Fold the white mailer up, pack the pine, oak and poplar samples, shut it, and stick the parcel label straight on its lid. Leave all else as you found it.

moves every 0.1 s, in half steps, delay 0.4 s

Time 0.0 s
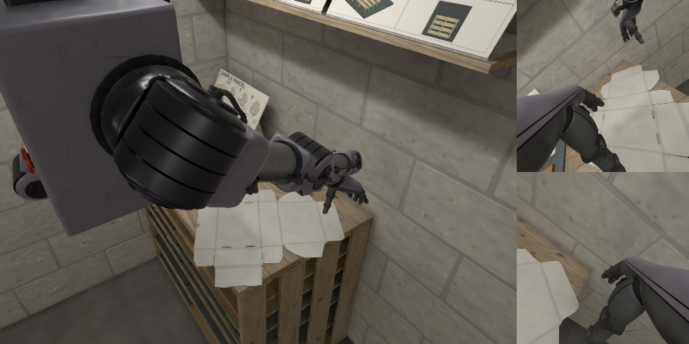C537 R561689465500600500583500555096t515488623i526605624m505606625r484606622l460602603e517596385 L460678476500600500417500445096t515512623i526395624m505394625r484394622l460398603e375622416

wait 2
R505502496500502500500
R509504489499504497500
R513508482499508497500e502504497
R519512477498510496500e505504496
R526516469497512493500e504508493
R531518461497516493500e502512489
R538520453496518491500e501514487
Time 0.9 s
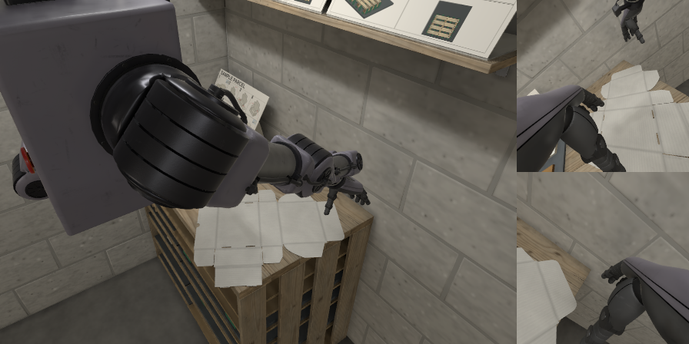C537 R562690463501600500585499552096t515488623i526605624m505606625r484606622l460602603e517597384 L460678476500600500417500445096t515512623i526395624m505394625r484394622l460398603e375621416

R545522446497520486500e502516485
R547522439498520485500e499518483
R546522432496520483500e496522479
R549522424494520480500e495526478
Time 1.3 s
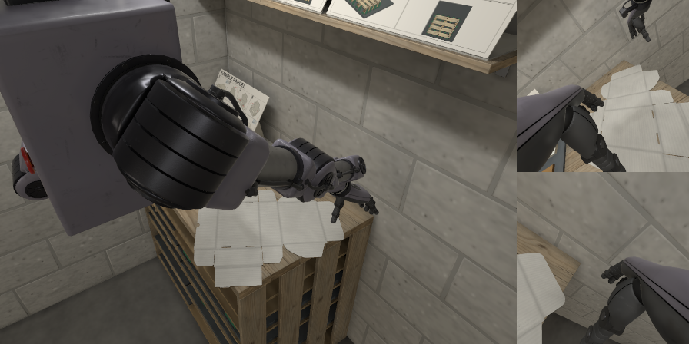C537 R569694454506600497590496543096t515488623i526605624m505606625r484606622l460602603e518599382 L460678476500600500417500445096t515512623i526395624m505394625r484394622l460398603e374622416

R552520419494518475500e493528477
R551518414493516472500e491530473
R550514411494514471500e489532472
R550510407494514468500e486534470
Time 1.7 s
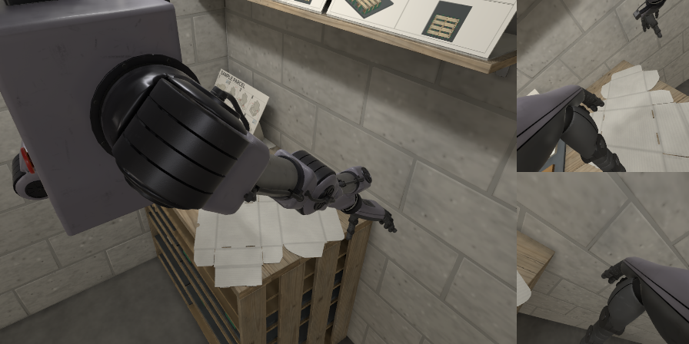C537 R581699440518598493595485529096t515488623i526605624m505606625r484606622l460602603e518603378 L461678476500600500417500445096t515512623i526395624m505394625r484394622l460398603e374622416

R550504404493512465500e485534467
R547496404492508463500e483534466
R544486405492504460500e483532463
R538480408492500460500e484528465
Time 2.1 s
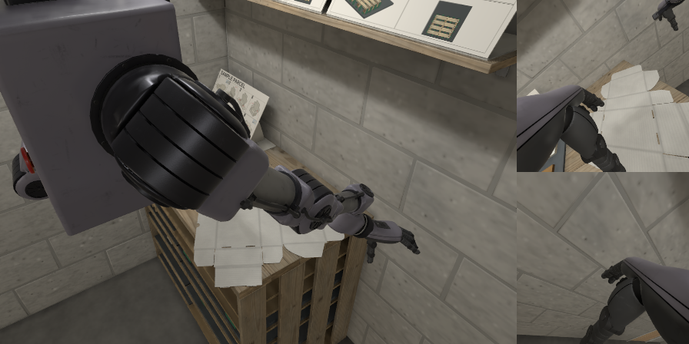C537 R593702420537592486592466519096t515488623i526605624m505606625r484606622l460602603e516610372 L461678476500600500417500445096t515512623i526395624m505394625r484394622l460398603e375622416

R534472413490496459500e485526463
R529466422489490456500
R522460434491484457500
R516452451496478457500
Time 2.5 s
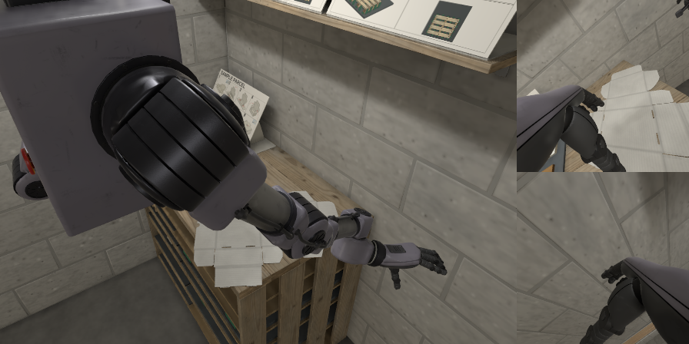C537 R604699400561577480579442518096t515488623i526605624m505606625r484606622l460602603e513617364 L460678476500600500417500445096t515512623i526395624m505394625r484394622l460398603e374622416

R509448470502474459500
R507436497511464462500
R501428522523456467500
R496422537533448473500
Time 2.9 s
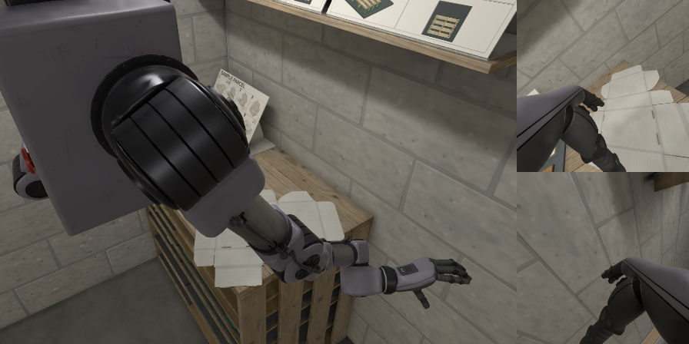C537 R610690386583553485555422530096t515488623i526605624m505606625r484606622l460602603e510622355 L460678476500600500417500445096t515512623i526395624m505394625r484394622l460398603e374622416

R497416550537444478500
R496408549535440481500
R494398541528436482500
R490386531519430481500
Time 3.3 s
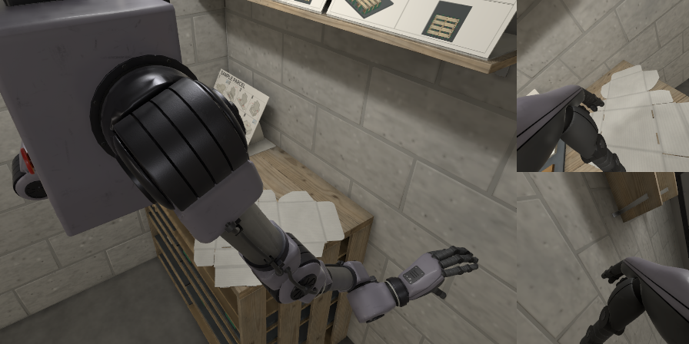C537 R611674390593531520525407528096t515488623i526605624m505606625r484606622l460602603e509625349 L460678476500600500417500445096t515512623i526395624m505394625r484394622l460398603e374622416

R483382520509428482500
R471386513496426483500
R458404507485428486500
R448422501473430490500
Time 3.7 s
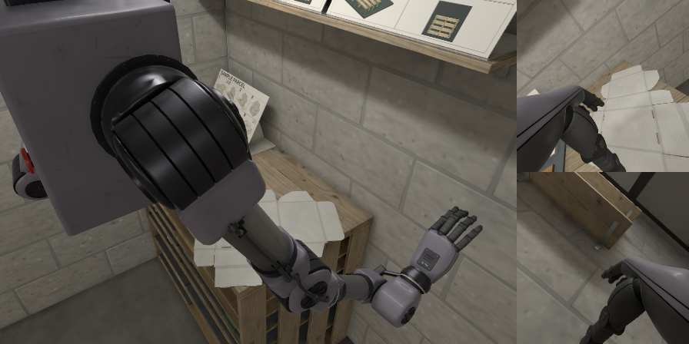C537 R609651401575511565502401515096t515488623i526605624m505606625r484606622l460602603e514625344 L460678476500600500417500445096t515512623i526395624m505394625r484394622l460398603e374622416

R442446495463436496500
R442468488455444501500
R446486481449452504500
R455500475442464507500
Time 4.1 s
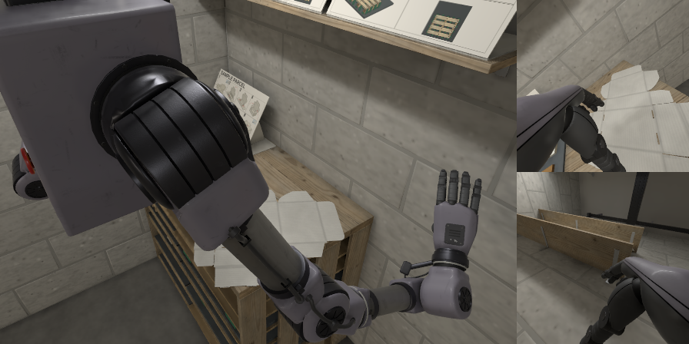C537 R599631405533516593484404522096t515488623i526605624m505606625r484606622l460602603e519624331 L461678476500600500417500445096t515512623i526395624m505394625r484394622l460398603e374622416

R460510466439472507500
R468518460439482507500
R478522456436492508500
R487522452439500507500
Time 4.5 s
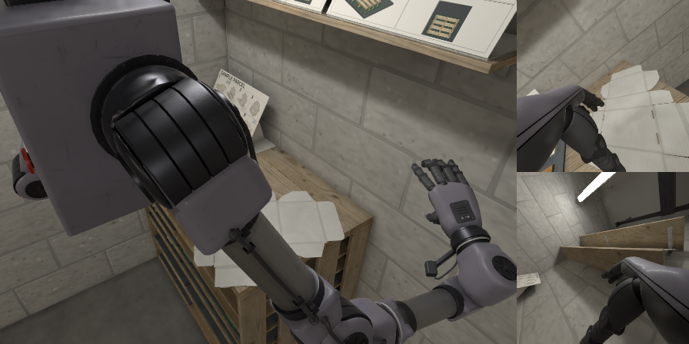C537 R585629401500552585474418550096t515488623i526605624m505606625r484606622l460602603e523622318 L461678476500600500417500445096t515512623i526395624m505394625r484394622l460398603e374622416

R494520449446506504500
R499518448449510504500
R504516448452514501500
R509512451456518499500
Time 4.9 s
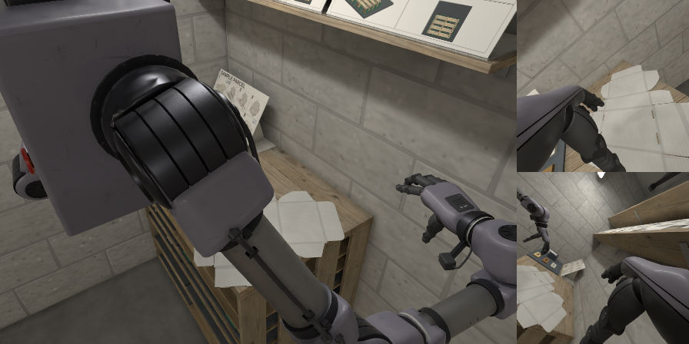C537 R580635390491584553473447580096t515488623i526605624m505606625r484606622l460602603e527618309 L460678476500600500417500445096t515512623i526395624m505394625r484394622l460398603e374622416

R508508456462518498500
R511506460469518497500
R510504464474518496500
R510502469477516495500
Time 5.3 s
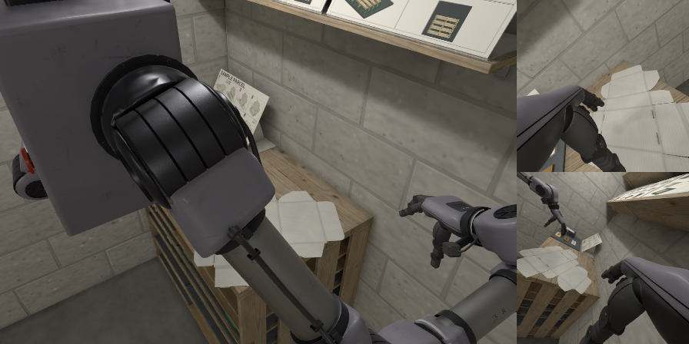C537 R581639377494598519484480597096t515488623i526605624m505606625r484606622l460602603e529615301 L461678476500600500417500445096t515512623i526395624m505394625r484394622l460398603e374622416

R508500475482514496500
R509500482488510497500
R506500487490506496500
R502500492494504499500
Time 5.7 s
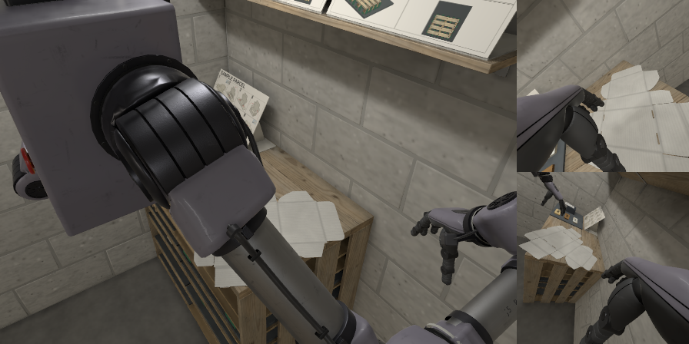C537 R583640368498600499497501600096t515488623i526605624m505606625r484606622l460602603e530612296 L460678476500600500417500445096t515512623i526395624m505394625r484394622l460398603e374622416

hold
R500500500
hold
hold
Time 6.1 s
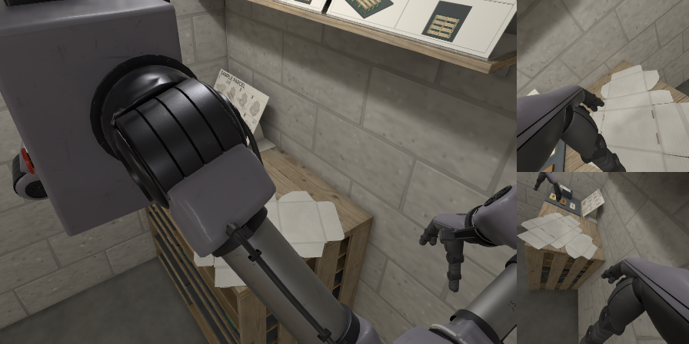C537 R584640365500600491503509600096t515488623i526605624m505606625r484606622l460602603e531611295 L461678476500600500417500445096t515512623i526395624m505394625r484394622l460398603e374622416

R500500500 L515512540508498498500
L530526582517496496500
L535524599521494496500
L533522600523494497500
L533516600523496497500
L532512602522496495500
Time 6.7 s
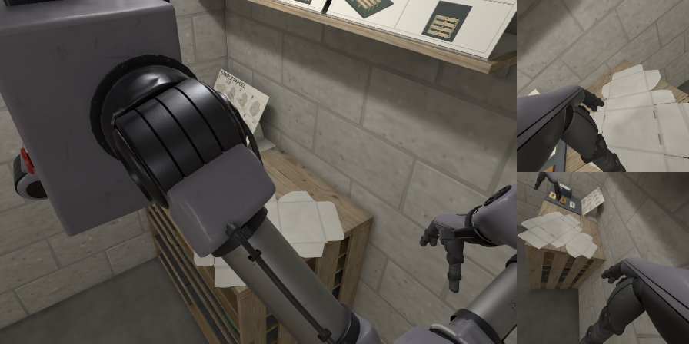C537 R584640365500600491503509600096t515488623i526605624m505606625r484606622l460602603e531611295 L463680482501600504417503444096t515512623i526395624m505394625r484394622l460398603e378624421

L531506603522496495500
L529502602523498497500
L528496604523498497500
L527492606521498496500
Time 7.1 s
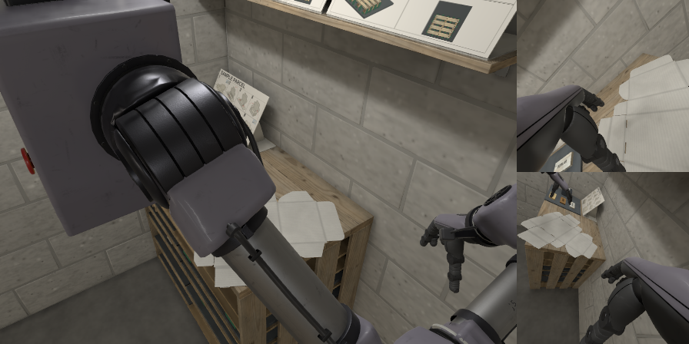C537 R584640365500600491503509600096t515488623i526605624m505606625r484606622l460602603e531611295 L470685504503598519419514442096t515512623i526395624m505394625r484394622l460398603e389627432

L523486603521498496500
L523480601521498496500
L524472595520500494500
L531462580521506489500
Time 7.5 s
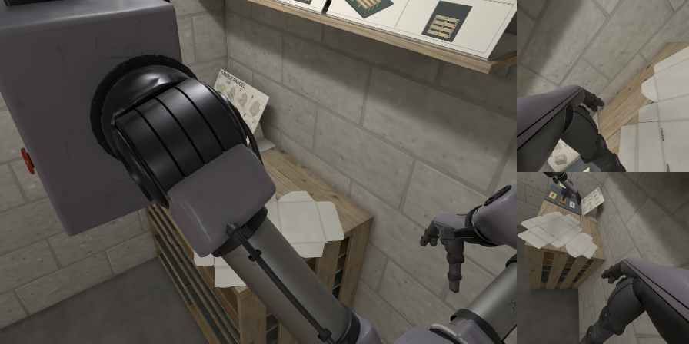C537 R584640365500600491503509600096t515488623i526605624m505606625r484606622l460602603e531611295 L476685527505594534421525444096t515512623i526395624m505394625r484394622l460398603e400628443

L547448543523514479500
L563436501523524470500
L567434475521530466500
L567430464516536466500
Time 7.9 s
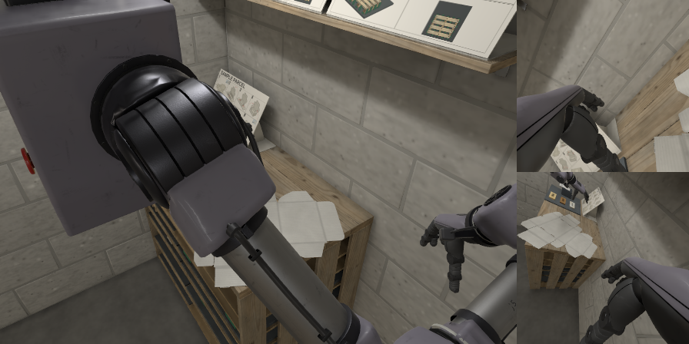C537 R584640365500600491503509600096t515488623i526605624m505606625r484606622l460602603e531611295 L481679549509588547422536448096t515512623i526395624m505394625r484394622l460398603e411625454

L562436453512538470500
L559438442511540471500
L559444435505540480500
L560450429501540491500
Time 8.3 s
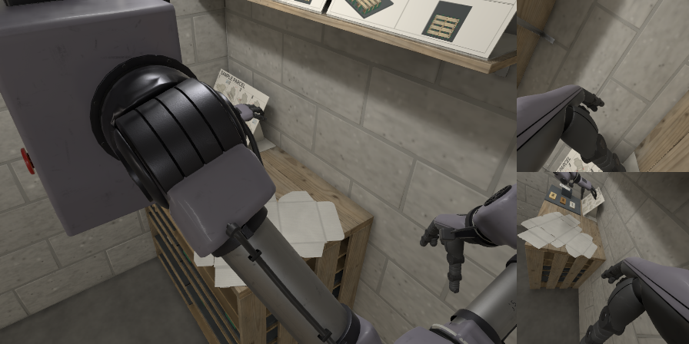C537 R584640365500600491503509600096t515488623i526605624m505606625r484606622l460602603e531611295 L496665549536574556425559470096t515512623i526395624m505394625r484394622l460398603e412625455

L555464421496540502500
L550478411493540512500
L540498405487540520500
L527518406484538530500
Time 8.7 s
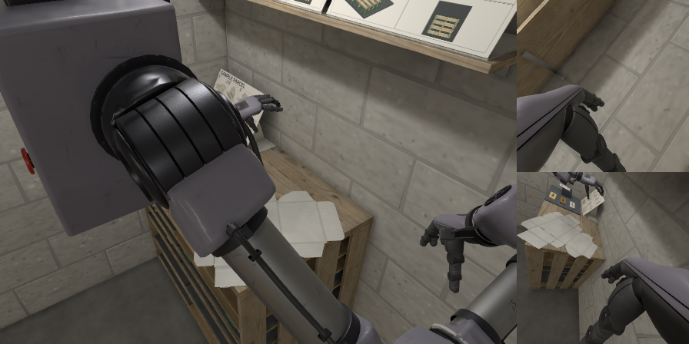C537 R584640365500600491503509600096t515488623i526605624m505606625r484606622l460602603e531611295 L510652536563563546431573495096t515512623i526395624m505394625r484394622l460398603e412625456

L510538410483532543500
L495552424483524551500
L482542437485518552500
L476516450489516549500
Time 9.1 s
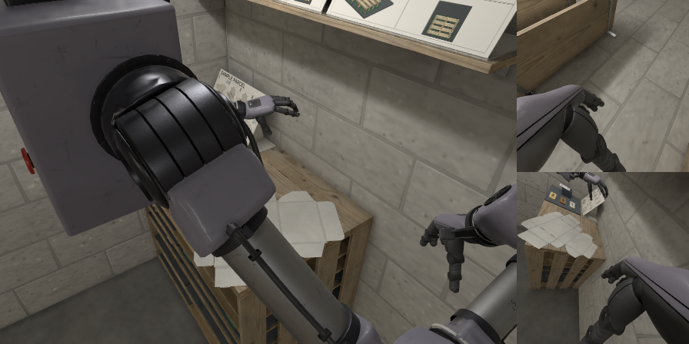C537 R584640365500600491503509600096t515488623i526605624m505606625r484606622l460602603e531611295 L520650515565572523424564512096t515512623i526395624m505394625r484394622l460398603e413624458

L473470455492522547500
L471430456495526542500
L454414465501522545500
L443420474506516548500
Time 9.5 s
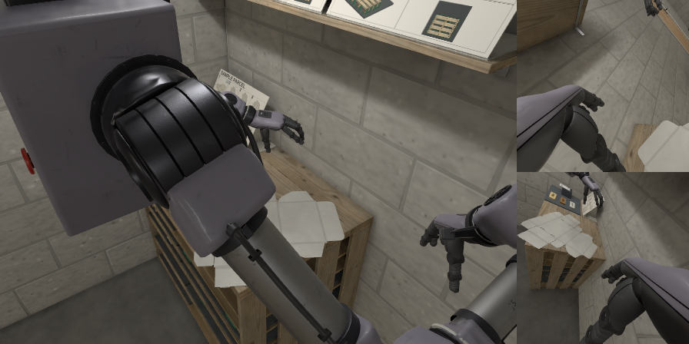C537 R584640365500600491503509600096t515488623i526605624m505606625r484606622l460602603e531611295 L517659499537593505409535520096t515512623i526395624m505394625r484394622l460398603e413622461

L456446487505508534500
L475468494503502518500
L489488498502500508500
hold
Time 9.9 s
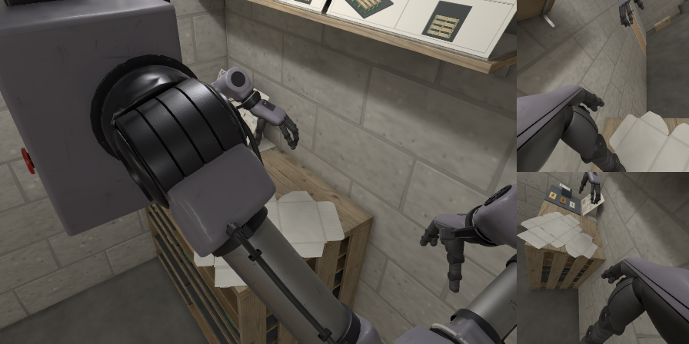C537 R584640365500600491503509600096t515488623i526605624m505606625r484606622l460602603e531611295 L508646490505600501406504534096t515512623i526395624m505394625r484394622l460398603e415617469

hold
hold
hold
Lt517491502i501493497m500497500
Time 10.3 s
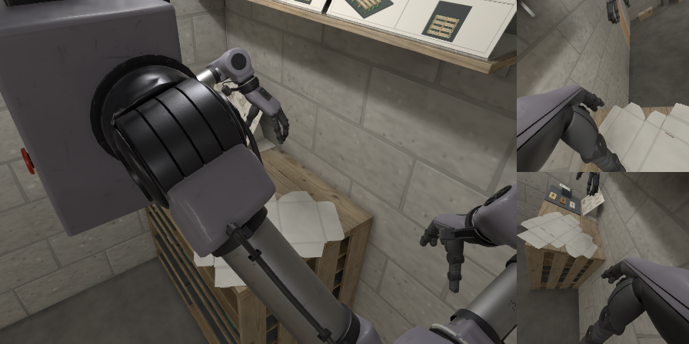C537 R584640365499600491503509600096t515488623i526605624m505606625r484606622l460602603e531611295 L502640489492600504407491536096t515512623i526395624m505394625r484394622l460398603e416615471

Lt548461497i502480490m500484497r499492498l500498499
Lt559431479i503471482m500471491r498479491l499493496
Lt537412459i504470476m500463482r497474486l497486489
Lt498422456m500471481r497473481l497485487
Lt480452472m500486489l497486486
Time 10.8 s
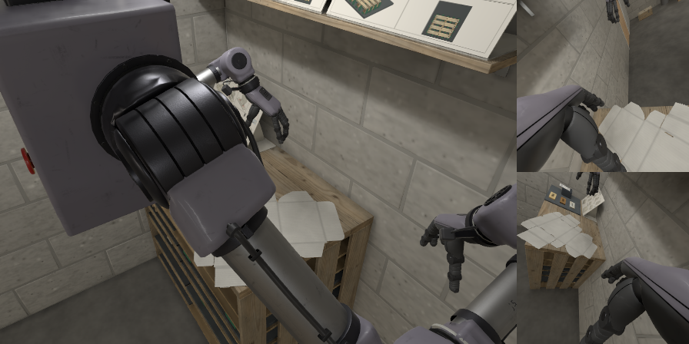C537 R584640365500600491503509600096t515488623i526605624m505606625r484606622l460602603e531611295 L502640489492600504407491536096t526507625i526391623m505392625r484393622l460398603e416615471

Li500497496m500493493r499491491l498492491
Lt490493497r500496495l499495494
Lt493496498i500499499r500498497
Rt517509502i501507497m500503500r500501500 Ll499497496
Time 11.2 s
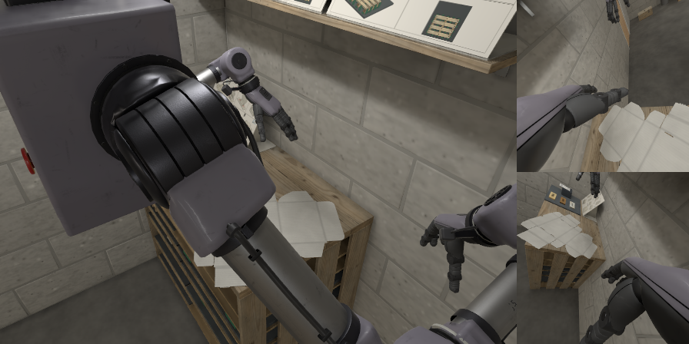C537 R584640365500600491503509600096t515488623i526605624m505606625r484606622l460602603e531611295 L502640489492600504407491536040t573410581i530359599m505351606r481362604l457385593e416615471

Rt548539497i502520490m500516497r499508497l500502499
Rt559569479i503529482m500529491r498521491l499507496
Rt537588459i504530476m500537482r497526486l497514489
Rt495581455m500529481r497526482l497515487
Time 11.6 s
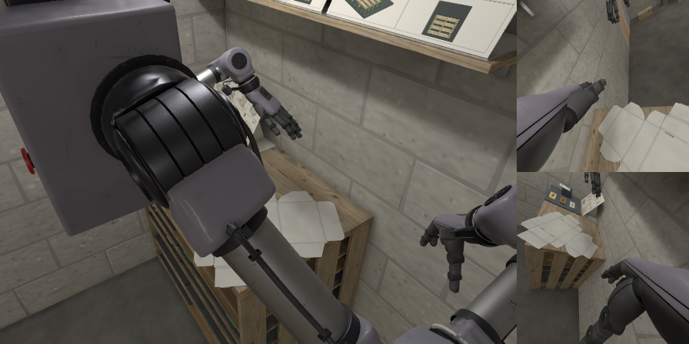C537 R584640365500600491503509600096t516488623i526606624m505606625r484606622l460602603e531611295 L502640489492600504407491536030t557397575i530357597m505347602r480356598l456381589e416615471

Rt477550470l497514486
Ri500503496m500507493r499510491l498508491
Rt492506498r499505495l499505494
Rt494503500i500501499
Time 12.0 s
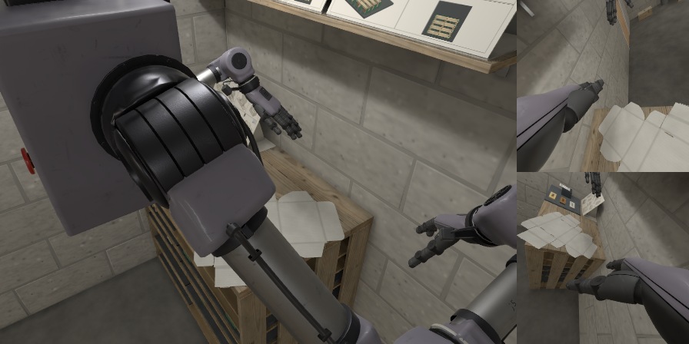C537 R584640365500600491503509600056t581568595i530637604m505643612r481630611l458611597e531611295 L502640489492600504407491536030t555396575i530357597m505347602r480356597l456380589e416615471

Rt498501500l499503496 B500506501
Rt498501500 B499516502
B497527503
B496538503
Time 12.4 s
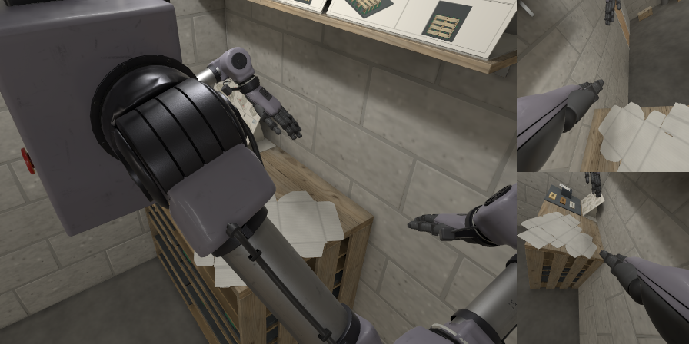C537 R584640365500600491503509600031t559603574i530643597m505654602r480644598l456619589e531611295 L502640489492600504407491536030t555396575i530357597m505347602r480356597l456380589e416615471

Rt501500500 B496546504
B496555505
Rt499500500 L499500502 B495561506
Rt497501500 B495563507
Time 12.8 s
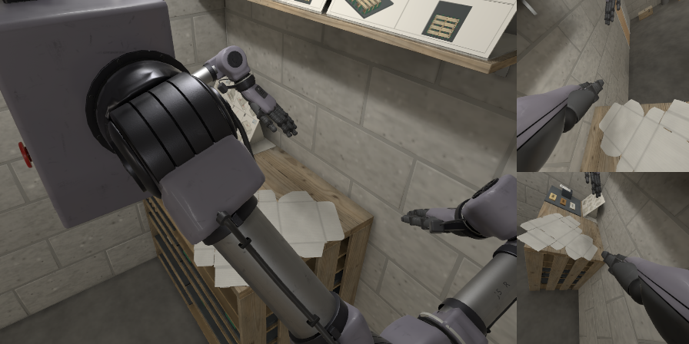C537 R579640372500600491502509600030t556604574i530643597m505654602r480645598l456619589e524611304 L496640496492600504407491536030t555396575i530357597m505347602r480356597l456380588e409615479

B494565507
Rt499501500 B494564507
B494562506
B495559506
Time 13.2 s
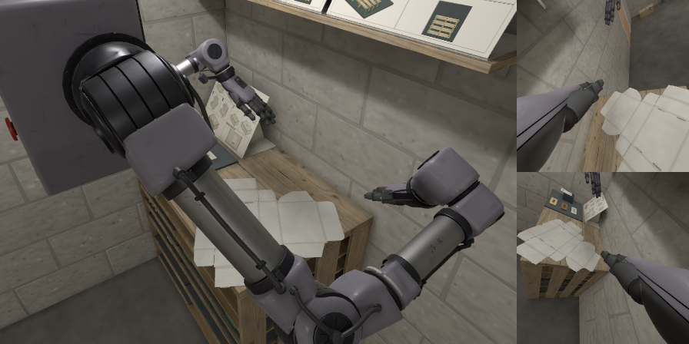C537 R564640394500600491500509600030t557603574i530643597m505654602r480645598l456620589e510611326 L479640516492600504406491534030t555396575i530357597m505347602r480356597l456380588e390615499

B496552505
Rt500500501 B496544504
B497534504
Rt499500500 B498525503
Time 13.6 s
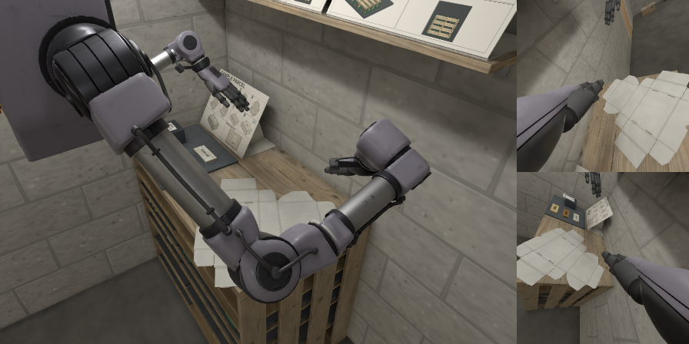C537 R545641419500600491498509600029t556604574i530643597m505654602r480645598l456620589e493611348 L458640539492600503406491532030t555396575i530357597m505347602r480356597l456380588e371615519

B499513501
hold
Rt501500500
hold
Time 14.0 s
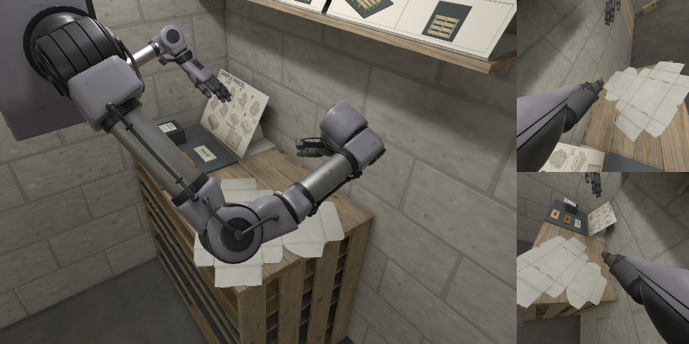C537 R533641434500600491497509600030t555604575i530643597m505654602r480645598l456620589e483611362 L445640553492600503405491531030t555396575i530357597m505347602r480356597l456380588e359615531

hold
hold
R500502500 L500502500
R500508500e500508500 L500508500e500508500
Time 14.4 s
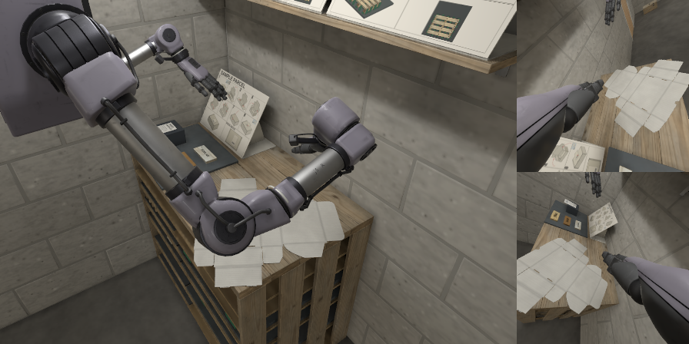C537 R532640435500600491497509600030t556604575i530643597m505654602r480645598l456620588e483611362 L444640555492600503405491531030t555396575i530357597m505347602r480356597l456380588e358615532

R500518500e500520500 L500520500e500520500
R500530500e500530500 L500530500e500530500
R500538500e500538500 L500538500e500538500
R500546500e498542499 L500546500e498542499
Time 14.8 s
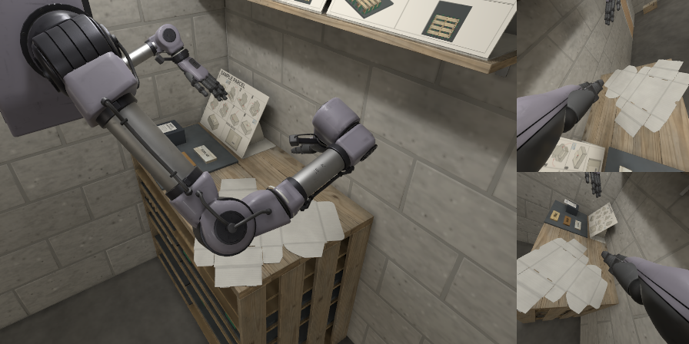C537 R532641435500600491497509600030t556604575i530643597m505654602r480645598l456620588e483612362 L444641555492600503405491531030t555396575i530357597m505347602r480356597l456380588e358616532

R500550500e497544501 L500550500e499544497
R500550500e497544501 L500550500e499544497
R500542500e498542499 L500542500e498542499
R500542500e500542500 L500542500e500542500
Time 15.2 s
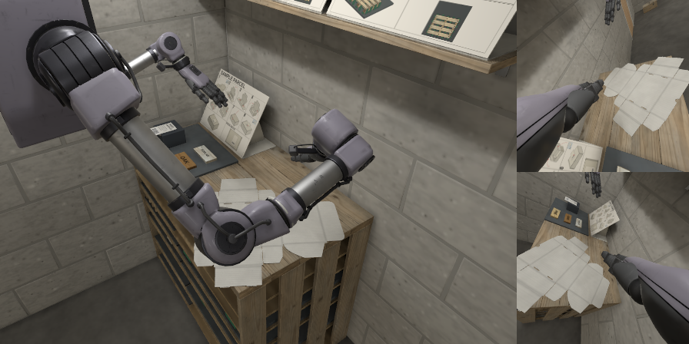C537 R532649435500600491497509600030t556604575i530643597m505654602r480645598l456620588e482619362 L444649555492600503405491531030t555396575i530357597m505347602r480356597l456380588e358623531

R500536500e501540498 L500536500e499540502
R500538500e500540500 L500538500e499540502
R500542500e500540500 L500542500e500540500
R500540500e500540500 L500540500e500540500
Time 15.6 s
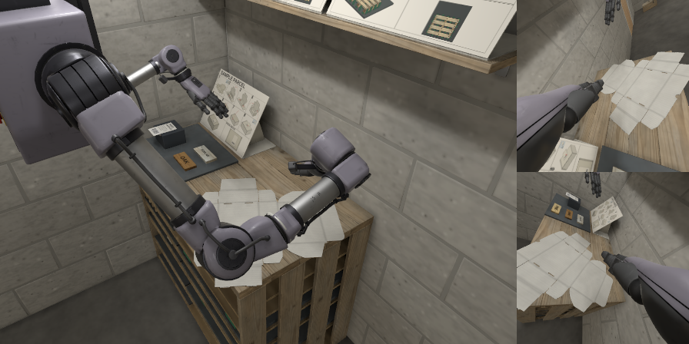C537 R532660435500600491497509600030t556604575i530643597m505654602r480645598l456620588e482629362 L443660555492600503405491531030t555396575i530357597m505347602r480356597l456379587e358633531

R500540500e500540500 L500540500e500540500
R500538500e500540500 L500538500l500500499e500540500
R500540500e500540500 L500540500e500540500
R500540500e500540500 L500540500e500540500
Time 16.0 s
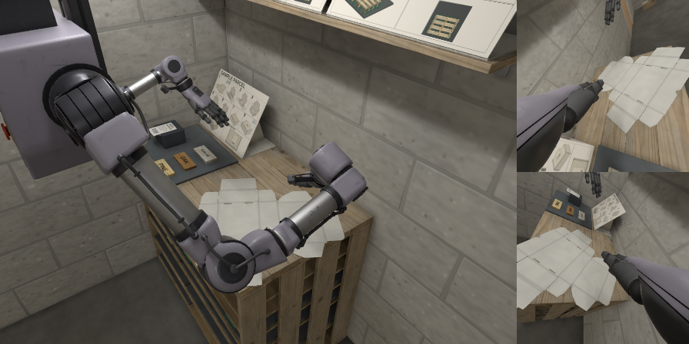C537 R532669435500600491497509600030t556604575i530643597m505654602r480645598l456620588e482638362 L443669555492600503405491531030t555396575i530357597m505347602r480356597l456379587e358642531

R500540500e500540500 L500540500l500500499e500540500
R500538500e500540500 L500540500e500540500
R500538500e500540500 L500540500l499497497e500540500
R500540500e500540500 L500538500l499496495e500540500
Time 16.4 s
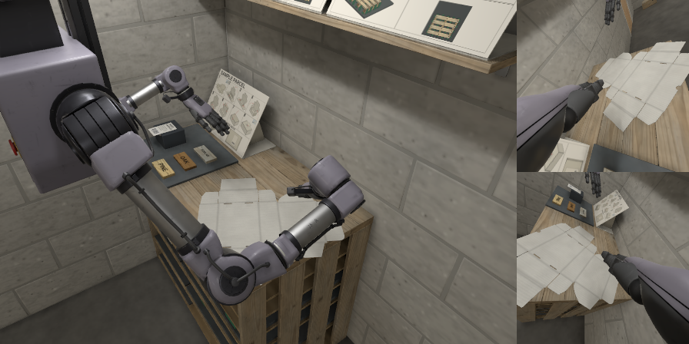C537 R532677435500600491497509600030t556604575i530643597m505654602r480645598l456620588e482647362 L443677555492600503405491531030t555396575i530357597m505347602r480356597l456381589e358651531

R500540500e500542500 L500538500l499496495e500540500
R500538500e500540500 L500538500e500540500
R500536500e503538499 L500536500e501540503
R500530500e504538498 L500530500e501538506
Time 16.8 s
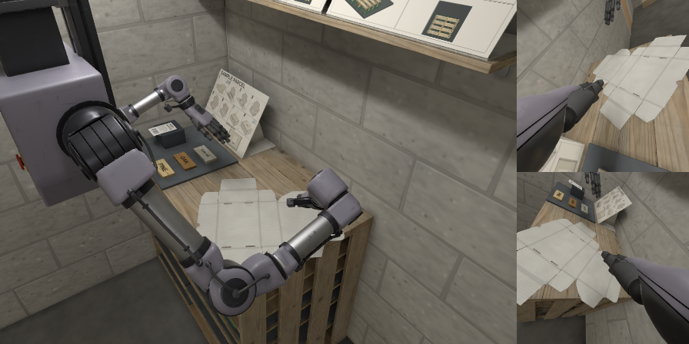C537 R532686435500600491497509600030t556604575i530643597m505654602r480645598l456620588e482656362 L443686555492600503405491531030t555396575i530357597m505347602r480356597l456380589e358660531

R500516500e503524499 L500516500e502524504
L500508500
hold
R500504500 L500502500
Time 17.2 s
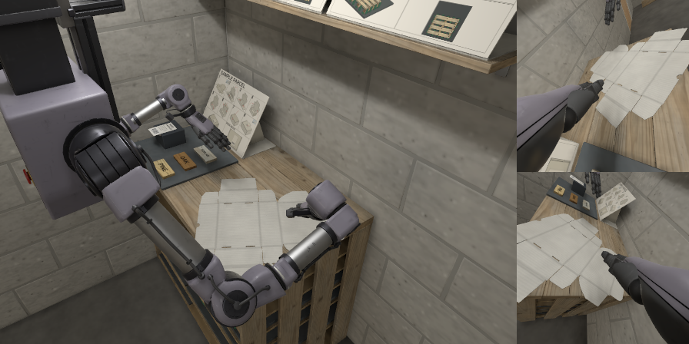C537 R532694435500600491497509600030t556604575i530643597m505654602r480645598l456620588e482664362 L443694555492600503405491531030t555396575i530357597m505347602r480356597l456380589e358668532

hold
hold
R469528478496506500500 L533530492501496506500
R439554458490510501500 L564558483501492510500
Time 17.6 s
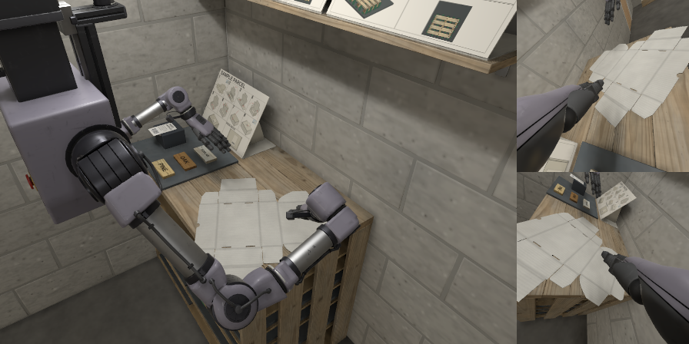C537 R532694435500600491497509600030t556604575i530643597m505654602r480645598l456620588e483665362 L443695555492600503405491531030t555396575i530357597m505347602r480356597l456380588e358669532

R429564444490510501500 L577568474503490511500
R429564447490512501500 L578568480504488509500
R427564451490512501500 L577566482504488509500
R427564451490512501500 L578568480504490512500
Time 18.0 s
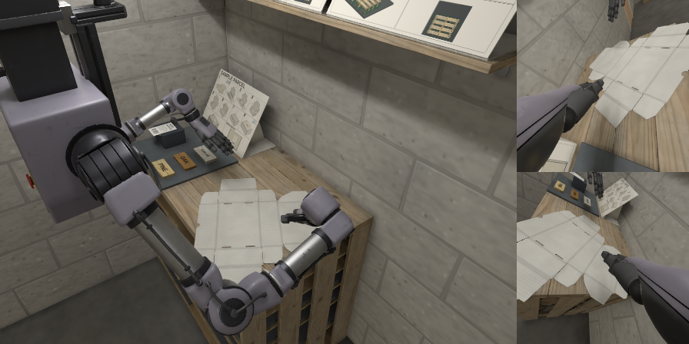C537 R526700431500599487501513599030t556604575i530643597m505654602r480645598l456620588e478666356 L450701553488599503405487528030t555396575i530357597m505347602r480356597l456380588e367673527

R430562453490512501500 L578566480504492512500
R432560454489512503500 L573560481504492509500
R453540469 L543536487
R478520486497502501500 L515512495503498499500
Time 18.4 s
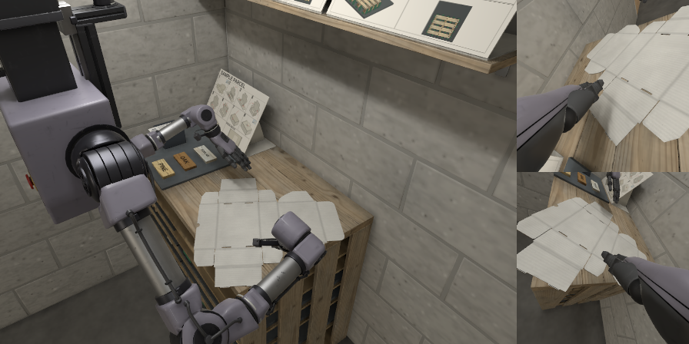C537 R510714419498598480510520597030t556604575i530643597m505654602r480645598l456620588e466664341 L466715549479598503404479520030t555396575i530357597m505347602r480356597l456380588e385675518

R492508498
L501500503
hold
hold
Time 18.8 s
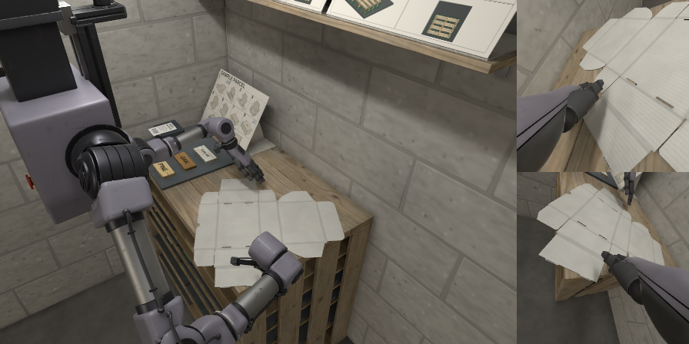C537 R500723412496597475515526595030t556604575i530643597m505654602r480645598l456620588e459663334 L476723546474597504405474516030t555396575i530357597m505347602r480356597l456380588e396673514

R496522507 L493524496
R490542513 L487544490
R482540515 L481542486
R480526514 L482526487
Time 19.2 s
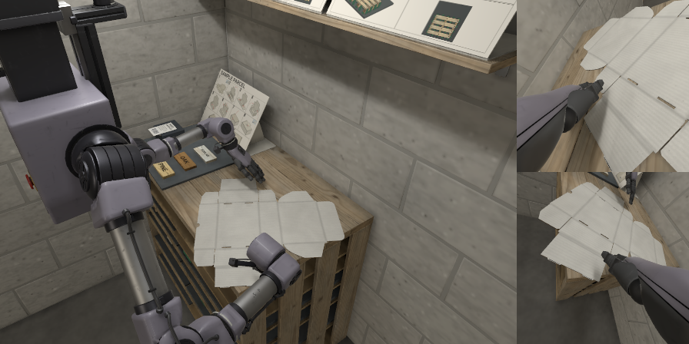C537 R500723412496597474515526595030t556604575i530643597m505654602r480645598l456620588e458663334 L476723546475597504405474516030t555396575i530357597m505347602r480356597l456380588e395673514

R483512513 L481512486
R483506508 L475506487m500501501
R486504503m500498502 L473504490
L473502495
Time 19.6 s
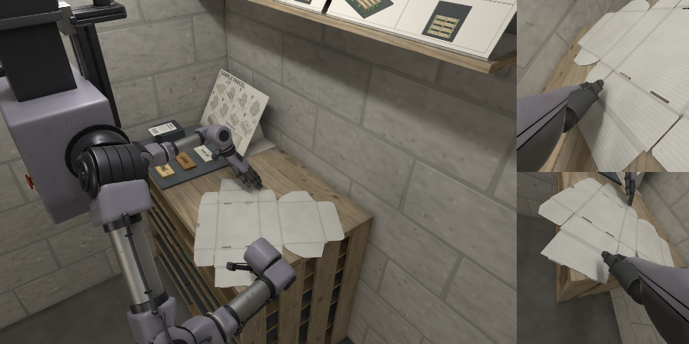C537 R497731415496597475515526596030t556604575i530643597m505655600r480645598l456620588e453669339 L473731544475597504404475515030t555396575i530357597m505345601r480356597l456380588e392676512

R496502500m500497503 L465502495m500504504l500501500
Rm500497504 L454502495m500504505
Rm500497504 L445504494m500504505
R495502497m500496504 L439504493l499496495
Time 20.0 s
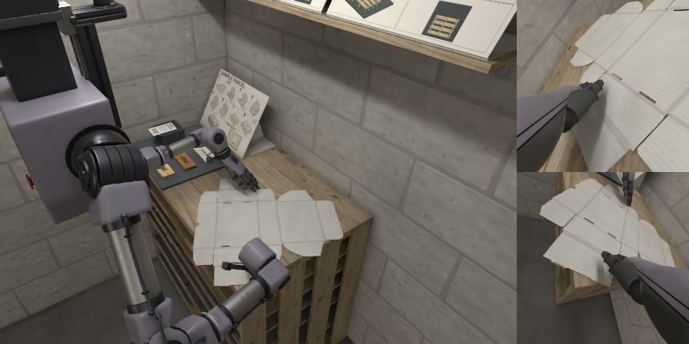C537 R495731417497597476516525596030t556604575i530643597m505655600r480645598l456620588e451670340 L468731542476597504404475515031t555396575i530357597m505344599r480356597l456380588e387679510

R494502499m500497504 L429504489m500505505
R492504502m500496504 L420504486
R491504504m500496505 L416504484m500505505
R488504504m500496504 L416504484
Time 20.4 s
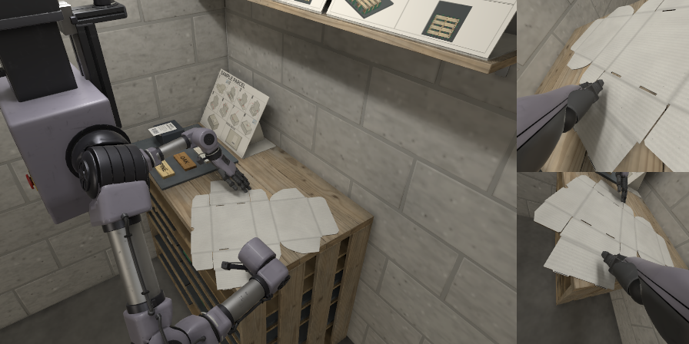C537 R494731417496597476516524596030t556604575i530643597m505655600r480645598l456620588e450670340 L458731541476597504404476515030t555396575i530357597m505345600r480356597l457382590e376681509

R488504504m500496504 L415504481m500505506
R488504504 L415504481
R487504506 L423504481
R487504506m500496504 L430504480
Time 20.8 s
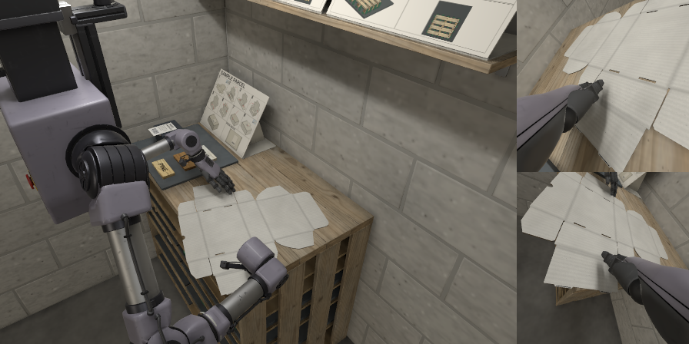C537 R493731418497597476516524596030t556604575i530643597m505654601r480645598l456620588e449670340 L442731538477597504404476515030t555396575i530357597m505346601r480356597l456380588e358683508

R487504506 L436504482
R488504504m500496504 L444504484
R491504504m500496505 L456504487
R492504502m500496505 L469504490
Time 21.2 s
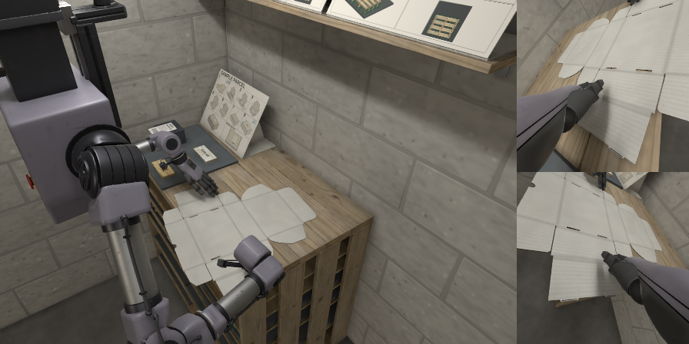C537 R491731419497597476516524596029t556604575i530643597m505653602r480645598l456620588e448672341 L426731533477597504404476515030t555396575i530357597m505346602r480356597l456380588e341679508

R493504500 L480504495
Rm500498502 L483504497m500505506
hold
Rm500499501 L493504500
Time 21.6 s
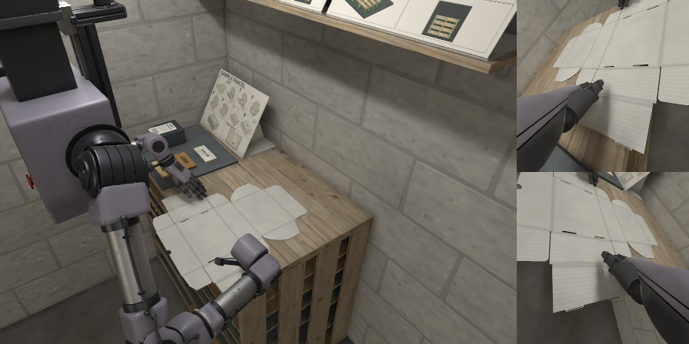C537 R490731421497597477516524596029t556604575i530643597m505652603r480645598l456620588e446673342 L417731530477597504404476515030t555396575i530357597m505346602r480356597l456380588e331675508

Lm500506506
hold
R496502500 L495502504
R497486501 L503486525
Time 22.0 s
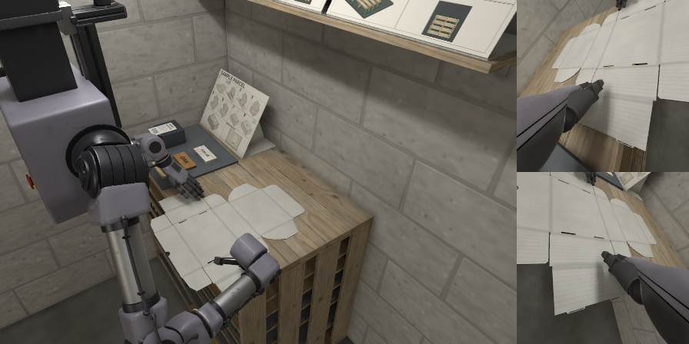C537 R489731421497597476516524596029t556604575i530643597m505653602r480645598l456620588e446673343 L415731530477597504404476515030t555396575i530357597m505346602r480356597l456380588e329675509

R496470502 L513472548
R481470505502498501500m500500501 L531474561499504497500m500502502
R458482503507498500500m500502498 L545492560497508486500m500497496l500501500
R424500498514498499500 L555518560495512478500m500495495
R401514500520496498500 L565536559494516471500
R396518502520496498500m500499500 L569542556494518468500l499496495
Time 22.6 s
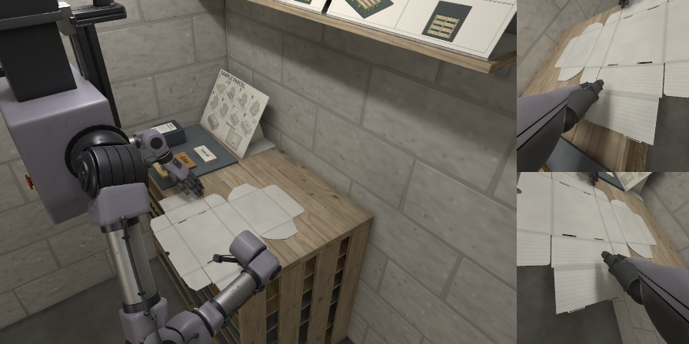C537 R488727421496597475515525596028t556604575i530643597m505651604r480645598l456620588e447672341 L417727537476597504404476516027t555396575i530357597m505351607r480356597l456380588e333673515

R396520502520496498500m500503496 L572542558495518466500
R395520503522496499500 L576542560495518466500
R394520505522496499500 L575540558495518466500
R394520505522494499500 L567534548497516470500
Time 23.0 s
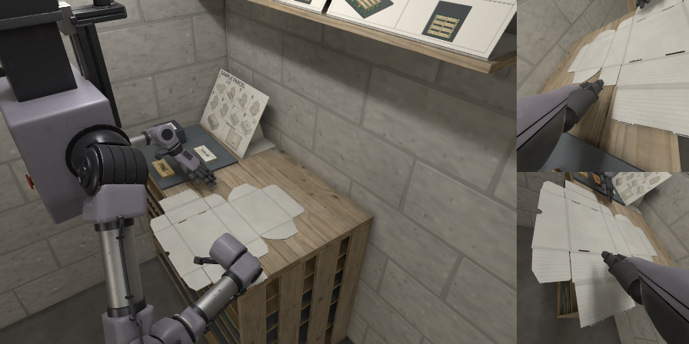C537 R471728422498599487513513598028t556604575i530643597m505650606r480645598l456620588e431668334 L431732550494600501404494527030t555396575i530357597m505347602r480356597l457383591e347676518

R396522504520494498500 L552526537497512477500
R412526505517498499500 L528516519500506488500
R434534504513498498500m500499500 L510506506
R466538502507498500500m500503496
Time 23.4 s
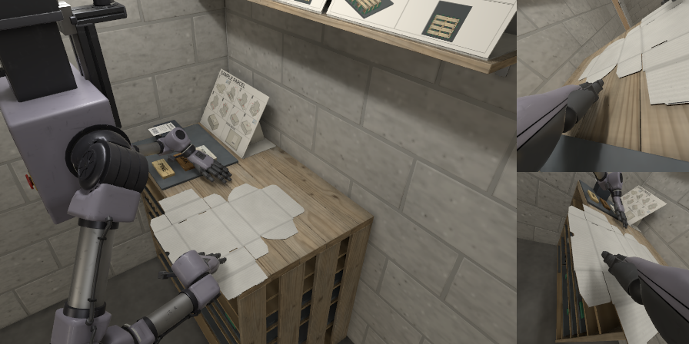C537 R448732423500600502510498599028t556604575i530643597m505650606r480645598l456621588e404663334 L447740562518598494410519539030t555396575i530357597m505346602r480356597l456380588e369675524

R490540501m500504495
R503536502
R503534502m500504494
R503530502m500504494
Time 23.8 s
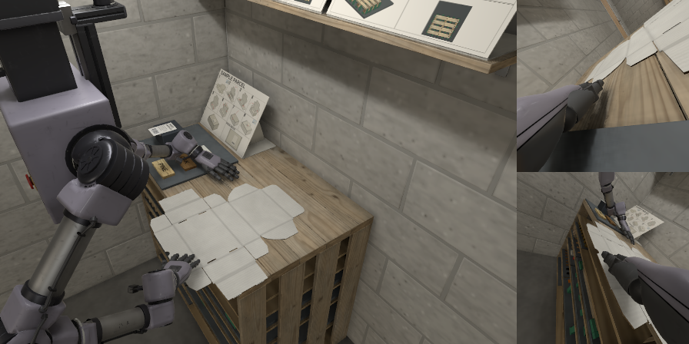C537 R431738425501599513508487599027t556604575i530643597m505648608r480645598l456621588e385658342 L453743566525597493413526543030t555396575i530357597m505346602r480356597l456380588e376672527

R503528502m500504494 L503500495
R502518501m500503495r500501499 L523500470500506500500
Rm500503494r500501499 L544500443498510499500
Rm500500499r500501499 L556500431498512499500
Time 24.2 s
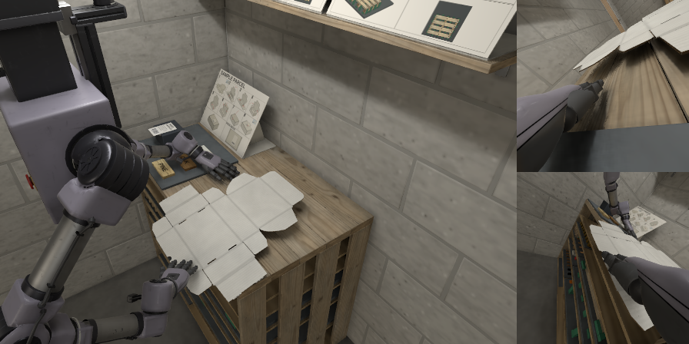C537 R431746425501599514507486599028t556604575i530643597m505651605r480645598l456621587e385661346 L453743565525597493413525543030t555396575i530357597m505346602r480356597l456380588e376672527

Rm500502497r500499501 L556500429500512500500
R502492501l500501499 L556500429500512500500
R502480501m500503495l500500499 L551500433500512500500
R500468500m500503495r500500499 L532500459
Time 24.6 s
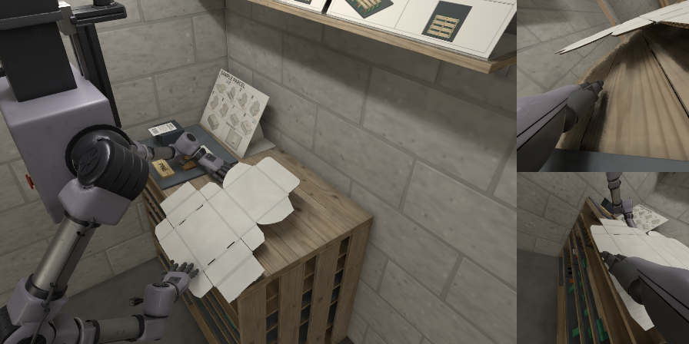C537 R432748425501599514508486599029t556604575i530643597m505653603r480647596l456621587e386662347 L459743557525596492415526547030t555396575i530357597m505346602r480356597l456380588e379674522

R502460501500500500500m500503494r500499501l500501498
R501456503m500501497
R507456507m500502497l500501499 L499498502
R537470532500498500500m500500499
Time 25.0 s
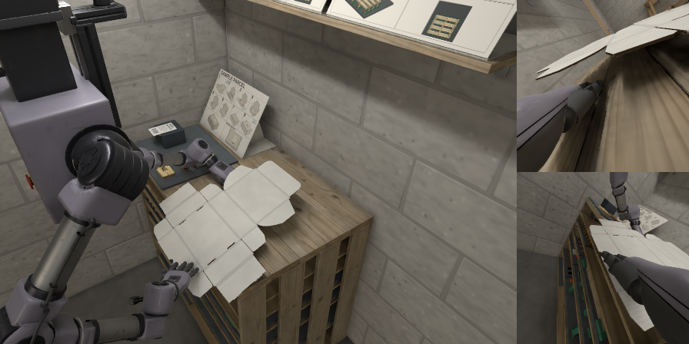C537 R432745425501599514507486599029t556604575i530643597m505652604r480645597l456621587e385661345 L471743542524597490420526554030t555396575i530357597m505346602r480356597l456380588e385676516

R568484561500496500500m500501499
R583490575500494500500m500501499
R580492572502494501500
R558502554502496501500m500503497 Ll500501500
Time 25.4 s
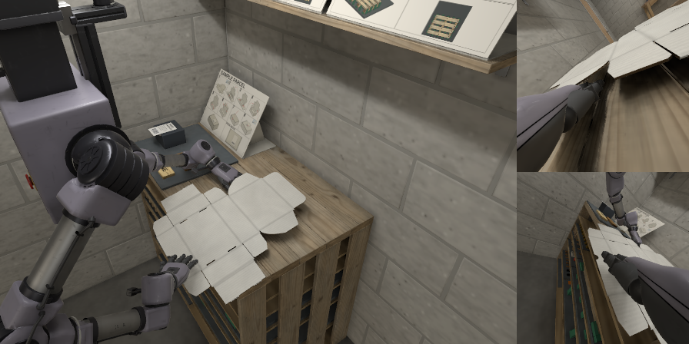C537 R433736426501599514507486599028t556604575i530643597m505651605r480645598l456622585e388661342 L471743542524597490420526554030t555396575i530357597m505346602r480356597l456380588e385676516

R534516537500498500500m500501498
R516528524
R508532517 Ll499496495
R506534513
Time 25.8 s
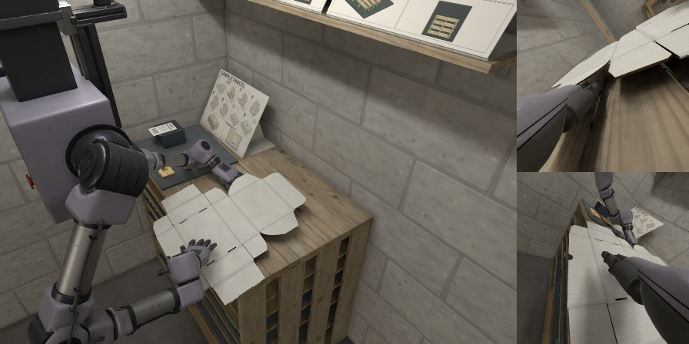C537 R450734442500599514503486599029t556604575i530643597m505652605r480645598l456622585e402675353 L471743542524597490420526554030t555396575i530357597m505346602r480356597l456380588e385676516

R504536512m500502498
R502528508m500501499
Rm500499500
Ri500498502m500499501
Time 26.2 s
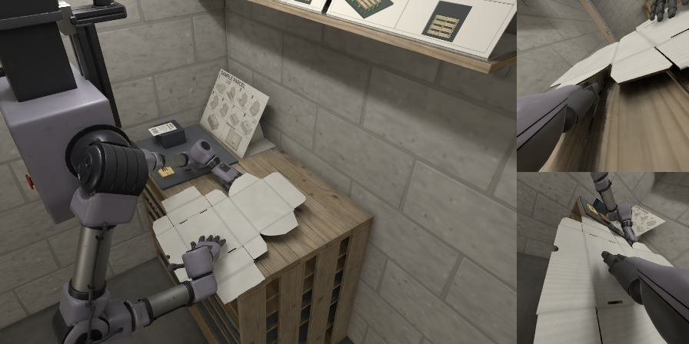C537 R454740447500599515502485599029t556604575i530643597m505653603r480645598l456622585e404678359 L471743542524597490420526554030t555396575i530357597m505346602r480356597l457381590e385676516

Ri500498503m500498501
Rm500497503r500497503 L498494499500502500500
Ri500497504m500497503 L494466491500508507500
Rm500496503r500497504 L487436483501516514500
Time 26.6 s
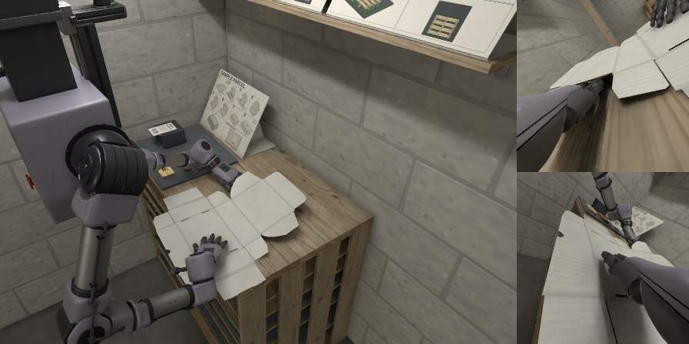C537 R454743448501598518502482598032t556604575i531645595m505657597r480647595l456622585e404679361 L471743542524597490420526554030t555396575i530357597m505346602r480356597l456380588e385676516

Rm500496503 L480428476502518515500t501500500
Ri500498502m500496503r501496505 L472432469503518511500
Rm500497502r501495506 L463440461505520508500
Ri500498502m500497502r501494506 L456450457506520506500t505501499
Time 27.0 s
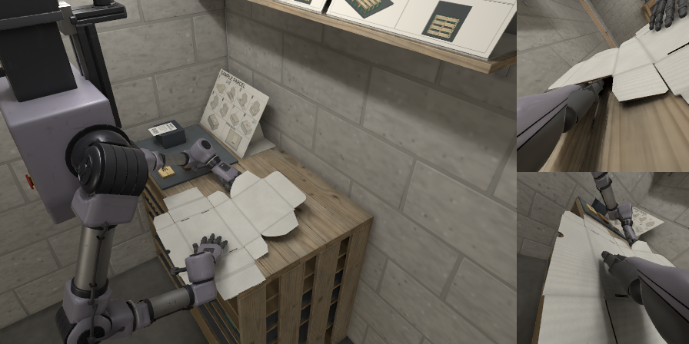C537 R455742448501598518502482598032t556604575i530644596m505657598r480647595l456622585e404679360 L470738541520597489421523557029t553396575i530357597m505346602r480356597l456380588e384676517

Ri500497503m500498501r501495505 L451460454506520506500t505501499
Rm500498500r501495505 L447472453505520508500t506502499
Rm500499499r501495505 L446488450503520507500
Rm500500497r501495506 L446502450504518505500t505502500
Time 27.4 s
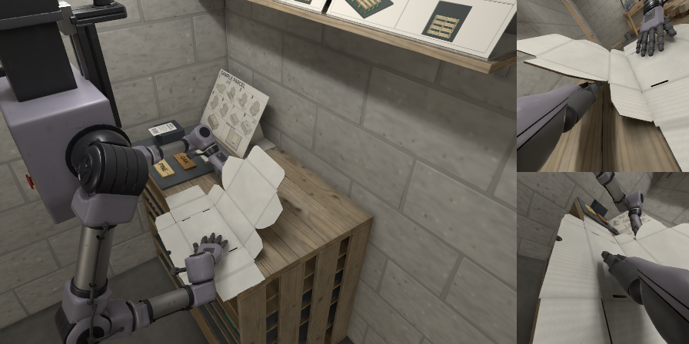C537 R455742448501598519503481598031t556604575i530644596m505657598r480647595l456622585e404679360 L463724534511599491428514568028t552395575i530357597m505346602r480356597l456380588e377679514

Ri500496504m500496503 L446516450506518506500t505502500
Rm500497503 L451528454506520506500
R497510498m500497504 L458536458507520504500t505502500
Ri500497504m500498504r501494507 L465540465507516504500
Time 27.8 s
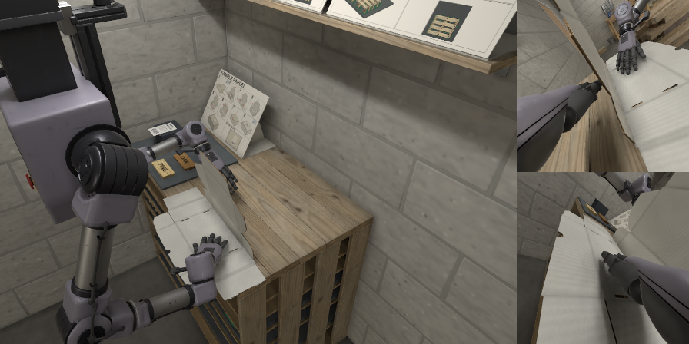C537 R455743449501598518502482598031t556604575i530644596m505656597r480645596l456622585e404679361 L452720524505600494438508578029t554395574i530357597m505346602r480356597l456380588e368682508

Rm500497505 L480526479503510502500
Ri500497505m500497505 L494510494t504501500
Ri499496505m500497505r501494506 L515488514498498499500i500501502
L538466537497492498500
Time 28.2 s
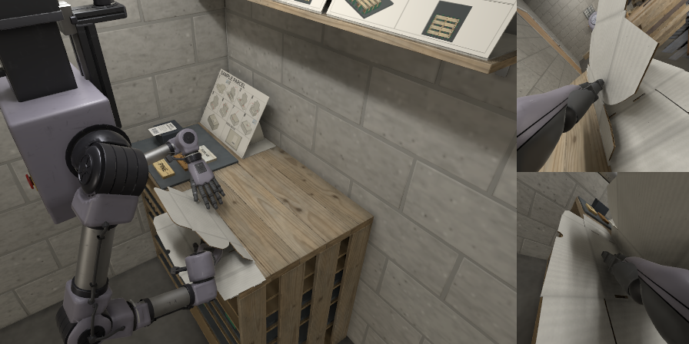C537 R454742449501598518502482598031t556604575i530644596m505655597r480645597l456622585e404679361 L442726514501600499449502586029t556396574i530357597m505346602r480356597l456380588e363685501

Ri500497504m500497504 L557460561498494496500t504502500
Rm500495505 L562466571499498497500t501501500i500500499
Rm500495506 L553484570t500500501i500500499
L543498571t501500500i500500499
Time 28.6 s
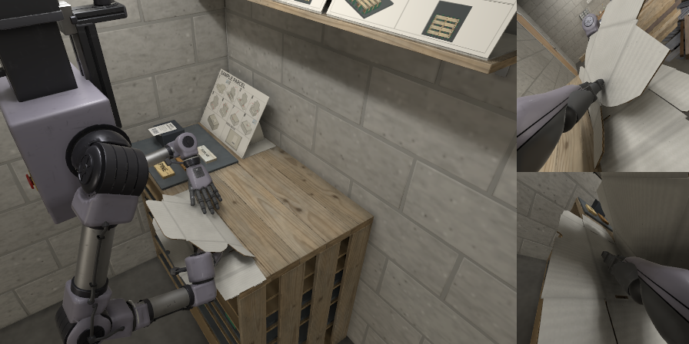C537 R454742449501598518502482598031t556604575i530644596m505656599r480645597l456622585e404679361 L443725515501600496449504586030t558397574i530356597m505346602r480356597l456380588e366684505

Ri499496504m500496505 L531510564t498499500
R497506493m500494507 L524514560t497499500
R495474481487496502500i500497503 L513514555t497499500
R495436466485492502500i500497503m500494507 L504514559
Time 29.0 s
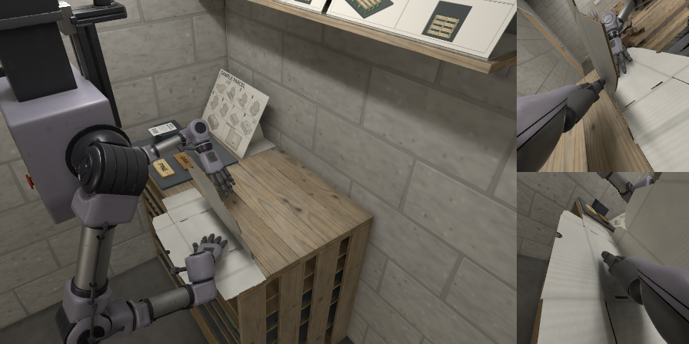C537 R454742449501598518502482598031t556604575i530644597m505655599r480644598l456622585e404679361 L456719530502600494448506585031t559397574i530357597m505346602r480356597l456380588e380678516

R505410458481484500500i500500499m500497503r500500501 L481512568l500501500
R515404460479478499500i500502497m500502497r500504496 L462506577
R517416468484480499500i500503497m500504496r500504495 L462504573
R513434475486482501500m500504496r500503496 L471502555l499496495
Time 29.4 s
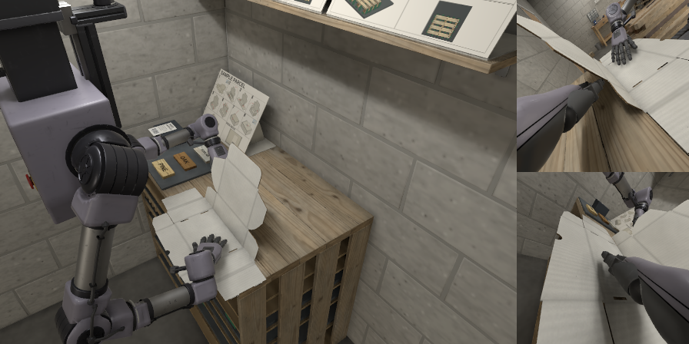C537 R454738446500599515500485599027t556604575i530641600m505651605r480640602l456622585e406678356 L460722543502600495448506585030t556396574i530357597m505346602r480356597l456380588e387671524

R507464485 L483504527
L494502510
hold
R500500500
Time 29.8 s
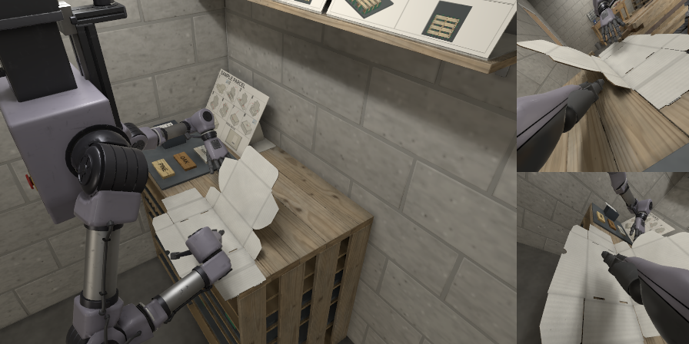C537 R457719438500600503486497599029t556604575i530643597m505653603r480643599l456622585e421677347 L453724559503600495448506585030t556396574i530357597m505346602r480356597l457383591e385665533

hold
hold
hold
L501500498
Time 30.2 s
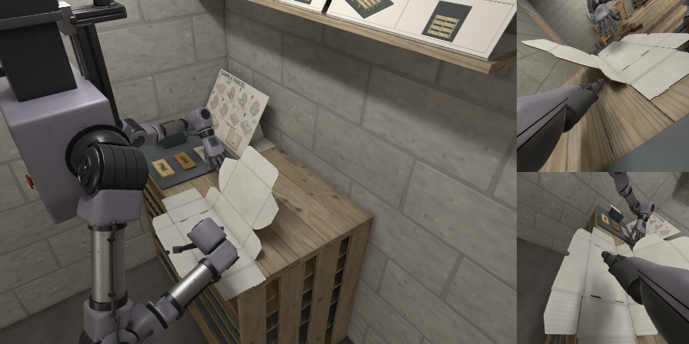C537 R457716437500600500483500599029t556604575i530643597m505654602r480644598l456622585e423677347 L452724561503600495448506585030t556396574i530357597m505346602r480356597l456380589e385665533

hold
hold
hold
Lt503502501i500501502m500501501
Lt518518511i499510511m500523517r501508508l500501500
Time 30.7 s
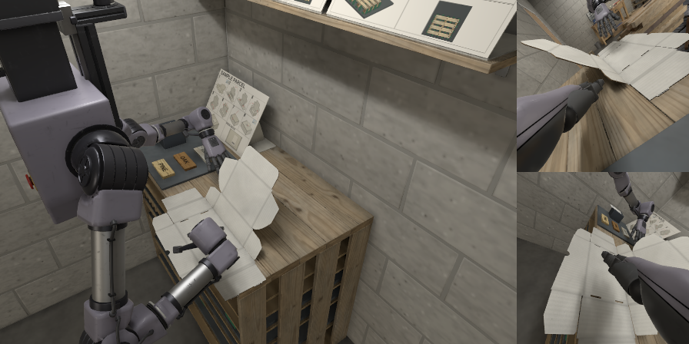C537 R457716437500600500483500599029t556604575i530643597m505654602r480644598l456622585e423677347 L452724561503600495448505585030t556396574i530357597m505346602r480356597l456380589e385665533

Lt521547530i498520519m500570522r505548523l504519512
Lt500575544i497528522m500600489r508591504l513559510
Lt457589540i497526517m500579458r507589464l516577479
Lt442572521i498519510m500538452r504552447l511556460
Lt459540504m500508475l504522465
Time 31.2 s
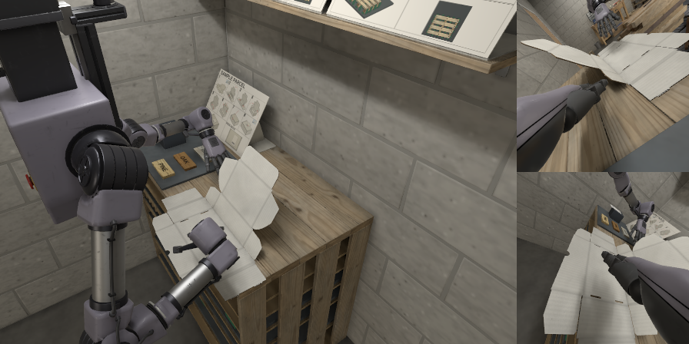C537 R457716437500600500483500599029t556604575i530643597m505654602r480644598l456622585e423677347 L452724561503600495448505585028t573414586i529366607m505376622r482371610l457385594e385665533

Lt483519497
Lt491507498l500501494
Lr500500499l500499496
Rt512490505i499494506m500490509r500498502
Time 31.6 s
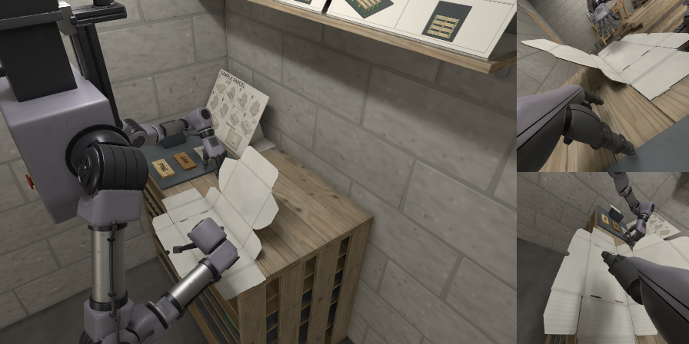C537 R457716437500600500483500599029t556604575i530643597m505654602r480644598l456622585e423677347 L452724561503600495448505585065t524505625i526394624m505456576r489460569l473462566e385665533

Rt523464522i498482517m500451524r502477517l502491508
Rt511435540i496470523m500407506r507425518l510455519
Rt475414544i497471519m500407466r508403481l516423498
Rt445419528i498479511m500444449r506426453l514430470
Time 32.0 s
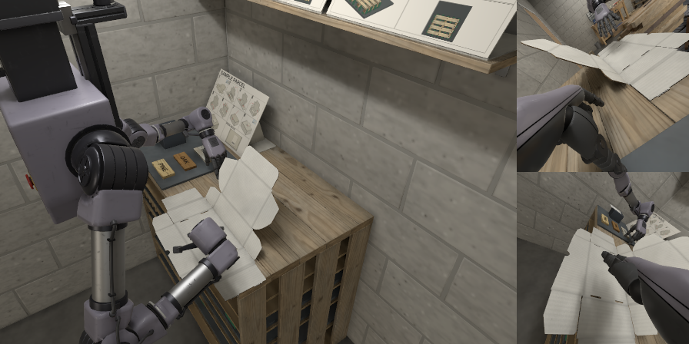C537 R457716437500600500483500599029t558602575i530642599m505651604r480644598l456622585e423677347 L452724561503600495448505585072t516512623i526395624m505456575r489460566l473462560e385665533

Rt451447510l507463458
Rt473473498
Rt487490498r500499493
Rt492496498r500501495l500500497
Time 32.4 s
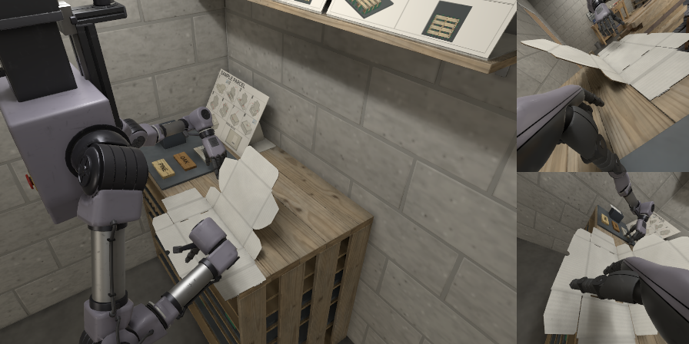C537 R457716437500600500483500599048t548514625i526609623m505546586r489544589l472546587e423677347 L452724561503600495448505585072t515512623i526395624m505456575r489460566l473462560e385665533

hold
R502504513500496500500t498502501i500498501 L493502493498496499500
R508514552500484500500 L473504474497484498500
R512522592500472500500t500504501i500496501 L461506464495478497500
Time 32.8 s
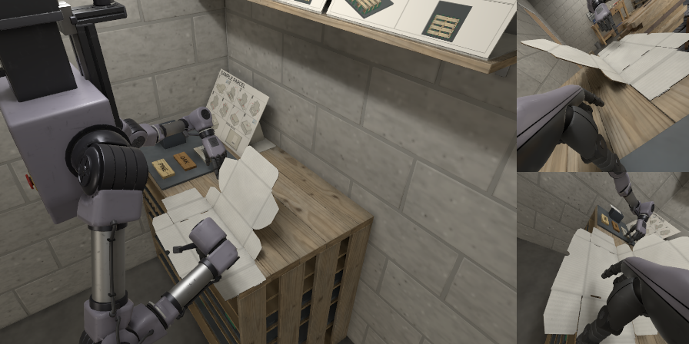C537 R457716437500600500483500599072t517488623i526605624m505544574r489539568l473537561e423677347 L452724561503600495448505585072t515512623i526395624m505456575r489460566l473462560e385665533

R512524611500468500500t500503501i500496501 L471504475497486498500
R513524604500470500500t500503501
R514526581500476500500t500503501i500498501
R509530555500482500500t500507502i500493502m500500498r500500499l500500498 L508502486
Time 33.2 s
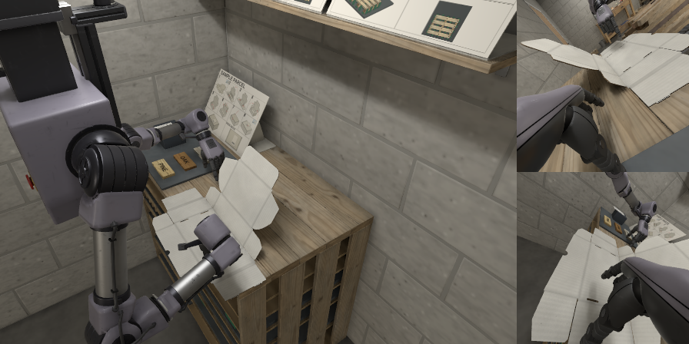C537 R459719447500600500472500596068t515490624i526603625m505544574r489540566l473537560e420684364 L447725556504600494440508580072t515512623i526395624m505456575r489460566l473462560e376670529

R501534524t499500500i500499500m500499500r500499500l500500499 L520506449502500501500
R501536506t500504501i500495501m500500499r500500499 L523508420
R500538496t500514502i499487502m500500498r500500497l500501498 L493502420502500501500
R499534497t500525502i498476501m500500497l500500497 L457492436502500504500
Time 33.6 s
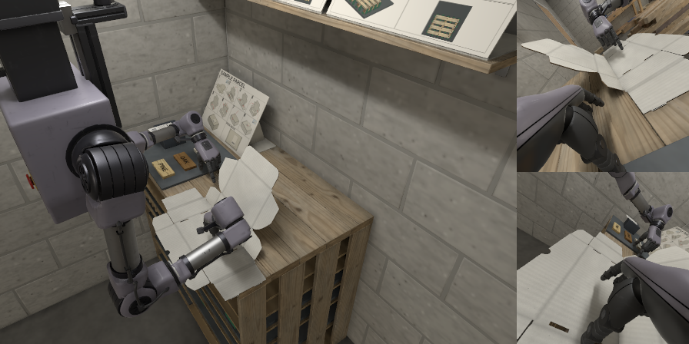C537 R461725466499600500455500589061t515495625i525598627m505544574r489540566l473537560e422688388 L447725554505600493438508578072t515512623i526395624m505456575r489460566l473462560e374672528

R497526501t501519502i499481502m500500497r500500497 L447484442
Rt501523502i499480501m500500497r500500497l500500498 L458482434500500500500
Rt501521502i499483501m500500497l500500498 L481486425498496499500
Rt501520502m500500497r500500497l500500498 L498492419497492501500
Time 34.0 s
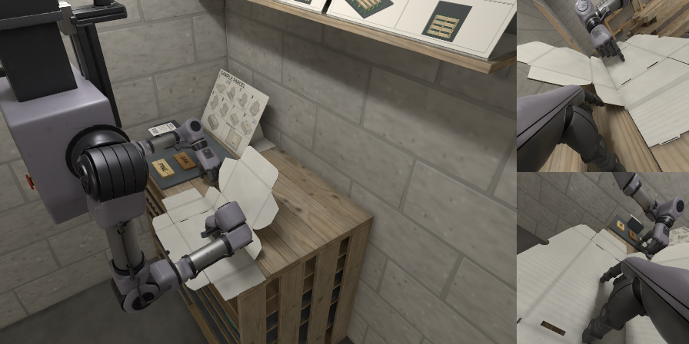C537 R461730466499600501454499589056t515497626i525594628m505544572r489540563l473538557e422687389 L446725538503600496438505578071t515512623i526395625m505456575r489460566l473462560e367678518

Rm500500497r500501497l500501498 L517500423499488502500
L530508432500484500500
Rm500500497r500501498l500501498 L536516452498484499500i500497499
L534518472498486499500
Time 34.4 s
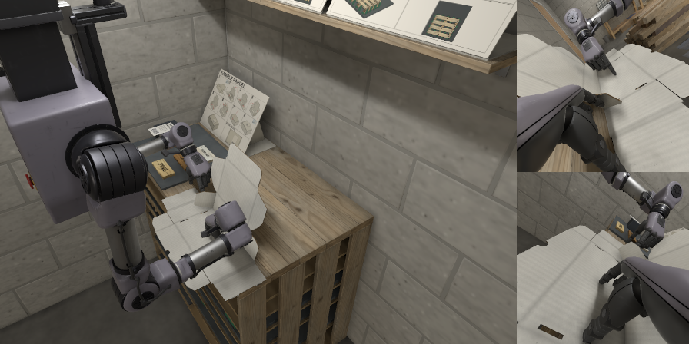C537 R461730467499600501454498589054t515498626i525592628m505544568r489540560l473538554e422687389 L441722523503600496436505576070t515512623i526397625m505456575r489460566l473462560e358682509

L530516486500488500500i500497499
Ri499484501m500501498r500501499l500501499 L520514494500490500500
L511506497
L492494505
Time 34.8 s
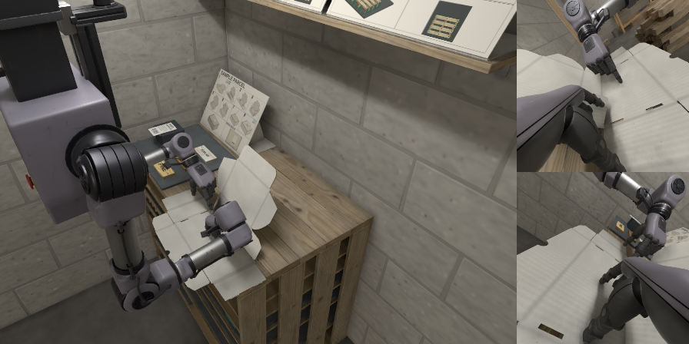C537 R461730467499600501454499589054t515499626i525592628m505544564r488541557l473539552e422688389 L448725512504600496427505568071t515512623i526395625m505456575r489460566l473462560e361686497

L463470526
L433456548500498500500i500501500
L417466562496496495500
R499528494 L412484556492492490500i500501500
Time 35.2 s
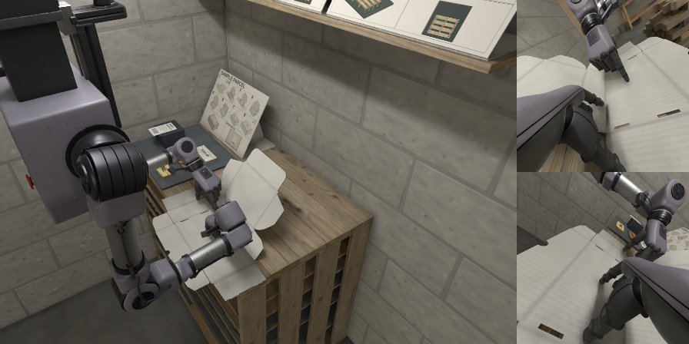C537 R461730467499600501454499589054t515499626i525592628m505545563r488542556l472540551e422688389 L450726511504600496424506565072t515512623i526393624m505456575r489460566l473462560e362686496

L409498526489486484500
L409510488485482479500
L414522452484482476500
Ri499483500 L416530430483482473500
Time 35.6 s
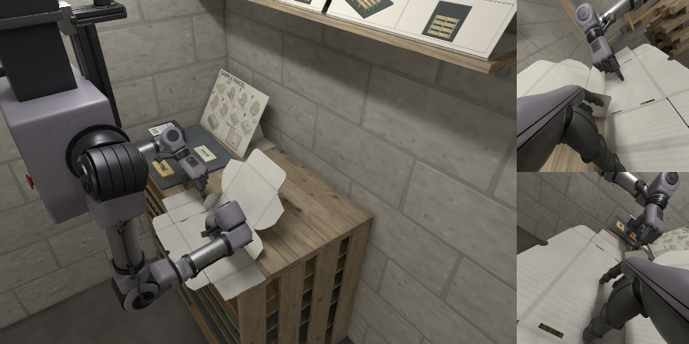C537 R461730467499600501454499589054t515499626i525592628m505545563r488542556l472540551e422688389 L434719522508599494422510562072t515512623i526395624m505456575r489460566l473462560e344680509

L420532423483482473500
L422536421485482474500
Rt501517501i499485501 L430540419486482473500
Rt500515501i499487501 L439544416487482471500
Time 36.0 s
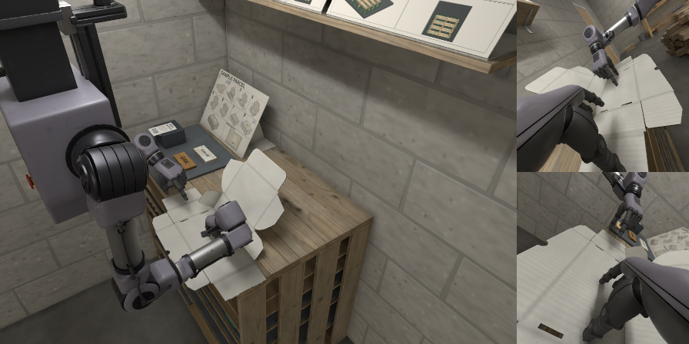C537 R461730467499600501454499589053t515500626i525592628m505545563r488542556l472540551e422688389 L417722514526595485419530550071t515512623i526395624m505456575r489460566l473462560e317670503

Rt500513501i499489501 L451548411487482471500
Rt501512501i500491501 L461552410488482469500
Rt501510501i500492501 L463554407488482467500
Rt501508501i500494500 L473554413488484469500
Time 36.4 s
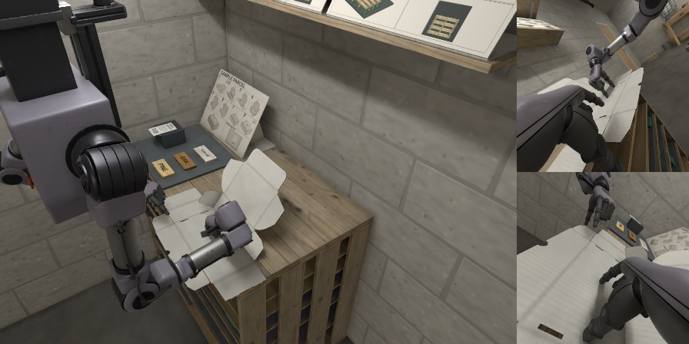C537 R461730467499600501454499589054t515499626i525592628m505545563r488542556l472540551e422688389 L402730496548585480422552534071t515512623i526395624m505456575r489460566l473462560e305664479

Rt500506501i500495500 L502552436492488474500
Rt500505500i500496500 L532554456495490478500
Rt500504500i500498500 L549554467496490483500
Rt500501500i500501500m500500501 L553544479496492488500
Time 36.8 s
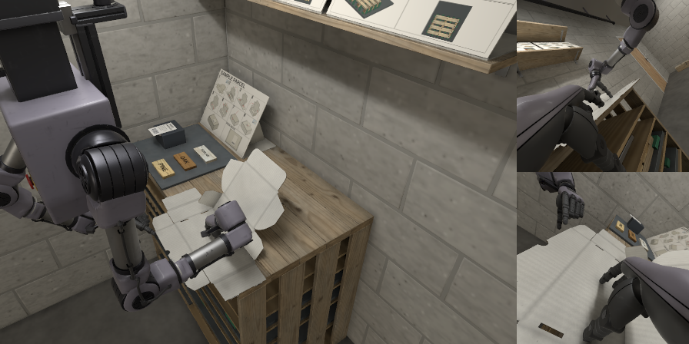C537 R461730467499600501454499589054t515500626i525592628m505545563r488542556l472540551e422688389 L396741476569569481433572518071t515512623i526395624m505456575r489460566l473462560e312667456

Rt500499500i500501500m500500502r500500501l500500501 L555520498
Ri500502500m500499503r500499503l500499502 L550498514501500498500
Rt500497500i500503500m500499504r500499504l500499503 L528494512
Rm500499504r500499504l500499503
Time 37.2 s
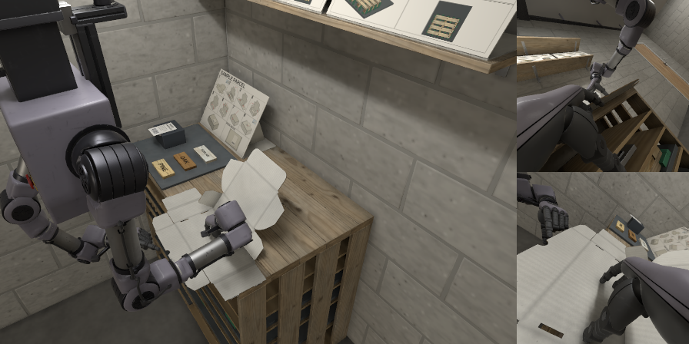C537 R461730467499600500454499589055t515499625i525593627m505545563r488542556l472540551e422688390 L405751469580558485443582510071t515512623i526395624m505456575r489460566l473462560e329676453

Ri501504499m500500504r500499503l500499503
Rt499500499i500501499
Rt500505500i500496500
Rt500508501i500494501m500500497r500501498l500501498
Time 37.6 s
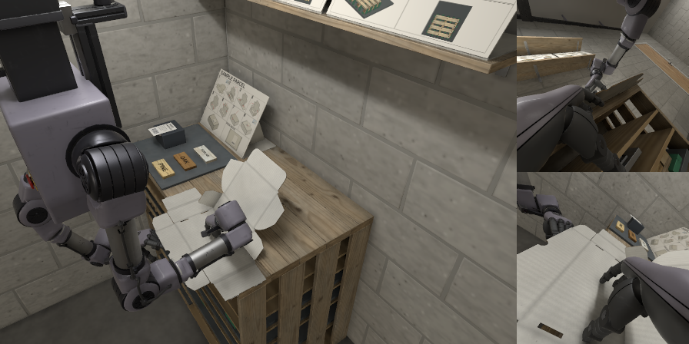C537 R461730467499600501454499589054t515499626i525593627m505544567r488541560l473539554e422688389 L412751471581557485444582511071t515512623i526395624m505456575r489460566l473462560e333678453

Rt500505501i500497501 L496500500
Rt500502500i500499500m500500497r500500497
Rt499500500i500501500r500500498l500500498
Rt500499500i501502500r500500499l500500499
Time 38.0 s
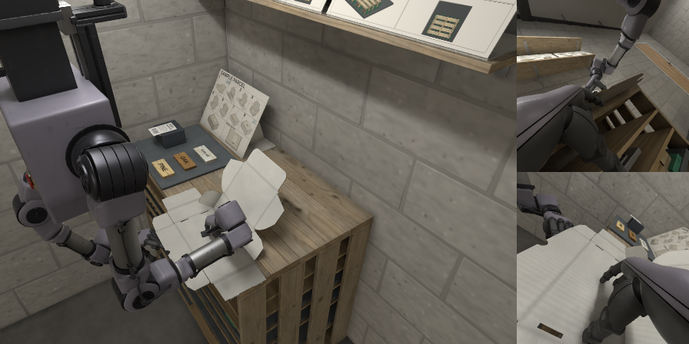C537 R461730467499600501454499589055t515498625i525593627m505544569r489541561l473538556e422688389 L412751471581557485444582511071t515512623i526395624m505456575r489460566l473462560e333678453

Rt500499500m500500502r500500502l500500501
Rt500498499i501504499m500500503l500500502 L498498499
Ri501503499m500500503r500499503l500499503 L500480500499500502500
Rm500500502 L502454501500500504500
Rr500500502 L501438506502504513500
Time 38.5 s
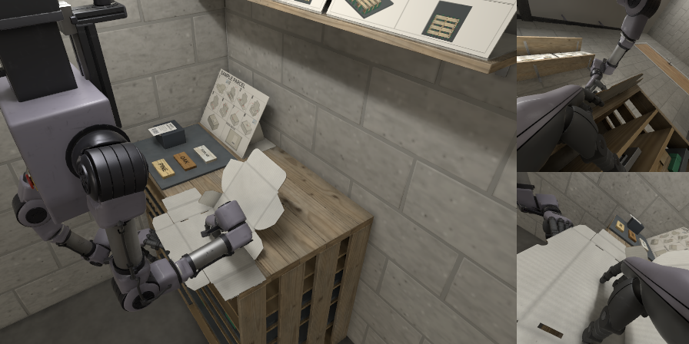C537 R461730467499600501454499589055t515498626i525593627m505544566r488541558l473539553e422688389 L412751471581557485444582511071t515512623i526395624m505456575r489460566l473462560e332678453

Rt500498500i501504499m500500502l500500501 L505436510504506524500
L508444514507506528500
Rt500497500r500500501l500500501 L508454514508506529500
Rm500500501 L509466512508506526500
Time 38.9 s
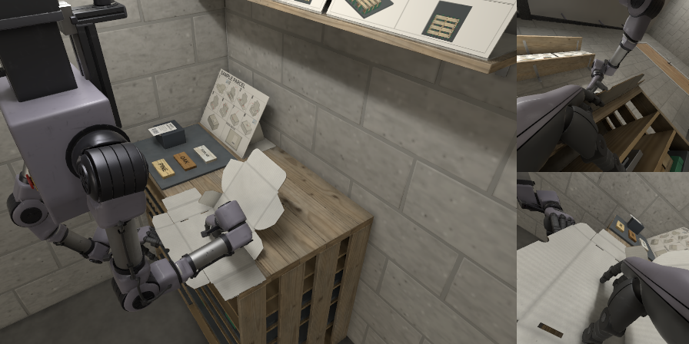C537 R461730467499600501454499589056t515498625i525593627m505544569r489540562l473538556e422688390 L412745471579560485441580511070t515512623i526397625m505456575r489460566l473462560e326674449

Rl500500501 L509470512507508523500
Rm500500501r500499501 L510474511507508523500
L512474512509508524500
L517474515509510527500
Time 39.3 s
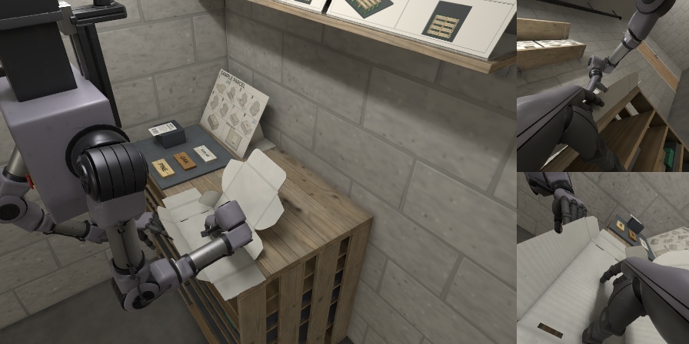C537 R461730467499600500454499589056t515498625i525593626m505544571r489541563l473538557e422688390 L413734474564575484427566517071t515512623i526395624m505456575r489460566l473462559e317668449

L522472521510516530500
L527474526512518531500l500500501
L525478527513518532500
L531484530513522532500
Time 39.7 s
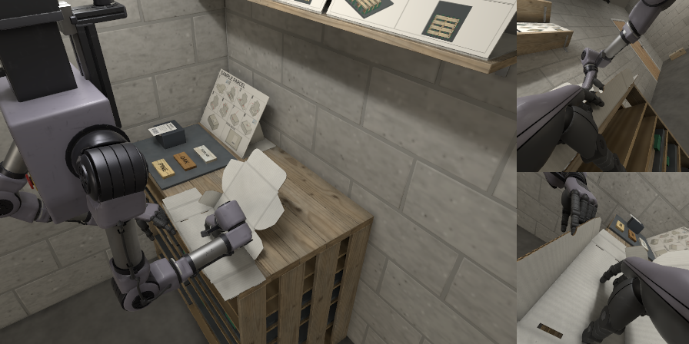C537 R461730467499600500454499589056t515498625i525593626m505544572r489540564l473538558e422688390 L415729476549586485417551525071t515512623i526395624m505456575r489460566l473462559e313667455

Rm500500501 L534490537511524528500
L534500540509518524500
L534510537507510519500i500501501
L528516527506504513500
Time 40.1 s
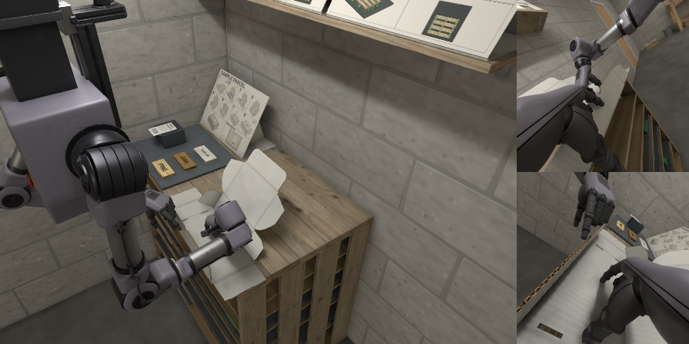C537 R461730467499600501454499589056t515498625i525593626m505544572r489540564l473538558e422688390 L420724482526596490412528539071t515512623i526395624m505456575r489460566l473462560e317674470

L517518518
L492506509501504503500i500503501
L460492504500510500500
L435490502500510500500i500506502
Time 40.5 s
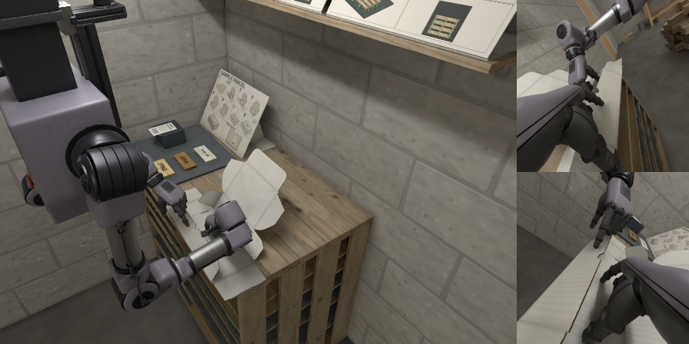C537 R461730467499600500454499589056t516498625i525594626m505544573r489540564l473538558e422687390 L426725490510599494415512551072t515512623i526394624m505456575r489460566l473462560e330681478

L419498506
L431506509
L452508510i500499500
L471508508i500498500m500500499
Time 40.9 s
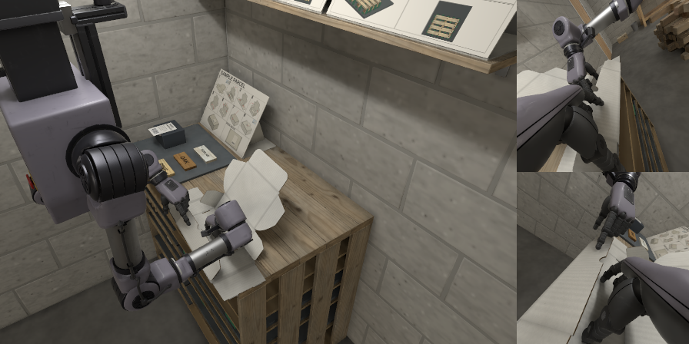C537 R462730467500600500454500589057t516497625i525595626m505544573r489540564l473538558e422688390 L422723491510599494418511556072t515512623i526395624m505456575r489460566l473462560e323678484

hold
hold
hold
L474506538501504503500
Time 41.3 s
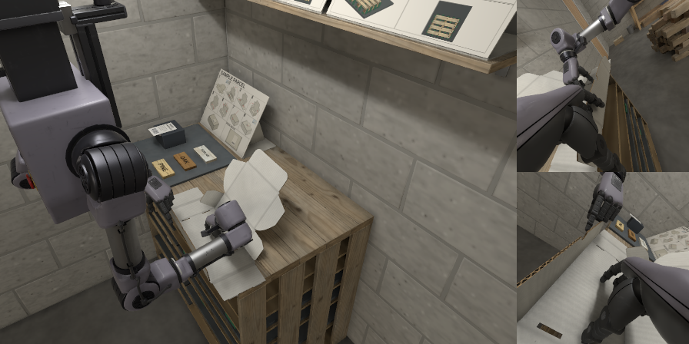C537 R461730467499600500454499589057t516497625i525595626m505544573r489540564l473538558e422688390 L410724494509599494418511557071t515512623i526396625m505456575r489460566l473462560e312670490

L453510577501508503500
Ri500502500l500500501 L457510593501508503500
L486506576501506503500
L525502558504504505500
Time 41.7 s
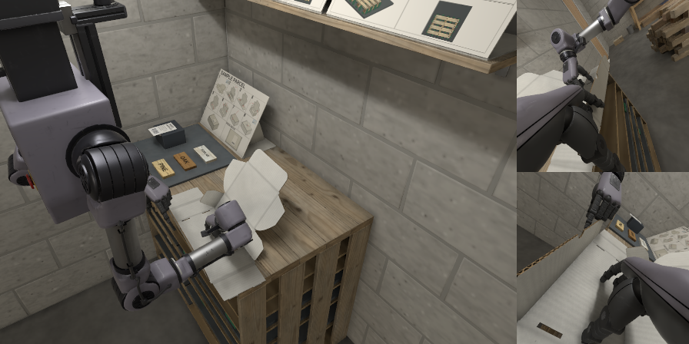C537 R462730467500600500454500589057t516497625i525595626m505544573r489540564l473538558e422687390 L409724494509599494419511557070t515512623i526397625m505456574r489460566l473462560e310668494

L557498537506500506500i500497499
L574500510504498505500
L577504489
L569506465i500497499
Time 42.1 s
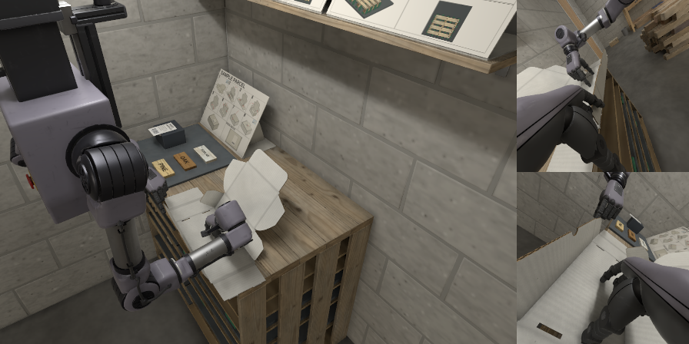C537 R461730467499600501454499589058t516497625i525595626m505544573r489540564l473538559e422688389 L403725512507600494422509562070t515512623i526398625m505456574r489460566l473462560e312664508

L556508447i500497499
L535508432
L514508427i500497499
L494508433
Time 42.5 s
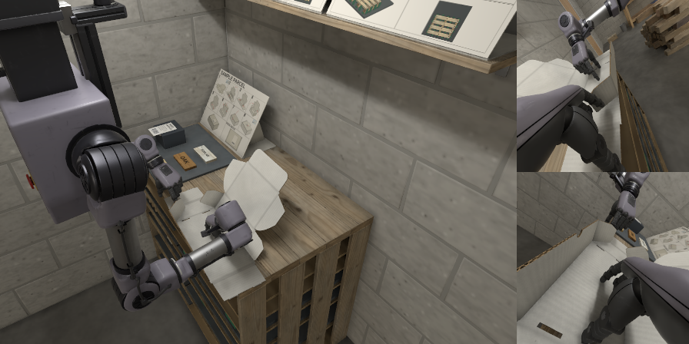C537 R461730467499600501454499589058t516497625i525595626m505544573r489540564l473538559e422688389 L419726514505600497421506561071t515512623i526397625m505456574r489460566l473462560e328677502

L483506452
L485502474
L493498496
L502486539
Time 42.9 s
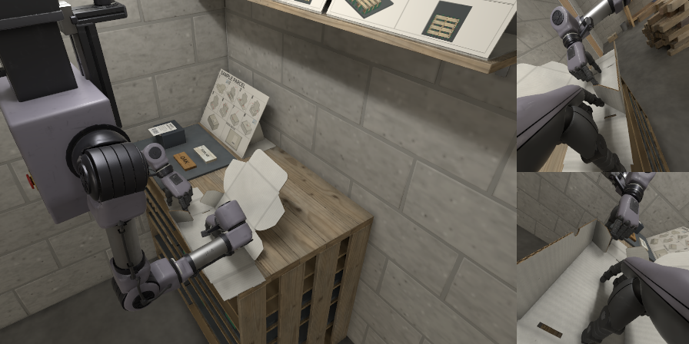C537 R462730467499600500454499589057t516497625i525595626m505544573r489540564l473538559e422688390 L426727500504600497421505561072t515512623i526394624m505456574r489460566l473462560e333682487

L501474578
L479470592i500501500
L450474585i500502501
L431482566501500494500
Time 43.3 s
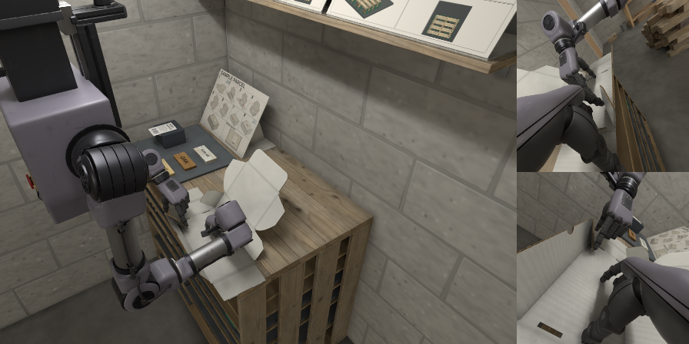C537 R462730467500600500454499589057t516497625i525596626m505544573r489540564l473538559e422688390 L424727496505600497421506561072t515512623i526393624m505456574r489460566l473462560e332681488

R495526492498498499500 L424488547503500483500
R495526490498496499500 L422502532505500473500
R493526489498496499500 L426514525508500465500
R493526489498494499500 L426522525510498461500
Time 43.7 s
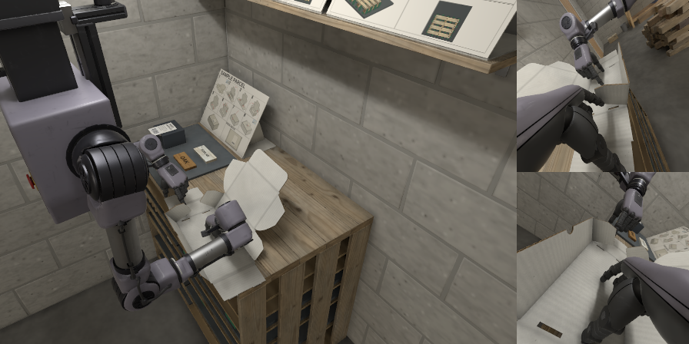C537 R462730467500600500454499589058t516497625i525596626m505544573r489540564l473538559e422688390 L418721515505600497421506561072t515512623i526394624m505456574r489460566l473462560e322671509

R491526488498492499500 L428524526509498463500
R493526489500492500500 L428528529509498463500
R493526489500492500500 L432534531509496463500
L436546536509496463500
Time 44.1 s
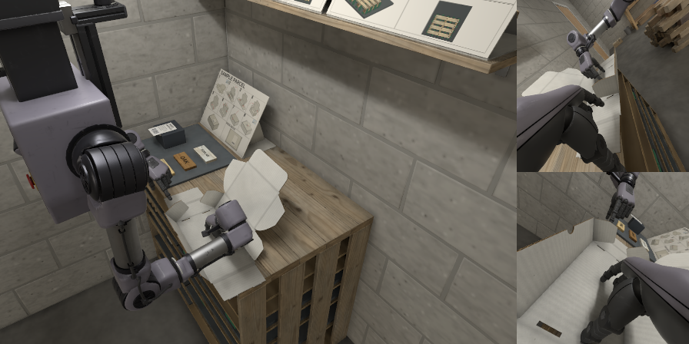C537 R461730467500600500453500588059t517496625i525597626m505544573r489540564l473538559e422688390 L403721523527596500424521562071t515512623i526395625m505456574r489460566l473462560e303652513

L444554541507496462500
L457550535505496468500
L468542525504496474500
L481526512502496485500
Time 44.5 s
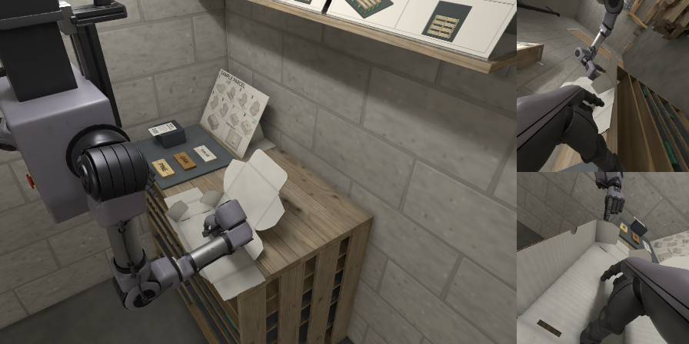C537 R461731467500600500449500586061t517495625i525599626m505544573r489540564l473538559e422688390 L389727530552585506431537562071t515512623i526395625m505456574r489460566l473462560e298651505

hold
hold
hold
hold
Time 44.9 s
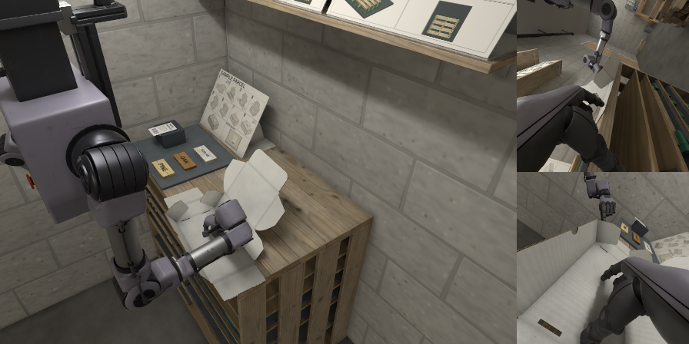C537 R461731467500600500449500586061t517496625i525599625m505544573r489540564l473538559e422688391 L382735538570571510440550562071t515512623i526395625m505456574r489460566l473462560e305661501

hold
L496502495
hold
hold
hold
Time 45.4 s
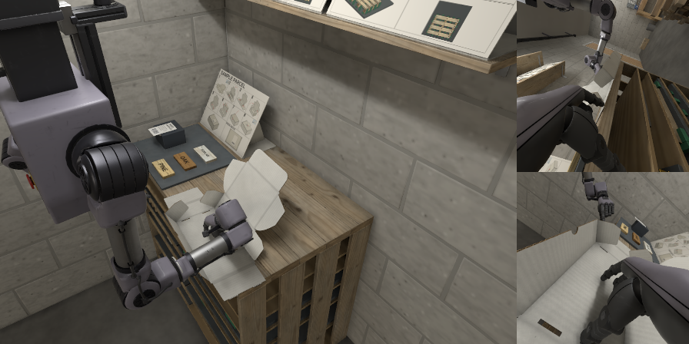C537 R461731467500600500449500586061t517496625i525599625m505544573r489540564l473538559e422688391 L382736538570571511440550562071t515512623i526395625m505456574r489460566l473462560e305661500

L525512508500506500500
L551524520500510500500
L564530523500510500500
L554526515499508502500
L539516494499506502500
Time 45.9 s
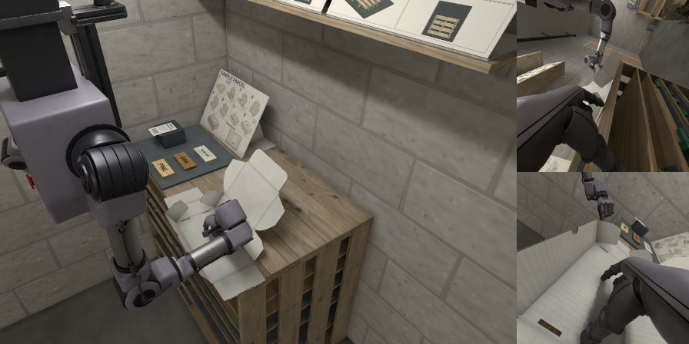C537 R461731467500600500449500586061t517495625i525599625m505544573r489540564l473538559e422688391 L382736538570571510440550562071t515512623i526395625m505456574r489460566l473462560e307663501

L525506471
L518500459
L518496459
L517472468
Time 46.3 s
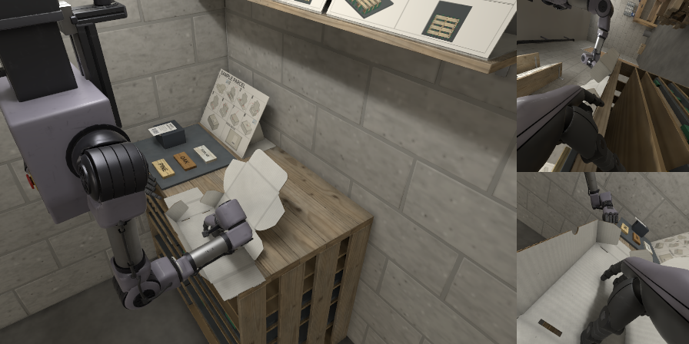C537 R461731467500600500449500586061t517495625i525600625m505544573r489540564l473538559e422688391 L395742542571571506444550566071t515512623i526395625m505456574r489460566l473462560e320671504

L517446473499500502500
L519434481493506507500
L523434486487512513500
L529442492484514518500
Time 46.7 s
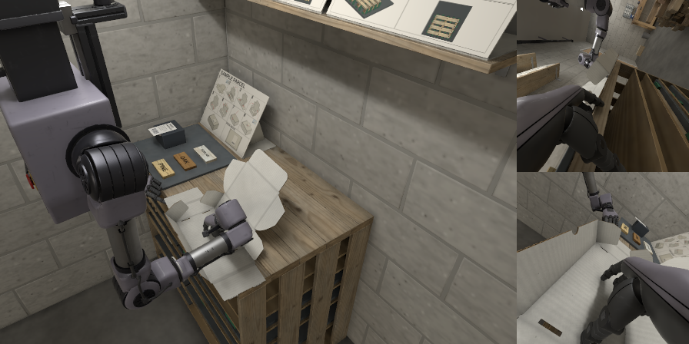C537 R461731467500600500448500586061t517495625i525600625m505544573r489540564l473538559e422688391 L399741535570571505445550566071t515512623i526395625m505456574r489460566l473462560e317671499

L530458493482514517500
L533464492481516519500i500498499
L532468494483516520500
L540468496490518524500t496497501
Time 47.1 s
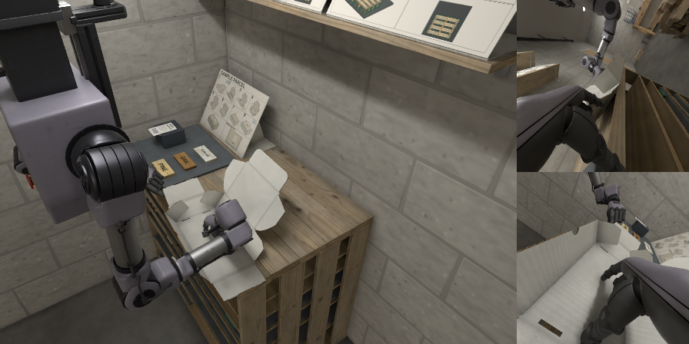C537 R461731467500600500449500586061t517495625i525600625m505544573r489540564l473538559e422688391 L404727531565576497444549567071t515512623i526396625m505456574r489460566l473462560e311665504

L545470499497520528500
L542474500497520531500
L543472498497520531500t501500500
L547472489498516527500i500498499
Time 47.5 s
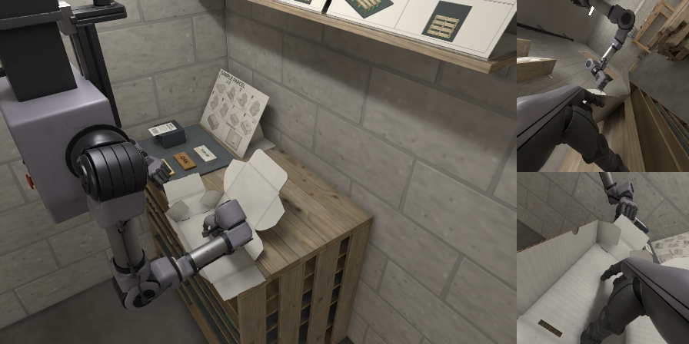C537 R461731467500600500449500586061t517495625i525599625m505544573r489540564l473538559e422688391 L410720529551584481444549567073t518514622i526396625m505456574r489460566l473462560e319667512

L550470479497510520500
L548474468498506511500
L540480461i500499500
L531486458i500501500
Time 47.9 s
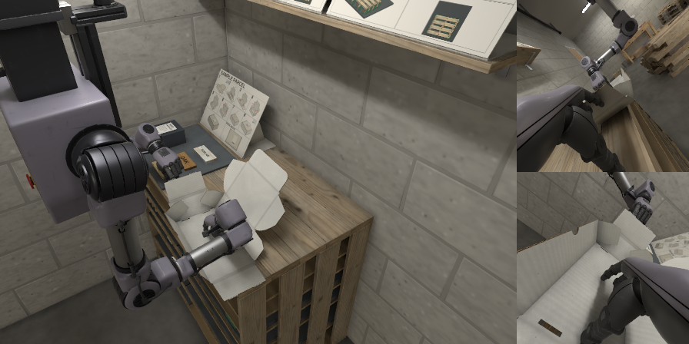C537 R461731467500600500448500586061t517495625i525600625m505544573r489540564l473538559e422688391 L419714529527593474445537574071t515512623i526396625m505456574r489460566l473462560e334672518

L524490461i500502501
L513496475i500503501
Li500503501
L498500496i500503501
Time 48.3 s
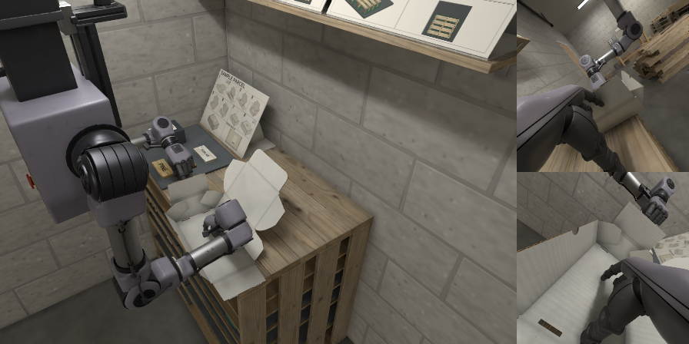C537 R461731467500600500448500586061t517495625i525600625m505544573r489540564l473538559e422688391 L429709522520594472445534576071t516512623i526396625m505456574r489460566l473462560e343677515

hold
Li500501500
hold
Lt499500500
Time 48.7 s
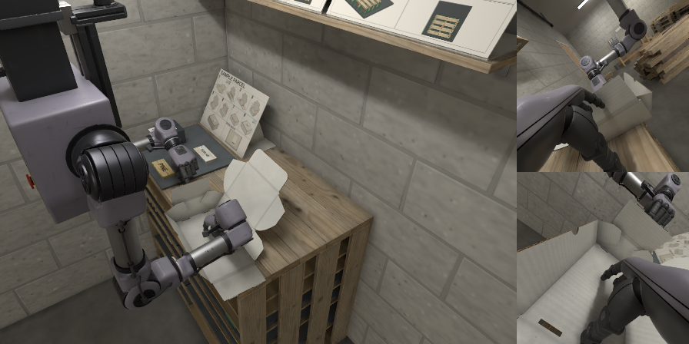C537 R461731467500600500448500586061t517495625i525600625m505544573r489540564l473538559e422688391 L431708518520594472445534576069t516512623i525401626m505456574r489460566l473462560e344678513

L490504513
L476508535
L470508549
L468506553i500500501
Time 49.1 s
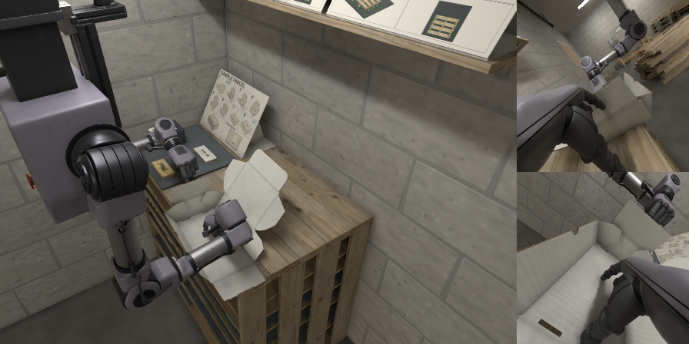C537 R461731467500600500448500586061t517495625i525600625m505544573r489540564l473538559e422688391 L431708518520594472445534576067t516512623i525404626m505456574r489460566l473462560e344678513

L469500551
R496524488 L466492552i500502501
R497498489 L483470525507500504500t500497501i500498499
R501456491 L509444485517504510500t500495502i500499500l500500499
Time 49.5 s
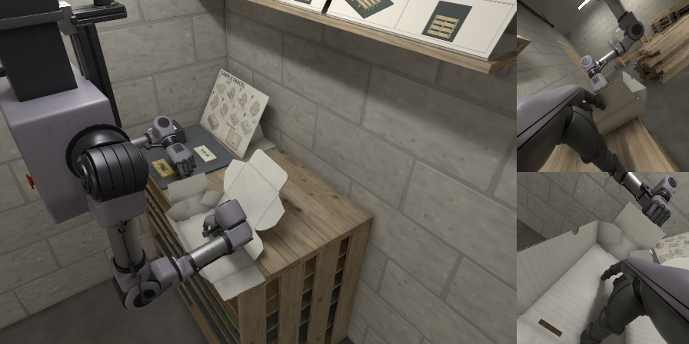C537 R461731467500600500448500586061t517495625i525600625m505544573r489540564l473538559e422688391 L427709526520594472445535576067t515512623i525403626m505456574r489460566l473462560e341674519

R513422480502498501500 L531434449523504516500t500483504i499510502m500500498r500500498l500500498
R526418457t499498499m500500501r500500502l500499501 L544434436525504517500t501465503i498530500m500500497r500500497l500500497
R529430433 L548454422523504516500t501466502i498531499m500500497r500500497
R530436417499502502500t500499500 L553482406518502513500t500512497i502481496m500500502r500500502l500500501
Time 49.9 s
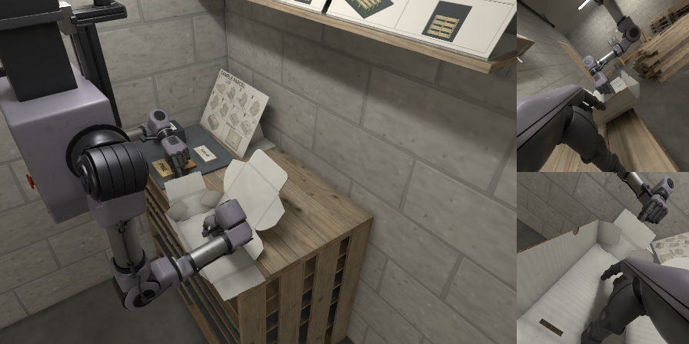C537 R460729466500600499448501585061t516495625i525599626m505544573r489540564l473538559e423688390 L422704534518595475445530578065t515511623i525405627m505456574r489460566l473462560e339670525

R532460405502508501500t500498500i500503500 L556504401513500510500t500523497i503470497l500500502
R532490395505516503500t500499500i500502500 L557512403512500507500t499520497i502477497
R529506388507520504500t500498500i500502500 L554524409509500505500t500504498
R530510387507520504500t500499500 L552538412
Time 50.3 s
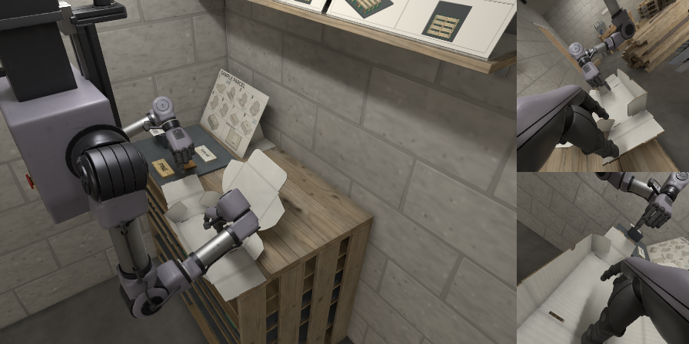C537 R465712456500600500448500585063t515493624i525599626m505544574r489540566l473537560e434687377 L431693520505600493445509583017t516478627i522434629m505456571r489460563l473462557e353678517

R530512390507522504500t500497499i500503499 L547554423t500495500i500504500r500500499
R530510394505522503500t500499500i500501500 L536566438t500487501i499513501m500500497r500500497l500500498
R505518407506520501500t500497499i500503499 L522582460t500501500i500501500m500500501r500501500l500500501
R474530421504520500500 L511598478m500500501r500500501l500500501
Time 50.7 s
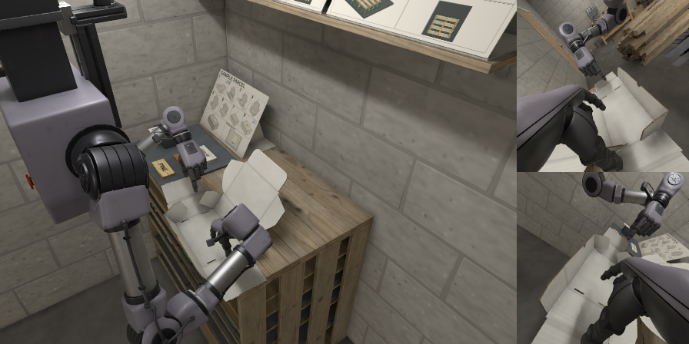C537 R472710434499600504458496591067t515491624i526602626m505544574r489540566l473537560e447671340 L443697499500600500444500583055t515501624i525405626m505456574r489460566l473462559e371687491

R440542437503520502500 L500592493
R419548448503518502500 L497574501
R426542457503514499500 L499554502
R446530469501510498500 L498540499
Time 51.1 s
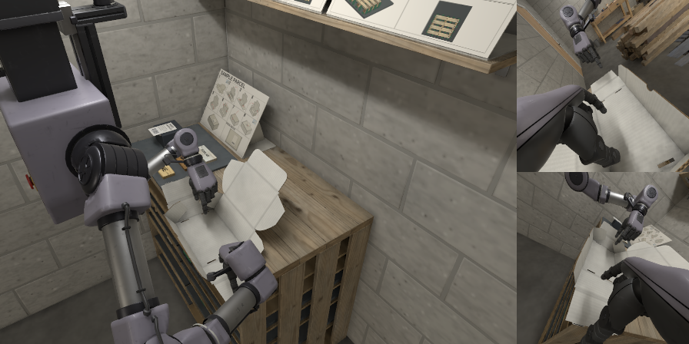C537 R476713412498600508473492596070t515489623i526604625m505544574r489540566l473537560e455642316 L450713487500600499444500583046t515495625i524411626m505456573r489460565l473463559e372688476

R473516483500506500500 L500534500
R490506494 L501534503
R498502499 L501526503
hold
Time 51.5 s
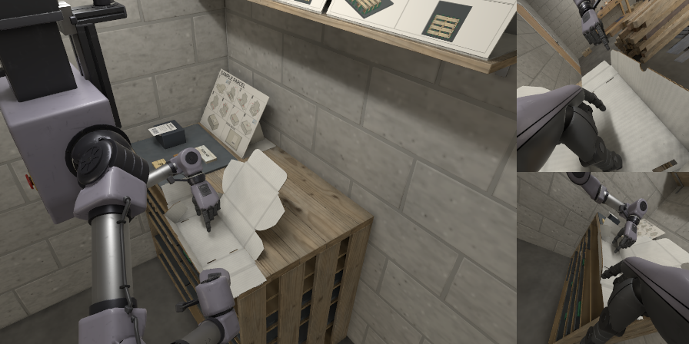C537 R460722401498599511485489598071t515488623i526605625m505544574r489540566l473537560e442636310 L450728487500600500444500583053t515500624i525407626m505456574r489460566l473462560e370688474

Lt498499500i500499500
L497526501
hold
Lt497499500
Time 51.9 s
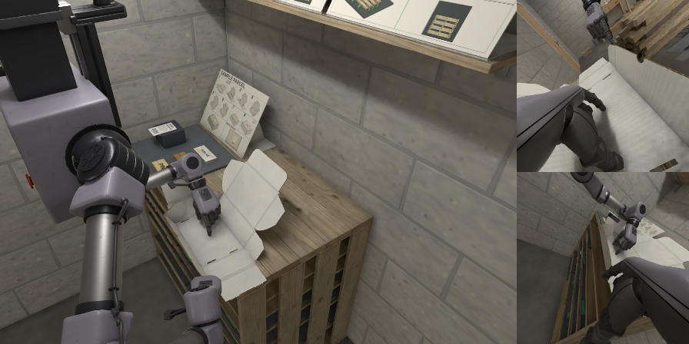C537 R458724400498599511487489599071t515488623i526605625m505544574r489540566l473537560e439636310 L450730487500600499445501583054t517501624i525407626m505456574r489460566l473462560e370687474

hold
R501498498 Lt496499501
Lt496498501
hold
R499500497
hold
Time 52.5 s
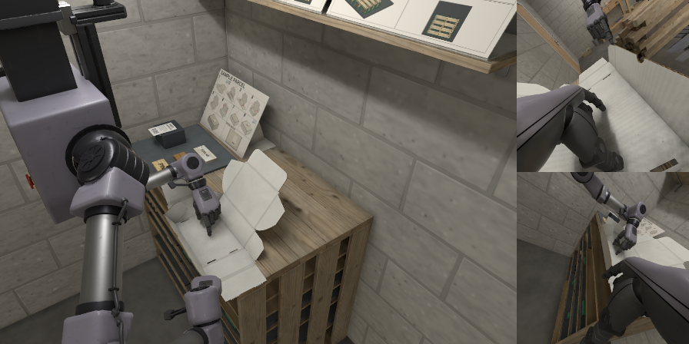C537 R458724400498599511486489599071t515488623i526605625m505544574r489540566l473537560e440636310 L450730487500600499445501583054t516501624i525407625m505456574r489460566l473462560e370688474

R498500508 Lt495498500
R483508546500498500500
R479512581498496499500 Li500498501
R508506578494498499500
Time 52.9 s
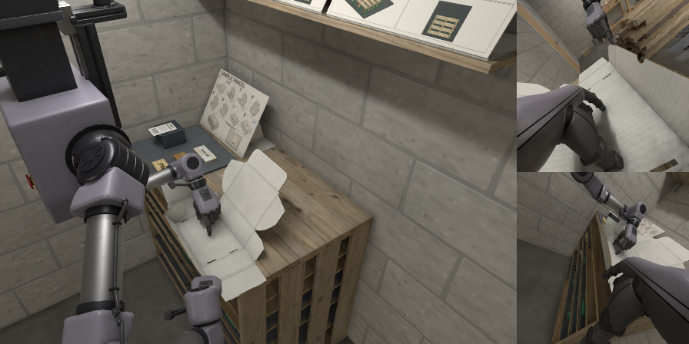C537 R458724400498599511486489599071t515488623i526605625m505544574r489540566l473537560e440636310 L450730486500600499444500583054t516501625i525407625m505456574r489460566l473462560e370688474

R545496560491498499500 Lt495498500i500498500
R554486554493498500500 Lt497499500i500501500
R541484563 Lt499490501i500508501m500500498r500500498l500500498
R521488574 Lt500481500i499516500m500500497r500500497
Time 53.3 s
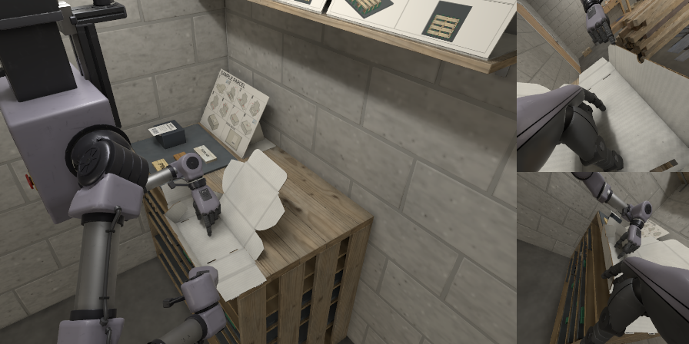C537 R456725413499600509485491598071t515488623i526605625m505544574r489540566l473537560e430653319 L450730487500600500444500583053t516499625i525406626m505456574r489460566l473462560e370688474

R500494577500502500500 Lt500480500i499517500m500500497r500500497l500500497
R477502572 Lm500500497r500500497
R458510561i500503499 Lt500483500i499515500m500500497r500500497l500500498
R440518541i500503499 Lt499488501i499511501m500500497r500500497l500500498
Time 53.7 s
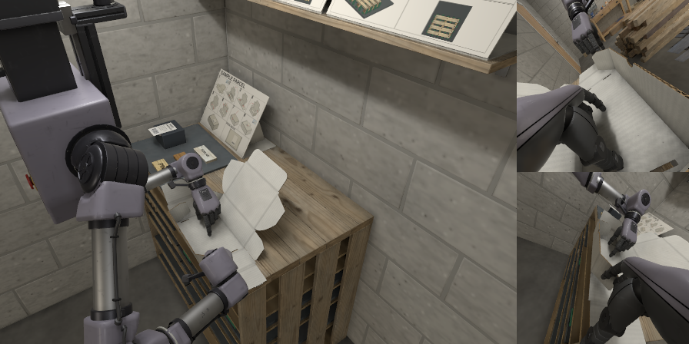C537 R465723427499600505484495599071t515488623i526603625m505544574r489540566l473537560e432668333 L450730486500600499444501583054t516501625i525408626m505456572r489460564l473462558e370688474

R438520521i500503499 Lt499492501i499507501m500500497r500500497l500500498
R463512508 Lt499495501i500505501m500500497r500499497l500500498
R498498496 Lt499497500i500504500l500499498
R536476475 Lt499498500i500503500r500499500l500499499
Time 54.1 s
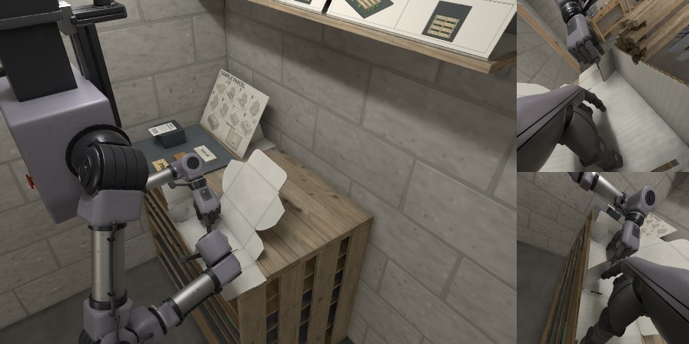C537 R457725440499600505485495599071t515488623i526605625m505544574r489540566l473537560e417678351 L450730487500600499445501583051t516499624i525409626m505456569r489460561l473462556e370688474

R566462454 Lt499499500i500502500m500500502r500500502l500499501
R577470435i500499500 Lt499500500i500502500m500500503r500500503l500500502
R579486429500498500500 Li500501500m500500504r500501503l500500503
R588500441502490501500i500499500 Lt499500500r500501503
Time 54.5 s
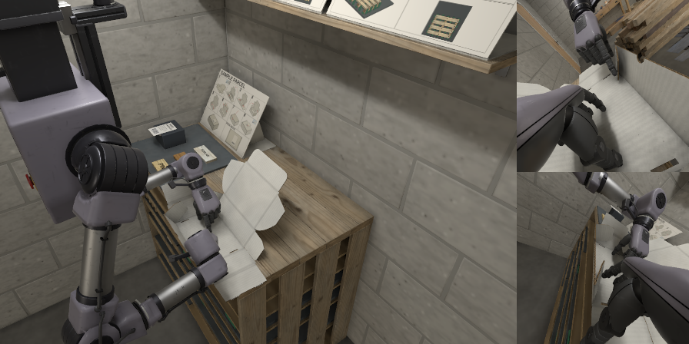C537 R455724439499600505485495599072t515488623i526607624m505544574r489540566l473537560e416677349 L450730487500600500444500583051t516498624i525408626m505456566r488459558l473462553e370688474

R601506461502480501500 Li500500501m500500502
R609508475504476500500 Lm500500502r500500502l500501501
R607508486504476500500 Ll500501501
R605510505501482498500 Li500499500
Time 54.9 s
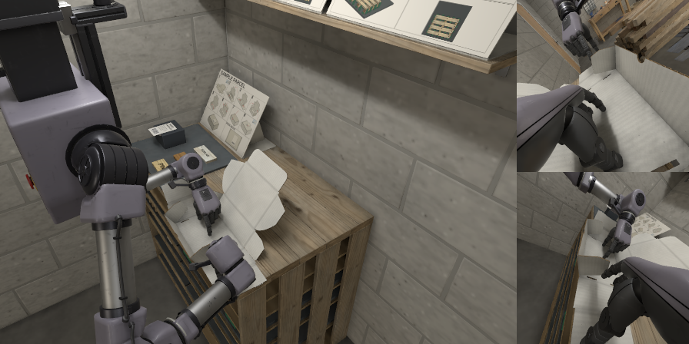C537 R473720426499600506481494598071t515488623i526605624m505544574r489540566l473537560e440667333 L451730486500600499445501583052t516500624i524409625m505456570r489460562l473462556e370688474

R599510530498488499500 Lm500500501r500500501l500500501
R596512547497490498500
R588510559497492498500
R557510568
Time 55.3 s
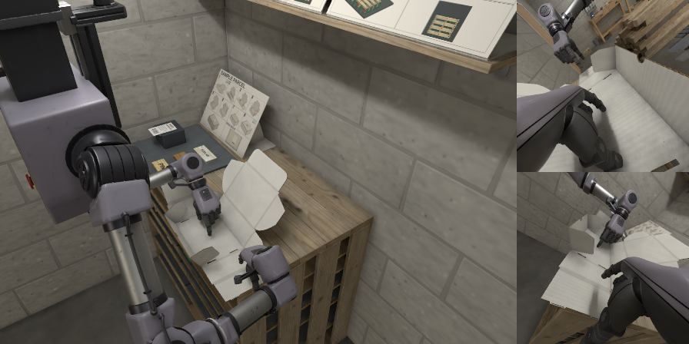C537 R497722424497600509465491593071t515488623i526605624m505544574r489540566l473537560e456669341 L451730486500600499445501583052t516500624i524409626m505456572r489460563l473462557e370688475

R516512569498498499500
R471508548497498498500
R439500519
R426492494
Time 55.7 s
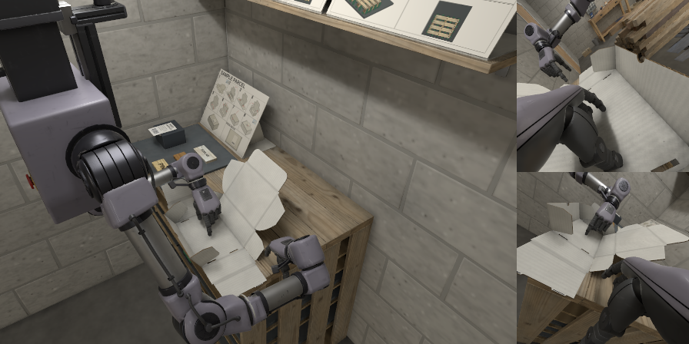C537 R514724436496600507460492591071t515488623i526605624m505544574r489540566l473537560e467675363 L451730487500600499445501583052t517499624i525409626m505456572r489460564l473462558e370688474

R424484491498500499500
R425480503498502499500
R425482522500504500500
R431490540501508503500
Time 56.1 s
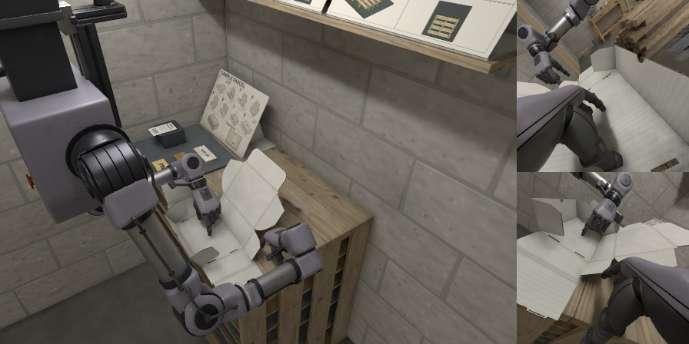C537 R504724442498600506459494591071t515488623i526604624m505544574r489540566l473537560e461679365 L450730487500600499445501583052t517499624i525408626m505456572r489460564l473462558e370688474

R440500552501514503500
R455512562500518500500i500503499
R467522562498516499500
R485526547498514499500i500501499
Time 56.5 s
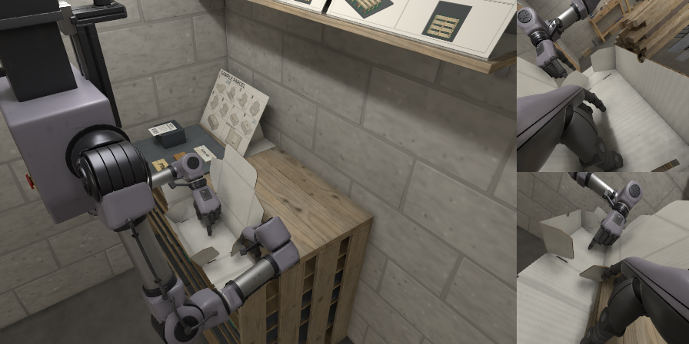C537 R489721446498600505463495593070t515488623i526603625m505544574r489540566l473537560e450682364 L451730487501600499444501583052t517501624i524411626m505456572r489460564l473462558e370688475

R498522527498510499500i500499500
R500514507i500498501
R498506499500502500500i499496501
Ri499495501
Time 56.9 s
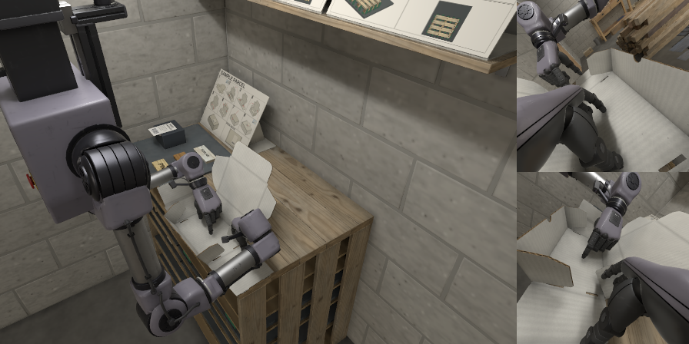C537 R483724458498600505475494597071t515488623i526604624m505544574r489540566l473537560e440686374 L451730488501600499444501583052t516500624i524411626m505456572r489460564l473462558e370688475

Ri499495501
Ri499496501
hold
R496504495i500497501
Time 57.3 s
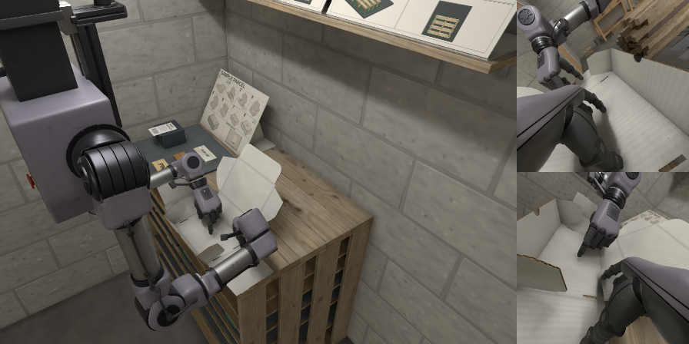C537 R483726460499600505478494597069t515488623i525599625m505544574r489540566l473537560e440686376 L451730488501600499444501583052t516501624i524411626m505456572r489460564l473462558e370688475

R495504492i500497501
R495504492
hold
hold
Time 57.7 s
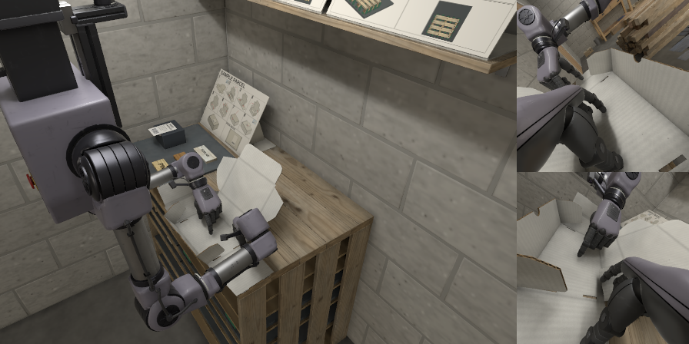C537 R483726460499600505477494597067t515488623i525595627m505544574r489540566l473537560e439686376 L451730488501600499444501583052t516501624i524411626m505456572r489460564l473462558e370688475

Ri500501500
hold
Ri500502499
R499494486i500503499
R505470454
R513454421499502502500i500503500
R521464405499504509500i500506499
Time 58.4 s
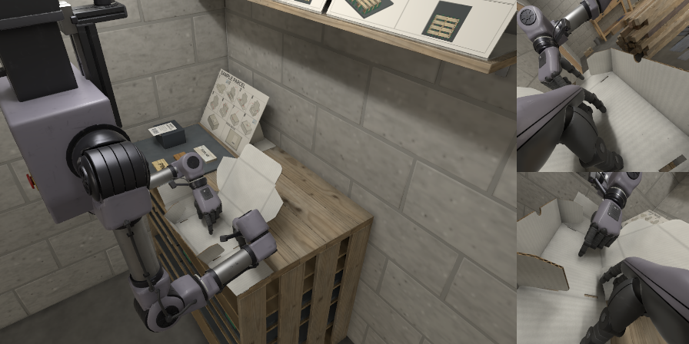C537 R483726459499600505477494597066t515488623i525593627m505544574r489540566l473537560e439686375 L451730487501600499444501583052t516501624i524411626m505456572r489460564l473462558e370688475

R523478413499508516500t500503501
R516484439500516526500t500501501i500506499
R508484467502520532500t500502501i500503500
R500484493501520533500
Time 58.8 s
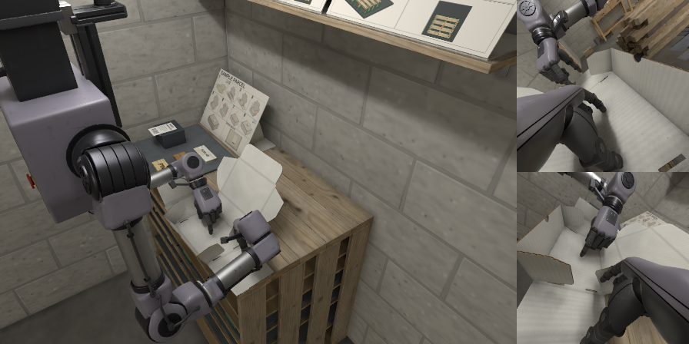C537 R485719448498600505479494598067t515488623i525597627m505544574r489540566l473537560e446681359 L451730488501600499444501583052t516501624i524411626m505456572r489460564l473462558e370688475

R495482504501520533500t500503501i500498501
R495482509503520533500t500507502i500495501r500500499l500500499
R495482509503520533500t500503501i500500499r500501500l500501500
R495482509502520532500i500499500r500501500
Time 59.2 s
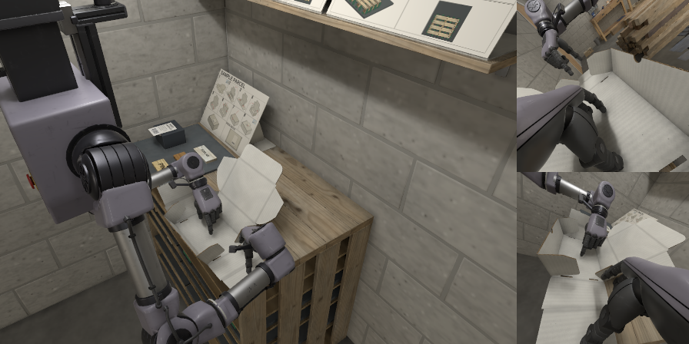C537 R488715438479598508492490599069t515489623i526603625m505544574r489540566l473537560e453676350 L451730487501600499444501583052t516501624i524411626m505456572r489460564l473462558e370688475

R494482510502520534500t500510502i499491502m500500498r500500499l500500499
R494482510503520533500t500499500i500498500m500500501r500499500l500499500
R494480510502520532500t500501499i500498499m500500501
R492480509502520532500r500500501l500500501
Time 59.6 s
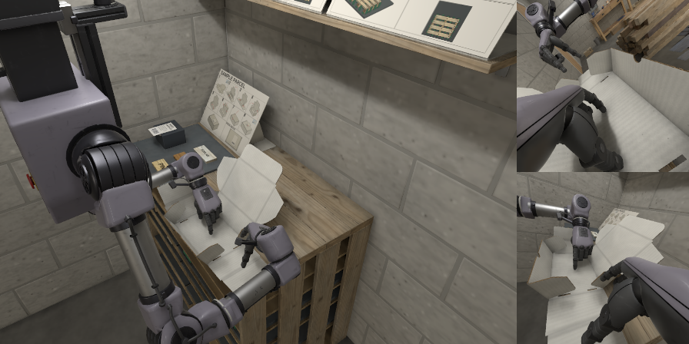C537 R487711441457589514509489599062t515494625i525599626m505544574r489540566l473538559e454676352 L451730487501600499444501583052t516501624i524411626m505456572r489460564l473462558e370688475

R492482509503520533500i500500499
R490492508506522529500t500503501i500495501m500500499l500501500
R489502510508524526500t500509501i499489501m500500497r500500497l500500498
R485508509510528525500t500501500i500499500m500499500r500500499l500500499
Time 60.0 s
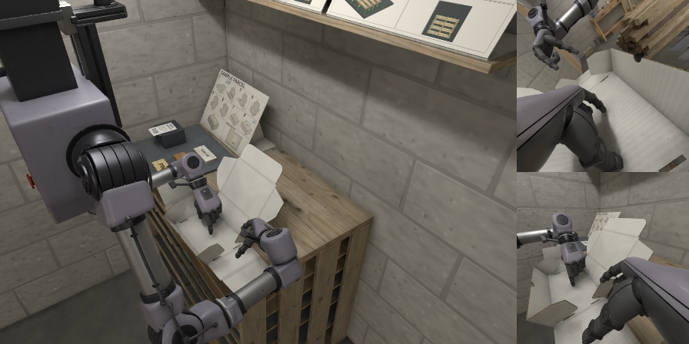C537 R485705444440576524527492596057t515497625i525595626m505544574r489540566l473537559e454677353 L451730487501600499444501583052t516501624i524411626m505456572r489460564l473462558e370688475

R485510509510530525500t500501500i500499500m500500501
R485512509511528523500t500496499i501506499r500500502l500500501
R487512511511528523500i500502499
R487510511511528523500t500499500i500499500
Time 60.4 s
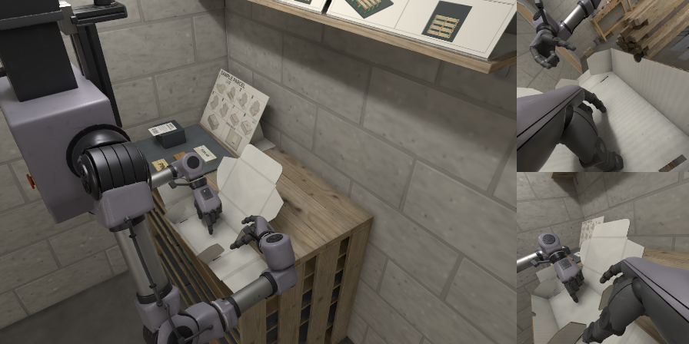C537 R483703448430560538544495589048t515502626i524588627m505544573r489540565l473538559e448678353 L451730487501600499444501583052t516501624i524411626m505456572r489460564l473462558e370688475

R484510511510528522500t500498500i500499500
R483510513510528522500t500502499
R484508514511530523500t500505500i499494500m500500499r500500499
R486508515510530525500t500498500i500501500m500499500r500500499
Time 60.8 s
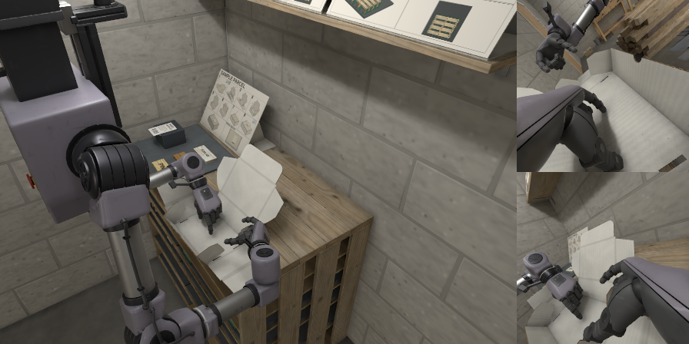C537 R481705452431543558563497577054t515499625i525592625m505544574r489540566l473537559e438680353 L451730487501600499444501583052t516501624i524411626m505456572r489460564l473462558e370688475

R487506513510526522500t500499500i500501500m500500501r500500499
R491504506504514512500t500501500m500500501r500500501
R496502500502506504500t500502500i500501500r500500501
hold
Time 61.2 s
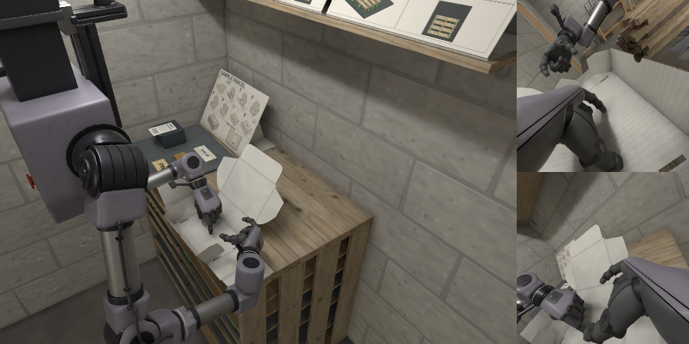C537 R479706456439526575579504562049t515502625i524588626m505544574r489540566l473537559e425681356 L451730487501600499444501583052t516501624i524411626m505456572r489460564l473462558e370688475

R496502495
hold
hold
R522522530495492497500i500498500
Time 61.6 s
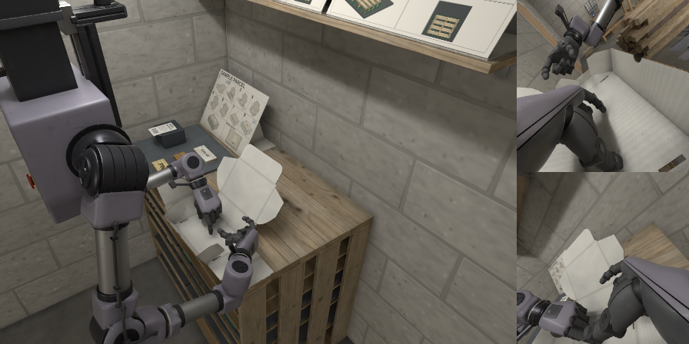C537 R478706458445519582584508554051t515501625i525591626m505543575r489540566l473537559e421682358 L451730487501600499444501583052t516501624i524411626m505456572r489460564l473462558e370688475

R542542558491486495500t500503500i500497500
R533546549493488496500
R509544515496494500500t500499500i500499500
R487532494500498512500t500507500i499492500m500500498r500500499l500500499
R475512487504498521500t500499500i500499500m500500499r500500499l500500501
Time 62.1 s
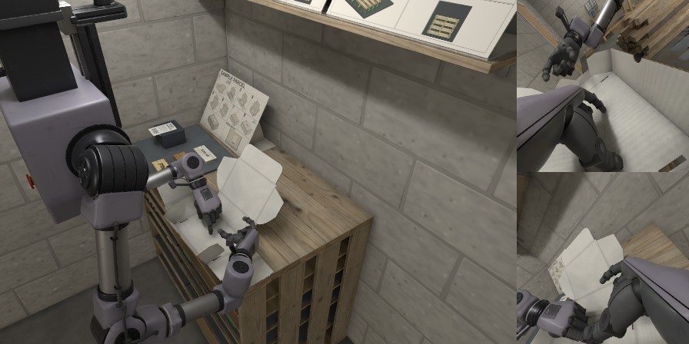C537 R481709463443521579582508557051t515501625i524590626m505543575r489540566l473537559e428685366 L451730487501600499444501583053t515501624i524411626m505456572r489460564l473462558e370688475

R471504482504498521500t500501500i500498500l500500501
R475502480501496517500i500504500m500500501r500500501
R474502477498494515500i500502500r500500501
R475504475498494515500i500502500l500500499
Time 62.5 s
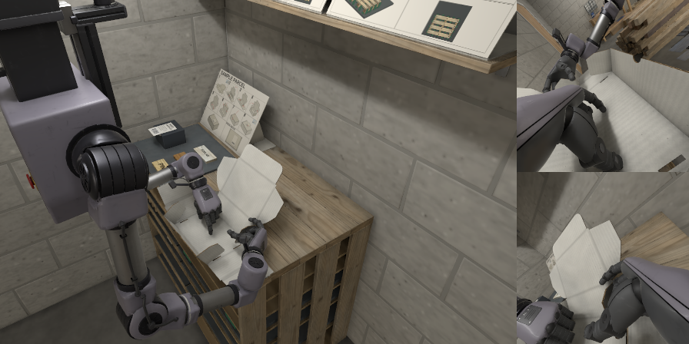C537 R482717467438519576578513561044t515505625i524585626m505543574r489540566l473537559e429686371 L451730487501600499444501583052t516501624i524411626m505456572r489460564l473462558e370688475

R473508474498494515500
R472510476498494515500 L489518495
R480510483497496512500 L487480494
L484434495
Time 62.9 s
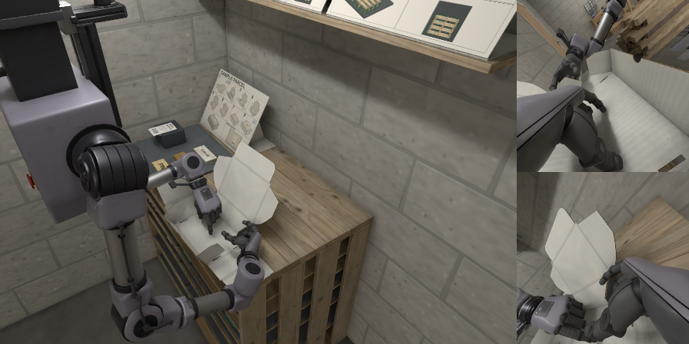C537 R477715464434510574574521563047t515504625i524589626m505543574r489540566l473537560e428685368 L451730487501600499444501583052t516501624i524411626m505456572r489460564l473462558e370688475

L488402497500496500500t499500500m500500501r500500501l500500501
R498510499 L487402499498490499500t499501500i500499500
L473420490495478497500t500503500i500497500m500500502r500500502l500500501
Ri500504499 L459440479491470495500t500502500i500498500
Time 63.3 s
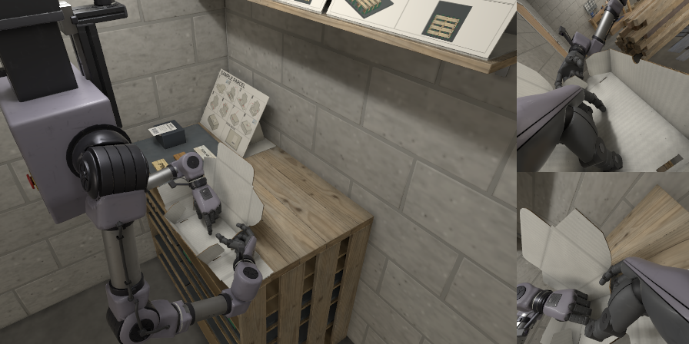C537 R474715460431505572571525566046t515504625i524587626m505543574r489540566l473537559e427685366 L450727486500600499444501583052t515499624i525408626m505456572r489460564l473462558e369688474

L443462463491470492500t500504500i500496500
R498510499 L432484447489474491500t500502500i500498500
Ri500505500 L425502435489480491500t500504500i500496500
L424518430490484489500t500502500i500499500
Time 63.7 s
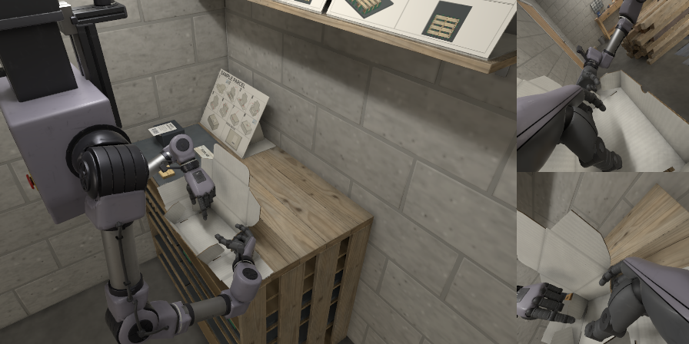C537 R474715460431505572571525566045t515504625i524586626m505543574r489540566l473537559e427685366 L446708485503600498435503576055t515501624i525406626m505456574r489460566l473462559e364688473

Ri500505500 L435542437491488488500t500504500i500496500
L451566449489492487500t500501500i500498500
Ri500504499 L476580474492496490500t500504499i500496499
L495582492496500495500t500505499i500496499
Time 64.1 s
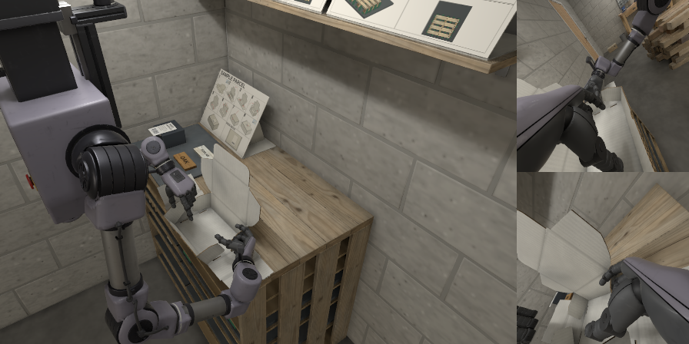C537 R473715460431505572571525566046t515504625i524587626m505543574r489540566l473537559e427685366 L431705473510599492423513562061t515505624i525402626m505456574r489460566l473462559e339682458

L516552512499504497500
L532516524499506497500
L533494527500506500500t501500500
L530492523
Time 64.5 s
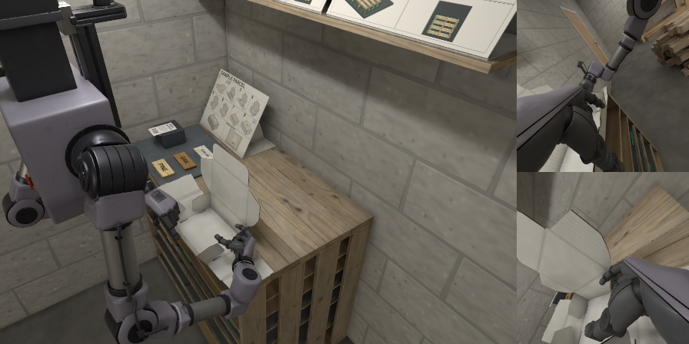C537 R473715460431505572571525566046t515504625i524588626m505543574r489540566l473537559e427685366 L423719464519597486421523557066t515509624i526398625m505456574r489460566l473462559e328675450

R493512493 L525494520
R486514489498500503500 L520496517
R481516486500502500500
R482516487505502496500 L503500502
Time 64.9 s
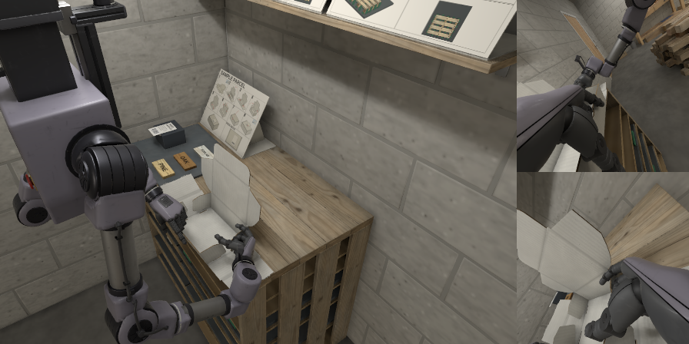C537 R473715460431505572571525566046t515504625i524588626m505543574r489540566l473537559e427685366 L429722468520597485424525560072t515512623i526395625m505456573r489460566l473462559e335680456

R486520492509502494500 Lm500500502
R491520495511504490500
R493522496512504488500
R493522496510504487500i500498500
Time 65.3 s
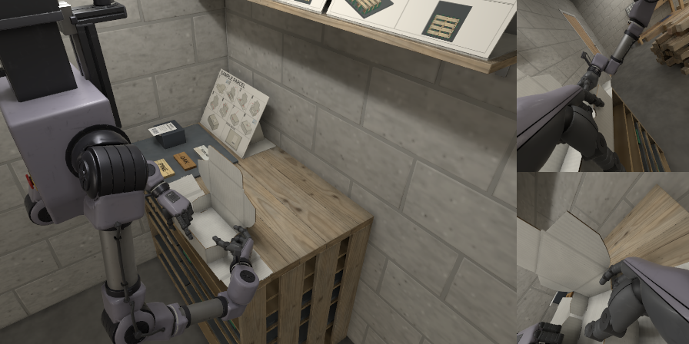C537 R471716458431506573572522566047t515504625i524589625m505543574r489540566l473537559e424684365 L432722471519597485424524560071t515512623i526395625m505456574r489460566l473462559e338681459

R495520497504504493500t497504500i499491501m500500499r500500499
R493516496500502500500t495512500i499482501m500500497r500500497l500500498 Lm500500501
Rt494518499i498476500
Rt494514499i499485499m500500497r500500497l500500497
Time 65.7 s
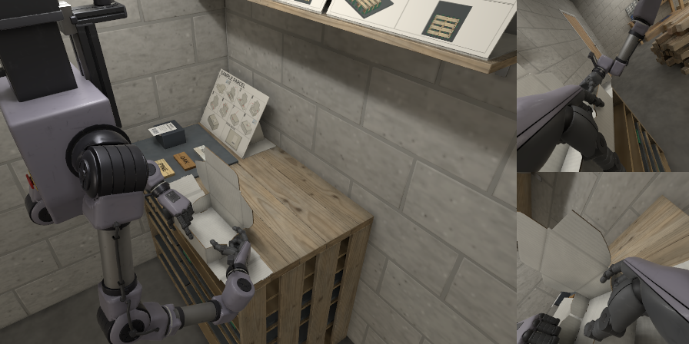C537 R470718458433505574575507566048t519505625i525593625m505543574r489540566l473537559e422685367 L433721471519597485424524560071t515512623i526396625m505457574r489460566l473462559e338681459

R497514498t493503499i500499500m500500497r500500497 L496498500t500498501i500501501
Rt493497500i501507501m500500497r500500497l500500498 L482484498
Rt492495500i501508501m500500497r500500497l500500498 L466468498t500497501m500500499
Rt493495500i501507500m500500497r500501498l500501498 L463454510501500498500t500497501i500503501
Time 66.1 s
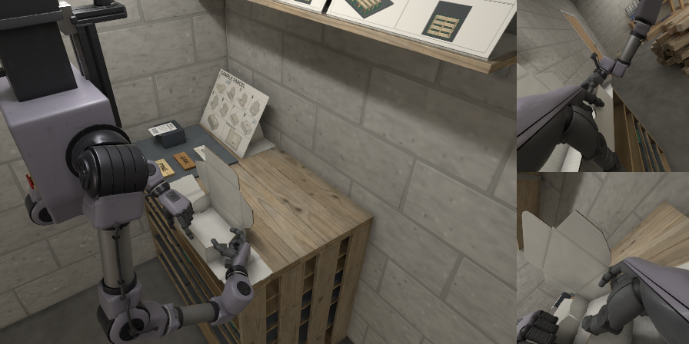C537 R470718457434505575575504566029t523515625i523575626m505544572r489540564l473537557e421685367 L433721471519597485424524560071t515512623i526396625m505457574r489460566l473462559e338681459

Rt493495500i501506500m500500499 L467444527500500496500t500496501i500504501
Rt492494500i500506500m500500501r500501501l500501501 L473434547501500491500t499495500i499507500
Rt492494500m500500502r500500502 L477430564501500491500
Ri500506500m500500503r500500503l500500502 L484444572499500494500t500496500i500504500
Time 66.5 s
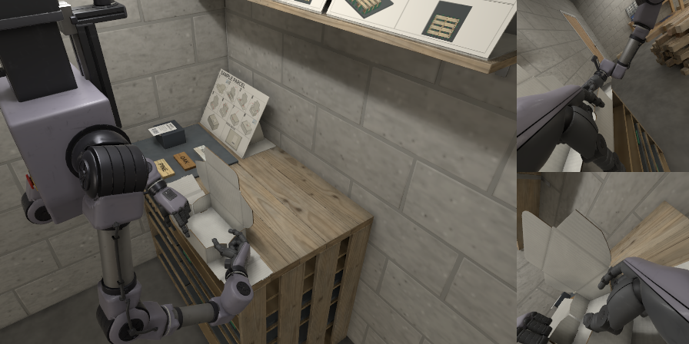C537 R470718457434505575575504566033t523513625i523579626m505544568r489540560l473538555e421685367 L428717471519597485424524560068t515510624i526397625m505457575r489460566l473462559e331680461

Rt493494499l500499502 L486460576496498495500t500495500i499504500
Ri501506499m500500502r500499502 L486470576493496496500t500495500i499505500
Rm500500502 L483472577493496496500t500496500i500505500
Rt492494500r500499501l500500501 L485472578493496496500t500496500i500504500
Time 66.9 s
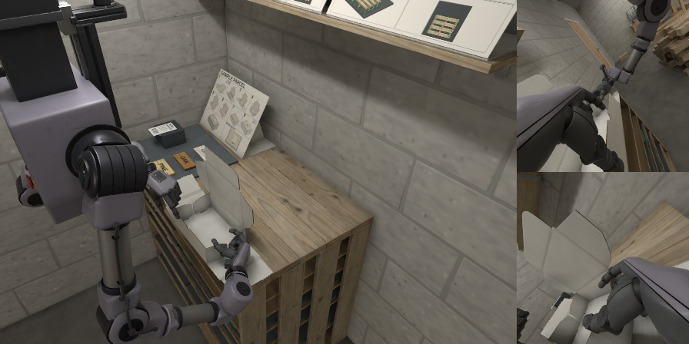C537 R470718457434505575575504565035t523512625i524581626m505544568r488541561l473539555e421685367 L423702482525596486425528560058t515504624i525405625m505457574r489460566l473462559e320676487

Rr500500501 L486472576493496496500t500495500i500505500r500500499
Rm500500501l500500501 L487472574495496497500t501480500i499519499m500500498r500500498l500500499
L487476567495496497500t500499500i500502500m500499500r500501500l500500501
Rr500500501 L492488540t500501500i500499500m500500501r500500501l500500501
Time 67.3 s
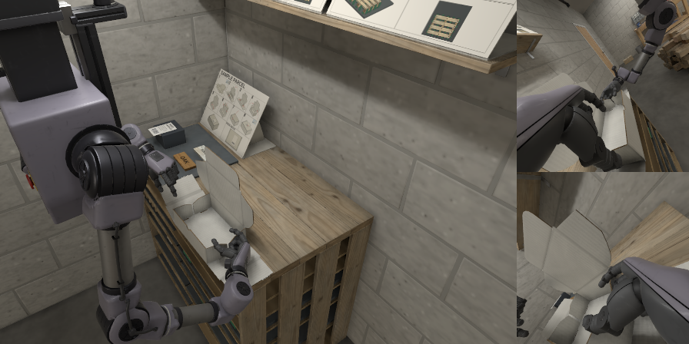C537 R470718457434505575575504565036t523511624i524582626m505543571r489540563l473538557e421685367 L420695498528594482425533557050t515498624i524410626m505457574r489460566l473462559e313663511

L496498514i501492500r500500501
hold
L498502499500498500500
hold
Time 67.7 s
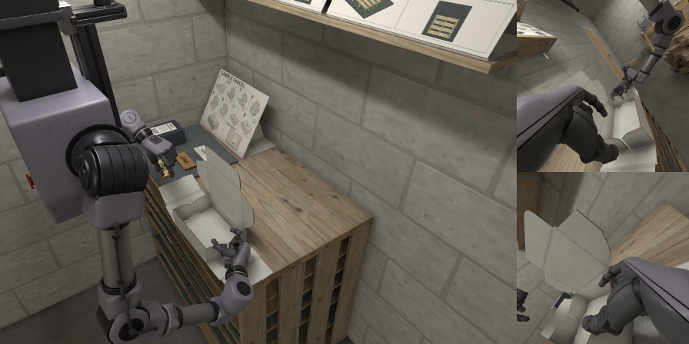C537 R470718458434505575575504565038t522510625i524582626m505543572r489540564l473538558e421685367 L418689513530593478424537554036t515489625i523420626m505456573r489460566l473462559e309650525

hold
hold
hold
L497500501
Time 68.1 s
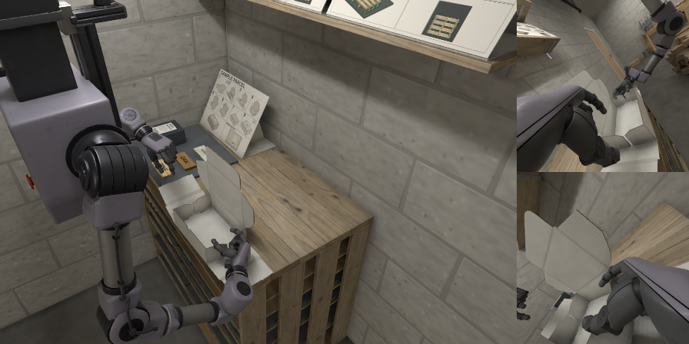C537 R470718457434505575575504566038t523510625i524583626m505543572r489540565l473538558e421685367 L418689513531593478424538553042t515492625i524415625m505457575r489460566l473462560e309650525

L498498503
hold
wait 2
L536492515493496512500t500502500i500498500
L576482530484490526500
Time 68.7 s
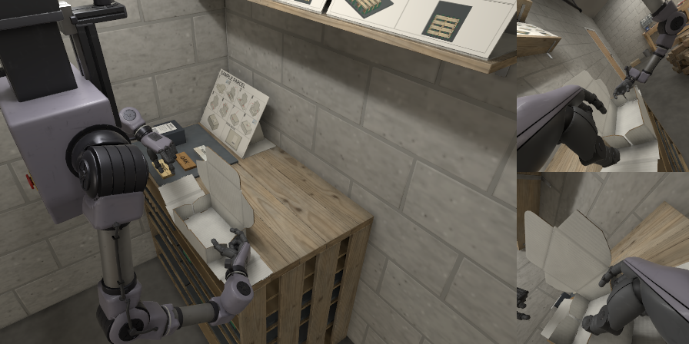C537 R470718457434505575575504566038t522510625i524583626m505543572r489540565l473538558e421685367 L418689514531593478424538553042t515492625i524415625m505457575r489460566l473462560e309649525

L593472531483486532500t500503500i500497500
L586464525485484533500
L581456521486484534500t500503499i500497500
L578454515487484532500t500503500
L564472499492486525500i500498500
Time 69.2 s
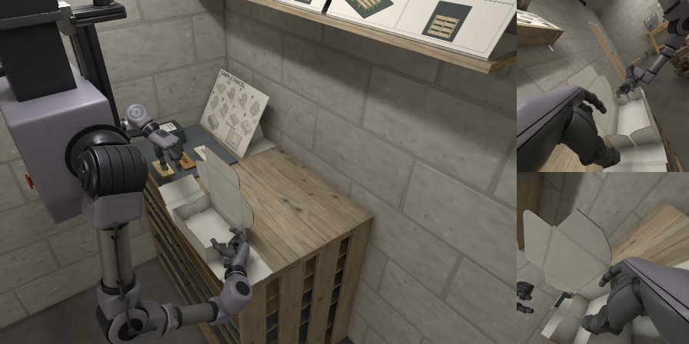C537 R470718457434505575575504566039t523510625i524583626m505543572r489540565l473538558e421685367 L428687517521594472418532546044t515494625i524413625m505457575r489460566l473462560e329667523

L546498486495490516500
L531526477
L523542474i500501500
L515542476502504501500t500498500i500504500m500500499l500500499
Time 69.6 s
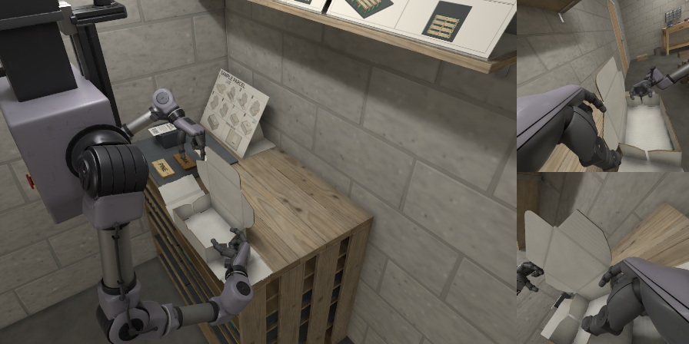C537 R470718457434505575575504565039t523509625i524583626m505543572r489540565l473538558e421685367 L445678521503593464407516534049t515498624i524410625m505457575r489460566l473462560e360675524

L510534483501508498500t500492500i499510500m500500498r500500498l500500498
L505518491502514497500t500499500i500502500m500499500r500501500l500500499
L500506500502518497500t500498500i500501500m500500501r500500501l500500501
L498500503502518497500t500499500i500502500m500500501r500500501l500500501
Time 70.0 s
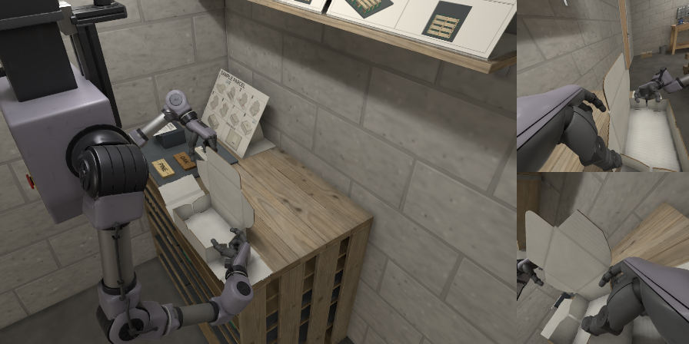C537 R470718457434505575575504565039t523509625i524583626m505543572r489540565l473538558e421685367 L452684516499593462406511531050t515498625i524410625m505457575r489460566l473462560e367679516

L498500503502520497500t500491500i499511500m500500498r500499498l500500499
L501498503507524493500t501481499i499520498m500500497r500500497l500500497
L505498503515528488500t499500500i500497500m500500501r500500501l500500501
L506498501518530485500i501490500m500500502r500500502l500500502
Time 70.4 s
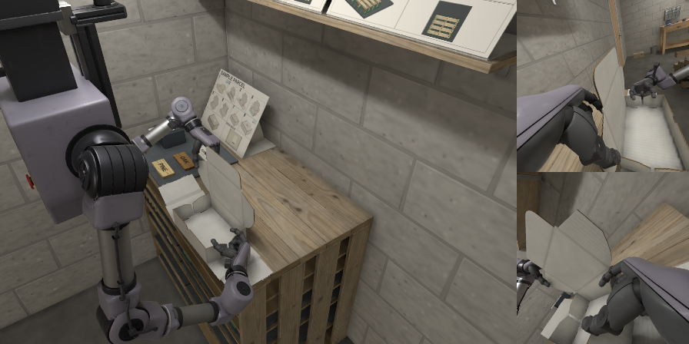C537 R470718457434505575575504566039t523509625i524583626m505543572r489540565l473538558e421685367 L453687515497593463410513541044t515494625i524415626m505456574r489460566l473462559e370680514

L506498501517530484500t498510499i501485500l500500502
L506500501515528483500t499507499i501491500
L506500501512524484500i501494500
L503498499508514491500
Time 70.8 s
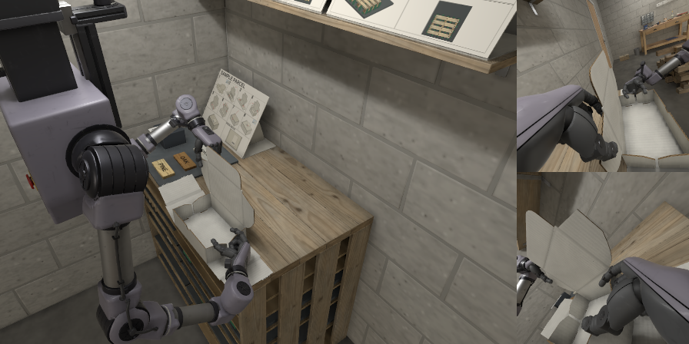C537 R470718457434505575575504566039t523509625i524584626m505543572r489540565l473538558e421685367 L454687516497596472420515558031t516486625i523423625m505457573r489460565l473462559e375679515

L500500500501504498500t497503500i500497500
L497500498494488506500t498499500i500499500
L494500499490474513500t499493500i500507500m500500499r500500499l500500499
L492502498488470516500t500486500i499514500m500500497r500500497l500500497
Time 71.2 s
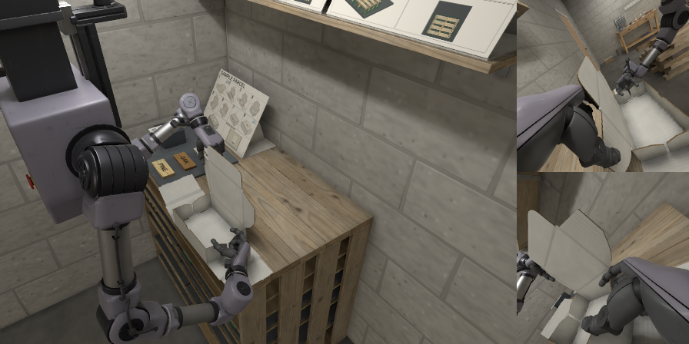C537 R470718457434505575575504566039t523509625i524584626m505543572r489540565l473538558e421685367 L456687516504598481434517574045t517494624i524412626m505456574r489460566l473462560e378679514

L491502499486470515500t500484500i499515500
L488492504487472513500t500493500i500506500r500500499l500500499
L483478513491476511500t499502500i500498500m500500501r500500501l500500501
L475456525496484507500t499512500i501490500m500500503r500500502l500500502
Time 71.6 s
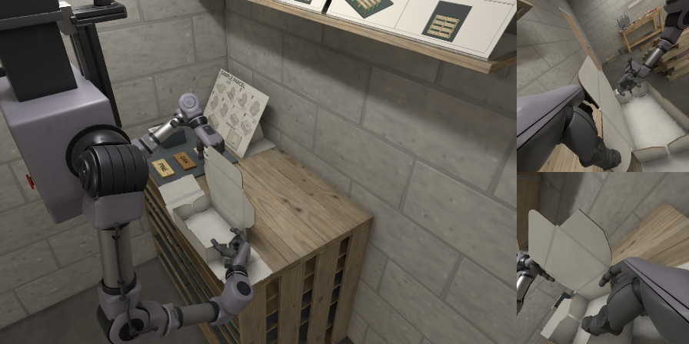C537 R470718457434505575575504566039t523509625i524584626m505543572r489540565l473538558e421685367 L455686516501597477425516564042t516492624i524414626m505456574r489460566l473462559e376679514

L470444533499490502500t499514500i501488500r500500502l500500502
L466458533504500493500i501491500
L462480528509510485500
L458498523513518480500
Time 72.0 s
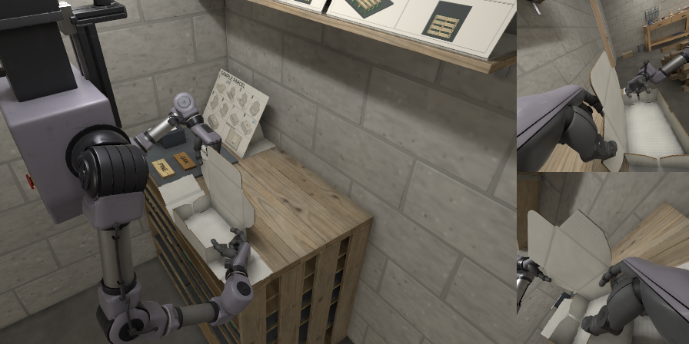C537 R470718457434505575575504566039t523509625i524584626m505543572r489540565l473538558e421685367 L452683517497595469413513547030t516484624i523422626m505456572r489460564l473462558e370677519

L456506522515522476500
L455510524516522474500
L452518525516520474500t500499500
L445544532505514480500t501495500i500504500m500500499
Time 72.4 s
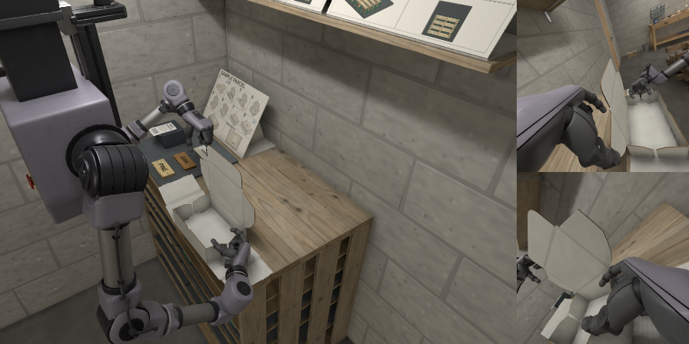C537 R470718457434505575575504566039t523509625i524584626m505543572r489540565l473538558e421685367 L445675524504596474415517550047t515496624i524411626m505456574r489460566l473462559e359672527

L438570540496508483500t500499500i500501500m500501500
L432582545491506485500t500497500i500502500m500500499
L432582545491506485500t500500501m500500501
L432586545491506485500t500501500i500500499
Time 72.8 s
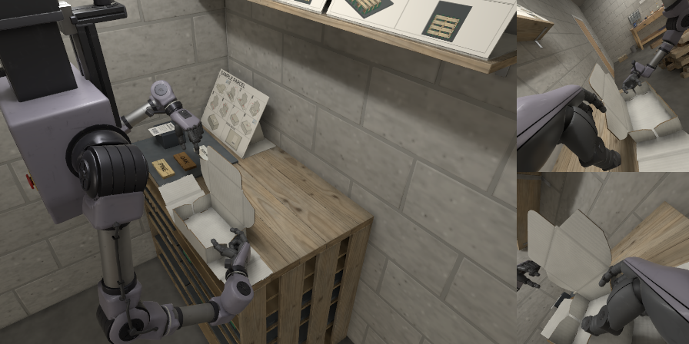C537 R470718457434505575575504566039t523509625i524584626m505543572r489540565l473538558e421685367 L436678530519597483428525565047t515496624i524411626m505456574r489460566l473462559e341666531

L438578540492506486500t500501500i500499500
L457554528495504492500i500499500
L478526512498502496500m500500499
hold
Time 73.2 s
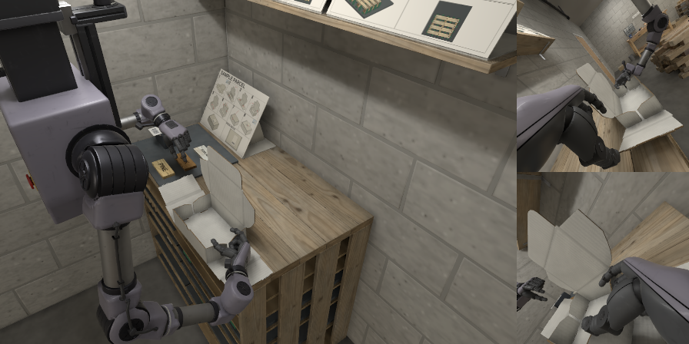C537 R470718457434505575575504566039t523509625i524584626m505543572r489540565l473538558e421685367 L422695540529592475435538566044t515494625i524414626m505457574r489460566l473462559e328662528

hold
L500500500
hold
hold
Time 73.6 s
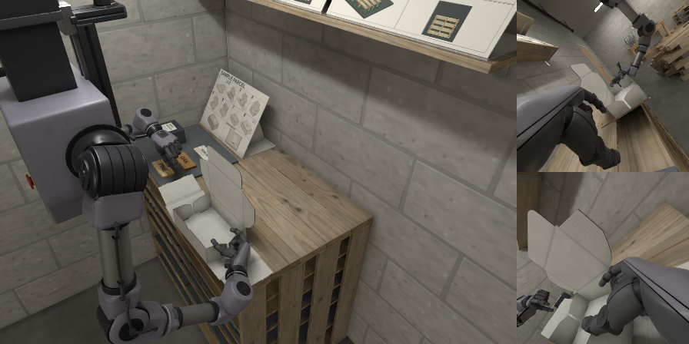C537 R470718457434505575575504566039t523509625i524584626m505543572r489540565l473538558e421685367 L415705544534589471439545566045t515494625i524413626m505456574r489460566l473462559e327663526

hold
L469510490508492491500t500503500i500498500
L442518481515482479500
L425522473518478474500t500505500i500496500
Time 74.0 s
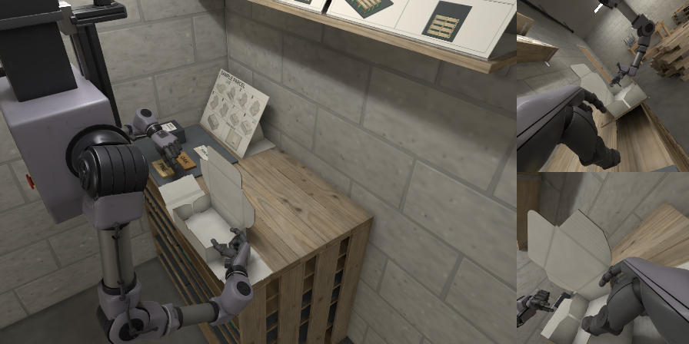C537 R470718457434505575575504566039t523509625i524584626m505543572r489540565l473538558e421685367 L415705544534590471439544566045t515494625i524413626m505456574r489460566l473462559e327663527

L430522476519478472500t500502500i500498500
L433524475520480475500t500504500i500495500
L436530475520480475500t500502500i500498500
L454554476519480477500t500505500i500495500
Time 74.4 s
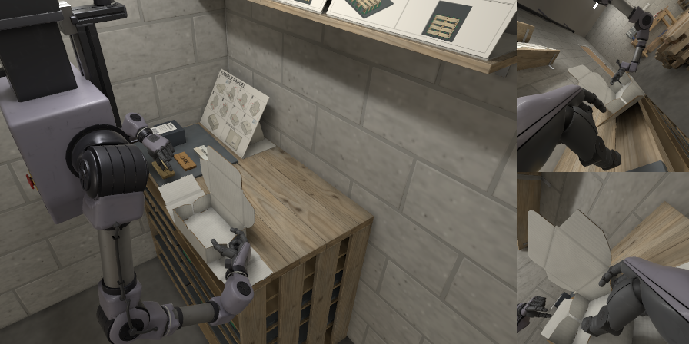C537 R470718457434505575575504566039t523509625i524584626m505543572r489540565l473538558e421685367 L405708541548586484438546564049t515497625i524410626m505456574r489460566l473462559e310652523

L481576474515484479500t500502500i500498500
L507572466510490483500t500505500i500495500
L520548463507494493500
L527524463504496498500
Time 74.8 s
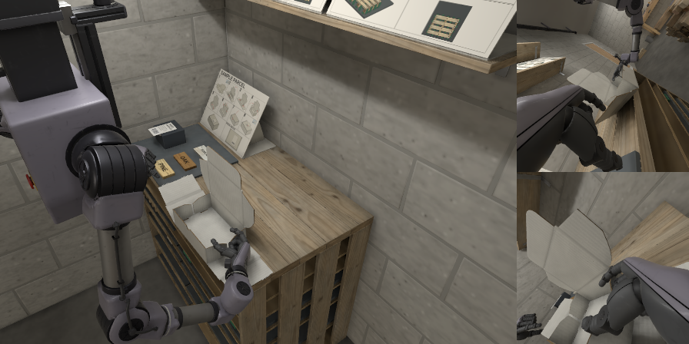C537 R469718458434505575575504566039t523509625i524583626m505543572r489540565l473538558e421685367 L393715537564577504437548561055t515501625i525406626m505456574r489460566l473462559e298645513

L532502463500500500500
L532486478493506507500t501495501i500506501
L529478494486512515500t500499500i500501500
L527476502482516517500t500499500i500501500
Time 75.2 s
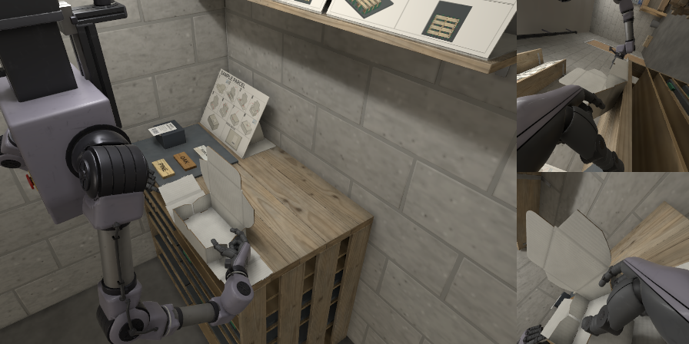C537 R470718457434505575575504566039t523509625i524583626m505543572r489540565l473538558e421685367 L398726530569571513438550560063t515506625i525401626m505456574r489460566l473462559e302659496

L528476501480516518500t500491501i499508501m500500498r500500498l500500499
L530478497480516518500t500478502i498521501m500500497r500500497l500500497
L530476497481516519500t501473501i498526500m500500497r500500497
L533466492486516519500t502466496i498532495m500500497r500500497l500500498
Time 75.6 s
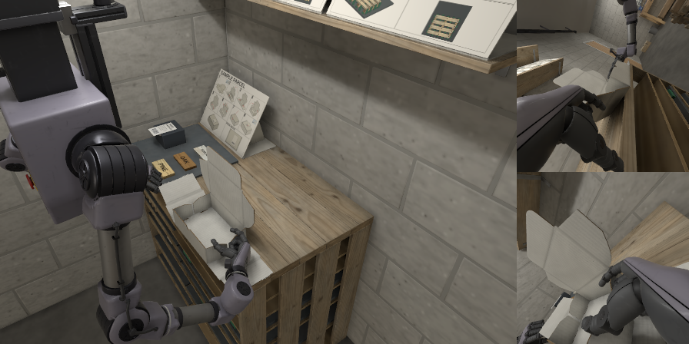C537 R470718457434505575575504566039t523509625i524583626m505543572r489540565l473538558e421685367 L404723527564577502438550560059t515504625i525403626m505456574r489460566l473462559e305661500

L540456485487518520500t500507498i501492499m500500503r500500503l500500503
L542454481487518520500t499520499i502479500l500500503
L543456480488518519500t499503500i501493501
L545466473491516515500t499493499r500500501
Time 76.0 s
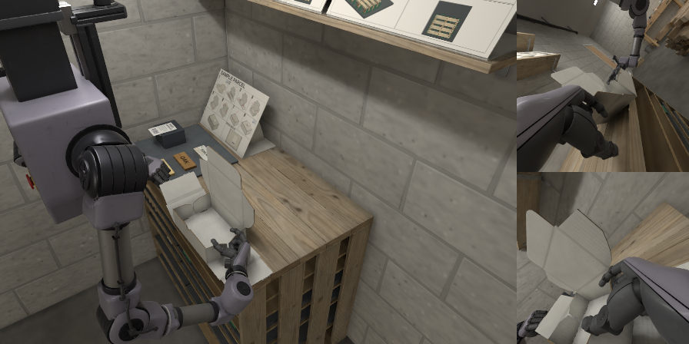C537 R470718457434505575575504565039t523509625i524583626m505543572r489540565l473538558e421685367 L411717525551584484438549561016t516476626i522433626m505456570r489460562l473462557e312664508

L545478464489510510500t500504499i500497499
L546486460489508507500t500514499i501485499
L545492462492508505500t500499499i500499499
L540498466494504501500t500495500i500503500
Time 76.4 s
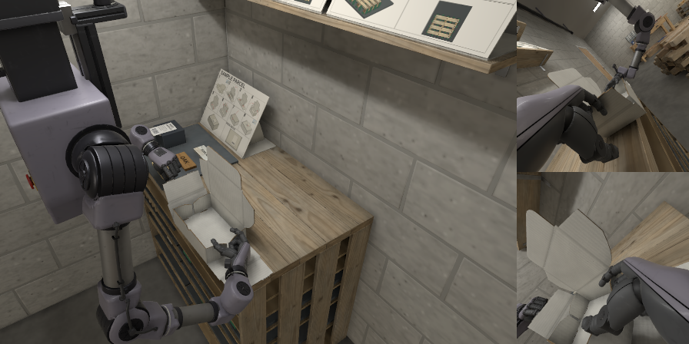C537 R470718458434505575575504565039t523509625i524583626m505543572r489540565l473538558e421685367 L420708520537589472440545566025t515481625i523425626m505456574r489460566l473462559e324670513

L536502468494502499500t500503500i500497500
L533506469495502497500t500508500i501491500
L533510469t500502500i500496500
L532522463498502499500t500501500i500494500
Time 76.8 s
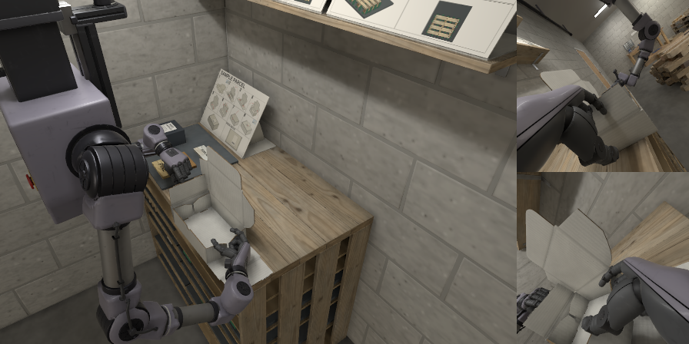C537 R470718457434505575575504566039t523509625i524583626m505543572r489540565l473538558e421685367 L430706511532588465441547566030t515485624i523422625m505456574r489460566l473462559e336678507

L529534461500500500500t500498500i500497500
L521532470509500508500
L510526480517500515500i500501500
L507520488522500518500t501497500i500504500
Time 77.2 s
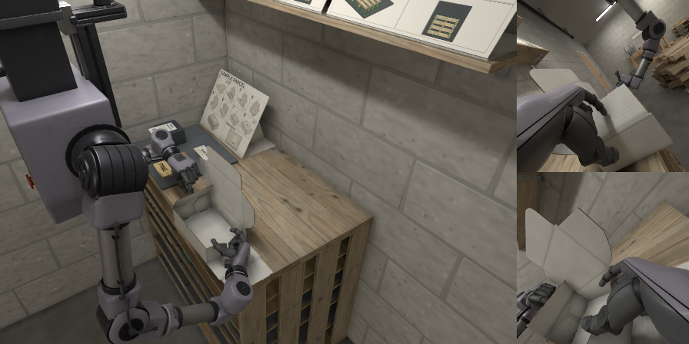C537 R470718458434505575575504566039t523510625i524583626m505543572r489540565l473538558e421685367 L438709504533587462443550565037t515490624i524419625m505456574r489460566l473462559e345683500

L505520489522500518500t501488499i499513499m500500498r500500498l500500498
L502518492523500519500t502473495i498527495m500500497r500500497
L500516496525500520500t503459488i496540487m500500497r500500497l500500497
L502516497523500519500t504459486i497536485m500500497r500500497
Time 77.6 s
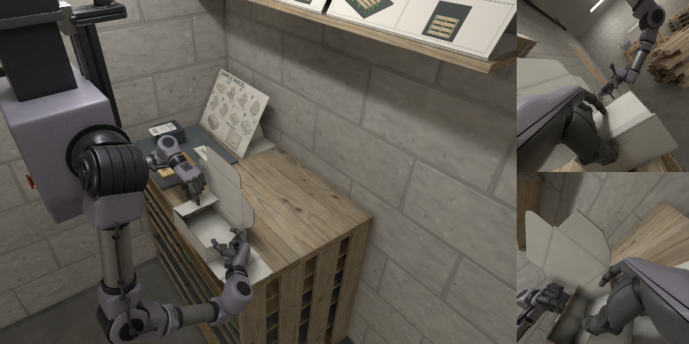C537 R470718457434505575575504566039t523510625i524583626m505543572r489540565l473538558e421685367 L441714500525592471439538570037t515489624i524417625m505456574r489460566l473462559e349685495

L504516493521500520500t504461486i498521491m500500497r500500497l500500498
L504514493519500519500t504475492i500508498m500500497r500500497l500500498
L501512494515500514500t502488497i500502500
R496512495 L499516494514500511500t501500500i500501500m500500501r500500501l500500501
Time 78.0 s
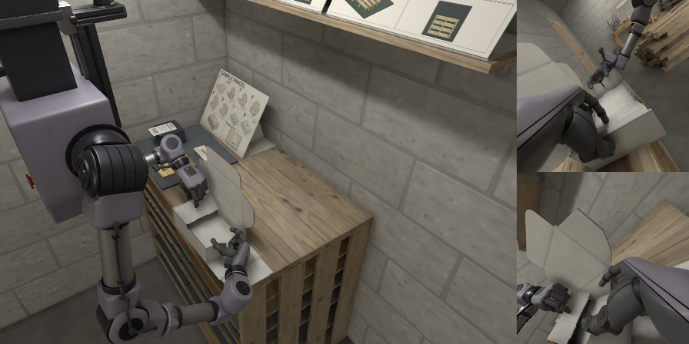C537 R469718458434505575575504566039t523509625i524584626m505543572r489540565l473538558e421685367 L441718500510599489435515575006t514472622i521446620m505456571r489460563l473462556e353686492

R496508495 L498518496511500509500t500502500i500503498m500500502r500500502
R494498494 L497514498506500506500t500502500
R493488496 L497508501504502505500t500501500i500502499
R494490499
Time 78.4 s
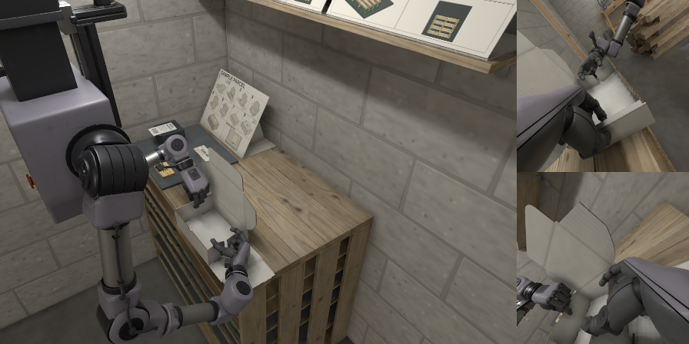C537 R470718458434505575575504566041t523508625i524585626m505543572r489540565l473538558e421685367 L441720501499600502434498575000t515466621i521446620m505456568r489460560l473462555e358687488

Rt496497499i500502500m500500502r500500501l500500502
Rt497497499 L496506502500500500500i500502499m500500503
Rr500500501 Li500503499
Rt497497500 Lm500500504
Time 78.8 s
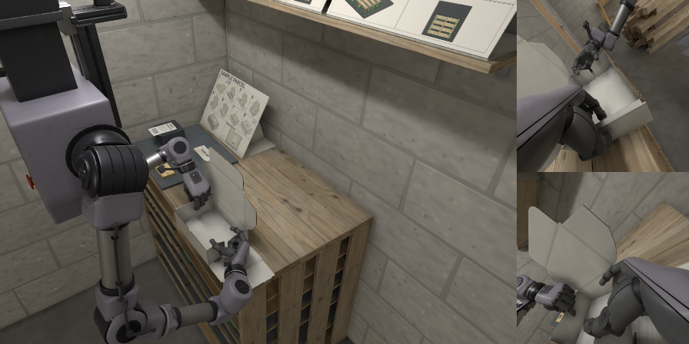C537 R469716457434506575575505565043t517507625i524587625m505543572r489540565l473538558e420684366 L441722500495600505435493575002t514469621i521447620m505456568r489460562l473462556e360688487

R499488497495496497500 Li500504499
R500466496489488491500
R505458496486482484500t499500500 Li500504498
R508464498485478479500t501501500
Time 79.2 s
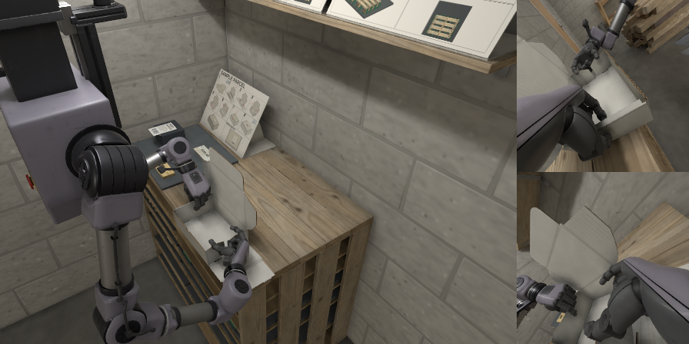C537 R469716457434505575575505565046t516505624i524588625m505543574r489540566l473538560e420684366 L441721500496600505435493575002t514469621i521447620m505457568r489460562l473462556e360687487

R504476500487476476500 Lt500497499
R501484503488476474500t501501500
R501488506491474473500
R501490506492474471500
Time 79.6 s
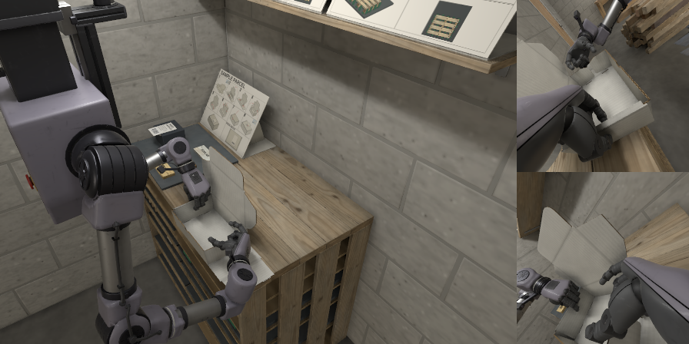C537 R469709456427520565568505574048t514503624i524588625m505543574r489540566l473538560e426683360 L441722500495600505435493575003t514471622i521449619m505456571r489460562l473462556e360687487

R501488506492474471500 Lt500496500m500499500
R500488504491474473500 Lm500500499
R501488506491476473500
R500488507491476473500
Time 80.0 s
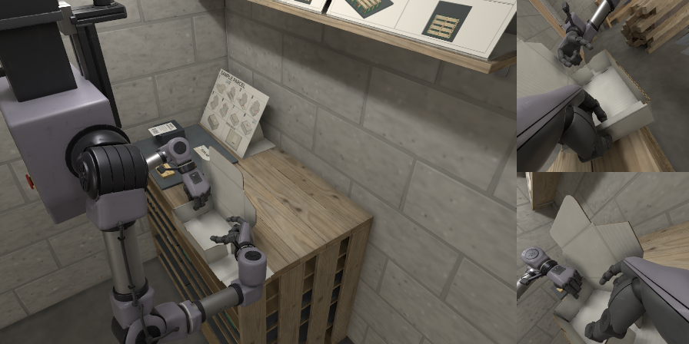C537 R470707456423540549553498585047t515504624i524588625m505543574r489540566l473538560e434683361 L441722501495600506435493575004t514471622i521449619m505456571r489460562l473462556e360687487

R499486509491474473500 Lt501496500i500502500
R499486509489474472500i500499500
R496490510493476472500t500501500
R492498514499474471500t500499500
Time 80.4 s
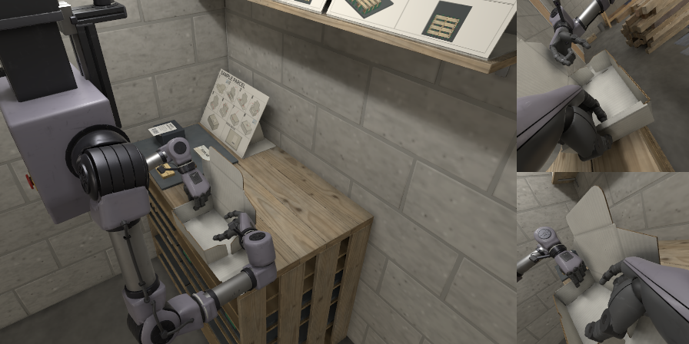C537 R470705457426559531535496593047t515504624i524588625m505543574r489540566l473538560e441684364 L441722500495600506435493575004t513471622i521449618m505456570r489460562l473462556e360687487

R488504519501474472500t500501500i500498500 Li500502499
R488504519502474473500t500499500i500499500 Lm500501499
R487506518505474473500t500501500i500498500
R485508517503474472500t500499500i500500501
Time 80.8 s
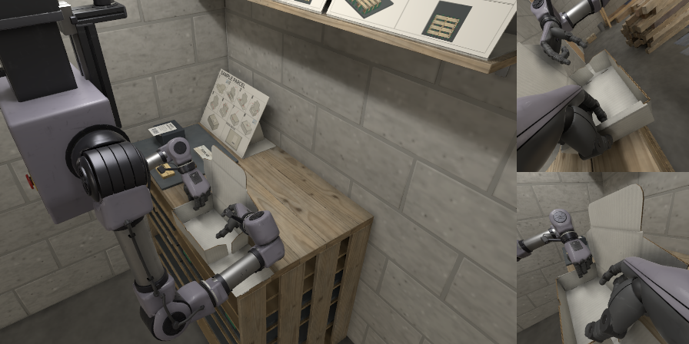C537 R469704458436575514516494599046t515504624i524587625m505543574r489540566l473538560e445685371 L441722501495600506435493575004t514471623i521449619m505456570r489460562l473462556e360687487

R486508519503474472500t501500500i500499500
R487508518503476472500t500499500i500501500
R485508517503476472500t500503500i500500499
R483508516502474473500t500506500i500495500m500500499l500500499
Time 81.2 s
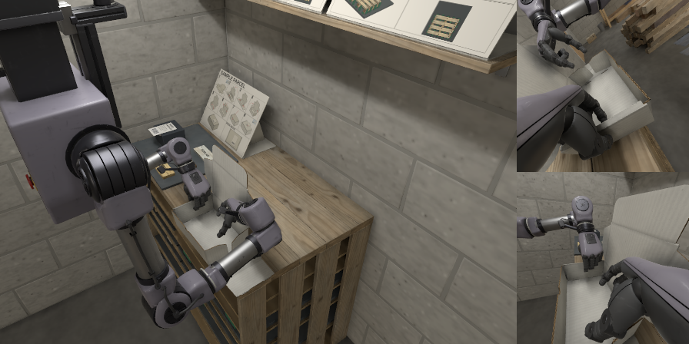C537 R467706462451587505494491599045t515504624i524586626m505543574r489540566l473538560e442687380 L441722501495600506435493575003t514471623i521449619m505457569r489460562l473462556e360687487

R485508517504474474500t500501500i500499500m500501500 Lm500500501
R485508517505474473500t500501500i500498500m500500501 Lt501496499
R483508516503474472500i500502500m500500501
R482508517503474472500l500500501
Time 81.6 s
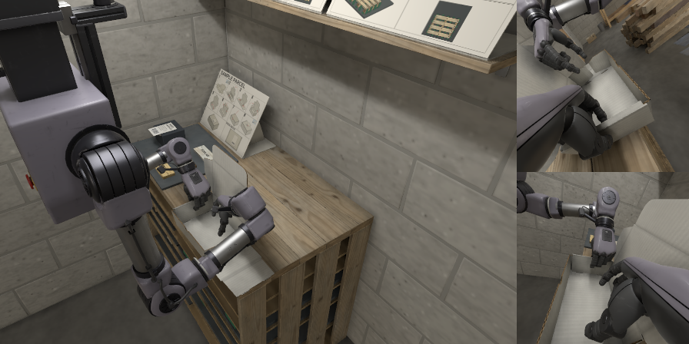C537 R465708466471596500474492596043t515506624i524585625m505543574r489540566l473538560e437688388 L441722501495600506435493575003t514471623i521449619m505457569r489460562l473462556e360687487

R485524517503478476500
R488550512502486485500 Lt501494498i500503498
R491566506501492491500 L497504501499500502500
R495568504500496496500 L496504500501498506500t500497500i500498502m500500504r500500503l500500502
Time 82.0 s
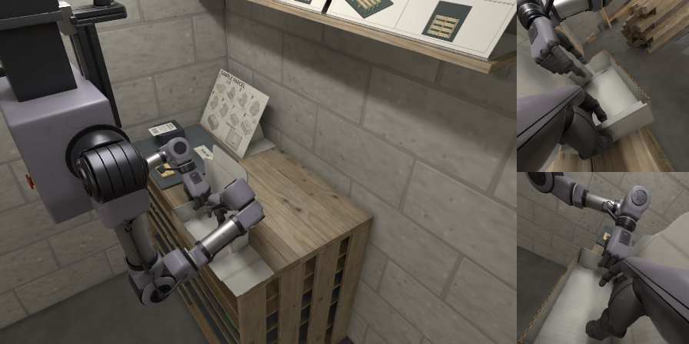C537 R462710469492600499454497589042t515507624i524585626m505544575r489540566l473538559e429688396 L441722501495600506435493575003t514471623i521448619m505457570r489460562l473462556e360687487

R498560503 L496504500505496510500t502495500i501491505
R499548502 L494506499508496514500t502488498i500498503m500500501r500499500l500499500
R498538499 L494508499508496514500t504476492i499515494m500500497r500500497l500500498
R498534499 L494508499504496512500t506466484i498531481r500500497
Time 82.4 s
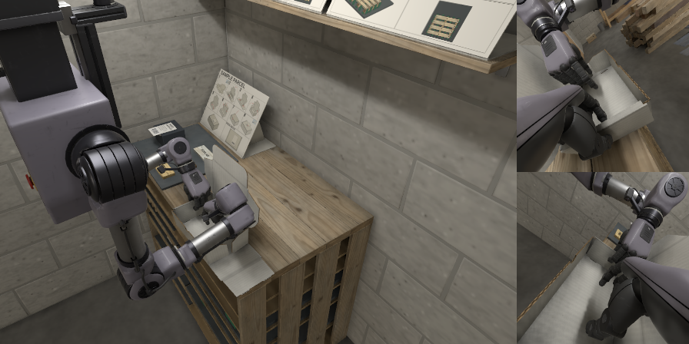C537 R461722471500600500447500585042t515507624i524585626m505544575r489540566l473538560e423687397 L440722501493600506434491575003t514470623i521448619m505457570r489460563l473462557e360687486

R498526499 L494508499502498508500t506465482i497530480m500500497r500500497l500500498
R499524497 L493508500t508462480i498527482m500500497r500499497l500500498
L493508500m500500497l500500498
Rt499502501i500501501 L493510500m500500497r500499497l500499498
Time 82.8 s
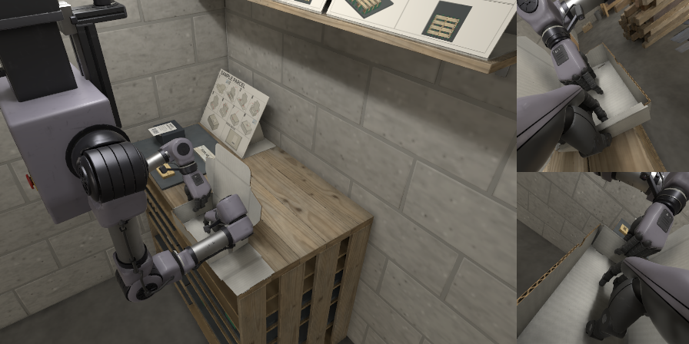C537 R461730472500600500447500585042t515507624i524585625m505544575r489540566l473538560e423687396 L439723501483598511433480572000t513466623i521449621m505455570r489459561l473462556e363688484

Lm500500497l500499498
Li498527481m500500497r500499498l500499498
Rt498503500i500502500
Rt499501500i500499500
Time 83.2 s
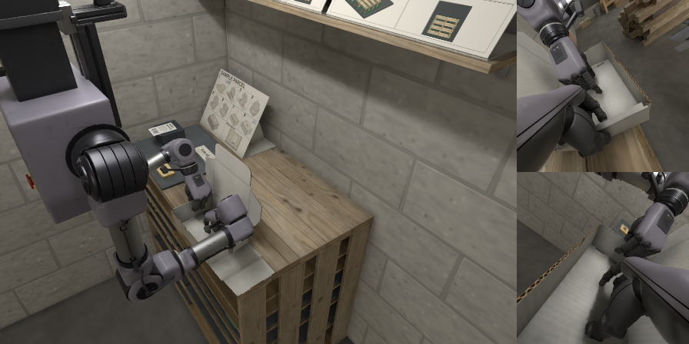C537 R461730472499600500447500585043t516506624i524584625m505544575r489540566l473538560e423687396 L439723501482598512433479571000t513466622i521449621m505454569r488458558l473462554e364688483

Rt499505500i499494500m500500498r500500499l500500499 Lm500501498l500499499
Rt500511500i499489500m500500497r500500497l500500497
Rt499510500i499490500m500500497
Rt500508500i500493500m500500497r500500497l500500497
Rt500506500i500495500m500500497r500500497l500500498
Rt500505500i500496500m500500497l500500498
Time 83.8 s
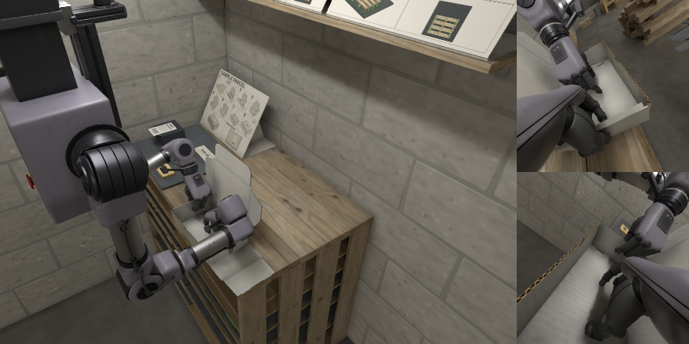C537 R461730472499600500447500585043t516506624i524584625m505544573r489540565l473538559e423687396 L439723501482598512433479571000t513466622i521449621m505453566r488457556l472460551e364688483

Rt500503500i500497500m500500497r500501498l500501498
Ri500498500m500500499r500501500l500501499 L492508502
Rt499502501m500500501l500500501 L492504502
Ri500499501m500500502r500500502 L492500502t509463481i498528480m500501499
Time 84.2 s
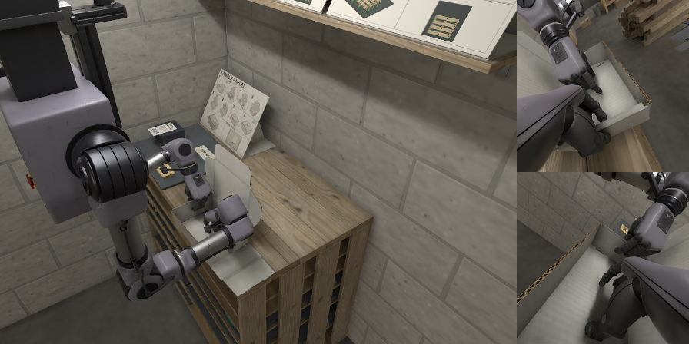C537 R461730472499600500447500585043t516506624i524584625m505544569r489540561l473538555e423687396 L439723501482598512433479571000t513466622i521449621m505453565r488457556l472460551e364688483

Rm500500502r500499502l500500502 L491498504
Rt499501500m500500502r500499502l500500502 L491498504
Rt499503500i500497500 L493498503t509465482i498530478m500501499
Rt499508500i499492500m500500499r500501499l500500499
Rt499509500i499491500m500500497r500500497l500500498
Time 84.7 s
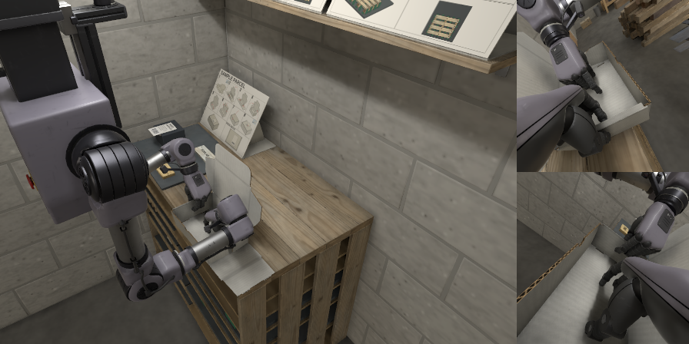C537 R461730472500600500447500585043t516506624i524585625m505544569r489541561l473538556e423687396 L439723501482598512433479571000t513464622i521448621m505453564r488457556l472460551e364688484

Rt499507500i499492500r500500497l500500498 Lt508466482i497531477m500501499
Rt499506500i499494500m500500497r500500497l500500498
Rt499504500i500496500r500501499l500501498
Rt499503500i500497500m500501500r500501500l500501500 L493502500497502493500
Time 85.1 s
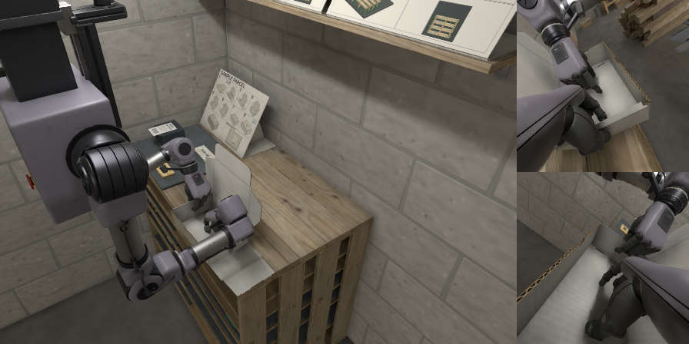C537 R461730472499600500447500585042t516507624i524585625m505544569r489541561l473538556e423687396 L439722501482598511433479571000t513464623i521447622m505454563r488457556l472460551e364688484

Rt499502500i500498500m500500502r500500502l500500501 L494506501489504484500
Rm500500503r500500503l500499502 L493512503485506479500
Rt499502501m500499503r500499503l500499502 L494516501484506476500
Ri500500501 L494522501487504483500t507462479i498527482
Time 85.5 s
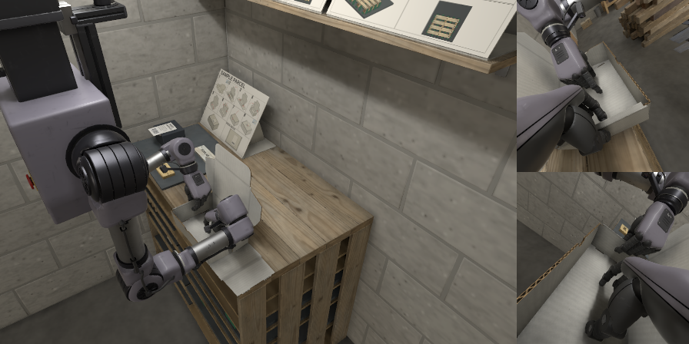C537 R461730472499600500447500585043t516507624i524585625m505544567r488541559l473539554e423687396 L439722501484598511433481571000t513464623i521448621m505455562r488457556l472460551e362688485

Rt499502501m500500502r500500502l500500502 L494526501
L496532500497500498500t506466483i498522486
Rr500500501 L496536500t505471487i499518490m500501501
Rt499505500i500497500 L494538501t502485495i499509496
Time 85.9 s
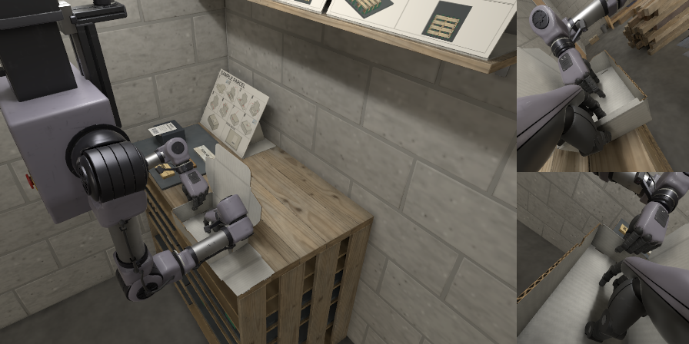C537 R460730472500600500447500585043t516505624i524583625m505543570r489540562l473538556e423687396 L439723501499600501434498575000t514465623i521449621m505453561r488457556l472460551e356687489

Rt500506500m500500498r500500498l500500498 Lt500499500i500499500m500500501
R499524494i500496500m500500497r500500497
Rt499504500i500496500 Lt500497499m500500502
Rt499503501i500497501m500500499 Li500499500m500500502
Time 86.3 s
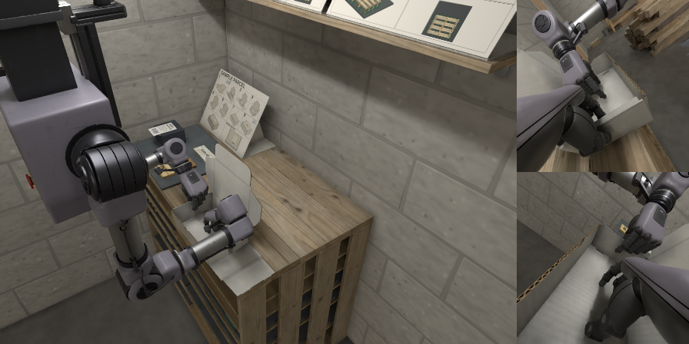C537 R461730472499600500447500585043t516506624i524584625m505544571r489541564l473538558e423687396 L439723501500600502434499575000t514467623i521450621m505454560r488457556l472460551e356687488

Rt499502501m500500501 Lt501497499i500497501m500500503r500500501l500500501
Ri500498501r500500501 Lt501496499m500500504
Rt499502500i500496500l500500501 Lt501495499m500500505
Rt499507500i499492500l500501500 Lt502494498i500501500m500499506
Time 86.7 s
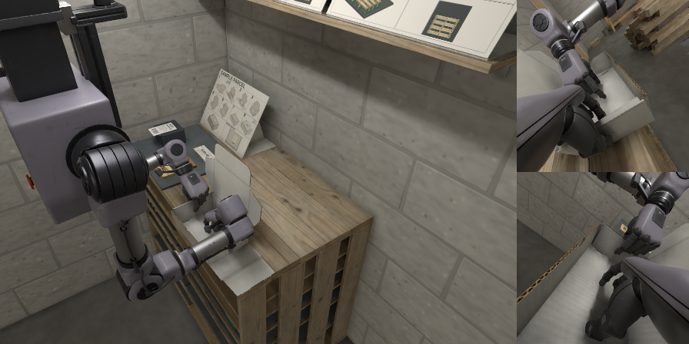C537 R461730472500600500447500585042t516507624i524585625m505544569r489541561l473538556e423687396 L440724501501600502434499575006t513472624i521448621m505455558r488457556l472460551e356687488

Rt499511500i499489500m500500497r500501498l500501498 Lt502493498i500502500m500499507
Rt499510500 Lt502492498
Rt499508500i499492500m500500497r500500497l500500498 Lm500499508
Rt499507500i499493500m500500497r500501497l500501498 Lt502491498m500499508
Rt499506500m500501498 Lt502496500i500492503m500500520r500503509l501503508
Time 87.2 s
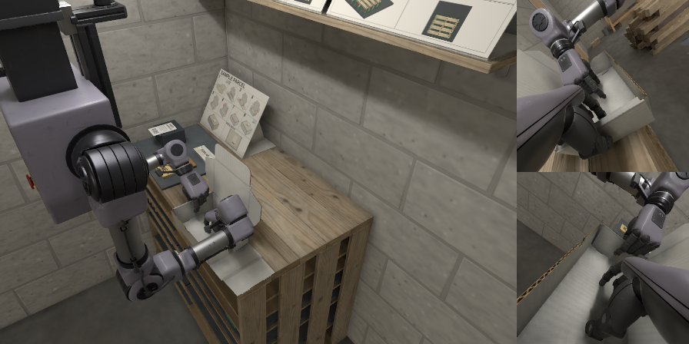C537 R461730472500600500447500585042t516507624i524585625m505544569r489541561l473539555e423687396 L440724501501600502434499575006t513472623i521446622m505455558r488457557l472460552e355687488

Rt499505500i499495500r500501499l500500499 Lt502494499i500495502m500501514r500501506l500501505
Rt499505500m500500501r500500501l500499501 L490524505t502495500i501496502l500501505
Rt499505500i500498500m500500502r500499502 L492516502t501498500i500498501m500500511r500499503l500500502
Rt499504500m500499503r500499503l500499502 L492504502t501504501i501493501r500500502
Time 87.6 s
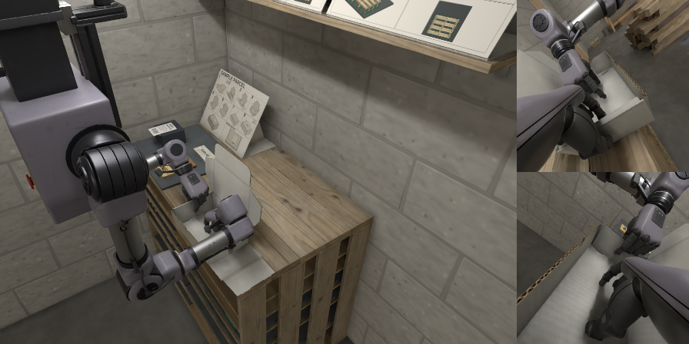C537 R461730472499600500447499585043t516507624i524584626m505544565r488542558l472540553e423687396 L440724501501600502434499575006t514471624i521445623m505456559r488458559l473461554e355687488

Rt499503501i500499501m500500503r500499503l500499502 L494496501t500504501i501493501r500501503
Rm500500503r500499503l500500502 L496482502m500500508
Rt499503501m500500503l500500502 L500464504m500500507r500501502
Rt499502500r500500502l500500502 L500452507t500503500i500499500m500500505
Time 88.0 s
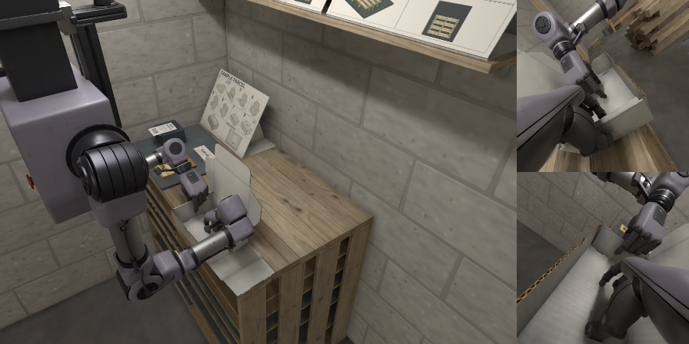C537 R461730472499600500447499585043t516506624i524584625m505544567r488541559l473539554e423687396 L439722501501600502434499575007t515470624i522439625m505456565r489459564l473462559e355687489

Rt500506500i500495500r500500501 L501448510t500506499i500496499m500500502
Rt499510500i499491499m500500498r500501498l500500499 L492462516i501495499
Rt500510500m500500497l500500498 L482482526i501495500
Rt499508500i499493500m500500497r500500497 L480504525
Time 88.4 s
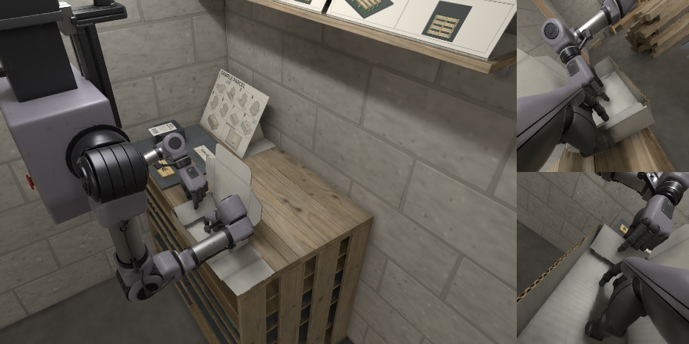C537 R461730472499600500447499585043t516506624i524584626m505544570r489541562l473538556e423687396 L439715502500600500434500575014t515474625i522432626m505457574r489460566l473462559e356686493

Rt500506500i500495500m500500497r500501497l500500498 L491520511
Rt500506500i500497500r500500498l500501498 L497532501
Rt500504500i500498500m500500501r500500501l500501499 L497542501
Rt499503501i500498501l500500501 L493546503
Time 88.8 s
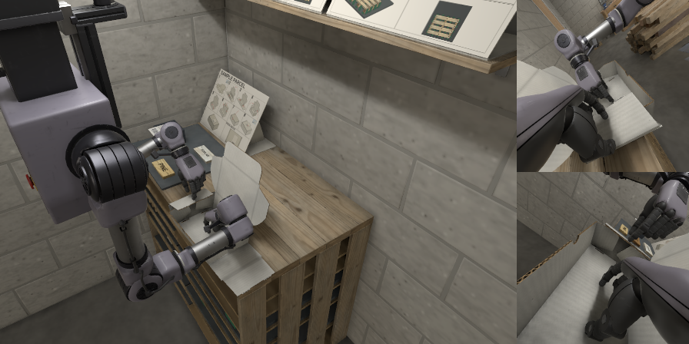C537 R460730472500600500447500585043t516505624i524583625m505544568r488541560l473538555e423687396 L437710507500600500434500575022t515479624i523427625m505457574r489460566l473462559e354685499

Ri500499501m500500503r500499503l500499502 Li500496503
Rt499503501m500500503l500499503 L493524503
Rt499502500r500499502 L494494501t500502500i501489505
Rt499505500i500498500r500500501 L509476482505500503500t500505500i502482504
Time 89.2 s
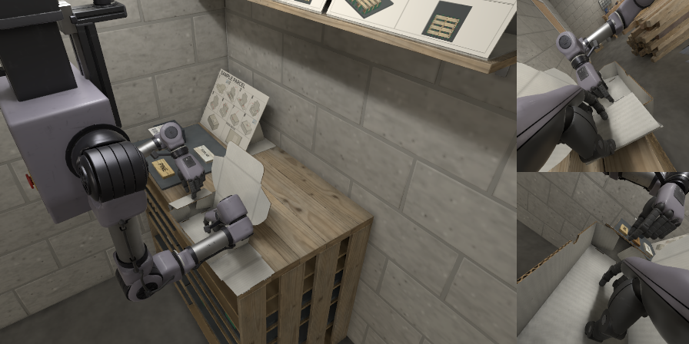C537 R461730472500600500447500585043t516506624i524584625m505544567r488541560l473539554e423687396 L437710506502600497434504575020t515479624i522431622m505457574r489460566l473462559e353684499

Rt500506500i500496500m500500499r500501500l500500499 L525478459504502500500t500500501i501490502
Ri500498500r500501499 L531486453503504499500t500502501i500495500
Rt499505500 L524492461t500504500i500498499
Rt499503501i500498501 L515494476i500501499
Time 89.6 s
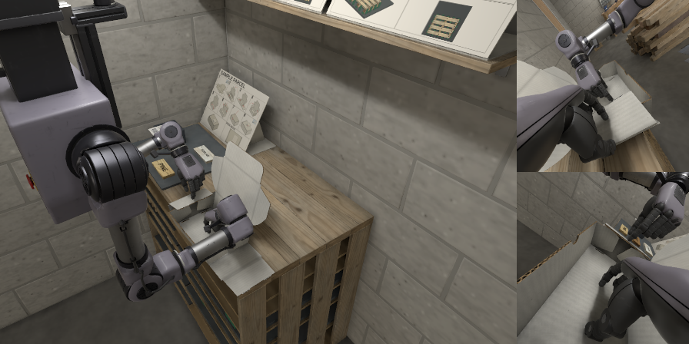C537 R460730472499600500447499585043t516505624i524583625m505544570r489540562l473538557e423688396 L437708506500600499434501575026t515481624i523424627m505457574r489460566l473462559e355685499

Rt499502501m500500501r500499501l500500501 Li500502499
Ri500499501
Ri500499500m500500502
Rt500507500i500495500m500499500
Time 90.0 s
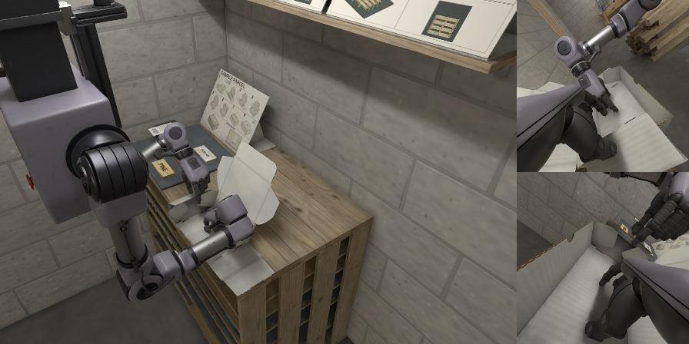C537 R461730472500600500447500585043t516506624i524584625m505544569r488541561l473538556e423687396 L443706498500600500435500576032t515485624i524419626m505457574r489460566l473462559e363687490

Rt500510500i500492500m500500497r500501498l500501498
Rr500500497
Rt500508500i500493500m500500497r500500497l500500498 L500502500
Rt500507500i500495500m500500497r500501497l500501498
Rt500506500i500496500m500501498r500501499
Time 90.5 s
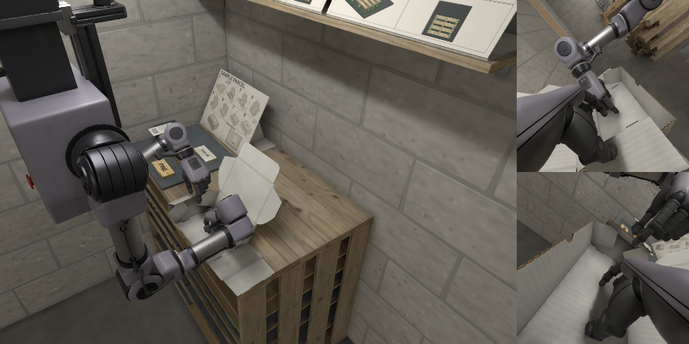C537 R461730472500600500447500585042t516506624i524584625m505543570r489540562l473538556e423687396 L443706498500600500435500576032t515486624i523421626m505457574r489460566l473462559e363687489

Rt499505500i500497500m500501500
Rt499504500i500498500m500500502r500500502l500499501
R500514493t499503500i500499500m500500503r500499502l500499502 L498502499
R506474490m500499503r500499503l500499503
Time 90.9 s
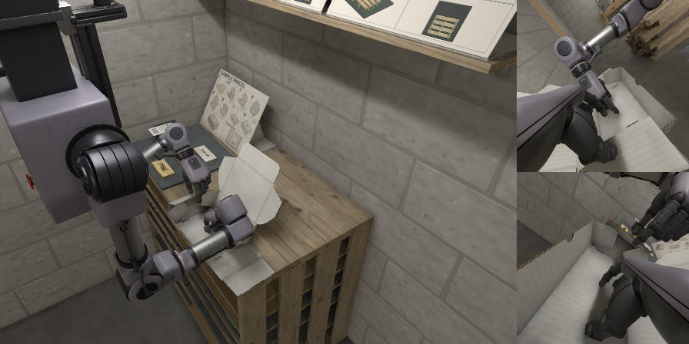C537 R461730472500600500447500585043t516506624i524584625m505544566r488542559l472540553e423687396 L443706498500600500435500576032t515486624i523421626m505457574r489460566l473462559e363687489

R511430486t499501501m500500503r500499503
R517408487501504503500t500499500i500502500m500500506r500499505l500499504
R520422486499508509500l500499504
R520452482497516520500t500499500r500500503
R523478479496522526500i500501500l500500501 L501502498
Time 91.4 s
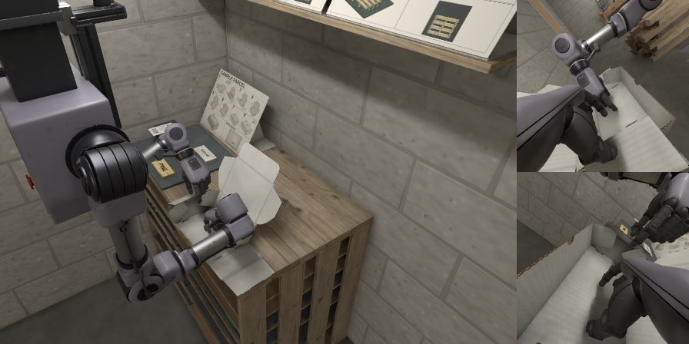C537 R462723470500600500447500585040t515508624i524583625m505543569r489540562l473538556e424688395 L443706497500600500435500576032t515486624i523421626m505457574r489460566l473462559e363687489

R524490477496526530500
R524490477496526530500t500499500i500501500 L502502497t500502500i500498500
R524490477497526528500 L509502489
R524490477497526528500t500499500i500502500 L518504478
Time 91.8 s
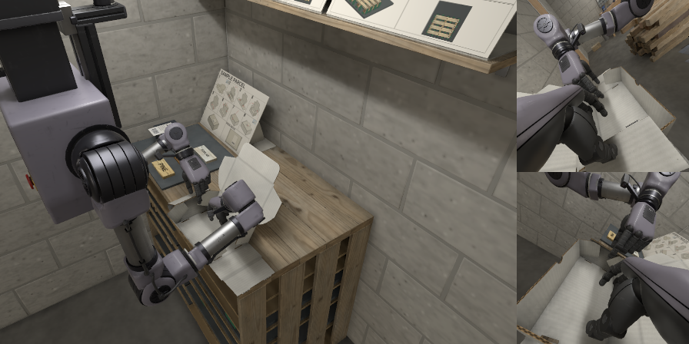C537 R466712467488599499457495590043t515507624i524585625m505544574r489540566l473538560e434688391 L443706498500600500435500576032t515486624i523421626m505457574r489460566l473462559e363687489

R522488476497526528500 L530508462t500503500i500497500
R521488478495526527500t500499500 L537512455t500502500i500499500
R520490479495526527500t500499500 L536520456t500504500i500496500
R520488479497526528500t500499500i500501500 L529536464t500503500
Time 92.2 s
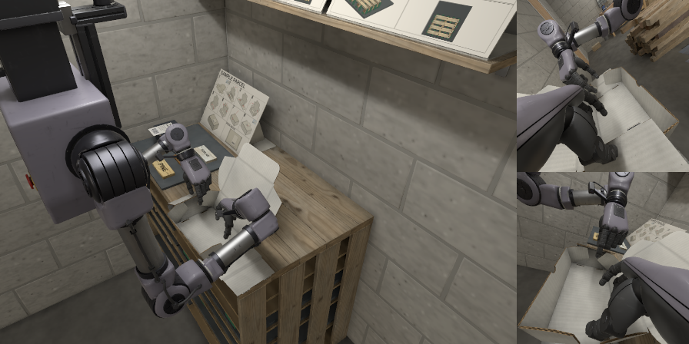C537 R470709462466594501477491597044t515506624i524587625m505544574r489540566l473538560e444687382 L445706495500600500435500576034t515487624i524419626m505457574r489460566l473462559e366688486

R518488478497526528500t500499500 L518572478
R518488478497524528500t500498500i500501500 L504600493t498505501
R513488482498524527500 L491598504t496514502
R493504503500496496500i500501500 L498500499t495516503i500503500
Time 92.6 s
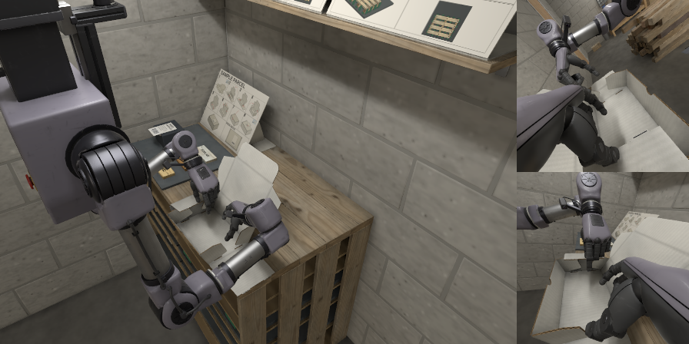C537 R474705457447585507499491600046t515505624i524588625m505544574r489540566l473538560e449685374 L453710486500600500435500576038t516489624i524416626m505457574r489460566l473462559e374687473

Lt493519502
R494500510501494494500 Lt495516500i500502500
L498508503
R499500497
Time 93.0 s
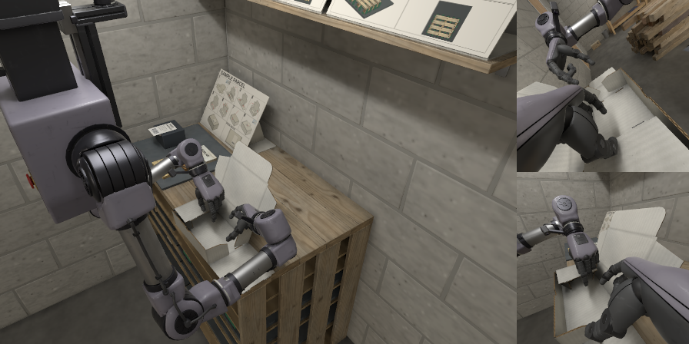C537 R476704454439578511510494599048t515504624i524589625m505544574r489540566l473538560e451683369 L455714484499600501435498576033t517484624i524416626m505457574r489460566l473462559e375687470

R497502501 Lt498503500
L498504503t499501500
Lt499500500
L499502502t499499500
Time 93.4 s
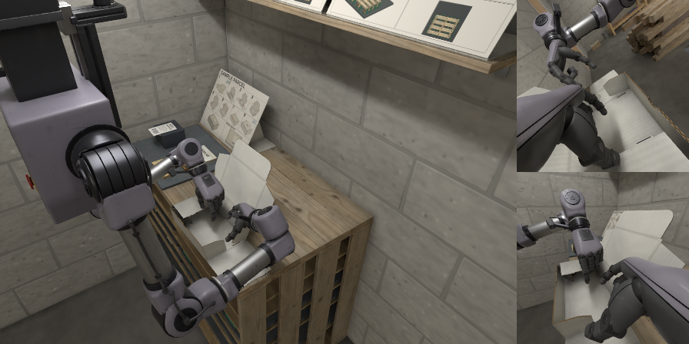C537 R476704455441580510508493599048t515503624i524589625m505544574r489540566l473538560e451683370 L455714484500600500435499576044t513496625i524418626m505457574r489460566l473462559e375687470

Lt500497500
Lt500496500
Lt500494499
Lt501494499
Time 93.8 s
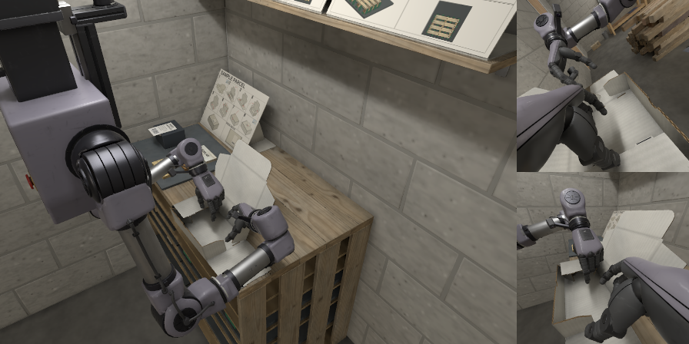C537 R475704455441580510508493599048t515503624i524589625m505544574r489540566l473538560e451683371 L455713484500600500435499576044t513496625i524418626m505457574r489460566l473462559e375687470

Lt501494499
Lt501495500
R500500500499502502500t500499500i500501500 L499500502498498499500t501499500i500498500
R503502502504510509500t500498500i500502500 L496478507494492494500i500497500
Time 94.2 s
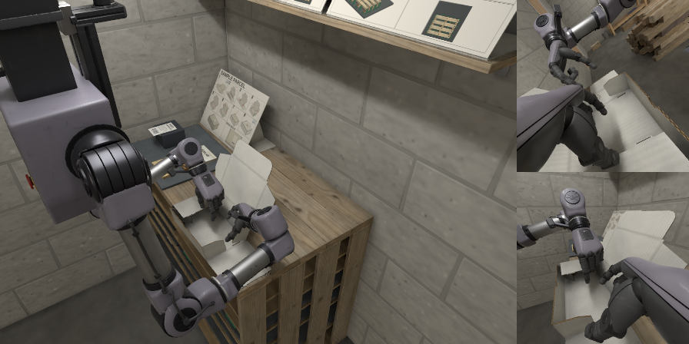C537 R475704455441580510508493599048t515503624i524589625m505544574r489540566l473538560e451683371 L455713484500600500435500576040t513492624i524418626m505457574r489460566l473462559e375687470

R505506503506522520500 L492454514490486489500t501501501
R504508505508528526500 L491452515490480489500t501502501i500499500
R504508505508528526500 L491458511493472493500
R504506505507528523500 L494468506495466497500t500501500
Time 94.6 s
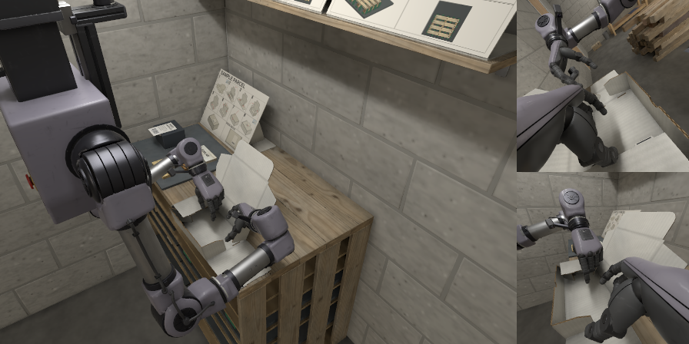C537 R476704456439578513511492599049t515503625i524590625m505544574r489540566l473538560e451683370 L455711485502600498433502574038t514490624i524416626m505457574r489460566l473462559e374687471

R505506508509528524500 L493474503497464498500t500501500
R503506507508528526500 L493480503499466497500
R502504508508528526500 L495482504499470497500
R504504509508528526500 L497488501498482499500
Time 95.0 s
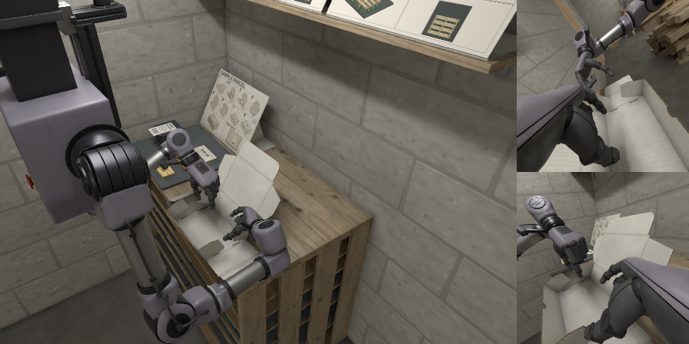C537 R476705457430564530533491594051t515502624i525591625m505544574r489540566l473538560e447683366 L453702487508599494420510559041t515492625i524415626m505457574r489460566l473462559e368688474

R503504511508528526500 L500496500500494500500
R504502512509528524500
R503502511509528524500
R503502511508528526500
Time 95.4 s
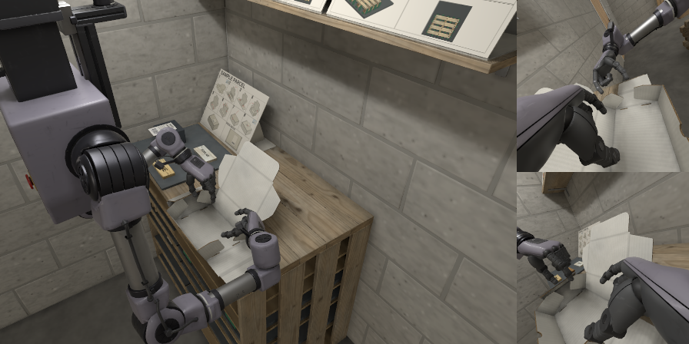C537 R477705460427548549553495585051t515502624i525591625m505544574r489540566l473538560e441684364 L452698488511599495410512541041t515492625i524415626m505457574r489460566l473462559e363688471

R502500513508528526500
R503500511506524520500
R504500509507520516500
R501500506504512509500
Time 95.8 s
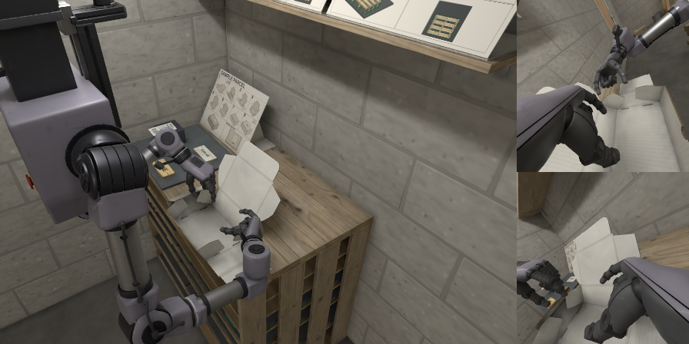C537 R478705463432530566570502571051t515502624i525591625m505544574r489540566l473538560e433684364 L452698488511599495410512541041t515492625i524415626m505457574r489460566l473462559e363688471

hold
hold
R502500501500500500500
hold
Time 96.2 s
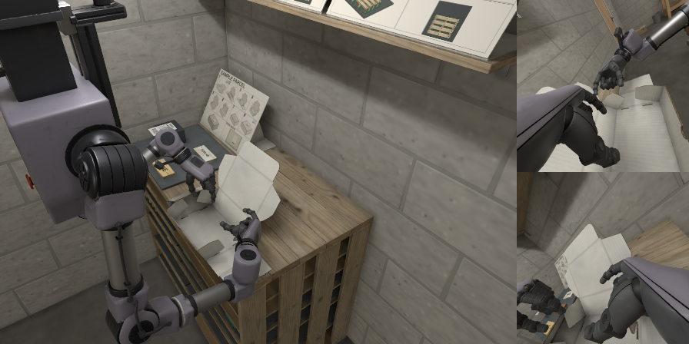C537 R479704465439519577579509561051t515502624i525591625m505544574r489540566l473538560e427685365 L452698488511599495410512541041t515492625i524415626m505457574r489460566l473462559e363688471

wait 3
R502508504t500501500i500499500 L503546499501502503500
R505516510498502499500i500498500 L507592497503504507500
R507520511497504498500t501502500i500495500 L506610494503506507500
R507520511495504497500t500507500i499491500m500500498r500500498l500500498 L505606496504506505500
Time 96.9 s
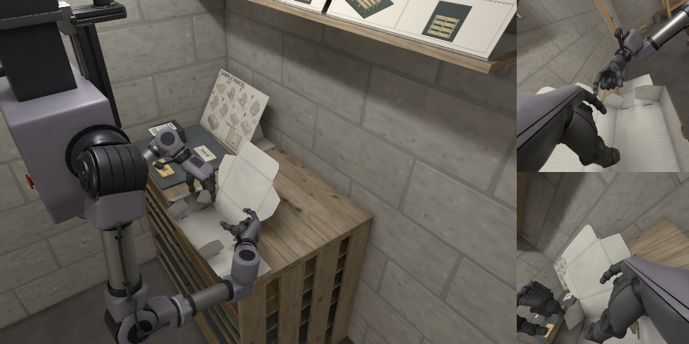C537 R479704466439519577579509561051t515502624i525591625m505544574r489540566l473538560e427685366 L452698488511599495410512541041t515492625i524415626m505457574r489460566l473462559e363688471

R509520512t500501500i500500501m500499500r500499500l500499500 L504588498504502505500
R508522510497502498500i500502500r500500501l500500501 L503564499504500505500
R506526509497502498500t500498500m500500501r500500501l500500501 L503552499504500505500
R503530507i500501500 L503546499504500505500
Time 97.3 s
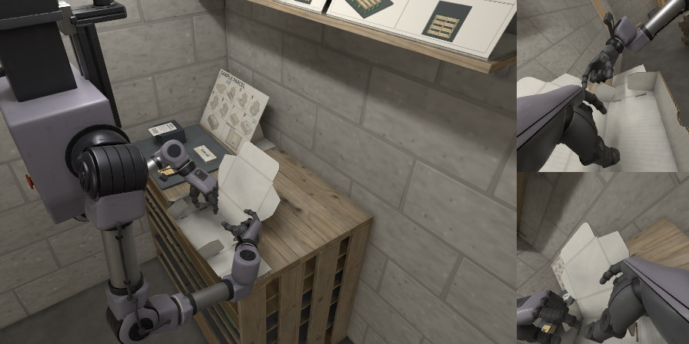C537 R480708467440521578580509559047t515503625i524587625m505544574r489540566l473538560e427685369 L453717487506600496411507544041t515492625i524415626m505457574r489460566l473462559e361687467

R498528503501502506500 L500528500502500504500
R494522499503500514500 L494526499
R483514494503498518500 Li500501500
R478504489504496521500 Lt498493500i499506500m500500499r500500499
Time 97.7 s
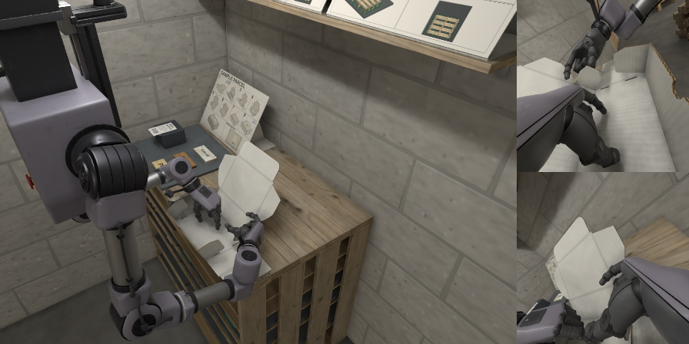C537 R482713470442524578581509558046t515505625i524587625m505543574r489540566l473537560e428686372 L454730487503600499411503545043t516494624i524415626m505457574r489460566l473462559e363687466

R475500483502494520500 Lt498489500i499510500m500500497r500500497l500500497
R473500479501494517500 Lt499487500i499511500
R470502477499494516500 Lt498488500m500500497r500500497
R470506477497494517500i500498500 L491518499i499509500m500500497r500500497l500500498
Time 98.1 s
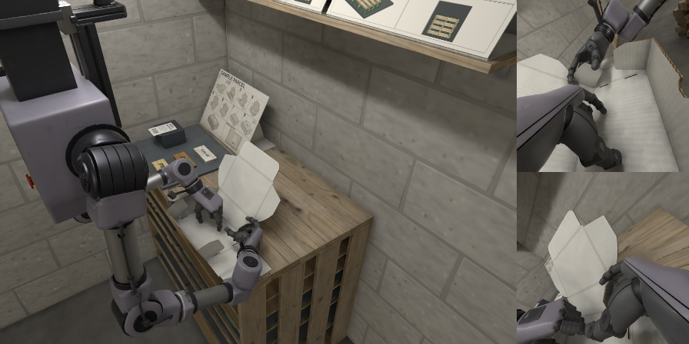C537 R480717469439516578579516559046t515505625i524588626m505544574r489540566l473537560e427686373 L455730487501600499411501545044t517495624i524415625m505457574r489460566l473462559e364687465

R481508486497496512500 L490478496t498489500m500500497l500500498
L490434494r500500498
R495510497 L491406495499506497500t500499500i500499500m500501500r500499500l500499500
L484406499499512497500t500502500i500496500m500500503r500500503l500500503
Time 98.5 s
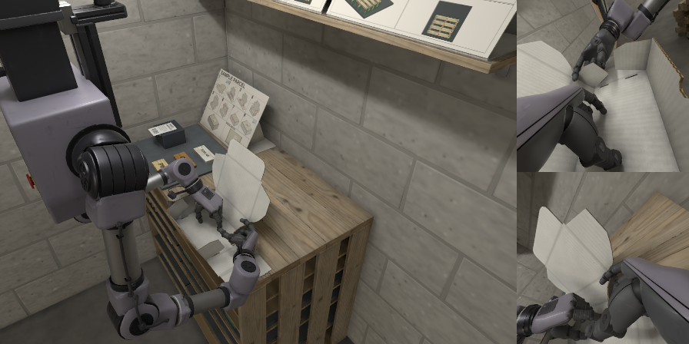C537 R475715466435507575574524562046t515505625i524589626m505544574r489540566l473537560e425685370 L455730487501600499410501545044t517495624i524416626m505457571r489460562l473462556e363687466

Ri500503499 L468428506498522496500t500507500i501492500m500500505r500500506l500501505
L452446510494532494500t500502500i500497500m500499505l500501504
L444458510494536494500t500504500i500496500
Ri500504500 L441466501494532494500t500501500i500499500
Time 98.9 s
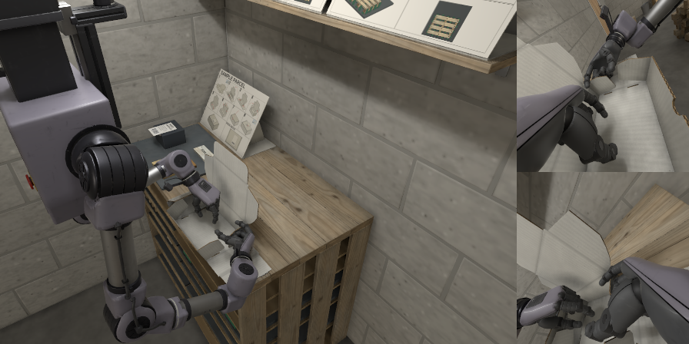C537 R473715464434505575573526563045t515505625i524586626m505544574r489540566l473537560e425686369 L453716486502600500412502547031t515486624i523423626m505457569r489459561l473462555e364687466

L432488473493512493500t500504500i500496500
Ri500504500 L421510442491494492500t500501500i500499500
L416522427489486491500t500504500i500496500
L422532431488486488500t500501500i500499500
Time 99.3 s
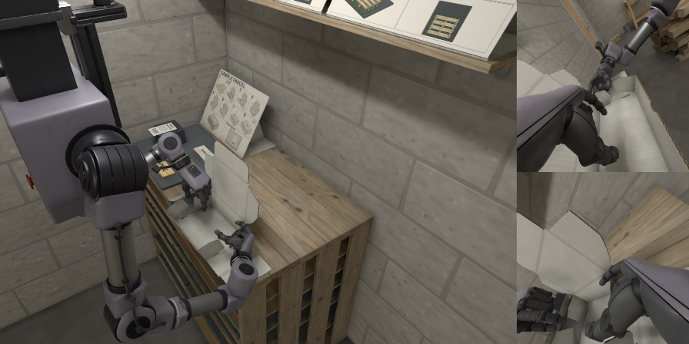C537 R473715465434505575573526563045t515505625i524586625m505544574r489540566l473537560e425685369 L443705488506600496425507566038t515490624i524417626m505456574r489460566l473463559e357688478

L448558451488492488500t500505500i500495500
L476584474490498489500t500507500i500493500
L501578494t500510500i501490500
L518552509499504497500t500511500i501490500
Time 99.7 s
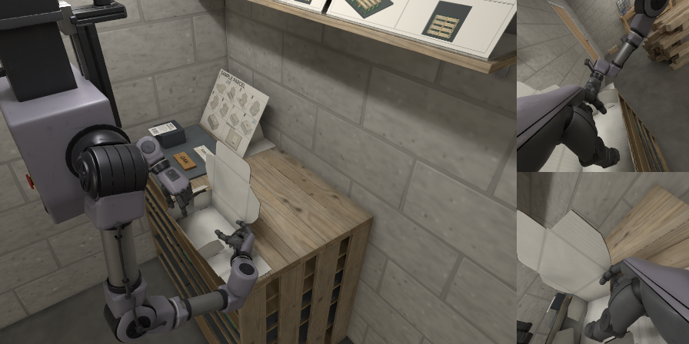C537 R473715464433505574573526563046t515505625i524588626m505544574r489540566l473537560e425685369 L427707475513599490424517562043t515493624i524414626m505456575r489460566l473463559e331680466

L528522519t500511499i501490499
R497510498 L534500525500504500500t501508499i501492499
R491510495i500502500 L534496528
R485512491499500502500 L532496524
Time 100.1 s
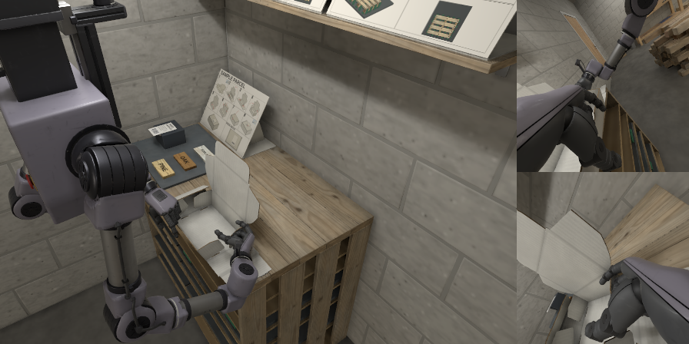C537 R473715464433505574573526563046t515505625i524588626m505544574r489540566l473537560e425685369 L424722470519597485424525560057t515502624i525405626m505456575r489460566l473463559e329678461

R481514486501500498500 L518498513t500501500m500501501
R481516486503502495500 L504498505
R485518491508502491500i500501500
R490522494512502488500 Lm500500501
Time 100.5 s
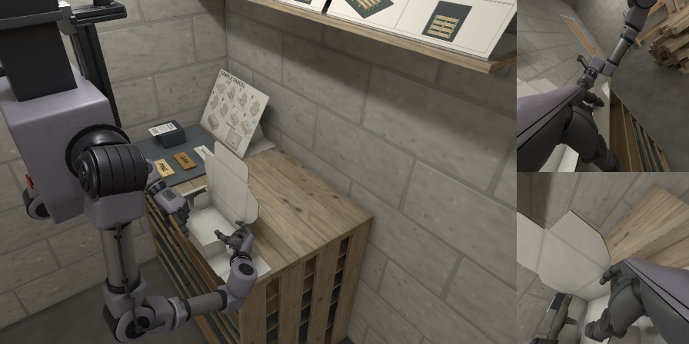C537 R472715464434505575573525563047t515505625i524589626m505544574r489540566l473537560e423685368 L431722476520597484426526562071t515512623i526395624m505456574r489460566l473463559e336682466

R493522496512504488500i500498500
R492522498510504487500i500497500 Lm500500501
Rt498506500i499492501m500500499r500500499
R495516497500502500500t496515499i499483500m500500497r500500497l500500498 L500502500
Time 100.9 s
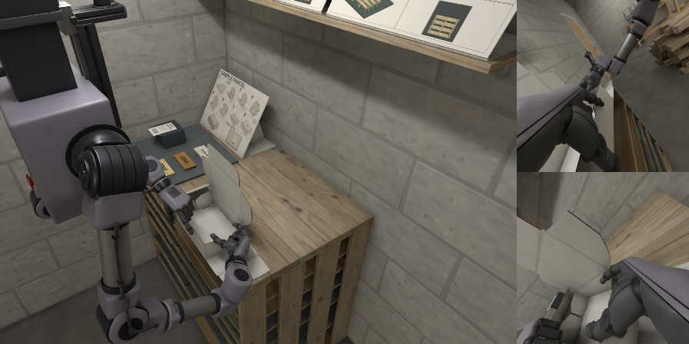C537 R469717462435506576575515564048t515505625i525591625m505544574r489540566l473537560e420685369 L432722477520597484425525562072t515513623i526395624m505457574r489460566l473463559e337683467

Rt495520499i498479499
Rt494513499i499486499m500500497r500500497l500500497
Rt493501500i500499500m500500497r500500497 L496498500t500498501i500502501m500499501
Rt493495500i500506501m500500497r500500497l500500498 L482484498i500503501
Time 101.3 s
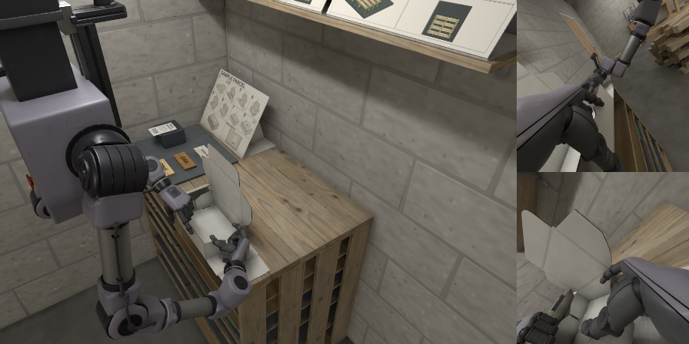C537 R469718462437506577577504563045t522506625i524588626m505544574r489540566l473537560e420685371 L432722477520597484425525562071t515513623i526395625m505457574r489460566l473463559e337683467

Rt493494500i501507500m500500497r500500497l500500498 L467468501t500497501i500505501
Rt494495500i501506500m500500497r500501498 L462454512499502497500t500494502i500505502m500500499
Rt493495500i500506500m500500499l500501499 L469444528500502496500t499485503i499512502m500500497r500500498l500500498
Rt493494500m500500501r500501501l500501500 L476436546500500493500t499496500i500498499m500500499r500501500l500499500
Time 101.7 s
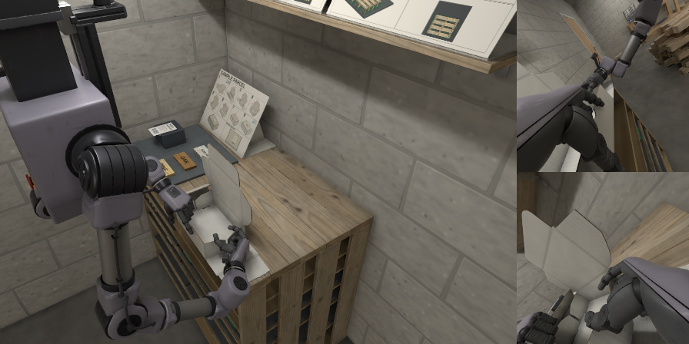C537 R469718462437505577578504563029t522515624i523576625m505544570r489540562l473537556e419685371 L432721477520597484425525562070t516511623i526396625m505457575r489460566l473463559e335682467

Rt493494500i500506500m500500503r500500502l500501501 L483436562500502488500t500499499i500498498l500500501
Rm500500503r500500503l500500502 L493460573491504485500t500496500i500503500r500500501l500500501
Rt493494500m500500503 L502490574481506481500t501481501i499520501m500500497r500500497l500500497
Ri500506500r500500502l500500502 L506504574478506479500t500501500i500500499m500500501r500499500l500500499
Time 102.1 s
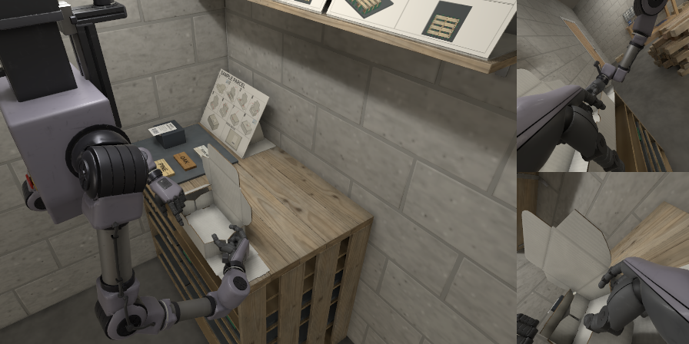C537 R469718462437505578578504563034t522513625i523580626m505544567r488541559l473538555e419685371 L425710481522596484426527562054t515501626i525407628m505456573r489460565l473463559e325679481

R495514497 L506506574479504480500t500500499i500499500m500500501r500499500
Rm500500501r500499502l500500501 L507504577477504481500t500512498i501489498r500500502l500500502
Rm500500501 L509504573477506481500t500506499
L509504569479506480500
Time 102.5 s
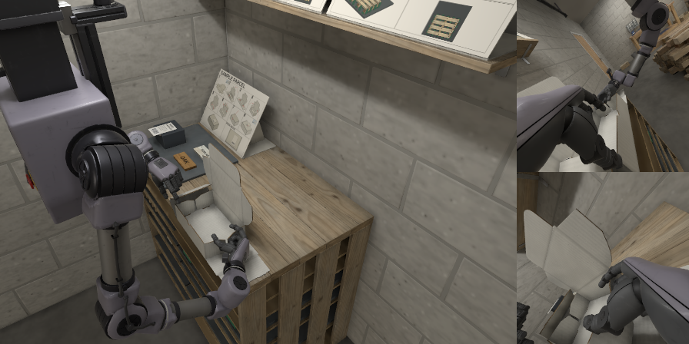C537 R469718462437505578578504563036t522511625i524581626m505544571r489541562l473538556e419685371 L424703496533591475433541562040t515491626i524416628m505456572r489460565l473462558e322674499

Rm500500501 L508504559483504482500
L505504538490502489500
hold
Rl500500501 L498502499500500500500
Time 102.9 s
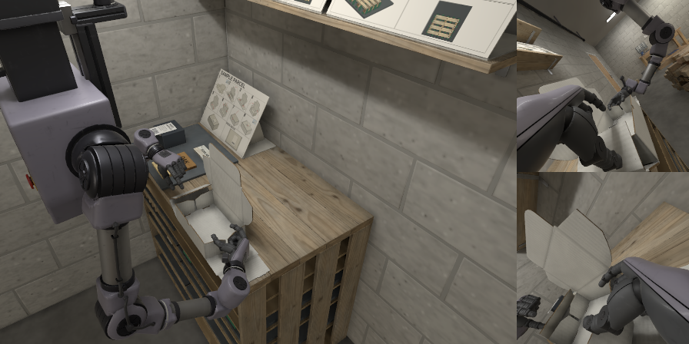C537 R469718462437506578578504563037t522511625i524583626m505544572r489540564l473538558e419685371 L427703511544580458443561555056t515502624i525406626m505456574r489460566l473462559e329675507

hold
hold
hold
hold
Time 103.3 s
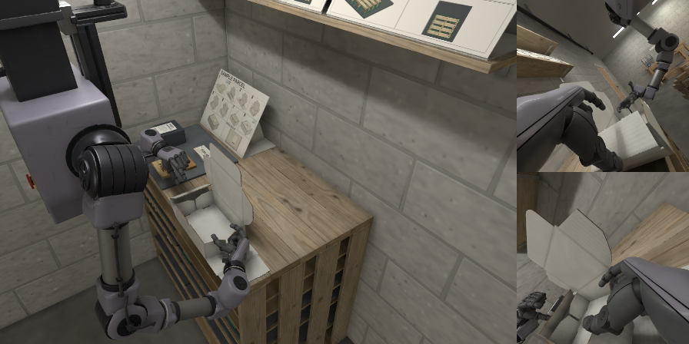C537 R469718462437506578578504563038t522511625i524583626m505544572r489540564l473538558e419685371 L428703518549574453448568552057t515503624i525405625m505456574r489460566l473462559e333676508

L497502501
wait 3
L508528502497506498500
L520554505491512495500
L529562502491516492500
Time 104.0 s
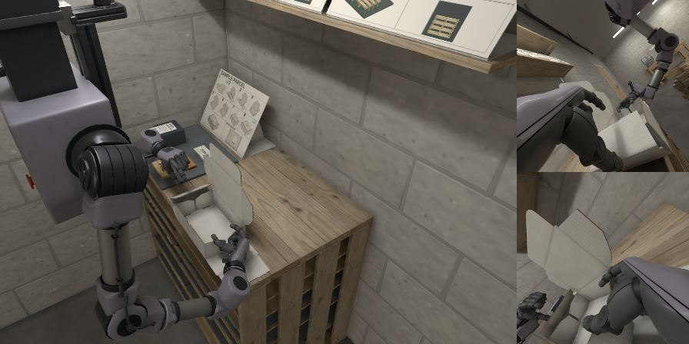C537 R469718462437505578578504563038t522511625i524583626m505544573r489540564l473538559e419685371 L428703518548574453448568552057t515503624i525405625m505456574r489460566l473462559e333676508

L527552498493514493500
L524526484497510498500
L523504470502506501500t500499500i500503500
L518492467511502509500t500498501i500504501
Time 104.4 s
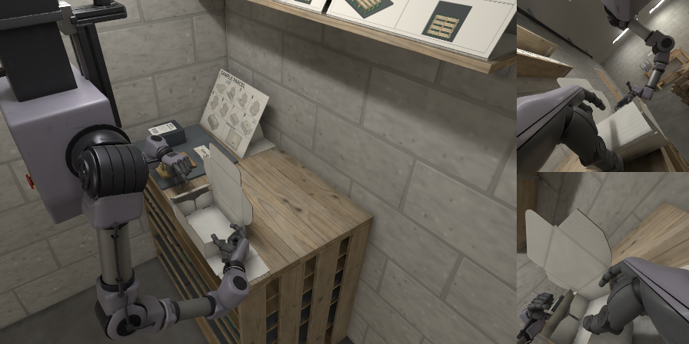C537 R469718462437506578578504563038t522511625i524583626m505544573r489540564l473538559e419685371 L432712518548569446455572552057t515503624i525405625m505456574r489460566l473462559e345681507

L514490473518500516500t500489501i499512501m500500499r500500498l500500499
L511492478523500516500t501475500i498524499m500500497r500500497l500500497
L511494478525500517500t501471498i498527497r500500497
L515496476523500519500t503457494i497538492m500500497r500500497
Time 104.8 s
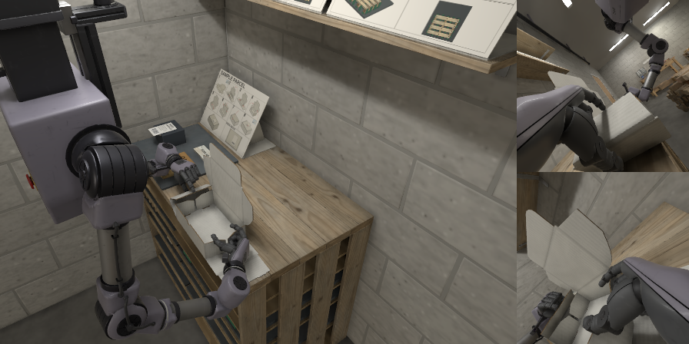C537 R469718462437506578578504563038t522511625i524583626m505544573r489540564l473538559e419685371 L437715513544570444457571556055t515502625i525407625m505456574r489460566l473462559e351683505

L517498473523500519500t504452491i497541489m500500497r500500497l500500498
L516502474521500515500t505450488i497540487m500500497r500500497l500500498
L512504477514500511500t506454491i497534490m500500497r500500497l500500498
L511504478509502508500t507459493i498530492m500500497r500499497l500499498
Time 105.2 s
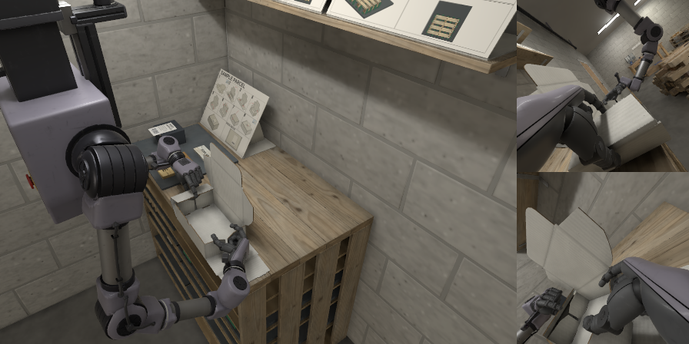C537 R469718462437505578578504563038t522511625i524583626m505544573r489540564l473538559e419685371 L439714509533585459448552567045t514497625i524417626m505456571r489460563l473462557e350683503

L511504478507502507500t507464495i498525494m500500497r500499497l500499498
L508506486504500505500t506468497i498522496m500500497l500499498
L504508493t506465496i498524495m500500497r500499498l500499498
L503512499498502499500t506459494i498527493m500499498
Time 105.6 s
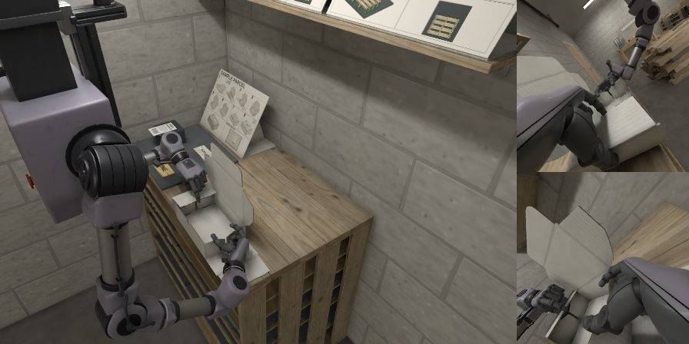C537 R469718463437505578578504563038t522511625i524583626m505544573r489540564l473538559e419685371 L441715506522593473442535574043t512496624i523420626m505456567r489460559l473462554e352684500

L503514499500502500500t506453491i497533490r500498499l500499499
L504514493507500507500t506450489i497537488l500499499
L504512490515500514500t507451488i497538487
L505512491518500516500
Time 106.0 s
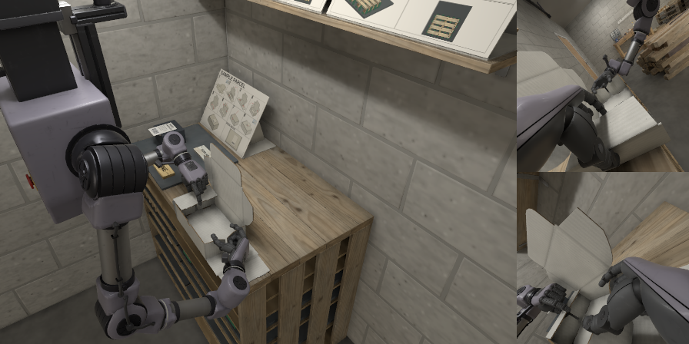C537 R469718462437505578578504563038t522511625i524583626m505544573r489540564l473538559e419685371 L442717506519595476441530575043t514496624i523420626m505456563r488458556l472461552e354685499

L505512491520500517500
L502512492519500514500t507456490i497538487
L501512494516502512500i497534489
L499514497510502511500
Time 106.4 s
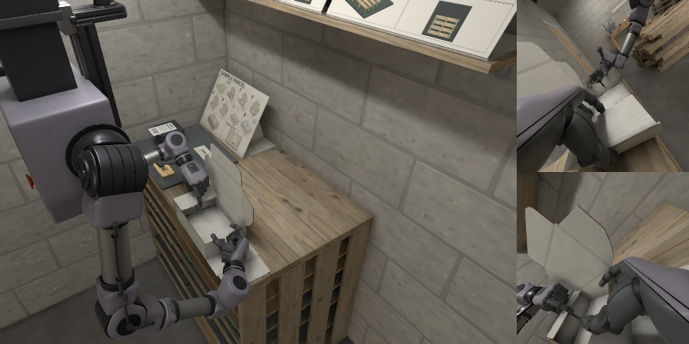C537 R469718463437505578578504563038t522511625i524584626m505544573r489540564l473538559e419685371 L442719506510599488439515578037t513491624i523422625m505455563r488457556l472460551e356685498

L498516499508500510500
L496516500509498512500
L494518499511498516500
L492516498511498516500
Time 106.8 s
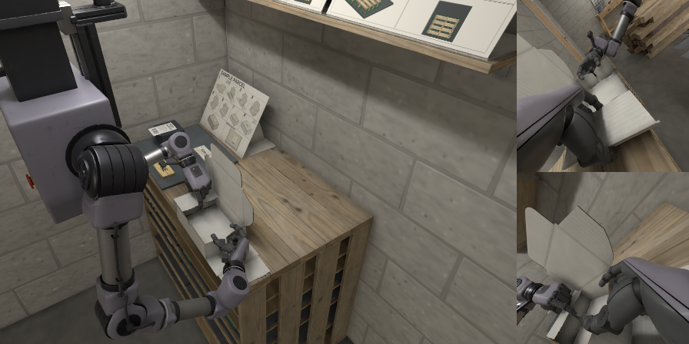C537 R469718462437505578578504563038t522511625i524583626m505544573r489540564l473538559e419685371 L442720506500600501438499579033t514488623i523425624m505455563r488457556l472460551e360686494

L489516498510496518500
L488518500507496516500
L487522502506498513500t505460491
L485524505
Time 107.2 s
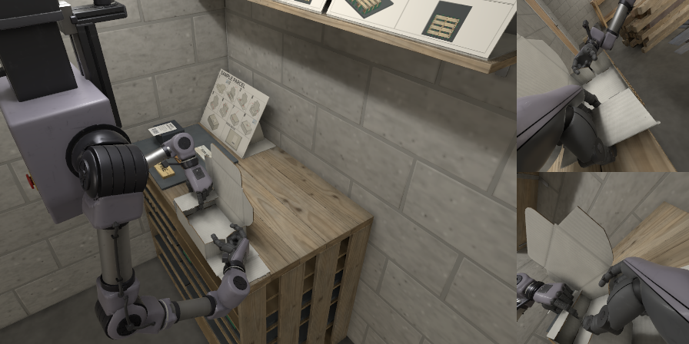C537 R469718462437505578578504563038t522510625i524583626m505544573r489540564l473538559e419685371 L442721507492599509437488577031t513487623i523426624m505455563r488457556l472460551e363687492

L484526507
L481528507
hold
hold
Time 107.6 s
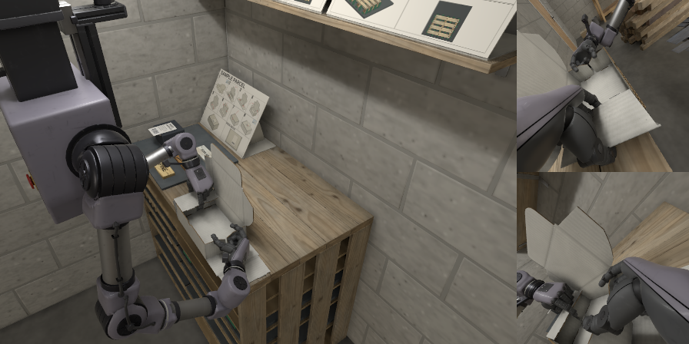C537 R469718462437506578578504563038t522510625i524583626m505544573r489540564l473538559e419685371 L441721507488599509437485576032t513487623i523426624m505455563r488457556l472460551e364687492

hold
hold
hold
hold
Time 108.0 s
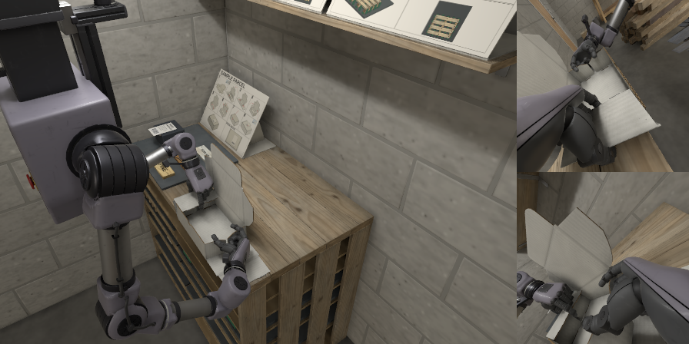C537 R470718462437506578578504563038t521510625i524583626m505544573r489540564l473538559e419685371 L441721507489599509436486576032t512487623i523426624m505455563r488457556l472460551e364687492

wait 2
L487522506501502506500
L491514504497504501500t504469495i498525494
L494506501495504497500t501490499i499509499
L498500499493506493500t500501500i500501500
L499500497i500501500
L499500497498502499500t499500500i500501500
Li500501500
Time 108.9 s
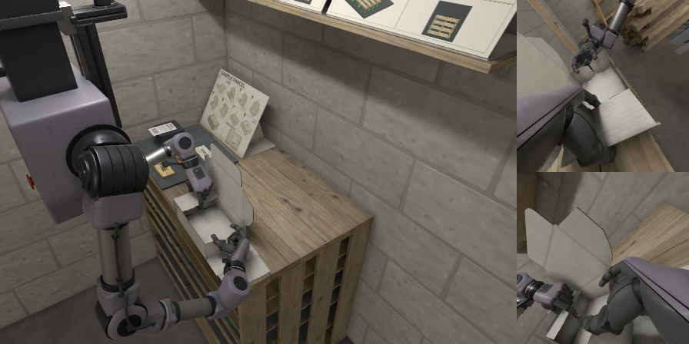C537 R469718462437506578578504563038t522510625i524584626m505544573r489540564l473538559e419685371 L441721507493600506437491577033t513487623i523424624m505455563r488457556l472460551e362687493

Lt499501500i500499500
Lt501504501i501493501m500501503r500501503l500501502
Lt502509501i501487501m500500506r500501505l500501504
Lt503512501i502485501m500503506r500501505l500501504
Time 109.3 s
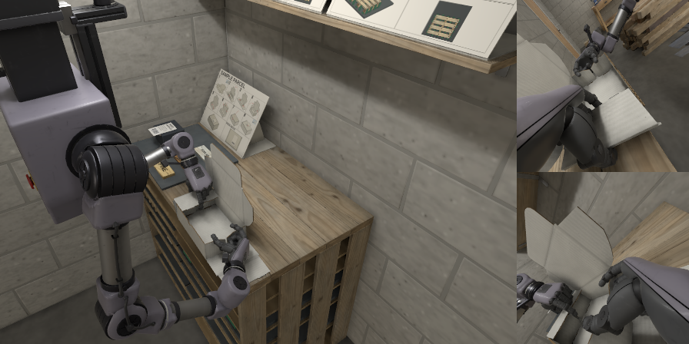C537 R469718462437506578578504563038t522510625i524584626m505544573r489540564l473538559e419685371 L442721507495600504438494578037t513491623i523422624m505455563r488457556l472460551e362687494

Li501488501m500501508r500501505l500501505
Lt501504500i501494500m500499507r500501505l500501504
Li500499500m500498507r500501504l500501504
Lt500499500m500499505l500501502
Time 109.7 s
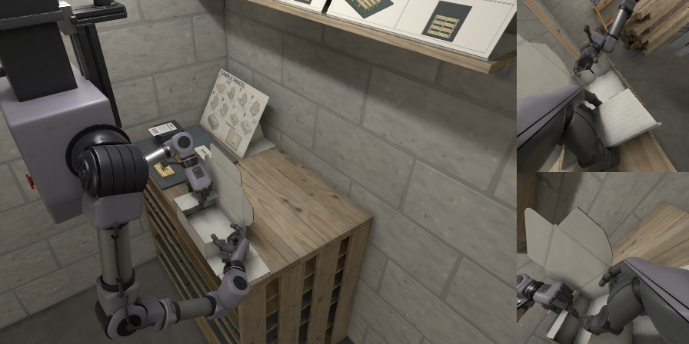C537 R469718462437505578578504563038t522510625i524584626m505544573r489540564l473538559e419685371 L442721507495600504438494579052t514500624i524410625m505456568r488458560l473461554e362686494

Lr500501501
hold
hold
Lm500500501
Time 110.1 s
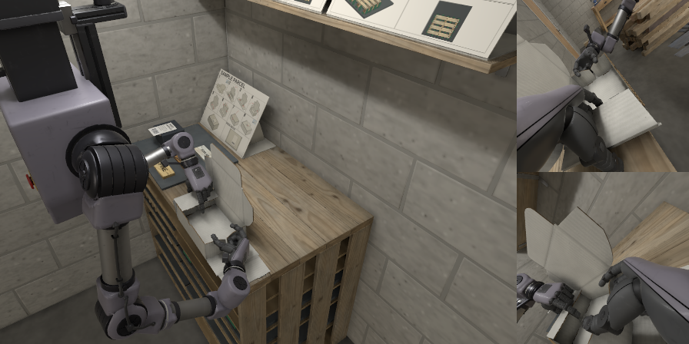C537 R469718462437505578578504563038t522510625i524584626m505544573r489540564l473538559e419685371 L442721507495600504439494579059t515504624i525404625m505456576r489459565l473462559e362686494

L498502499498500499500t500501500i500499500
L504498498488502488500m500499500
L508494495478504479500m500500499
L504492498473504479500
L497490501475502480500m500500499
L495490504475500480500m500500499
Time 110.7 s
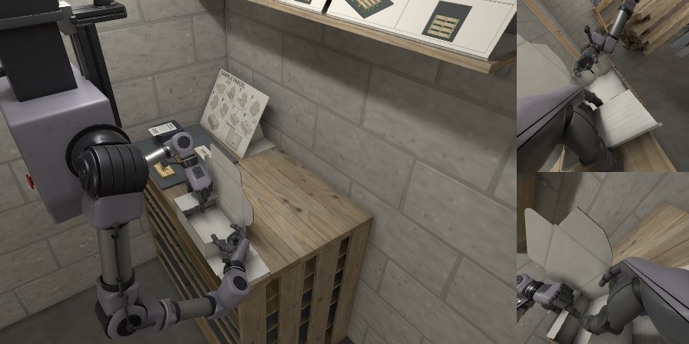C537 R469718462437506578578504563038t522510625i524584626m505544573r489540564l473538559e419685371 L443720506499600500439499579060t515504624i525403625m505456577r489460566l473462559e361686495

L494490506475500483500m500500499
L493490507475500483500m500500499
L491490506475500480500t500499500i500501500
L491492506474500482500
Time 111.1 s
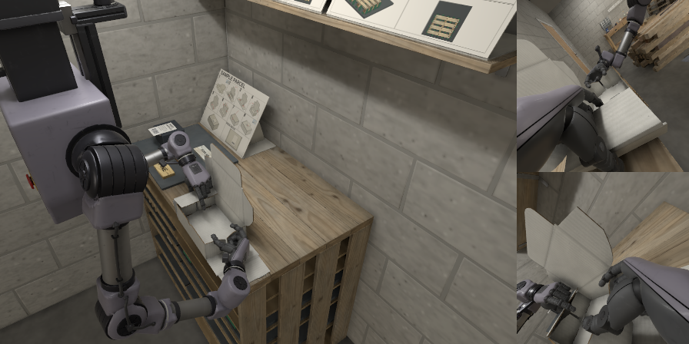C537 R469718462437505578578504563038t522510625i524584626m505544573r489540564l473538559e419685371 L444718506515597481442524578060t515505624i525403625m505456575r489460566l473462559e357685499

L491492506475500483500
L493492507477500481500
L493494507477500484500t500498500i500503500
L496496502486500492500t500494501i500505501
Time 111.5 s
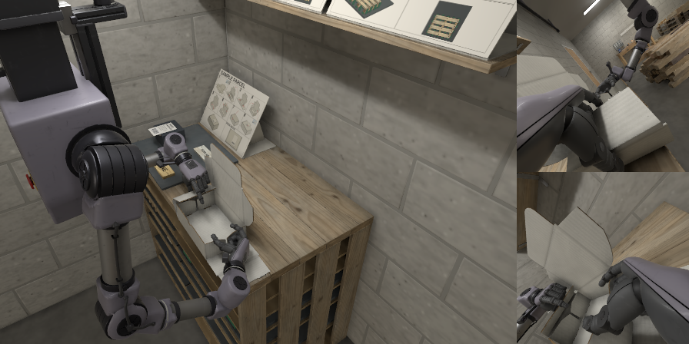C537 R469718462437505578578504563038t522510625i524584626m505544573r489540564l473538559e419685371 L443715507528589463447546571060t515505624i525404625m505456575r489460566l473462559e354684501

L499500497t500484502i499514501m500500497r500500498l500500499
L500500493t501470501i498526500r500500497l500500497
L500500493t501466498i498530497m500500497r500500497
L502502492503500502500t503451493i496541491m500500497r500500497l500500498
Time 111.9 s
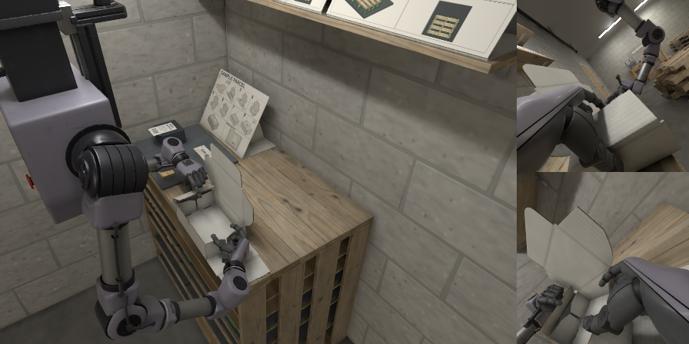C537 R469718462437505578578504563038t522510625i524584626m505544573r489540564l473538559e419685371 L442713508537578450453562563058t515504624i525407626m505456575r489460566l473462559e354684502

L504504490505500503500t505449492i497539491m500500497r500500497l500500498
L506504487505500503500t506446489i497538489m500500497r500500497l500500498
L504504486503500502500t507454492i498529492m500500497r500500497l500500498
L502502489502502501500t506465496i499521495m500500497r500499497l500499498
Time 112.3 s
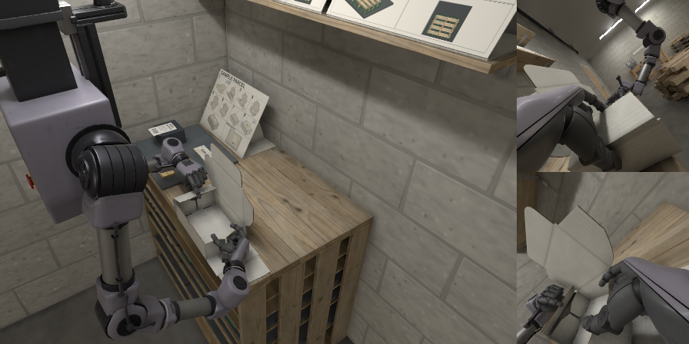C537 R469718462437505578578504563038t522510625i524584626m505544573r489540564l473538559e419685371 L442713507536580452452560564048t513500625i524418627m505456571r489460562l473462556e354684502

Lt505475499i499513498m500500497r500499497l500499498
L502500492t505485500i500504499m500500497l500499498
Ri500499500 L501500494497500498500t504489500i500501500m500500497r500499498l500499498
Rm500500499l500500499 Lt503486500i499505500m500499498
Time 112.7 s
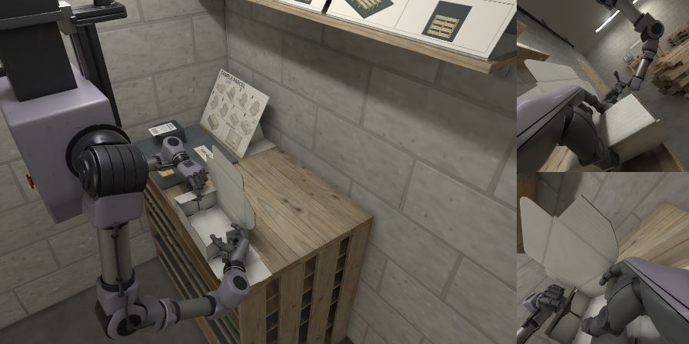C537 R469718462437505578578504563043t522507625i524587626m505544573r489540564l473538559e419685371 L442714507534583456450555567042t513496625i523421626m505456567r489460558l473462554e354684501

Lt503476499i499517498r500498500l500499499
Ri500501500 Lt503462495i497533494r500499501l500499500
Lt505455492i497539490
R497512493 L498500496495500497500t504462495i497529494
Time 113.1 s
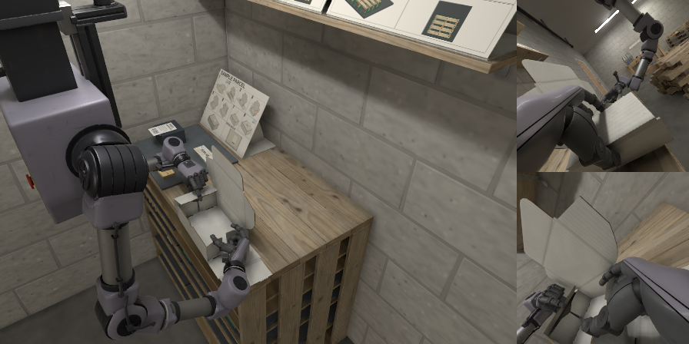C537 R469718462437505578578505563042t522507625i524586626m505544572r489540564l473538558e419685371 L443714506534583456451556566046t515497625i524415626m505456563r488458556l472461551e354684501

R500510488499502502500m500500501 L499500497490500494500t504475498i499516497r500500499
R504510486499504502500t494501500i500498500m500500501 L499502497488500493500t502491501i500504500
R504508486500504500500m500500499r500501499 L499500497489502491500t500499500i500499500r500499500
R504506486500504500500i500501500m500500499 L498500499491502492500t500499500r500500501
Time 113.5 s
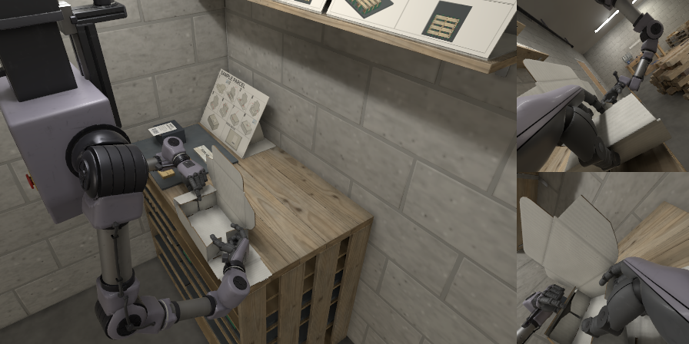C537 R469718462437505578578505563043t522507625i524587626m505544572r489540564l473538558e419685370 L442714507534582455451557566043t513496625i523421626m505455563r488457557l472460551e354684501

R506504487500504500500t494497499i500503500m500500501r500500501l500499501 L497502501490500494500t500499500i500499500
R505504489500504500500t494495499i500504500m500500503r500499503l500499502 L496502502490500494500
R502502489502504501500t494494499i500504500 L496502502493502493500t500500501i500499500
R500504493t494494499r500500501 Lt501503501i501494500m500501503r500501502l500501502
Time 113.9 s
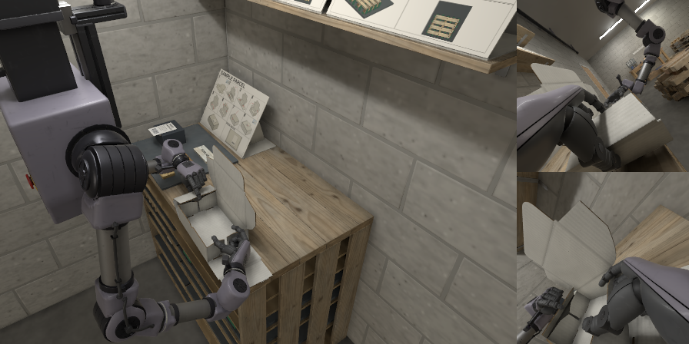C537 R471718460439505579579504561039t521510625i524584626m505544571r489541563l473538558e419685369 L442714506538577449454563562049t513500624i524418626m505455563r488457556l472460551e355684501

Rt493494499i500502499 L498500499498500499500i501490499m500501507r500501505l500501504
Ri500502499 L500500500t502502500m500502507r500502506l500501504
Rt492495499 Li500497500m500500506r500502506l500501504
Rt492495499 Lm500500505r500501504l500501504
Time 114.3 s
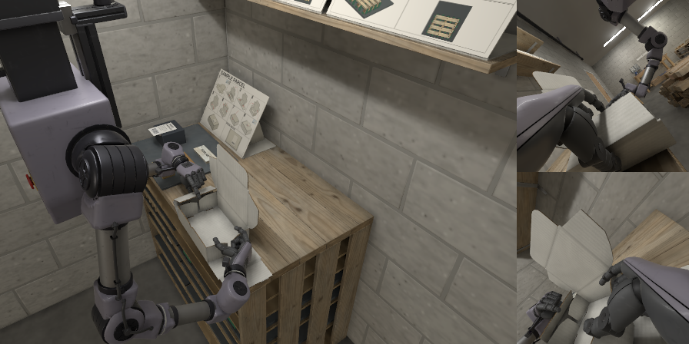C537 R472717458441505581581504559044t519507625i524588626m505544574r489540566l473537559e419684367 L442714507541573445457568559053t513503625i524415626m505455563r488458557l472460552e355684501

Rt491495499 Li500501500r500500503l500501503
Rt491495499 Lt500502500i500497500l500501502
Rt491495499 L498500499498500499500t500503500r500500501
Rt491495499i500500501 L498496499495500497500t500503500i500497500
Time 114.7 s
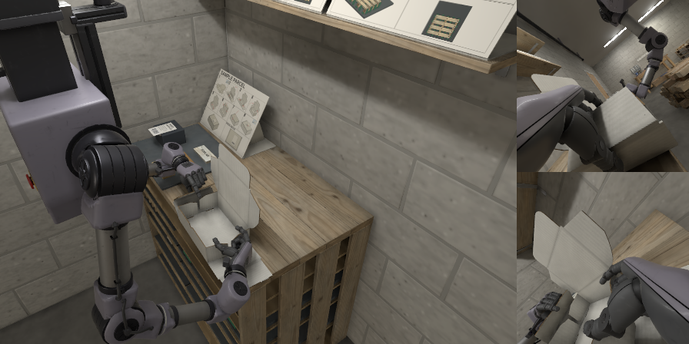C537 R472717458441504581581505559046t518505624i524590625m505544574r489540566l473537560e419684367 L442714507541573445457569559058t515505625i525407626m505457572r489460564l473462557e356684501

Rt491495499i500499501 L498494499493500496500t500504499i500496500
Rt490496499 L498496499495500497500t500504499
Rt495501500i500497500 L498496499495500497500t501504499i501495500
Rt498511500i499488500m500500498r500500498l500501498 L498494499495500497500
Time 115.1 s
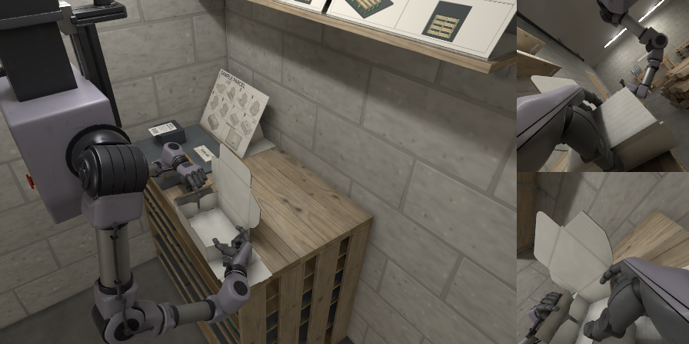C537 R472717458441504581581505559048t517504625i524590625m505544574r489540566l473537560e419684367 L442714507542571444458570557063t515509624i525404626m505457574r489460566l473463559e356684501

Rt499522498i498478498m500500497r500500497l500500497 L497494498493500496500t500501500i500495499
R495506497t499524497i498476497m500500497r500500497 L497494501493500496500t500499500
Rt498511499i500491499m500500497r500500497l500500498
Rt497498500i501506501m500500497r500500497l500500498
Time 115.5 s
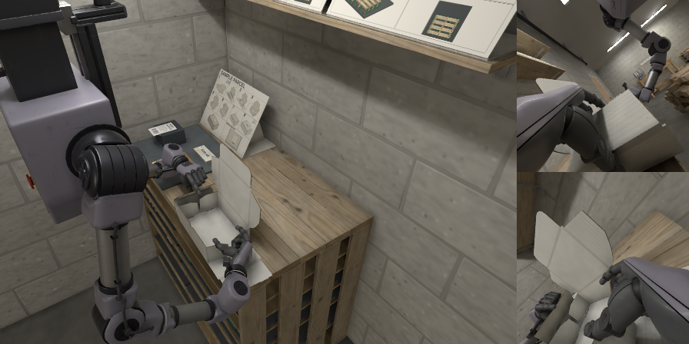C537 R472717458441504581581505559042t517507625i524586626m505544574r489540566l473538559e419684367 L443712507544568441460574555071t515513623i526398626m505457574r489460566l473463559e356684501

Rt496490501i501513502m500500497r500500497l500500498 L503496495t500498501
Rt496490501i501512501m500500497r500500497l500500498 L506492487
Rt497491500i501510500m500500497r500501498l500501498 L508490484
Rt497492500i501508500 L509490485t500498501i500501501
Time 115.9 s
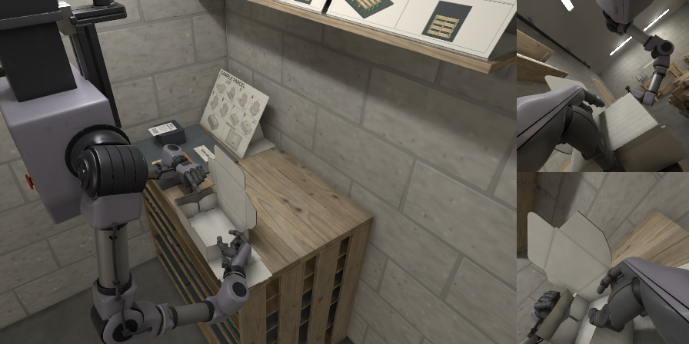C537 R472717458441504581581505559020t519522624i522569625m505544570r489540561l473538556e419684367 L442711507545565439461576552071t515513622i526396625m505457574r489460566l473463559e357684501

Rt497492500i501506500m500501500r500501501l500501500 L508494486t500494502i500504501
Ri500505500m500500502r500500502l500500502 L507498488t500490503i499508503m500500498r500500498l500500499
Rt496494500m500500503r500500503 L505500489502500501500r500500497l500499498
Ri500504500m500499503l500500502 L505500489t500492502i500506501m500500498
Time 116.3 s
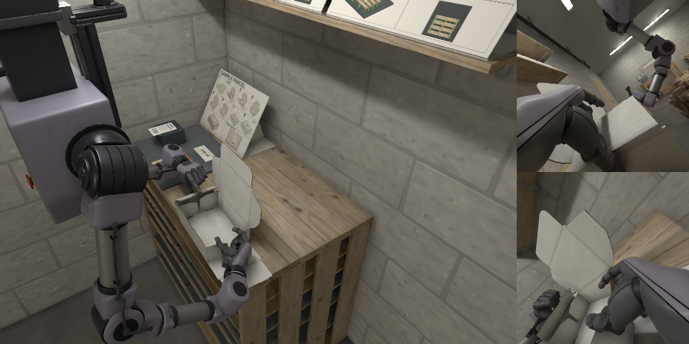C537 R472717458441505581581504559033t519514625i524581626m505544566r488541558l473538553e419684367 L444709504545565439461576552071t515512623i526396625m505457574r489460566l473463559e357685499

Rm500500503r500500502l500500502 L504502493503500502500m500500498
Rt496496499r500499502 L502506497505500503500l500500499
Rm500500502 L498506499505500503500
Rr500500502l500499501 L497506501505500503500
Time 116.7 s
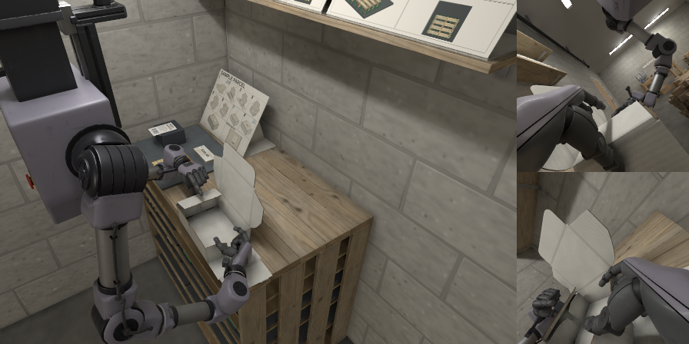C537 R472717458441505581581504559039t519510625i524584626m505544569r489541561l473538555e419684367 L445709502545566440461575553059t515505625i525406628m505457572r489460563l473462558e357685498

L497508501507500504500i501496499
Rt496496500m500500501 L497508501507500504500
Rl500500501 L497506501504500505500
L497506501504500505500
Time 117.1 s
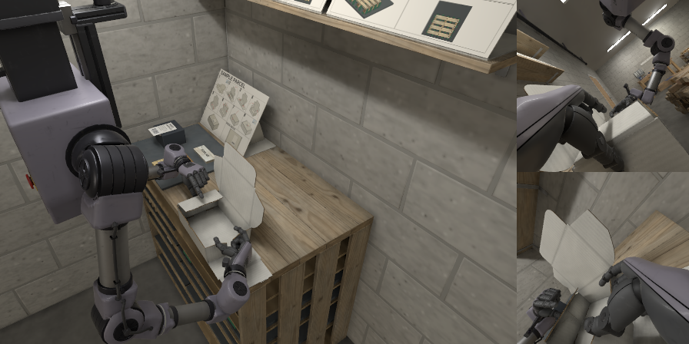C537 R472717458441505581581504559039t519510625i524585626m505543571r489540563l473538557e419684367 L445710502543570442459572556055t515503626i524410628m505457570r489460563l473462557e357685498

L500506500507500504500
Ri500503500 L498508499507500504500
L497506501
Rm500500501 L496504502
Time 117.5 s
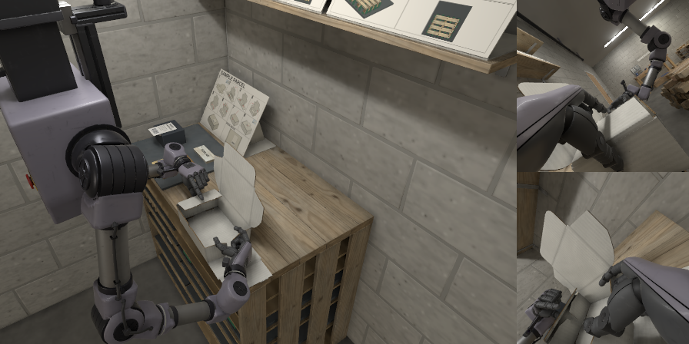C537 R472717458441505581581504559040t519509625i524585626m505543572r489541564l473538558e419684367 L445712502541573446456568559054t515502626i524411628m505457570r489460563l473462557e357685498

hold
L498502499
hold
hold
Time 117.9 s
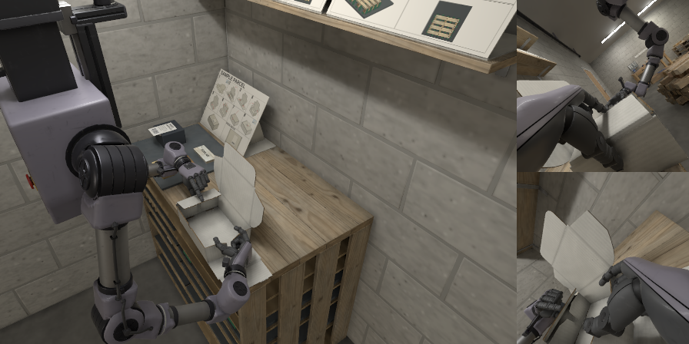C537 R472717458441505581581504559041t519509625i524586626m505543572r489541564l473538558e419684367 L445713503539576448455565561053t515502626i524411628m505457570r489460563l473462557e356685498

R497510498496500502500 L498504499
R496512500i500501500r500499501 L499506497498500499500
R494512499498500503500m500500501l500500501 L499508497
R494514499498500503500t495498500r500500502 L499506497497500498500
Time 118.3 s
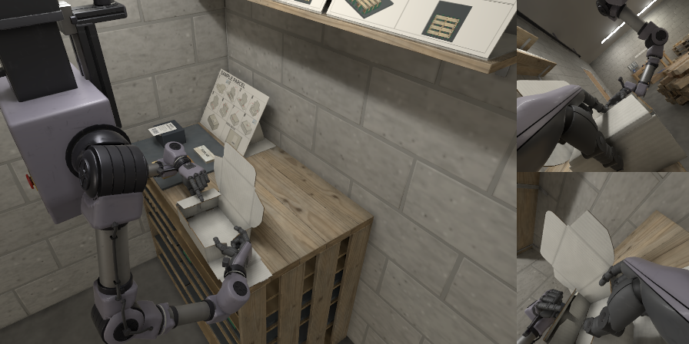C537 R472717458441505581581504559041t519509625i524586626m505543573r489541564l473538558e419684367 L445713503539576448455565561053t515502626i524411628m505457570r489460563l473462557e356685498

R494514499497500505500t496502500i500499500r500500501 L499506497
R494516499t496507499i500494499m500501498r500501498l500500498 L499508497498500499500
Rt496511499i499489499m500500497r500500497 L499506497498500499500
Rt496505499i500494499m500500497r500500497l500500497
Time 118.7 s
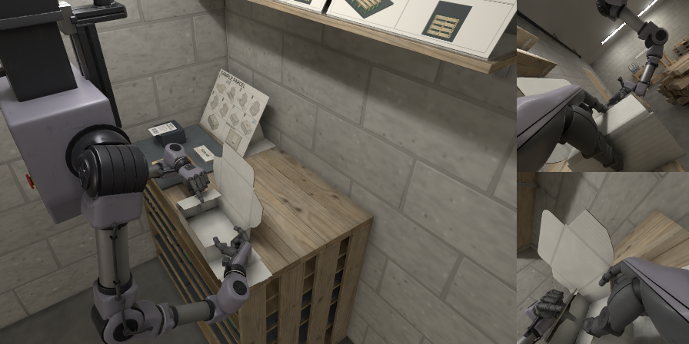C537 R472717458441505580581505559040t520509625i524585626m505543573r489540565l473538559e419684367 L445714502540575447456567560053t515502626i524410628m505457570r489460563l473462557e357685498

Rt495497500i500502500m500500497r500500497
Rt495492500i501507500m500500497r500500497l500500498
Rt495492501i501508501m500500497r500500497l500500498
Rt495492500i501508500r500501498l500501499
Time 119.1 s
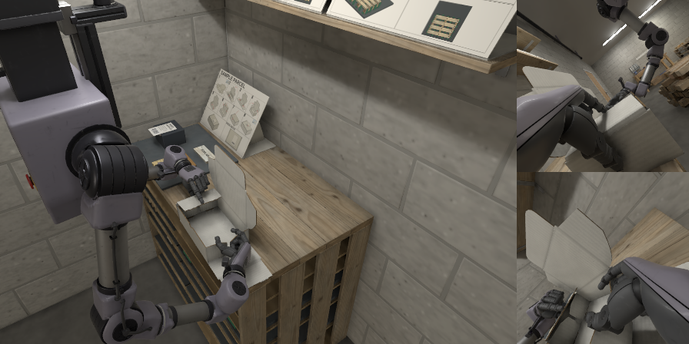C537 R471718458441505580581506559022t520521624i523573625m505543571r489540563l473538557e418684367 L445715502540574446456568560054t515502626i524410628m505457570r489460563l473462557e357685498

Rt495492500i501507500m500501500r500501500
Rm500500502r500500502l500500501
Ri500506500m500500503l500500502
Rt495494500m500500503r500499502
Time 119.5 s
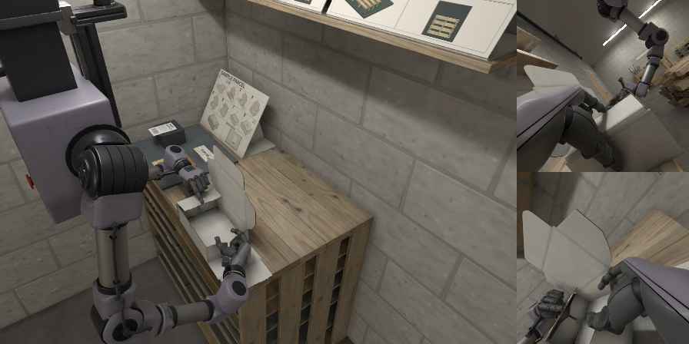C537 R471718458441505581581506559029t520516625i523577626m505543567r489541560l473538555e418684367 L445715502540574446456567560054t515502626i524410628m505457570r489460563l473462557e357685498

Rr500500502
Rt495494500i500505500r500500502l500500501 L498494499
Rt495493500i501507500m500500502r500500502l500499502 L498484499
Rt495491500i501508500m500500503r500500503l500499503 L498484499
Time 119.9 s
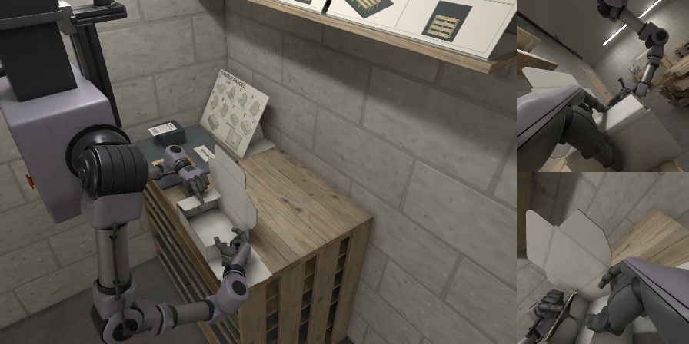C537 R471717458441505580581506559033t520514625i523580626m505543570r489540562l473538556e418684367 L445715502540574446456567560054t515502626i524410628m505457570r489460563l473462557e357685498

Ri501508500m500500503 L498492499
Rt493491499i500507500
Rt492491499i501507500m500500501
Rt491491498m500500501
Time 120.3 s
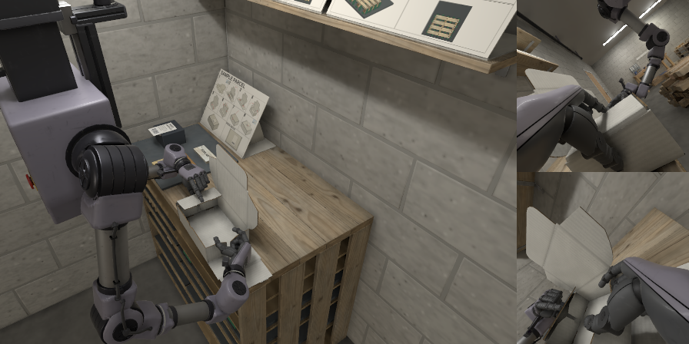C537 R471717458441505580581506559037t521511625i524583626m505544572r489540564l473537558e418684367 L445713502540574446456567560054t515503626i524410628m505457570r489460563l473462557e357685498

Rt490492498i501506499
Rt489493498
Rt494502500i500499500m500500499
Rt496510500i500492500m500500497r500500497l500500498
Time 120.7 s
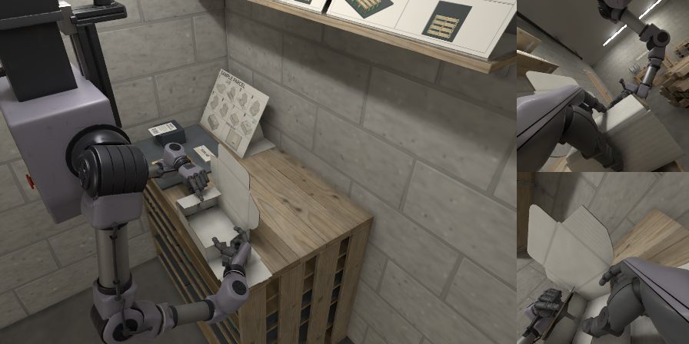C537 R471717458441505580581506559045t520505625i524588626m505543574r489541566l473537560e418684367 L445713502540574446456568560054t515503626i524410628m505457570r489460563l473462557e356685498

Rt496512500i499489500
Rt496505500i500494500m500500497r500500497l500500497
R497508501499500502500t495498500i500502500m500500497r500500497
R497508501t495495500i500505500m500500497l500500498
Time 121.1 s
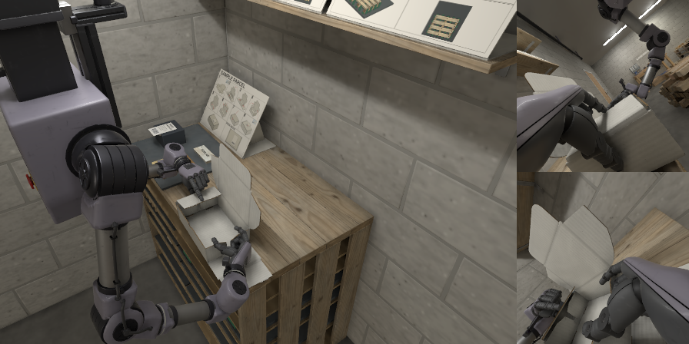C537 R471717458441505580581507559041t520508625i524585626m505543573r489541565l473537559e418684367 L445713502540574446456568559054t515503626i524410628m505457570r489460563l473462557e357685498

Rt495495500i500506500m500500497r500501497l500501498
Rt495495500r500501499
Rt495495500i500506500m500500501r500500501l500501500
Rl500500501 L500500500
Rt496495500m500500502r500499502l500500502
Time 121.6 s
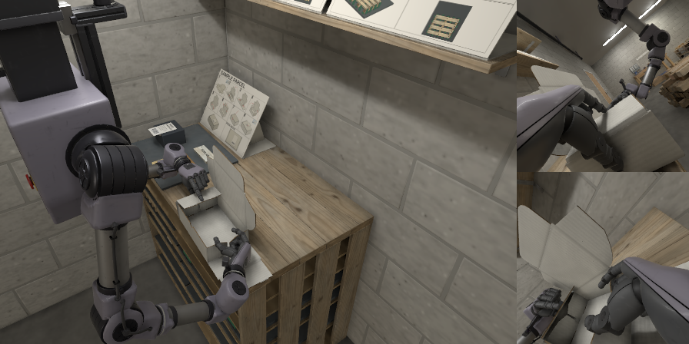C537 R471718458441505580580507559035t520512625i523580626m505544569r489541561l473537556e418684367 L445713502540574446457568560054t515503626i524410628m505457570r489460563l473462557e357685498

Ri500504499m500500502r500500502 L500498500
Rm500500502r500500502
Rm500500502l500500501 L500500500
Ri500504500
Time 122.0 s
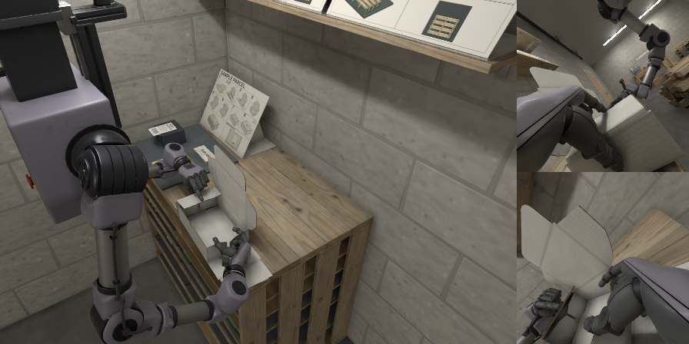C537 R471718458441505580581507559039t520510625i524583626m505544569r489541561l473538556e418684367 L445713502540574446456568559054t515503626i524410628m505457570r489460563l473462557e357685498

Rt495497499r500500501
Rm500500501 L498508499
L498518499
Rl500499501 L498514503491500495500
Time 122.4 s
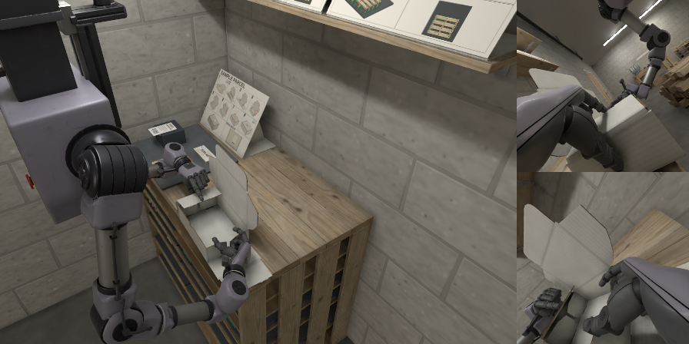C537 R471717458441505580581507559040t520508625i524584626m505543571r489541563l473538557e418684367 L445712502540574446456568559055t515503626i524410628m505457570r489460563l473462557e357685498

L496504507482500487500
L495498509477500484500
L493496507477500484500
L494496506484500488500
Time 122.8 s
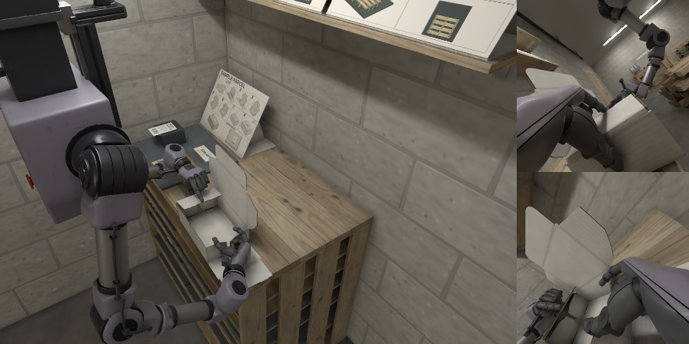C537 R471717458441505580581506559041t520508625i524585626m505543572r489541564l473538558e418684367 L445715502541573445457568559055t515503626i524410628m505457570r489460563l473462557e358685498

L499498502493500493500
hold
hold
hold
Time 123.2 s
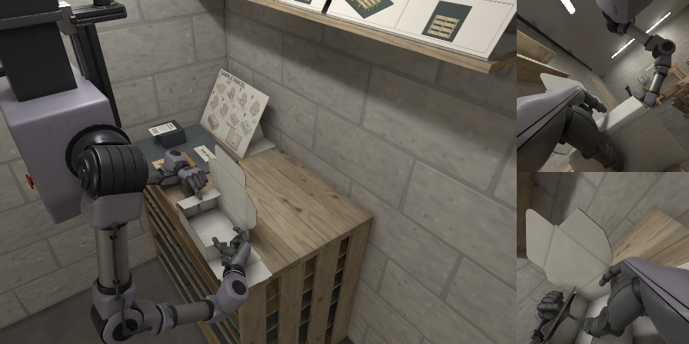C537 R471717458441505580581507559041t520508625i524585626m505543572r489541564l473537558e418684367 L444714504548559435465581547055t516503626i524410628m505457570r489460563l473462557e360685499

hold
hold
hold
hold
hold
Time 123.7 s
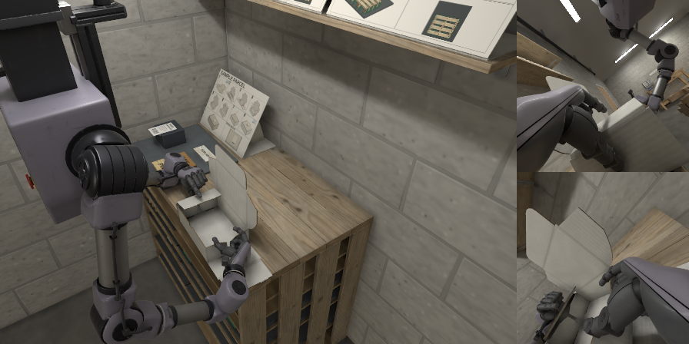C537 R471717458441505580581507559041t520508625i524585626m505543572r489541564l473537558e418684367 L444713504549557434467582546055t516503626i524410628m505457570r489460563l473462557e360685499

hold
L504502493
L510504487500500500500
L510512487505500503500
L505520491509500508500
L501520494514500511500
L500516496519500514500
L499508502525500517500
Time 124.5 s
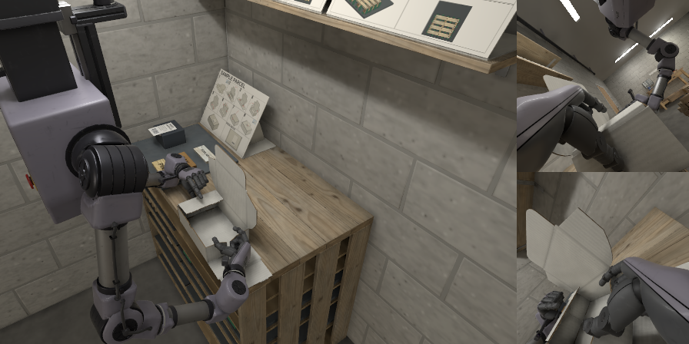C537 R471717459441505580580507559041t520508625i524585626m505543572r489541564l473537558e418684367 L446714503549559435466581547056t516504625i524410628m505457570r489460563l473462557e361686498

L497502505528500519500
L497498505529500522500m500500501
L498498503527500521500
L498500503518500513500
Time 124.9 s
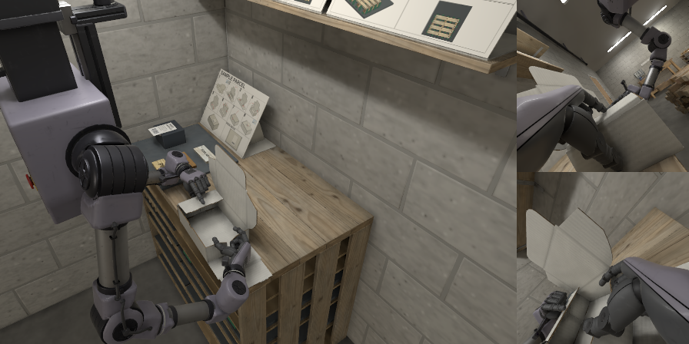C537 R471717458441505580581507559041t520508625i524585626m505543573r489541564l473537558e418684367 L446718503542572444458569558054t515502626i524409628m505457570r489460563l473462557e359685498

hold
hold
hold
hold
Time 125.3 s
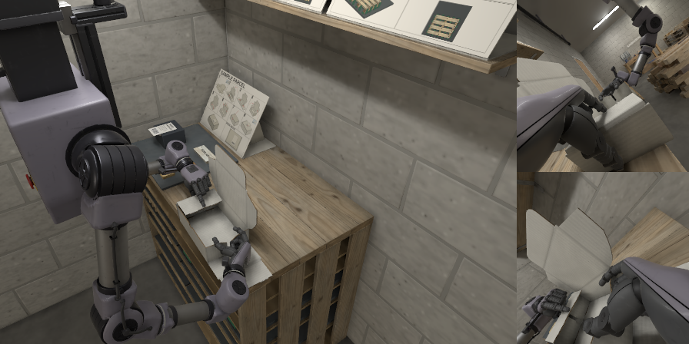C537 R471717458441505580580507559041t520508625i524585626m505543572r489541564l473537558e418684367 L445718504530586459449551569053t515501626i524409628m505457571r489460563l473462557e357685499

hold
hold
hold
hold
hold
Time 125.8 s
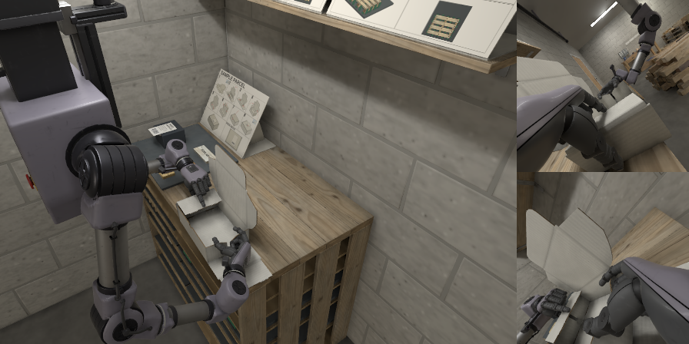C537 R471717458441505580580507559041t520508625i524585626m505543573r489541564l473537558e418684367 L445718504530586459449551569053t515501626i524409628m505457571r489460563l473462557e357685499

hold
hold
hold
hold
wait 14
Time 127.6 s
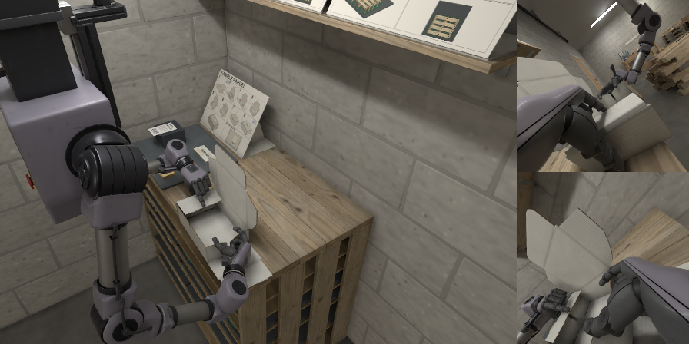C537 R471717458441505580580507559041t520508625i524585626m505543573r489541564l473537558e418684367 L445718504530586459449551569054t515501626i525408628m505457571r489460563l473462557e357685499

L489494514
L479486530
L475478536
L476472535t500499500
L477468533498500499500t500498501i500501500m500500499
L477466533495500497500
L476466535491498492500t500501500i501497499m500500501l500500501
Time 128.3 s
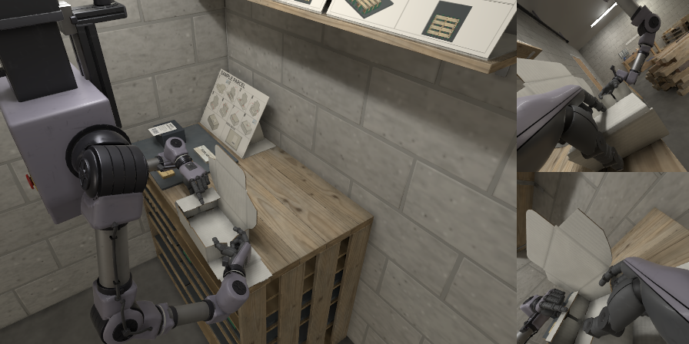C537 R471717458441505580580507559041t520508625i524585626m505543573r489541564l473537558e418684367 L442716508530586459449551569054t515501626i525408628m505457571r489460563l473462557e354684504

L477470533486498489500t500508498i501488497m500500503r500500502l500500502
L485482521486498492500t500512497i502484496m500500504r500500503l500501503
L496494507493500496500t500511497
L500498500495500497500t500506498i501491497m500500501
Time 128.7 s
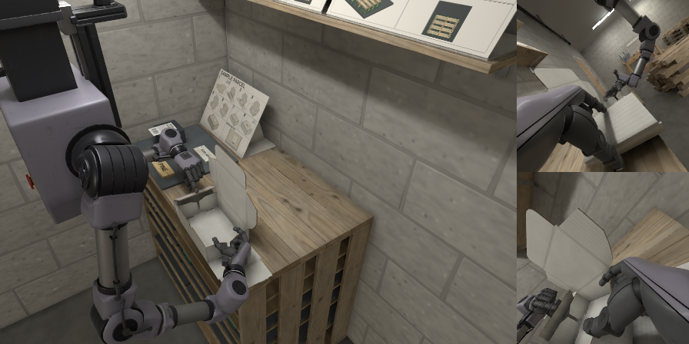C537 R471717458441505580580507559041t520508625i524585626m505543573r489541564l473537558e418684367 L438709516532584457450554568050t515499626i524412629m505456570r489460563l473462557e349680510

L497498501495500497500
L496498502495500497500
L497498501497500498500
L497498501497500498500
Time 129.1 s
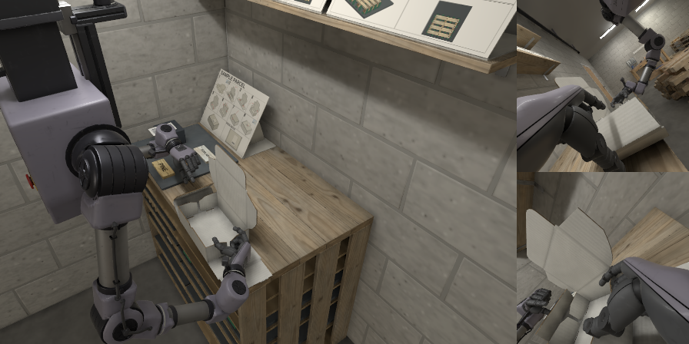C537 R471717458441505580580507559041t520508625i524585626m505543573r489541564l473537558e418684367 L435705520537579451453561563068t515511623i525400626m505457574r489460566l473463560e348679512

L497500501495500497500
L497500501496500495500
L499498502498500496500
L497500501498500499500
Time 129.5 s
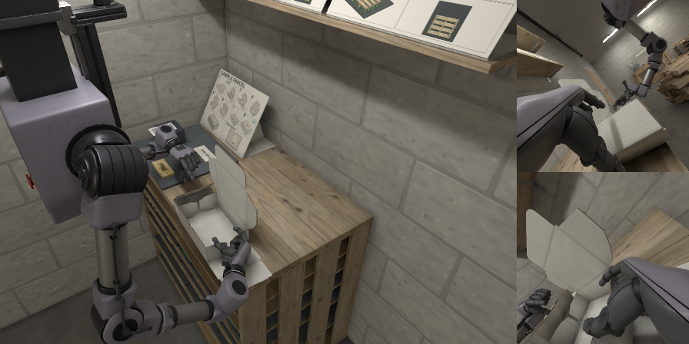C537 R471717458441505580580507559041t520508625i524585626m505543573r489541564l473537558e418684367 L435704520539576449454564561069t515512623i525400626m505457574r489460566l473463560e348679512

hold
hold
L500500500
hold
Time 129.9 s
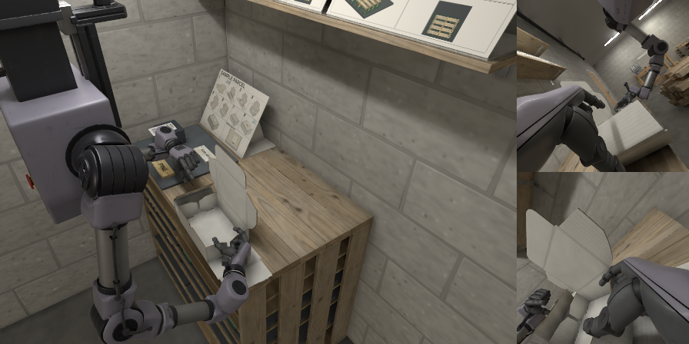C537 R471717458441505580580507559041t520508625i524585626m505543573r489541564l473537558e418684367 L435704520541574447456567559069t515512623i525400626m505457574r489460566l473463560e349680512

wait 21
Lt500497501i500498499
L498504499t500498501
L498508499t500495501i500499499
L498510499498500499500t500495501
L497510501t500489502i500503501m500500499r500500499l500500499
L497510501t500498500i501495499m500499500r500501500l500499500
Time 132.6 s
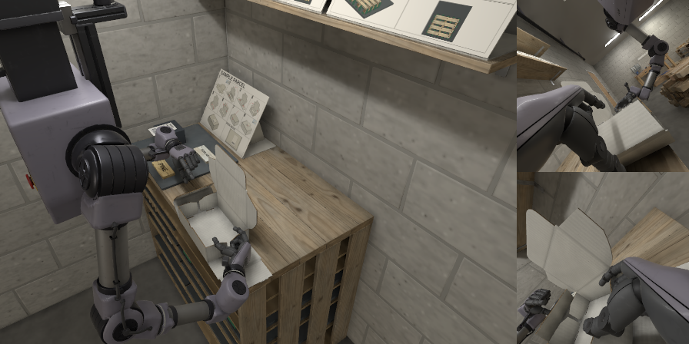C537 R471717458441505580580507559041t520508625i524585626m505543573r489541564l473537558e418684367 L435704520541574447456567559067t515510623i525401626m505457574r489460566l473463560e349680512

L498508499500502500500t499498500i500498499m500500501r500500501
L498508499t499499499m500500501r500500501
L498510499498500499500t500496500i500501499
L496510500t500496500i500502499l500501500
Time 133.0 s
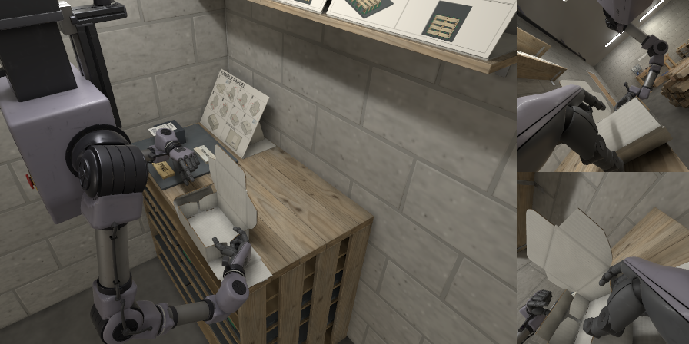C537 R471717458441505580580507559041t520508625i524585626m505543573r489541564l473537558e418684367 L435706520542573446456568558057t515502625i525404627m505456574r489460566l473463559e349680511

L497508498t500496500i500503498
L498508499500502500500t500498500i500500499m500500499
L498510499t501487500i500504500m500500497r500500497l500500498
L497510501t500499500i501493499m500500499r500500499l500499500
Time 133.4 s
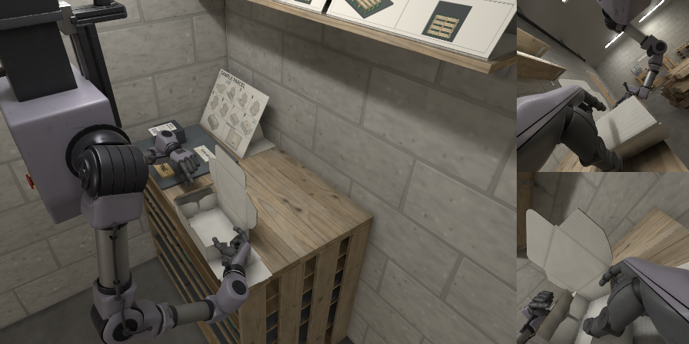C537 R471717458441505580580507559041t520508625i524585626m505543573r489541564l473537558e418684367 L435708520542572445457569558053t515500625i525408628m505456575r489460567l473462560e350680511

L497510501498500499500t500499500i500497499m500500501
L498508499t500499499i500501498r500500501l500500501
L498508499t500497500i499508499r500500501
L498510499t500497500i499509500
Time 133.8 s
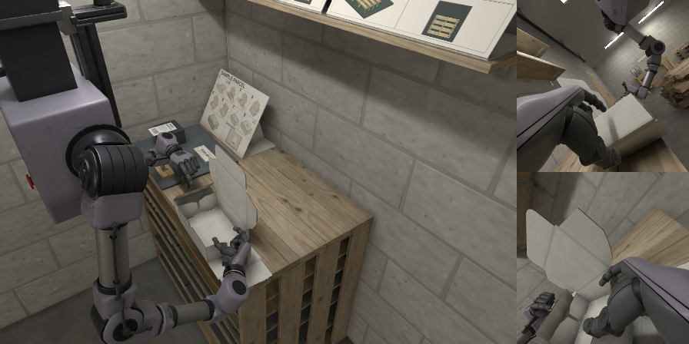C537 R471717458441505580580506559041t520508625i524585626m505543573r489541564l473537558e418684367 L434710520541572445457569558044t515491625i524409627m505456573r489460565l473462559e351680511

L497510501t500496500i499509500
Lt500497500i500504500
Lt500497500i500503500
Lt500494499i499507499m500500499r500500499l500500499
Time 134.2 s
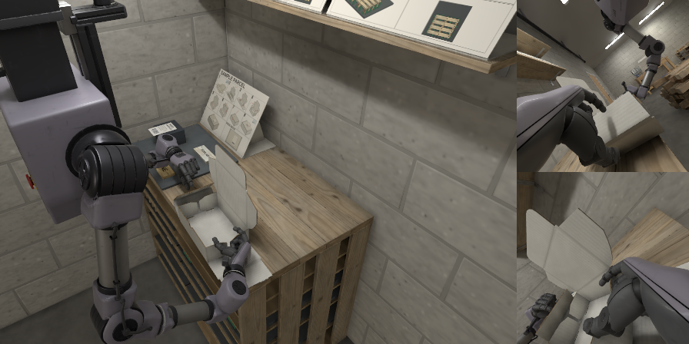C537 R471717458441505580580507559041t520508625i524585626m505543573r489541564l473537558e418684367 L434712520542572444458570558041t515491624i524413626m505456574r489460566l473462560e352681511

Lt501484498i499518497m500500497r500500497l500500498
Lt500501500i500500499m500501500r500500501l500500501
Lt499505501i500494501m500500501r500500501l500500501
hold
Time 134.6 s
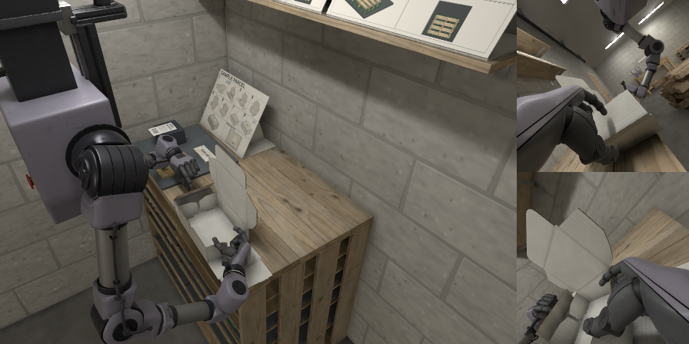C537 R471717458441505580580507559041t520508625i524585626m505543573r489541564l473537558e418684367 L434713520542572444458570558033t515487624i523420626m505456574r489460566l473462559e352681511

Lt500502500i500498500
L501502498t500504500i500497500
L502504497t500505500i500495500
L501506494
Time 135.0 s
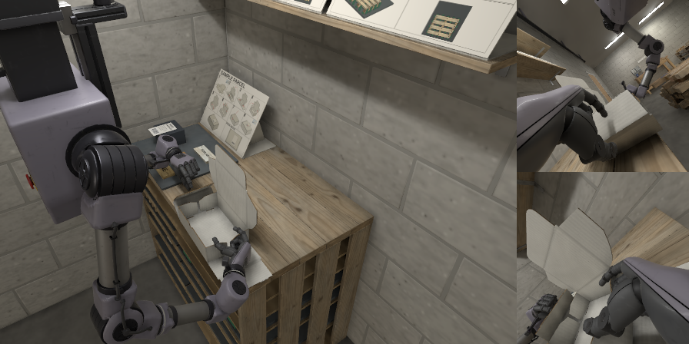C537 R471717458441505580580507559041t520508625i524585626m505543573r489541564l473537558e418684367 L434713520542572444458570558033t515486625i523421626m505456574r489460566l473462560e352681511

L501506494
L501506494
L500506496
L499504497
hold
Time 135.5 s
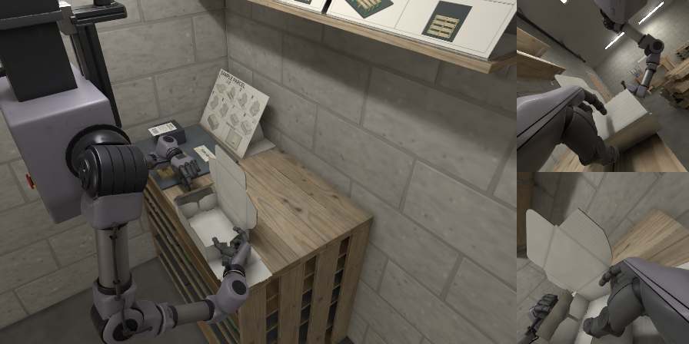C537 R471717458441505580580506559041t520508625i524585626m505543573r489541564l473537558e418684367 L435714519542572444458570558039t515491625i524416626m505456574r489460566l473462560e352681510

hold
L501500498t500498500i500502500
L502502497t500497500i500503500
L500504496t501486499i499513499m500500498r500500498l500500498
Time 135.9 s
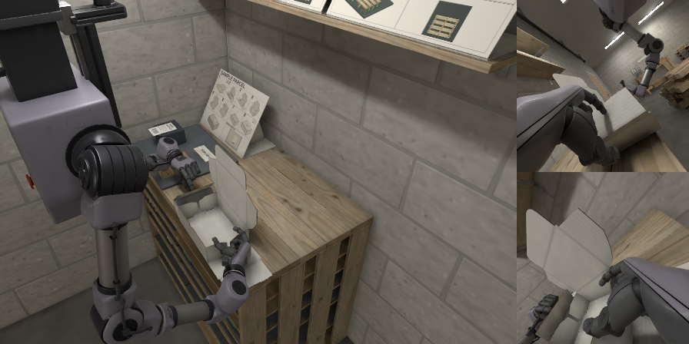C537 R471717458441505580580507559041t520508625i524585626m505543573r489541564l473537558e418684367 L435714518542572444458570558040t515491625i524416626m505456574r489460566l473462560e353681509

L501504494t502475496i498524496m500500497r500500497
L508508484t502471493i498528493m500500497r500500497l500500497
L515510472t499510501i501489501m500500502r500500502l500500501
L519502465502500501500t498521503i502476504l500500502
L520494463506500506500t499524503i503472503
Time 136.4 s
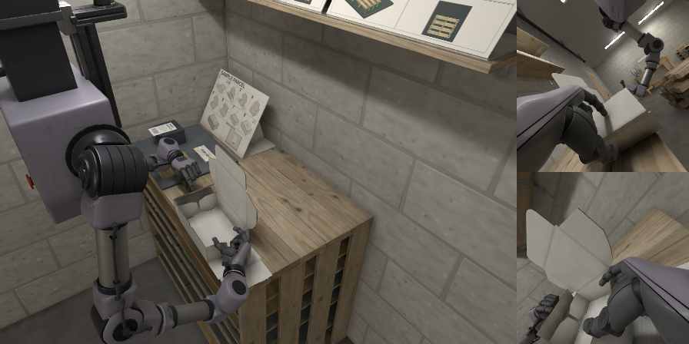C537 R471717458441505580580507559041t520508625i524585626m505543573r489541564l473537558e418684367 L436715518542572444458570558020t516478624i523429624m505456573r489460564l473462558e353682509

L520488463516500512500t500509500i501487500
L521490461526500518500t500502500i500501500
L523498462531500522500i499506500
L522502464529500522500t500494500i500502500
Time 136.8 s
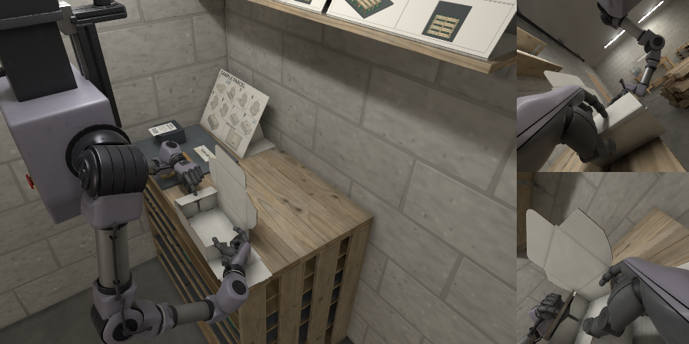C537 R471717458441505580580507559041t520508625i524585626m505543573r489541564l473537558e418684367 L440715511540574446457568559035t515486624i524416626m505456574r489460566l473462559e355683504

L517506468525500520500t501484499i500509500m500500498r500500498l500500499
L513508475525500517500t502475496i499517498m500500497r500500497l500500497
L508506486515500509500t502472494i498524496m500500497
Lt501482497i499510499m500500497r500500497
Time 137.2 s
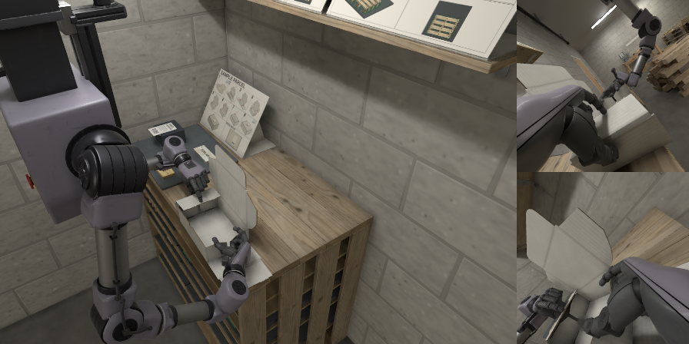C537 R471717459441505580580507559041t520508625i524585626m505543573r489541564l473537558e418684367 L444715504528589463448546572037t515489624i524417626m505456574r489460566l473462559e356685499

Lt501485498i500503500m500500497r500500497l500500498
Lt501492499i501496501m500500497l500500498
Lt501495500i501494501m500500497r500500497l500500498
Lt501497500i501493501m500500497l500499498
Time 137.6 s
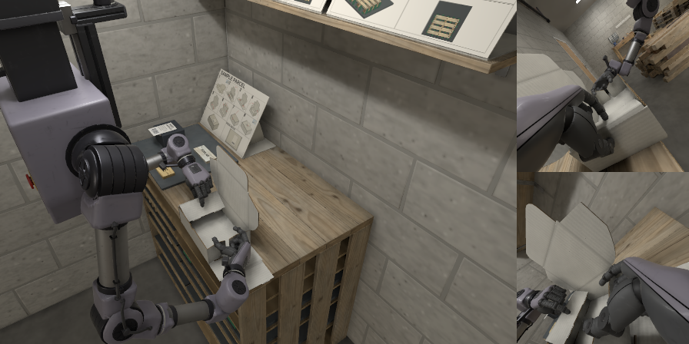C537 R471717459441505580581507559043t520507625i524587626m505543573r489541564l473537558e418684367 L446716501520594474444533576013t515473623i522434624m505456571r489460563l473462557e358686496

Lt500498500i501495501m500500497r500499498
R499510494 L500504496506500506500t500498499i501496500m500500499r500498499l500499499
R501510491 L501510494516500512500t500498499m500500501r500499501l500500501
R503510488 L502512492521500515500t500499500m500500503r500500503l500500502
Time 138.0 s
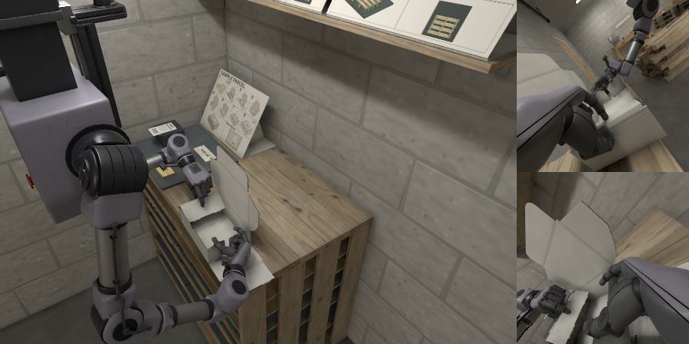C537 R471717459441505580581507559043t520507625i524587626m505543573r489541564l473537558e418684367 L446716501520594474444533576018t515475624i523428625m505456567r489460559l473462554e358686496

R503510488 L502514492523500516500i500499500m500500503r500501503
R502510489 L503516495523500519500i500499500m500500503r500501503l500500502
R501510491 L503514495522500521500m500500503l500501502
R500510493 L502514497521498523500t501499500i500499501r500500502
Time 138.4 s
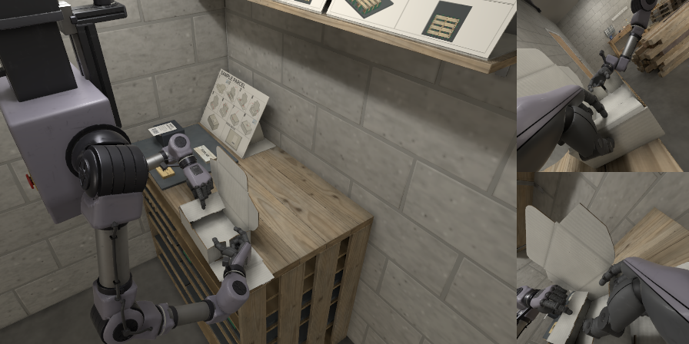C537 R472717458441505580581507559042t520507625i524586626m505543573r489541564l473537558e419684366 L446718501513598484442521579022t514477624i523424625m505456567r488459560l473462554e360686494

L502514497521498523500m500500502l500500501
L502510497514498516500l500500501
Lr500500501
Ll500500501
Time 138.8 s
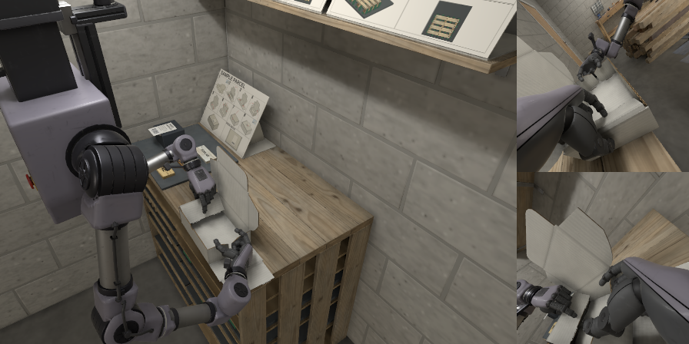C537 R473717456441505580581507559042t520508625i524586626m505543573r489541564l473537558e419684366 L446721501498600501440498580022t514477625i523422625m505456571r489460563l473462557e366687489

Lm500500501
hold
Lt500499500
L497502501502500501500t500499500m500500499
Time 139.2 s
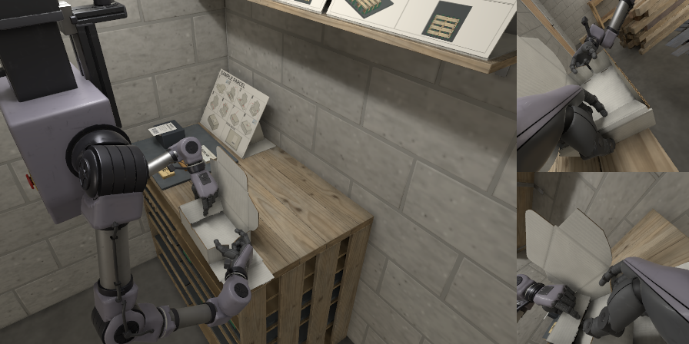C537 R473717456441505580580507559042t520508625i524586626m505543573r489541564l473537558e420684365 L447722501491599507440489579023t515477625i523422626m505456572r489459564l473462558e370687486

L496502500502500504500t500501500i500499500
L496502500502498504500
Lt501493499i499507499m500500502r500500502l500500501
L497502501502498501500t501491498i499510498m500501500r500500499l500500499
L497502501502500504500i499509499m500500499
L497502501502500504500t501491498i500507499
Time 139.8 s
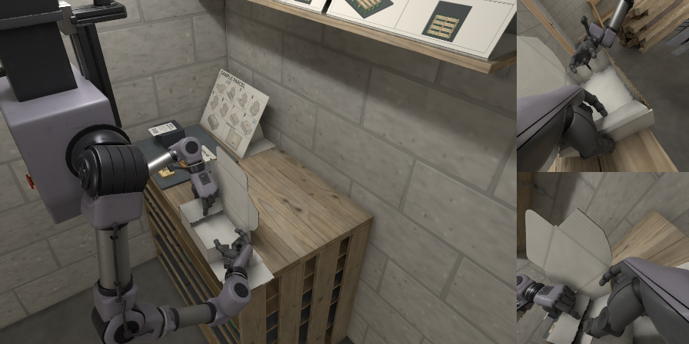C537 R473717456441505580580507559042t520508625i524586626m505543573r489541564l473537558e420684365 L446722501489599508440487579024t514478625i523421626m505456572r489459564l473462558e370687486

R498510496 Lt501491498i500506499m500500498r500500499l500500499
L496502500502498501500t501490498i500507499r500500499
L496502500502498504500t501489498i500507499m500500499l500500499
L497502501t501488497i499508498r500500499
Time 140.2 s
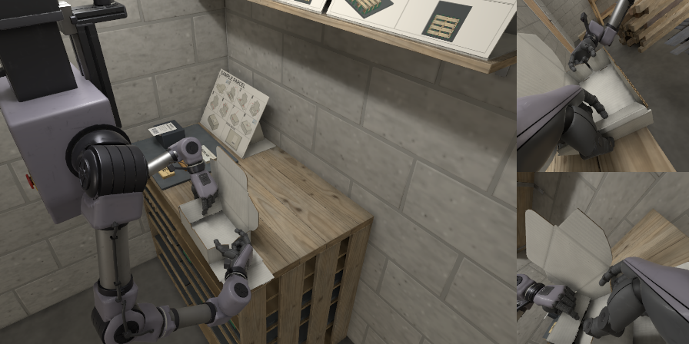C537 R473717456441505580580507559042t520508625i524586626m505543573r489541564l473537558e420684365 L446723501487599509439485578017t515474624i523428625m505457572r489459563l473462557e370687485

L497502501502500501500t502486497i500509498m500500499
L496504502502500501500t502485496i500509498r500500499
L496504502t502484496i500509498l500500499
L495504504t502482495i499509498m500500499
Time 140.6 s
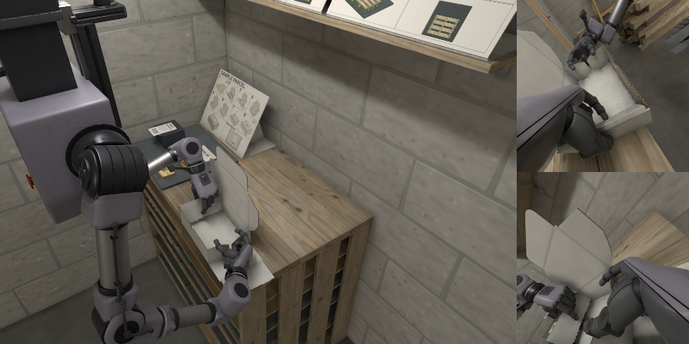C537 R473717456441505580580507559042t520508625i524586626m505543573r489541564l473537558e420684365 L445723501485598510439483577012t514471624i522432625m505457570r489459562l473462556e371687485

L495504504502500501500t502481494i499509497
L495506504t502480493i499510497r500501500l500499499
L495506504499498502500t502479493i499511497m500501498
L495506504499498502500t502478492
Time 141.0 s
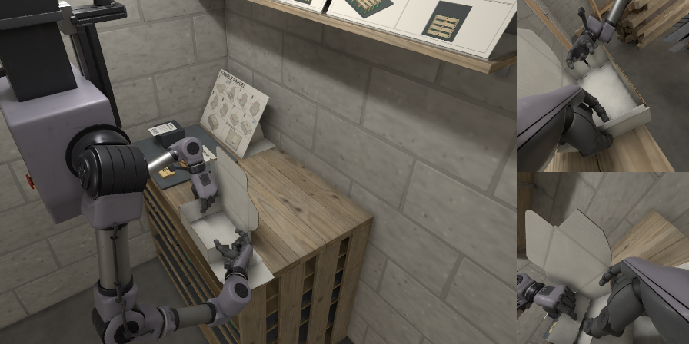C537 R473717456441505580580507559042t520508625i524586626m505543573r489541564l473537558e420684365 L445723502485598512439482577007t514469624i522437624m505456570r488458561l473462556e371687485

Lt502477492i499511496r500500499
Lt503476491i499512495m500501498
Lt503476490i499513494
Lt503475489i499514494m500501498l500500499
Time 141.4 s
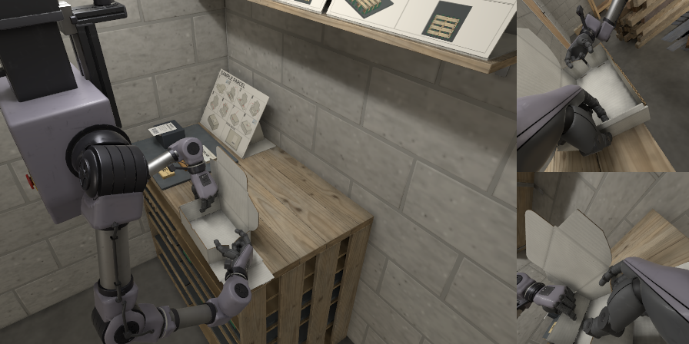C537 R473717456441505580580507559042t520508625i524586626m505543573r489541564l473537558e420684365 L445723502484598513440480577004t514467623i522440624m505455569r488458560l473461555e371687484

Lt503474489i499515494
Lt503473489m500501498
Lt504472488i499516493
Lt504471487i499517492r500500499
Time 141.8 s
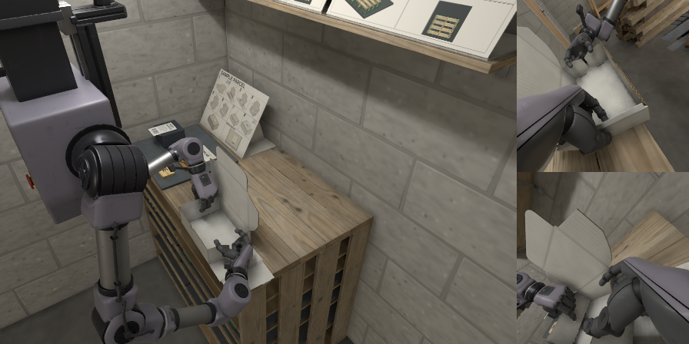C537 R473717456441505580580507559042t520508625i524586626m505543573r489541564l473537558e420684365 L445723502484598514440479577003t514466623i522440623m505454569r488458559l473461554e371687484

Li499518492m500501498
Lt504470486i499519492l500500499
Lt504469485i498520491
Lt504468484i498521490m500501498
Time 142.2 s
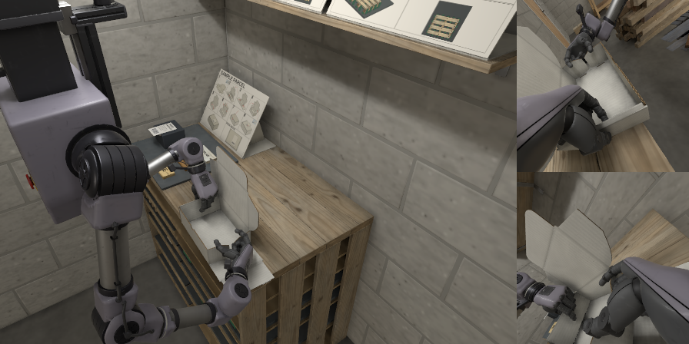C537 R473717456441505580580507559042t520508625i524586626m505543573r489541564l473537558e420684365 L445723502484598514440479577003t514465623i522440623m505454569r488458559l473461554e371687484

L497502505l500499499
L495500509t504467483i498522489r500500499
L494498510t505466483i498524488
L491496511
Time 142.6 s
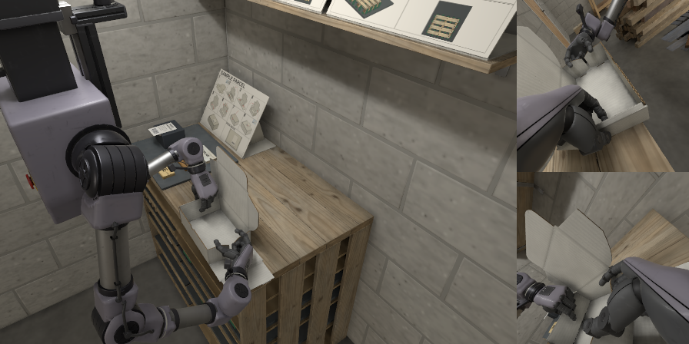C537 R473717456441505580580507559042t520508625i524586626m505543573r489541564l473537558e420684365 L445723502483598514440479577003t514464623i522441623m505453569r488458558l473461553e371687485

L493496507t506465481i498525487m500501499
Li498526486
L498498503t506464480i498527485
Lt506463479i497528484r500500499l500500499
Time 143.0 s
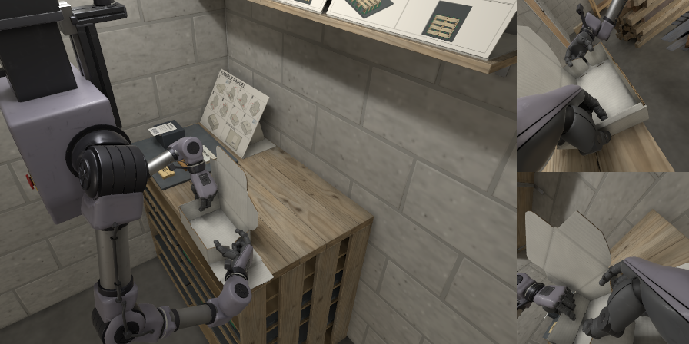C537 R473717456441505580580507559044t520506625i524586626m505543573r489541564l473537558e420684365 L444723503483598513440479577002t513464623i522441623m505452569r488458557l472460552e370687486

hold
Lt507462477i498529483m500501499
hold
hold
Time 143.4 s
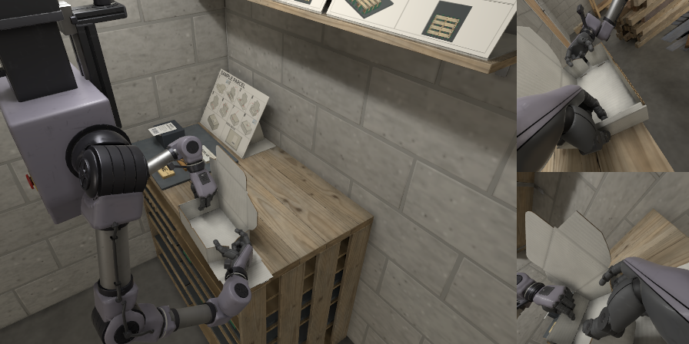C537 R473717456440505580580507559044t520506625i524586626m505543573r489541564l473537558e420684366 L444722504483598513439479577002t513463623i522441623m505451569r488457557l472460552e370687486

L496498502491502492500
L495498504484502483500
L494498506482504480500
L494498506480504479500
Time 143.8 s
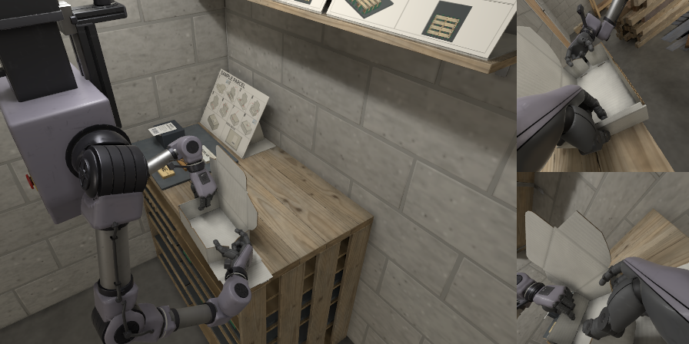C537 R473717456440505580580507559044t520506625i524586626m505543573r489541564l473537558e420684366 L444722504483598513439479577002t513463622i522441623m505450569r488457556l472460551e370687486

L494498506480502479500
L494498506480502479500
hold
Lt506462478i498526485m500504497
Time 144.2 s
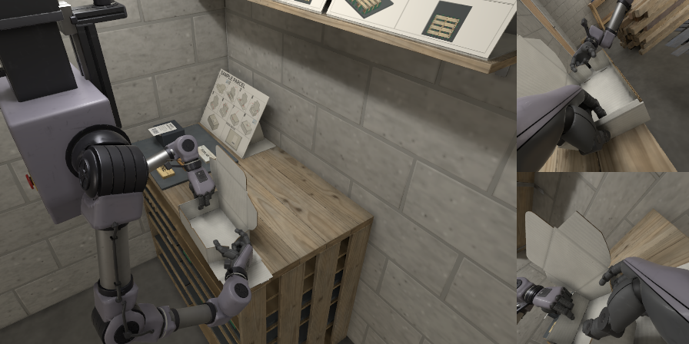C537 R473717456440505580580507559044t520506625i524586626m505543572r489541564l473537558e420684366 L444722504495600503440495580003t513463623i521442623m505448570r488457556l472460551e364687491

L499498502496500495500
hold
Lt507460477
hold
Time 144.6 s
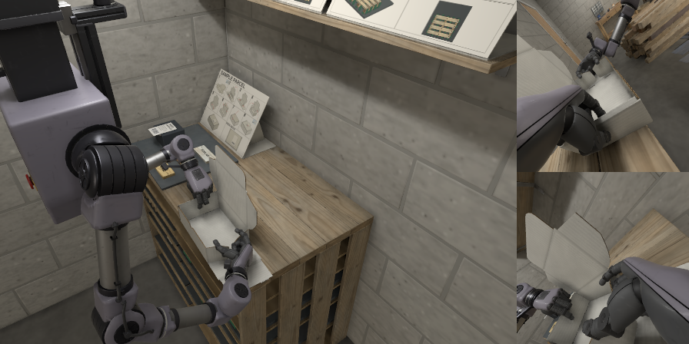C537 R473717456440505580580507559044t520506625i524587626m505543572r489541564l473537558e420684365 L443722504503600496441505580004t513465623i521443623m505447571r488457556l472460551e361686494

hold
L500498500502500501500t503478491i499513494m500501499
L501500498507498507500t499500500i500501500m500500501
L502500497509498508500t500501500i500499500m500500501
L503500495510498511500t500501500
L503504495513496513500t500500499i500500499
L502508497515496514500m500500499
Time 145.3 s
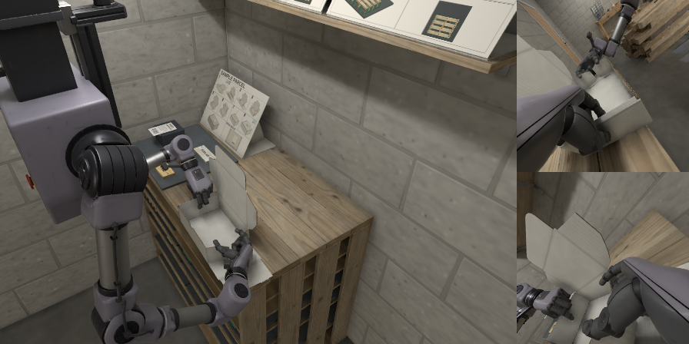C537 R473717456441505580580507559044t520506625i524587626m505543572r489541564l473537558e420684365 L443722504501600498441502580005t513464623i521442623m505447571r488457556l472460551e362687493

L502510497516496517500t500501499i500498500
L502510497517496515500
L500514496513496510500
L499518497506498506500t503502501i501494502m500509503r500503510l501502508
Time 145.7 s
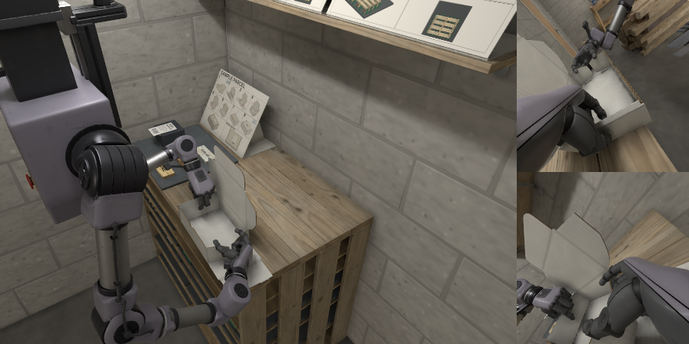C537 R473718456441505580580507559044t520506625i524586626m505543572r489541564l473537558e420684365 L444723504492599507439489578009t513468623i522441623m505447572r488457556l472460551e367687488

L497520501504500505500t503494500i500500501r500502509
L496524502t503484496i499511497m500505500r500501507l500501504
L492520505501500503500t504469488i498527488m500500497r500500501l500499498
Lt506457478i497533481m500500497r500500498
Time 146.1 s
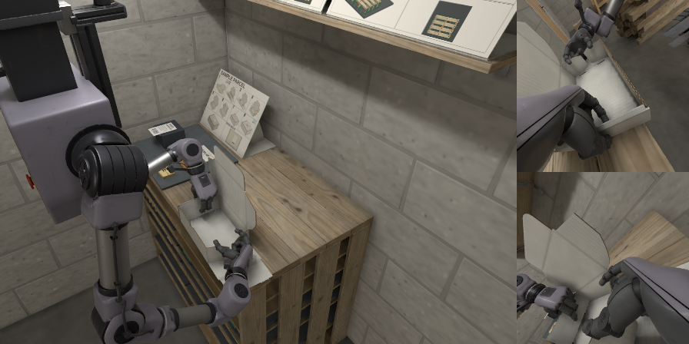C537 R473718456441505580580507559043t520506625i524586626m505543572r489541564l473537558e420684365 L444725503483597517438476575013t513471623i522438623m505448571r488457555l472460551e370687483

L492510505t506457477i498525485m500500497r500499498l500500498
L492508505t506456477i498522487m500500497r500499498l500499498
Lm500500497
Lm500500497r500500498l500499498
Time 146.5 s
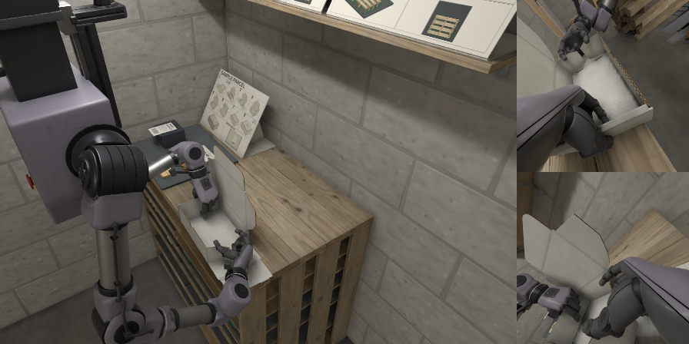C537 R473718456441505580580507559043t520506625i524586626m505543572r489541564l473537558e420684365 L445727503481596520440472575004t514470623i521447621m505455572r488458561l473461556e371688482

Lm500500497
Lm500500497
hold
Lm500500497
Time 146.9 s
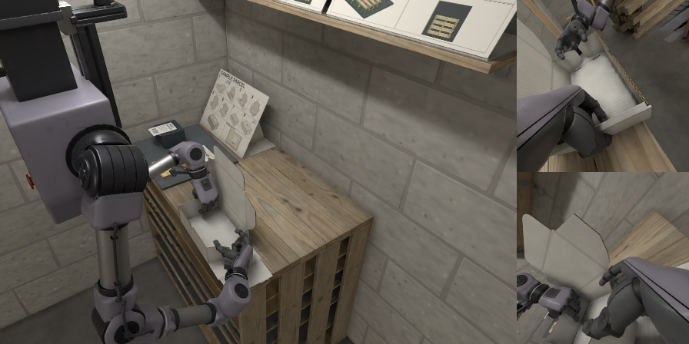C537 R473718456441505580580507559043t520506625i524586626m505543572r489541564l473537558e420684365 L444727503480596521441471575002t513468623i521448621m505455568r488456560l472459555e372687482

hold
hold
hold
hold
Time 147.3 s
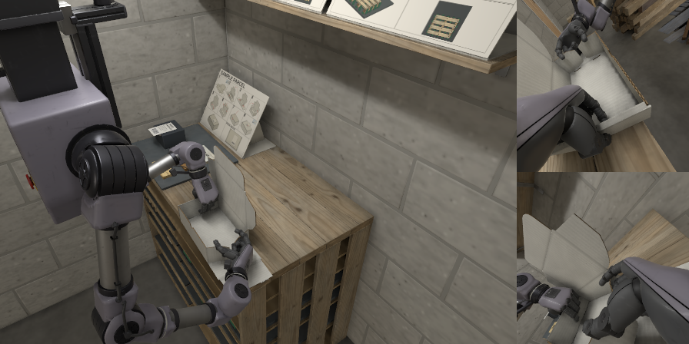C537 R473718456441505580580507559043t520506625i524586626m505543572r489541564l473537558e420684365 L444727503480596520441472575002t513468623i521448621m505455565r488455559l472458555e372687482

hold
L494510506
L494512506
L494516506
L494518506i498520488
L494518506t508460479i498524485
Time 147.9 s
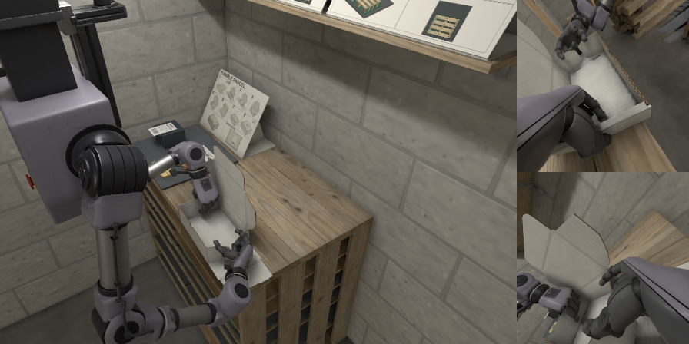C537 R473718456441505580580507559043t520506625i524586626m505543572r489541564l473537558e420684365 L444727503480596520441472575001t513468623i521448621m505455563r488455559l472458555e372687482

Lt506469487i499518489r500501499
L494516506t502488497i500506497r500501500l500501500
L494512506t499500500i500499500r500500501l500500501
Lt500500499i500498501l500500501
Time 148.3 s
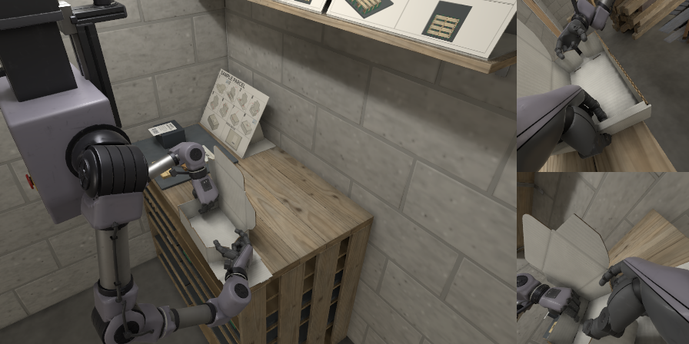C537 R473718456441505580580507559043t520506625i524586626m505543572r489541564l473537558e420684365 L444728503480596521441472575001t513468623i521449620m505455563r488455558l472458554e371687482

L493508507i500498501
L491504506t500500499
L491500506t500501500i500498500
L494490506493498496500t501505501i501491502m500501503r500502502l500502501
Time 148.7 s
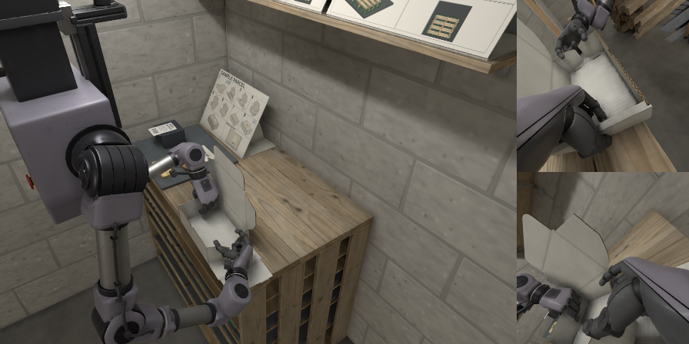C537 R473718456441505580580507559043t520506625i524586626m505543572r489541564l473537558e420684365 L445728503481596520440472575004t512471623i521448620m505455563r488455559l472457554e371688482

L494478506488500493500t502505501i501488503m500501505r500503503l501503502
L496472507487502490500t503506501i502483504m500500506r501504505l501504504
L496470507487502490500t502502501i502485503m500500506r500504504
L495460509487502487500t501501500i501488501m500500505r500502503
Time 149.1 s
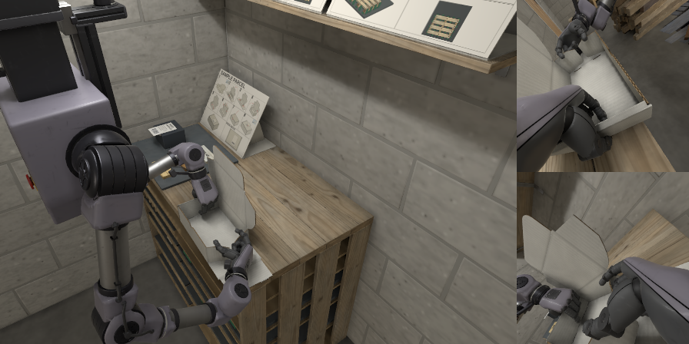C537 R473718456441505580580507559044t520506625i524587626m505543572r489541564l473537558e420684366 L444728503482597518439474575009t512473623i521443622m505455563r488455560l472458555e370688483

L497448512484504483500t500501500i501492500m500501505r500502503
L497444512483504482500r500501501
L496446514484504483500i500500501
L489468522490502489500i500498500
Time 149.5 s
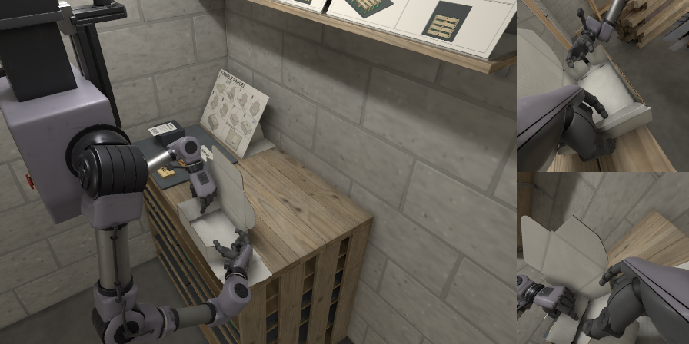C537 R473718456440505580580507559044t520506625i524587626m505543572r489541564l473537558e420684365 L444721504490599510439486578024t515478624i523422626m505456571r489460565l473462559e367687489

L484488530t500501501i499504500r500499499
L486498522t500501500i499508499
Lt501492499
Lt503473492i498524494m500500497r500500498l500500498
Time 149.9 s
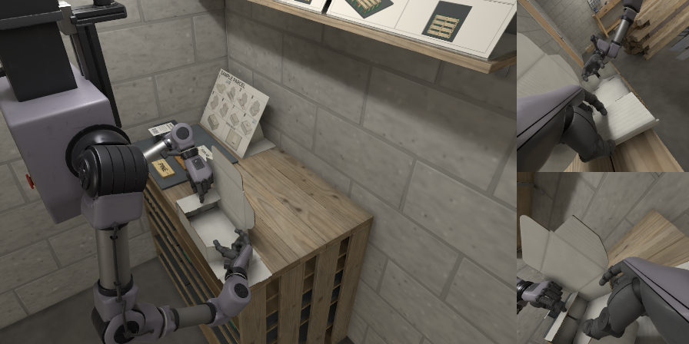C537 R473718456441505580580507559043t520506625i524586626m505543572r489541564l473537558e420684365 L443710508501600500441500580027t515479624i524418626m505457574r489461567l473462559e363685499

Lt504460485i497536486r500500497
Lt503475490i498527490m500500497r500500497l500500498
Lt498523506i501483505m500500502r500500502l500501502
Lm500500503
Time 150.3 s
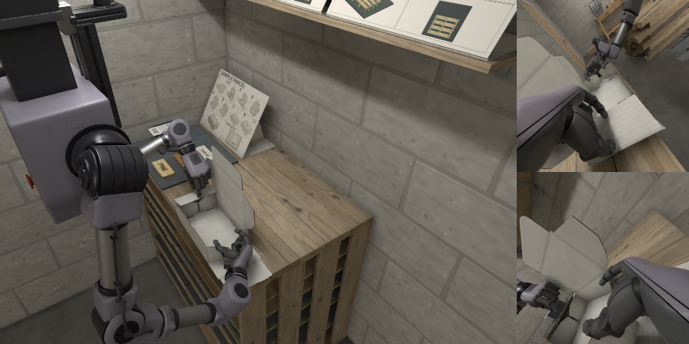C537 R473718456441505580580507559043t520506625i524586626m505543572r489541564l473537558e420684365 L442710510501600500441501580011t516470623i522431624m505457573r489460565l473462559e361685502

Ll500500502
Li501491502
Li500494502
hold
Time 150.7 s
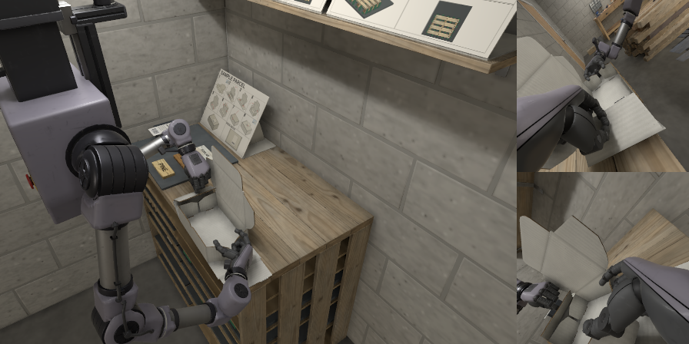C537 R473718456441505580580507559043t520506625i524586626m505543572r489541564l473537558e420684365 L442710510501600500441501580009t515470623i522435624m505457573r489460565l473463559e361685502

hold
hold
Li500501499
R497510501 L495500504493502496500t500503500i500498499
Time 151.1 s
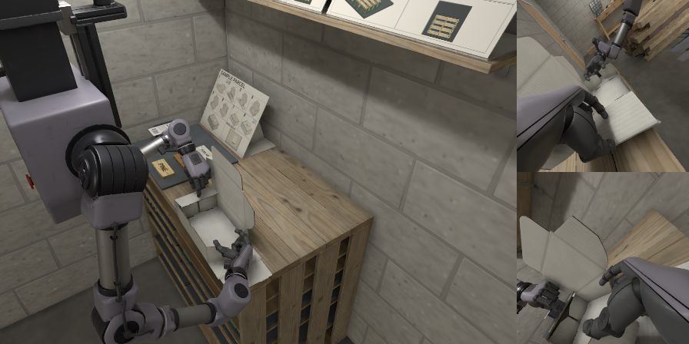C537 R473718456441505580580507559043t520506625i524586626m505543572r489541564l473537558e420684365 L442710510501600500441501580023t515479624i523425626m505457574r489460566l473462559e361685502

R495510504 L489500514483502490500t500506500i500494499
R491508506 L484498526475500483500t500509501i500493500
R491508506 L482498529472500481500t500507500i500496500
R491508506 L483498527474500482500
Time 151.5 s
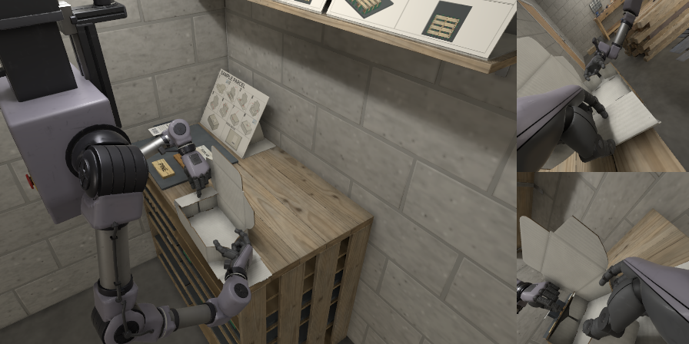C537 R473718456441505580580507559043t520506625i524586626m505543572r489541564l473537558e420684366 L441710510502600498441503581023t515479624i523425626m505457574r489460566l473462559e361684503

R493508507 L484500526474500482500
R493508507 L484502523474500482500
L486508519475500480500
L492514514475498480500
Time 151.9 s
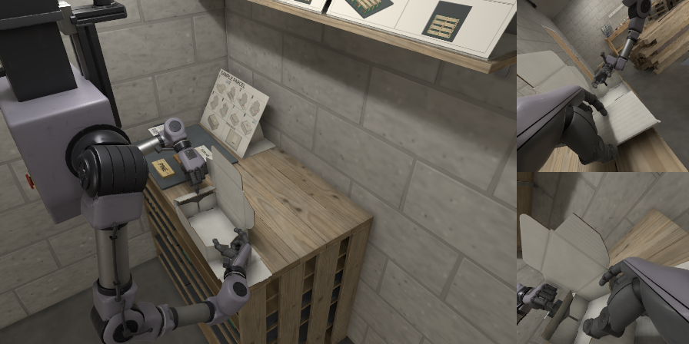C537 R472718457441505580580507559042t520507625i524586626m505543573r489541564l473537558e419684367 L439709515516596478444527578035t515488624i524419626m505457574r489460566l473462559e353681510

L495520509472498481500
L495524504472500481500
L496526502473500479500
L497522501479500485500
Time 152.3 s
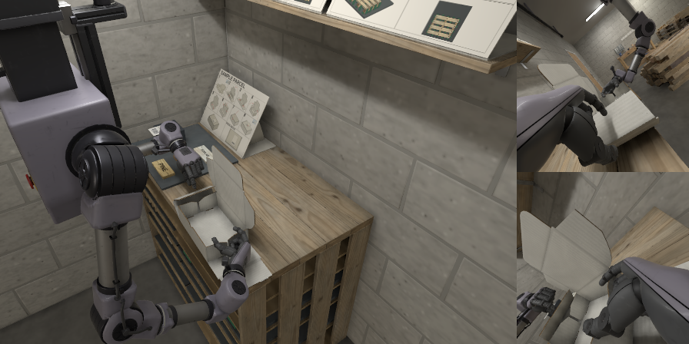C537 R471718459441505580580507559042t520507625i524586626m505543573r489541564l473537558e418684367 L437710519530587460449550570035t515488624i524419626m505457574r489460566l473462559e350680512

L498510499490500494500
hold
hold
hold
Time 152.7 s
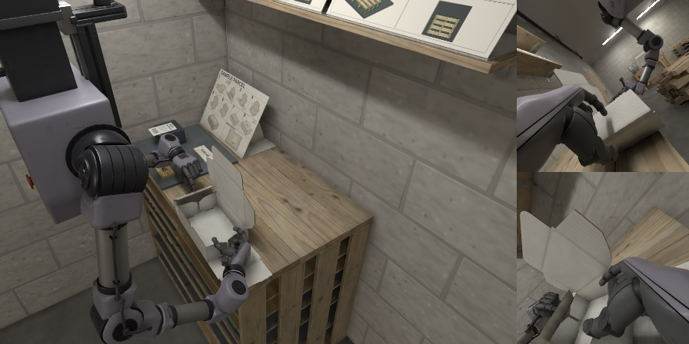C537 R471718459441505580581507559042t520507625i524586626m505543573r489541564l473537558e418684367 L436714519541572444458569558035t515488624i524419626m505457574r489460566l473462559e354681510

R497506498500500500500
R497506498501500498500 L498502499
L506506487
R498506499499500497500 L513510475
L515508472
R498506499500500500500t495498500 L514504473502500501500
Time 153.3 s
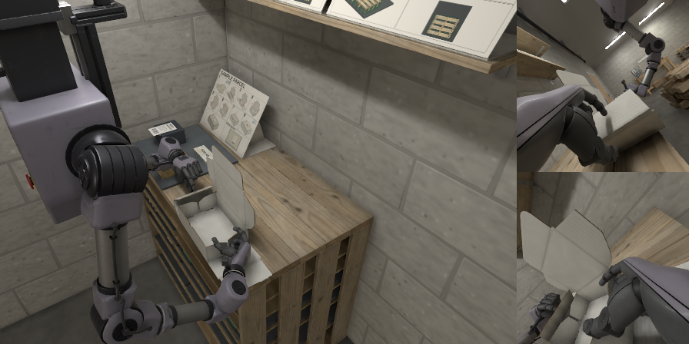C537 R471717458441505580581507559043t520507625i524586626m505543573r489541564l473537558e418684367 L437714519542571444458570558035t515488624i524419626m505457574r489460566l473462559e355681510

L511496478503500502500
L510492480507500504500
L511492478511500509500
L515494476516500512500
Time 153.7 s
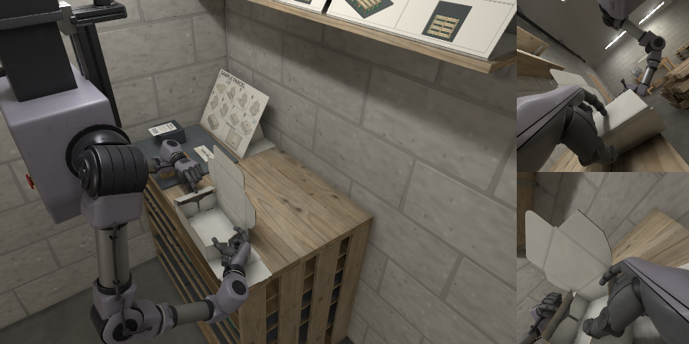C537 R471717458441506580581506559043t520507625i524587626m505543573r489541564l473537558e418684367 L439716514542572444458570558035t515488624i524419626m505457574r489460566l473462559e356683506

L515496476518500513500
L513498475519500514500
L513500475519500514500
L513502475519500514500t501499501
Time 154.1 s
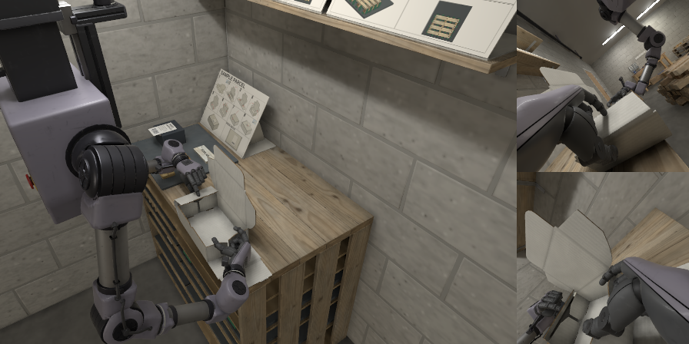C537 R471717458441505580581506559044t520507625i524587626m505543573r489541564l473537558e418684367 L442715510538577449454564562035t515488624i524419626m505457574r489460566l473462559e356684503

L513504480519500514500t501498501
L509506485518500513500
L507508488519500514500t500498500i500501500
L507512488523500516500t500494499i499506499m500500499r500500499l500500499
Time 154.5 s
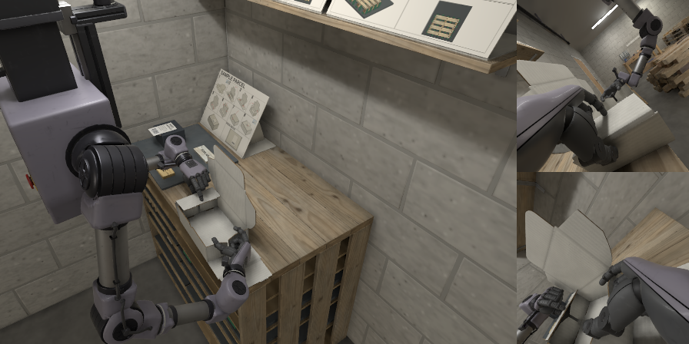C537 R471717459441505580581506559044t520507625i524587626m505543573r489541564l473537558e418684367 L445715505529588461448548571036t515489624i524419626m505457574r489460566l473462559e357685500

L506514490526500518500t500493499i499508499m500500497r500500497l500500498
L504514493528500519500l500500497
L501510494519500514500t500493500i499506500m500500497r500500497
L500506496509500508500t501492500i500505500m500500497r500500497l500500498
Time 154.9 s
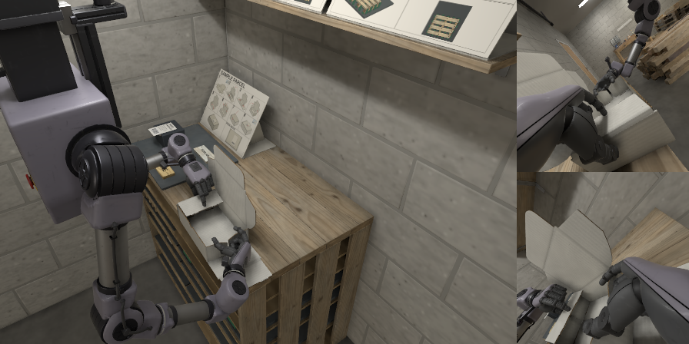C537 R471717459441505580581506559043t520507625i524587626m505543573r489541564l473537558e418684367 L447717503518595475444531577035t515488625i524419626m505457574r489460566l473462559e360686496

Lt501494500i500502500m500500497l500500498
Lt500496500i500499500m500500497r500499498l500499498
Lt500498499i500498500m500500499
Lt500498500r500500501l500499500
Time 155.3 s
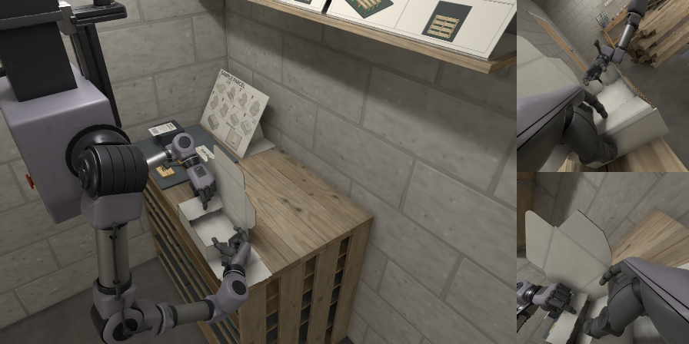C537 R471717459441505580581506559043t520507625i524587626m505543573r489541564l473537558e418684367 L447719502507599492441510580029t515485624i523427625m505457571r489460562l473462556e364687493

Lt500499500i500498500m500500502l500500502
L499502497500500500500r500500502
Lm500500503r500500502l500501502
L498502499502500501500t500499500m500500501r500500501
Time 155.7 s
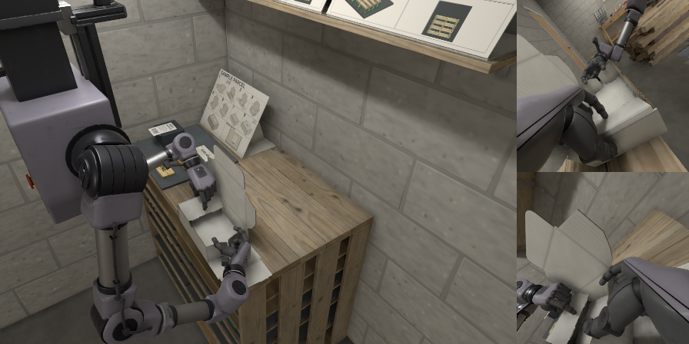C537 R471717459441505580581506559043t520507625i524587626m505543573r489541564l473537558e418684367 L447719502506600493441509580028t515485624i523426625m505456568r488459560l473461554e364687493

L497504501504500505500t500499500m500500499r500500499l500500499
L496506502506498509500t501494500i500504500m500500504r500501503l500500503
L496506502510498511500t501491499i500506499m500500502r500500502l500500501
L496508502511498509500m500500501r500500501
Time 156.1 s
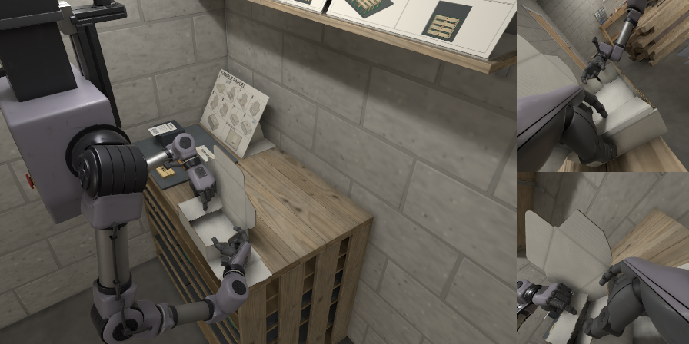C537 R471717459441505580581506559043t520507625i524587626m505543573r489541564l473537558e418684367 L447719502506600493441509580030t515486624i523425625m505457570r489459562l473462557e364687493

L496508502511498509500t501491499i500507499m500500498l500500499
L495508504510498511500t501491499i500507499r500500498l500500499
L496506502510498511500t501491499i500508499l500500499
L496506502509498508500t500490499i499508499m500500499l500500499
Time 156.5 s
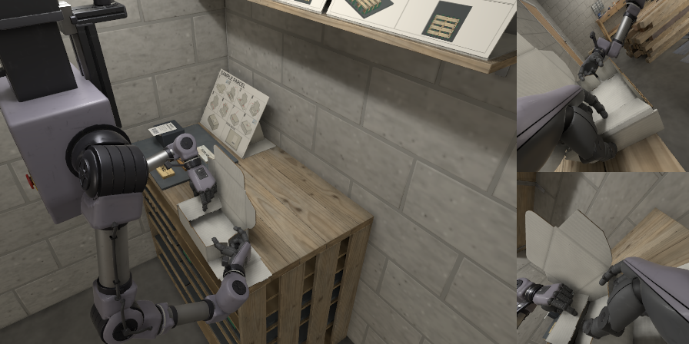C537 R471717459441505580581506559044t520507625i524587626m505543573r489541564l473537558e418684367 L446720503500600499440501580025t515482624i523428625m505457572r489460564l473462558e366687491

L496508502509498508500t500490498i499509498
L496510502510498511500t501489498i499510498m500500499r500500499l500500499
L497512501508498510500t501489498i499510498m500500499
L497516501507498507500t501489497i499510497m500500499
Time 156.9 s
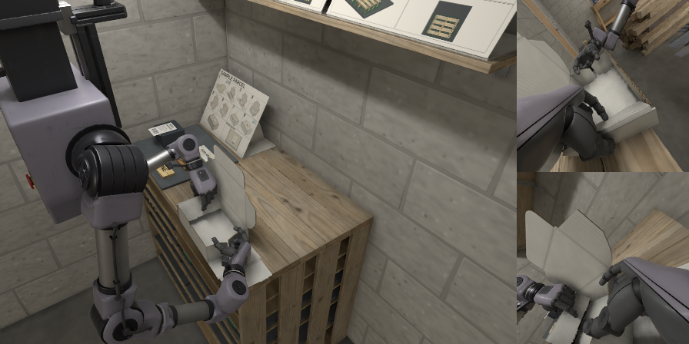C537 R471717459441505580581506559044t520507625i524587626m505543573r489541564l473537558e418684367 L445722504492600506439490579016t515476624i522433624m505457571r489459562l473462557e368687489

L496520502507498507500t501486497i499510497m500500498r500499500l500499499
L495522504507498507500t502485496m500500498r500499500l500499498
L495526504506498506500t502486497i500505499m500500497r500500499
L495526504503498507500t502482495i499507498r500501501l500499498
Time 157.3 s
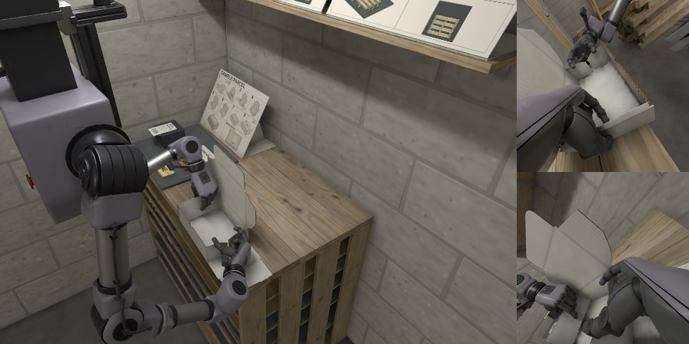C537 R471717458441505580581506559043t520507625i524587626m505543573r489541564l473537558e418684367 L445724504486598513439481577007t514471623i522441623m505457569r488459560l473462556e370687487

L494522506t503481494i499508496m500499499
L492518509t503478493i499511496r500501504
Lt504476492i499511495l500501500
L491518511496498502500i499512495l500501501
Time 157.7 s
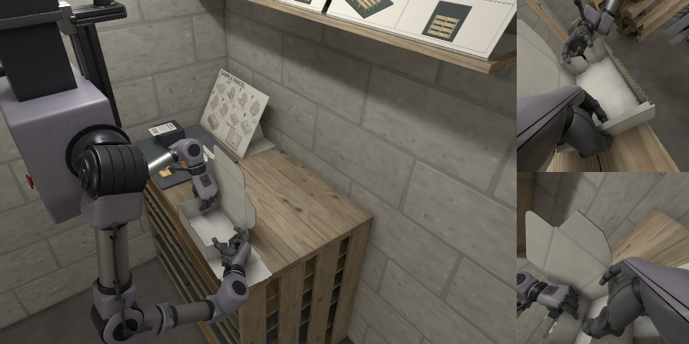C537 R471717458441505580581506559043t520507625i524587626m505543573r489541564l473537558e418684367 L445726505483597519439474575003t514470623i521447622m505457567r488457555l473461554e371687484

Lt504475491i499512494
R494506501 Lt504474490i499513493
Lt504472489
Li499513493
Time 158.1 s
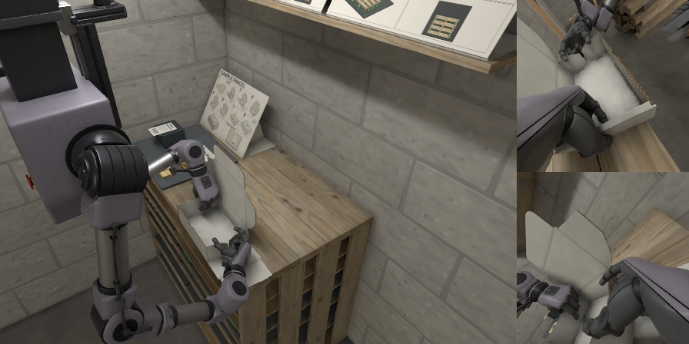C537 R471717458441505580581506559043t520507625i524587626m505543573r489541564l473537558e418684367 L445726505482596520439473575002t514470624i521449621m505456566r488457555l473461553e371687483

Lt505471488i499514492l500500499
Lt505470488i499515492
Lt505469487i499516491m500500499r500501503
Lt505468486i499516490l500499500
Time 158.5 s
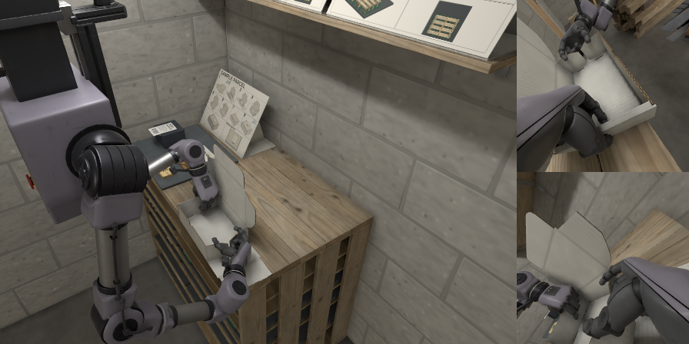C537 R471717458441505580581506559044t520507625i524587626m505543573r489541564l473537558e418684367 L445726506481596521440472575001t514470624i521451621m505456566r488457555l473461554e371687484

Lt505467486i498517490r500501502
Lt506466485i499518489l500499500
Lt506465484i499518488m500500499l500500499
Lt506464484i499519488
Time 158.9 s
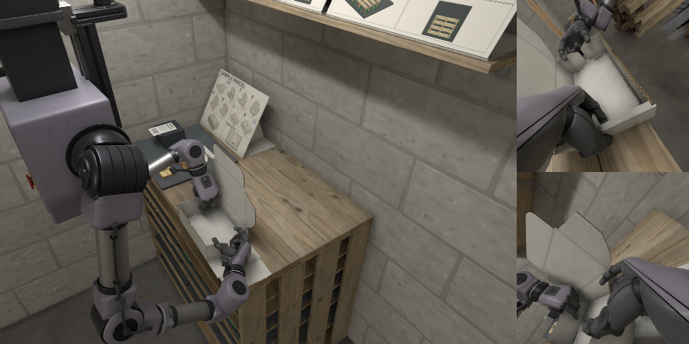C537 R471717458441505580581506559044t520507625i524587626m505543573r489541564l473537558e418684367 L445726506481596521440472575001t514469623i521452621m505456565r488457555l473461553e371687484

Lt506463483i498520487
hold
R496504500 Lt506461481i498521486r500501501
R493498500 Li498522485m500500499
R490488501498498499500 Lt507460480i498522484l500499499
R493474500493494496500 Lt507459479i498523484
R499464497489490491500t497496499i500501500m500500502r500499502l500500501 Lt507458478i498524483m500499499r500500501
R503460495483484485500
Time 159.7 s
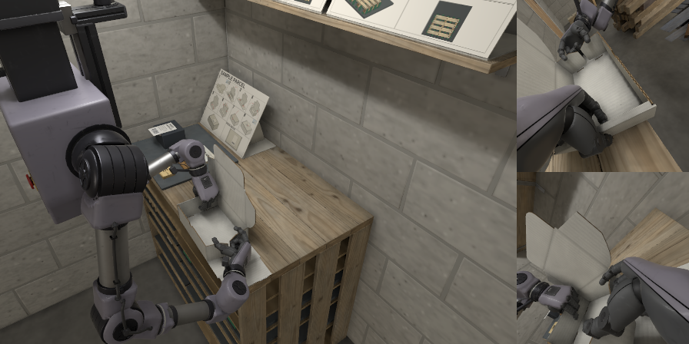C537 R471717458441505580581506559044t519507625i524587626m505543573r489541564l473537558e418684367 L445726506481596521440472575000t513469623i521452620m505456564r488457555l472461552e371687484

R505464496482478480500t500498500i500501500
R503474499484474476500i500501500
R502486501488474474500
R502488504489474472500t500501500
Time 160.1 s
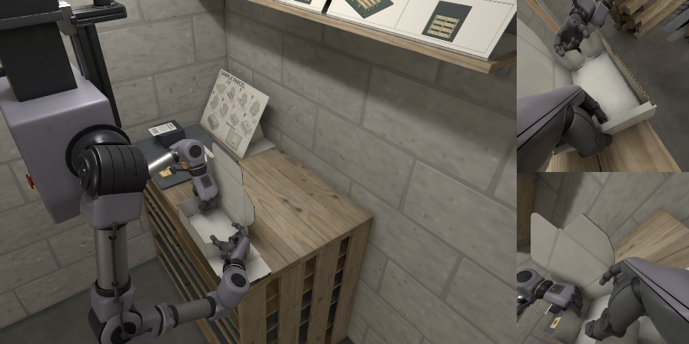C537 R470711458437513576577506563046t515504624i524588626m505543574r489540565l473537559e421683362 L445726506481596520440473575000t513469623i521452620m505455563r488456555l472460551e371687484

R502490504488474474500
R501488503488476474500
R500488504488474474500
R501488506488474474500
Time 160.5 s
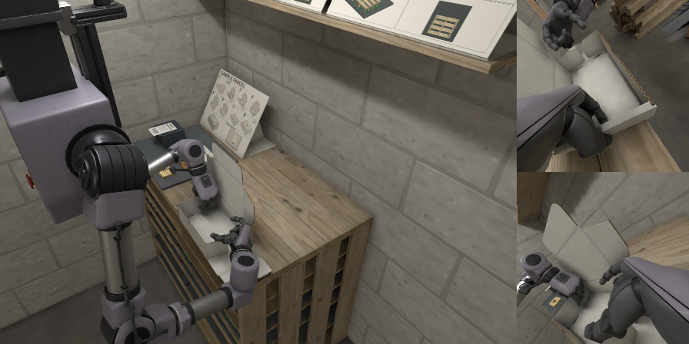C537 R471707458428534561565501576048t515503624i524589626m505543574r489540566l473537559e430683360 L445726506481596520439473575000t513469623i521452620m505455563r488456555l472460551e371687485

R501488506488474474500
R500486504488476474500
R499486509489474472500
R497492512493474472500
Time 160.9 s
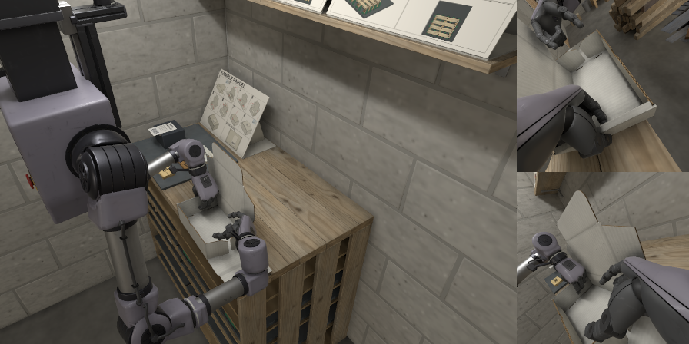C537 R471705458427553543549497587047t515504624i524589626m505543574r489540566l473537559e438683362 L445726506481596520439473575000t513469623i521452620m505455563r488456555l472460551e371687485

R493498515496474472500
R490502517498474473500t500505500i499495500m500500499r500500499
R488506519501474472500t500510500i499490500m500500497r500500497l500500498
R488506519501474472500t501516499i499484499
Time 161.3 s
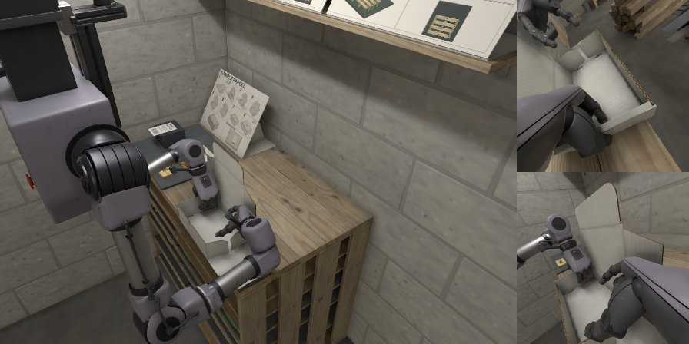C537 R471703459434571525531496595047t515504624i524589626m505543574r489540566l473537559e444684368 L445726506481596519439473575000t513468623i521452620m505455563r488456555l472460551e371687485

R488506519501474472500t501514499i499487499
R487508518501472472500t500504500i500497500
R487508518501472472500t500495501i501505501m500500502r500500502l500500501
R487508518501474472500t499488501i501512501m500500503r500500503l500500502
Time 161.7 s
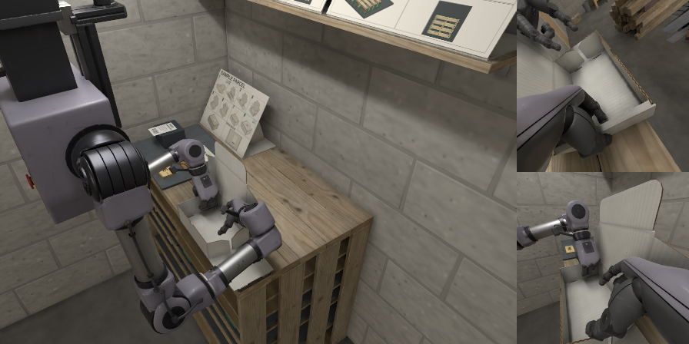C537 R469705463447584513511492599037t515511624i524582626m505543572r489540564l473537558e443686377 L445726506481596519439473575000t513468623i521452620m505455563r488456555l472460551e371687485

R487508518501474472500t499496500i500503500
R485508517502474473500t499497500i500503500
R485508517502474473500t500499500
R483510516501476472500t500495500i500505500
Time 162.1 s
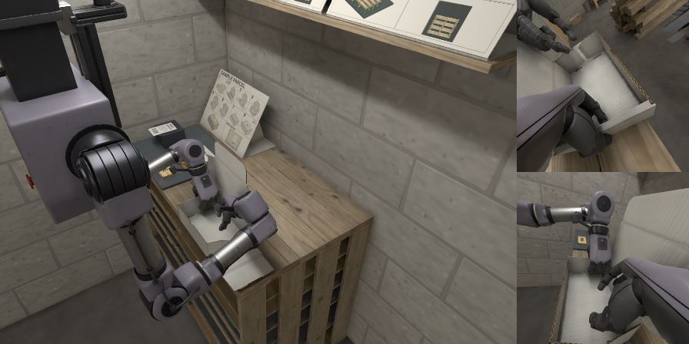C537 R468707467464593504489491599029t515516625i523577626m505543573r489540564l473537558e439687386 L445726506481596519439473575000t513468623i521452620m505455563r488456555l472460551e371687485

R483514516501476472500t500499500i500501500
R486528515500478477500t500498500i500502500
R488546512501484484500
R490566508501492491500
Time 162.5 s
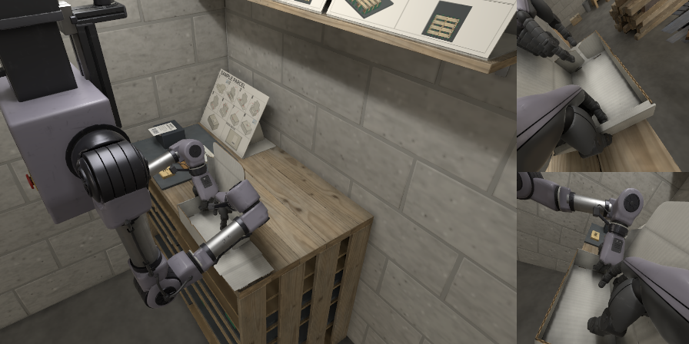C537 R465709470484599501468494595037t515511625i524582626m505543574r489540566l473537559e432688395 L445726506481596519439473575000t513468623i521452620m505455563r488456555l472460551e371687485

R495576504
R497562501
R498546499
R498540499
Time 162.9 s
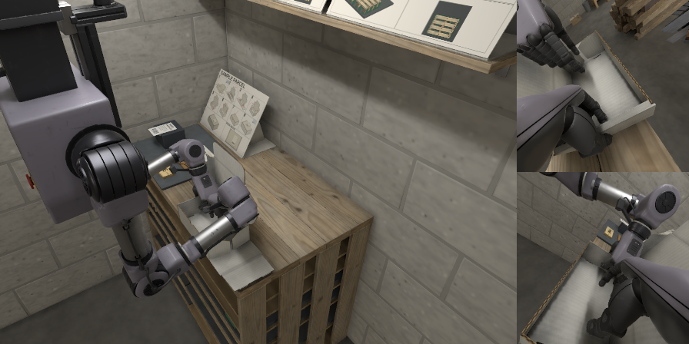C537 R463717473499600500455500589040t515508625i524584626m505543574r489540566l473537559e424687398 L445726506481596519439473575000t513468623i521452620m505455563r488456555l472460551e371687485

R499536497
R498524496t501499500
Ri500501500
hold
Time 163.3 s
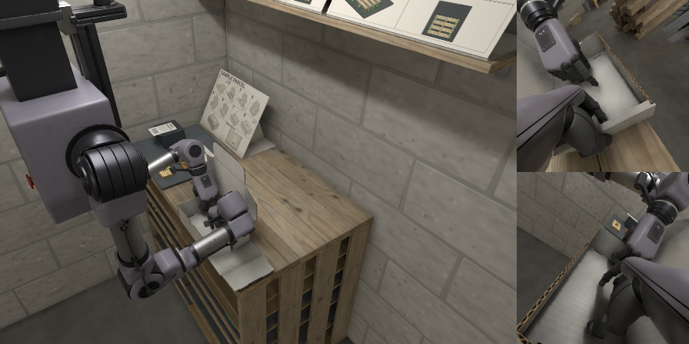C537 R463729474500600500454500589041t514508625i524584626m505543574r489540566l473537559e424687397 L445726506481596519439473575000t513469623i521452620m505455563r488456555l472460551e371687484

Rt501500500
L492514502494498499500
L490514505486500492500
Ri500502500 L486514508481500486500
L484516511478500482500
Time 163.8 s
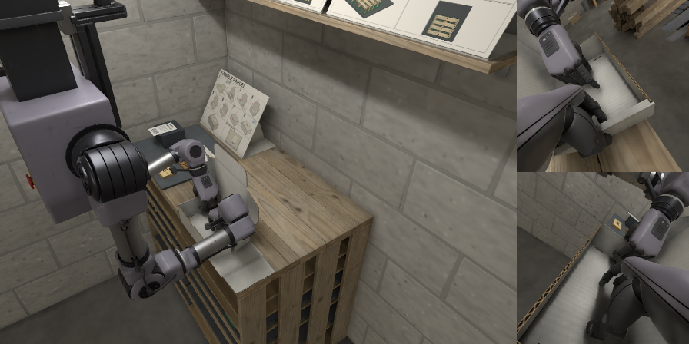C537 R463730474500600500454500589041t515508624i524584626m505543574r489540566l473537559e424687397 L445726506481596521440472575000t513469623i521452620m505455563r488456555l472460551e371687484

L483518513475500483500
Rt502497501 L482518515474498482500
Rt503496501i500498501 L481520516475496483500t505460481i498518487
Rt503494501 L479524515480496487500t504466486i499511493m500500499r500501499l500500499
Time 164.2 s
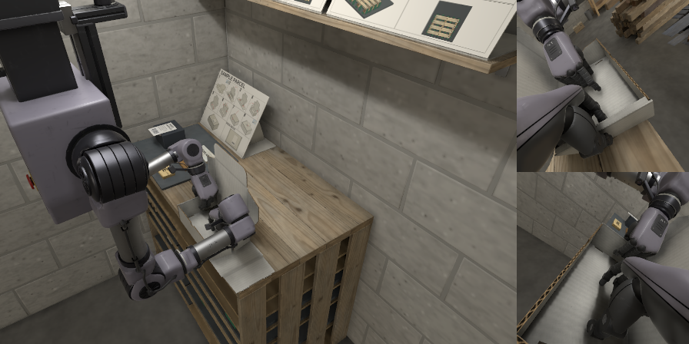C537 R464730474500600500454500589040t514510624i524587625m505543574r489540566l473537559e424687397 L445726506490599514440483578001t514471624i520454620m505455563r488455557l472460551e367687488

Rt504492501i499495501 Lt502473491i500504498
Rt504496500i500496500 L482528510t501479494i500498500r500501499
Rt503504500i499491500m500500498r500500498l500500499 L482530510t500482495i500496501
Rt503511499i499484499m500500497r500500497l500500497 Lt500482496i500497501
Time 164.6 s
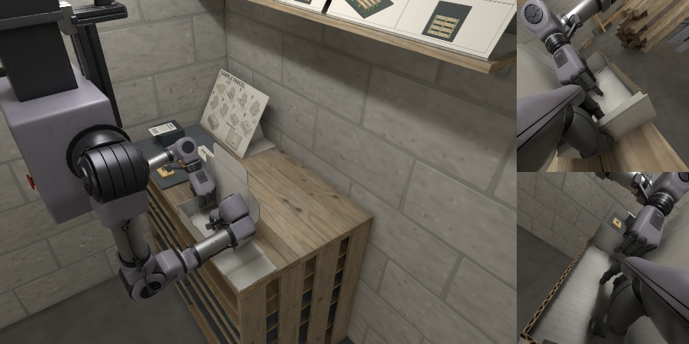C537 R464730475501600500454500589038t513513624i524590626m505543574r489540566l473537559e424687397 L445725506499600505441495581003t516473624i520455619m505454564r488454558l472460551e363687492

Rt503513499i498481499m500500497r500500497 Lt501478494i500503499m500501499r500502499l500500501
Rt503510500i499483500m500500497r500500497l500500497 Lt502468489i499513494
Rt503505501i499489500m500500497r500500497l500500498 Lt503462485i498518490
Rt503501501i500494500m500500497r500500497l500500498 Lt504460484i499518489
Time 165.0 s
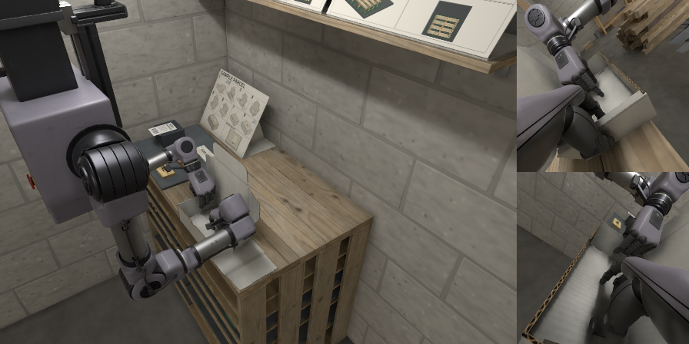C537 R465730474501600501454500589037t513514624i524589626m505543573r489540564l473537558e424687397 L445725506501600504441497581008t516474625i521449621m505454563r488455558l472460550e363687493

Rt503499501i500496500m500500497r500500497l500500498 Lt503462485i499514491
Rt503497500i500498500m500500497r500501498l500501498 Lt503464486i499510494
Rt503496500i500499500m500501499r500502500l500501499 Lt503466487i500507495
Rt503495500m500500501r500501502l500501501 L481528512t501478493i499505497r500501500
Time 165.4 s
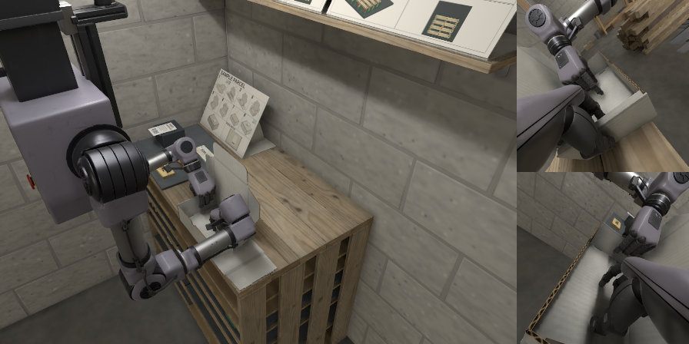C537 R465730474500600501454500589033t512515624i524583626m505543569r489540561l473537555e424687397 L445725506501600505441497581004t516474625i520456619m505454563r488455558l472460551e363687492

Ri500501500m500500503l500500502 L480528514t500495499i500501499r500501500
Rt503495501m500500503r500499503l500500503 L481526516t500501500i500501500m500500499r500500501
Rm500500503 Li500500499m500501500r500500501
Rr500500502l500500502 L481524516t500499500i500501499m500500501
Rt502492501m500500502r500500502 L483522513m500500501
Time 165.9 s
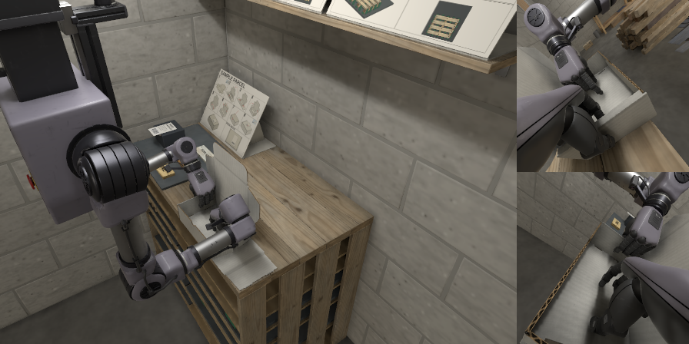C537 R465730474500600501454499589033t512515623i524582625m505544567r488541560l473538554e424687397 L445725506501600505441496581005t516474625i520455619m505454563r488455558l472460551e363687493

Li500500501
Rt502490501l500500501 Lt500497499r500501499l500501501
Rm500500501 Lt499491499i501487506m500503511r501506506l501503509
Lt500487498i501491504m500503509r501506505l501503508
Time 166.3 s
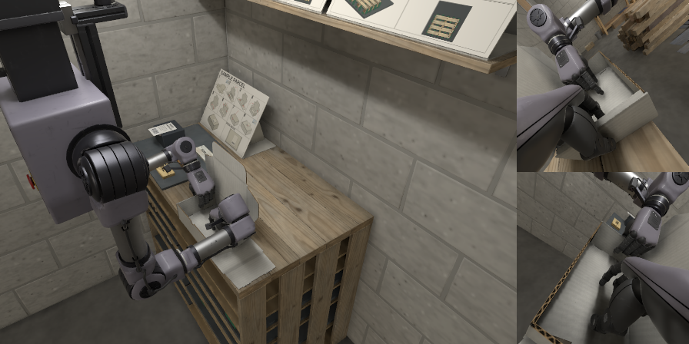C537 R464730475500600501454500589031t513519623i524586625m505544571r489541563l473538557e424687397 L444727508501600503440498580009t516477625i520454619m505454563r488454559l472459551e362687494

Lt500486497i500496501m500501503r500504501l500501504
Lt500492499i501494501m500500499r500502502l500500502
Lt500491499m500500503r500502503l500500503
Rr500500501 Lt500490499m500501505r500503504
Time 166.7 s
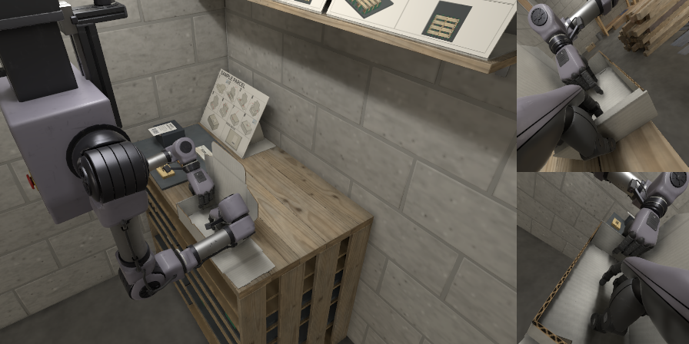C537 R464730475501600501454499589031t513519623i524586625m505544572r489540564l473538558e424687397 L444726508502600502440499580011t515477625i521446624m505456569r488456561l473461553e361686494

Lt499488499m500500505r500504504l500501505
Lt500487498
Lt500486497r500504503l500500505
Lt500485496m500501503r500504503l500500506
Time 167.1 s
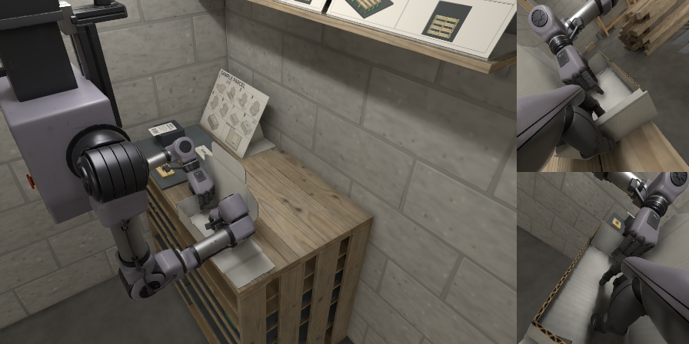C537 R464730475500600501454499589031t513519623i524586625m505544573r489540564l473538558e424687397 L444726508502600503440499580014t515476625i522439625m505456572r488456562l473462555e361686494

L489516503498494508500t500484496m500501503r500505503l500500506
L488510500504490517500t500483495l500501505
L489508498507488519500t500482495m500501502r501505504
L491504499508490517500t501482495m500501500r501505504
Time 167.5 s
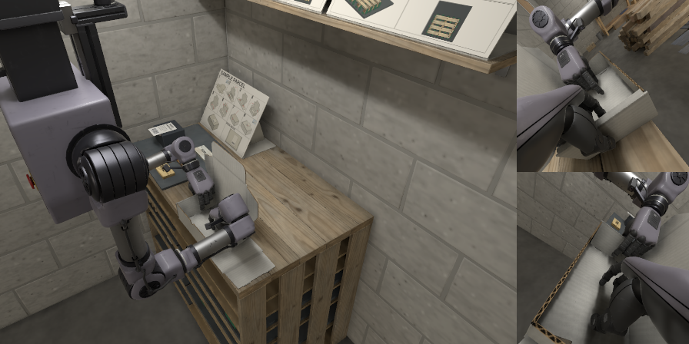C537 R464730475500600501454499589031t513519623i524586625m505544573r489540565l473538558e424687397 L444726508502600503440499580014t515476626i522438625m505455575r488458564l473462558e361686494

L491508499508492517500t502482495m500501499r501505504
L491512499510496518500m500500498l500500497
L491516499508496514500t503483495m500500498l500500496
L493518500503496507500t504484495
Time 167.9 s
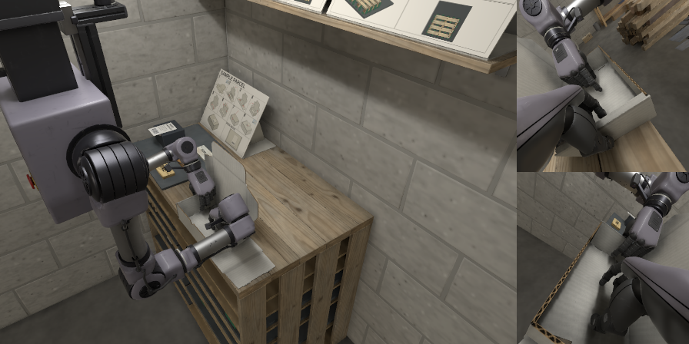C537 R464730475500600501454499589031t513518623i524586625m505544573r489540565l473538558e424687397 L444726508492599511437486576010t513473625i522438625m505456577r489460566l473463564e365687491

L491516499t504484495m500500499
L491514499496498502500t504489497r500501502
Lt502497500i499504500r500499500
Lt502500500r500498500
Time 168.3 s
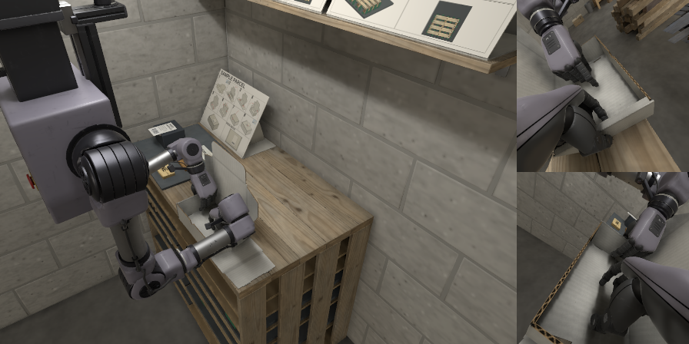C537 R464730475500600501454499589032t513518623i524586625m505544573r489540565l473538558e424687397 L443727509481596519438473573007t513469624i522438625m505457575r489462566l473463560e369687487

Li499504500
Lt501500500i500505500
hold
L493506500498498499500i499505500
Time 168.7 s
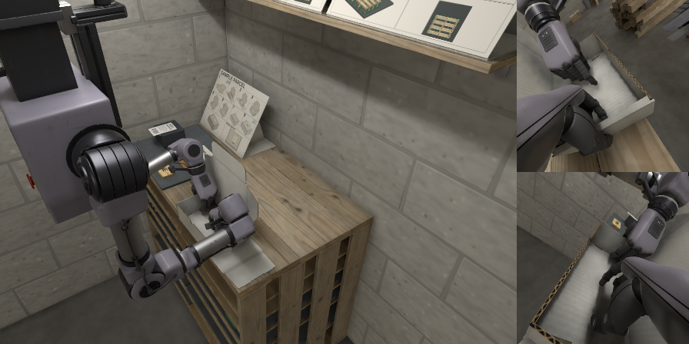C537 R464730475500600501454499589032t513518623i524585625m505544573r489540565l473538558e424687397 L443728509480596520438472573006t514470624i522440625m505457574r489461566l473463560e369687487

Li499505500
Lt501485496i499512494m500500499r500500499l500500499
Lt504469488i498527484m500500497r500500497l500500498
Lt506457477i497536471l500500497
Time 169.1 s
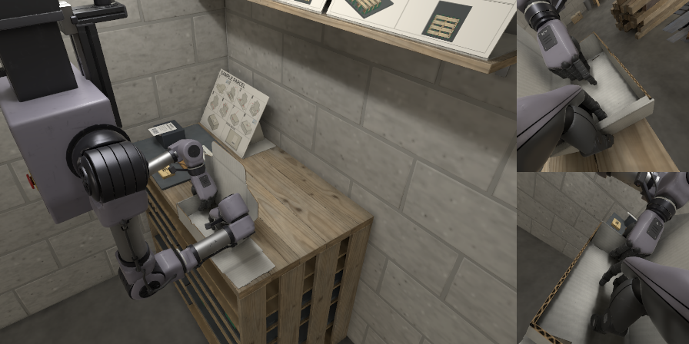C537 R464730475500600501454499589032t513518623i524585625m505544573r489540565l473538558e424687397 L443728509480596519438473573005t515471624i521445626m505457574r489460565l473463560e369687487

Lt506457477i497535473m500500497r500500497
Lt507457476i497535473m500500497r500500497l500500498
Li497535474m500500497r500500497l500500498
Lm500500497r500500497
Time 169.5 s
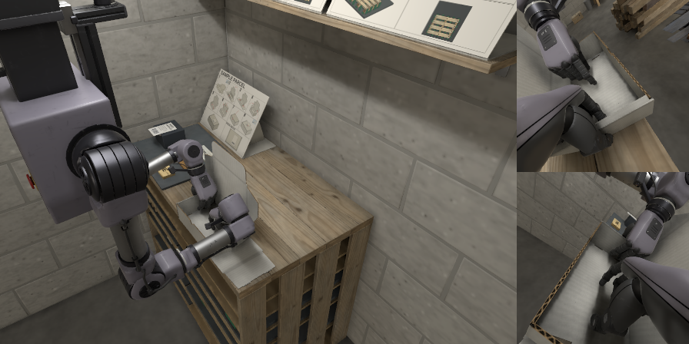C537 R464730475500600501454499589032t513518623i524586625m505544573r489540565l473538558e424687397 L443728509480596519438473573000t514468624i521450624m505457572r489459564l473462558e369687487

hold
Lt507458477m500500497r500500497l500500498
hold
Lm500500497r500500497
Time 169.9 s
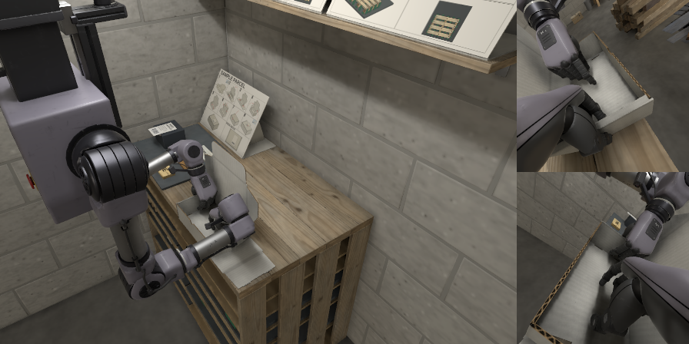C537 R464730475500600501454499589032t513518623i524585625m505544573r489540565l473538558e424687397 L443729509480596519438473574000t514468624i521450624m505457568r488458562l473461557e369687487

hold
Lm500499498r500499497l500500498
hold
hold
Lt504472489i498523487l500500499
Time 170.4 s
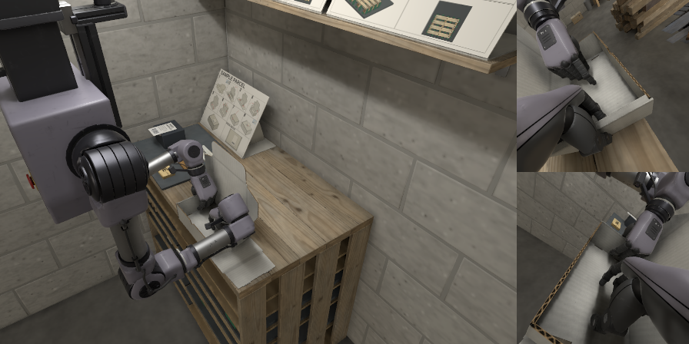C537 R464730475500600501454499589032t513518623i524585625m505544573r489540565l473538558e424687397 L443729509480596518438473574000t514468624i521450624m505457565r488457561l472460556e369687487

Lt501495499i500504498r500501501l500501500
Lt500501500i500499500
hold
Lt500500499
Lt500500499i500500499
Lt500501500i500499500
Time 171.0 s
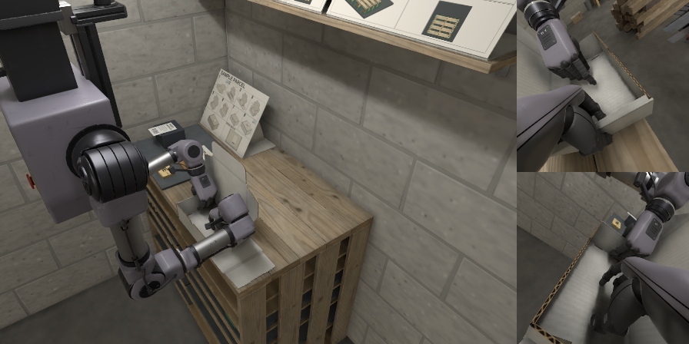C537 R464730475500600501454499589032t513518623i524585625m505544573r489540565l473538558e424687397 L443728509480596519438473574002t514469624i521449624m505456563r488456559l472460556e369687487

L496500500i500499500
L496498500
L496496500i500500499l500500499
L496494500i500501499
hold
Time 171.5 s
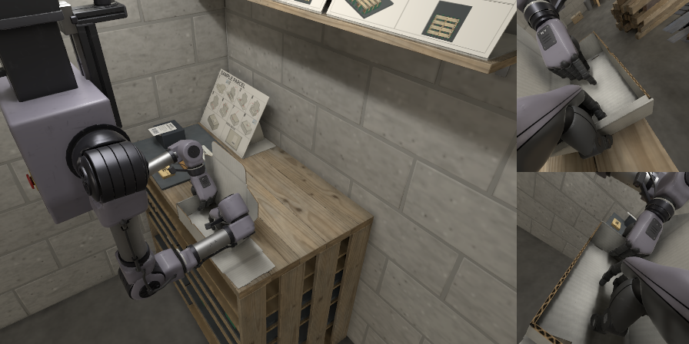C537 R464730475500600501454499589032t513518623i524585625m505544573r489540565l473538558e424687397 L443728508480596519438473573005t513471624i521447624m505456563r488456560l472460556e369687487

Lt502497501i500497501m500501511r500504506l501502504
Lt502496500i500499500
Lt503482495i499514494m500500507r500503503l500501502
Lt504468486i498529484m500499498r500500498l500500497
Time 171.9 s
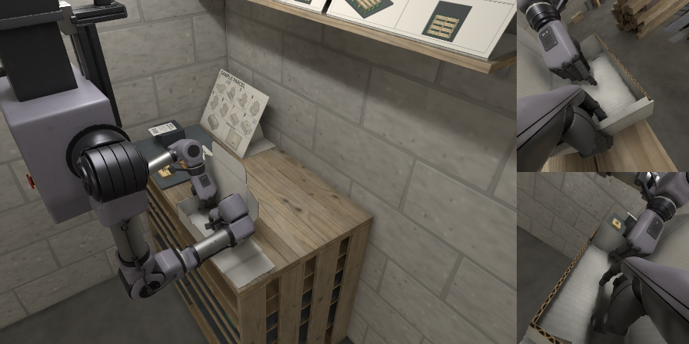C537 R464730475500600501454499589032t513518623i524585625m505544573r489540565l473538558e424687397 L443727508480596519438473573007t513472624i521445625m505456563r488456560l472460556e369687487

Lt506457477i497535476m500500497l500500497
Li498530479m500500497r500500497l500500498
Lt507458477i498530479m500500497r500500497l500500498
Lt507458476m500500497
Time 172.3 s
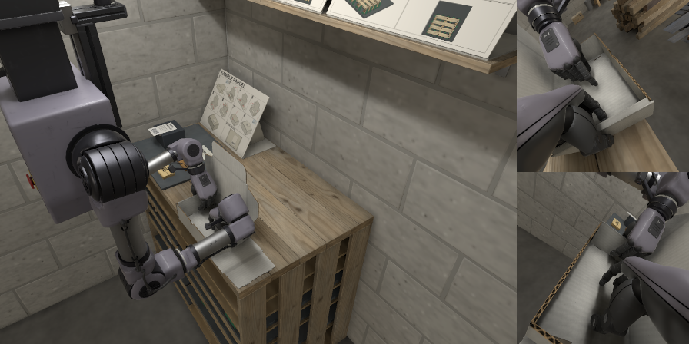C537 R464730475500600501454499589032t513518623i524585625m505544573r489540565l473538558e424687397 L443727509480596519438473573001t515469624i521449623m505457573r489459564l473462559e369687487

Lt507459477m500500497r500500497l500500498
Lm500500497r500500497l500500498
hold
Lm500500497r500500497l500500498
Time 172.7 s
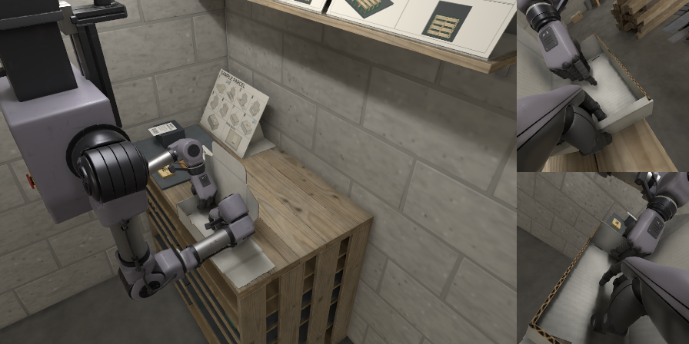C537 R464730475500600501454499589032t513518623i524585625m505544573r489540565l473538558e424687397 L442727509480596519438473573000t514467624i521451622m505456568r488458562l473461557e369687487

hold
hold
L494498501490500489500m500499499r500500498l500500498
L493498503482500480500
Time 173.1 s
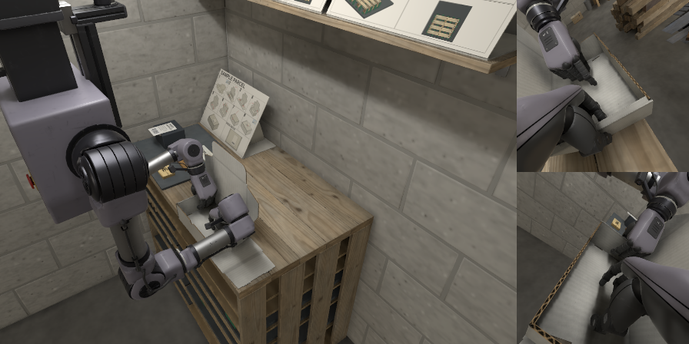C537 R464730475500600501454499589032t513518623i524585625m505544573r489540565l473538558e424687397 L442727509480596519438473573000t514468623i521451622m505456565r488456561l472460556e369687487

L492496505480500476500i498528480l500500498
L491496506478500475500
L491496506476498474500t507455476i498525482l500500498
L493496507475496473500
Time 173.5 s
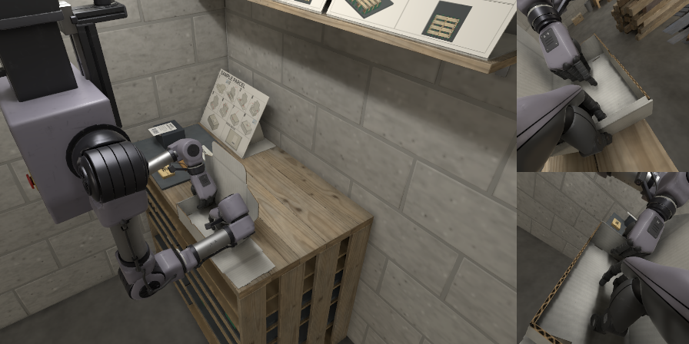C537 R464730475500600501454499589031t513519623i524586625m505544573r489540565l473538558e424687397 L442727508484598515438478575000t514469624i521452622m505455563r488455560l472459556e366687490

L495498509473494472500i498522485r500501498l500500498
L495502511470494472500i498520485
L494504510467492473500i499518487r500501499
L494508510469492474500i498523481m500502499
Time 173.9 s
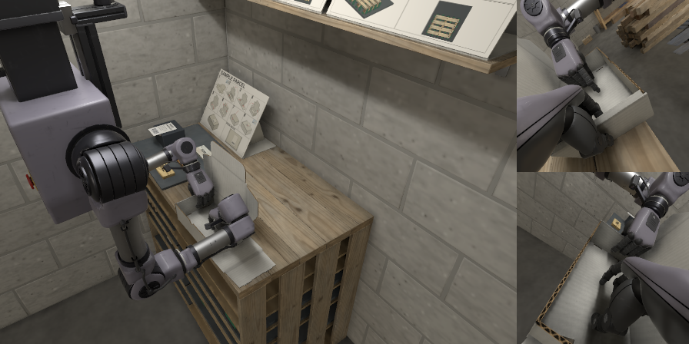C537 R464730475500600501454499589031t513520623i524588625m505544573r489540565l473538558e424687397 L442727508496600502439496579003t515473624i520455621m505454564r488454561l472458556e361686495

L493516507475492480500m500502499r500501499
L492522505i498521483m500502499
L491528504l500501500
L489534503m500503500
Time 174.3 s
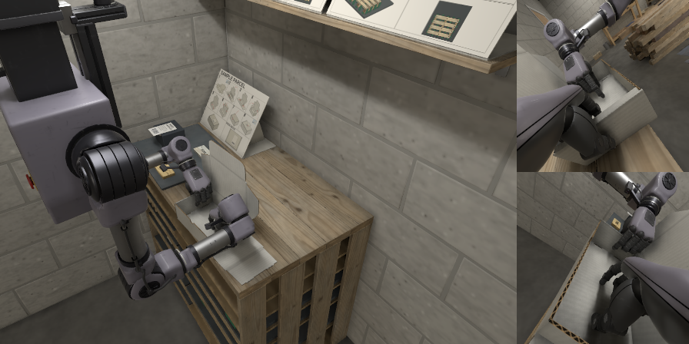C537 R464730475501600501454499589031t513520623i524587625m505544573r489540565l473538558e424687397 L442725508510599488440515578008t516478625i520459619m505451566r488452562l472457555e356685499

Lm500503500
Ll500502500
hold
hold
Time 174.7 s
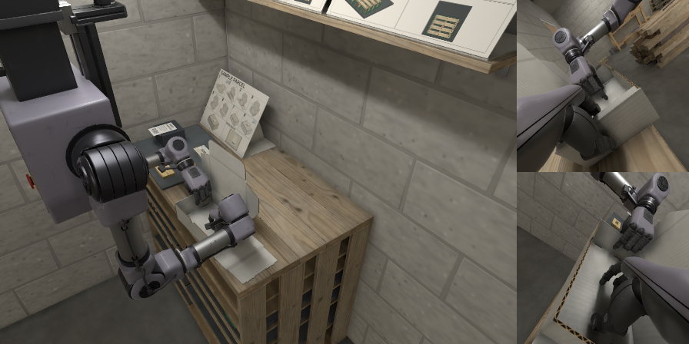C537 R464730475501600501455499589032t513519623i524587625m505544573r489540565l473538558e424687397 L442725509515598487440520577009t516478625i520459619m505449567r488450563l472457554e355685499

L489534503t504453481i499516488m500503500l500501499
L488534504t502461486i499510493
L487534506t501465489i499506496
Lt501469491i500504497l500501499
L486534508t501471492i500502498m500503500
Lt500473493i500501499l500501499
L485534509483496497500t500474494i500501500l500501499
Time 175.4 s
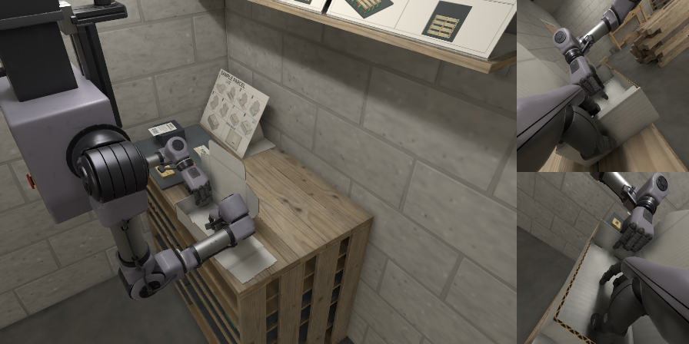C537 R464730475500600501454499589032t513519623i524588625m505544573r489540565l473538558e424687397 L442725509515598487440520577009t517478625i520458619m505449567r488450564l472458553e354685499

Lt500475494i500501500
Lt500476495i500501500
hold
Lt500477495i500501499
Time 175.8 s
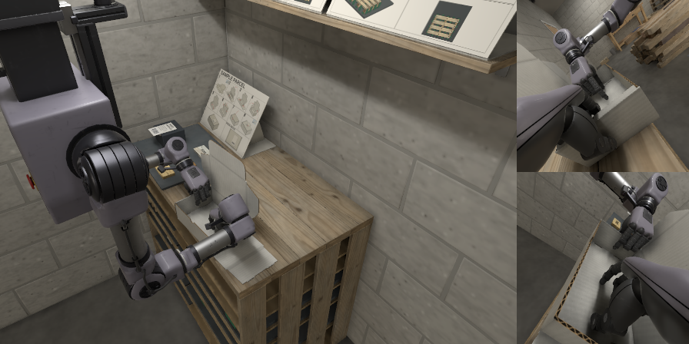C537 R464730475500600501455500589032t514519623i524588625m505544573r489540565l473538558e424687397 L442725509516598486440521577011t517478625i520456620m505449567r488449564l472459552e354685499

hold
hold
Lt499477495i500502499
hold
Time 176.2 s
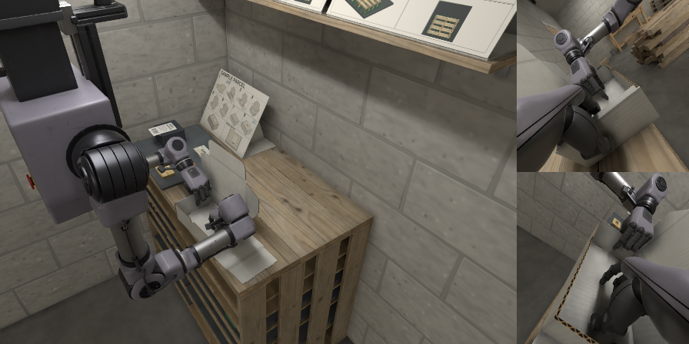C537 R464730475500600501455500589032t514519623i524588625m505544573r489540565l473538558e424687397 L442725509516598486440521577012t517478625i520454622m505449567r488449564l472459551e354685499

hold
L487526506489490503500
L490518505496486507500
L491512504498486508500
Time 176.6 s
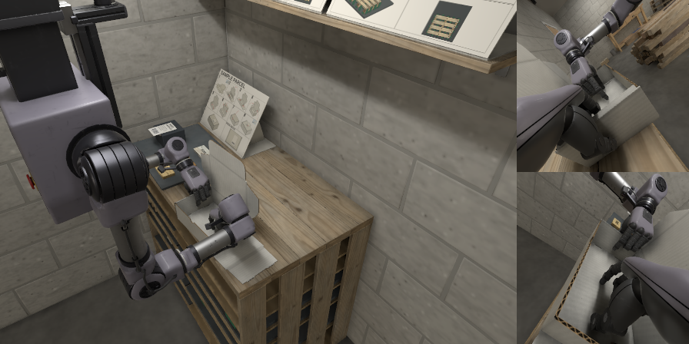C537 R464730475500600501455500589032t514519623i524588625m505544573r489540565l473538558e424687397 L442725509516598486440521577013t517479625i521452622m505448567r488449564l472459551e354685499

L493506503499486509500
L494504501502488513500
L497506501505492515500m500502499
L497506501506494518500t502480495
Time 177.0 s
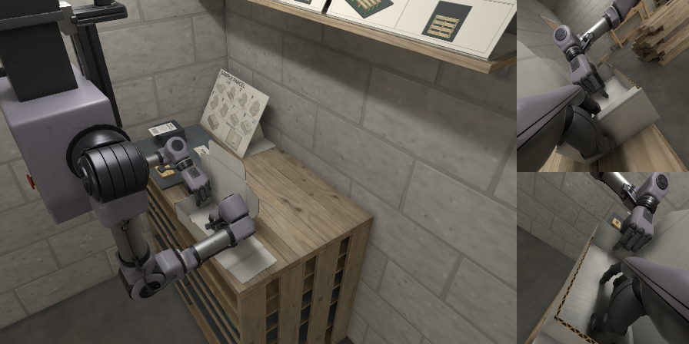C537 R464730475500600501455500589032t514518623i524588625m505544573r489540565l473538558e424687397 L442725509512599490436515575011t516477625i521452622m505450567r488450564l472459551e354685498

L498506499506494518500t502482495r500503498
L500504500503496511500i500504499m500501499
Lm500501499
L498504499m500501499
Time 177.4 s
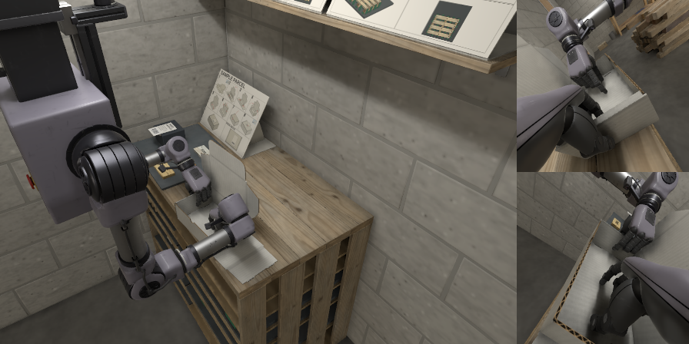C537 R464730475501600501455500589033t513517623i524587625m505544573r489540565l473538558e424687397 L442726510502600499431502572007t515474625i521452622m505452566r488451563l472459550e357686496

Lt503484496m500501498
hold
hold
R496492495 Lm500501498
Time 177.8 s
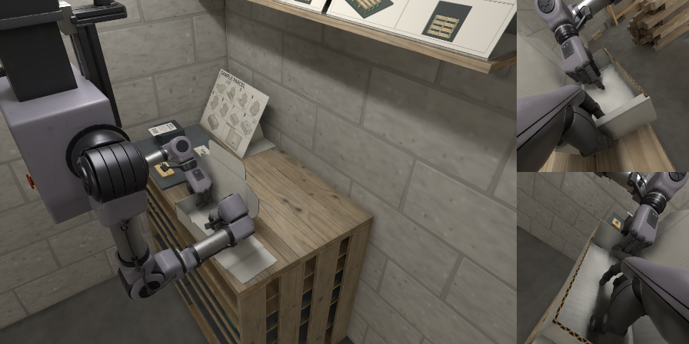C537 R464730475501600501455500589033t513517623i524587625m505544573r489540565l473538558e424687397 L441726510495600503430494571004t514473625i520454622m505453565r488453562l472459550e359686495

R497462501i500497500
R500430512502496501500t501496500i500499500m500500501l500499501
R502416513503494502500r500500501 Lt503486496i500504498m500501498r500501499
R498420503504494505500t500496500i500504500m500500501 L504502498
R493432496506496506500t500499500i500501500m500500501l500500501 L504502493t502486496m500501499r500501498
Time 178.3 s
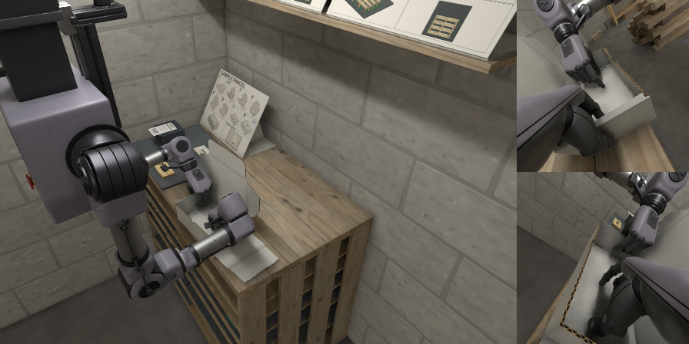C537 R463727475500600500455500589039t515510624i524584625m505544573r489540565l473538558e424687398 L441726509495600503430495571003t515472625i520453622m505454564r488454561l472459550e359686495

R494460491506504506500t500496500i501504500 L509502489497498498500
R494488487505512508500t500498500i500501500 L515500483495498497500
R494500482505516508500t500496500i500504500 L523500474494500494500
R494502482505516508500t500499500i500501500 L530500467494500494500r500501498
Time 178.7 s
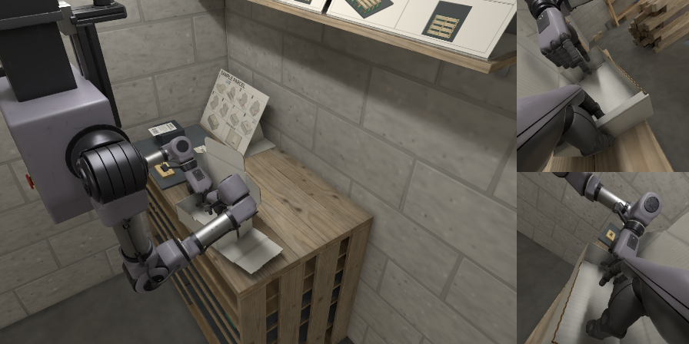C537 R463710476498600503451496587043t515507624i524586625m505544574r489540566l473537559e426687402 L442726509495600501430495571003t516471625i521452622m505454563r488455560l472459551e359686495

R493502484505516508500t500496500i500504500 L536498461493498493500
R493502484505516508500t500499500i500501500 L541496457491498492500
R493502484505516508500t500496500i500504500 L543496453492498490500
R493500484505514508500t500499500i500501500 L542498455494498491500t500486496i499506497r500501498
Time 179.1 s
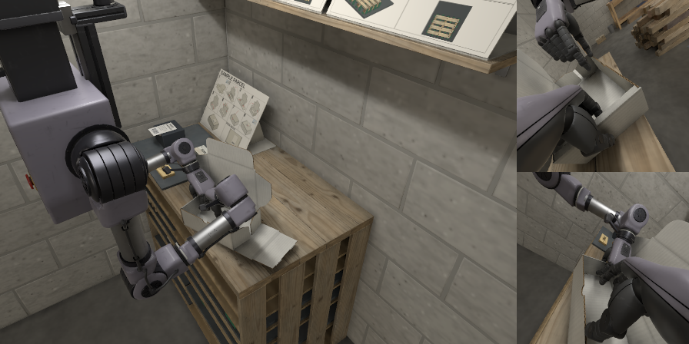C537 R461708473493599508461490591047t515504624i524589625m505544574r489540566l473538560e425687396 L446726504498600498429500570003t516472625i521452622m505454563r488455559l472459551e363687491

R492500486505514508500t500496500i500503500 L540498459493500493500
R492500486505516508500t500499500i500501500 L537496462493500493500
R492500486506516509500t500496500i500503500 L529496468494498494500
R492500486506516509500t500499500i500501500 L522498476496498495500
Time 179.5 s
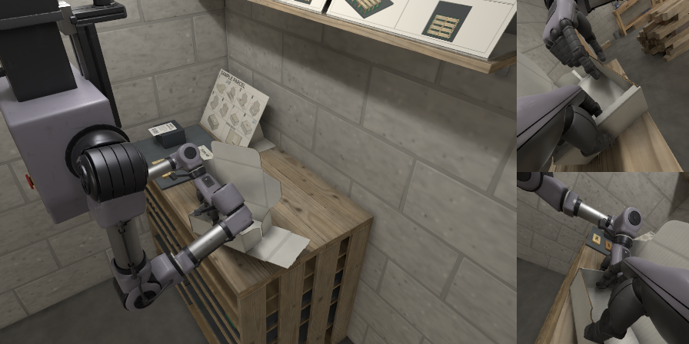C537 R459708470489599512472485595052t515501624i525592625m505544574r489540566l473538560e423688388 L456725494503600492428508569003t517472625i521452622m505455563r488456557l472459551e369688482

R492502486505516508500t500497500i500504500 L515500483496500495500
R493500489504514505500t500498500i500503500 L510500492
R495500492502508504500 L504500498499500497500
hold
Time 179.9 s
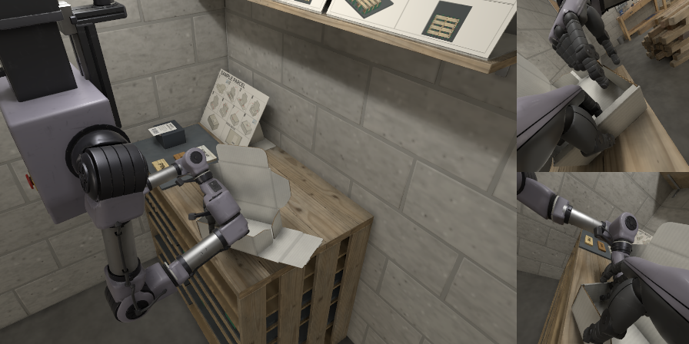C537 R458707467484597518485480597056t515498624i525594625m505544574r489540566l473538560e420687380 L462725487507599488428513568003t517472625i521452622m505455563r488457556l472459551e374687476

hold
hold
hold
hold
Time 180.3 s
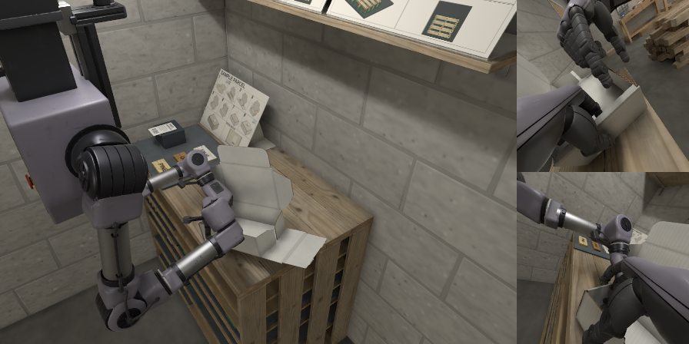C537 R457707465482596521492478597060t515496624i525597625m505544574r489540566l473538560e418686376 L464725485509599487428515568003t517472625i521452622m505455563r488457556l472459551e375687475

R501500503
R501500506 Lt499487497
hold
hold
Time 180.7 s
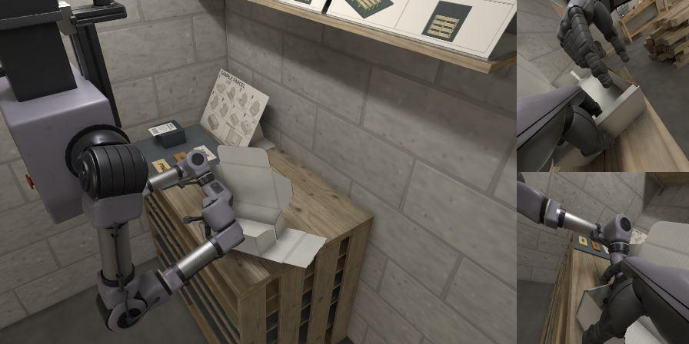C537 R457707465482596521492478597060t515496624i525597625m505544574r489540566l473538560e418686376 L464725486509599487428515568003t517472625i521452622m505455563r488457556l472459551e375687475

hold
L499500506503500502500
R500500500t500501500i500499500 L496500514507500507500
R501500503501500498500 L497500517509500508500
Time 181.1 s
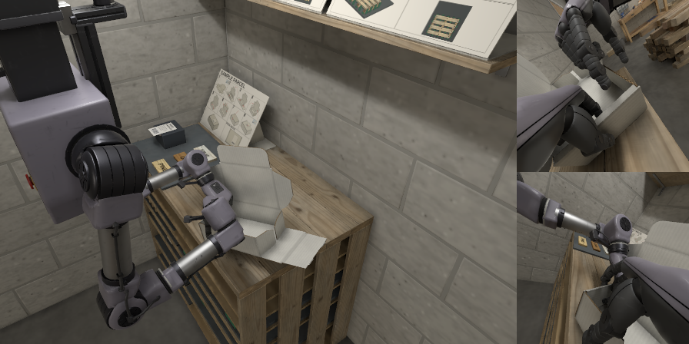C537 R457707466483596521492478597060t515496624i525597625m505544574r489540566l473538560e418686377 L464725486509599487428515568003t516472625i521452622m505455563r488457556l472459551e375687476

R500500507502498497500t501502500i500498500 L497502517507500507500
R500500512505494496500t501504501i500495501 L495502516506500509500
R499502516506494494500t500502500i500498500 L495502516506500509500
R501502517506494494500t500503500i500497500 L498500515507500507500
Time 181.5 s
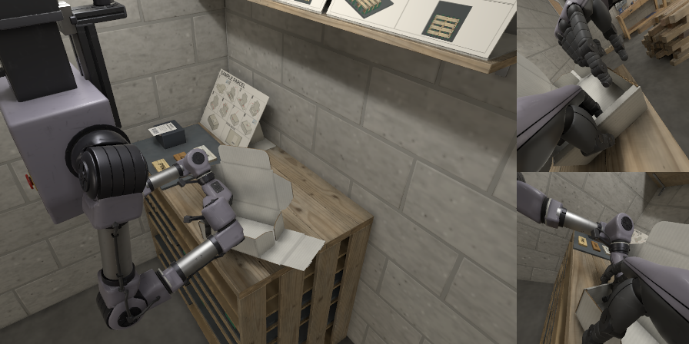C537 R457707466483596521492478597059t515496624i525597626m505544574r489540566l473538560e418686377 L463725488505600492428509569003t516472625i521452622m505455563r488457556l472459551e376687476

R498502518506494494500t500509501i500492501m500500498r500500498l500500498 L495502516507500507500
R499500516504494493500t500501500i500499500m500500501r500499500l500500499 L495502516507500507500
R499500516504494493500t500505500i500495500m500500499 L495502516509500508500
R501502517506492494500t499497499i500503499m500500501r500500501l500500501 L497502517509500508500
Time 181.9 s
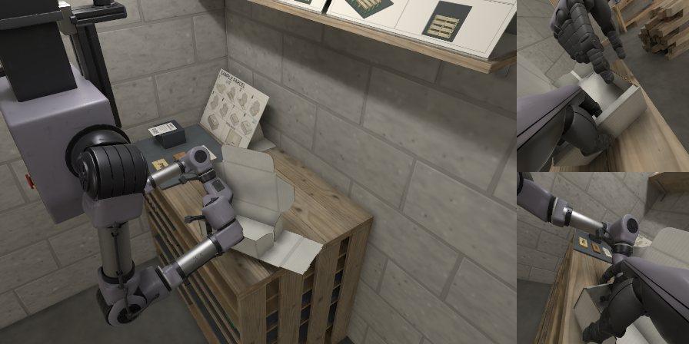C537 R457707469486596524487474596054t515500625i525593626m505544574r489540566l473538560e417686380 L462725492498600497428501569003t516472625i521452622m505455563r488457556l472459551e377687478

R501502517507492493500t500502500i500498500 L498500515507500507500
R499500516505494491500t500511500i499488500m500500498r500501498l500500499
R498502515504494493500t500501500i500498500m500500501r500500501l500500501 Li500507496
R499502509t500497500i500504500m500500501r500500501l500500501
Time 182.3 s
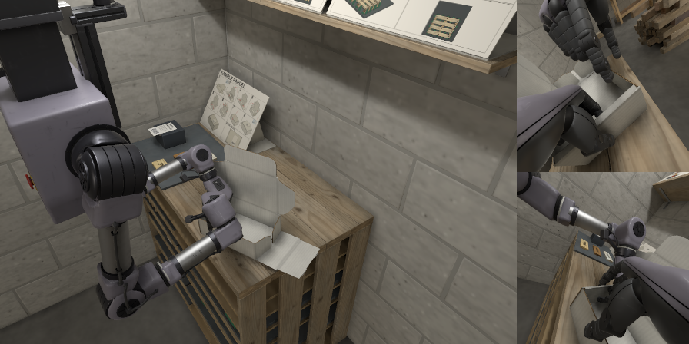C537 R457708473489596527481472594046t515504625i524588626m505544574r489540566l473538559e415686384 L460726496492600503428492569003t516472625i521452622m505455563r488457556l472459551e379687480

Rl500500501 L500500500
hold
R500500500
R499502502
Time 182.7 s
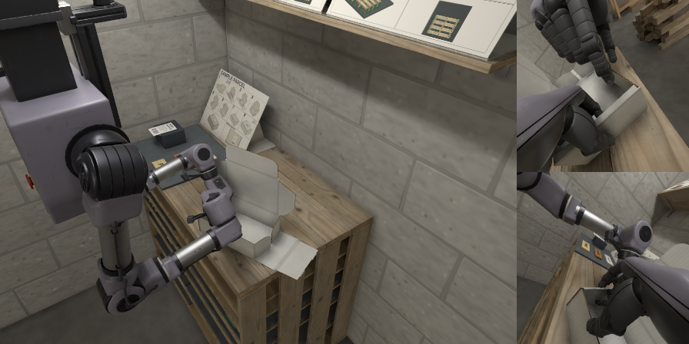C537 R457708476492595530475469592043t515507625i524586626m505544574r489540566l473537560e414686388 L460726497490599505428489569003t516472625i521452622m505455563r488457556l472459551e379687480

R498510503
R495518504
R492522505
R491522506
R497520505
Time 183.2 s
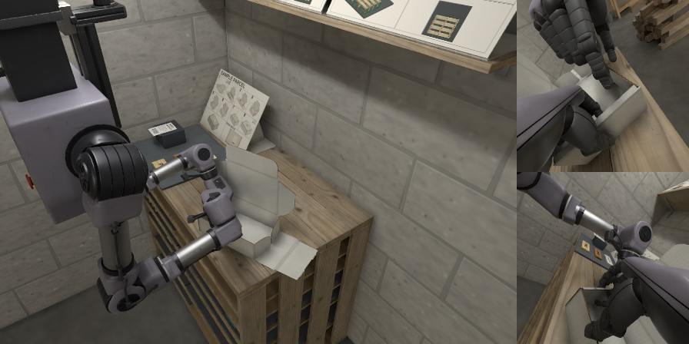C537 R457708477492595530476469592048t515503625i524589626m505544574r489540566l473537560e414686388 L460726497490599505428489569003t516472625i521452622m505455563r488457556l472459551e379687480

R501516503
R500514500
R500512500
R500512500 L500502500t498487497
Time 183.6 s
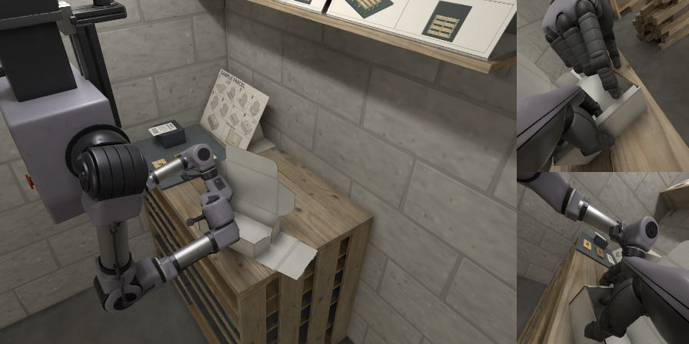C537 R455713478492595529476470592048t515503625i524589626m505544575r489540566l473537560e412686389 L460726497490599505428489569003t516472625i521452622m505455563r488457556l472459551e379687480

R501514498i500498500 L500502500
R501516498 L500502500
R501518498i500496500 L499504502
Ri499494500
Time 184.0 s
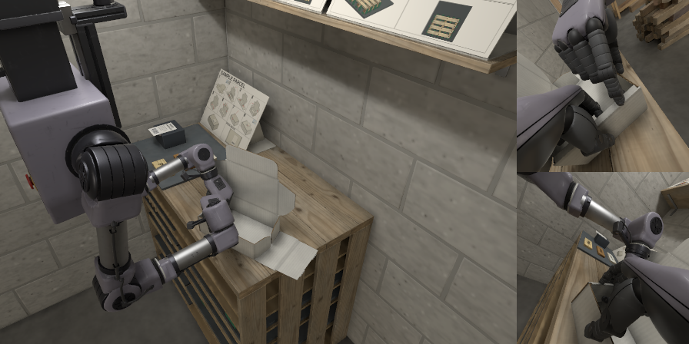C537 R455715478492595530476469592049t515503625i524591626m505544575r489540566l473537560e412686388 L460726497490599505428489569003t516472625i521452622m505455563r488457556l472459551e379687480

Ri499492501
Ri499490501
Ri499489501
Ri499488501
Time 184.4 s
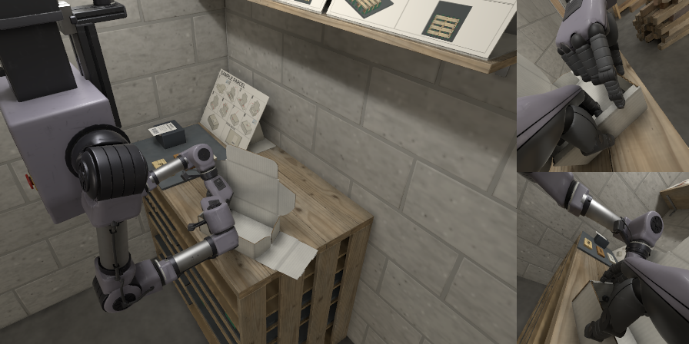C537 R456717478491595531476468591051t515503625i525595625m505544575r489540566l473537560e412686388 L460726497490599505428490569003t516472625i521452622m505455563r488457555l472459551e379686480

Ri499487501
R501512498i499486502
R502516497i499485502
R502520492i498485502
R504524490i498483501
R506524490i498480501
R506526490i498477501
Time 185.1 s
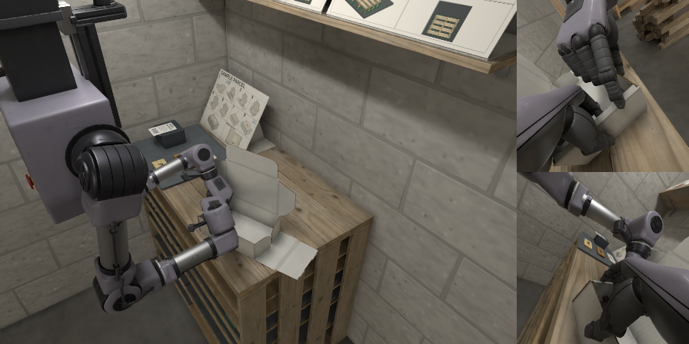C537 R456717478491594532476467591050t515504625i525594625m505544575r489540566l473537560e412686388 L460726497490599505428489569003t516471625i521452622m505455563r488457555l472459551e379687480

R506526490i498474501
R506526490i497471501
Ri498474500 L498504499t497490497i499508497
hold
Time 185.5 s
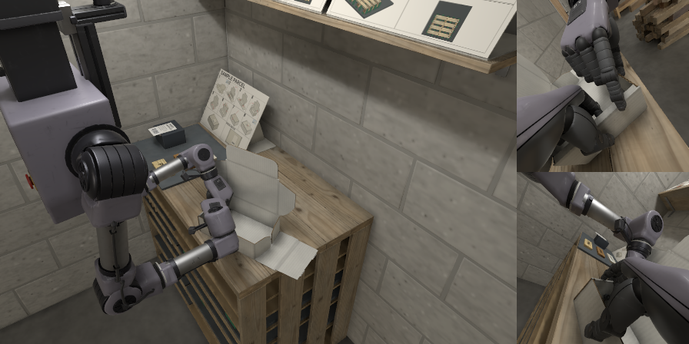C537 R456718477491594533475466591053t515504625i525600624m505544575r489540566l473537560e413686386 L460726497490599506428489569003t516471625i521451622m505455563r488456555l472459551e379686480

Ri499485499
Ri499488499
Ri499489500
R502502497i499490500
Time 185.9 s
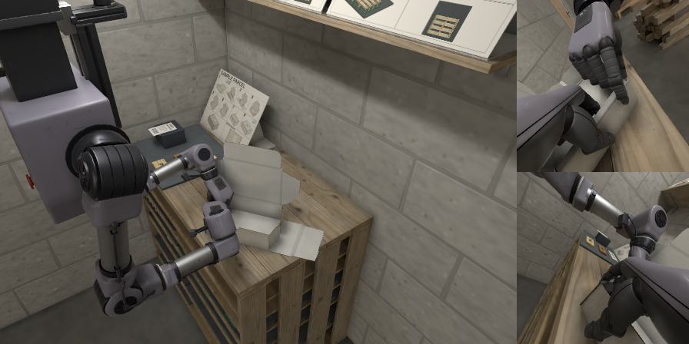C537 R456721477492595531475468592045t515504625i524583626m505544574r489540566l473537560e413686386 L461726497491599505428490568003t517469625i521448623m505455563r488457556l472459551e379687480

R497488498i499491500
R494470499t500499499i499494499
R494460501t500502499i500501499
R499462502t500503500i500505500
R503470499501504503500t500505500
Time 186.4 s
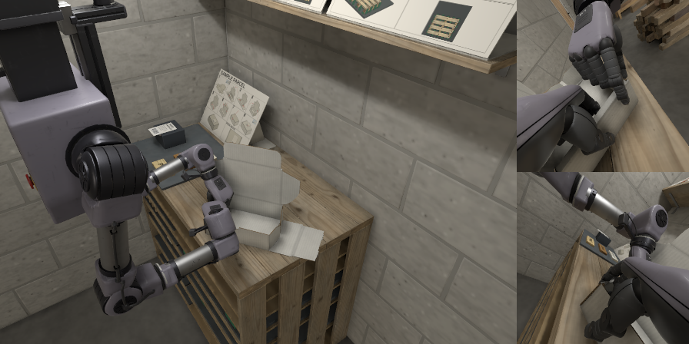C537 R456720476492595530475469592044t515503625i524581626m505544574r489540566l473537560e412686386 L461726497491599505428490568003t517470625i521448623m505455563r488457556l472459551e379687480

R507482497500506504500i499494500 L497504501i499509496
R509490496501510506500t501518499i498479497m500500497r500500498l500500498
R510496495501512506500t500501500i500499500m500500499r500499500l500500499 Lt500488497
R510498495500512507500t500501500i501504500m500500501l500500501
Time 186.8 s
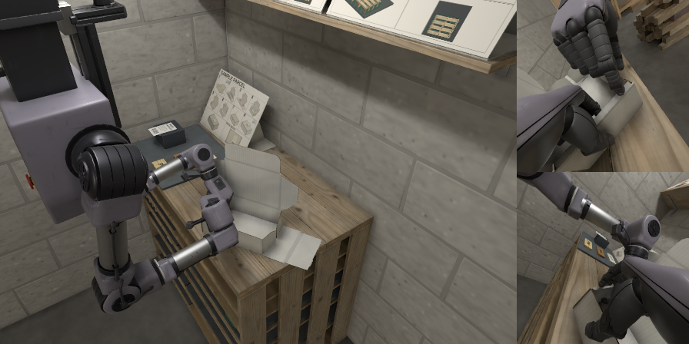C537 R455712477492595530477469592042t515506624i524584626m505544575r489540566l473537560e412686387 L460726497491599505428490568003t515472625i521451622m505455563r488457555l472459551e379687480

R512498496500514507500t499499500i500506501m500500502r500500501l500500501
R512502496501514506500t500503500i500498500m500500501
R508506495500510504500t500505500i500495500
R504516498499506502500t500506499i499495499
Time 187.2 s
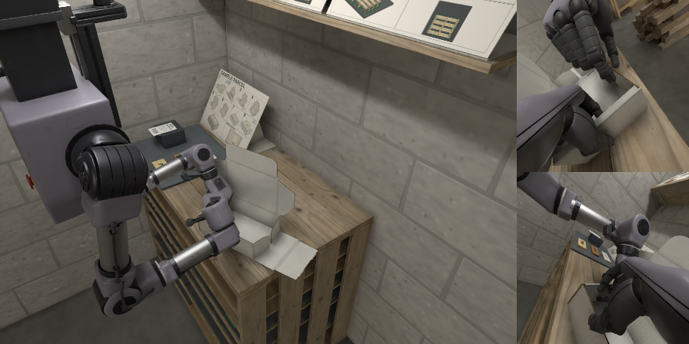C537 R458711476490595531486468594032t515513624i523577626m505544573r489539566l473537559e413686385 L460726497491599505428490569003t515472625i521452622m505455563r488457555l472459551e379687480

R503528499t501515498i499486497m500500497r500500497l500500498
R500536500t500500501i500499500m500500499r500500499l500501500
R500534500t500500501i500500501l500500501
R498522496i500506502m500500502r500500502l500500501
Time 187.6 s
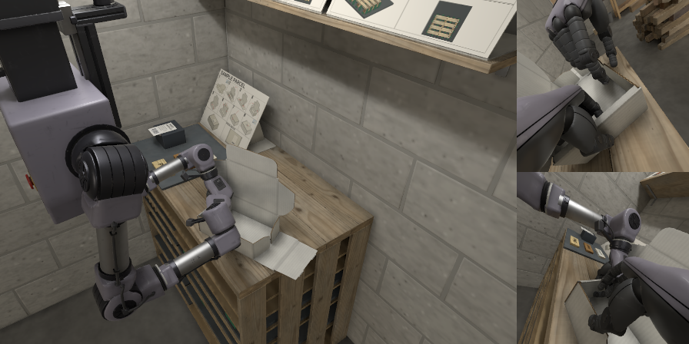C537 R460712475489594531494468595026t515518624i523573625m505544575r489540566l473538560e414686382 L460726497490599505428490569003t515472625i521452622m505455563r488457555l472459551e379687480

R496508491m500500501
R496500488
R495498490
R500492500
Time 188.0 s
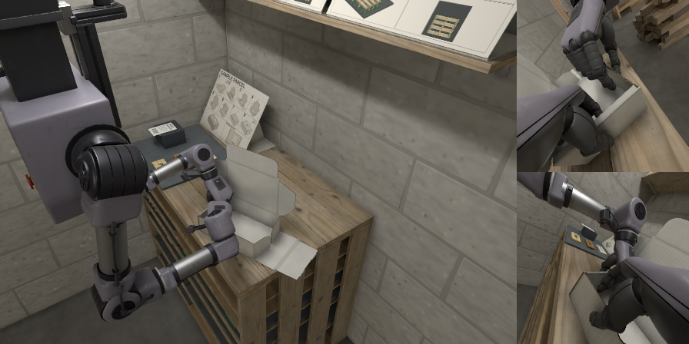C537 R460719475489594532494468594021t515521625i523571626m505544574r489540565l473538560e413686382 L460726497490599505428489569004t515472625i521452622m505455563r488457555l472459551e379687480

R503484514 Lt501487497
R504472517
R500466512
R496470510
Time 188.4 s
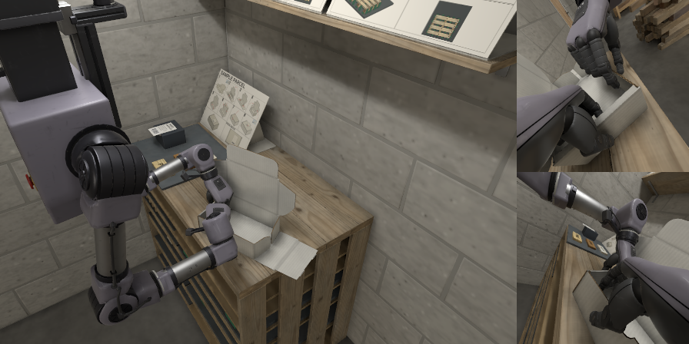C537 R459718473490594531494468595022t516521625i523572626m505544574r489540566l473538560e412686380 L460726497491599505428489569004t515472625i521452622m505455563r488457555l472459551e379687480

R495476511
R496486514t499501500
R495494516
R494500510
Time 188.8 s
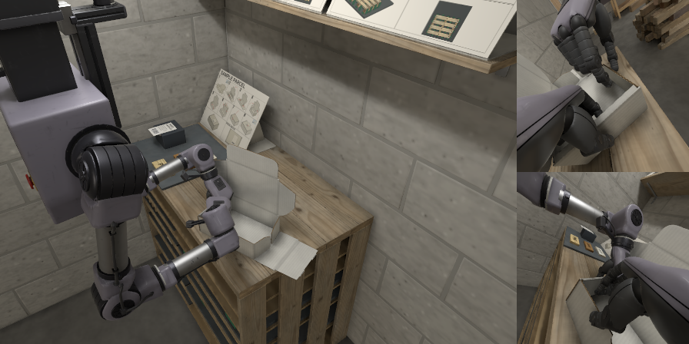C537 R459712476490594531494468595023t516520625i523572626m505544574r489540566l473538560e412686384 L460726497491599505428489569004t515472625i521452622m505455563r488457555l472459551e379687480

R497500505502500501500t500505499
Rt500506499
Rt500507499
R500502500500498500500t500508499
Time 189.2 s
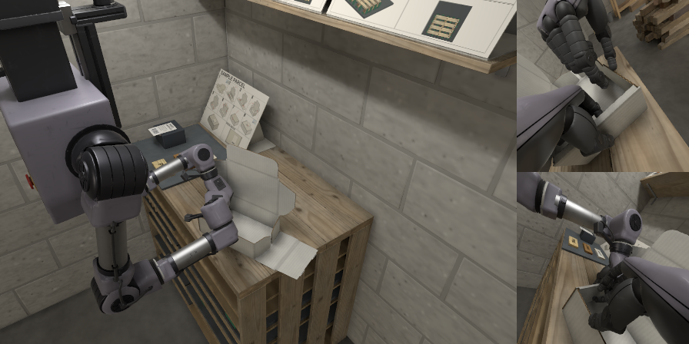C537 R458710478490594531494468595026t515517625i523572626m505544574r489540566l473538560e411686387 L460726497491599505428490569003t515472625i521452622m505455563r488457555l472459551e379687480

R495510492501492506500
R491520485504484509500t500508499
R492528486503488507500t499506499
R494532494
R497532498t499500500
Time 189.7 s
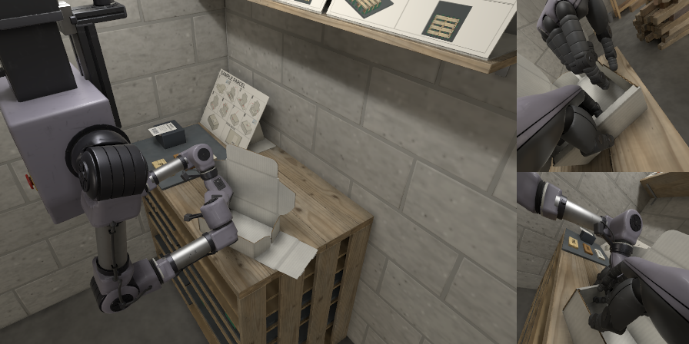C537 R458710478488594531493468594024t515519625i523572626m505544574r489540566l473538560e412686387 L460726497491599505428490569003t515472625i521452622m505455563r488457555l472459551e379687480

R498528499t500497501
R496518495t500496501
R492506490
R489500487t501498500
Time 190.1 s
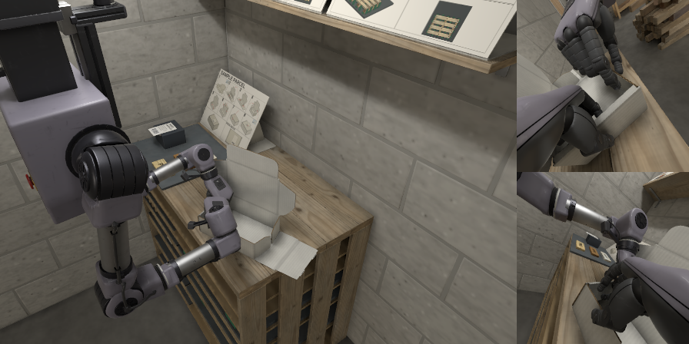C537 R456716476482593532489466593017t515526624i523572626m505544574r489540566l473538560e414686384 L460726497491599505428490569004t515472625i521452622m505455563r488457555l472459551e379687480

R491500488
R495500492
hold
R505494508i500498499
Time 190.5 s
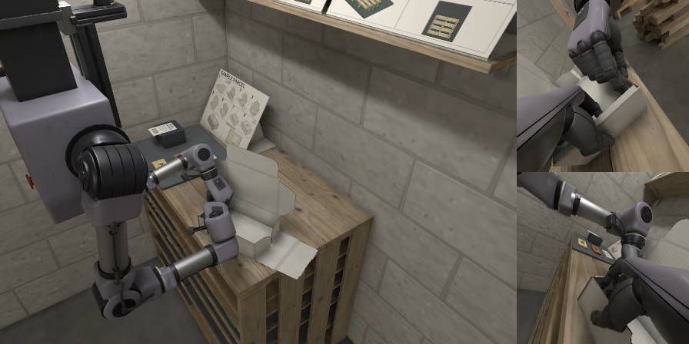C537 R455719475483593532489466593021t514522624i523572626m505544574r489540566l473538560e412686382 L460726497491599505428489569004t515472625i521452622m505455563r488457555l472459551e379687480

R508484517
R506472518
R500468512
R498474511
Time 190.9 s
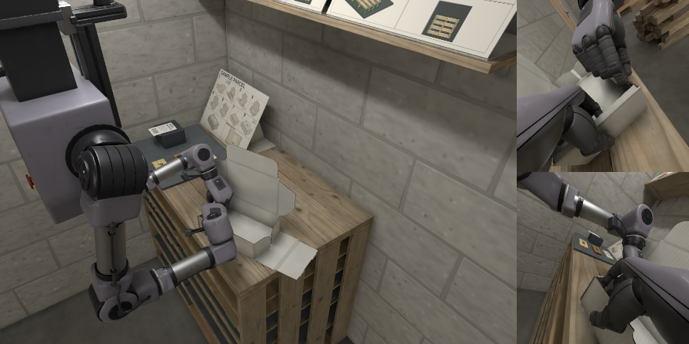C537 R454719474483593532489466593022t515521624i523574626m505544574r489540566l473538560e412686382 L460726497491599505428489569004t515472625i521452622m505455563r488457555l472459551e379687480

R495480511 Lt502487497
R493490512
R492498514
R494500510
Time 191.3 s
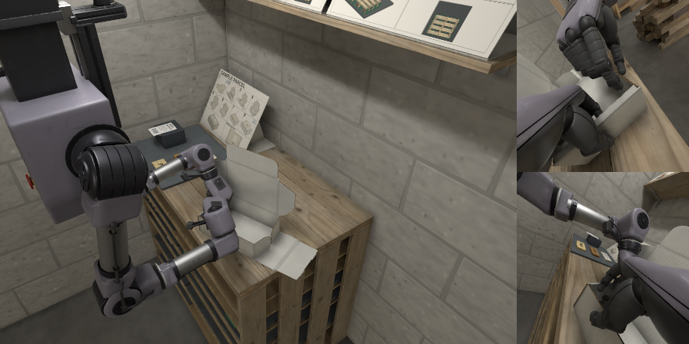C537 R455713477483593532489466593021t515521624i523572625m505544574r489540566l473538560e412686386 L460726497491599505428489569004t515472625i521452622m505455563r488457555l472459551e379687480

Rt499500500
hold
Rt499502500
R500502500
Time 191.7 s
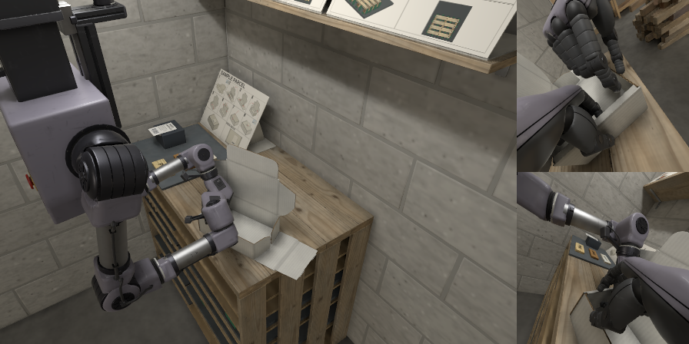C537 R454711480483593532489466593023t516520624i523572625m505544574r489540566l473538560e411686389 L460726497491599505428489569004t516472625i521452622m505455563r488457555l472459551e379687480

R499506502t499503500
R499510502
R499512502
R498514503t499503499
R498514503t499503499
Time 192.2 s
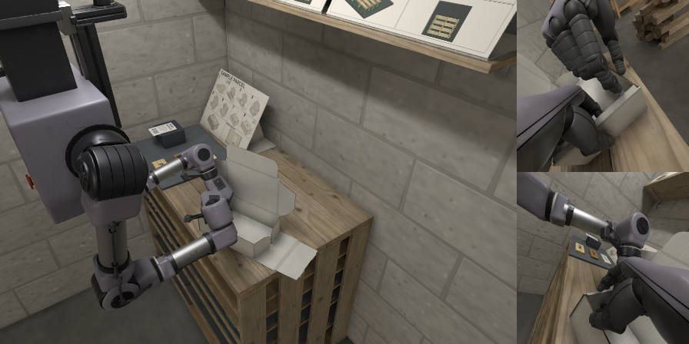C537 R454711480483593532489466593023t515520625i523572625m505544574r489540566l473538560e410686389 L460726497491599505428489569004t516472625i521452622m505455563r488457555l472459551e379687480

R501512503
R502518501 L498504499
R502522501t500507499i500495499m500500499r500500499l500500499
R500526500t500513498i499489498m500500497r500500497l500500497 L498506499
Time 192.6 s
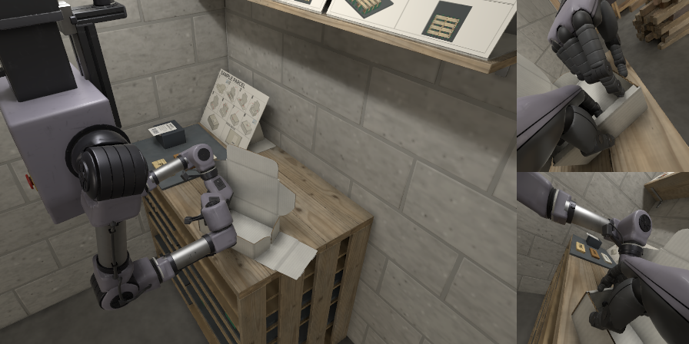C537 R453714480482593532489466593023t516520624i523571625m505544574r489540566l473538560e410685389 L460726497491599505428489569004t516472625i521452622m505455563r488457555l472459551e379687480

R499530502496500500500t501519496i499482496
Rt501522495i498479495m500500497r500500497l500500498
Rt500520495m500500497r500500497l500500498
Rt499517496i498481496m500500497r500500497l500500498
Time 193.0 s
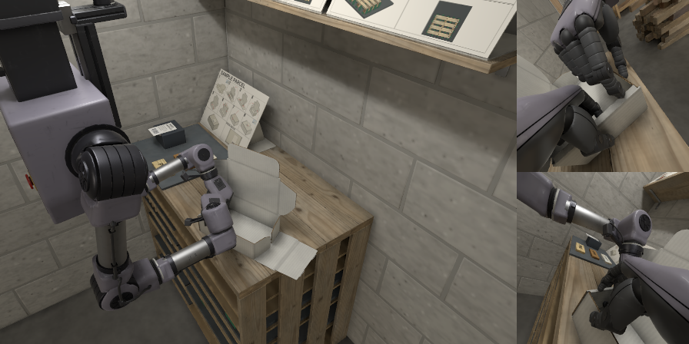C537 R453714480482592534489464593021t516521624i523572624m505544574r489540566l473538559e410685389 L460726497491599505428489569004t516472625i521452622m505455563r488457556l472459551e379686480

Rt498514496i498483496m500500497r500500497l500500498
Rt498512497i499485497m500500497r500501497l500501498
Rt498510498i499486498m500500497l500501498
Rt498510498i499487498r500500498l500500498
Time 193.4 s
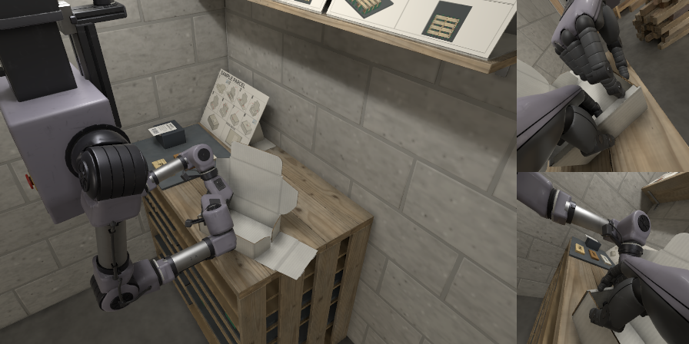C537 R453714480481592535489463592018t518525624i523572624m505544569r489540562l473538556e410685388 L460727497491599505428489569004t516472625i521452622m505455563r488457555l472459551e379687480

R499518497492502498500t497506499i499491499m500500501r500499501l500499500
R499506494495504497500t497498500i500499501m500500506r500499505l500499504
R499494494497504498500t497492501i500504501m500499507r500499506l500499505
R500484493498504499500t498490501i501504501m500500506r500500506l500500505
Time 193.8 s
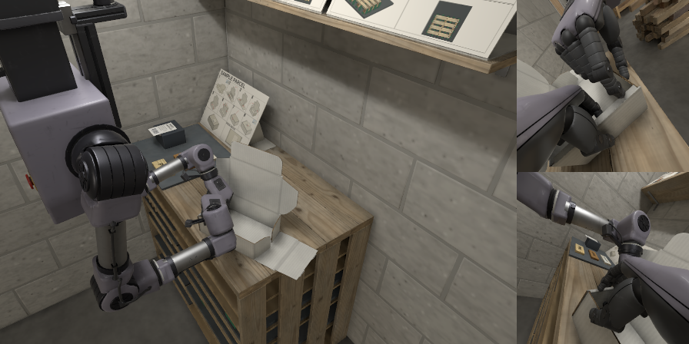C537 R453714480481592535489463592018t518524624i523572624m505544566r488541558l473539553e410686388 L460727497491599505428489569004t516472625i521452622m505455563r488457555l472459551e379687480

R508488486m500500504l500500503
R514502481t500497500i500502500
R512516484l500500501
R505526489
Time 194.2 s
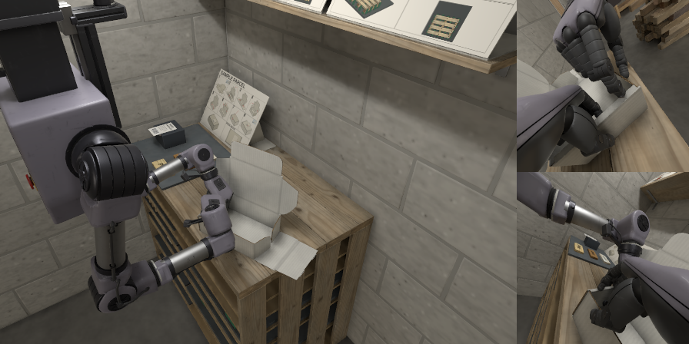C537 R453713479482592535491464593023t515520624i523574626m505543572r489540563l473537557e409685387 L460726497491599506428489569004t516472625i521452622m505455563r488457555l472459551e379687480

R501534494
R501534494
R496522491
R493506489
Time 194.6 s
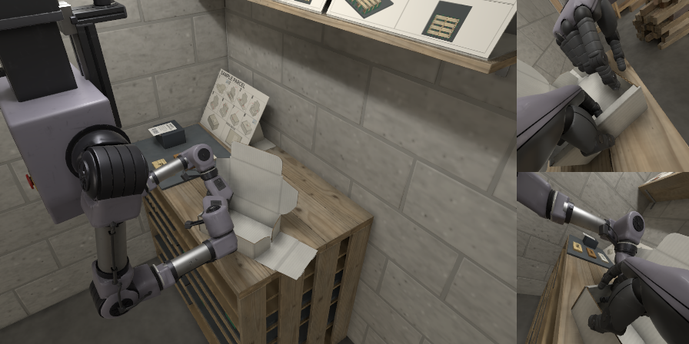C537 R455715476483592534492464593030t515516625i523577626m505543575r489540566l473537559e412686383 L460726497491599505428489569004t516472625i521452622m505455563r488457555l472459551e379687480

R490500489
R492500490
R491500488
R491502488
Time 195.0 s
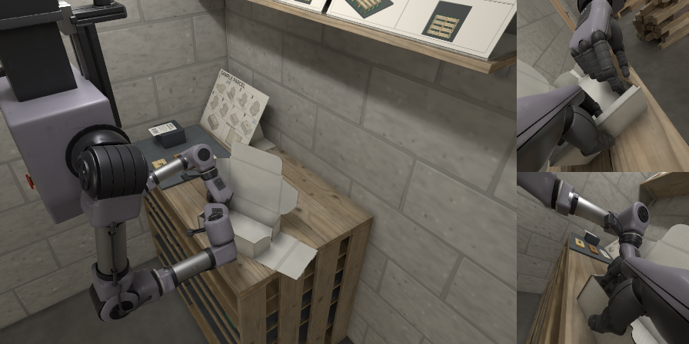C537 R455720474483592534492464593030t515515625i523577626m505543575r489540566l473537559e411685381 L460726497491599505428489569004t516472625i521452622m505455563r488457555l472459551e379687480

R494502491i500499500
hold
hold
Ri500498500
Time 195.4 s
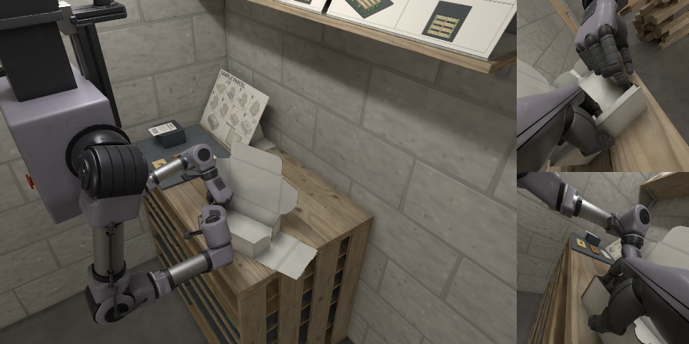C537 R453720472483592534492464593030t515515625i523578626m505543575r489540566l473537559e409685379 L460726497491599505428489569004t516472625i521452622m505455563r488457555l472459551e379687480

hold
hold
Ri500498499
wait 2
R499500497i500498500
hold
R500498500
R503494507i500497500
R505488510
R505480510i500499500
R503472511i500501500
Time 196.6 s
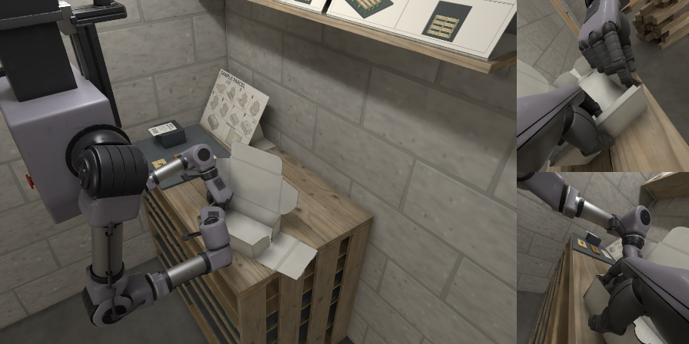C537 R453720471483592534492464593030t515515625i523578625m505543575r489540566l473537559e409685378 L460726497491599505428489569004t516472625i521452622m505455563r488457555l472459551e379687480

R499466509i500502500
R498472511
R496486514
R497498517
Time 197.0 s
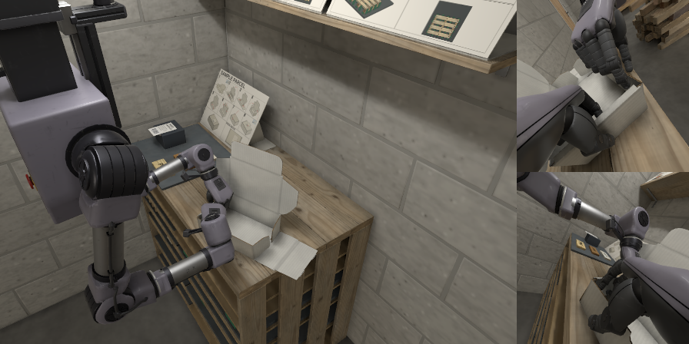C537 R454716474483592534492464593029t515515625i523575625m505543575r489540566l473537559e410685381 L460726497491599505428489569004t516472625i521452622m505455563r488457555l472459551e379687480

R496502518
R497502512
R497500505
Rt500501500
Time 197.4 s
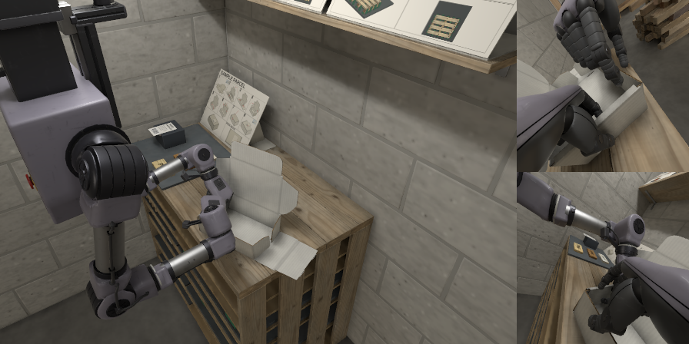C537 R454712476483592534492464593030t515515625i523577625m505543575r489540566l473537559e409685385 L460726497491599505428489569004t516472625i521452622m505455563r488457555l472459551e379687480

R500500500
Rt500503499
R500502500
R498506496
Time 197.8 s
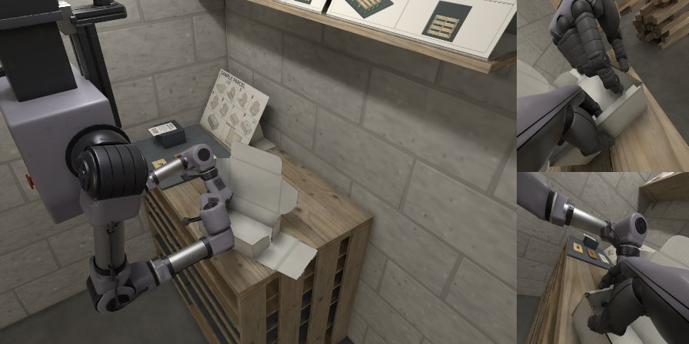C537 R453712479483592534492464593031t515514625i523577625m505543575r489540566l473537559e409685387 L460726497491599505428489569004t516472625i521452622m505455563r488457555l472459551e379687480

R496508495t499503500
R496508495 Lt500487497i499508496
R497510498t500500501
R499514497t500499500
R498514499
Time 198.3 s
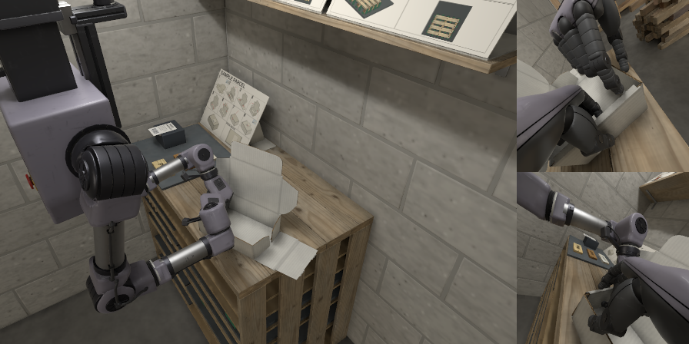C537 R453713478483592534492464593029t515516624i523577625m505543575r489540566l473537559e408685386 L460726497491599505428489569004t516472625i521452622m505455563r488457555l472459551e379687480

R498514499t500499500
R500520500
R501522498
R501522498i499494500
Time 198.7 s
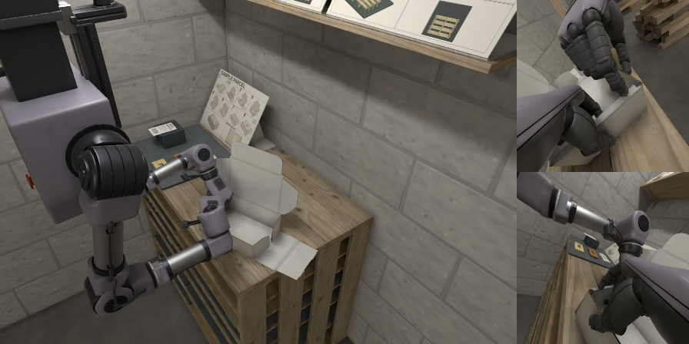C537 R452715478483592535492464593029t515517624i523578625m505543575r489540566l473537559e408685386 L460726497491599505428489569004t516472625i521452622m505455563r488457555l472459551e379687480

Ri499491500
Ri499490501
Ri499488501
Ri499487500
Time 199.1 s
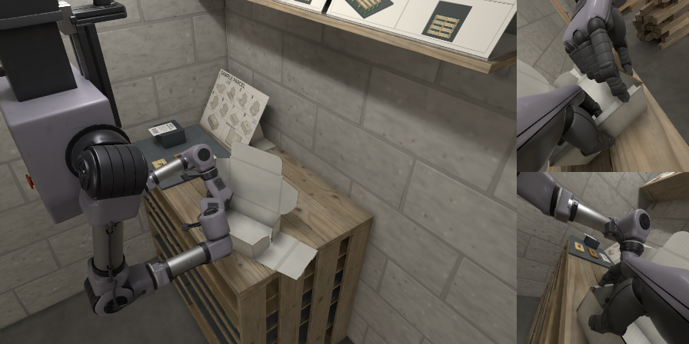C537 R452716478482592536492462592032t515516624i524583625m505543575r489540566l473537559e408685385 L460726497491599505428489569004t516472625i521452622m505455563r488457555l472459551e379686480

Ri499486500
Ri498485499
Ri498484499
R499518497
Ri498483498
Ri498482498
hold
R500514496t500501500i499494500
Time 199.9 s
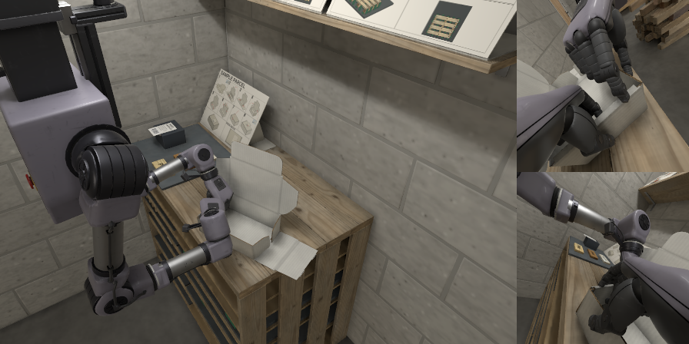C537 R452716478482591537492461592031t515516624i524581626m505543575r489540566l473537559e408685385 L460726497490599505428489569004t516472625i521452622m505455563r488457555l472459551e379687480

R500504496t500504500i500499500
R500494496i500499500
R499482497t500504500i500499500
R500478500t501501500i500497500
R498484499497500501500t501507499i500491499m500500498r500500499l500500499
R495494497496500500500t500509499i499490499m500500497r500501498l500500498
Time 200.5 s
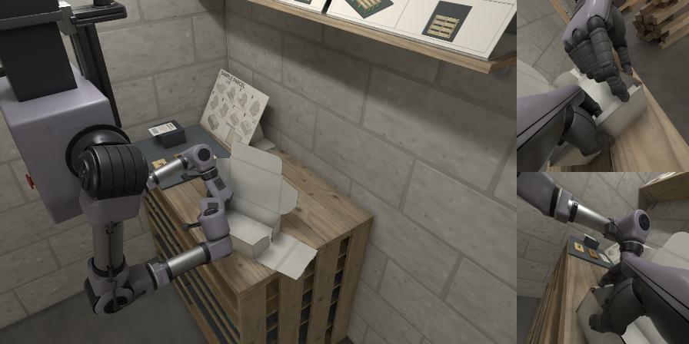C537 R452716478483592535492463592029t515518624i524582626m505543575r489540566l473537559e408685385 L460726497490599505428489569004t516472625i521452622m505455563r488457555l472459551e379687480

R495496497t500510498i499490499m500500497r500500497
R497498498498498499500t500510498i499491499m500500497r500500498l500501498
R498500499t500494501i500501501m500500501r500500501l500500501
Ri500503501m500500503r500500503l500500502
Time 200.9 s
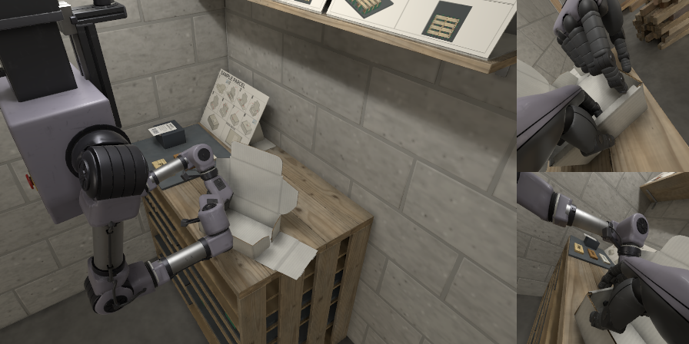C537 R452712477483593533492465593019t516524624i523574625m505543573r489540565l473537559e407685386 L460726497491599505428489569004t516472625i521452622m505455563r488457555l472459551e379687480

Rt499491502
Rt500497500
hold
hold
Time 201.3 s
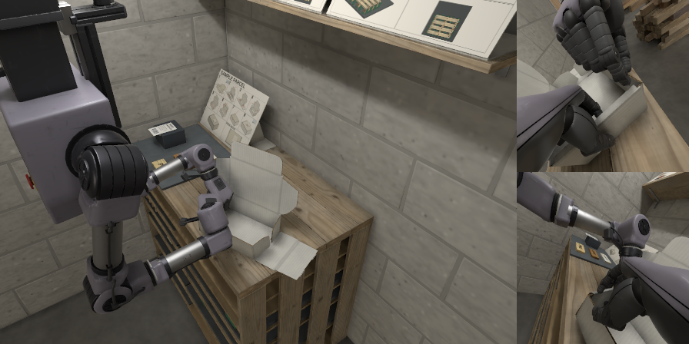C537 R451712477483593532491466594018t515524624i523570625m505543572r489540565l473538558e407685387 L460726497491599505428489569004t516472625i521452622m505455563r488457555l472459551e379687480

R498508499
R498514499
R498516499
R501514498
R501518498
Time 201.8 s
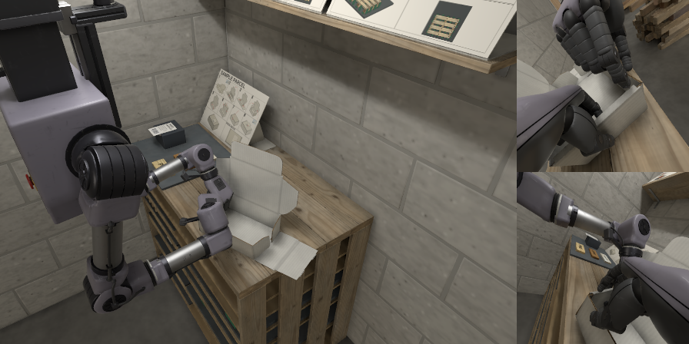C537 R451713477483593532491466594021t515521624i523571626m505543574r489540566l473538559e407685386 L460726497491599505428489569004t516472625i521452622m505455563r488457555l472459551e379687480

R500524500
R500528500
R500532500
hold
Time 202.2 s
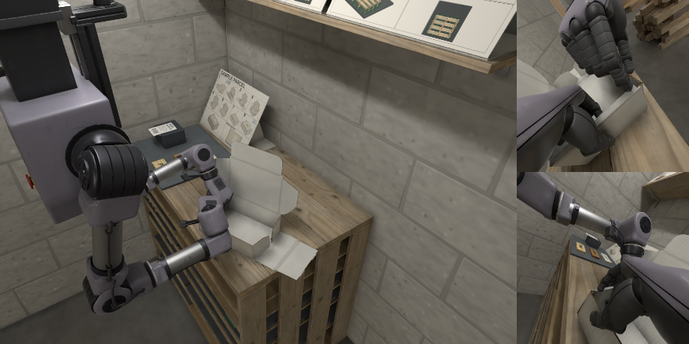C537 R451714477483593534491465593021t515521624i523572625m505543574r489540566l473538559e407685386 L460727497491599505428489569004t515472625i521452622m505455563r488457555l472459551e379686480

R497530501i500498501
hold
hold
Ri500497502 L497504501
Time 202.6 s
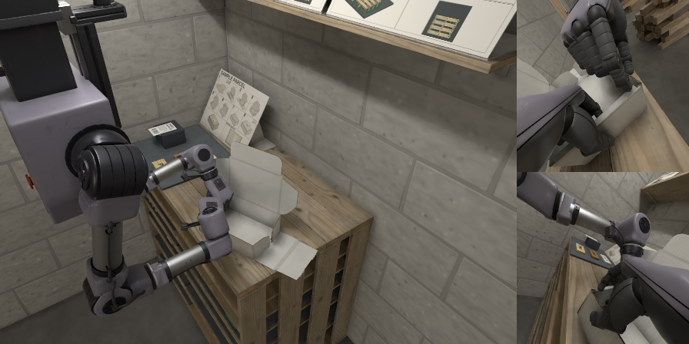C537 R451715477482592536491462592022t515521624i523573625m505543574r489540566l473538559e408685385 L460727497490599505428489569004t515472625i521452622m505455563r488457556l472459551e379686480

L496504502
R498530503 L494504501
hold
R497532505i500496500 L496504502
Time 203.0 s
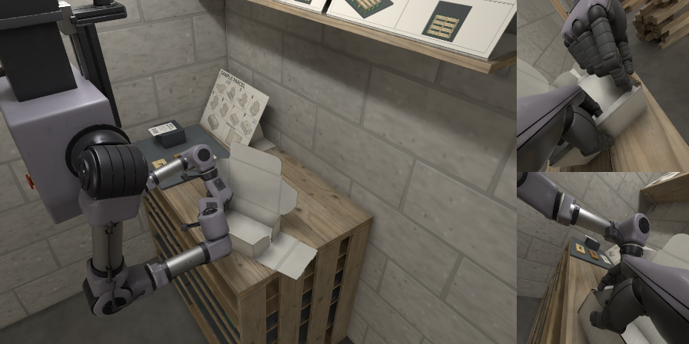C537 R451715477482592536491462592022t515521624i523573625m505543574r489540566l473538559e407685385 L460727497491599505428489569004t515472625i521452622m505455563r488457556l472459551e379687480

R497534505i500496500 L496506502
hold
R496536502489502498500i500496500 L494508501
Ri500495500
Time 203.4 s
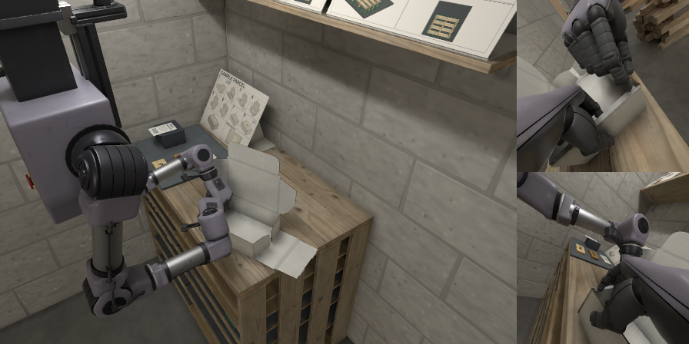C537 R451715477482591536491462592022t515521624i523573626m505543574r489540566l473538559e407685385 L460727497491599505428490569003t515472625i521451623m505455563r488457556l472459551e378687481

hold
Lt502487497i499508496
hold
hold
L493502503t501494498i500504498
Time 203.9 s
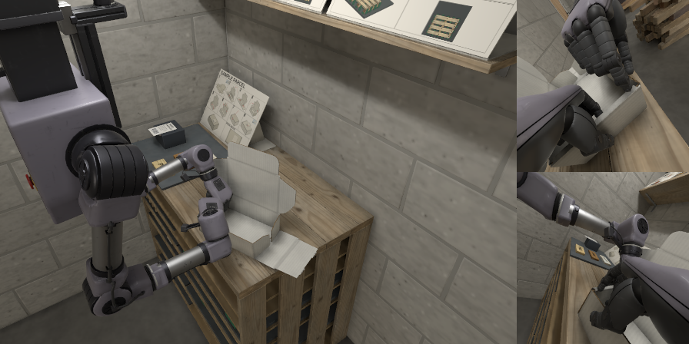C537 R451715477482591537491461592022t515521624i523573626m505543574r489540566l473538559e407685385 L460727497491599505428490569003t516471625i521451622m505455563r488457555l472459551e378687481

Ri500494500 L491498504t499500500i500501500
L490494505t500501500i500500499
Ri500493500 L490492505t500501500i500500499
Ri499492500 Lt500501500i500501499
Ri499490499 L492498505t500502500i500501499
R500526504i499489499 Lt500504500i500499499
R502516504i499488499 Lt500503500
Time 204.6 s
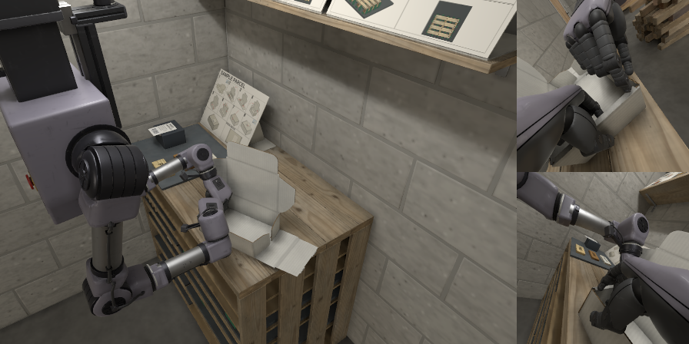C537 R451715477481591537491461592023t515521624i523574626m505543574r489540566l473538559e407685385 L459726497491599505428490569006t515472625i521448623m505454564r488457556l472459551e378687481

R503508502i499488499 Lt500501500
R501500498i499489498 L499500502500500500500m500501498
R500490496
R502480492
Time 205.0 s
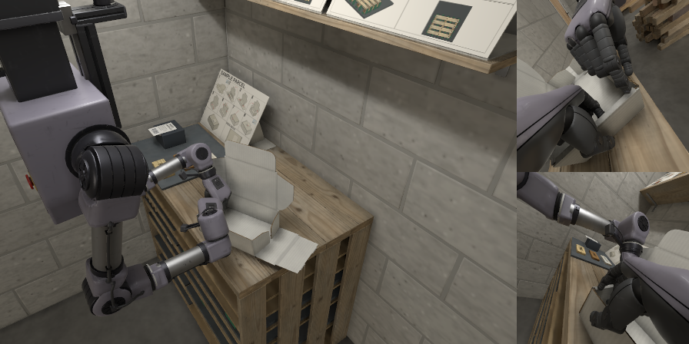C537 R451715477482592536491462592022t515521624i523573626m505543574r489540566l473538559e407685385 L458726498490599505428490569010t515476625i521446623m505454564r488457556l472459551e377687481

R507472493i500503500 L500500500
R506472494i501507501 Lt500499500i500496502m500501504r500501503l500501502
R503482495i501507501 Lt500497500i501493503m500501508r500501505l501502505
R501496498 Lm500501508r500501505l501502505
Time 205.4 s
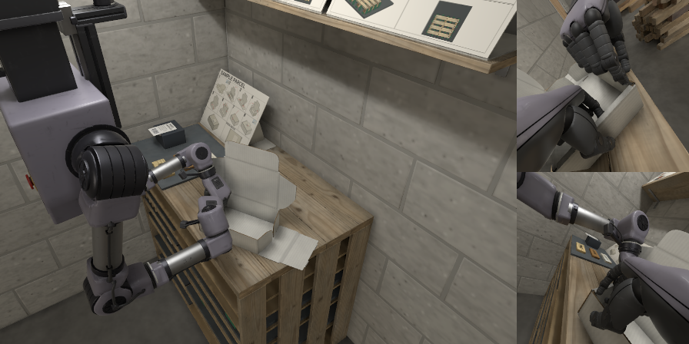C537 R452712476483593533491465593017t515521624i522563624m505543574r489540566l473538559e408685385 L458726498490599505428489569009t515475625i521446622m505455562r488457556l472459551e377687481

Ri500502500 Li501496501m500500505r500501505l500501504
Lt500498499r500501503
Lm500500501
hold
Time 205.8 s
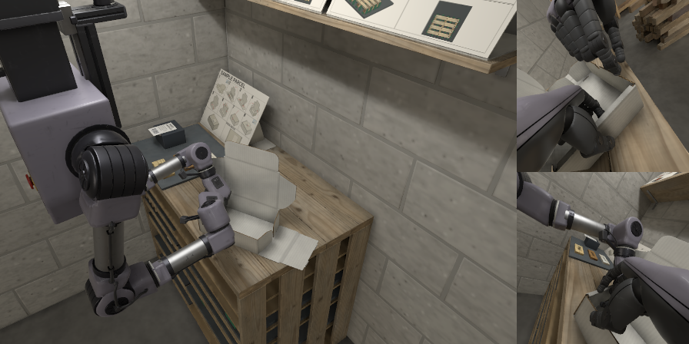C537 R452708475483593532491466594020t515521624i523570625m505543574r489540566l473538559e409685385 L458726498490599505428490569010t515474625i522440625m505457569r488458560l473462555e377687482

Li500499501m500500504r500501503l500501503
R502488489 Lt500496500i500503500
R508468472i500501500 Lt500495500i500505500
R510460457 Li499506500
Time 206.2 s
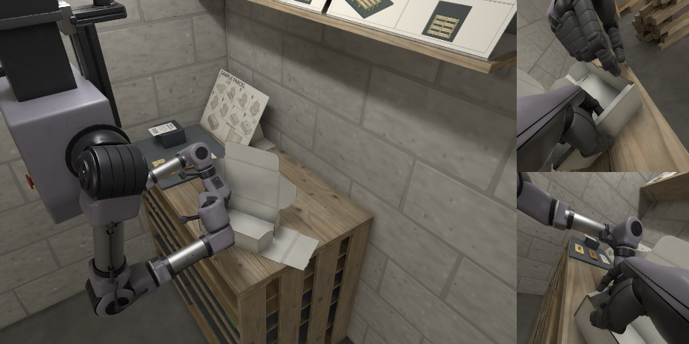C537 R452709475483593532491466594021t515521624i523571625m505543574r489540566l473538559e409685385 L458726498490599505428490569009t515472624i522439625m505457571r489459563l473462557e377687482

R511466451499500497500t500499500i500501500 Lt500498500i500501500
R509476442500498496500t500497500i501503500 Lt501487496i499511495m500500498r500500499l500500498
R508492434502496492500t500499500i500501500 Lt502473489i498523487m500500497r500500497
R507502431502496489500t500496500i501504500 L498502499t504462481i497532479l500500497
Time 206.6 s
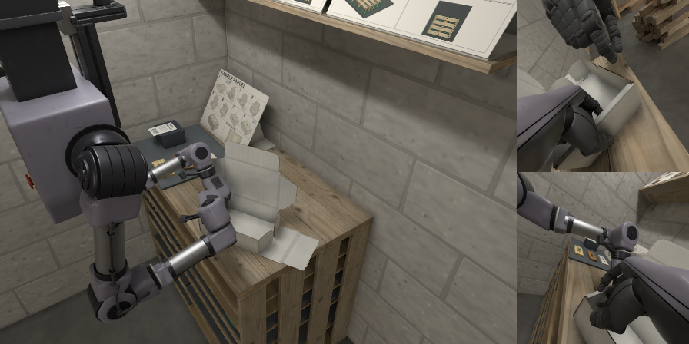C537 R454703470483593532491466594021t515521624i523572625m505543574r489540566l473538559e413685379 L458726498490599505428490569005t515470625i521442626m505456574r489460566l473463560e377687482

R505504430502496489500t500499500i500501500 L496500500500502500500t505460478i497533477m500500497r500500497
R506504429502496489500t500496500i501504500 L492500502500504500500t506459477i497533477m500500497r500500497l500500498
R507504427502496489500t500499500i500501500 L487500502500508500500t508459477m500500497r500500497l500500498
R508504430502496489500t500496500i500504500 L480500502500510500500t509459478i497530480m500500497r500500497l500500498
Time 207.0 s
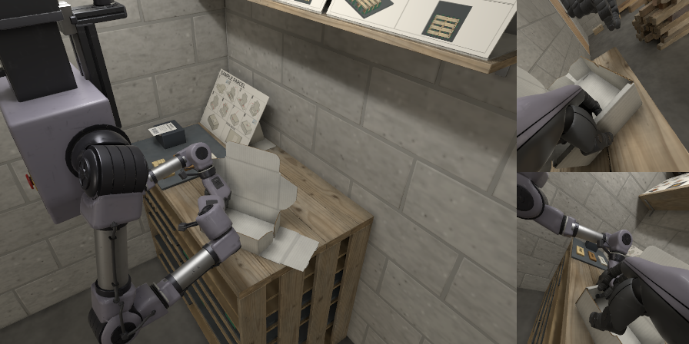C537 R456700457488594533487466593024t515519624i523574625m505543574r489540566l473538559e420682359 L458726498490599505428489569000t515467624i521447623m505456572r489460564l473463558e377687481

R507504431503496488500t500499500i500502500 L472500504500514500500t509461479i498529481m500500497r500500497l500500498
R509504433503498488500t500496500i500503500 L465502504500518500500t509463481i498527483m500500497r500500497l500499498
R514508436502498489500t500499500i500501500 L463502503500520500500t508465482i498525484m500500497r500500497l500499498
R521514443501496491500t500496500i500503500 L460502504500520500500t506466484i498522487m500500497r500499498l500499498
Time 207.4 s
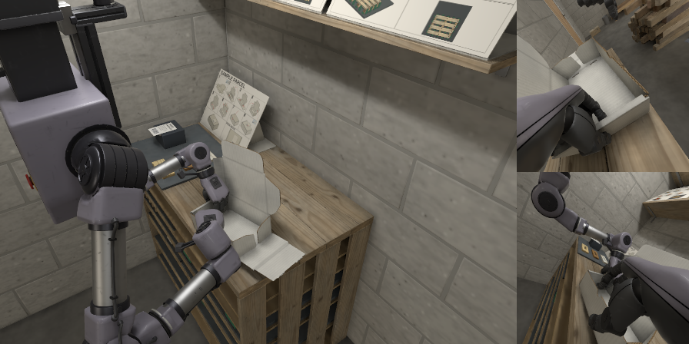C537 R458700441494594534482465592029t515516624i523577625m505543574r489540566l473538559e429669334 L455726498490599506432489572000t512467624i521449623m505456568r488458562l473463555e376687482

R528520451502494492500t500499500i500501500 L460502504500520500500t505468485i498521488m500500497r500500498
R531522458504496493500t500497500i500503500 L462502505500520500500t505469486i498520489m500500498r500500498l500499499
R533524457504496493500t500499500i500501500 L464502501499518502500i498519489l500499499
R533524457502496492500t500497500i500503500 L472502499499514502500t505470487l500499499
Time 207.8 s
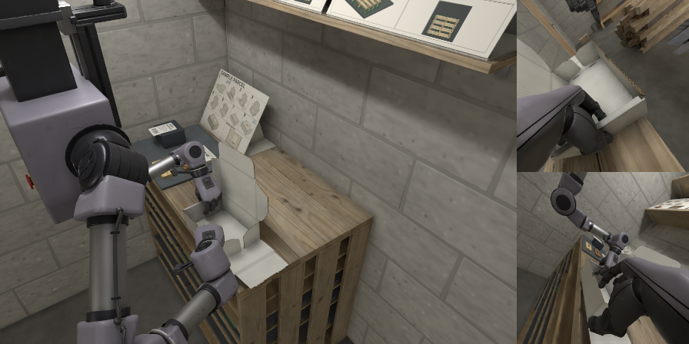C537 R461702427501593536477466591033t515513624i523580625m505543574r489540566l473538559e439650318 L447726499492599507443489581000t515467624i521450623m505455565r488457558l473462553e370687484

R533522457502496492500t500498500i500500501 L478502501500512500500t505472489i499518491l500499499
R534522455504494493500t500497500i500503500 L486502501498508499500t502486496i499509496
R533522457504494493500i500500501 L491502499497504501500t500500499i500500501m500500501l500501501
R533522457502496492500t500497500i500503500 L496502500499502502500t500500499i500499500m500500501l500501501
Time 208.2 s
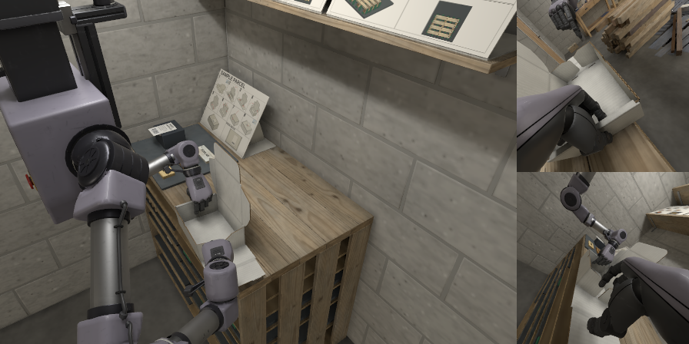C537 R469707418504592538472464589037t515511624i524582625m505543574r489540566l473538559e444641313 L440726500492599509454489588001t515467624i521449623m505454564r488456556l472460551e366688486

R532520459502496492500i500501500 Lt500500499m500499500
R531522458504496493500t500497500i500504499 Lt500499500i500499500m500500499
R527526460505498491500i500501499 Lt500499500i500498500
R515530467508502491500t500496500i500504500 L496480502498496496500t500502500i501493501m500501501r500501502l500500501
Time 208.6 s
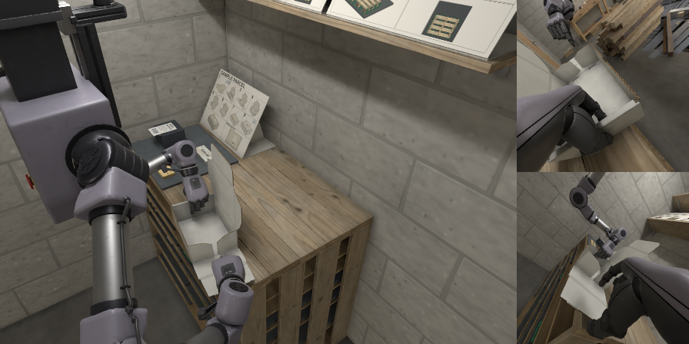C537 R476711408507591541466463587041t515508624i524584626m505543574r489540566l473538559e447636311 L438726500493599509458489590004t514471624i521449624m505454564r488456556l472461551e364688486

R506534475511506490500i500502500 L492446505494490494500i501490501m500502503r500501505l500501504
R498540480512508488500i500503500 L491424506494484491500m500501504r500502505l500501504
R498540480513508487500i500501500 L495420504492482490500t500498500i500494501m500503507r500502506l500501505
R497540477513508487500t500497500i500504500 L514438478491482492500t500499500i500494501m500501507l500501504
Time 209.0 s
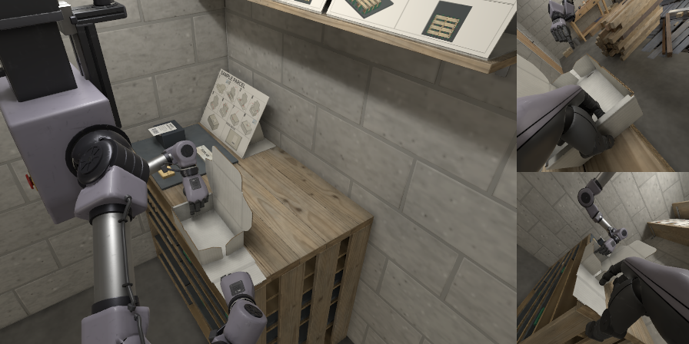C537 R482717400511588546463461584045t515505624i524587625m505543574r489540566l473538559e446636311 L438724500494599508457490590009t515473624i521446623m505454564r488457557l472461552e364687487

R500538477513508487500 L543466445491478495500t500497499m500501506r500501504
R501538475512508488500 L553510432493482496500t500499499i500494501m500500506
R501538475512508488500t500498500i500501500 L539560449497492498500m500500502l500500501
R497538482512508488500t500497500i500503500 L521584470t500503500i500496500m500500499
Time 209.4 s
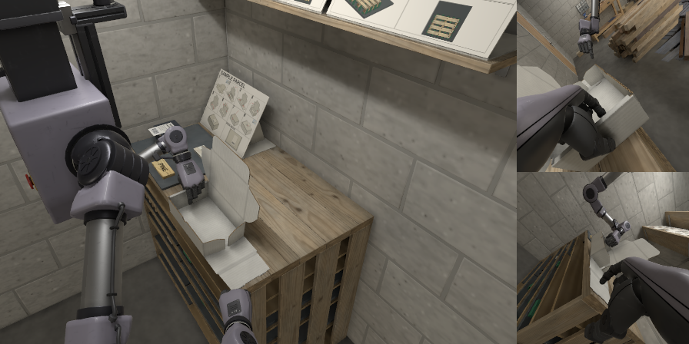C537 R482725396522582553464456582050t515502624i524591626m505543574r489540566l473538559e434646315 L438709499499600503446497584016t515477625i522436625m505456572r489459564l473462558e361687491

R497534486511508490500t500494500i500506500 L510582483t500506501i500494500
R499520490506504494500t501491500i501509500 L506566490t500510501i501492500
R500508496t501491499i501509499 L503548495t500513500i501490500
L501536498t500515499i501490500
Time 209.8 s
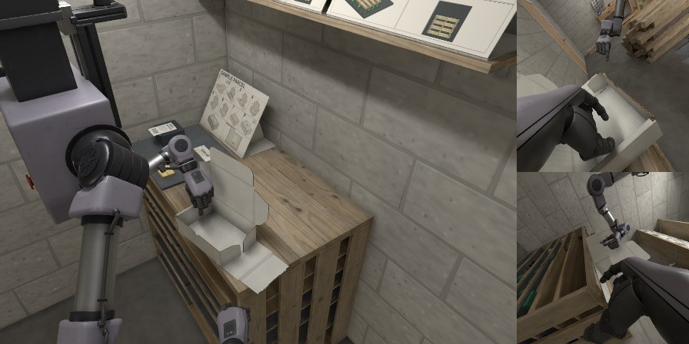C537 R483733391533574559465451580054t515499624i525594626m505543574r489540566l473538559e426654320 L446718487500600499439501579018t515476624i523430626m505456576r489460566l473463559e366688475

Rt500497499 L500536500t500512499
L499528502
L496524502i500497500
hold
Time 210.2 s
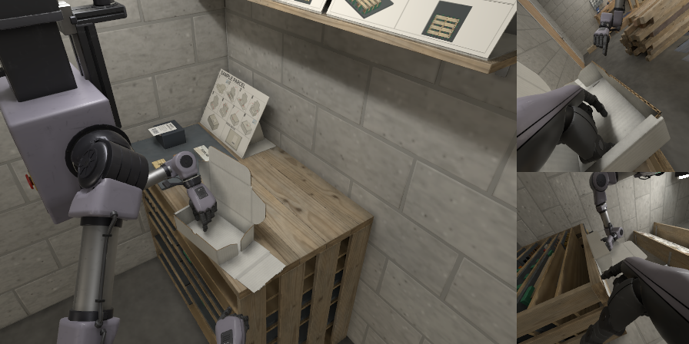C537 R483735389536571561465450579070t515489623i526605625m505543574r489540566l473538559e425657323 L447730486500600499439501579037t515490624i524419626m505456575r489460566l473463559e365688473

Li500496500
Lt499504501
Li501495500
Lt498504501
Lt498504501
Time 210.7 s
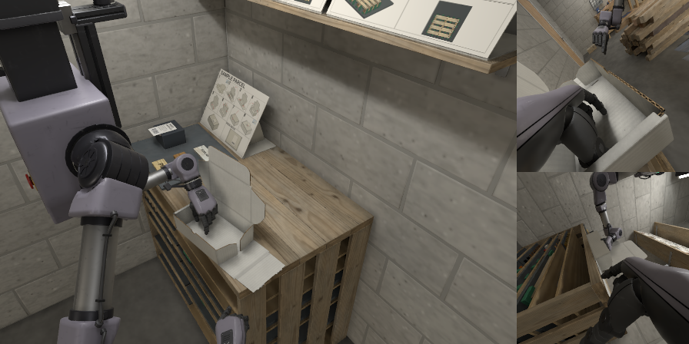C537 R483736390535571561465450579071t515488623i526605625m505543574r489540566l473538559e425657323 L448730486500600499439501579041t516493623i524417625m505456575r489460566l473463559e365688473

Li500495501
Lt497504500
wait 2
R534506514500494500500 Lt498500500i500502500m500500499
R571512530500486500500 Lt499495500i500507499m500500497r500500498l500500498
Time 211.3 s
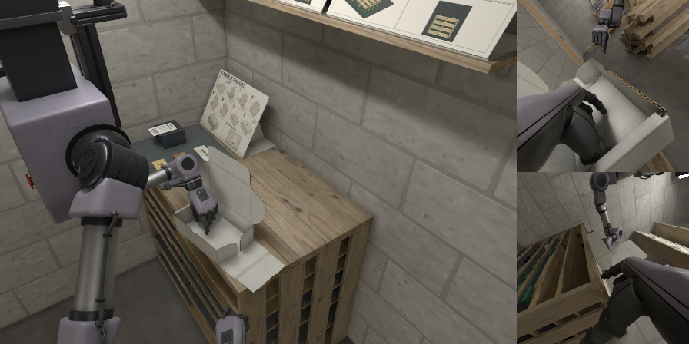C537 R483735390535571561465450579071t515488623i526605625m505543574r489540566l473538559e425657323 L448730486500600500439500579041t516492625i524416626m505456575r489460566l473463559e366688473

R588514540500482500500 L496524500500500500500t499493500i499508499r500500497
R582516539500482500500 Lt499494500i500506500m500500497l500500497
R568516542500484500500 Lt499495500i500504500m500500497r500500497
R551514547499490502500 Lt499496500i500502500m500500497r500500497l500500498
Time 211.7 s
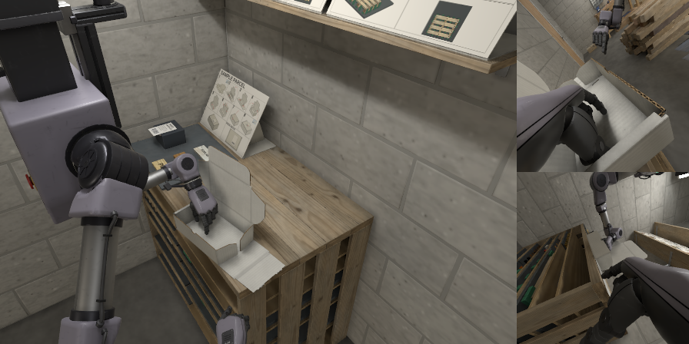C537 R487737392534571562462450578071t515488623i526605625m505543574r489540566l473538559e431662327 L448730486500600499439501579041t516492624i524416626m505456574r489460566l473463559e366688473

R524512545497494501500 Lt499497500i500501500r500499498l500499499
R497508540498498499500 Lt499498501r500499500
R479504534 Li500501501m500500501r500500501
R473496528t500501500i500499500 Lm500500502r500501502l500500501
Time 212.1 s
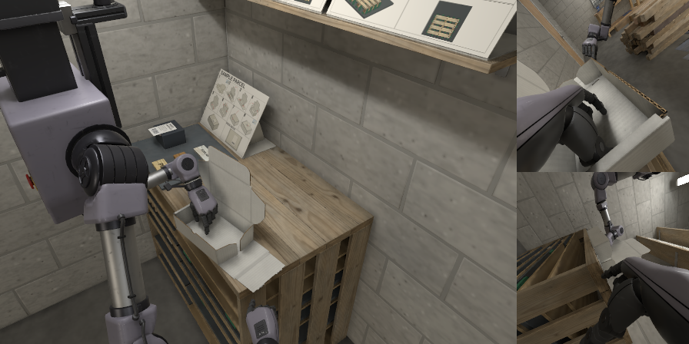C537 R504740401526571566453450572071t515487623i526605625m505543574r489540566l473538559e446672341 L448730486500600500438500579041t516493624i524417625m505456570r489460562l473463556e366688472

R479476520 Lt499499500l500500502
R486456515t500504501i500499500 Lm500500502r500500502
R487444520497498505500i500501499 Lt499498500
R483440532495494509500t500505501 Lt499498500
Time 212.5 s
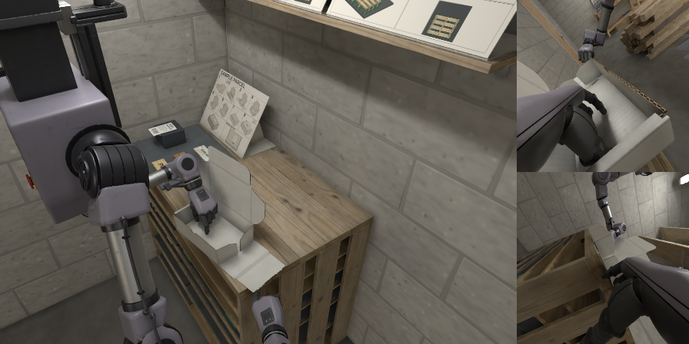C537 R503741410525571566452450572071t515488623i526604625m505543574r489540566l473538559e443674344 L448730486500600500438500579041t516492624i524417625m505456569r489459561l473462555e366688472

R485444536492490514500i500501499
R491450534488488519500t500509502i500499500 Lt499499500
R498460534488488519500t500522503i499486502m500500497r500500497l500500498 Li500499500
R500470531491488518500t501529501i499480501
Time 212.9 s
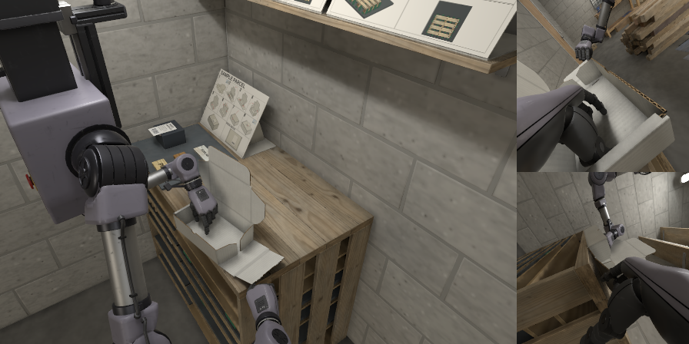C537 R499732415523573565452451573064t515491624i525597627m505543574r489540566l473538559e441670337 L448730486500600499438501579041t516493624i524417626m505456571r489459563l473462557e366688473

R499474528491488518500t502537497i498470498m500500497r500500497l500500497 Lm500500501r500500501
R500476526490488517500t502536491i497470492m500500497r500500497 Ll500501501
R499484516t499493499i501512496m500500503r500500503l500500502
R500496504498498503500t498478501i503530496l500500503
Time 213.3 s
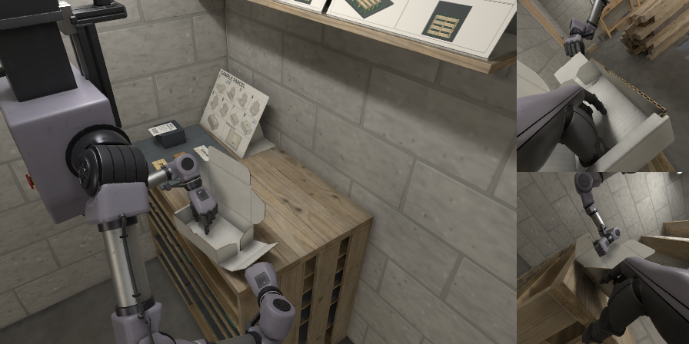C537 R497722422508580560452451572041t515507626i524584629m505543572r489540564l473538558e447669338 L448730486501600499438501579041t516493624i524417625m505456571r489459564l473462557e365688473

R497502498t498472503i504539496
Rt499482500i503528494
Rt500487500i502522496
Rt500488500i502518498
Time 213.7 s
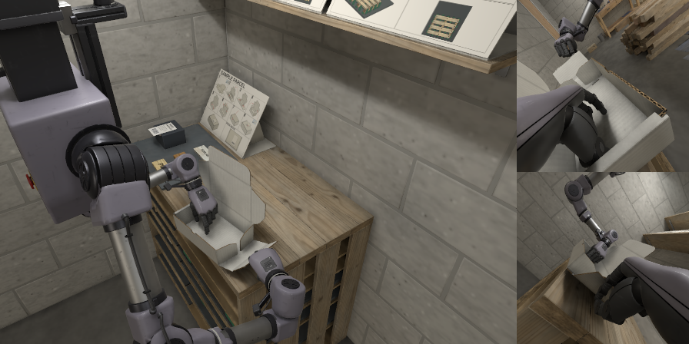C537 R497718426497583555452450572007t516531623i522563625m505543572r489540564l473538558e451671341 L448730486500600499439501579041t516493624i524417625m505456572r489459564l473463558e365688473

Rt500490500i501513500
hold
Ri500501502
Ri499497503
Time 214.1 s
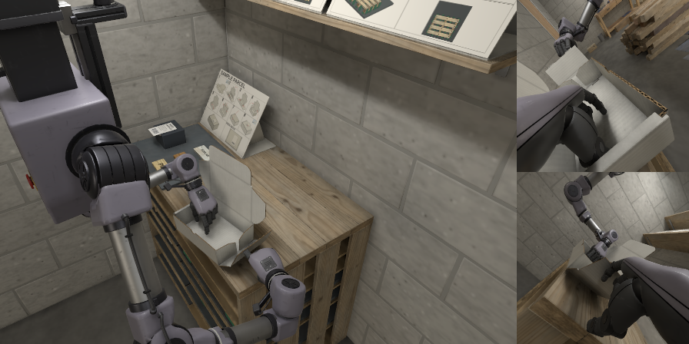C537 R497718426496583555452450572051t515506625i526600620m505543574r489540566l473538559e451671341 L448730486500600499439501579041t516493624i524416625m505456572r489459564l473463558e366688473

R497496505497498501500t500501500i499489504
R494478522491492506500t500504501i498484504
R489462540485484512500t501513501i498478503m500500498r500500498l500500498
R490454548483482513500t501528500i497469499m500500497r500500497
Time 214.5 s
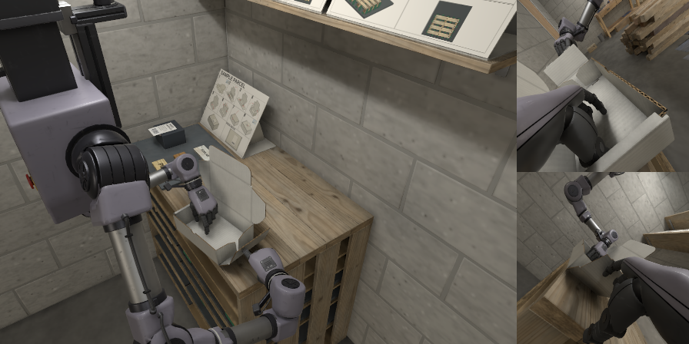C537 R497718426496583555452450572063t515498625i526608622m505543574r489540566l473538559e451671341 L448730486500600499439501579041t516493624i524417625m505456572r489459564l473463558e366688473

R489456549482482515500t501529498i498472497m500500497r500500497l500500497
R480466551487484513500t502529493i498475493m500500497r500500497
R473480552493488512500t500494499i501510500m500500503r500500503l500500503
R470488552495492511500t499482501i502523502
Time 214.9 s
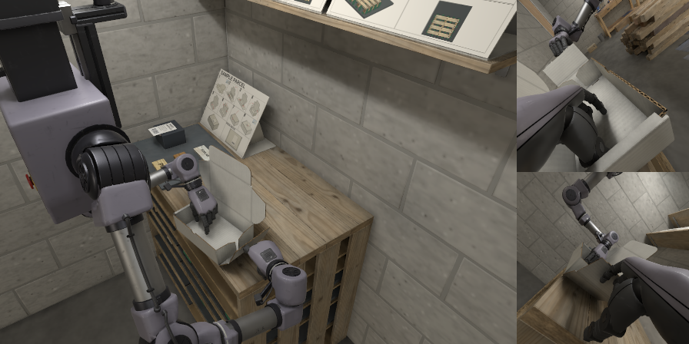C537 R495713432487587548449453572043t515506626i524585627m505543573r489540565l473538558e456673348 L448730486501600499438501579041t516493624i524417625m505456572r489459565l473463558e365688473

R470490552496494510500t499489503i502519504l500500503
R472496546500496507500t499496501i501511502
R474504543502498504500t500498500i501508501
R474508543503498502500t500493500i501510500
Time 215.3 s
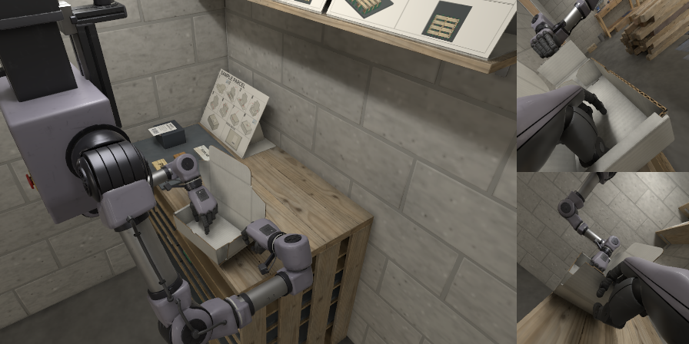C537 R490706443475589538445454570012t516527623i522566624m505543572r489540564l473538558e458679362 L448730486501600499438501579041t516493624i524417625m505456572r489459565l473463558e365688473

R475510541503498502500t500497500i501504500
R469524539t500496500i501506499
R467534534498500499500t500497500
R474532524491500492500
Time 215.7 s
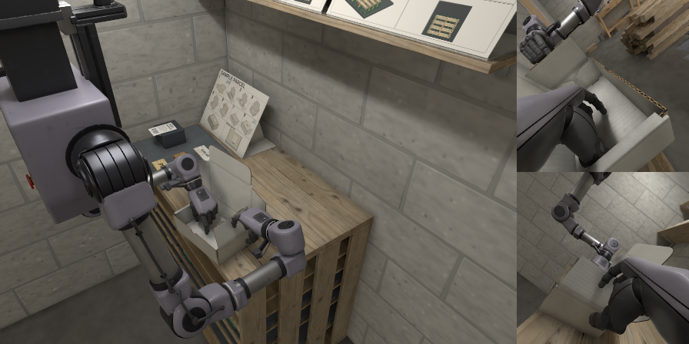C537 R484706453470588538446452569031t515517625i524582626m505543574r489540566l473538560e455683372 L448730486500600499438501579041t516493624i524417625m505456572r489459565l473463558e366688473

R484524514483500485500t500499500i500501500
R489520510480500483500t500499500i500495500
R490520508477500484500t500499500i499494500
R492518505477500481500t500498500i499494500
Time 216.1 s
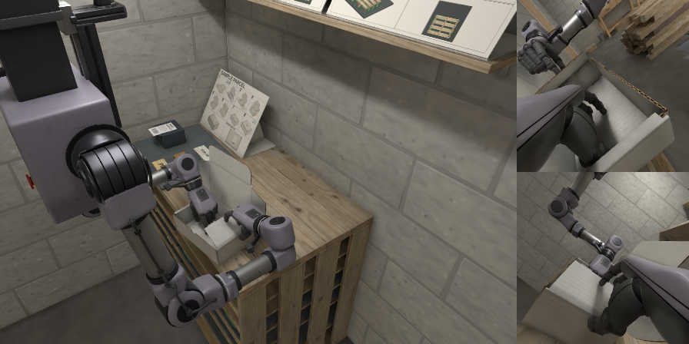C537 R478711461469588537445452568038t515512625i524588625m505543574r489540566l473538560e449685379 L448730486500600499438501579041t516493624i524416625m505456572r489459565l473463558e366688473

R496516502475500480500t500498500i499493500
R497514501475500480500t500498500
R498512499477500481500t500498500i499493500
R499512497480500483500
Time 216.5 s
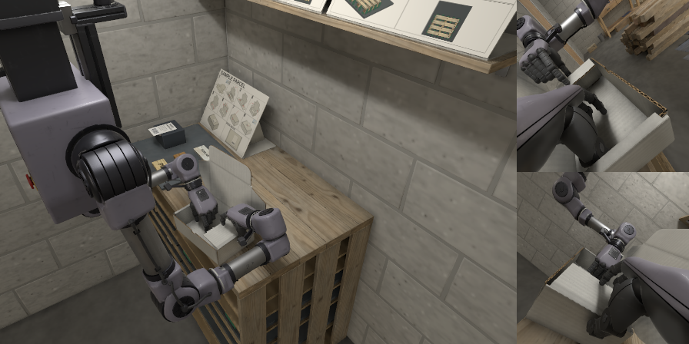C537 R476716463481595523440470574041t515508625i524585625m505543574r489540566l473538560e447686383 L448730486500600499438501579041t516493624i524417625m505456572r489459565l473463558e365688473

R502514497482500487500t500498500i499493500
R503514495486500489500i499490500
R503510495487500490500t501504500i500495500
R501510494486502492500t501507500i500494499m500500499r500500498l500500498
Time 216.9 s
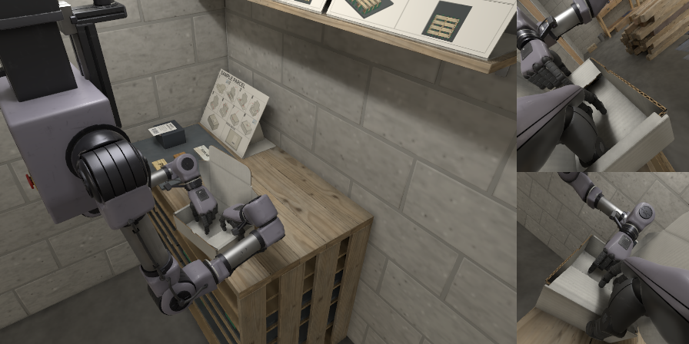C537 R476719463496600505437493577041t515506625i524581625m505543574r489540566l473538560e444687388 L448730486500600499438501579041t516492624i524416625m505456572r489459565l473463558e366688473

R500508493484504492500t501509500i500493499m500500498
R498506492483504494500m500500497r500500498l500500498
R498504492483504494500t500505499i499492499r500500498
R500504493486504496500t500505499i500492499l500500499
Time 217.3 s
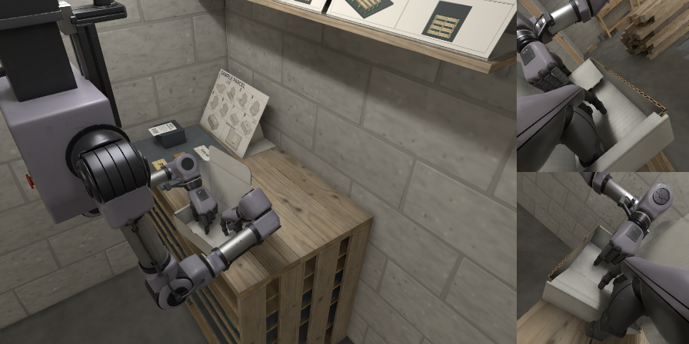C537 R477721462504600495437506578038t515507625i523577626m505543574r489540566l473538560e442687391 L448730486500600499438501579041t516492624i524416625m505456572r489459565l473463558e366688473

R502506492492502498500t499505500i499491499m500500499
R504506490t500504500i499491499
R504506490t500504500i499491499
R502506492t500504500i499491499
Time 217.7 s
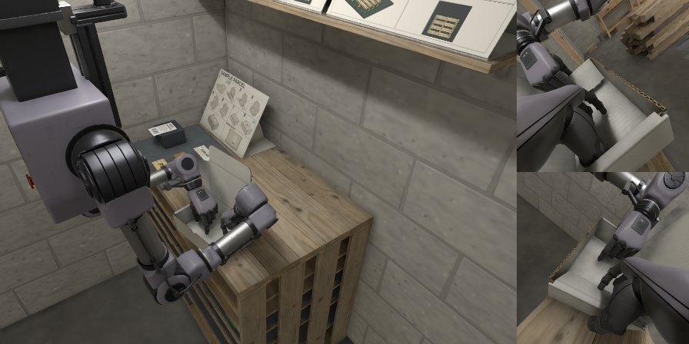C537 R477722460508598483441519578028t516516624i523573625m505543571r489540563l473538557e440687395 L448730486500600499438501579041t516492624i524416625m505456572r489459565l473463558e366688473

Rt500504500i499491499
Rt500504499i499491498
Rt500505499i499491498
hold
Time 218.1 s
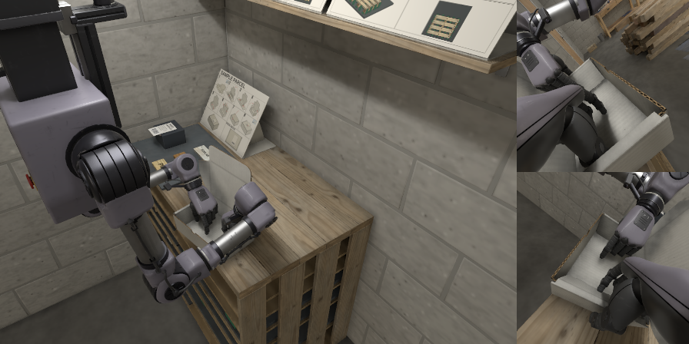C537 R478723459508598480441521578020t515521624i522569625m505543570r489540563l473538557e440687394 L448730486500600499438501579041t516492624i524416625m505456572r489459565l473463558e366688473

R502500497
Rt500502500i499493499
Rt500502500
Rt500503500i499492498
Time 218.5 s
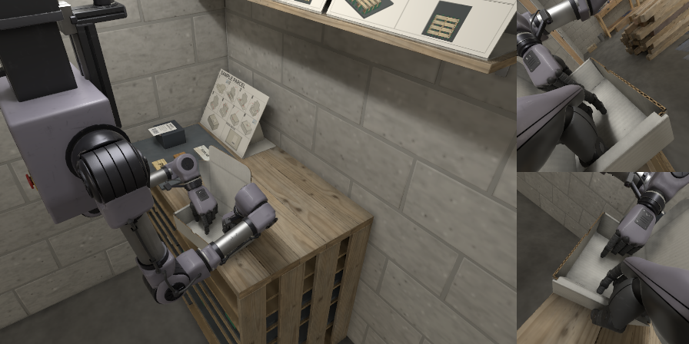C537 R478724459508598480441521578013t515526623i522564625m505543570r489540563l473538557e440687394 L448730486500600499438501579041t516492624i524416625m505456572r489459565l473463558e366688473

hold
hold
R500498496505500503500t500504499i499491497
R502496497509500508500t500506499i499488497
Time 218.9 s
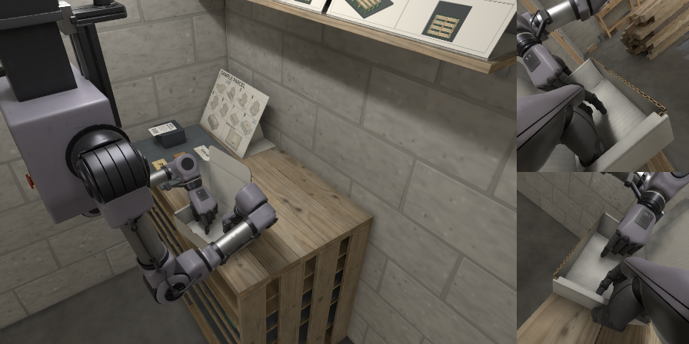C537 R478724459508598480441521578010t515527624i522563626m505543570r489540563l473538557e440687394 L448730486500600499438501579041t516492624i524416625m505456572r489459565l473463558e366688473

R502496497513500510500t501508498
R502494497514500508500t501509498i499487496m500500499r500500499l500501499
R503492495514500508500t501511497i499486495
R503492495513500510500t502513497i499486495
Rt502514496i499485494m500500499
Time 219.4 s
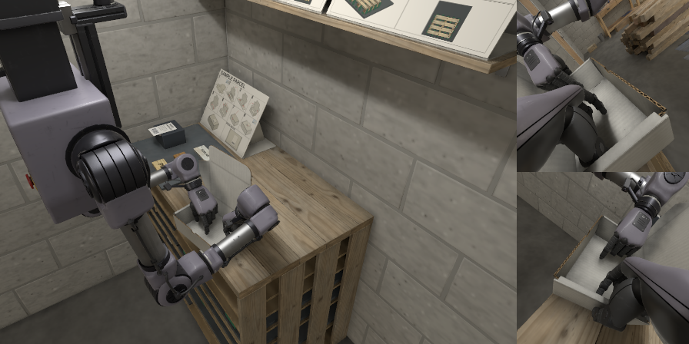C537 R478723459504599486440513579009t515528624i522561626m505544570r489540563l473538557e442687391 L448730486500600499438501579041t516492624i524416625m505456572r489459565l473463558e366688473

Rt502516496i499484494r500501499l500500499
Rt502517495i499483494
Rt502518495i498482493m500499499
Rt503520494i499480492
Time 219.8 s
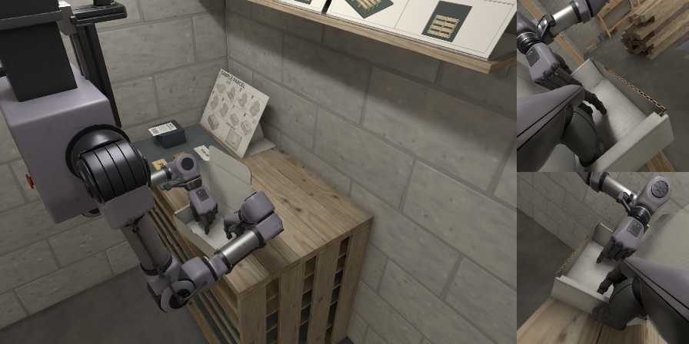C537 R478722459498600493440504580008t515529624i521558625m505544570r489540562l473539556e444687388 L448730486500600499438501579041t516492624i524416625m505456572r489459565l473463558e366688473

hold
R501498498t503522492i498479490m500500499r500500499l500500499
Rt503523492i498477490
Rt502518495i498482493m500500499
R500502500496500495500t501506499i500494498m500500501
R499508502489500491500t501500500i500500499m500500501r500500501l500500501
R496512502487498490500t500499500i500500499
R496514502486498492500t500501499i500499500
R494518501486500492500i500499500
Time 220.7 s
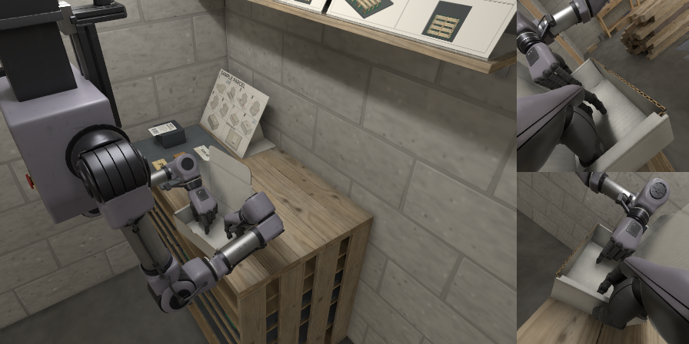C537 R478722459498600493440504580007t514529624i521558626m505544568r488541560l473539554e444687388 L448730486501600499438501579041t516492624i524416625m505456572r489459565l473463558e366688473

R494518501487500490500t500499499i500501500
R494520501489500491500t500496500i500506500m500500501r500500501l500500501
R494520501489500491500t500493500i501512499m500500503r500499503l500499502
R497512501t501494500i501511499m500500504l500499503
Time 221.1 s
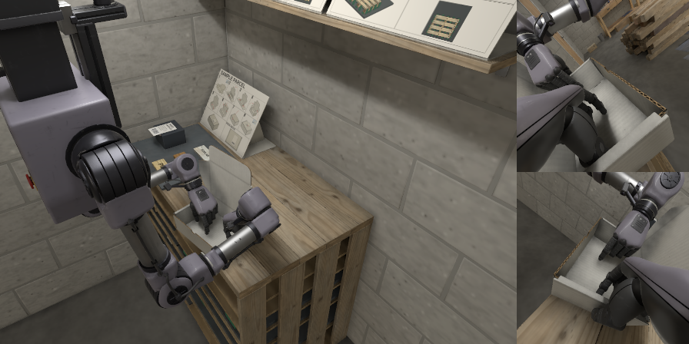C537 R478724460505599484440516579011t515526624i522560626m505544569r488541561l473539555e441687393 L448730486500600499438501579041t516492624i524416625m505456572r489459565l473463558e365688473

R498504499i501508499r500499504l500499503
Rt501503500i500502500m500500503r500499504
Rt501513499i499489499m500499500r500500502
Rt502528494i498474493m500500497r500500498l500501498
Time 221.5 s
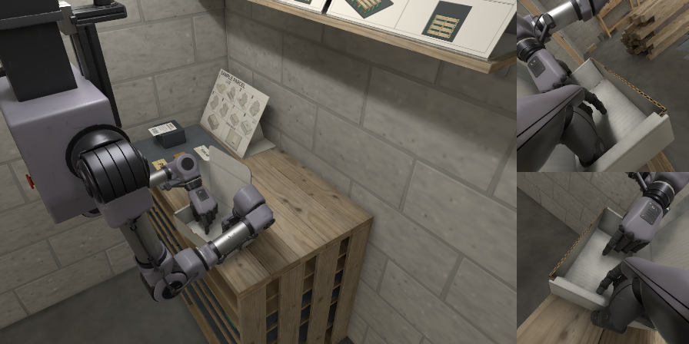C537 R477728460511597477442526577022t514520624i522570625m505544571r489541563l473538557e437687396 L448730486500600499438501579041t516492624i524416625m505456572r489459565l473463558e366688473

Rt504540485i497462484m500500497l500500497
Rt505543480i497467482m500500497r500500497
Rt506544479i498468482m500500497r500500497l500500498
Rt506544478i498476487m500500497r500500497l500500498
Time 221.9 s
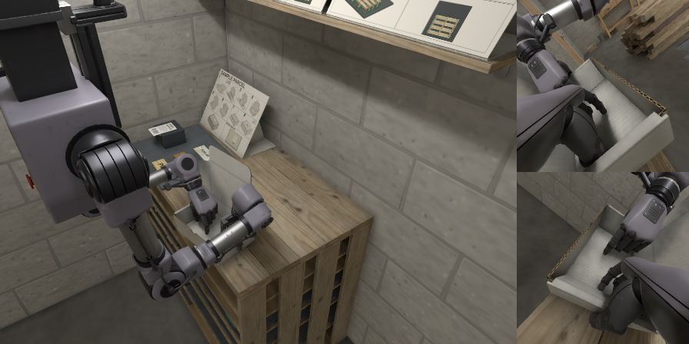C537 R477728460512596477442526577018t515523624i522569625m505543573r489540565l473537559e437687396 L448730486500600499438501579041t516493624i524416625m505456572r489459565l473463558e365688473

Ri499490495m500500497l500501498
R496500502i499491496m500500497r500501497
R499498502t506541479i499490495m500500497
R499496502t506540480m500500497l500501498
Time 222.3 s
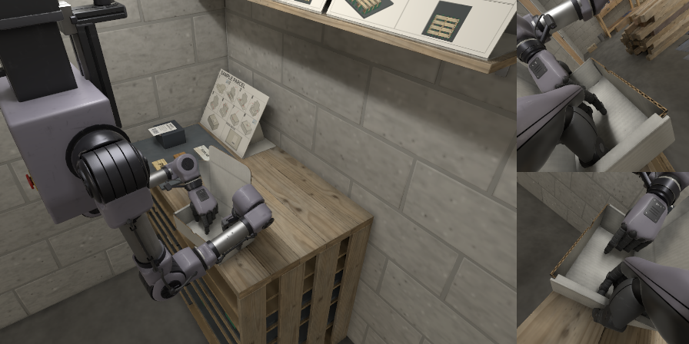C537 R478728459512596476441527577000t514529623i520545616m505544569r489541562l473538556e437687396 L448730486501600499438501579042t516494624i524417625m505456572r489459565l473463558e365688473

R500496500t506540479r500501498
R503494499t506542477m500501498r500501498
R504492498l500500498
hold
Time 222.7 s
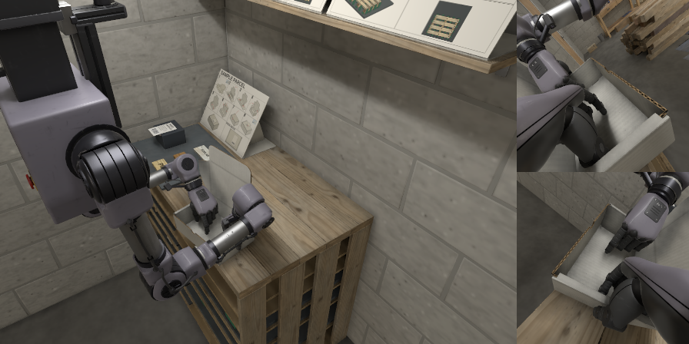C537 R478728459512596475441527576000t514530623i521547618m505544565r488543560l472540555e437687396 L448730486501600499438501579041t516493624i524417625m505456572r489459565l473463558e366688473

Rt506540478i499489494l500500498
hold
hold
R504492500507504504500t505532485i500495498
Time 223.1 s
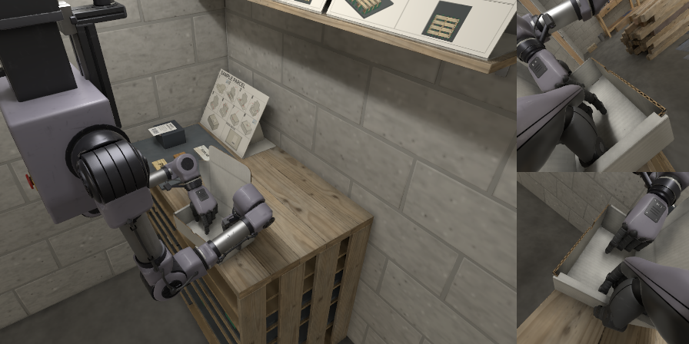C537 R478727459512596475441527576000t514531623i521548619m505545563r488545558l472542554e438687396 L448730486501600500438501579041t516492624i524416625m505456572r489459565l473463558e366688473

R506490499512504507500t503525490i500502502
R507490497514504508500t503521493i501507504
R507490497514506508500t502518494i501510504l500499499
R508490498515506509500t502516495
R508490498515506509500t503513496i500497498 L494524501
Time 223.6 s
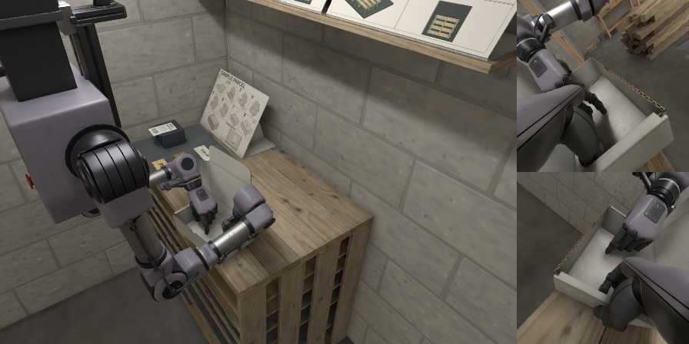C537 R478727458510597477440524576001t514530623i521548619m505545563r488545559l472542554e439687395 L448730486500600500438501579041t516492624i524416625m505456572r489459565l473463558e366688473

R508490502513508506500t503513497i500496498r500499499 L494524506
R507492507510510504500t502512497i500497499 L496524514499504497500
R505494515505514503500i500501501 L498524527499508497500
R501496524505516503500t501513497i500502501 L500524542499510497500
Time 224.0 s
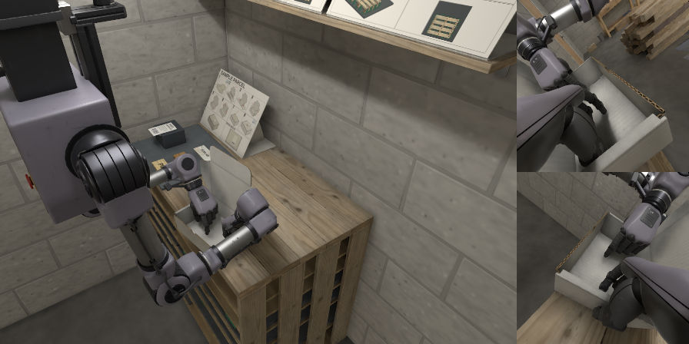C537 R477727458505598483438516577008t514528624i521557623m505545563r488545559l472542555e441687392 L448730486500600500439500579040t515491624i524415625m505456572r489459565l473463558e366688472

R500496535505518503500t501513497 L502524555498514499500
R498496538505520503500t501512497 L502524562498516499500
R495498542503522502500i500501500l500499499 L504524566498518499500
R494498544503522502500 L503524568498518499500
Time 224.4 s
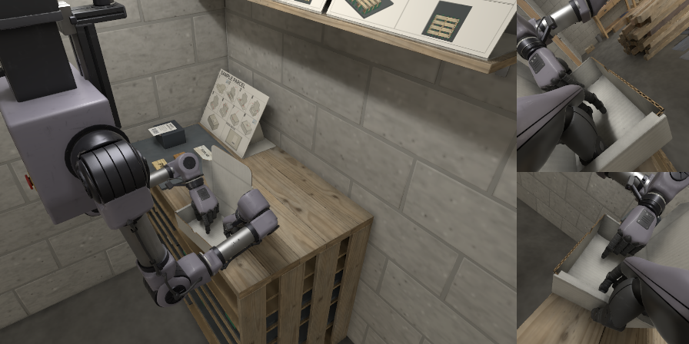C537 R477726461504599485443515581009t515526624i521554622m505545563r488545559l472542554e441687393 L449730490500600500442500582040t516490624i524414625m505456572r489459565l473463558e368688477

R493498545503522502500l500499499 L505524569498518499500
R494498541503520502500 L503524563498516499500
R494498536503518502500l500499499 L502524555498514499500
R496498530503514502500 L501524548498512499500
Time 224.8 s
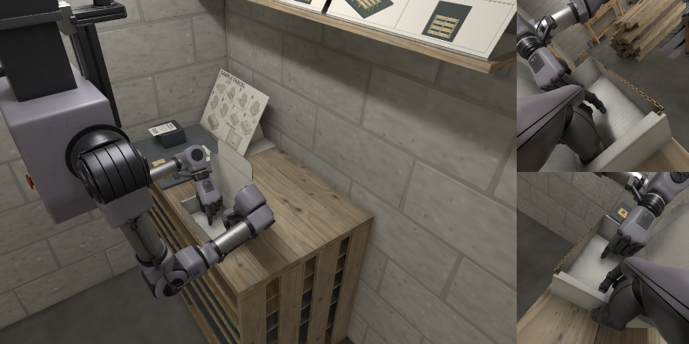C537 R476726470502599485454514588009t515526624i521556622m505545563r488545559l472542553e437687399 L452730501500600500453500588039t516489624i524413625m505456572r489459565l473463558e374687490

R496498521503512502500l500499499 L499524537498508499500
R498498515 L495524527498506499500
Rl500499499 L494524517
hold
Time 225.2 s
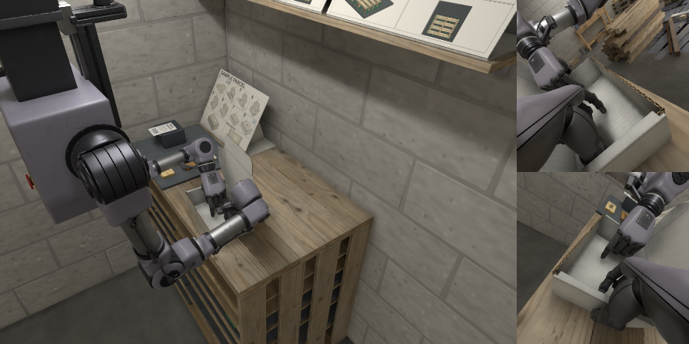C537 R475726477500599485463514592009t515526624i521556622m505545563r488545559l472541552e435686405 L454730512500600500463500593039t516489624i524413625m505456572r489459565l473463558e379684499

hold
hold
hold
hold
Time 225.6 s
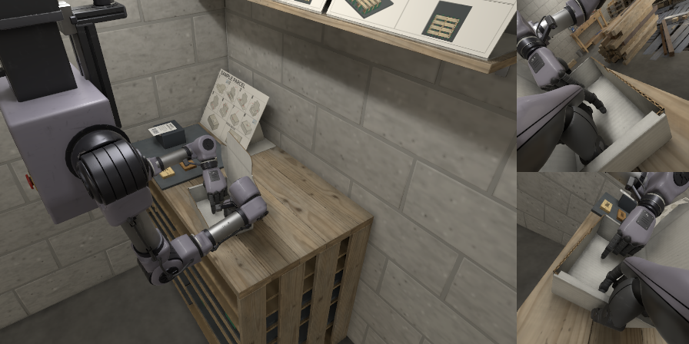C537 R474726479500599485466514593009t515526624i521556622m505545563r488546559l472541551e434686407 L454730514500600500465500594039t516489624i524413625m505456572r489459565l473463558e380683502

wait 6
L493520507
L498494503
L503464499497498498500t499501500i499506500
Rt501515497i500498500 L505440491495492497500t500495500i499511500m500500499r500500499l500500499
Ri500497500r500499499 L507434485494482499500t501486499i499518498m500500497r500500497l500500498
R498500499502502501500t500506499i500497500r500499499 L502440482491474499500t502474496i498527494l500500497
Rt499504499i500499500 L497446482491468499500t500504500i500497500m500500503r500501503l500500502
Rr500499498 L495452478489462498500t499508501i501488502
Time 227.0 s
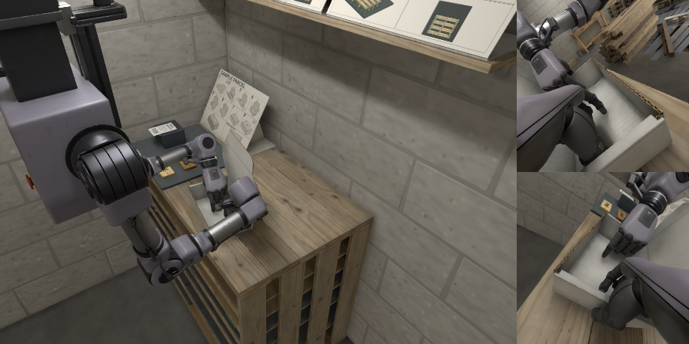C537 R474726479500599486466513593004t516531623i521556622m505545563r488545558l472540551e434686406 L455725514501600500464501593038t515490624i524418625m505456572r489459564l473463558e380683502

Rt500507498i500497499 L494460471488462497500t499510502i501486503
L491476457487464494500
L486492447486466492500t500497500i500501500
Rt500507498 L483498443485466491500t500495500i500502500
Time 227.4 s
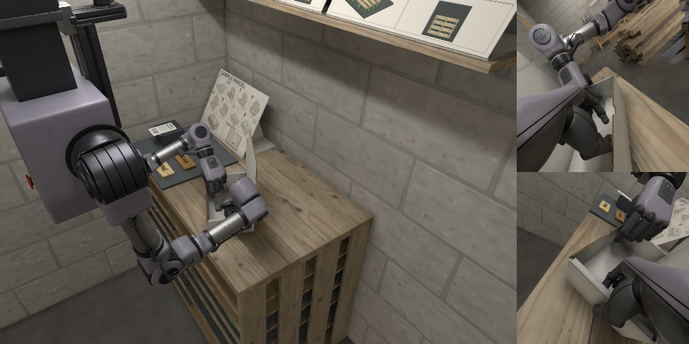C537 R474726479499599486467513593003t516533624i521556623m505545563r488544557l472540551e434686406 L455712510502600494445506583018t516478623i522432624m505457572r489460564l473463557e375684500

Rt500508498 L485498444485466491500t501489498i500507499m500500499r500499498l500500499
R502500501t501509497i500497499 L486498442485466491500t502480496i499517496m500500497r500500497l500500498
Rt501511497i500495498 L487500441487466490500t502479495i498520495r500500497l500500497
Rt501507498i500498499 L495506443489470491500t501488497i499512497m500500497r500500497
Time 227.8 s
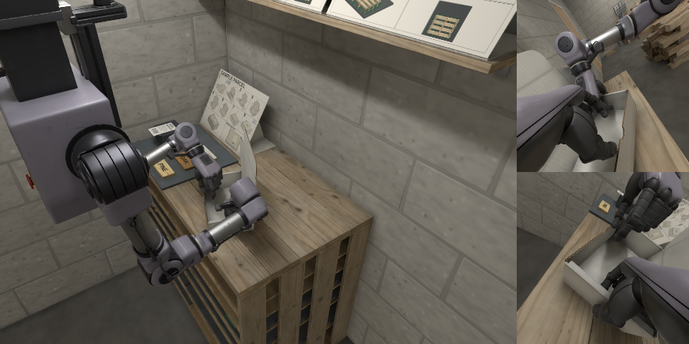C537 R474726479499599486467513593002t516533624i521555623m505545563r488543556l472540551e434686406 L453708500509599486425516564026t515482624i523425625m505456574r489460566l473463559e364687490

Rt499507498 L506514445489472491500t499515503i501488503m500500503r500500503l500500502
L516520444489474491500i501484505l500500503
L518522448491476492500m500500503r500500503
L512514470496486495500
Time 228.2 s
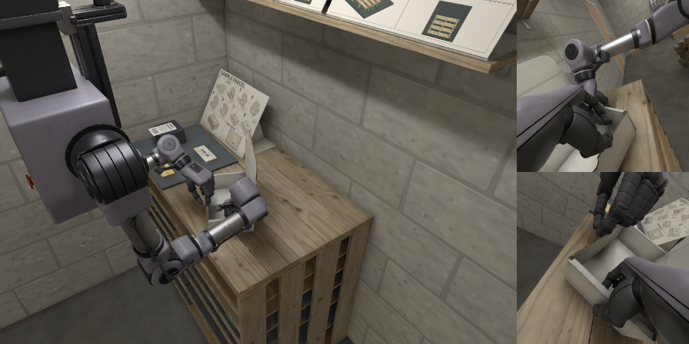C537 R474726479499599486467513593002t517533624i521555623m505545563r488543556l472540551e434686406 L451707487520596480413527541000t517461620i521443621m505456571r489460563l473463557e352687473

hold
L501502503
hold
hold
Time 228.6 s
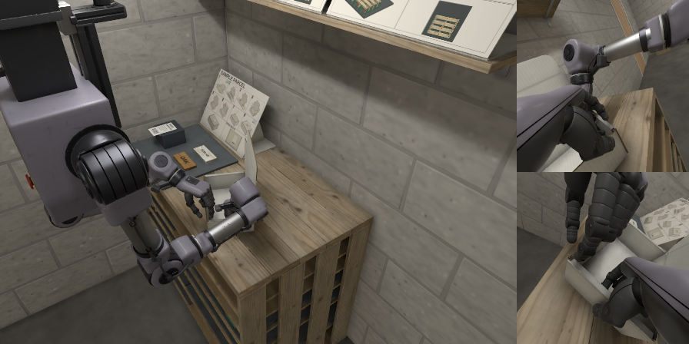C537 R474726479499599486467513593002t516533624i521556623m505545563r488543556l472540551e434686406 L454711475530593478409535522020t515478624i523429626m505456574r489460566l473463559e351683454

R503500495498500499500 L503500502500508500500
R508500491494500499500 L507500504500514500500
R512498488494500499500 L510500504500518500500
R511498486494500499500 L510500504500518500500
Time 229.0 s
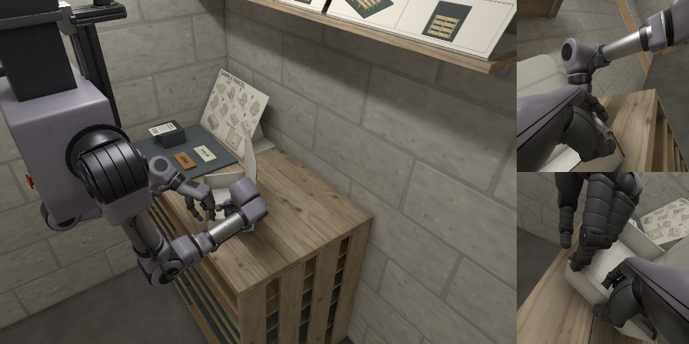C537 R474726479499599486467513594002t516533624i521556623m505545563r488543556l472540551e434686406 L454711475530593478409535522021t515479624i523429626m505456574r489460566l473463559e351683453

R508500486492500498500 L510500504500518500500
R507500488492500498500 L510500504500518500500
R509498489494500499500 L510500504500520500500
R510498487494500499500 L510502504500518500500
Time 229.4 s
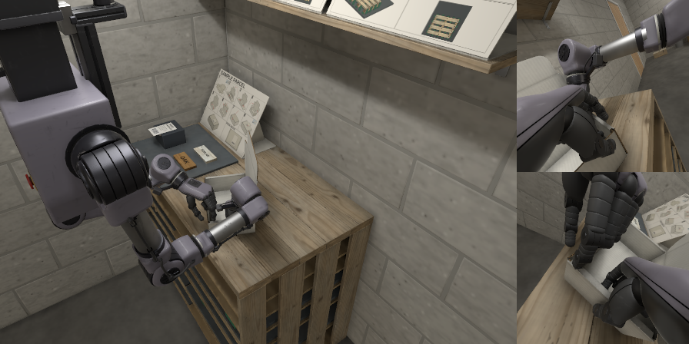C537 R476726477500598482467517593002t516533624i521556623m505545563r488543556l472540551e436686405 L456711476528593475412535531021t515479624i523429626m505456574r489460566l473463559e355685459

L505502503500510500500
hold
Ri500497499 L498500499
Rt500506498
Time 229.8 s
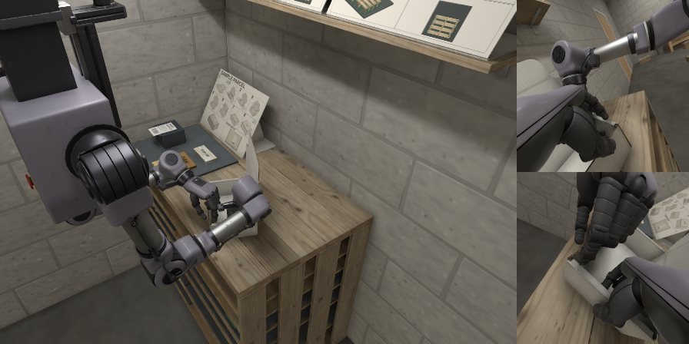C537 R478726474501597477467522592002t516533624i521556623m505545563r488543556l472540551e437686405 L457711476524593472417535543021t515479624i523429626m505456574r489460566l473463559e361687465

hold
hold
R500500500
hold
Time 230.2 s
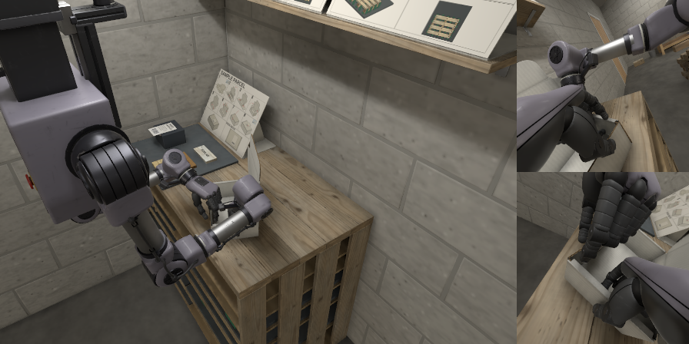C537 R478726473501597476467524592002t516533624i521556623m505545563r488543556l472540551e437686405 L458711476523593471418535546021t515479624i523429626m505456574r489460566l473463559e361687466

R502500501t500506499
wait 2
Rt500507498
Ri500496499 L500504500
L499514497
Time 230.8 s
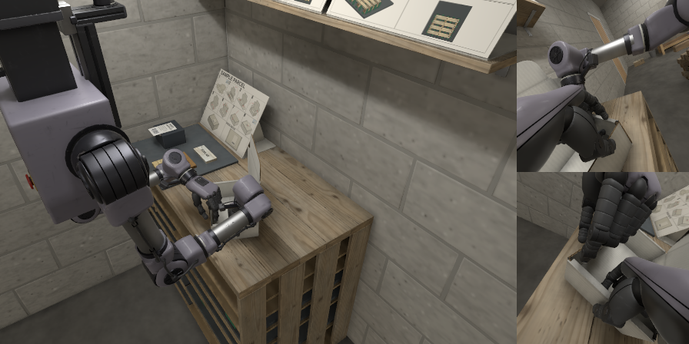C537 R479726473501597476467524592002t516533624i521556623m505545563r488543556l472540551e437686406 L458711476523593471418535546021t515479624i523429626m505456574r489460566l473463559e361687465

L499520497
L499518497
L500514500
Rt500507498 L500518500
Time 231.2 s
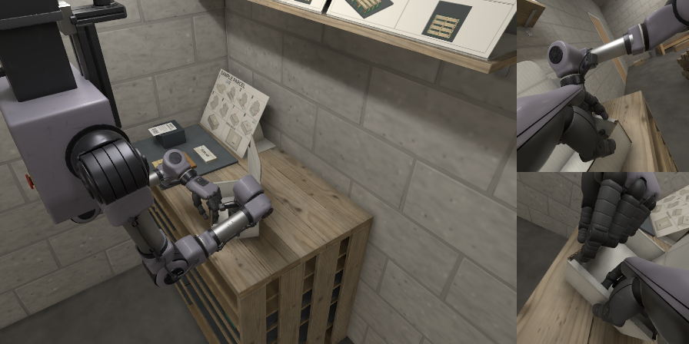C537 R479726473502597476467524592002t516533624i521555623m505545563r488543556l472540551e437686406 L458713476523593471418535546021t515479624i523429626m505456574r489460566l473463559e361687465

L498522499i500501500
L498526499
L501528498
hold
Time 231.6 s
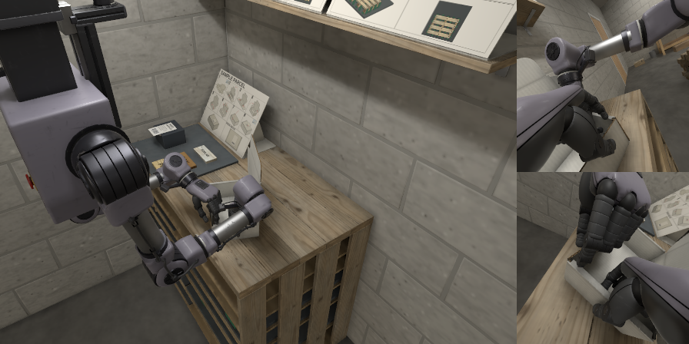C537 R479726473502597476467524592002t516533624i521556623m505545563r488543556l472540551e437686405 L458715476525592470419536545022t515479624i523428626m505456574r489460566l473463559e360687465

Rt501509498i500494498 Li500503500
Rt501510497i499493497
Rt501511497
Ri499492498 L499524497i500504501
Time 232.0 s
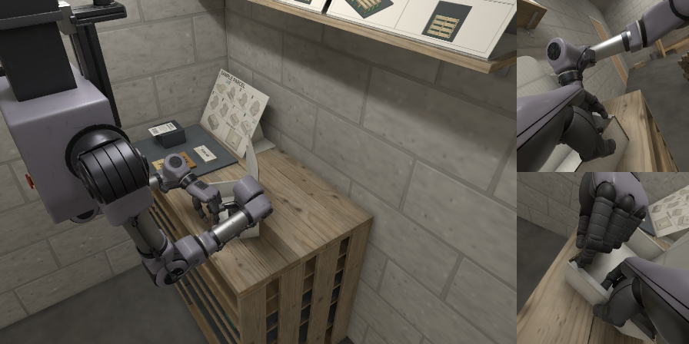C537 R479726473502597476467523592002t515533624i521556623m505545563r488543556l472540551e437686405 L458715476526592469419538545022t515479624i523427625m505456574r489460566l473463559e360687466

Rt501509497i500494498
Rt501508498i500496499 L499526497i500505501
L500530496
Li500506501
Ri499495498
Rt501511497i499494497 L498524496
Rt501512497i499492497 L497514498
Rt501512496 L497502498i500506499
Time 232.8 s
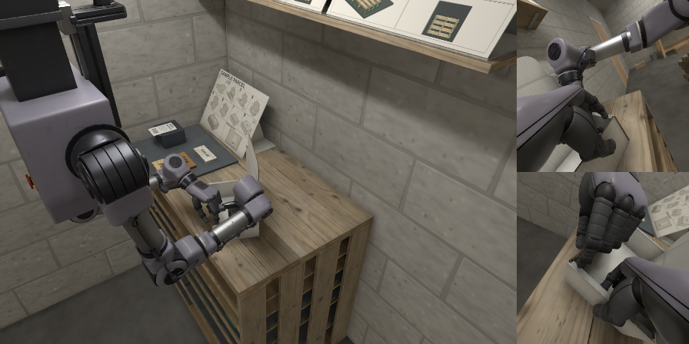C537 R479726474501597476467523592002t515533624i521555624m505545563r488543556l472540551e437686405 L458715476526591468420539545022t515479624i523427626m505456574r489460566l473463559e360687466

L497490498
Rt501508498i500495498 L493476500i500507498
L490462508i500501499
L489468510i500497500
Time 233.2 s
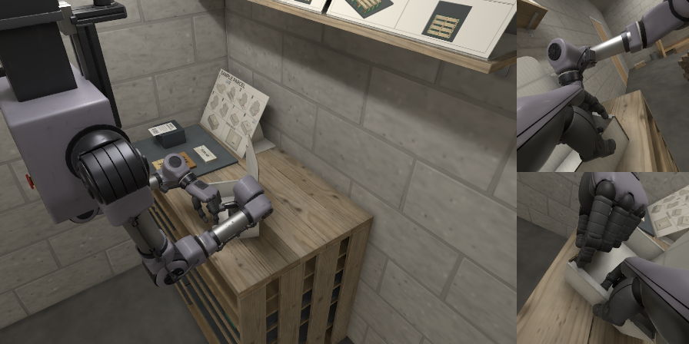C537 R479726473501597476467523592001t515533624i521555624m505545563r488543556l472540551e437686405 L458715476525592470419537545022t515479624i523427627m505456574r489460566l473463559e360687466

L495486504i501495500
hold
Li500498500
hold
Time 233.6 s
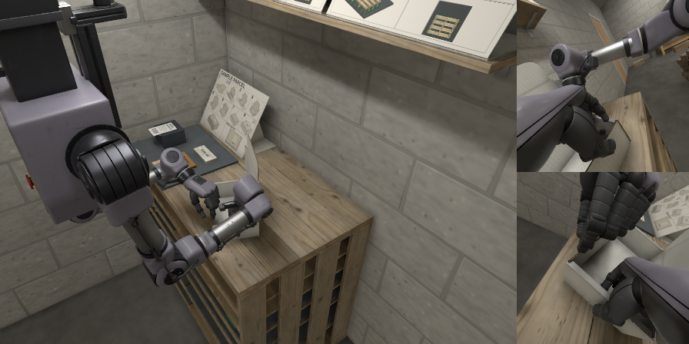C537 R479726474502597476467523592002t516533625i521555624m505545563r488543556l472540551e437686406 L456709477524593471418535545019t515479624i522432625m505456574r489460566l473463559e359687467

L483488516t500504500i501496500
L453468539
L437468553499498502500
R498500503500498500500 L444488550495496504500t500502500i500498500
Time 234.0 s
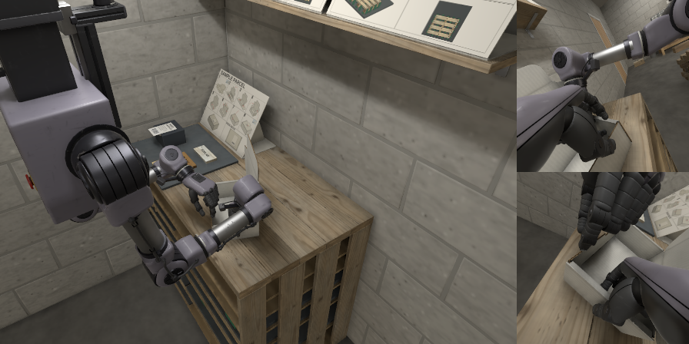C537 R479726473502597476467524592002t516533625i521555624m505545563r488543556l472540551e437686406 L455708477524593471418535546021t515479624i523429625m505456574r489460566l473463559e359687467

R503500499500494500500 L455504543492492505500t500503500i500497500
R507500497500490500500 L458506542491490506500
R506500501500486500500 L456506546493488507500t500503500i500497500
R508500502500480500500 L456504548496488507500
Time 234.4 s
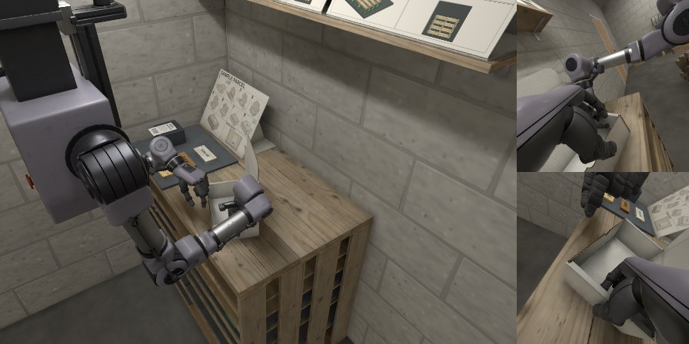C537 R478726474502597476467523591002t516533625i521555624m505545563r488543556l472540551e437686406 L444703487523593470417534544027t515482624i523425625m505456574r489460566l473463559e346686481

R510500504500476500500 L455504550496488507500t500502500i500498500
R511500505500474500500 L455504554495486509500
R510500506500474500500 L454506556495484509500t500503500i500498500
R509500505500476500500 L454506559498484508500t500502500
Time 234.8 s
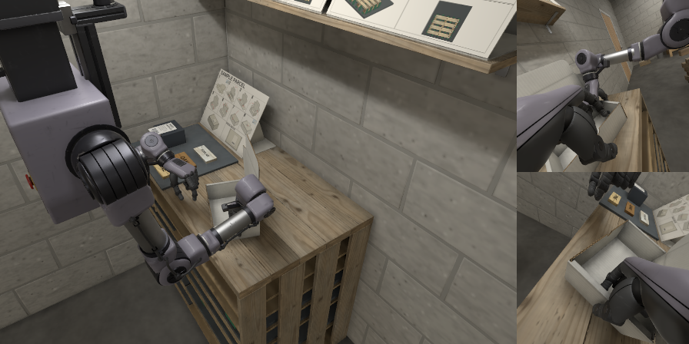C537 R480726474504597476457524587002t516533625i521555624m505545563r488543556l472540551e440685407 L435704496521592467412532535032t515486624i523421625m505456574r489460566l473463559e333681494

R507500504500480500500 L456506560498484508500t500503500i500497500
R507500504500482500500 L458508565496484510500
R504500505500488500500t501504499i500497499 L458510568499482509500t500503500i500497500
R502498504500494500500t499500500i500499500 L457512570501482510500
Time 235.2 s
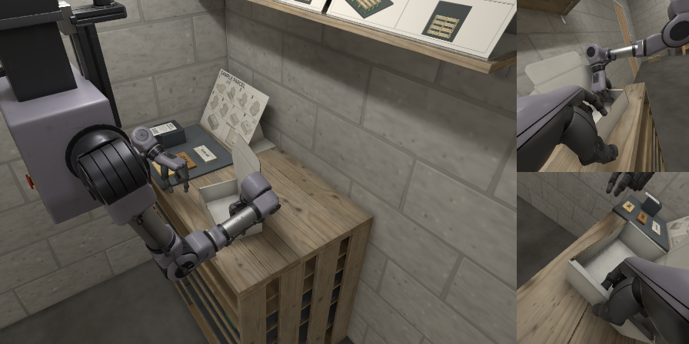C537 R482726475509597477442523578002t516533625i521555624m505545563r488543556l472540551e444684410 L425705509519592466407528524035t515488624i524419625m505456574r489460566l473463559e319670508

R500500500500496500500t500499500i500501500 L456512572501482510500t500502500i500498500
L461512575502480508500
Rt500499500i500501500 L462512577502480508500t500502500i500498500
Ri500501500 L463514580504480509500
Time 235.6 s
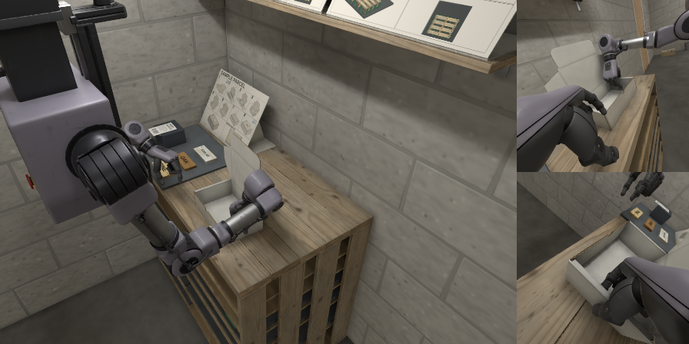C537 R483726476511597478434523572003t516532625i521556624m505545563r488543556l472540551e446683412 L415707524517593467403521511039t515491624i524416625m505456574r489460566l473463559e310655520

Rt500495500i501505500m500500501 L464514581506480509500t500503500i500498500
Rt500494499i501508500m500499505r500498504l500498504 L465514584506478509500i500498500
R500486500t500496499i501507501m500498507r500499505l501497505 L467512585506478509500t500503500i500498500
R500460500t499499500m500499507r500499505l501498506 L469510589508478510500i500498500
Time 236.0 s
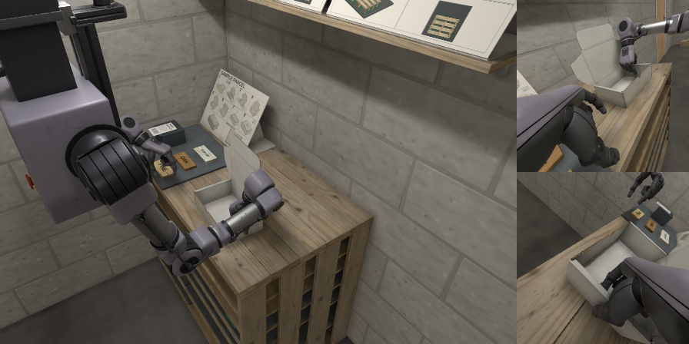C537 R483726476511597479434523571005t516531625i521557624m505545563r488543556l472540551e446683412 L406709541515594470401515496042t515493624i524414625m505456574r489460566l473463559e306642528

R502440501i500502501m500500506r500499505l500499505 L472508591511480509500t500502500i500497500
R502434501r500499505 L474504592512480507500t500502500
R503442495503504502500t500498500i500503500m500500503r500499504 L481502568509484505500
R506452487510510506500r500499502 L491502530505492503500
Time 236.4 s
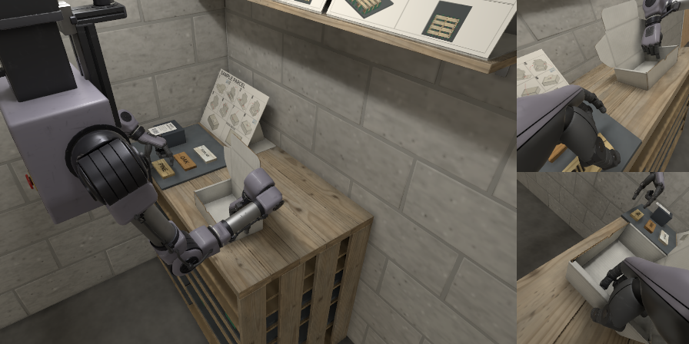C537 R483722475511597479434523571013t516526624i522565625m505543570r488542560l473538556e446683412 L399712560513596477402509481046t515496624i524412625m505456574r489460566l473463559e306634533

R507460476518514509500t500497500i500503500m500500501 L500502504
R511466471525518513500t500496500i500504500
R512470470528520515500t500497500
R512470470530522516500t500495500i500505500
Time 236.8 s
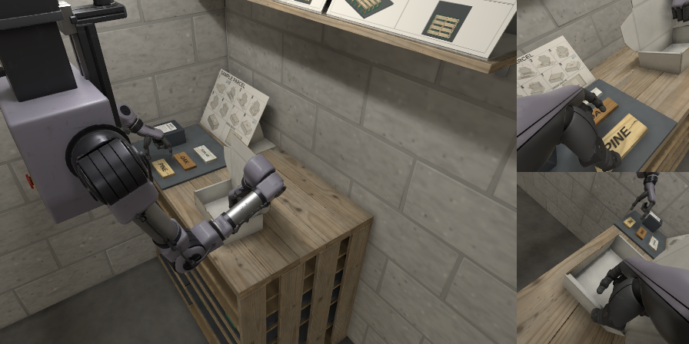C537 R484709475509598482436519574016t515525625i522568625m505543574r489540566l473537559e449683411 L394713575511598484405506470049t515497624i524410625m505456574r489460566l473463559e308633536

R516468463528522515500t500498500i500502500
R524464449528520515500t500495500i500504500
R537456436529516513500t500498500i500502500
R549452424528514512500t500495500i500505500
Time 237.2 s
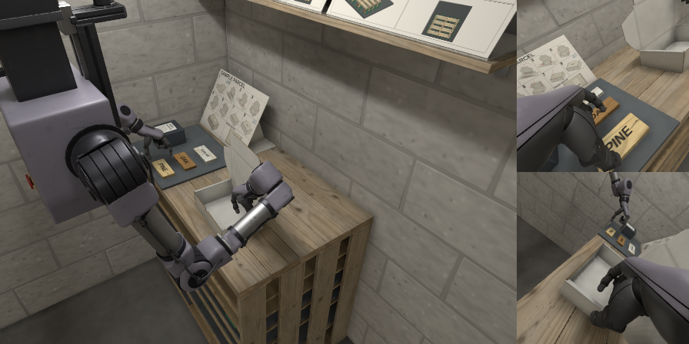C537 R486702469498600502447497585022t515521625i523572625m505543574r489540566l473537559e455684396 L395713574511598484405506470049t515497624i524410625m505456574r489460566l473463559e308633536

R550454423526514511500t500498500i500502500
R542464435522510511500t500495500i500504500
R529476457515506507500t500493500i500507500 L497500501
R515490483507504504500t500490500i501510500
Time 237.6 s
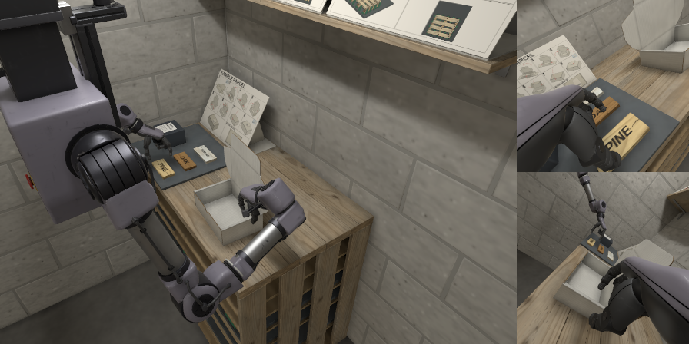C537 R493692457490597523459474588028t515517625i523576625m505543574r489540566l473537559e463679371 L395713574511598484405506470049t515497624i524410625m505456574r489460566l473463559e308633536

R505500496502502501500t500489500i501511500
R500502500t500490500i501509500
hold
hold
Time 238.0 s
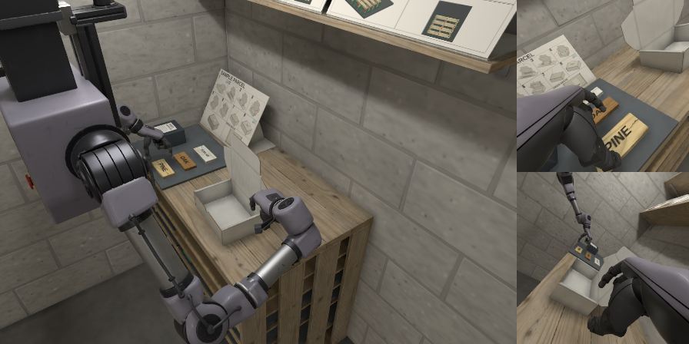C537 R499686448486593535465463586039t515509625i524584626m505543574r489540566l473537559e468672355 L395713574511598484405506470049t515497624i524410625m505456574r489460566l473463559e307632536

L501534503500502500500
L500566504
L502566497
L501548498
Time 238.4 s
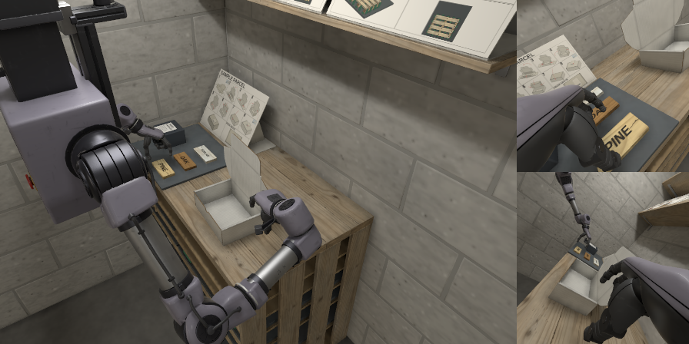C537 R499686448486593535465463586054t515499625i525593626m505543574r489540566l473537559e467672355 L395713574511598484405506470049t515497624i524410625m505456574r489460566l473463559e307632536

L499534502
L500528500
L501518498
Lt500497500i500504500
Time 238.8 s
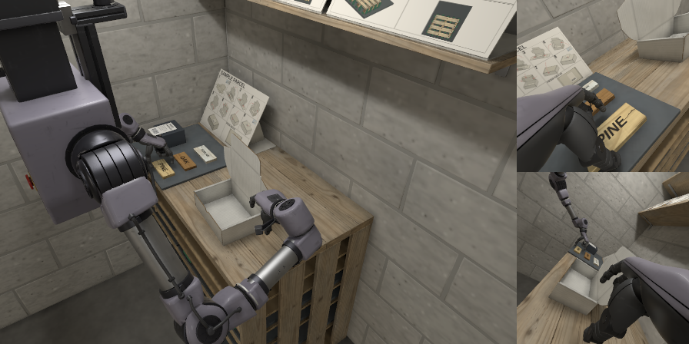C537 R499686447486593534465463586054t515499625i525593626m505543574r489540566l473537559e468672355 L395725574511598484404506471049t515497624i524410625m505456574r489460566l473463559e312650528

Lt499493500i499507500
Lt499490501i499510501
Lt499487501i499511501
Lt499485501i499511500
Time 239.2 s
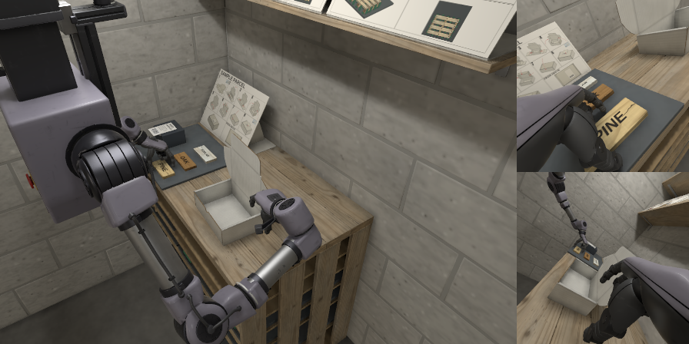C537 R499686448486593535465463586054t515499625i525593626m505543574r489540566l473537559e467672355 L395728575510598484404505471050t516499624i524411625m505456574r489460566l473463559e314652527

L500512496t499487501i500498500
Lt499496500i500499499
Lt499482499i498518496m500500498r500500499l500500499
Lt501464495i497536489m500500497r500500497l500500497
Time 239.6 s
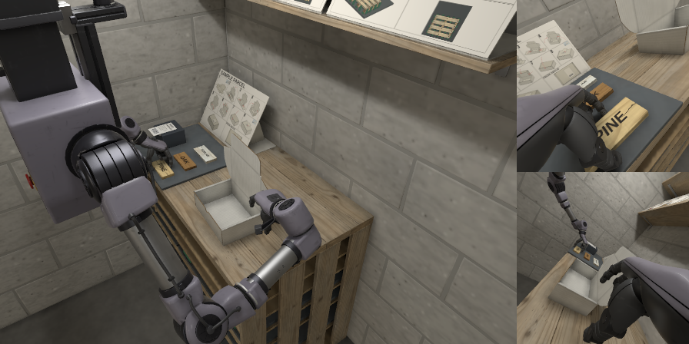C537 R499686448486593535465463586054t515499625i525593626m505543574r489540566l473537559e467672355 L394728575509598484404504471041t516496624i523423626m505456574r489460566l473463559e314652528

Lt502449488i496543481m500500497
Li497538482m500500497r500500497l500500497
Lt503448487i497539481m500500497r500500497l500500498
Lm500500497l500500498
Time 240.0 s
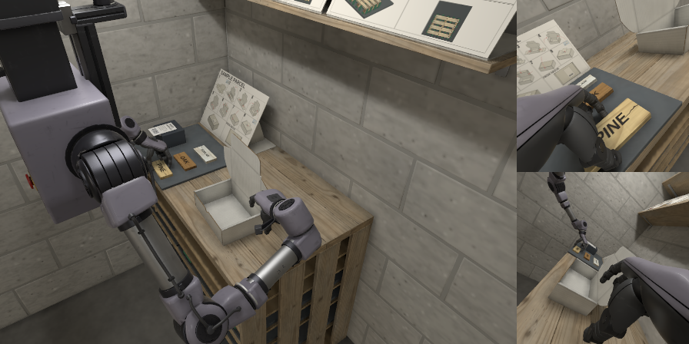C537 R499686448486593535465463586054t515499625i525593626m505543574r489540566l473537559e467672355 L394728575509598484404504471038t516496624i523429625m505456572r489460565l473462558e314652528

Lm500500497r500500497l500500498
Lm500500497l500499498
Lm500500497r500499497l500499498
hold
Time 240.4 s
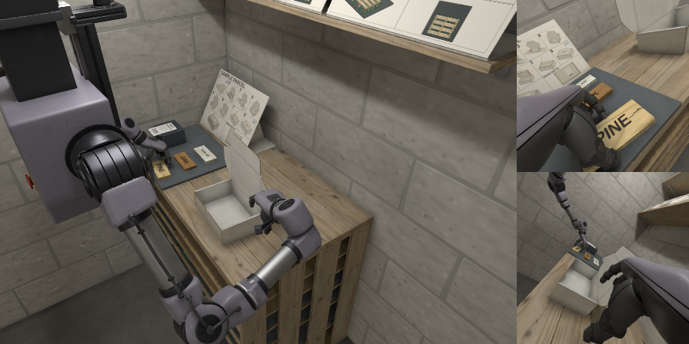C537 R499686448486593535465463586054t515499625i525593626m505543574r489540566l473537559e467672355 L394728575509598484404504471037t515495624i523430625m505456569r489460561l473462555e314652528

Lm500500497r500499498l500499498
hold
hold
L504506498m500499499r500499499l500499499
L503480499
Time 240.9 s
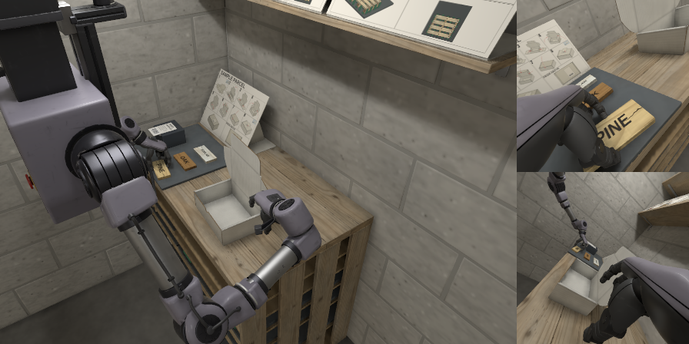C537 R499686448486593535465463586054t515499625i525593626m505543574r489540566l473537559e467672355 L394728575509598484404504471037t515495624i523430625m505456565r488459558l473462552e314652528

L503452499
L500438500t510453488i497540481r500499500
L499444502501502498500t512456490i497538483
L501468498t513458491i497536484
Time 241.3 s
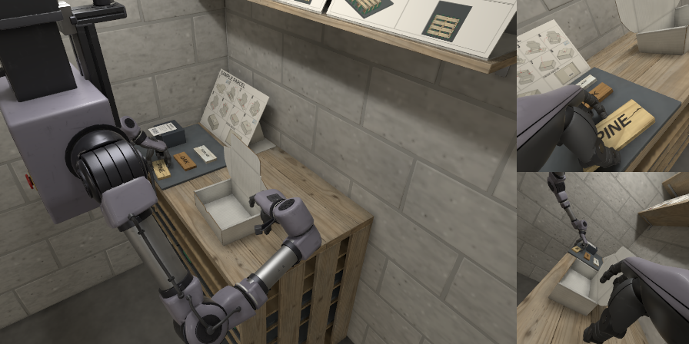C537 R499686447486593534465463586054t515499625i525593626m505543574r489540566l473537559e468672355 L394726574510598484404504471035t510493624i523429625m505455562r488458556l472460550e313650528

Lt511459492i497535485
L501500498t510459492i497534485
Lt509459492
L505498496498502499500
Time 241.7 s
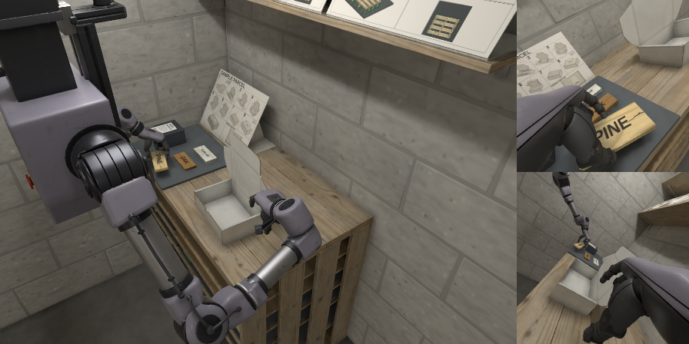C537 R499686448486593535465463586054t515499625i525593626m505543574r489540566l473537559e468672355 L394715575510598485404506472036t511493624i523429625m505455562r488457556l472460550e308637534

L535496470496510495500t508458491i497536484
L568492443494520494500t508454489i497538482
L583488434494524494500i497539481
L589484435496526495500
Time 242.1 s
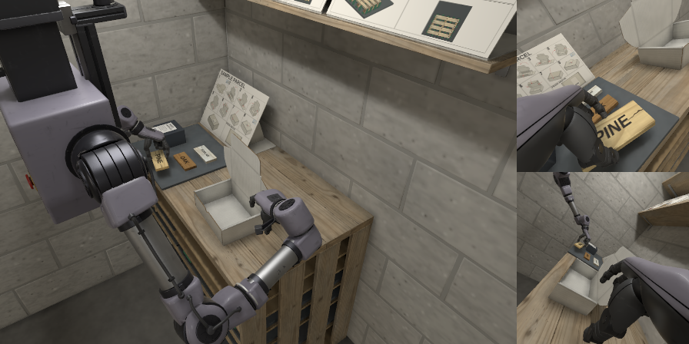C537 R499686448486593535465463586054t515499625i525593626m505543574r489540566l473537559e468672355 L395715574511598484404506472036t514494624i523429625m505455562r488457556l472460550e308637534

L588480444498524499500
L595476448502522501500
L596470458505518503500
L595466460507514504500
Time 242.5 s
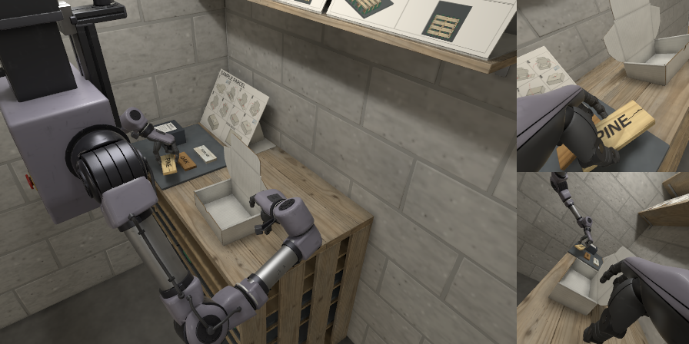C537 R499686448486593534465463586054t515499625i525593626m505543574r489540566l473537559e468672355 L411713561512597479401510488036t514493624i523429625m505455562r488457556l472460550e316652530

L583474445506508506500
L572486425
L562496411
L558500409
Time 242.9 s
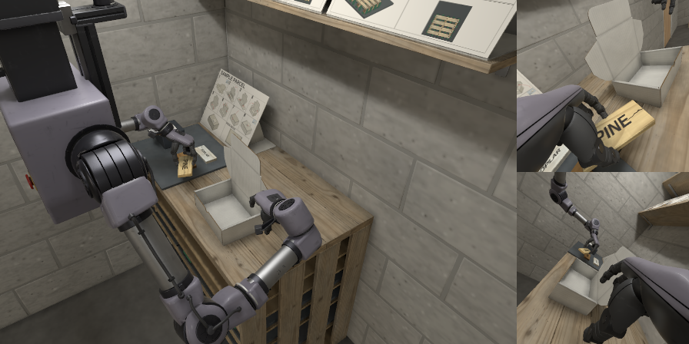C537 R499686448486593534465463586054t515499625i525593626m505543574r489540566l473537559e468672355 L432707551507598481400508502036t514493624i523429625m505455562r488457556l472460550e335666527

L558500409
L559500407
L560506410
L560514417
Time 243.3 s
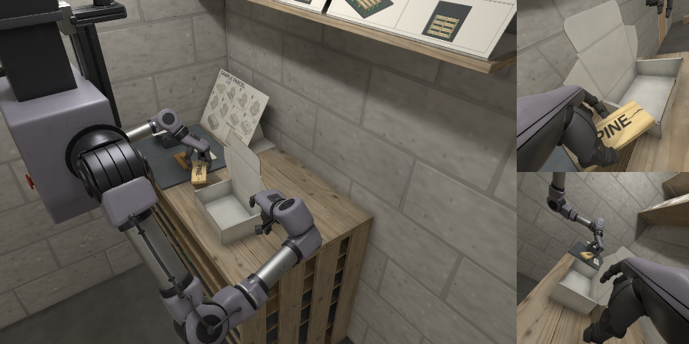C537 R499686448486593534465463586054t515499625i525593626m505543574r489540566l473537559e468672355 L446705533505598482400506504036t514493624i523429625m505455562r488457556l472460550e349678516

L558528425
L549542439
L530564462t509454489
L512578484
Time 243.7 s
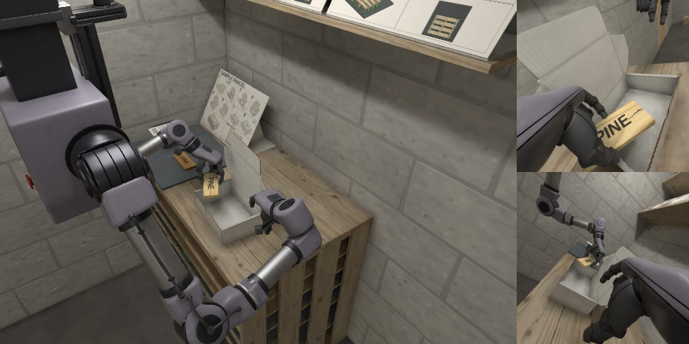C537 R499686448486593534465463586054t515499625i525593626m505543574r489540566l473537559e468672355 L460707514505598482400506504036t514493624i523429625m505455562r488457556l472460550e364686497

L502572497
L501560498501500498500t507453488i497540480
L501542498
L500530500
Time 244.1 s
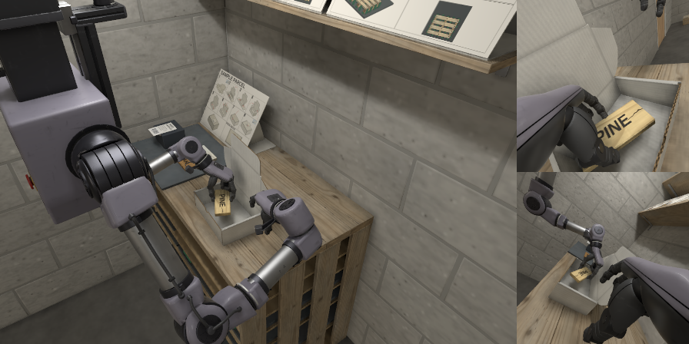C537 R499686447486593534465463586054t515499625i525593626m505543574r489540566l473537559e468672355 L467720505505598482400506504036t516494624i523429625m505455562r488457556l472460550e370688484

L500516500
hold
hold
Lt504463493i497532487
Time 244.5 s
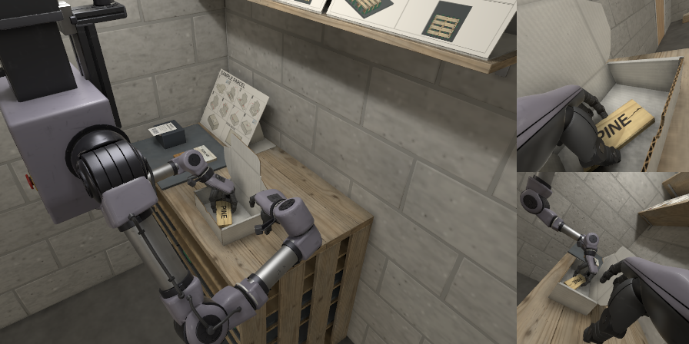C537 R499686448486593535465463586054t515499625i525593626m505543574r489540566l473537559e468672355 L467730504505598482400506504037t516494624i523429625m505455562r488457556l472460550e369688482

Lt501487500i499511498
Lt500501500i500499500
hold
hold
L496508500t500501500i500501500
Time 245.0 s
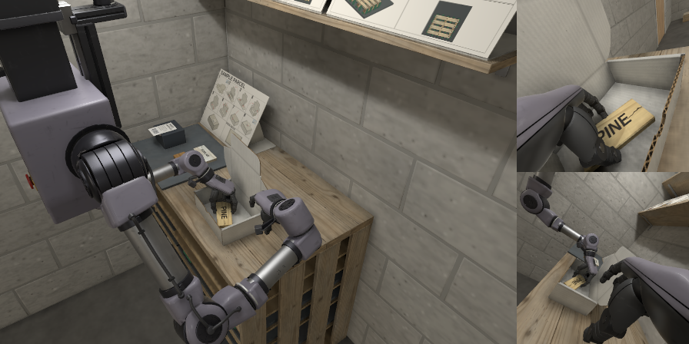C537 R499686448486593535465463586054t515499625i525593626m505543574r489540566l473537559e467672355 L467730504505598482400505504037t517494624i523429625m505455562r488457556l472460550e370688482

Lt500503500i500498500
Lt500504500i501492500m500501503r500501503l500501503
Lt498505500i501485500m500501506r500501505l500501504
Li501489500m500500507r500501505l500501505
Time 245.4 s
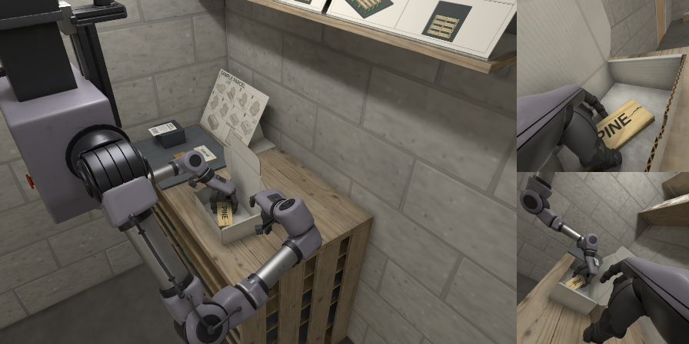C537 R499686448486593535465463586054t515499625i525593626m505543574r489540566l473537559e467672355 L468730504505598482400506504040t517496624i523426625m505455562r488457556l472460550e370688482

Lt497504500i500495500m500500506r500501505l500501505
Lt497503500m500500506r500501504l500501504
Lt497503500r500501504l500501503
Lt496503500
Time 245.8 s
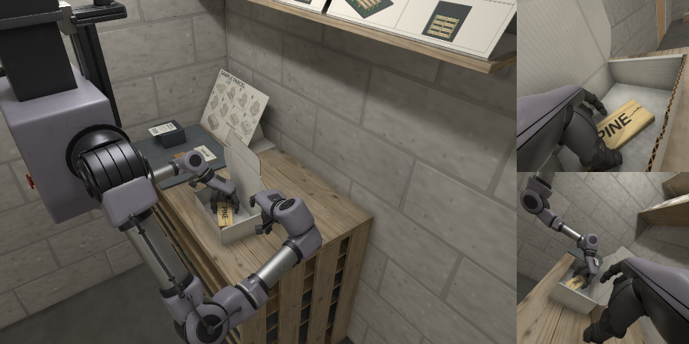C537 R499686448486593535465463586054t515499625i525593626m505543574r489540566l473537559e467672355 L468730504505598482400506504047t517497624i524413626m505456568r488458561l473461554e370688482

Lm500500501l500500501
Ll500500501
Lt496503499
hold
L494502501
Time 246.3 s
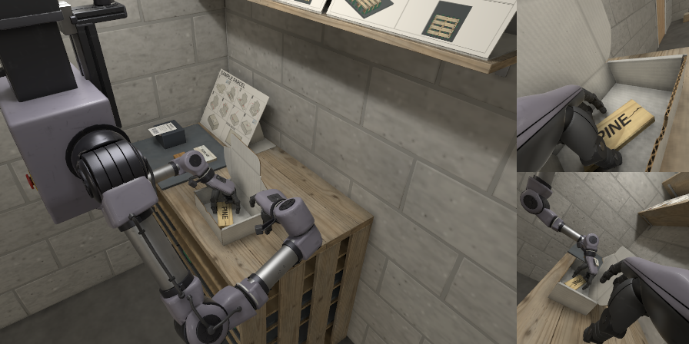C537 R499686448486593535465463586054t515499625i525593626m505543574r489540566l473537559e467672355 L468730504505598482400506504047t516497625i524413626m505456574r489459566l473462559e370688482

L494470501t496503499
L494432501
L498410503t501498500
L496412507t502498501i500498500
L472428530t503498501
L448454557i500497500
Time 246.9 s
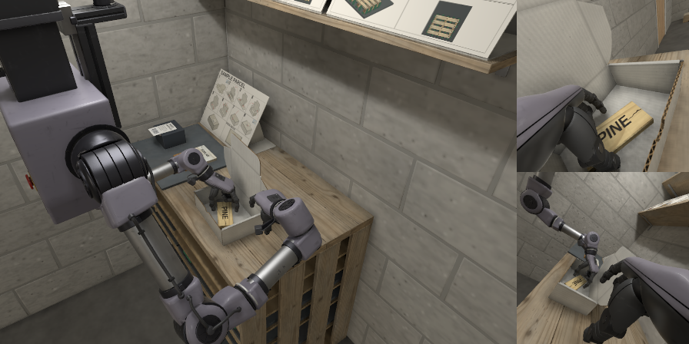C537 R499686448486593535465463586054t515499625i525593626m505543574r489540566l473537559e468672355 L467723504505598482400506504049t512499624i524413626m505456574r489459566l473462560e369688482

L436470578t501500500
L437480588
L439490592
L442496594
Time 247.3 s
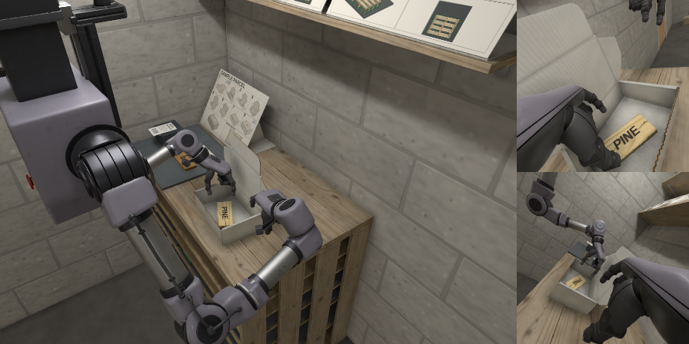C537 R499686447486593535465463586054t515499625i525593626m505543574r489540566l473537559e468672355 L461707510506598482400506504048t515497625i524411626m505456574r489459566l473462560e365687493

L441498595
L442500594
L445502593
L448508592499496502500
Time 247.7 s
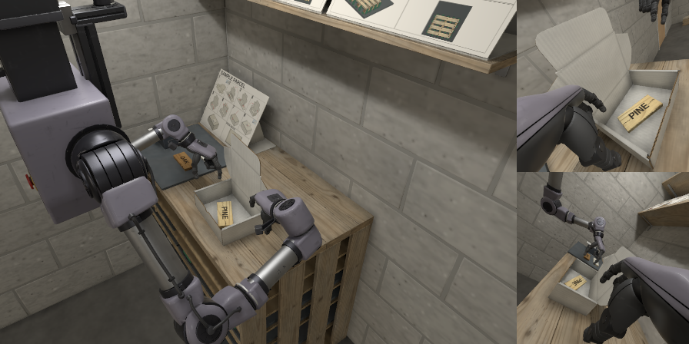C537 R499686448486593535465463586054t515499625i525593626m505543574r489540566l473537559e468672355 L448704530506598482400506504049t515497624i524410626m505456574r489459566l473462560e350679514

L451518595497486501500
L455526597497480501500
L453528596500476500500
L451526595500474500500
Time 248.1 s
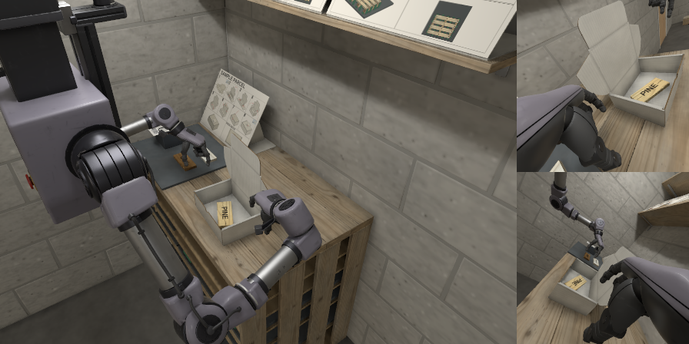C537 R499686448486593535465463586054t515499625i525593626m505543574r489540566l473537559e468672355 L436704550505598481400506503049t515497624i524410626m505456574r489459566l473462560e339668528

L448522592502474501500
L449518591504476500500
L460512569504482500500
L471508548503486502500
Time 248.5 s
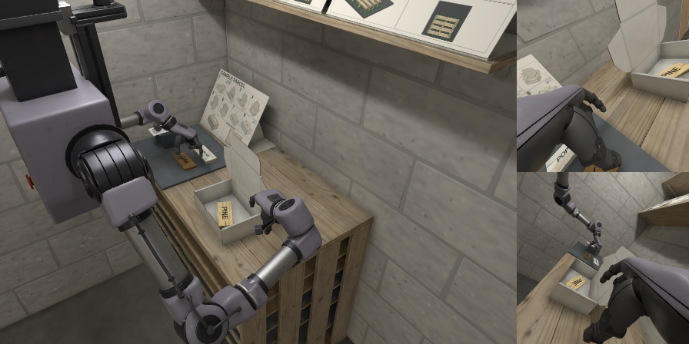C537 R499686448486593535465463586054t515499625i525593626m505543574r489540566l473537559e467672355 L426710571509598480401506486049t515497624i524410626m505456574r489459566l473462560e334661533

L485504521
L496502507
hold
hold
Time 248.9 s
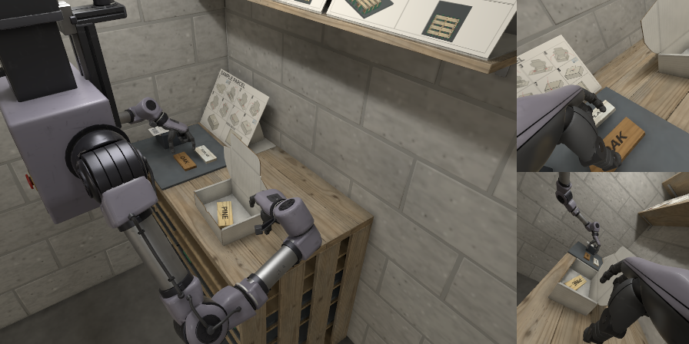C537 R499686448486593535465463586054t515499625i525593626m505543574r489540566l473537559e468672355 L416712587511598484404506472049t515497624i524410626m505456574r489459566l473462560e332657536

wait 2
L502534501
L503566502
L506566499
L504546498
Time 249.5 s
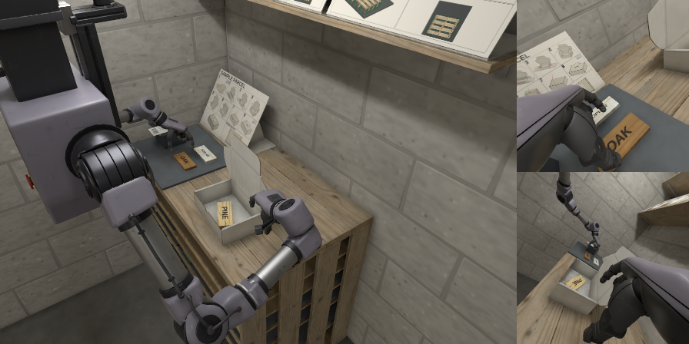C537 R499686448486593535465463586054t515499625i525593626m505543574r489540566l473537559e468672355 L416713588511598484404506471049t515497624i524410626m505456574r489459566l473462560e332657536

L502534501
L499530502
L500518500
Lt500498500i500502500
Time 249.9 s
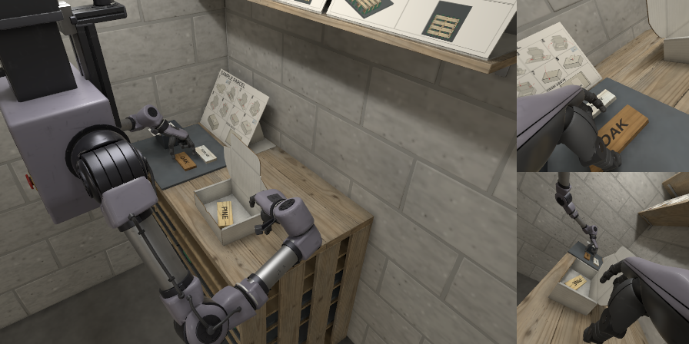C537 R499686447486593534465463586054t515499625i525593626m505543574r489540566l473537559e468672355 L417724588511598484404506471049t515497624i524410626m505456574r489459566l473462560e338663533

Lt498494500i499505500
L497512493t498490500i499508500
Lt498487500i499510500
Lt498486501i499511500
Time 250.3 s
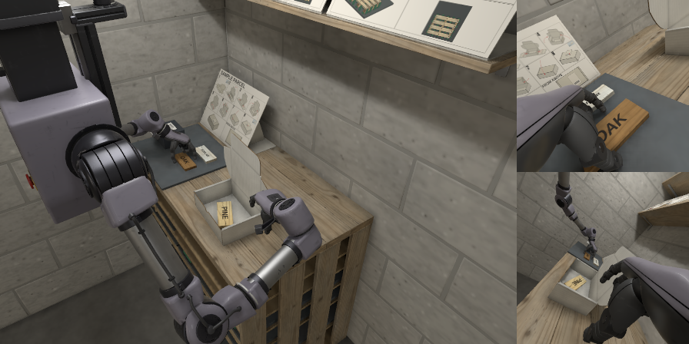C537 R499686448486593535465463586054t515499625i525593626m505543574r489540566l473537559e467672355 L417728589510598484404505471051t517499624i524410626m505456574r489459566l473462560e340664533

Lt498486501i499511500
Li500499500
Lt499491500i500507499
Lt500472497i498524493m500500497r500500498l500500498
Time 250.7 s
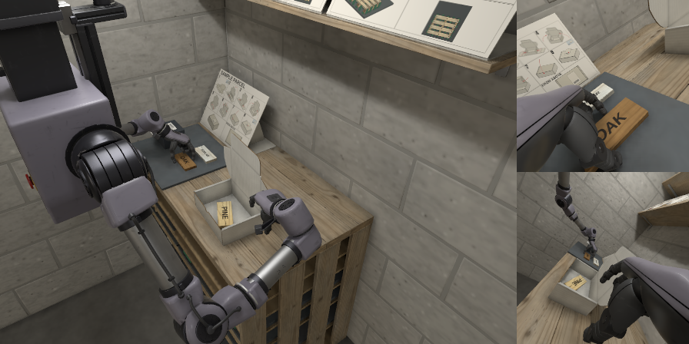C537 R499686448486593535465463586054t515499625i525593626m505543574r489540566l473537559e467672355 L416728589509598484404504471043t517497624i524420626m505456574r489459566l473462560e340664533

Lt502455491i497539485r500500497
Lt503448487i497539482m500500497l500500497
Lt503446486i497537483m500500497r500500497
Lt503448486m500500497r500500497l500500498
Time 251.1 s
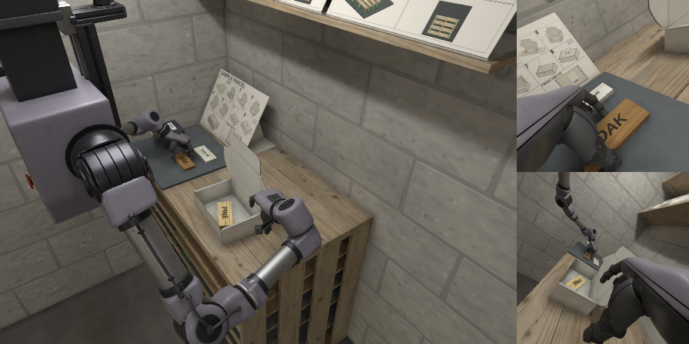C537 R499686448486593535465463586054t515499625i525593626m505543574r489540566l473537559e467672355 L416728589509598484404504471040t517496624i523425626m505456574r489459566l473462560e340664533

Li497537482m500500497l500500498
L504510498501500494500m500500497r500500497l500500498
hold
Lm500500497r500499497l500499498
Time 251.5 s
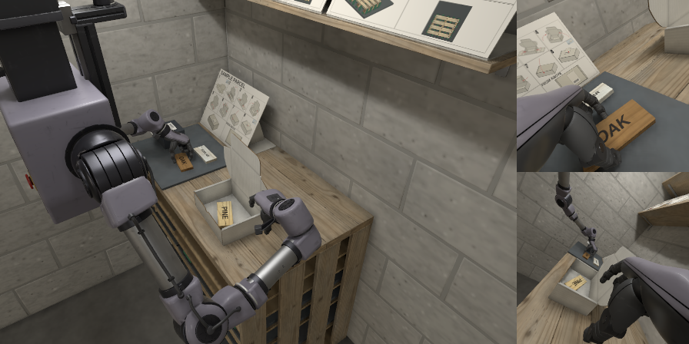C537 R499686448486593535465463586054t515499625i525593626m505543574r489540566l473537559e467672355 L416728588508598484404503471037t516495624i523430625m505456570r489459562l473462556e339664533

hold
hold
Lt503450487i497537483m500499498r500499499l500499498
L504506498
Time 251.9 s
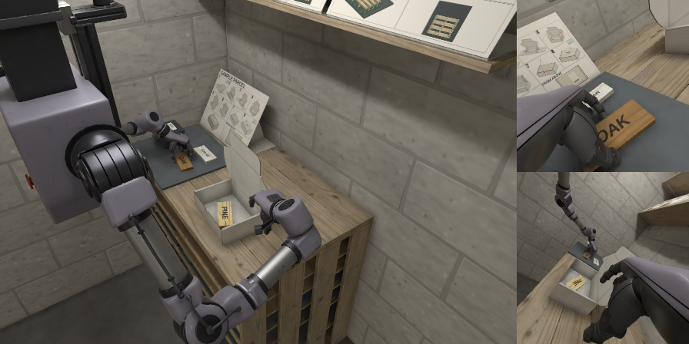C537 R499686448486593535465463586054t515499625i525593626m505543574r489540566l473537559e467672355 L416728588509598484405504470036t516495624i523430625m505456566r488459559l473462554e339664533

L504480498
L504450498
L500436500t509455489i497536484r500499499l500499499
L498444503t512459491i497534486
L500468500t513462493i498531488
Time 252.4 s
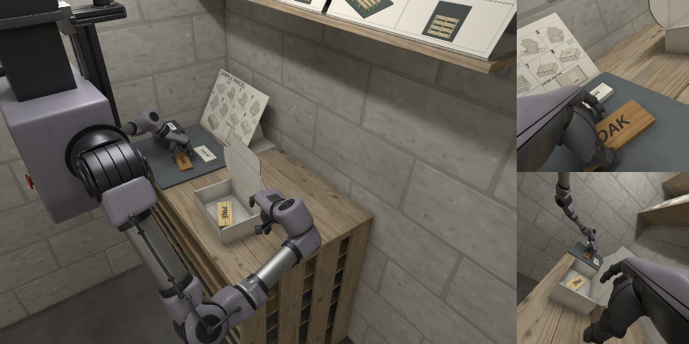C537 R499686447486593534465463586054t515499625i525593626m505543574r489540566l473537559e468672355 L416726588510598484405505470035t511493624i523429625m505455563r488458556l472461551e338663533

Lt511463494i497529489
Lt509464494
L500500500
Lt506461492i497531488
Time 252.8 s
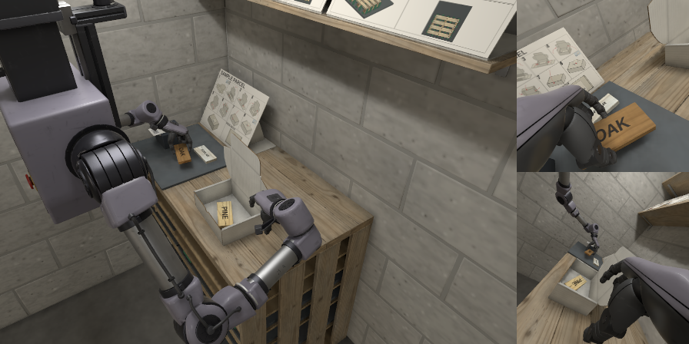C537 R499686448486593535465463586054t515499625i525593626m505543574r489540566l473537559e468672355 L416715588511598485405506471036t512493624i523429625m505455563r488457556l472460550e333659535

Lt506455489i497536484
L513496480500506500500t507451486i497540481
L537490443497516501500t508450486
L552484415496524500500
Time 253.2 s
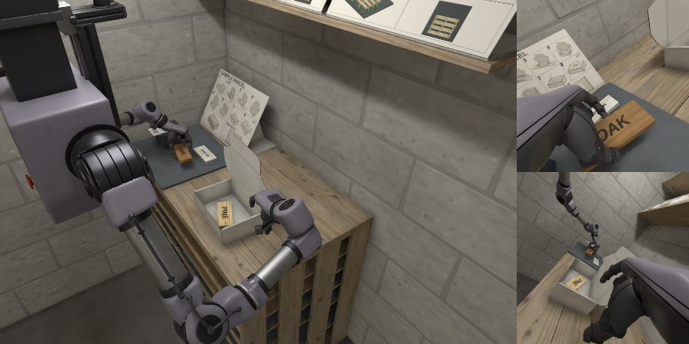C537 R499686448486593535465463586054t515499625i525593626m505543574r489540566l473537559e468672355 L417715588511598484405506471036t515493624i523428625m505455563r488457555l472460550e333659535

L556478405498526499500t509452487
L548476407500524500500t509454488i497539482
L543472407500526500500t509456489i497538483
L544472405500524500500t508458490i497536485
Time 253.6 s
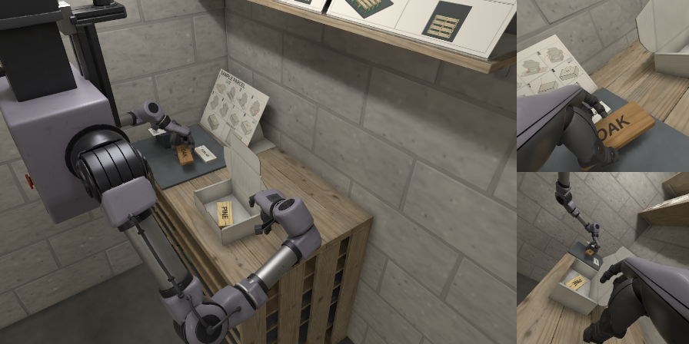C537 R499686448486593534465463586054t515499625i525593626m505543574r489540566l473537559e468672355 L423713577509598482402506481035t514492624i523428625m505455563r488457555l472460550e335661533

L547474404501518498500
L549480405501512498500t506459491i497535486
L552490403500506500500
L556498408
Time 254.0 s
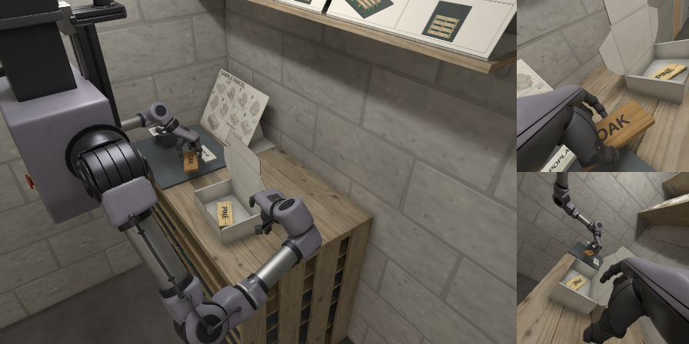C537 R499686448486593534465463586054t515499625i525593626m505543574r489540566l473537559e468672355 L433708557506598482400506499036t516492624i523428625m505455563r488457555l472460550e338667529

L559500407
L558500409
L559502407
L560508410
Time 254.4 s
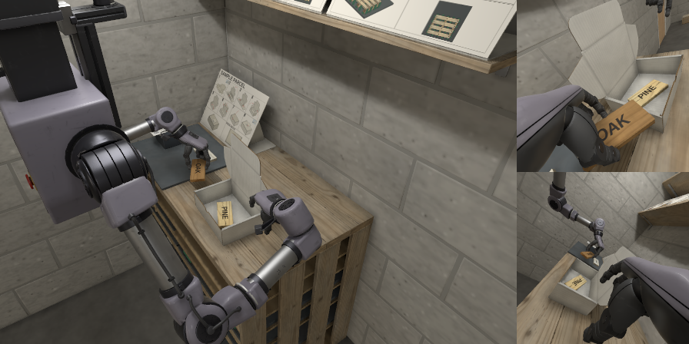C537 R499686448486593534465463586054t515499625i525593626m505543574r489540566l473537559e468672355 L445705536505598482400506505036t516492624i523428625m505455563r488457555l472460550e347676518

L564516410
L555534430t506460491i497534486
L536558456
L517568480
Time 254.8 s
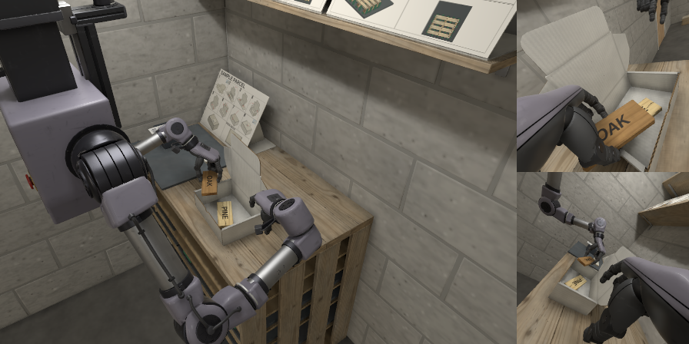C537 R499686448486593534465463586054t515499625i525593626m505543574r489540566l473537559e468672355 L458706516505598482400506505036t516492624i523428625m505455563r488457555l472460550e362685499

L507566493
L502558497t507459490i497535485
L501542498
L500526500
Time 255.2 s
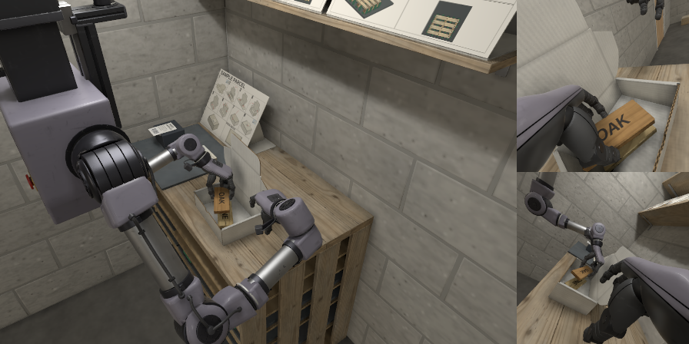C537 R499686448486593534465463586054t515499625i525593626m505543574r489540566l473537559e468672355 L467717505505598482400506505036t516492624i523428625m505455563r488457555l472460550e370687485

hold
Lt506458490i497536485
hold
hold
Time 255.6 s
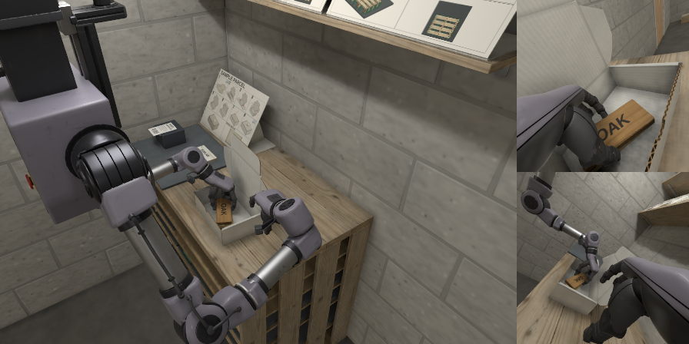C537 R499686448486593535465463586054t515499625i525593626m505543574r489540566l473537559e468672355 L467726505505598482400506505036t517492624i523428625m505455563r488457555l472460550e369688483

Lt502478498i498520495
Lt499500500i500501500
Lt500501500i500499500
hold
Lt501500500
Li500500499
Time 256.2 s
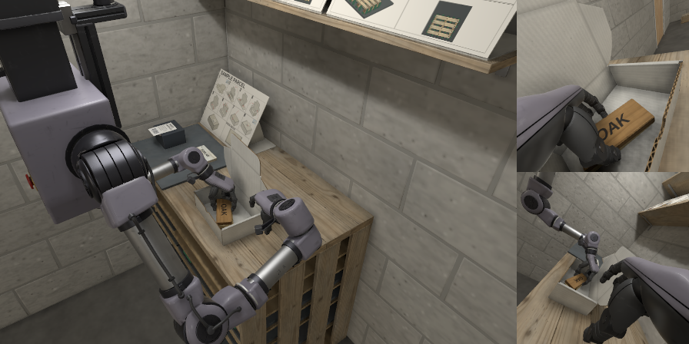C537 R499686448486593535465463586054t515499625i525593626m505543574r489540566l473537559e467672355 L467727505505598482400506505036t517492624i523427626m505455563r488457555l472460550e370688483

Lt500504500i500496500m500500501
Lt499504500i501489500m500501505r500502504l500501504
L500500500t498503500i501488500m500500506r500501505l500501505
Lt498499500i501492500m500500506r500501505l500501505
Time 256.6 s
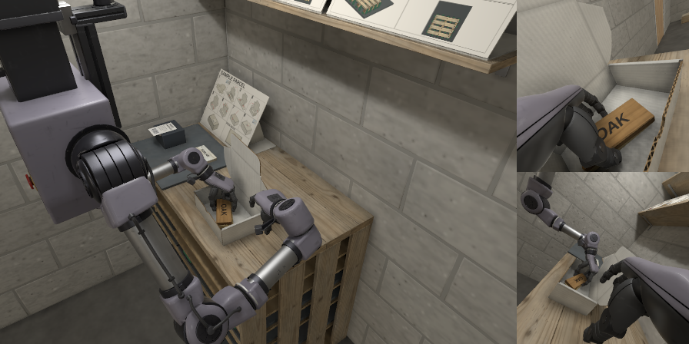C537 R499686448486593535465463586054t515499625i525593626m505543574r489540566l473537559e468672355 L467727505505598482400506505040t517495624i523425625m505455563r488457555l472460550e369688483

Lt498496500i500498500m500500506r500501506l500501504
Lt499496500m500501505l500501504
Lr500501504l500501503
Lr500501502l500501502
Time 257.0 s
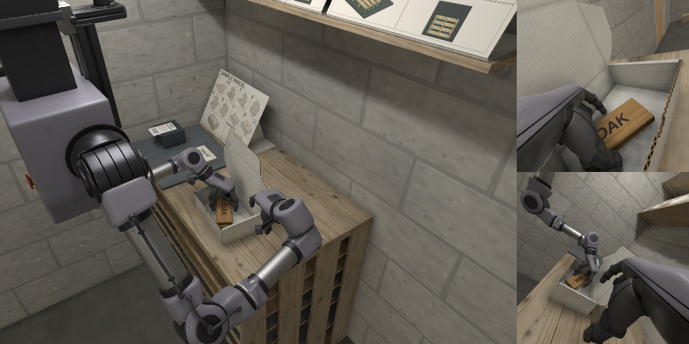C537 R499686448486593535465463586054t515499625i525593626m505543574r489540566l473537559e468672355 L467727505505598482400506505049t516498624i524413625m505456569r488458560l473461555e369688483

hold
hold
hold
hold
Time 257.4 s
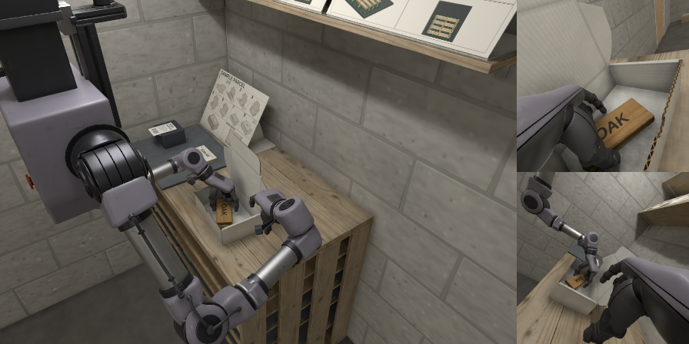C537 R499686448486593535465463586054t515499625i525593626m505543574r489540566l473537559e468672355 L467727505505598482400506505045t515495624i524413626m505457574r489460566l473462559e369688483

L500480500
L497442501
L494418506i500499500
L487418513
L471434532t500503500i500497500
L450450559
L437470579i500498500
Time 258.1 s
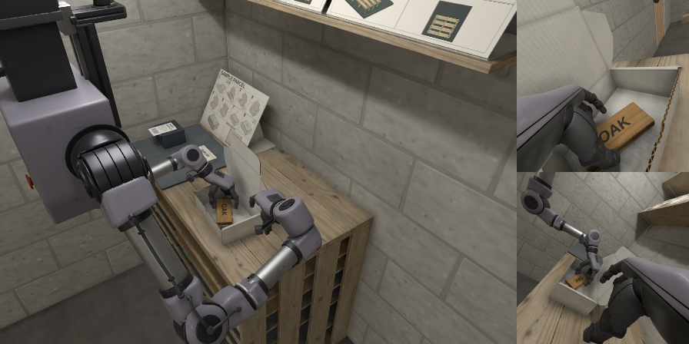C537 R499686448486593535465463586054t515499625i525593626m505543574r489540566l473537559e468672355 L467719505506598482400507505044t515494624i524413626m505457574r489460566l473462559e370688484

L438486589
L441496593
L442498594
L442498594
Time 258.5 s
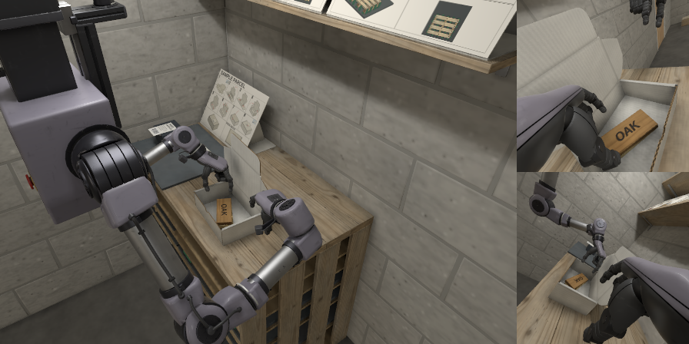C537 R499686448486593535465463586054t515499625i525593626m505543574r489540566l473537559e468672355 L459706514506598482400507505048t515497624i524411626m505457574r489460566l473462559e361685500

L443498597
L454502594500498500500
L469508596502494501500
L488512600502488501500
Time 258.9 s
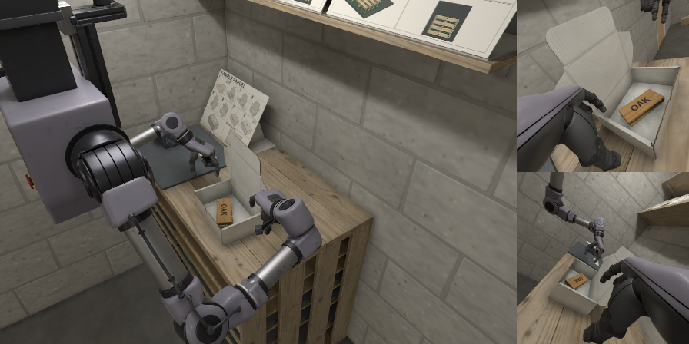C537 R499686448486593535465463586054t515499625i525593626m505543574r489540566l473537559e468672355 L446704534505598482400506505049t515497624i524410626m505457574r489460566l473462559e346675520

L504516604503484499500
L510518607503482499500
L508518606502480501500
L503518605502478501500
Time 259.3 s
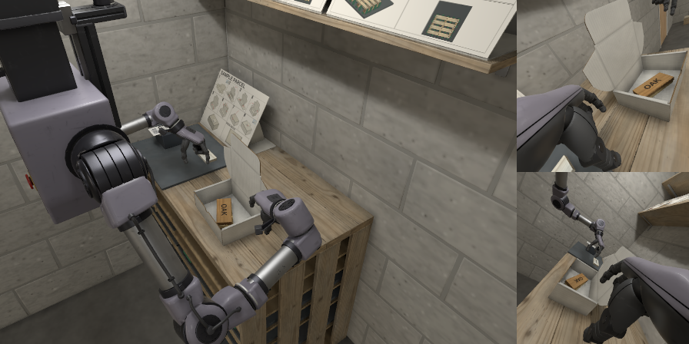C537 R499686448486593535465463586054t515499625i525593626m505543574r489540566l473537559e467672355 L437705555506598482400506502049t515497624i524410626m505457574r489460566l473462559e342667530

L500520608502478501500
L498518602502478501500
L496516591500478500500
L494514567500484500500
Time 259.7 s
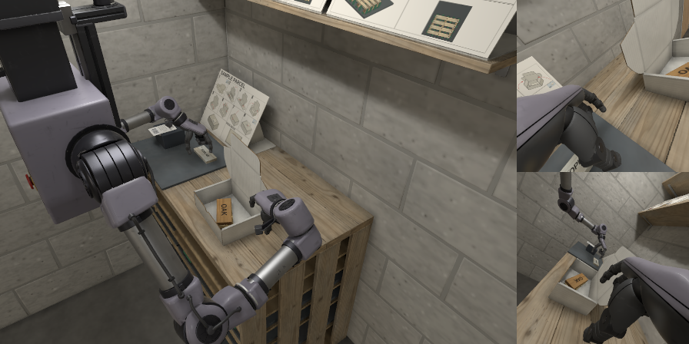C537 R499686448486593535465463586054t515499625i525593626m505543574r489540566l473537559e467672355 L438708578508598483401506488049t515497624i524410626m505457574r489460566l473462559e351664536

L497508531
hold
hold
hold
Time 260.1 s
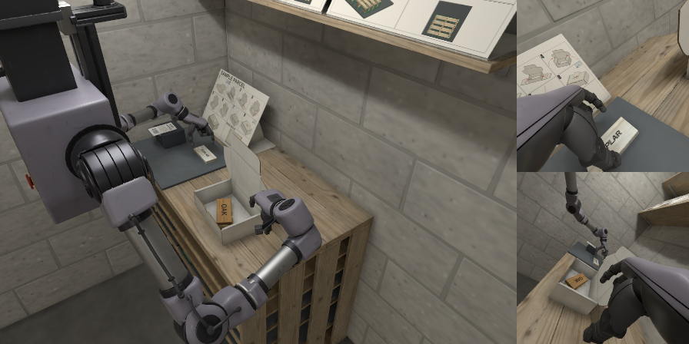C537 R499686448486593535465463586054t515499625i525593626m505543574r489540566l473537559e467672355 L437712600511598483404506472049t515497624i524410626m505457574r489460566l473462559e360660542

hold
hold
L503500499
hold
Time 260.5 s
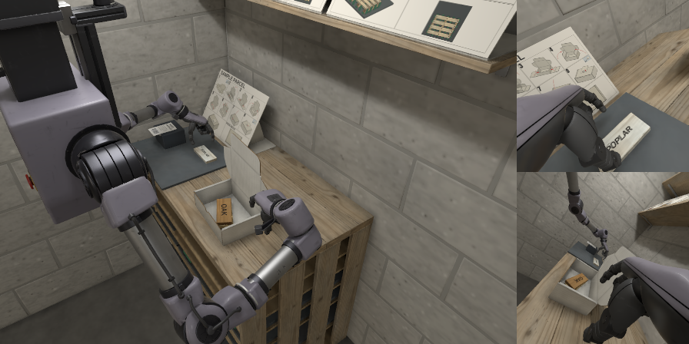C537 R499686448486593535465463586054t515499625i525593626m505543574r489540566l473537559e468672355 L437712602511598484404506471049t515497624i524410626m505457574r489460566l473462559e361659542

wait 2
L501536498
L501568498
L502564497
L503542499
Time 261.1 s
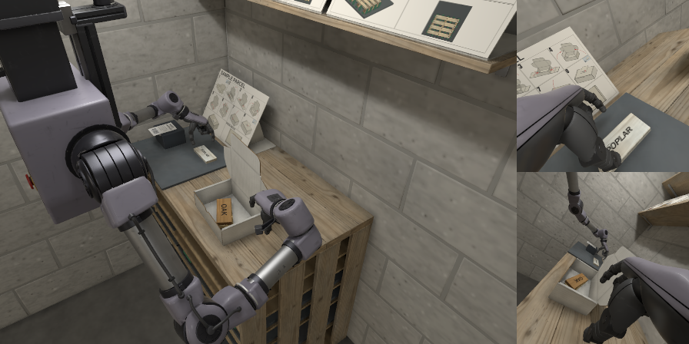C537 R499686448486593535465463586054t515499625i525593626m505543574r489540566l473537559e468672355 L437712602511598484404506471049t515497624i524410626m505457574r489460566l473462559e361660542

L499534502
L500530500
L501518498
Lt500497500i500502500
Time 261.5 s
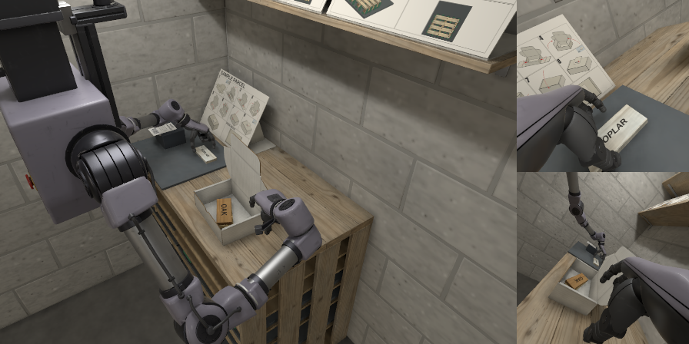C537 R499686447486593534465463586054t515499625i525593626m505543574r489540566l473537559e468672355 L437724601511598484404506471049t515497624i524410626m505457574r489460566l473462560e367661541

Lt499492500i499505500
Lt499489501i499509500
Lt499486501i499510500
Lt499485501i499511500
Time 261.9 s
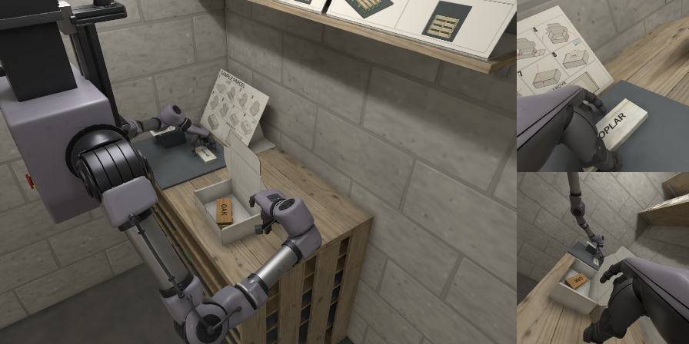C537 R499686448486593535465463586054t515499625i525593626m505543574r489540566l473537559e467672355 L438728602511598484404506471051t516500624i524410626m505457574r489460566l473462560e369661541

Lt499487500i499510500
Li500505500
Lt499491501i500507499
Lt500472498i498523493m500500498r500500498l500500498
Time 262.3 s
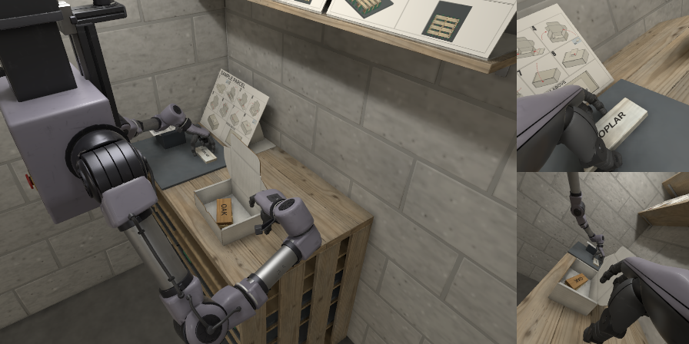C537 R499686448486593535465463586054t515499625i525593626m505543574r489540566l473537559e467672355 L437728602510598484404505471044t516497624i523420626m505457574r489460566l473462560e369661541

Lt502454491i497537484m500500497r500500497
Lt503447487i497538482m500500497r500500497l500500497
Lt503446486m500500497r500500497
Lt503448487i497535484m500500497r500500497l500500498
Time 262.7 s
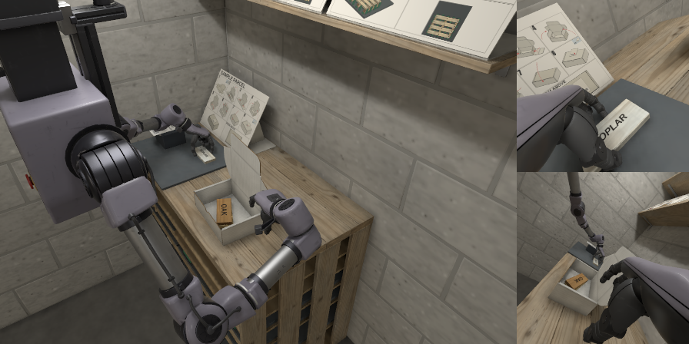C537 R499686448486593535465463586054t515499625i525593626m505543574r489540566l473537559e467672355 L437728602510598484404505471041t516497624i523426626m505457574r489460566l473462559e369661541

Lm500500497r500500497l500500498
Li497536483m500500497r500500497l500500498
hold
Lm500500497r500499498l500499498
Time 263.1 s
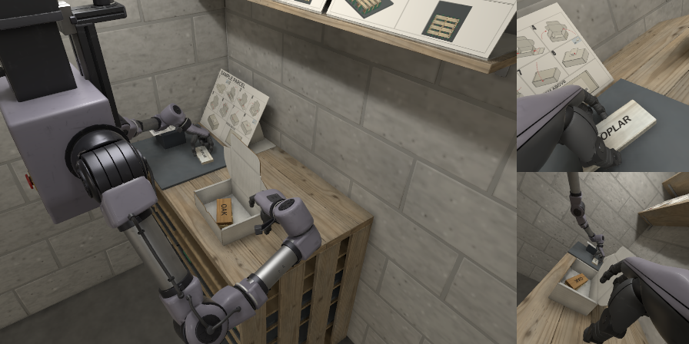C537 R499686448486593535465463586054t515499625i525593626m505543574r489540566l473537559e467672355 L437728602509598484404504471037t516496625i522431624m505457570r489460562l473462556e369661541

hold
hold
Lm500499498r500499499l500499498
L502506497
L502480497
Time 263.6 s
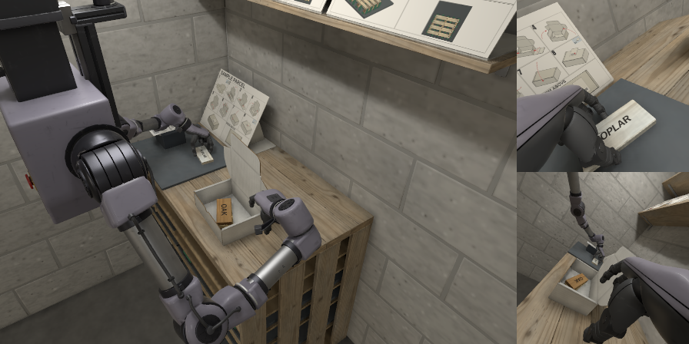C537 R499686448486593535465463586054t515499625i525593626m505543574r489540566l473537559e467672355 L437728602509598484405504471037t516495625i522431624m505457564r488459558l473462553e369661541

L502450497m500499499r500499499l500499499
L500434500t509453488
L499444502t512456490i497535485r500499499
L500470500t512459492i497533487
L501490498t511462493i497531488
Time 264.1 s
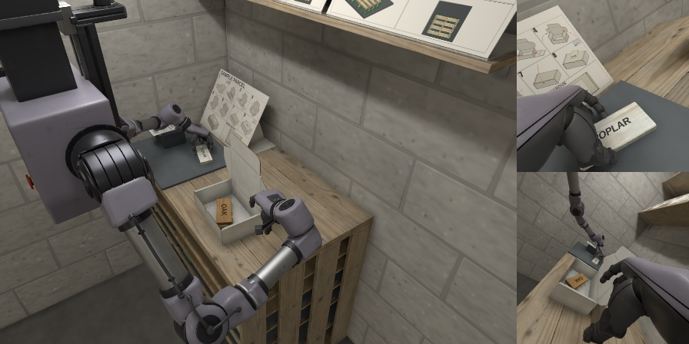C537 R499686447486593534465463586054t515499625i525593626m505543574r489540566l473537559e468672355 L438723601510598484404505471035t509492624i523430625m505455563r488458557l472460551e365661541

Li498531488
Lt508463493i497530488
hold
Lt507461492i497533487
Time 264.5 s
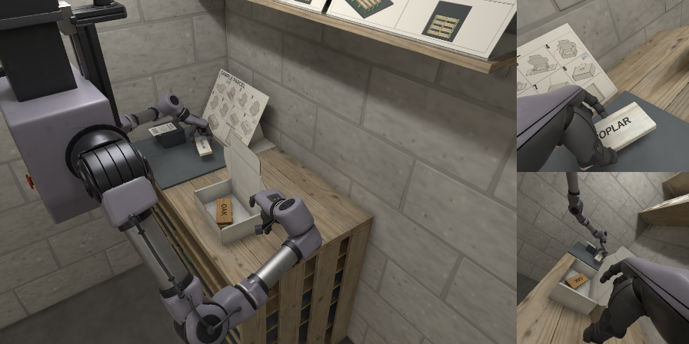C537 R499686448486593535465463586054t515499625i525593626m505543574r489540566l473537559e468672355 L437715601511598484404506471036t513493624i523429625m505455562r488457556l472460551e362660542

L503496476500506500500t507456490i497537484
L508486434502516501500t508454488i497538482
L509480402503522499500
L504480390501522498500t508455489
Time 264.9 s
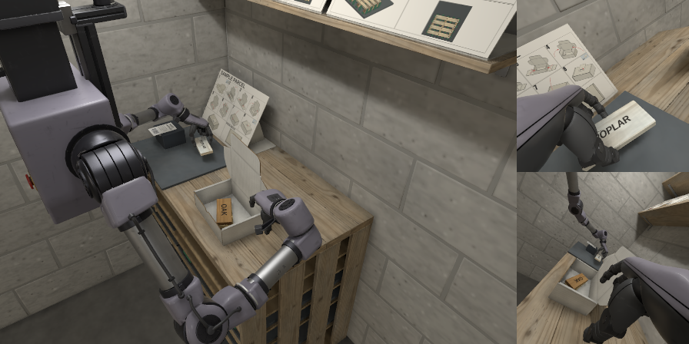C537 R499686448486593535465463586054t515499625i525593626m505543574r489540566l473537559e468672355 L437715601511598484404506471036t514493624i523428625m505455562r488457556l472460551e362660542

L500480392498522499500
L498478393497522501500t507456489i497537483
L493478390497522501500t507457490i497537484
L489480392497520501500
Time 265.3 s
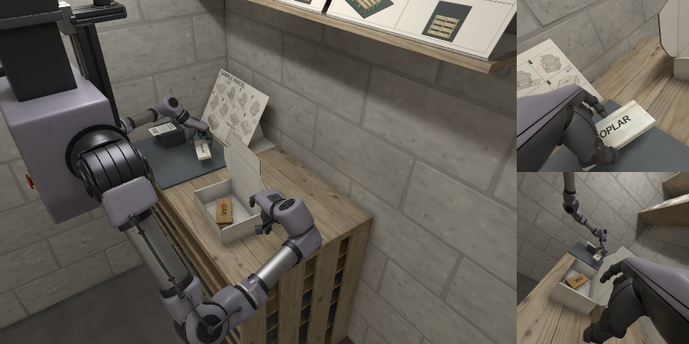C537 R499686448486593534465463586054t515499625i525593626m505543574r489540566l473537559e468672355 L439711583509598485401507485036t515492624i523428625m505455562r488457556l472460551e353665536

L498482393496516500500i497536485
L517488400496510500500t508458491i497535485
L538494404497506501500
L552498403
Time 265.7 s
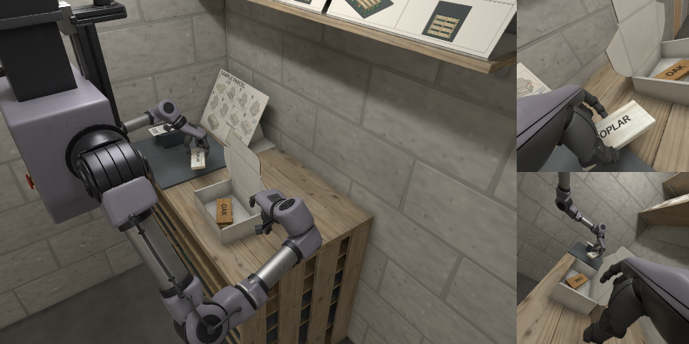C537 R499686448486593534465463586054t515499625i525593626m505543574r489540566l473537559e468672355 L437707559506599484400506500036t515493624i523428625m505455562r488457556l472460551e343668530

L558500406
L558500406498500499500t506457490i497536484
L559502407t506456489i497537483
L561506408
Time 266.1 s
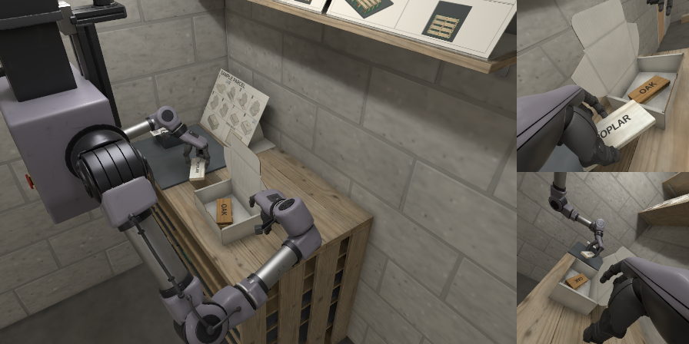C537 R499686448486593534465463586054t515499625i525593626m505543574r489540566l473537559e468672355 L444705538505598483400506505036t516493624i523428625m505455562r488457556l472460551e347675520

L561514416
L560524422
L546542441
L527562467t506457490i497536484
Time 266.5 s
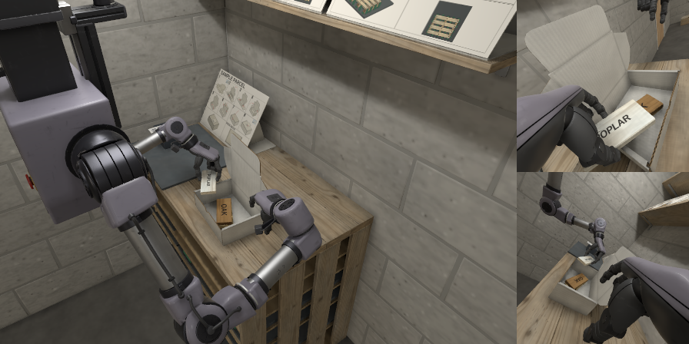C537 R499686448486593534465463586054t515499625i525593626m505543574r489540566l473537559e468672355 L457706518505598482400506505036t516493624i523428625m505455562r488457556l472460551e361685502

L509562489
L500542500
L500528500t506458491i497535485
L500522500
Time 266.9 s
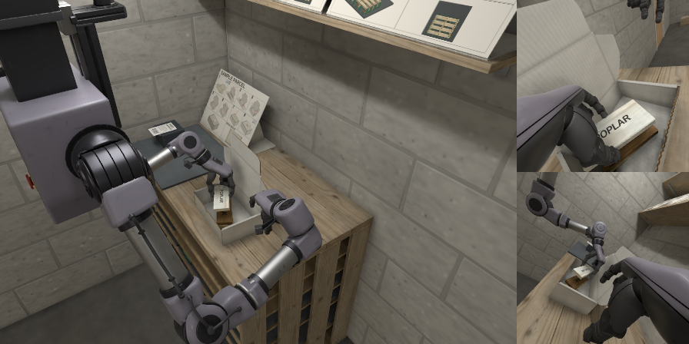C537 R499686447486593534465463586054t515499625i525593626m505543574r489540566l473537559e468672355 L467715505505598482400506505036t516492624i523428625m505455562r488457556l472460551e371687485

L500516500t503478498i498519495
Lt501500500i500501500
Lt500501500i500499500
hold
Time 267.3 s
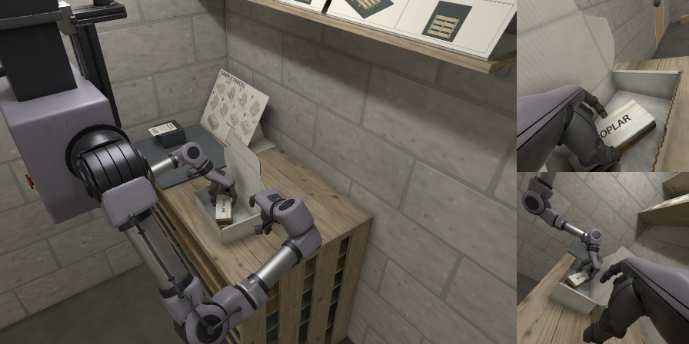C537 R499686448486593534465463586054t515499625i525593626m505543574r489540566l473537559e468672355 L467723505505598482400506505036t516492624i523428625m505455562r488457556l472460551e370688483

Lt499500500
Li500500499
Lt500504500i501496500m500500501
Lt500504500i501488500m500501505r500502505l500501504
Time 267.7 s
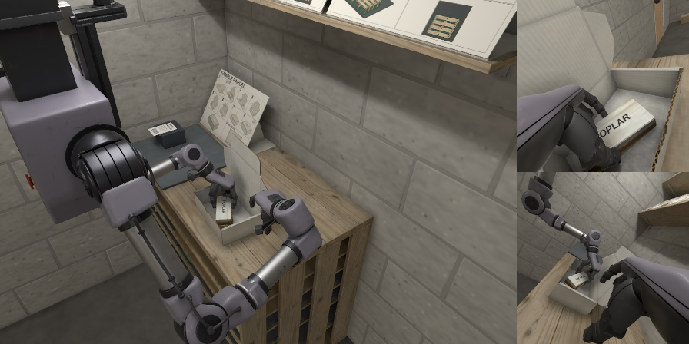C537 R499686448486593535465463586054t515499625i525593626m505543574r489540566l473537559e467672355 L467724505505598482400506505040t516495624i523426626m505455562r488457556l472460551e370688483

Li501487500m500501506r500503506l501502506
Lt500499500i501492500m500500506r500503507l501502506
Lt499496500i500498500m500500506r500501505l500501504
Lm500501505r500500504l500500503
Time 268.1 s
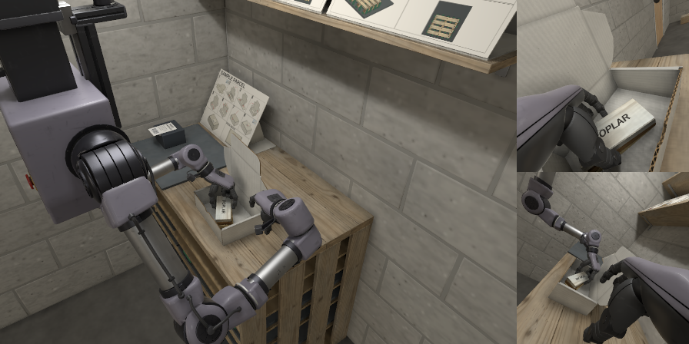C537 R499686448486593535465463586054t515499625i525593626m505543574r489540566l473537559e468672355 L467724505505598482400506505045t516498624i523421625m505455564r488458557l472460551e370688483

Lt500497500m500501504l500500502
hold
Lr500500501
Lt500499500
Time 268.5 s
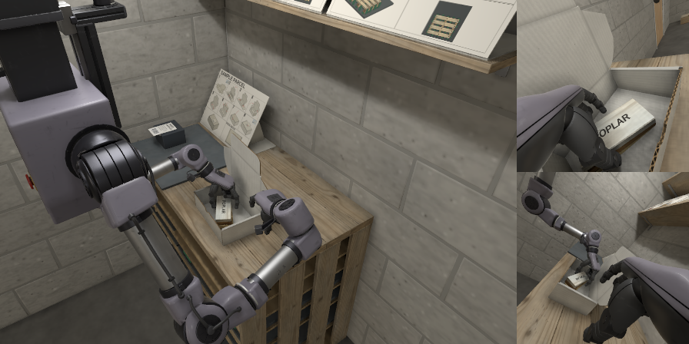C537 R499686448486593535465463586054t515499625i525593626m505543574r489540566l473537559e468672355 L467724505505598482400506505046t515496624i524413625m505456572r489460564l473462558e370688483

L500480500
L497442501
L488422512t500501500i500499500
L472430530
L458448549t500503500i500497500
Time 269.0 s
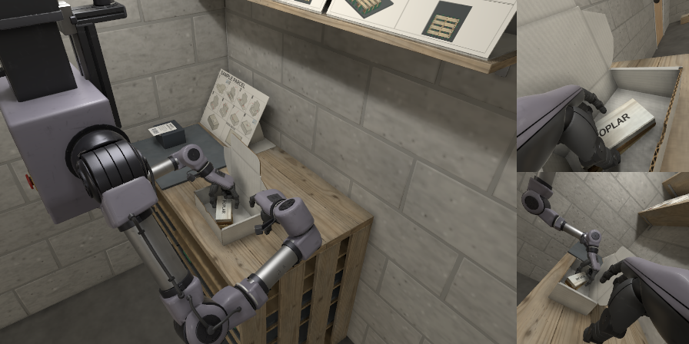C537 R499686448486593535465463586054t515499625i525593626m505543574r489540566l473537559e468672355 L467722505505598482400506505044t515494624i524413625m505457574r489460566l473462559e370688483

L450464559
L460480546i500498500
L481490523
hold
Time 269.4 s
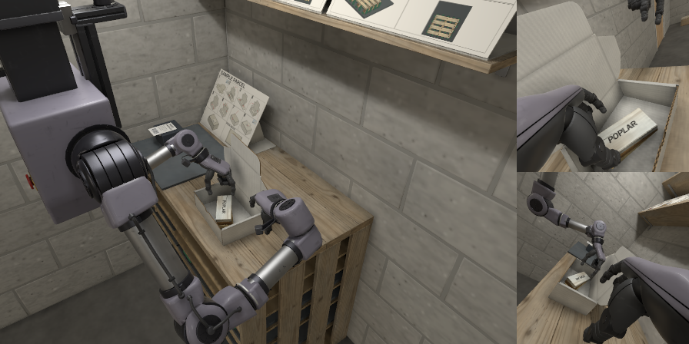C537 R499686448486593535465463586054t515499625i525593626m505543574r489540566l473537559e468672355 L462707511505598482400506505046t515495624i524412625m505457574r489460566l473462559e366687493

hold
hold
L500502500
R500502500e494494501 L500502500e497490493
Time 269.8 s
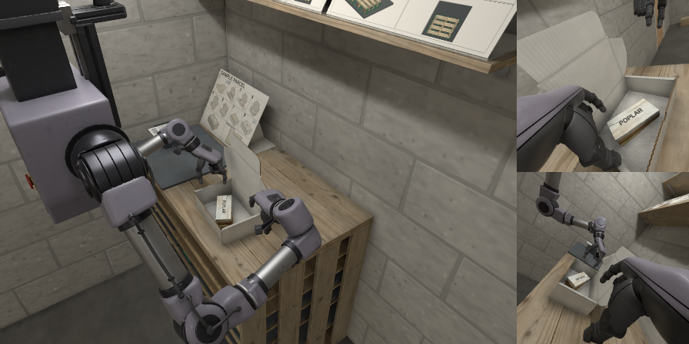C537 R499686448486593535465463586054t515499625i525593626m505543574r489540566l473537559e467672355 L457705517505598482400506505049t515497624i524410625m505457574r489460566l473462559e361685501

Re491486504 Le495482492
Re488480504 L498502499e495474490
Re485478505 Le494472487
Re484474507 Le496468488
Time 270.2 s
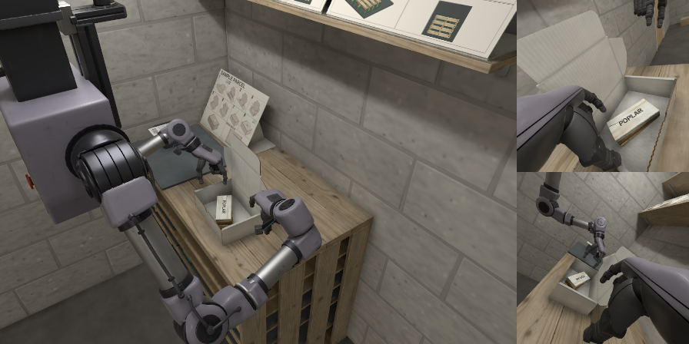C537 R499686448486593535465463586054t515499625i525593626m505543574r489540566l473537559e467671355 L457705517505598482400506505049t515497624i524410625m505457574r489460566l473462559e361684501

Re484474507 Le497466489
Re486474508 Le497468489
Re489476507 L500500500e498470492
R500498500e492480505 Le500476493
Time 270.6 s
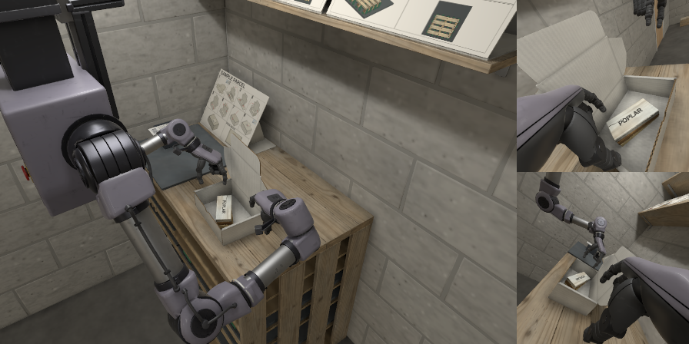C537 R499686448486593535465463586054t515499625i525593626m505543574r489540566l473537559e464667356 L457705517505598482400506505049t515497624i524410625m505457574r489460566l473462559e360678499

Re493486503
hold
hold
hold
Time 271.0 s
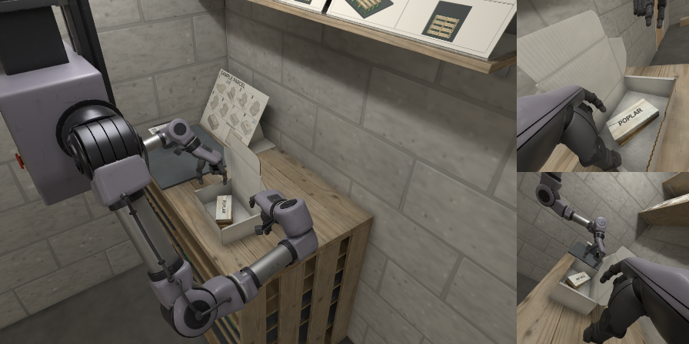C537 R499686448486593535465463586054t515499625i525593626m505543574r489540566l473537559e462662358 L457705517505598482400506505049t515497624i524410625m505457574r489460566l473462559e359671497

hold
hold
L500498500
R501500498 L501498498 B500502498
R504500498500498500500 L500500496 B500504496
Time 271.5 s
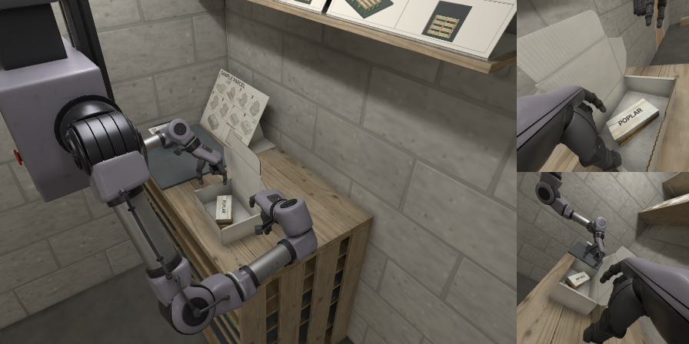C537 R499686448486593535465463586054t515499625i525593626m505543574r489540566l473537559e461661358 L457705517505598482400506505049t515497624i524410625m505457574r489460566l473462559e359671496

R507500497 L499500494500498500500 B501507494
R507500497500498500500 L498500492500496500500 B502509493
R508500495500496500500 L500500488500496500500 B502511491
R510500495500496500500 L501500487500496500500 B501513490
R511500493500496500500 L499500486500496500500 B501514489
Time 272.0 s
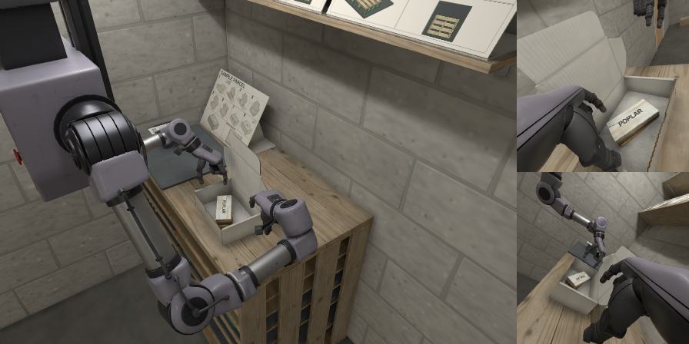C537 R499686447486593535465463586054t515499625i525593626m505543574r489540566l473537559e461661359 L457705516505598482400506506049t515497624i524410625m505457574r489460566l473462559e359671497

R509500494500494500500 L498500487500496500500 B502515488
R512500491500494500500 L499498486500494500500 B502515487
R513500494500496500500 L501498487500494500500 B502515488
R512500491500496500500 L499500483500496500500 B502515488
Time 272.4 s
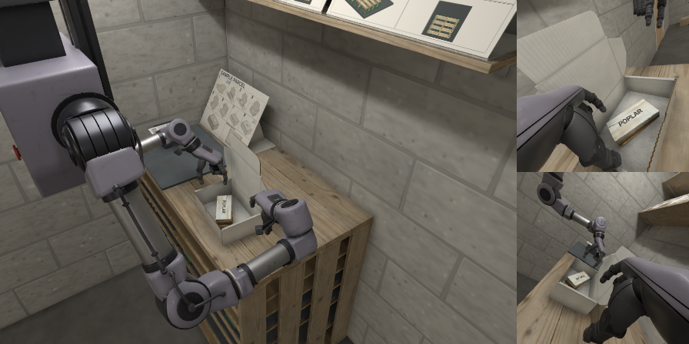C537 R499686447486593535465463586054t515499625i525593626m505543574r489540566l473537559e458660362 L457705516505598482400506505049t515497624i524410625m505457574r489460566l473462559e358671499

R511500493500496500500 L499500486500496500500 B502514488
R510500495500496500500 L500500488 B502512490
R509500494500496500500 L500502488500496500500 B502511491
R508500495 L499500490500496500500 B501510492
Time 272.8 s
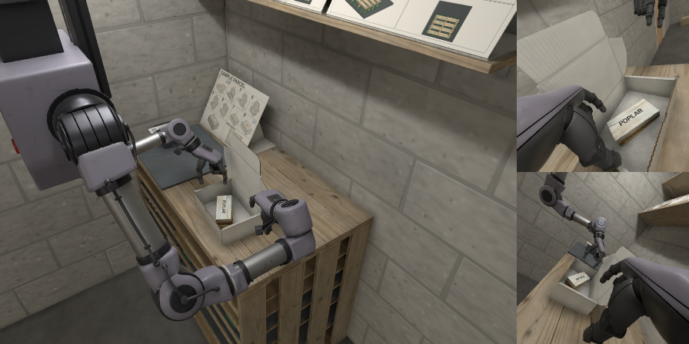C537 R499686447486593535466463586054t515499625i525593626m505543574r489540566l473537559e454659366 L457705516505598482400506505049t515497624i524410625m505457574r489460566l473462559e356672503

R504500498498498499500 L500498493 B501508494
R504500498498498499500 B501505496
L502500497
hold
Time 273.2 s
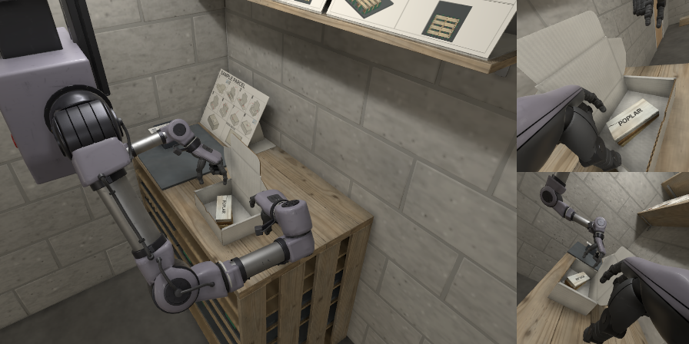C537 R499686447486593535466462586054t515499625i525593626m505543574r489540566l473537559e452659369 L457705517505598482400506505049t515497624i524410625m505457574r489460566l473462559e356672505

hold
hold
hold
R502494513497510512500t500502500i500498500 L463508515509506489500t500498500i500502500
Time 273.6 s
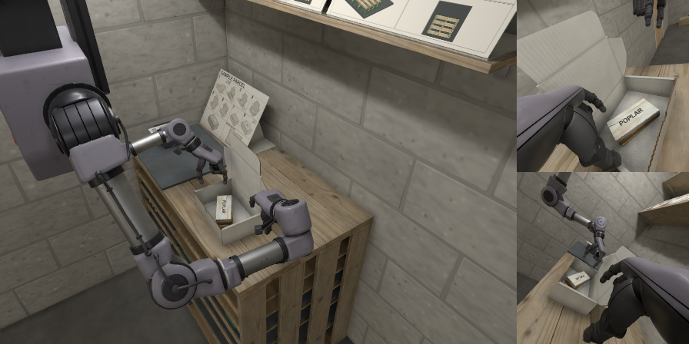C537 R499686448487593535465463586054t515499625i525593626m505543574r489540566l473537559e452659371 L457705517505598482400506506049t515497624i524410625m505457574r489460566l473462559e356672505

R503488525495522523500t500506501i499492501m500500499 L426518529517514475500t500493500i499508500m500500499r500500499
R501488533497526528500t501500500i500498500m500501500 L408524535519516472500t500497500i500503500m500500501r500499500
R503486530497526528500t500502500i500497500m500500501 L420524531517514475500t500492500i499508500m500500499r500500499
R508482529497526528500t500501499m500500501 L454526518510510483500t500501500i500498500m500500501r500500501
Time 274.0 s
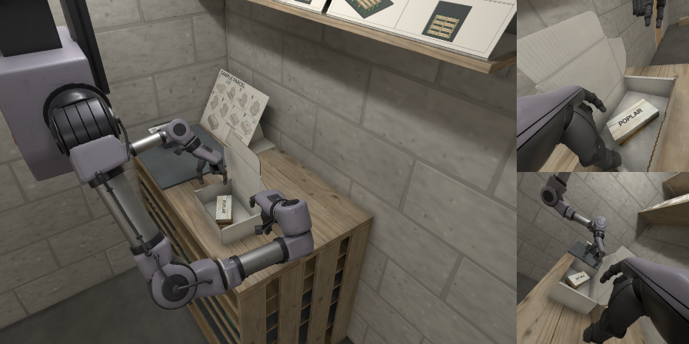C537 R499686448486593534467463587054t515499625i525593626m505543574r489540566l473537559e452659371 L456705517506598483401507507049t515497624i524410625m505457574r489460566l473462559e351672506

R507482530497524528500i500496500 L484530507t500502500
R507484530498524529500t500503500 L499530502
R507482530498524529500t500505500i500496500 L500526500
R504482531498522529500i500497500 L497516501
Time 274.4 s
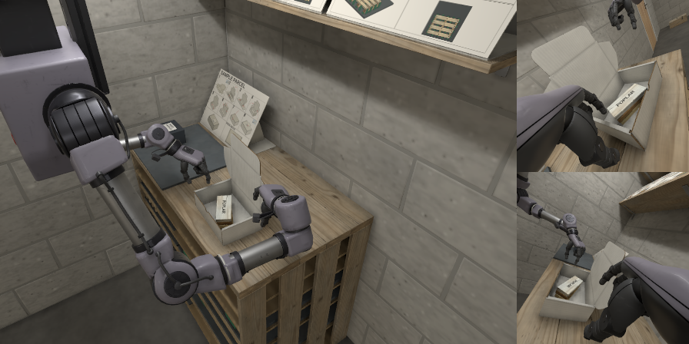C537 R500683454473589535492461592049t515502625i524588626m505544575r489540566l473537559e452660375 L439710524522597494405523520038t515490624i524418626m505457574r489460566l473462559e330666512

R506480532500522531500i500496500
R507478530501522529500t500503500
R509478531500522531500t500503500i500496500
R509478531500522531500t500503500
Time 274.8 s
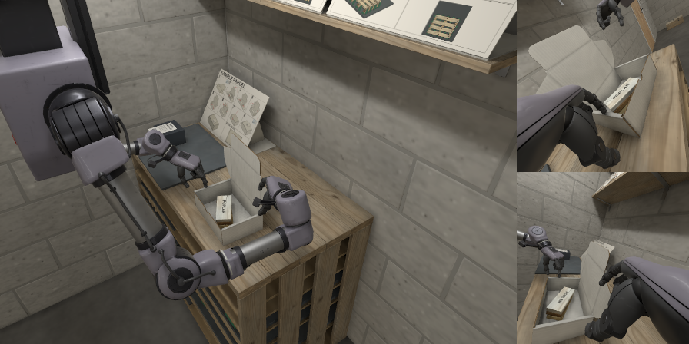C537 R501679461460582540518464592042t515507624i524584626m505544575r489540566l473537559e453661380 L439715524525597494405525520044t515494624i524413625m505457575r489460567l473462559e330666510

R509476531502522532500t500503500i500496500
R508476529502520532500t500503500i500497500
R510476530502520532500t500503500i500496500
R512476531502520532500t500504500 Li500502501
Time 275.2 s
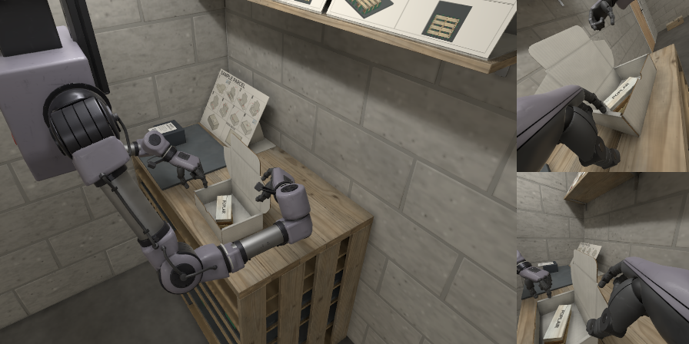C537 R502674469449572547540472587036t515510624i523580626m505544575r489540566l473537559e453662384 L439715524525597494406526520044t515494624i524413625m505457575r489460567l473462559e330666510

R508476533503518530500t500504500i500497500
R492492540502512513500t500504500
R477510549498506496500t500504500i500498500
R470518552497502486500t500504500i500495499m500500499
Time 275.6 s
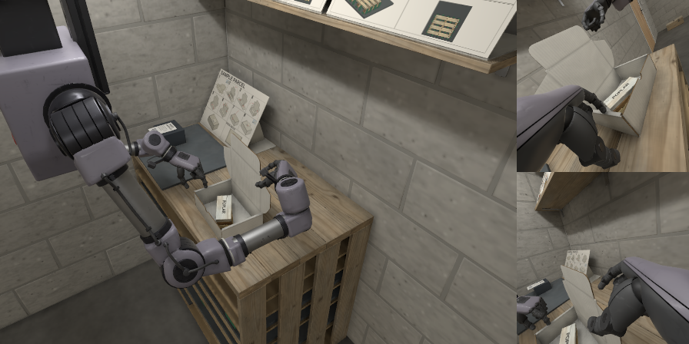C537 R504668476441558557559483579031t515514624i523575626m505544575r489540566l473537559e454663389 L439715524525597494406526520044t515494624i524413625m505457575r489460567l473462559e330666510

R475514545498500480500t501512498i499486497m500500497r500500498l500500498 Li500502500
R484506526502494473500t499500500i500499500m500500499r500500501l500500501
R494500506505490468500t499501500i500500501m500500501r500500501l500500501
R498498499508490465500t499501501i500502502
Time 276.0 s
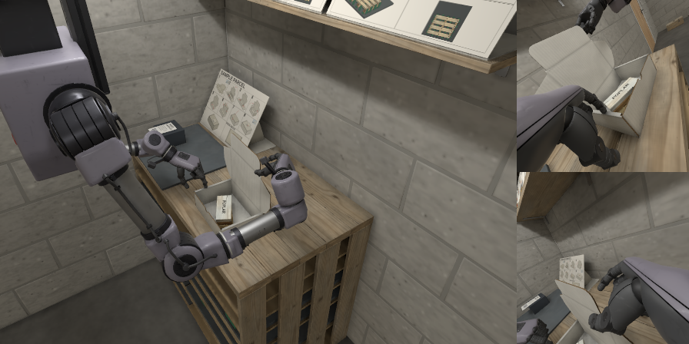C537 R501667486442554561566487574025t515518624i523573626m505544575r489540566l473537559e450666396 L439715524525597494406526520044t515494624i524413626m505457575r489460567l473462559e330666510

R498498499509490466500t501509499i500492498m500500499r500500499l500500499 Li500502500
R496498500512494465500t500501500i500499500m500500501r500501500l500501500
R497498498514498466500t500501500i500501500m500500501r500501500l500501500
R493500496516498466500m500500501r500500501l500500501
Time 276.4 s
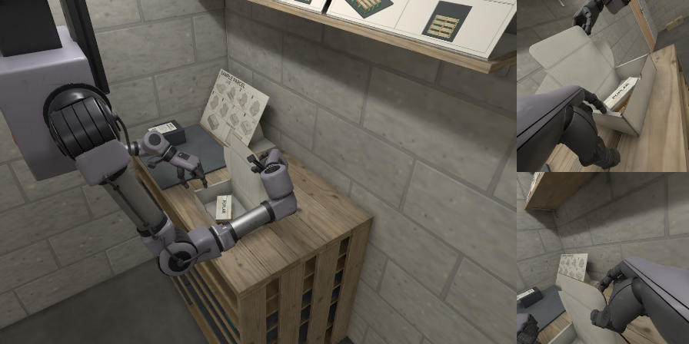C537 R499669490451564560558472577018t515522624i522568626m505543574r489540566l473537560e447667398 L439715524525597494406526520044t515494624i524413626m505457575r489460567l473462559e330666510

R491502495520498468500
R485502493521494470500
R478504489521490470500
R478504486521488470500
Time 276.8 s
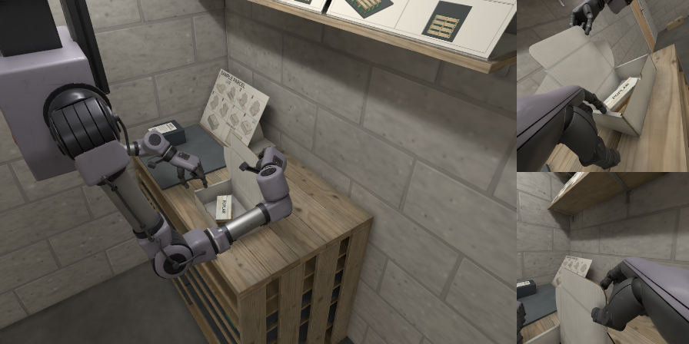C537 R498668490467569564545451575013t515526624i522566625m505543575r489541566l473538559e442669397 L439715524525597494406526520044t515494624i524413626m505457575r489460567l473462559e330666510

R478506486522488471500
R478506486522488471500
R478506486519490472500
R486504492513494482500
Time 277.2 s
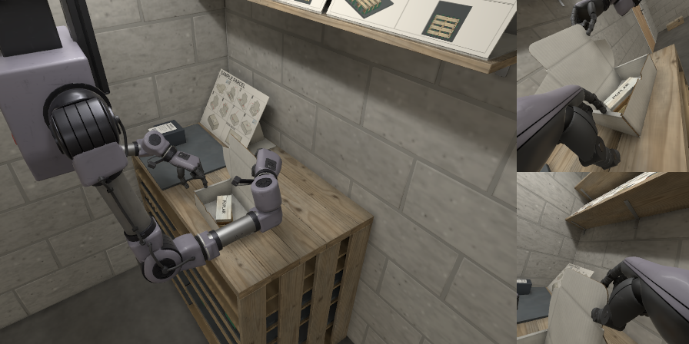C537 R495669488479564573527432568013t515527624i522566625m505544575r489540567l473538560e436670395 L439715524525597494406526520044t515494624i524413626m505457575r489460567l473462559e330666510

hold
Ri500498500 Li500503500
hold
R498502499501498498500
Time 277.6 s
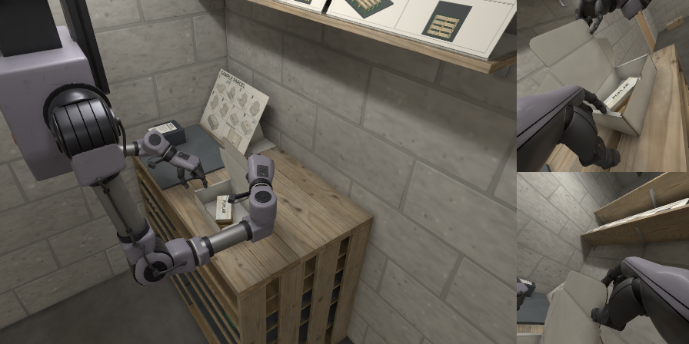C537 R491669486485556581507419558014t516527624i522567626m505544575r489540567l473538560e432671395 L439715524525597494406526520044t515494624i524413626m505457575r489460567l473462559e330666510

R490504494508494486500t498500500i500497499
R481506488517490475500
R477508488521490470500
R480510487520490468500
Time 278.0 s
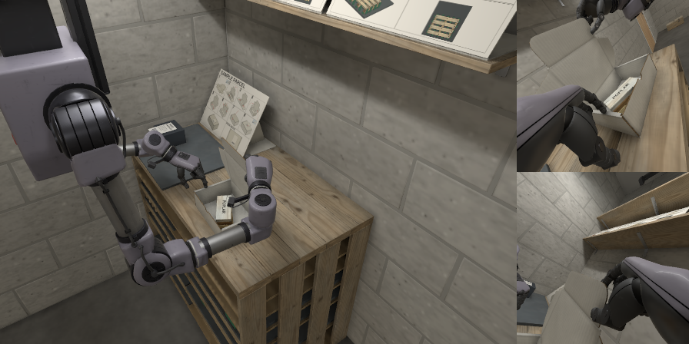C537 R491670486485555582505418557014t516526624i522568626m505544575r489540567l473538560e432671395 L439715524525597494406526520044t515494624i524413625m505457575r489460567l473462559e330666510

R483512490518490467500t499503499i500496499m500500499r500500499l500500499
R486512492518492467500t499508498i499491498m500500497r500500497l500500498
R485514493516494466500t499512497i499486496l500500497
R485516493516494466500t499517495i499481494m500500497r500500497
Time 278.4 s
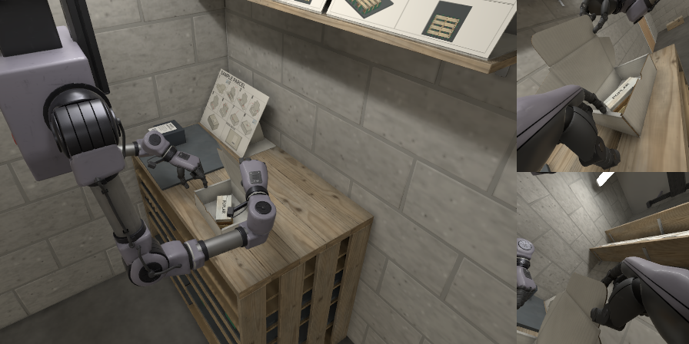C537 R487671483490547588484412545014t517526624i522568626m505544575r489540567l473538560e430671395 L439715524525597494406526520044t515494624i524413625m505457575r489460567l473462559e330666510

R487516494518492464500m500500497r500500497l500500498
R489514495518492464500t498513496m500500497r500500497l500500498 Li500503501
R491516495518494464500t498510497i499487496m500500497r500500497l500500498
R493516496515494464500t498509498i499488497m500500497r500500497l500500498
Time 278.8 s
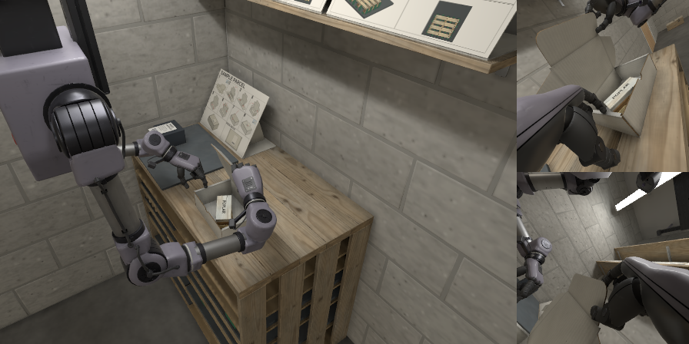C537 R484673482497536593461414532009t518530623i522566625m505544572r489540563l473538557e429672396 L439715524525597494406526520044t515494624i524413625m505457575r489460567l473462559e330666510

R497516501513494463500t497507498i499489497m500500497l500500498
R501516503514496462500t497506499i499490498m500500497r500501497l500501498
R502516504513496463500t497503499i499492498m500500497l500501498
R503516502513496463500t498501500i500495499m500501498r500501499 Li500502500
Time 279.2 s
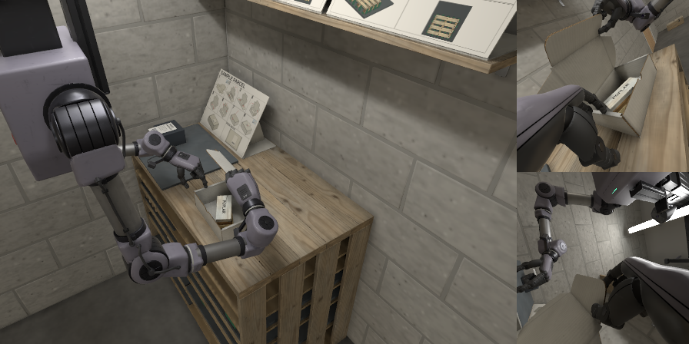C537 R482676481501524597438424519007t519532623i522565625m505544568r489540560l473538555e430671397 L439715524525597494406526520044t515494624i524413626m505457575r489460567l473462559e330666510

R505518503513496463500t499500500i500497499m500501500l500501499
R505518503513496463500t499500500i500498499m500500502r500500502l500501501
R507516504511498462500t499499500m500499504r500500503l500500502
R509516505510498461500t499498501i500498500m500499504r500500504l500499503 Li500502500
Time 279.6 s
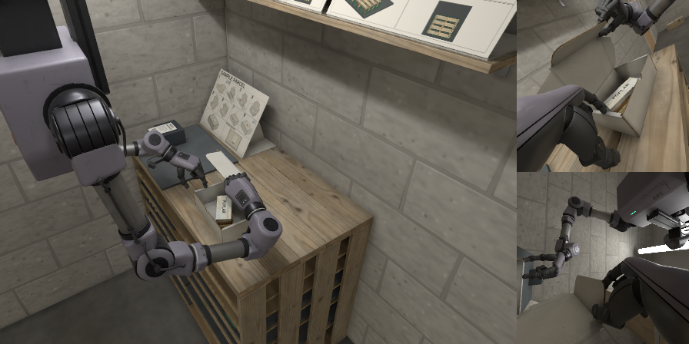C537 R482678481503512599419442510008t517531623i522565625m505544564r488541557l473539552e434671399 L439715524525597494406526520044t515494624i524414626m505457575r489460567l473462559e330666510

R507516507507500462500m500500504r500499503l500499503
R510516506507500462500t499500500
R510518506509500463500t499500500r500500501
R513514506507500466500m500500501r500500501 Li500502500
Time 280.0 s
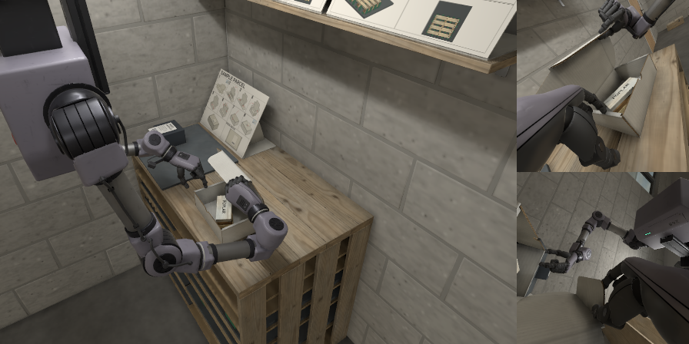C537 R483681482503501600406465503009t517530624i522566625m505543568r488541560l473539554e438670401 L439715524525597494406526520044t515494624i524413626m505457575r489460567l473462559e330666510

R512506500498498480500t499499500i500499500m500500501r500500502l500500501
R511498493488496500500t500498500i500501500m500500503r500499503l500499502
R512492488481494516500t500496501i500502500m500500504r500500503l500499503
R514486485477492526500t500497500i500500499
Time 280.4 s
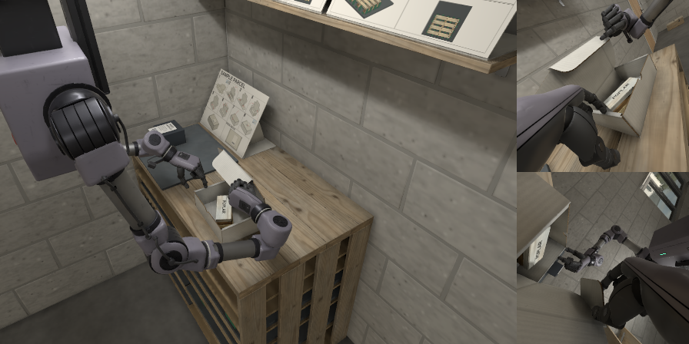C537 R485683483502493600400491502010t515530624i522565626m505544570r489541562l473538556e442669402 L439715524525597494406526520044t515494624i524413626m505457575r489460567l473462559e330666510

R515482483476492528500t500496500i500501499 Li500503500
R516482482475494529500t500499500i500499500r500500501
R521482478477494533500t500497500i500501500
R526484469482494533500t500497500
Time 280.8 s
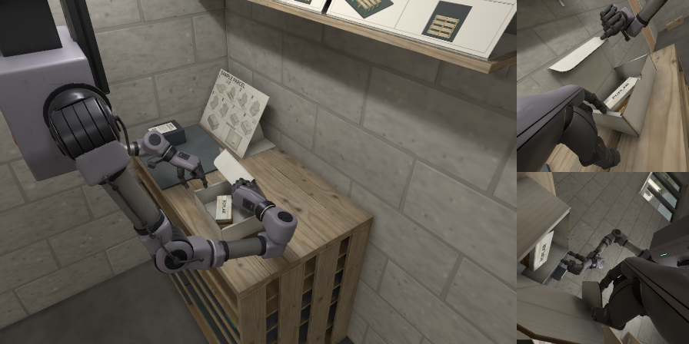C537 R488682481498504600401483498015t515526625i522569626m505544574r489540565l473537559e445668401 L439715524525597494406526520044t515494624i524413626m505457575r489460567l473462559e330666510

R535486463484496534500i500500499
R535486463486496531500
R522490476490498520500
hold
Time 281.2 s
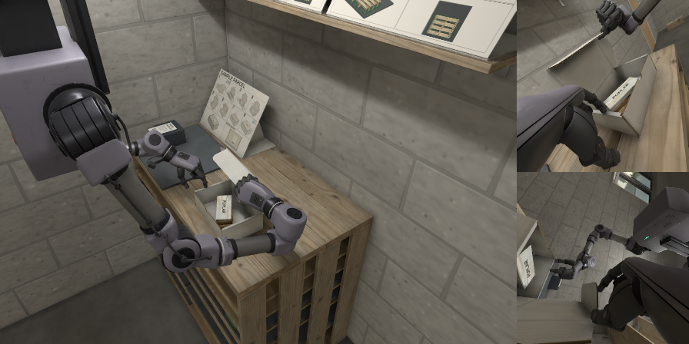C537 R492679476490518598408460498019t515523624i523571626m505544574r489540566l473537559e451666400 L439715524525597494406526520044t515494624i524413625m505457575r489460567l473462559e330666510

hold
hold
R505472473 L491478511
R510450452497500498500 L485452524501504503500t500499500i500504500
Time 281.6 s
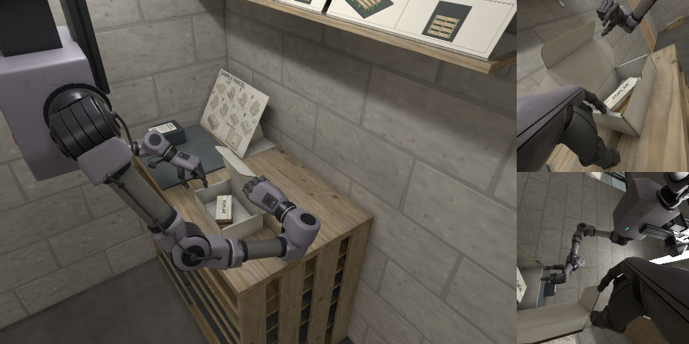C537 R496677470485524596416447500020t515522624i523571625m505544574r489540566l473537559e455664399 L439715524525597494406526520044t515494624i524413625m505457575r489460567l473462559e330666510

R509470482485504491500 L495440532499518497500r500500499
R507502530475510483500 L506444536497530493500t500494500i499506500m500500498r500500498l500500499
R507516549473512479500 L508446540496536491500t500498500i500501500m500500499r500500499l500500501
R509518546473514479500t500499500i500501500 L510448537495536490500t500497500i500502500l500500501
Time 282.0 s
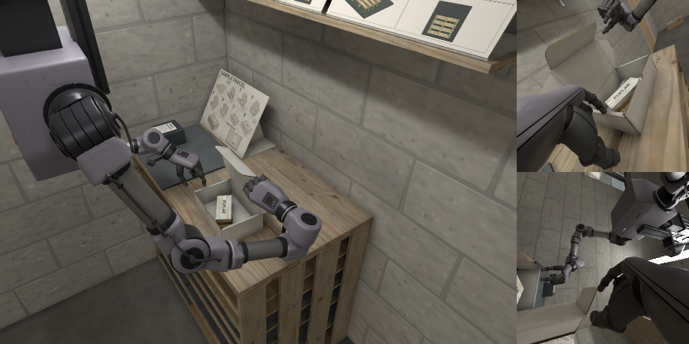C537 R497671465486525596415447501020t515522624i523571625m505544574r489540566l473537559e455663394 L437710527524597494406525522043t515494624i524416625m505457575r489460567l473462559e328664515

R512514538476514478500 L512448533494538491500t500497500m500500501r500500501
R514510530481514481500 L514450534496536491500i500503500
R510504518490510489500 L516460528500534488500t500497500
R502502504496504495500 L517472522505532484500i500503500
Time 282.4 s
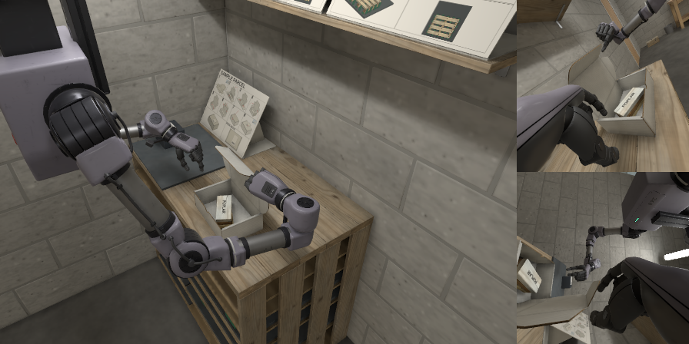C537 R500674473499544590409462517021t515522624i523571625m505544574r489540566l473537559e455663394 L439698534528595485416532543038t515490624i524419625m505457573r489460565l473462560e332661530

L520486513510530480500t500494500i499507500m500500497r500500498l500500498
L523494509514528478500t500499500i500502500m500500501r500500501l500500499
L524496507514526478500i500501500m500500501r500500501
L525494506513524475500t500499500r500500501l500500501
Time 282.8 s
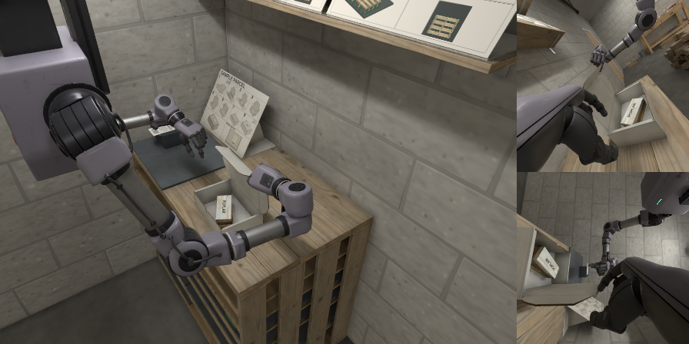C537 R502676477509552585408472527022t515521624i523572625m505544574r489540566l473537559e454664395 L442689540532592477433539563033t515487624i523422625m505457574r489460566l473462560e341661538

L526492504513524475500
R500500500 L526492504513524475500t500499500
L527490502512524472500t500498500i500502500
L525488501511524471500t500494499i499506499m500500498r500500498l500500499
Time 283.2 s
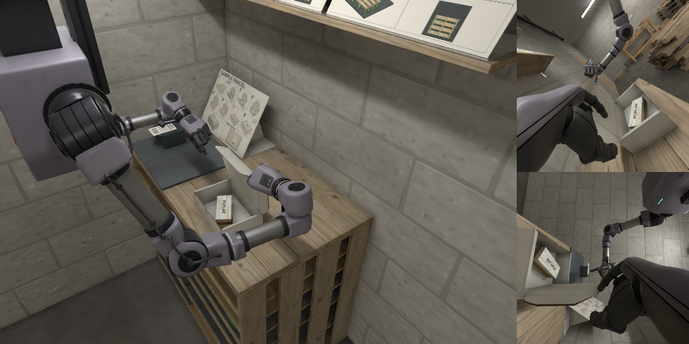C537 R502676477509552585408473527022t515521624i523572625m505544574r489540566l473537559e454664395 L448687542544587479455542579029t515485624i523425625m505457574r489460566l473462559e350662539

L526488500511522471500t500499500i500500501m500500499r500500499l500501500
L526486500511522471500t500496500i500503500l500500499
L524484499511522471500t500500501i500499500m500500501r500500501l500500501
L524482499509522470500
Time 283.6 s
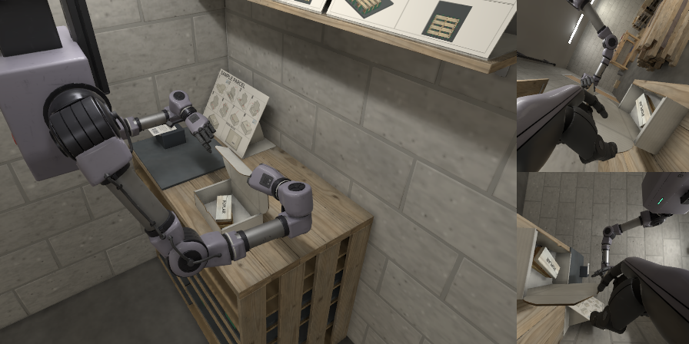C537 R502676477509552585408472527022t515521624i523572625m505544574r489540566l473537559e454664395 L454684543557579477479541589025t515482624i523427625m505456574r489460566l473462559e358663539

L525482497509520470500t499500500i500499500
L525482494508520472500t500499499
L522490495507518476500i500501500
R500504500499500502500 L518502497507516485500t500499500
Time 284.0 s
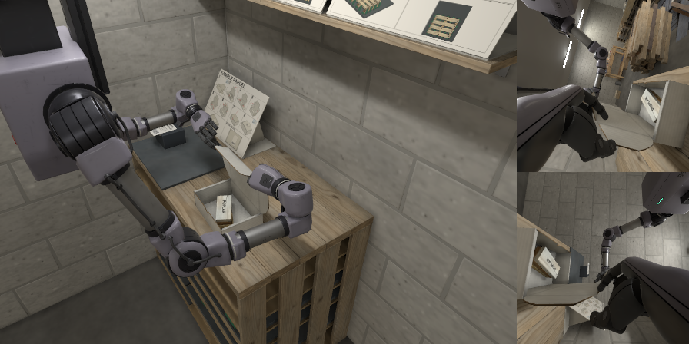C537 R502676477509552585408472527022t515521624i523572625m505544574r489540566l473537559e454664395 L460681542569567472503536593023t515480625i523428625m505457574r489460566l473462560e365663539

R501522503491498504500 L511522497506510501500
R501540503483496504500t500501500 L506538499505504515500i500501500
R501544503478498505500t500503500i500499500 L502538501505500522500t500499500i500502500
R501540503477500507500t500507499i499495499m500500497r500500497l500501498 L503526499503496525500t501494499i500506499m500500498r500500498l500500498
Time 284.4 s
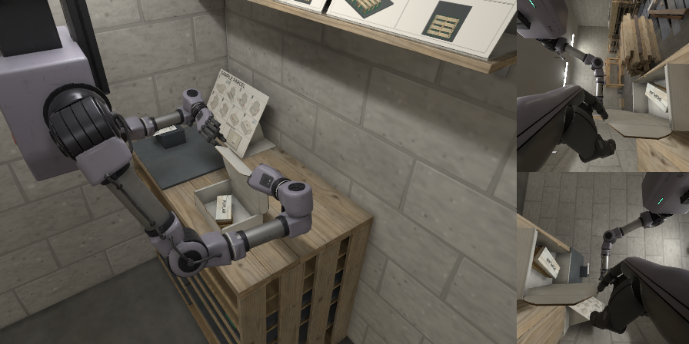C537 R502676477509552585408472527022t515521624i523572625m505544574r489540566l473537559e454664395 L465678541576556465522528593022t515479624i523428625m505457574r489460566l473462560e373662539

R502520504478504512500t500502500i500499500m500499500r500499500l500500501 L503510499499492525500t500497500i500502500m500500501r500500501l500500499
R501504503479510515500t500502500i500497500m500500501r500500501l500500501 L503502499498488527500t500496500i500503500m500500501r500500501
R501498503478512517500t500502501i500498501 L503498499497488528500t500497501i500502501m500500501r500500501l500500501
R499500502478512517500 L503498499495488527500t500497500i500503500
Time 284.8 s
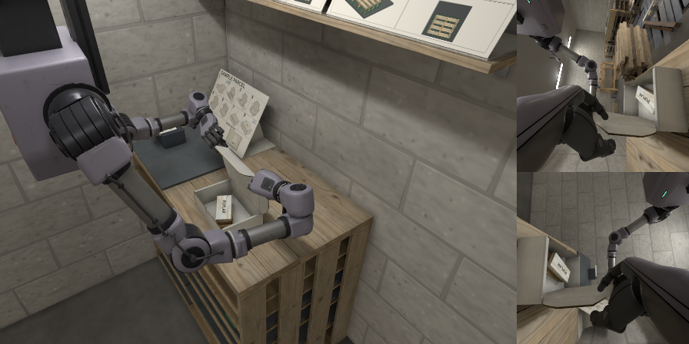C537 R502685477505564576409472530018t515524624i523570625m505544574r489540566l473538559e456663399 L465686541567567467519528594019t515477624i522431625m505456574r489460566l473462559e376661538

R501498503479514515500t500503500i500497500 L504498500498484527500
R501498503481514512500t500503499m500500499r500500499 L503498499500480526500t500493498i499507498m500500497r500500497l500500498
R501498503481516512500t500508498i499493498m500500497r500500497l500500498 L501498498502476527500t500499500i500501500m500500499r500500499l500501500
R501498503482516510500t500501500i500498500m500499500r500499500l500500499 L503498499500478526500t500496499i500503499m500500499l500500499
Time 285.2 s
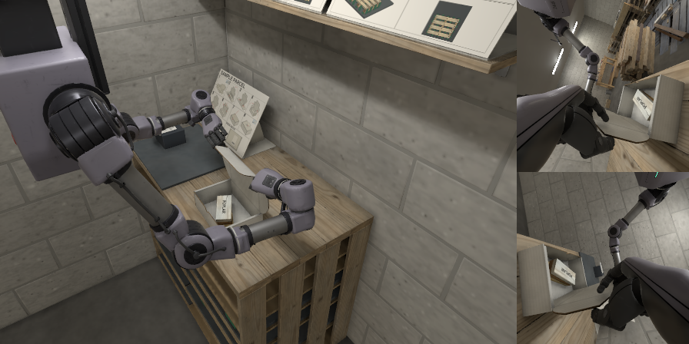C537 R502686477502577564415467542013t515527625i522567626m505544575r489540566l473538560e457663400 L466686541554578470504534594012t515473625i522434626m505456574r489460566l473462559e378661538

R501498503482518510500t500501500i500499500m500500501 L503498499499486516500t501495499i500503499m500500497r500499498l500500498
R498498503485518509500t501504499i500497499m500500498r500500498l500500498 L501500498500492504500t501496499i500503499r500500497
R493498500489524510500t501503499i500498499m500500497r500500497 L496500495498484503500m500500497r500500497l500500497
R487500499494534510500t500502500i500499500m500500497r500500497l500500497 L492500490496472507500t501497499i500503499m500500497r500500497
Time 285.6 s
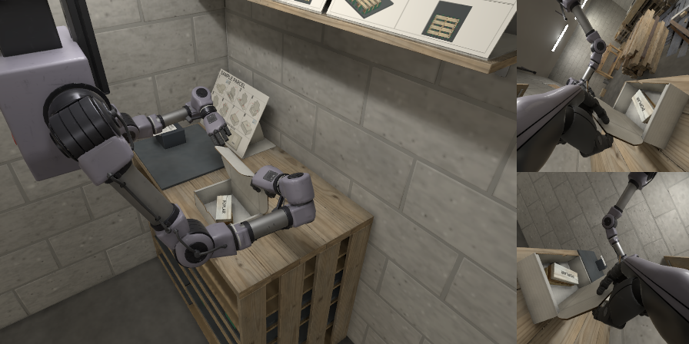C537 R502686477502585552424467556005t515532623i522562624m505544573r489540565l473538559e457663401 L466686541542588478482532593008t515470624i522438625m505457573r489460565l473463559e378661538

R485500498496538510500m500500497r500501498l500501498 L488500488493464507500t501496499i500504499m500500497l500500498
R485500498496538510500r500501498 L488500488493462507500t501495499i500504499m500500497r500500497l500500498
R488500497496538510500i500499500m500500498 L492498490493462507500m500500497r500499497l500499498
R488500497499536509500 L493498489491462506500m500500497l500499498
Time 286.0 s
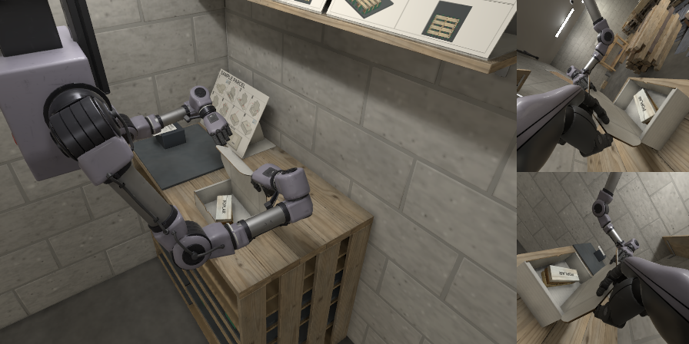C537 R501686477504590544439468572004t515533623i522561624m505543571r489540563l473538556e454664398 L465686540540590482469532589005t515468623i522439624m505456569r489460561l473463555e374663536

R487500499499536509500 L493500489492464505500m500499498r500499498
R486500501499536509500t502501499 L492500490492466505500t502496499i500501500r500499499l500499499
R491500499501522506500t502501500i500501501m500500501 L494498494496478502500t502497500m500500501r500499500
R497500501t502500500r500500501l500500501 L499498497t502498500i500500501m500500502r500500502l500499501
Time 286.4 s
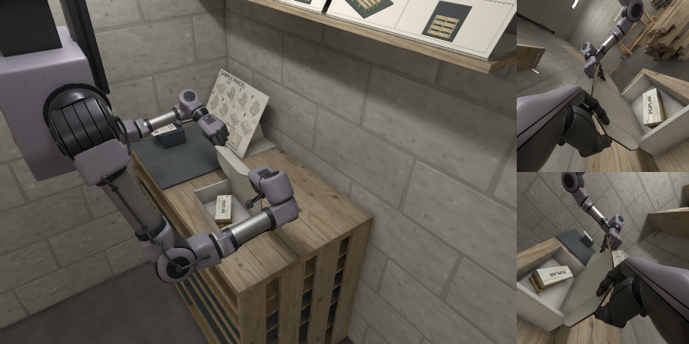C537 R499686477509591539463466587005t513532624i522561624m505544568r489541561l473539555e446667392 L463686538539591488443534575005t513468623i522441624m505456565r488459558l473462553e364666533

Rm500500502 L503498499498498499500t503499500i500499500m500500503l500500502
Rt502500500m500500502r500500502l500499502 Lt503499500i500499500m500500503r500501503
Ri500501500 L500502500t503500500i500498500m500501503r500501503l500501502
R499500502500504500500t502500500i500502500m500500502r500500502 L501500498500498500500i500498501m500501503r500501503l500501502
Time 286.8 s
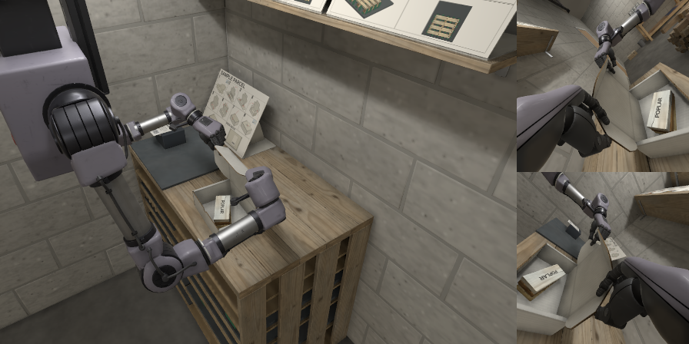C537 R497686476511592538480465591006t513531624i522561625m505543569r489541561l473539555e440668388 L462686537538592491431535564006t512469624i522440624m505456565r488458557l472461552e358666531

R494500501500516504500l500500501 L499500494497484501500m500500503r500501503l500501503
R489500503502530508500 L497500489492470502500t502500500i500498501
R483500504504538509500 L495500485489464503500m500500502
R485500505504538509500 L497500486490462501500r500500501l500500501
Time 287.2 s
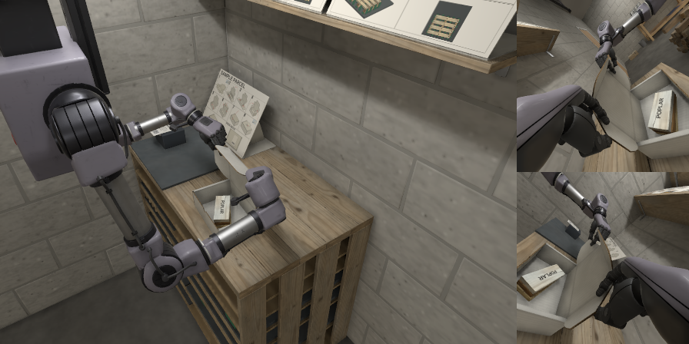C537 R497686477512592538481465592007t513530624i522561625m505543571r489541563l473538557e440668388 L462686537539592491431535563007t513470624i522439624m505457569r489459561l473462555e358667530

R487500506504538509500t502500500m500500501r500500501l500500501 L497500486490462501500
R488500504504538509500t501499500i500502500m500500502 L497500486490462501500m500500501r500500501
R488500504506532513500r500499502l500500501 L497500489485468502500
R491500506508528517500t502498501i500502501l500500501 L499500490480472502500t502499500i500498500m500500502r500500502l500500502
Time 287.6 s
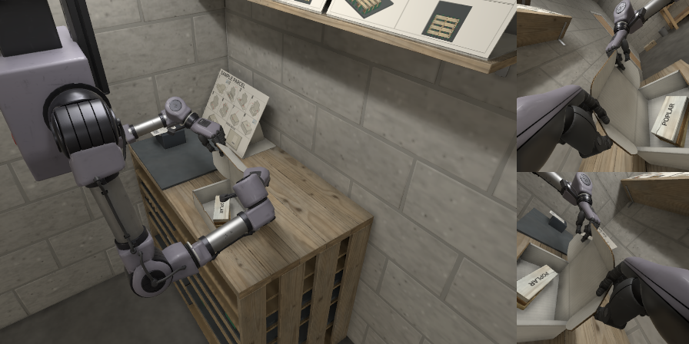C537 R494686477514592536506463593007t513530624i522562625m505543572r489541564l473538558e432670386 L462686534539592494417538541010t513472624i522438625m505457572r489460563l473462557e351668526

R495500509509524520500t503498501i500503501r500500501 L502500492478476501500t503499500m500500502
R496500507510522522500t503498501 L504500493476478501500
R496500507511522523500t503498500 L504500493473480502500
R496500507511520523500t503498501i500502500 L502502492474480500500t503499500
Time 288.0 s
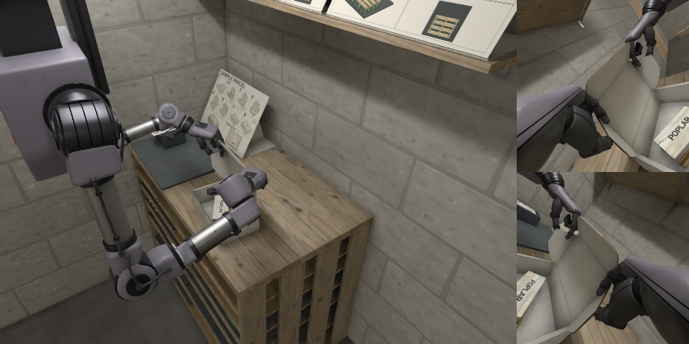C537 R492686478514592537531460586008t513530624i522562625m505543574r489540566l473538559e425670385 L461686532539592494409539516010t513472624i522437625m505457573r489460565l473462558e347669521

R494500506511520523500t503498501i500502500 L502502492476480501500
R494500506511520523500t504498501 L502502492476480501500
R496502507511520523500 L502502492476480501500t503500501
R494502506514518520500i500501500 L500502493475482499500t503502501i500498500
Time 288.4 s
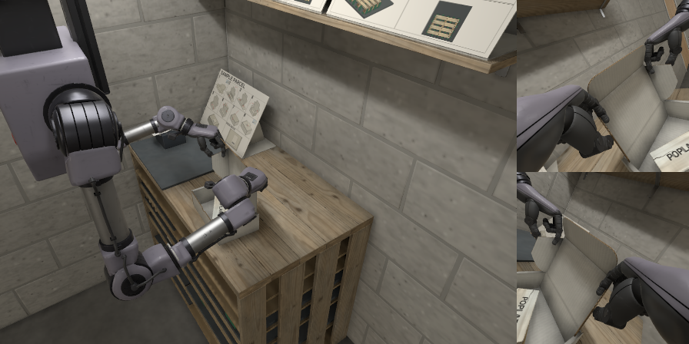C537 R491686480505590543551461577010t514529624i522564626m505543574r489540566l473538559e422671386 L462686530540590482408539494010t514471624i522436625m505457574r489460566l473462560e346669518

R494500501520508505500t503497500i500502500 L499500494485492486500
R495496497528498489500t503498499i500500499 L497498498494504471500t503502500
R499494494530494481500t503495499i500503499 L496496500500508462500t502504500i500498500
R500496496531494479500t502498499i500501499 L494496501502506462500i500499500
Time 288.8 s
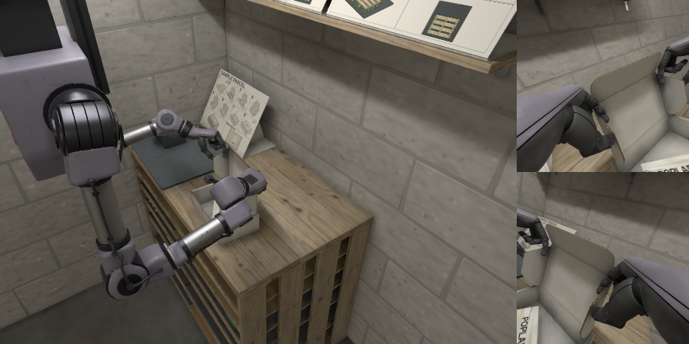C537 R490686481497586551567464565012t515528625i522567626m505543574r489540566l473538559e419671386 L463686528543586472411536474011t515471625i522434626m505457574r489460566l473462560e345669516

R500498496531494479500t502496500i501505500 L496498502502504462500t501505500i500496500
R499500494533496480500t501496500 L496498502501504461500t501502500i500499500
R500500496533498485500 L496500502496502465500t501504499i500497500
R500502496531502491500t500497500 L495500504491498469500i500499500
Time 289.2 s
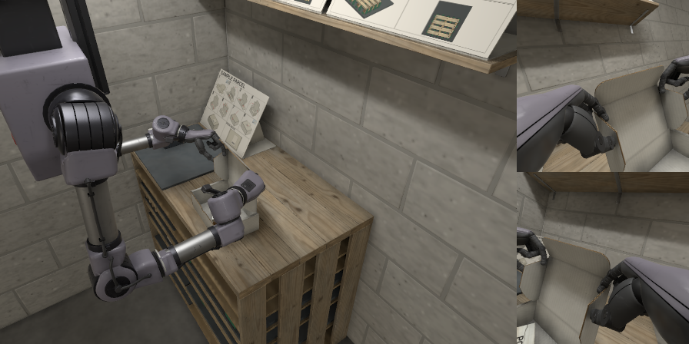C537 R489684481503573568560444557018t517523624i522568625m505543574r489540566l473538559e412671386 L462684528561573468421556477017t516476625i522432626m505457574r489460566l473462560e341670508

R503502495532508501500 L496502507483492473500i500498500
R502504492532514513500t499501500 L496504507474486477500t500502500i500498500
R501504494532516517500t499507499i500495499m500500499r500500498l500500499 L497504505469484481500t500501500
R501504494530516516500t500510499i500493499m500500497r500500497l500500498 L497504505471486482500t499502500i500497500
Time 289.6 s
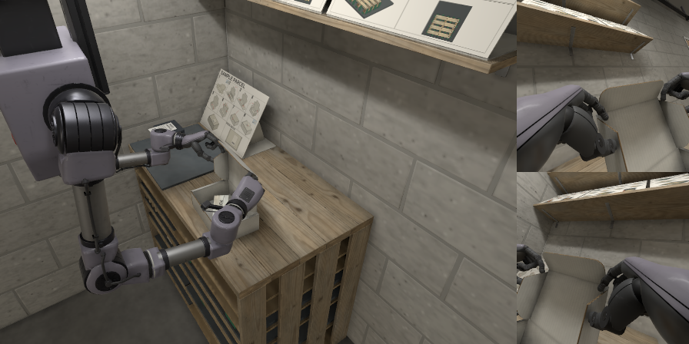C537 R489683480509554584552426542024t517518624i523572625m505543574r489540566l473538559e406671392 L461683529577554465437574476023t516481624i523429626m505457574r489460566l473462560e344671500

R502502497523512512500t501506500i500496500m500500498r500500498 L500502504478488486500i500498500
R503498499515506507500t500499501i500504501m500500501r500500501l500500501 L501500503486492492500t500502500i500497500
R503496502506502501500t500491501i501510501r500500502 L503496502t500504500i500497500
R504494505499500497500t500496501i500504501m500500502r500500502 L503492502503500499500t501503501
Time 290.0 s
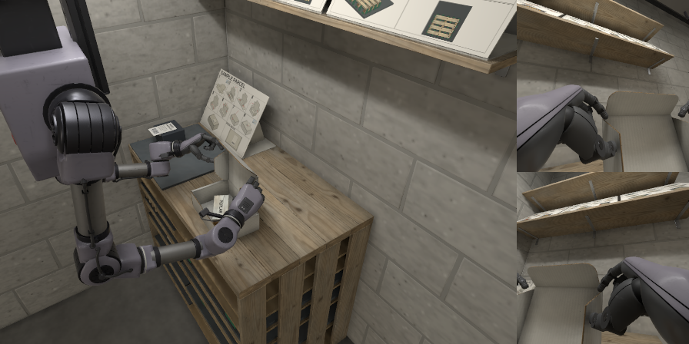C537 R490684478514535593564425519018t515523624i522568624m505543573r489540564l473538559e400671398 L461684530587535465452575455026t515482624i523427626m505457574r489460566l473462560e346671492

R504494505498498496500t500493500i500504500 L505492503506502499500t501505501i500496500
R502492504496498495500t500496500i500501500 L504494500504502500500t501502500i500498500
R502492504496498495500t501493500i501504500 L504494500504502500500t501505500i500495500
R502494504496498495500t501497500i500501500 L504492500506502501500t501503500i500498500
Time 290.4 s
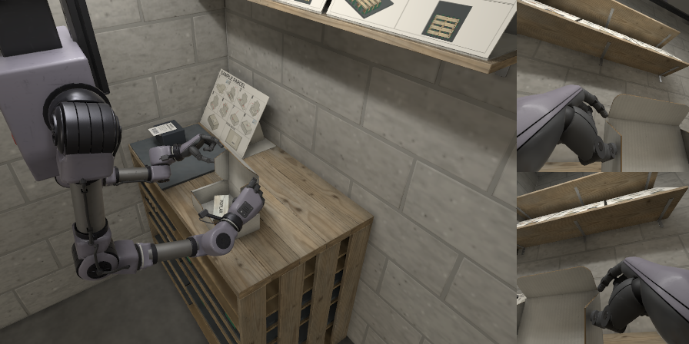C537 R491683478515529594566426512024t515520624i523574626m505543574r489540566l473538559e399671399 L461683531589530466456574450031t514486624i523423626m505457574r489460566l473462560e347671490

R501494506491494492500t502494500i501503500 L506492499512506503500t502505500i501496500
R500494507487490487500t501497500 L507494497518510504500t502502500
R498494508484486483500t502493500i501505500 L506494494523514505500t501502500i500497500
R496494510483484482500t501496500i500502500 L505494491525516506500t501502500i500498500
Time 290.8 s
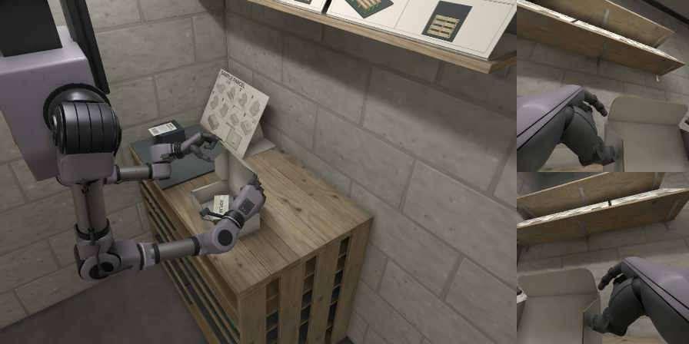C537 R492682479515532594563424516030t514515624i523576626m505543574r489540566l473538559e401671399 L462682531588532466455576454038t515491624i524419626m505457574r489460566l473462560e347671492

R495494511483484482500t501494500i500506500 L506496490524514507500i500499500
R494496510483486482500t501497500i500504500 L506496490525514506500t501500500i500499500
R493496507481484481500t501494500i501507500 L505496491525516506500i500499500
R495496509483484482500i501506500 L504496493523514505500t500499500
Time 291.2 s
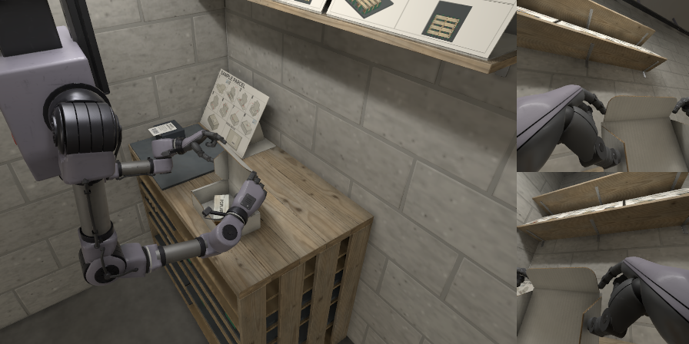C537 R491681480510541591551420531037t515509624i523580626m505543574r489540566l473538559e406672395 L463681530584541463448580471044t515495624i524416626m505457574r489460566l473462560e347671498

R497498505490490489500i501506500 L503498495514510504500t500498500
Ri501508500
Rt500501500i501510500 Lt499496500
Lm500499503
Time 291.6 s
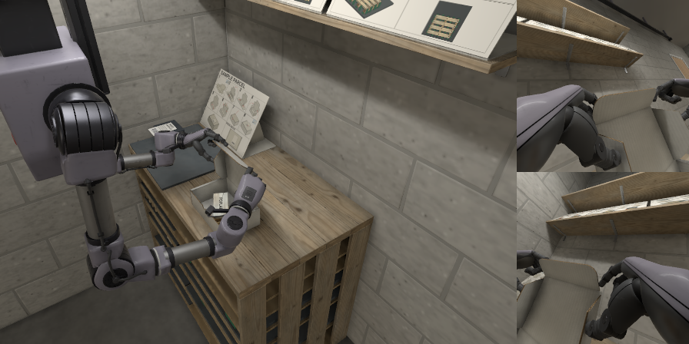C537 R490680482507552585536419546043t515504624i524582625m505543574r489540566l473538559e411672392 L463680528578551463442581491045t516496624i524415626m505457573r489460566l473462560e347671504

Rt500502500i501511500 Lt499496500
R498500508502502504500t500503500i501511500 Lt500496500
R503504507512506515500t500503500i501512500 Lt500495500m500498504
R505506508519510523500t501502500i501513500
R504504509517512522500i501511499 Lm500498503
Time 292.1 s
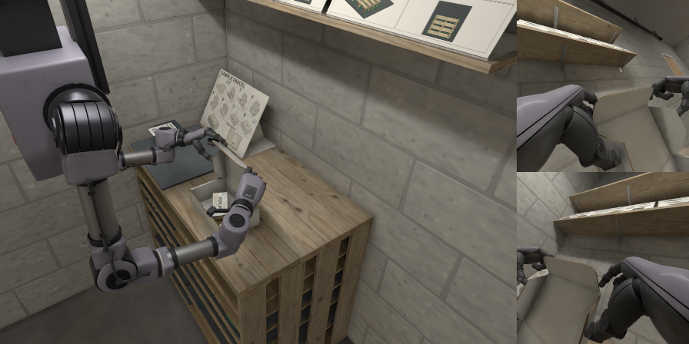C537 R490680481507553585535419547044t515504624i524582625m505543574r489540566l473538559e412672392 L463680528576552463441581494044t515495624i524415626m505458572r489460566l473462560e347671505

R499502513511508516500t501498500i501510499 Lt500497501
R497500517502502508500t500502500i500498500 Lm500500499
R494498517494496499500t500506500i499489501m500500497r500500498l500500498 Lm500501498
R492496516490490489500t500498500i500495500m500500501r500499500l500499500 Lt501499500
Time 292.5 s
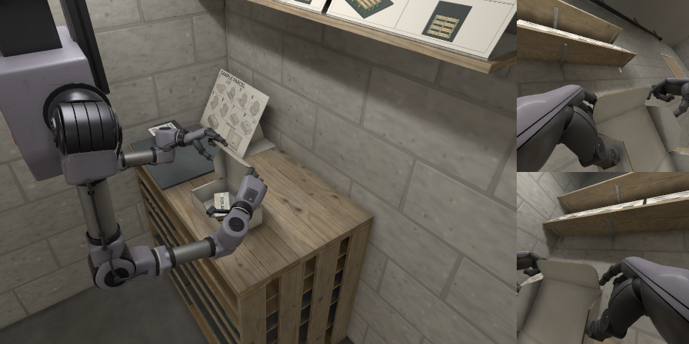C537 R491681482506545589547420537046t515506624i525592626m505543574r489540566l473538559e409672396 L463680528576553462441581494043t515493624i524414626m505456575r489460566l473462560e348671505

R490496517488488485500i500497500m500500501r500500501l500500501 Lt501500500i500503500
R490496517486488484500r500500501l500500501 Lt501496500i500508500m500500497r500500498l500500498
R492496514488490488500 Lt501494500i499509500r500500497
R496498507494494494500 Lm500500497l500500497
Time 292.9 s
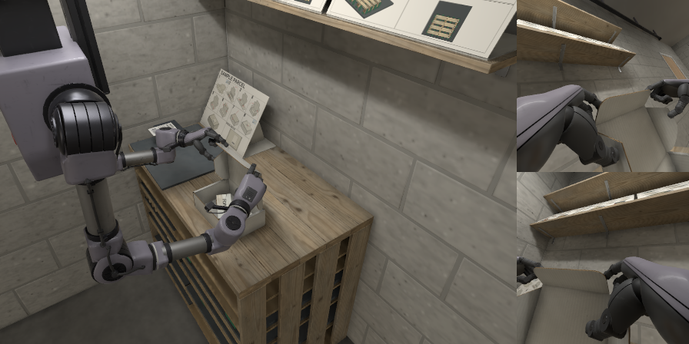C537 R490681486505545589550422537042t515509624i524589626m505543573r489540565l473538558e409672398 L464680528576553463441581495041t514491625i524414626m505456575r489460566l473462560e348671505

Lm500500497r500500497
Lt500498500i500502500m500500497r500500497l500500498
Lt500499500i500501500m500500497l500499498
R502500497500498500500 Lt500500499i500500499m500500499r500499499
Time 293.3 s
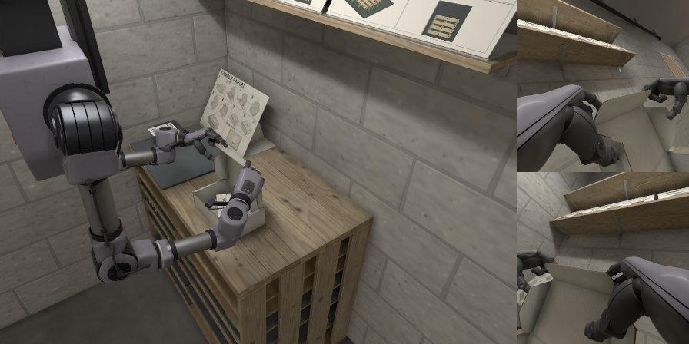C537 R488680489503553585539421547047t515504624i524589625m505543574r489540566l473538560e411672398 L464680528576553463441581494037t515490625i524419626m505456572r489460563l473462558e348671505

R519498472502492504500 Lt500501500m500500501r500500501l500500501
R538496446507484507500t500499500i500501500m500501500 Lr500500502
R550494434507482507500 Lt501498500i500502500m500500502r500500502
R554494439507484507500 Lr500500502l500500501
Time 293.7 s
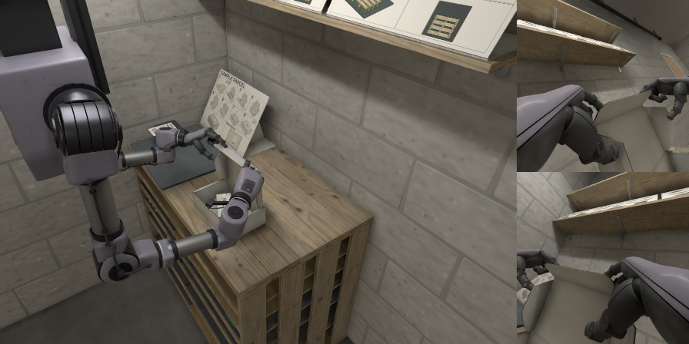C537 R488680489502552585538421548047t515504624i524589626m505543574r489540566l473538560e412672398 L464680528576553463441581494036t515489625i524420626m505456568r489460560l473462555e348671505

R557498460 Lt501498500i500501501m500500502l500500501
R560500483m500499500
R547502519 Lr500500501l500500501
R528502546 Lm500500501
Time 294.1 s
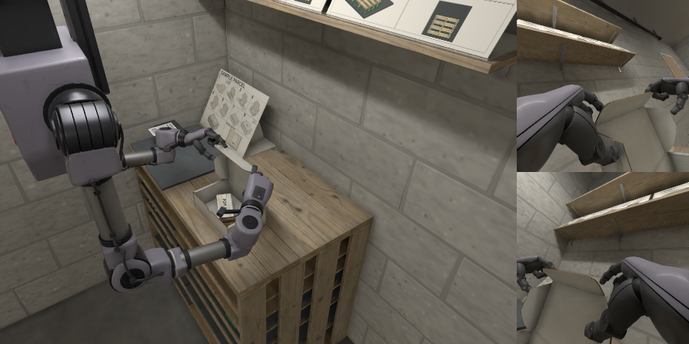C537 R496679478491548587537420548048t515504624i524590626m505544574r489540566l473538560e426671388 L464680528576553463441581495037t515489624i524420625m505456570r489459562l473462556e348671505

R509502550 Lt500499500
R494502536
R476502523 Lr500500501
R466502514
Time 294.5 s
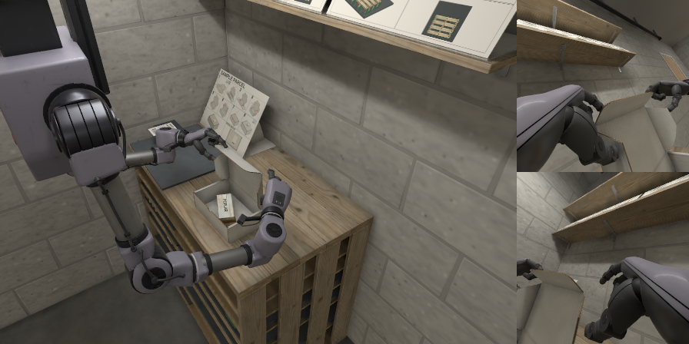C537 R507679477488547588537420548048t515503624i524590626m505543574r489540566l473538560e436670393 L464680527576553463441581495036t515489624i524419626m505456572r489459564l473462558e348671505

R459502513499508494500
R461500514496514491500
R466498517497512493500
R476498520
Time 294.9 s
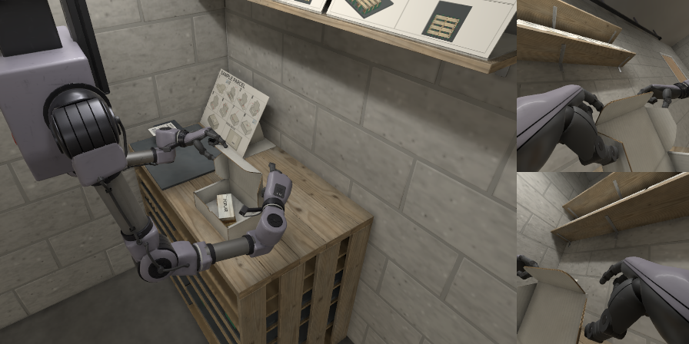C537 R504679485488547587537420548048t515504624i524590626m505543574r489540566l473538560e432671397 L464680528576553463441581495037t514489624i524419626m505456572r489459564l473462558e348671505

R486500515500502500500 Lt501499500
hold
Rt503500501
R499500502
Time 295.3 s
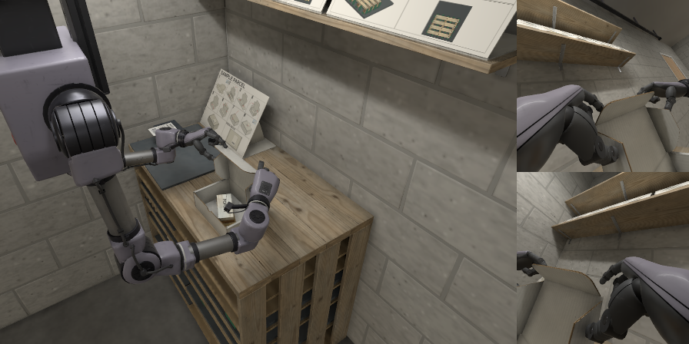C537 R497679488497549587536420547048t514503624i524590626m505543574r489540566l473538560e422672399 L464680528576553463441581495036t514489624i524419626m505456572r489459565l473462558e348671505

R499500502500500500500t502502500i500498500 L500500500502498501500
R493502496494498494500t501502500i500497500 L503500499505496503500t501500500i500499500m500500501l500501501
R485506491487494487500t501507500i499493500m500500498r500500498l500500498 L506502499509496505500i500498500r500501501
R481506488484494483500t501509500i499491500m500500497r500500497 L507502497510496506500t500503500i500495500m500500502l500500501
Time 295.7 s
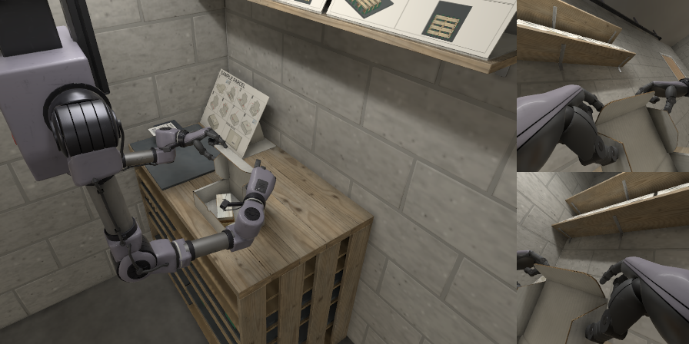C537 R496679489498550587536420547049t514503624i524590626m505543574r489540566l473538560e422672399 L464680528576553463441581495036t514489624i523420626m505456572r489459565l473462558e348671505

R481506488485494486500t501508500l500500498 L503502495510498506500t500501500i500498500l500500501
R481506493486492489500t501503500i500498500m500500499r500500499 L498504492509502508500t500505500i500496500
R483506497486492492500t501499500i500502500m500500502r500500502l500500501 L494506487511506509500t500503500i500498500
R482508498487492494500t501494500i501507500m500500503r500500503l500500502 L492508486511508509500t501506500i501495500
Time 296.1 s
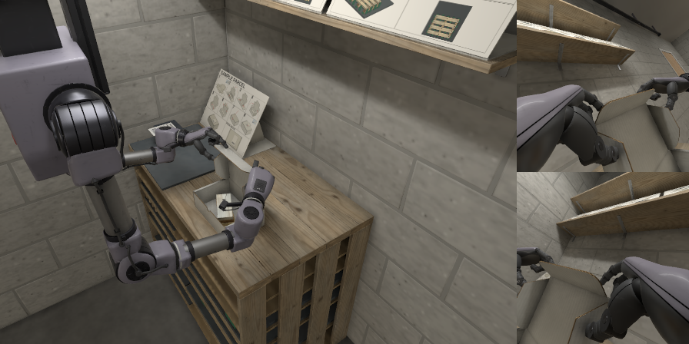C537 R494680487499555583530421553042t514506624i524585626m505543573r489540565l473538558e421672396 L464681528575557467439579497038t515490624i524418626m505456573r489460565l473463559e347671505

R479510496488490493500t501497500i500503500l500500502 L489510484512510507500t501504500i500498500
R471520489497484486500t501495500i500505500 L479520477515516498500t501506500i500496500
R462532481506480478500t502494500i501505500 L468532471517520487500
R456540476510478473500t502494500 L462540467520524482500
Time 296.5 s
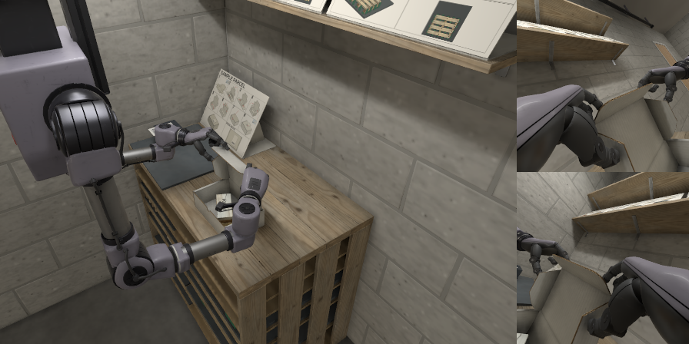C537 R490682486500564577521425563039t514509624i524583626m505543573r489540564l473538558e421672393 L464682526571564470434575504044t514494624i524414626m505456574r489460566l473463559e346671506

R457544474510476473500 L462544467521524480500t501500500i500501500
R466544479511476471500t501500500i500498500 L469546474523522479500t501493501i500507501m500499500r500499499l500500499
R471546482511478471500t500507501i499492501m500501499r500500499l500500499 L474548477523522479500t501491501i499509501m500500497r500500497l500500497
R475546487508476472500t500510501i499490501m500500497r500500497l500500497 L479550480522524483500
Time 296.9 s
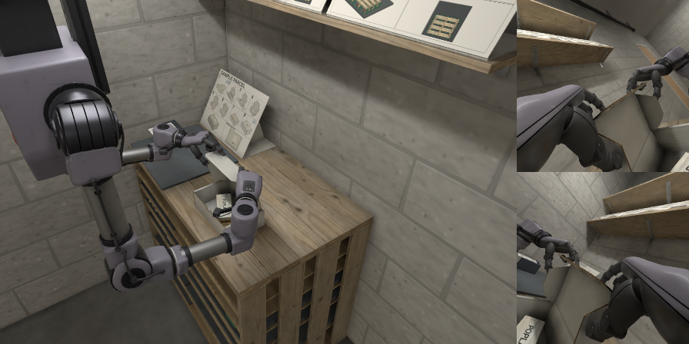C537 R483687483499564577503423564050t514502624i525592625m505543574r489540566l473538559e419672391 L458686521570564470439576522053t515501624i525408626m505457573r489460566l473463559e343670504

R480544490507474474500 L483548485523526486500t500495500i499508500m500500497r500500497l500500497
R488536493499476476500m500500497r500500497 L488538493524524491500m500500497r500500497l500500498
R493528493491480476500t501506500i500495500m500500497r500500497l500500498 L490528494525520497500t500497500i500506500m500500497l500500498
R494520494484488476500m500500497l500500498 L493520493527514505500t501495500i500506500m500500497r500499498l500499498
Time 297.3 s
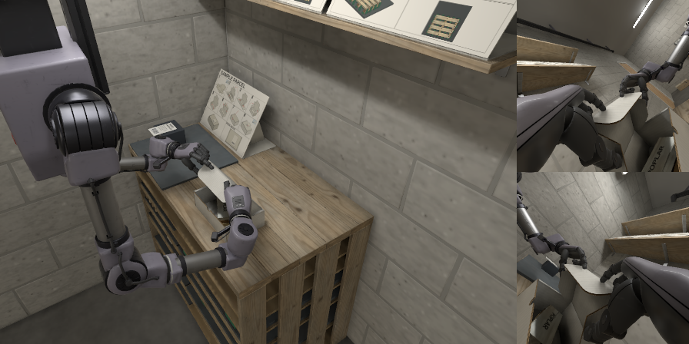C537 R476696478498558581476421556050t514502625i525591626m505543573r489540566l473538559e419672391 L451695515575558468457579543048t515496625i524410626m505456571r489460564l473462558e343671504

R495512497480494479500i500495500m500500497r500500497 L495512497529508511500i500506500r500499498
R495508497478496479500t500504500i500494500r500501498l500501498 L495508497529504513500t500495500
R495508497478496479500t500505500m500501498 L495508497529502513500t500495500i500506500r500499499l500499499
R496508495479496477500t500505499i499494499r500501499 L495510497528504512500t500495499r500499499
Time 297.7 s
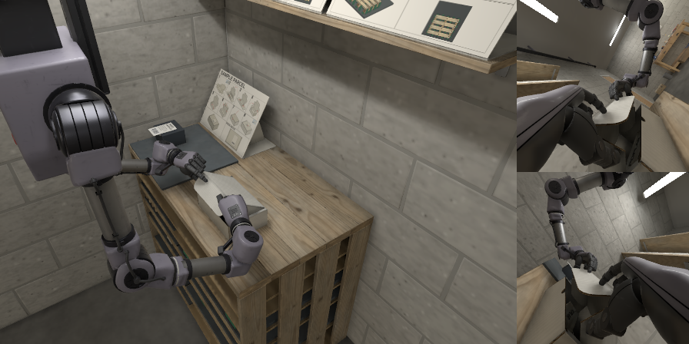C537 R473703476496561579452429552041t515508625i524586626m505543569r489540561l473538556e423672391 L448703513573560467470571563043t515494625i524415626m505456567r489460561l473462555e345671507

R496508495479496480500t501502499i500496499r500501499l500501499 L496508500526504511500i500503500
R499504497487498487500t500493500i500504500m500499508r500499507l500499505 L499504502516502508500t500501500i500501500
R500502500t500492500i501507500r500498507l500499505 L499502502t500507500i501494499m500501508r500502507l501502506
Ri501506500m500500506r500499506l500499505 L500502500500500500500i501493499
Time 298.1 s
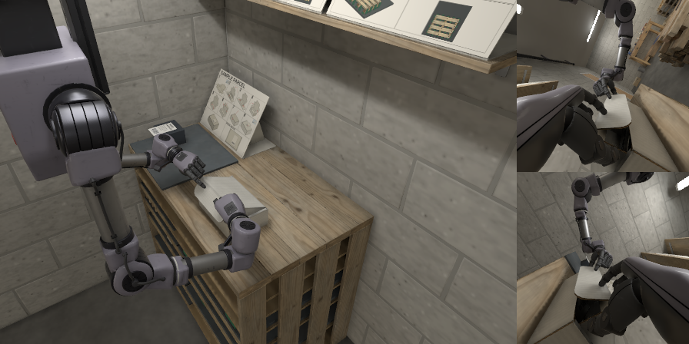C537 R472706475505573568440447561036t515513625i524583626m505544566r488541559l473538553e422671388 L446705513565573479467552578037t515489625i524418626m505456566r488459559l473461553e342670508

Ri500502500m500501502l500500503 Lm500500506r500501506l500501505
Li500497500m500499502
R500500500i500499500m500500501 L500500500i500500501r500500501
R502494501 L501494503i500502500
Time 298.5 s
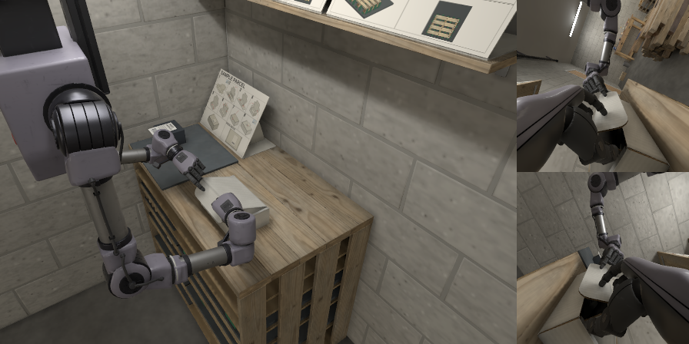C537 R472707474511577563436457564041t515508625i524586625m505543573r489540565l473538558e421671387 L446707513562577486466543584039t515491624i524416626m505457570r489460562l473462556e341670509

R511476502 L506474509i500502500
R517458506 L512456515i500502500
R522450511 L518450516
R520452513 L519452514i500502500
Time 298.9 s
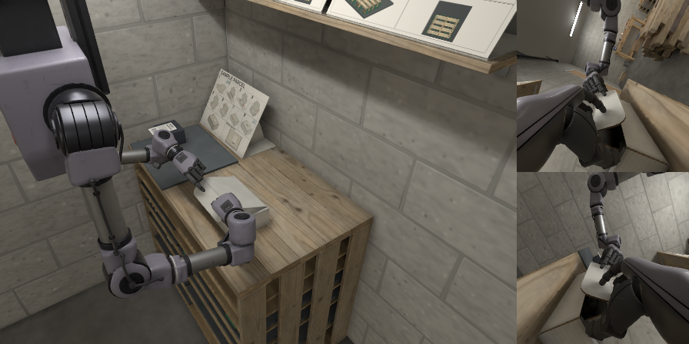C537 R472707474510577563436457563043t515507624i524586625m505544574r489540566l473538560e421671387 L446707513562577486465543583044t515494624i524412626m505457574r489460566l473463559e341670509

R520460513i500498501 L520460513
R519468512 L519468512
R517470510 L517472510
R515476509 L515474509
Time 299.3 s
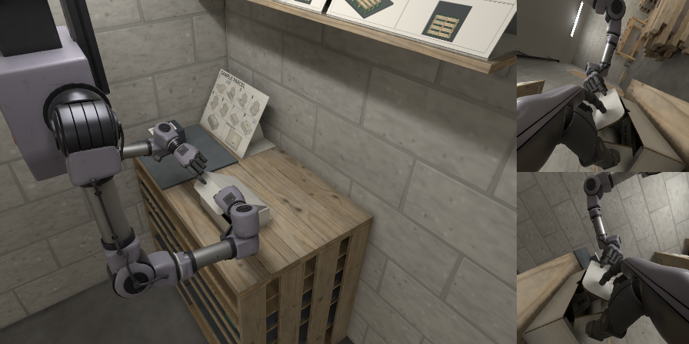C537 R475698476510577563436457563043t515507624i524587625m505543574r489540566l473538560e426671388 L449698516562577486465543583044t515494624i524413626m505457574r489460566l473463559e343669513

R509486505i500500499 L507486507
Ri500501499 Li500499500
hold
Ri500501500
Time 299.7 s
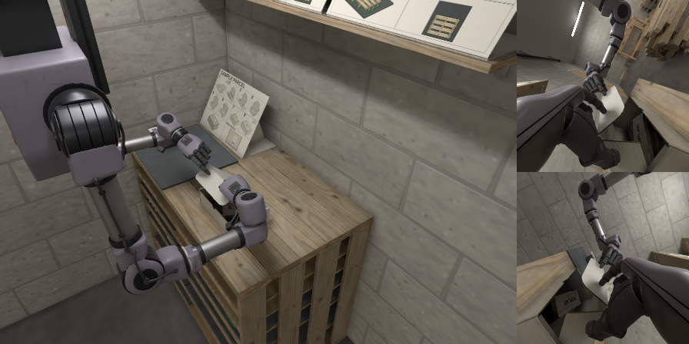C537 R479690478510577563436457563043t515507624i524585626m505543574r489540566l473538560e430671390 L453690518562577486466543583043t515494624i524415625m505457574r489460566l473463559e346669517

R498494496 L496498507
R492472479 L477488533
R488454467499500502500 L461480556
R484454472499504506500 L456478564
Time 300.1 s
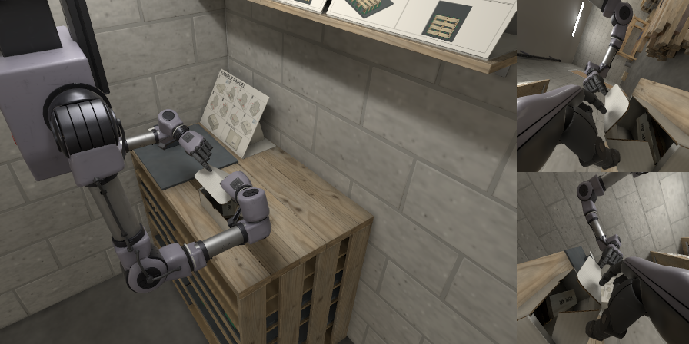C537 R480689478510577563436457563043t515507624i524586625m505543574r489540566l473538560e430671390 L453689519562577486466543583043t515494624i524414625m505457574r489460566l473463559e347669517

R484464483496508514500t500501500i500499500 L465484565500498504500t500502500i500498500
R483478501493512524500t500503500i500495500m500500499l500500499 L487502563497494517500
R485490517491514530500t500499500i500499500m500501500 L510516556494490529500t500502500i500498500
R486494522492516533500t500499500i500499500m500500501 L521520553492488535500t500503500i500497500
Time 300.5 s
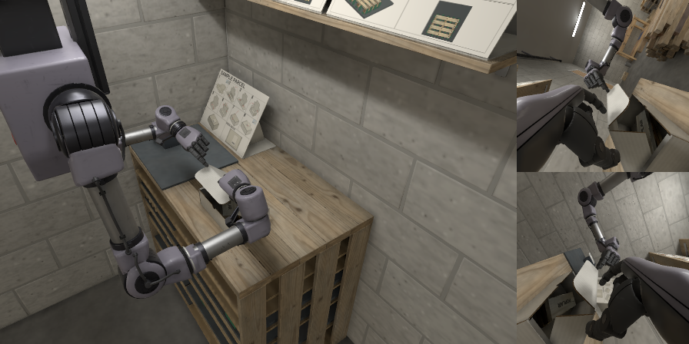C537 R478683474510578562436457564043t515507624i524586625m505543574r489540566l473538560e431669383 L447686527562577486466543583043t515494624i524414625m505457574r489460566l473463559e339665528

R482496522492518533500t500505500i499494500m500500499r500500499 L520524555494488536500t500502500i500498500
R480494521492518533500t500501500i500499500m500499500r500500501l500500501 L519524554494488536500t500504500i500497500
R483494520491518534500t500499500i500499500r500500501 L519524554494488536500t500502500
R485494521492516533500t500501500i500502500 L520522555492488535500t500504500i500496500
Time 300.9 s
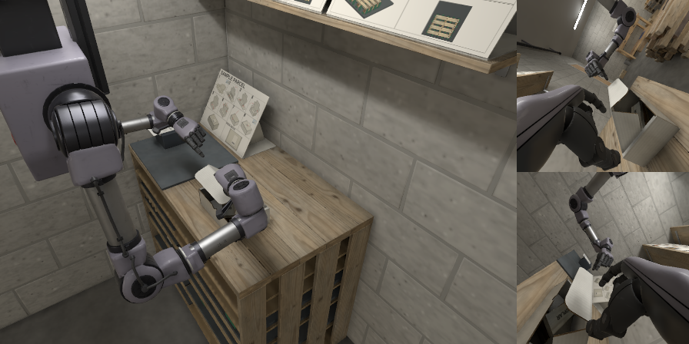C537 R474678474501582557452450572041t515507624i524584625m505544574r489540566l473538559e429670385 L445688540550585485455540580046t515496624i524412626m505457574r489460566l473463559e344662538

R483496520492516533500t500501500 L527524552497490536500t500501500i500498500
R483496520492518533500t500502500i500497500r500500499 L548526541508500533500t500504500i500496500
R483494520490518531500t500499500i500499500 L568524530517508529500t500502500i500499500
R484494518490516531500t499500500 L577522519521512527500t500505500i500496500
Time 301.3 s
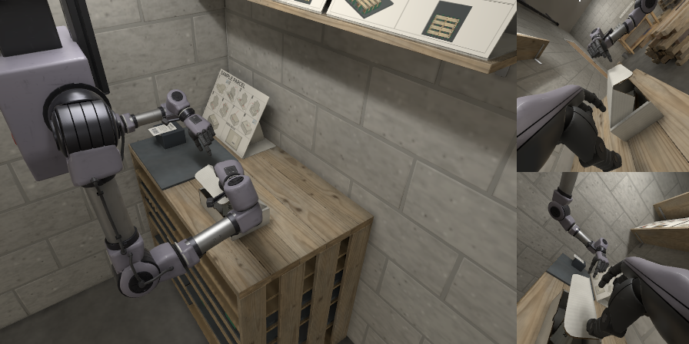C537 R470677479487585552475447581039t515508624i524581625m505543574r489540567l473538560e426671389 L448693552527595484439530573051t515499624i525409626m505457574r489460566l473463559e357660544

R484496518492516533500t500507500i499494500m500500499r500500499l500500499 L577526508517510522500t500504500i500496500
R484498518492518533500t500501500i500499500m500501500r500500501 L583532480509506512500
R484500518491516530500i500499500r500500501 L585536456
R489508522494512522500t500500499i500502500 L580532439
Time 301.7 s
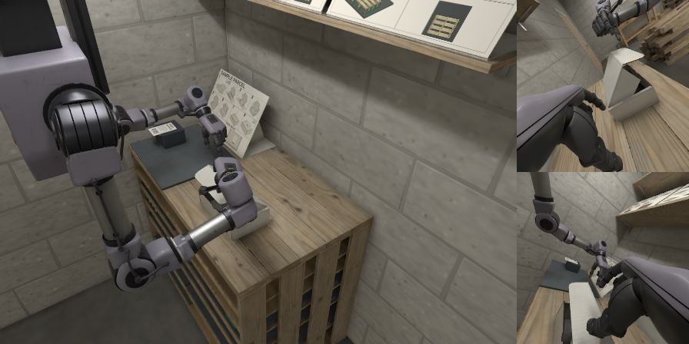C537 R465676483473583548499450586037t515510624i523580626m505543574r489540566l473538560e422672394 L459699561503599490435510575057t515503624i525405626m505457574r489460566l473463559e381656546

R497518524497506512500t500501500i500501500l500500501 L569524430
R501528529499502506500 L561518416
R504528524 L556512408
R502516513 L554510404
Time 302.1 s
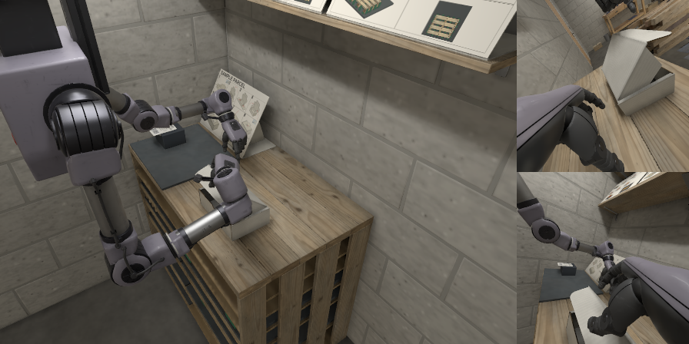C537 R461676487460579547521458588034t515512624i523578626m505544574r489540566l473538559e418672398 L477706556494600495437500578062t515506624i525401626m505457574r489460566l473463559e400651541

R501504503 L547510409
L524516435
L503522460
L488526478
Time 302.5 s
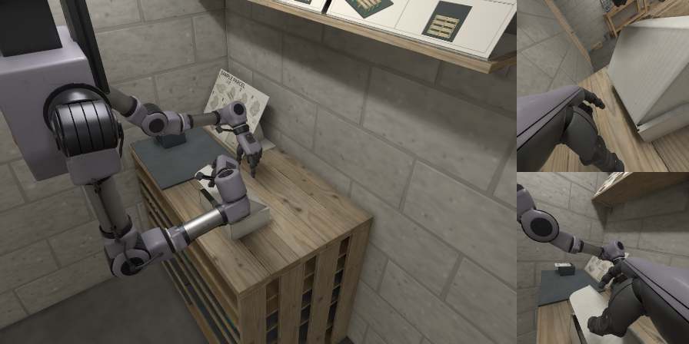C537 R461681493458578547524460588033t515513624i523579626m505544574r489540566l473538560e417673403 L490710537494600495437500578062t515506624i525401626m505457574r489460566l473463559e409651530

R500502500 L483524485
R503506502 L483524490
R505516503 L486518492
R509528508 L493510496
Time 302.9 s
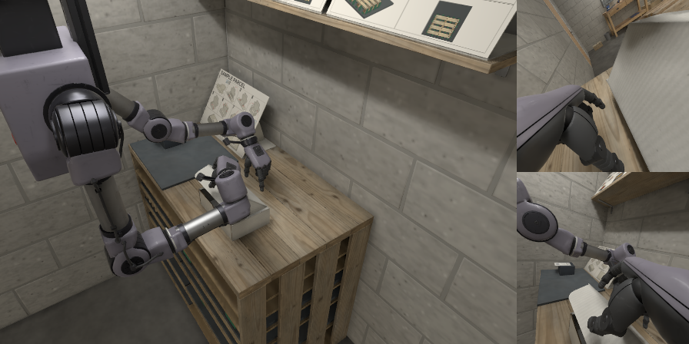C537 R461681493458578547524460588033t515513624i523579626m505544574r489540566l473538560e417673403 L494714524494600495437500578062t515506624i525401626m505457574r489460566l473463559e410653524

R513536510
R514542508
R514542508
R514542508t499501500
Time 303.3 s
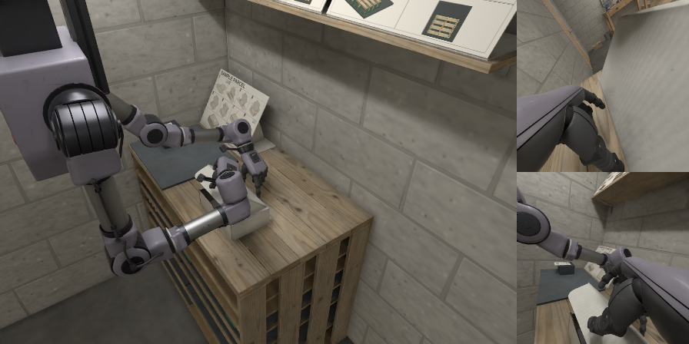C537 R462684493458578547524460588033t515513624i523579626m505544574r489540566l473538560e417673404 L491719522495600495437500578062t515506624i525401626m505457574r489460566l473463559e407655522

R517540510
R522538514
R521536515503500499500t498501500i500501500
R512538507508500498500t497501500
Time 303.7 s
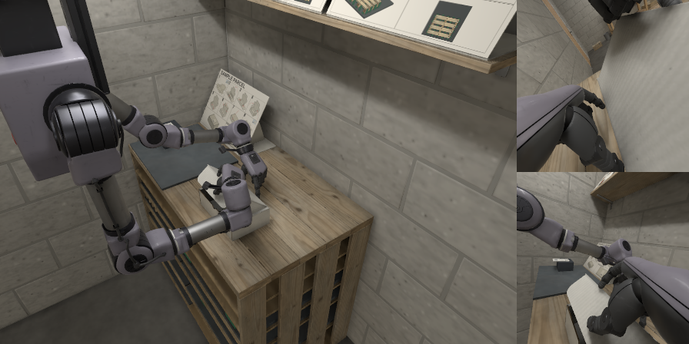C537 R465693495458578547524460588034t516513624i523579626m505544574r489540566l473538560e419673405 L491719522495600495437500578062t515506624i525401626m505457574r489460566l473463559e408655522

R499538497511500497500t496500500i500502500
R487536490504504500500i500501500
R483530490498508503500t495500499 Li500499500
R488518493496506502500t495502499m500499500
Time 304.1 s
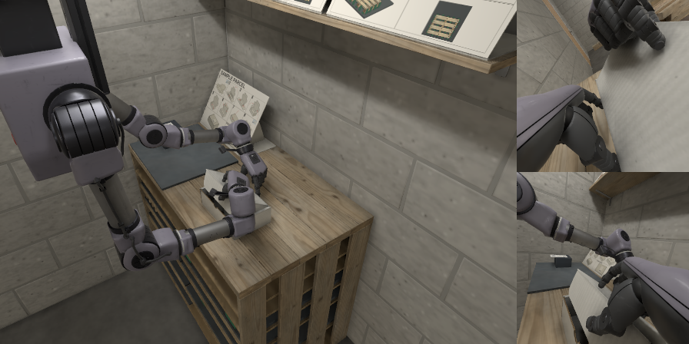C537 R469701498458577548524458588035t517512625i523580626m505544574r489540566l473538560e423672408 L491719522495600495437500578062t515506624i525401626m505457574r489460566l473463559e408655522

Rr500499500
Rt498505500
hold
Rt498506500
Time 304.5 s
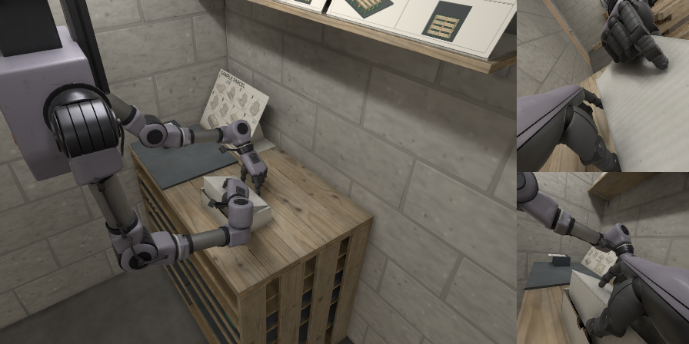C537 R467708496459575551527457586039t515508624i524581626m505544574r489541566l473538560e419673406 L491719522495600495437500578063t515506624i525401626m505457574r489460566l473463559e408655522

Rt498506500r500499499 Li500501500
R500500500t499507500
L498500499
Rt499508500
Rr500499500
Rt499508499
Rt499506499i500502500
R497502498493506507500i500503500r500499500
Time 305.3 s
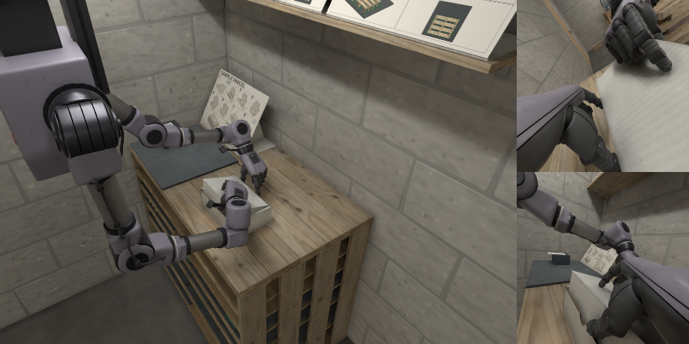C537 R467708496459576551527457586038t514509624i524581626m505543574r489540566l473538560e419673406 L491719522495600495437500578063t515506624i525401626m505457574r489460566l473463559e407655522

R494502494484514514500t500506500i500501500
R492502490478518517500t500501500i501504500
R490504489477518519500t500502500i500499500r500499500
R489510491482518515500t500496500i500503500
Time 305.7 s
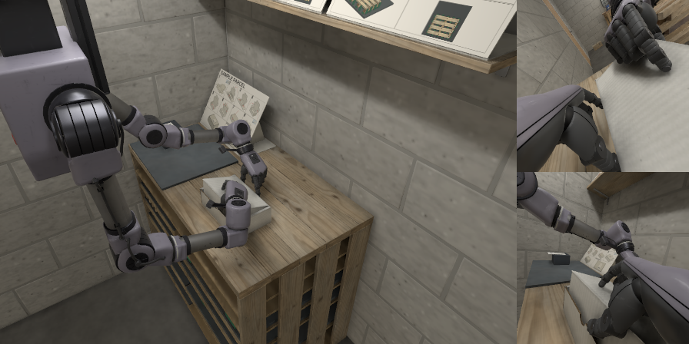C537 R467708496458576550530459586038t514510624i524583626m505543574r489540566l473538560e418673406 L491719522495600495437500578063t515506624i525401626m505457574r489460566l473463559e407655522

R487518490487514506500t501492500i501504500
R486526492491510499500t501491500i501505500
R490528494495506497500t501497500i500499500r500501500l500500499
R494528499494502494500t500498500i500501500
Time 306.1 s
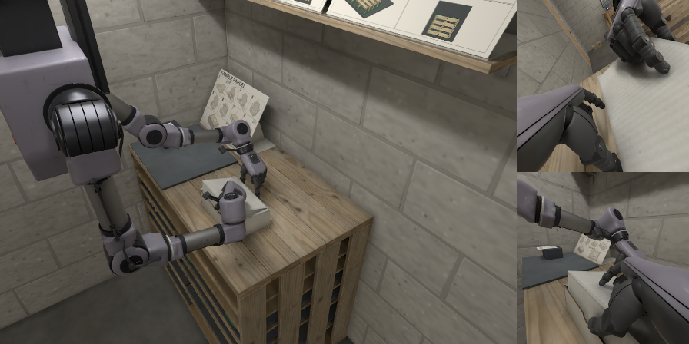C537 R465709494456578543545478586037t514512624i524585626m505543574r489539566l473538560e415673404 L491719522495600495437500578062t515506624i525401626m505457574r489460566l473463559e407655522

R496528500491500495500i500499500
R497520501492500498500
R498508499
R507486488498500499500 L499478513
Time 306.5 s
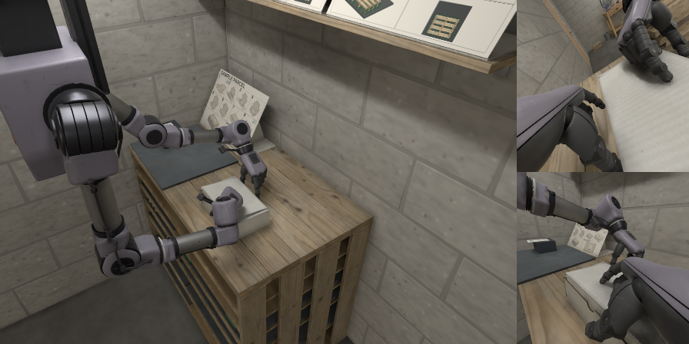C537 R463714493459582541549481585046t515505624i524590625m505543574r489540566l473538559e411672403 L491719522495600495437500578062t515506624i525401626m505457574r489460566l473463559e407655522

R518456474i500498500 L498448529
R529438461 L499432539
R536438449i500499500 L500428542
R543452437 L477446538497492493500
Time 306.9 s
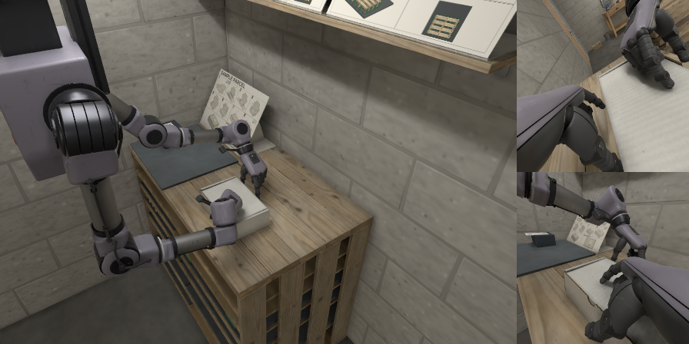C537 R463715491461583539549483586047t515504624i524590625m505543574r489540566l473538559e411672402 L491717523495600495437500578062t515506624i525401626m505457574r489460566l473463559e407655522

R553464425 L445464532491480485500
R555470414 L421478529486474480500
R556470412 L418478530486474477500
R553476432500494496500 L420476531484472476500
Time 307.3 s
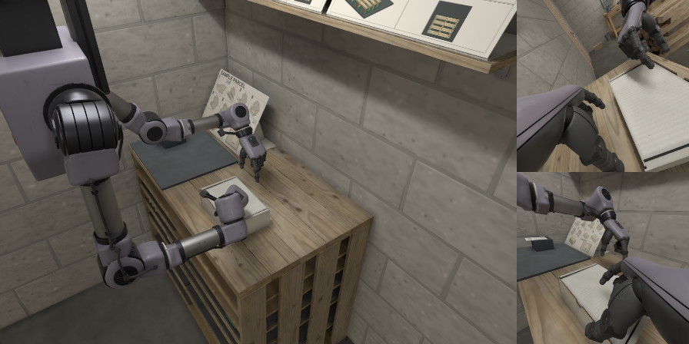C537 R471703481461584539549483586046t515504624i524588625m505543574r489540566l473538559e418672391 L489702532498600495435502576062t515506624i525401626m505457574r489460566l473463559e404656527

R542488458500484488500 L421478529484472476500
R534494476500474481500 L417478531486472477500
R529494487501470479500t500501500i500499500 L419478528486474477500
R532494489502468478500 L434482523488478481500
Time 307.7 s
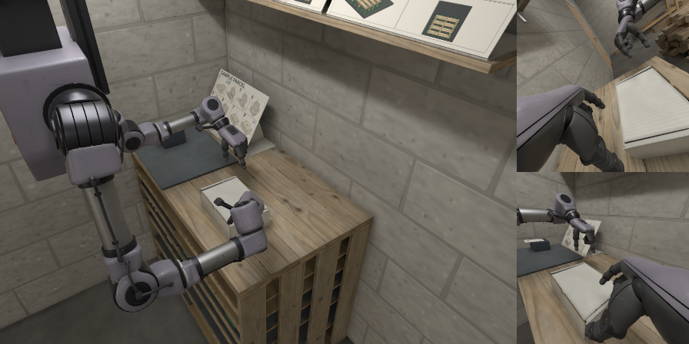C537 R483696463461584538547482586046t515504624i524588625m505543574r489540566l473538559e431666373 L473696538516598486424521561062t515506624i525401626m505457574r489460566l473463559e378665530

R531492491505470477500i500499500 L458490514491484488500
R534488490505470477500t500501500 L481496507495492492500
R532486489506470478500i500499500 L493500503
R531484491507470476500t500501500
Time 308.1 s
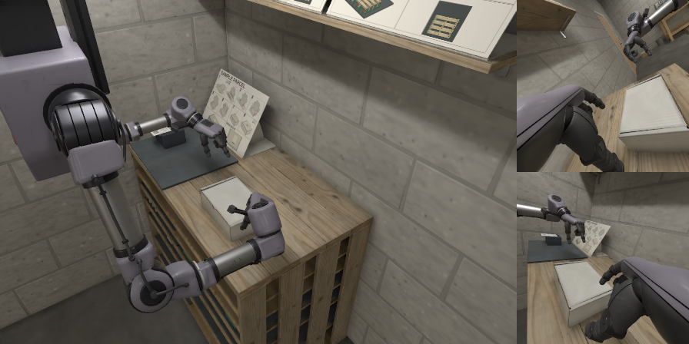C537 R490695459466589532525476594046t515505624i524588625m505543574r489540566l473538559e440664374 L457691543534592482419539543062t515506624i525401626m505457574r489460566l473463559e352665534

R530484490508470479500i500499500
R530482490510470480500t500501500
R531478491511470478500i500499500
R529478492511474478500
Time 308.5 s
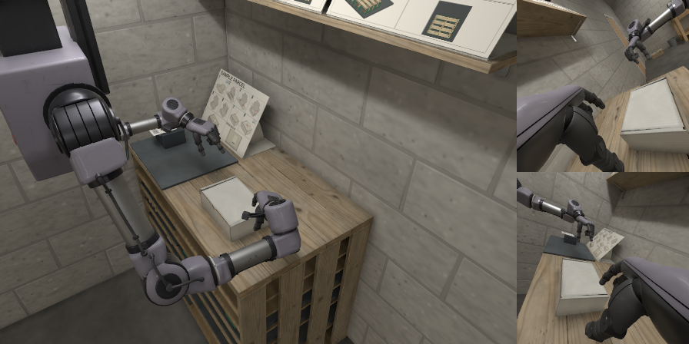C537 R498692457476592530498469595044t515505624i524587625m505543574r489540566l473538559e448663377 L455690544538591482419542540062t515506624i525401626m505457574r489460566l473463559e347664534

R524482491510478483500t500501500
R515488495506486490500
R506496499502494497500
R500500500
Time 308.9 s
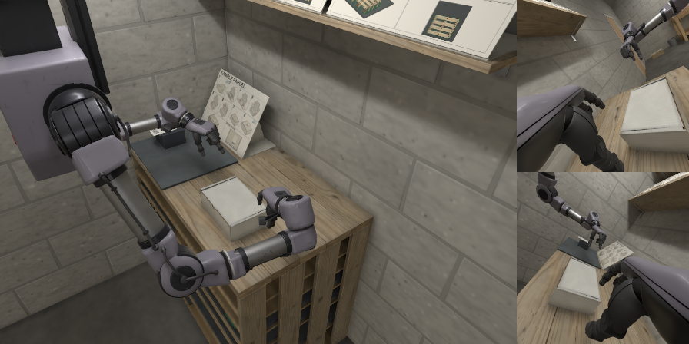C537 R505688455484593533472464589043t515506624i524586625m505543574r489540566l473538559e456660380 L455690544538591482419542540062t515506624i525401626m505457574r489460566l473463559e347664534

R500500500
hold
Lt500501500i500499500m500500502
Lt500502500i500497500m500498516
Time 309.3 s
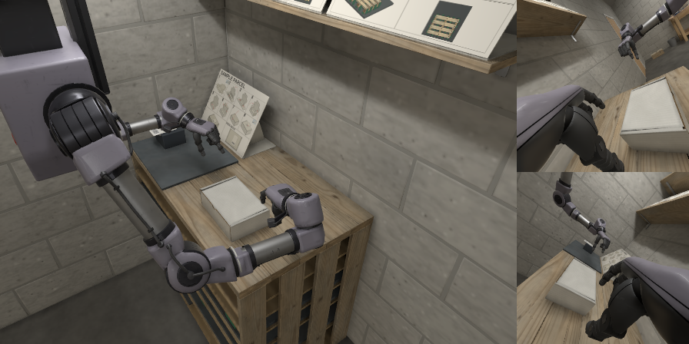C537 R507686454486593535465462586043t515507624i524586625m505543574r489540566l473538559e458659380 L455691544538591482418542540062t515506624i525401626m505457574r489460566l473463559e347664534

Lt500504499i500495499m500484536
Lt501504499i500495499m500452546
Lt501504499m500442533
Lm500458512
Lt500501500m500479501
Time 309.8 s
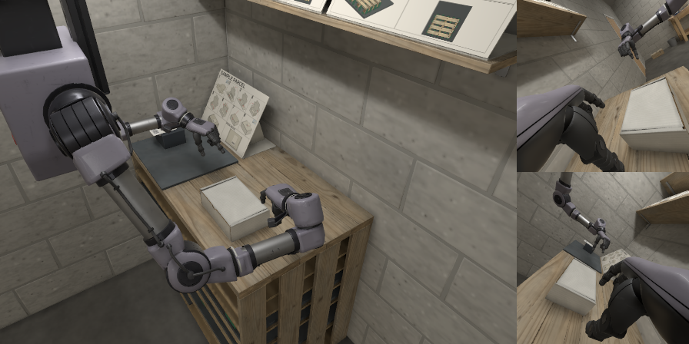C537 R507686454486593535465462586043t515507624i524586625m505543574r489540566l473538559e458659381 L455691544538591482418542540068t515509624i526398625m505454593r489460566l473463559e347664534

hold
Lt500499500i500503501m500499500
L488498493493504493500t500498501m500501500
L472494485482510484500t500491503i499507502m500506500r500500499
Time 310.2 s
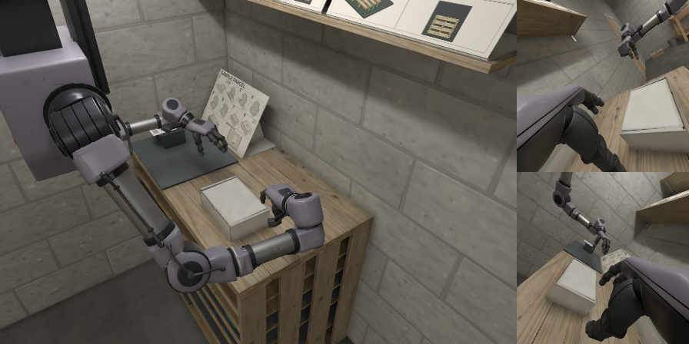C537 R507686454486593535465462586043t515507624i524586625m505543574r489540566l473538559e458659381 L455691544538591482419542540096t515513623i526394624m505398625r489460566l473463559e347664534

L461492488474512477500t500495501i500503500m500501500r500500501
L461488495473510474500t500496501i500501500r500500501
L460486504476504471500t500486502i500505501m500505500r500500499l500500499
L462488512477498469500t499499500i500501500m500502500r500500499l500500501
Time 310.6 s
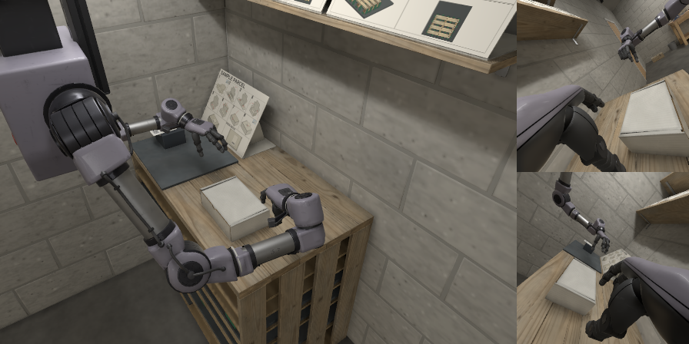C537 R507686454486593535465462586043t515507624i524586625m505543574r489540566l473538559e458659381 L452690542542587474423549540096t515509624i526398626m505397626r489460566l473463559e344664533

L460492520478494470500t499499499i500503500m500504500l500500501
L457494528481488470500t500503498i500501499m500504500r500500501
L456498537484482469500t500499499i500503499
L455502543484478472500t500496500i500503500m500504500
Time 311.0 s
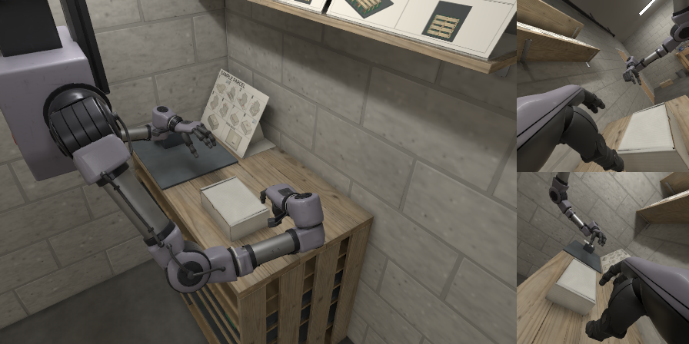C537 R507686454486593535465462586043t515507624i524586625m505543574r489540566l473538559e458659381 L444686542558570458437571531081t515498626i525403626m505401626r489460565l473463559e338663531

L453506546488474474500t500495500i500505500m500505500
L451512550491472476500t500495500i500505500
L447518552494468480500t500496500m500505500
L443520554495466481500t500496500m500502500
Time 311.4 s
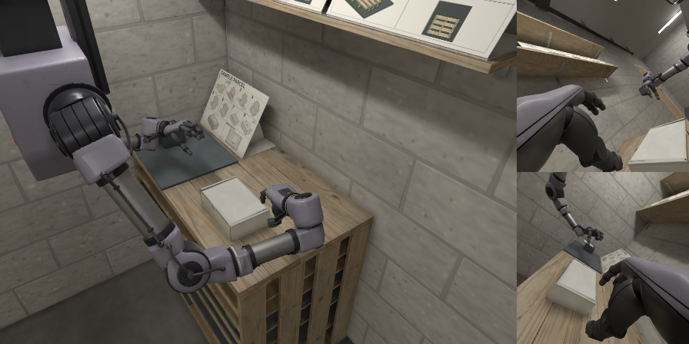C537 R507686454486593535465462586043t515507624i524586625m505543574r489540566l473538559e458659381 L435685550577549458452587514080t515500624i525406625m505405626r489460566l473462560e331662528

L442522553496466483500t501483499i499508500m500508499r500500498l500500498
L439526554497462486500t500499500i500502500m500502500r500499500l500500499
L436528550500462488500t500499500i500504500m500504500r500500501
L434532551501462491500t499502500i500501500m500501500r500500501l500500501
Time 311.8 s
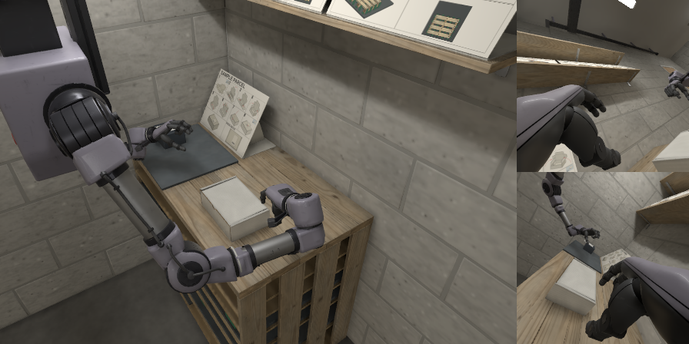C537 R507686454486593535465462586043t515507624i524586625m505543574r489540566l473538559e458659381 L424687562591534475465594500069t515494624i524410625m505411626r489460566l473462560e325661525

L429532550501462494500i500504500m500504500
L427534547502462497500t500494500r500500499
L423536545504460498500t501500500i500501500m500501500
L422536543504460500500t500498500i500503500m500502500
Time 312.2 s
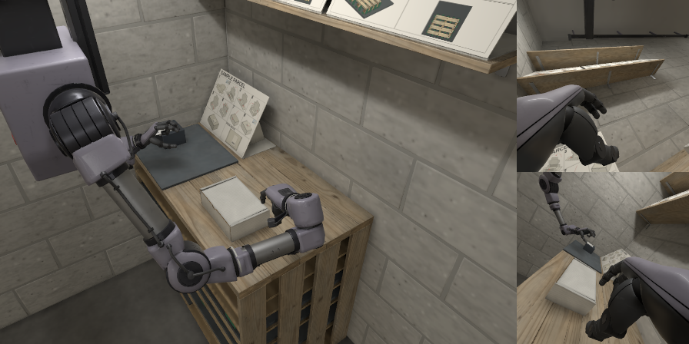C537 R507686454486593535465462586043t515507624i524586625m505543574r489540566l473538559e458659381 L410693574597525502475596491059t515489624i524415625m505415625r489460566l473462559e321659522

L420536538503462502500t500498500i500502500
L417536536503460502500t500487499i500506500m500507499r500500499l500500498
L415536532504460505500t500499500i500502500m500502500r500500501l500499500
L414534529505462508500t500499500i500504500m500504500r500500501l500500501
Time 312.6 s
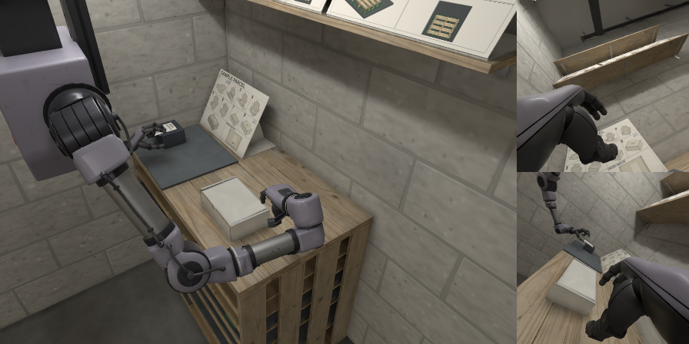C537 R507686454486593535465462586043t515507624i524586625m505543574r489540566l473538559e458659381 L393700585593523530480597487053t515486624i524418625m505418625r489460566l473462560e319659520

L432526524505470508500t500504500i500501500m500501500l500500501
L456516515502480504500t500501500i500502500m500502500
L480508506501490503500
hold
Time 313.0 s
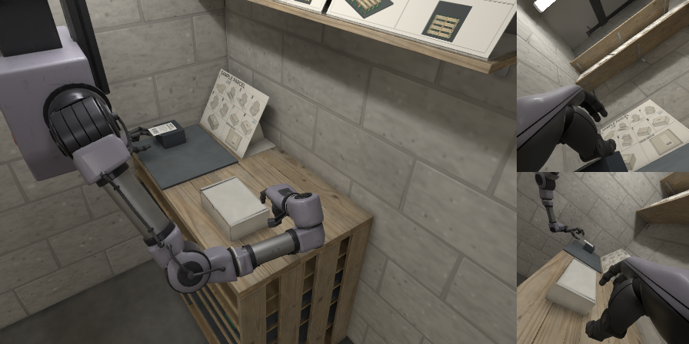C537 R507686454486593535465462586043t515507624i524586625m505543574r489540566l473538559e458659381 L375708593580525555481597484044t515481624i523422625m505422625r489460566l473462559e317658518

hold
hold
hold
hold
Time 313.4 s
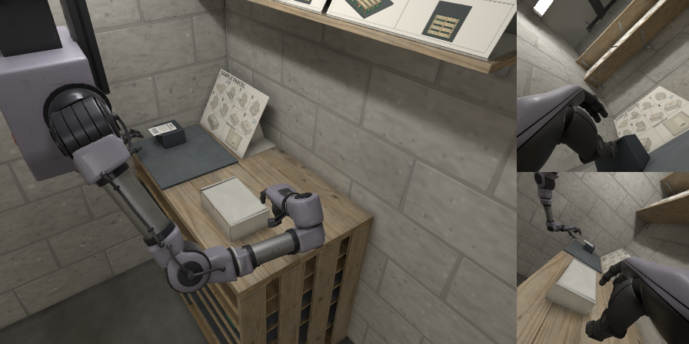C537 R507686454486593535465462586043t515507624i524586625m505543574r489540566l473538559e458659381 L368710595574526562480597483043t515482624i523424625m505424625r489460566l473462560e317658517

B500506500
B499519501
B498530502
B498533502
B499522501
hold
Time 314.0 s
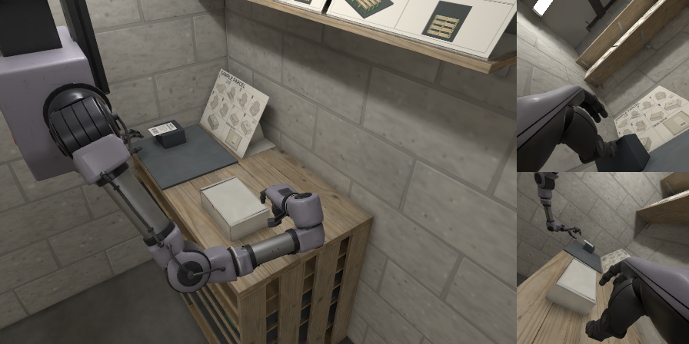C537 R506686455486593535465463586043t515507624i524586625m505543574r489540566l473538559e456659383 L368710596574526562480597483043t515482624i523424625m505424625r489460566l473462560e315658520

hold
hold
hold
hold
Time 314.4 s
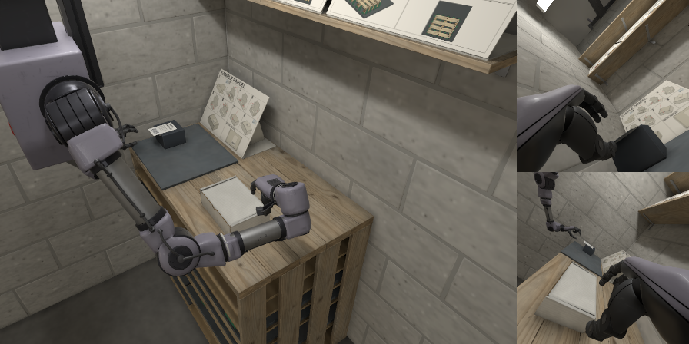C537 R499687467485593535464462585043t515507624i524586625m505543574r489540566l473538559e451659392 L360710607573526563480597484043t515482624i523424625m505424625r489460566l473462560e309658528

hold
hold
hold
L513502517t500499500i500502500m500501500
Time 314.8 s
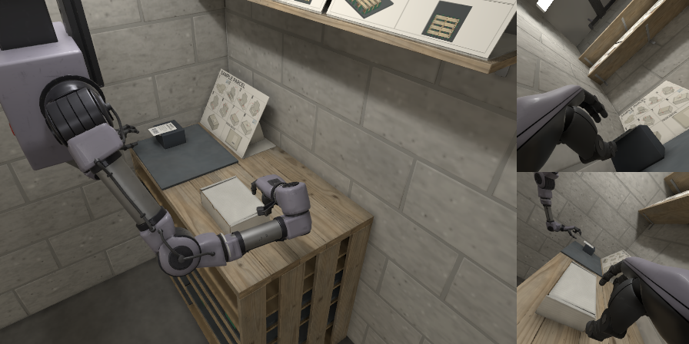C537 R500686465485593535464462586043t515507624i524586625m505543574r489540566l473538559e451659391 L360710606573526563480597483043t515482624i523424625m505424625r489460566l473462560e310658527

L527506536t500496500i500505500m500504500
L535506543i500505500m500505500
L533506541t500496500i500505500m500505500
L529508537t500496500m500504500
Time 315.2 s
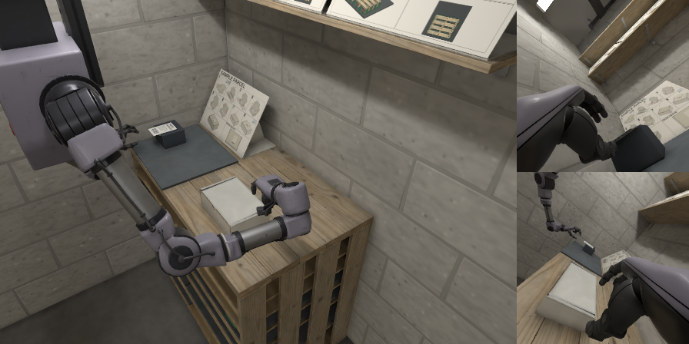C537 R500686465485593535464462586043t515507624i524586625m505543574r489540566l473538559e451659391 L361710606573526563480597483043t515482624i523424625m505424625r489460566l473462560e311659528

L528506531i500503500m500504500
L525504525t500496500i500502500
L522502521t500496500i500503500m500503500
L523502519t500501500i500501500m500500501
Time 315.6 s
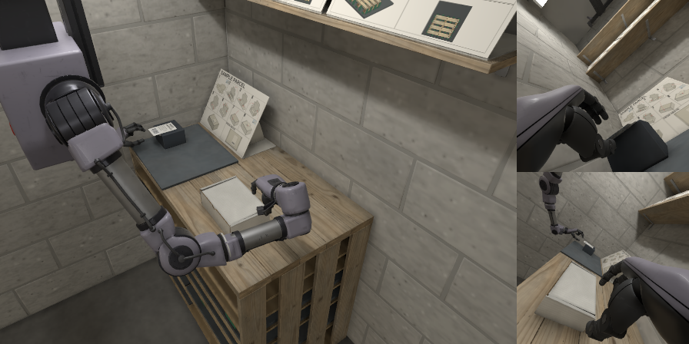C537 R500686465485593535464462586043t515507624i524586625m505543574r489540566l473538559e451659391 L368711615574526563480597483033t515478624i523430625m505430625r489460566l473462560e321662534

L522502518t500493499i500505499m500504499r500500499l500500499
L513502510t500499500i500501500m500501500r500501500l500501500
Lt500497499i500502499m500502499r500500499l500501500
Lt500501500i500498500m500499500r500500501
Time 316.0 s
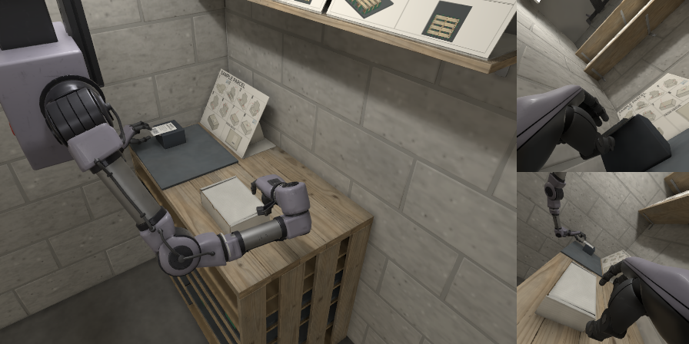C537 R500686465485593535464462586043t515507624i524586625m505543574r489540566l473538559e451659391 L373712621574526563480597483025t515474624i522433625m505434625r489460566l473462560e328664538

L500500500i500501500m500501500l500499500
Lt500498501i500502501m500504501
Lt500497501i500503501
Lt500496500i500504500m500505500
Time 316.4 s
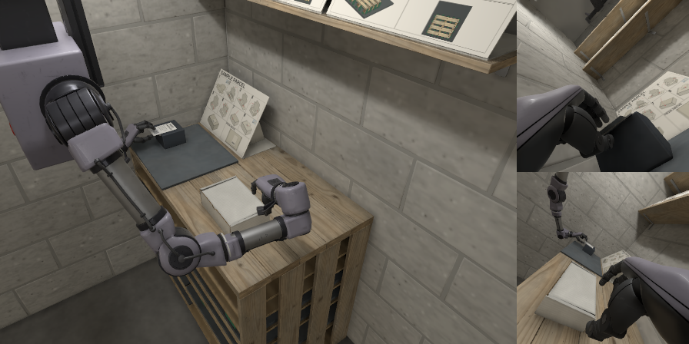C537 R500686465485593535464462586043t515507624i524586625m505543574r489540566l473538559e451659391 L375712622574526563480597483020t515471624i522436625m505435625r489460566l473463559e331664539

Lt500495500i499506500m500506500
Lt500495500i499506500m500506500
Lt500496500i499506500m500505500
Lt500496500i499506500m500506500
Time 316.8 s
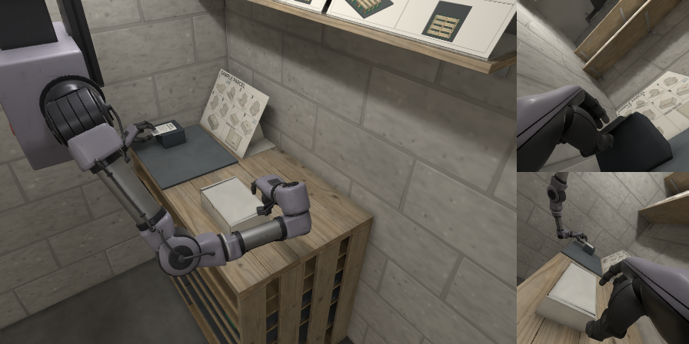C537 R500686465485593535464462586043t515507624i524586625m505543574r489540566l473538559e451659391 L375712622573526563480597483016t515470625i522438626m505439626r489460567l473462559e331664539

Lt500495500i499506500
Lm500501499
Lt500495500i500502499
Lt501492497i499508497m500507497r500500499
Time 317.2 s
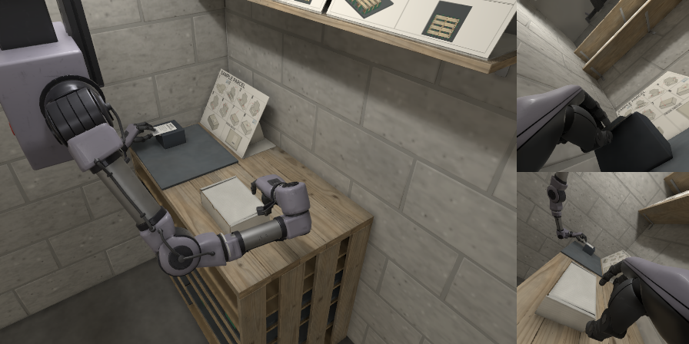C537 R500686465485593535464462586043t515507624i524586625m505543574r489540566l473538559e451659391 L375712622573526563480597483004t515464624i521445626m505445626r489460567l473462559e331664539

Lt503476489i499517493m500515493r500500497l500500498
Lt506462477i498525488m500522487
Lt507458473i498526487m500522486r500500497l500500497
Lt507459474r500500497
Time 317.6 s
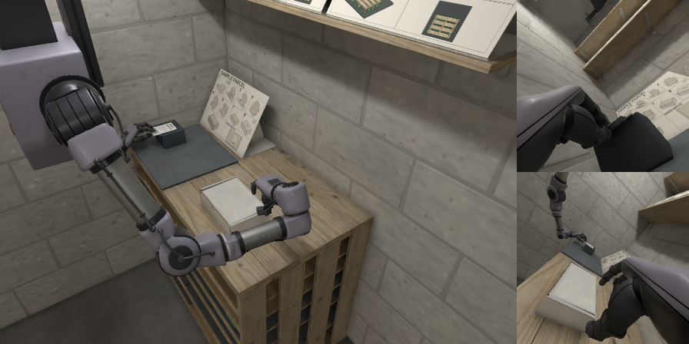C537 R500686465485593535464462586043t515507624i524586625m505543574r489540566l473538559e451659391 L375712622573526563480597483000t515461625i521446626m505446626r489460567l473462559e330664539

Lr500500497l500500498
Lr500500497l500500498
L500502500t507461475r500500497l500500498
L500488500l500499498
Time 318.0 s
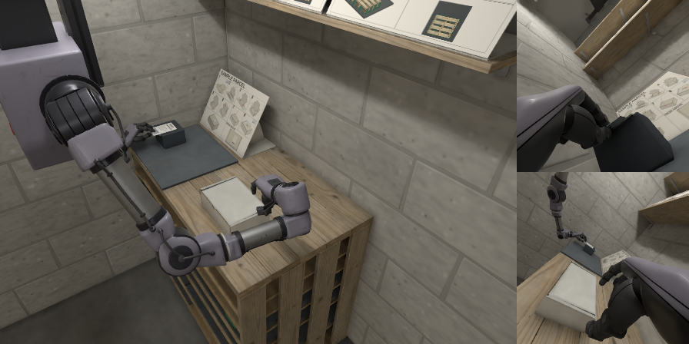C537 R500686465485593535464462586043t515507624i524586625m505543574r489540566l473538559e451659391 L376712623574526563480597484000t515459624i521449626m505449625r489460563l473462557e331664539

L500472500r500499497l500499498
L503462502
L505458503m500522486l500499498
L510452506r500499499
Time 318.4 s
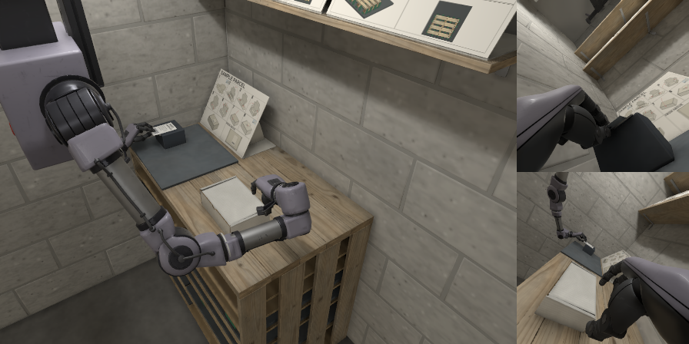C537 R500686465485593535464462586043t515507624i524586625m505543574r489540566l473538559e451659391 L376712623574526563480597484000t515458623i521449626m505449625r489460559l473462554e328663539

L514448508
L509440501
L502440492
L498456492
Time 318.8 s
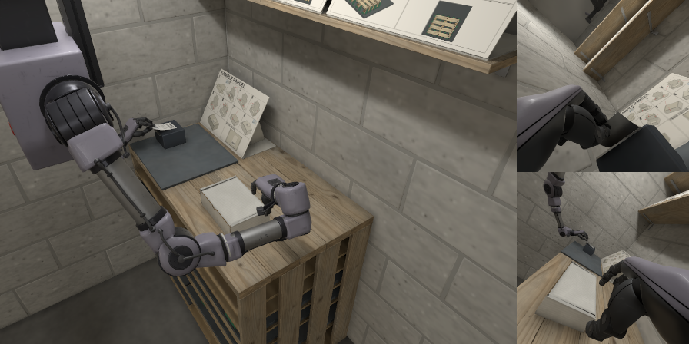C537 R500686465485593535464462586043t515507624i524586625m505543574r489540566l473538559e451659391 L377703623573526563480596483000t514457623i521449626m505449625r488459557l472461552e316658537

L500476496
L501490498
hold
hold
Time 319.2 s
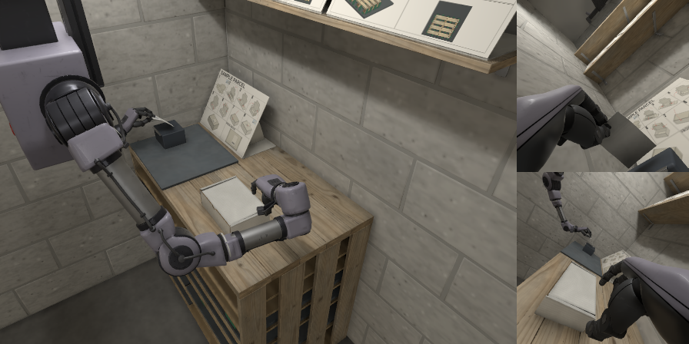C537 R500686465485593535464462585043t515507624i524586625m505543574r489540566l473538559e451659391 L378691623573526563480596483000t514457623i521449626m505449625r488458556l472460551e304650539

Lt508463476i498526486m500522485r500499500l500499499
R502500501t500501500i500498500 L508500495500502500500
R509502515500506504500t500500501 L540496480499512497500
R518502528499512509500t500509500i499490500m500500499r500500499 L575494462499524497500
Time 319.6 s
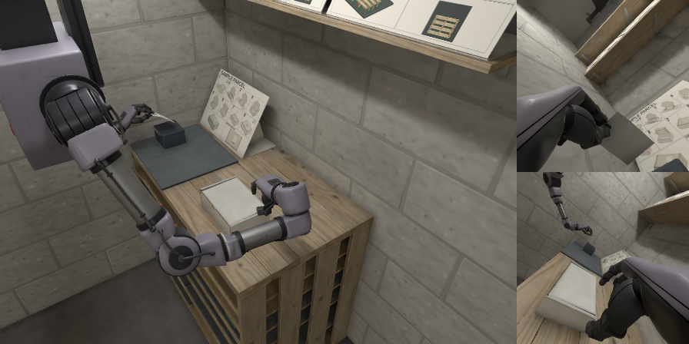C537 R500686465485593535464462586043t515507624i524586625m505543574r489540566l473538559e451659391 L378689623573526563480597483000t514457623i521449626m505449625r488458556l472460551e302649540

R523500535501514510500t499500500i500498500m500501500r500500501 L593494452499530497500
R520500533501512510500t500502499i500497500r500500501 L592494449498530499500
R519502535498512511500t500502500i500498500m500500501 L593496447497530501500
R519502535499512509500t500505500i499495500 L593496447498530503500
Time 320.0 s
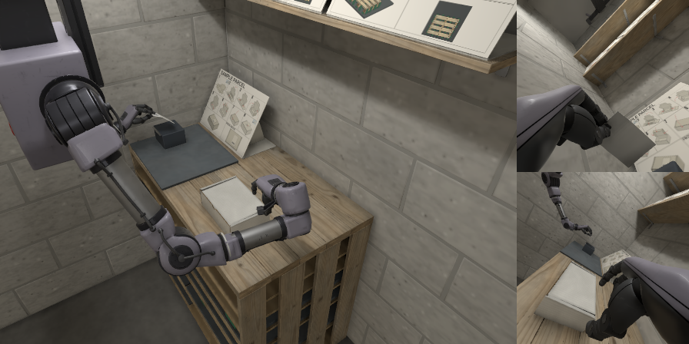C537 R501687467484592535468462587041t515507625i524584625m505543574r489540566l473538559e452659394 L384688619578525558480597484000t515458623i521449626m505450625r488457556l472459550e306652538

R519500535501512510500r500500499 L591496448497528505500
R516500535500512512500t500504500i500496500 L592496446496528507500
R516498538500512512500t500504500i500496500 L593498444498526508500
R515498537499510509500i500496500 L592498446498524508500
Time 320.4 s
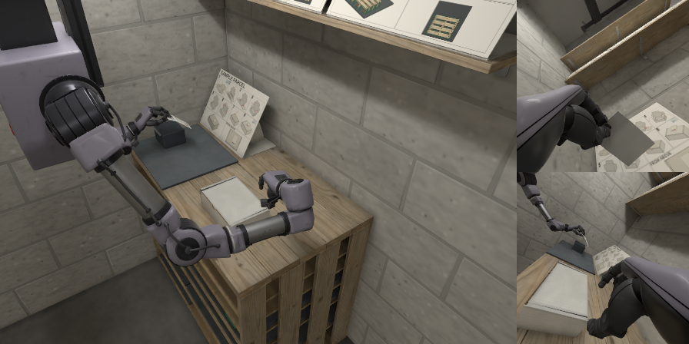C537 R505687475480591536479460589034t515512624i523579625m505544575r489540567l473538559e455659401 L405688608588526540477597488000t515458623i521449626m505450625r488457556l472459550e315659535

R514498539499510509500t500504500i500496500 L593498444496524510500
R514498539500510512500t500504500i500496500 L592498446498522511500
R511496540500510512500t500504500i500496500 L595498445497520512500
R511496540500510512500t500504500i500496500 L597496445497520512500
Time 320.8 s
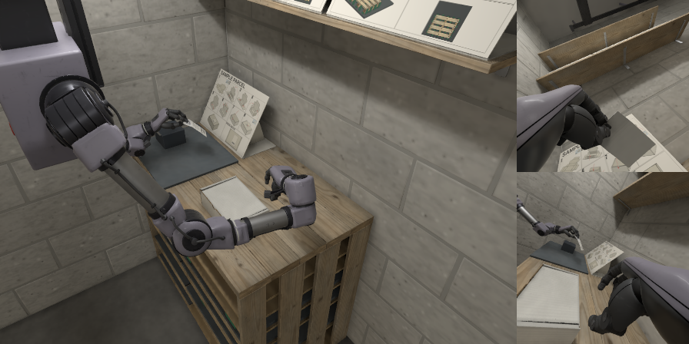C537 R509687483475589538491459591027t515517624i523573625m505543575r489540566l473538559e457659409 L426687596592531522470595491000t515458623i521449626m505450625r488457556l472459550e326665531

R511496540500510512500t500504500i500496500 L595496445499518513500t507463477
R507494542498508511500t500504500i500496500 L592496446501516514500
R505494541498508511500t500505500i500496500 L593492447501514514500
R507494542501508510500t500506500i500496500 L595490448499512516500
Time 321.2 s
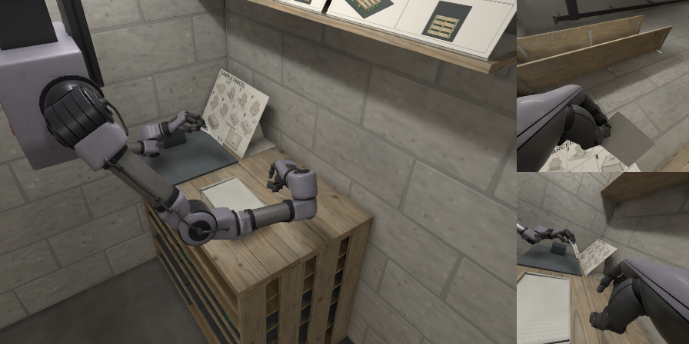C537 R511686492471587540501459591020t515521624i522568625m505543575r489540566l473538559e459657416 L446687583592539507462592494000t515458623i521449626m505450625r488457556l472459550e340669529

R505494541501508510500i500496500 L595488448499510516500
R503492544498508511500t500505500i500495500 L596486446502508515500
R503492544498506511500t500504500i500495500 L596482446502508515500
R502490539498506511500t500505500 L591480450503506514500
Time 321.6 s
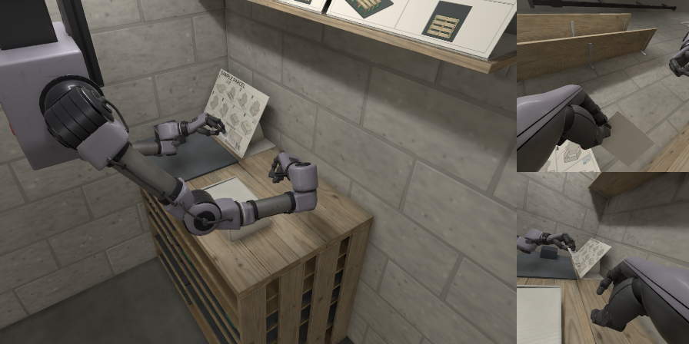C537 R513685501466585541510460591012t515526624i522563625m505543575r489540566l473538559e461655423 L467686571588548498452588499000t515458623i521449626m505450625r488457556l472459550e355671526

R500494523t500505500 L573480461503502511500
Rt500506498i499493498m500500499 L551484470502502508500
R500502500t500501500i500500501 L524494484
Rt500500501i500502500 L508498495
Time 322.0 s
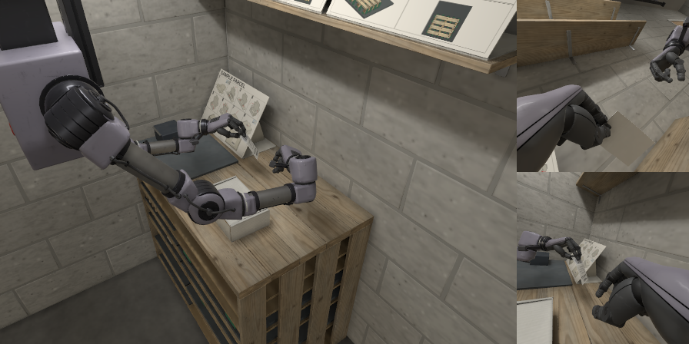C537 R513683510461582542518462591003t515532624i521558626m505543575r489540566l473538559e463653429 L488683560581558494442582503000t515458623i521449626m505450625r488457556l472459550e372670523

Rt500499501
Ri500501500
hold
B499496503
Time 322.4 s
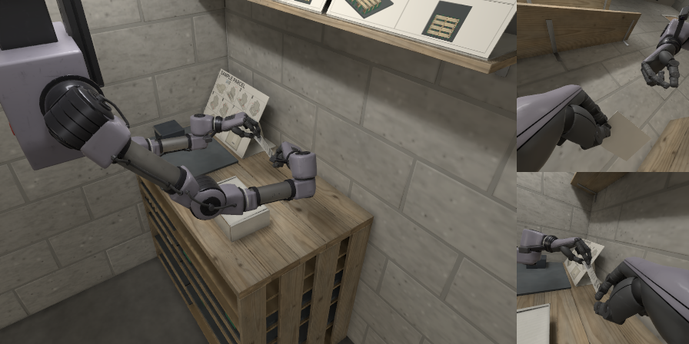C537 R513683512460581542520463591000t515537624i521555626m505543574r489540566l473538559e463652430 L497680555579562494439579505000t515458623i521449626m505450625r488457556l472459550e377668522

Lt508463478m500522484 B497489509
B494482515
B491475521
B489468527
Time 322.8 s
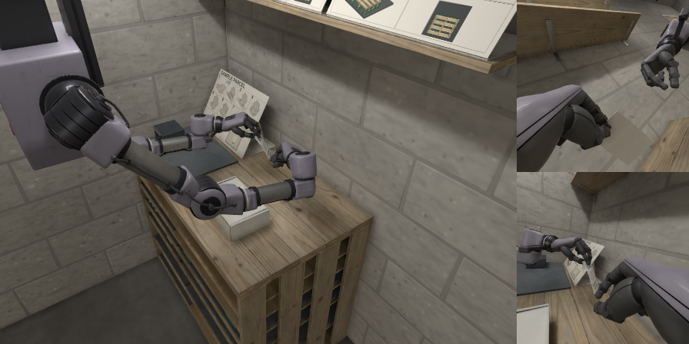C537 R513683512460581542520463591000t515536624i521557626m505543574r489540566l473538559e463652430 L497680555579562494439579505000t515458623i521449626m505450625r488457556l472459550e377668521

B488461533
B487455537
B485449542
B483444547
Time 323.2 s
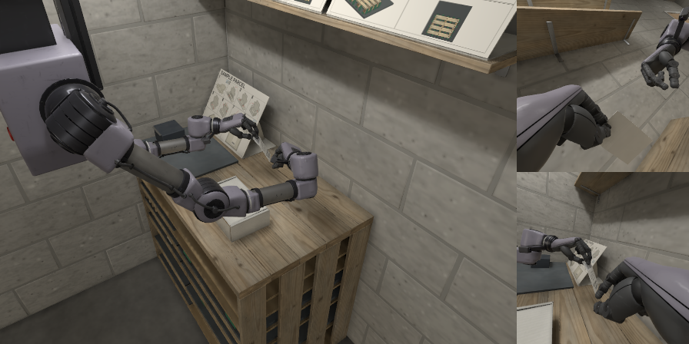C537 R512683511458581540515463592000t515536624i521557626m505543574r489540566l473538559e467652425 L494680552579562498438579502000t515458623i521449626m505450625r488457556l472459550e375668511

B482441550
B482439551
B481434555
B480432557
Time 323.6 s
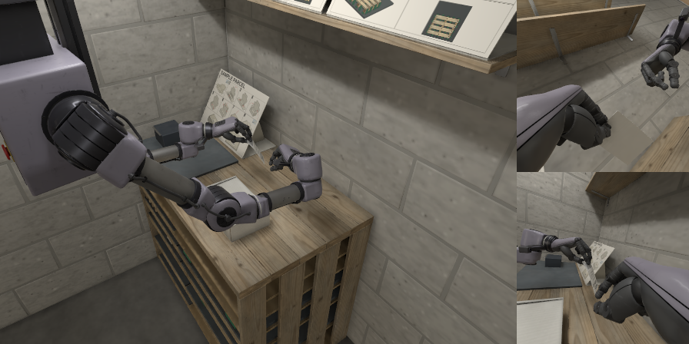C537 R510683506453581535504463593000t515536624i521557626m505543574r489540566l473538559e476652415 L487680545579562507439579494000t515458623i521449626m505450625r488457556l472459550e375668488

B480432556
B481433556
Lt507464479i498526486 B481432557
B481435554
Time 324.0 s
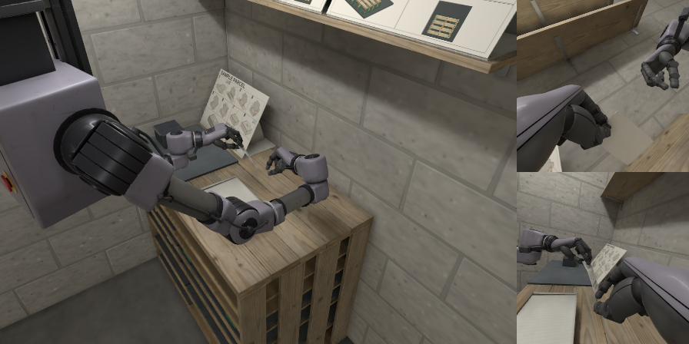C537 R508683500448581527489463592000t515536624i521557626m505543574r489540566l473538559e490652404 L479680534576562520440579484000t515458623i521449626m505450625r488457556l472459550e377668460

B481436553
B482441549
B484445546
B485449543
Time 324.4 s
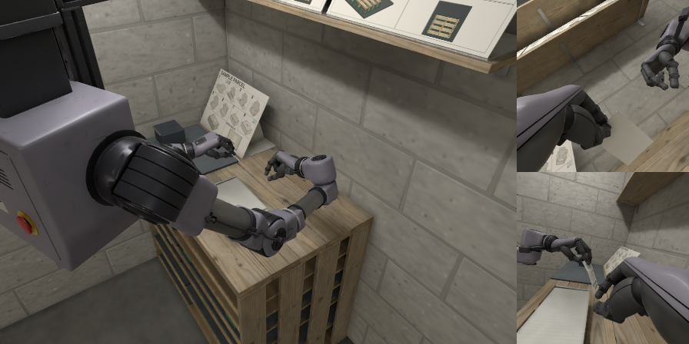C537 R508683492445581517473463589000t515536624i521557626m505543574r489540566l473538559e506652395 L473680521572561532444579474000t515458623i521449626m505450625r488457556l472459550e385668431

B486455538
B487460534
B489466529
B492474522
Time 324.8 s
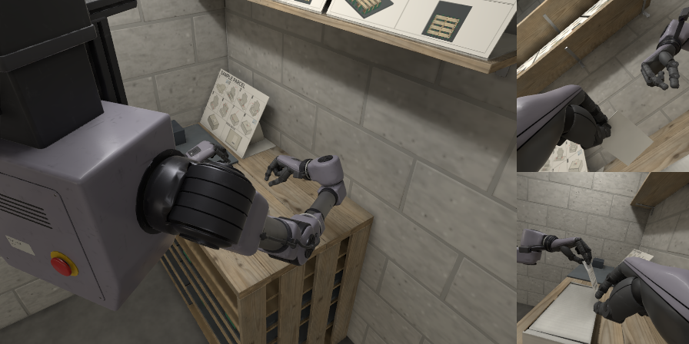C537 R508683486443581509460463584000t515536624i521557626m505543574r489540566l473538559e520652390 L469681510566562543448579466000t515458623i521449626m505450625r488457556l472459550e396668408

B494481516
B496488510
B498495504
hold
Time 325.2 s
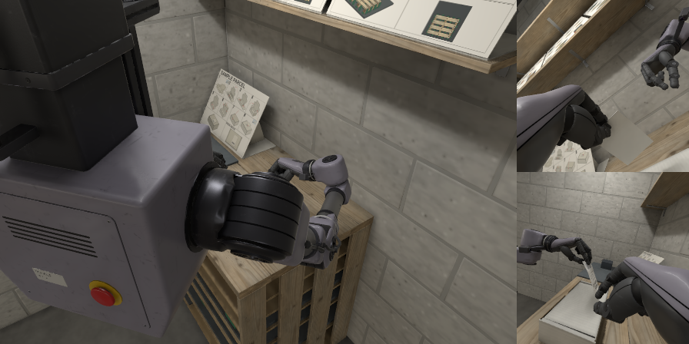C537 R509683482442581503452463580000t515536624i521557626m505543574r489540566l473538559e529652388 L468681502562561549452579462000t515458623i521449626m505450625r488457556l472459550e403668395

hold
hold
hold
hold
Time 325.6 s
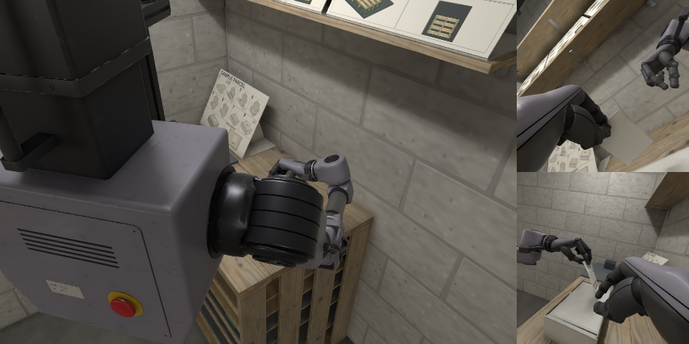C537 R509683481442581502450463578000t515536624i521557626m505543574r489540566l473538559e531652387 L468681500560561551453579460000t515458623i521449626m505450625r488457556l472459550e405668392

Lt506464479i498527485
hold
hold
hold
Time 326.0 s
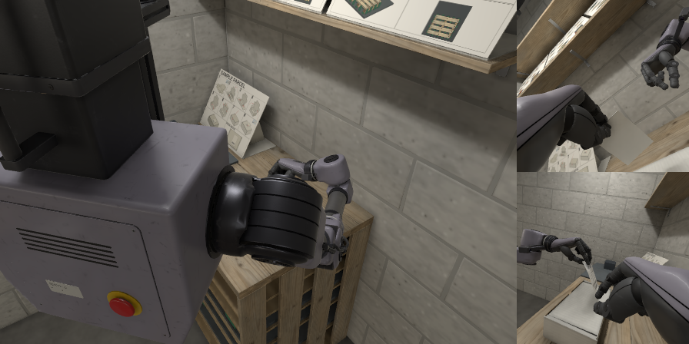C537 R509683481442581502450463578000t515536624i521557626m505543574r489540566l473538559e531652387 L467680500561562551453579460000t515458623i521449626m505450625r488457556l472459550e405668392

hold
Re500508500 Le497508501
R500498500 L500498500
Re503518499 Le497518501
Re503522499 Le494522501
Re503524499 Le494524501
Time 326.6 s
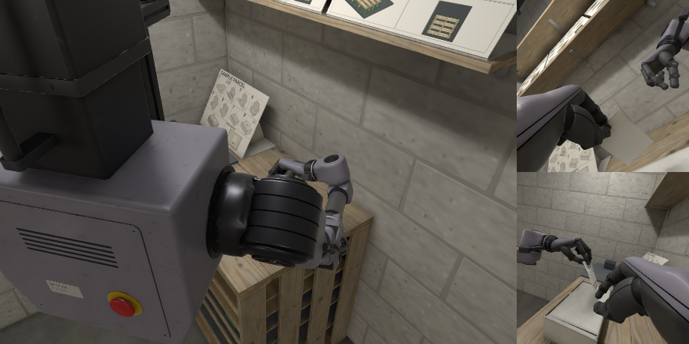C537 R509683481442581502450463578000t515536624i521557626m505543574r489540566l473538559e531653387 L468680500561561551453579460000t515458623i521449626m505450625r488457556l472459550e405669392

Re502522501 Le496524502
Re503526502 Le495528504
Re503530502 Le494532506
Re503532502 Le494534506
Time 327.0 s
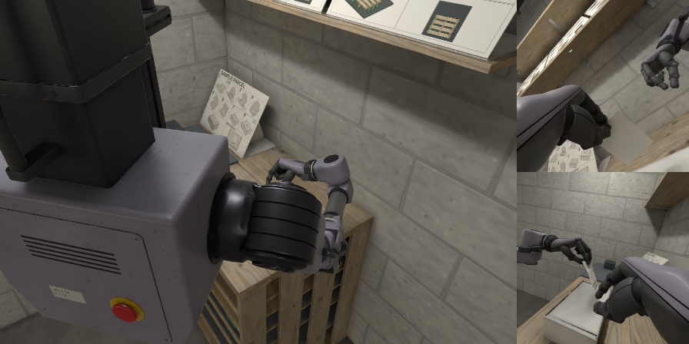C537 R509683481442581502450463578000t515536624i521557626m505543574r489540566l473538559e531657387 L467680500560562551453579460000t515458623i521449626m505450625r488457556l472459550e404673393

Re505532503 L500498500e493536507
Re504534505 Le492538509
Re506534506 Le492538509
Re506534506 Le493538512
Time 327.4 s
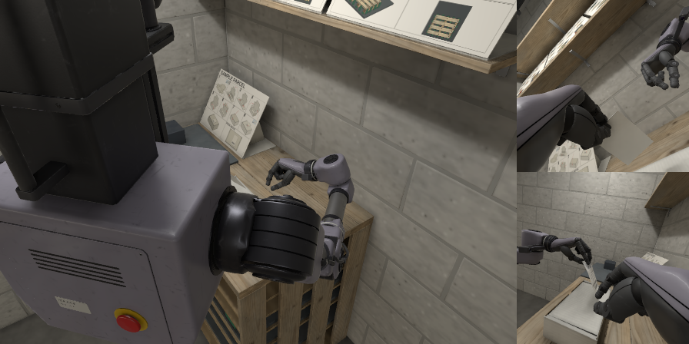C537 R509683481442581502450463578000t515536624i521557626m505543574r489540566l473538559e532663388 L468680500560562551453579460000t515458623i521449626m505450625r488457556l472459550e403680393

R500498500e505534508 Le493538512
Re505534508 Le492538514
Re506532509 Le492536514
Re505532510 Le493536515
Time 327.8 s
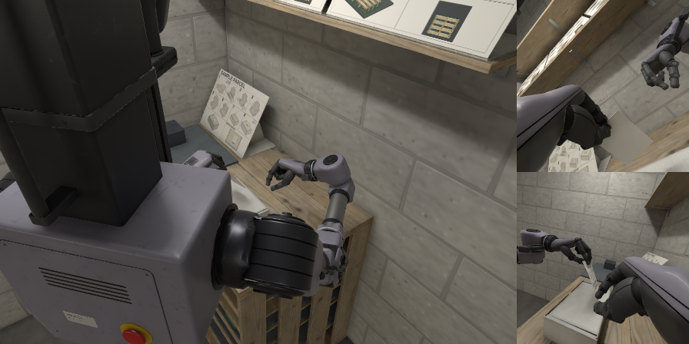C537 R509683481442581502450463578000t515536624i521557626m505543574r489540566l473538559e533671389 L467680500560562551453579460000t515458623i521449626m505450625r488457556l472459550e401688395

Re505530510 Le493534515
Re505528510 Le495534516
Re505530510 Le494534517
Re505530510 Le494534517
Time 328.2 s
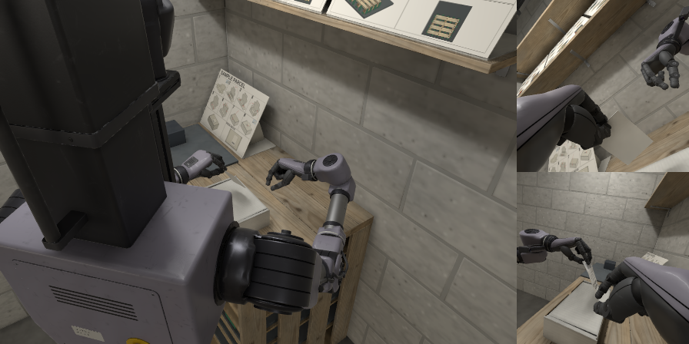C537 R509683481442581502450463578000t515536624i521557626m505543574r489540566l473538559e534678390 L467680500560562551453579460000t515458623i521449626m505450625r488457556l472459550e400697398

Re504528512 Le495534520
Re504528512 Lt506465480m500522484e496532518
Re504526512 Le496532518
Re504526512 L500500500e496530521
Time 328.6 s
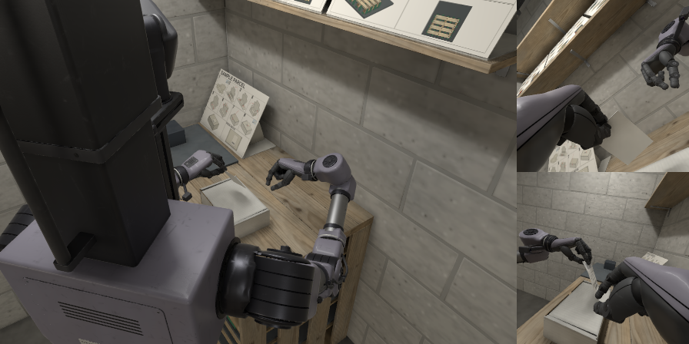C537 R509682481442581502450463578000t515536624i521557626m505543574r489540566l473538559e535685393 L468680500560562551453579460000t515458623i521449626m505450625r488457556l472459550e399704402

R500502500e504526512 Le496530521
Re504522512 Le497528520
Re503518511 Le497522517
Re502514508 Le499518513
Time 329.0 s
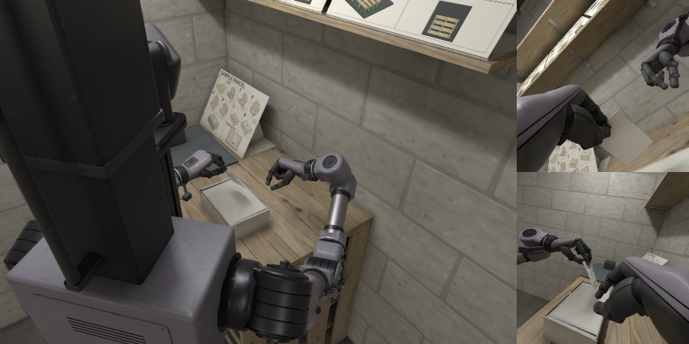C537 R509683481442581502451463578000t515536624i521557626m505543574r489540566l473538559e536691395 L468680500560561551453579460000t515458623i521449626m505451625r488457556l472459550e398711406

Re503512507 Le498514511
R500502500e501510506 L500502500e500512507
Re501508506 L500502500e499510506
Le500508504
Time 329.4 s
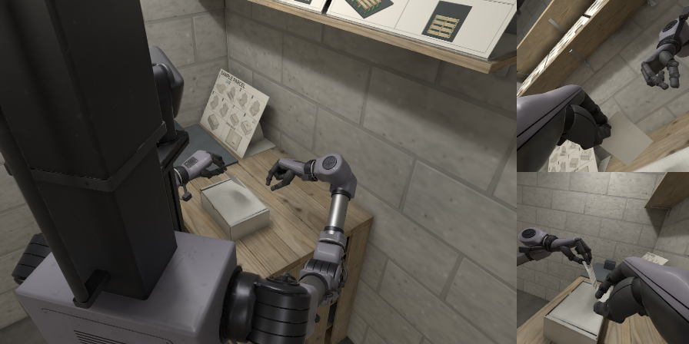C537 R509683481442581502450463578000t515536624i521557626m505543574r489540566l473538559e537695397 L467680500560562551453579460000t515458623i521449626m505451625r488457556l472459550e397716410

hold
hold
hold
R501516510 L518522502
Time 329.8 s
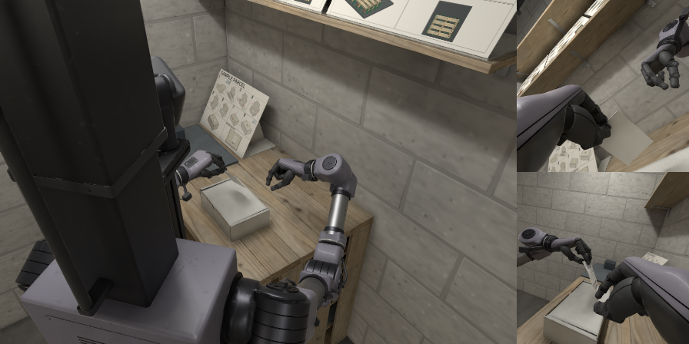C537 R509683481442581502450463578000t515536624i521557626m505543574r489540566l473538559e538697399 L467680500560562551453579460000t515458623i521449626m505451625r488457556l472459550e397718412

R501530522 L536542503
R501534524 L543550503
R503532523 L537548504
R501534524500502500500 L518548502498500503500
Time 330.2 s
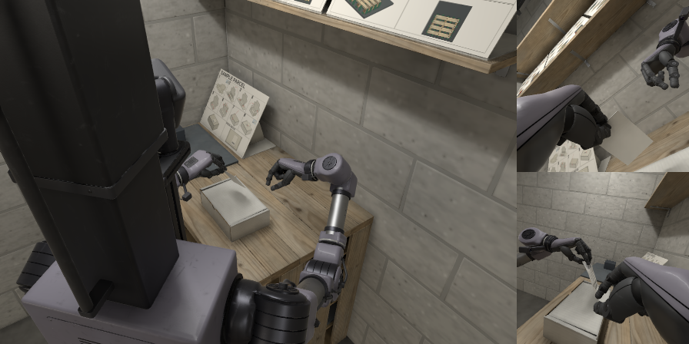C537 R509684482442581502450463578000t515536624i521557626m505543574r489540566l473538559e537697399 L469682500560562551453579460000t515458623i521449626m505451625r488457556l472459550e399719411

R501532524 L496544495496500507500i498528484
R501532524 L481538488492500509500
R500532526 L474534484491500511500
R501532524 L475530487492500509500
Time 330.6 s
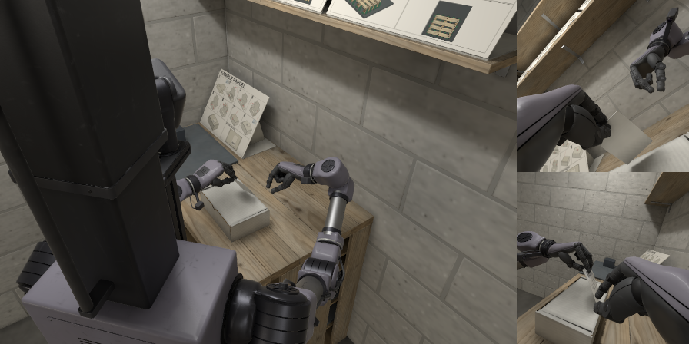C537 R509691487442581502451463579000t515536624i521557626m505543574r489540566l473538559e536696400 L476693501560562550452578460000t515458623i521449626m505451625r488457556l472459550e406721406

R503530523500502500500 L478532489493502507500
R502518513 L485528491494502506500
R501506506 L488520493
L495512497499500502500
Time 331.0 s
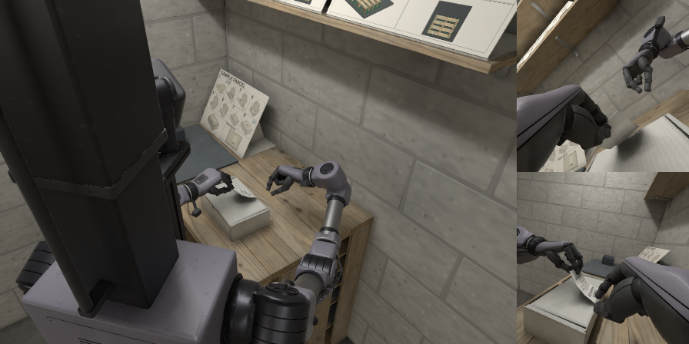C537 R510698493442581502451463579000t515536624i521557626m505543574r489540566l473538559e534694402 L471700498555569547447572456000t515459624i521450625m505451624r488457556l472459550e401723403

R500500500
hold
hold
L500500500502504501500
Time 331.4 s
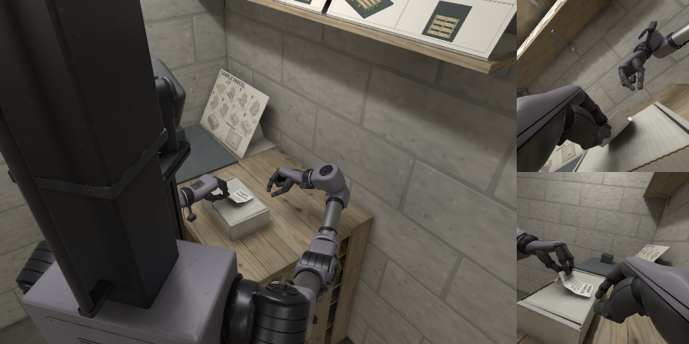C537 R510701495441581502451463579000t515536624i521557626m505543574r489540566l473538559e534693403 L469705496554572544445570454000t515459624i521450625m505451624r488457556l472459550e398723402

L500500500505508503500
L502500501507510504500
L502500501507512504500
L503500499505512503500
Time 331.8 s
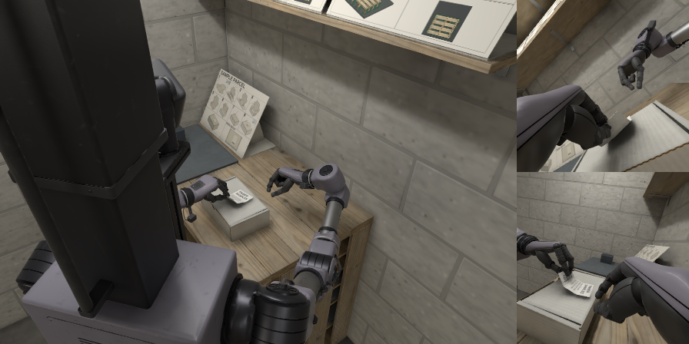C537 R510701495442581502452463579000t515536624i521557626m505543574r489540566l473538559e534694403 L469705496554572544444570455000t515459624i521450625m505451624r488457556l472459550e398723402

L502500501505510503500
L502500501507510504500
L500500500505510503500
L500500500503506502500
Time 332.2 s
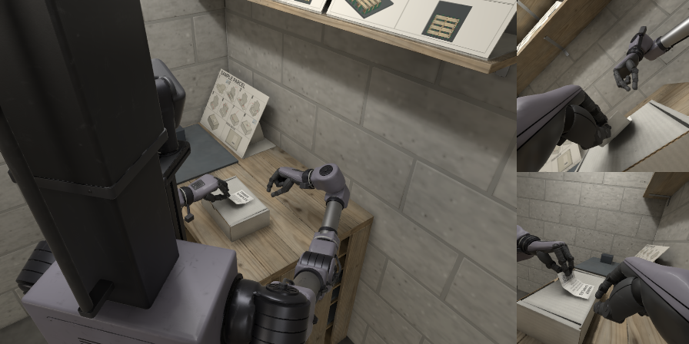C537 R510701495442581502452463579000t515536624i521557626m505543574r489540566l473538559e534694403 L469705496555571543438570463000t515459624i521450625m505451624r488457556l472459550e398722404

hold
hold
R468510511 L500500500502502501500
R437522522 L500500500503504502500
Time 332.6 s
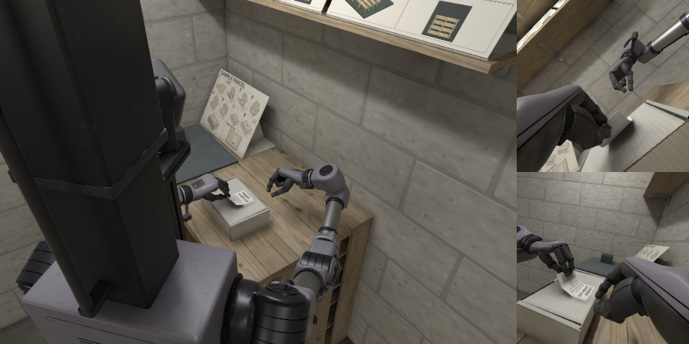C537 R510701495442581502452463579000t515536624i521557626m505543574r489540566l473538559e534694403 L469705496557571542435570470000t515459624i521450625m505451624r488457556l472459550e398722406

R423528526 L496500502505506503500
R429526524 L496500502505506503500
R443528524
R461528521
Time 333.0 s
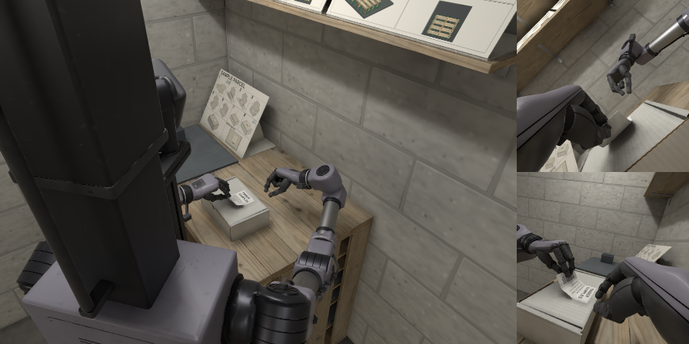C537 R503703497442581502451463579000t515536624i521557626m505543574r489540566l473538559e530694404 L470705496557571542434569472000t515459624i521450625m505451624r488457556l472459550e398721406

R476524516
R488520509
R498516503
R500516500
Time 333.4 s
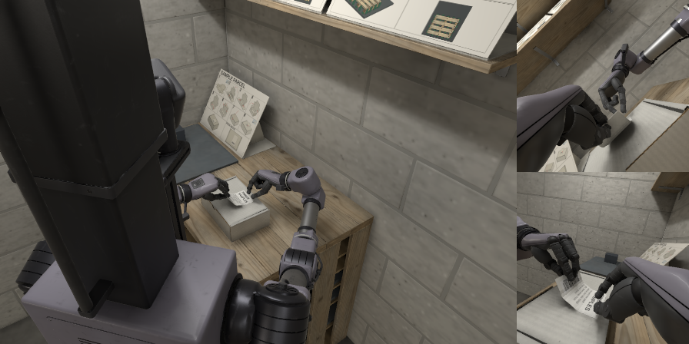C537 R491709502442581502451463579000t515536624i521557626m505543574r489540566l473538559e522694407 L469705497557571542432569476000t515459624i521450625m505451624r488457556l472459550e398721407

hold
Rt497496501
R495496497t496495501
R491482495t496493502
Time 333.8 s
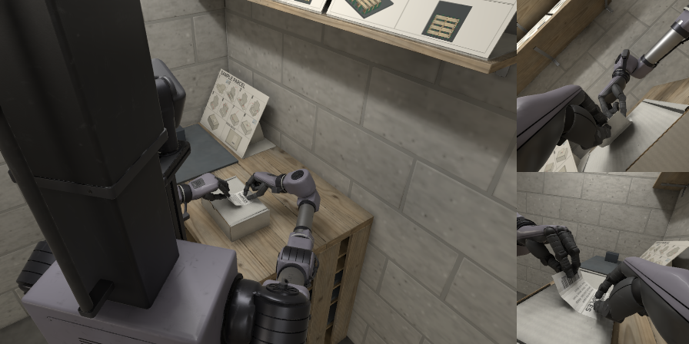C537 R489712503441581503452463579000t517539624i521557626m505543574r489540566l473538559e521693407 L469705497557571542432569476000t515459624i521450625m505451624r488457556l472459550e398721407

R476478493t497494501
R466482491t500499500
R474502493t501502500 L500500500
R489518495t501502500
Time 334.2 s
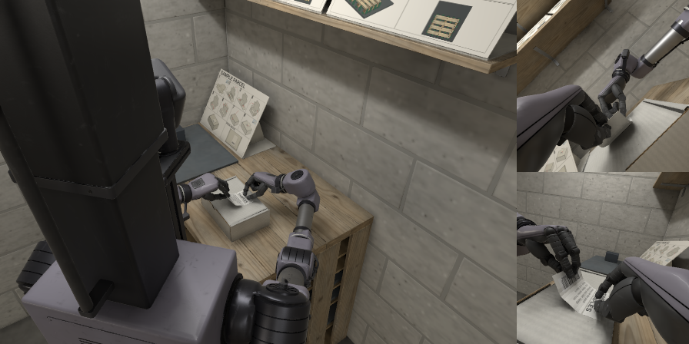C537 R488710503442581502452463579000t514536624i521557626m505543574r489540566l473538559e521694407 L469705497557571542432569475000t515459624i521450625m505451624r488457556l472459550e398721407

R497524498
R498522499 Lt505472486i498521489m500516489
R498518499 Lt502490497i499507497m500506497
Lt500501500i500499500m500499500
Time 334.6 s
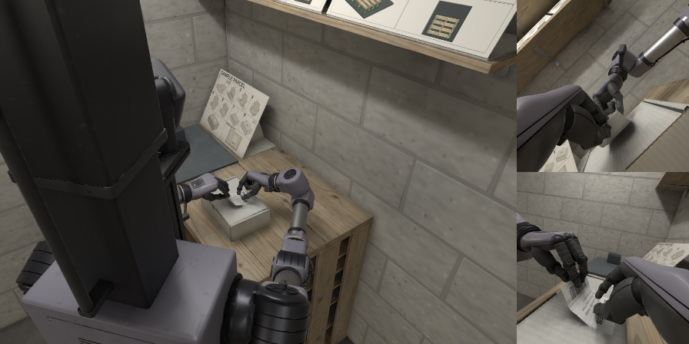C537 R483710501442581502451463579000t514536625i521557626m505543574r489540566l473538559e518696406 L469705497557571542432569475000t515459624i521450625m505451624r488457556l472459550e398721407

Rt497495501
R497510498t497493501 Li500499500
Rt496492502 Lt500501500m500499500
Lt500503500i500497500m500497500
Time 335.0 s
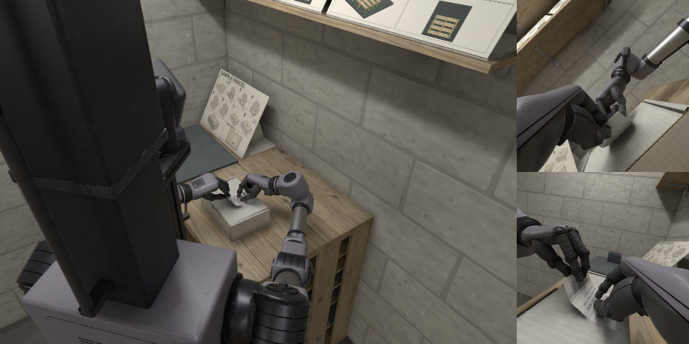C537 R483712502441581503452462579000t517541623i521557626m505543574r489540566l473538559e517697406 L469705497557571542432569476000t515460624i521449626m505450625r488457556l472459550e398721407

Rt495491502 Lt500507500i501489501m500491500r500501503l500501502
Rt495490502 Lt500512500i501488499m500488500r500502506l500501504
Lt499515500i501490499m500489500r500503507l500501504
Rt494489503 Lt499513500r500501505l500501505
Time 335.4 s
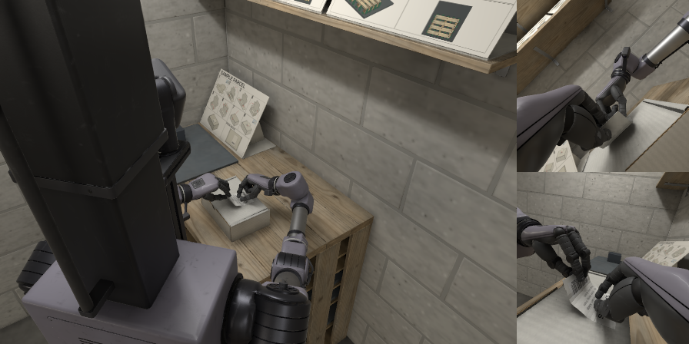C537 R483712502441581503452462579000t517540623i521557626m505543574r489540566l473538559e517697406 L469705497557571542432569475000t515462624i521447626m505448625r488457556l472459550e398721407

Rt494488503 Lt498509500r500500504l500501504
Ll500501504
Rt494487503 Lr500500502l500501503
Lt499501500
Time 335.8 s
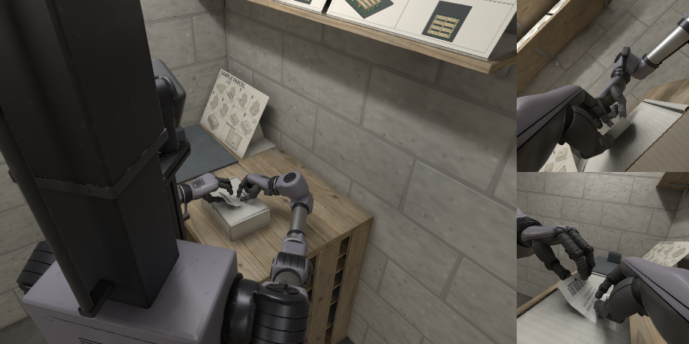C537 R483712502441581503452462579000t516540623i521557626m505543574r489540566l473538559e517697406 L469705497557571542432569475026t516476624i522435625m505436625r489460563l473461555e398721407

Rt493486502 Lt499499500
Lt499498500
Rt493485502 Lt499497501
Rt493485502 Lt499497501
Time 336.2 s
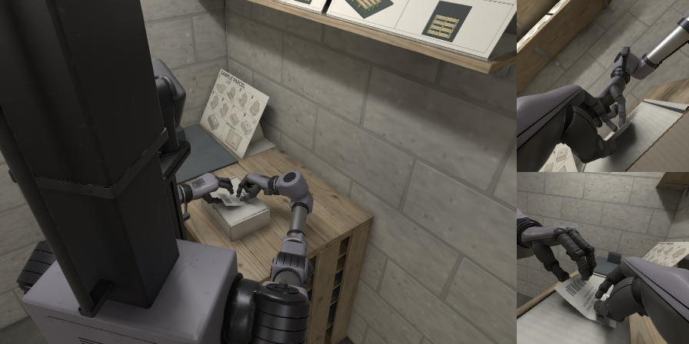C537 R483712502441581503452462579000t516539624i521557626m505543574r489540566l473538559e517697406 L470705497557571542432569475030t515480624i522434625m505435625r489460566l473462560e398721407

Rt493484502 Lt500496500
L498502496t501496500
L486502489t501496500
Rt493484503 L475502480
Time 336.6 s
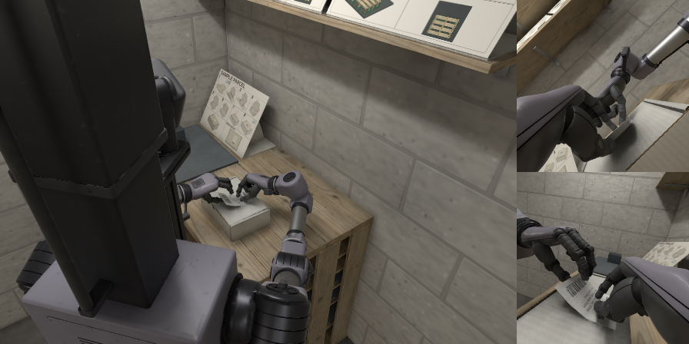C537 R483712502441581503452462579000t516538624i521557626m505543574r489540566l473538559e517697406 L469705497557571542432569476027t514477625i522434625m505435625r489460566l473462560e398721407

L468504476
Rt492484503 L465506476
L467504477
Rt492483502 L467504477
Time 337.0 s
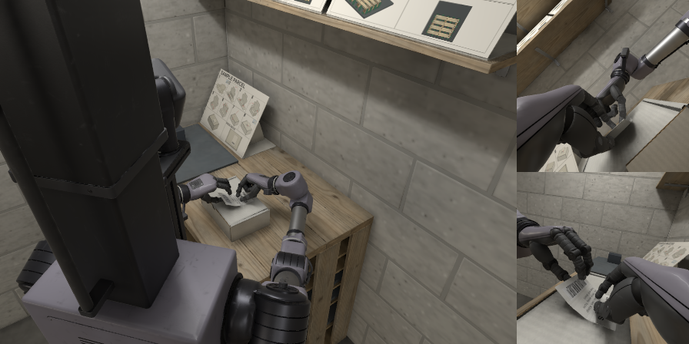C537 R482711502441581503452462579000t515538624i521557626m505543574r489540566l473538559e517697406 L466705495557571542432569476023t515472625i522434625m505435625r489460566l473462560e395722405

L467504477
Rt493482502 L465504476
L465504476
L468496483497500501500
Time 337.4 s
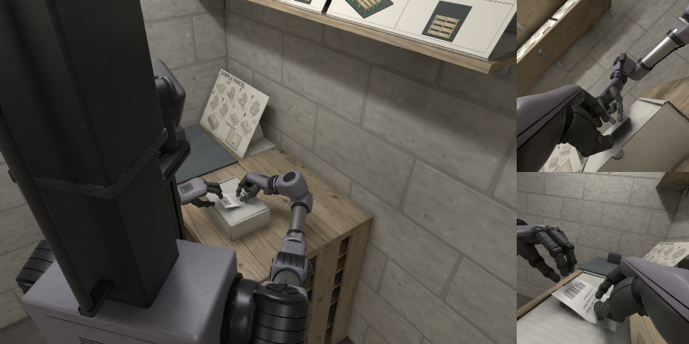C537 R482711502441581503452462579000t515538624i521557626m505543574r489540566l473538559e517697406 L459706490557571543432569476022t515472625i522434625m505435625r489460566l473462560e386723401

L481462512484496499500
L493426538473494498500
Rt493481503 L499434537477496500500
Rt493481502 L499462521486498501500
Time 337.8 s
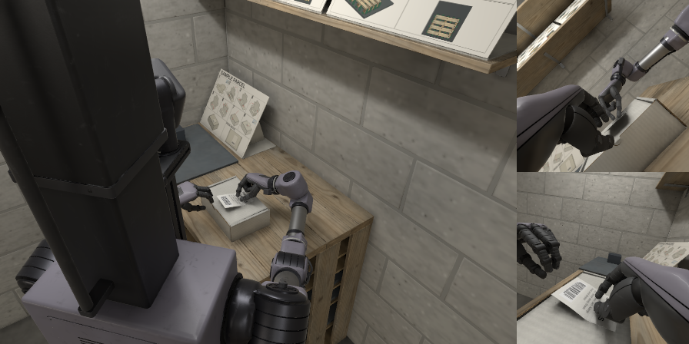C537 R482711502441581503452462579000t515537624i521557626m505543574r489540566l473538559e517697406 L451706486556571542432569475022t515472625i522434625m505435625r489460566l473462560e377722398

L500486504
hold
hold
hold
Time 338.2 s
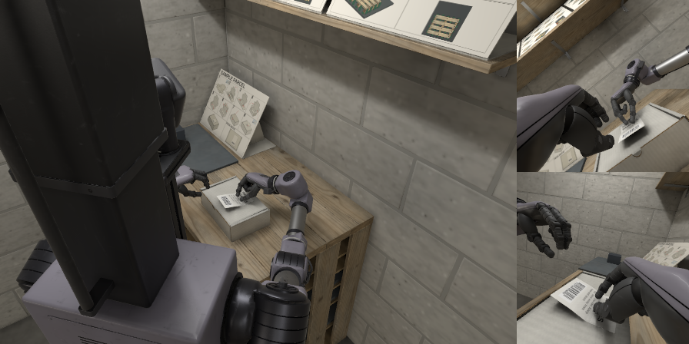C537 R482711502441581503452462579000t515536624i521557626m505543574r489540566l473538559e517697406 L450694493556577532433564462022t515472625i522434625m505435625r489460566l473462560e376716411

Rt493482503
Rt493483503
L502502497
hold
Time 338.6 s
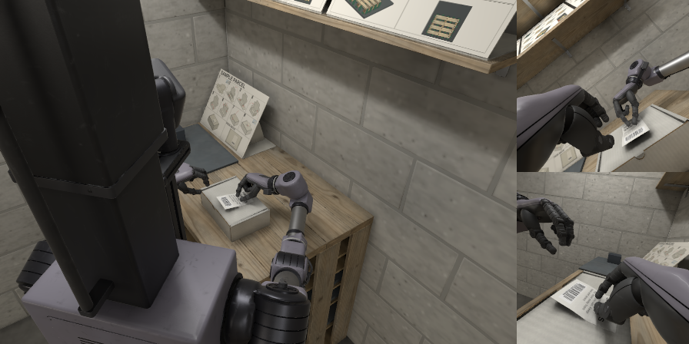C537 R482711502441581503452462579000t515537624i521557626m505543574r489540566l473538559e517697406 L450693493556577532433564462022t515472625i522434625m505435625r489460566l473462560e376715411

hold
L500502496
hold
hold
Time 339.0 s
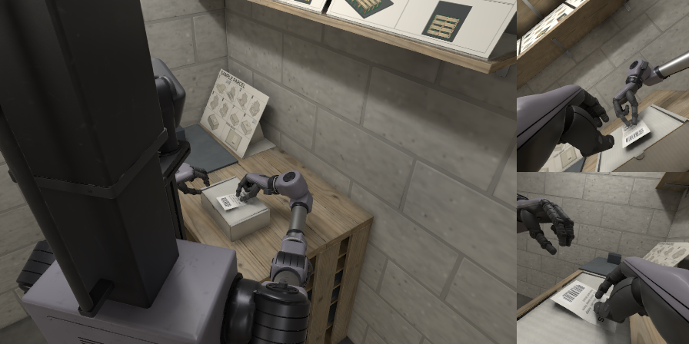C537 R482711502441581503452462579000t515537624i521557626m505543574r489540566l473538559e517697406 L450693493556577532433564462022t515472625i522434625m505435625r489460566l473462560e377715411

R510500483 L539514521
R522484469 L579526544
R550486446t496485501 L601528550
R565496432t500495500 L597526548
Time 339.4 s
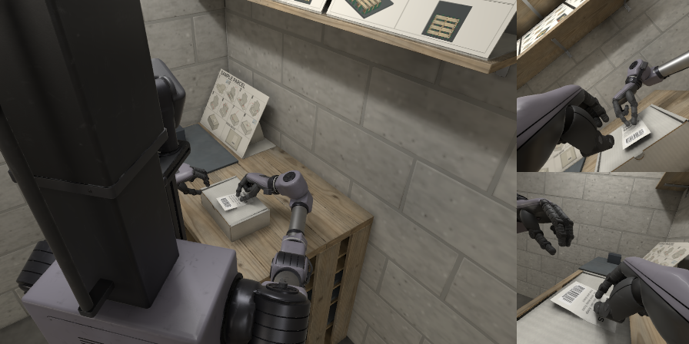C537 R482711502441581503452462579000t515537624i521557626m505543574r489540566l473538559e517697406 L450693492556577532433564462022t515472625i522434625m505435625r489460566l473462560e377716411

R545508446t504509499 L583528541
R522518471t505512499 L571532537
R509522489t504511498 L567532536
R503524495t503508499 L565532533
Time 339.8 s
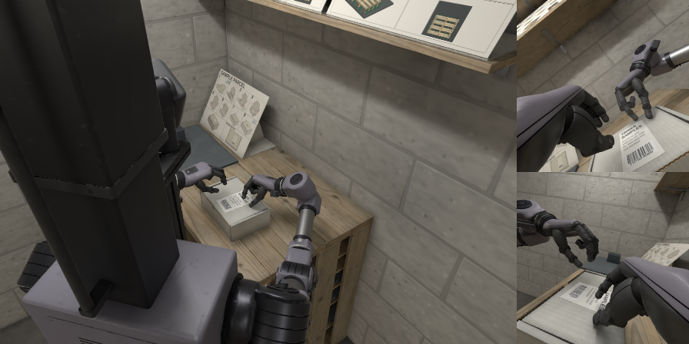C537 R492709492442581503452463579013t509522626i521557626m505543574r489540566l473538559e522704398 L469699503556577531433564462022t515472625i522434625m505435625r489460566l473462560e398715417

Rt501504499 L542528519
R498512499 L516524508
Rt498497501 L501520503
Rt497495501 L498518499
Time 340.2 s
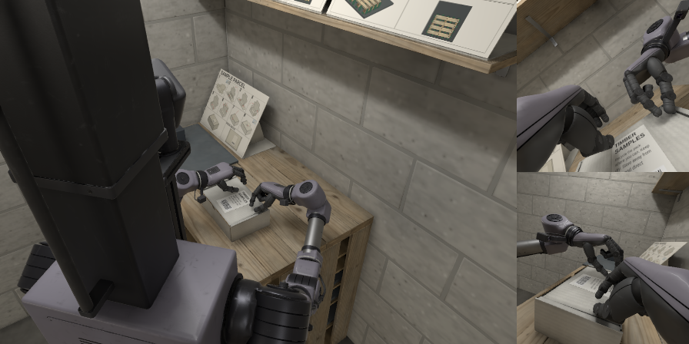C537 R495712488442581503452463579000t517538624i521557626m505543574r489540566l473538559e524706395 L484706510556577531433564462022t515472625i522434625m505435625r489460566l473462560e411711420

Rt496494502 L486512492
R498508499t496493502 L474510482
Rt495492502 L464506478t499506501
Rt495491502 L461506476t499507501
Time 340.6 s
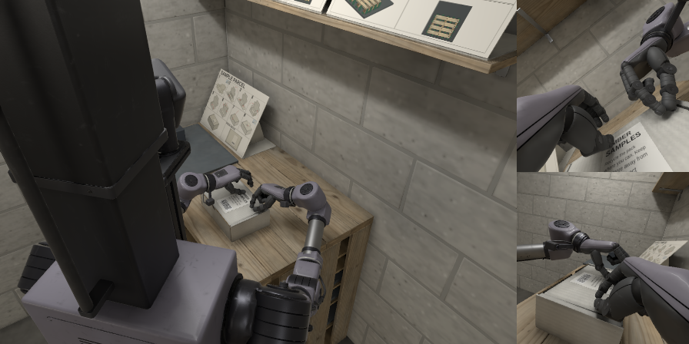C537 R495712488441581502451463579000t518542623i521557626m505543574r489540566l473538559e524706395 L486710511556577532433564462019t516469624i522434625m505435625r489460566l473462560e413711419

Rt494490502 L461506476t499508501
Rt494489502 L462506477t499509501
L464506475
Rt493488503 L465506476t499510502
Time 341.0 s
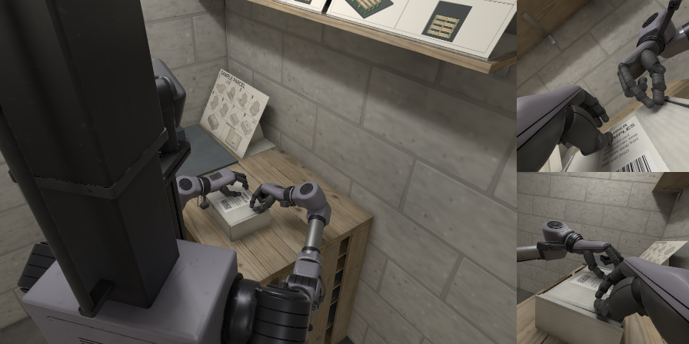C537 R495712488441581503452462579000t517541623i521557626m505543574r489540566l473538559e524706395 L480710507556576532434564462018t516467623i522434625m505435625r489460566l473462560e408715416

Rt493488503 L466508475t499510502
Rt493487503 L471508471
Rt493486503 L486508466t499511502
Rt492486502 L502508462t499511502
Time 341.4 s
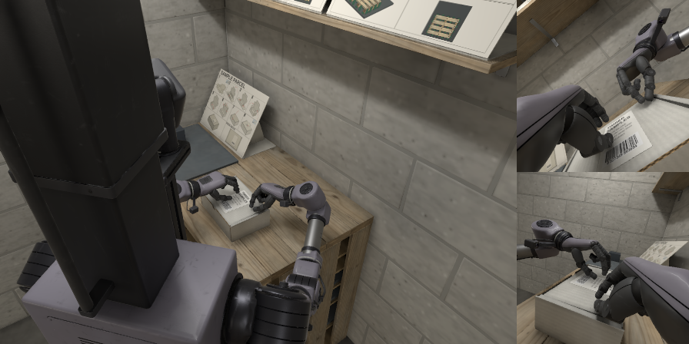C537 R495712488441581503452462579000t517540623i521557626m505543574r489540566l473538559e524706395 L472710503556576532434565462019t515469623i522434625m505435625r489460566l473462560e401718412

Rt492486502 L518508464t499512502
Rt492486502 L528508473t500512502
Rt492485502 L535508489t501512502
L539508505t502512502
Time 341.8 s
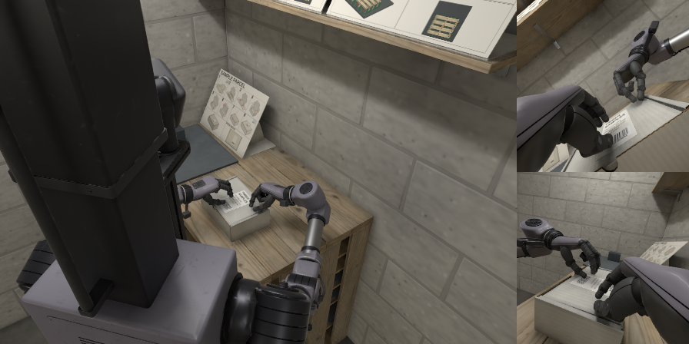C537 R494712488441581503452462579000t516539624i521557626m505543574r489540566l473538559e524706395 L469710497556576532434565462020t514470624i522434625m505435625r489460566l473462560e398721407

Rt492484502 L540510515
L540510520t502511502
L538510519
L538512519
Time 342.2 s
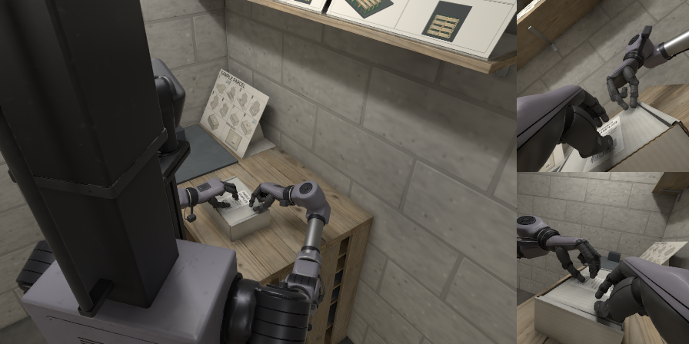C537 R494712488441581503452462579000t515538624i521557626m505543574r489540566l473538559e524706395 L476710495556576532433564462022t514472624i522434625m505435625r489460566l473462560e403721406

Rt492484503 L540512520t499510502
L540512520
R503510495 L536506518
R505502491t492482502i500501500 L526500516t498510501i500499500m500499500
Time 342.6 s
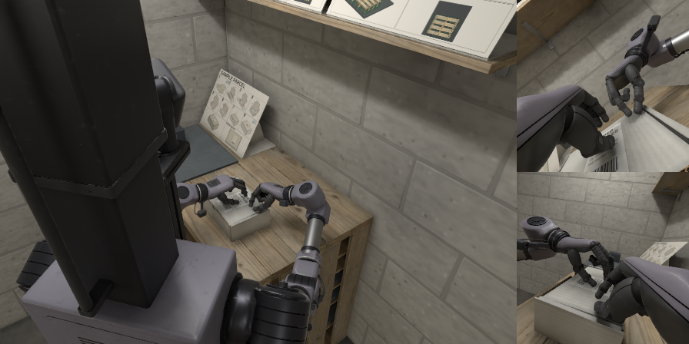C537 R494712488441581503452462579000t515538624i521557626m505543574r489540566l473538559e524706395 L483709499556577532433564462023t517473624i522434625m505435625r489460566l473462560e410718410

R513480482t493481502 L501482514500500500500
R522456471 L473462514500502500500t497509500i500498500m500498500
R533440454t500491500i500504500 L438452516501504498500t499501499i500497500m500497500
R544432440t505509499i500501500 L410452520501506498500t500495499
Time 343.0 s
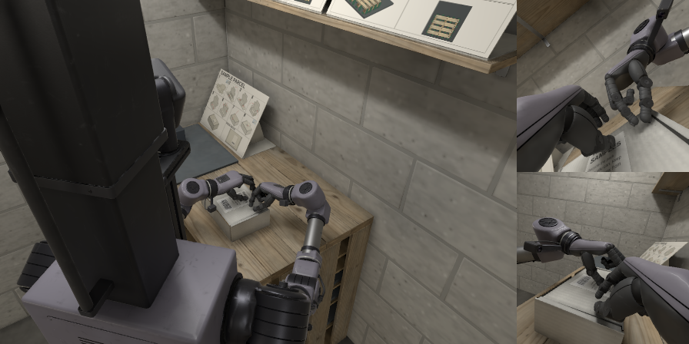C537 R494711488441581503452462579000t513536625i521557626m505543574r489540566l473538559e524706395 L490709504556577531433564462025t517475625i522434625m505435625r489460566l473462560e415715414

R552434431t506510498i500504500 L399458520500508500500t501496499i500496500m500495500
R553436429t504509499i500502500 L399460520500510500500m500497500
R542448443t502501499i500505500 L403460520500510500500t500503499i500495500m500495500
R532460459t501495500i501507500 L400458521500508500500t500501500i500498501m500498501
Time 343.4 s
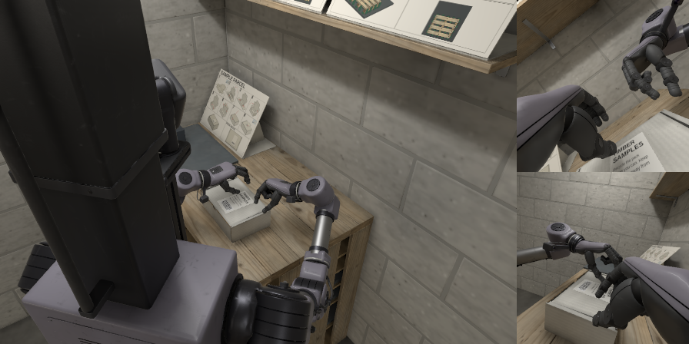C537 R502699479442581503452463579014t510522626i522560626m505543574r489540566l473538559e531707391 L478700507557576530432564464034t514480625i522431625m505432625r489460566l473462560e406712420

R515480479t501492500i501509500 L402458522500508500500t500504500i500496500m500496500
L406462520499508502500t500504500i500496500m500496500
L441476513
R500500500 L478490505500502500500m500498500
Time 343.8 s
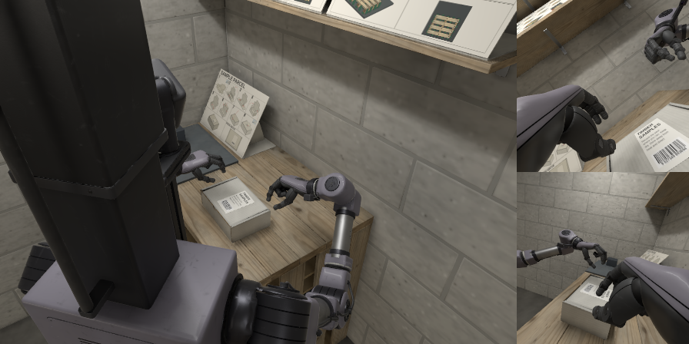C537 R511688466442581503452463579010t515528625i522564626m505543574r489540566l473538559e542706385 L456690511559576526430565469038t515480624i523426625m505427625r489460566l473462560e390706427

hold
L501502498
hold
hold
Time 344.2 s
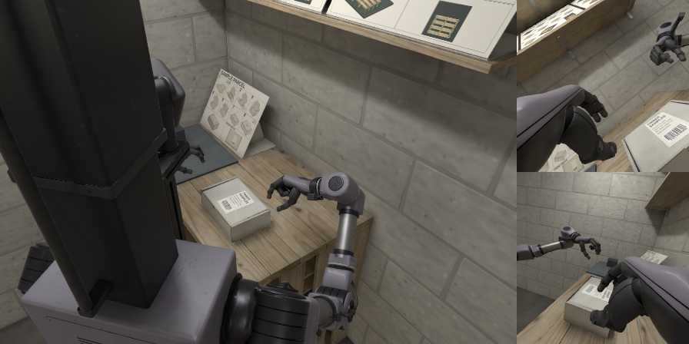C537 R511687465442581502452463579020t515522625i523571626m505543574r489540566l473538559e543706385 L442685514560577524429564472046t515483624i523423625m505423625r489460566l473462560e381700431

hold
hold
L501500503
hold
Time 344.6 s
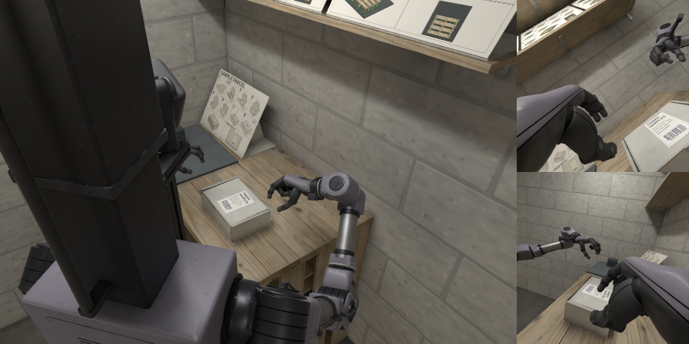C537 R511687465442581502452463579020t515522625i523571626m505543574r489540566l473538559e543706385 L442685514560577524429564472046t515484624i523423625m505423625r489460566l473462560e381700431

hold
hold
hold
hold
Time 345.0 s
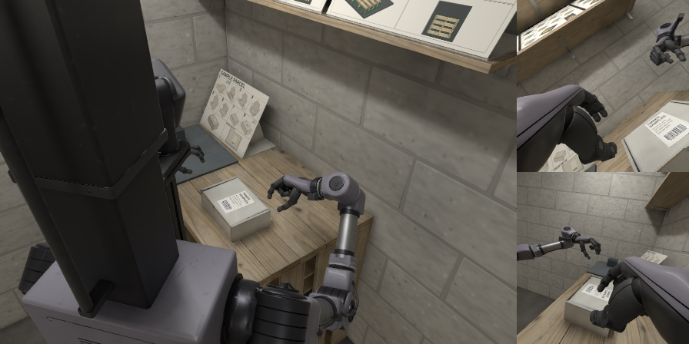C537 R511687465442581502451463579020t515522625i523571626m505543574r489540566l473538559e543706385 L443685514560577524429564471046t515484624i523423625m505423625r489460566l473462560e381700431

hold
hold
hold
hold
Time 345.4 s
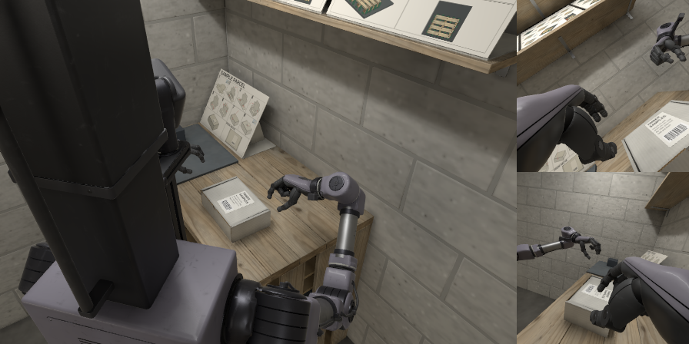C537 R511687465442581502451463579020t515522625i523571626m505543574r489540566l473538559e543706385 L443685514560577524429564471046t515484624i523423625m505423625r489460566l473462560e381700431

hold
hold
hold
hold
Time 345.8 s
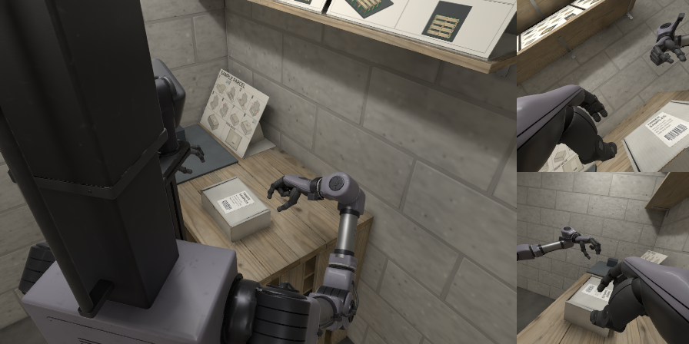C537 R511687465442581502451463579020t515522625i523571626m505543574r489540566l473538559e543706385 L443685514560577524429564471046t515484624i523423625m505423625r489460566l473462560e381700431

done
